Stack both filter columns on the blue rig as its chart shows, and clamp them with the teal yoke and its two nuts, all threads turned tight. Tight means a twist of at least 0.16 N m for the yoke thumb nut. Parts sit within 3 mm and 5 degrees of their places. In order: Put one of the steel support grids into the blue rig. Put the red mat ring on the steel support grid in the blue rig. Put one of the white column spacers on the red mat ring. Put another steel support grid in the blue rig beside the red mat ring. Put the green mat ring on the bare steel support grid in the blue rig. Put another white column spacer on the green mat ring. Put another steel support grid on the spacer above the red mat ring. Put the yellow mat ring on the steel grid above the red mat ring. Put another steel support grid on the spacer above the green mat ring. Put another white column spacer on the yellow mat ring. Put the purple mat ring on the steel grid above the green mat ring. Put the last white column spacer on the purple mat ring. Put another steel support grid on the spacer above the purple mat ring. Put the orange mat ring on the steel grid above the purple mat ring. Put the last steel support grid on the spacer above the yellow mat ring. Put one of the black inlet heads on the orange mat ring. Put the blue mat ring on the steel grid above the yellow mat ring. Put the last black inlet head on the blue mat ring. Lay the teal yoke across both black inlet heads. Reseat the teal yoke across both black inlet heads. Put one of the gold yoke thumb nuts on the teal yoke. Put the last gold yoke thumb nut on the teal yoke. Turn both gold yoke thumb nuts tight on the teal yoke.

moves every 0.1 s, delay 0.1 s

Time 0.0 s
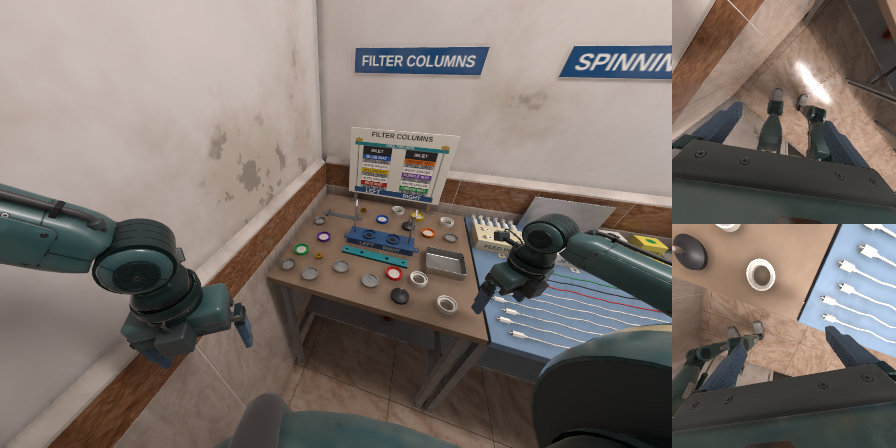C537 R596618330500600500596500527110e629562262 L450596292499600500596501527110e408487261 E485537

hold
B502497496
B506491487
B512482476
B516475467
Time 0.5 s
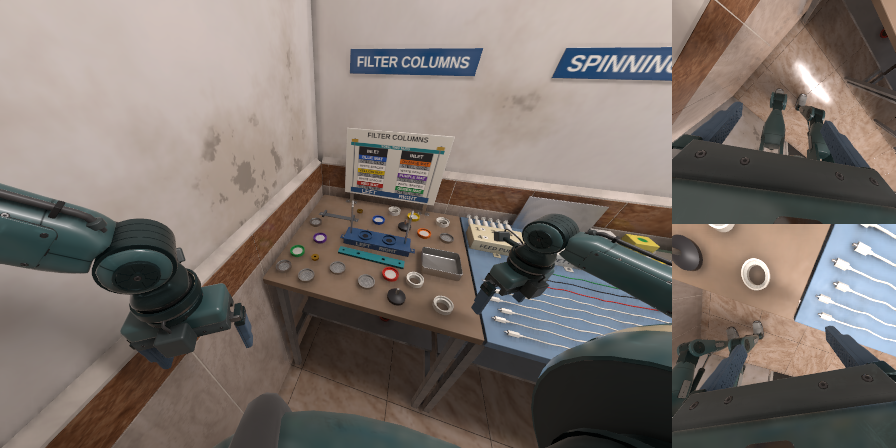C537 R597618330500600500596500527110e629562263 L450596292500600500596500527110e408487260 E485537

B518471462
B518471463
B515476468
B510484478
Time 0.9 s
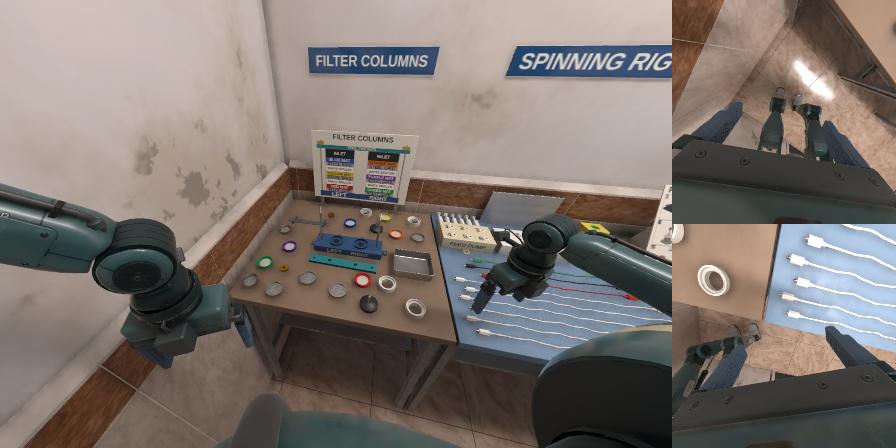C537 R596618330500600500596500527110e627562262 L450596292499600499596501527110e407487259 E485537

B505493490
B507497492
B517496483
B531492468
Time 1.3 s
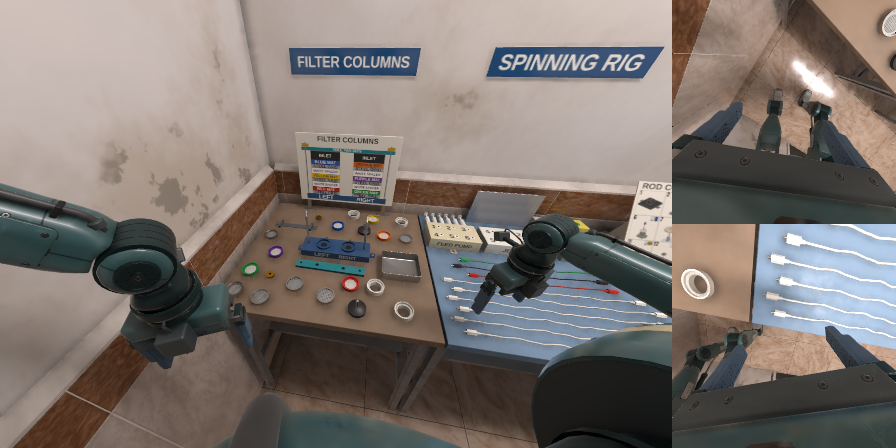C537 R596618330500600500596500527110e629562263 L450596292499600500596501527110e409487261 E485537

B544487455
B553484446
B559481439
B562480436
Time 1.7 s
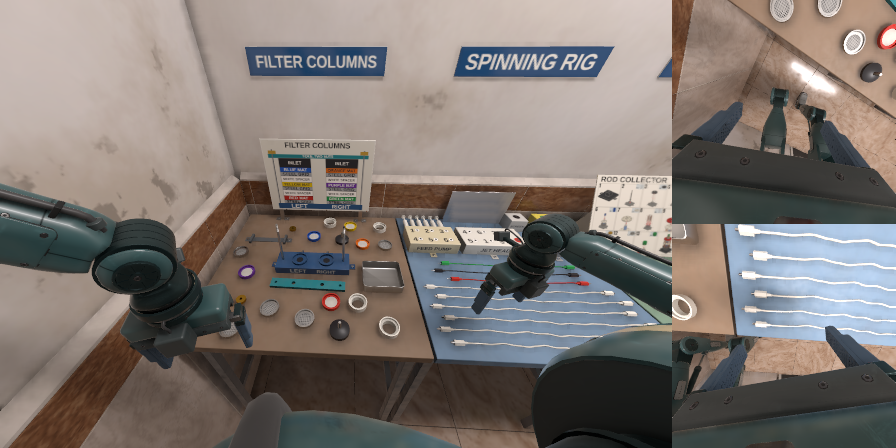C537 R596618330500600500596500527110e628562262 L450596292499600500596501527110e408487256 E485537

B562480435
B558481439
B553483444
B544486454
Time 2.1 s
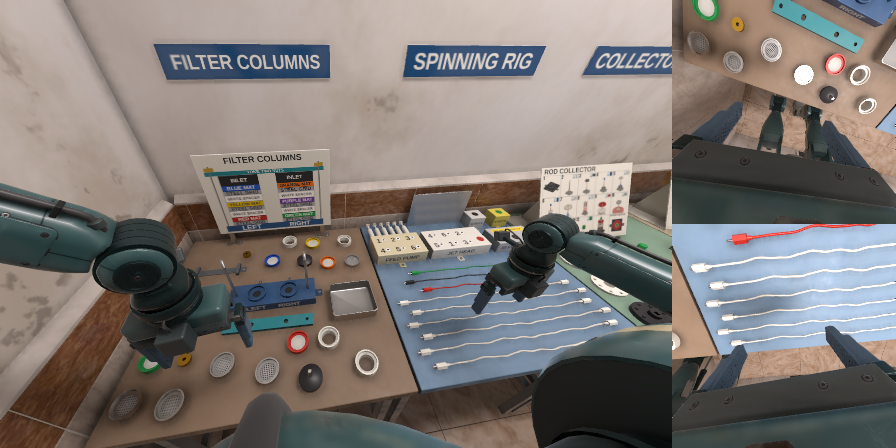C537 R596618330500600500596500527110e628562261 L450596292499600499596501527110e408487256 E485537

B533490465
B521494478
hold
hold
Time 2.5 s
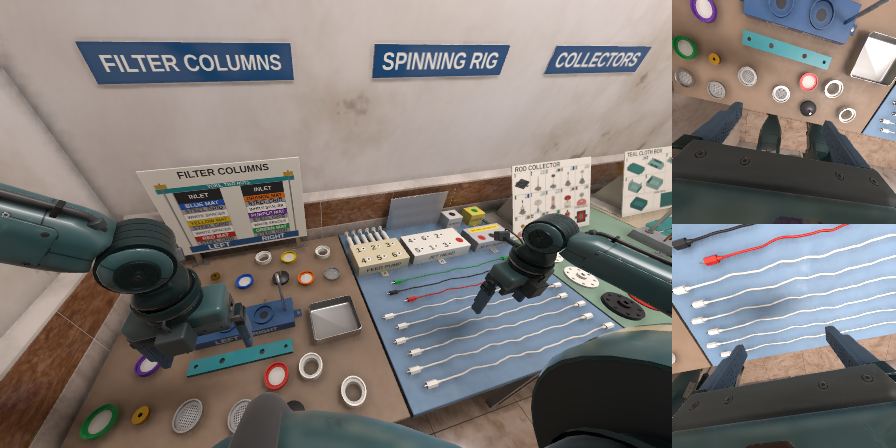C537 R596618329500600499596501527110e629562261 L450596292499600499596501527110e408487260 E485537

hold
hold
hold
hold
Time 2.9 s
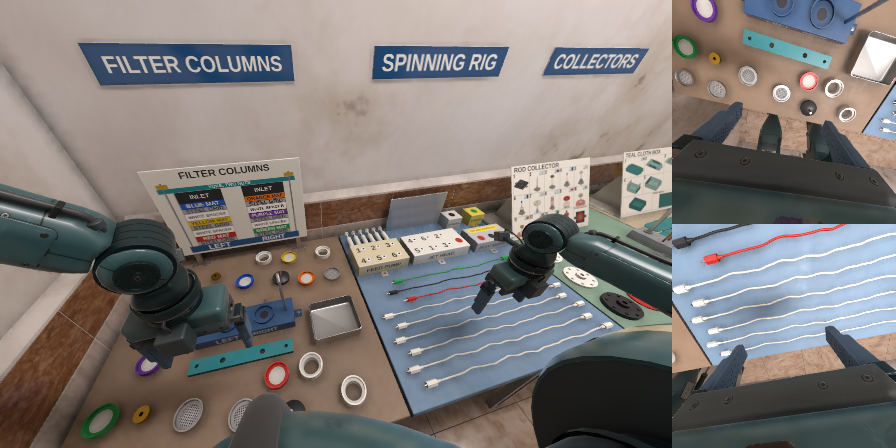C537 R596618330500600500596500527110e629562262 L450596292499600499596501527110e408487261 E485537

hold
hold
E510504
E535514
E567527
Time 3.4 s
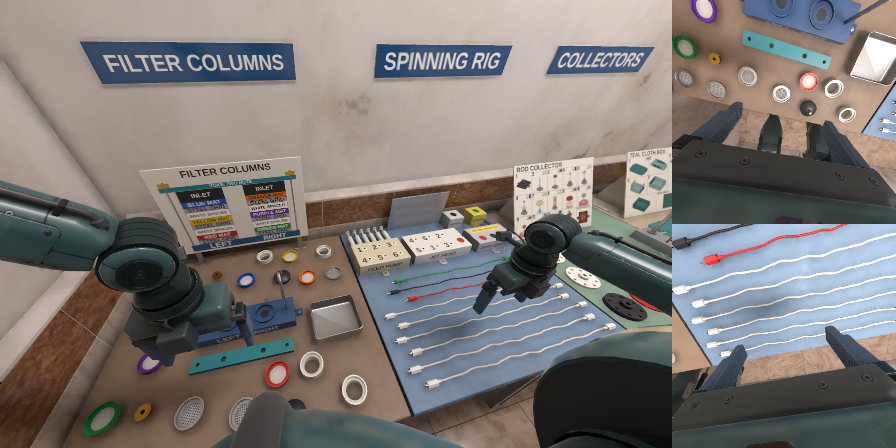C537 R598618328500600500597500526110e630561260 L451596293499600499597501525110e409487263 E486537

E592537
E598540
E582533
E551521
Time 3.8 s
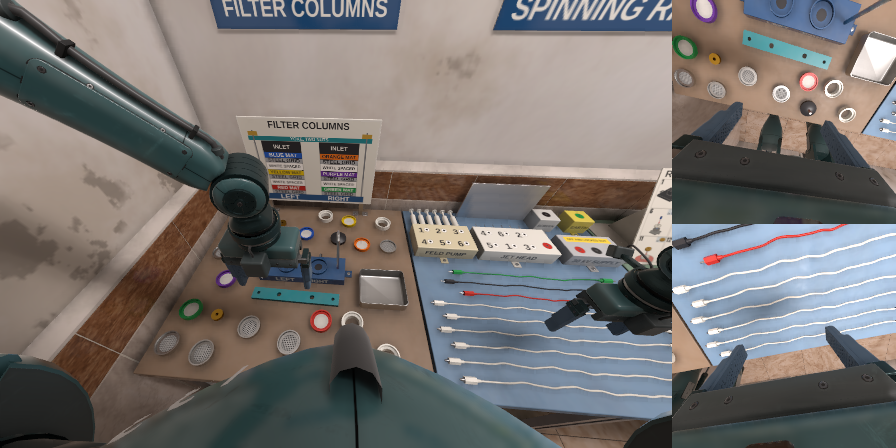C545 R626615290500600500600500490110e632559215 L476593308499600500599501490110e426484295 E506546

hold
hold
hold
hold
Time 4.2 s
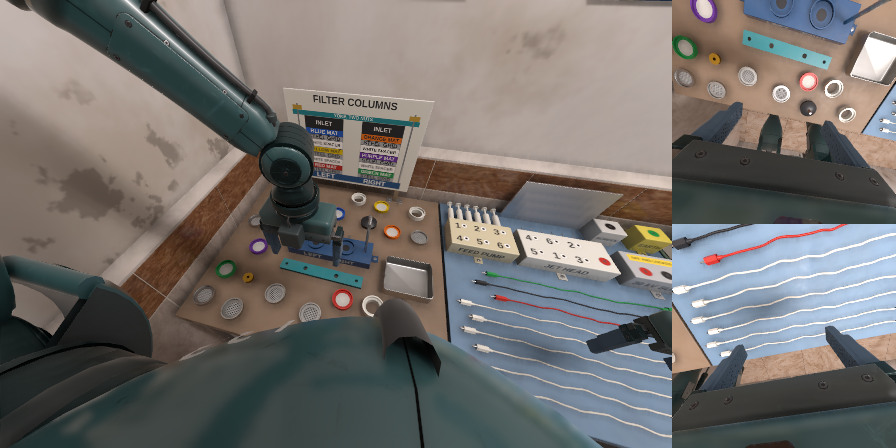C548 R633614274500600500597500478110e629558199 L486592311499600500597501477110e435483304 E514549

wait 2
L501510499502500500500e504504505
L501521498504500499500e510510511
L502535497507500498500e518518519
L503544497509500498466e520530527
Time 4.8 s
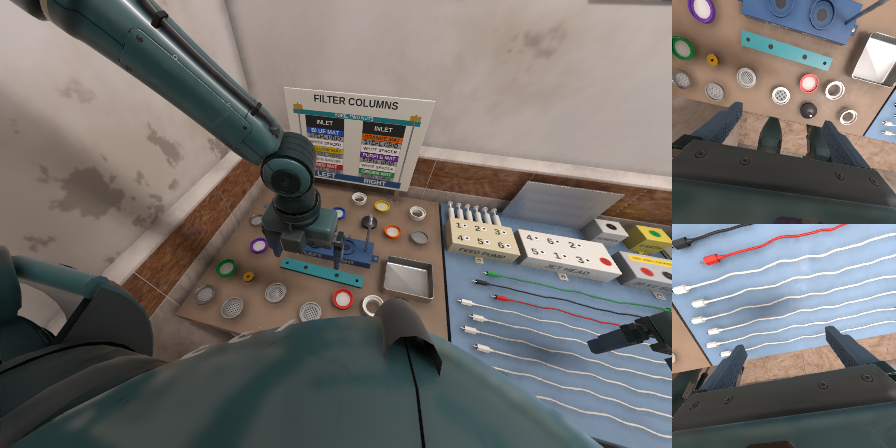C548 R633614274500600500597500478110e629558199 L486597311500600502597501477110e437485307 E514549

L504551494509501498500e516548535
L505552495509501498500e504565538
L505550495510501497500e495577534
L504546496510500497500e490578525
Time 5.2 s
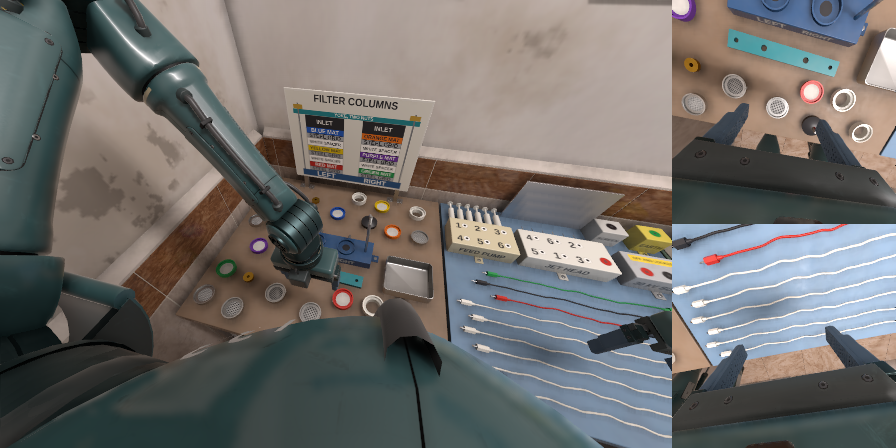C548 R633614274500600500597500478110e629558199 L488616308503599514597501476090e443504320 E514549

L503535497508500498500e490564514
L502524498505500498500e490545506
L501512499503500499500e494521503
Le497507501
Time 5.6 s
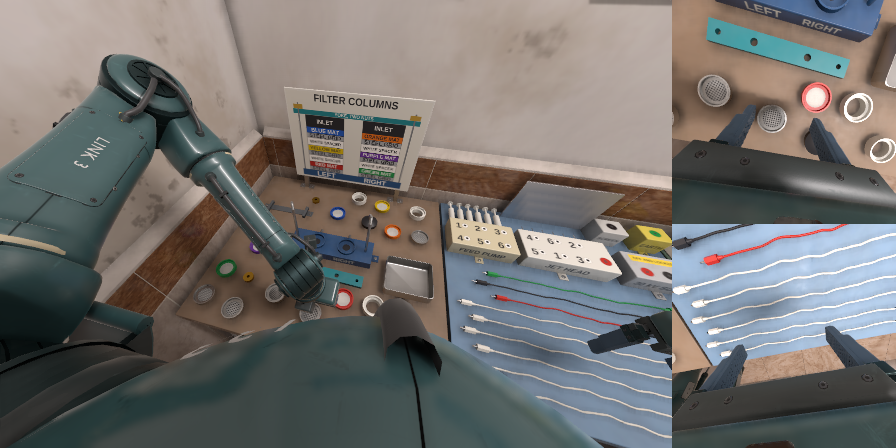C548 R633614274500600500597500478110e629558199 L490631307506597525597500476076e439530327 E514549

hold
hold
hold
Le487514499
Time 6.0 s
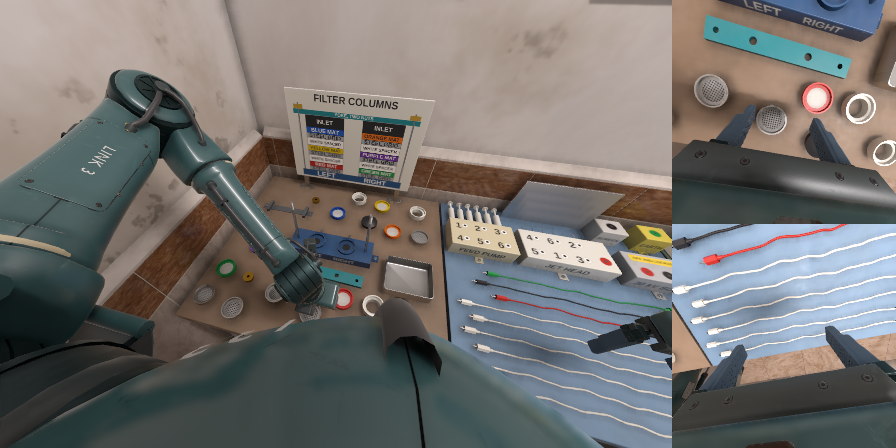C548 R633614274500600500597500478110e629558199 L490632307506596526597500476076e439532327 E514549

L499500500e472530496
L498501500e467538493
Le470536491
Le473537488
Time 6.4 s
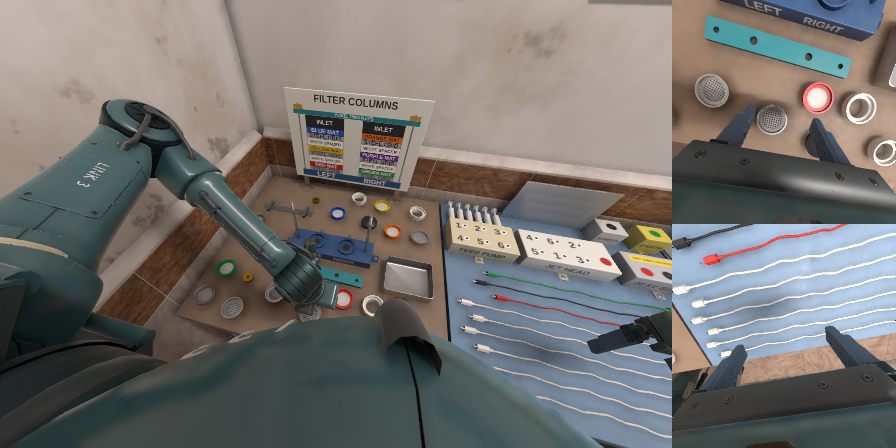C548 R633614274500600500597500478110e629558199 L490632307507596526597500476076e430542326 E514549

L499501500e474536486
L499501499499500501500e478537484
Le481537482
L500501500e484536480
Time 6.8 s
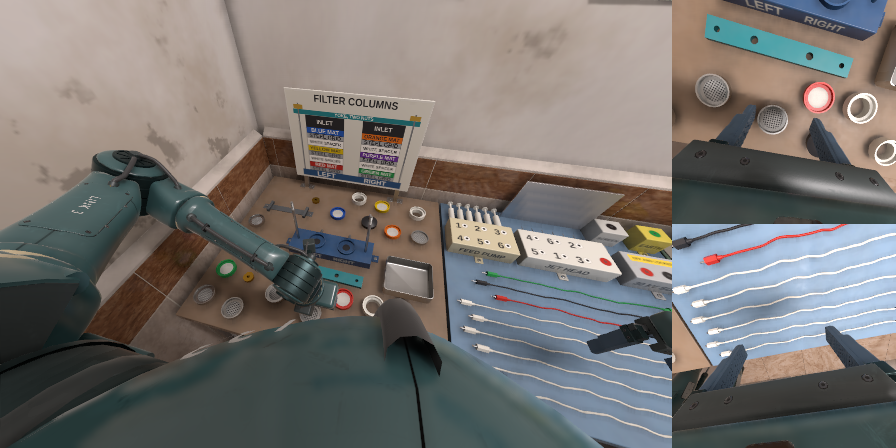C548 R633614274500600500597500478110e629558199 L490632307507596526597500476076e420557320 E514549

L499501500e486533479
Le488532478
L500500499e491531477
Le493530476
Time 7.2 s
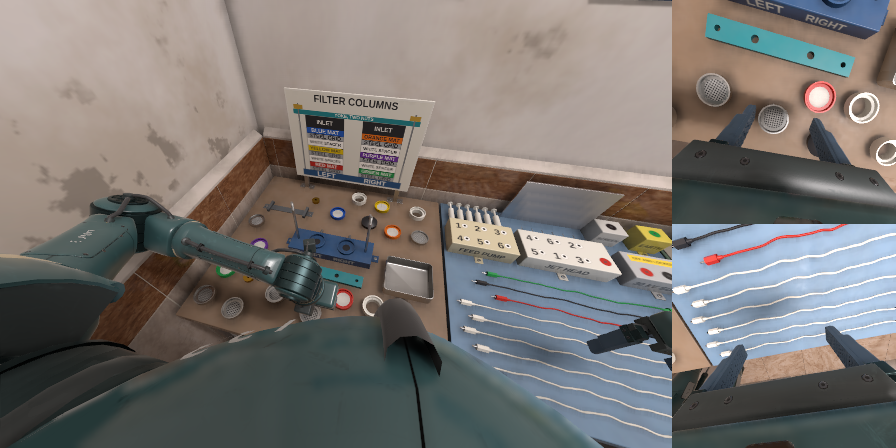C548 R633614274500600500597500478110e629558199 L490632307506596526597500476076e414572311 E514549

L500501499e495530475
L500501499500501500500e497530473
Le499529472
Le501528471
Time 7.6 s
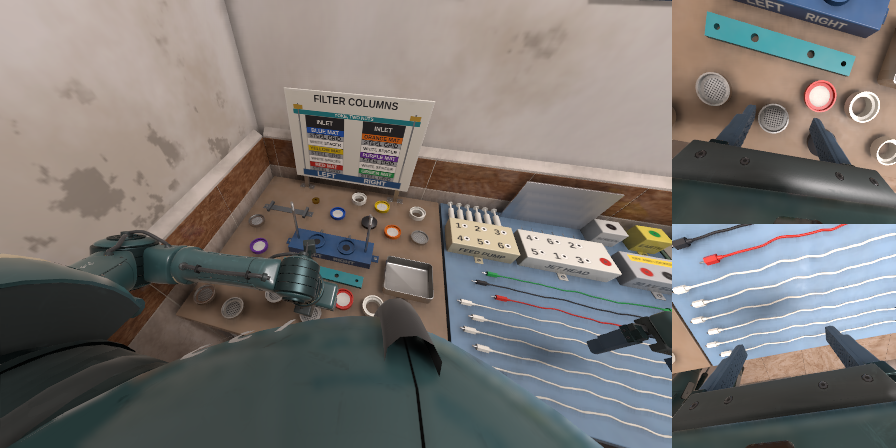C548 R633614274500600500597500478110e629558199 L490633307506596526597500476076e411584301 E514549

Le504528470
L500501499e506527468
Le508526466
Le509521471
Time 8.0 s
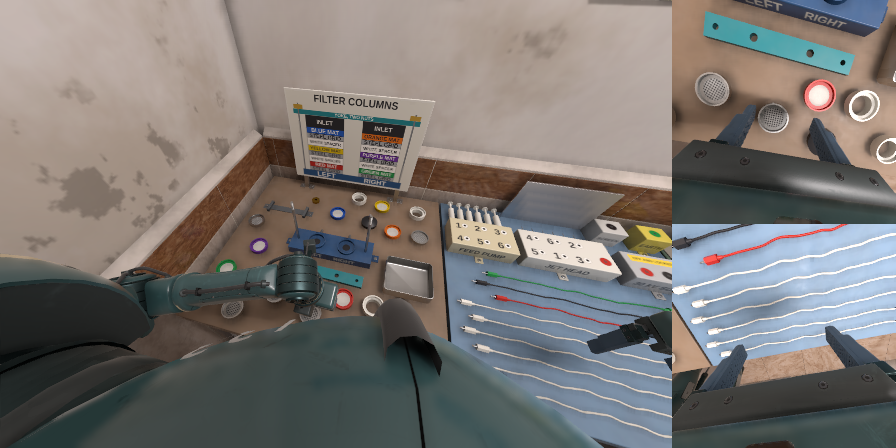C548 R633614274500600500597500478110e629558199 L490632307507596526597500476076e413596288 E514549

hold
hold
L500500500
L498503498501497500500
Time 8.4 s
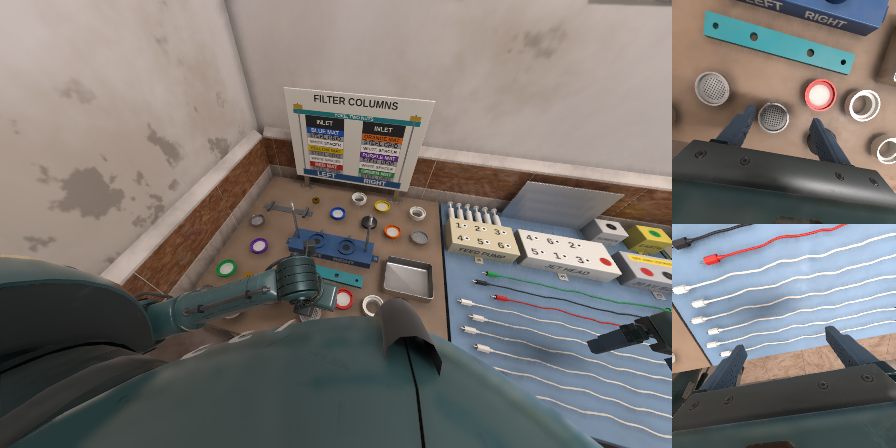C548 R633614274500600500597500478110e629558199 L490632307507596526597500476076e415601281 E514549

L495505496502493500500
L493508493502490500500
L491510493503488500500
L492510493503489500500
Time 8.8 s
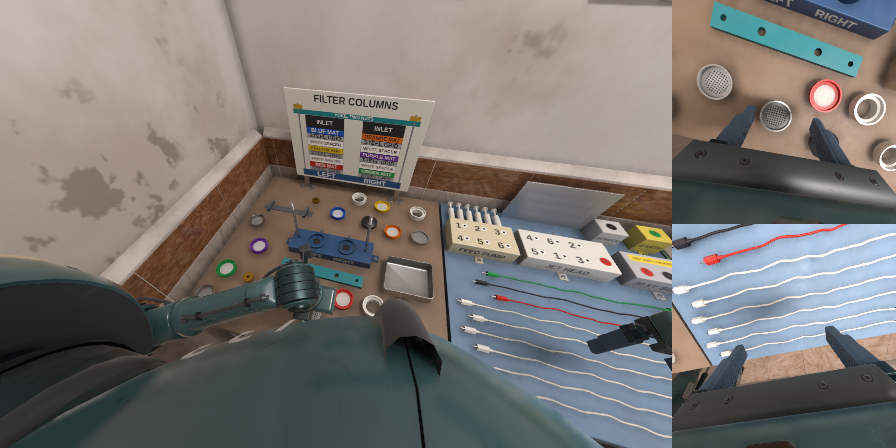C548 R633614274500600500597500478110e629558199 L488634306504596528599500484076e414602278 E514549

L494507495502492500500
L497503498501496500500
hold
L500500500
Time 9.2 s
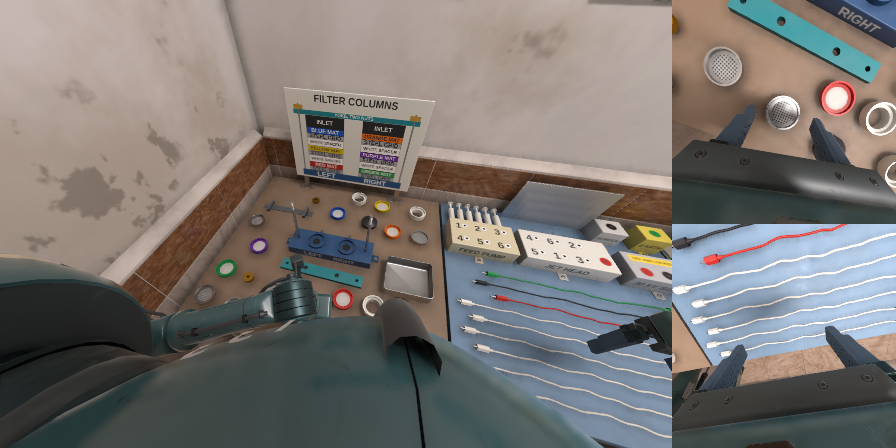C548 R633614274500600500597500478110e629558199 L485637304501595531600500496076e413603274 E514549

hold
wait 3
R490501498501499500500 L501509502
R479503497502497499500 L501518504
R465506496503496499500 L500521503
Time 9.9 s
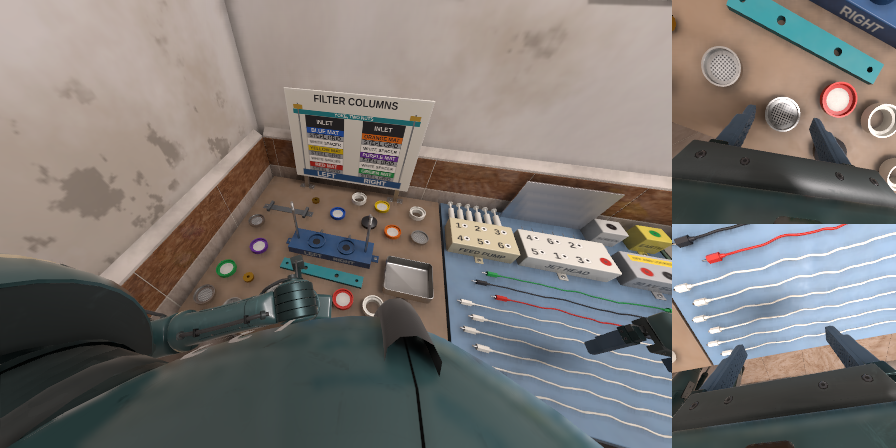C548 R630614273500600501598500479110e628558198 L486640304501595531600500496076e413603274 E514549

R454508497504494499500 L500518501499500499473
R448509500505493500500 L500511500
R447509505505493500500 L499505500500500500500
R446509510505493500500
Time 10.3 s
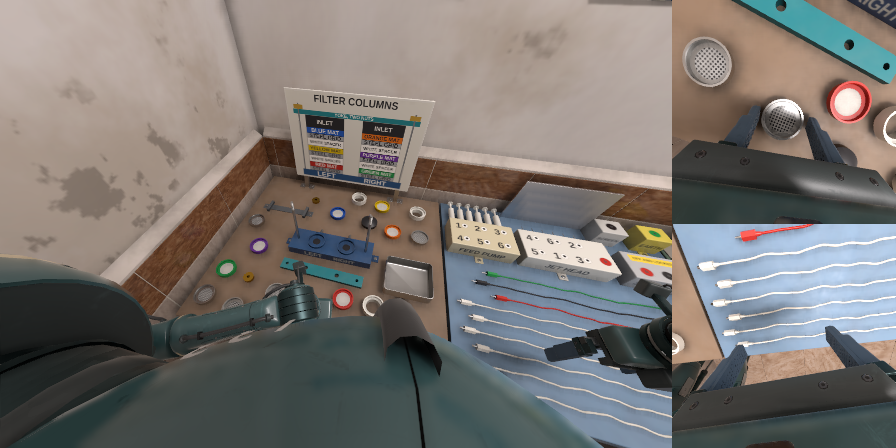C548 R611618273501600507599500487110e626562195 L486646305502595530600499496060e412603272 E514549

R447509513505493500500e506508522
R449509515505493501500e495531525
R450509518505493501500e488544528 L500500501500500500494
R449509521505493501500e483548531 L500495501
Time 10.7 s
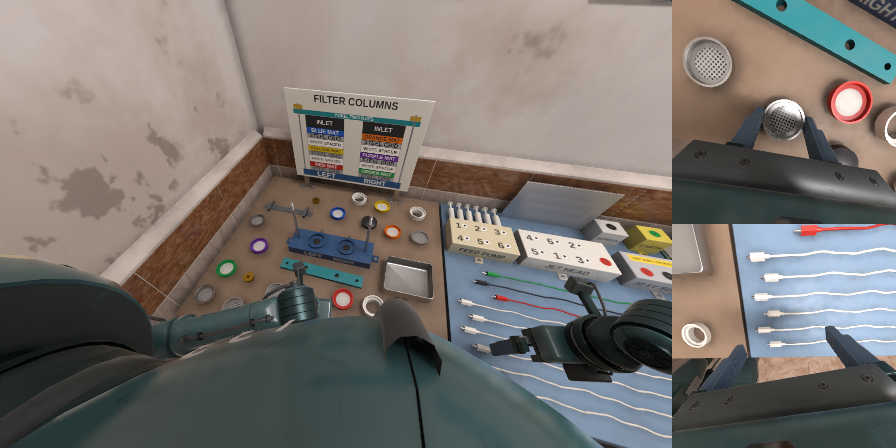C548 R590622278501599514600500497110e627567203 L486646305501595531600500496055e412603272 E514549

R449510522505492500466 L500488504500498500500
R449509521505492500500 L500485515500493500500
R449509521505493501500 L500486528500488500500
R449510521505493501500 L499489539500484500500
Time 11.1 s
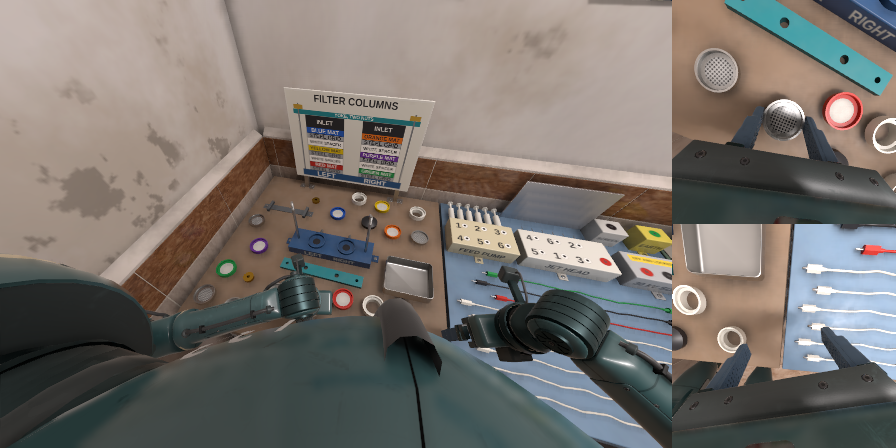C548 R569625287499598521600499508094e617587217 L486642309499595531600500503055e413603274 E514549

R449510521505493501500 L499490543500482500500
R449510521506492501500 L499490544501481500500
R449510521506492501500 L499490543501481500500
R449509521505493502500 L498490543501482500500e521496522
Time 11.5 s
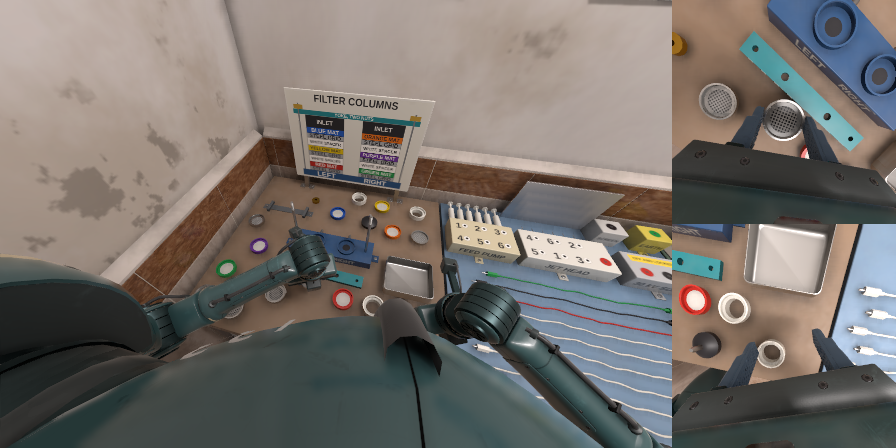C548 R547630296495596528598499518076e603600230 L485638327491595529596500529055e422605280 E514549

R449509521505493502500 L498490544501482500500e521494524
R450509521505493502500 L498490544500482500500e523493523
R450509521505492502500 L499490543500481500500e524491523
R452509521505493502500 L499490541501482500500
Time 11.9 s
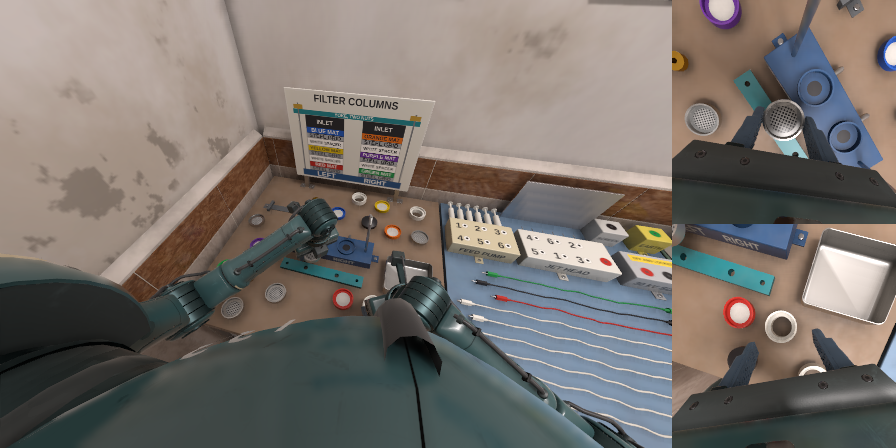C548 R526633305490593534596500528076e588607240 L484634345484595526585500553055e431603290 E514549

R455509519505494502500 L498491539501484500500
R464507515504495502500 L499493531500487500500
R475504510503496501500 L499495521500491500500
R487502505 L500497510501495500500
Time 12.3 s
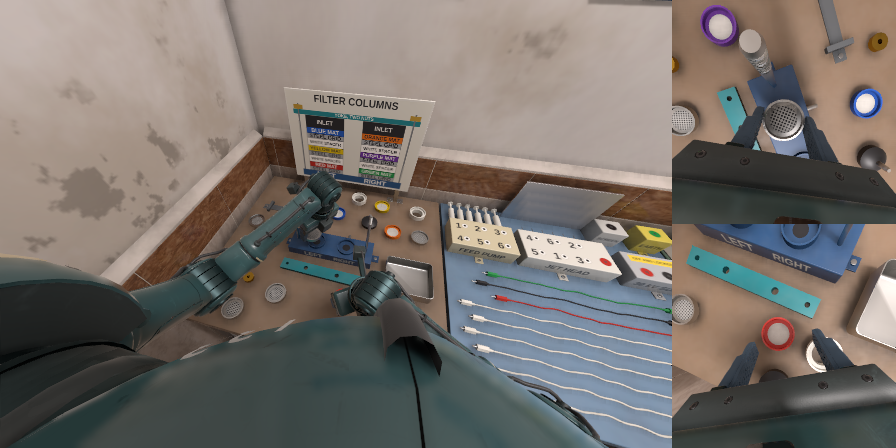C548 R509637312485591539593500536076e576609248 L484631360479595521571500570055e440598298 E514549

L500499503
hold
hold
hold
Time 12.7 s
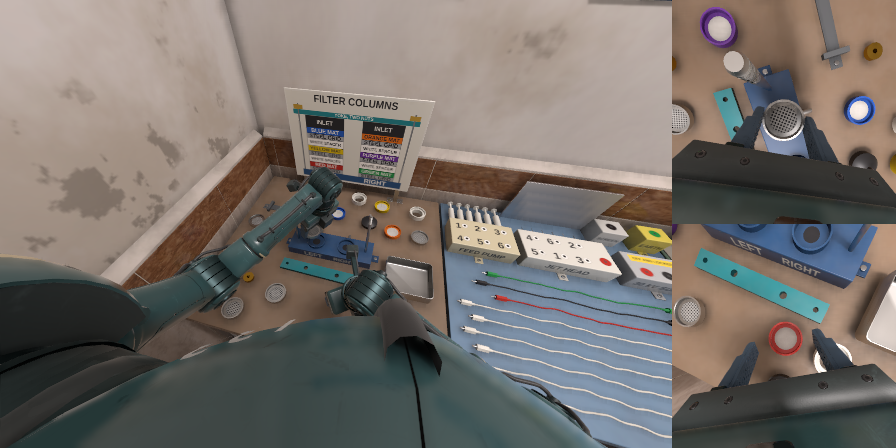C548 R507637313485591539593500537076e574609249 L483630361478595521569500572055e442597300 E514549

hold
hold
R499510502 L503504498
R498520505 L505509496
R498523504 L507512494
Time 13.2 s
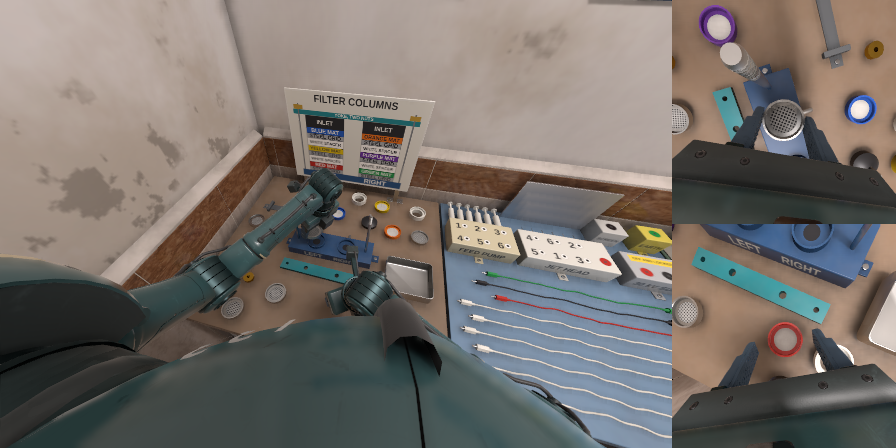C548 R506640314485591539593500537076e574609249 L484631361478595521569500572055e442597300 E514549

R499519502500500500473 L506511495
R500512500 L503510497
L501509499
R500501500 L500507500
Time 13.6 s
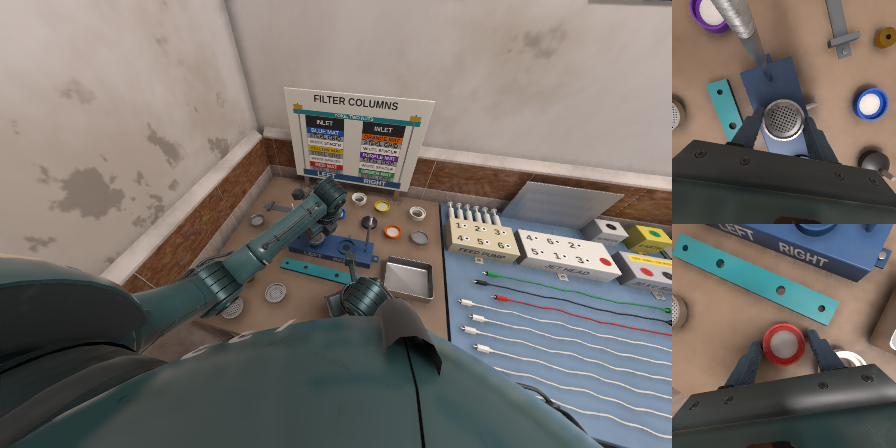C548 R506647315485591539593500537060e573610248 L486636359478595521569500572055e443599298 E514549

L500506500500500500515
hold
hold
R500501500500500500494
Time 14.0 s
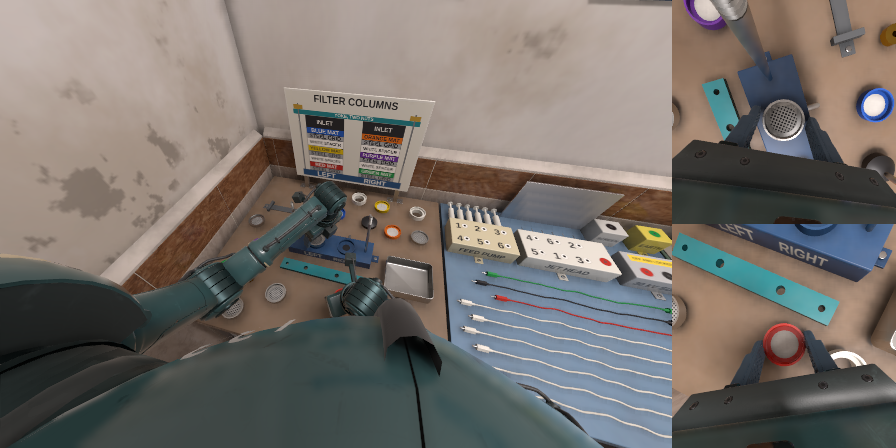C548 R506647315485591539593500537054e573610247 L486638359478595522569500572068e443599297 E514549

L500501500
hold
hold
hold
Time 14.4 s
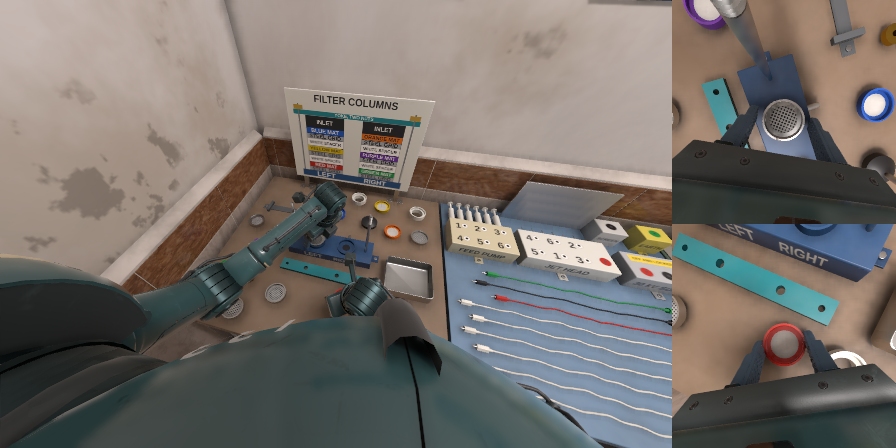C548 R506647315485591539593500537054e573610247 L486638359478595522569500572070e443599297 E514549

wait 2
R500495501 L501490502
R499489503500499500500 L502482508499501499500
R493484515500498501500 L504482525496504497500
R487484529500496500500 L503489541493506494500
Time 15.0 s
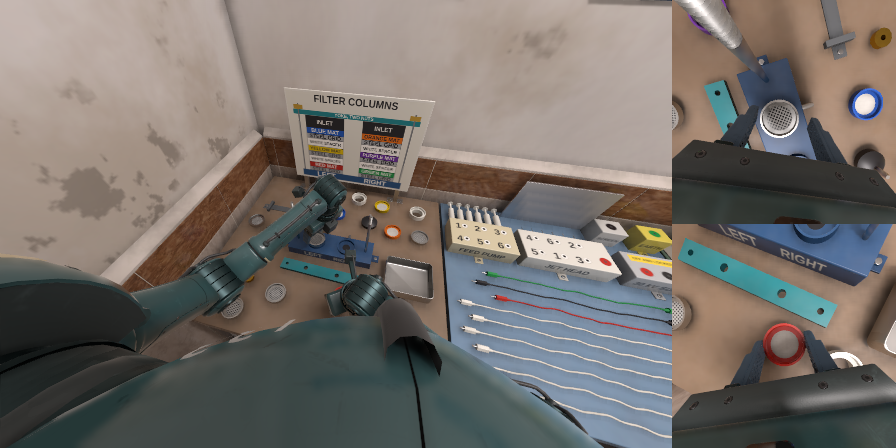C548 R506644315484591539592500538054e573610248 L487634362479596521570500571070e444598299 E514549

R482485540500495500500 L499489550492508492500
R480486543500495500500 L493485549491509491500
R479485544500495500500 L488480545490510491500
R480486543501494500500 L485480540490510492500
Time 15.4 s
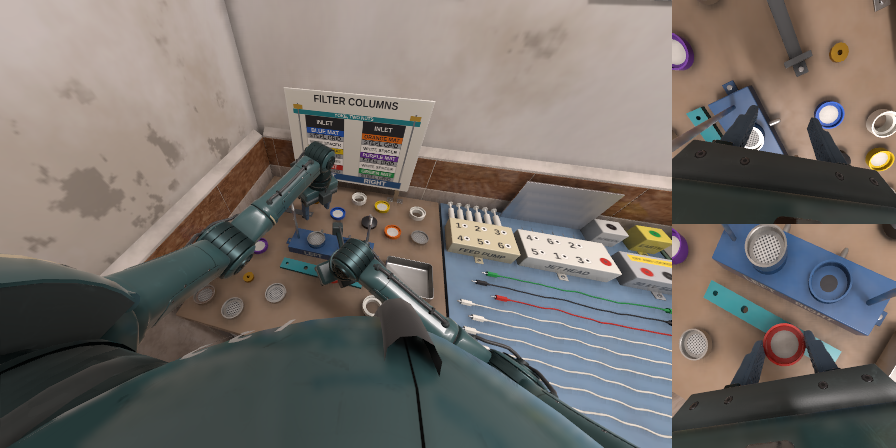C548 R498638332482591537590500544054e565605261 L485628381492599510578500562070e450586311 E514549

R481486544501494500500 L486483530493508494500
R481486544501494501500 L490487519495505496500
R481486542500495501500 L494494509497502498500
R482488539500495500500 L497498504499501499500
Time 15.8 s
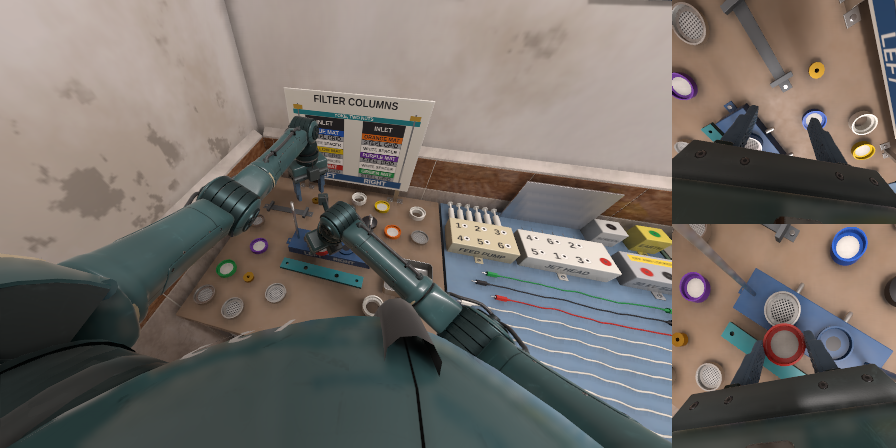C548 R490632350478591536585500552054e555596275 L480622393500600500584500554070e455568321 E514549

R486490531501496500500
R490493521501498500500
R496497510500499500500
hold
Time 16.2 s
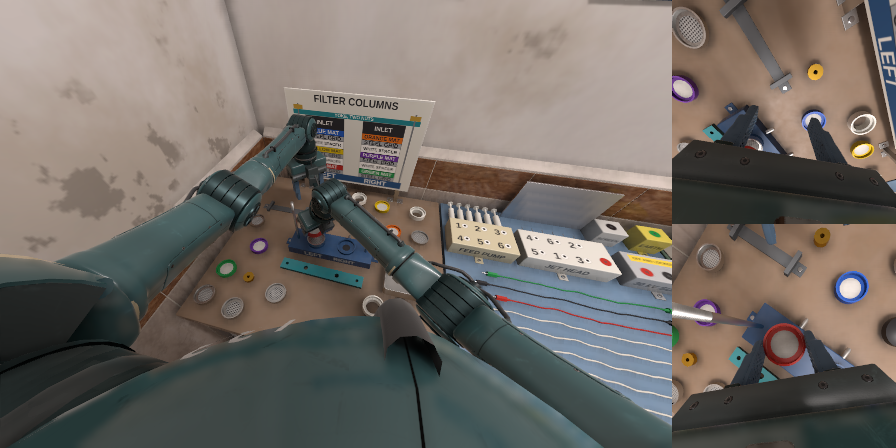C548 R484628361476591535583500556054e545585284 L480622393500600500585500553070e456566322 E514549

hold
R500500500
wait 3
R500499500 L500499500
Re503501502 Le498502501
Re503504503 Le497505501
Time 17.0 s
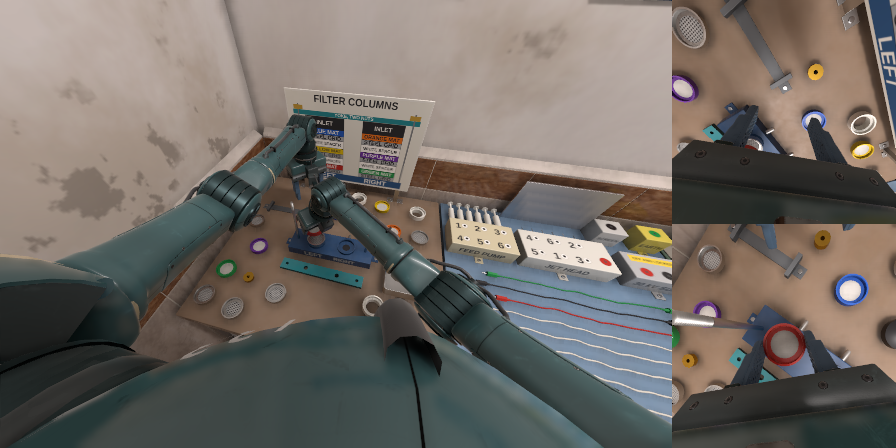C548 R484628362476591535583500556054e544584284 L480622393500600500585500553070e455566322 E514549

Re502508502 Le497509501
R500499501e501511502 Le497511501
Re502512503 Le497513502
Re502514504 L500499500e498514502
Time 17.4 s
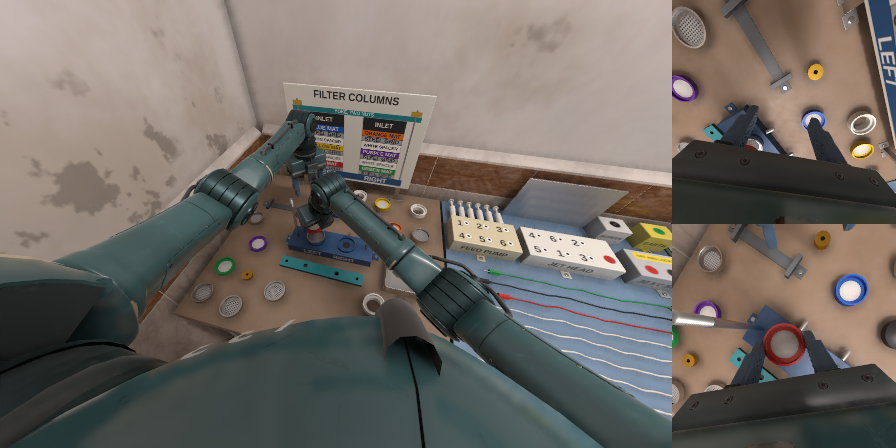C548 R484624362476591535583500556054e545583285 L480618393500600500585500553070e454565322 E514549

Re502514504 Le499514502
Re501515504 Le499514502
Re501514504 L500499501e499513503
Re501514505 Le499513503
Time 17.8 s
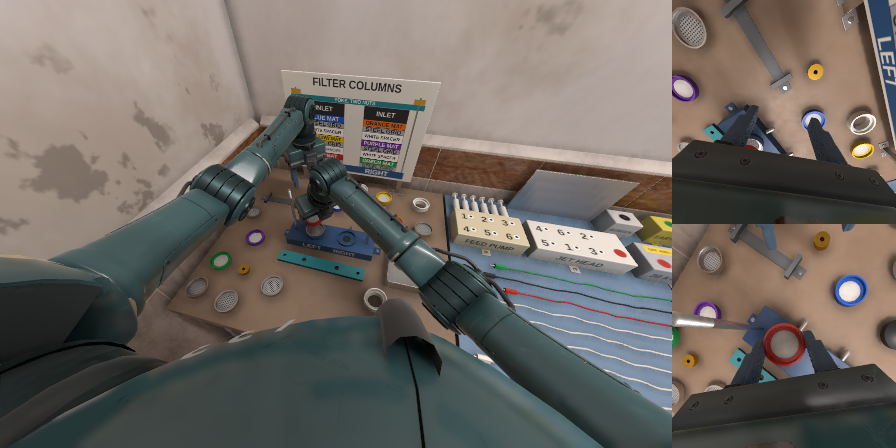C548 R484616362476591535583500556054e546581287 L480609393500600500585500553070e453563323 E514549

Re501514505 Le499513503
R500500500e500513504 L500500500e499512502
Re500510503 Le500510502
Re500508503 L500500500e500507502
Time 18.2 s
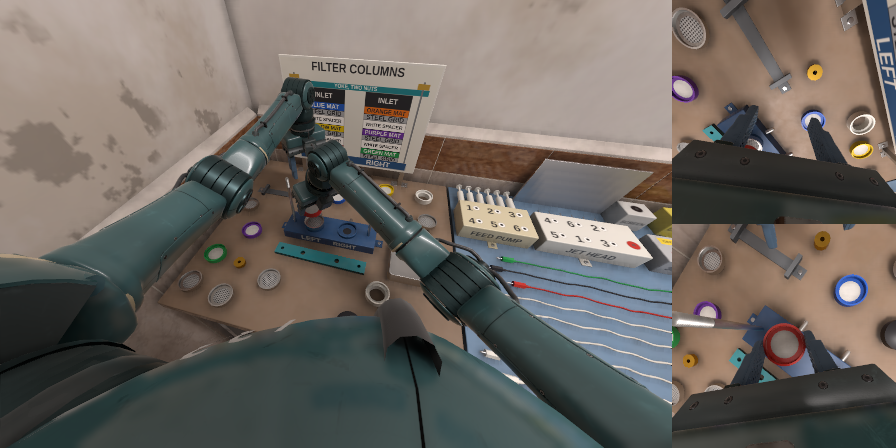C548 R484607362476591535583500556054e546578289 L480601393500600500585500553070e453560324 E514549

R500501500 Le500506501
L500501500
hold
hold
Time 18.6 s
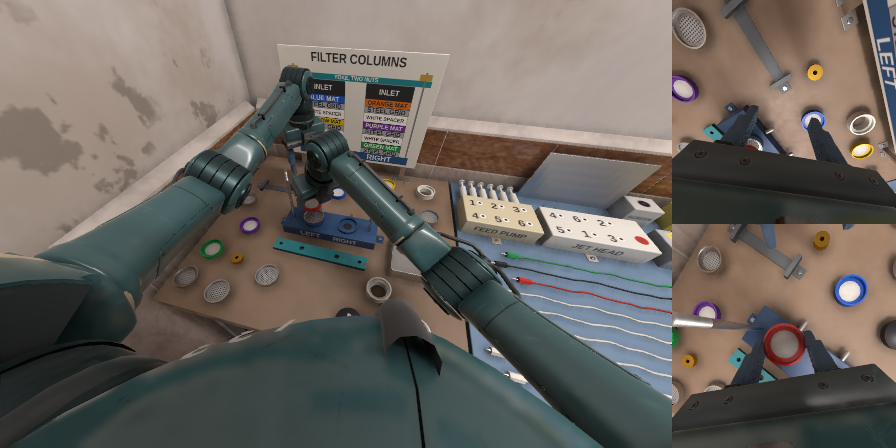C548 R484603362476591535583500556054e546576290 L480596393500600500585500553070e453558325 E514549

hold
R501505498
R502510495
R503512493
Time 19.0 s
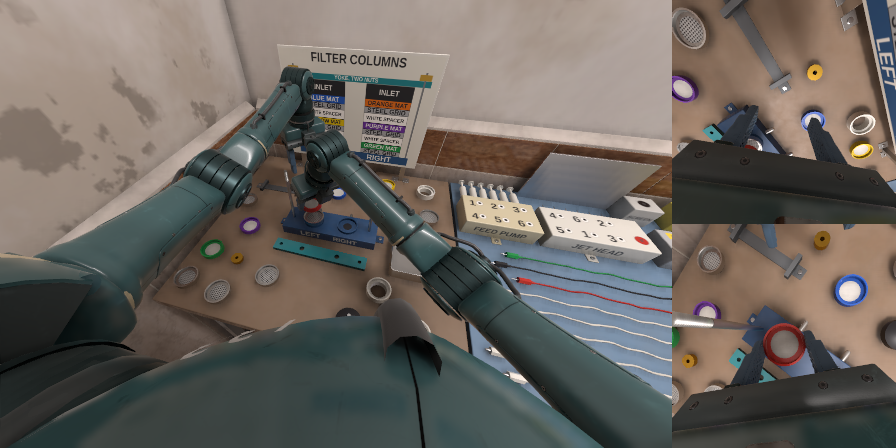C548 R484603361476591535583500556054e546576290 L480596393500600500585500553070e453558325 E514549

R503511494
R501510496
R500509499
R500508500
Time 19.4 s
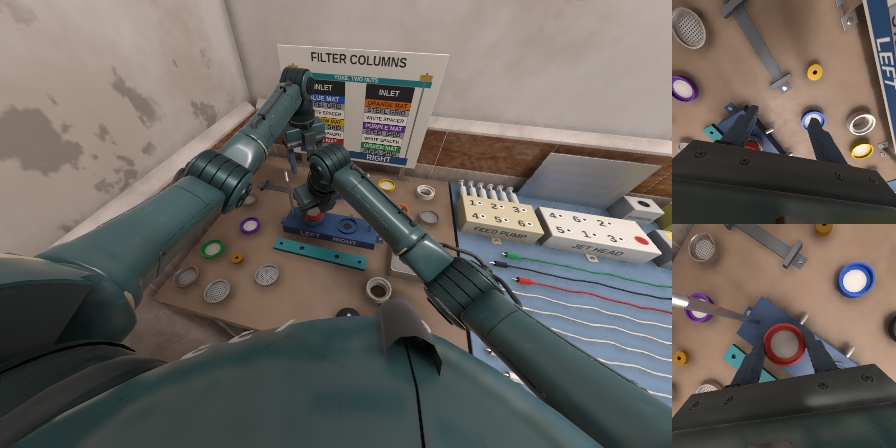C548 R485608359476591535583500556054e548580288 L480596393500600500585500553070e453558325 E514549

R501506500500500500516
R501504500
hold
hold
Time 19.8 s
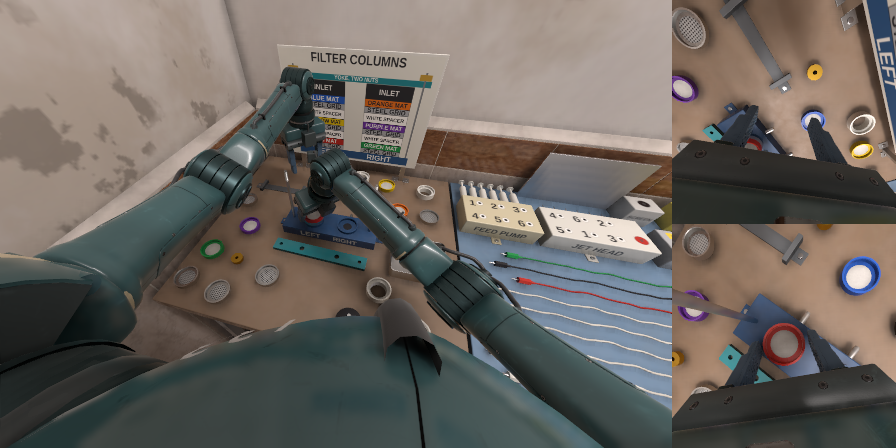C548 R485610359476591535583500556069e548581287 L480596393500600500585500553070e453558325 E514549

hold
hold
R500490500
R503480500500502500500
R517472501499507499500
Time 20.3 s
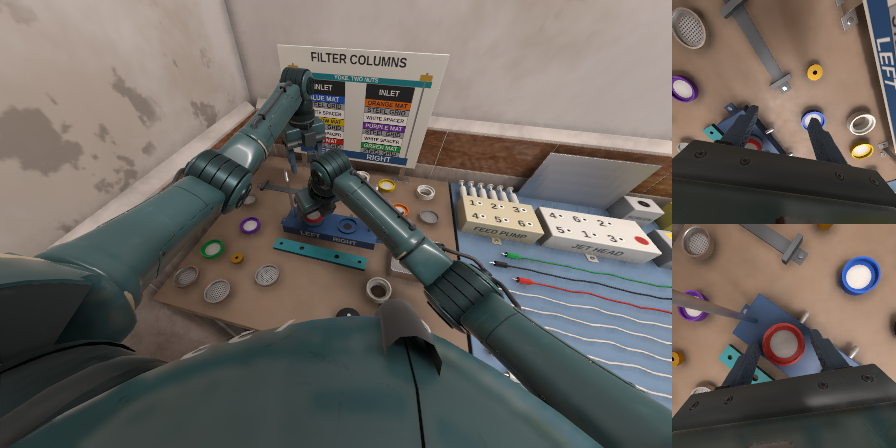C548 R485609359476591535583500556070e548581287 L480596393500600500585500553070e453558325 E514549

R532471502497512498500 L501500500
R543470504496515498500 L506502502502503501500
R546472505496515498500 L511504504505506503500
R549476507498514499500 L518507507508509504500
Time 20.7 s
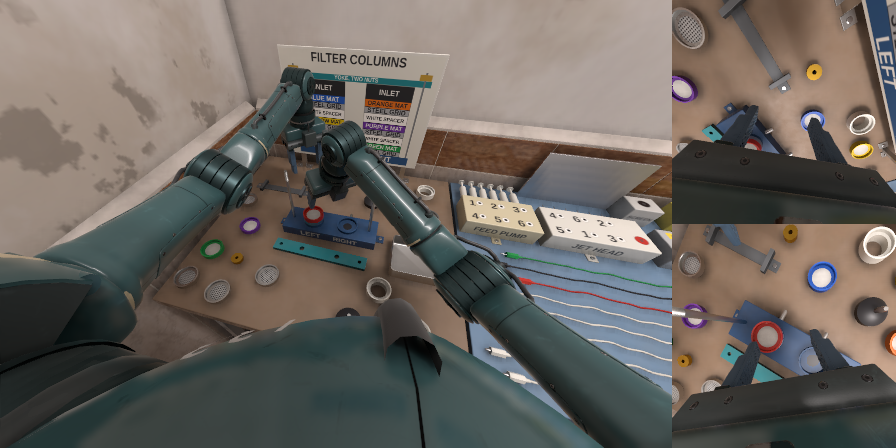C548 R497597360483592535590500543070e553578290 L481597394500600501585500552070e454558325 E514549

R551481508501512500500 L523509509510512505500
R552487510503509501500 L526510510512514506500
R552494512505506501500 L527510511513514505500
R551504511506500501500 L527509512513514504500
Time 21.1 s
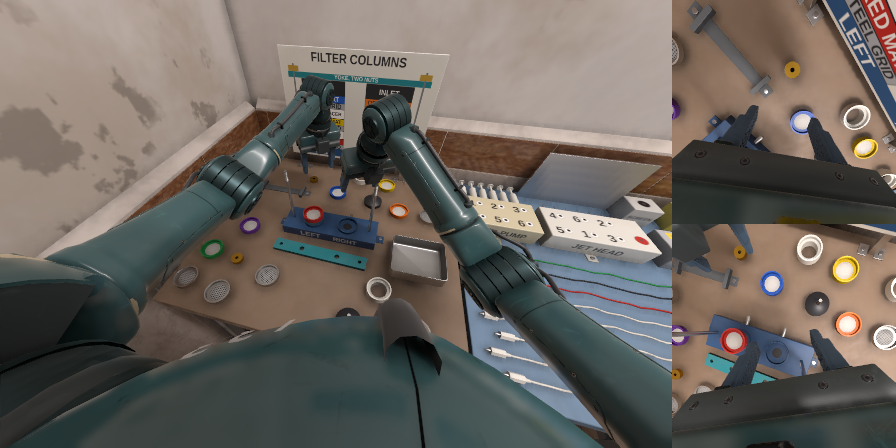C548 R518589363489592538596500527070e563577291 L489600397494599515593500538070e458560324 E514549

R548513507506495501500 L527510511512515503506
R540523500503489501500 L528510511513515503500
R531530494500485500500 L527509511513514502500
R521532491498483499500 L527510511514514501500
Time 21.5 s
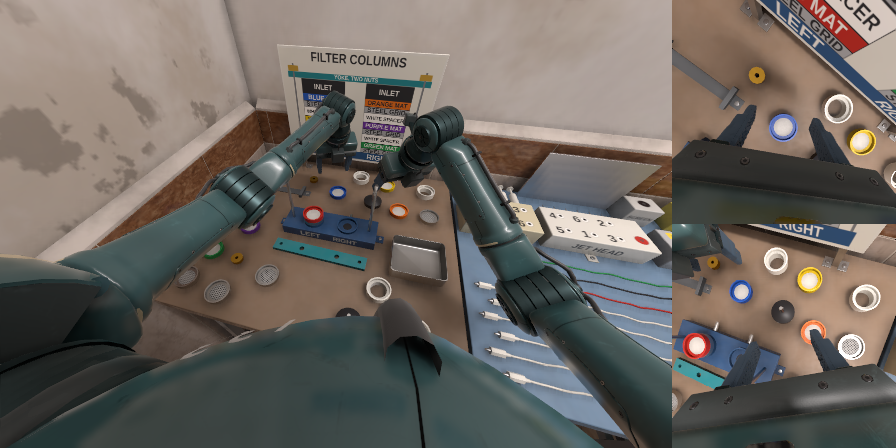C548 R537593366485589543594500533070e577582285 L501604402494594534598500517076e462564322 E514549

R513528490498484499500 L526510512514514500500
R506521492498488499500 L526510512513514500500
R504515494498492499500 L527509511513514500500
R502507497499496499500 L527509510513514499500
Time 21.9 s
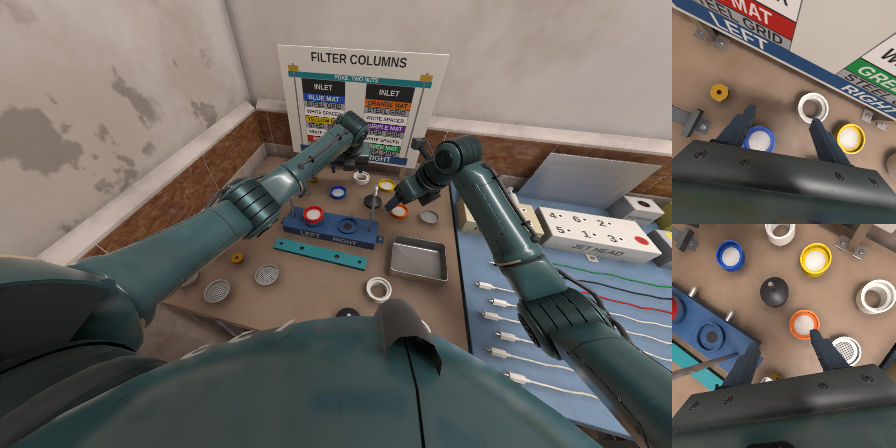C548 R544605362477590537585500553070e584586279 L512608406502585552600500497076e465568319 E514549

L524509509512513498500
R499500500 L518507508510510498500
L512505505506507498500
L507502503503504499500
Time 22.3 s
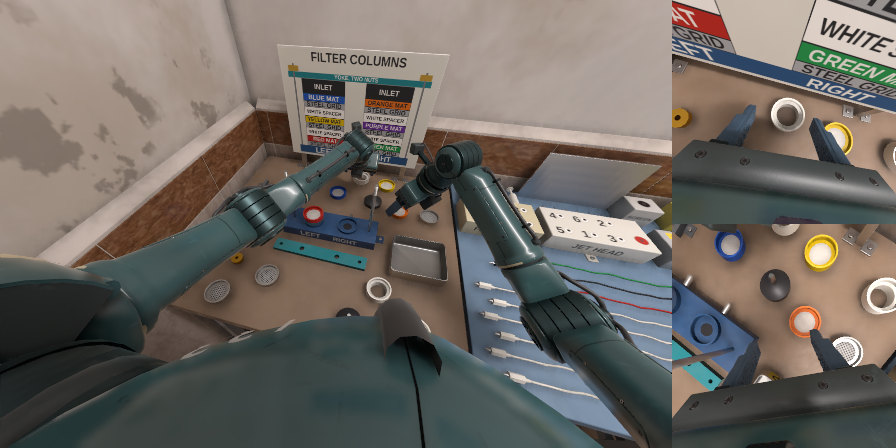C548 R544607362477591535583500556070e585586278 L522611410513575565598500479076e466571317 E514549

hold
hold
hold
hold
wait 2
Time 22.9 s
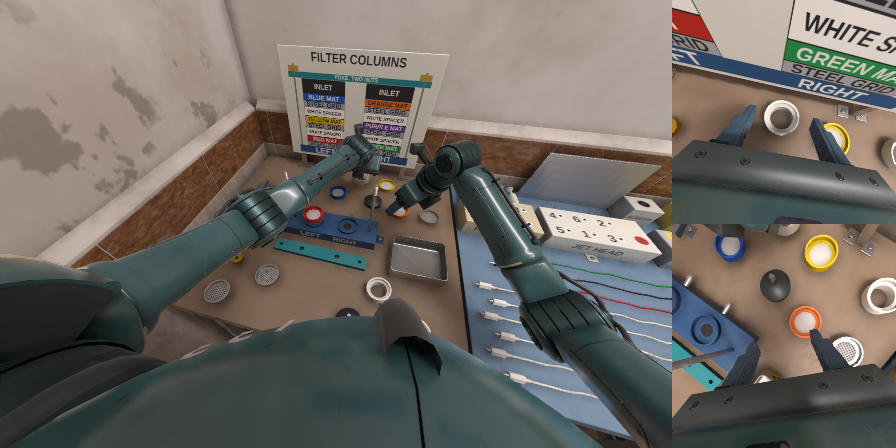C548 R544607362477591535583500556070e584586278 L524612411516573566597500476076e467572317 E514549

R507502501498500499500 L501509505
R514504503495500497500 L502517509
R524506505491500494500 L502520507
R529508505488499492506 L501517503500500500473
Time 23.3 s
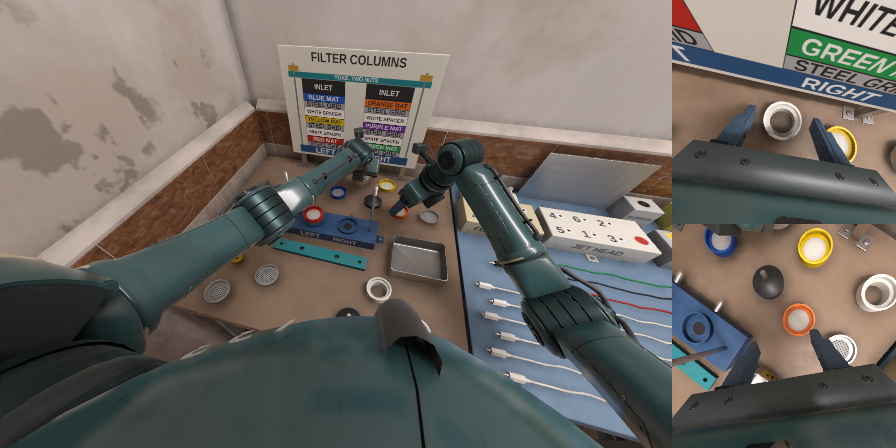C548 R548608363479593531583500556070e585585279 L525616413516573566597500476076e470570317 E514549

R534509506487500491500 L500511501
R536510506487500491500 L500505501
R535509506487500491500
R531508506488500491500
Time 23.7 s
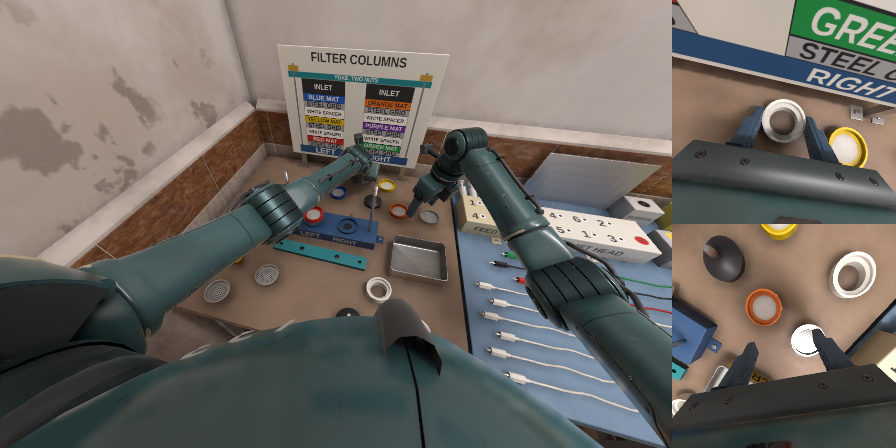C548 R562611365491599512583500556076e584576286 L525620414516573566597500476055e474568316 E514549

R523506505491500493500
R516504503494500496500 L499500500
R509502501497500498500 L499494499
L498488497500499500500
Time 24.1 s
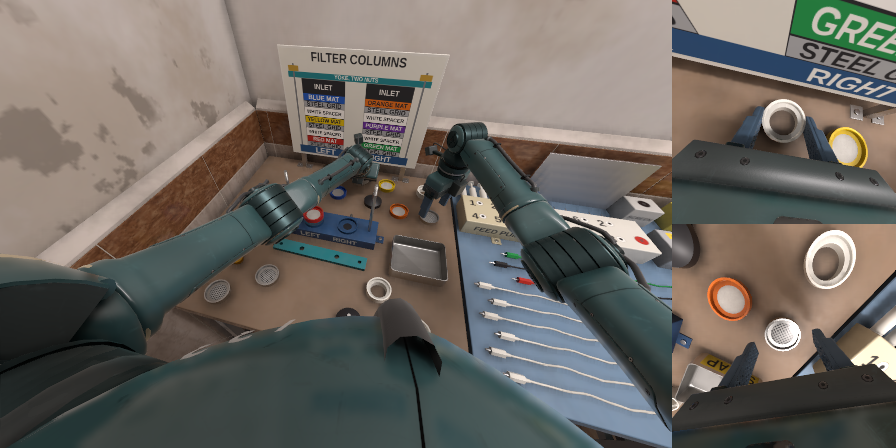C548 R571613367499600500583501556076e581567292 L525620414516573566597500476055e474568316 E514549

L493486489500497500500
L486488481500496500500
L479489473500494500500e458528495
L474487465500492500500
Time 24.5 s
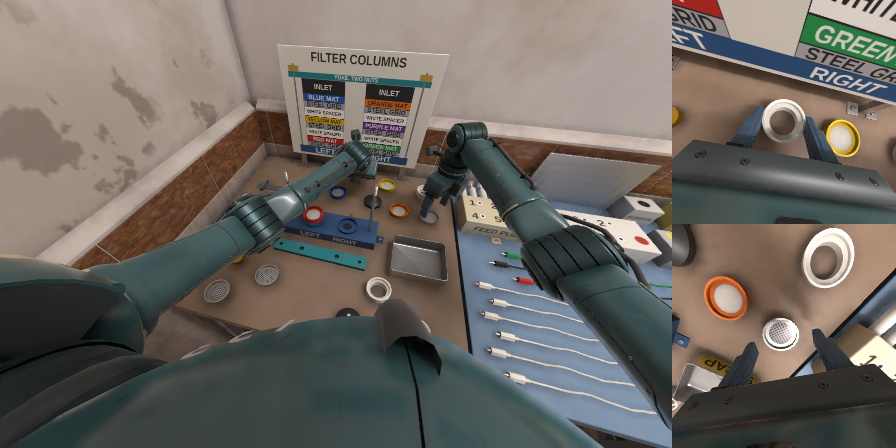C548 R571614367500600500583500556076e580566292 L521614408514573567598500480055e465575316 E514549

L472487460500491500500
L471486458500490500500
L470487459500490501500
L469487459500490501500
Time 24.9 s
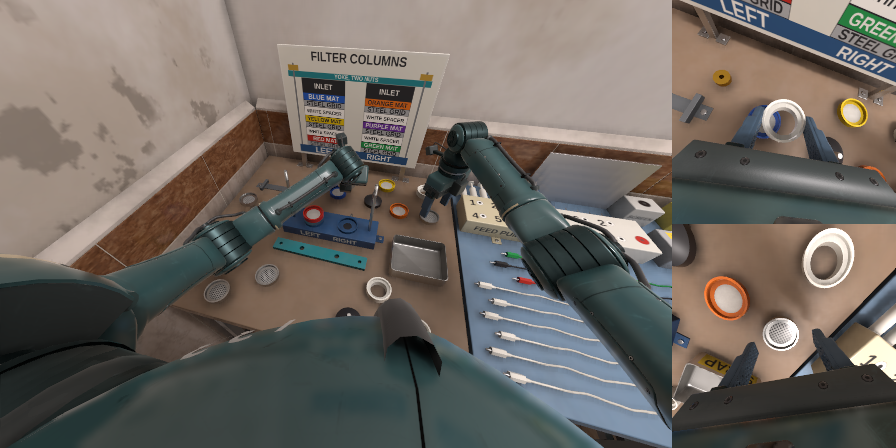C548 R571613367500600500583500556076e580566292 L509608391505573568600500493055e448585312 E514549

L469487458500490500500
L470486458500490500500e475509488
L470486459499490501500
L472488462499491501500
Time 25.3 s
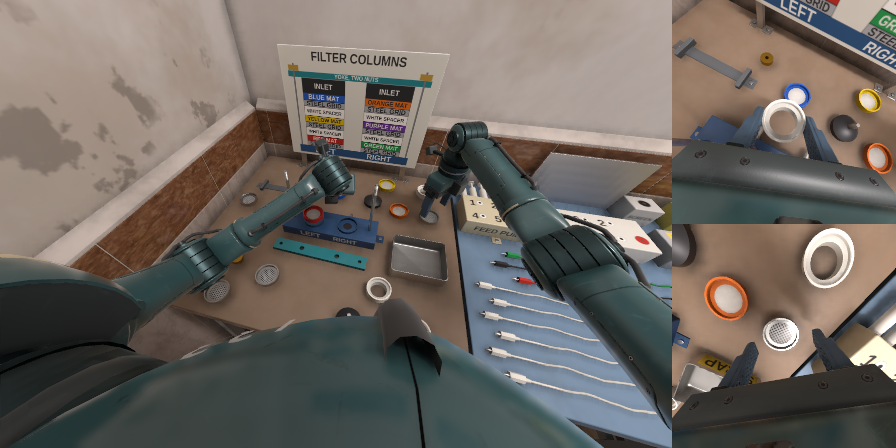C548 R571613367500600500583500556076e580566292 L496603374496573569600499507055e437591306 E514549

L476490467500492500500
L482492476500494500500
L489495485500496501500
L495498494
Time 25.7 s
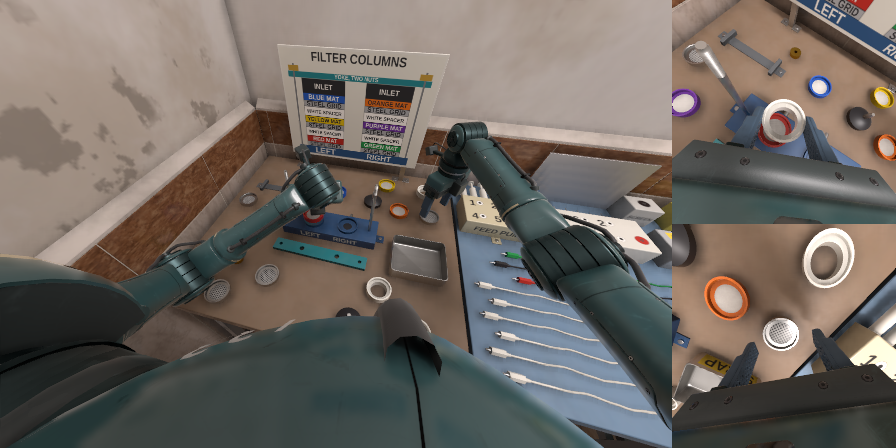C548 R571613367500600500583500556076e580566292 L487599361489573567599499517055e430594301 E514549

hold
hold
hold
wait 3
R498508499 L501504499
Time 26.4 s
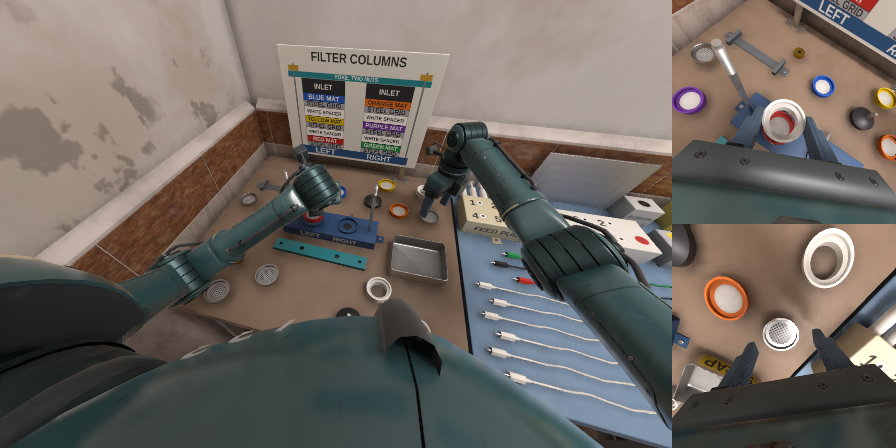C548 R571613367500600500583500556076e580566292 L486599360488573567598500518055e430594301 E514549

R497516498 L501509497
R497520497 L500511496
R499517498500500500473 L500510497
R499510500 L500510498
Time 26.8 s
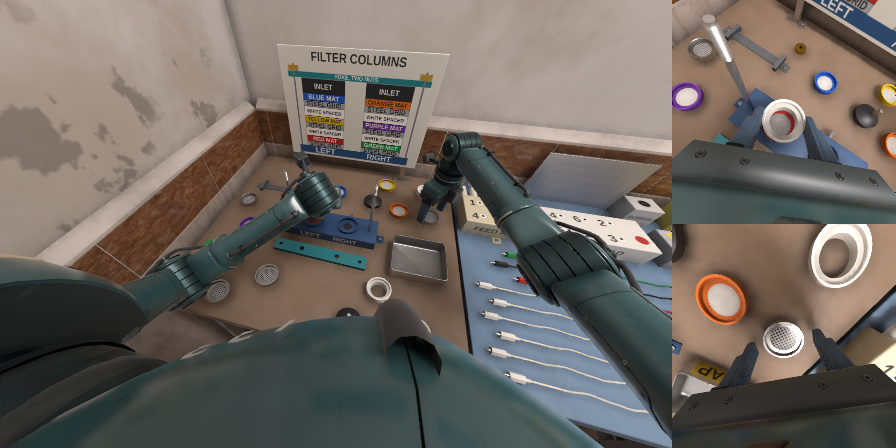C548 R570619366500600500583500556076e580569292 L486602359488573567598500518055e429595299 E514549

R500504500 L500510499
L500508499
R500500500 L500506499500500500515
L500506499499500500500
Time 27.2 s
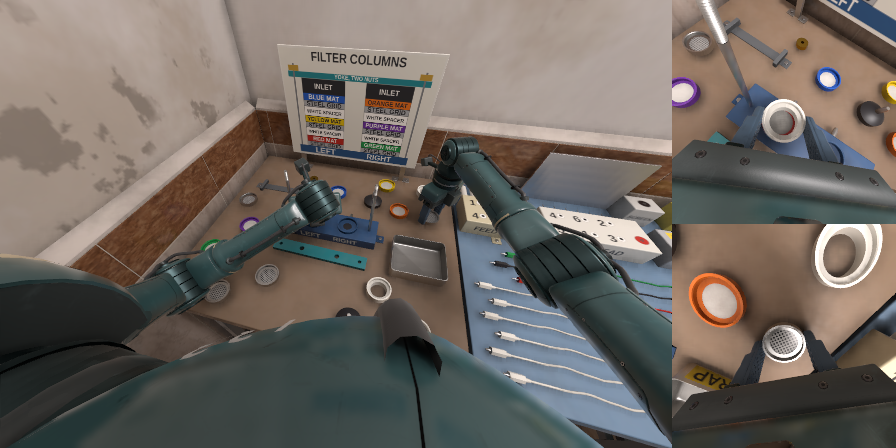C548 R570621366500600500583500556055e579569291 L487605359488572568598500518055e429596298 E514549

R500500500500500500494
hold
R500500500
hold
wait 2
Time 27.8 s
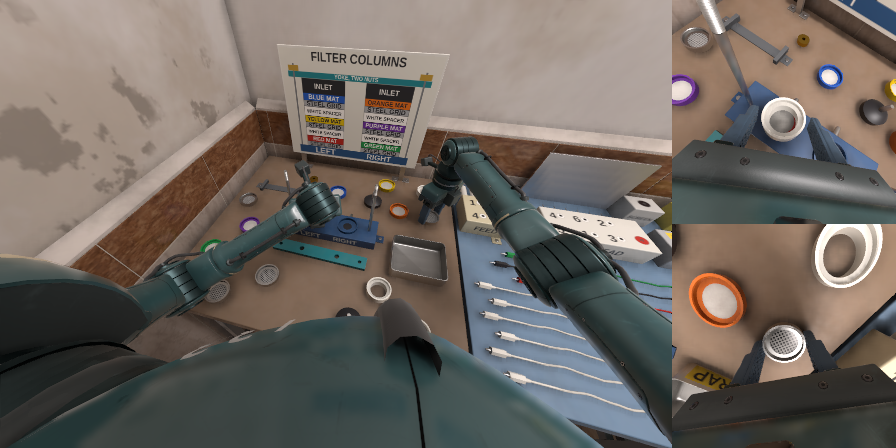C548 R570621366500600500583500556055e579569291 L487607359488573567598500518070e429597297 E514549

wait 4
L500499501497500499500
L500499501493500499500
L500498501491500498500
L500498500492500498500
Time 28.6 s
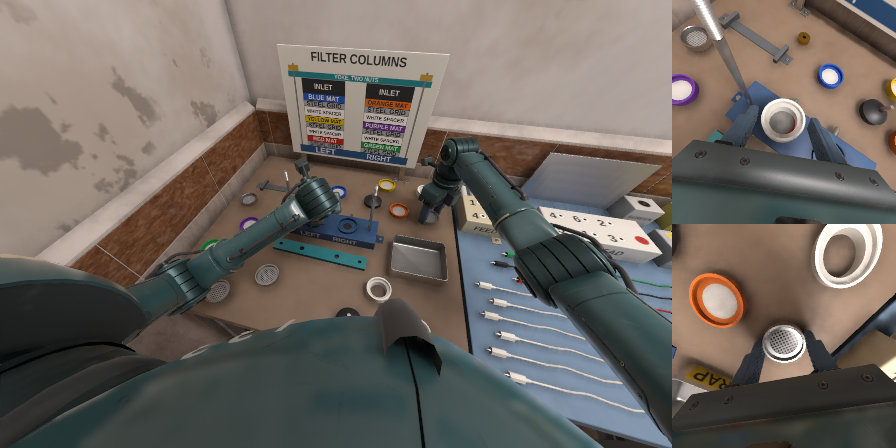C548 R570621366500600500583500556055e579569291 L487606359489576564598500518070e429596298 E514549

L500499500495500499500
hold
hold
L499500500500500500479
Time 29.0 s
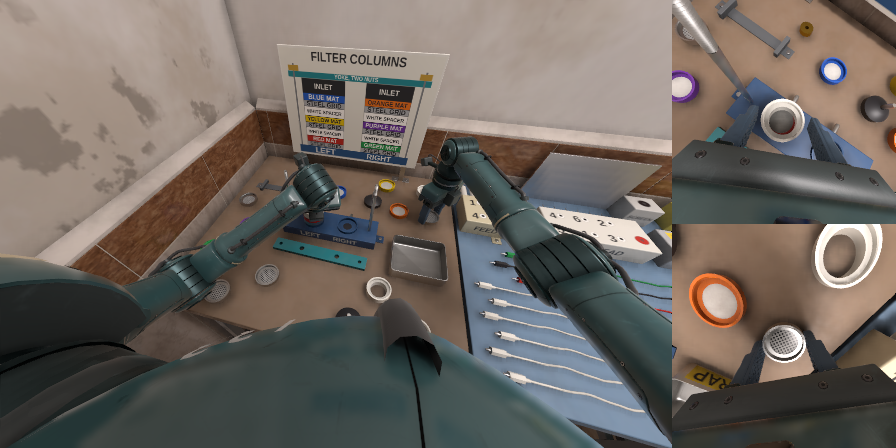C548 R570621366500600500583500556055e579569291 L487606359490581557598500518070e431596299 E514549

hold
L500500500
hold
hold
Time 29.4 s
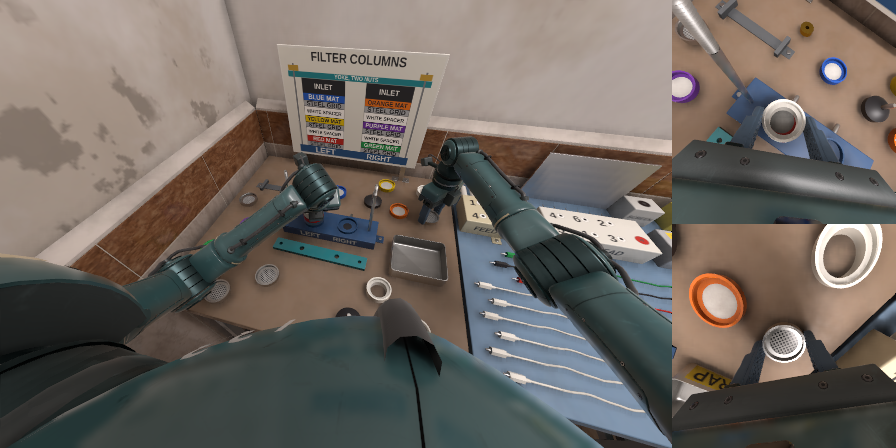C548 R570621366500600500583500556055e579569291 L486606359490581557598500518055e431596299 E514549

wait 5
L500499500
L500495500502500500500
L500491500504500501500e497496504
L499487501506500501500
L499485503508500501500
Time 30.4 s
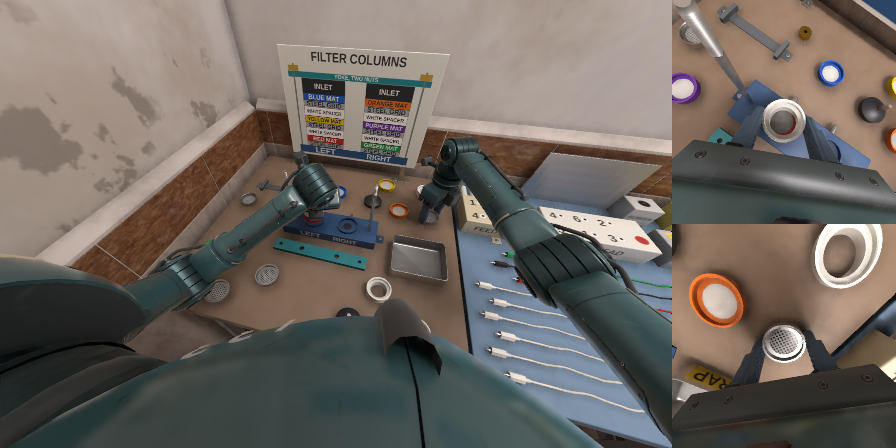C548 R570621366500600500583500556055e579569291 L487604359490580560598500518055e431595300 E514549

L500486503507500501500
L500490502505500501500
hold
hold
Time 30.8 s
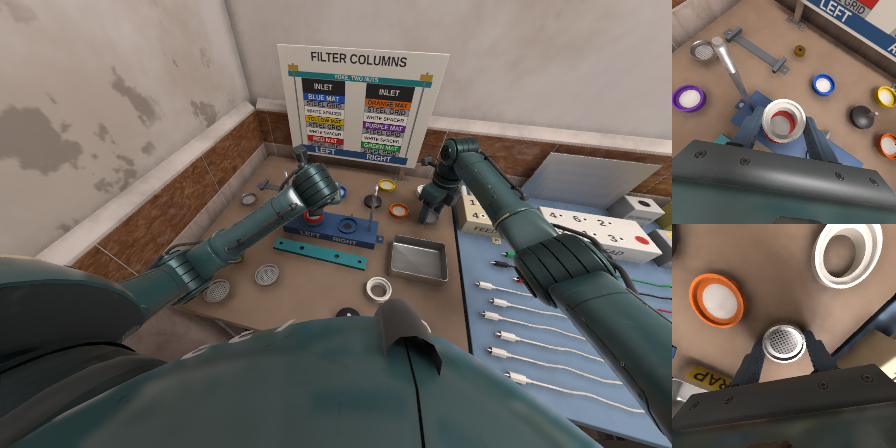C548 R570621366500600500583500556055e579569291 L486599360488574567598499518055e430594301 E514549

L500500500
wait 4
L500505499
L499510499
L499513498
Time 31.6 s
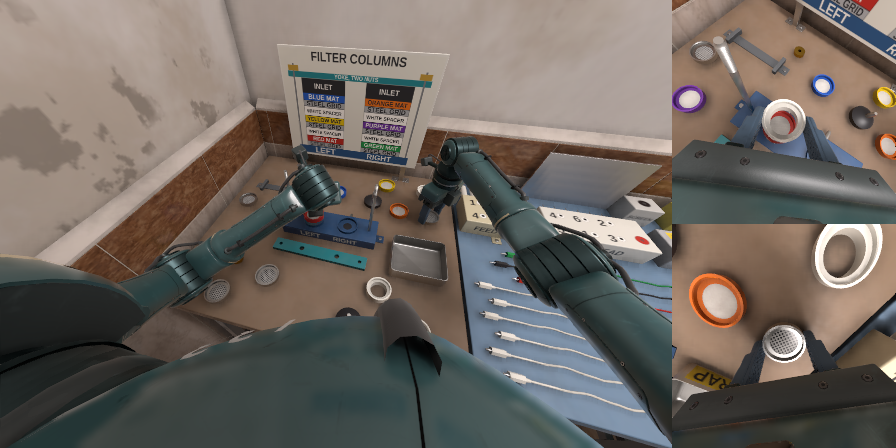C548 R570621366500600500583500556055e579569291 L486600360488573567598499518055e429594301 E514549

L499512498
L500511499
L500510500
L500508499
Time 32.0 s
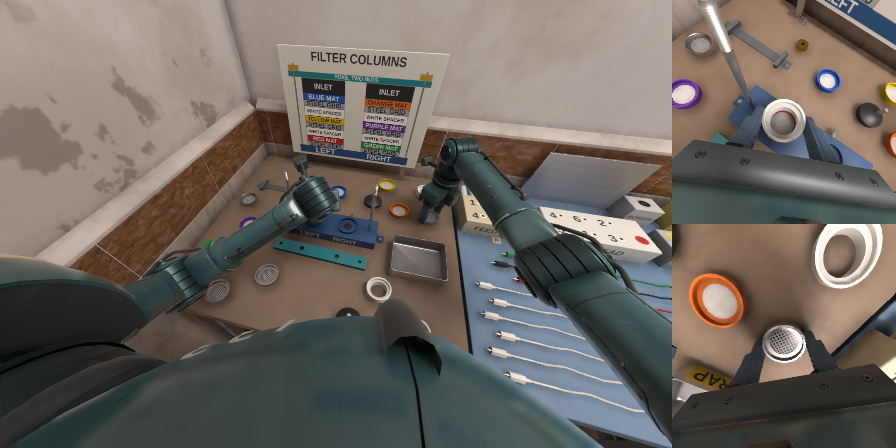C548 R570621366500600500583500556055e579569291 L486604359488573567598499518055e428595298 E514549

L500506499500500501515
L500503500
L500502500500500500500
hold
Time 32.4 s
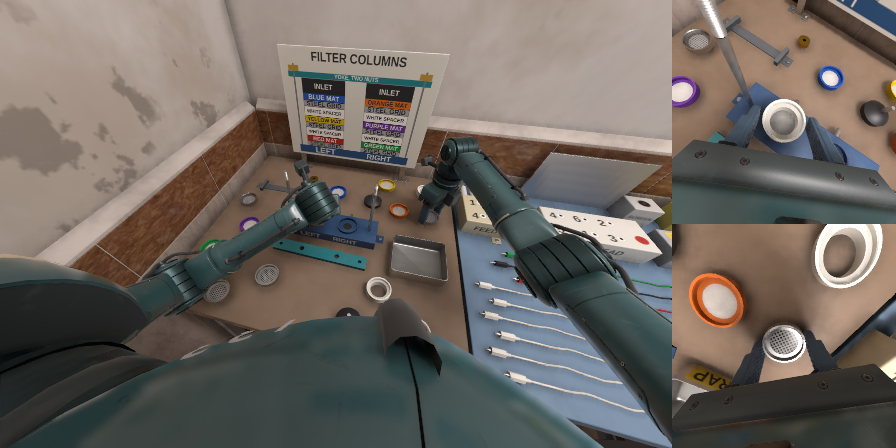C548 R570621366500600500583500556055e579569291 L486607359488573567598500518069e428596298 E514549

L500500500
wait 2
Le503504497
L501500500e511512489
Le518518482
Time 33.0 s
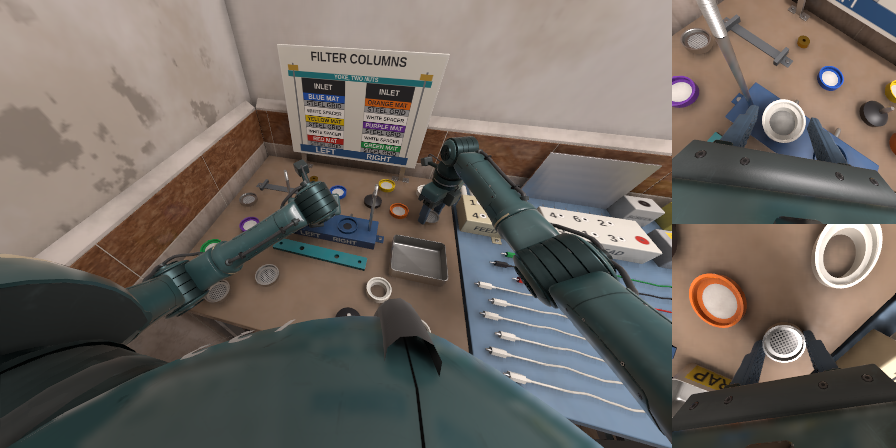C548 R570621366500600500583500556055e579569291 L486606359488573567598500518070e428597297 E514549

Le521519478
L500501499e521517478
Le515511486
hold
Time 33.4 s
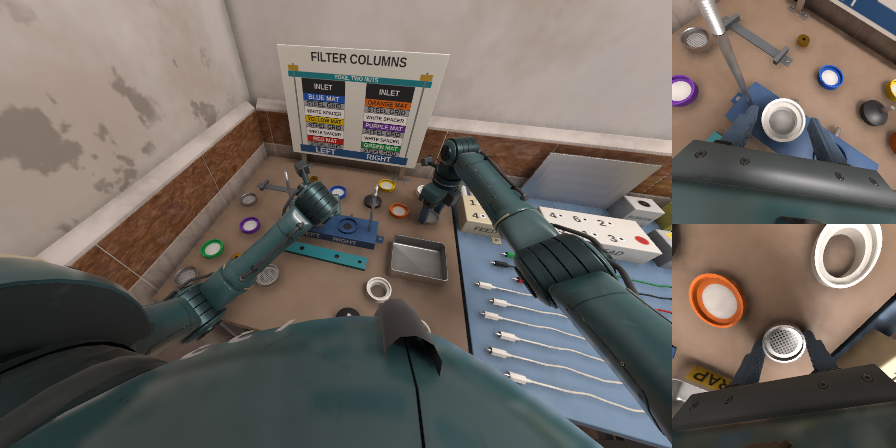C548 R570621366500600500583500556055e579569291 L486607359488573567598500518070e436604289 E514549

hold
hold
R499493500 L500489500
R496484500 L497480499499501500500
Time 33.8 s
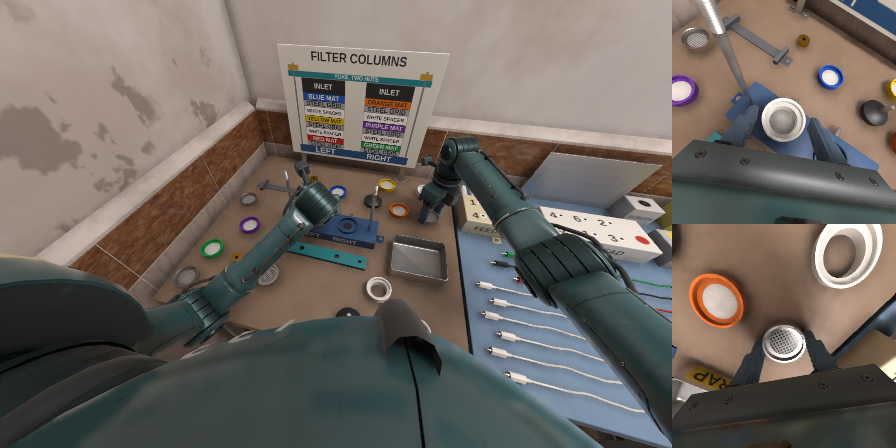C548 R570621366500600500583500556055e579569291 L486606359488573567598500518070e438605288 E514549

R484473499 L482479493498501500500
R471466497 L464485487497500500500
R461461496500500499500 L452491483496500499500
R458462495 L449495482495500499506
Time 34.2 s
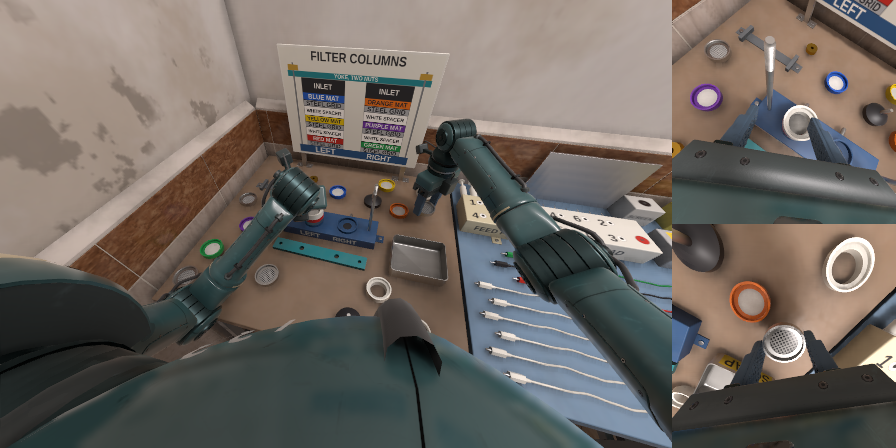C548 R562609365500600500583500556055e578568292 L476599355489575565599500517070e434604288 E514549

R454467494500500500500 L449499482495500499500
R450472494 L449503481495499499500
R447481493e475492507 L448507481495499499500
R445490493 L448510482495500500500
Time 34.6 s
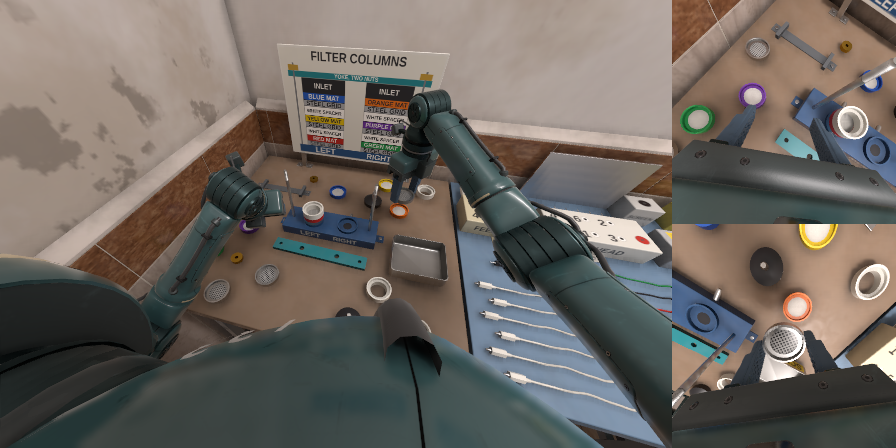C548 R542596363501600501583499556055e571565295 L455599347490580560599500517076e419604279 E514549

R444502493 L450513482495500500500
R444510493e471496503 L451516482496500499500
R448519492e477495502 L453518483496500499500
R454521494e477497499 L457519484496499500500
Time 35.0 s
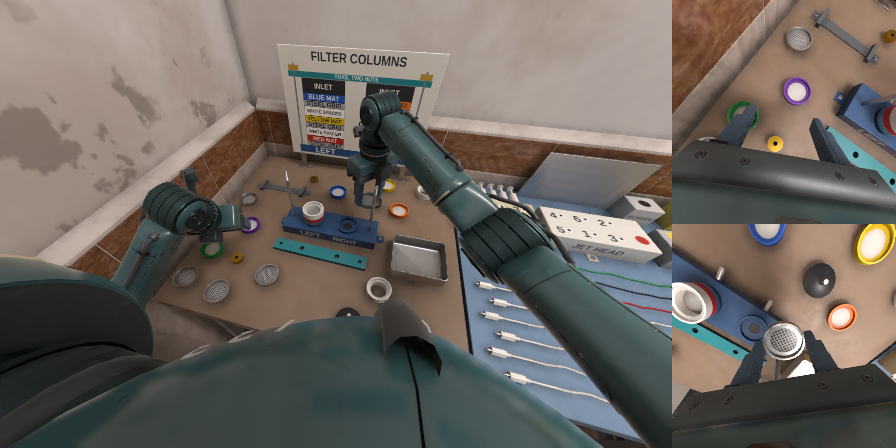C548 R519598359501600500583499556055e558563297 L434605340491584554599500517076e404601261 E514549

R465519495e478500498 L467515488497499500500
R476513497 L478511492
R489507498 L489505496499500500500
hold
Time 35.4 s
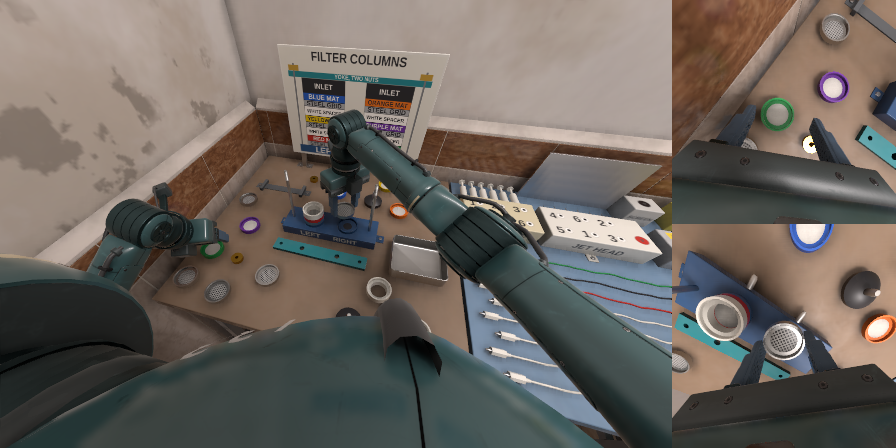C548 R506605358501600500583499556055e549562297 L422611336491585551599500517076e399599247 E514549

R500500500
hold
hold
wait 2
R504502495 L498510504
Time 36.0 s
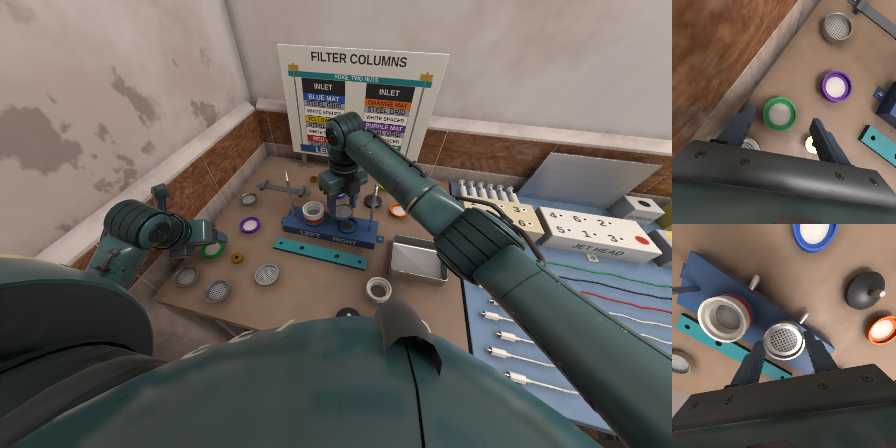C548 R506606357501600500583499556055e548562297 L421611335491586551599500517076e399599247 E514549

R507505490500500501500 L495520507
R508508488 L496524506
R507507489 L497521503500500500473
R505508492499500500500 L499513501
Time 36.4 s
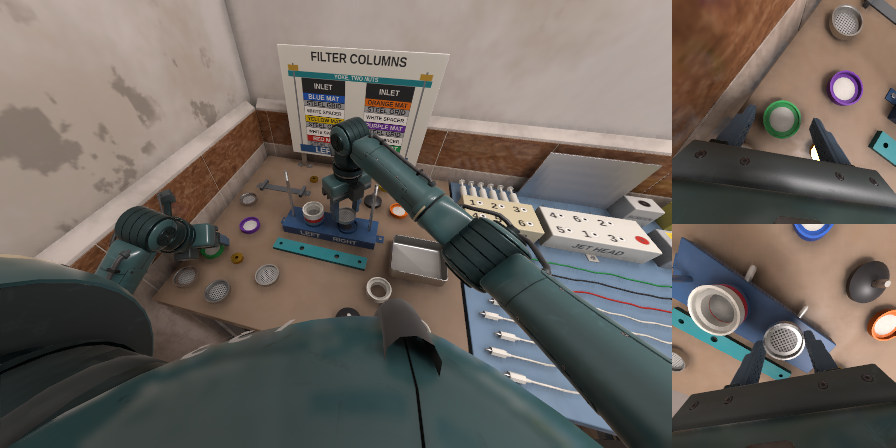C548 R508608354500600501583500556055e553567295 L420617337491586551599500517076e400599245 E514549

R502509497
R500508500 L500501500
R499506500500500500515
hold
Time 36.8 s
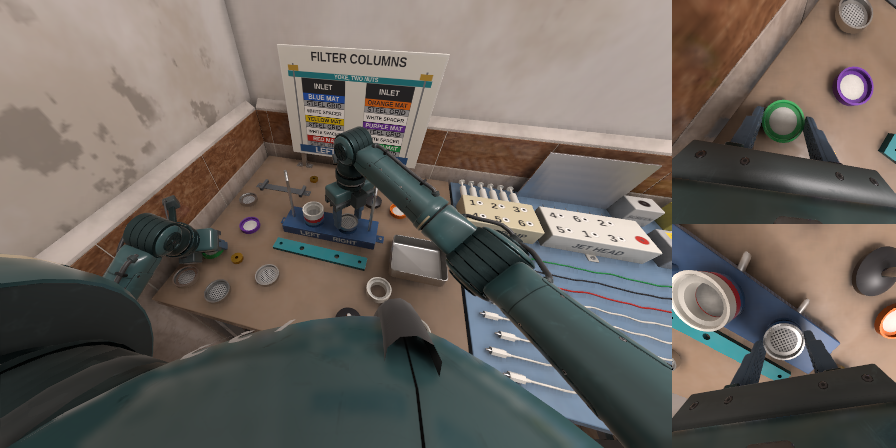C548 R509611352500600500583500556055e555570294 L420621338491586551599500517055e401600244 E514549

R500501500 L500501500500499500493
L500501500500499500504
L500501500500500500500
hold
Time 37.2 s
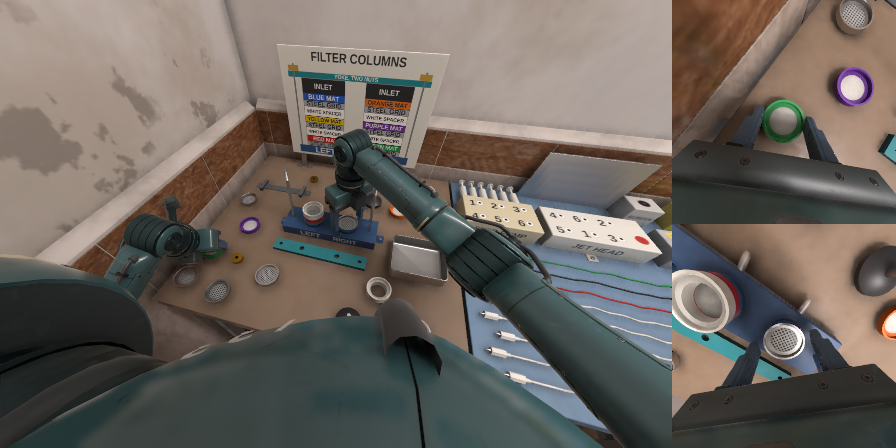C548 R509612352500600500583500556070e555570294 L420621338491586551598500517055e401600244 E514549

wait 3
R501489501 L501494500
R503478503501502500500e507487506 L505488500500502500500
R513466509503505502500e517482508 L521484500500507500500
R525463515505509503500e523484506 L538485499500513500500
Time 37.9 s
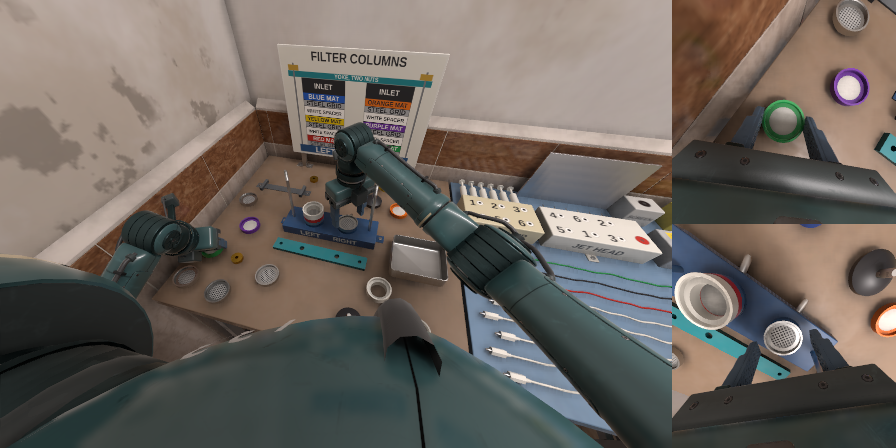C548 R509607353500600500583500555070e556568295 L421618338491586551599500516055e401600245 E514549

R536468521507513504500e527489503 L550486498500516500500
R541478525508515504500 L555488497500518499500
R544490527509516504500 L556489497500519499500
R545500527510516504506 L556488498500519500500
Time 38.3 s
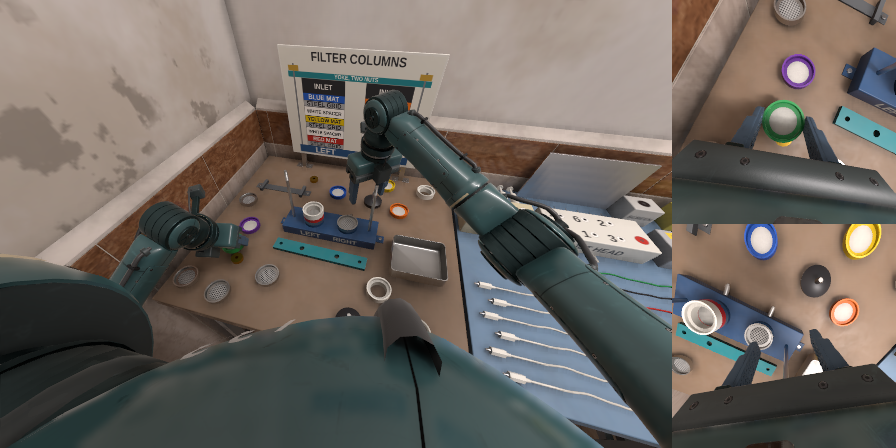C548 R523595361496599510591500541070e567563297 L439613337502586552600500495055e401600253 E514549

R546510527510516503500 L556488498500519500500
R546515527510516502500 L556488498499519499500
R545518527511517501500 L555489500499519499500
R545520527511517501500 L554490502500519499500
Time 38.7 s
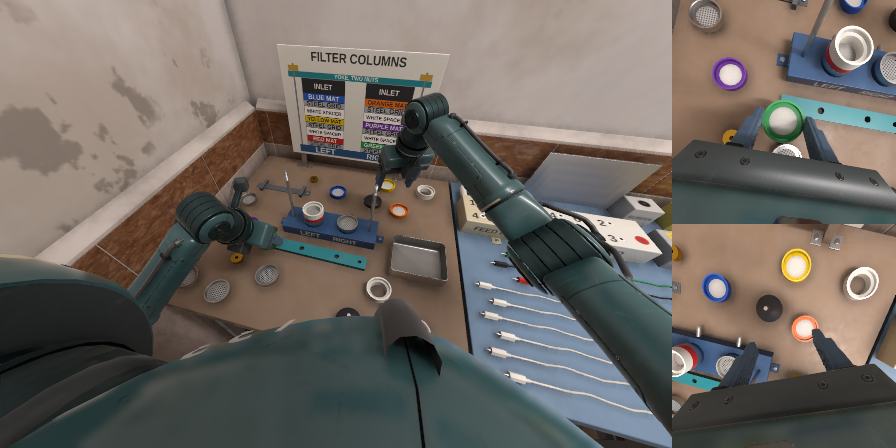C548 R541597372495597525598501518076e577565294 L463608336516586549595500468055e407602267 E514549

R546520527511516500500 L551491505500519499500
R546520527511516499500 L548492509500519500500
R543519526511516499500 L546494512500519500500
R540518524510515499500 L543495515500519499500
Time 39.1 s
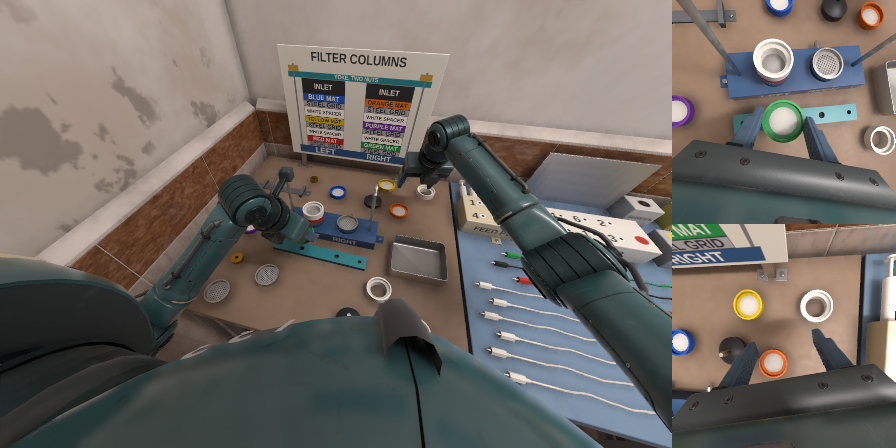C548 R560605384502591541600500494076e582569291 L484604338529586542583500444055e419603282 E514549

R532514519507512498500 L541496518500519499500
R521510513505508498500 L538497521500519499500
R510504507 L535498523500518499500
L531499523500516499500
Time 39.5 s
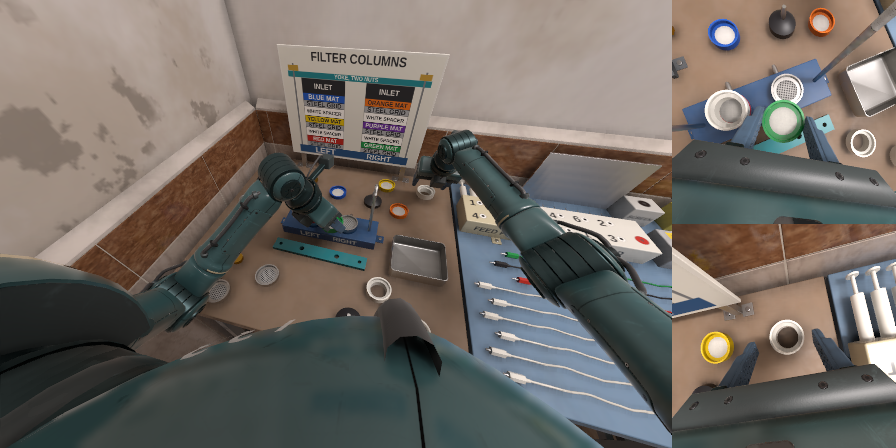C548 R574611392512586549597500477076e581569291 L502602345539586533564500423055e429599294 E514549

L524499519500513499500
L515500513500509499500
L507500507
hold
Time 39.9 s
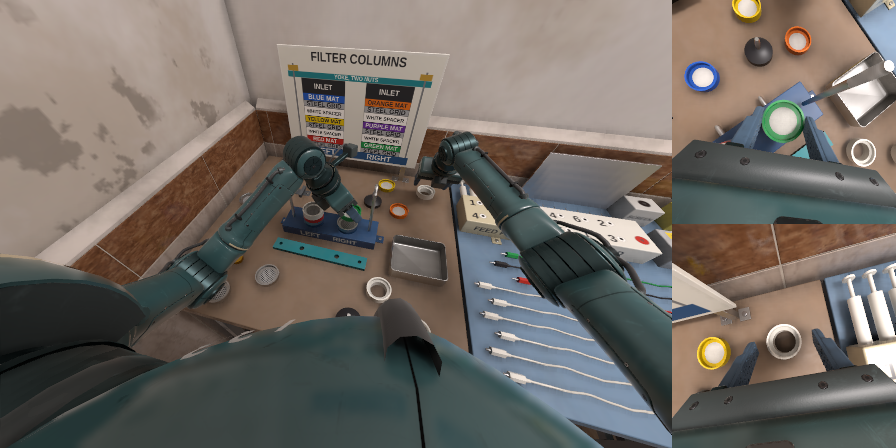C548 R575612393512586550597500476076e581568291 L512602353545586524548500412055e436595301 E514549

hold
hold
hold
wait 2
R500509503 L497505499
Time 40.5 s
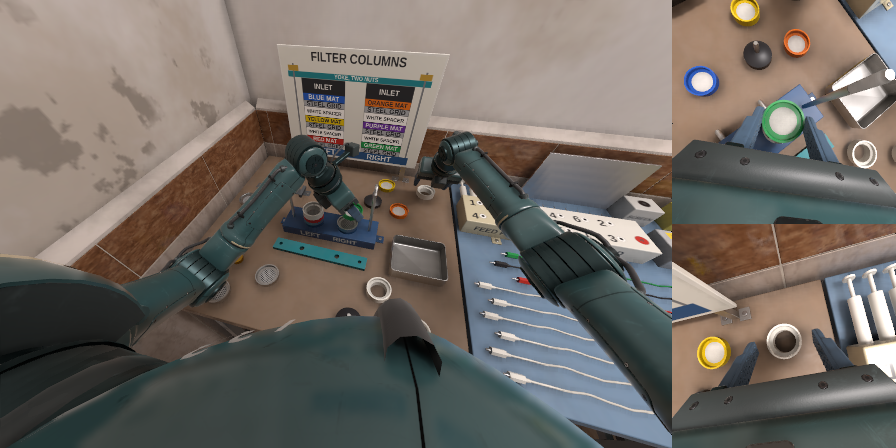C548 R575612393512586550597500476076e581569291 L513602354546586524547500412055e437595302 E514549

R499518505 L495510498
R499521504 L494512498
R500518502501500500473 L494511498
R500511500 L496510498
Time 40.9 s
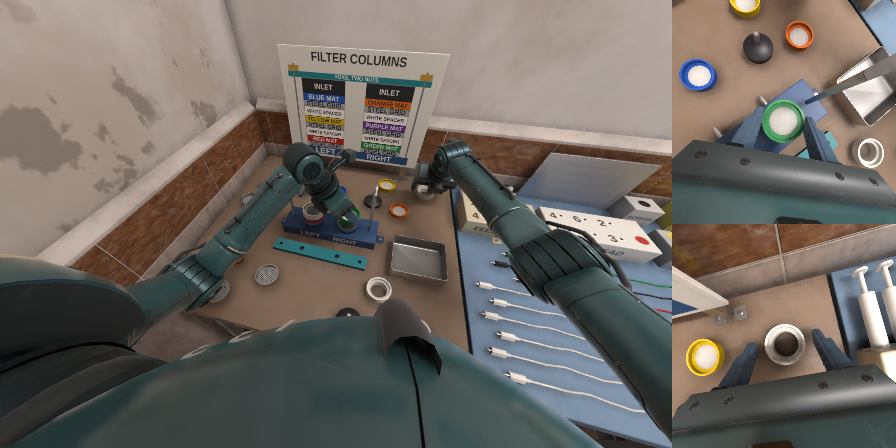C548 R575618394512586550597500476074e577569292 L511606353546586524547500412055e435596300 E514549

R500505500 L499509500
R500501500 L500508500
L500507500500500501515
L500504500
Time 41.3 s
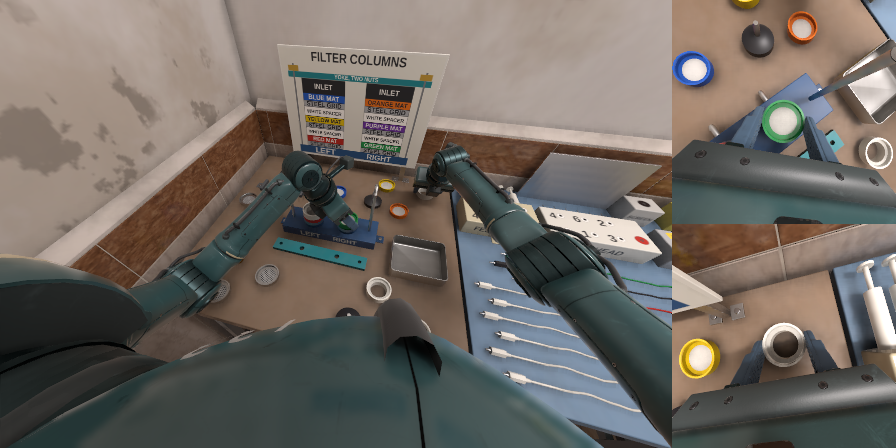C548 R575620395512585550597500476055e576569292 L510609353546586524547500412055e433597298 E514549

hold
hold
hold
hold
R500495500 L500489500500501499500
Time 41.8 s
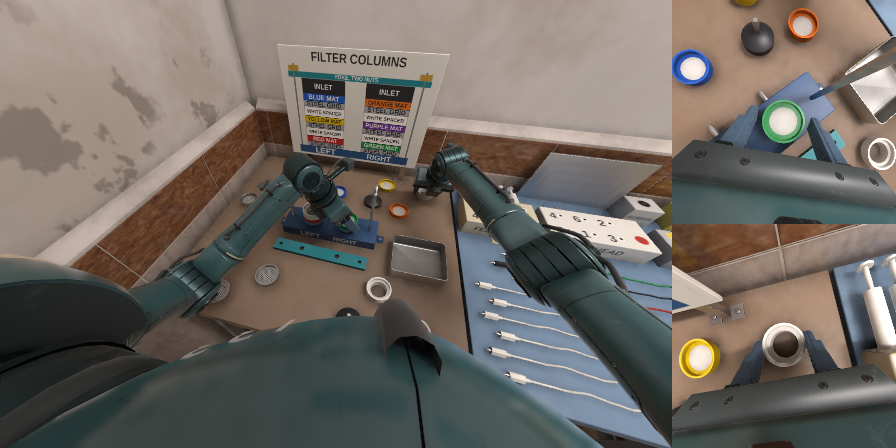C548 R575620395512585550597500476054e577569292 L510610353545586524547500412070e433598298 E514549

R498487499499501500500 L497478498501501498500
R488476498499504500500 L488470492503504494500
R477469495499507500500 L478468485505508489500
R467465493499509501500e494491506 L470470482506509485500e465506477
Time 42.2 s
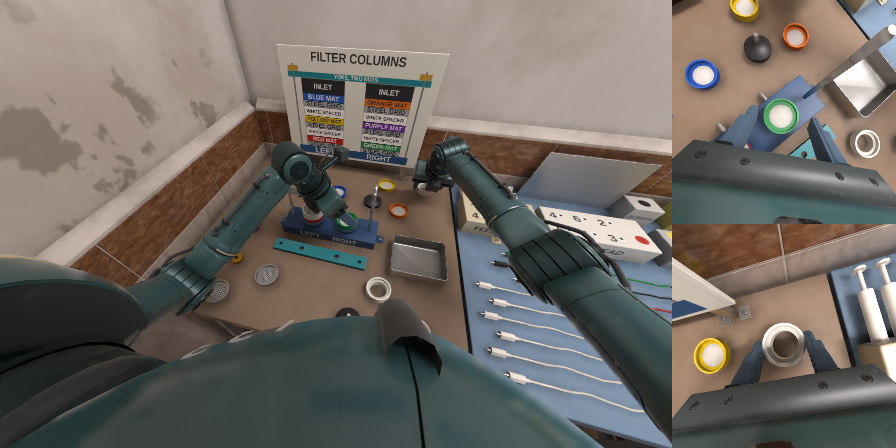C548 R571614394514586549596500472054e577569292 L507601350551582525543500410070e431596298 E514549

R464463492499511501500 L468473482507507483500e465508469
R462465490499512501500 L468480484507505483500e466509461
R461467489499512500500 L468486486507502482500
R460470486498512500500 L467494487506499482500
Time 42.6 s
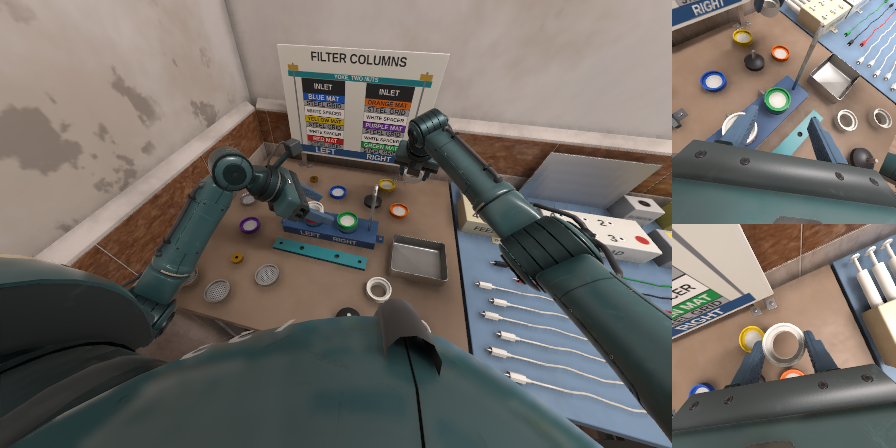C548 R556599389521587545590501457054e573565295 L494591343571565527535501406070e416599286 E514549

R458473484499512501500 L465501487506497483506
R456480480499513501500 L459508483505496488500
R456488476500514500500 L455513478502495495500e484501440
R457496472500513500500 L453516474499495503500e484494448
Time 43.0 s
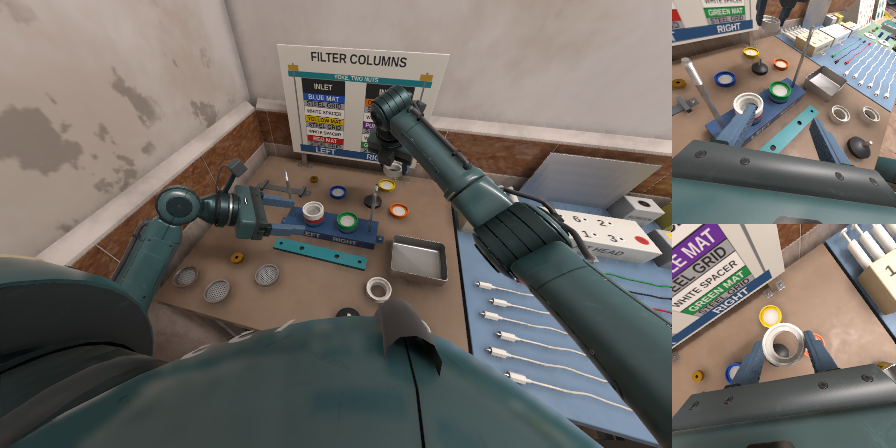C548 R539589382528588539581500441054e562561298 L478592337581547534539500408076e406603261 E514549

R460504469500512500500 L453519472496496508500e483488455
R462510467500510499500 L454521470493498513500e481482462
R464514465501509499500 L455522469492498516500e482480467
R468516464501508499500e489515493 L455521469491498518500e484479470
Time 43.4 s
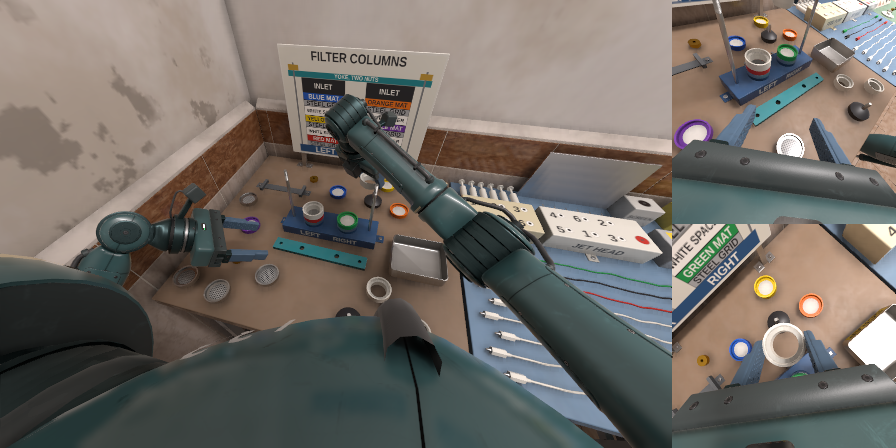C548 R522591369535587535570500429054e553564296 L458599325573559535543500410076e399598241 E514549

R473517466501506499500e496508496 L456521469491498518500
R481515474500504499500e501502499 L458521471490498517500
R488512483e502500500 L461520473491498516500
R495506492e502500500 L469516479493499513500
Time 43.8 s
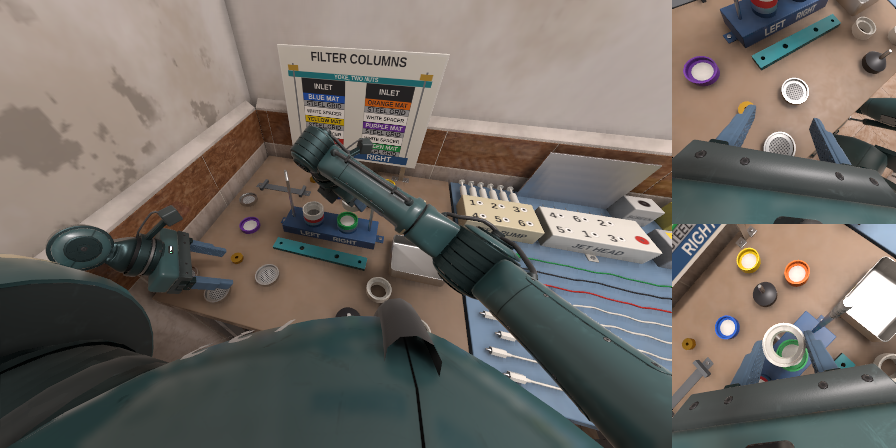C548 R512597356539586533564500424054e550568295 L440607312555579529546500411076e393589229 E514549

R498501497e501500500 L479511485495499509500
L490506492497499505500
hold
hold
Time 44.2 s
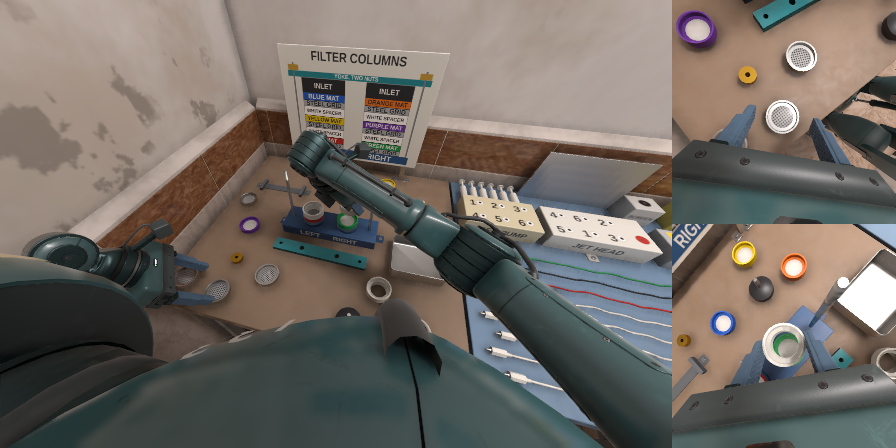C548 R511598354539586533564500423054e550568295 L433611307545586525547501412076e392585223 E514549

hold
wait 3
R499506498 L502510501
R497511497 L504520502
R496513496 L504524502
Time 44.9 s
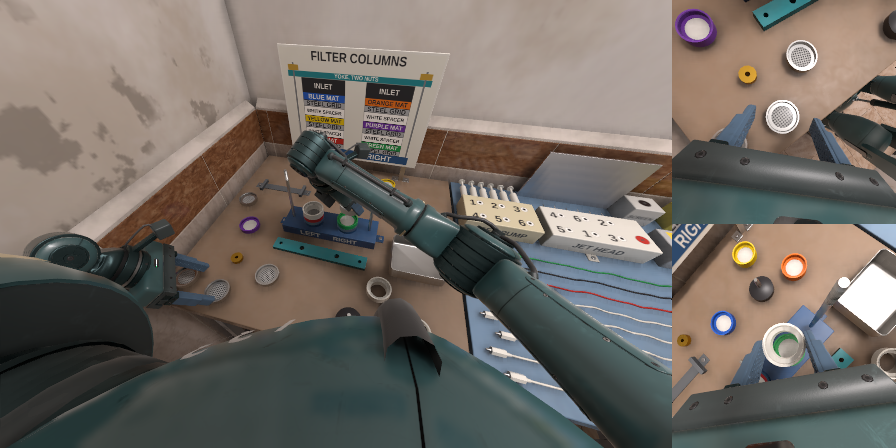C548 R511599354539586533564500423054e550569294 L433612307545586525547501412076e392586223 E514549

R496511496 L503521501500501500473
R498510498 L501513500
R499510499 L500505500500500500500
R500509500
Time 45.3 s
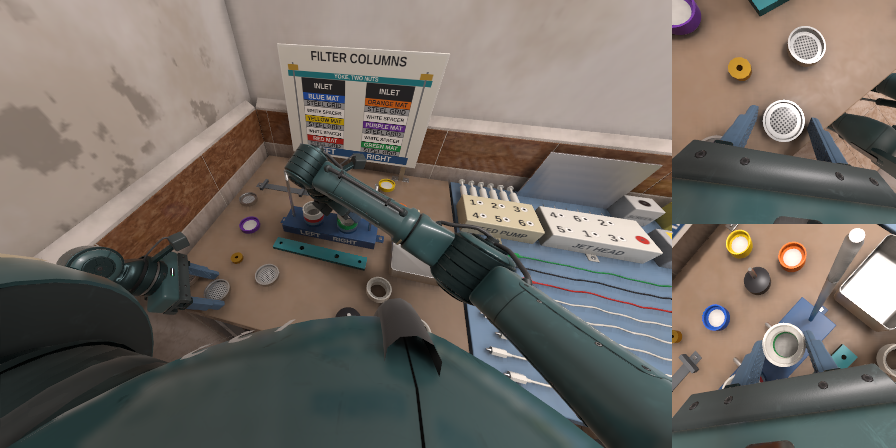C548 R510604353539586533564500423054e549571293 L435621308545586524546500411066e394587222 E514549

R501506500500500500516
R501503500 L500500500
hold
L500500500500500500493
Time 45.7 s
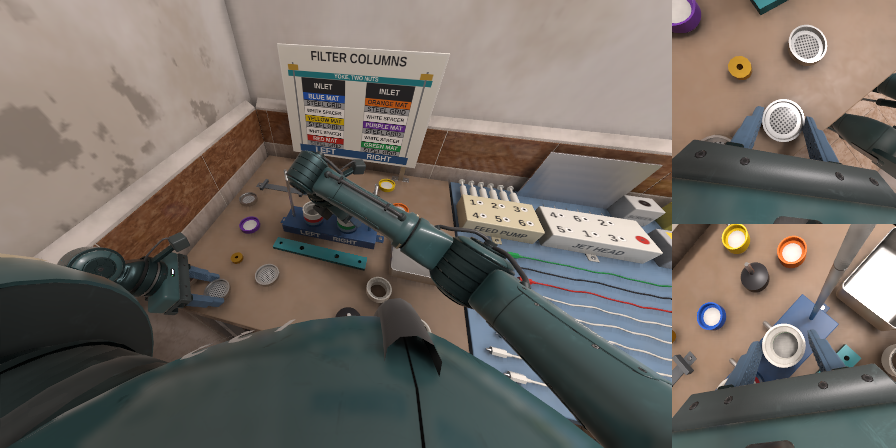C548 R510606353539586533564500423069e549572292 L434621308545586524547500412055e394587222 E514549

L500500500500500500504
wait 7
R500491500 L501493501
R501483503e503487506 L503486504500499499500
R506483517501496500500e507478511 L514482516503496495500
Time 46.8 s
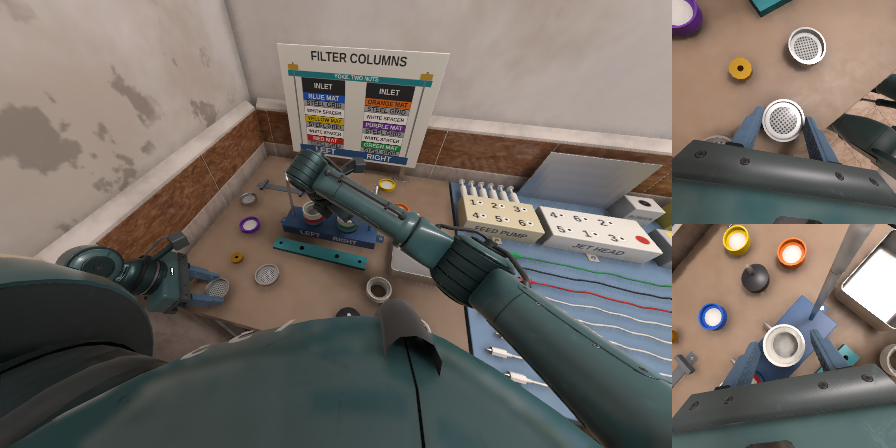C548 R510604353539586533564500423070e549572293 L435619308546586524547500412055e394587222 E514549

R512490533501492499500e507478510 L526482529505493491500
R518495543502488498500e507483507 L535483537506490491500
R521498546503486498500e508488505 L538483539505488492500
R525500545503484497500e513490504 L541483537504486495500e515522540
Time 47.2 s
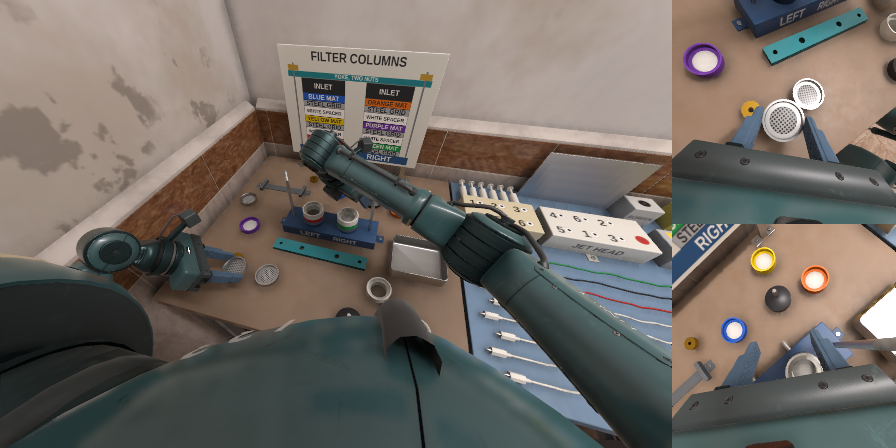C548 R515600367536584539573500432070e552564296 L446612320551579535557500418055e395592231 E514549

R528501542504483497506 L542483534502485498500e518523547
R528501537505482498500 L543484532500484501500e523520555
R528504533505482498500 L541485531498483502500e529517562
R526507528504483498500 L538485531496482503500e537514565
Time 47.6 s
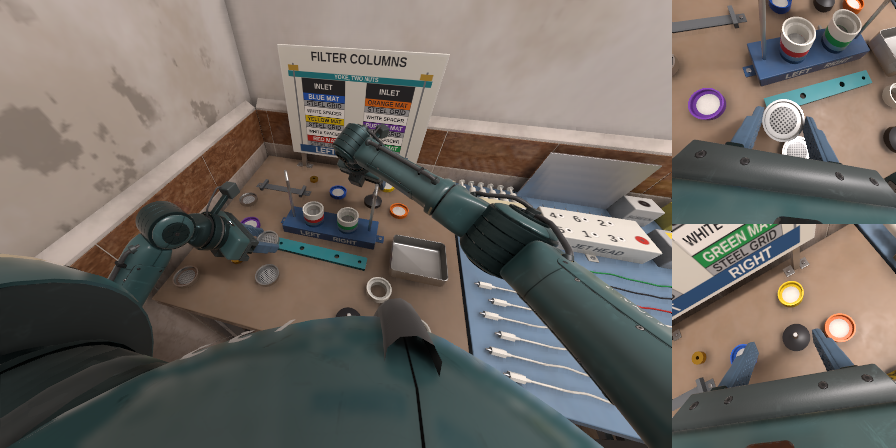C548 R526601384528581552588500452076e558561298 L463606334543577547573500432055e402601251 E514549

R525509525504483498500 L535485532495481503500e544509565
R523512522505483499500 L532485533495482504500e547502560
R522514520505483499500 L529486534496482503500e547496554
R520515517505484499500 L527487534496483502500e546491547
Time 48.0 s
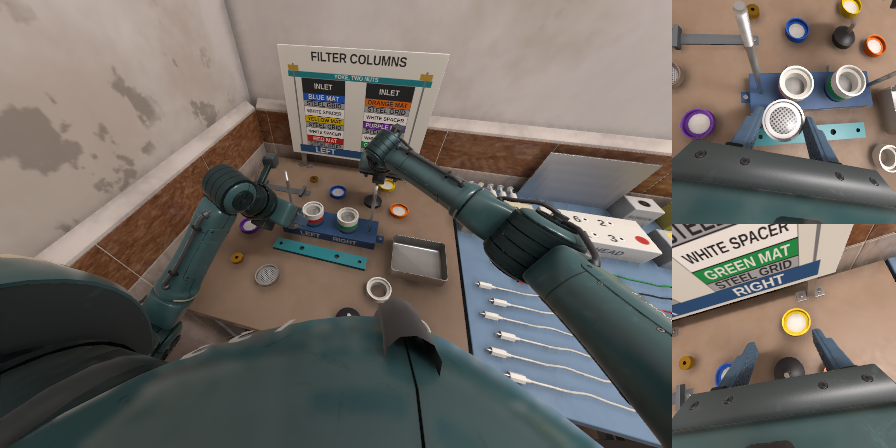C548 R536605394516577562597501475076e567562297 L477600348526582551589500454055e419605278 E514549

R518514515504485499500 L524488532496484502500
R514512511503488499500 L518490524496488502500
R509508507502492500500 L511493516498492501500
R504503503 L505496508499496500500
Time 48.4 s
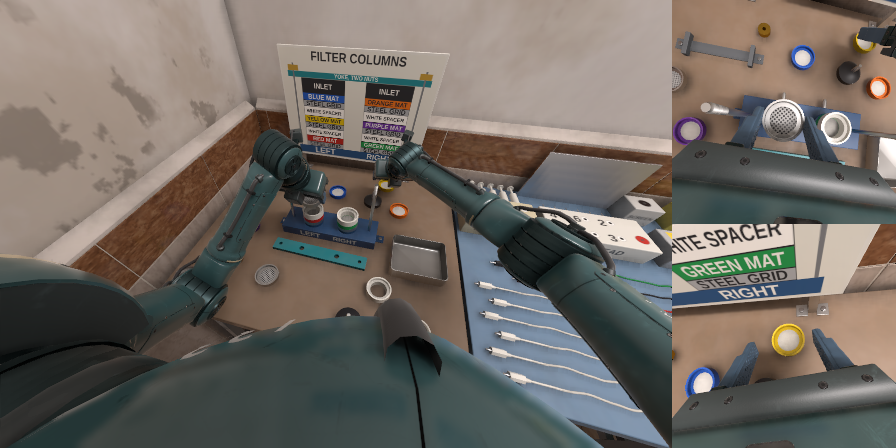C548 R543610400504574568600500495076e573565295 L486595360513586550596500473055e436600295 E514549

hold
hold
R500500500 L500500500
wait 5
R499500499
hold
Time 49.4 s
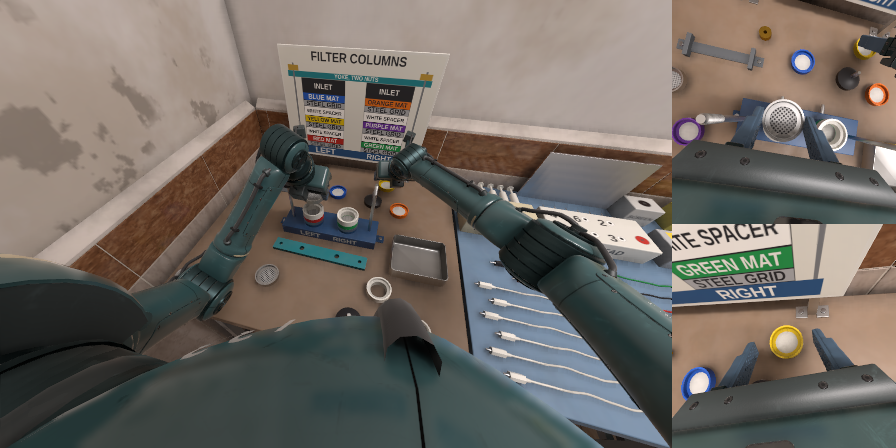C548 R544611400502573568600500496076e574565295 L487595361513586550597500475055e439599297 E514549

hold
hold
R500509505 L499505498
R500518509 L498510495
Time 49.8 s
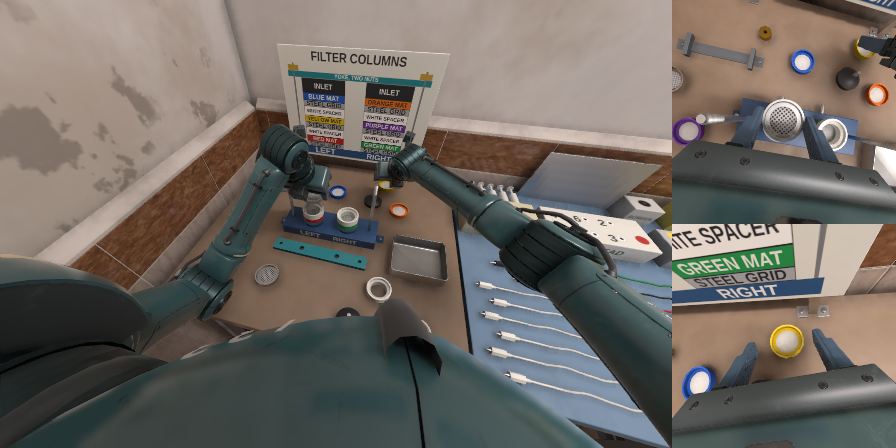C548 R544611400502573568600500496076e574565294 L487595361513586550597500475055e439599297 E514549

R499522508 L498513495
R500519504500500499473 L498512495
R500512501 L499511497
R500505500 L500510498
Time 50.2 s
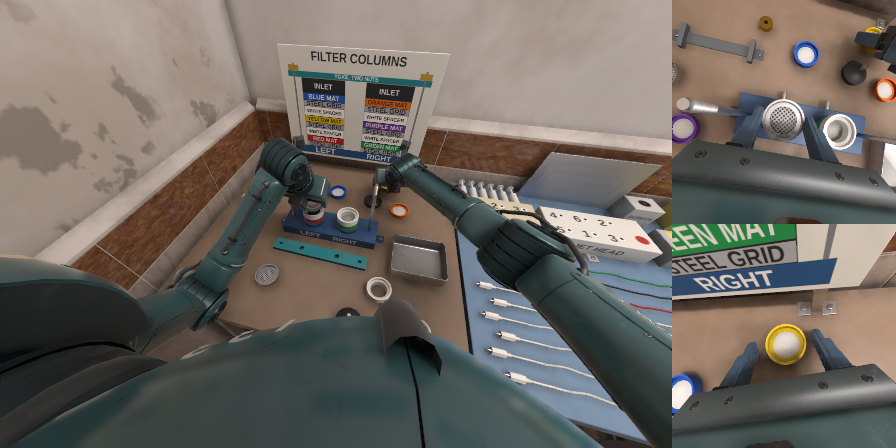C548 R544619403503573568600500496069e566566295 L486600359513586550597500475055e437601293 E514549

L500508500
R500501500 L500506500500500500515
hold
R500501500500500500493
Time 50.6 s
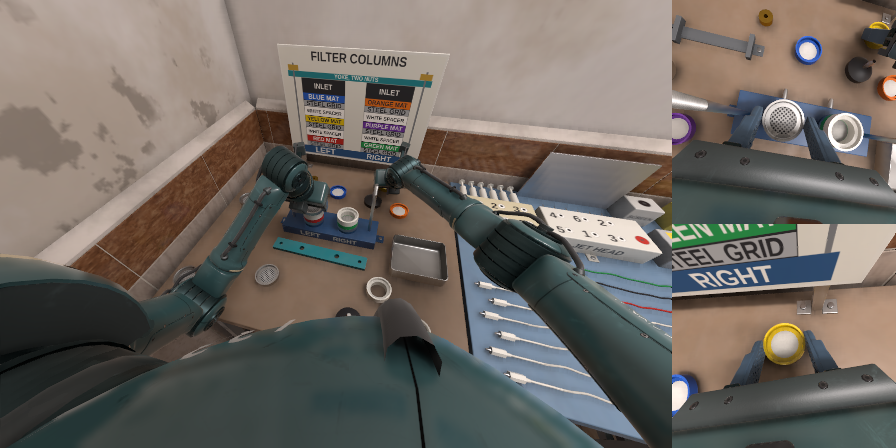C548 R544620403503573568600500496055e565566296 L486603359513586550597500475063e436603291 E514549

R500501500500500501504
hold
R500501500500500500500
hold
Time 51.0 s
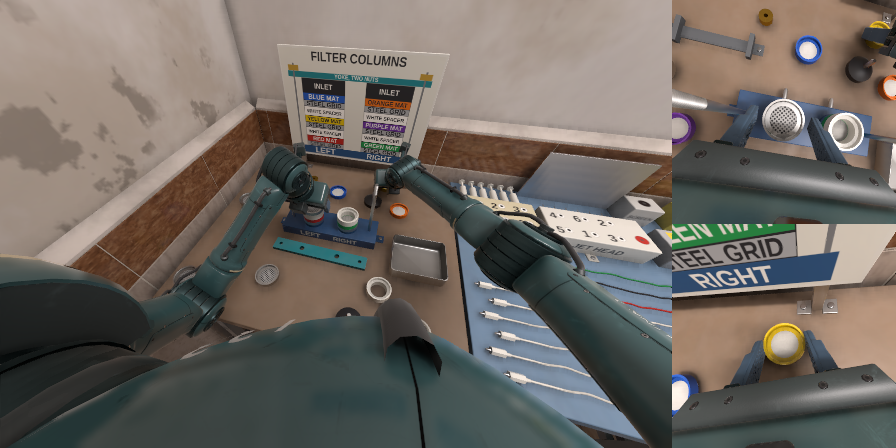C548 R544620403502573568600500496055e565567295 L486603359513586550597500475070e436603291 E514549

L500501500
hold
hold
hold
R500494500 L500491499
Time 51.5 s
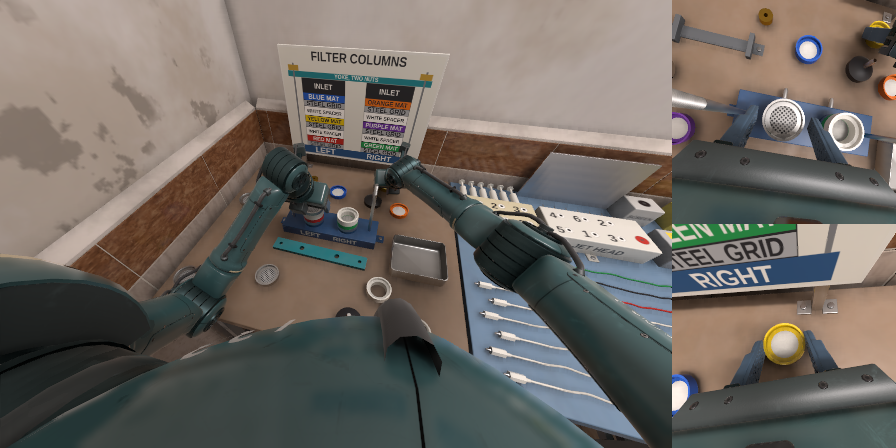C548 R544620403503573568600500496055e565567295 L486603359513586550597500475070e436603291 E514549

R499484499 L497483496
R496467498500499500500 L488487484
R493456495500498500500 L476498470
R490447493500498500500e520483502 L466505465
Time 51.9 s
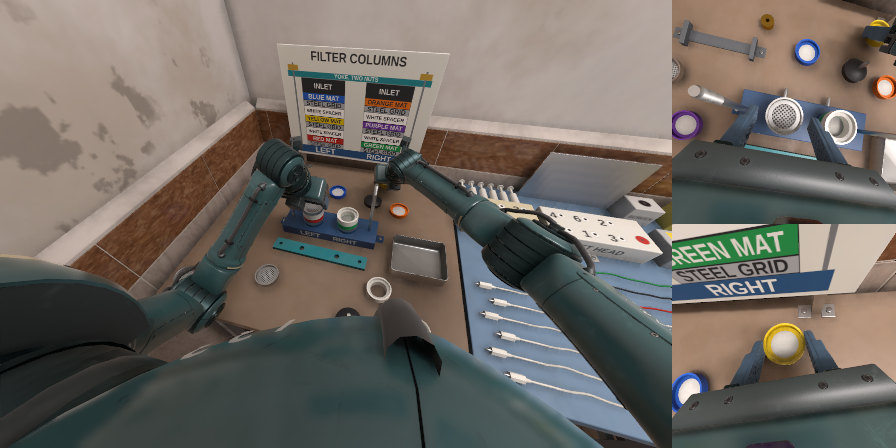C548 R543613403502573568600500497055e568565295 L484599356513586550597500475070e435602291 E514549

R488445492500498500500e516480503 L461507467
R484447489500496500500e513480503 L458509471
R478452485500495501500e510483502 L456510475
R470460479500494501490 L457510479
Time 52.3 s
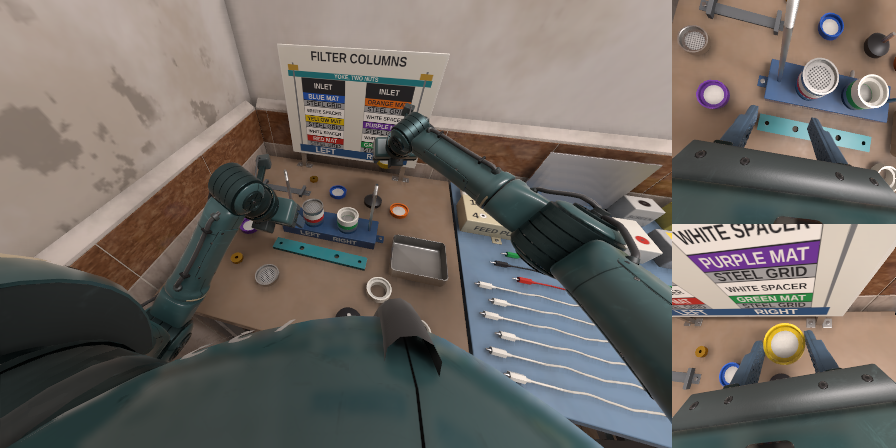C548 R538591399500573568600500501056e576558296 L469601342513586550597500475070e421606277 E514549

R463471473500493500504 L459510482
R457486469500491500500 L468508487
R454499467500490500500 L478505491
R453510466500490500500 L489503496500499500500
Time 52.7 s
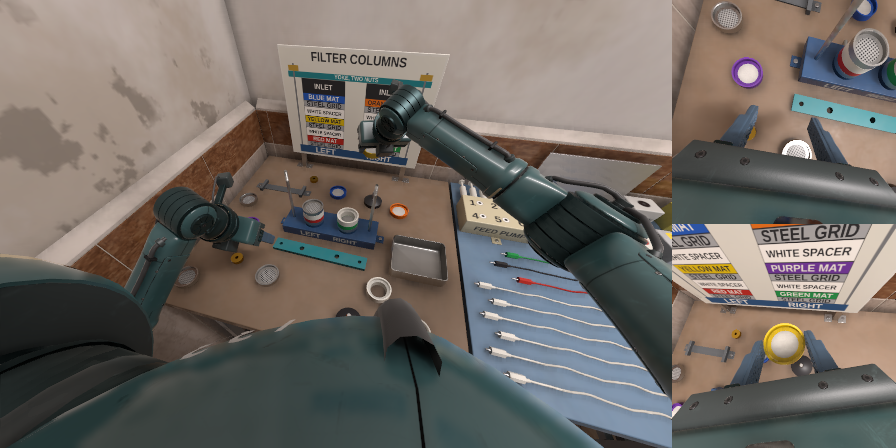C548 R523579388492573568599500511055e578555297 L453606335513586550597500475070e409604260 E514549

R454515466500491500500e492511499
R455518467499491500500e490509500
R455518467500491500500
R456517468500491500500
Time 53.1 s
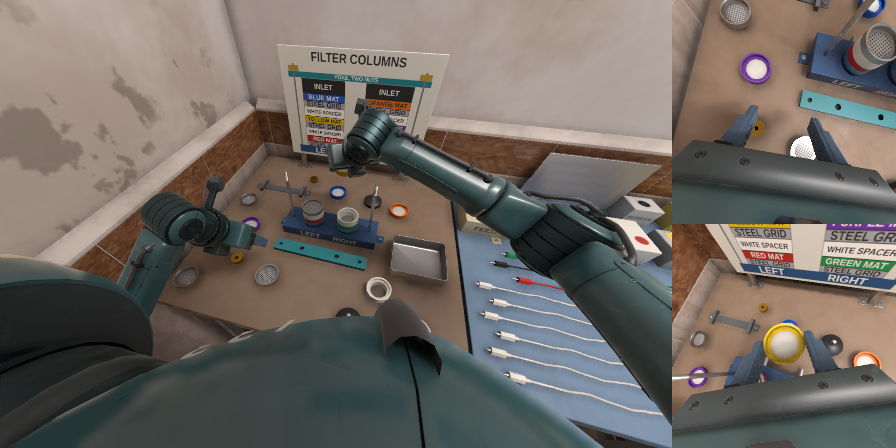C548 R504584374484573566597500524055e574560296 L450606334512586550597500476070e407604257 E514549

R459515470500491501500
R468512477499493501500
R478509484500495500500
R490505492500498500500
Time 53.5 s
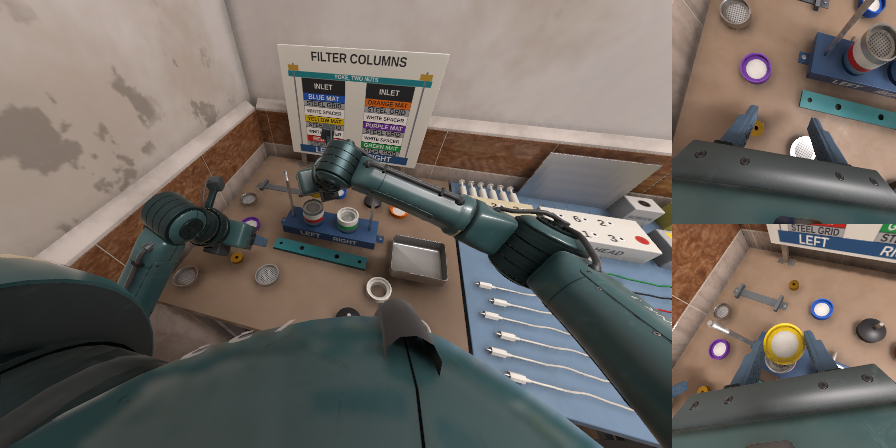C548 R488591362475573564593500536055e568565296 L450606334512586550597500476070e407604257 E514549

hold
R500499500
hold
hold
hold
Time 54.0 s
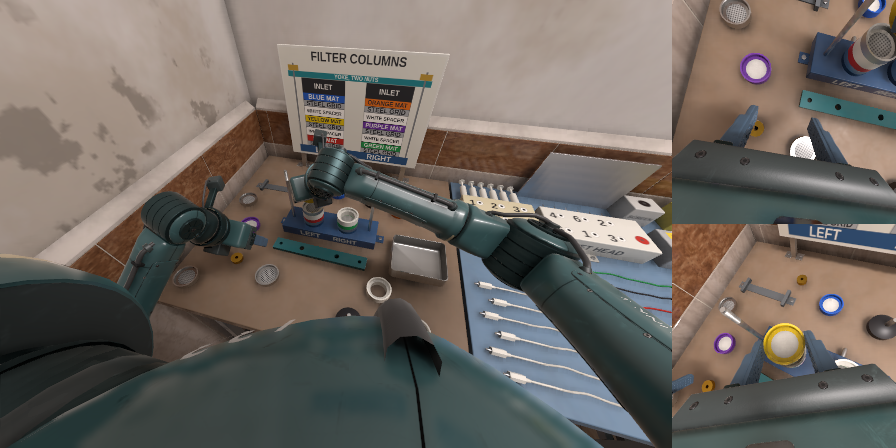C548 R485592360474573563593500537055e567566295 L450606334512586550597500476070e407604257 E514549

R500500500
hold
R500501500e500496500 L500501500e500496495
Re501493499 Le500491491
Re500492498 Le500488488
Re500493497 Le501486487
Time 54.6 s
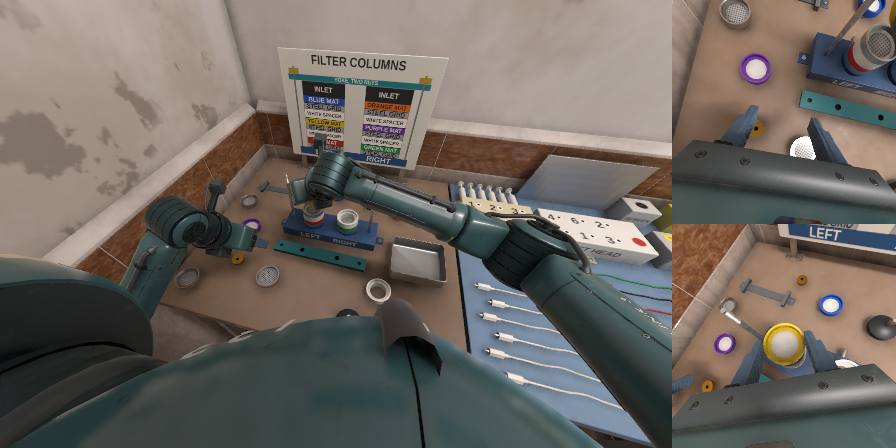C548 R485594360474573563593500537055e567567295 L450609334512586550597500476070e407605256 E514549

Re500491496 Le501484486
Re500490496 L500501499e500481485
R500501499e499489496 Le500480485
Re499489496 Le501479486
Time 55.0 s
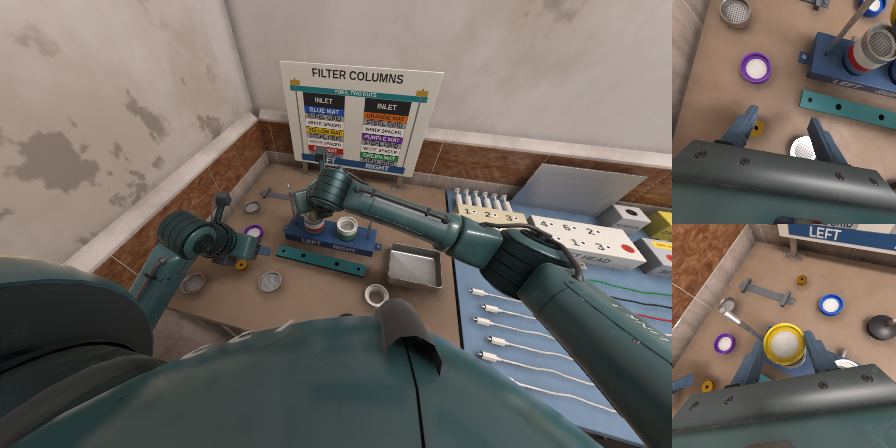C548 R485602360474573563593500537055e567571294 L450617334512586550597500476070e407605251 E514549

Re499488496 Le502479487
Re498488496 Le502480488
Re498489496 Le502481490
Re498490496 Le501483492
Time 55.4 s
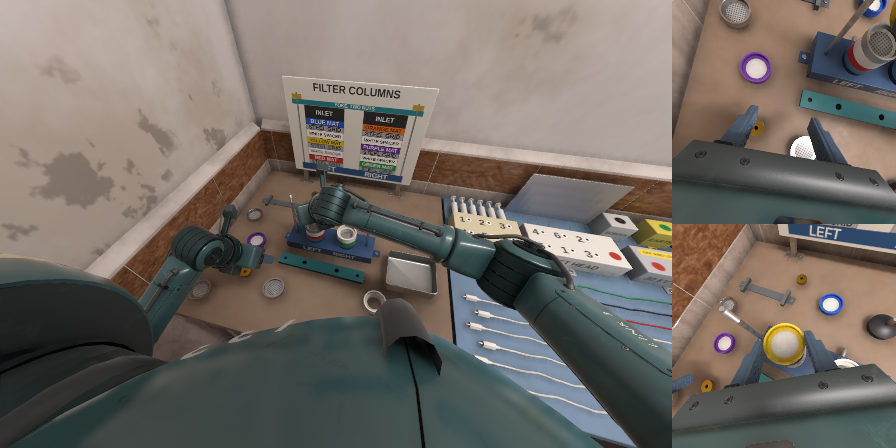C548 R485611360474573563593500537055e567574292 L450625334512586550597500476070e408606245 E514549

R499499499e498492497 L499500499e501486493
Re499493498 Le501489495
R500499500 L500499500
hold
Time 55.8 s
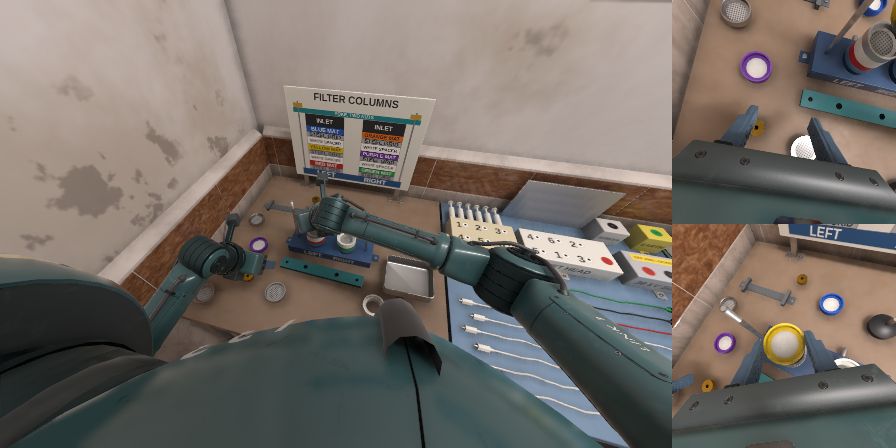C548 R485617360474573563593500537055e566576291 L450631334512586550597500476070e409605242 E514549

hold
hold
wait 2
R501505499
R502510499
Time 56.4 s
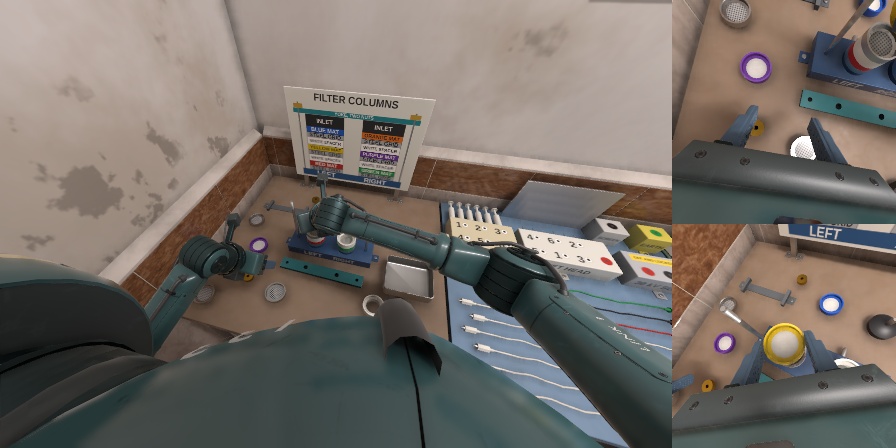C548 R485616360474573563593500537055e566576291 L450631334512586550597500476070e409605243 E514549

R502512499500500499500
R502511499
R500511499
R501510500
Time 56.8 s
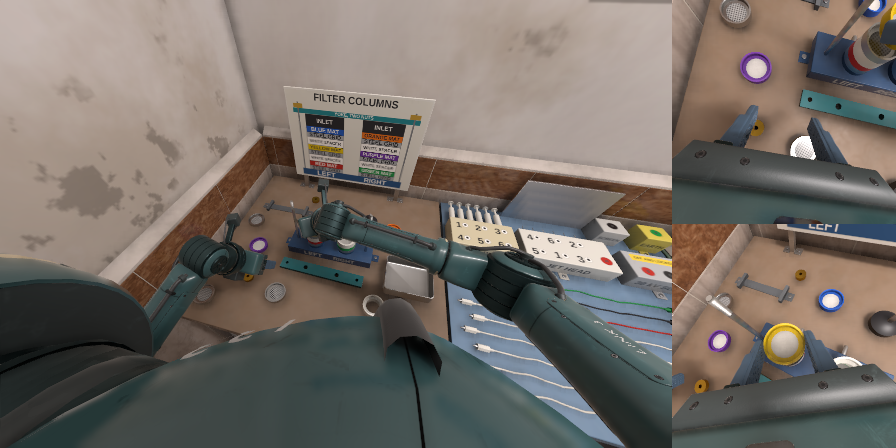C548 R486621359475573563593500537055e566578290 L450631334512586550597500476070e409605243 E514549

R500508500
R500506500500500500515
hold
R500501500
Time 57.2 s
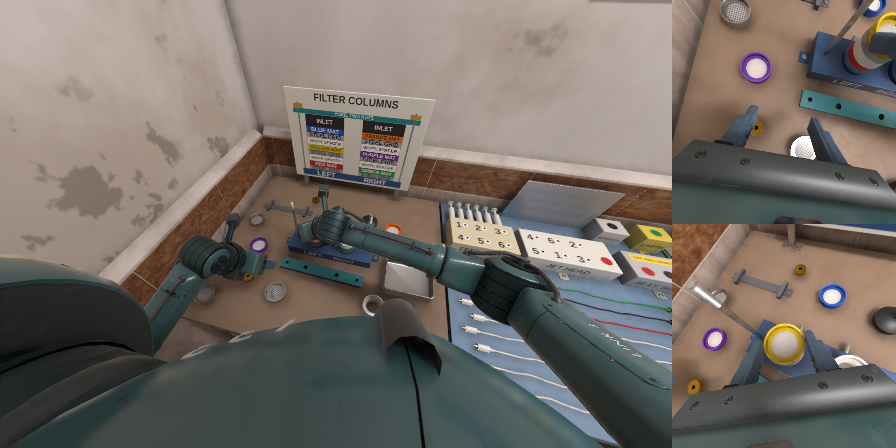C548 R486624359475573563593500537061e566579289 L450631334512586550597500476070e409605243 E514549

hold
hold
hold
R500491500 L502502496498502501500
R502483497499500500500 L505503491495503501500
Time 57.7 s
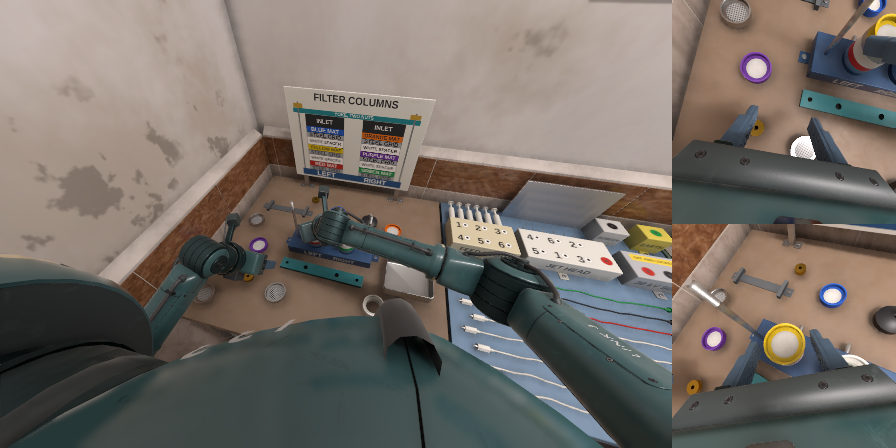C548 R486625359475573563593500537070e566580288 L450631334512586550597500476070e409605243 E514549

R512484484497500499500e517492501 L509505486491505502500
R523493470494500497500 L512506482489507503506
R530500462491500496500 L513508480487508504500
R531504459490500496506 L514508478487508505500
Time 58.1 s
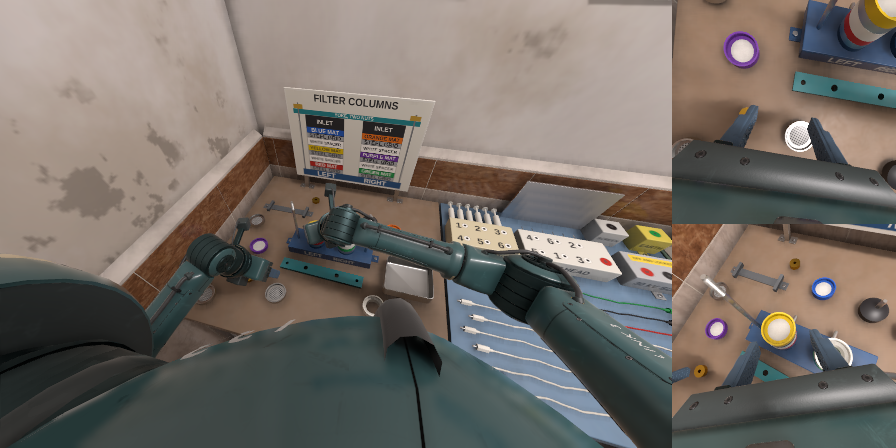C548 R492620351477577559593499537070e572578289 L454634327513592537595500468075e408605245 E514549

R532507458490500496500 L513507480487508505500
R532510457490500496500e531501486 L512507481488507505500
R532513457490500496500e530501485 L508506486491505504500
R531516458490500496500e528502483 L506504491495503503500
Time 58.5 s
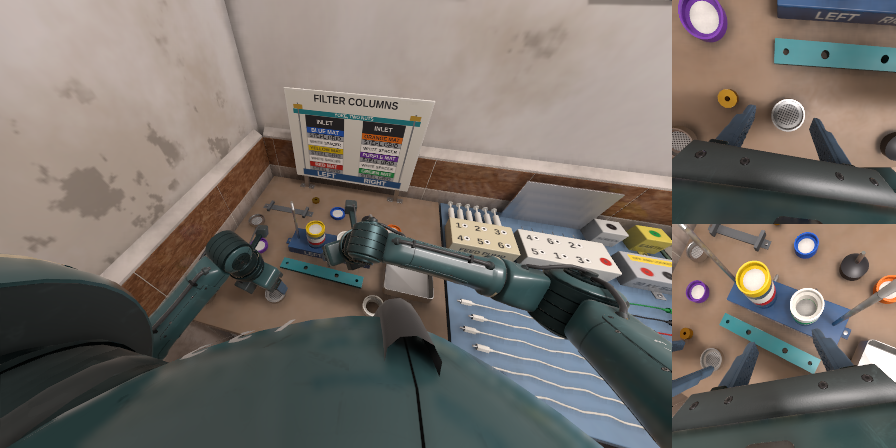C548 R505623333481586548593499537076e585579283 L459637319509598519591500458076e410606251 E514549

R530519459490500496500e526504482 L503501495497502501500
R529520460490500496500
R528521463491500497500
R525520466492500497500
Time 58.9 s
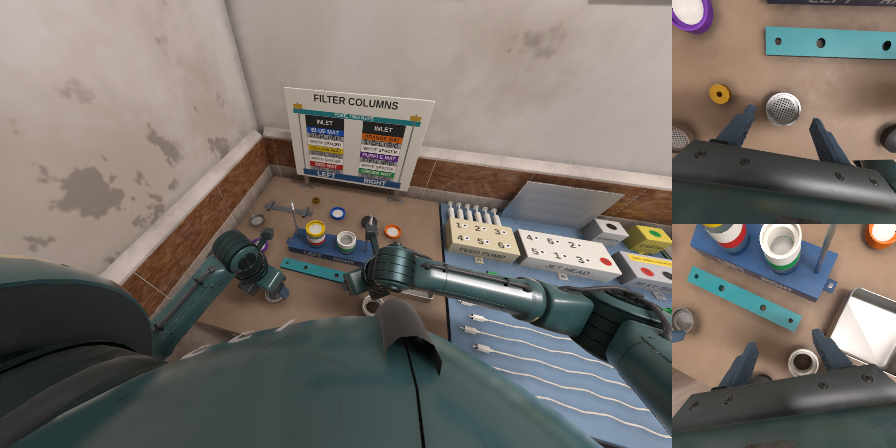C548 R518630317486592536593500538076e596580276 L460638317508599515590500456076e411606253 E514549

R519516474494500497500
R513511483496500498500
R506506492
hold
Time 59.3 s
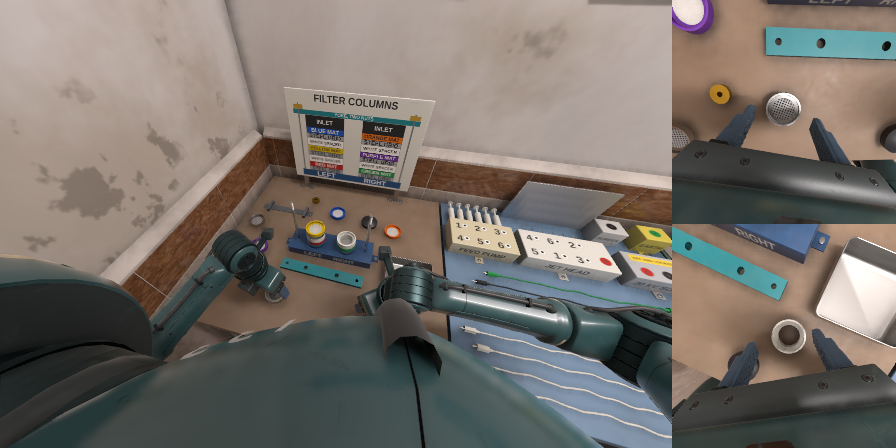C548 R525636307489595529593500538076e603582269 L460638317508598515590500456076e411606253 E514549

R500500500
hold
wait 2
L500510502
L501519503
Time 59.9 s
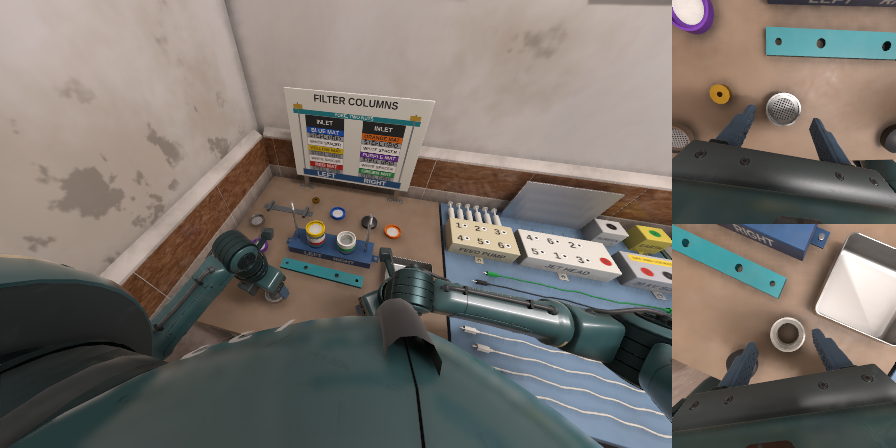C548 R525637307489595529593500538076e603582269 L460638318508598516590500456076e411606253 E514549

L501522502
L500518501
L500511500
hold
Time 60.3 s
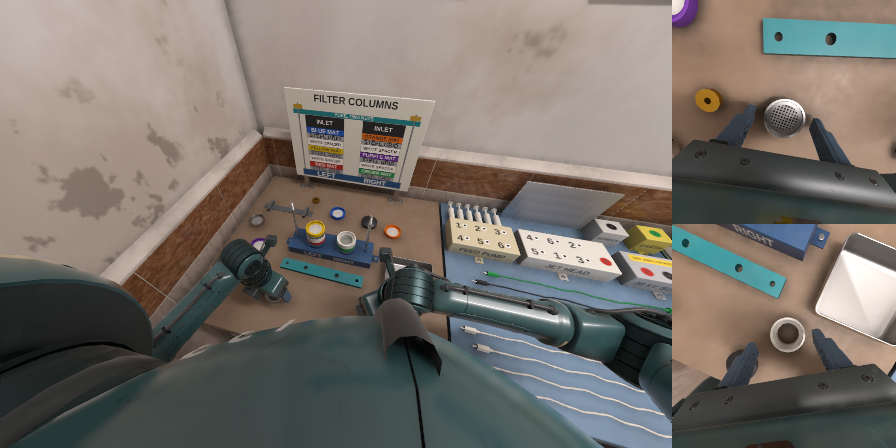C548 R525637307489595529593500538076e603582269 L460646318508599515590500456076e411607251 E514549

hold
L500500500500500500473
hold
hold
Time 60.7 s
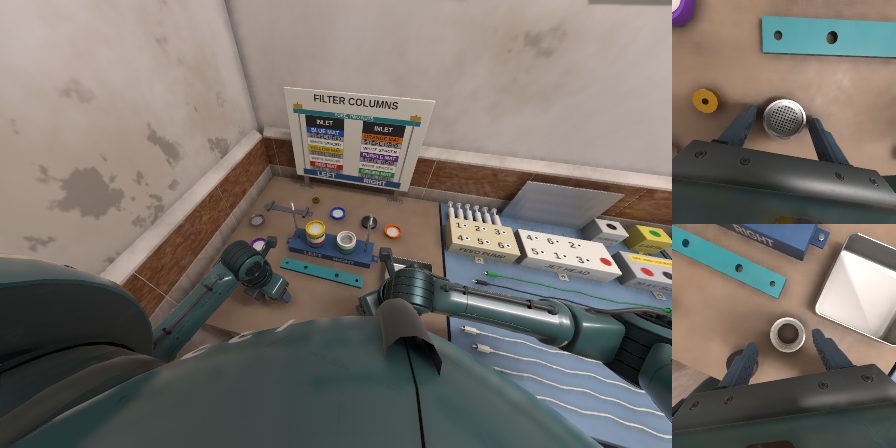C548 R525637307489595529593500538076e603582269 L460646318508599515590500456069e411607251 E514549

hold
hold
hold
L500500500500500500493
L500500500500500500504
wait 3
L501494501
L504486503500501500500
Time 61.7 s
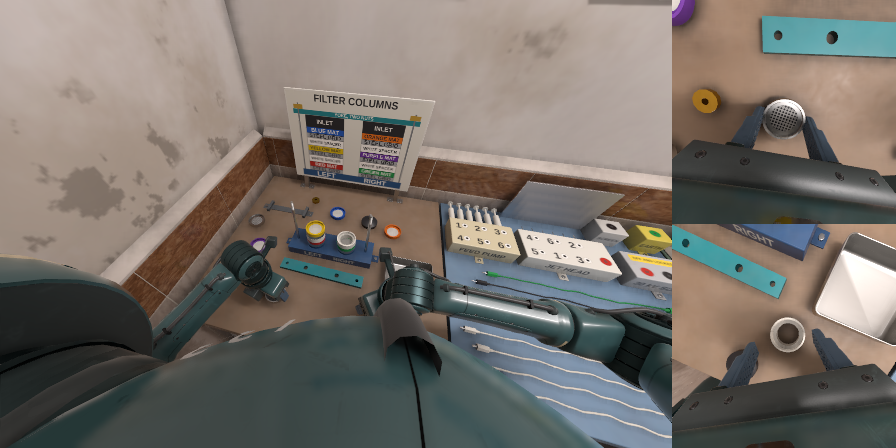C548 R525637307489595529593500538076e603582269 L460646318508599515590500456055e411607251 E514549

L515479511501507500500
L528477518500512500500
L537476524500516500500
L540476527500518500500
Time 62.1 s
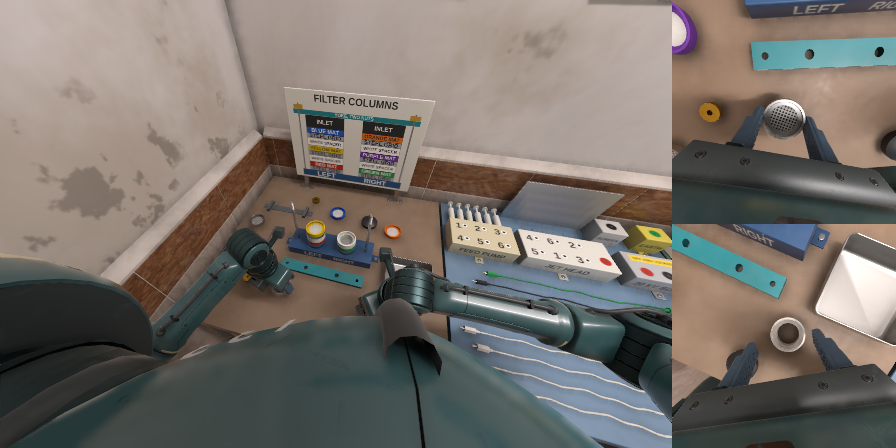C548 R526637307489595529593500538076e603582269 L466639322509598515585500448055e415608259 E514549

L541475527500519499500
L542475527500518499500
L543476527500518499500e530487548
L542477528500519500500e521477552
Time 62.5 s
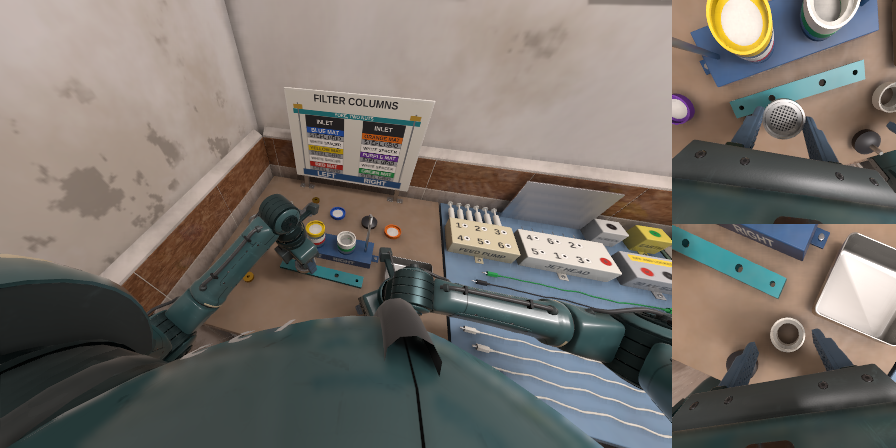C548 R525637307489595529593500538076e603582269 L483629333513598512569500427055e427607279 E514549

L541480528500519500500e519472550
L541483528500518499500
L541489526500517499500
L537495524500516499500
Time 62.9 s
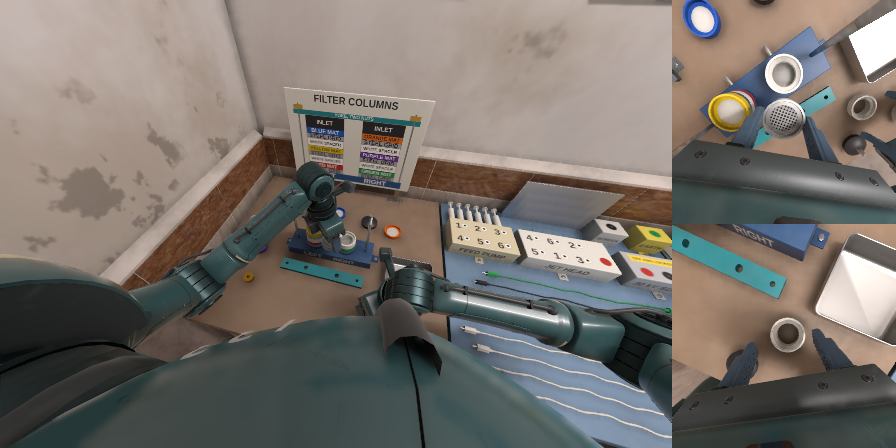C548 R525637307489595529593500538076e603582269 L501621345515599508547500411055e437597299 E514549

L529500519501513499500
L519503513501509499500
L509503506
L503502502500501500500
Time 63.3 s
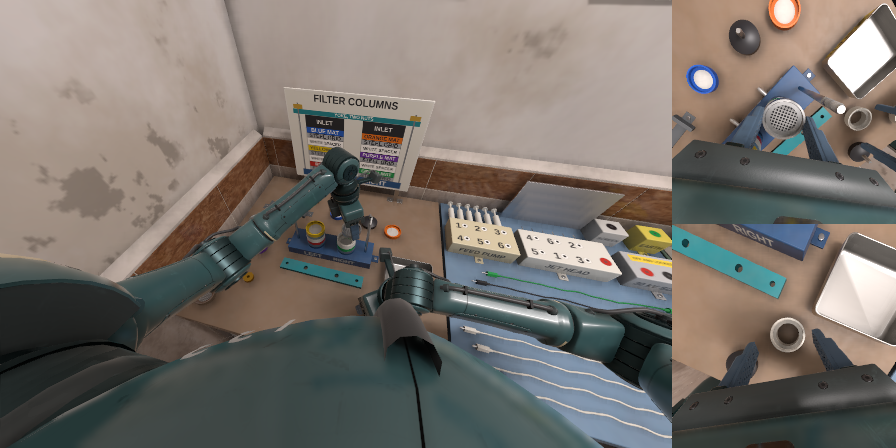C548 R525637307489595529593500538076e603582269 L513620353516599505529500404055e448591307 E514549

hold
L500500500
hold
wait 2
R501510504 L495505499
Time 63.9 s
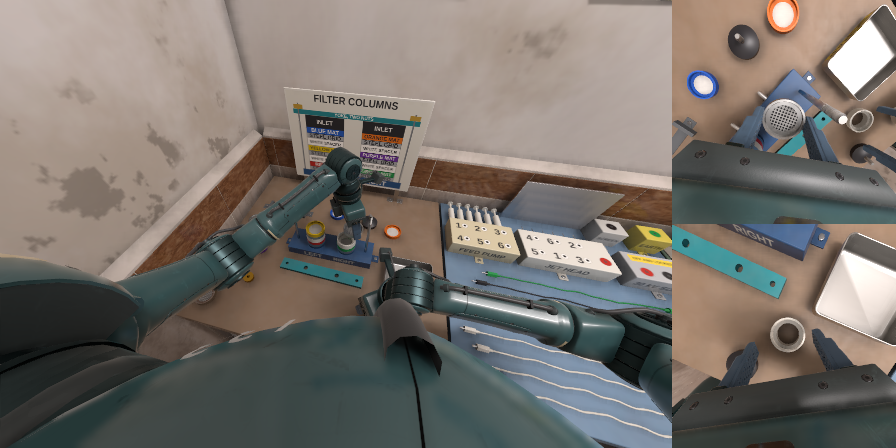C548 R525637307489595529593500538076e603582269 L514621354516599505528500404055e449590307 E514549

R502520507 L490510498
R502524505 L489512498
R501520502500499500473 L490511498
R500513501 L494511498
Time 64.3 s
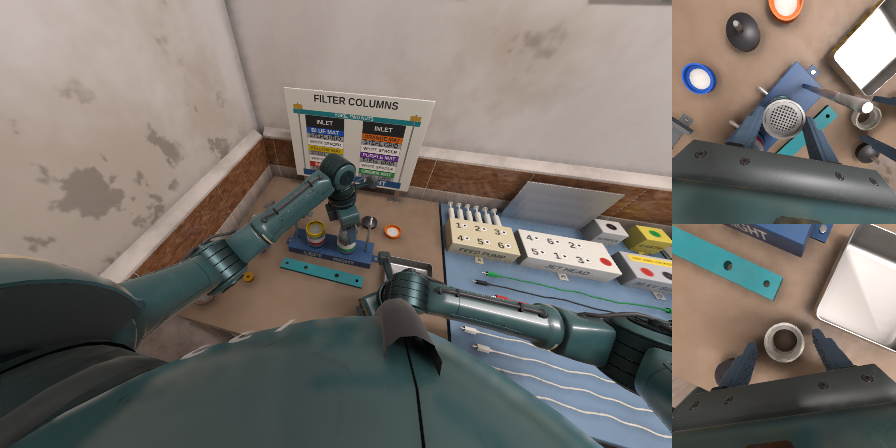C548 R526644309489595529593500538075e603584268 L511625353516599505528500404055e446592305 E514549

L498510500
R500501500 L500508500
L500506500500500500515
hold
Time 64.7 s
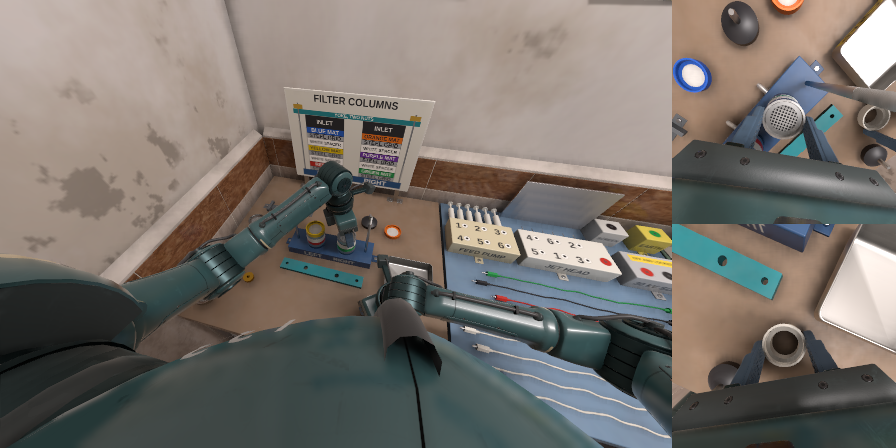C548 R526647309488595528592500538055e602585267 L510629353516599505528500404055e444593304 E514549

L500501500
hold
hold
hold
L499491498
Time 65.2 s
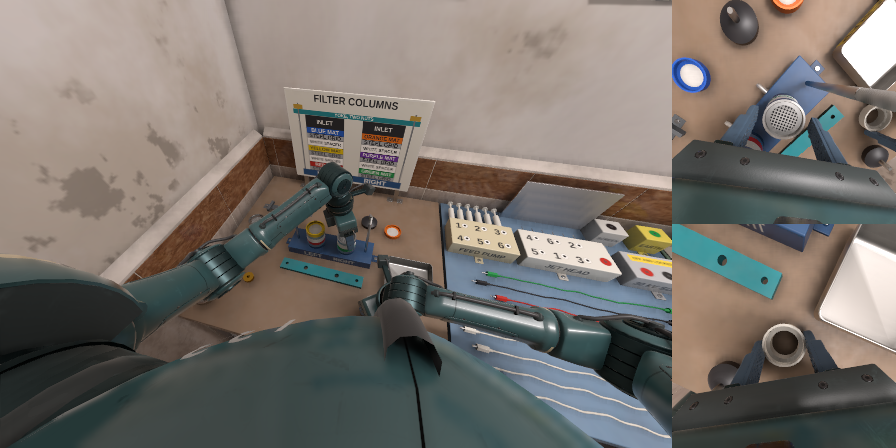C548 R526647309488595528592500538054e602585267 L510629353516599505528500404070e444594304 E514549

L496483494500499499500
L487487481502495496500
R500499500 L477499467502491493500
R499493501e501496504 L468505463503487493500
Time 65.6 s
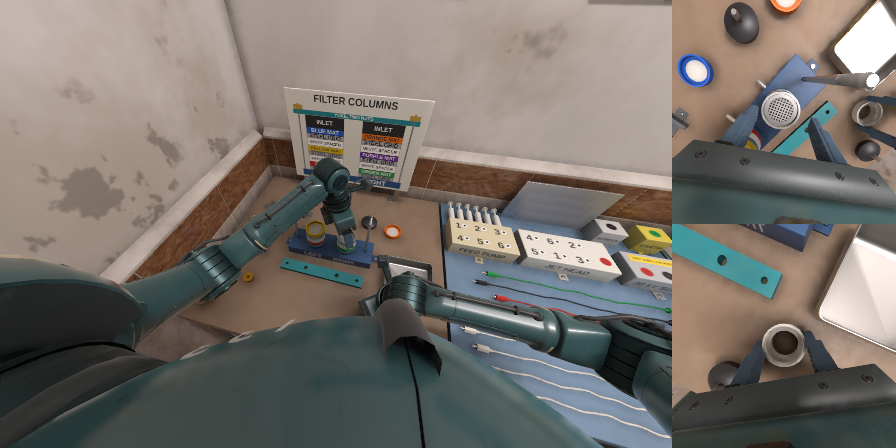C548 R526647309488595528592500538054e602585267 L507625349519598506530501405070e440595302 E514549

R496486504e499493508 L462506467503485494500
R488481516500499500500 L457506477502483496500
R478478528500497500500 L453505488501482497506
R471476537500496500500 L453505500500482499500
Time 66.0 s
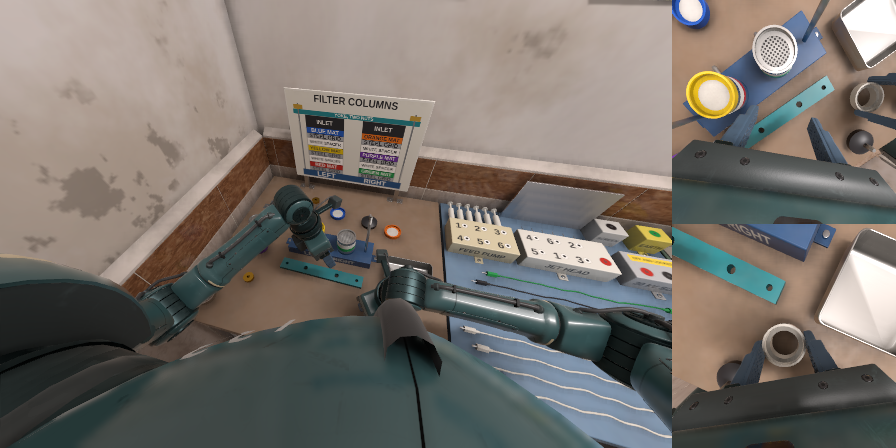C548 R524642312488595529592500539054e601583271 L492627336525596515550501413070e422602286 E514549

R469475540500496500500 L453506507499482501500
R469475540500496500500 L455507512498481502500
R468476540501495500500 L457508516498481502500
R468476540501495500500 L459509519498482502500e491498494
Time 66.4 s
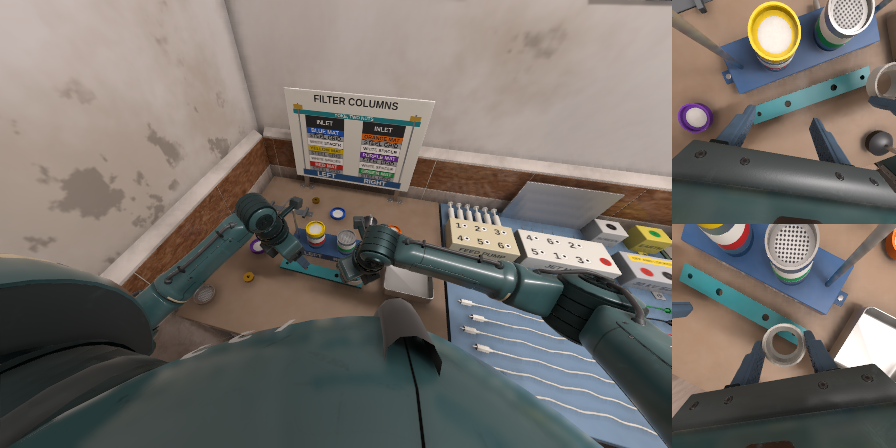C548 R512632327487595527590500544054e588578283 L473629338521596521571500430076e410600277 E514549

R468476541500496500500 L459509521497482503500
R468477541500496501500e460479521 L460510522496482503500
R468479541501495500500 L462510524496482503500
R469482540501495500500 L465511523497482502500
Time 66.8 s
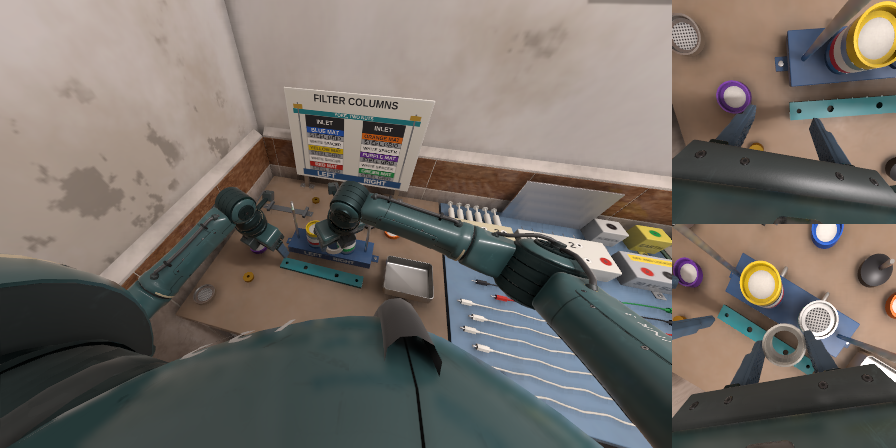C548 R498622344485595526587500550054e571571293 L455633346512597521587500451076e407599276 E514549

R470486538501496500500 L467510522497483502500
R477491530501497500500 L474508517497487501500
R484496520501498500500 L483505512498492501500
R493499511 L492502506
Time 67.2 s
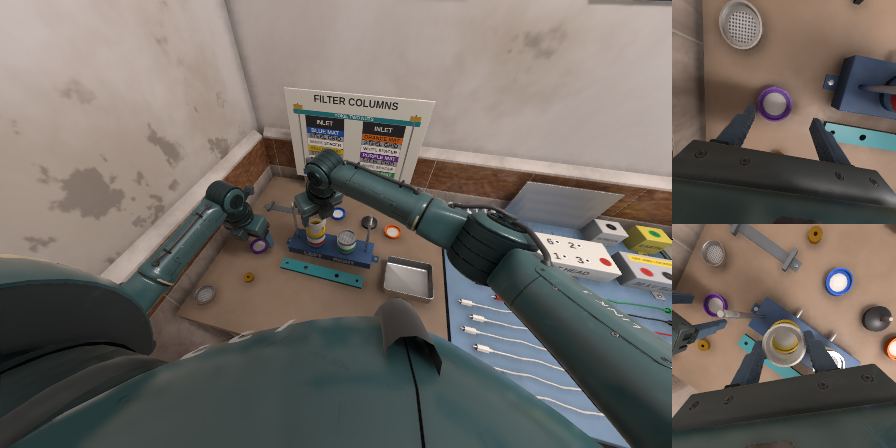C548 R486616359483595525583500555054e552563297 L442637355505598517596499473076e407598279 E514549

L498501502
hold
hold
hold
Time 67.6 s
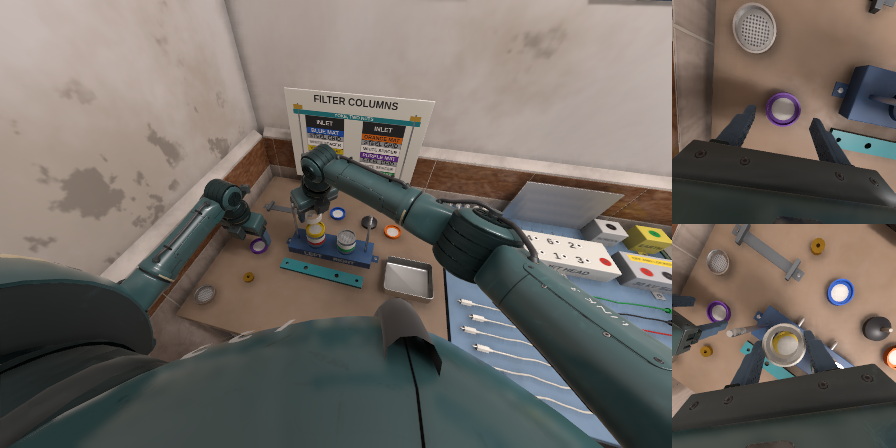C548 R484615362483595526583500556054e548562297 L440638357504598517597500475076e407597280 E514549

hold
hold
R501505497 L500509502500499500500
R503510494 L500518503
R504512492 L500521503
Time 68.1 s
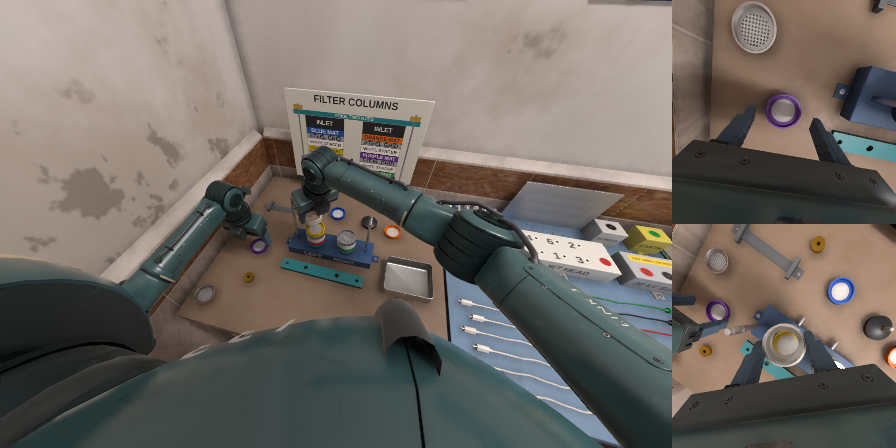C548 R484617361483595526583500556054e549562297 L440640358504598517597500476076e408598280 E514549

R504512492 L499518501500500500473
R503511495 L499512500
R501510499
R500508500
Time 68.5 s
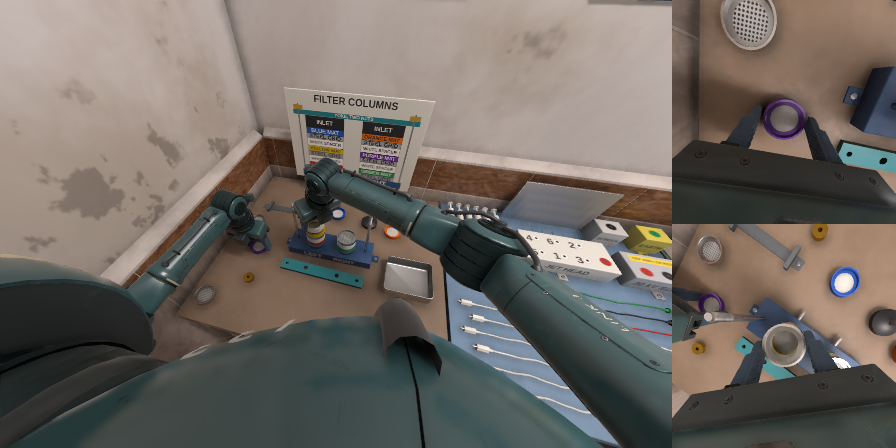C548 R485621359483595526583500556054e552566296 L440647358504598517597500476057e409599279 E514549

R500506500500500500516 L500501500
R500503500
L500501500500500500493
L500501500500500500504
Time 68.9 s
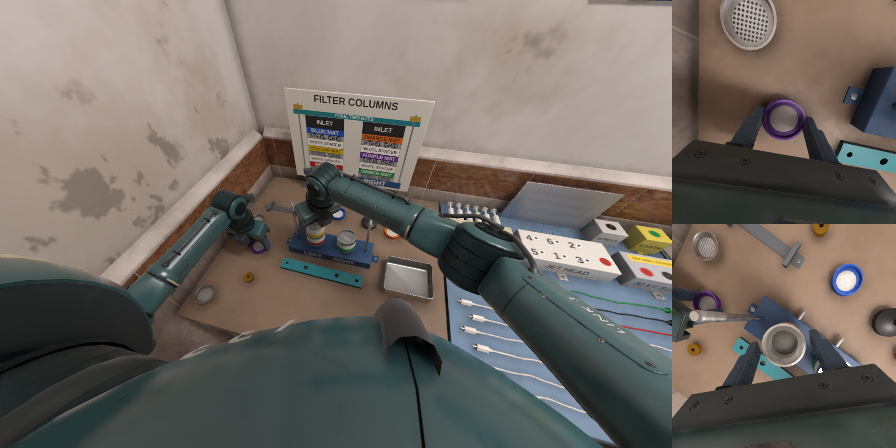C548 R485624359483595526583500556070e551567295 L440647358504598517597500476055e409599279 E514549

hold
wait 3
R500490500 L501494500
R502482498 L504487498500502500500
R512483485498500499500e524496502 L516482492500506500500
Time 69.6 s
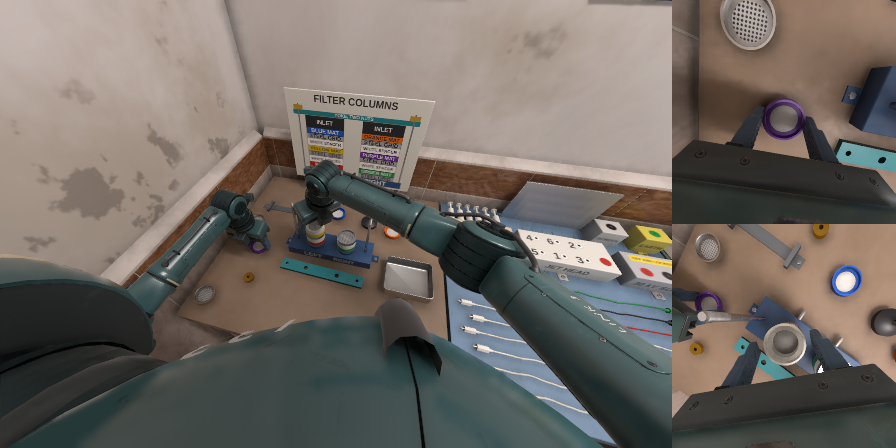C548 R485621359483595526583500556070e551567295 L440645358504598517597500476055e409599279 E514549

R523493469496500498500e538503499 L530482484500511500500
R531502459496500497500e545509495 L541482479500515500500
R533507456495500497500e544512490 L545482476500517500500
R533511455495500497500e541512488 L546482476499517500500
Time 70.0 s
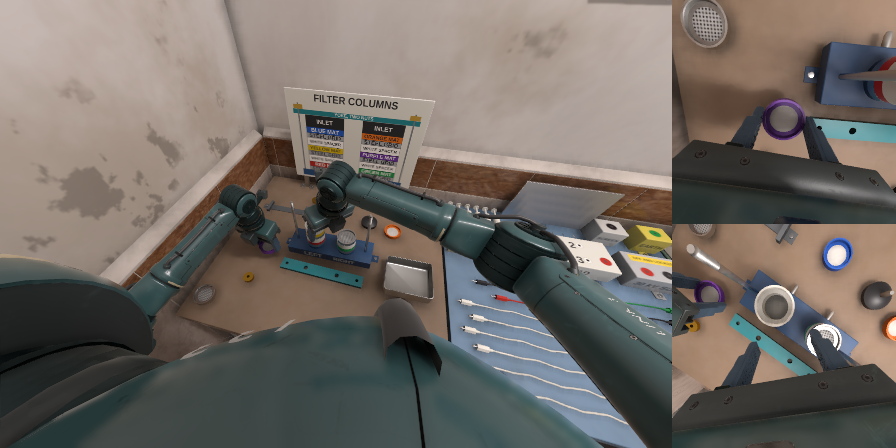C548 R495618346486597522583499556070e565567295 L453637351507598516592500460055e410599279 E514549

R532513455495500497506e539510486 L546483477499516500500
R533515455495500497500 L547483477499517500500
R533515455494500497500 L547482478500517499500
R533515455494500497500 L547483483500518499500
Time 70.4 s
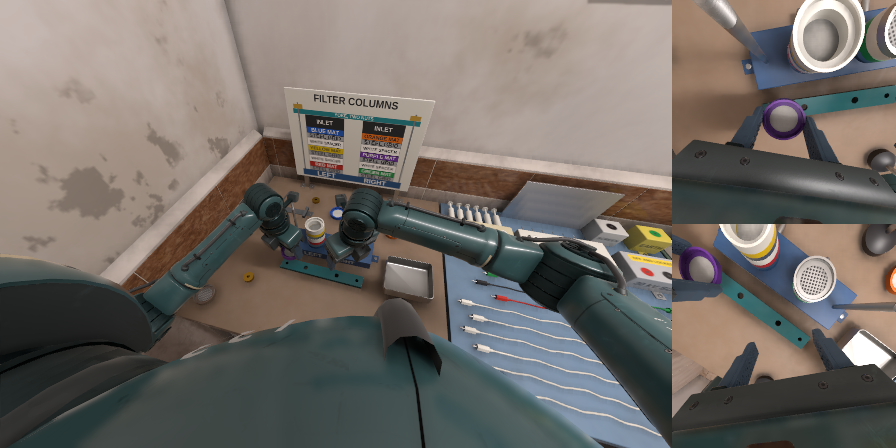C548 R509623328490598516583499556076e581571290 L473630341510599514579500439055e416601282 E514549

R533515455495499497500 L547484490500518500500e524496523
R533515456495499497500 L546485499499518500500e522488532
R533515456495500497500 L544486506499519499500e520481537
R532515456495500497500 L542488515500519499500e525481535
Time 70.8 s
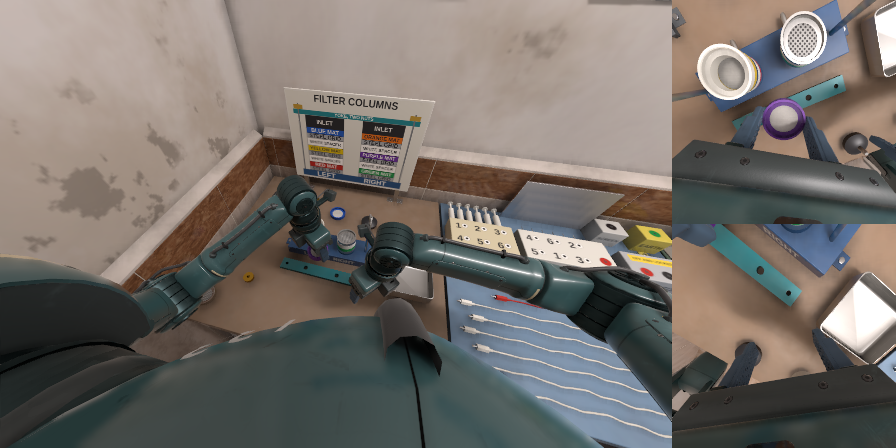C548 R523629310494599509583500556076e595575281 L492624338513599510560500420055e425599292 E514549

R532515457495500497500 L540489522500518499500
R531515458495500497500 L538491528500517499500
R529513462495500497500 L534493530500516499500
R522510470 L525495526500512500500
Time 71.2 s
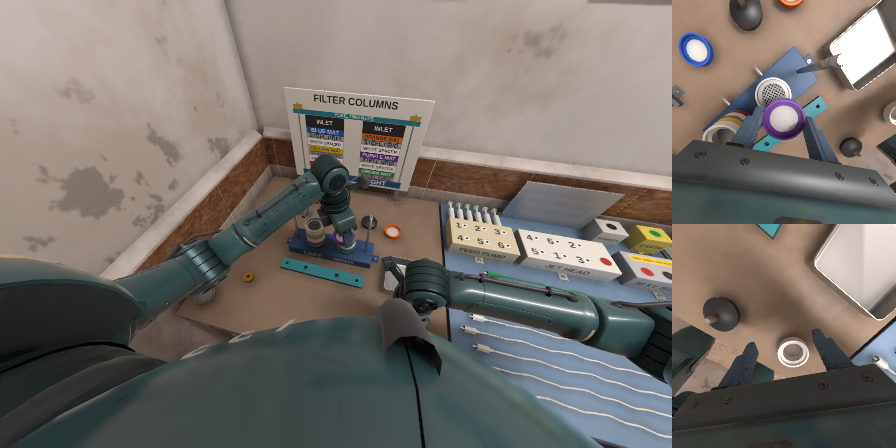C548 R536636292498600503583500556076e607577269 L508619347516599506537500407055e438592305 E514549

R515506480498500498500 L515496519501508500500
R507503490 L507498510
R502501497
hold
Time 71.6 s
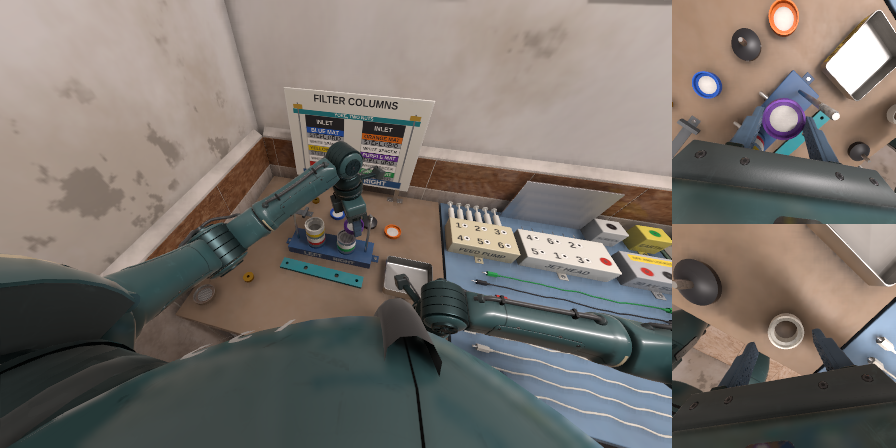C548 R542638285500600500583500556076e613576263 L515618354516599505528500404055e446586311 E514549

hold
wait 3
R501510501 L495506499
R503519502 L490511497
R502523502 L488513496
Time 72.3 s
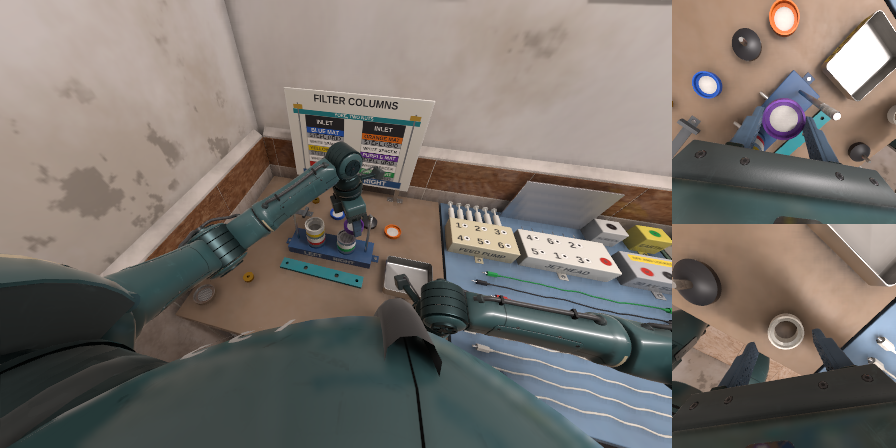C548 R542639285500600500583500556076e613577262 L514619354516599505528500404055e445587310 E514549

R501519502500500500473 L490511497
R500512500 L494511498
R500505500 L498510499
R500501500 L500509500
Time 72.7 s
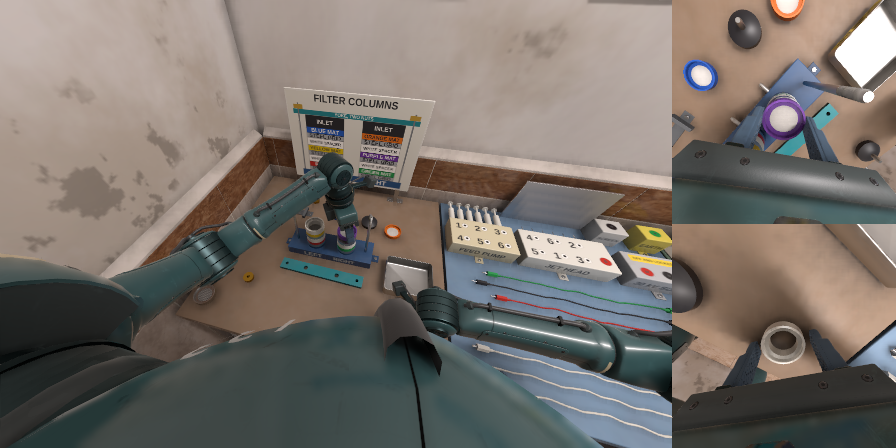C548 R542647285500600500583500556064e612579261 L510624353517598505528500404055e441589308 E514549

L500506500500500500515
L501503500
R500500500500500500494 L500501500
hold
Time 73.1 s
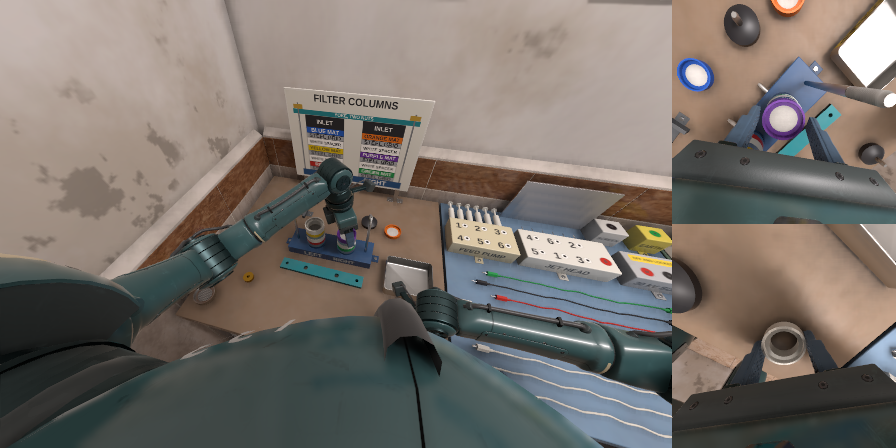C548 R542647285500600500583500556055e612579261 L510626353516598505528500404069e441590307 E514549

hold
hold
L500490500
L498480502500499499500
L489474506500493498500
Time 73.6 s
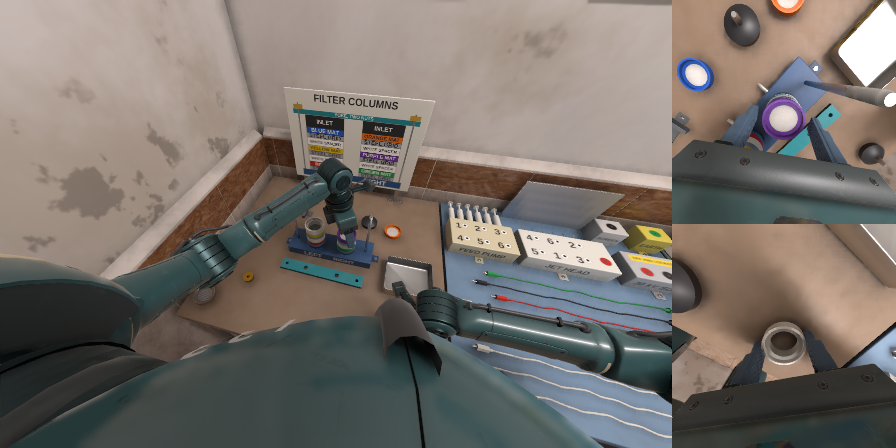C548 R542647285500600500583500556055e612579261 L510625353516599505528500404070e441590307 E514549

R500499500 L479476509501486497500
R499493501 L474480512502483496500
R497486504e500493508 L474484512502482496500
R489480517 L474487512501481497500
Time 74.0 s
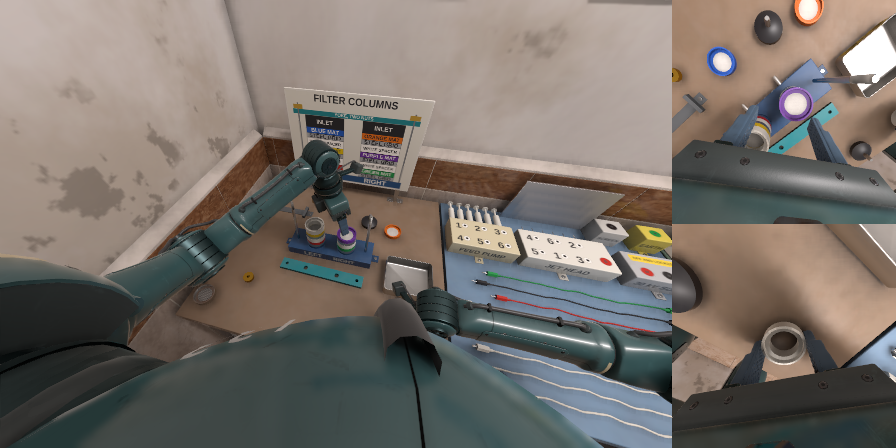C548 R542646285500600500583500556055e612579261 L503615356520598510543500410070e436588308 E514549

R480478531 L475490512501481498500
R474477540 L475492512502481499500
R472477543 L476494511502482499500
R471476544 L477495511502482499500
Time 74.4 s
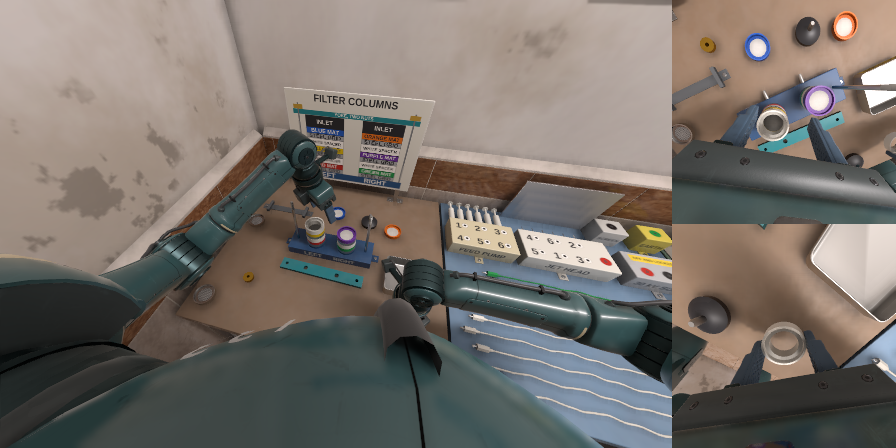C548 R535637296500600500583500556055e605577271 L492611361520597517566500425070e429588306 E514549

R471476544 L478496510501481499506
R472477544 L477497511501481499500
R472478544 L477497511501482499500
R473479546 L477496511502482500500
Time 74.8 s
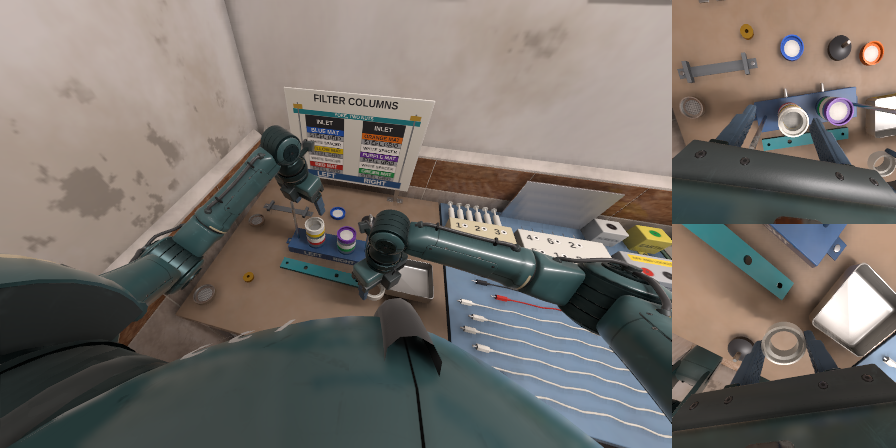C548 R523627315500600499583500556055e591573284 L482609365516596524584500446076e425589304 E514549

R475481548 L477497510502481500500
R478484550 L474500511502481500500
R481486551 L472504512502481500500
R484490552 L467511514503482500500
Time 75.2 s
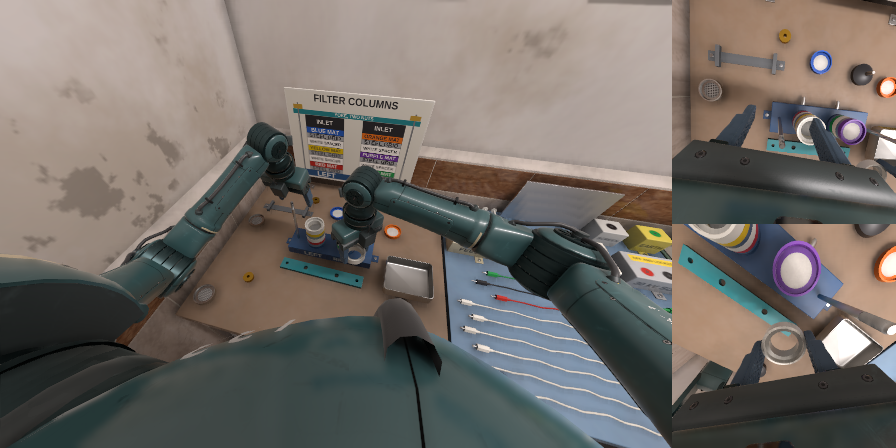C548 R512619334500600499583500556055e575567294 L472608370509595530595500470076e422589303 E514549

R487493551 L463517514504482500500
R492497540 L459524514503483500500
R496499528 L457530514503485500500
R500500515 L458534514504488500500
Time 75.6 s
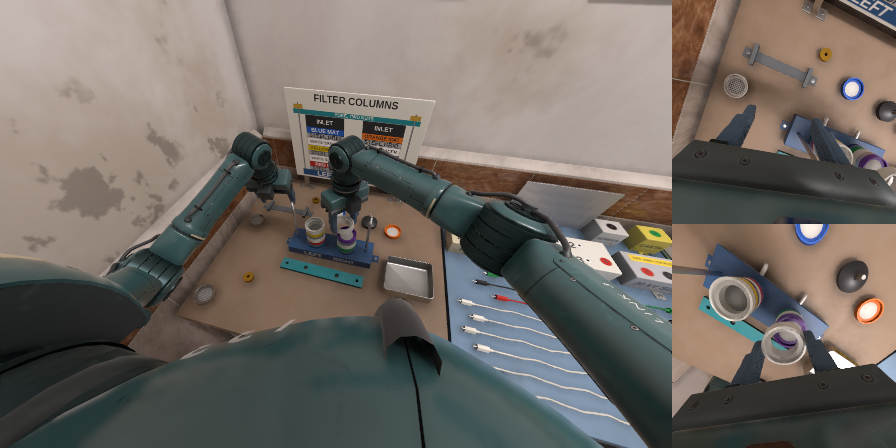C548 R506616354500600499583501556055e556559298 L457614376501594535600500496076e417591298 E514549

L460535513504490500500
L462535512504492501500
L465533510503493501500
L473526508503494501500
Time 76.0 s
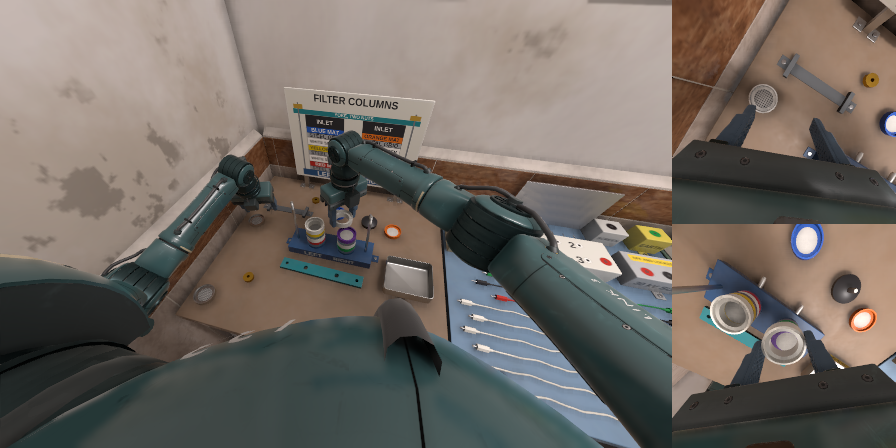C548 R506615358500600500583500556055e552558298 L440629382496592539599500512076e412593292 E514549

L482517505502496500500
L491509502
hold
L500500500
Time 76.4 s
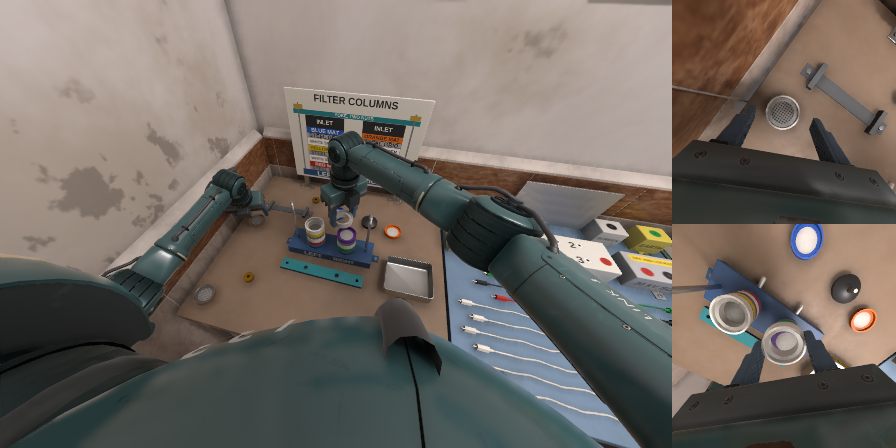C548 R506616358500600500583500556055e552558298 L432637384493591541598500517076e411594290 E514549

hold
hold
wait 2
R503505495 L500509504
R506510489e517507499 L500517507
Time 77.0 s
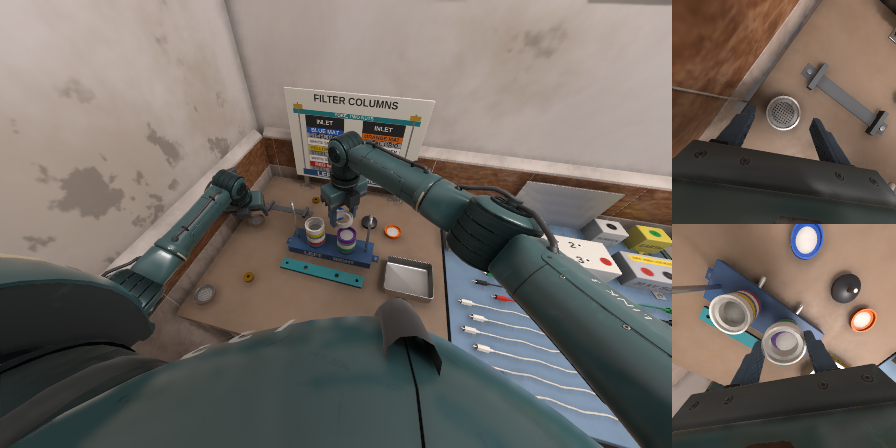C548 R506616357500600500583500556055e552558298 L432637384493591542598500517076e411594290 E514549

R508512487 L500521506
R507511489500500500500 L500518503500500500473
R504511493 L500512501
R501510497
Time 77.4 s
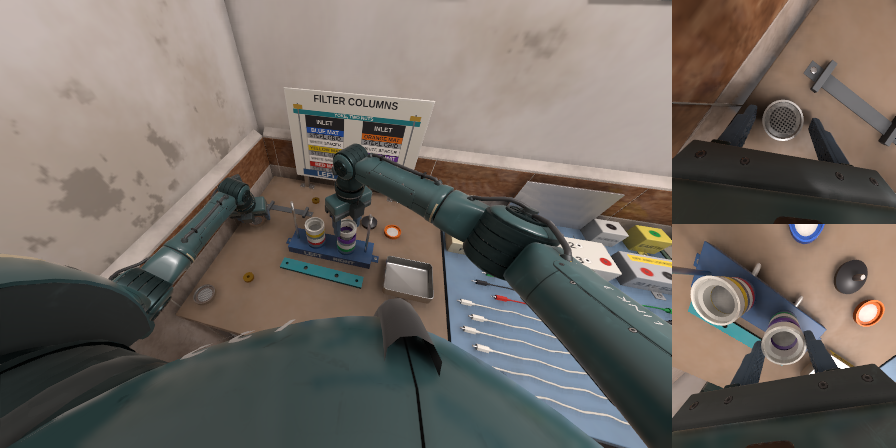C548 R509621353500600500583500556055e559561298 L432646386493591541598500517069e414595291 E514549

R500508499 L500500500
R500506500500500500516
hold
L500500500500500500493
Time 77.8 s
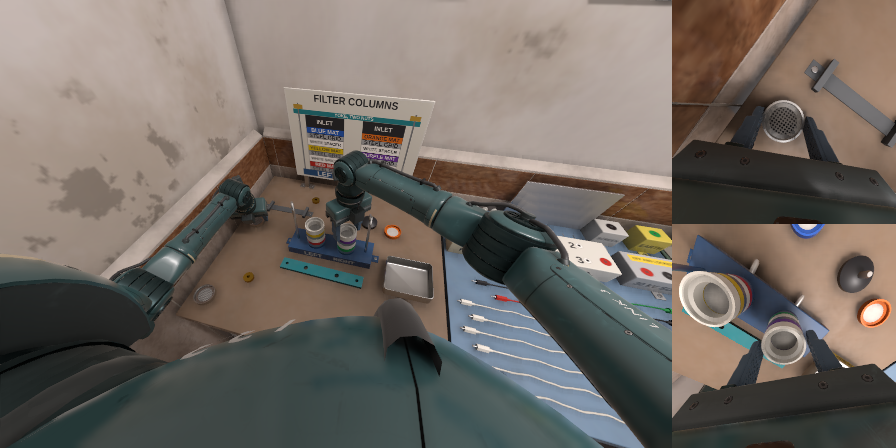C548 R509624352500600500583500556065e560563297 L432646387493591541598500517055e414595291 E514549

R500500500 L500500500500500500504
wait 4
R500491500 L500493500
R502481501 L503485500500501500500
R511472507502499501500 L515475499501506500500
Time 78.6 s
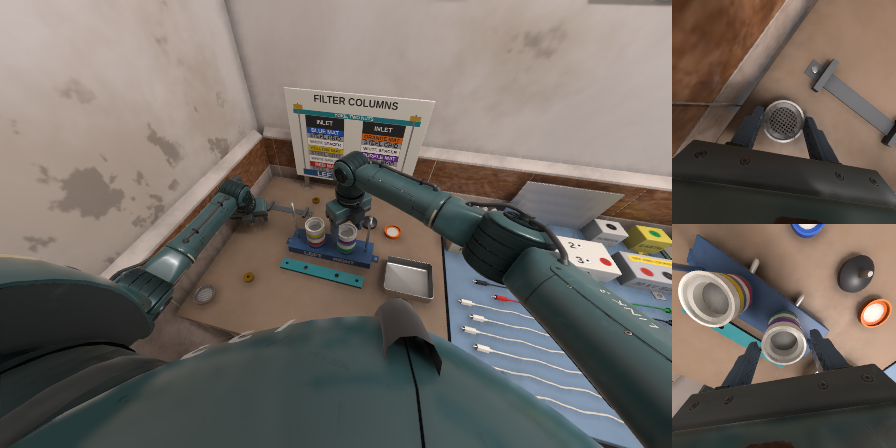C548 R509623352500600500583500556071e560563297 L432645386493591541599500517055e414595291 E514549

R522470512503497502500 L528468497500512500500
R532472518505495503500 L537464496500516500500
R538479521506495505506 L541462496500518500500
R541491522507495506500 L542464495500519500500
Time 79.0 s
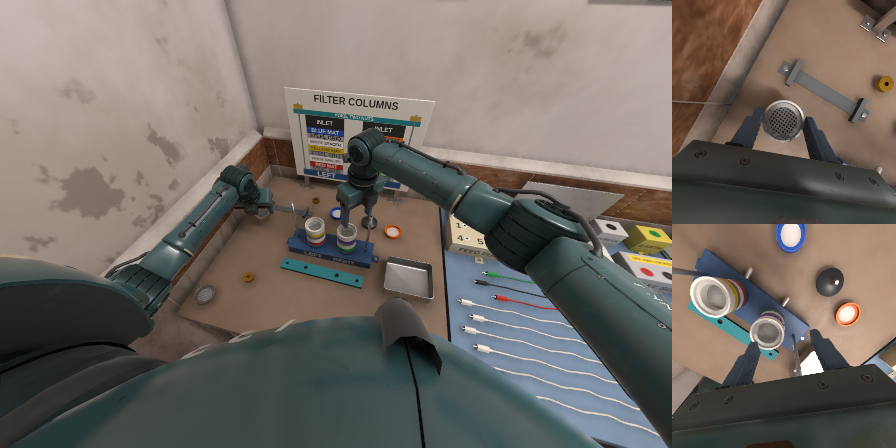C548 R517611357497600504580500559071e568558298 L441633385499591542600500503055e414593293 E514549

R542505521507495506500e532502492 L543466494500519500500
R538521518507495505500 L544471492499519499500
R534531516506495505500 L544475490499519499500
R530539513506495504500 L544479488500519500500
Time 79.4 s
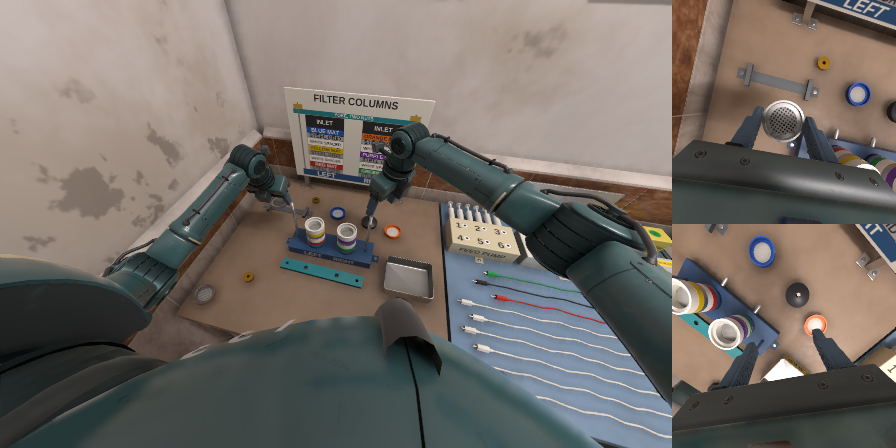C548 R534612366488598513576500565077e581559295 L459619382510591541597500475055e417591298 E514549

R527541511505496504500 L544483487500519500500
R523540509504496503500 L544489485500519499500
R521537508504497503500 L544493483500519499500
R515529505503498502500 L543497480500519500500
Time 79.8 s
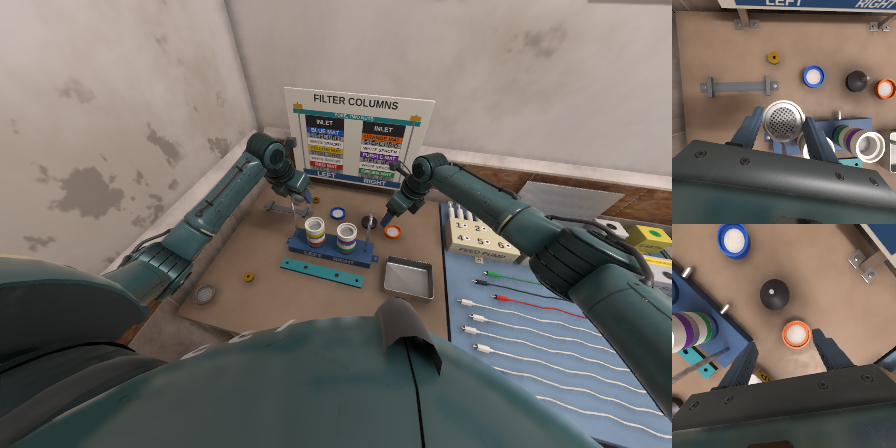C548 R545628371481596519571500570077e583567291 L478611377521591536586500450055e422590302 E514549

R510520503502499501500 L543498479500519500500
R505509502501499501500 L543500476500519499500
R502503501 L542500474500519499500
L540500472500518500500
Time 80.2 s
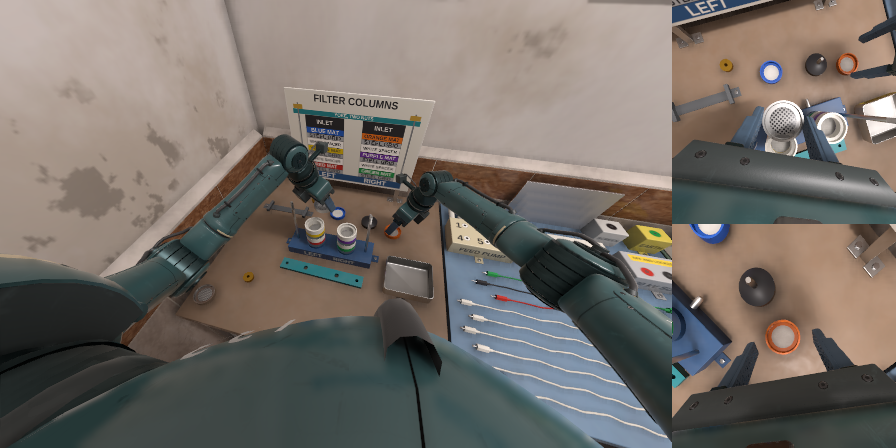C548 R550638372478595521569500572077e582571290 L496611368530591529569500428055e429591304 E514549

L536499472499517500500
L527500477499513500500
L518500483500509500500
L509500491
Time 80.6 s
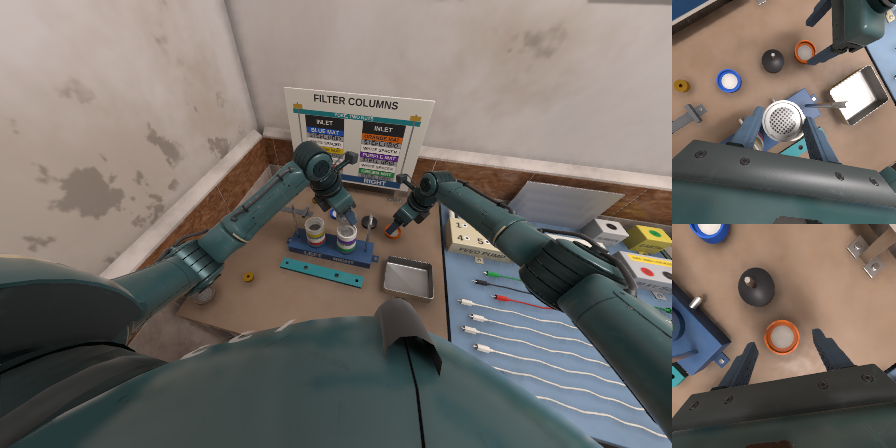C548 R550637373478595521569500572077e582571290 L511611357536591521550500414055e435592305 E514549

hold
hold
hold
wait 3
R497509500 L497504498
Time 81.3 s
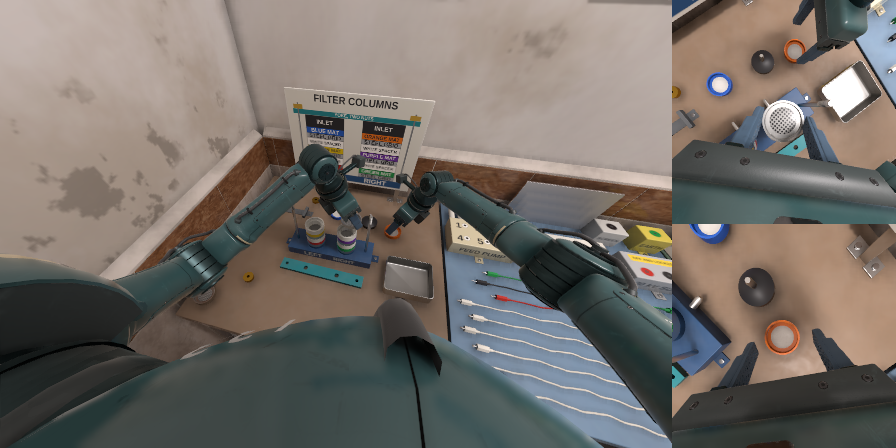C548 R550637373478595521569500572077e582571290 L513611355537591520547500412055e436592305 E514549

R494517500 L494508497
R494520500 L493510497
R498517500500500500473 L494510497
R500511500 L497510497
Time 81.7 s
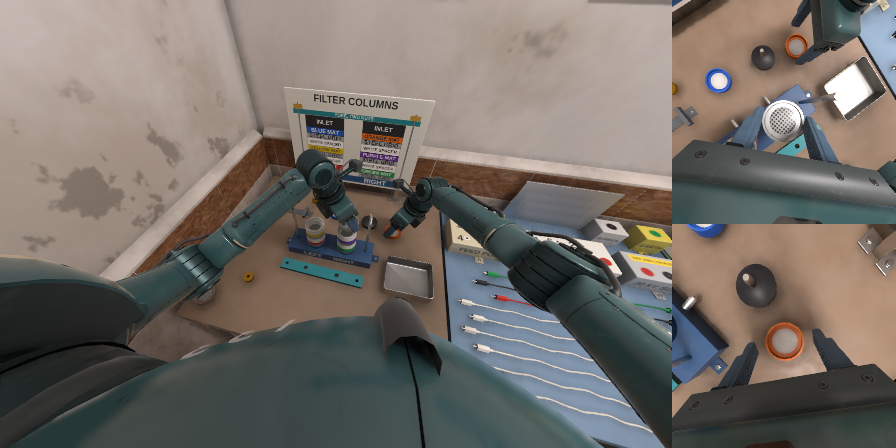C548 R548643373478595521569500572077e578572290 L511614354537591520547500412055e434593303 E514549

R500505500 L499509499
L500508500
L500506500500500500515
L500503500
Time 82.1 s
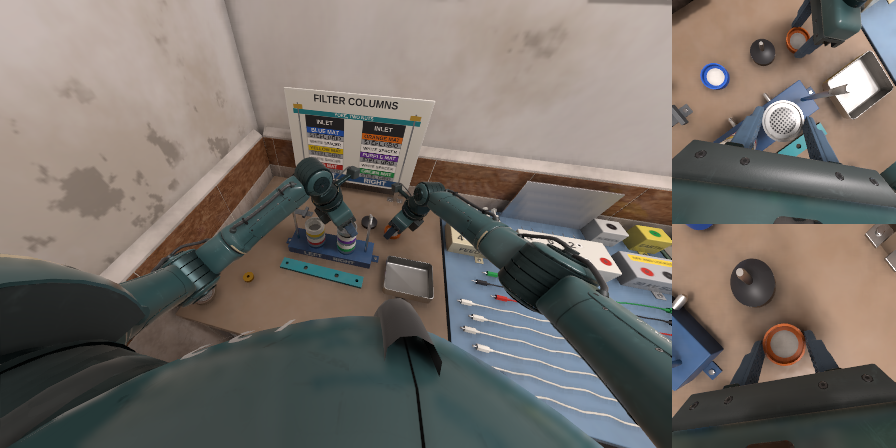C548 R548646373477595521569500572055e576573290 L510618353537591520547500412055e433594301 E514549

L500502500
R500501500500500500493 L500501500
R500501500500500500504
hold
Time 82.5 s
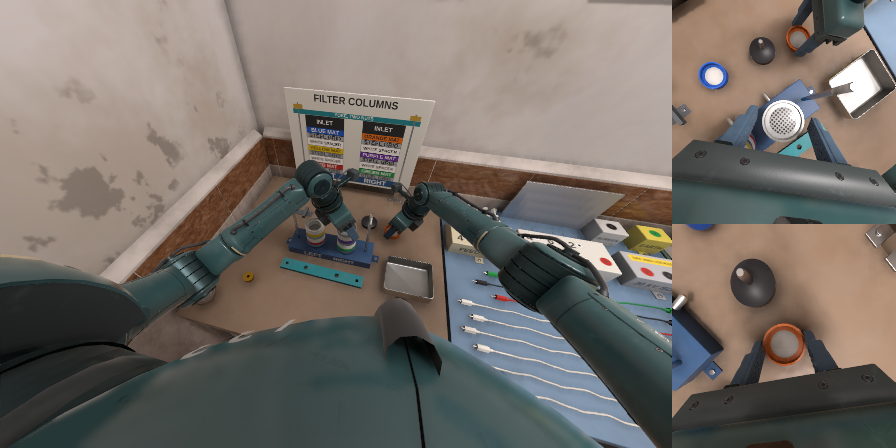C548 R548646373478595521569500572055e575573291 L510619353537591520547500412070e433595301 E514549

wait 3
R499493500 L499491500500500499500
R496485500 L495484499500498499500
R485474501 L485489494502492498500
R471468500e503487505 L474501488503486496500
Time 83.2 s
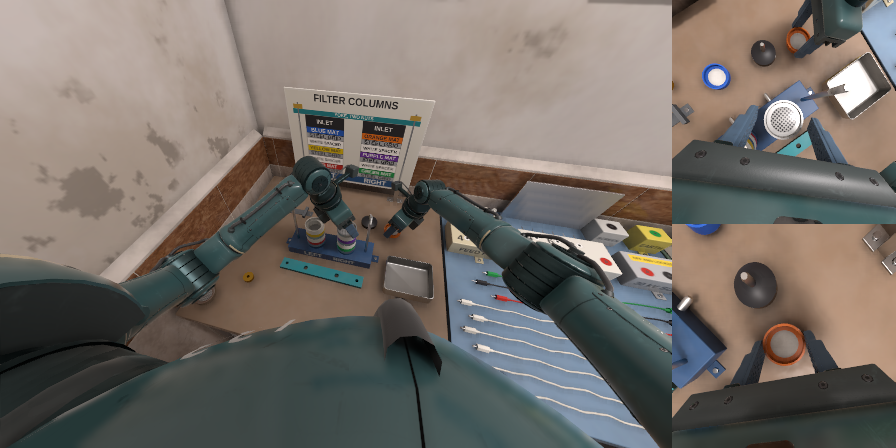C548 R547643373478595521569500572055e577573290 L509615353537590521548500412070e432594301 E514549

R461463500 L467506487502482496500
R458462500 L466505487502481498500
R457463499 L467503488502481499500
R457463496 L467502488501481499500
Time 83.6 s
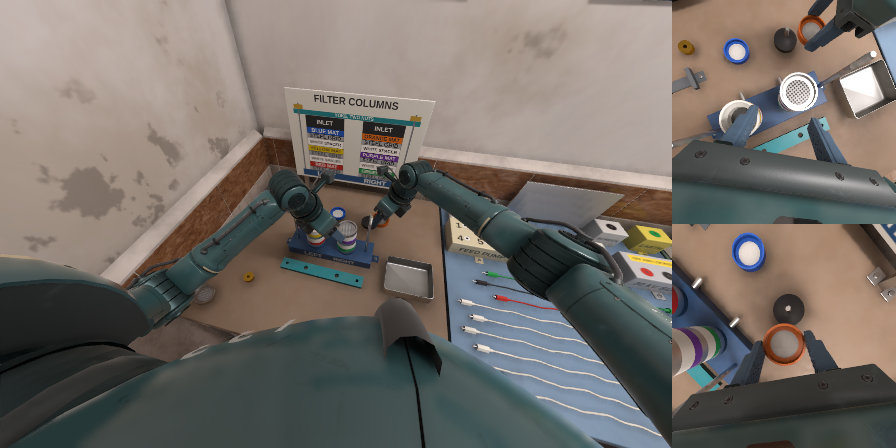C548 R533629373478595521569500572055e577567293 L498616348535588532567500426070e421598291 E514549

R457464490 L467502488501481500500
R458467484 L467502488501481500500
R462473474500500501500e501492503 L467501488501480500500
R469480468 L467501488500480500506
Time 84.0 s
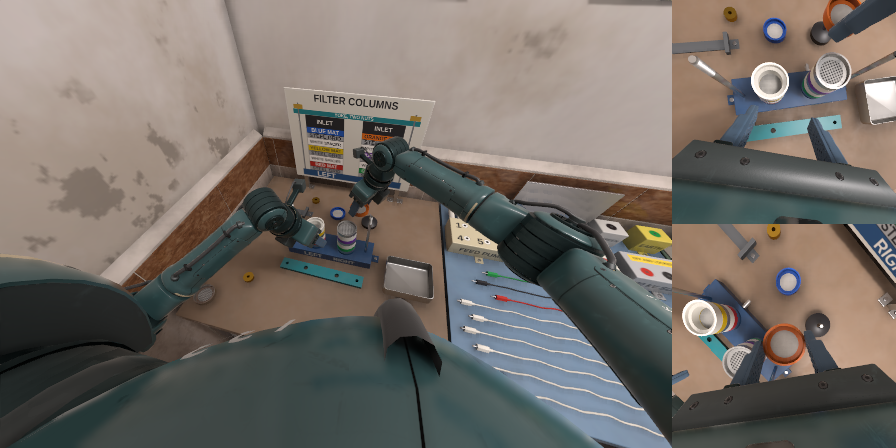C548 R516614369478595521569500572055e572562296 L484617343526587543585500448070e412600281 E514549

R480489470 L468501488500481500500
R489495477 L468501489501481501500
R496499487 L468501489501481501500
L467501488501481500500
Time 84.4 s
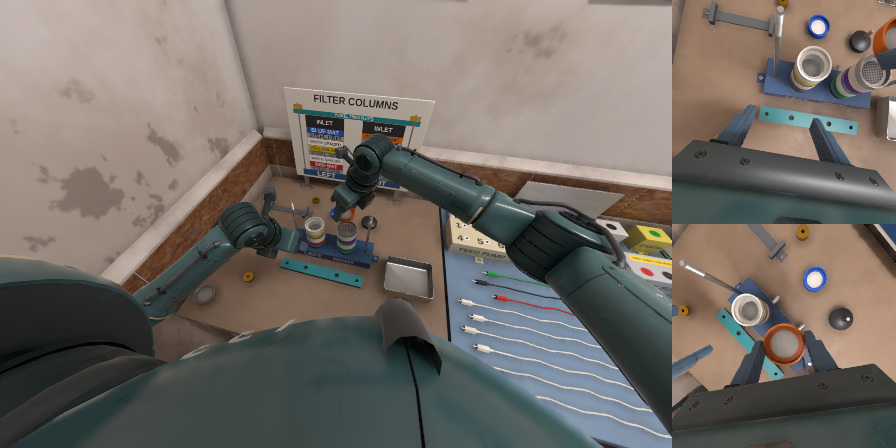C548 R506608357478595522570500572055e575562296 L470617338514586549596500474076e406600272 E514549

L466502488500481500500
L465503488500480501500
L463506487501480501500
L460509485501481501500
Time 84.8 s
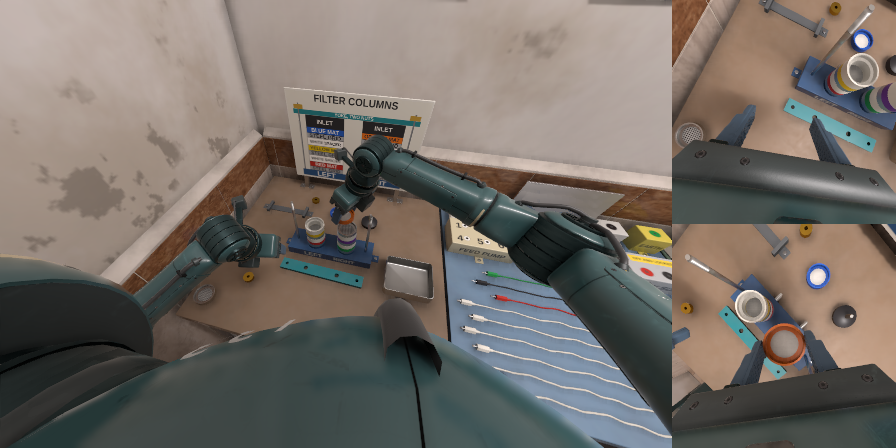C548 R506608356478595521570500572055e575562295 L456618333500586551600500502076e401599262 E514549

L456513483500481501500
L454517483500481500500
L452522482500481500500
L451524481500483501500
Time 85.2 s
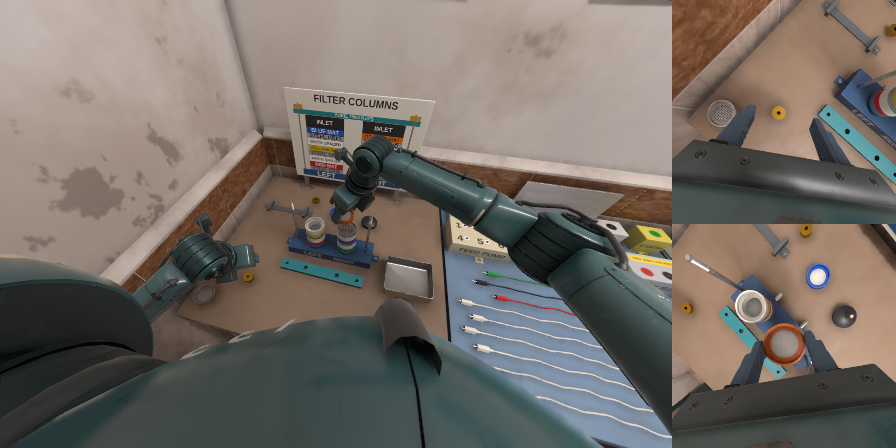C548 R506609356478595521569500572055e575562295 L438623326485586549596500529076e395595247 E514549

L453525481500484501500e493484462
L456524483500486500500
L466519487500490500500
L477513491500493500500
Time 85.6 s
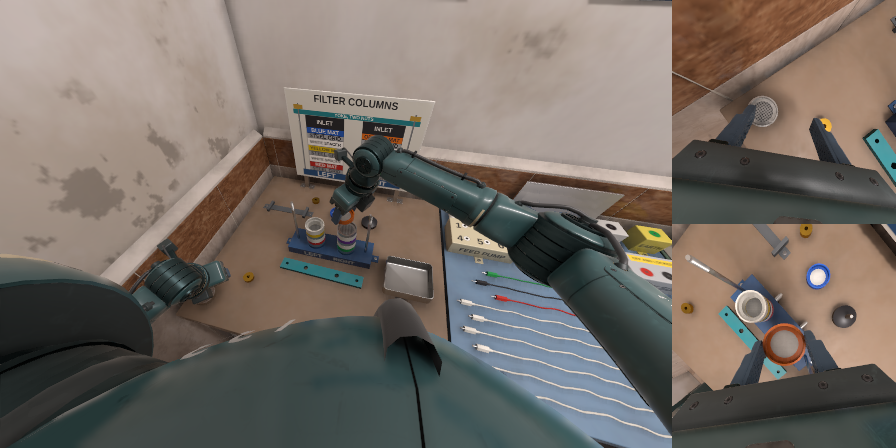C548 R506609356478595521569500572055e575562295 L418633319474586545586500551076e392589231 E514549

L489507495
hold
L500500500
hold
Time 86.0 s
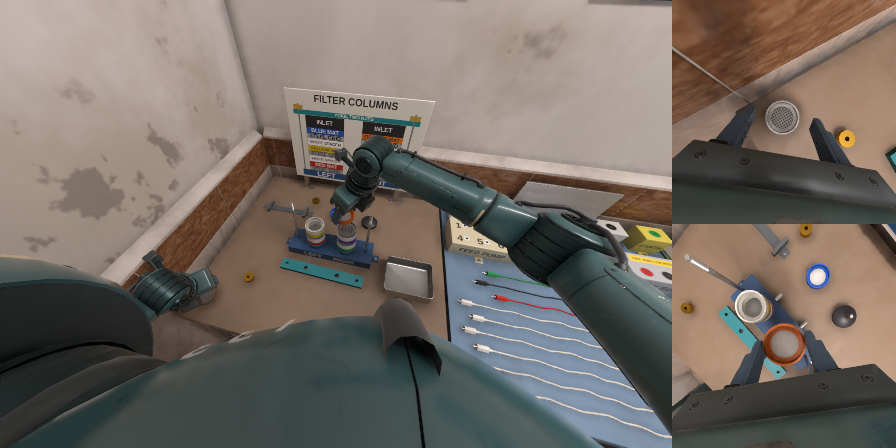C548 R506609356478595521569500572055e575562295 L412637317472586543583500556076e393588226 E514549

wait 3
R502505497 L499509502
R505511495 L498518504
R506514494 L498522503
R506512494 L499519501500500500473
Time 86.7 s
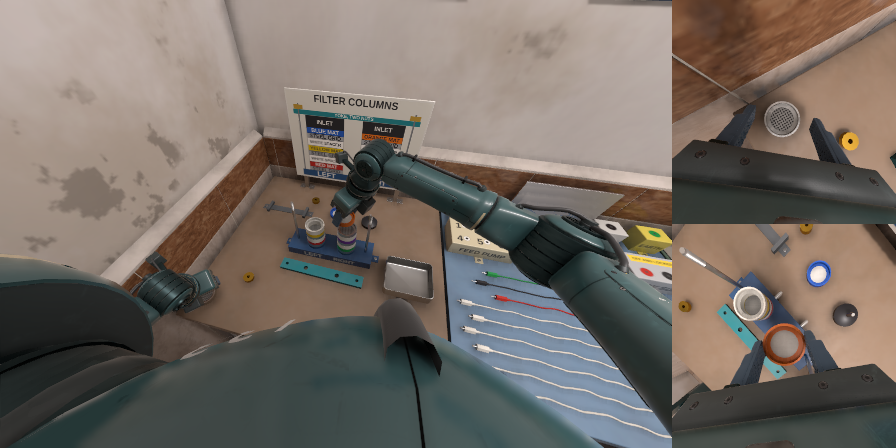C548 R507611355478595521569500572055e577564294 L412641318472586543583500556076e394589227 E514549

R503511496 L500512501
R501510498 L500505501
R501508500
R501505500500500500515
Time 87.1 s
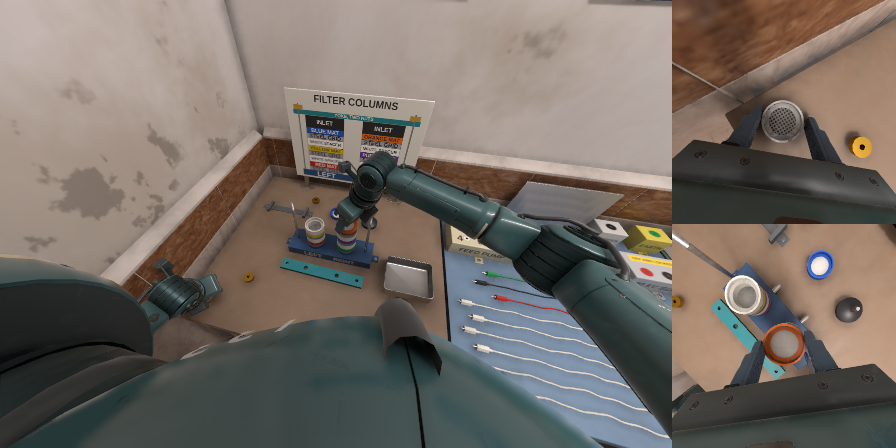C548 R508616353478595521569500572055e578566293 L411646318471586543583500556056e395591227 E514549

R501503500
R500502500 L500501499499500500493
L500501499499500500504
hold
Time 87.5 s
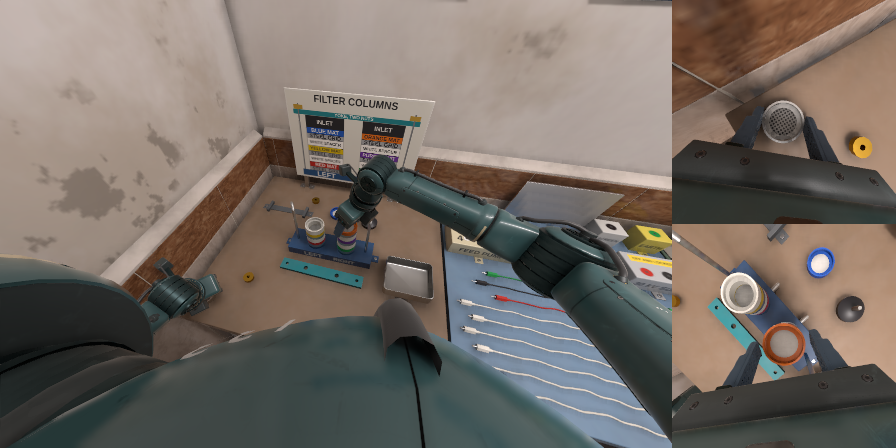C548 R509617353478595521570500572070e578567293 L411646318472586543583500556055e395591227 E514549

hold
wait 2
R500491499 L501494500
R500483496 L504487501e496498504
R499484480498500498500 L516480507501501500500e498504512
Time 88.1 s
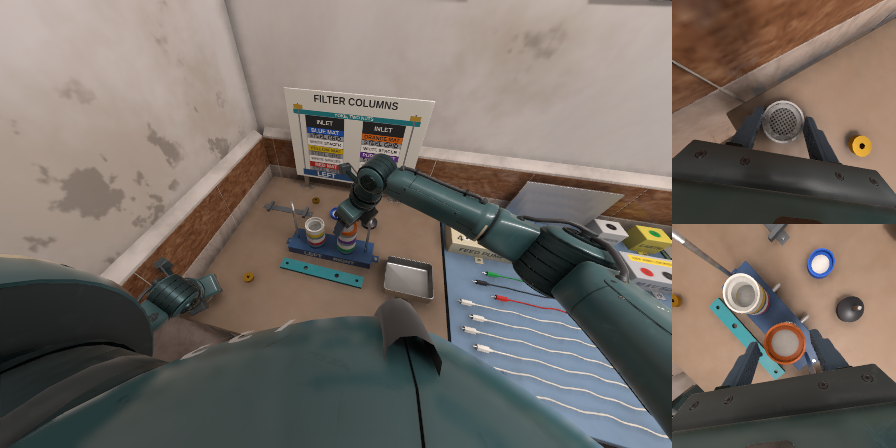C548 R508615353478595521569500572070e578567293 L412645318472586542583500556055e395590227 E514549

R499493462496500496500 L531479511501503500500
R498501451495500495500e511501496 L541478515500504501500
R499506449494500495506 L546478517500504500500
R498510448494500495500 L547479519500504500500
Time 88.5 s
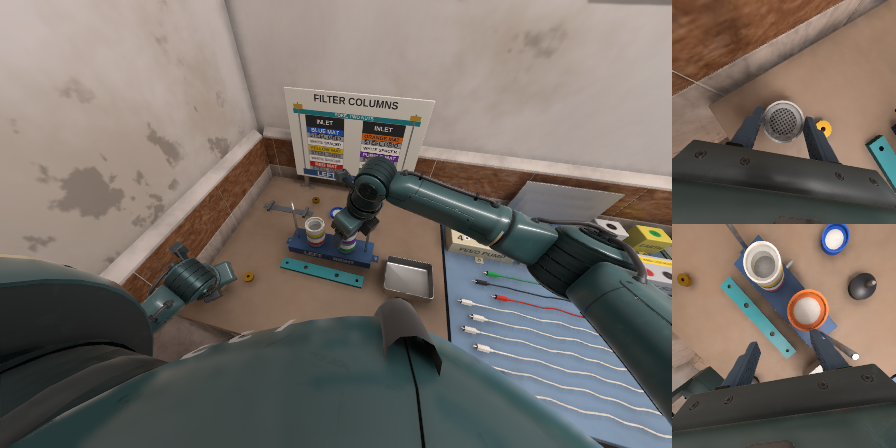C548 R508612337483597517570500572070e582566292 L425636323473586544585501552055e396595235 E514549

R498513448494500494500 L547479520500504500500
R498517449494500494500 L546479522500504500500
R498519451495500495500 L545481524500504499500
R499523452495499496500 L544482526500504499500
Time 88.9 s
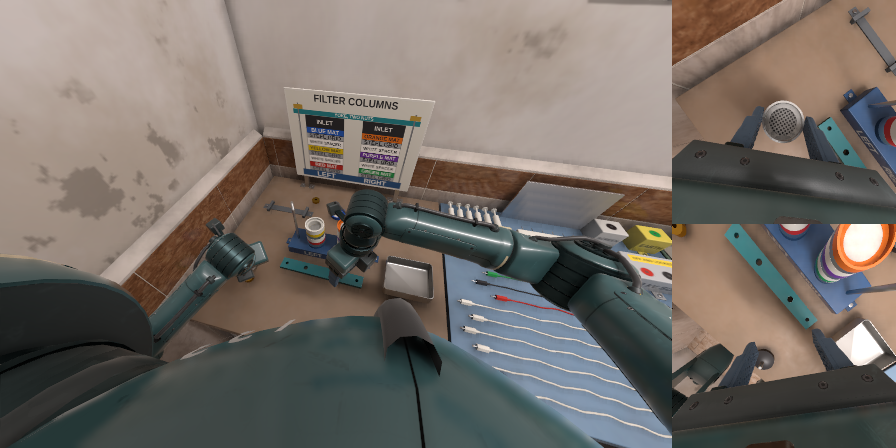C548 R508619316491599509570499572076e584570289 L444627331475586545588500548055e408605252 E514549

R499525454495499496500 L543482528500503500500
R499527457495500495500e495515493 L542482529500503500500
R498525462495500496500e494513494 L542483531500504500500
R499520471497500497500 L541484532500504500500
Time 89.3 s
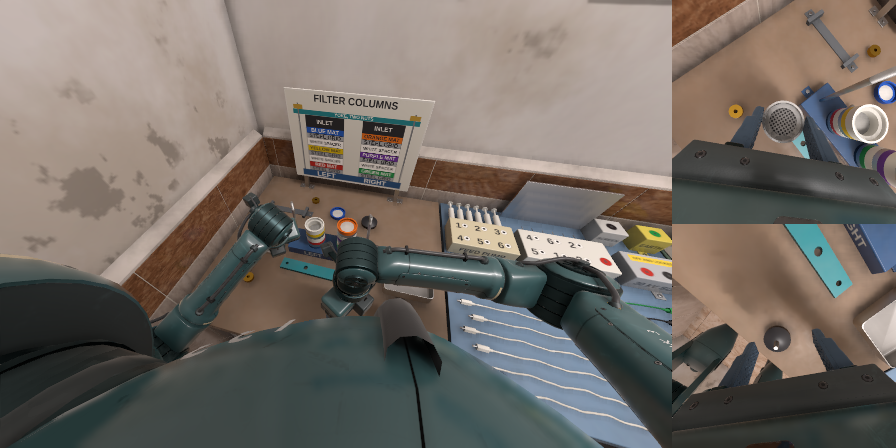C548 R507629297498600503569499572076e583577286 L462620343477586546590500544055e423609271 E514549

R499514480498500498500 L540484532500503499500
R500507490 L538485531501503499500
L535486528501503500500
L528489522e522488523
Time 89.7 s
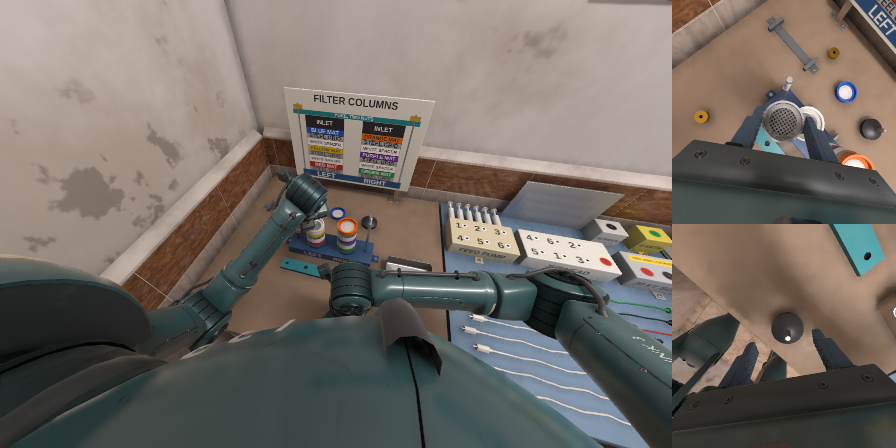C548 R507634290500600501569499572076e582580284 L478613356479586547592500539055e439606286 E514549

L519492515500501499500
L509497507500501499500
L502499502
hold
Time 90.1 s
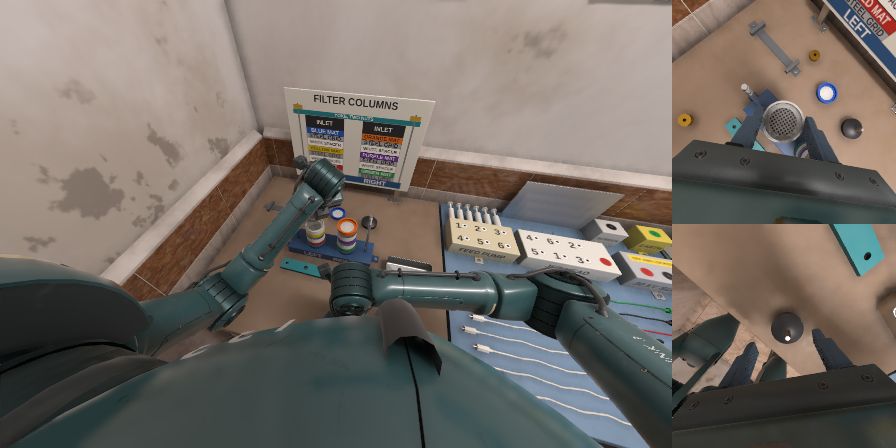C548 R507634290500600500569500572076e582580284 L485611361481586547593500538055e446602293 E514549

hold
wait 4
R501508501 L501505498
R502517501 L502510496
R503524501 L502512495
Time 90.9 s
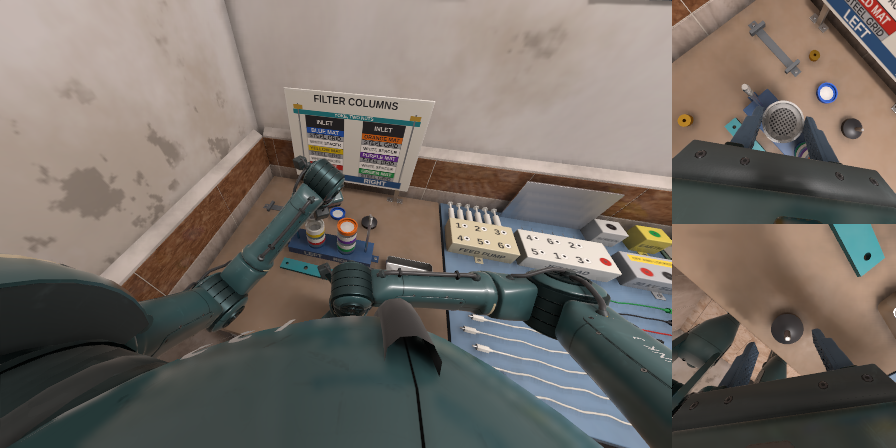C548 R507635290500600500569500572076e582581284 L485611361481586548593500538055e446602293 E514549

R503525501 L501510496
R503522501 L501510498
R501517500500500500473 L500510499
R500510500 L500508499
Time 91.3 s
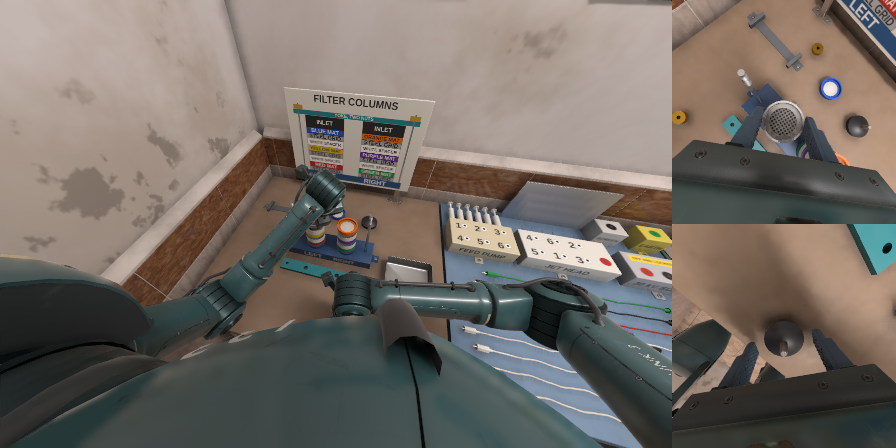C548 R508645291500600500569500572076e582584281 L486616360481586547593500538055e445604290 E514549

R500504500 L500505500500500500515
L500503500
hold
L500501500
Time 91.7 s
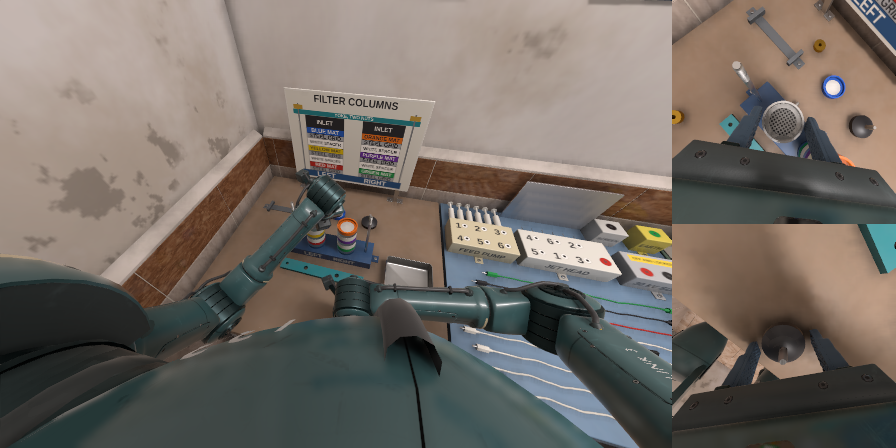C548 R509648291500600500569500572065e582585280 L486619360481586547593500538065e445605289 E514549

hold
hold
hold
R500500500500500500494
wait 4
R500494500 L501490502
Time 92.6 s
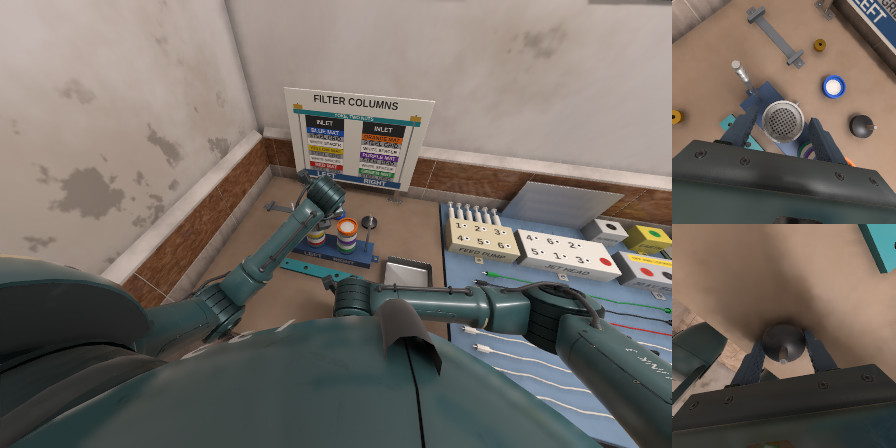C548 R509648291500600500569500572055e582585280 L486619360481586547593500538070e445605289 E514549

R499487503 L501482508
R498479514 L502486526
R496474527 L501498543498498499500
R495471537 L492505551496496498500
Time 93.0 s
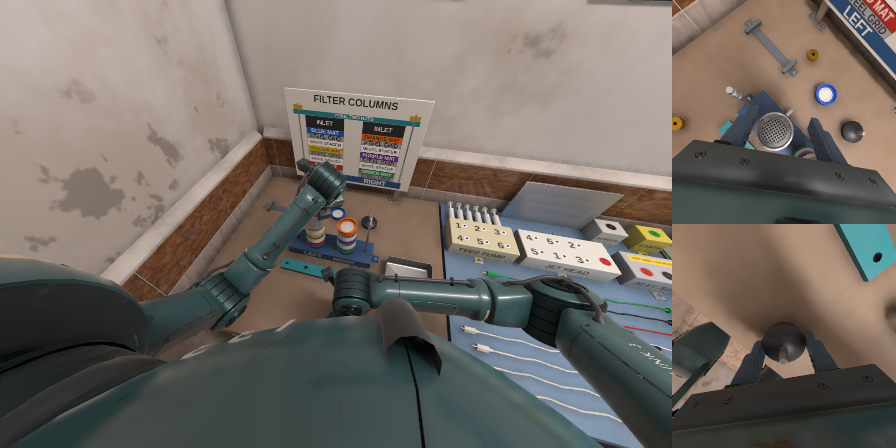C548 R508641295500600500569500572055e582583282 L486614367480586547593500538070e447602294 E514549

R495470541 L480509549495494497500
R495470542 L468513541494493496500
R494470542 L461518534493492496500
R494470542e485476517 L462525530493492496500
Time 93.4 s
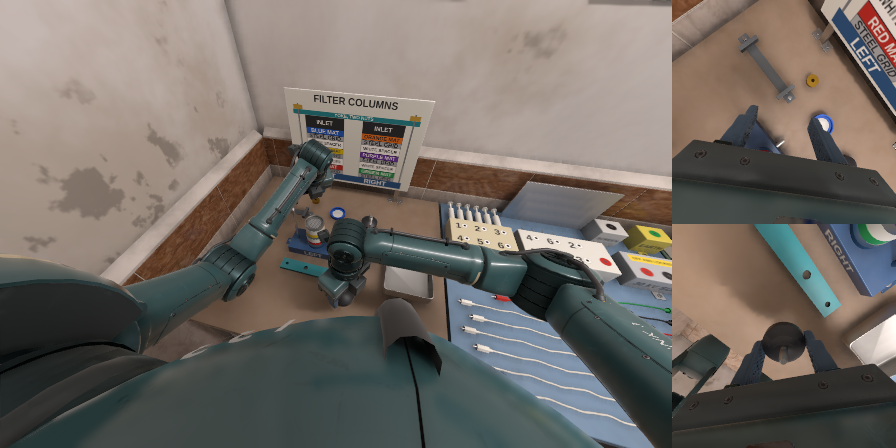C548 R506629311500600500569500572055e578575288 L477619386480591538589500546070e450594304 E514549

R495470543 L469530527494493496500
R496471544 L480528520497496497500
R497473544 L489521512499498499500
R498475545 L495512506
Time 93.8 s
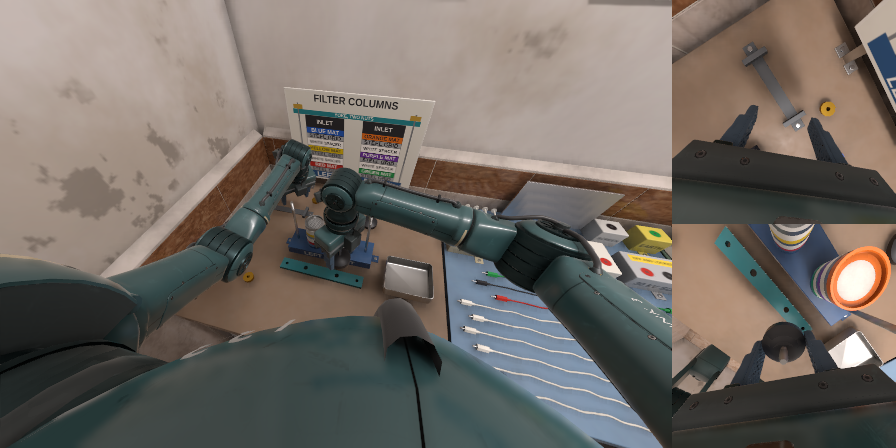C548 R503616329500600499569500572055e571566295 L466630396482594529585500553070e449587310 E514549

R500478546 L499504503500499500500
R502483546
R505488543
R506493534501500499500 L500500499
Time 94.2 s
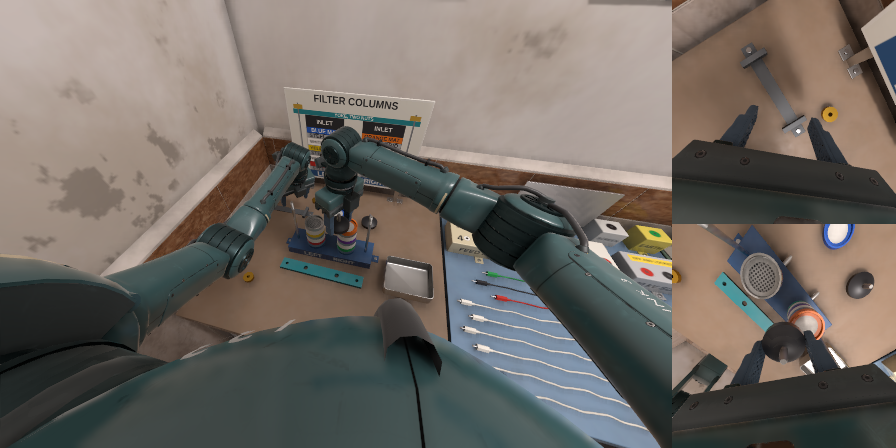C548 R503608348499600499569501572055e561557299 L465632397481594529584500554070e450586311 E514549

R505497523
R502499512
hold
R500500500501500500500
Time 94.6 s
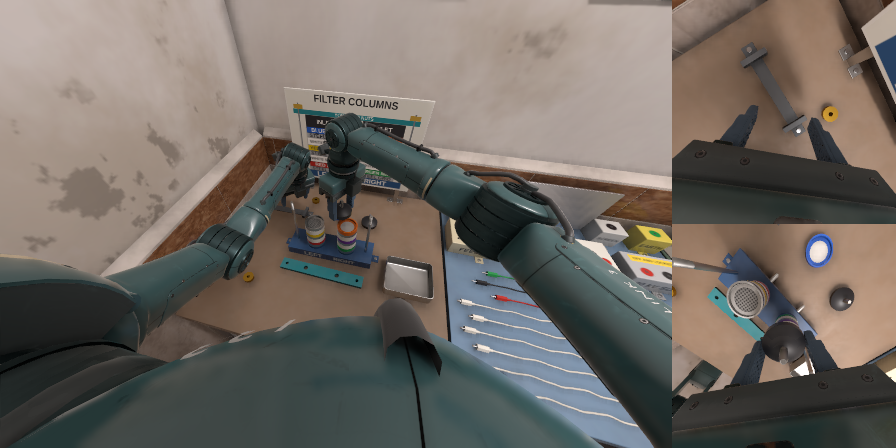C548 R505606357500600500569500572055e554553300 L465632397481594529584500554070e449586310 E514549

hold
hold
hold
R505505496
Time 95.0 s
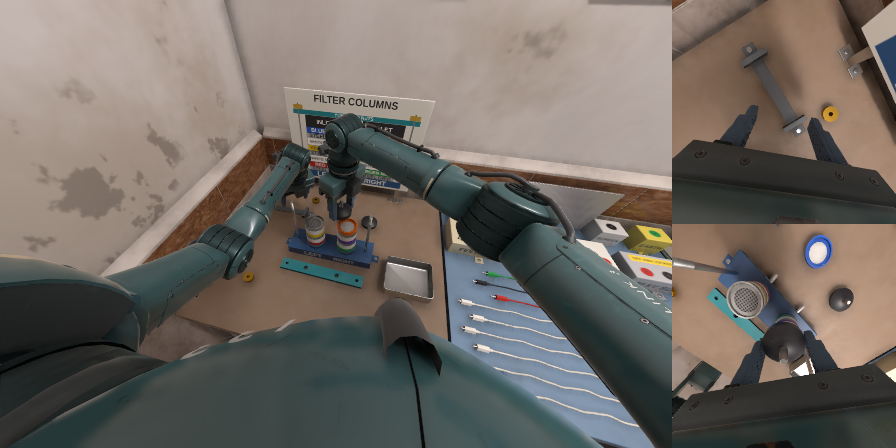C548 R505606356500600500569500572055e554553300 L465632397481594529584500554070e449586310 E514549

R509510491
R511512489
R509512490
R506511494499500500500
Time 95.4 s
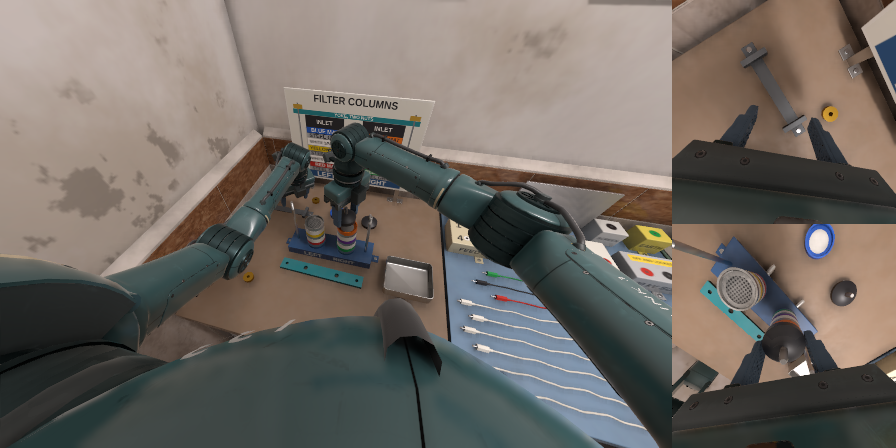C548 R508610353500600501569499572055e560556299 L465632397481594529584500554070e449586310 E514549

R502510497
R500508500
R500506500500500500515
hold
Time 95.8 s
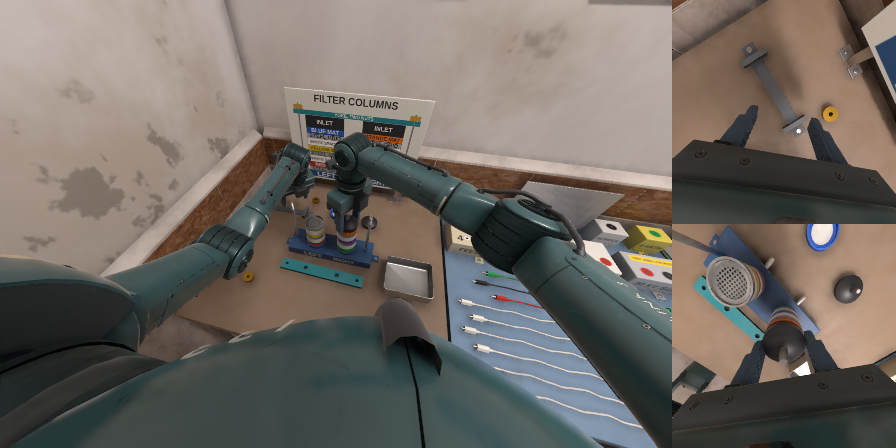C548 R509614352500600500569500572055e561559298 L465632397481594529584500554070e449586310 E514549

R500501500
hold
hold
hold
R500489500e503492502 L505500500500504500500
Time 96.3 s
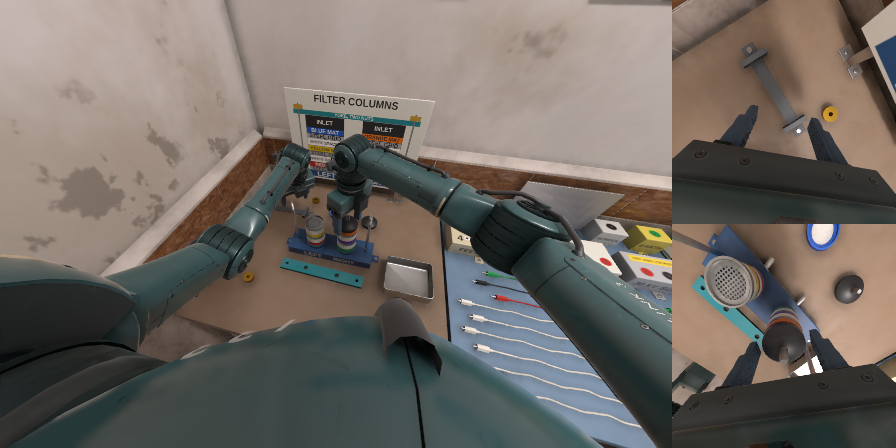C548 R509615352500600500569500572070e561559298 L465632397481594529584500554070e449586310 E514549

R502478499e507487503 L510500500500508500500
R510471494 L517500499501513500500
R520473488 L522500498501517500500
R534487483 L525500498501519500500
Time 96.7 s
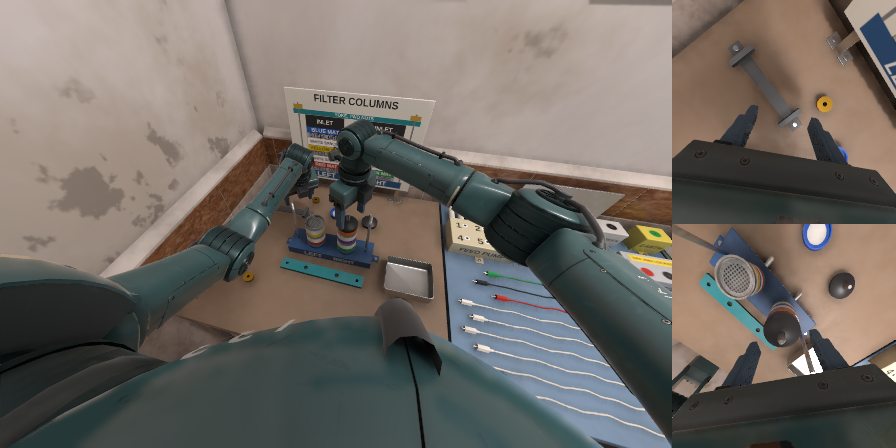C548 R512606350500600500569500572070e565555299 L470631397485594532591500542070e450587310 E514549

R545504482 L526500498501519500500e500501499
R548520490 L526500498501519500500
R545529501 L525500498500519500500
R537536514 L525501498500519499500
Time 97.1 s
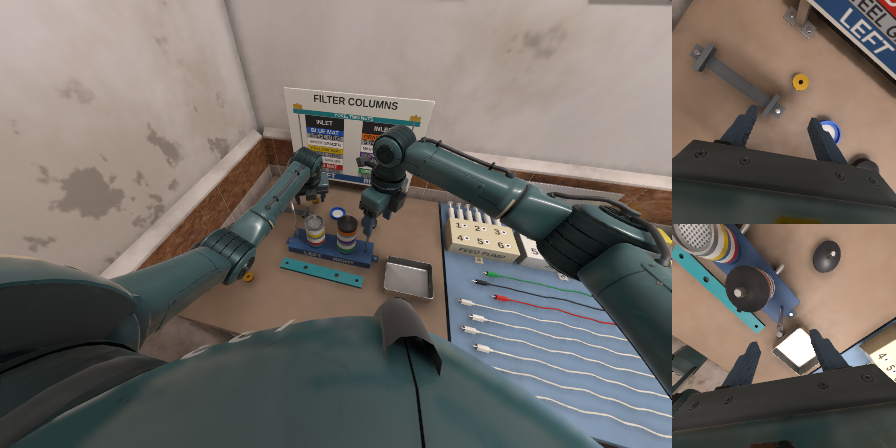C548 R530609345500600500569500572070e583558295 L481631396494593536599500515070e450588309 E514549

R530539524 L525501499501519500500
R523540530 L525501499501519500500
R517537531 L524500498501519499506
R512529525 L522500498501519499500
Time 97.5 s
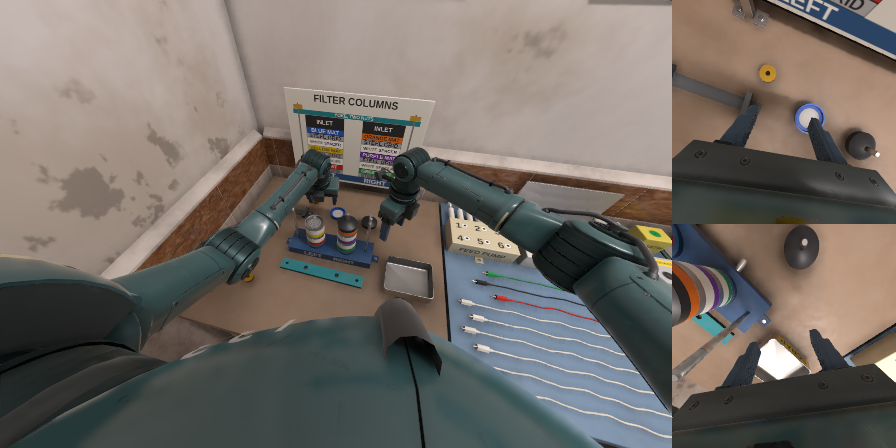C548 R541625355500600499570501572070e584563292 L492632395504593537599500487071e452588309 E514549

R507519517501500499500 L519501498501519499500
R503509509 L517502499501519499500
L514502499501519499500
R500500501 L511503500501520499500
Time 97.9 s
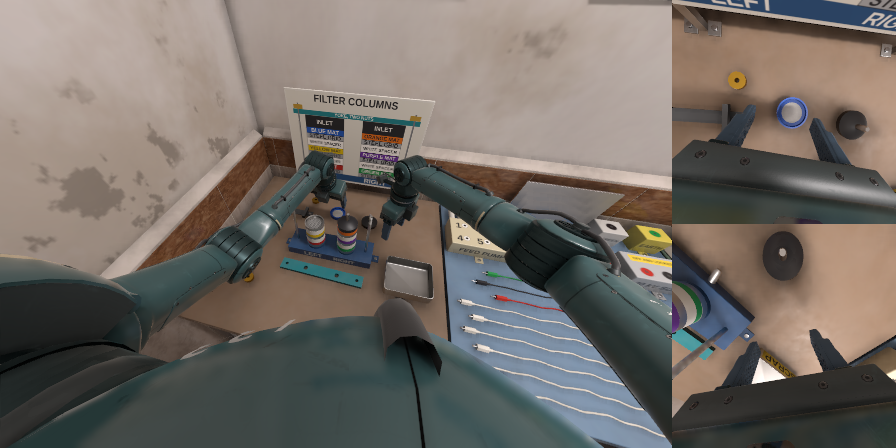C548 R544631361500600499570500572070e575565294 L500632394516592536592500460076e453587309 E514549

L508504500501519499500
L505504500501519499500
L503505499500519499500
L501505500500519499500
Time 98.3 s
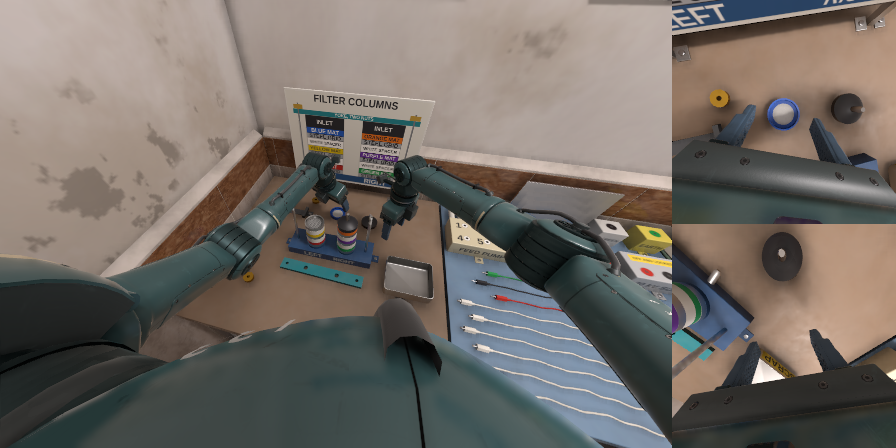C548 R544631362500600500570500572070e575565294 L503634394526591531577500436076e453586310 E514549

L500505500501519499500
L500505500501519499500
L500505500501517499500
L500503500500513499500
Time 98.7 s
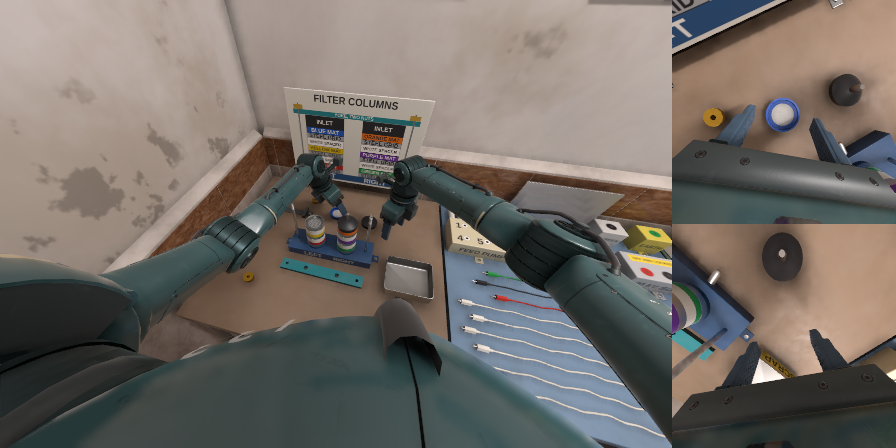C548 R544631362500600500570500572070e575565294 L503636394534591524557500418076e452584312 E514549

L500503499500509499500
L500501499500505500500
L500500500
hold
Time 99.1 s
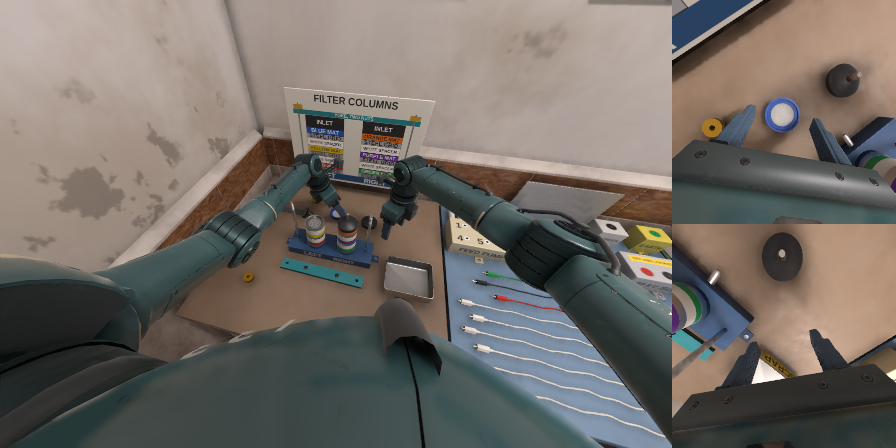C548 R544631362500600500570500572070e575565294 L503637394537591520547500412076e453582314 E514549

hold
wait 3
R498500504502501502500 L502509501
R495501509505502505500 L503518502
R492502514508504507500 L503521502
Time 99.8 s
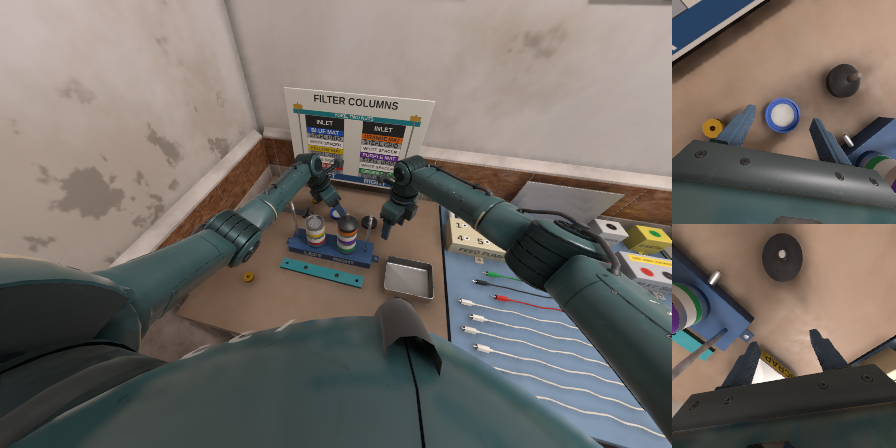C548 R544631362499600501570500572070e575565294 L503638394537591520547500412076e454581314 E514549

R490501517510505509507 L502518501500500500473
R488501519511506510500 L501511501
R488501520512506511500
R487502521513506511500e505506496
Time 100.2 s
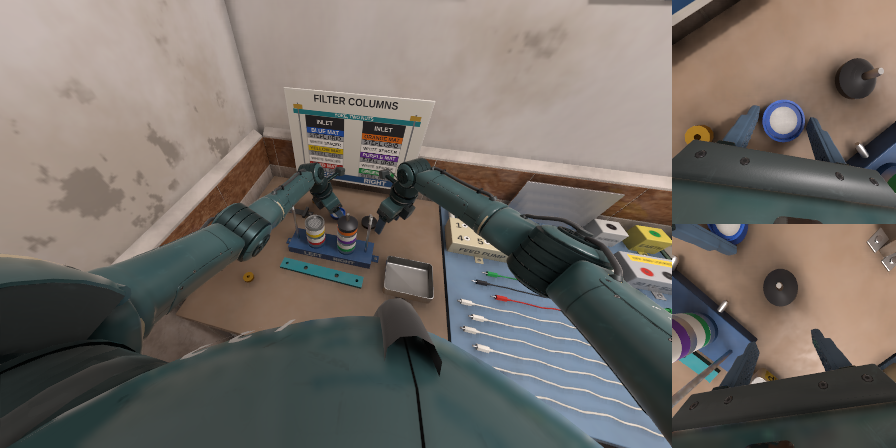C548 R540632369488598514575500567077e577567293 L504646395537591519547500412062e459578315 E514549

R488501521513506510500 L500500500
R488502519512506509500
R489502517511506509500 L500499500500500500493
R492501514509504507500 L500493500500500500504
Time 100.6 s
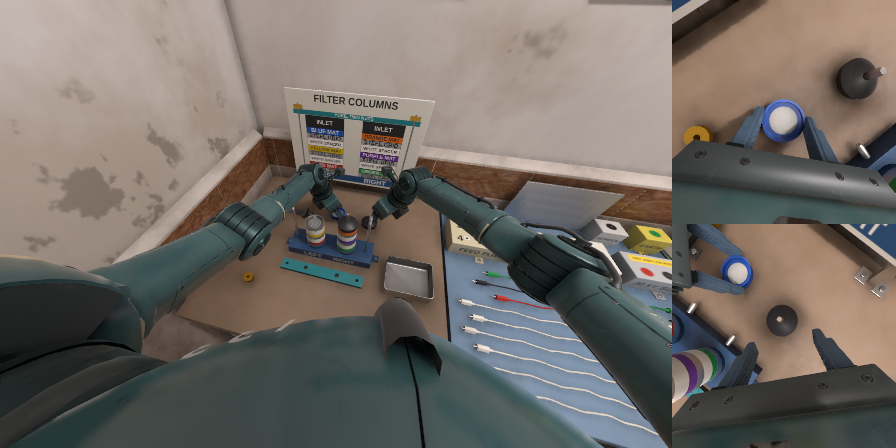C548 R534633377476591533580500560077e578570291 L504646395537591519547500412055e459578315 E514549

R495500509506503504500 L499484500
R497500505503501502500 L497471497500501500500
L496459493500502500500
R500500500501500500500 L494451490500503500500
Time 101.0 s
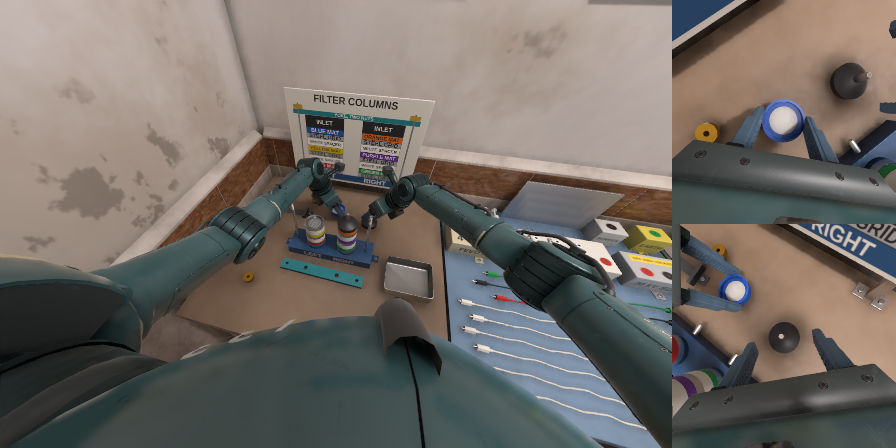C548 R532633382471586542583501556077e577573290 L504639394537591520546500411055e455580314 E514549

L493448486500503500500
L491449480499504499500
L489454474499505499500
L486466464499506500500e471509491
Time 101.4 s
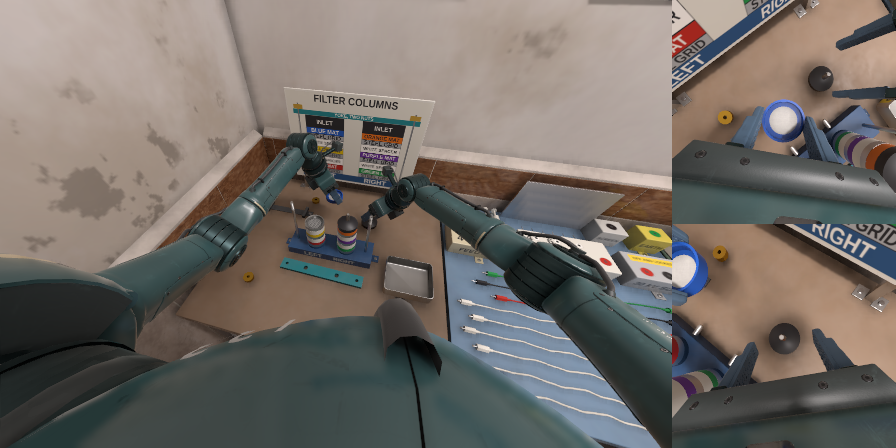C548 R532633382471585543583500556077e577573290 L501618388538591519543501410055e445584313 E514549

L484479456499507500500
L483490451499508500500
L484497453499508499500
L487500463499506499500
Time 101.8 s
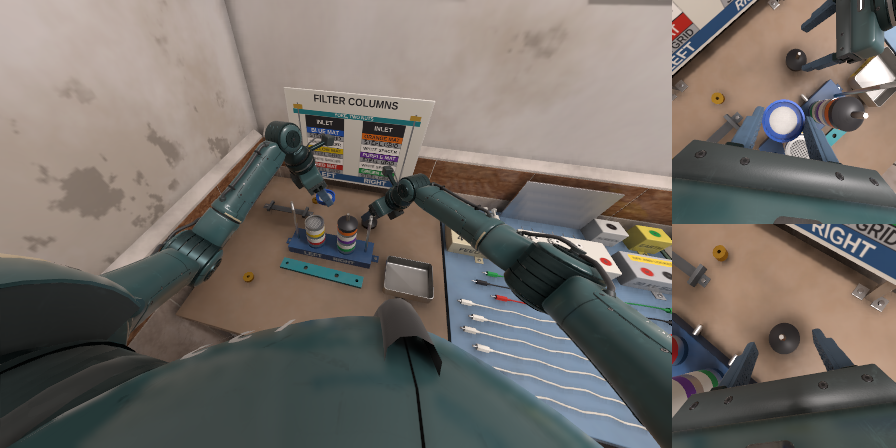C548 R532633382471585543583500556077e577573290 L494608371539591515534501406055e433589307 E514549

L491501475499505500500
L495500487
hold
hold
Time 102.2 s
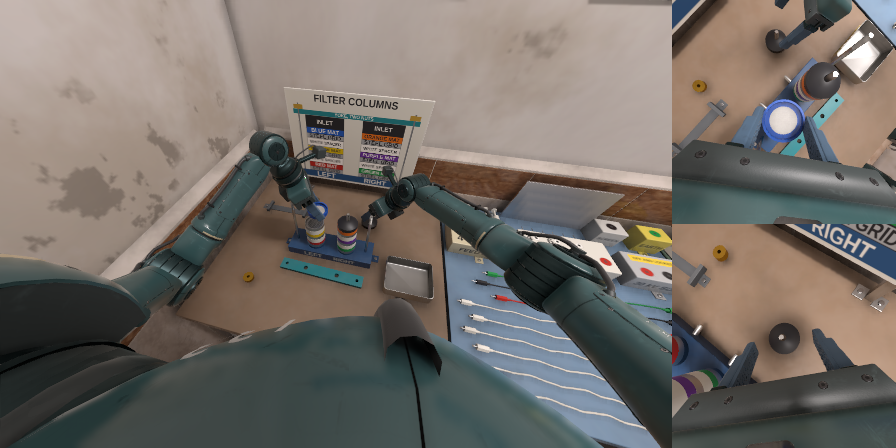C548 R532633382471585543583500556077e577573290 L490608359540591512528500404055e426593301 E514549

hold
hold
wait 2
R498508502 L497506500
R496516503 L494512499
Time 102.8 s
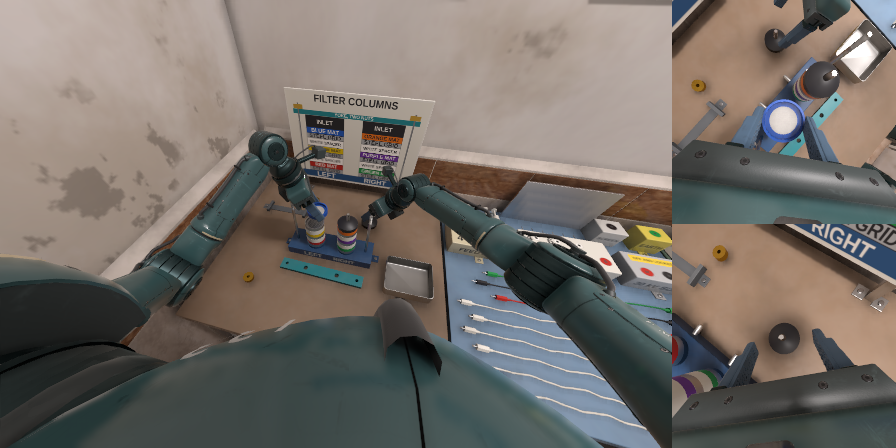C548 R532633382471585543583500556077e577573290 L490608359541591511528500404055e426593301 E514549

R493522504 L493514498
R494523504 L494512499
R496521503 L496511499
R499517501500500499472 L498510500
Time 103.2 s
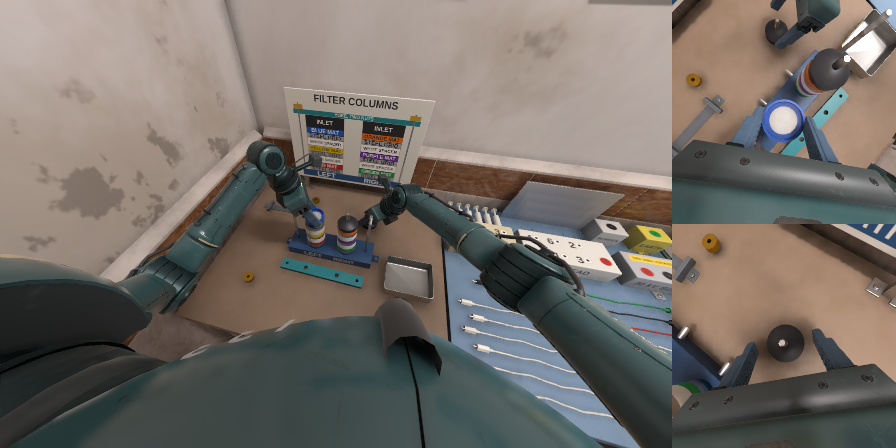C548 R530642384471585543583500556077e569575291 L487614359541591511528500404055e424594298 E514549

R500510500 L500508500
L501506499500500500515
L500504499
R500500500 L500502500
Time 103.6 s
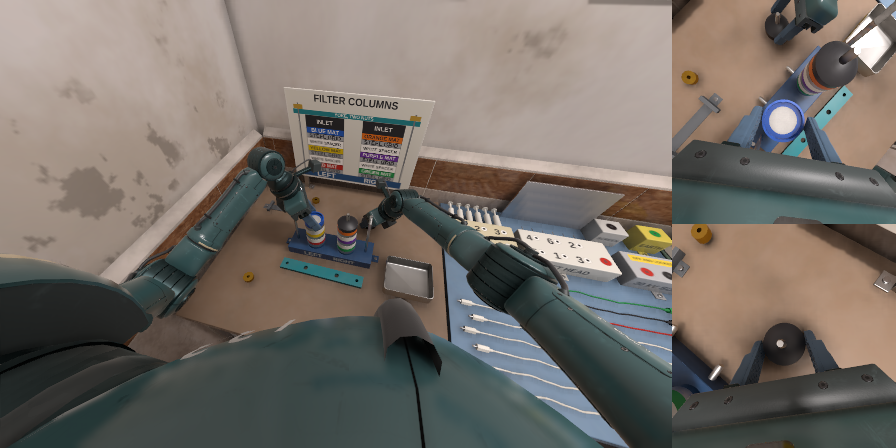C548 R529646384471586543583500556055e564575291 L487617359541591511528500404065e423595296 E514549

hold
hold
hold
hold
R500501500
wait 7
R500495500 L500490500
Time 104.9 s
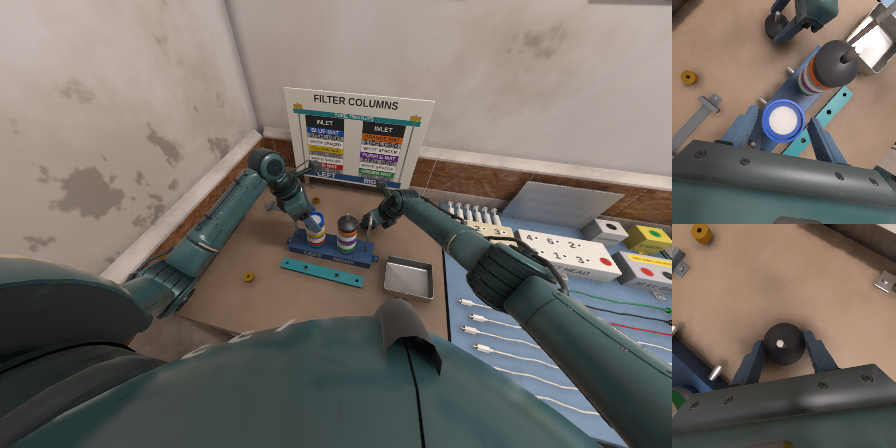C548 R529646384471586543583500556055e564575291 L487617359541591511528500404070e423595296 E514549

R498487499 L499478499501499499500
R491474497 L494464496502496495500
R484464493500500501500 L487457491503492490500
R478458490e521488502 L479457485504488489500e482505482
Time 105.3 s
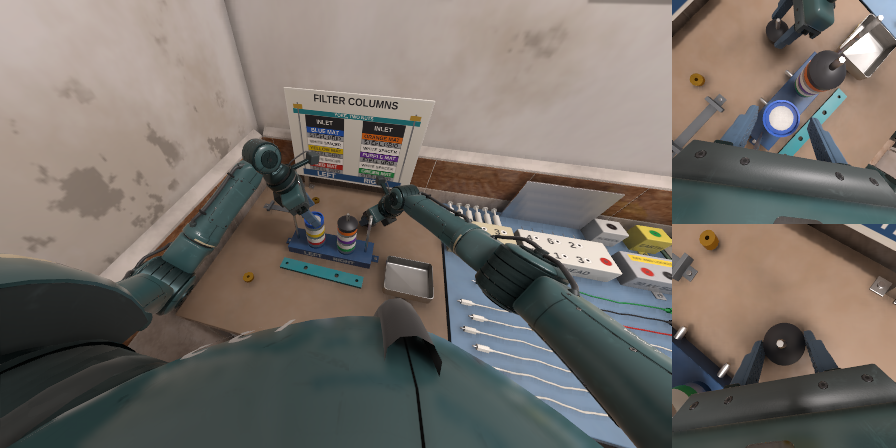C548 R528641383471586543583500556055e569575291 L486609358543589514530500405070e422594297 E514549

R475456488 L474465481504486489500e480509474
R472457486 L467486477503486493500e475511463
R470458485 L462507474502485497480e473512453
R467461484 L460523474499485501500
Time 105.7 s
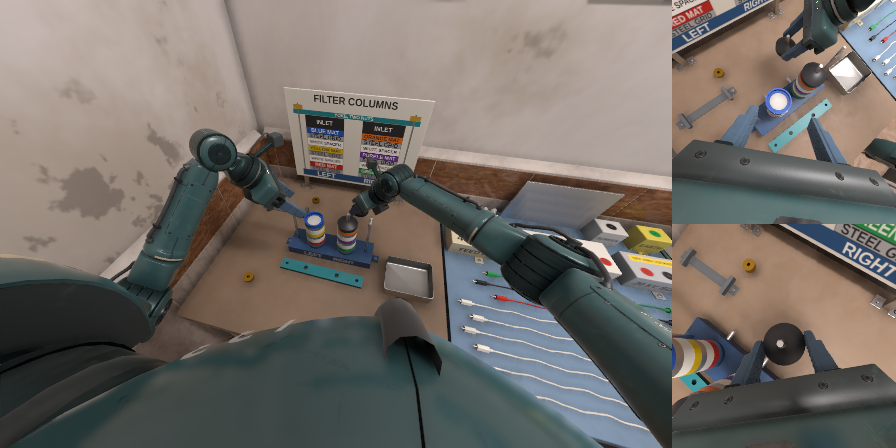C548 R518623378471586543583500556055e576570292 L475595350551581528547500412070e413597287 E514549

R463467482 L462533477496485505500
R459474481 L466538481494485508500
R457480479 L468539483492485509500
R457487479 L471537485491486509500
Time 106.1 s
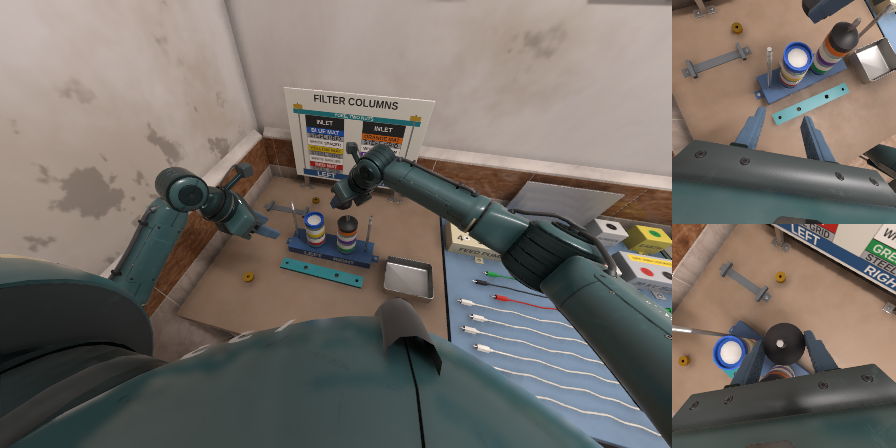C548 R503609370471586543583500556055e573565295 L460607341540585535566500425050e404600267 E514549

R459492480 L473537486490486509500e498502481
R467497484 L475537487490486509500e501503485
R478500489 L477537488489487509500e502503489
R490502494 L477535489489488508500
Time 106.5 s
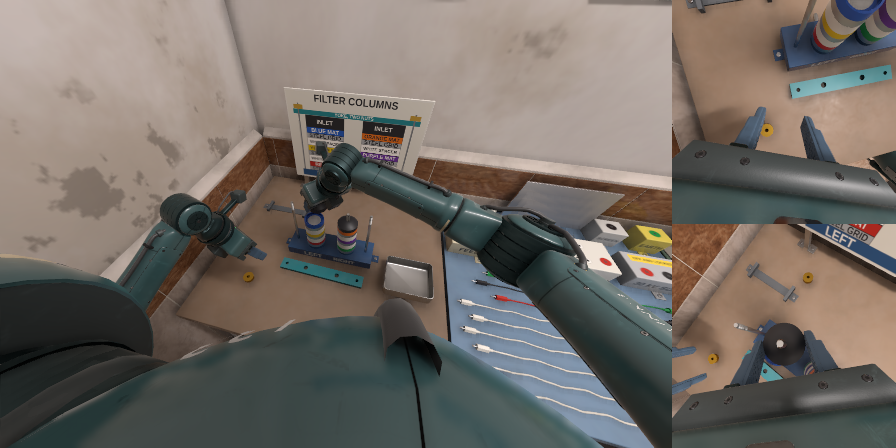C548 R487605362472586543583499556055e565564296 L448623335523593529580499440050e403601258 E514549

R497501498 L479532490490488507500
L483525492492491505500
L489516494494494503500
L495508497497497502500
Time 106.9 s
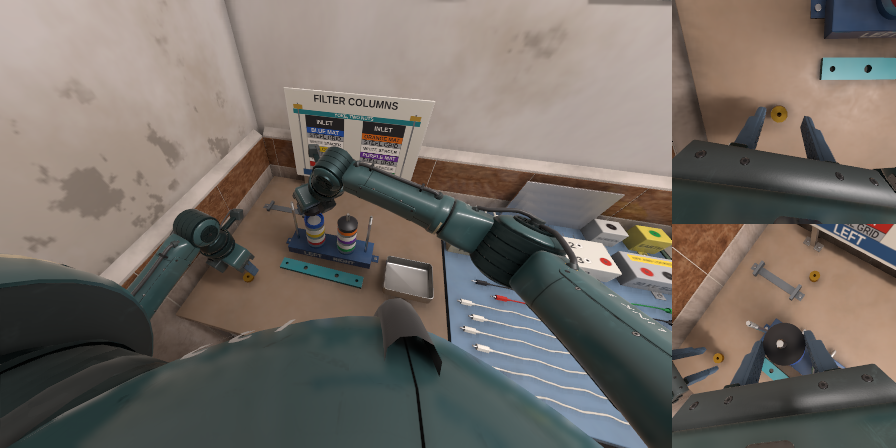C548 R484606361472586543583500556055e563565296 L440636331510598518589500454050e403601255 E514549

hold
L500500500
hold
hold
hold
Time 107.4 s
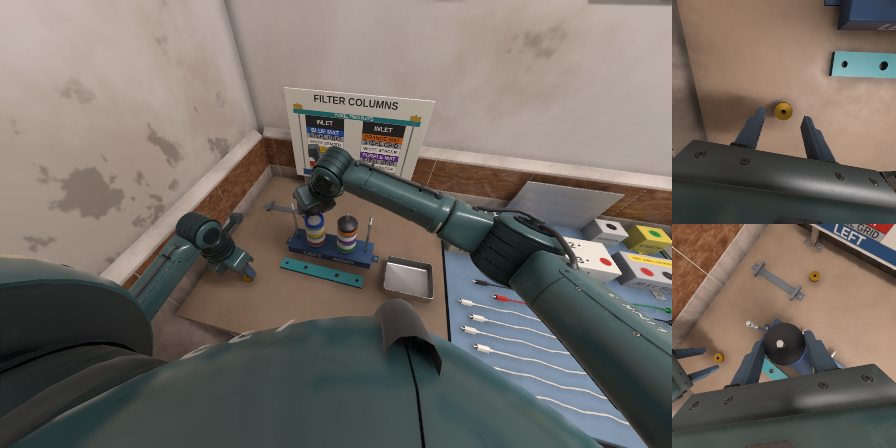C548 R484606361471586543583500556055e563565296 L438638330507599516590500456050e403601255 E514549

hold
hold
hold
R500499500
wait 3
R502505498
R503510496
R503513496
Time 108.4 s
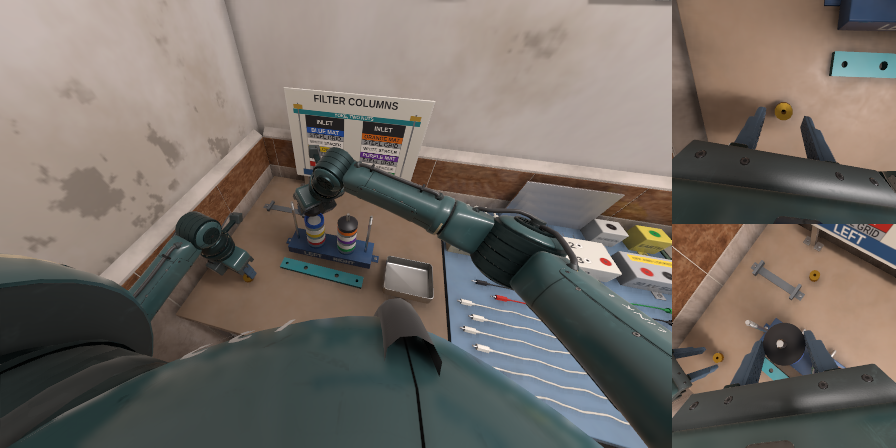C548 R485607360472586543583499556055e563565296 L438638330507598516590500456050e403601255 E514549

R503512497
R502511498
R501510499e502502499
R501508499
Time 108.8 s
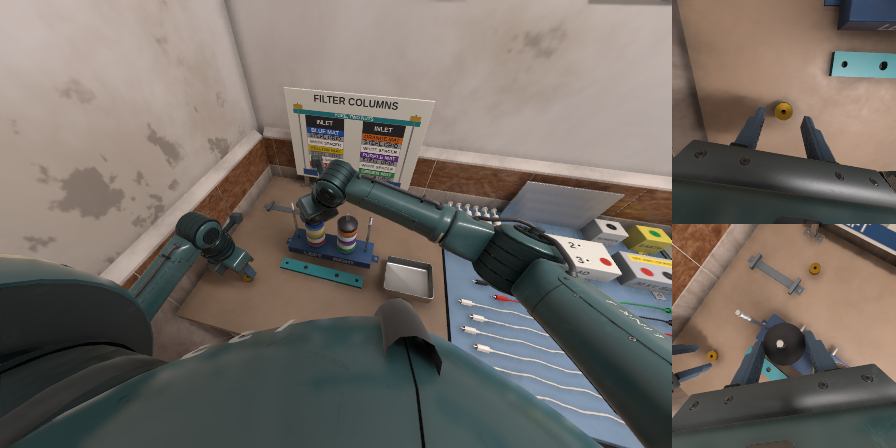C548 R486612359471586543583500556055e564568295 L438638330507599516590500456050e403601255 E514549

R501506500499500501515
hold
R500501500500500500500
hold
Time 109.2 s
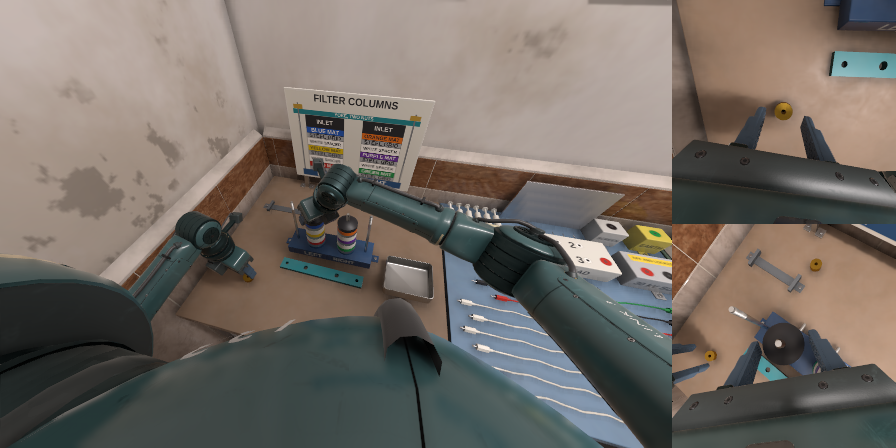C548 R486614359471586542583501556070e565568295 L438638330507599516590500456050e403601255 E514549

hold
hold
R500490500 L504496494
R500479499 L509492487
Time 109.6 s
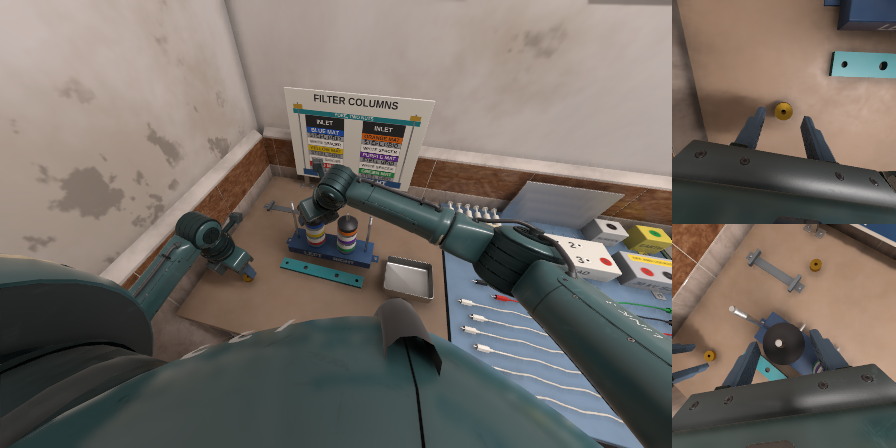C548 R486614359471586542583500556070e565568295 L438638330507599516590500456050e403601255 E514549

R500470493499497499500 L514488480
R500472484497493498500 L516487477
R500484475495488496500 L514488480
R500499469494485495486 L510492486
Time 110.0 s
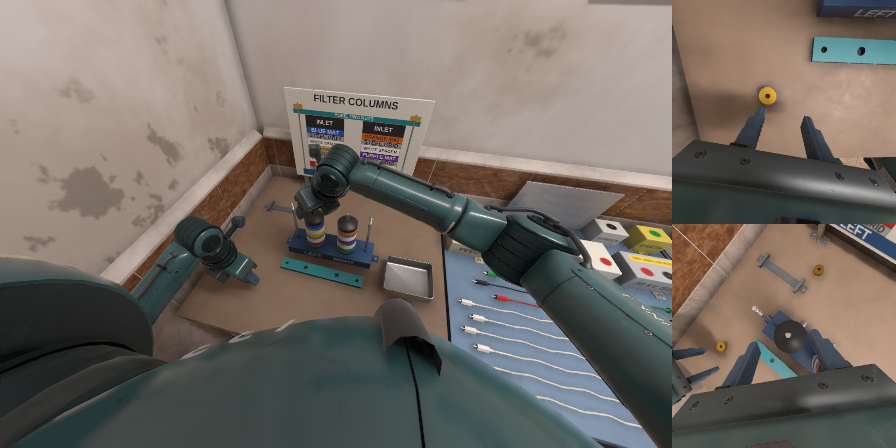C548 R486602354470587538579500561070e567564296 L444633322507598516590500456050e403602252 E514549

R501510468494483494500 L505496493
R502517471494483493500 L502499498
R503525475494483493500
R504531478494483493500e499505498
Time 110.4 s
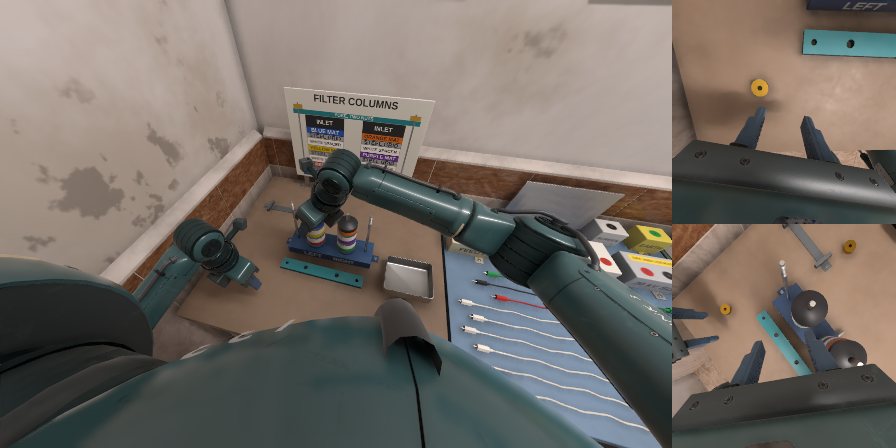C548 R486607342471593523562499579056e569564296 L446631319507598516590500456050e404602250 E514549

R505539483495483493500
R506544488496483492500
R506549491497484492500
R507548495497486493500
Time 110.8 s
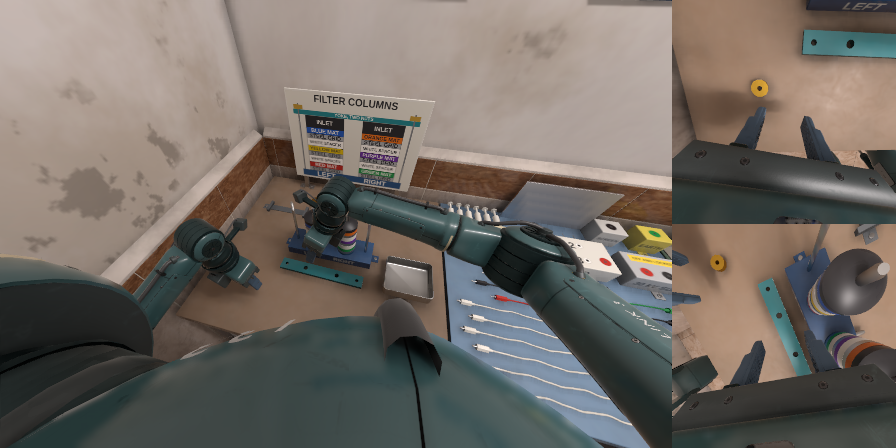C548 R489624335477597510541500591056e568568294 L446632319508598516590500456050e404602250 E514549

R505539497498489495500
R504526499499493496500
R502513499
hold
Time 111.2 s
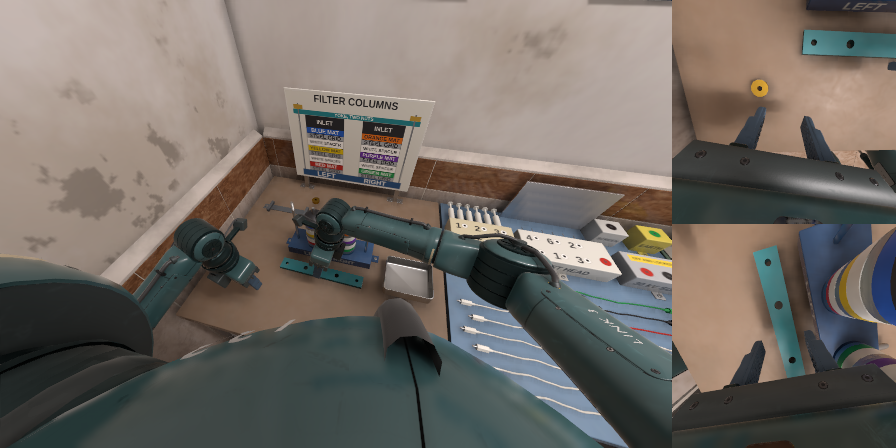C548 R491639334483598504527500596056e563573292 L446632319508598516590500456050e404602250 E514549

hold
hold
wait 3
R499510501500499500500
R498519501
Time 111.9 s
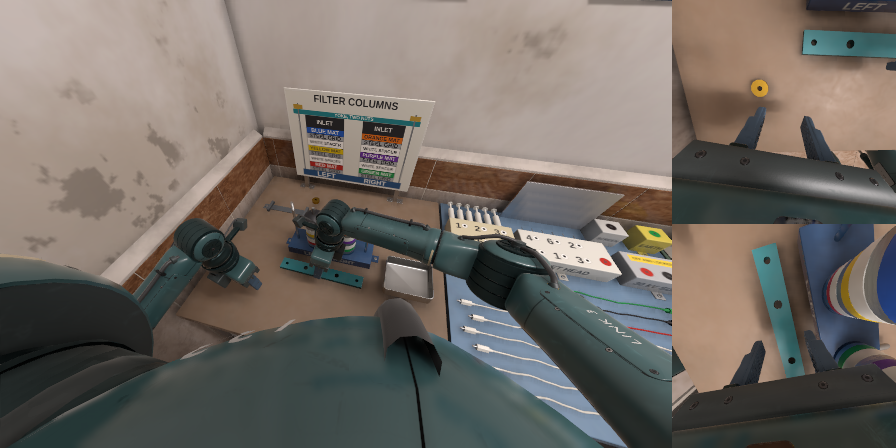C548 R491639334483598505527500596056e563574292 L446632319508598516590500456050e404602250 E514549

R499523500500499500500
R499519500
R500511500
hold
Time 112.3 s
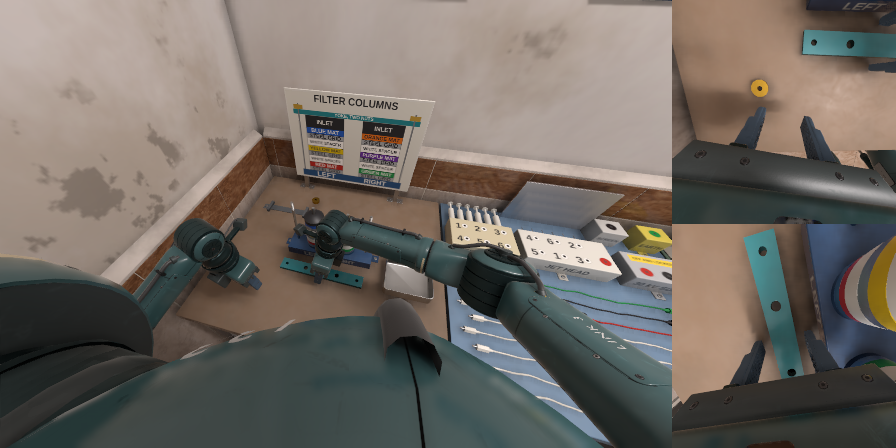C548 R490648334483598504526500597056e560577291 L446632319508598516590500456050e404602250 E514549

hold
R500500501500500500468
hold
R500500500
hold
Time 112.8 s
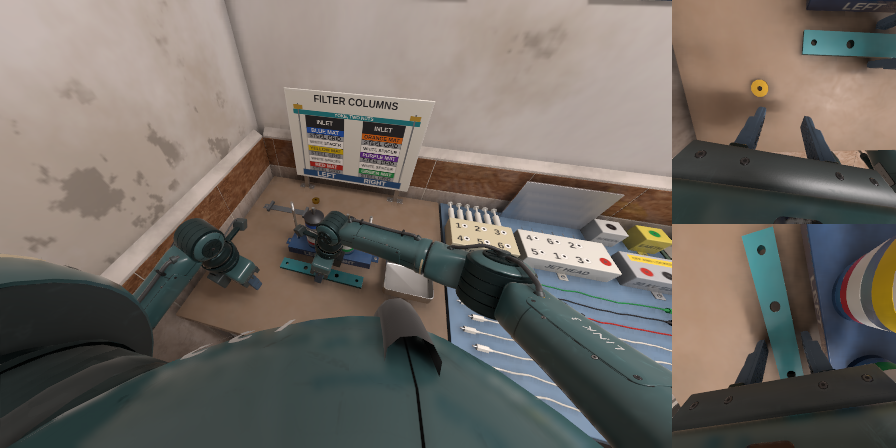C548 R490648335483598504526500597043e560577290 L446632319508598516590500456050e404602250 E514549

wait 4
R500501500
hold
hold
hold
R500500500
R500493500
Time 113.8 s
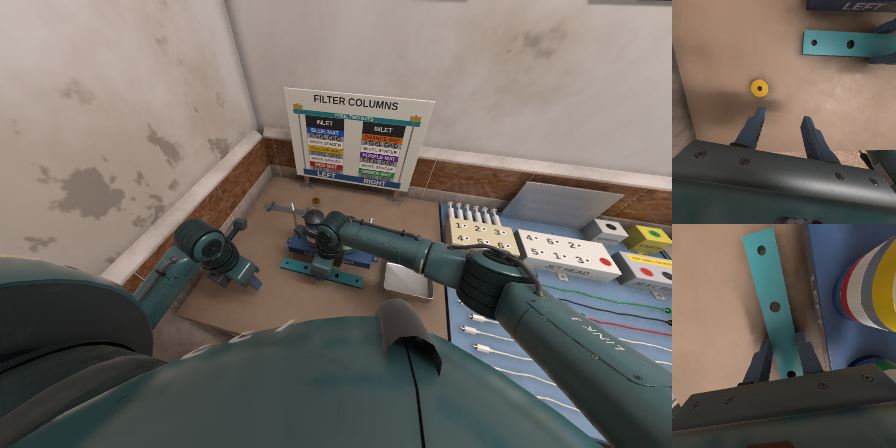C548 R490648335483598504526500597034e560577290 L446632319508598516590500456050e404602250 E514549

R500484500e506491505
R498468498e509484509
R497455496 L499500501500499500500
R497445500500499500500 L496503505500497500500
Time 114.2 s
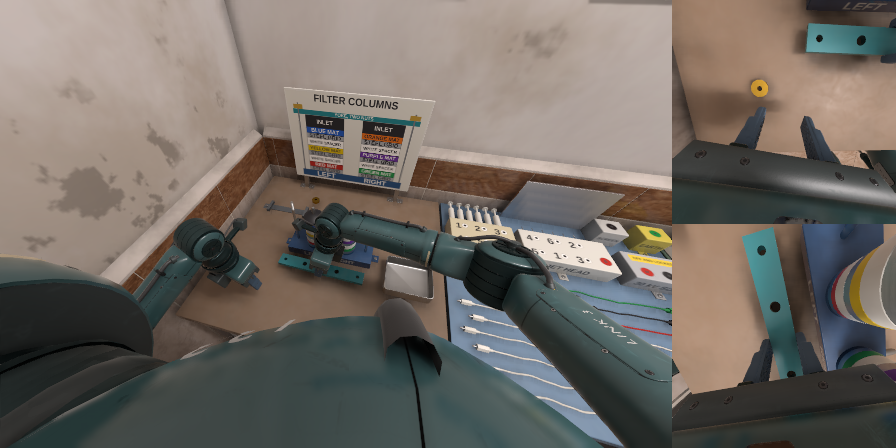C548 R490639334483598505526500597034e562574292 L446631319508598516590500456050e404602250 E514549

R499443506 L492507511500494500500
R500445513 L487512519500490500500
R502447518500499500500 L484514523500487500500
R503450523 L485512520500488500500
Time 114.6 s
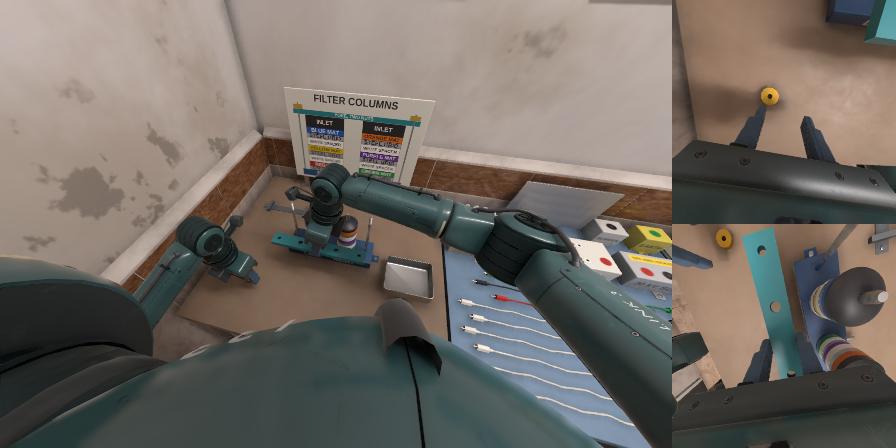C548 R490616337483599504525500597034e564564296 L442635325506599516594500466050e405603252 E514549

R504455525 L490508514500492500500
R503466521 L495504507
R503477515e495483504 L498501502501499500500
R502489508e498490502
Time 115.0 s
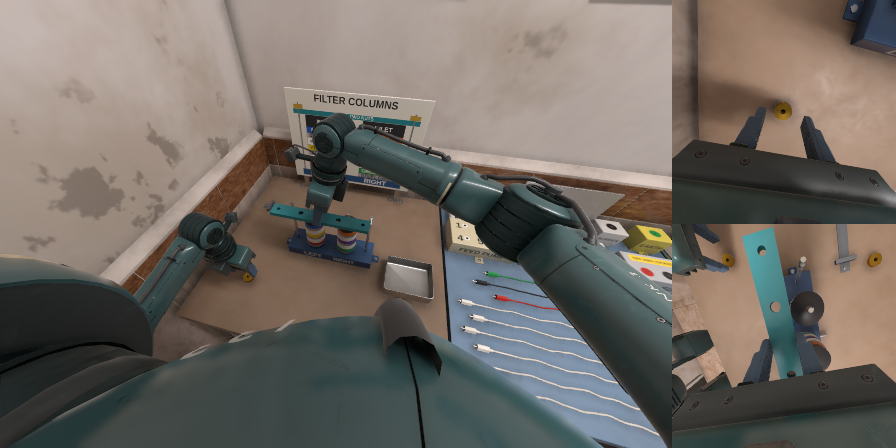C548 R491599346483599504524500597034e561554299 L438638330505599516597499476050e407604255 E514549

R501496503
hold
hold
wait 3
R507502509500499500500
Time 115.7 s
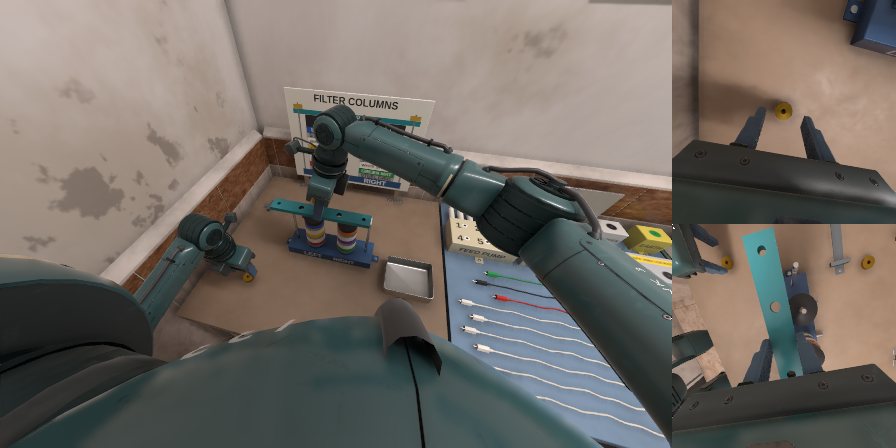C548 R491597347483598504524500597034e561551300 L438638330505598517597500476050e406604254 E514549

R514504518
R516504520
R513503516500499500500
R507503509
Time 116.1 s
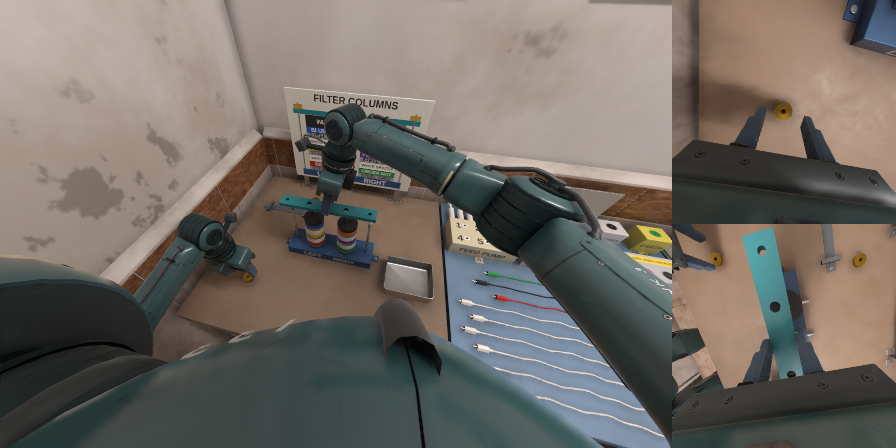C548 R496599353483598504523500597034e560551300 L438638330505598517597500476050e406604254 E514549

R503504504
R500505500
R500505500
R500505500
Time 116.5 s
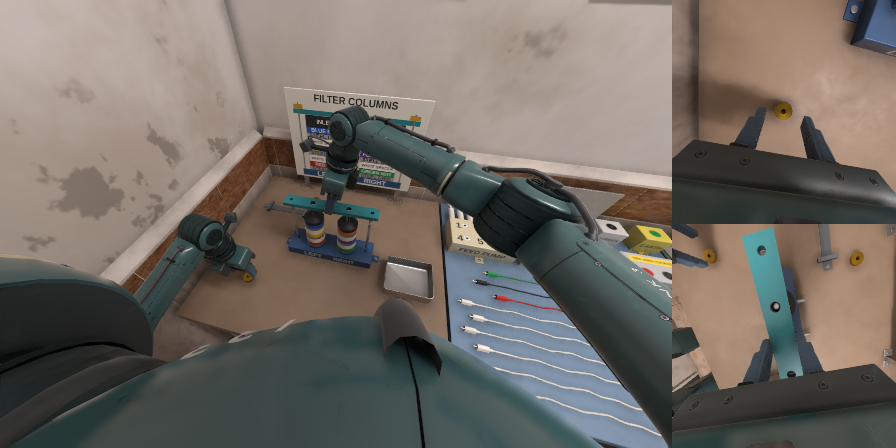C548 R497601355483598504523500597034e560552300 L438638330505598517597500476050e406604254 E514549

R500506500
R500506500
R500506500
hold
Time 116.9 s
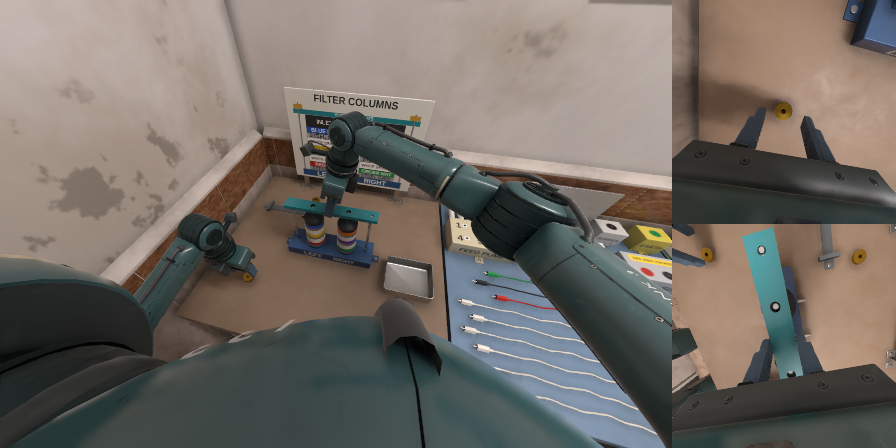C548 R497603355483598504523500597034e560553300 L438638330505598517597500476050e406604254 E514549

R500501500
hold
hold
R500503500 L500510500
R500507500 L500519501
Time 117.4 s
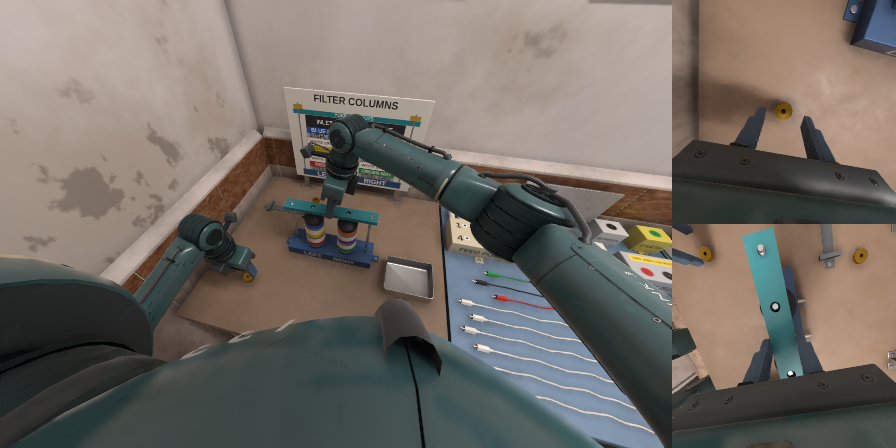C548 R497604355483598504523500597034e559554300 L438638330505598517597500476050e406604254 E514549

R500509500 L500523500
R500507500 L500519500500500501473
R500505500 L500512500
R500503500500500500515
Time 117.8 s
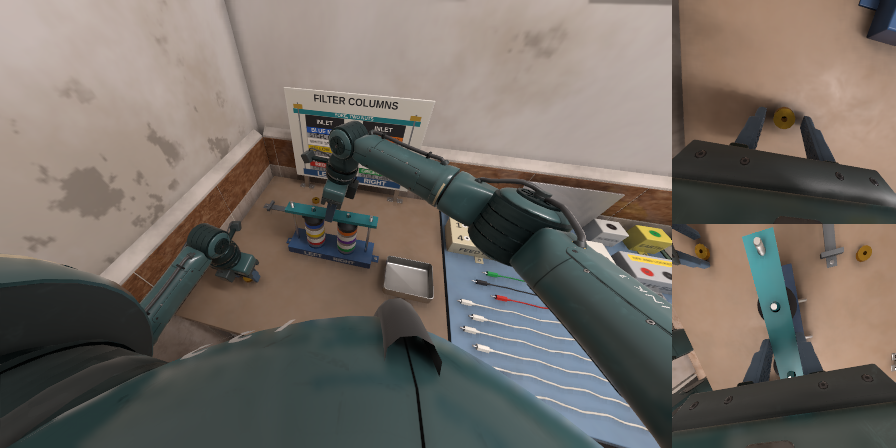C548 R498608355483598504523500597034e559555299 L438647330504598517597500476045e408604252 E514549

R500502500 L500501500
hold
hold
R500500500500500500476
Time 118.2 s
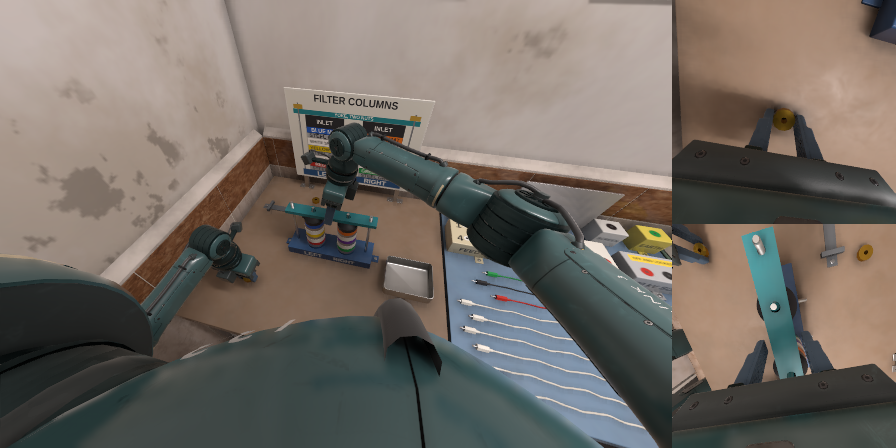C548 R497608355483598504523500597049e559556299 L438647330504598517597500476029e408605252 E514549

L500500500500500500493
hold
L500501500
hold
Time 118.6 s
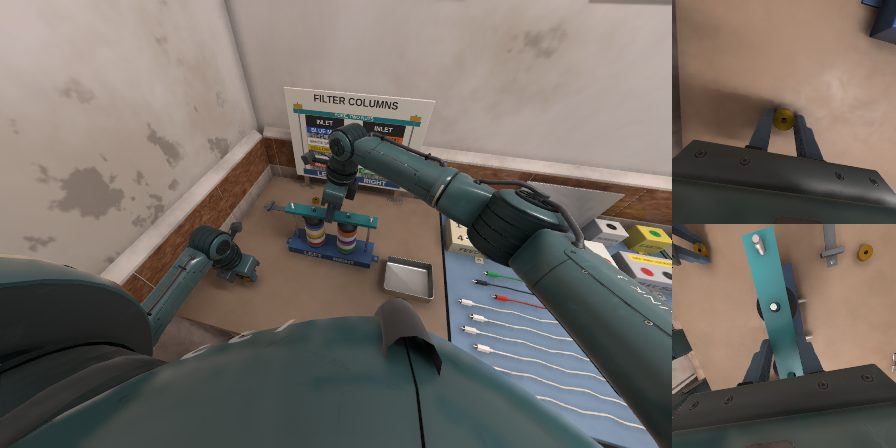C548 R497608355483598504523500597034e559556299 L438647330504598517597500476029e408605252 E514549

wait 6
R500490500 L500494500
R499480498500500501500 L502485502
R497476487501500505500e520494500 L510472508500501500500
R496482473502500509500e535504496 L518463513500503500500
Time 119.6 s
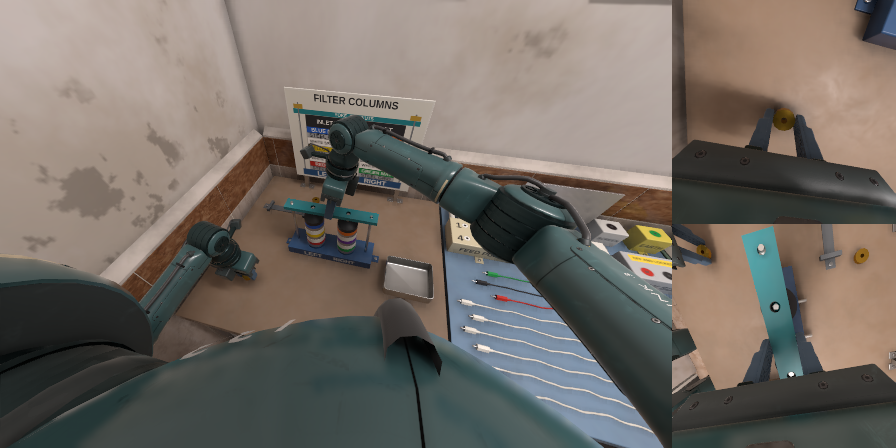C548 R497604355482598504523500597034e560554299 L439643331504598517597500476029e408604253 E514549

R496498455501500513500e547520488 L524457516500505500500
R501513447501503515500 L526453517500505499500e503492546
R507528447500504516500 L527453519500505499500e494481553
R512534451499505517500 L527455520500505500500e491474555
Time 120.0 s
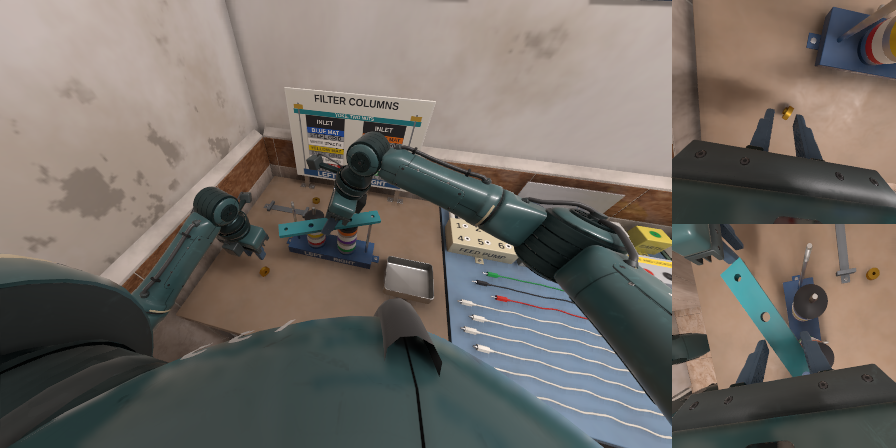C548 R497605339464593509519498598033e577561295 L449626338506598517595500469023e410603268 E514549

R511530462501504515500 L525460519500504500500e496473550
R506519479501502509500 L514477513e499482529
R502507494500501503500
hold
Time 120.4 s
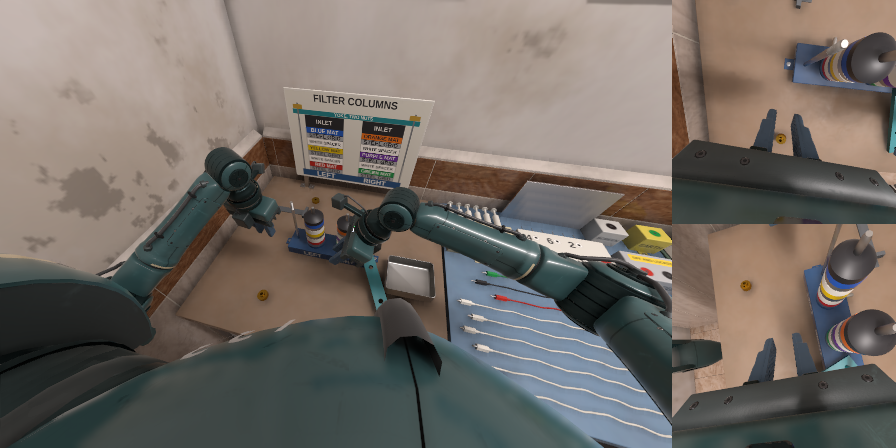C548 R500615327449585512522499597025e593574283 L457612344506599516594500465022e407594287 E514549

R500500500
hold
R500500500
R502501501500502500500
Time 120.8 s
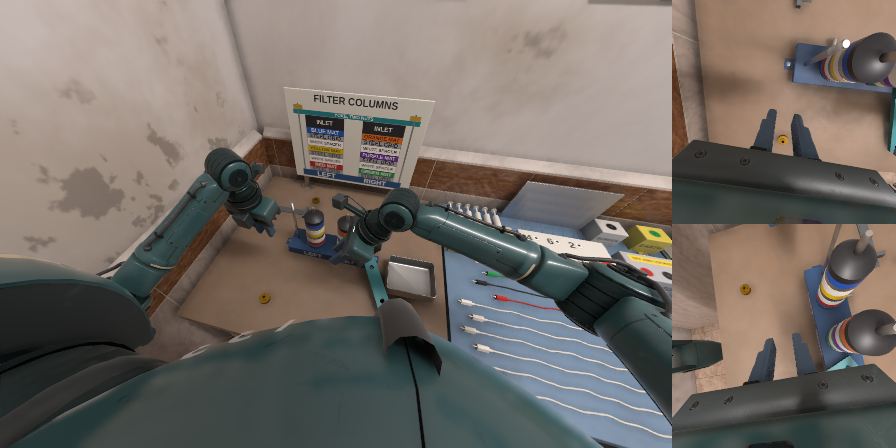C548 R500615327449585512523500597025e593574283 L457613344506598516594500465022e407594287 E514549

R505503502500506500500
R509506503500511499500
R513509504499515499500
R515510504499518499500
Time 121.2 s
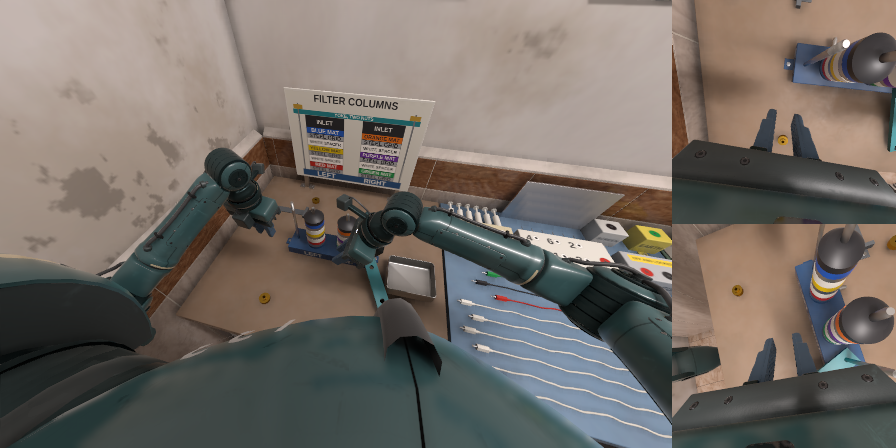C548 R503616328452586517534500594025e594575281 L457613344506598516594500465022e407594287 E514549

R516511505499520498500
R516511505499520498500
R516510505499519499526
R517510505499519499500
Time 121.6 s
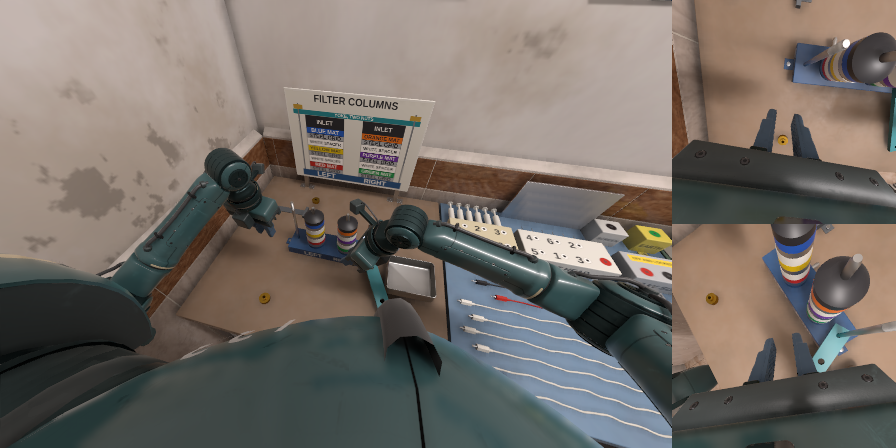C548 R510621330460587529559500581025e597578278 L457613344506598516594500465022e408594287 E514549

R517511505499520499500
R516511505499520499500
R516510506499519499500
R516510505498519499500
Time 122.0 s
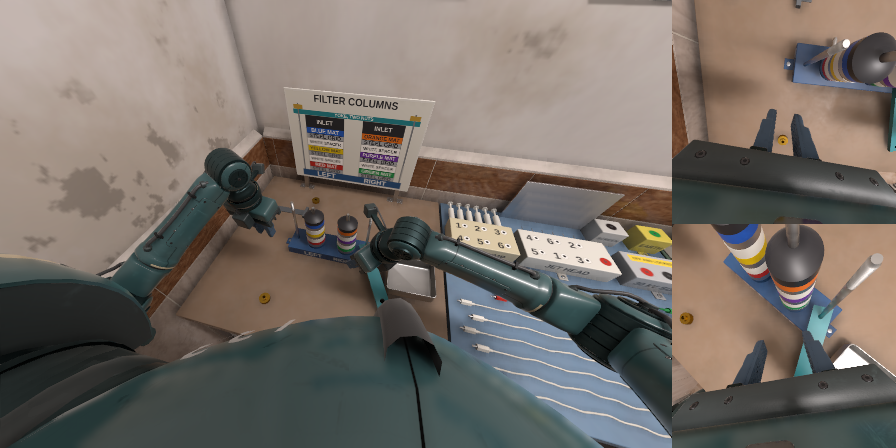C548 R517625332471588538579500561051e598582274 L457613344506598516594500465022e407594287 E514549

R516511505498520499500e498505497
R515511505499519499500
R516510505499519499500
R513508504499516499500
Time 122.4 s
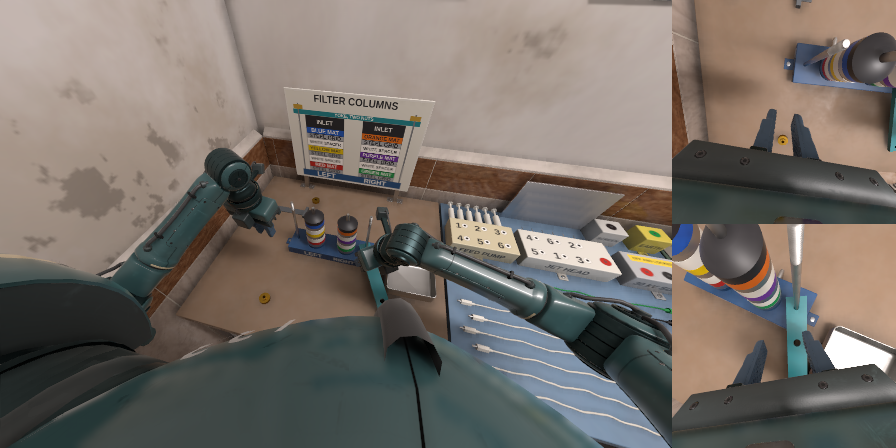C548 R523630335483589543593500537051e597584272 L457613344506598516594500465022e408594287 E514549

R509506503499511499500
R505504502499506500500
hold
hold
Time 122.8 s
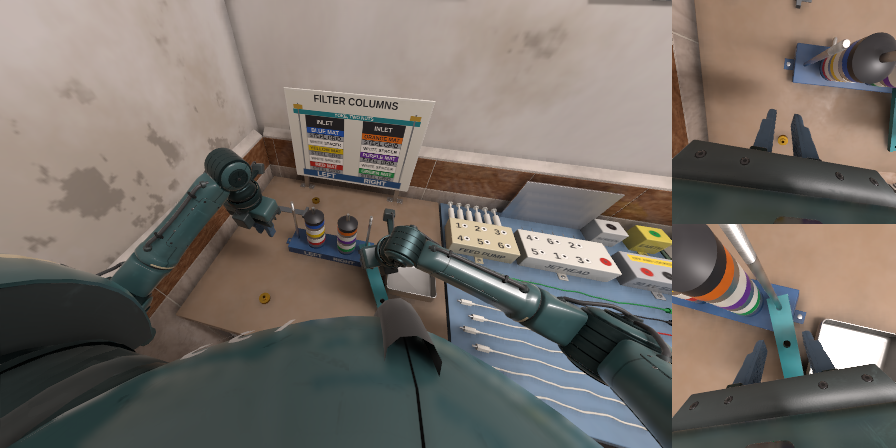C548 R527632336490590543597500523051e596586271 L457613344506598516594500465022e408594287 E514549

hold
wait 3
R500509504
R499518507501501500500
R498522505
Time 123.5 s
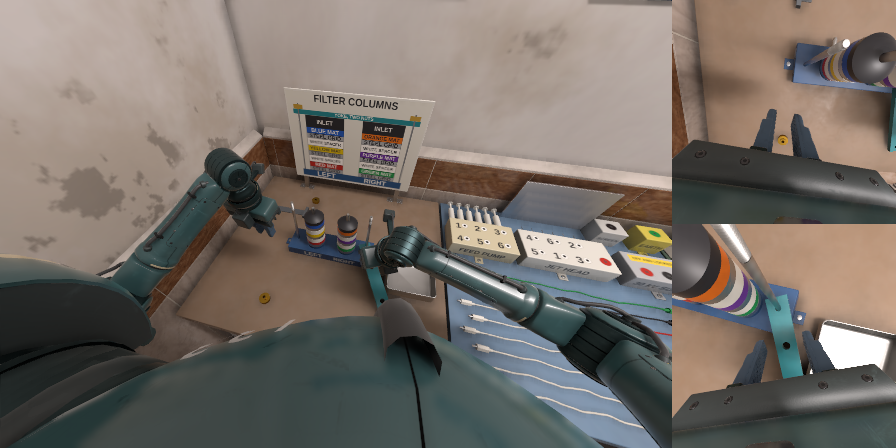C548 R527634337490589543597500523051e595587271 L457613344506598516594500465022e407594287 E514549

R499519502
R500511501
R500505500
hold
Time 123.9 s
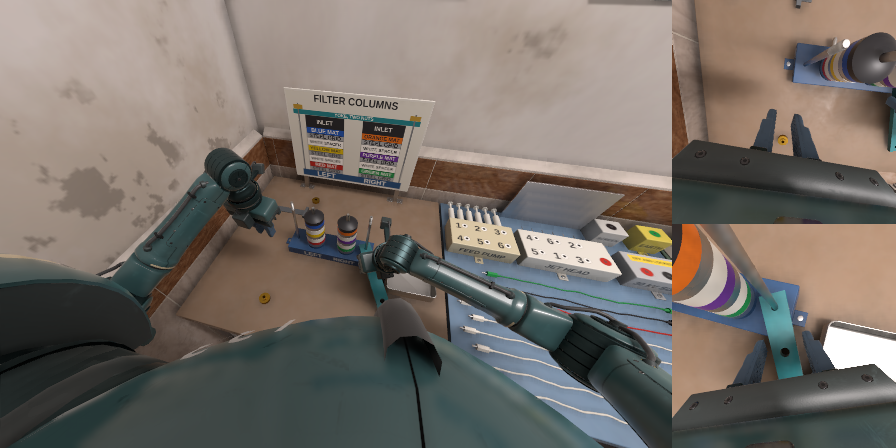C548 R526641338490589544598500522051e593589270 L457613344506598516594500465022e407594287 E514549

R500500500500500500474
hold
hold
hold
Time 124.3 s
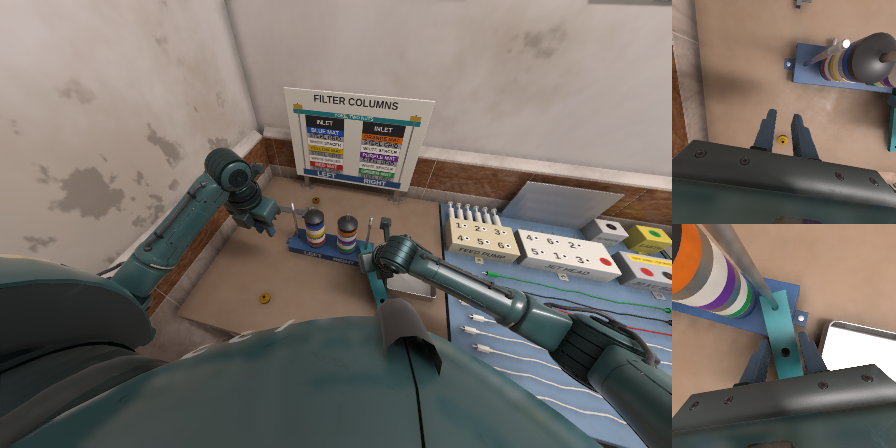C548 R526641338490589544598500522036e593589270 L457613344506598516594500465022e407594287 E514549

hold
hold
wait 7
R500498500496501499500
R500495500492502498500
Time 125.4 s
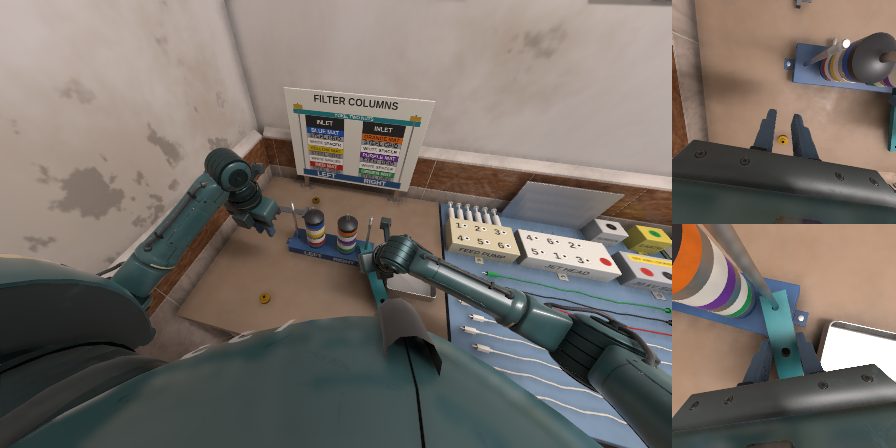C548 R526641338490589544598500522034e593589270 L457613344506598516594500465022e407594287 E514549

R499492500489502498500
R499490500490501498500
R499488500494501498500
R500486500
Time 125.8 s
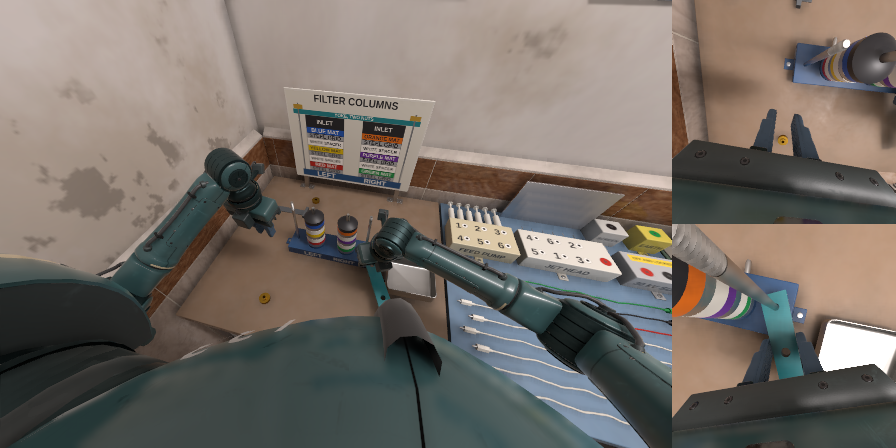C548 R526638338494595531598500520034e590587274 L457613344506598516594500465022e408594287 E514549

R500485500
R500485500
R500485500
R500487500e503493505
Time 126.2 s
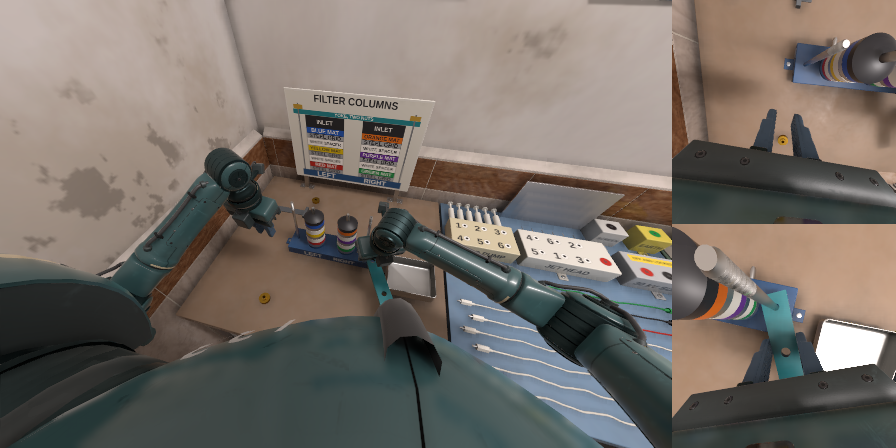C548 R526632338494595531598500519034e590585276 L457613344506598516594500465022e407594287 E514549

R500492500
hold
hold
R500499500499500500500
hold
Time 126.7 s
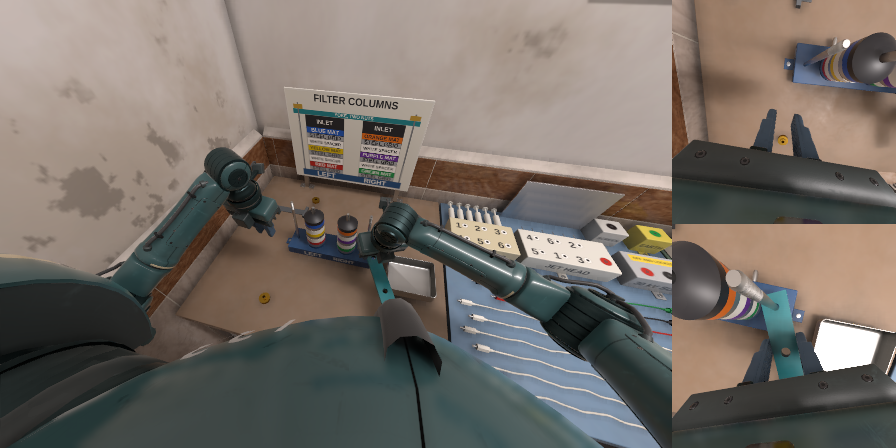C548 R526629338494595531598500519034e591583278 L457612344506598516594500465022e407594287 E514549

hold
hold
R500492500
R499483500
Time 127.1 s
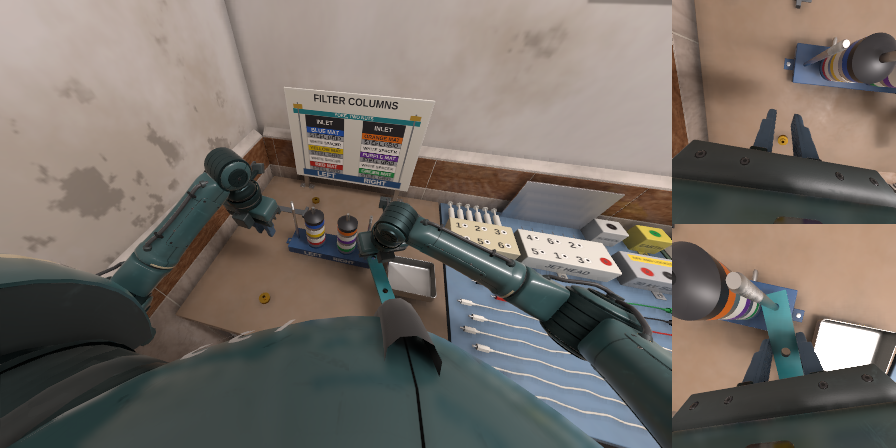C548 R526629338494595530598500519034e591583278 L457612344506598516594500465022e407594287 E514549

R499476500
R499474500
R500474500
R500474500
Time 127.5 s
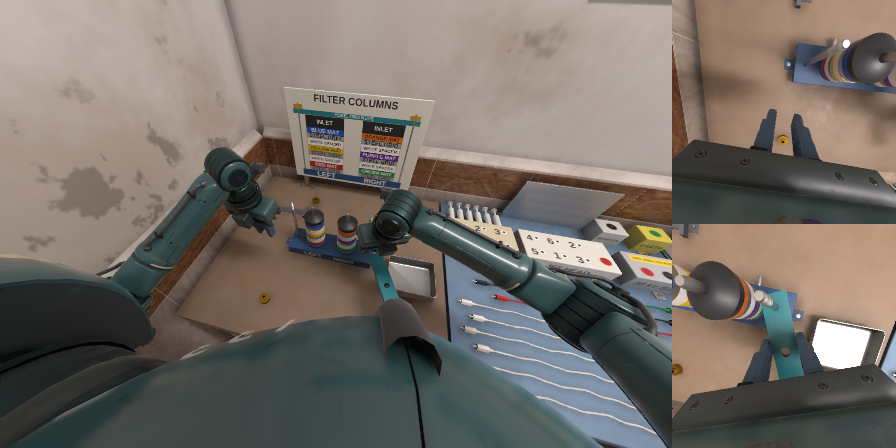C548 R526620337494595530598500519034e591580280 L457612344506598516594500465022e408594287 E514549

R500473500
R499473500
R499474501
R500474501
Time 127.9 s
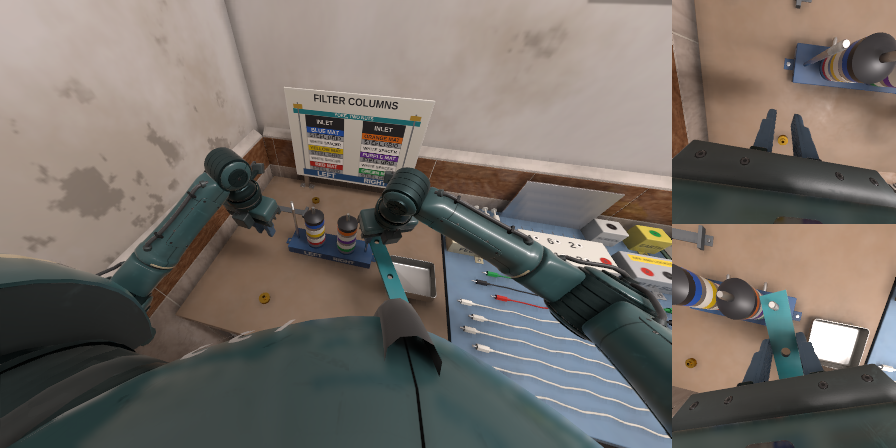C548 R526609337494595530598500519034e591576282 L457612344506598516594500465022e407594287 E514549

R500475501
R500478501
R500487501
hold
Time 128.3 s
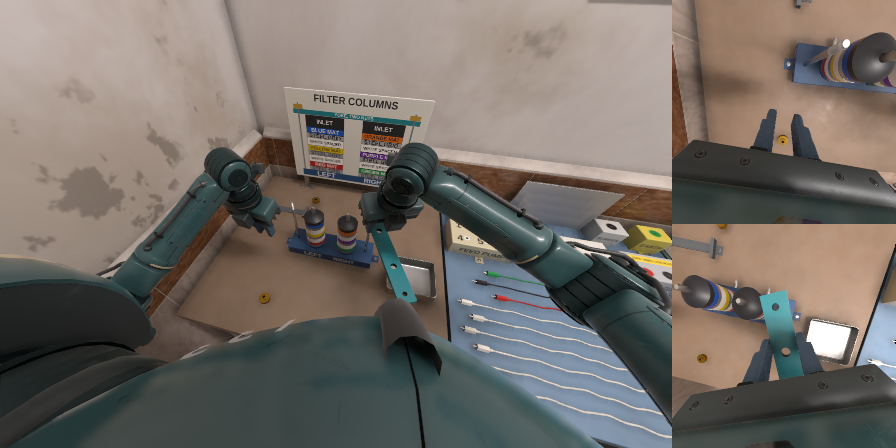C548 R526599338494595530598500519034e590572285 L457612344506598516594500465022e407594287 E514549

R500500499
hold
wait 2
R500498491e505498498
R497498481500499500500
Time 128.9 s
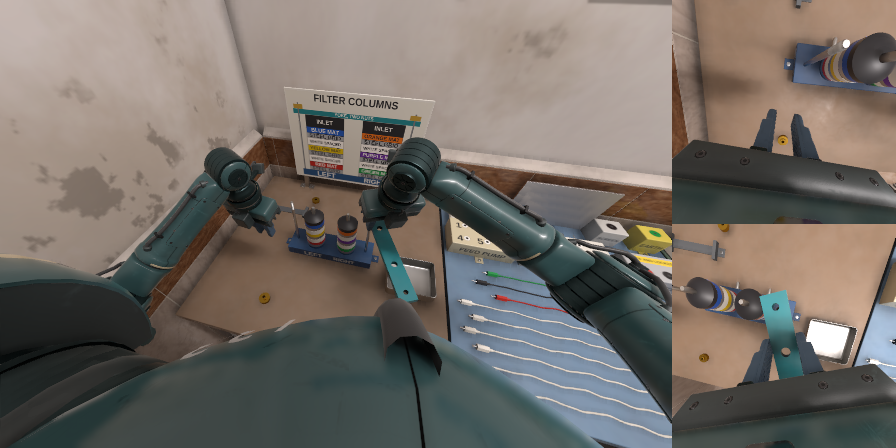C548 R526598337494595530598500519034e590572285 L457612344506598516594500465022e407594287 E514549

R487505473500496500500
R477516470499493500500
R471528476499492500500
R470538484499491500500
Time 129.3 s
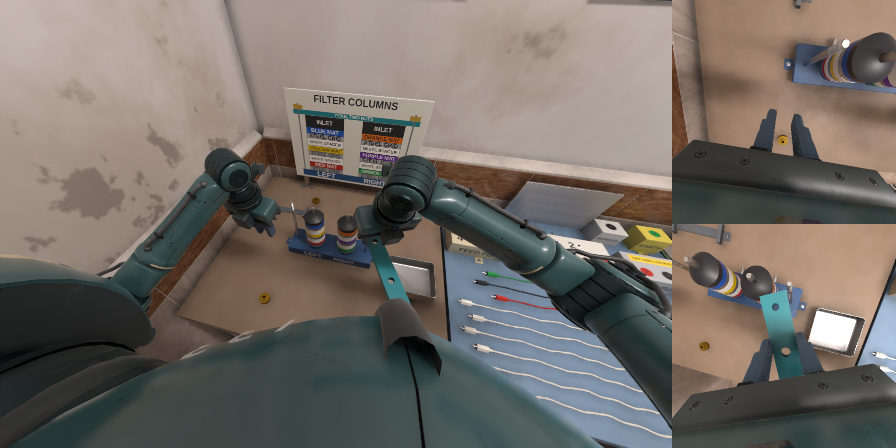C548 R521601328493595530597499525034e590575284 L457613344506598516594500465022e407594287 E514549

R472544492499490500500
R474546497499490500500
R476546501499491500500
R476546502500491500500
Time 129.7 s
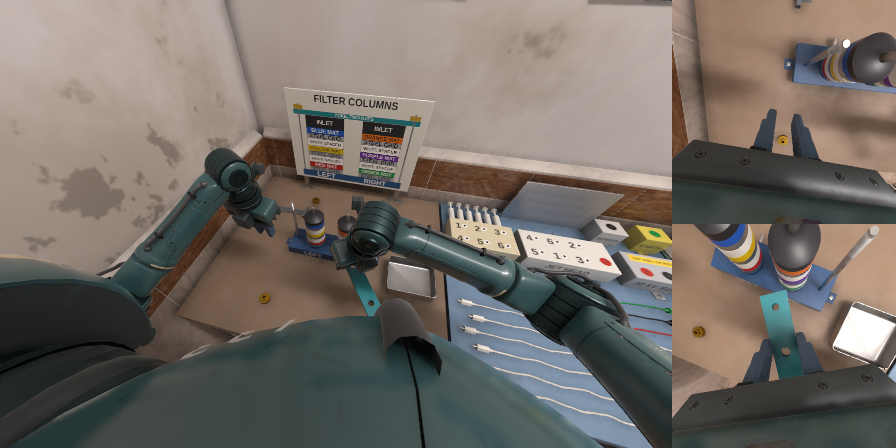C548 R509619324489595528593499537034e584582282 L457613344506598516594500465022e407594287 E514549

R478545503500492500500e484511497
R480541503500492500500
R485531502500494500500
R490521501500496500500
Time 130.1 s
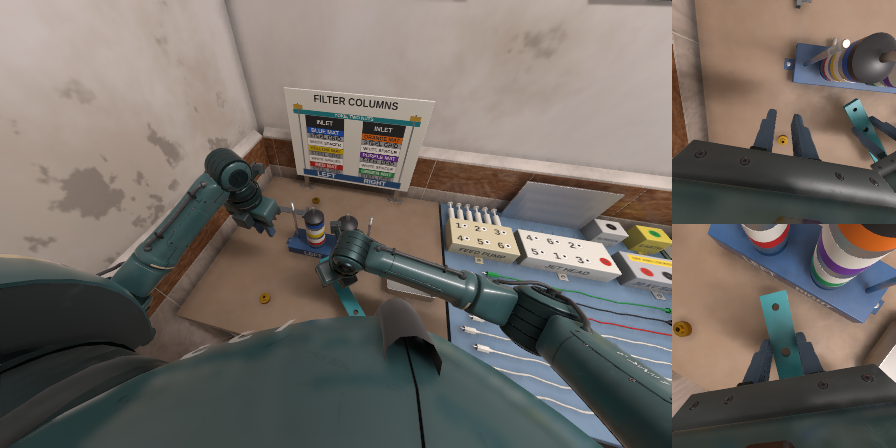C548 R500638325486595527588500548034e576588280 L457613344506598516594500465022e407594287 E514549

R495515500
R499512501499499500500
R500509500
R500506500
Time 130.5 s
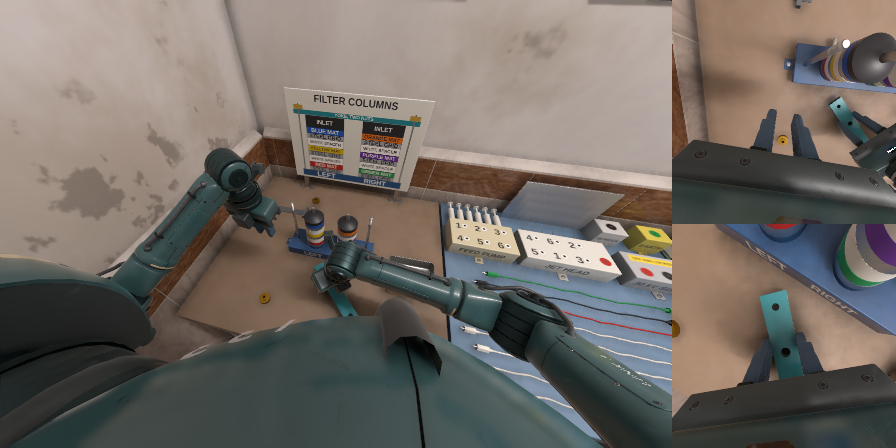C548 R497646325485595526586500552034e573590279 L457613344506598516594500465022e407594287 E514549

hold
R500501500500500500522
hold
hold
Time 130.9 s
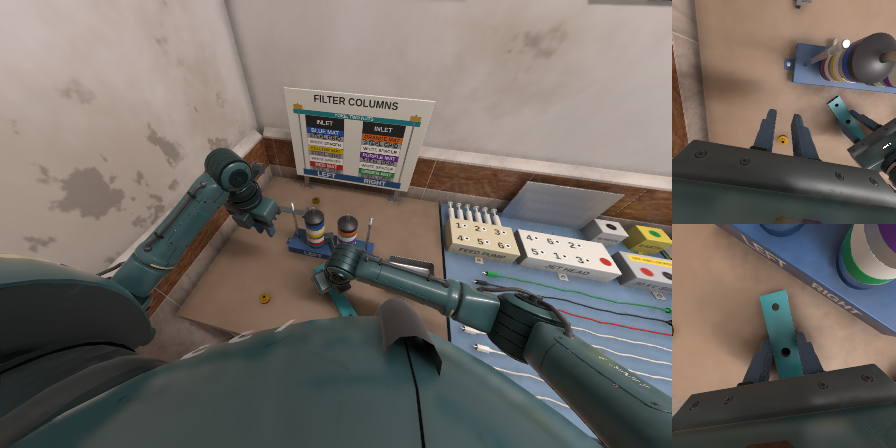C548 R497648326484595526586500552037e573590279 L457613344506598516594500465022e407594287 E514549

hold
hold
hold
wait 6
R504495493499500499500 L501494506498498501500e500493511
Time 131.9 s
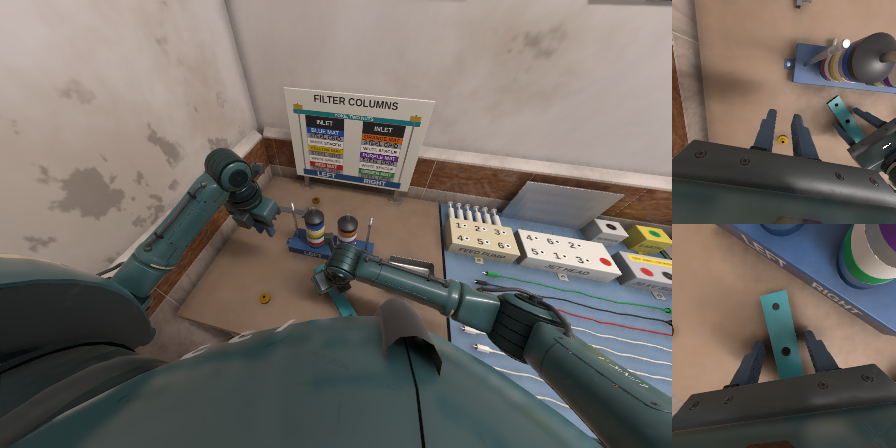C548 R497648325484595526586500552056e573590279 L457613344506598516594500465022e407594287 E514549

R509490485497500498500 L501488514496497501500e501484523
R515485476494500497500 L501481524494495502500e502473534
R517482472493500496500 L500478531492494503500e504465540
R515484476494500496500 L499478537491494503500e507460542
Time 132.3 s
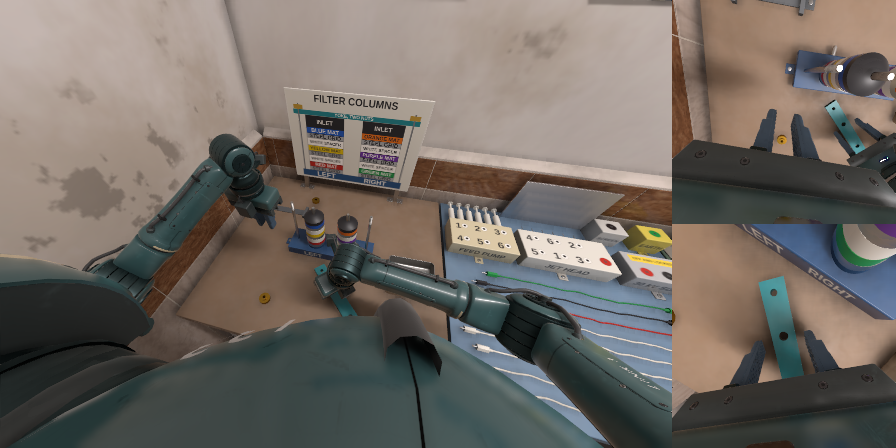C548 R501644320487597522586500552056e577590278 L457608350504599511595500469022e408588295 E514549

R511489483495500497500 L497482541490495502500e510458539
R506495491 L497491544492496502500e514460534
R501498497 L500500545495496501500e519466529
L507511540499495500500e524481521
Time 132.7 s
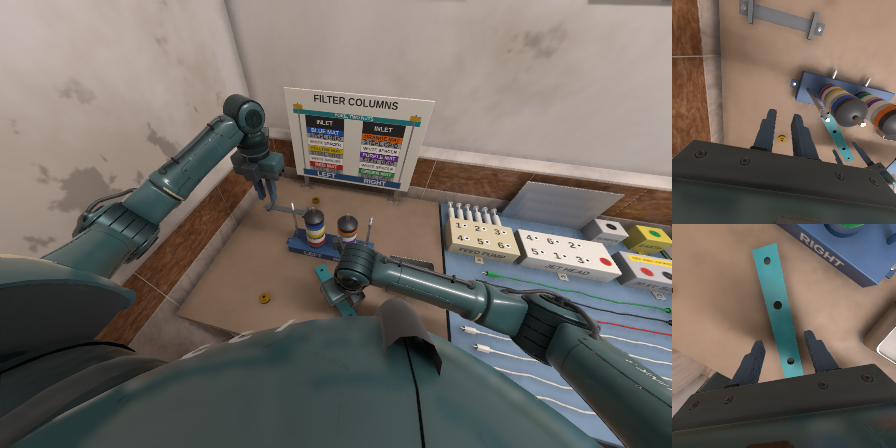C548 R505639312491598515586500552056e581589278 L456601366499600498597500476022e412571311 E514549

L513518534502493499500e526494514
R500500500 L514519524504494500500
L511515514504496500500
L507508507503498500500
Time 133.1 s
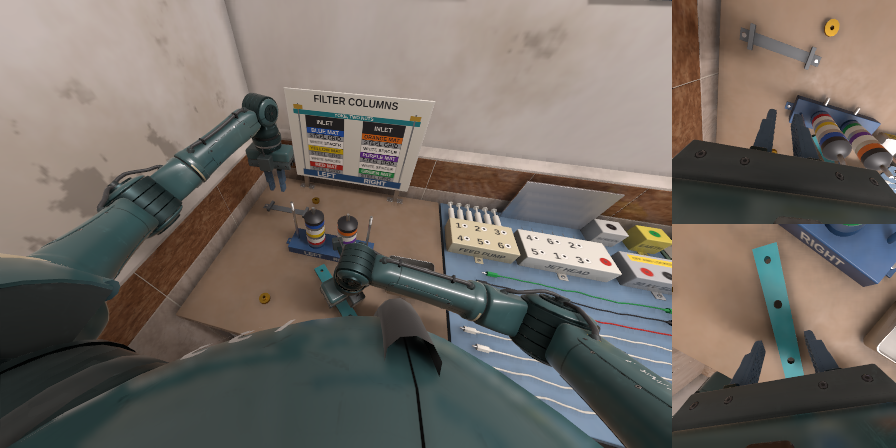C548 R505639312491598515585500552056e580589278 L460607380500600497599500484022e422566318 E514549

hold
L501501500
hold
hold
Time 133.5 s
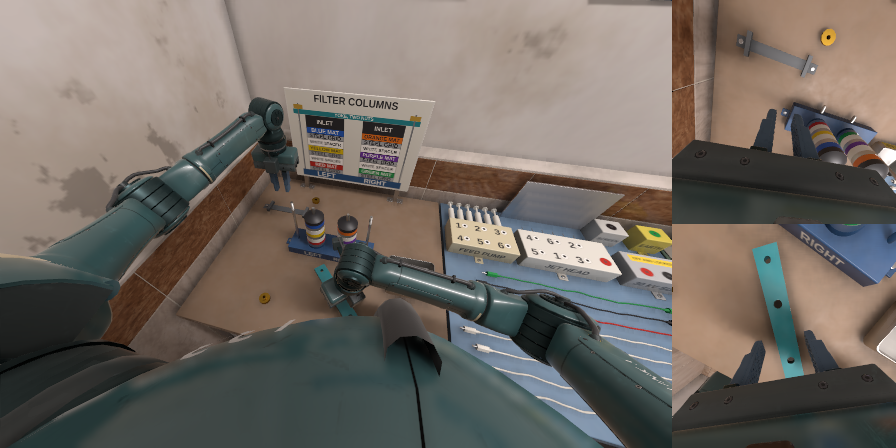C548 R505639312491598515585500552056e581589278 L462609382500600500599500486022e424566319 E514549

hold
R500509501
R499519502
R499523502
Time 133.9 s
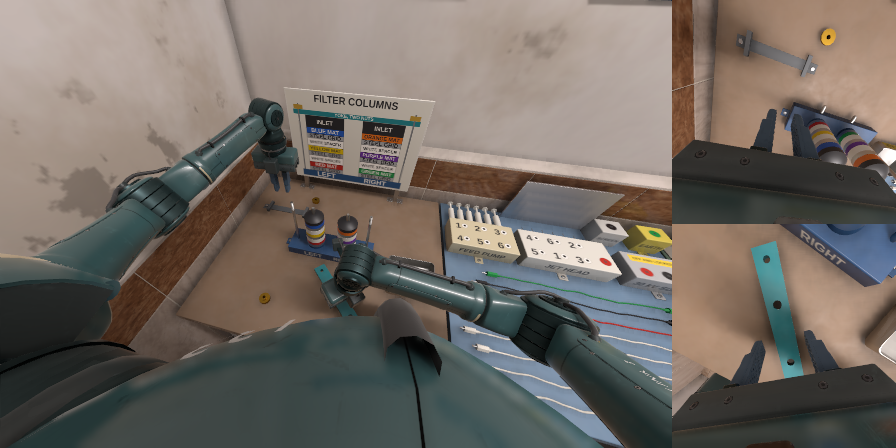C548 R505641312491598515586500552056e581589277 L462609382500600500599500486022e424566319 E514549

R499519501
R500511500
hold
hold
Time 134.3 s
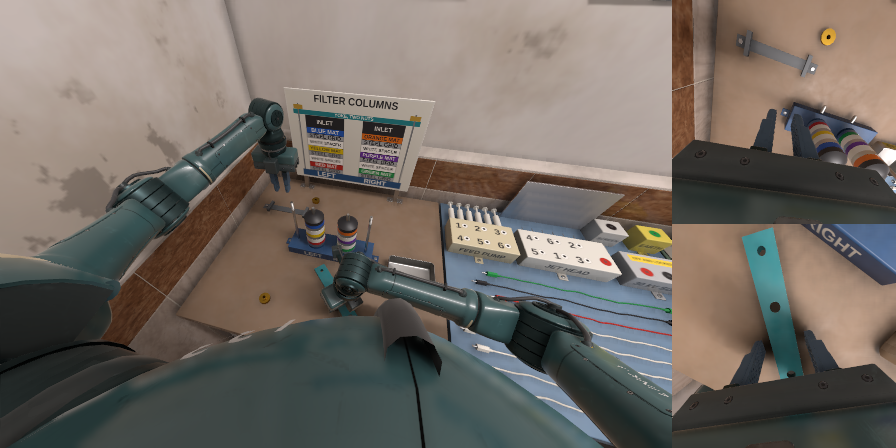C548 R505648313491598515586500552056e579591276 L462609382500600500599500486022e424566318 E514549

R500500500500500500468
R500501500
hold
hold
hold
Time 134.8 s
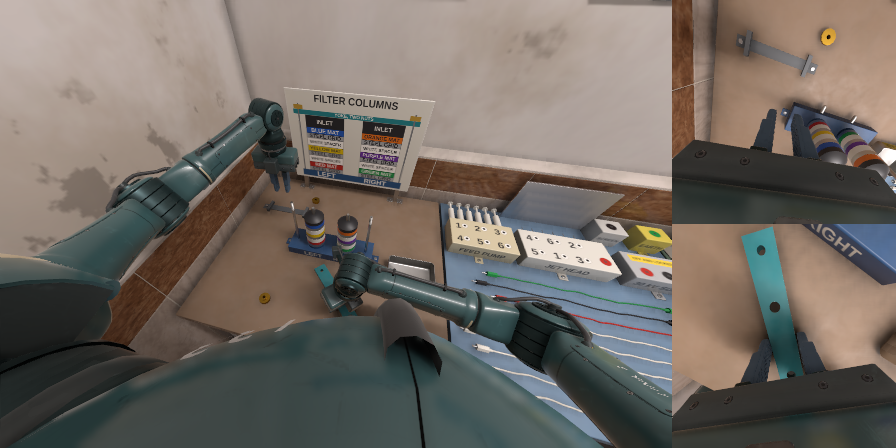C548 R505648313491598515586500552034e579591276 L462609382500600500599500486022e424566318 E514549

hold
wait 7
R500494500
R499487502500499500500
R497476510500495500500
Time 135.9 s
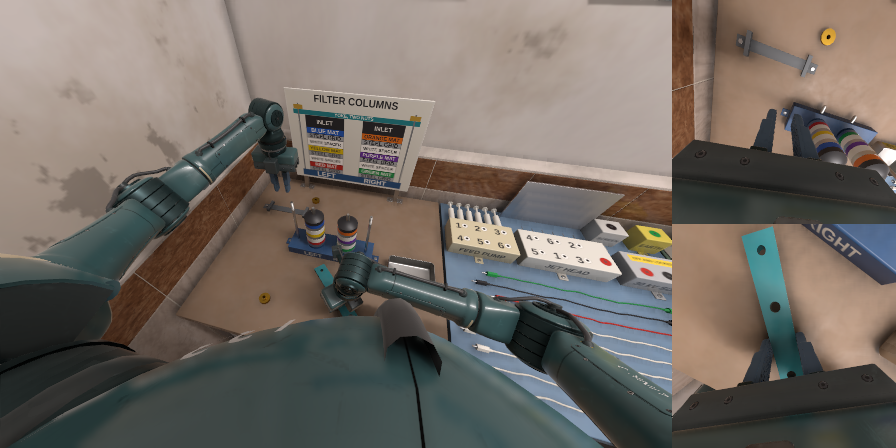C548 R505647313491598515585500552034e579591276 L462609382500600500599500486022e424566318 E514549

R494469518500489500500e496481519
R491464524500485500500e493476523
R489463527500483500500e490475523
R489463528500483500500
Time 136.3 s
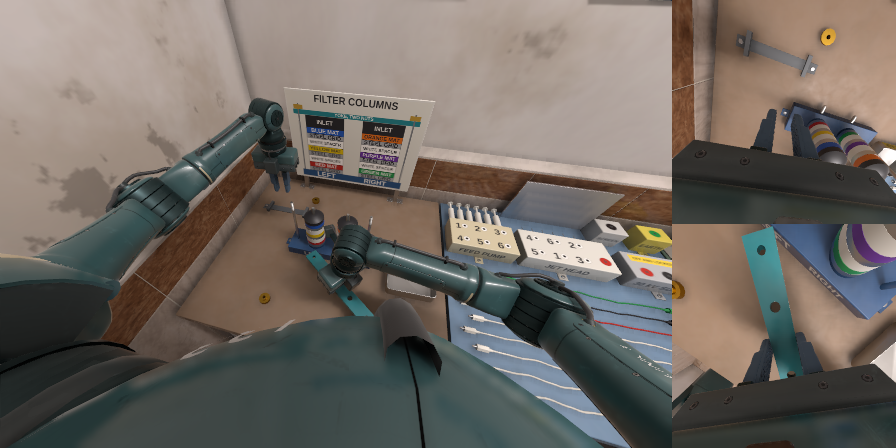C548 R502634320489599513576500566034e578585282 L462609382500600500599500486022e424566318 E514549

R489463528501483500500
R490463527501483500500
R490462528501482500500
R489463528501482500500
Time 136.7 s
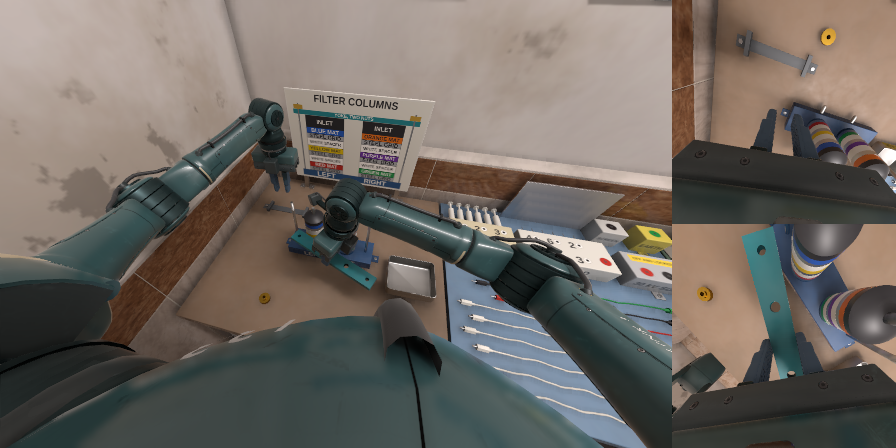C548 R498619332486599510557500582034e572574291 L462609382500600500599500486022e424566318 E514549

R489463527501483500500
R490465526500484500500
R491468524500485500500
R493475518501488500500
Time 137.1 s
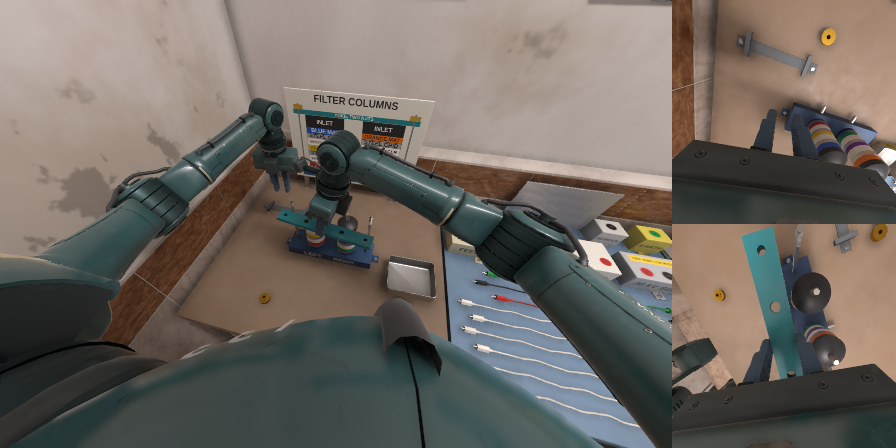C548 R493604343484599505534500594034e564563297 L462609382500600500599500486022e424566318 E514549

R496483512501492501500
R498492506
R500497503500499500500
hold
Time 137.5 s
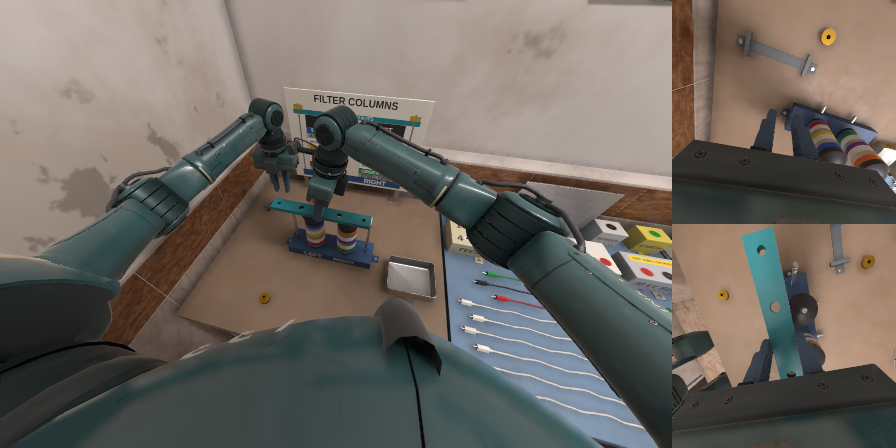C548 R491598347483598504525500597034e559557299 L462609382500600500599500486022e424566318 E514549

hold
R500500499
hold
hold
hold
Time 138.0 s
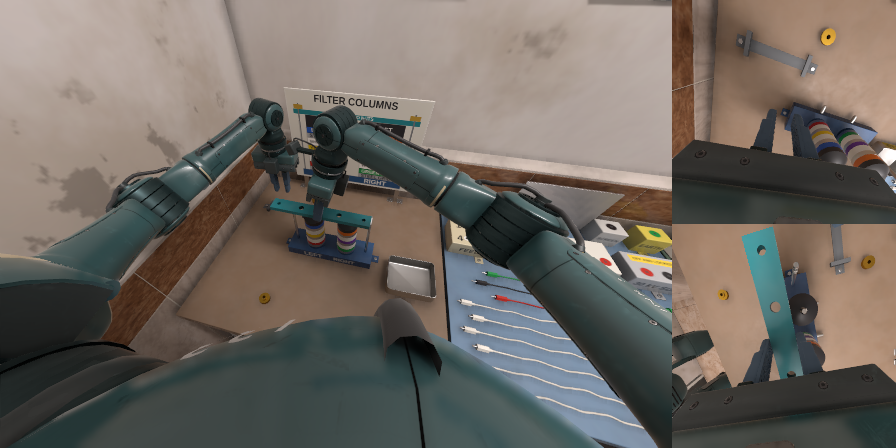C548 R491598347483598504525500597034e559557299 L462609382500600500599500486022e424566318 E514549

R507501509500499500500
R514504518
R516504520500499500500
R513503516
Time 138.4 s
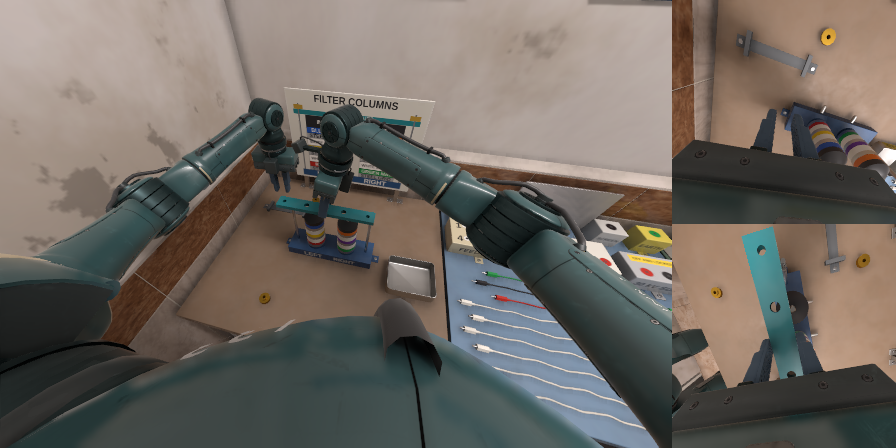C548 R495599352483598504524500597034e559556299 L462609382500600500599500486022e424566318 E514549

R507503509
R502504504
R500505501
R500504500
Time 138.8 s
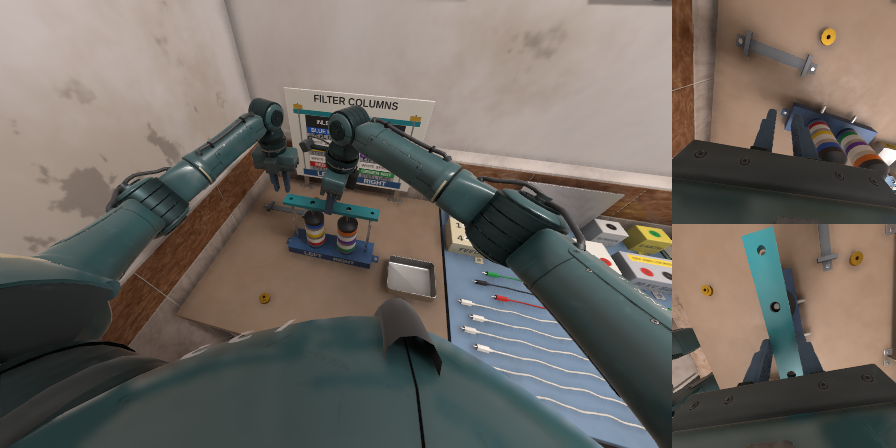C548 R497601355483598504523500597034e558556299 L462609382500600500599500486022e424566318 E514549

R500505499
R500505499
R500506500
R500506500
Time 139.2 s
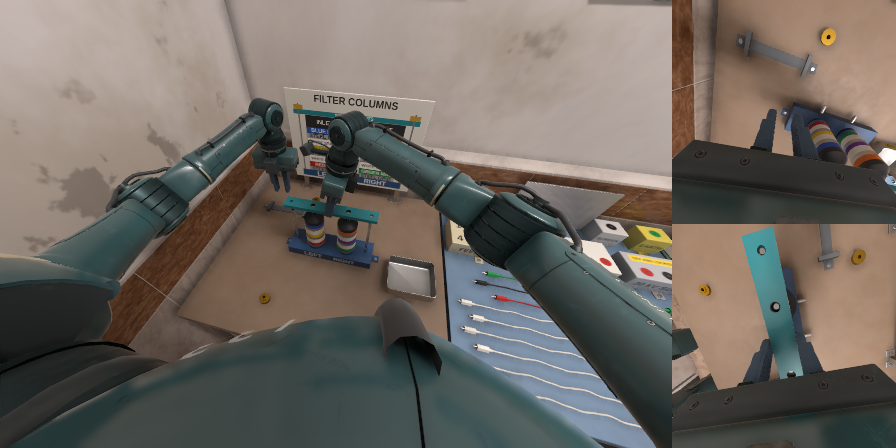C548 R497603355483598504523500597034e558557299 L462609382500600500599500486022e424566318 E514549

R500504500
hold
hold
hold
R500503500
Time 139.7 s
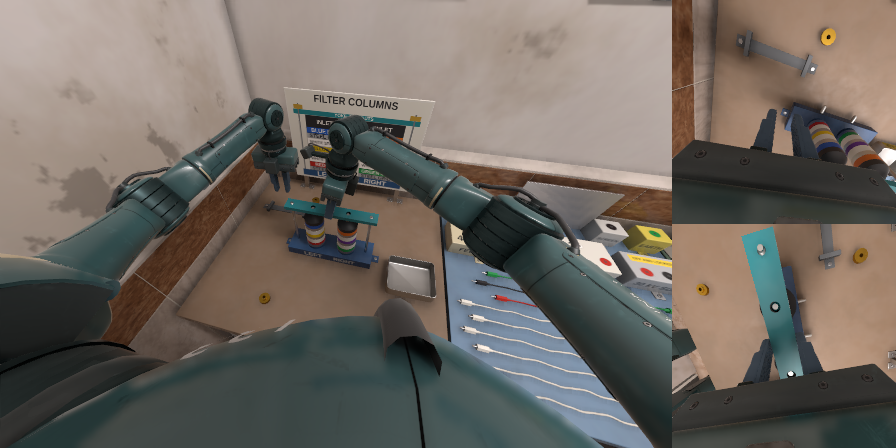C548 R497605355483598504523500597034e558558299 L462609382500600500599500486022e424566318 E514549

R500507500
R500509499
R500507499
R500505500
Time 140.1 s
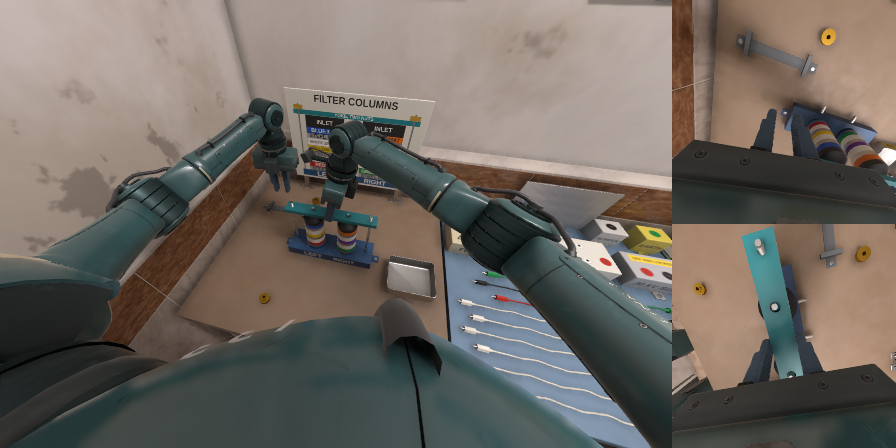C548 R497608355483598504523500597034e558559298 L462609382500600500599500486022e424566318 E514549

R500503500500500500515
hold
hold
hold
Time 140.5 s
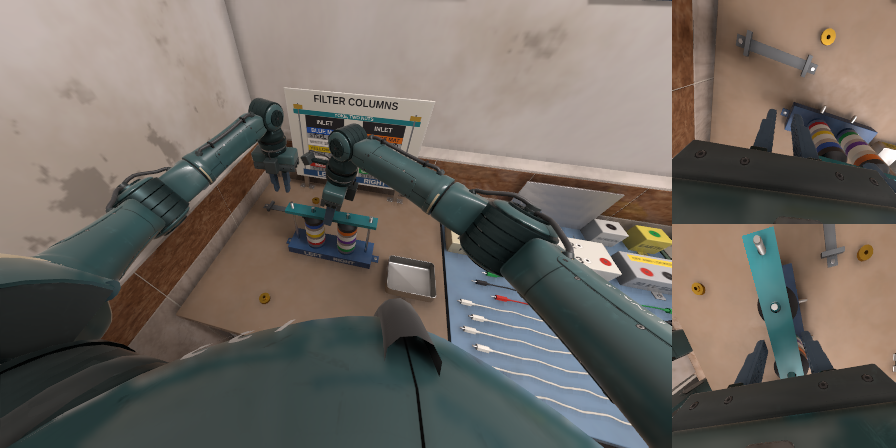C548 R497609355483598504523500597049e558560298 L462609382500600500599500486022e424566318 E514549

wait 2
R500489500 L502499504503502499500
R500479500500499500500 L505498508506504499500
R499477497500494499500 L509497513510507498500
R497484493500488499500e501489503 L512497517513509497500
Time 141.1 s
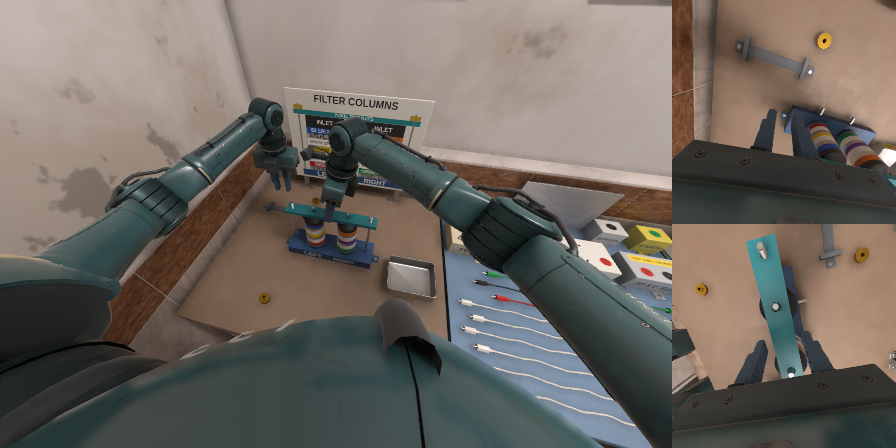C548 R497604355483598504523500597049e558558299 L463609384501600504599500484022e423567318 E514549

R495493490500483499500 L513500519514510496500
R495500488500481498500 L513504520515511496528
R495504487500481498500 L513509520515511495500
R495505487500480498500 L513514520515511495500
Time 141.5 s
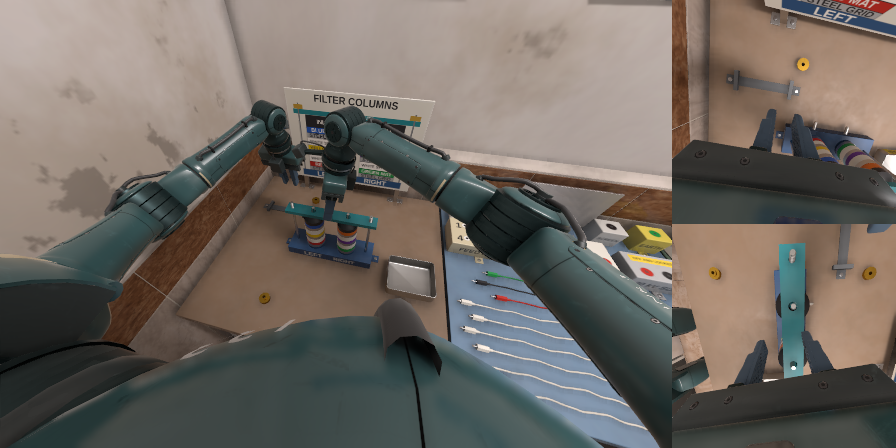C548 R496600351485599500501500600049e558555299 L468608391507597523595500470027e422568317 E514549

R495505487500480498500 L513520520514510494500
R495504487500480498500 L513526520514510493500
R495504488500481499500 L513531520514510493500
R495504488501480499500 L513536519514511492500
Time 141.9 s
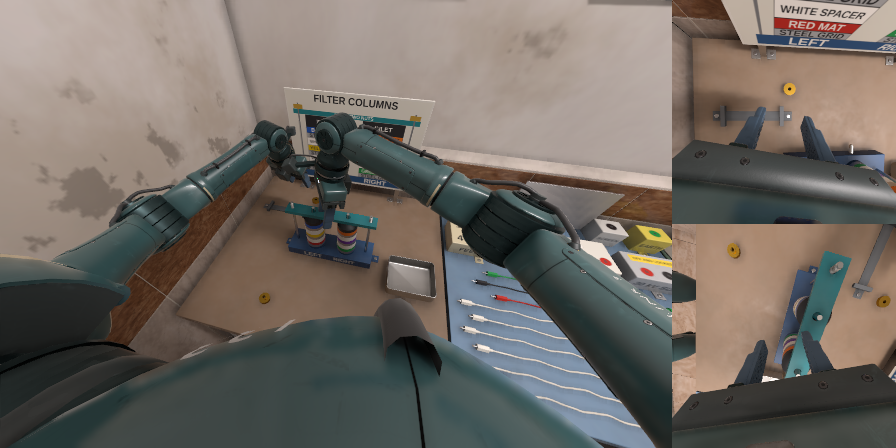C548 R494602346488599497473500596049e557556299 L474616400520589540590500455050e422574314 E514549

R495505487501480498500 L513539518513511492500
R495505487501481498500 L511540517512509492500
R494504487501481499500 L510532513509507494500
R495504488501480499500 L506522508506505496500
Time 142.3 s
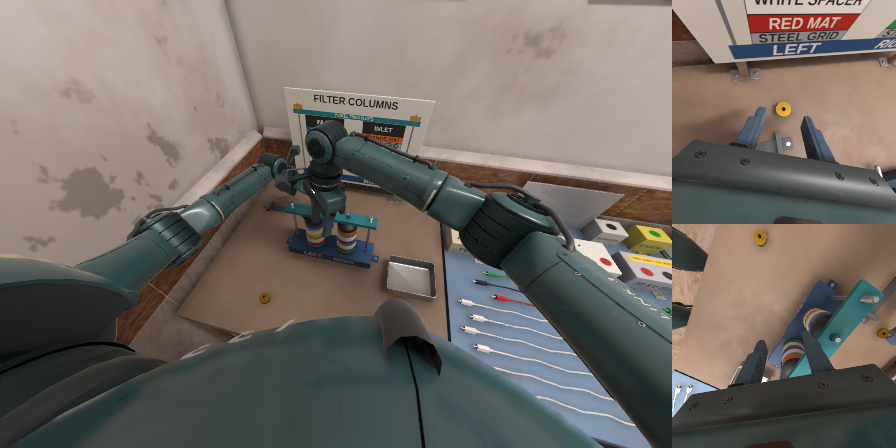C548 R492604341492600495446500584049e557557299 L479632408537578551582500442050e427581312 E514549

R495504487501480499500 L504510504
R495504487501480499500 L501504502501500499500
R495504487502480499500e499498501
R495504488502481499500
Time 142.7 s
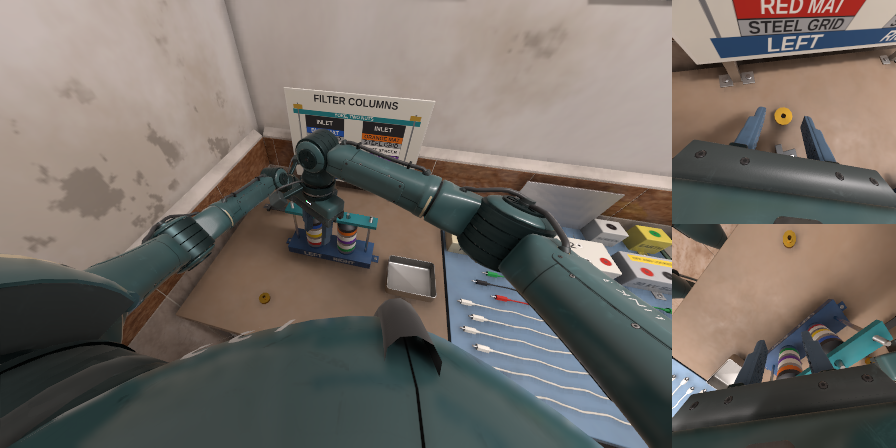C548 R490606335495600494424500565049e556558299 L481637410542573554579500439050e431583311 E514549

R495504488502481499500
R495505487501481499500
R495504487501480499500
R495504487502480499500
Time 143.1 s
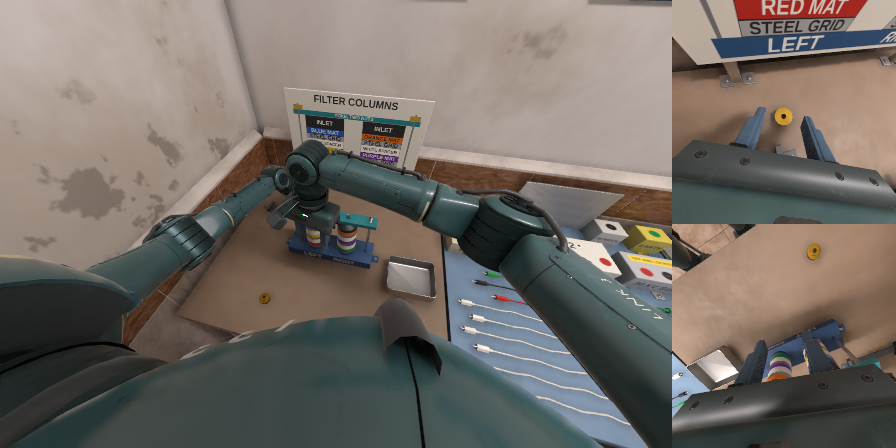C548 R488608330498600495409500542049e556558299 L481638410542573554579500439050e431583312 E514549

R495504488502481500500
R494505488502481500500
R493506488503481500500
R491506488506481500500
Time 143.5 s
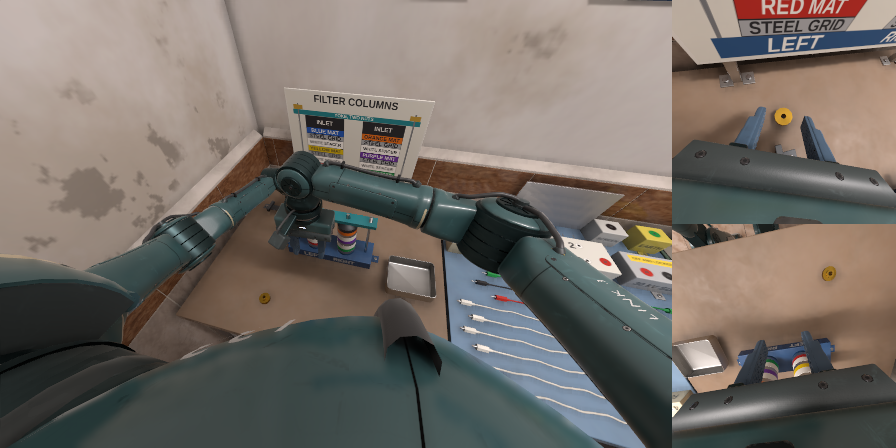C548 R486610325500600498401500514049e556559298 L481638410542573554579500439050e431583312 E514549

R489508490509483500500
R487511491511484501500
R484513493514487502500
R482513495516489503500
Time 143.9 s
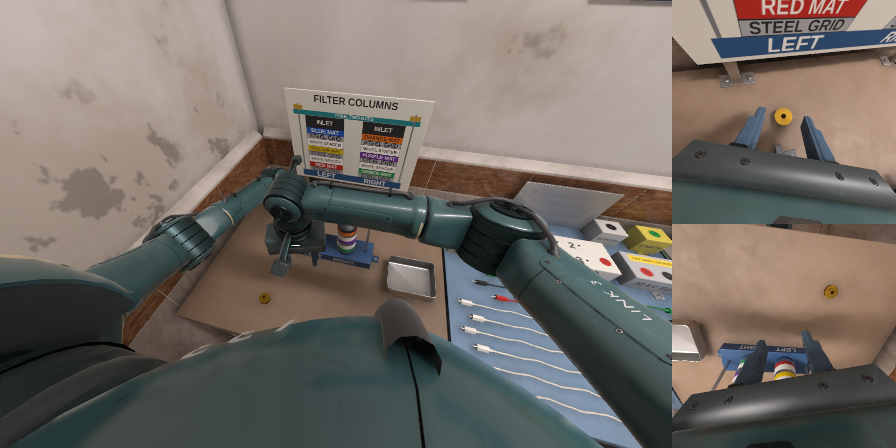C548 R481614321499600509401500489049e555560298 L481638410542573554579500439050e431583312 E514549

R481514496517491504500
R481515497517492504500
R481515497517493505500
R481514497518492505500
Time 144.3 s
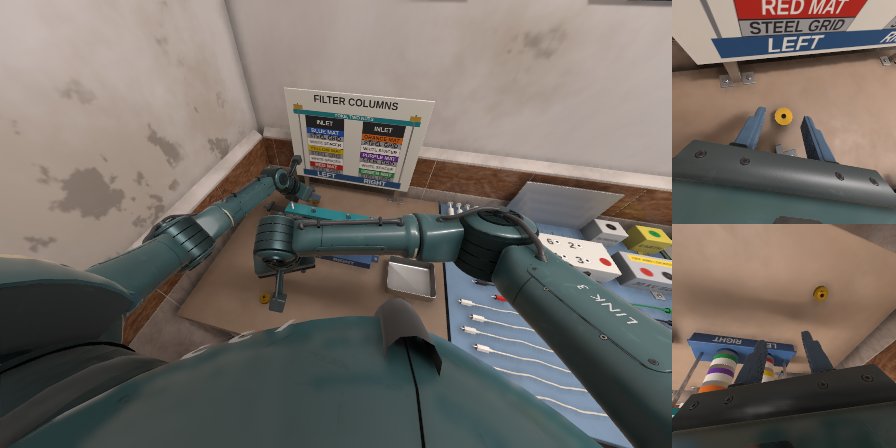C548 R474620319491594532403500475049e553562297 L481638410542573554579500439050e431583312 E514549

R481515497518492506500
R481515497517492506500
R481515497517492507500
R481515497517492508500e495519491
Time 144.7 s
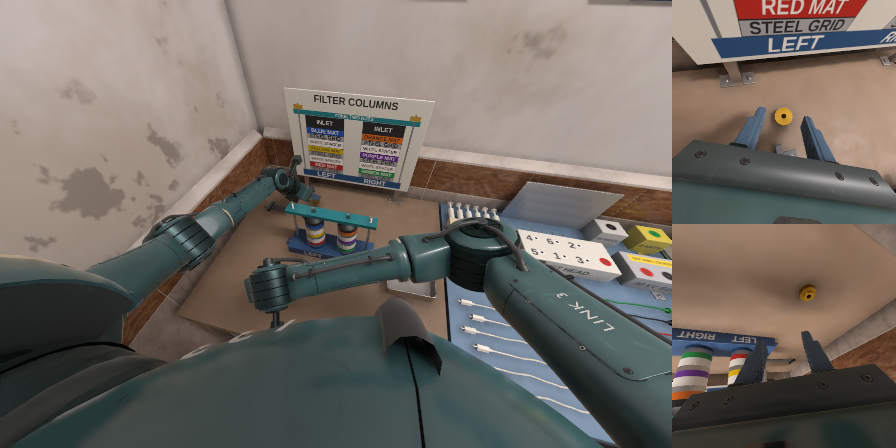C548 R466626318479582553407500464049e550566295 L481638410542573554579500439050e431583312 E514549

R482515498516492508500e499530486
R482514498516493508500e501537480
R483515498516493508500e501537478
R483514497515493508500e501532478
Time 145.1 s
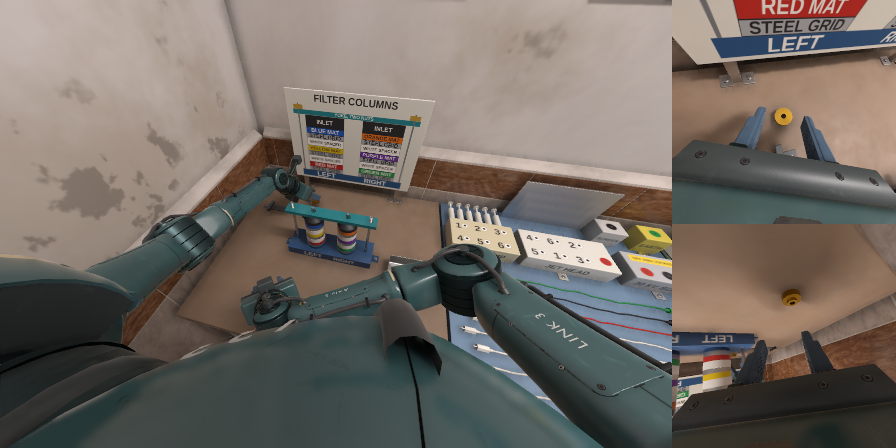C548 R458632317464565567411500454049e549577290 L481638410542573554579500439050e431583311 E514549

R487510498512494507500e501524482
R491507498508496505500e501516487
R495503499504498503500e500508493
hold
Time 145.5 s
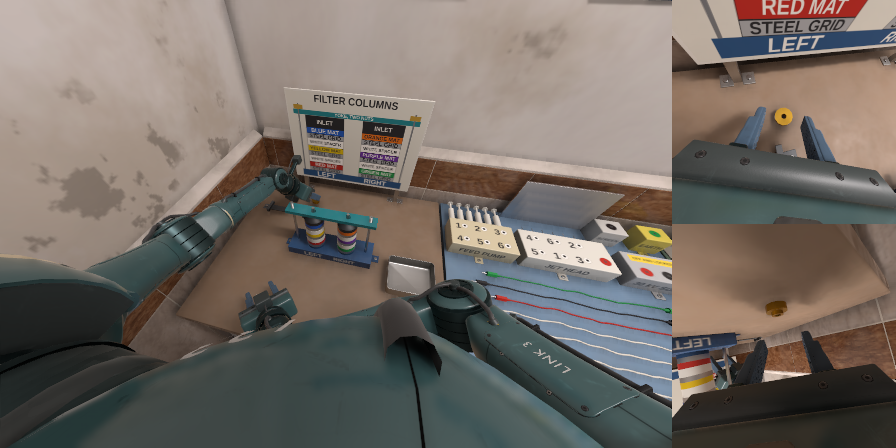C548 R452637316453548574416500446049e549588282 L481637410542573554579500439050e431583312 E514549

hold
hold
hold
L504509504500501500500
L508517507
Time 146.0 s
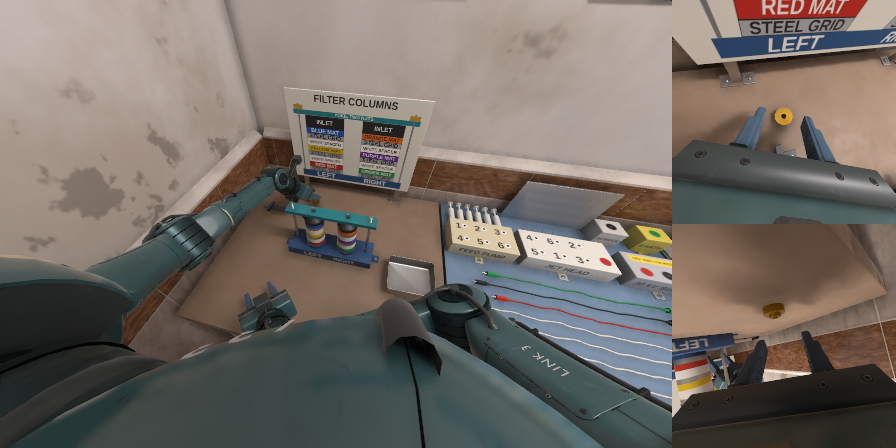C548 R452637316452547574416500446049e549588282 L481638410542573554579500439050e431583312 E514549

L509521506
L505519504
R500500500 L501512502
hold
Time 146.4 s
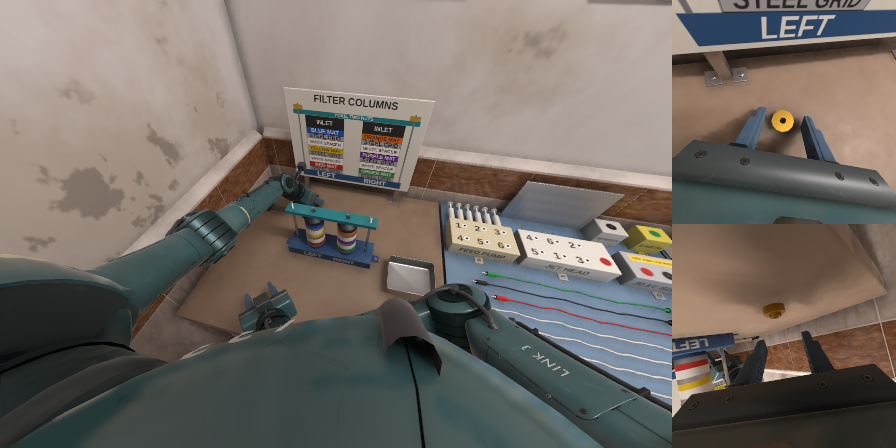C548 R452637316452547574416500446049e549588282 L484646413542573553579500438050e442581314 E514549

L500500500
L500500500500500500472
hold
L500501500
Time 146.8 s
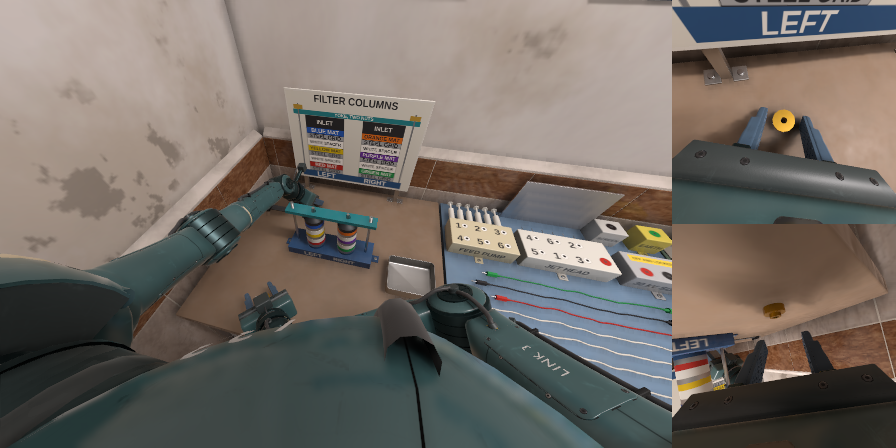C548 R452637316452547574416500446049e549588282 L483646413542573553579500438041e443581315 E514549

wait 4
L500500500500500500504
hold
hold
hold
L500494500
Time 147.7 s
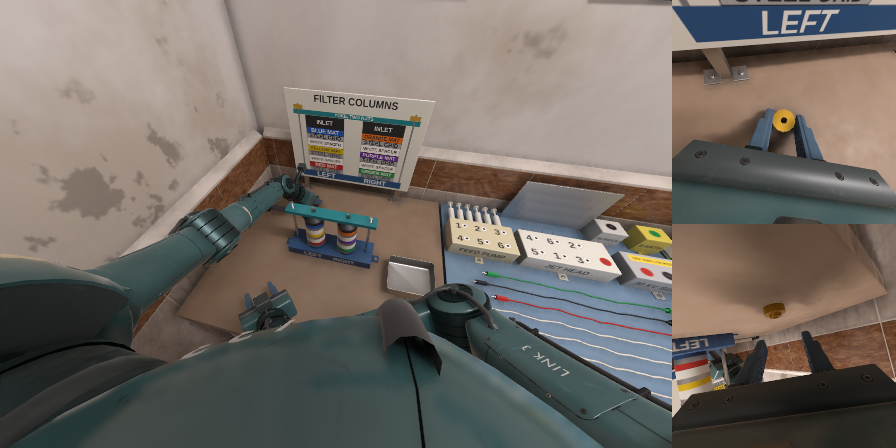C548 R452637316452547574416500446049e549588282 L484646413542573554579500438029e443581315 E514549

L500485500500499500500
L498471500500497500500
L496460499500495500500e467496497
L495453499500494500500
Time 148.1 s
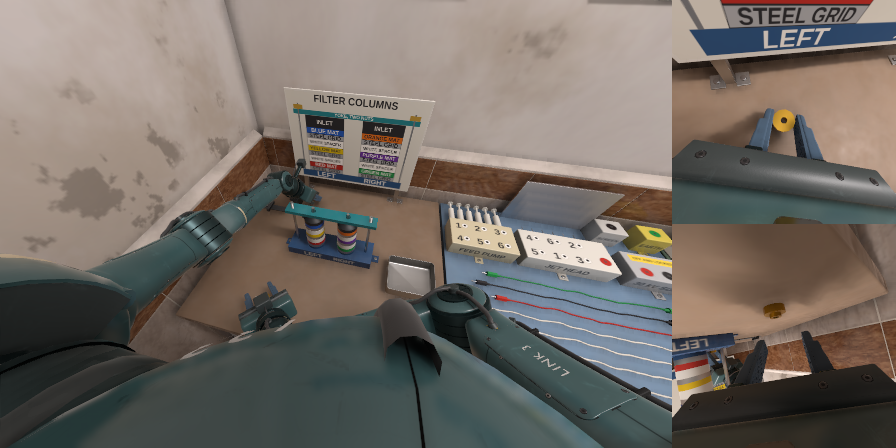C548 R452637316452547574416499446049e549588282 L483640413541573554580500440029e438581314 E514549

L495449498500493500500
L495447497500492499500
L495447494500491499500
L494449489500489500500
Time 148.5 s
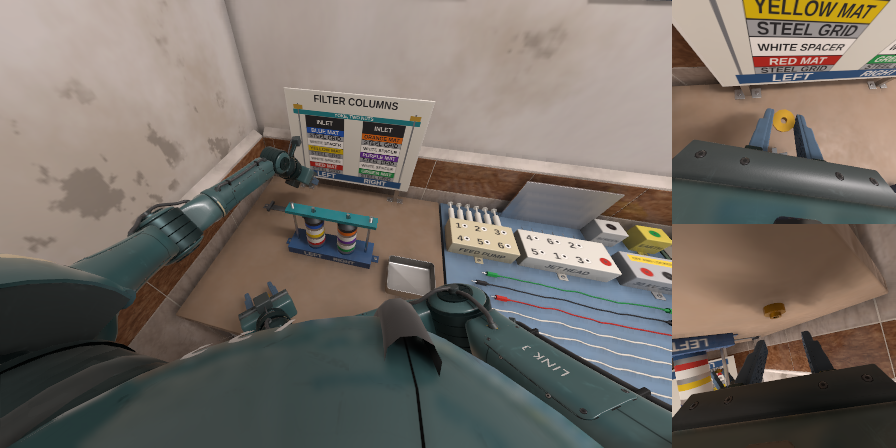C548 R452637316452547574416499446049e549588282 L481620411535573558586500448029e426578313 E514549

L494452483500486500500
L493462475500484500500
L493472467500483500500
L494485461500482500500
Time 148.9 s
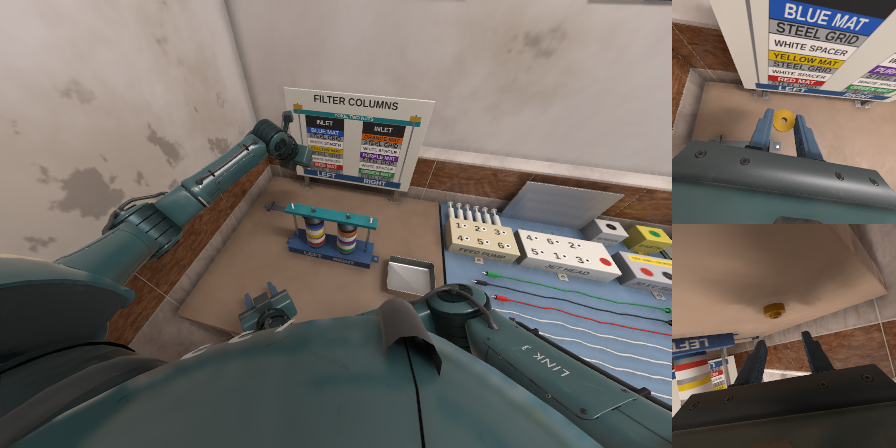C548 R452637316452547574416499446049e549588282 L478600404524573564594500466029e418575312 E514549

L495494457500482500500
L494500454499482500500
L493501453499482500500e493509490
L491502454499482501500e495508491
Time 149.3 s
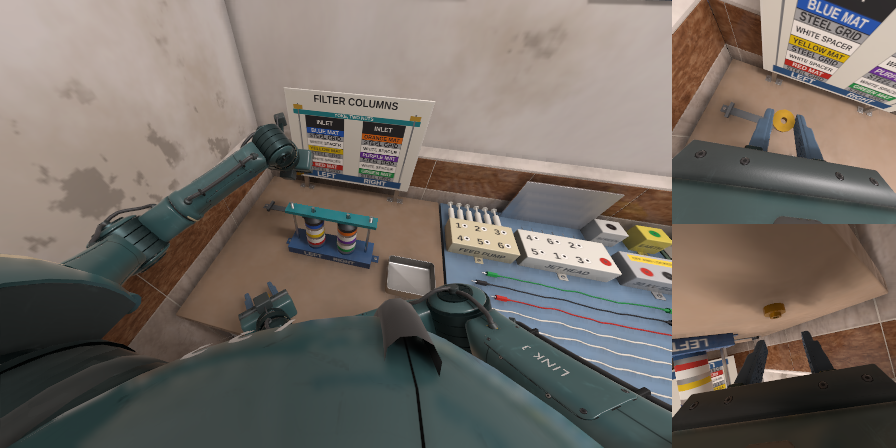C548 R452637316452547574416499446049e549588282 L475596387507573568600499491029e413579307 E514549

L491502456500484501500
L493502465499488500500
L495502476499492500500
L498502488499495500500
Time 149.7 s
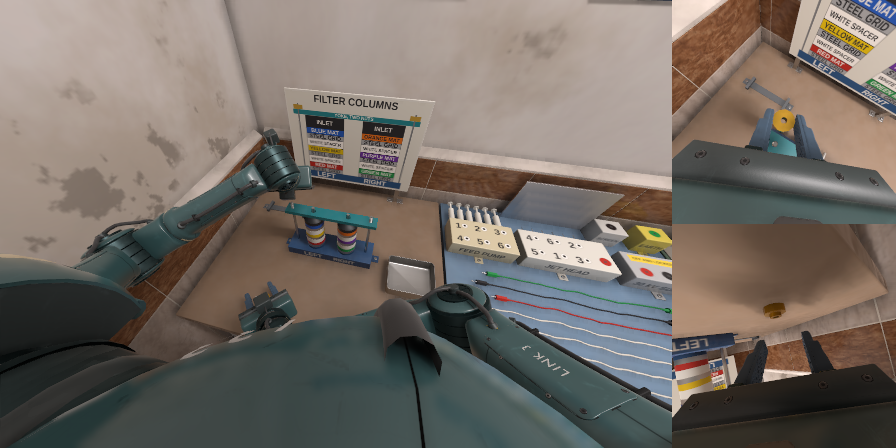C548 R452637316452547574416500446049e549588282 L471596369491573568599499513029e411582303 E514549

hold
hold
hold
hold
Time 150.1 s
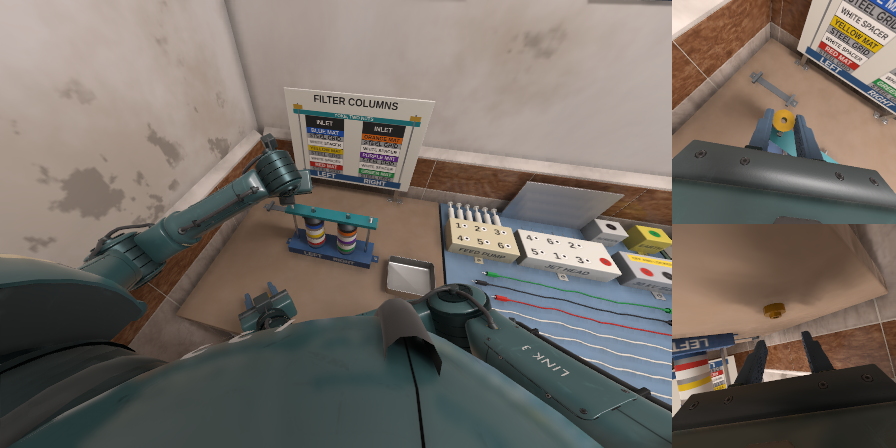C548 R452637316452547574416500446049e549588282 L471596366488573567598499518029e412583303 E514549

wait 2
L501502496
L502505492
L503506491500500501500
L502505493
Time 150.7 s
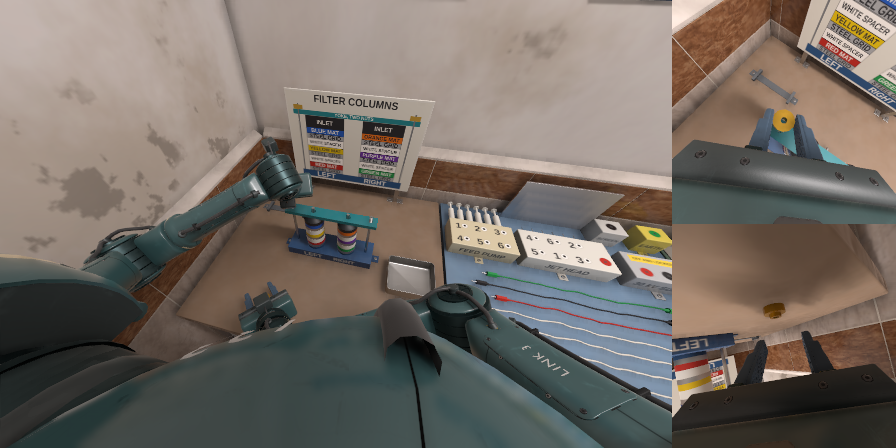C548 R452637316452547574416499446049e549588282 L471598364488573567598499518029e412584302 E514549

L501505497
L500505499
L500505500
L500506500
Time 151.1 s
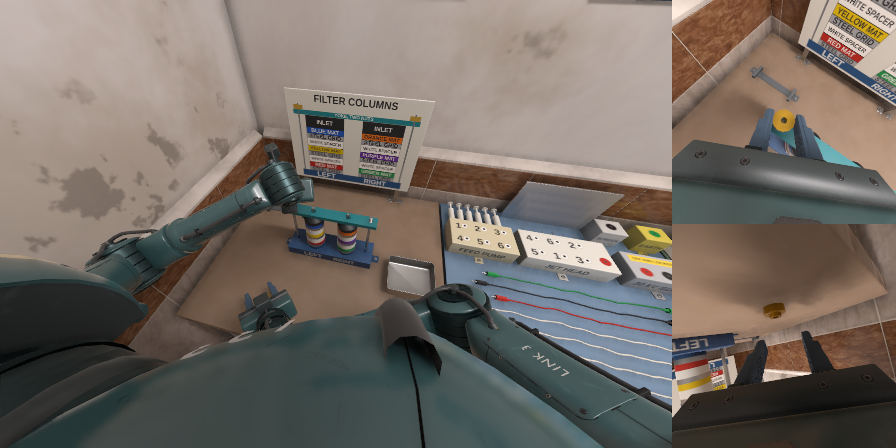C548 R452637316452547574416500446049e549588282 L472600363488573567598500518029e412585301 E514549

L500507500
L500507500
L500506500
L500505500
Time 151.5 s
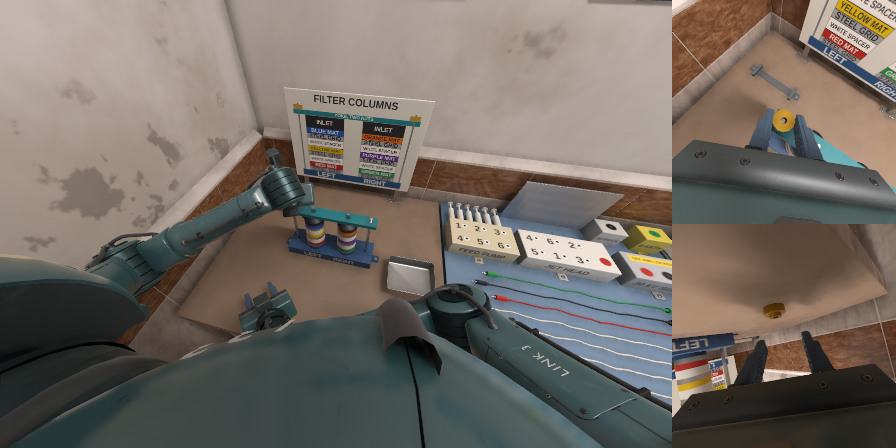C548 R452637316452547574416500446049e549588282 L472602363488573567598500518029e412585300 E514549

L500503500
hold
hold
L500501500500501500511
hold
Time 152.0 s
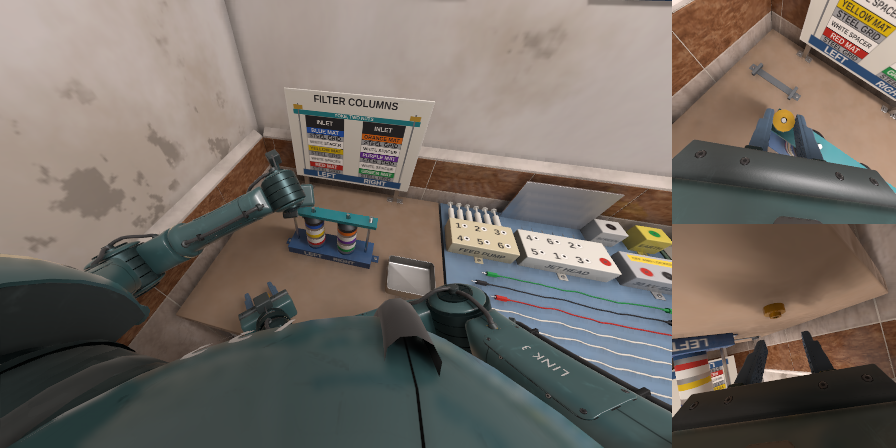C548 R452637316452547574416500446049e549588282 L472603363488573567598500518029e411586300 E514549

L500501500500500500500
hold
hold
hold
R501510501
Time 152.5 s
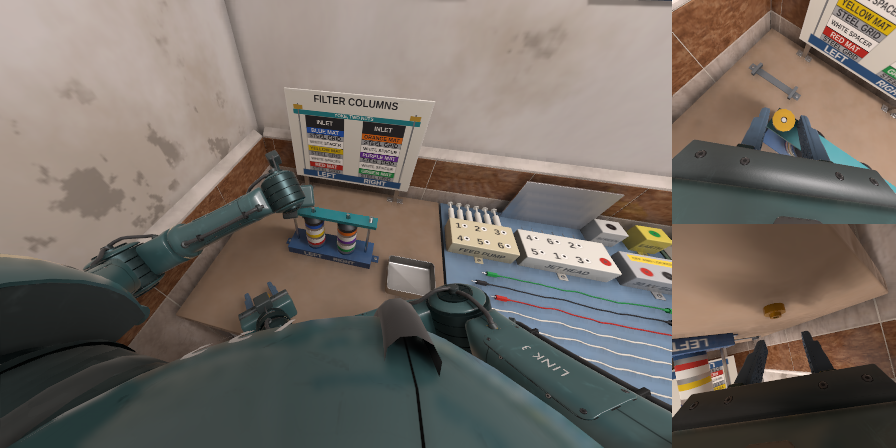C548 R452637316452547574416499446049e549588282 L472604363488573567598500517040e411586299 E514549

R501520503
R501523502e498513488
R500519501e500515485
R501512500e501511490
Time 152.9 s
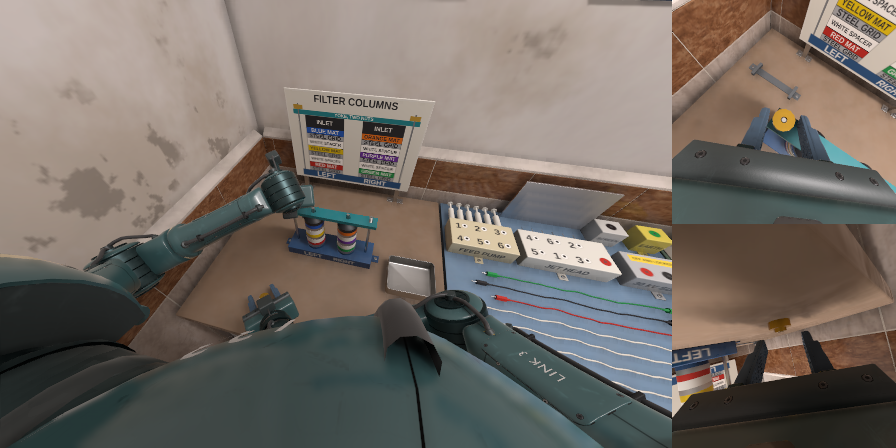C548 R452644317452547574416499446049e548591279 L472604363488573567598500517040e411586299 E514549

Re501504496
hold
R500499500500499500474
R500500500
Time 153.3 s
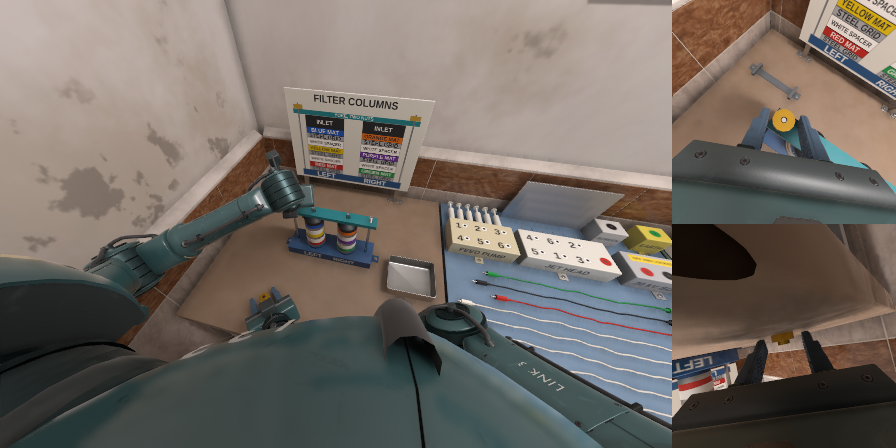C548 R452647317452547574416499446049e548594276 L472603363488573567598500517040e411586300 E514549

hold
hold
hold
hold
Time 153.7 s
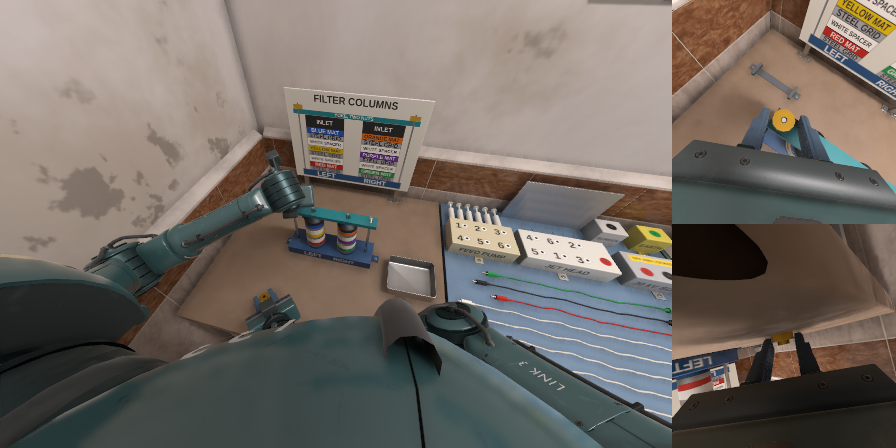C548 R452647317451547574416500445029e549594276 L472603363488573567598500517040e411586300 E514549

R499500500500500500493
hold
R500500500
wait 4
R500495500
R501488501
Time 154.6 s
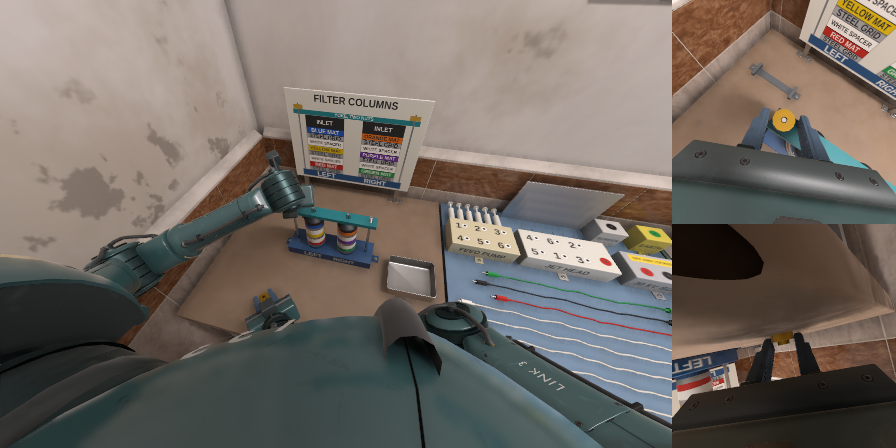C548 R452647317451547574416500445029e548594276 L472603363488573567598500517040e411586300 E514549

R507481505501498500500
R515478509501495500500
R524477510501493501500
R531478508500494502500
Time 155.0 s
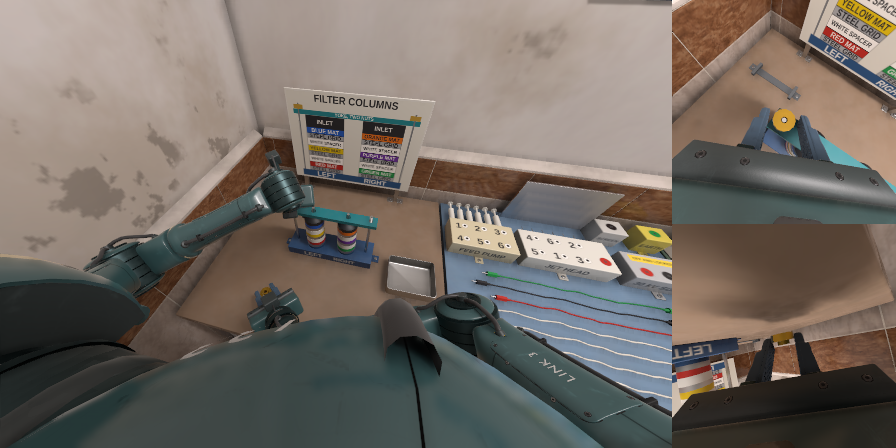C548 R455640319449547572418500442029e554590280 L472603363488573567598500517040e411586300 E514549

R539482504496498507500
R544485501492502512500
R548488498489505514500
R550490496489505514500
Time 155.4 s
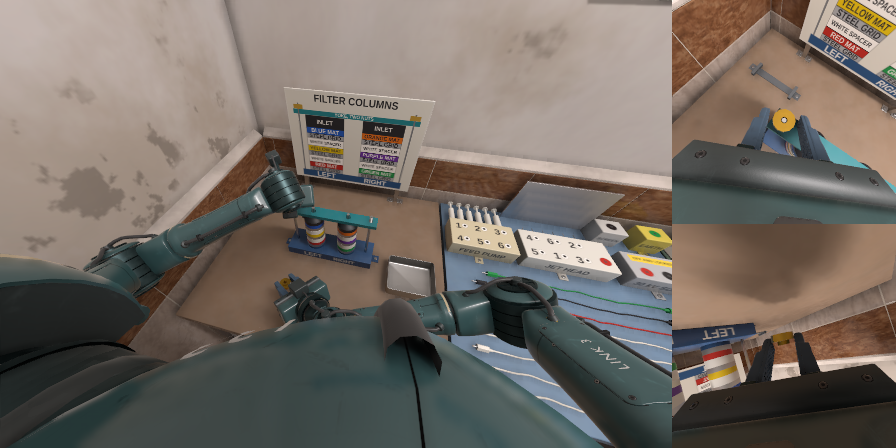C548 R470632321442545568421489440029e574585283 L472603363488573567598500517040e411586299 E514549

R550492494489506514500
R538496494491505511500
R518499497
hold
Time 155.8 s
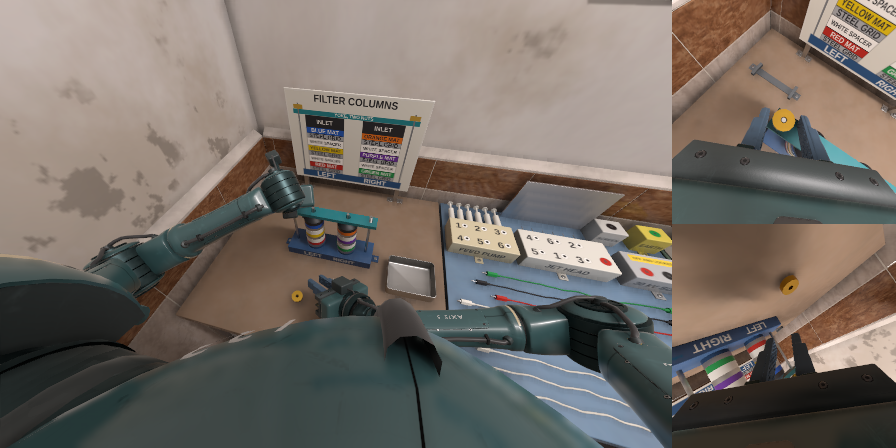C548 R490628319439544565421465449022e595584274 L472603363488573567598500517040e411586300 E514549

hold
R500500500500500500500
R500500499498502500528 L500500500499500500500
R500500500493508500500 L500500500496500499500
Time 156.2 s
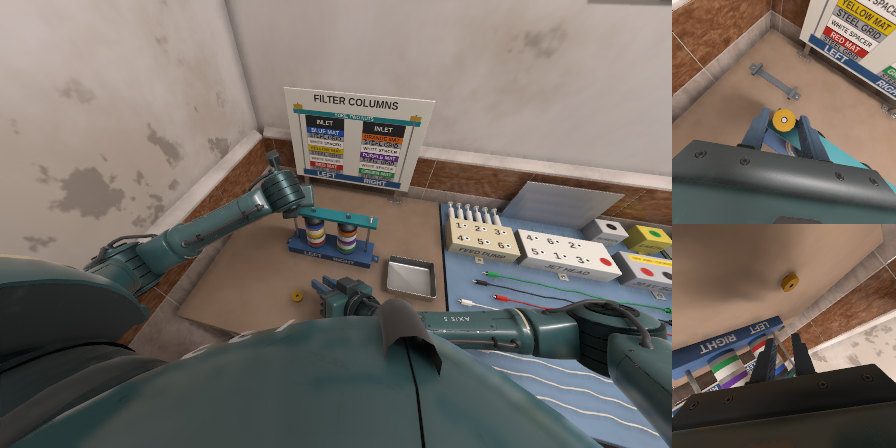C548 R491628318438544565421464450022e596584273 L472603363488573567598500517040e411586300 E514549

R498500500489513501500 L500500500492500498500
R497500500488515501500 L500500499487500498500
R496500499488514501500 L500500499484500497500
R495499500487514501500 L500500499482500497500
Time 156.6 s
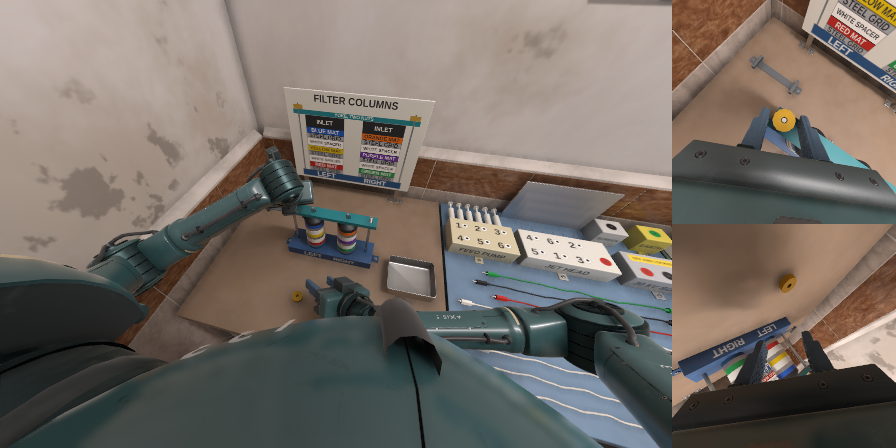C548 R490628318448552568415458468050e592585274 L472604363490580559598500517040e413585301 E514549

R495500500487515501500 L500501499482500497504
R495500499487515500500 L501500499482500496500e509493511
R494500499487515500500 L501500499482500496500e506488513
R493500499488515500500 L500500499482499497500e504484514
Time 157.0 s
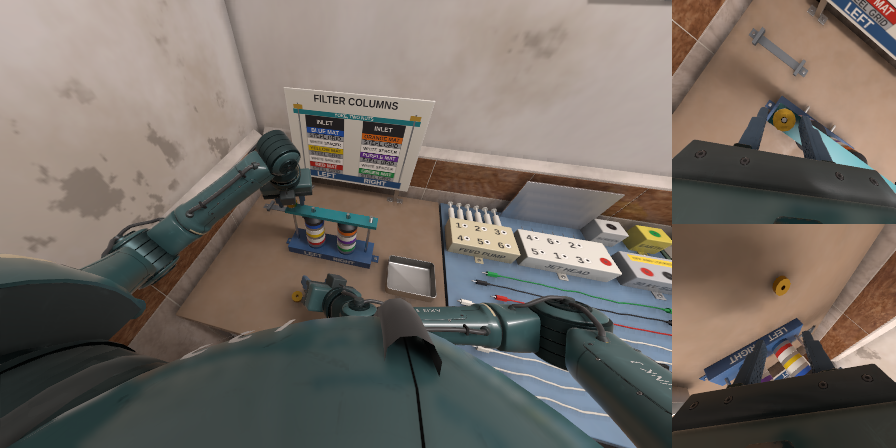C548 R488628318462564566412453494050e584588276 L472604362494593536599500517044e417583305 E514549

R492501499488515501500 L500500499482500497500e503483514
R492500499487515501500 L500500499483500497500e503483513
R492500499487515501500 L500500499485500497500e502485510
R492501499488514501500 L500500499489500498500
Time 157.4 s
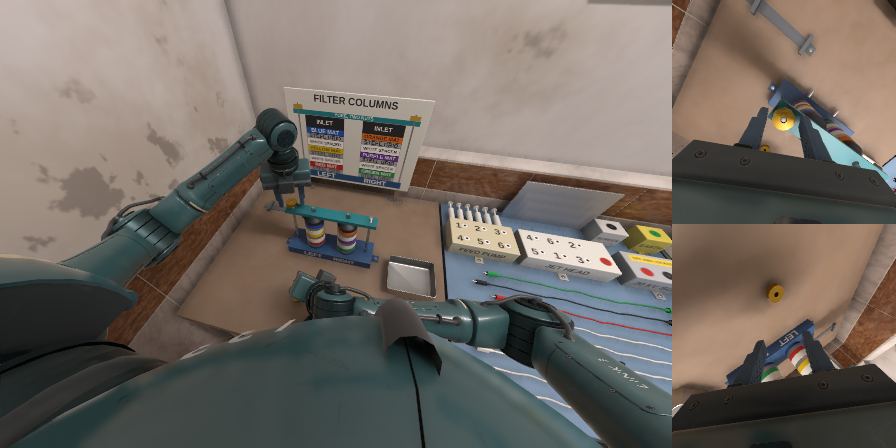C548 R485628317475576560414454522050e574591278 L472604362498599511599500517044e418576311 E514549

R492503499488514500500 L499500500493500498500e501493505
R492504499487515500500 L500500500
R492505499487515501500
R492507499488515501500
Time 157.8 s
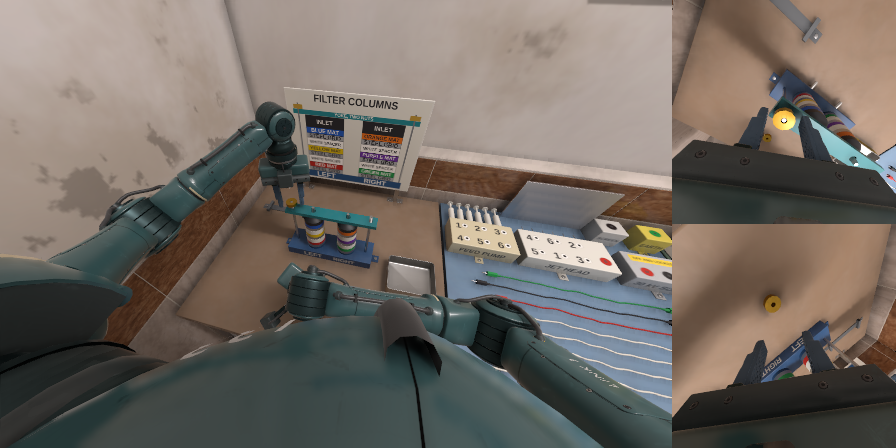C548 R482629317486586550422460547050e563593278 L472604362500600500599500517044e419573313 E514549

R493509498488514501500
R493510499488514501500
R493510499487515501500
R494510499487515500500
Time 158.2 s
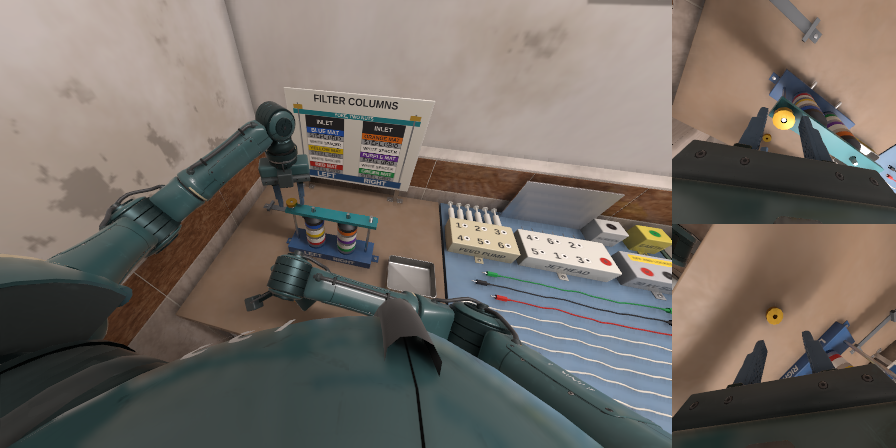C548 R479633316494593536435469569050e553594276 L472604362501600500599500517044e419573313 E514549

R494509499488514500500
R495509499488514501500
R496508499488515501500
R497506499487515501500
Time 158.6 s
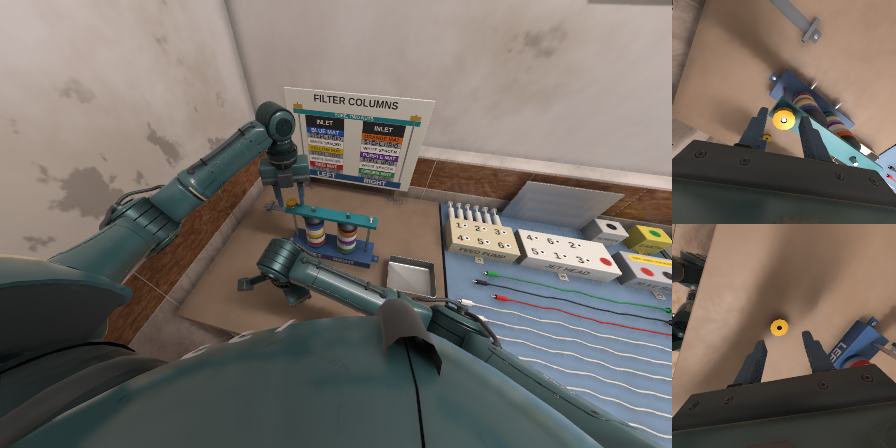C548 R476637316499598519452483586050e545594275 L472604362501600500599500517044e419573313 E514549

R498504500488513501500
R499503500491511501500e494492505
R500501500494507500500
hold
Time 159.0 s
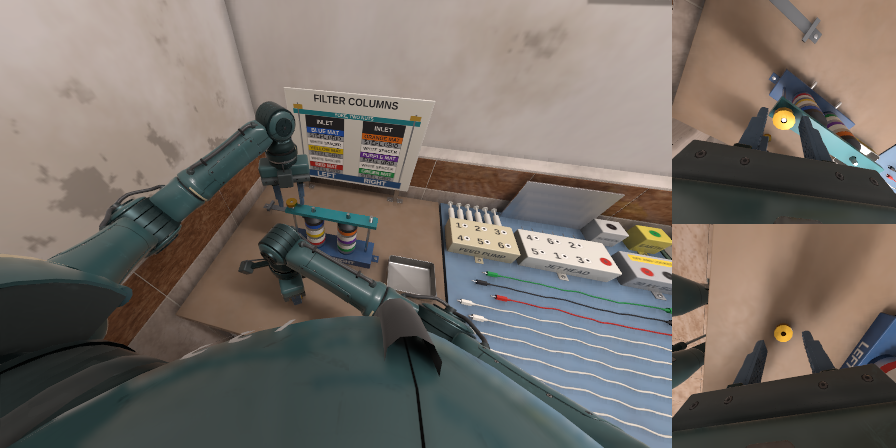C548 R475639315500600502469498595050e539592276 L472604362501600500599499517044e419573313 E514549

R500500500499501500500
Re502499503
hold
hold
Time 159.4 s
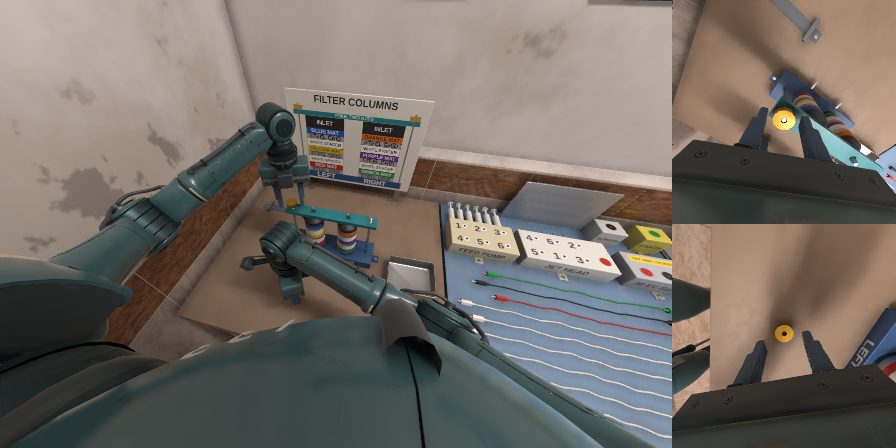C548 R475639315500600499473501596050e539591277 L472604362500600500599500517044e419573313 E514549

hold
hold
R500500500500503500500
R500500500500507500500
R500500500500511500500
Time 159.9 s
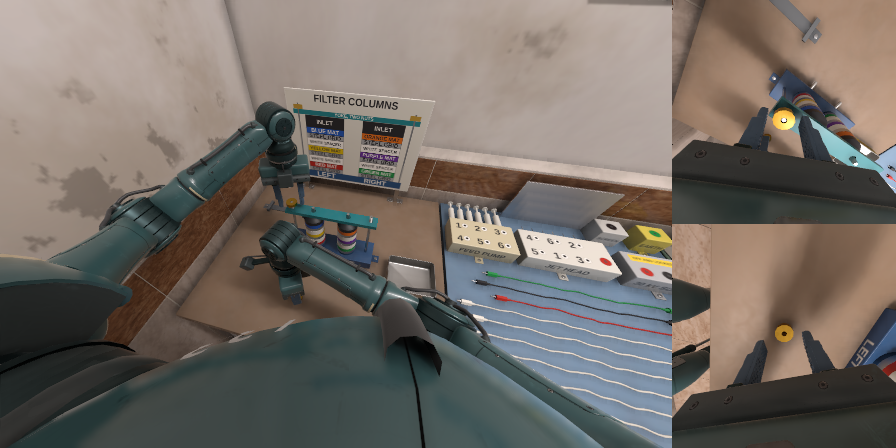C548 R475639315500600500474500597050e539591277 L472604362501600500599499517044e419573313 E514549

R500500500500512500500e501500500
R499500500500511500500
R500500500500508500500e503497504
R500500500
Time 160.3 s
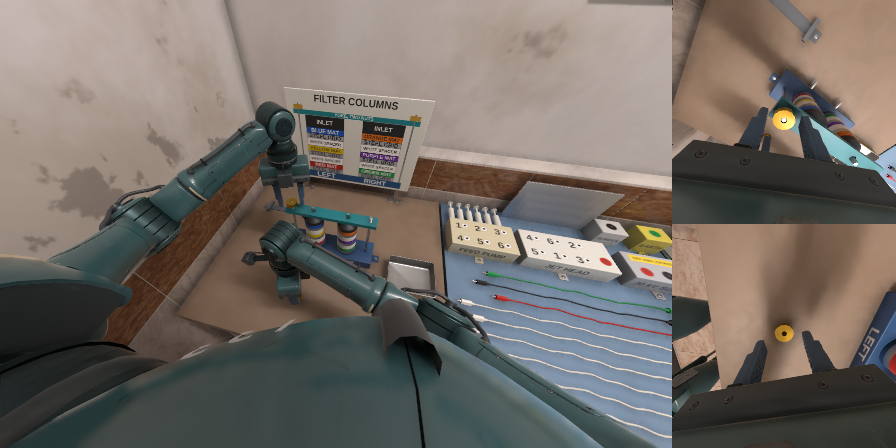C548 R475639315500600500489500599050e539591277 L472604362501600500599500517044e419573313 E514549

hold
R500500500500500500500
hold
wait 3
R500510500
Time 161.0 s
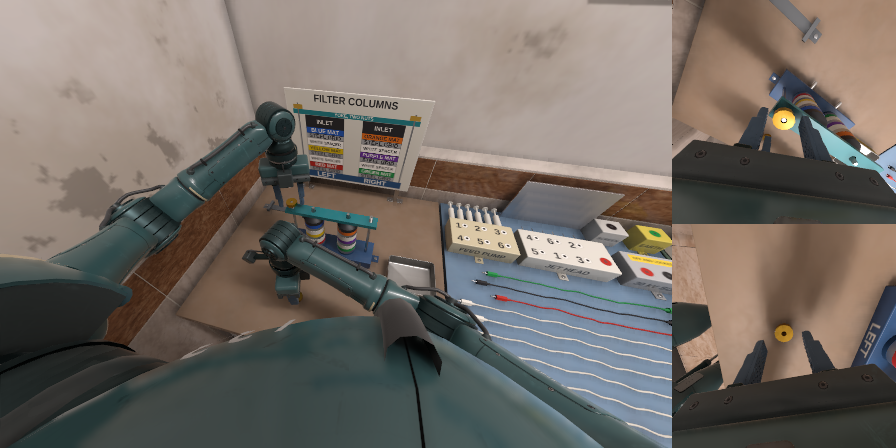C548 R475639316500600500493500600050e540590278 L472604362501600500599500517044e419573313 E514549

R500519500
R501522499
R500518500
R500511500
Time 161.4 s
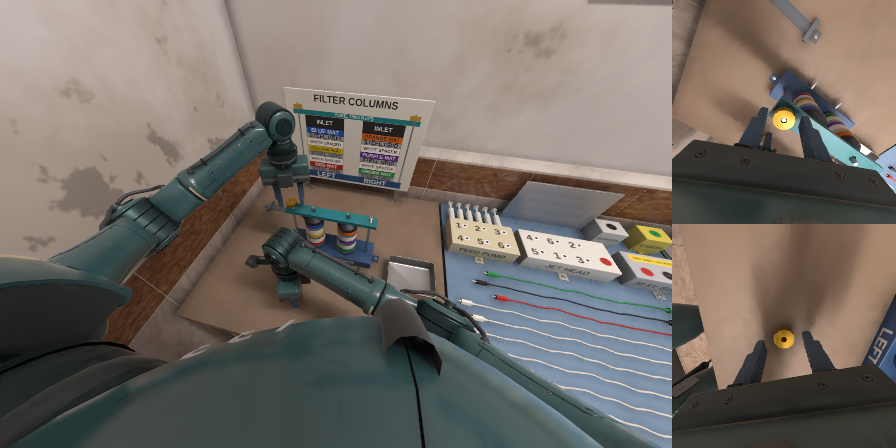C548 R475645315500600500493500600050e539591276 L472604362501600500599500517044e419573313 E514549

hold
R500500500
R501500500500500500472
hold
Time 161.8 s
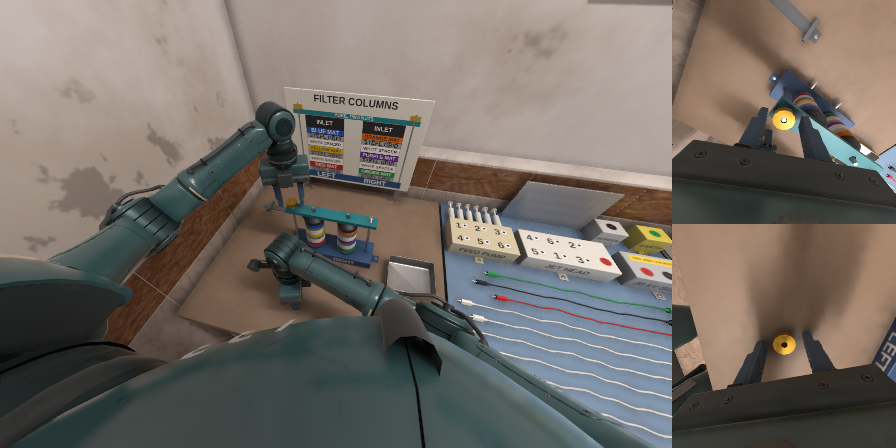C548 R475647315500600500493500600050e539592276 L472604362501600500599500517044e419573313 E514549

R500501500
hold
hold
hold
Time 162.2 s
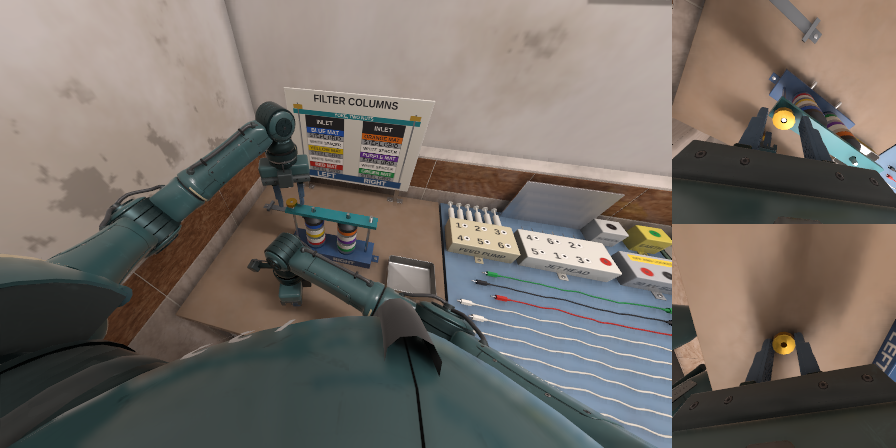C548 R475648315500600500493500600029e539592276 L472604362501600500599500517044e419573313 E514549

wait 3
R500500500500500500504
R500499500
R500494500
R502486501500501500500
R511477504500506500500
R521469506500511500500
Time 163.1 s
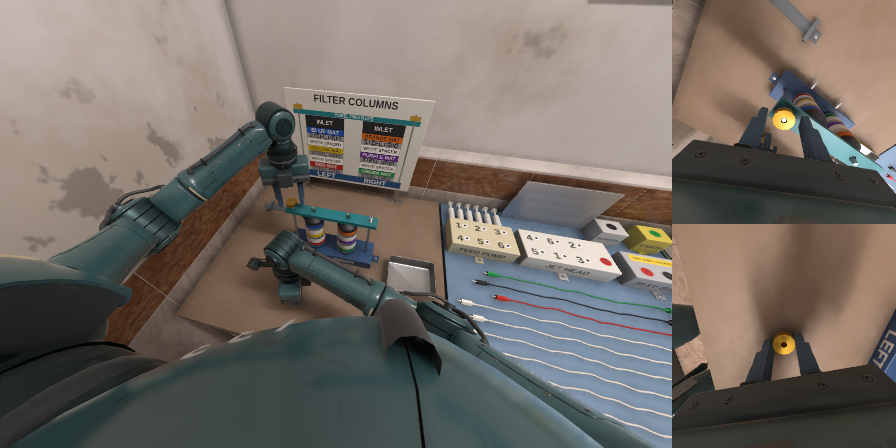C548 R475645316500600500493500600029e540592276 L472604362501600500599499517044e419573313 E514549

R529464509500515500500e529493513
R532462510500517500500e535484521
R534462511499518500500e538477525
R533462510499518500500e537473523
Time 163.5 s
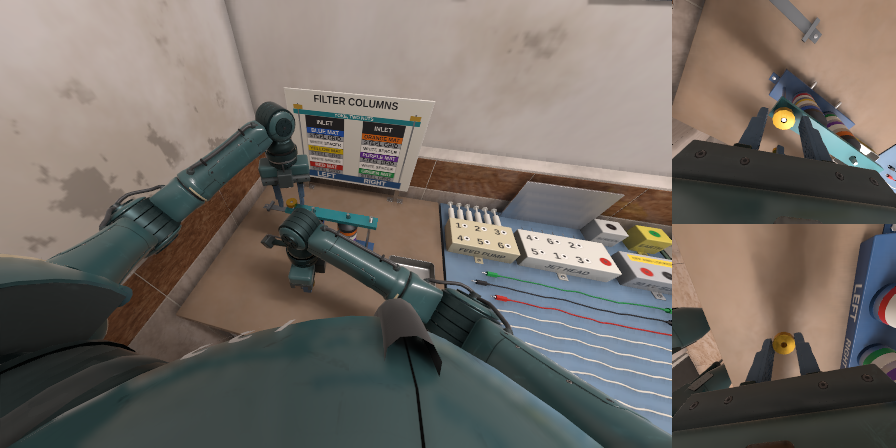C548 R486631319500600501513499599029e551589281 L472604362501600500599499517044e419573313 E514549

R533461511499518500500e536468522
R533462512499518500500e535465520
R532465515499518500500e533462517
R529469518499518500500e528462514
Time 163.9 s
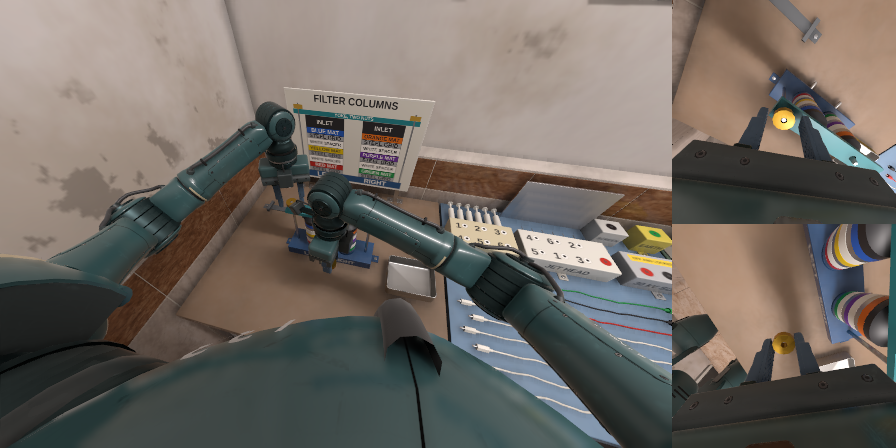C548 R500615323500600500538500592029e566576291 L472604362501600500599499517044e419573313 E514549

R527473522500518500500e521470509
R526477526500518499500e515474507
R524481531500518499500e509474507
R521484535500517500500e503479506
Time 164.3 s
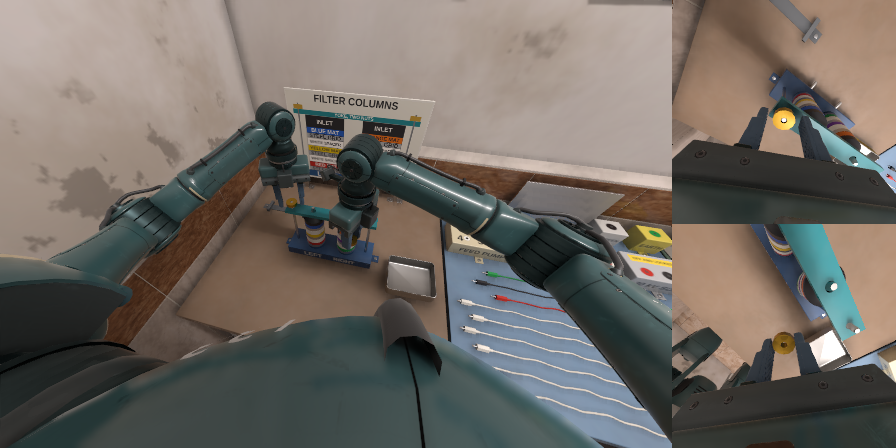C548 R512603332500600500561500579029e576563295 L472604362501600500599500517044e419573313 E514549

R518489537500517500500e496485505
R516493537500516500500
R511497530501512500500
R506499521501508500500
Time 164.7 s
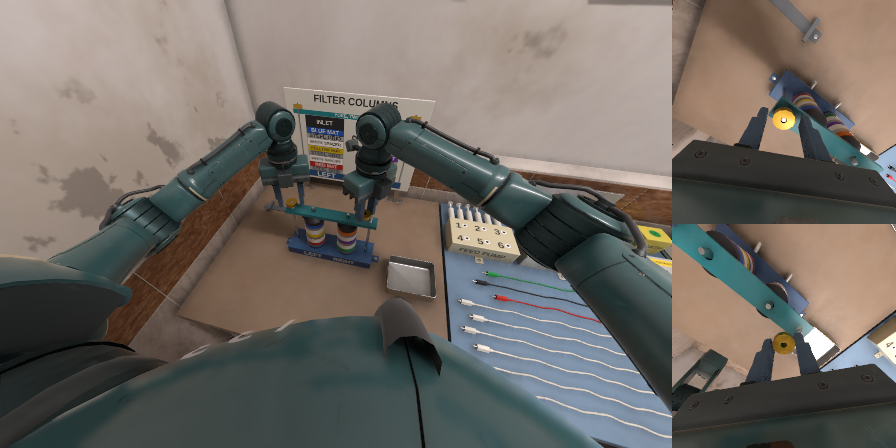C548 R519598347500600499579501562029e575556297 L472604362500600500599500517044e419573313 E514549

R503500511
hold
hold
hold
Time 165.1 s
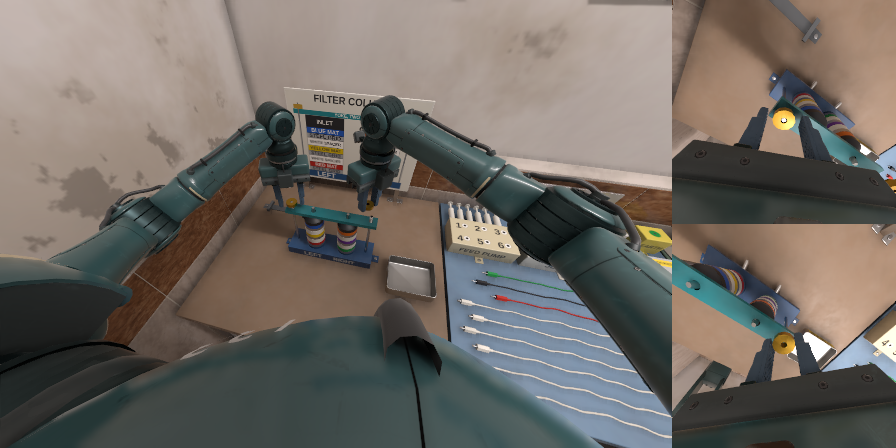C548 R521597353500600500583500556029e572554298 L472604362501600500599500517044e419573313 E514549

hold
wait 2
R503502495
R505504491
R506504490
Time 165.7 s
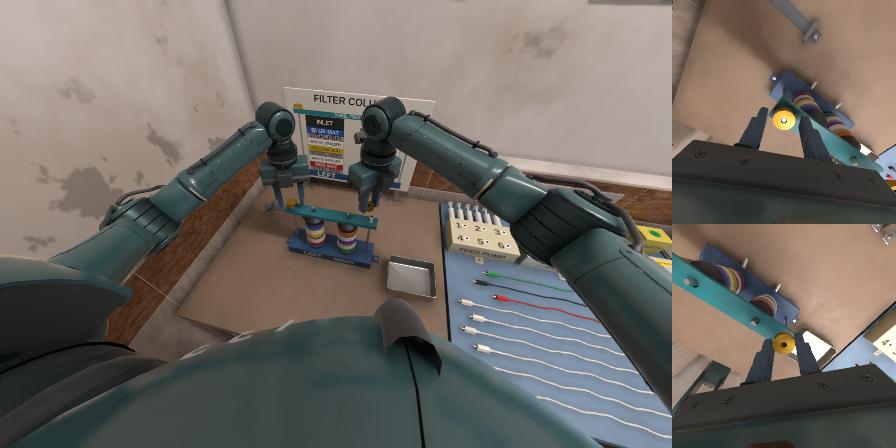C548 R522598351500600500583500556029e573555298 L472604362501600500599499517044e419573313 E514549

R505504492
R503504495
R501505498
R500505500
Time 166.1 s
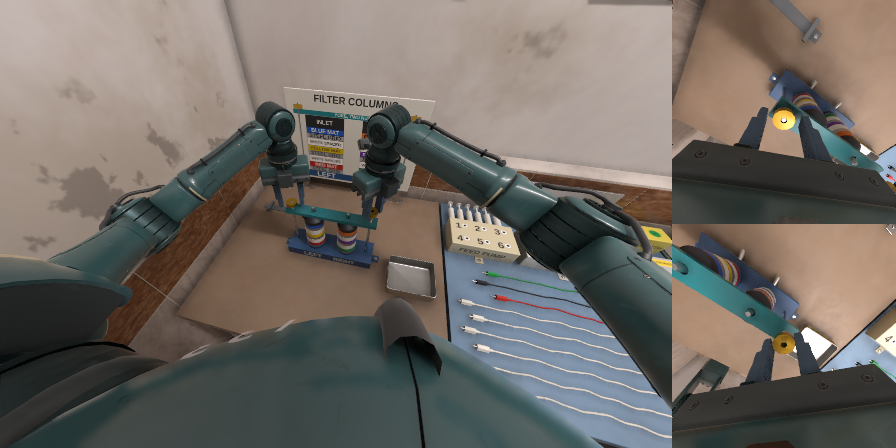C548 R524600348500600500583500556029e577557297 L472604362501600500599499517044e419573313 E514549

R500506500
R500507500
R500507500
R500506500
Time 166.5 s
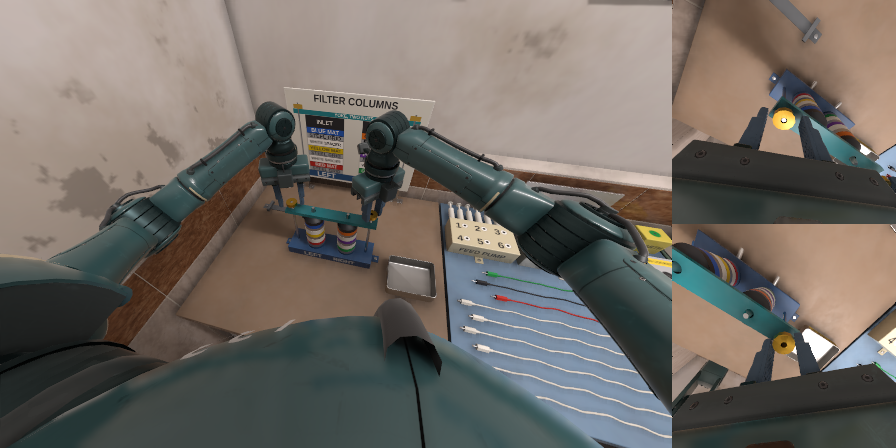C548 R524603349500600500583500556029e577558296 L472604362501600500599500517044e419573313 E514549

R500505500
hold
hold
R500501500500500500511
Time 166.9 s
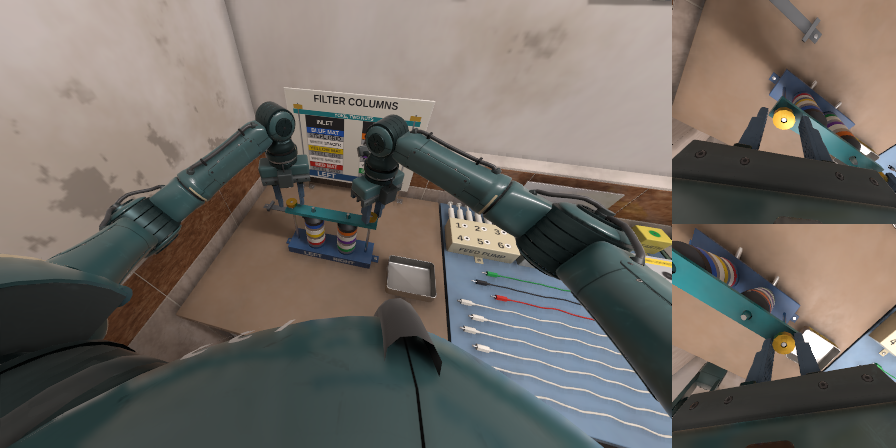C548 R524604349500600500583500556029e577559296 L472604362501600500599499517044e419573314 E514549

hold
hold
hold
R500500500
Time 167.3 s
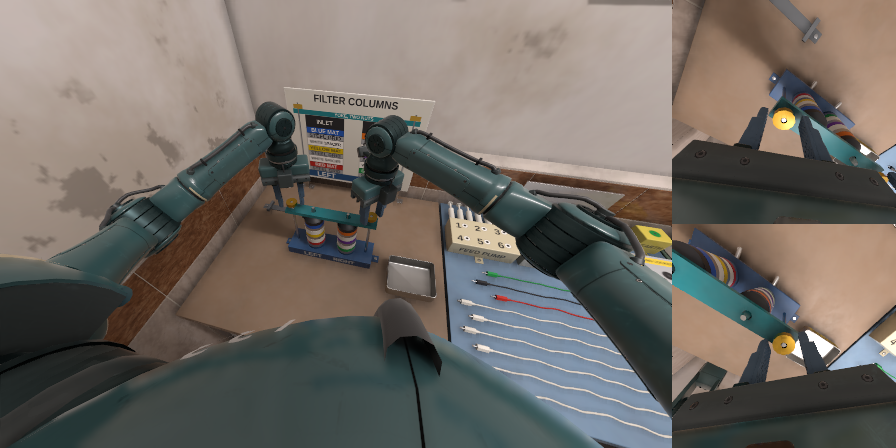C548 R524604349500600500583500556040e577559296 L472604362501600500599500517044e419573313 E514549

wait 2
R500500500500496500500 L500500500500496500500
R500500500500492500504 L500500500500492501500e498496501
R500500500500488500500 L500500500500487501500e495492502
R500499500500485500500 L499500501500484500500e494491502
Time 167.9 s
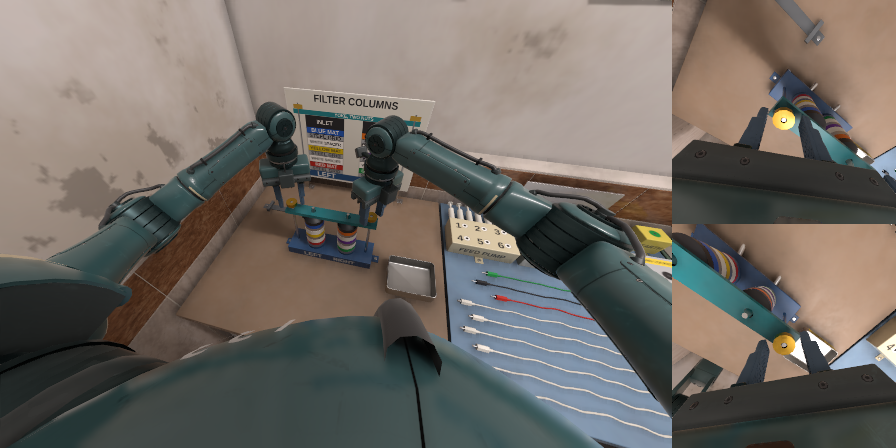C548 R524604349500600500578500562044e577559296 L472604362500600500597500524044e419573314 E514549

R500499500500487500500 L500500500500487500500
R500500500500491500500 L500500500500491500500e497495501
R500501500500495500500 L500500500500495500500
R500500500
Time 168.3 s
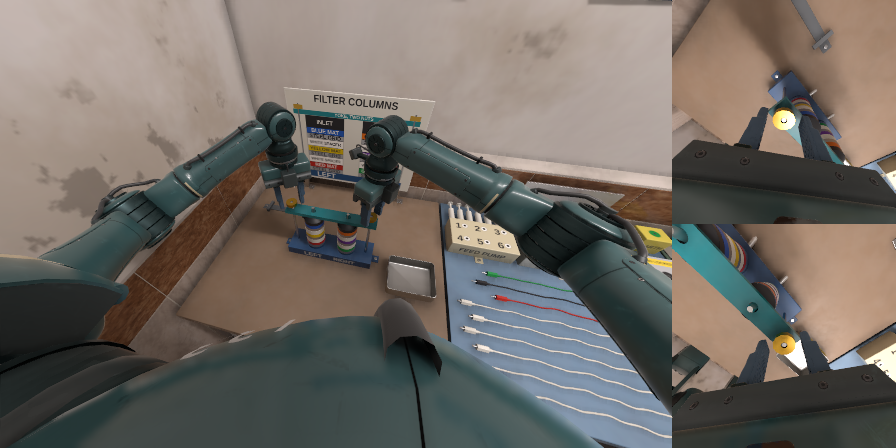C548 R524604349500600500567500574044e577558296 L472604362500600500591500541044e417570314 E514549

hold
hold
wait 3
R500500500500480500494 L501500500500498500494
R500500500500459500500 L501500500500497500500e497495501
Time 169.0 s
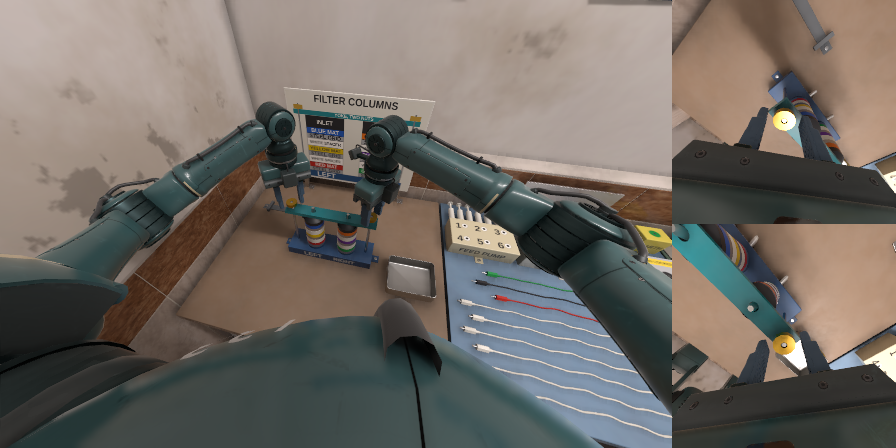C548 R524604349500600500565500576044e577558296 L472604362500600500591500541044e417569314 E514549

R501500501501449500500 L500500500500496500500e495493501
R500500500501448500500 L499500500500495500500e495493501
R500499500501448500500 L500500500500495500500e497495501
R500499500501448499500 L500500500500496500500e498495501
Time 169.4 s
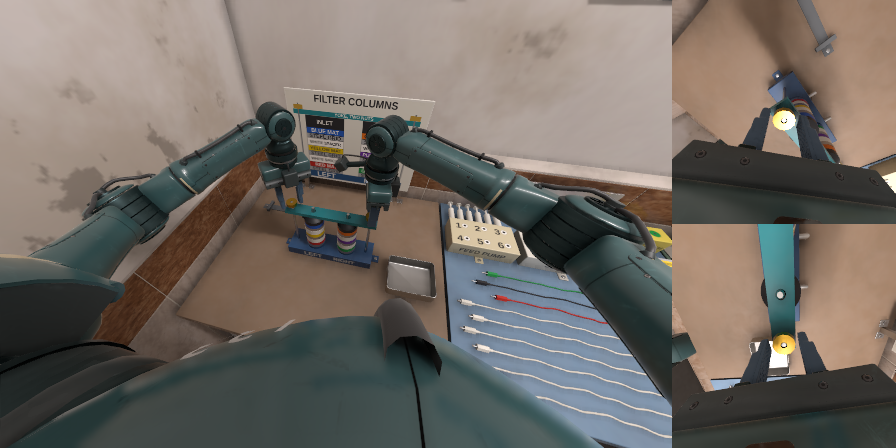C548 R524604349500600500498500600038e578556296 L472604362500600500588500547038e416567315 E514549

R500500500500448499500 L500500500500496500500e498495501
R499500500500452500484 L500501500500496500484e498495501
R500500500500468500500 L500500500500496500500
R500500500500486500500 L500500500500497500500
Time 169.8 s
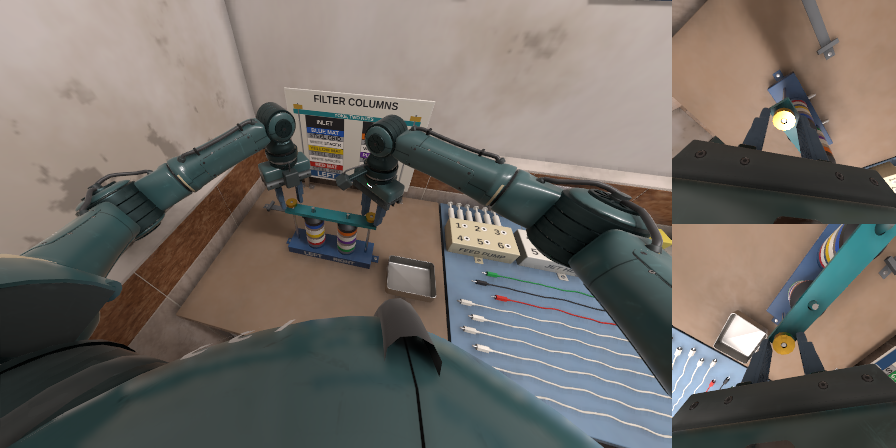C548 R524604349500600500434500575031e578554297 L472605362500600500585500552034e415565315 E514549

R500500500
hold
R500500500500500500493
L500500500500500500494
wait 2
R500500500500522500500 L500500500500522500500
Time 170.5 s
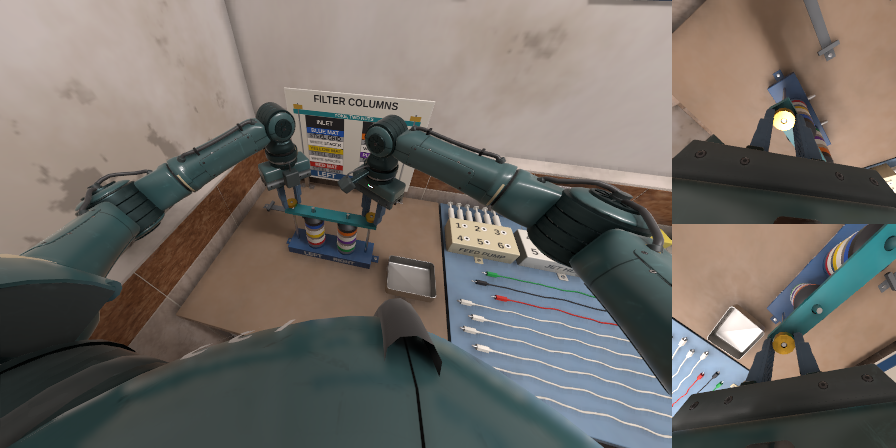C548 R524604349500600500429500571029e578554297 L472604362500600500584500554027e415565315 E514549

R500500500500545500500 L500500500500544500500
R500500500500555500500 L500500500500554499500
R500500500499555500500e499504499 L500500500500555499500
R500500500499555500500 L500500500500556499500
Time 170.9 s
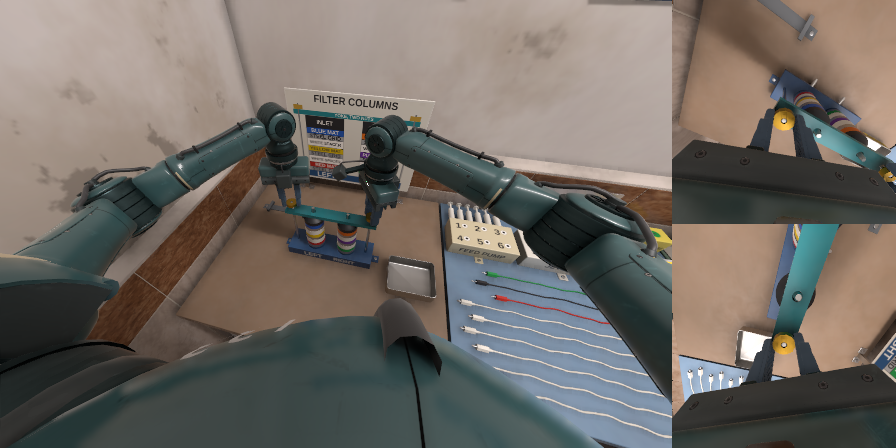C548 R524604349500600500482500598029e578555297 L472605362500600500600500497027e414564316 E514549

R500500500499555500500 L500500500500556499500
R500500500499555500500 L500500500500556499500e496491501
R500500500499555501500 L500500500499556498500
R500500500499556501500e499505499 L500500500499556498500
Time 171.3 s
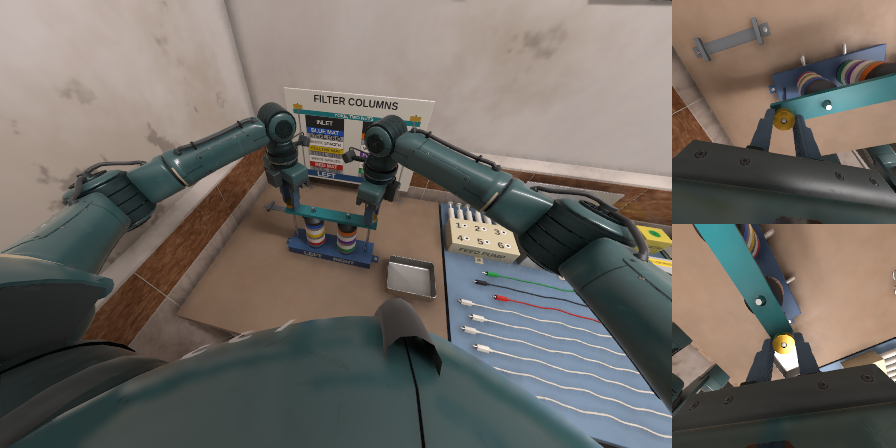C548 R524604349501600500557500582029e577558296 L472605362499600501567501426027e413561316 E514549

R500500500499556500500 L500500500499555499500
R500500500499555500500 L500500500499555499500
R500500500500555500500 L500500500499556499500
R500500500500555500500e499506498 L500500500499556499500
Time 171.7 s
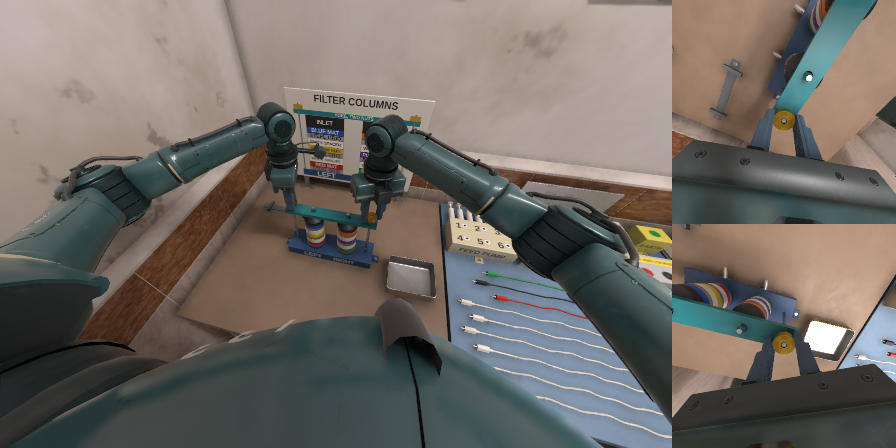C548 R524604349500600500599500516029e576560296 L472605362500600500494500400027e412559316 E514549

R500500500500555500500 L500500500500556499500
R500500500500556500500 L500500500500556499500e499492502
R501500500500556500500 L500500501500556500500
R501500500500555500500 L500500501500555499500
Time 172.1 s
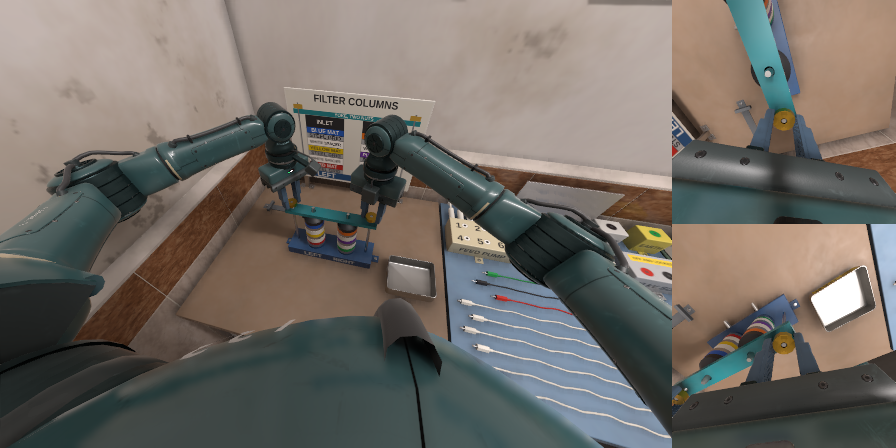C548 R524604349500600500580500440029e575563295 L472605362500600500423500436027e412556317 E514549

R501500500499555500500 L500500501500556499500
R501500500499555500500e496508497 L500500501500556499500
R501500500500555500500 L500500501500556499500
R501501500500556500500 L500500501500556499500
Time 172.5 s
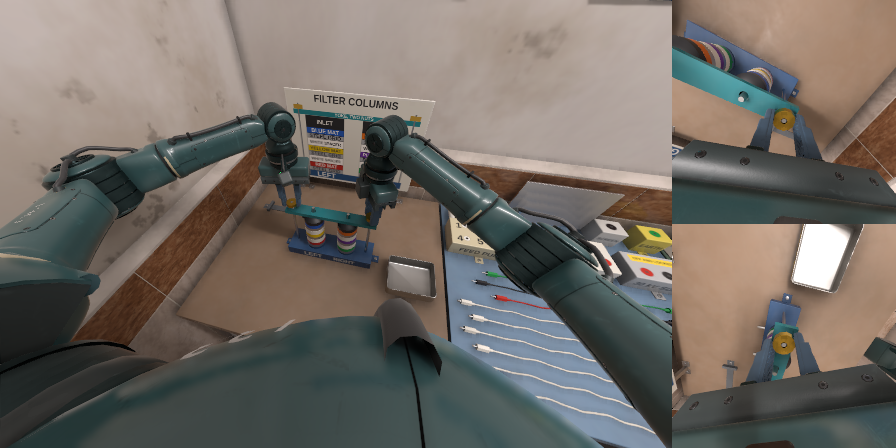C548 R524604349500600500514500401029e573567294 L472605362500600500401500510027e411555317 E514549

R501501500499552500500 L500500501500552499500
R501501500499534500500e497504499 L500500501500534499500
R501500500500511500510 L500499501500512499511
R501500500500481500500 L500499501500481499500e499498500
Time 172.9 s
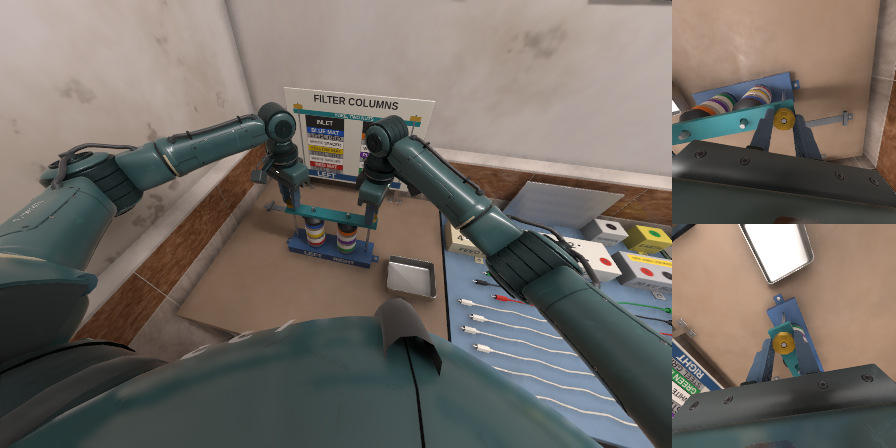C548 R524604349500600500456500410029e570570293 L472605362499600500424499565027e411554318 E514549

R499500500500457500500 L500500501500456500500
R499500500500445500500 L500501499500445500500
R500500500500442500500 L501500499500443500500
R501500500500442500500 L500500500500443500500
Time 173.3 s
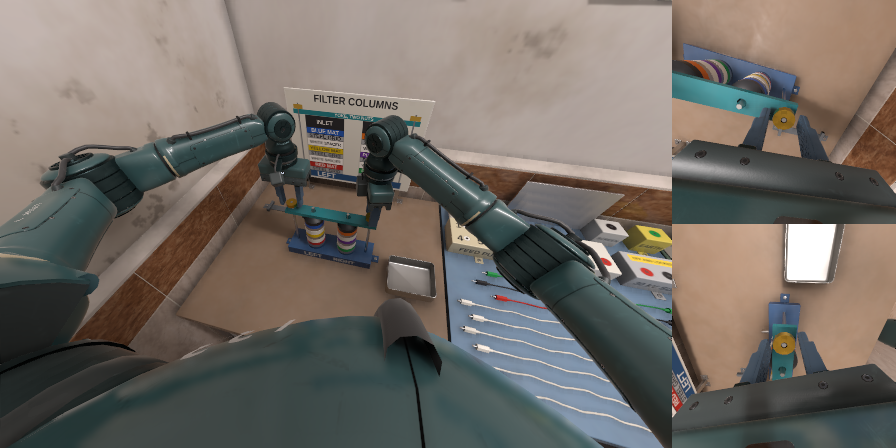C548 R524604349500600500515500401039e572568294 L472605362500600500400500510038e411554317 E514549

R500500500500443500500e506489503 L500500500500443501500
R500500500500443500500 L500500500500442501500
R500500500500443500500 L501500500500442500500e501502500
R500500500500442500500 L500500500500442500500
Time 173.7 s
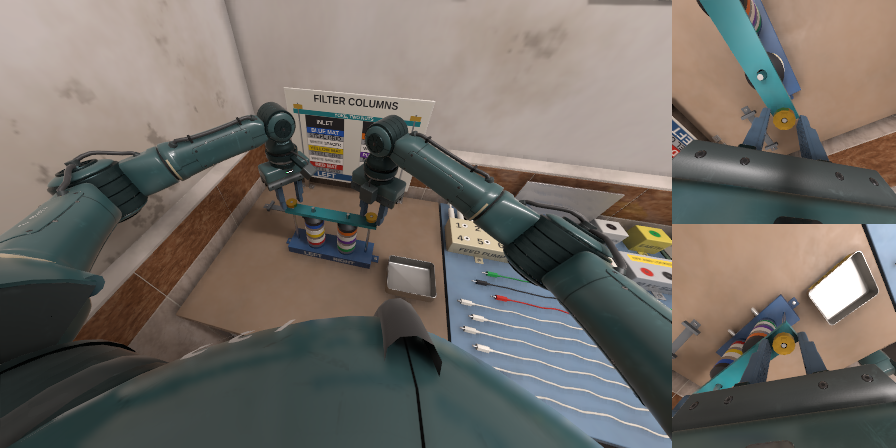C548 R524604349500600500583500444039e574564295 L472605362500600500426500433038e412556317 E514549

R500500500501443500500 L500500500500443501500
R500500500501443500500 L500500499500443501500
R500500500500442500500 L500501500500443501500
R500499500500442500500e504490502 L500500500500443500500
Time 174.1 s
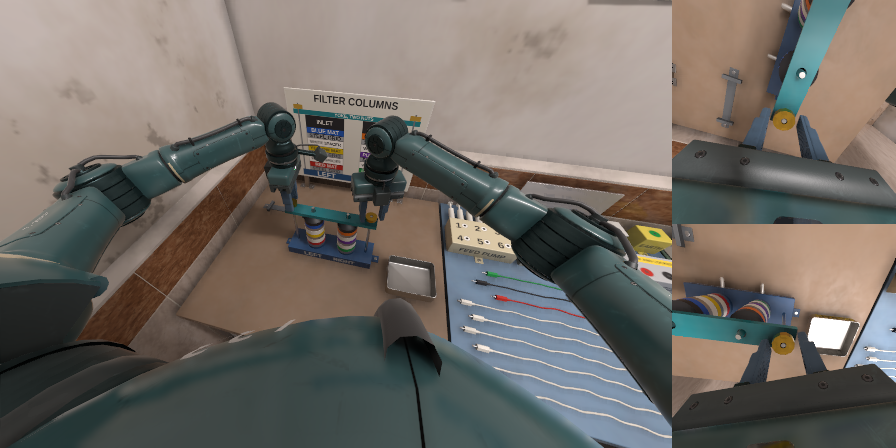C548 R524604349500600500597500523039e576561296 L472605362500600500499500400038e412558317 E514549

R500500500500443500500 L500500500500442500500
R500500500500443500500 L500500500500442501500
R500500500500442500500 L500500500500442501500e502503500
R500500500501443500500 L500501500500443500500
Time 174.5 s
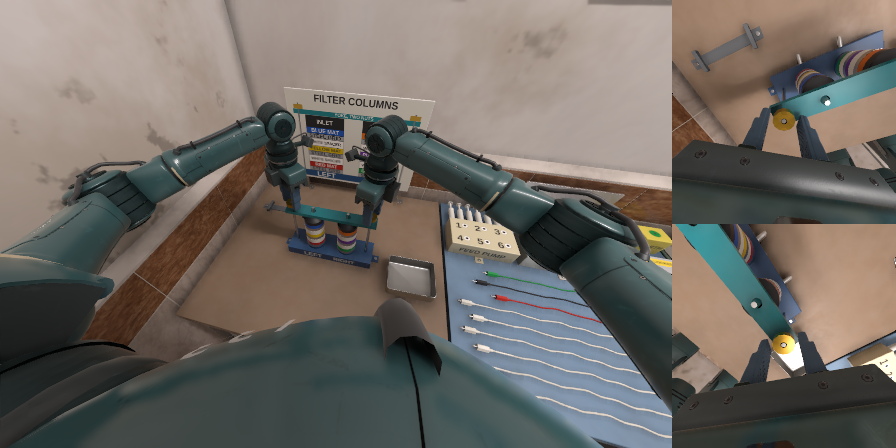C548 R524604349500600500548500588039e577557296 L472604362500600500573500432038e413561316 E514549

R500500500501443500500 L500500500500443500500
R499499500500442500500 L500500499500443501500
R500500500500442500500e501491502 L500500500500443501500
R500500500500442500500 L500500500500442500500
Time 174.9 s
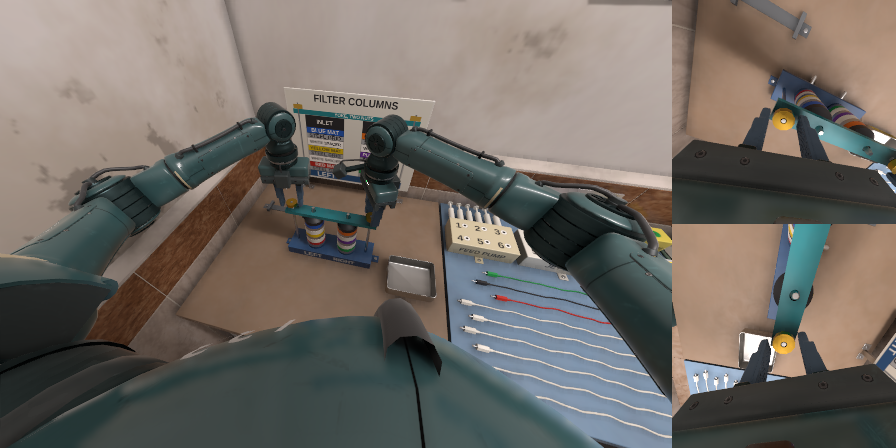C548 R524604349500600500468500595039e578555297 L472605362500600500600500507038e414563316 E514549

R500500500501442500500 L500500500500442500500
R499500500501443500500 L500501499500443501500e503506499
R500500500501443500500 L500500500500443501500e500500500
R500500500500443500500 L500500500500443500500e499497501
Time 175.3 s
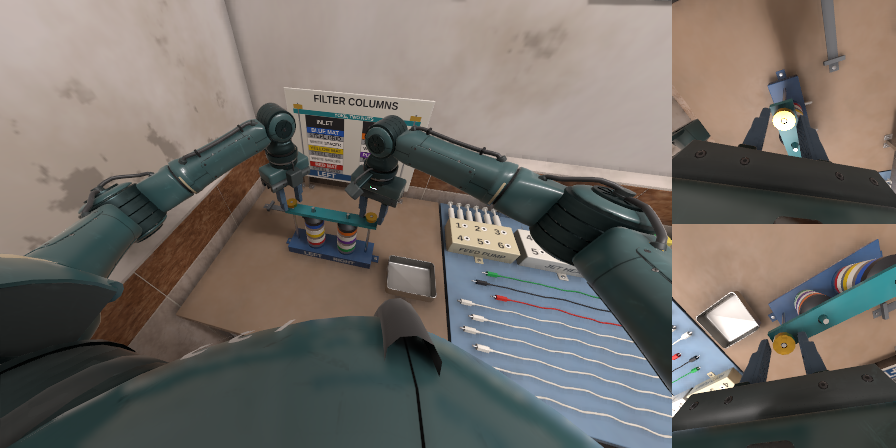C548 R524604349500600500409500541039e578553297 L472605362500600500562500579038e415566315 E514549

R500500500500443500500 L500500500500443500500
R500500500501443500500 L500500500500443501500
R500500500501446500483 L500500500500446501484
R500500500500464500500 L500500500500464501500
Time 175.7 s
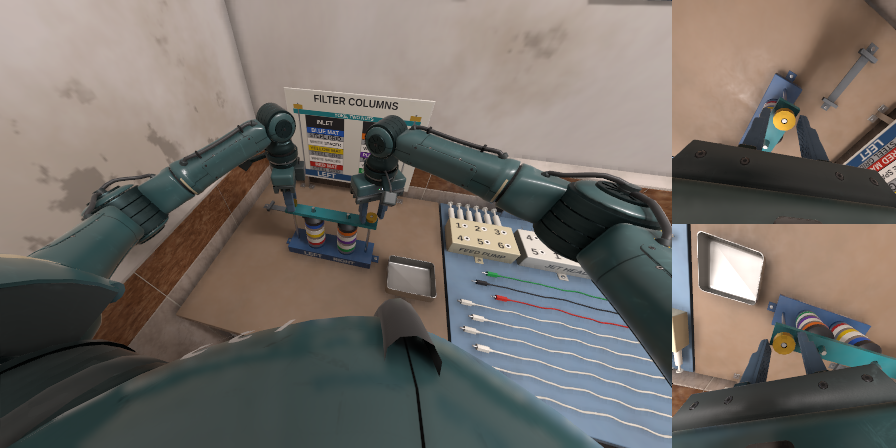C548 R524604349500600500408500461039e579551297 L472605362500600500485500599037e415567315 E514549

R500500500500484500500 L500500500500484500500
hold
hold
L500500500500500500493
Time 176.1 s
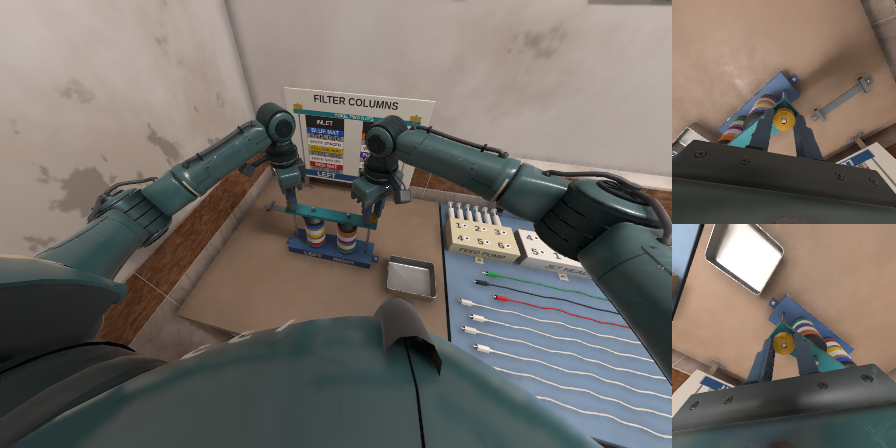C548 R524604349500600500420500441027e579551297 L472605362500600500462500592029e416569314 E514549

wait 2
R500500500500523500500 L500500500500523500500e497493502
R500500500500546500500e500500500 L500500500500546500500
R500500500499557500500 L500500500500557499500
R500500500499557500500 L500500500500557499500
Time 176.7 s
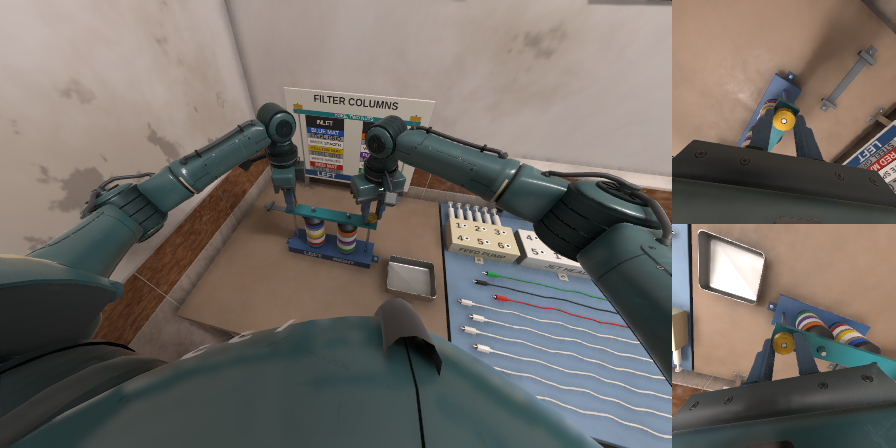C548 R524604349500600500402500478027e579551297 L472605362500600500503500600029e415567315 E514549

R500500500499558500500 L500500500500558499500
R500500500500557500500 L500500500500557499500
R500500500500558500500e499503500 L500500500500558499500
R500500500499557500500 L500500500500557500500
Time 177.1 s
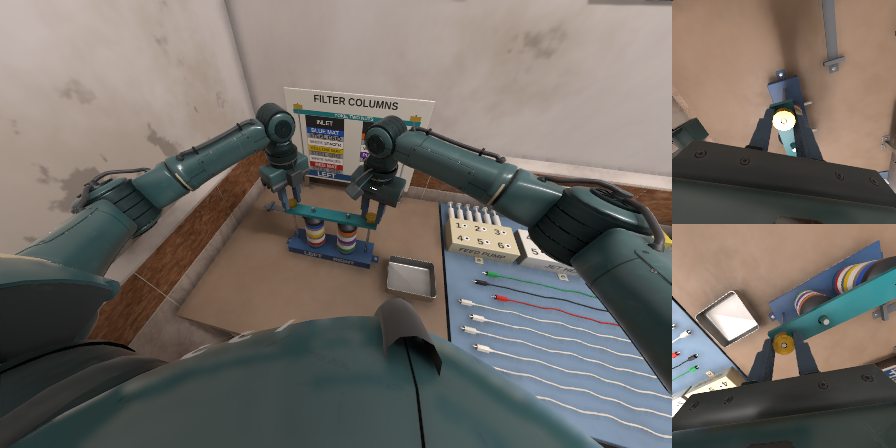C548 R524604349500600500418500557027e578553297 L472605362500600500576500565029e414564315 E514549

R500500500499557500500 L500500500500557500500e497491502
R501500500500558501500 L500500500500557499500
R501500500500558500500 L500500500500557499500
R501500500499557500500e499504499 L500500500500557499500
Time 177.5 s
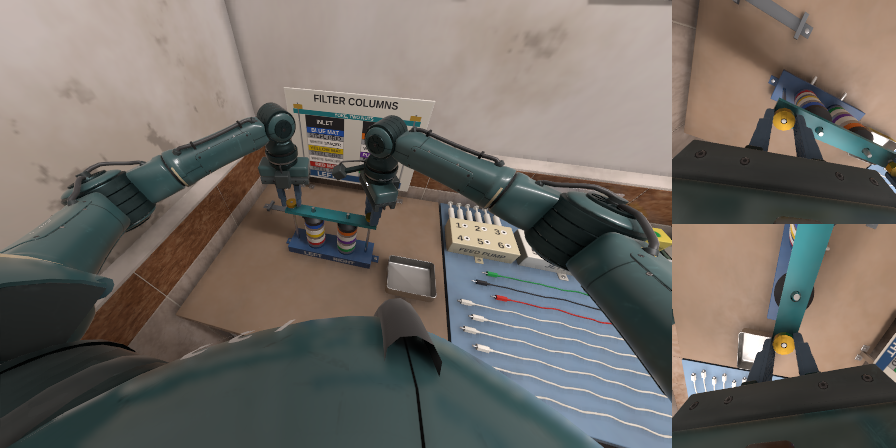C548 R524604349500600500487500599027e578555297 L472605362500600500599500489029e413561316 E514549

R500500500499557500500 L500500500500558499500
R501500500499558500500 L500500500500558499500
R501500500499558501500 L500500500500558499500
R501500500499558501500e499505499 L500500500500557499500e498492501
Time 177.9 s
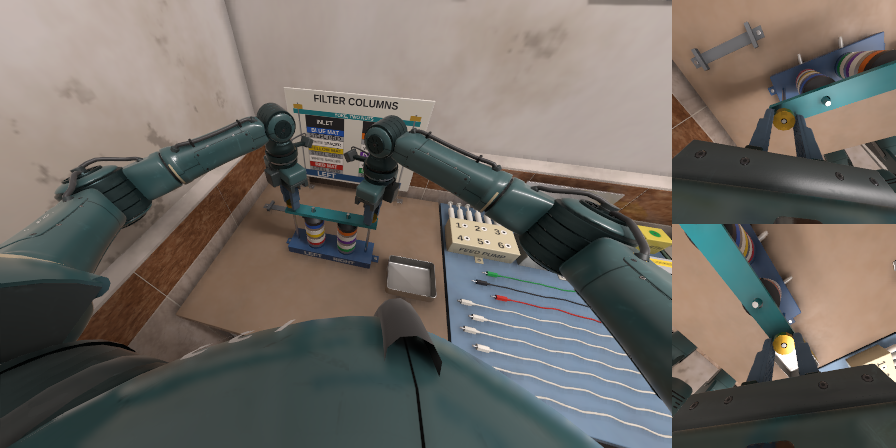C548 R524604349501600500564499577027e577557296 L472605362500600500559500419029e412559316 E514549

R500500500499557501500 L500500500500557500500
R500500500499557500500 L500500500500557500504
R500500500499557501500 L500500501499557500500
R501500500499558501500 L500500501500558500500
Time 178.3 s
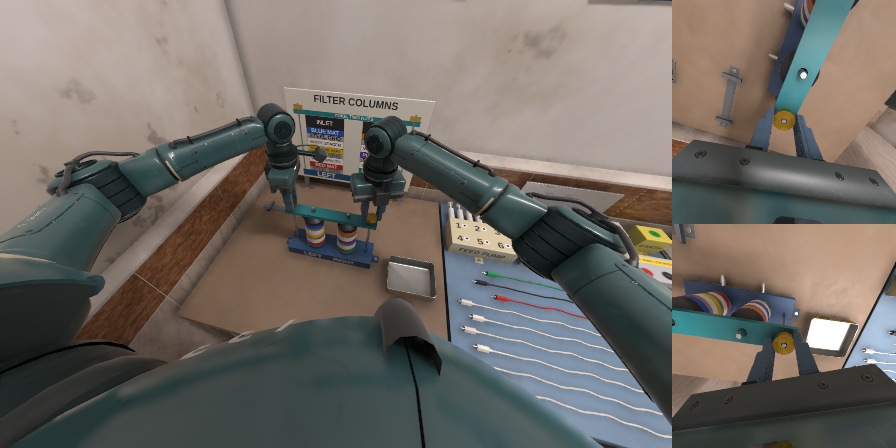C548 R524604349501600500600499505027e576560296 L472605362500600500481500402029e411557317 E514549

R500500500499558501500e498506499 L500500501500558499500
R500500500499557500500 L500500501500557499500
R500500500500557500500 L500500501500557499500e499494501
R500500500500557500500 L500500501500557500500
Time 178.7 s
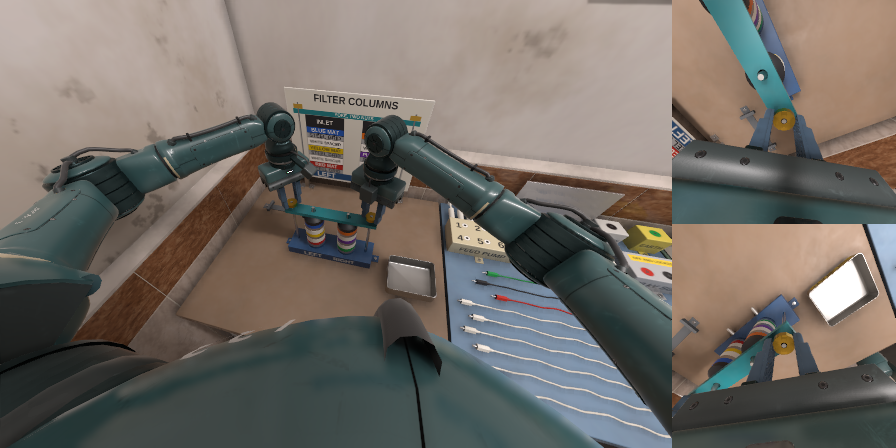C548 R524604349500600500571500430027e575563295 L472605362500600500415500448029e411555317 E514549

R500500500499557500500 L500500501501557500500
R500501500500558500500 L500500501501558499500
R500501500500558500500 L500500500500557499500
R501501500499554500500e495508498 L500500500500554499500e500494500
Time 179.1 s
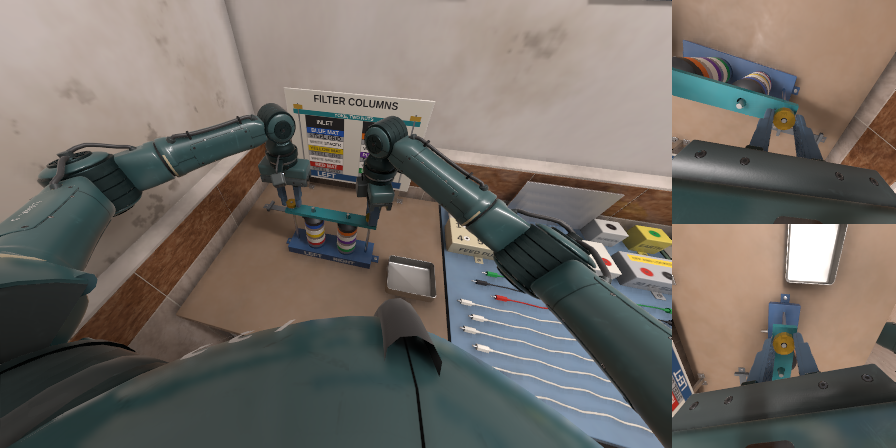C548 R524604349500600500497500400027e572567294 L472605362500600500404500528028e411553317 E514549

R501501500500535500500 L500500500500536500504
R501501500500511500511 L500500500500512500511
R500500500500481500500 L500500500500481500500
R500500500500457500500 L500500500500456500500
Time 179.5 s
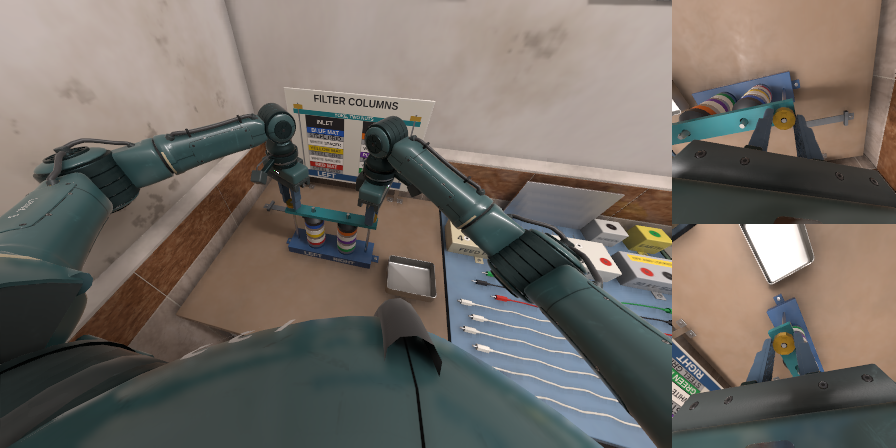C548 R524604349500600500460500408032e571570293 L472605362500600500421500561034e411552318 E514549

R500500500500445500500 L500500500500445500500
R500500500500442500500 L500500500500443501500
R500500500500442500500e508488503 L500500500500442501500
R500500500500443500500 L500500500500442500500
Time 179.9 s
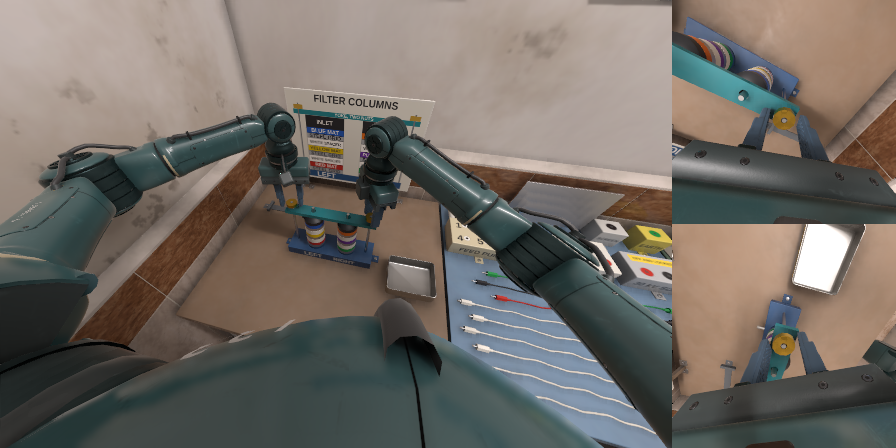C548 R524604349500600500536500407038e573567294 L472605362500600500401500488038e411554317 E514549

R500500500500443500500 L500500499500443500500e499501499
R500500500500442500500 L500500500500443501500
R500500500500442500500 L500500500500442501500
R500500500500442500500 L500500500500442500500
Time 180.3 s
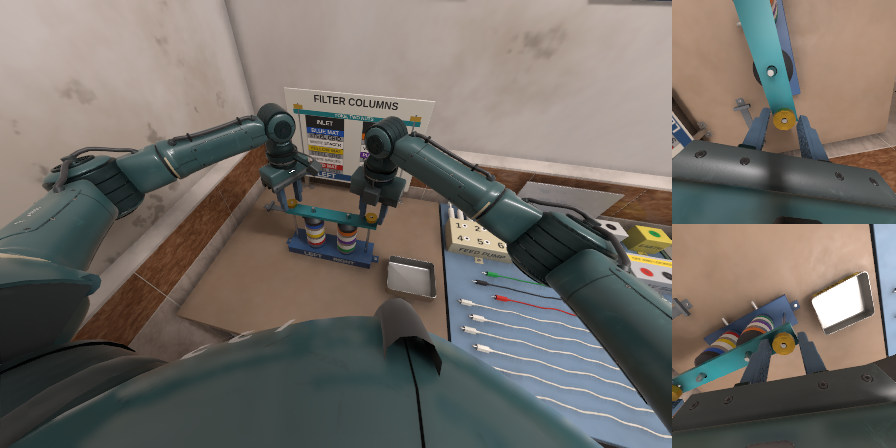C548 R524605349501600500593499464038e575562295 L472605362500600500442500419038e411555317 E514549

R500499500500443500500 L500500500500443500500
R500500500500443500500 L500500500500443500500
R500500500500443500500e504491502 L501500500500442501500e501503499
R500500500500443500500 L500501499500443501500
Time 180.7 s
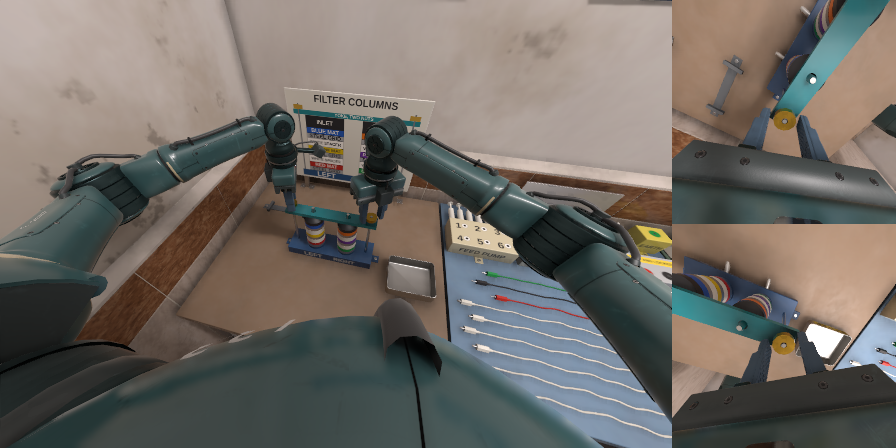C548 R524605349501600500590500544038e576560296 L472605362500600500521500402038e412558317 E514549

R500499500501442500500 L500500500500443500500
R500500500500442500500 L500500500500443500500
R500500500500442500500 L500500500500442500500
R499500500500443500500 L500500500500442501500e501504499
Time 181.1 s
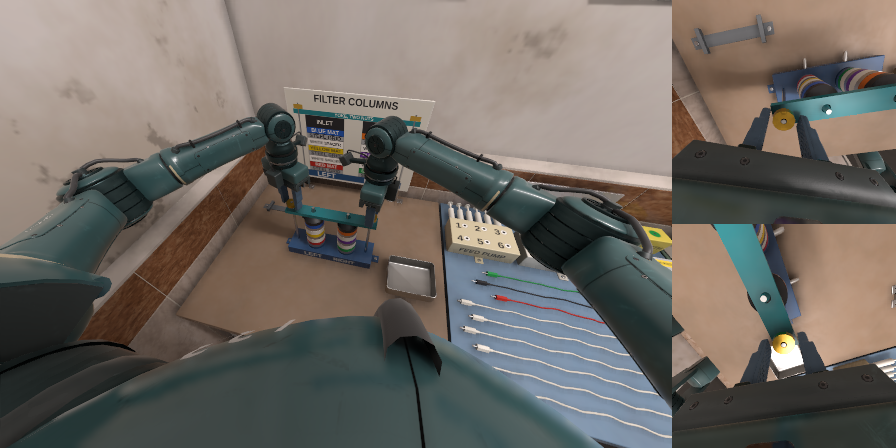C548 R524605349501600500528500596038e577557296 L472605362500600500586500449038e412560316 E514549

R500500500501443500500 L500500500500442501500
R500500500501443500500e503492501 L500500500500443500500
R500500500500442500500 L500501500500443500500
R500500500500442500500 L500500500500443500500
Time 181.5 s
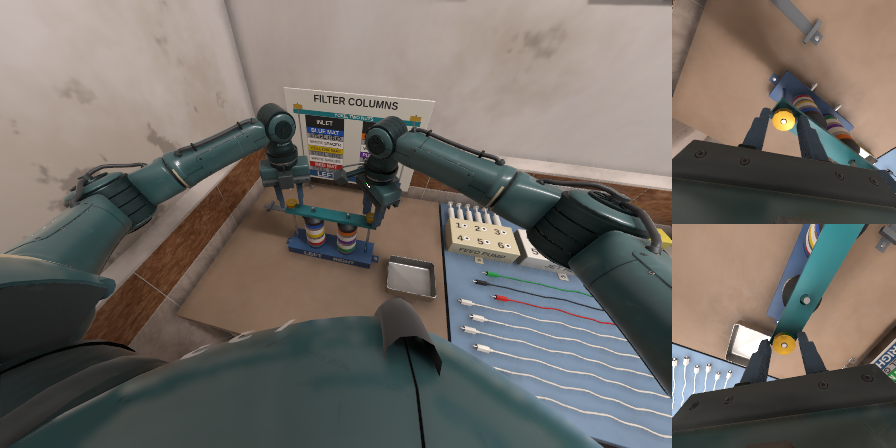C548 R524605349500600500449500586038e578554297 L472605362500600500596500529038e413562316 E514549

R500500500500442500500 L500500500500442500500
R500500500501443500500 L500500500500442501500e502505499
R500500500501443500500 L500500499500442501500
R500500500500443500500 L500500500500443501500
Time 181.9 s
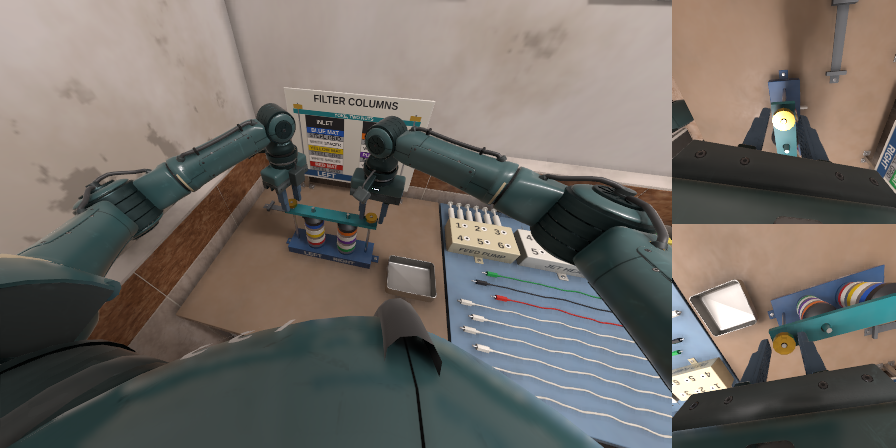C548 R524605349500600500402500520038e578552297 L472605362500600500543500590038e414565315 E514549

R500499500500442500500 L500500500500443500500
R500500500500446500484e501492501 L500500500500446500484
R500500500501465500500 L500501500500465500500
R500500501500484500500 L500500500500485500500
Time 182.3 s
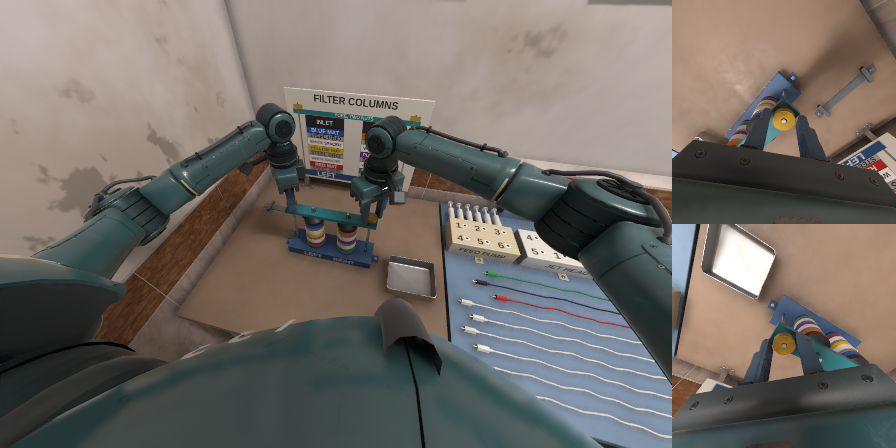C548 R524605348500600500416500446030e579550297 L472605362500600500467500594031e416568314 E514549

hold
hold
R500500500501501500493 L500500500500500500492
hold
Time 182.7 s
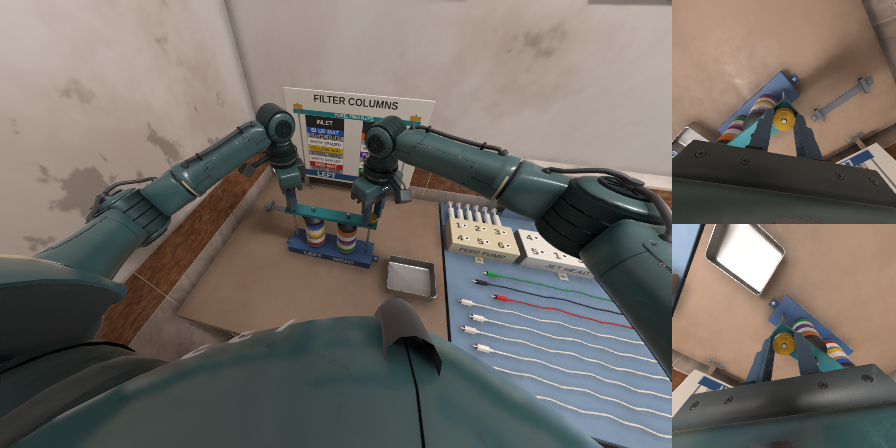C548 R524605349500600500420500439029e579550298 L472605362501600500461500592029e416569314 E514549

hold
R500500501500500500500
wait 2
R500500501500523500500 L500500500500523500500
R500500500500546500500 L500500500500546500500e496491502
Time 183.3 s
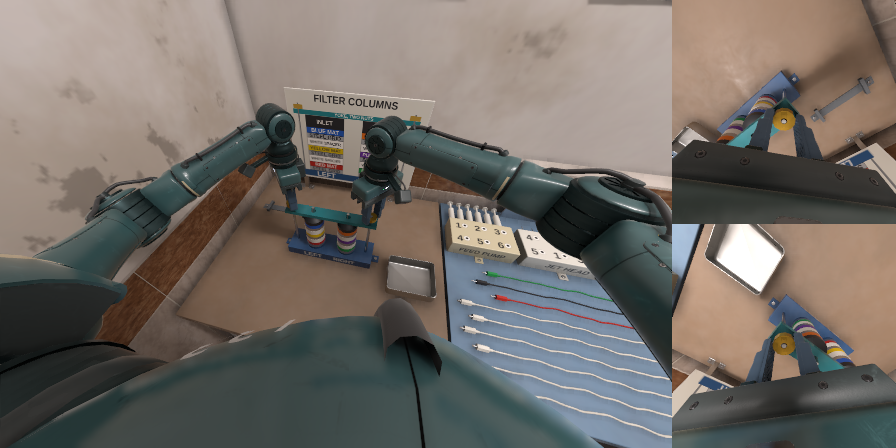C548 R524605349500600500420500440029e579550298 L472605362501600500461500592029e416569314 E514549

R500500501500557500500 L500500500500556500500
R500500501499558500500 L500500500500557499500
R500500501499558500500 L500500500500557499500
R500500501500558500500 L500500500500558499500
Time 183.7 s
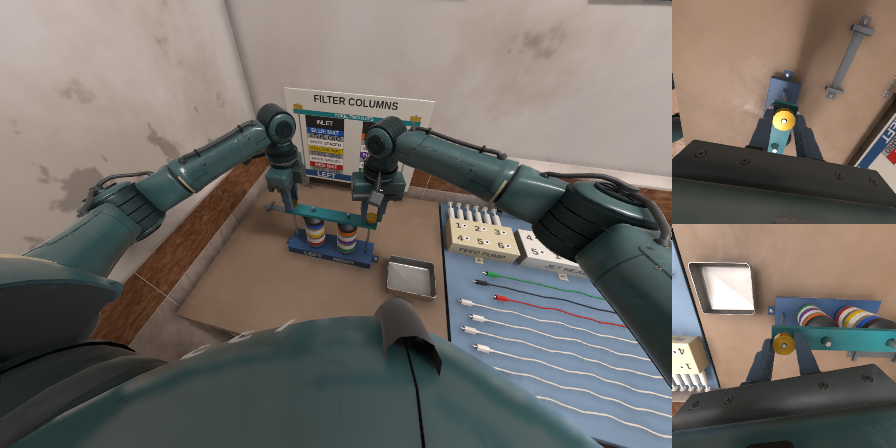C548 R524605349500600500400500508029e578552297 L472605362500600500532500595029e415566315 E514549

R501500501500558500500e501503499 L500500500500558500500e496490502
R501500500500557500500 L500500500500557500500
R501500500500558500500 L500500500500557499500
R501500500500558500500 L500500500500558499500
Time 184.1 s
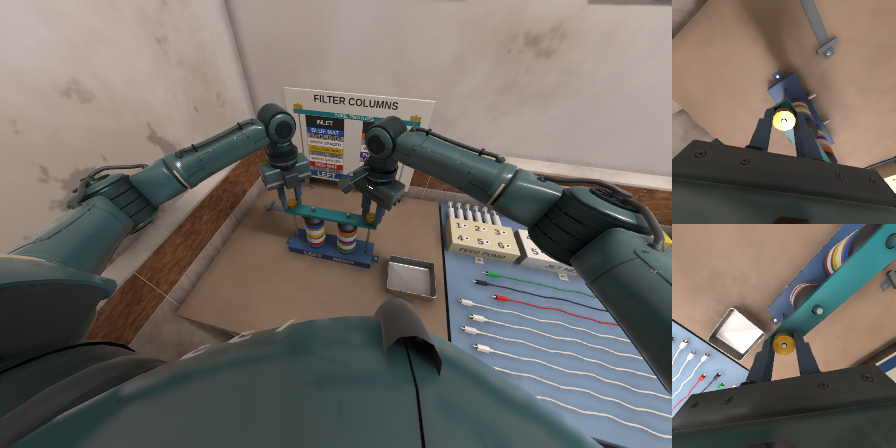C548 R524605349500600500438500579029e578553297 L472605362500600500591500541029e413562316 E514549

R501500500500557500500 L500500500500558499500
R501500500499557500500e499502500 L500500500500557499500
R501500500499558500500 L500500500500557499500
R501500500499558500500 L500500501500558499500e497492501
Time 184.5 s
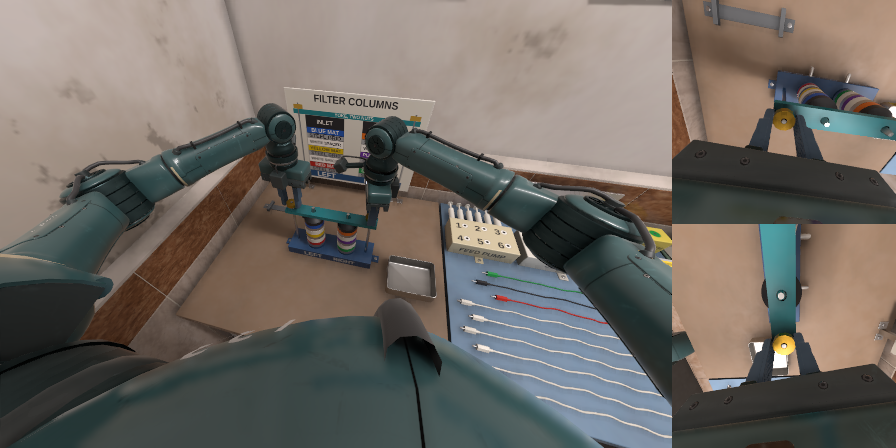C548 R524605349500600500516500599029e578556297 L472605362500600500592500460029e413560316 E514549

R501500500499558500500 L500500500500558499500
R501500500499557500500 L500500500500557499500
R501500500499557500500 L500500500499557499500
R501500500499558500500 L500500500499557500500
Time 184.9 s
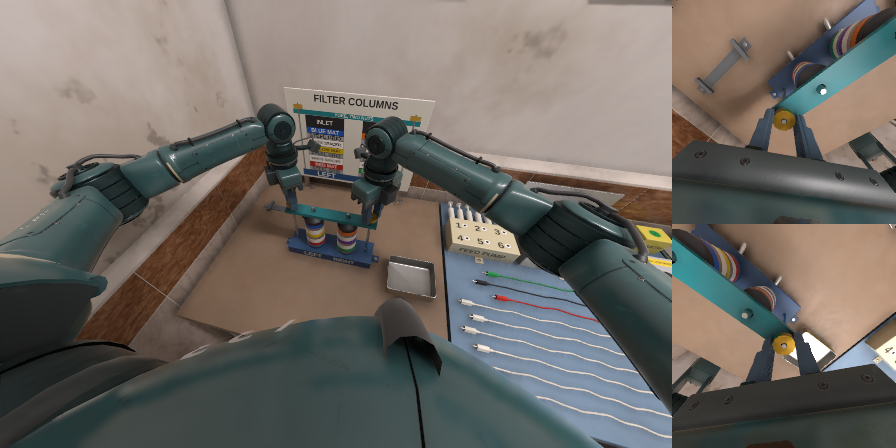C548 R524605349500600500584500555029e577558296 L472605362500600501532501405029e412558316 E514549

R501500500499558500500e498506498 L500500501500558500500
R500500500499558500500 L500500501500558499500
R500500500499558500500 L500500501500558499500
R500500500500558500500 L500500501500557500500e500493502
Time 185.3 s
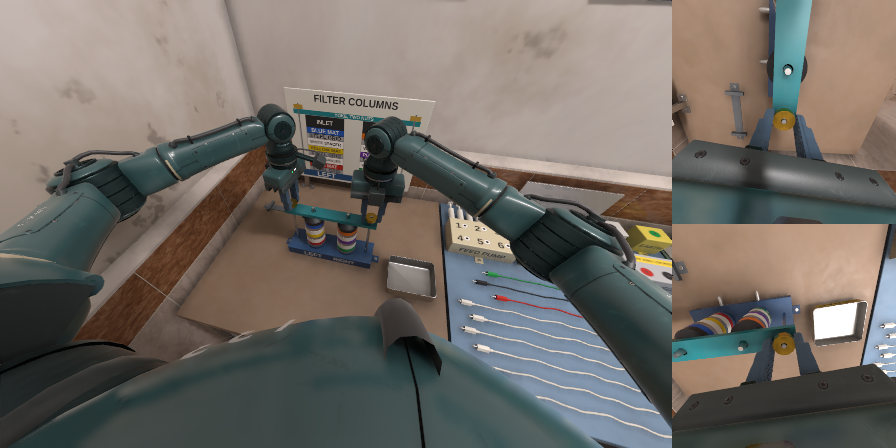C548 R524605349501600500597499475029e575561296 L472605362500600500452500412029e411556317 E514549

R500500500500557500500 L500500501500557500500
R500500500500557501500e498507498 L500500501500558500500
R500500500500557500500 L500500501500558499500
R500500500500558500500 L500500501500557499500
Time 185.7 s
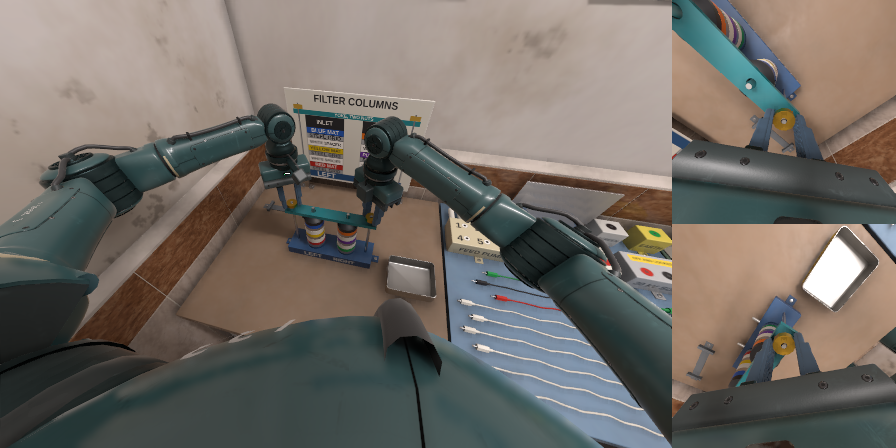C548 R524605349500600500547500412029e574565295 L472605362500600500403500476029e411554317 E514549

R500500500500558500500 L500500501500557499500
R500500500500554500500 L500500501501554499500
R500500500500535500500 L500500501501536499500e498495500
R500500500500512500510 L500500501500512500510
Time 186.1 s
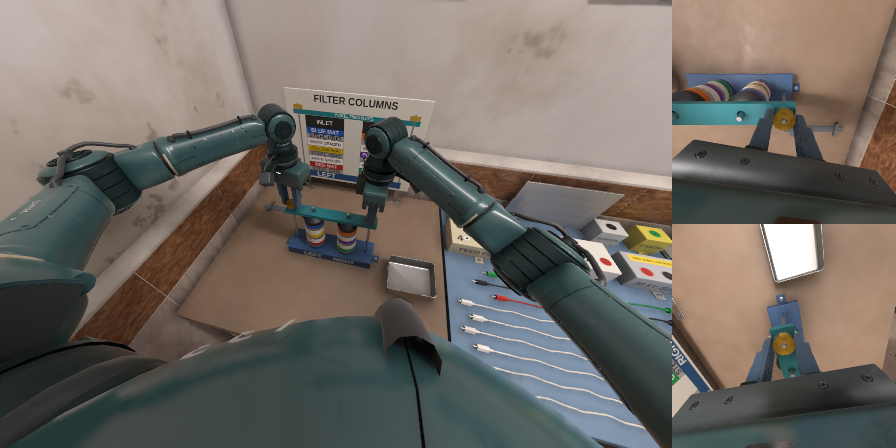C548 R524605349500600500468500405029e571569293 L472605362500600500415500553029e411553317 E514549

R500500500500481500500e505494502 L500500501500481500500
R500500500500456500500 L500500501500456500500
R500500500500445500500 L500500499500445500500
R500500500500443500500 L500500499500442500500
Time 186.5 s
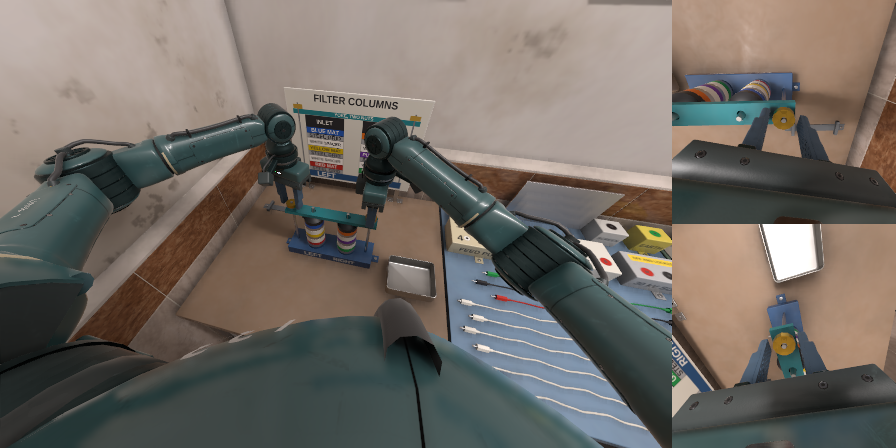C548 R524605349501600500485500401039e572568294 L472605362500600500408500538039e411552317 E514549

R500500500500442500500 L500500499500442501500
R500500500500442500500e506489503 L500500500500443501500e501501500
R500500500500442500500 L501500500500443501500
R501499500500443500500 L500500500500443500500
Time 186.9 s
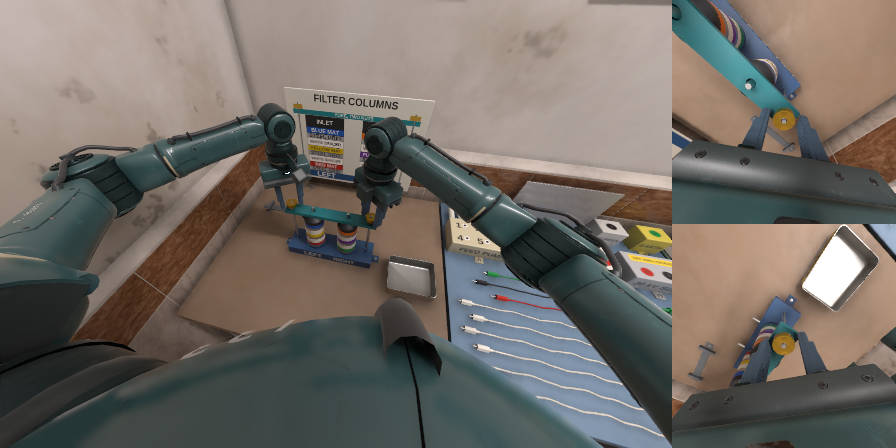C548 R524605349500600500563500423039e574564295 L472605362500600500409500458039e411554317 E514549

R500500500500443500500 L500501500500442500500
R500500500500443500500 L500500500500442501500
R500500500500442500500 L500500500500443501500
R500500500500442500500e504489502 L500500500500443500500
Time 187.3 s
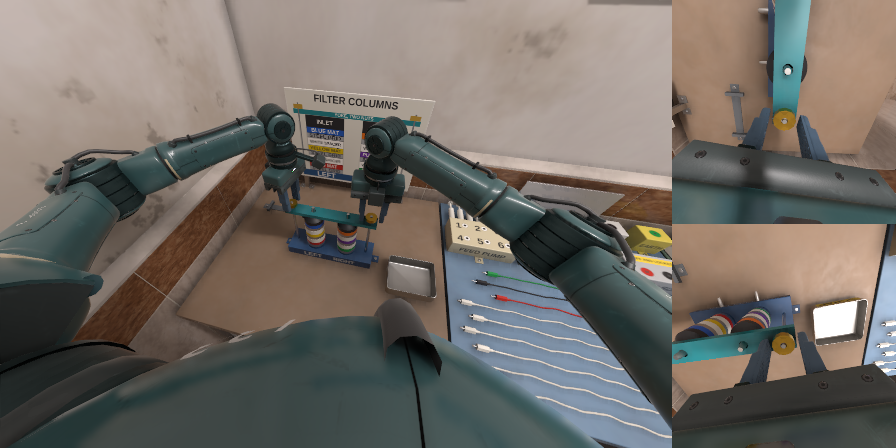C548 R524605349501600500600499494039e576561296 L472605362500600500470500405039e412556317 E514549

R500500500500443500500 L500500500500443500500
R500500500500443500500 L500500500500442501500e501502500
R500500500500443500500 L500500500500442501500
R500500500501443500500 L500500500500443501500
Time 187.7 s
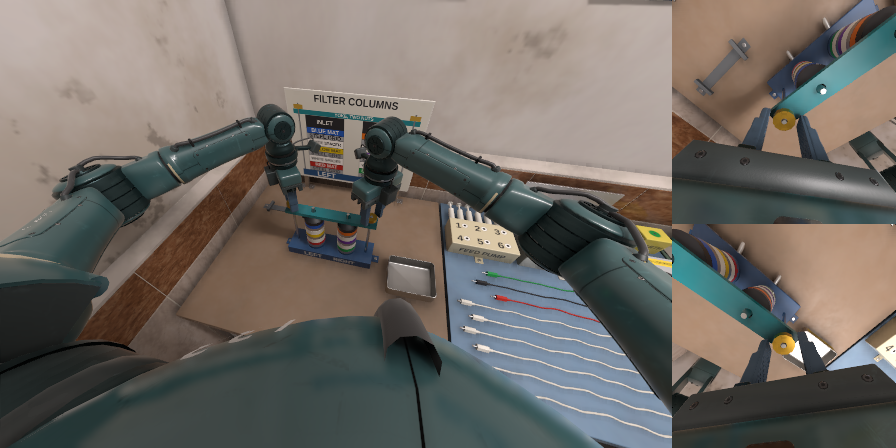C548 R524605349500600500572500570039e577557296 L472605362500600500550500413039e412558316 E514549

R500499500501443501500 L500500500500443500500
R500500500500442500500 L500500500500442500500
R500500500500442500500 L500500500500442500500
R499500500500442500500e501492502 L500500500500443501500e502504499
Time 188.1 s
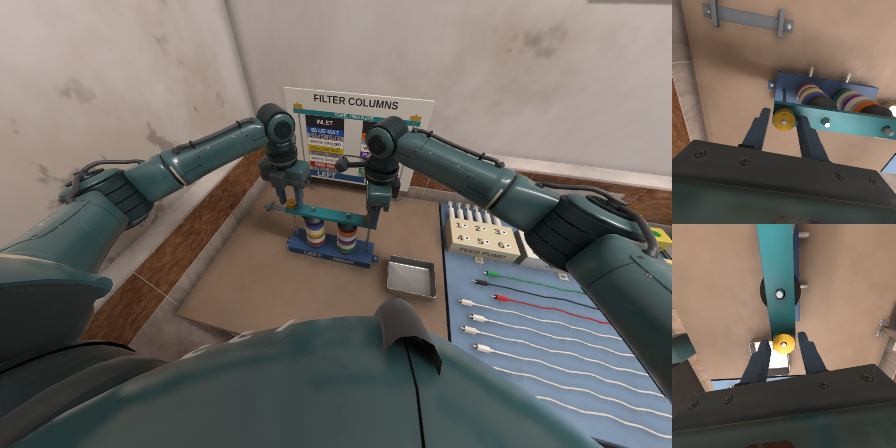C548 R524605349500600500497500600039e578555297 L472605362500600500598500479039e412561316 E514549

R500500500501443500500 L500501499500443501500
R500500500501443500500 L501500500500443501500
R500500500501443500500 L501500500500443500500
R500500501500442500500 L500500500500443500500
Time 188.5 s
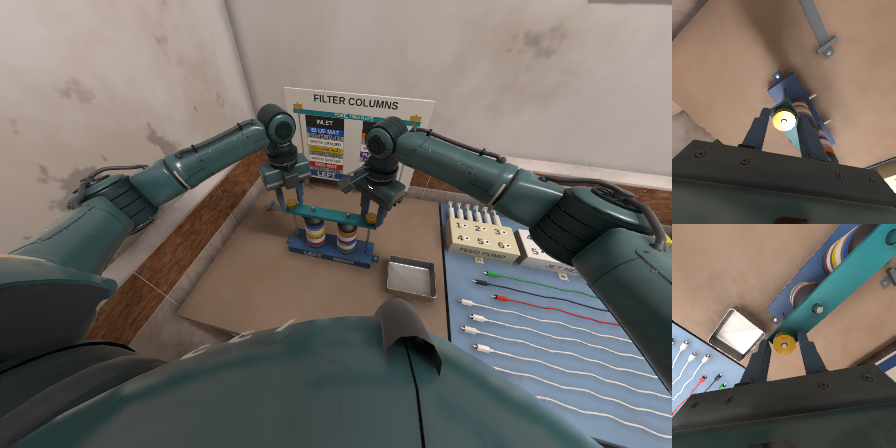C548 R524605348500600500425500566039e578553297 L472605362500600500582500557039e414563316 E514549

R500500500500442500500 L499500500500442501500e501505498
R500500500501442500500 L500501500500442501500
R500499500501443500500 L500500500500443501500
R500500500500446500484e500494501 L500500499500446500483
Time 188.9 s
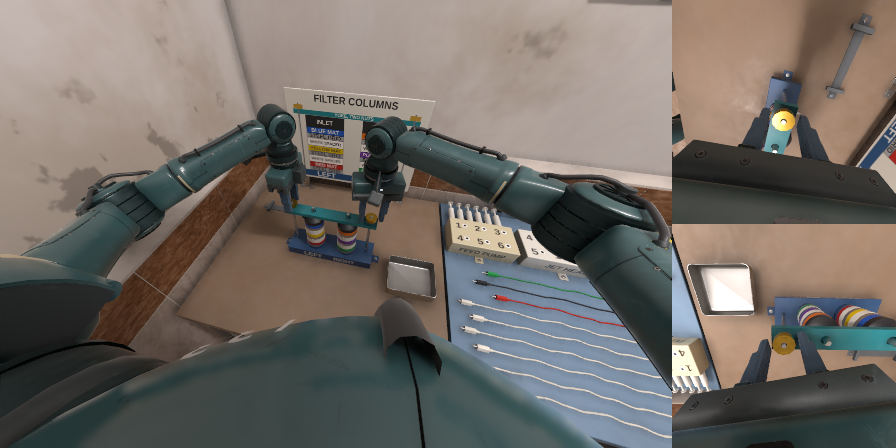C548 R524605349500600500401500489039e579552297 L472605362500600500513500599039e415566315 E514549

R500500500500464500500 L500500500500464500500
R500500500500485500500 L500500500500485500500
hold
hold
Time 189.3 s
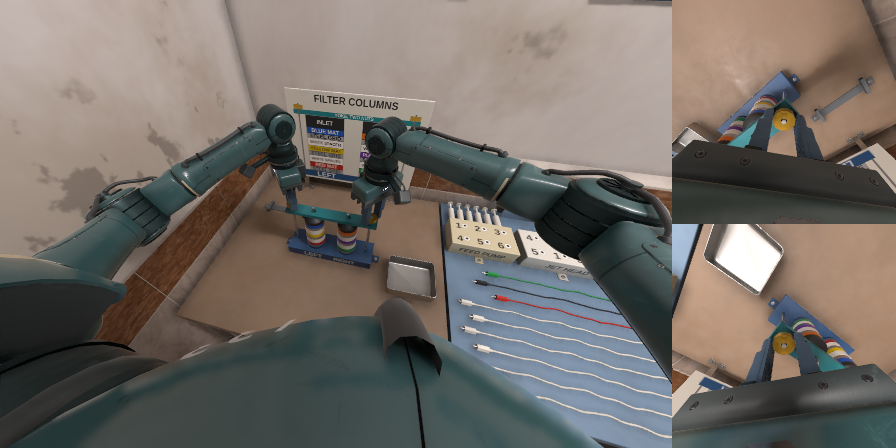C548 R524605349500600500420500440029e579550298 L472605362501600500461500592029e416568314 E514549

R500500500500500500492 L500500500500500500492
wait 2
R501500500500523500500 L500500500500523500500
R501500500500546500500 L500500500500546500500
R501500500500557500500 L500500500500556500500
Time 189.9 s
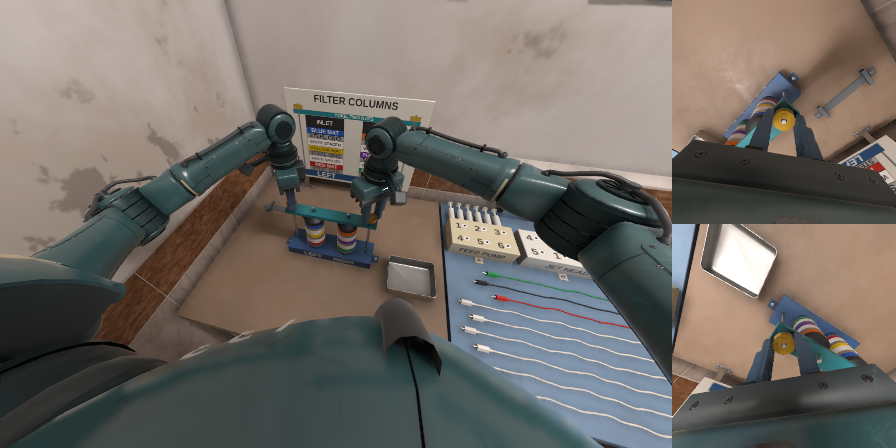C548 R524605349500600500409500458029e579550297 L472605362500600500481500598029e416568314 E514549

R500500500500557500500e499502500 L500500500500557499500e495490502
R500500500499557500500 L500500500500557499500
R500500500499558500500 L500500500500558499500
R500500500499558500500 L500500500500558499500
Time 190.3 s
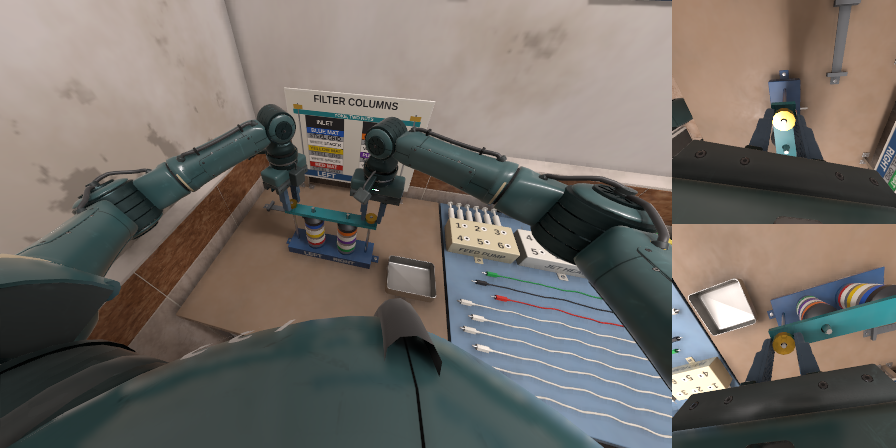C548 R524605349500600500407500538029e579552297 L472605362500600500559500581029e414565315 E514549

R500500500499558500500e499502500 L500500500500558499500
R500500500499557500500 L500500500500557499500
R500500500499558500500 L500500500500558499500e496491501
R500500500499557500500 L500500500500557499500
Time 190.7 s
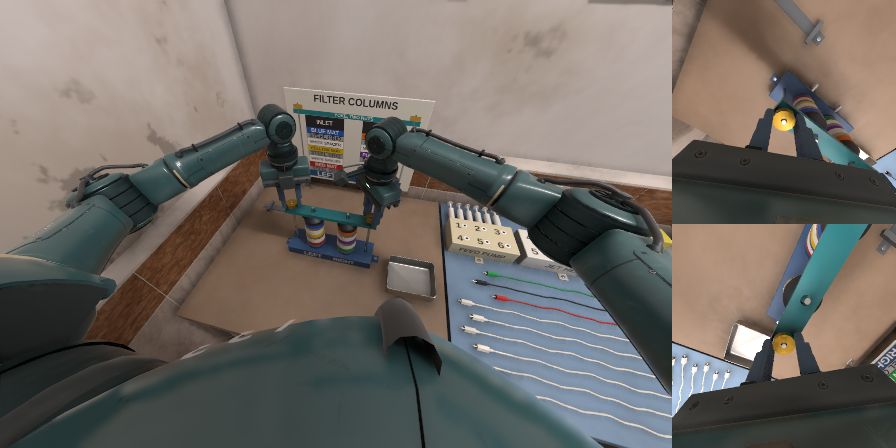C548 R524605349500600500465500594029e578554297 L472605362500600500599500511029e413562316 E514549

R500500500499558500500 L500500500500558499500
R500500500499558500500 L500500500500557499500
R500500500499558500500 L500500500499557499500
R500500500499557500500e498505499 L500500500499558499500
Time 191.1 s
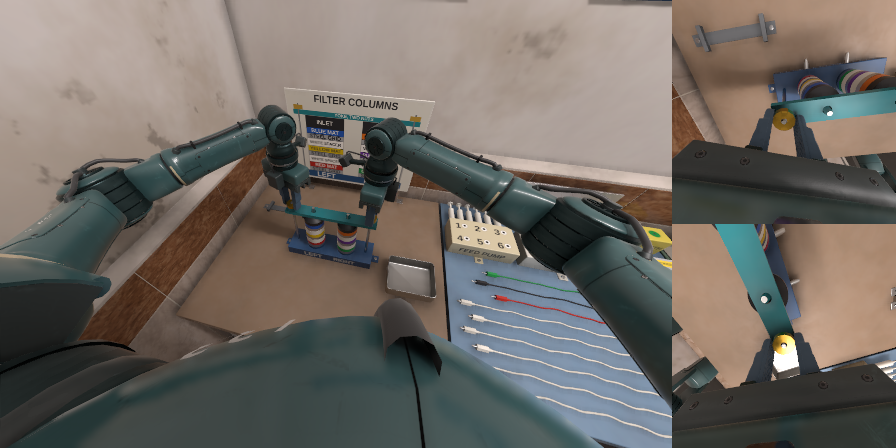C548 R524605349500600501546499589029e578557296 L472606362500600501575501434029e412559316 E514549

R500500500499557501500 L500500500499558499500
R500500500499557501500 L500500500499557499500e498493501
R500500500499558501500 L500500500499558499500
R500500500499558501500 L500500501500558499500
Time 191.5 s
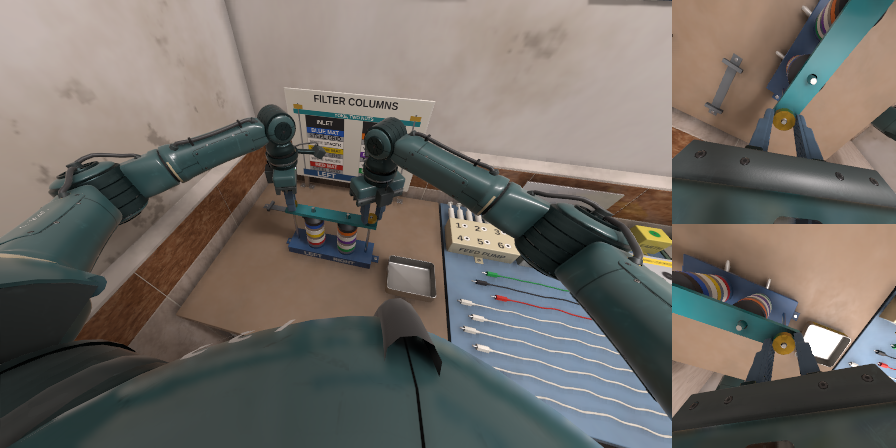C548 R524605349501600500596499527029e577559296 L472606362500600500502500400029e412557317 E514549

R500500500499558501500e498506499 L500500501500557500500
R500501500500558501500 L500500501500557500500
R500501500500558500500 L500500501500558500500
R501501500500557500500 L500500501500558500500e499493501
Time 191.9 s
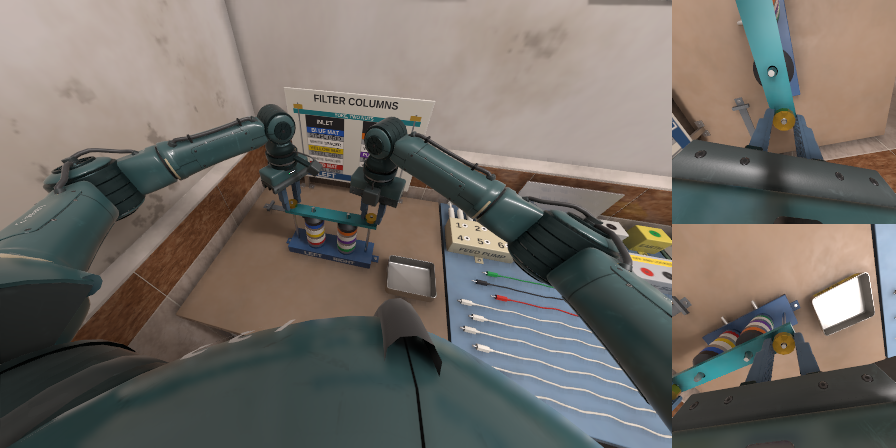C548 R524605349501600500584500446029e575562295 L472605362500600500428500431029e411555317 E514549

R501501500500557501500 L500500501500558499500
R501501500500557500500 L500500501500557499500
R501501500500558500500e496508498 L500500501500557499500
R501501500499558500500 L500500501500558499500
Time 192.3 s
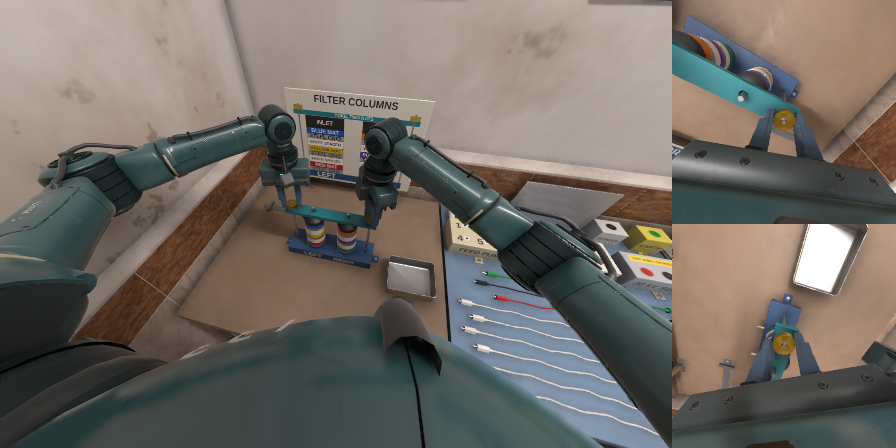C548 R524605349500600500518500402029e573566294 L472606362500600500400500507029e411554317 E514549

R501501500499554500500 L500500501500554499500
R501501500500536500500 L500500501500536499500
R501501500500512500510 L500500501500512499510
R501501500500481500509 L500500501500481499509
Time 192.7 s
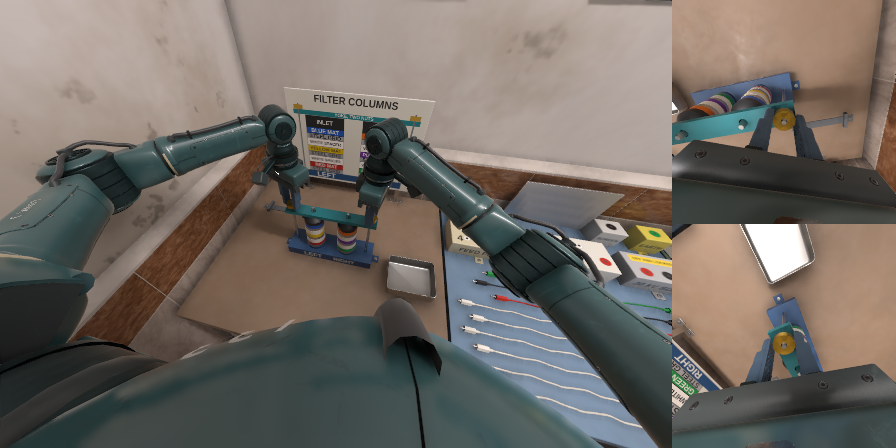C548 R524605349500600500457500410029e571569293 L472606362500600500423500564029e411553318 E514549

R500500500500457500500e506490503 L500500500500457500500e499500500
R499499500500445500500 L500500500500446500500
R500499500500443500500 L500500500500444500500
R500500500500443500500 L500500500500443501500
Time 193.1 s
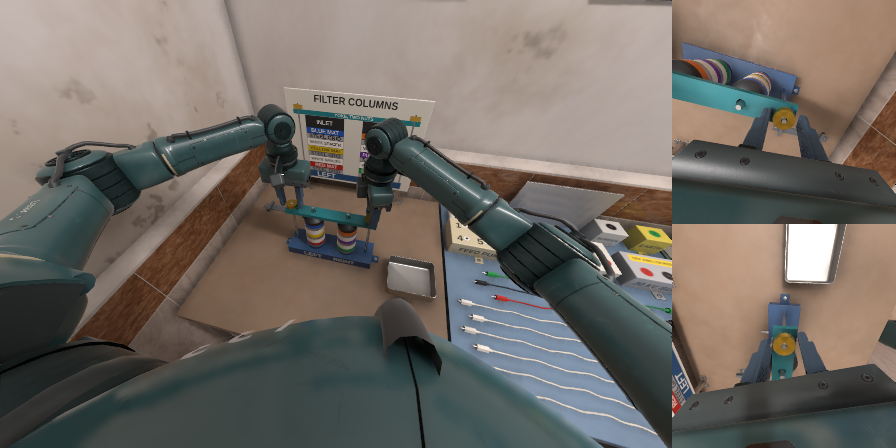C548 R524605349500600500515500401038e573567294 L472606362500600500400500510038e411553317 E514549

R500500500500443500500 L500500500500443501500
R500500500501443500500e506490503 L501500499500443500500
R500500500501443500500 L501501499500443500500e501503500
R500500500500443500500 L500500500500443501500
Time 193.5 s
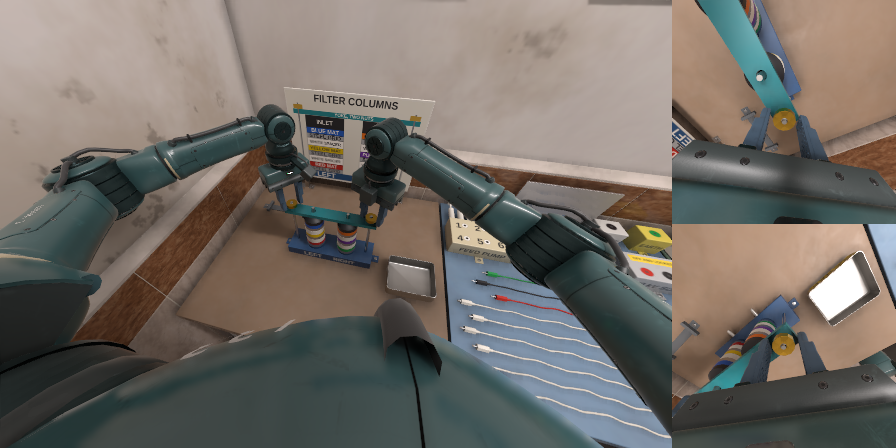C548 R524605349500600500583500444038e575563295 L472605362501600500425501434038e411555317 E514549

R499500500500443500500 L500500500500444501500
R500500500500443500500 L500500500500444500500
R500499500500443500500 L500500500500444500500
R500500500500444500500 L500500500500444500500e501502500
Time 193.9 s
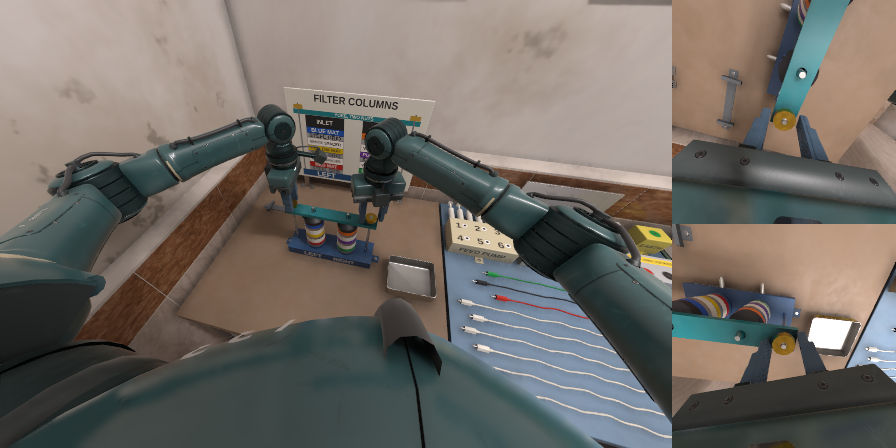C548 R524605349500600500597500523038e576560296 L472606362500600500497500400038e412557317 E514549

R500500500500444500500 L500500500500444501500
R500500500501443500500 L500500500500443501500
R500500500501443500500e503491502 L500501500500443500500
R500500500500443500500 L500500500500444500500
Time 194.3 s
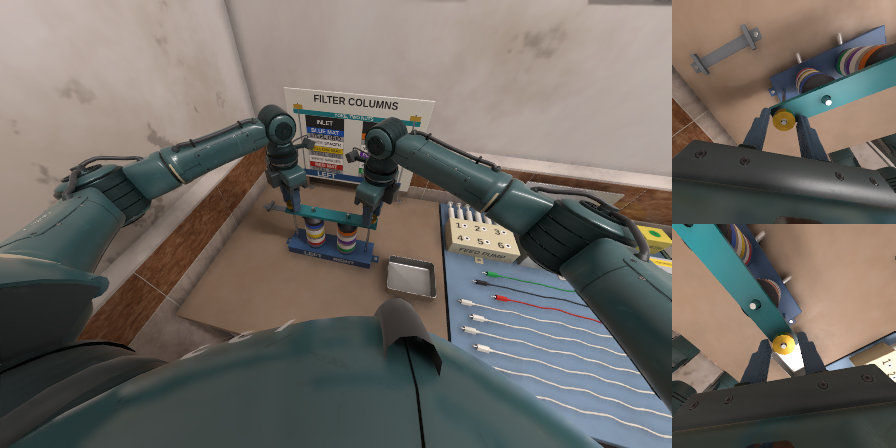C548 R524605349500600500550500587038e577558296 L472606362500600500571500429038e412559316 E514549

R500499500500443500500 L500500500500444500500
R499500500500443500500 L500500500500443501500
R500500500501443500500 L500500499500443501500e501503499
R500500500501443500500 L500500500500444500500
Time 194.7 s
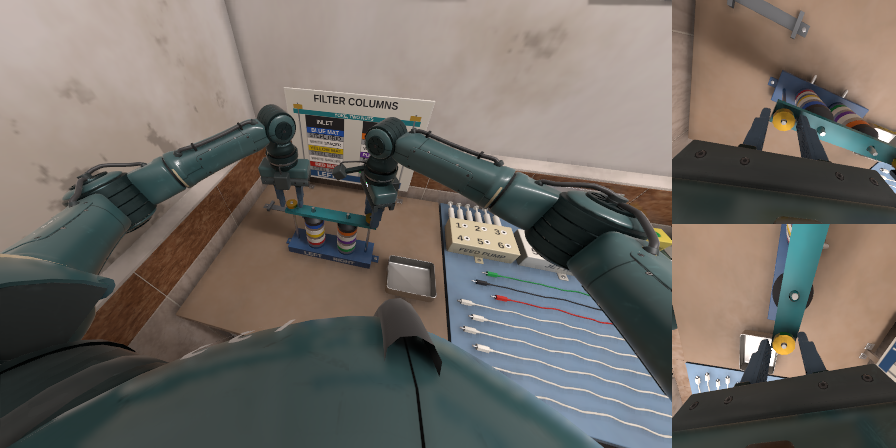C548 R524605349500600500470501596038e578555297 L472606362500600500600500504038e413561316 E514549

R500500500501444500500 L500500500500444500500
R500500500500444500500 L500501500500444500500
R500500500500443500500 L500501500500444501500
R500500500501443500500e502493501 L500500500500444501500
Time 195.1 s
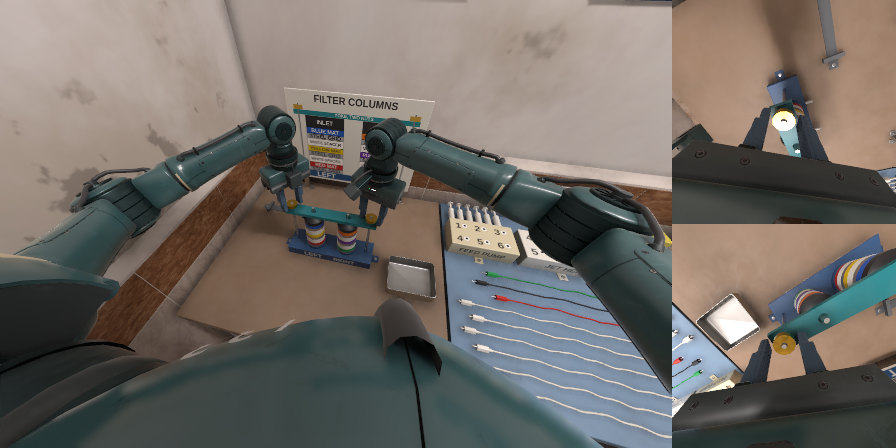C548 R524605349500600500410500544038e578553297 L472606362500600500566500575038e414564315 E514549

R500500500501443500500 L500500499500443500500e502505499
R500499500501443500500 L500500500500443500500
R500500500500447500484 L500500500500447501484
R500500500500465500500 L500500500500465501500
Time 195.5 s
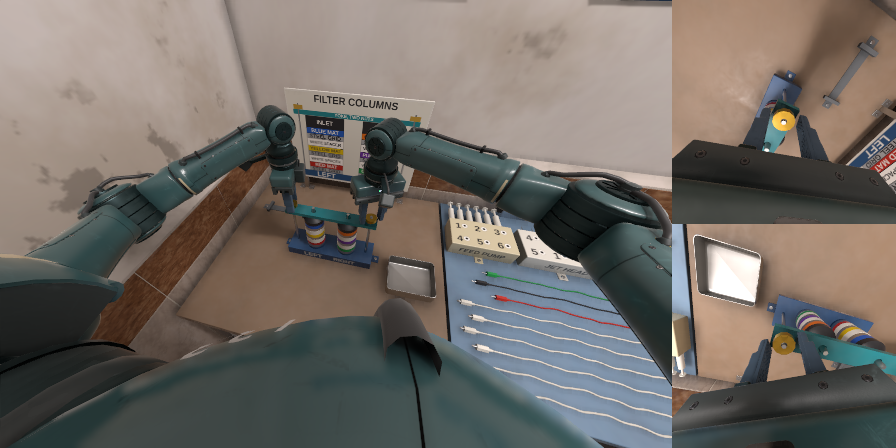C548 R524605349500600500406500465038e579551297 L472606362500600500491500600038e415567315 E514549

R500500500500484500500 L500500500500485500500
R500500500 L500500500500496500500
hold
R500500500500501500493
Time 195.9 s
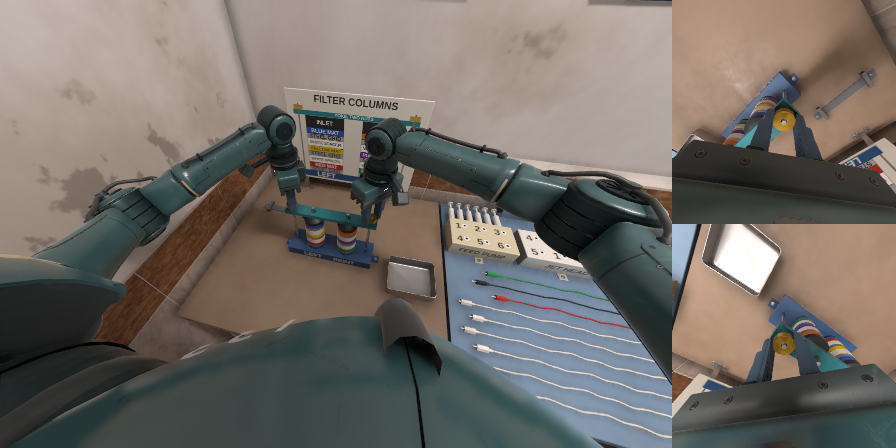C548 R524605349500600500417500444028e579550297 L472606362500600500469500595027e416568314 E514549

R500500500500501500504
hold
hold
R500500500500522500500 L500500500500523500500
R500500500500545500500 L500500500500545499500
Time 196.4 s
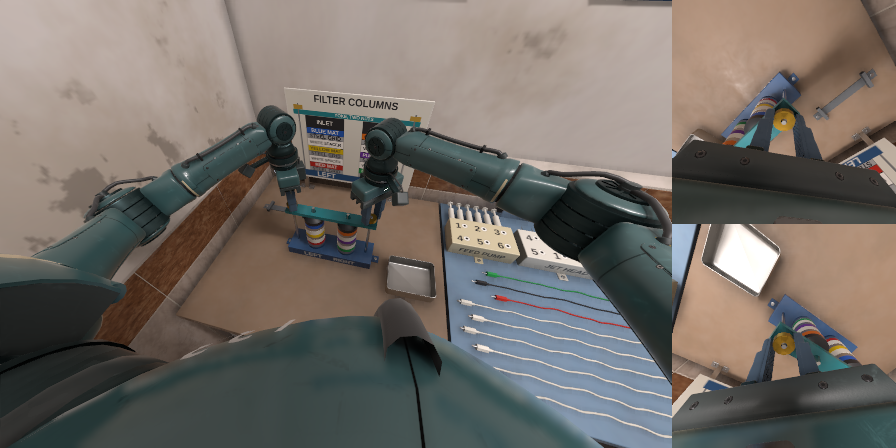C548 R524605349500600500417500445028e579551297 L472606362500600500469500595027e416568314 E514549

R500500500499556500500e499503500 L500500500500555499500
R500500500499557500500 L500500500500556499500e495490502
R500500500499557500500 L500500500500557499500
R500500500500557500500 L500500500500557499500
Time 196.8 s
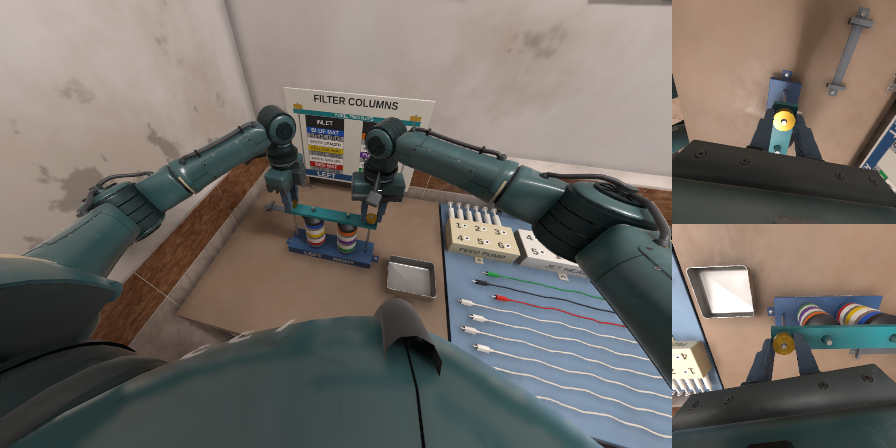C548 R524605349500600500401500513028e579552297 L472606362500600500539500592027e414565315 E514549

R500500500500556500500 L500500500500556499500
R500500500499557500500e499502500 L500500500500556499500
R500500500499557500500 L500500500500557499500
R500500500499557500500 L500500500500557499500
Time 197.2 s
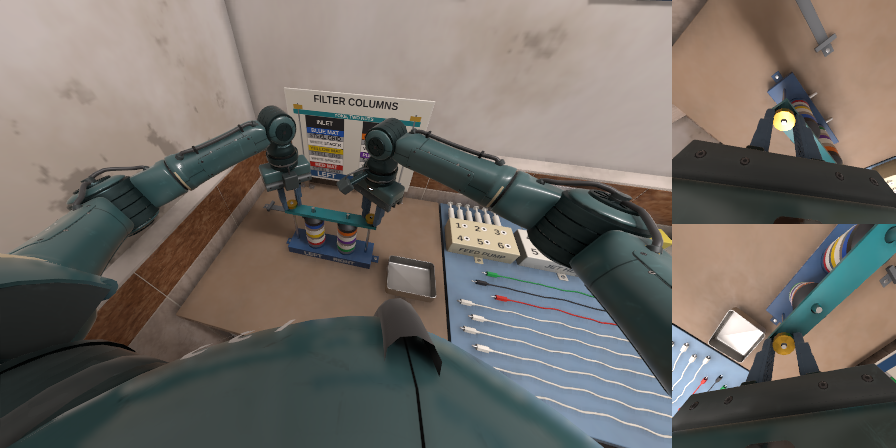C548 R524605349500600500441500581028e578554297 L472606362500600500594500535027e413563316 E514549

R500500500499557500500 L500500500499556499500e497491502
R500500500499557500500 L500500500499556499500
R500500500499557500500 L500500501500556499500
R500500500499557500500e499503499 L500499501500557499500
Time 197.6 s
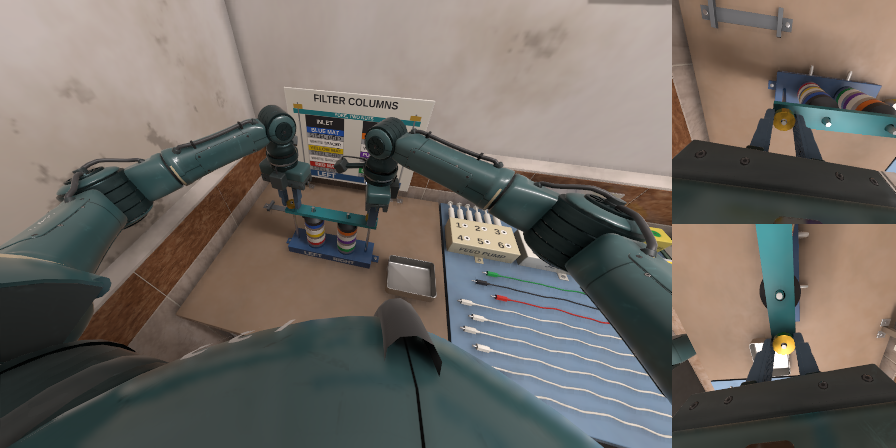C548 R524605349500600500519500598028e578556297 L472606362500600500590501457027e412559316 E514549

R500500500499557500500 L500499501499556499500
R500500500500557500500 L500499501499556499500
R500500500500557501500 L500499501500557499500
R500500500500557501500 L500499500500557499500
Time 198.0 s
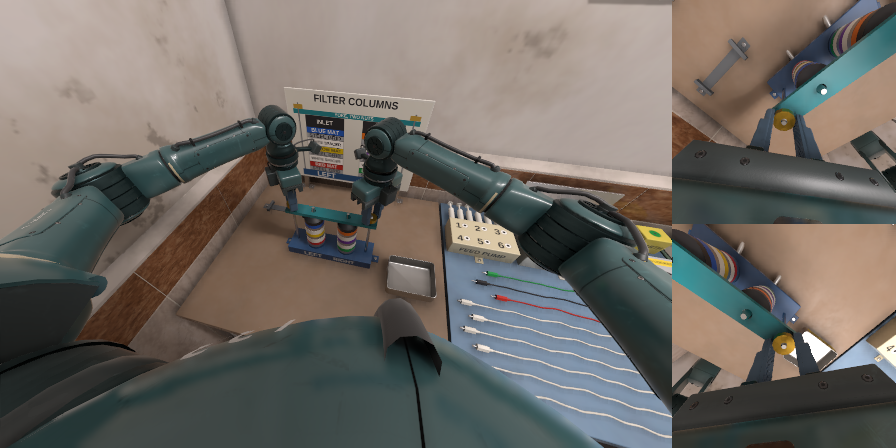C548 R524605349501600500585499553028e577558296 L472606362499600500530500405027e412558317 E514549

R500500500499557500500e498505499 L500499501500556499500e498493500
R500501500499557500500 L500499501500557499500
R500501500500558500500 L500499501500558499500
R500501500500558501490 L501500500500558500500
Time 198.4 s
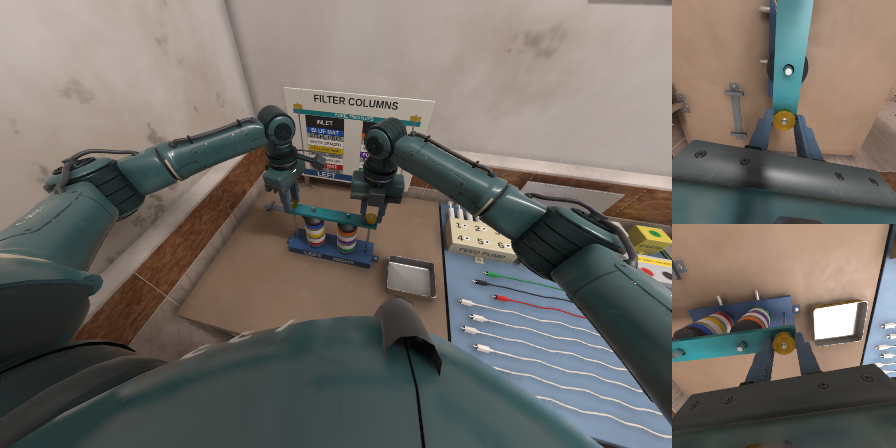C548 R524605349501600500597499476030e576561296 L472606362500600500453500412030e411556317 E514549

R501501500500557501500 L501500500500558500491
R501501500500554500504e498506498 L501500500500554500500
R501501500500537500500 L500500500500535500500
R501500500500516500490 L500500500500516500500
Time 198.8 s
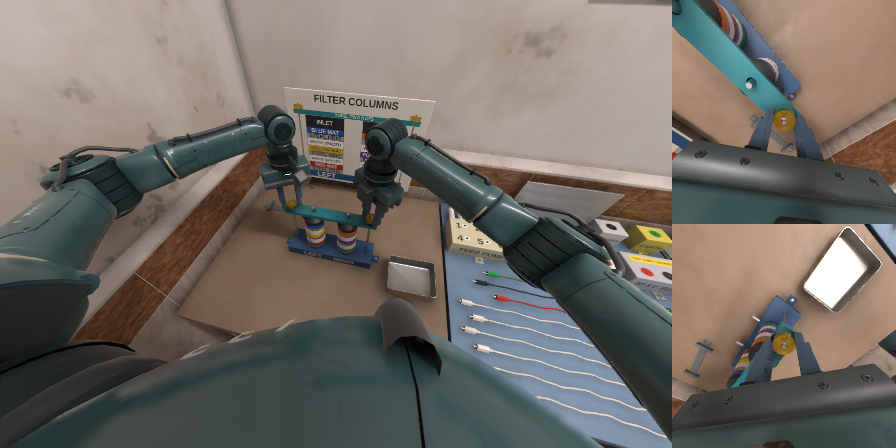C548 R524605349500600500550500414030e575565295 L472606362500600500404500472030e411554317 E514549

hold
R500500500500502500500 L500500500500502500500
hold
R500500500500501500504
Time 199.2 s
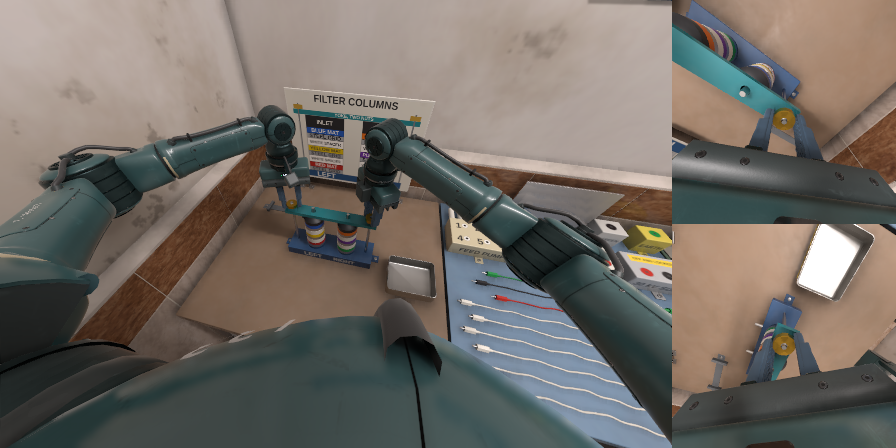C548 R524605349500600500537500407029e574565295 L472606362500600500401500486029e411554317 E514549

hold
hold
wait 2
R500500500500514500500 L500500500500516500500
R500500500499529500500 L500500500499531500500
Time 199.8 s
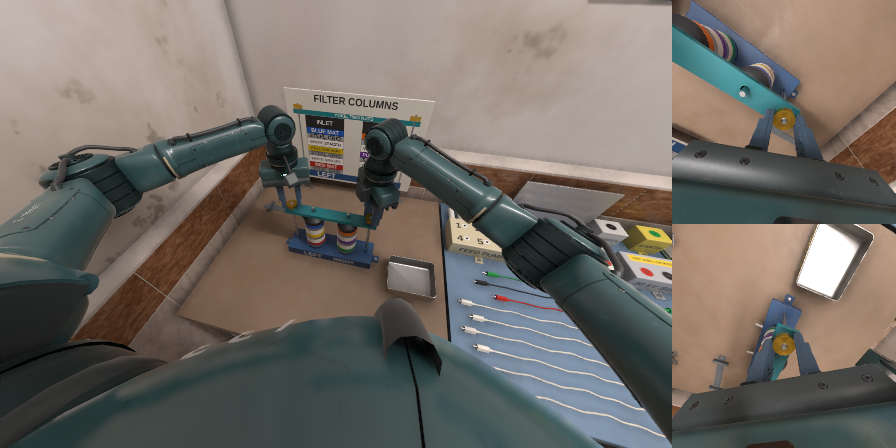C548 R524605349500600500535500406029e574565295 L472606362500600501401500488029e411554317 E514549

R500500500499537500500 L500500500500537500500e499494501
R500501500500537500500 L500500500500536500504
R500501500500538500500 L500500500500537500500
R500500500500536500500 L500500500500537500500
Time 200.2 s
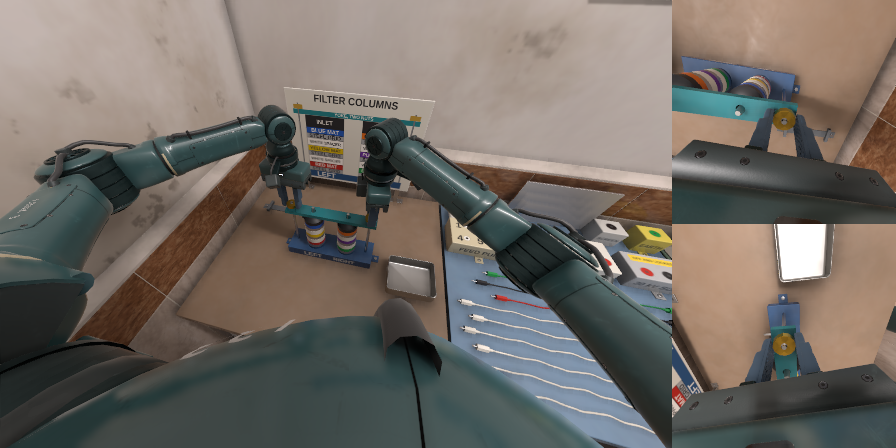C548 R524605349500600500485500401030e573567294 L472606362500600500407500537030e411552317 E514549

R500500500500524500490 L500500500500525500490
R500500500500510500500 L500500500500511500490
R500500500500503500500
L500500500500502500500
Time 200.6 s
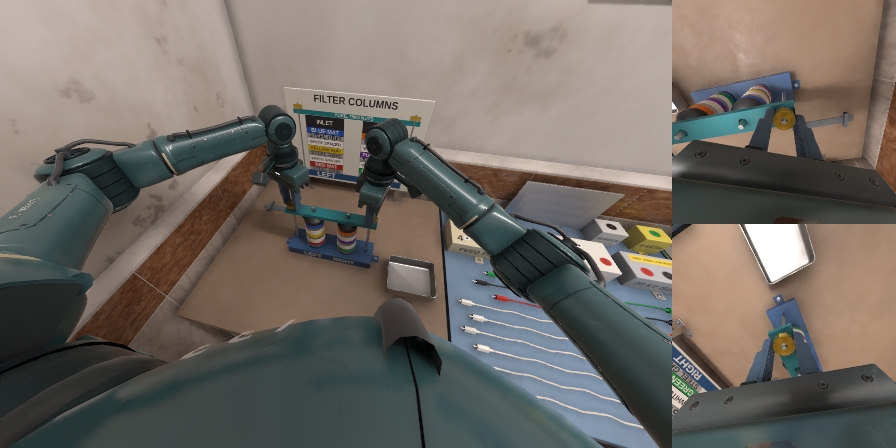C548 R524605349500600500458500409029e571569293 L472606362500600500422500562029e411552318 E514549

R500500500500501500504
hold
hold
hold
hold
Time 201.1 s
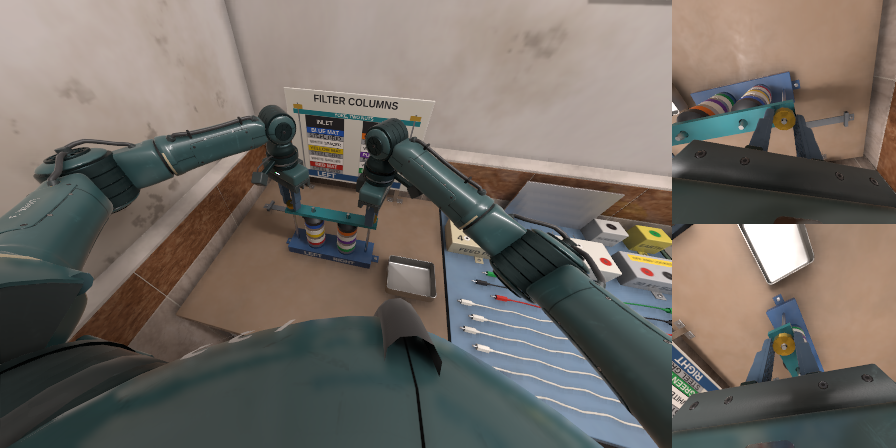C548 R524605349500600500457500410028e571569293 L472606362500600500422500563029e411552318 E514549

R500500500500500500518 L500500500500500500517
hold
hold
hold
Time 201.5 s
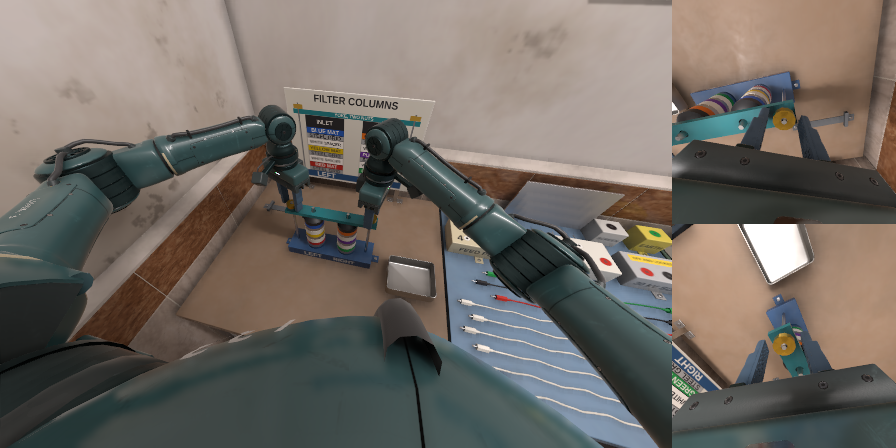C548 R524605349500600500457500410046e571569293 L472606362500600500422500563045e411552318 E514549

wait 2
R500496499 L500494500
R499488497500499500500e503493503 L500485500500498500500
R497482490500494500514 L500475500500494499514
R494482479500489500500 L500470500500489500500
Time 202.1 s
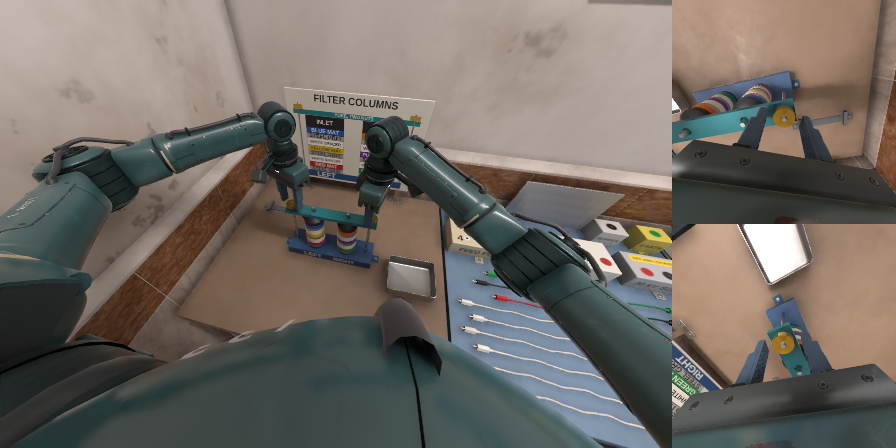C548 R524603348500600500458500409046e572568294 L472603362500600500422500562046e411551318 E514549

R492485470500485500500e511500497 L500472500500487500500
R492486468500484500500e515493499 L501479500500489500500
R494488473500486500500e515488501 L500487500500493500500
R495492481499490500500e511489501
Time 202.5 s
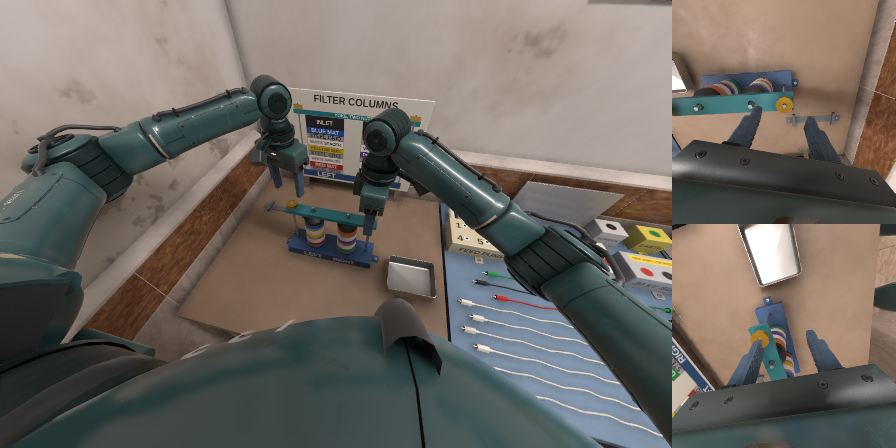C548 R521597337500600501476501403060e577567293 L472592362500600501413500549060e411547318 E514549

R496496489499494500500e506493501
R498498495
hold
hold
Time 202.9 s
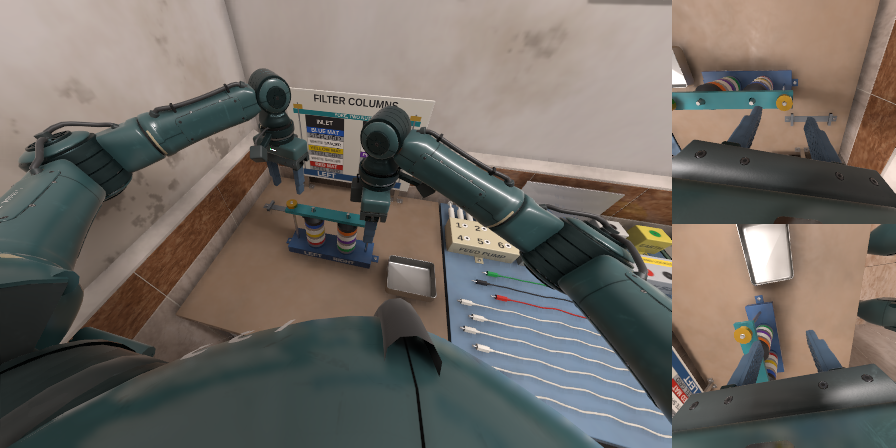C548 R520594332500600500486500401060e580564294 L472591362500600500412500547060e411547318 E514549

hold
hold
hold
hold
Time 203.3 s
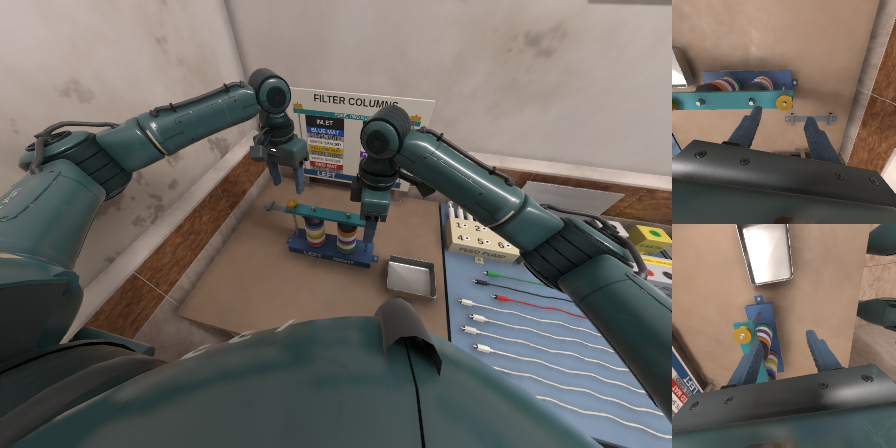C548 R520594332500600500486500401060e580564294 L472591362500600501412500547060e411547318 E514549

hold
hold
hold
hold
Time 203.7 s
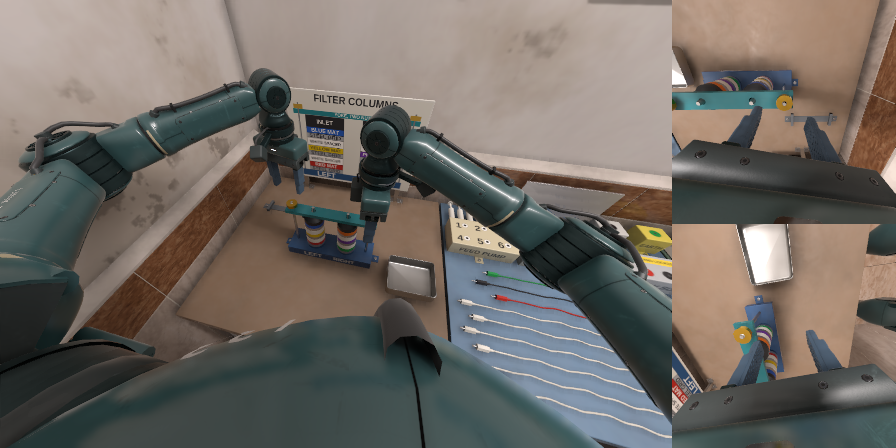C548 R520594332500600500486500401060e580564294 L472591362500600501412500547060e411547318 E514549

done
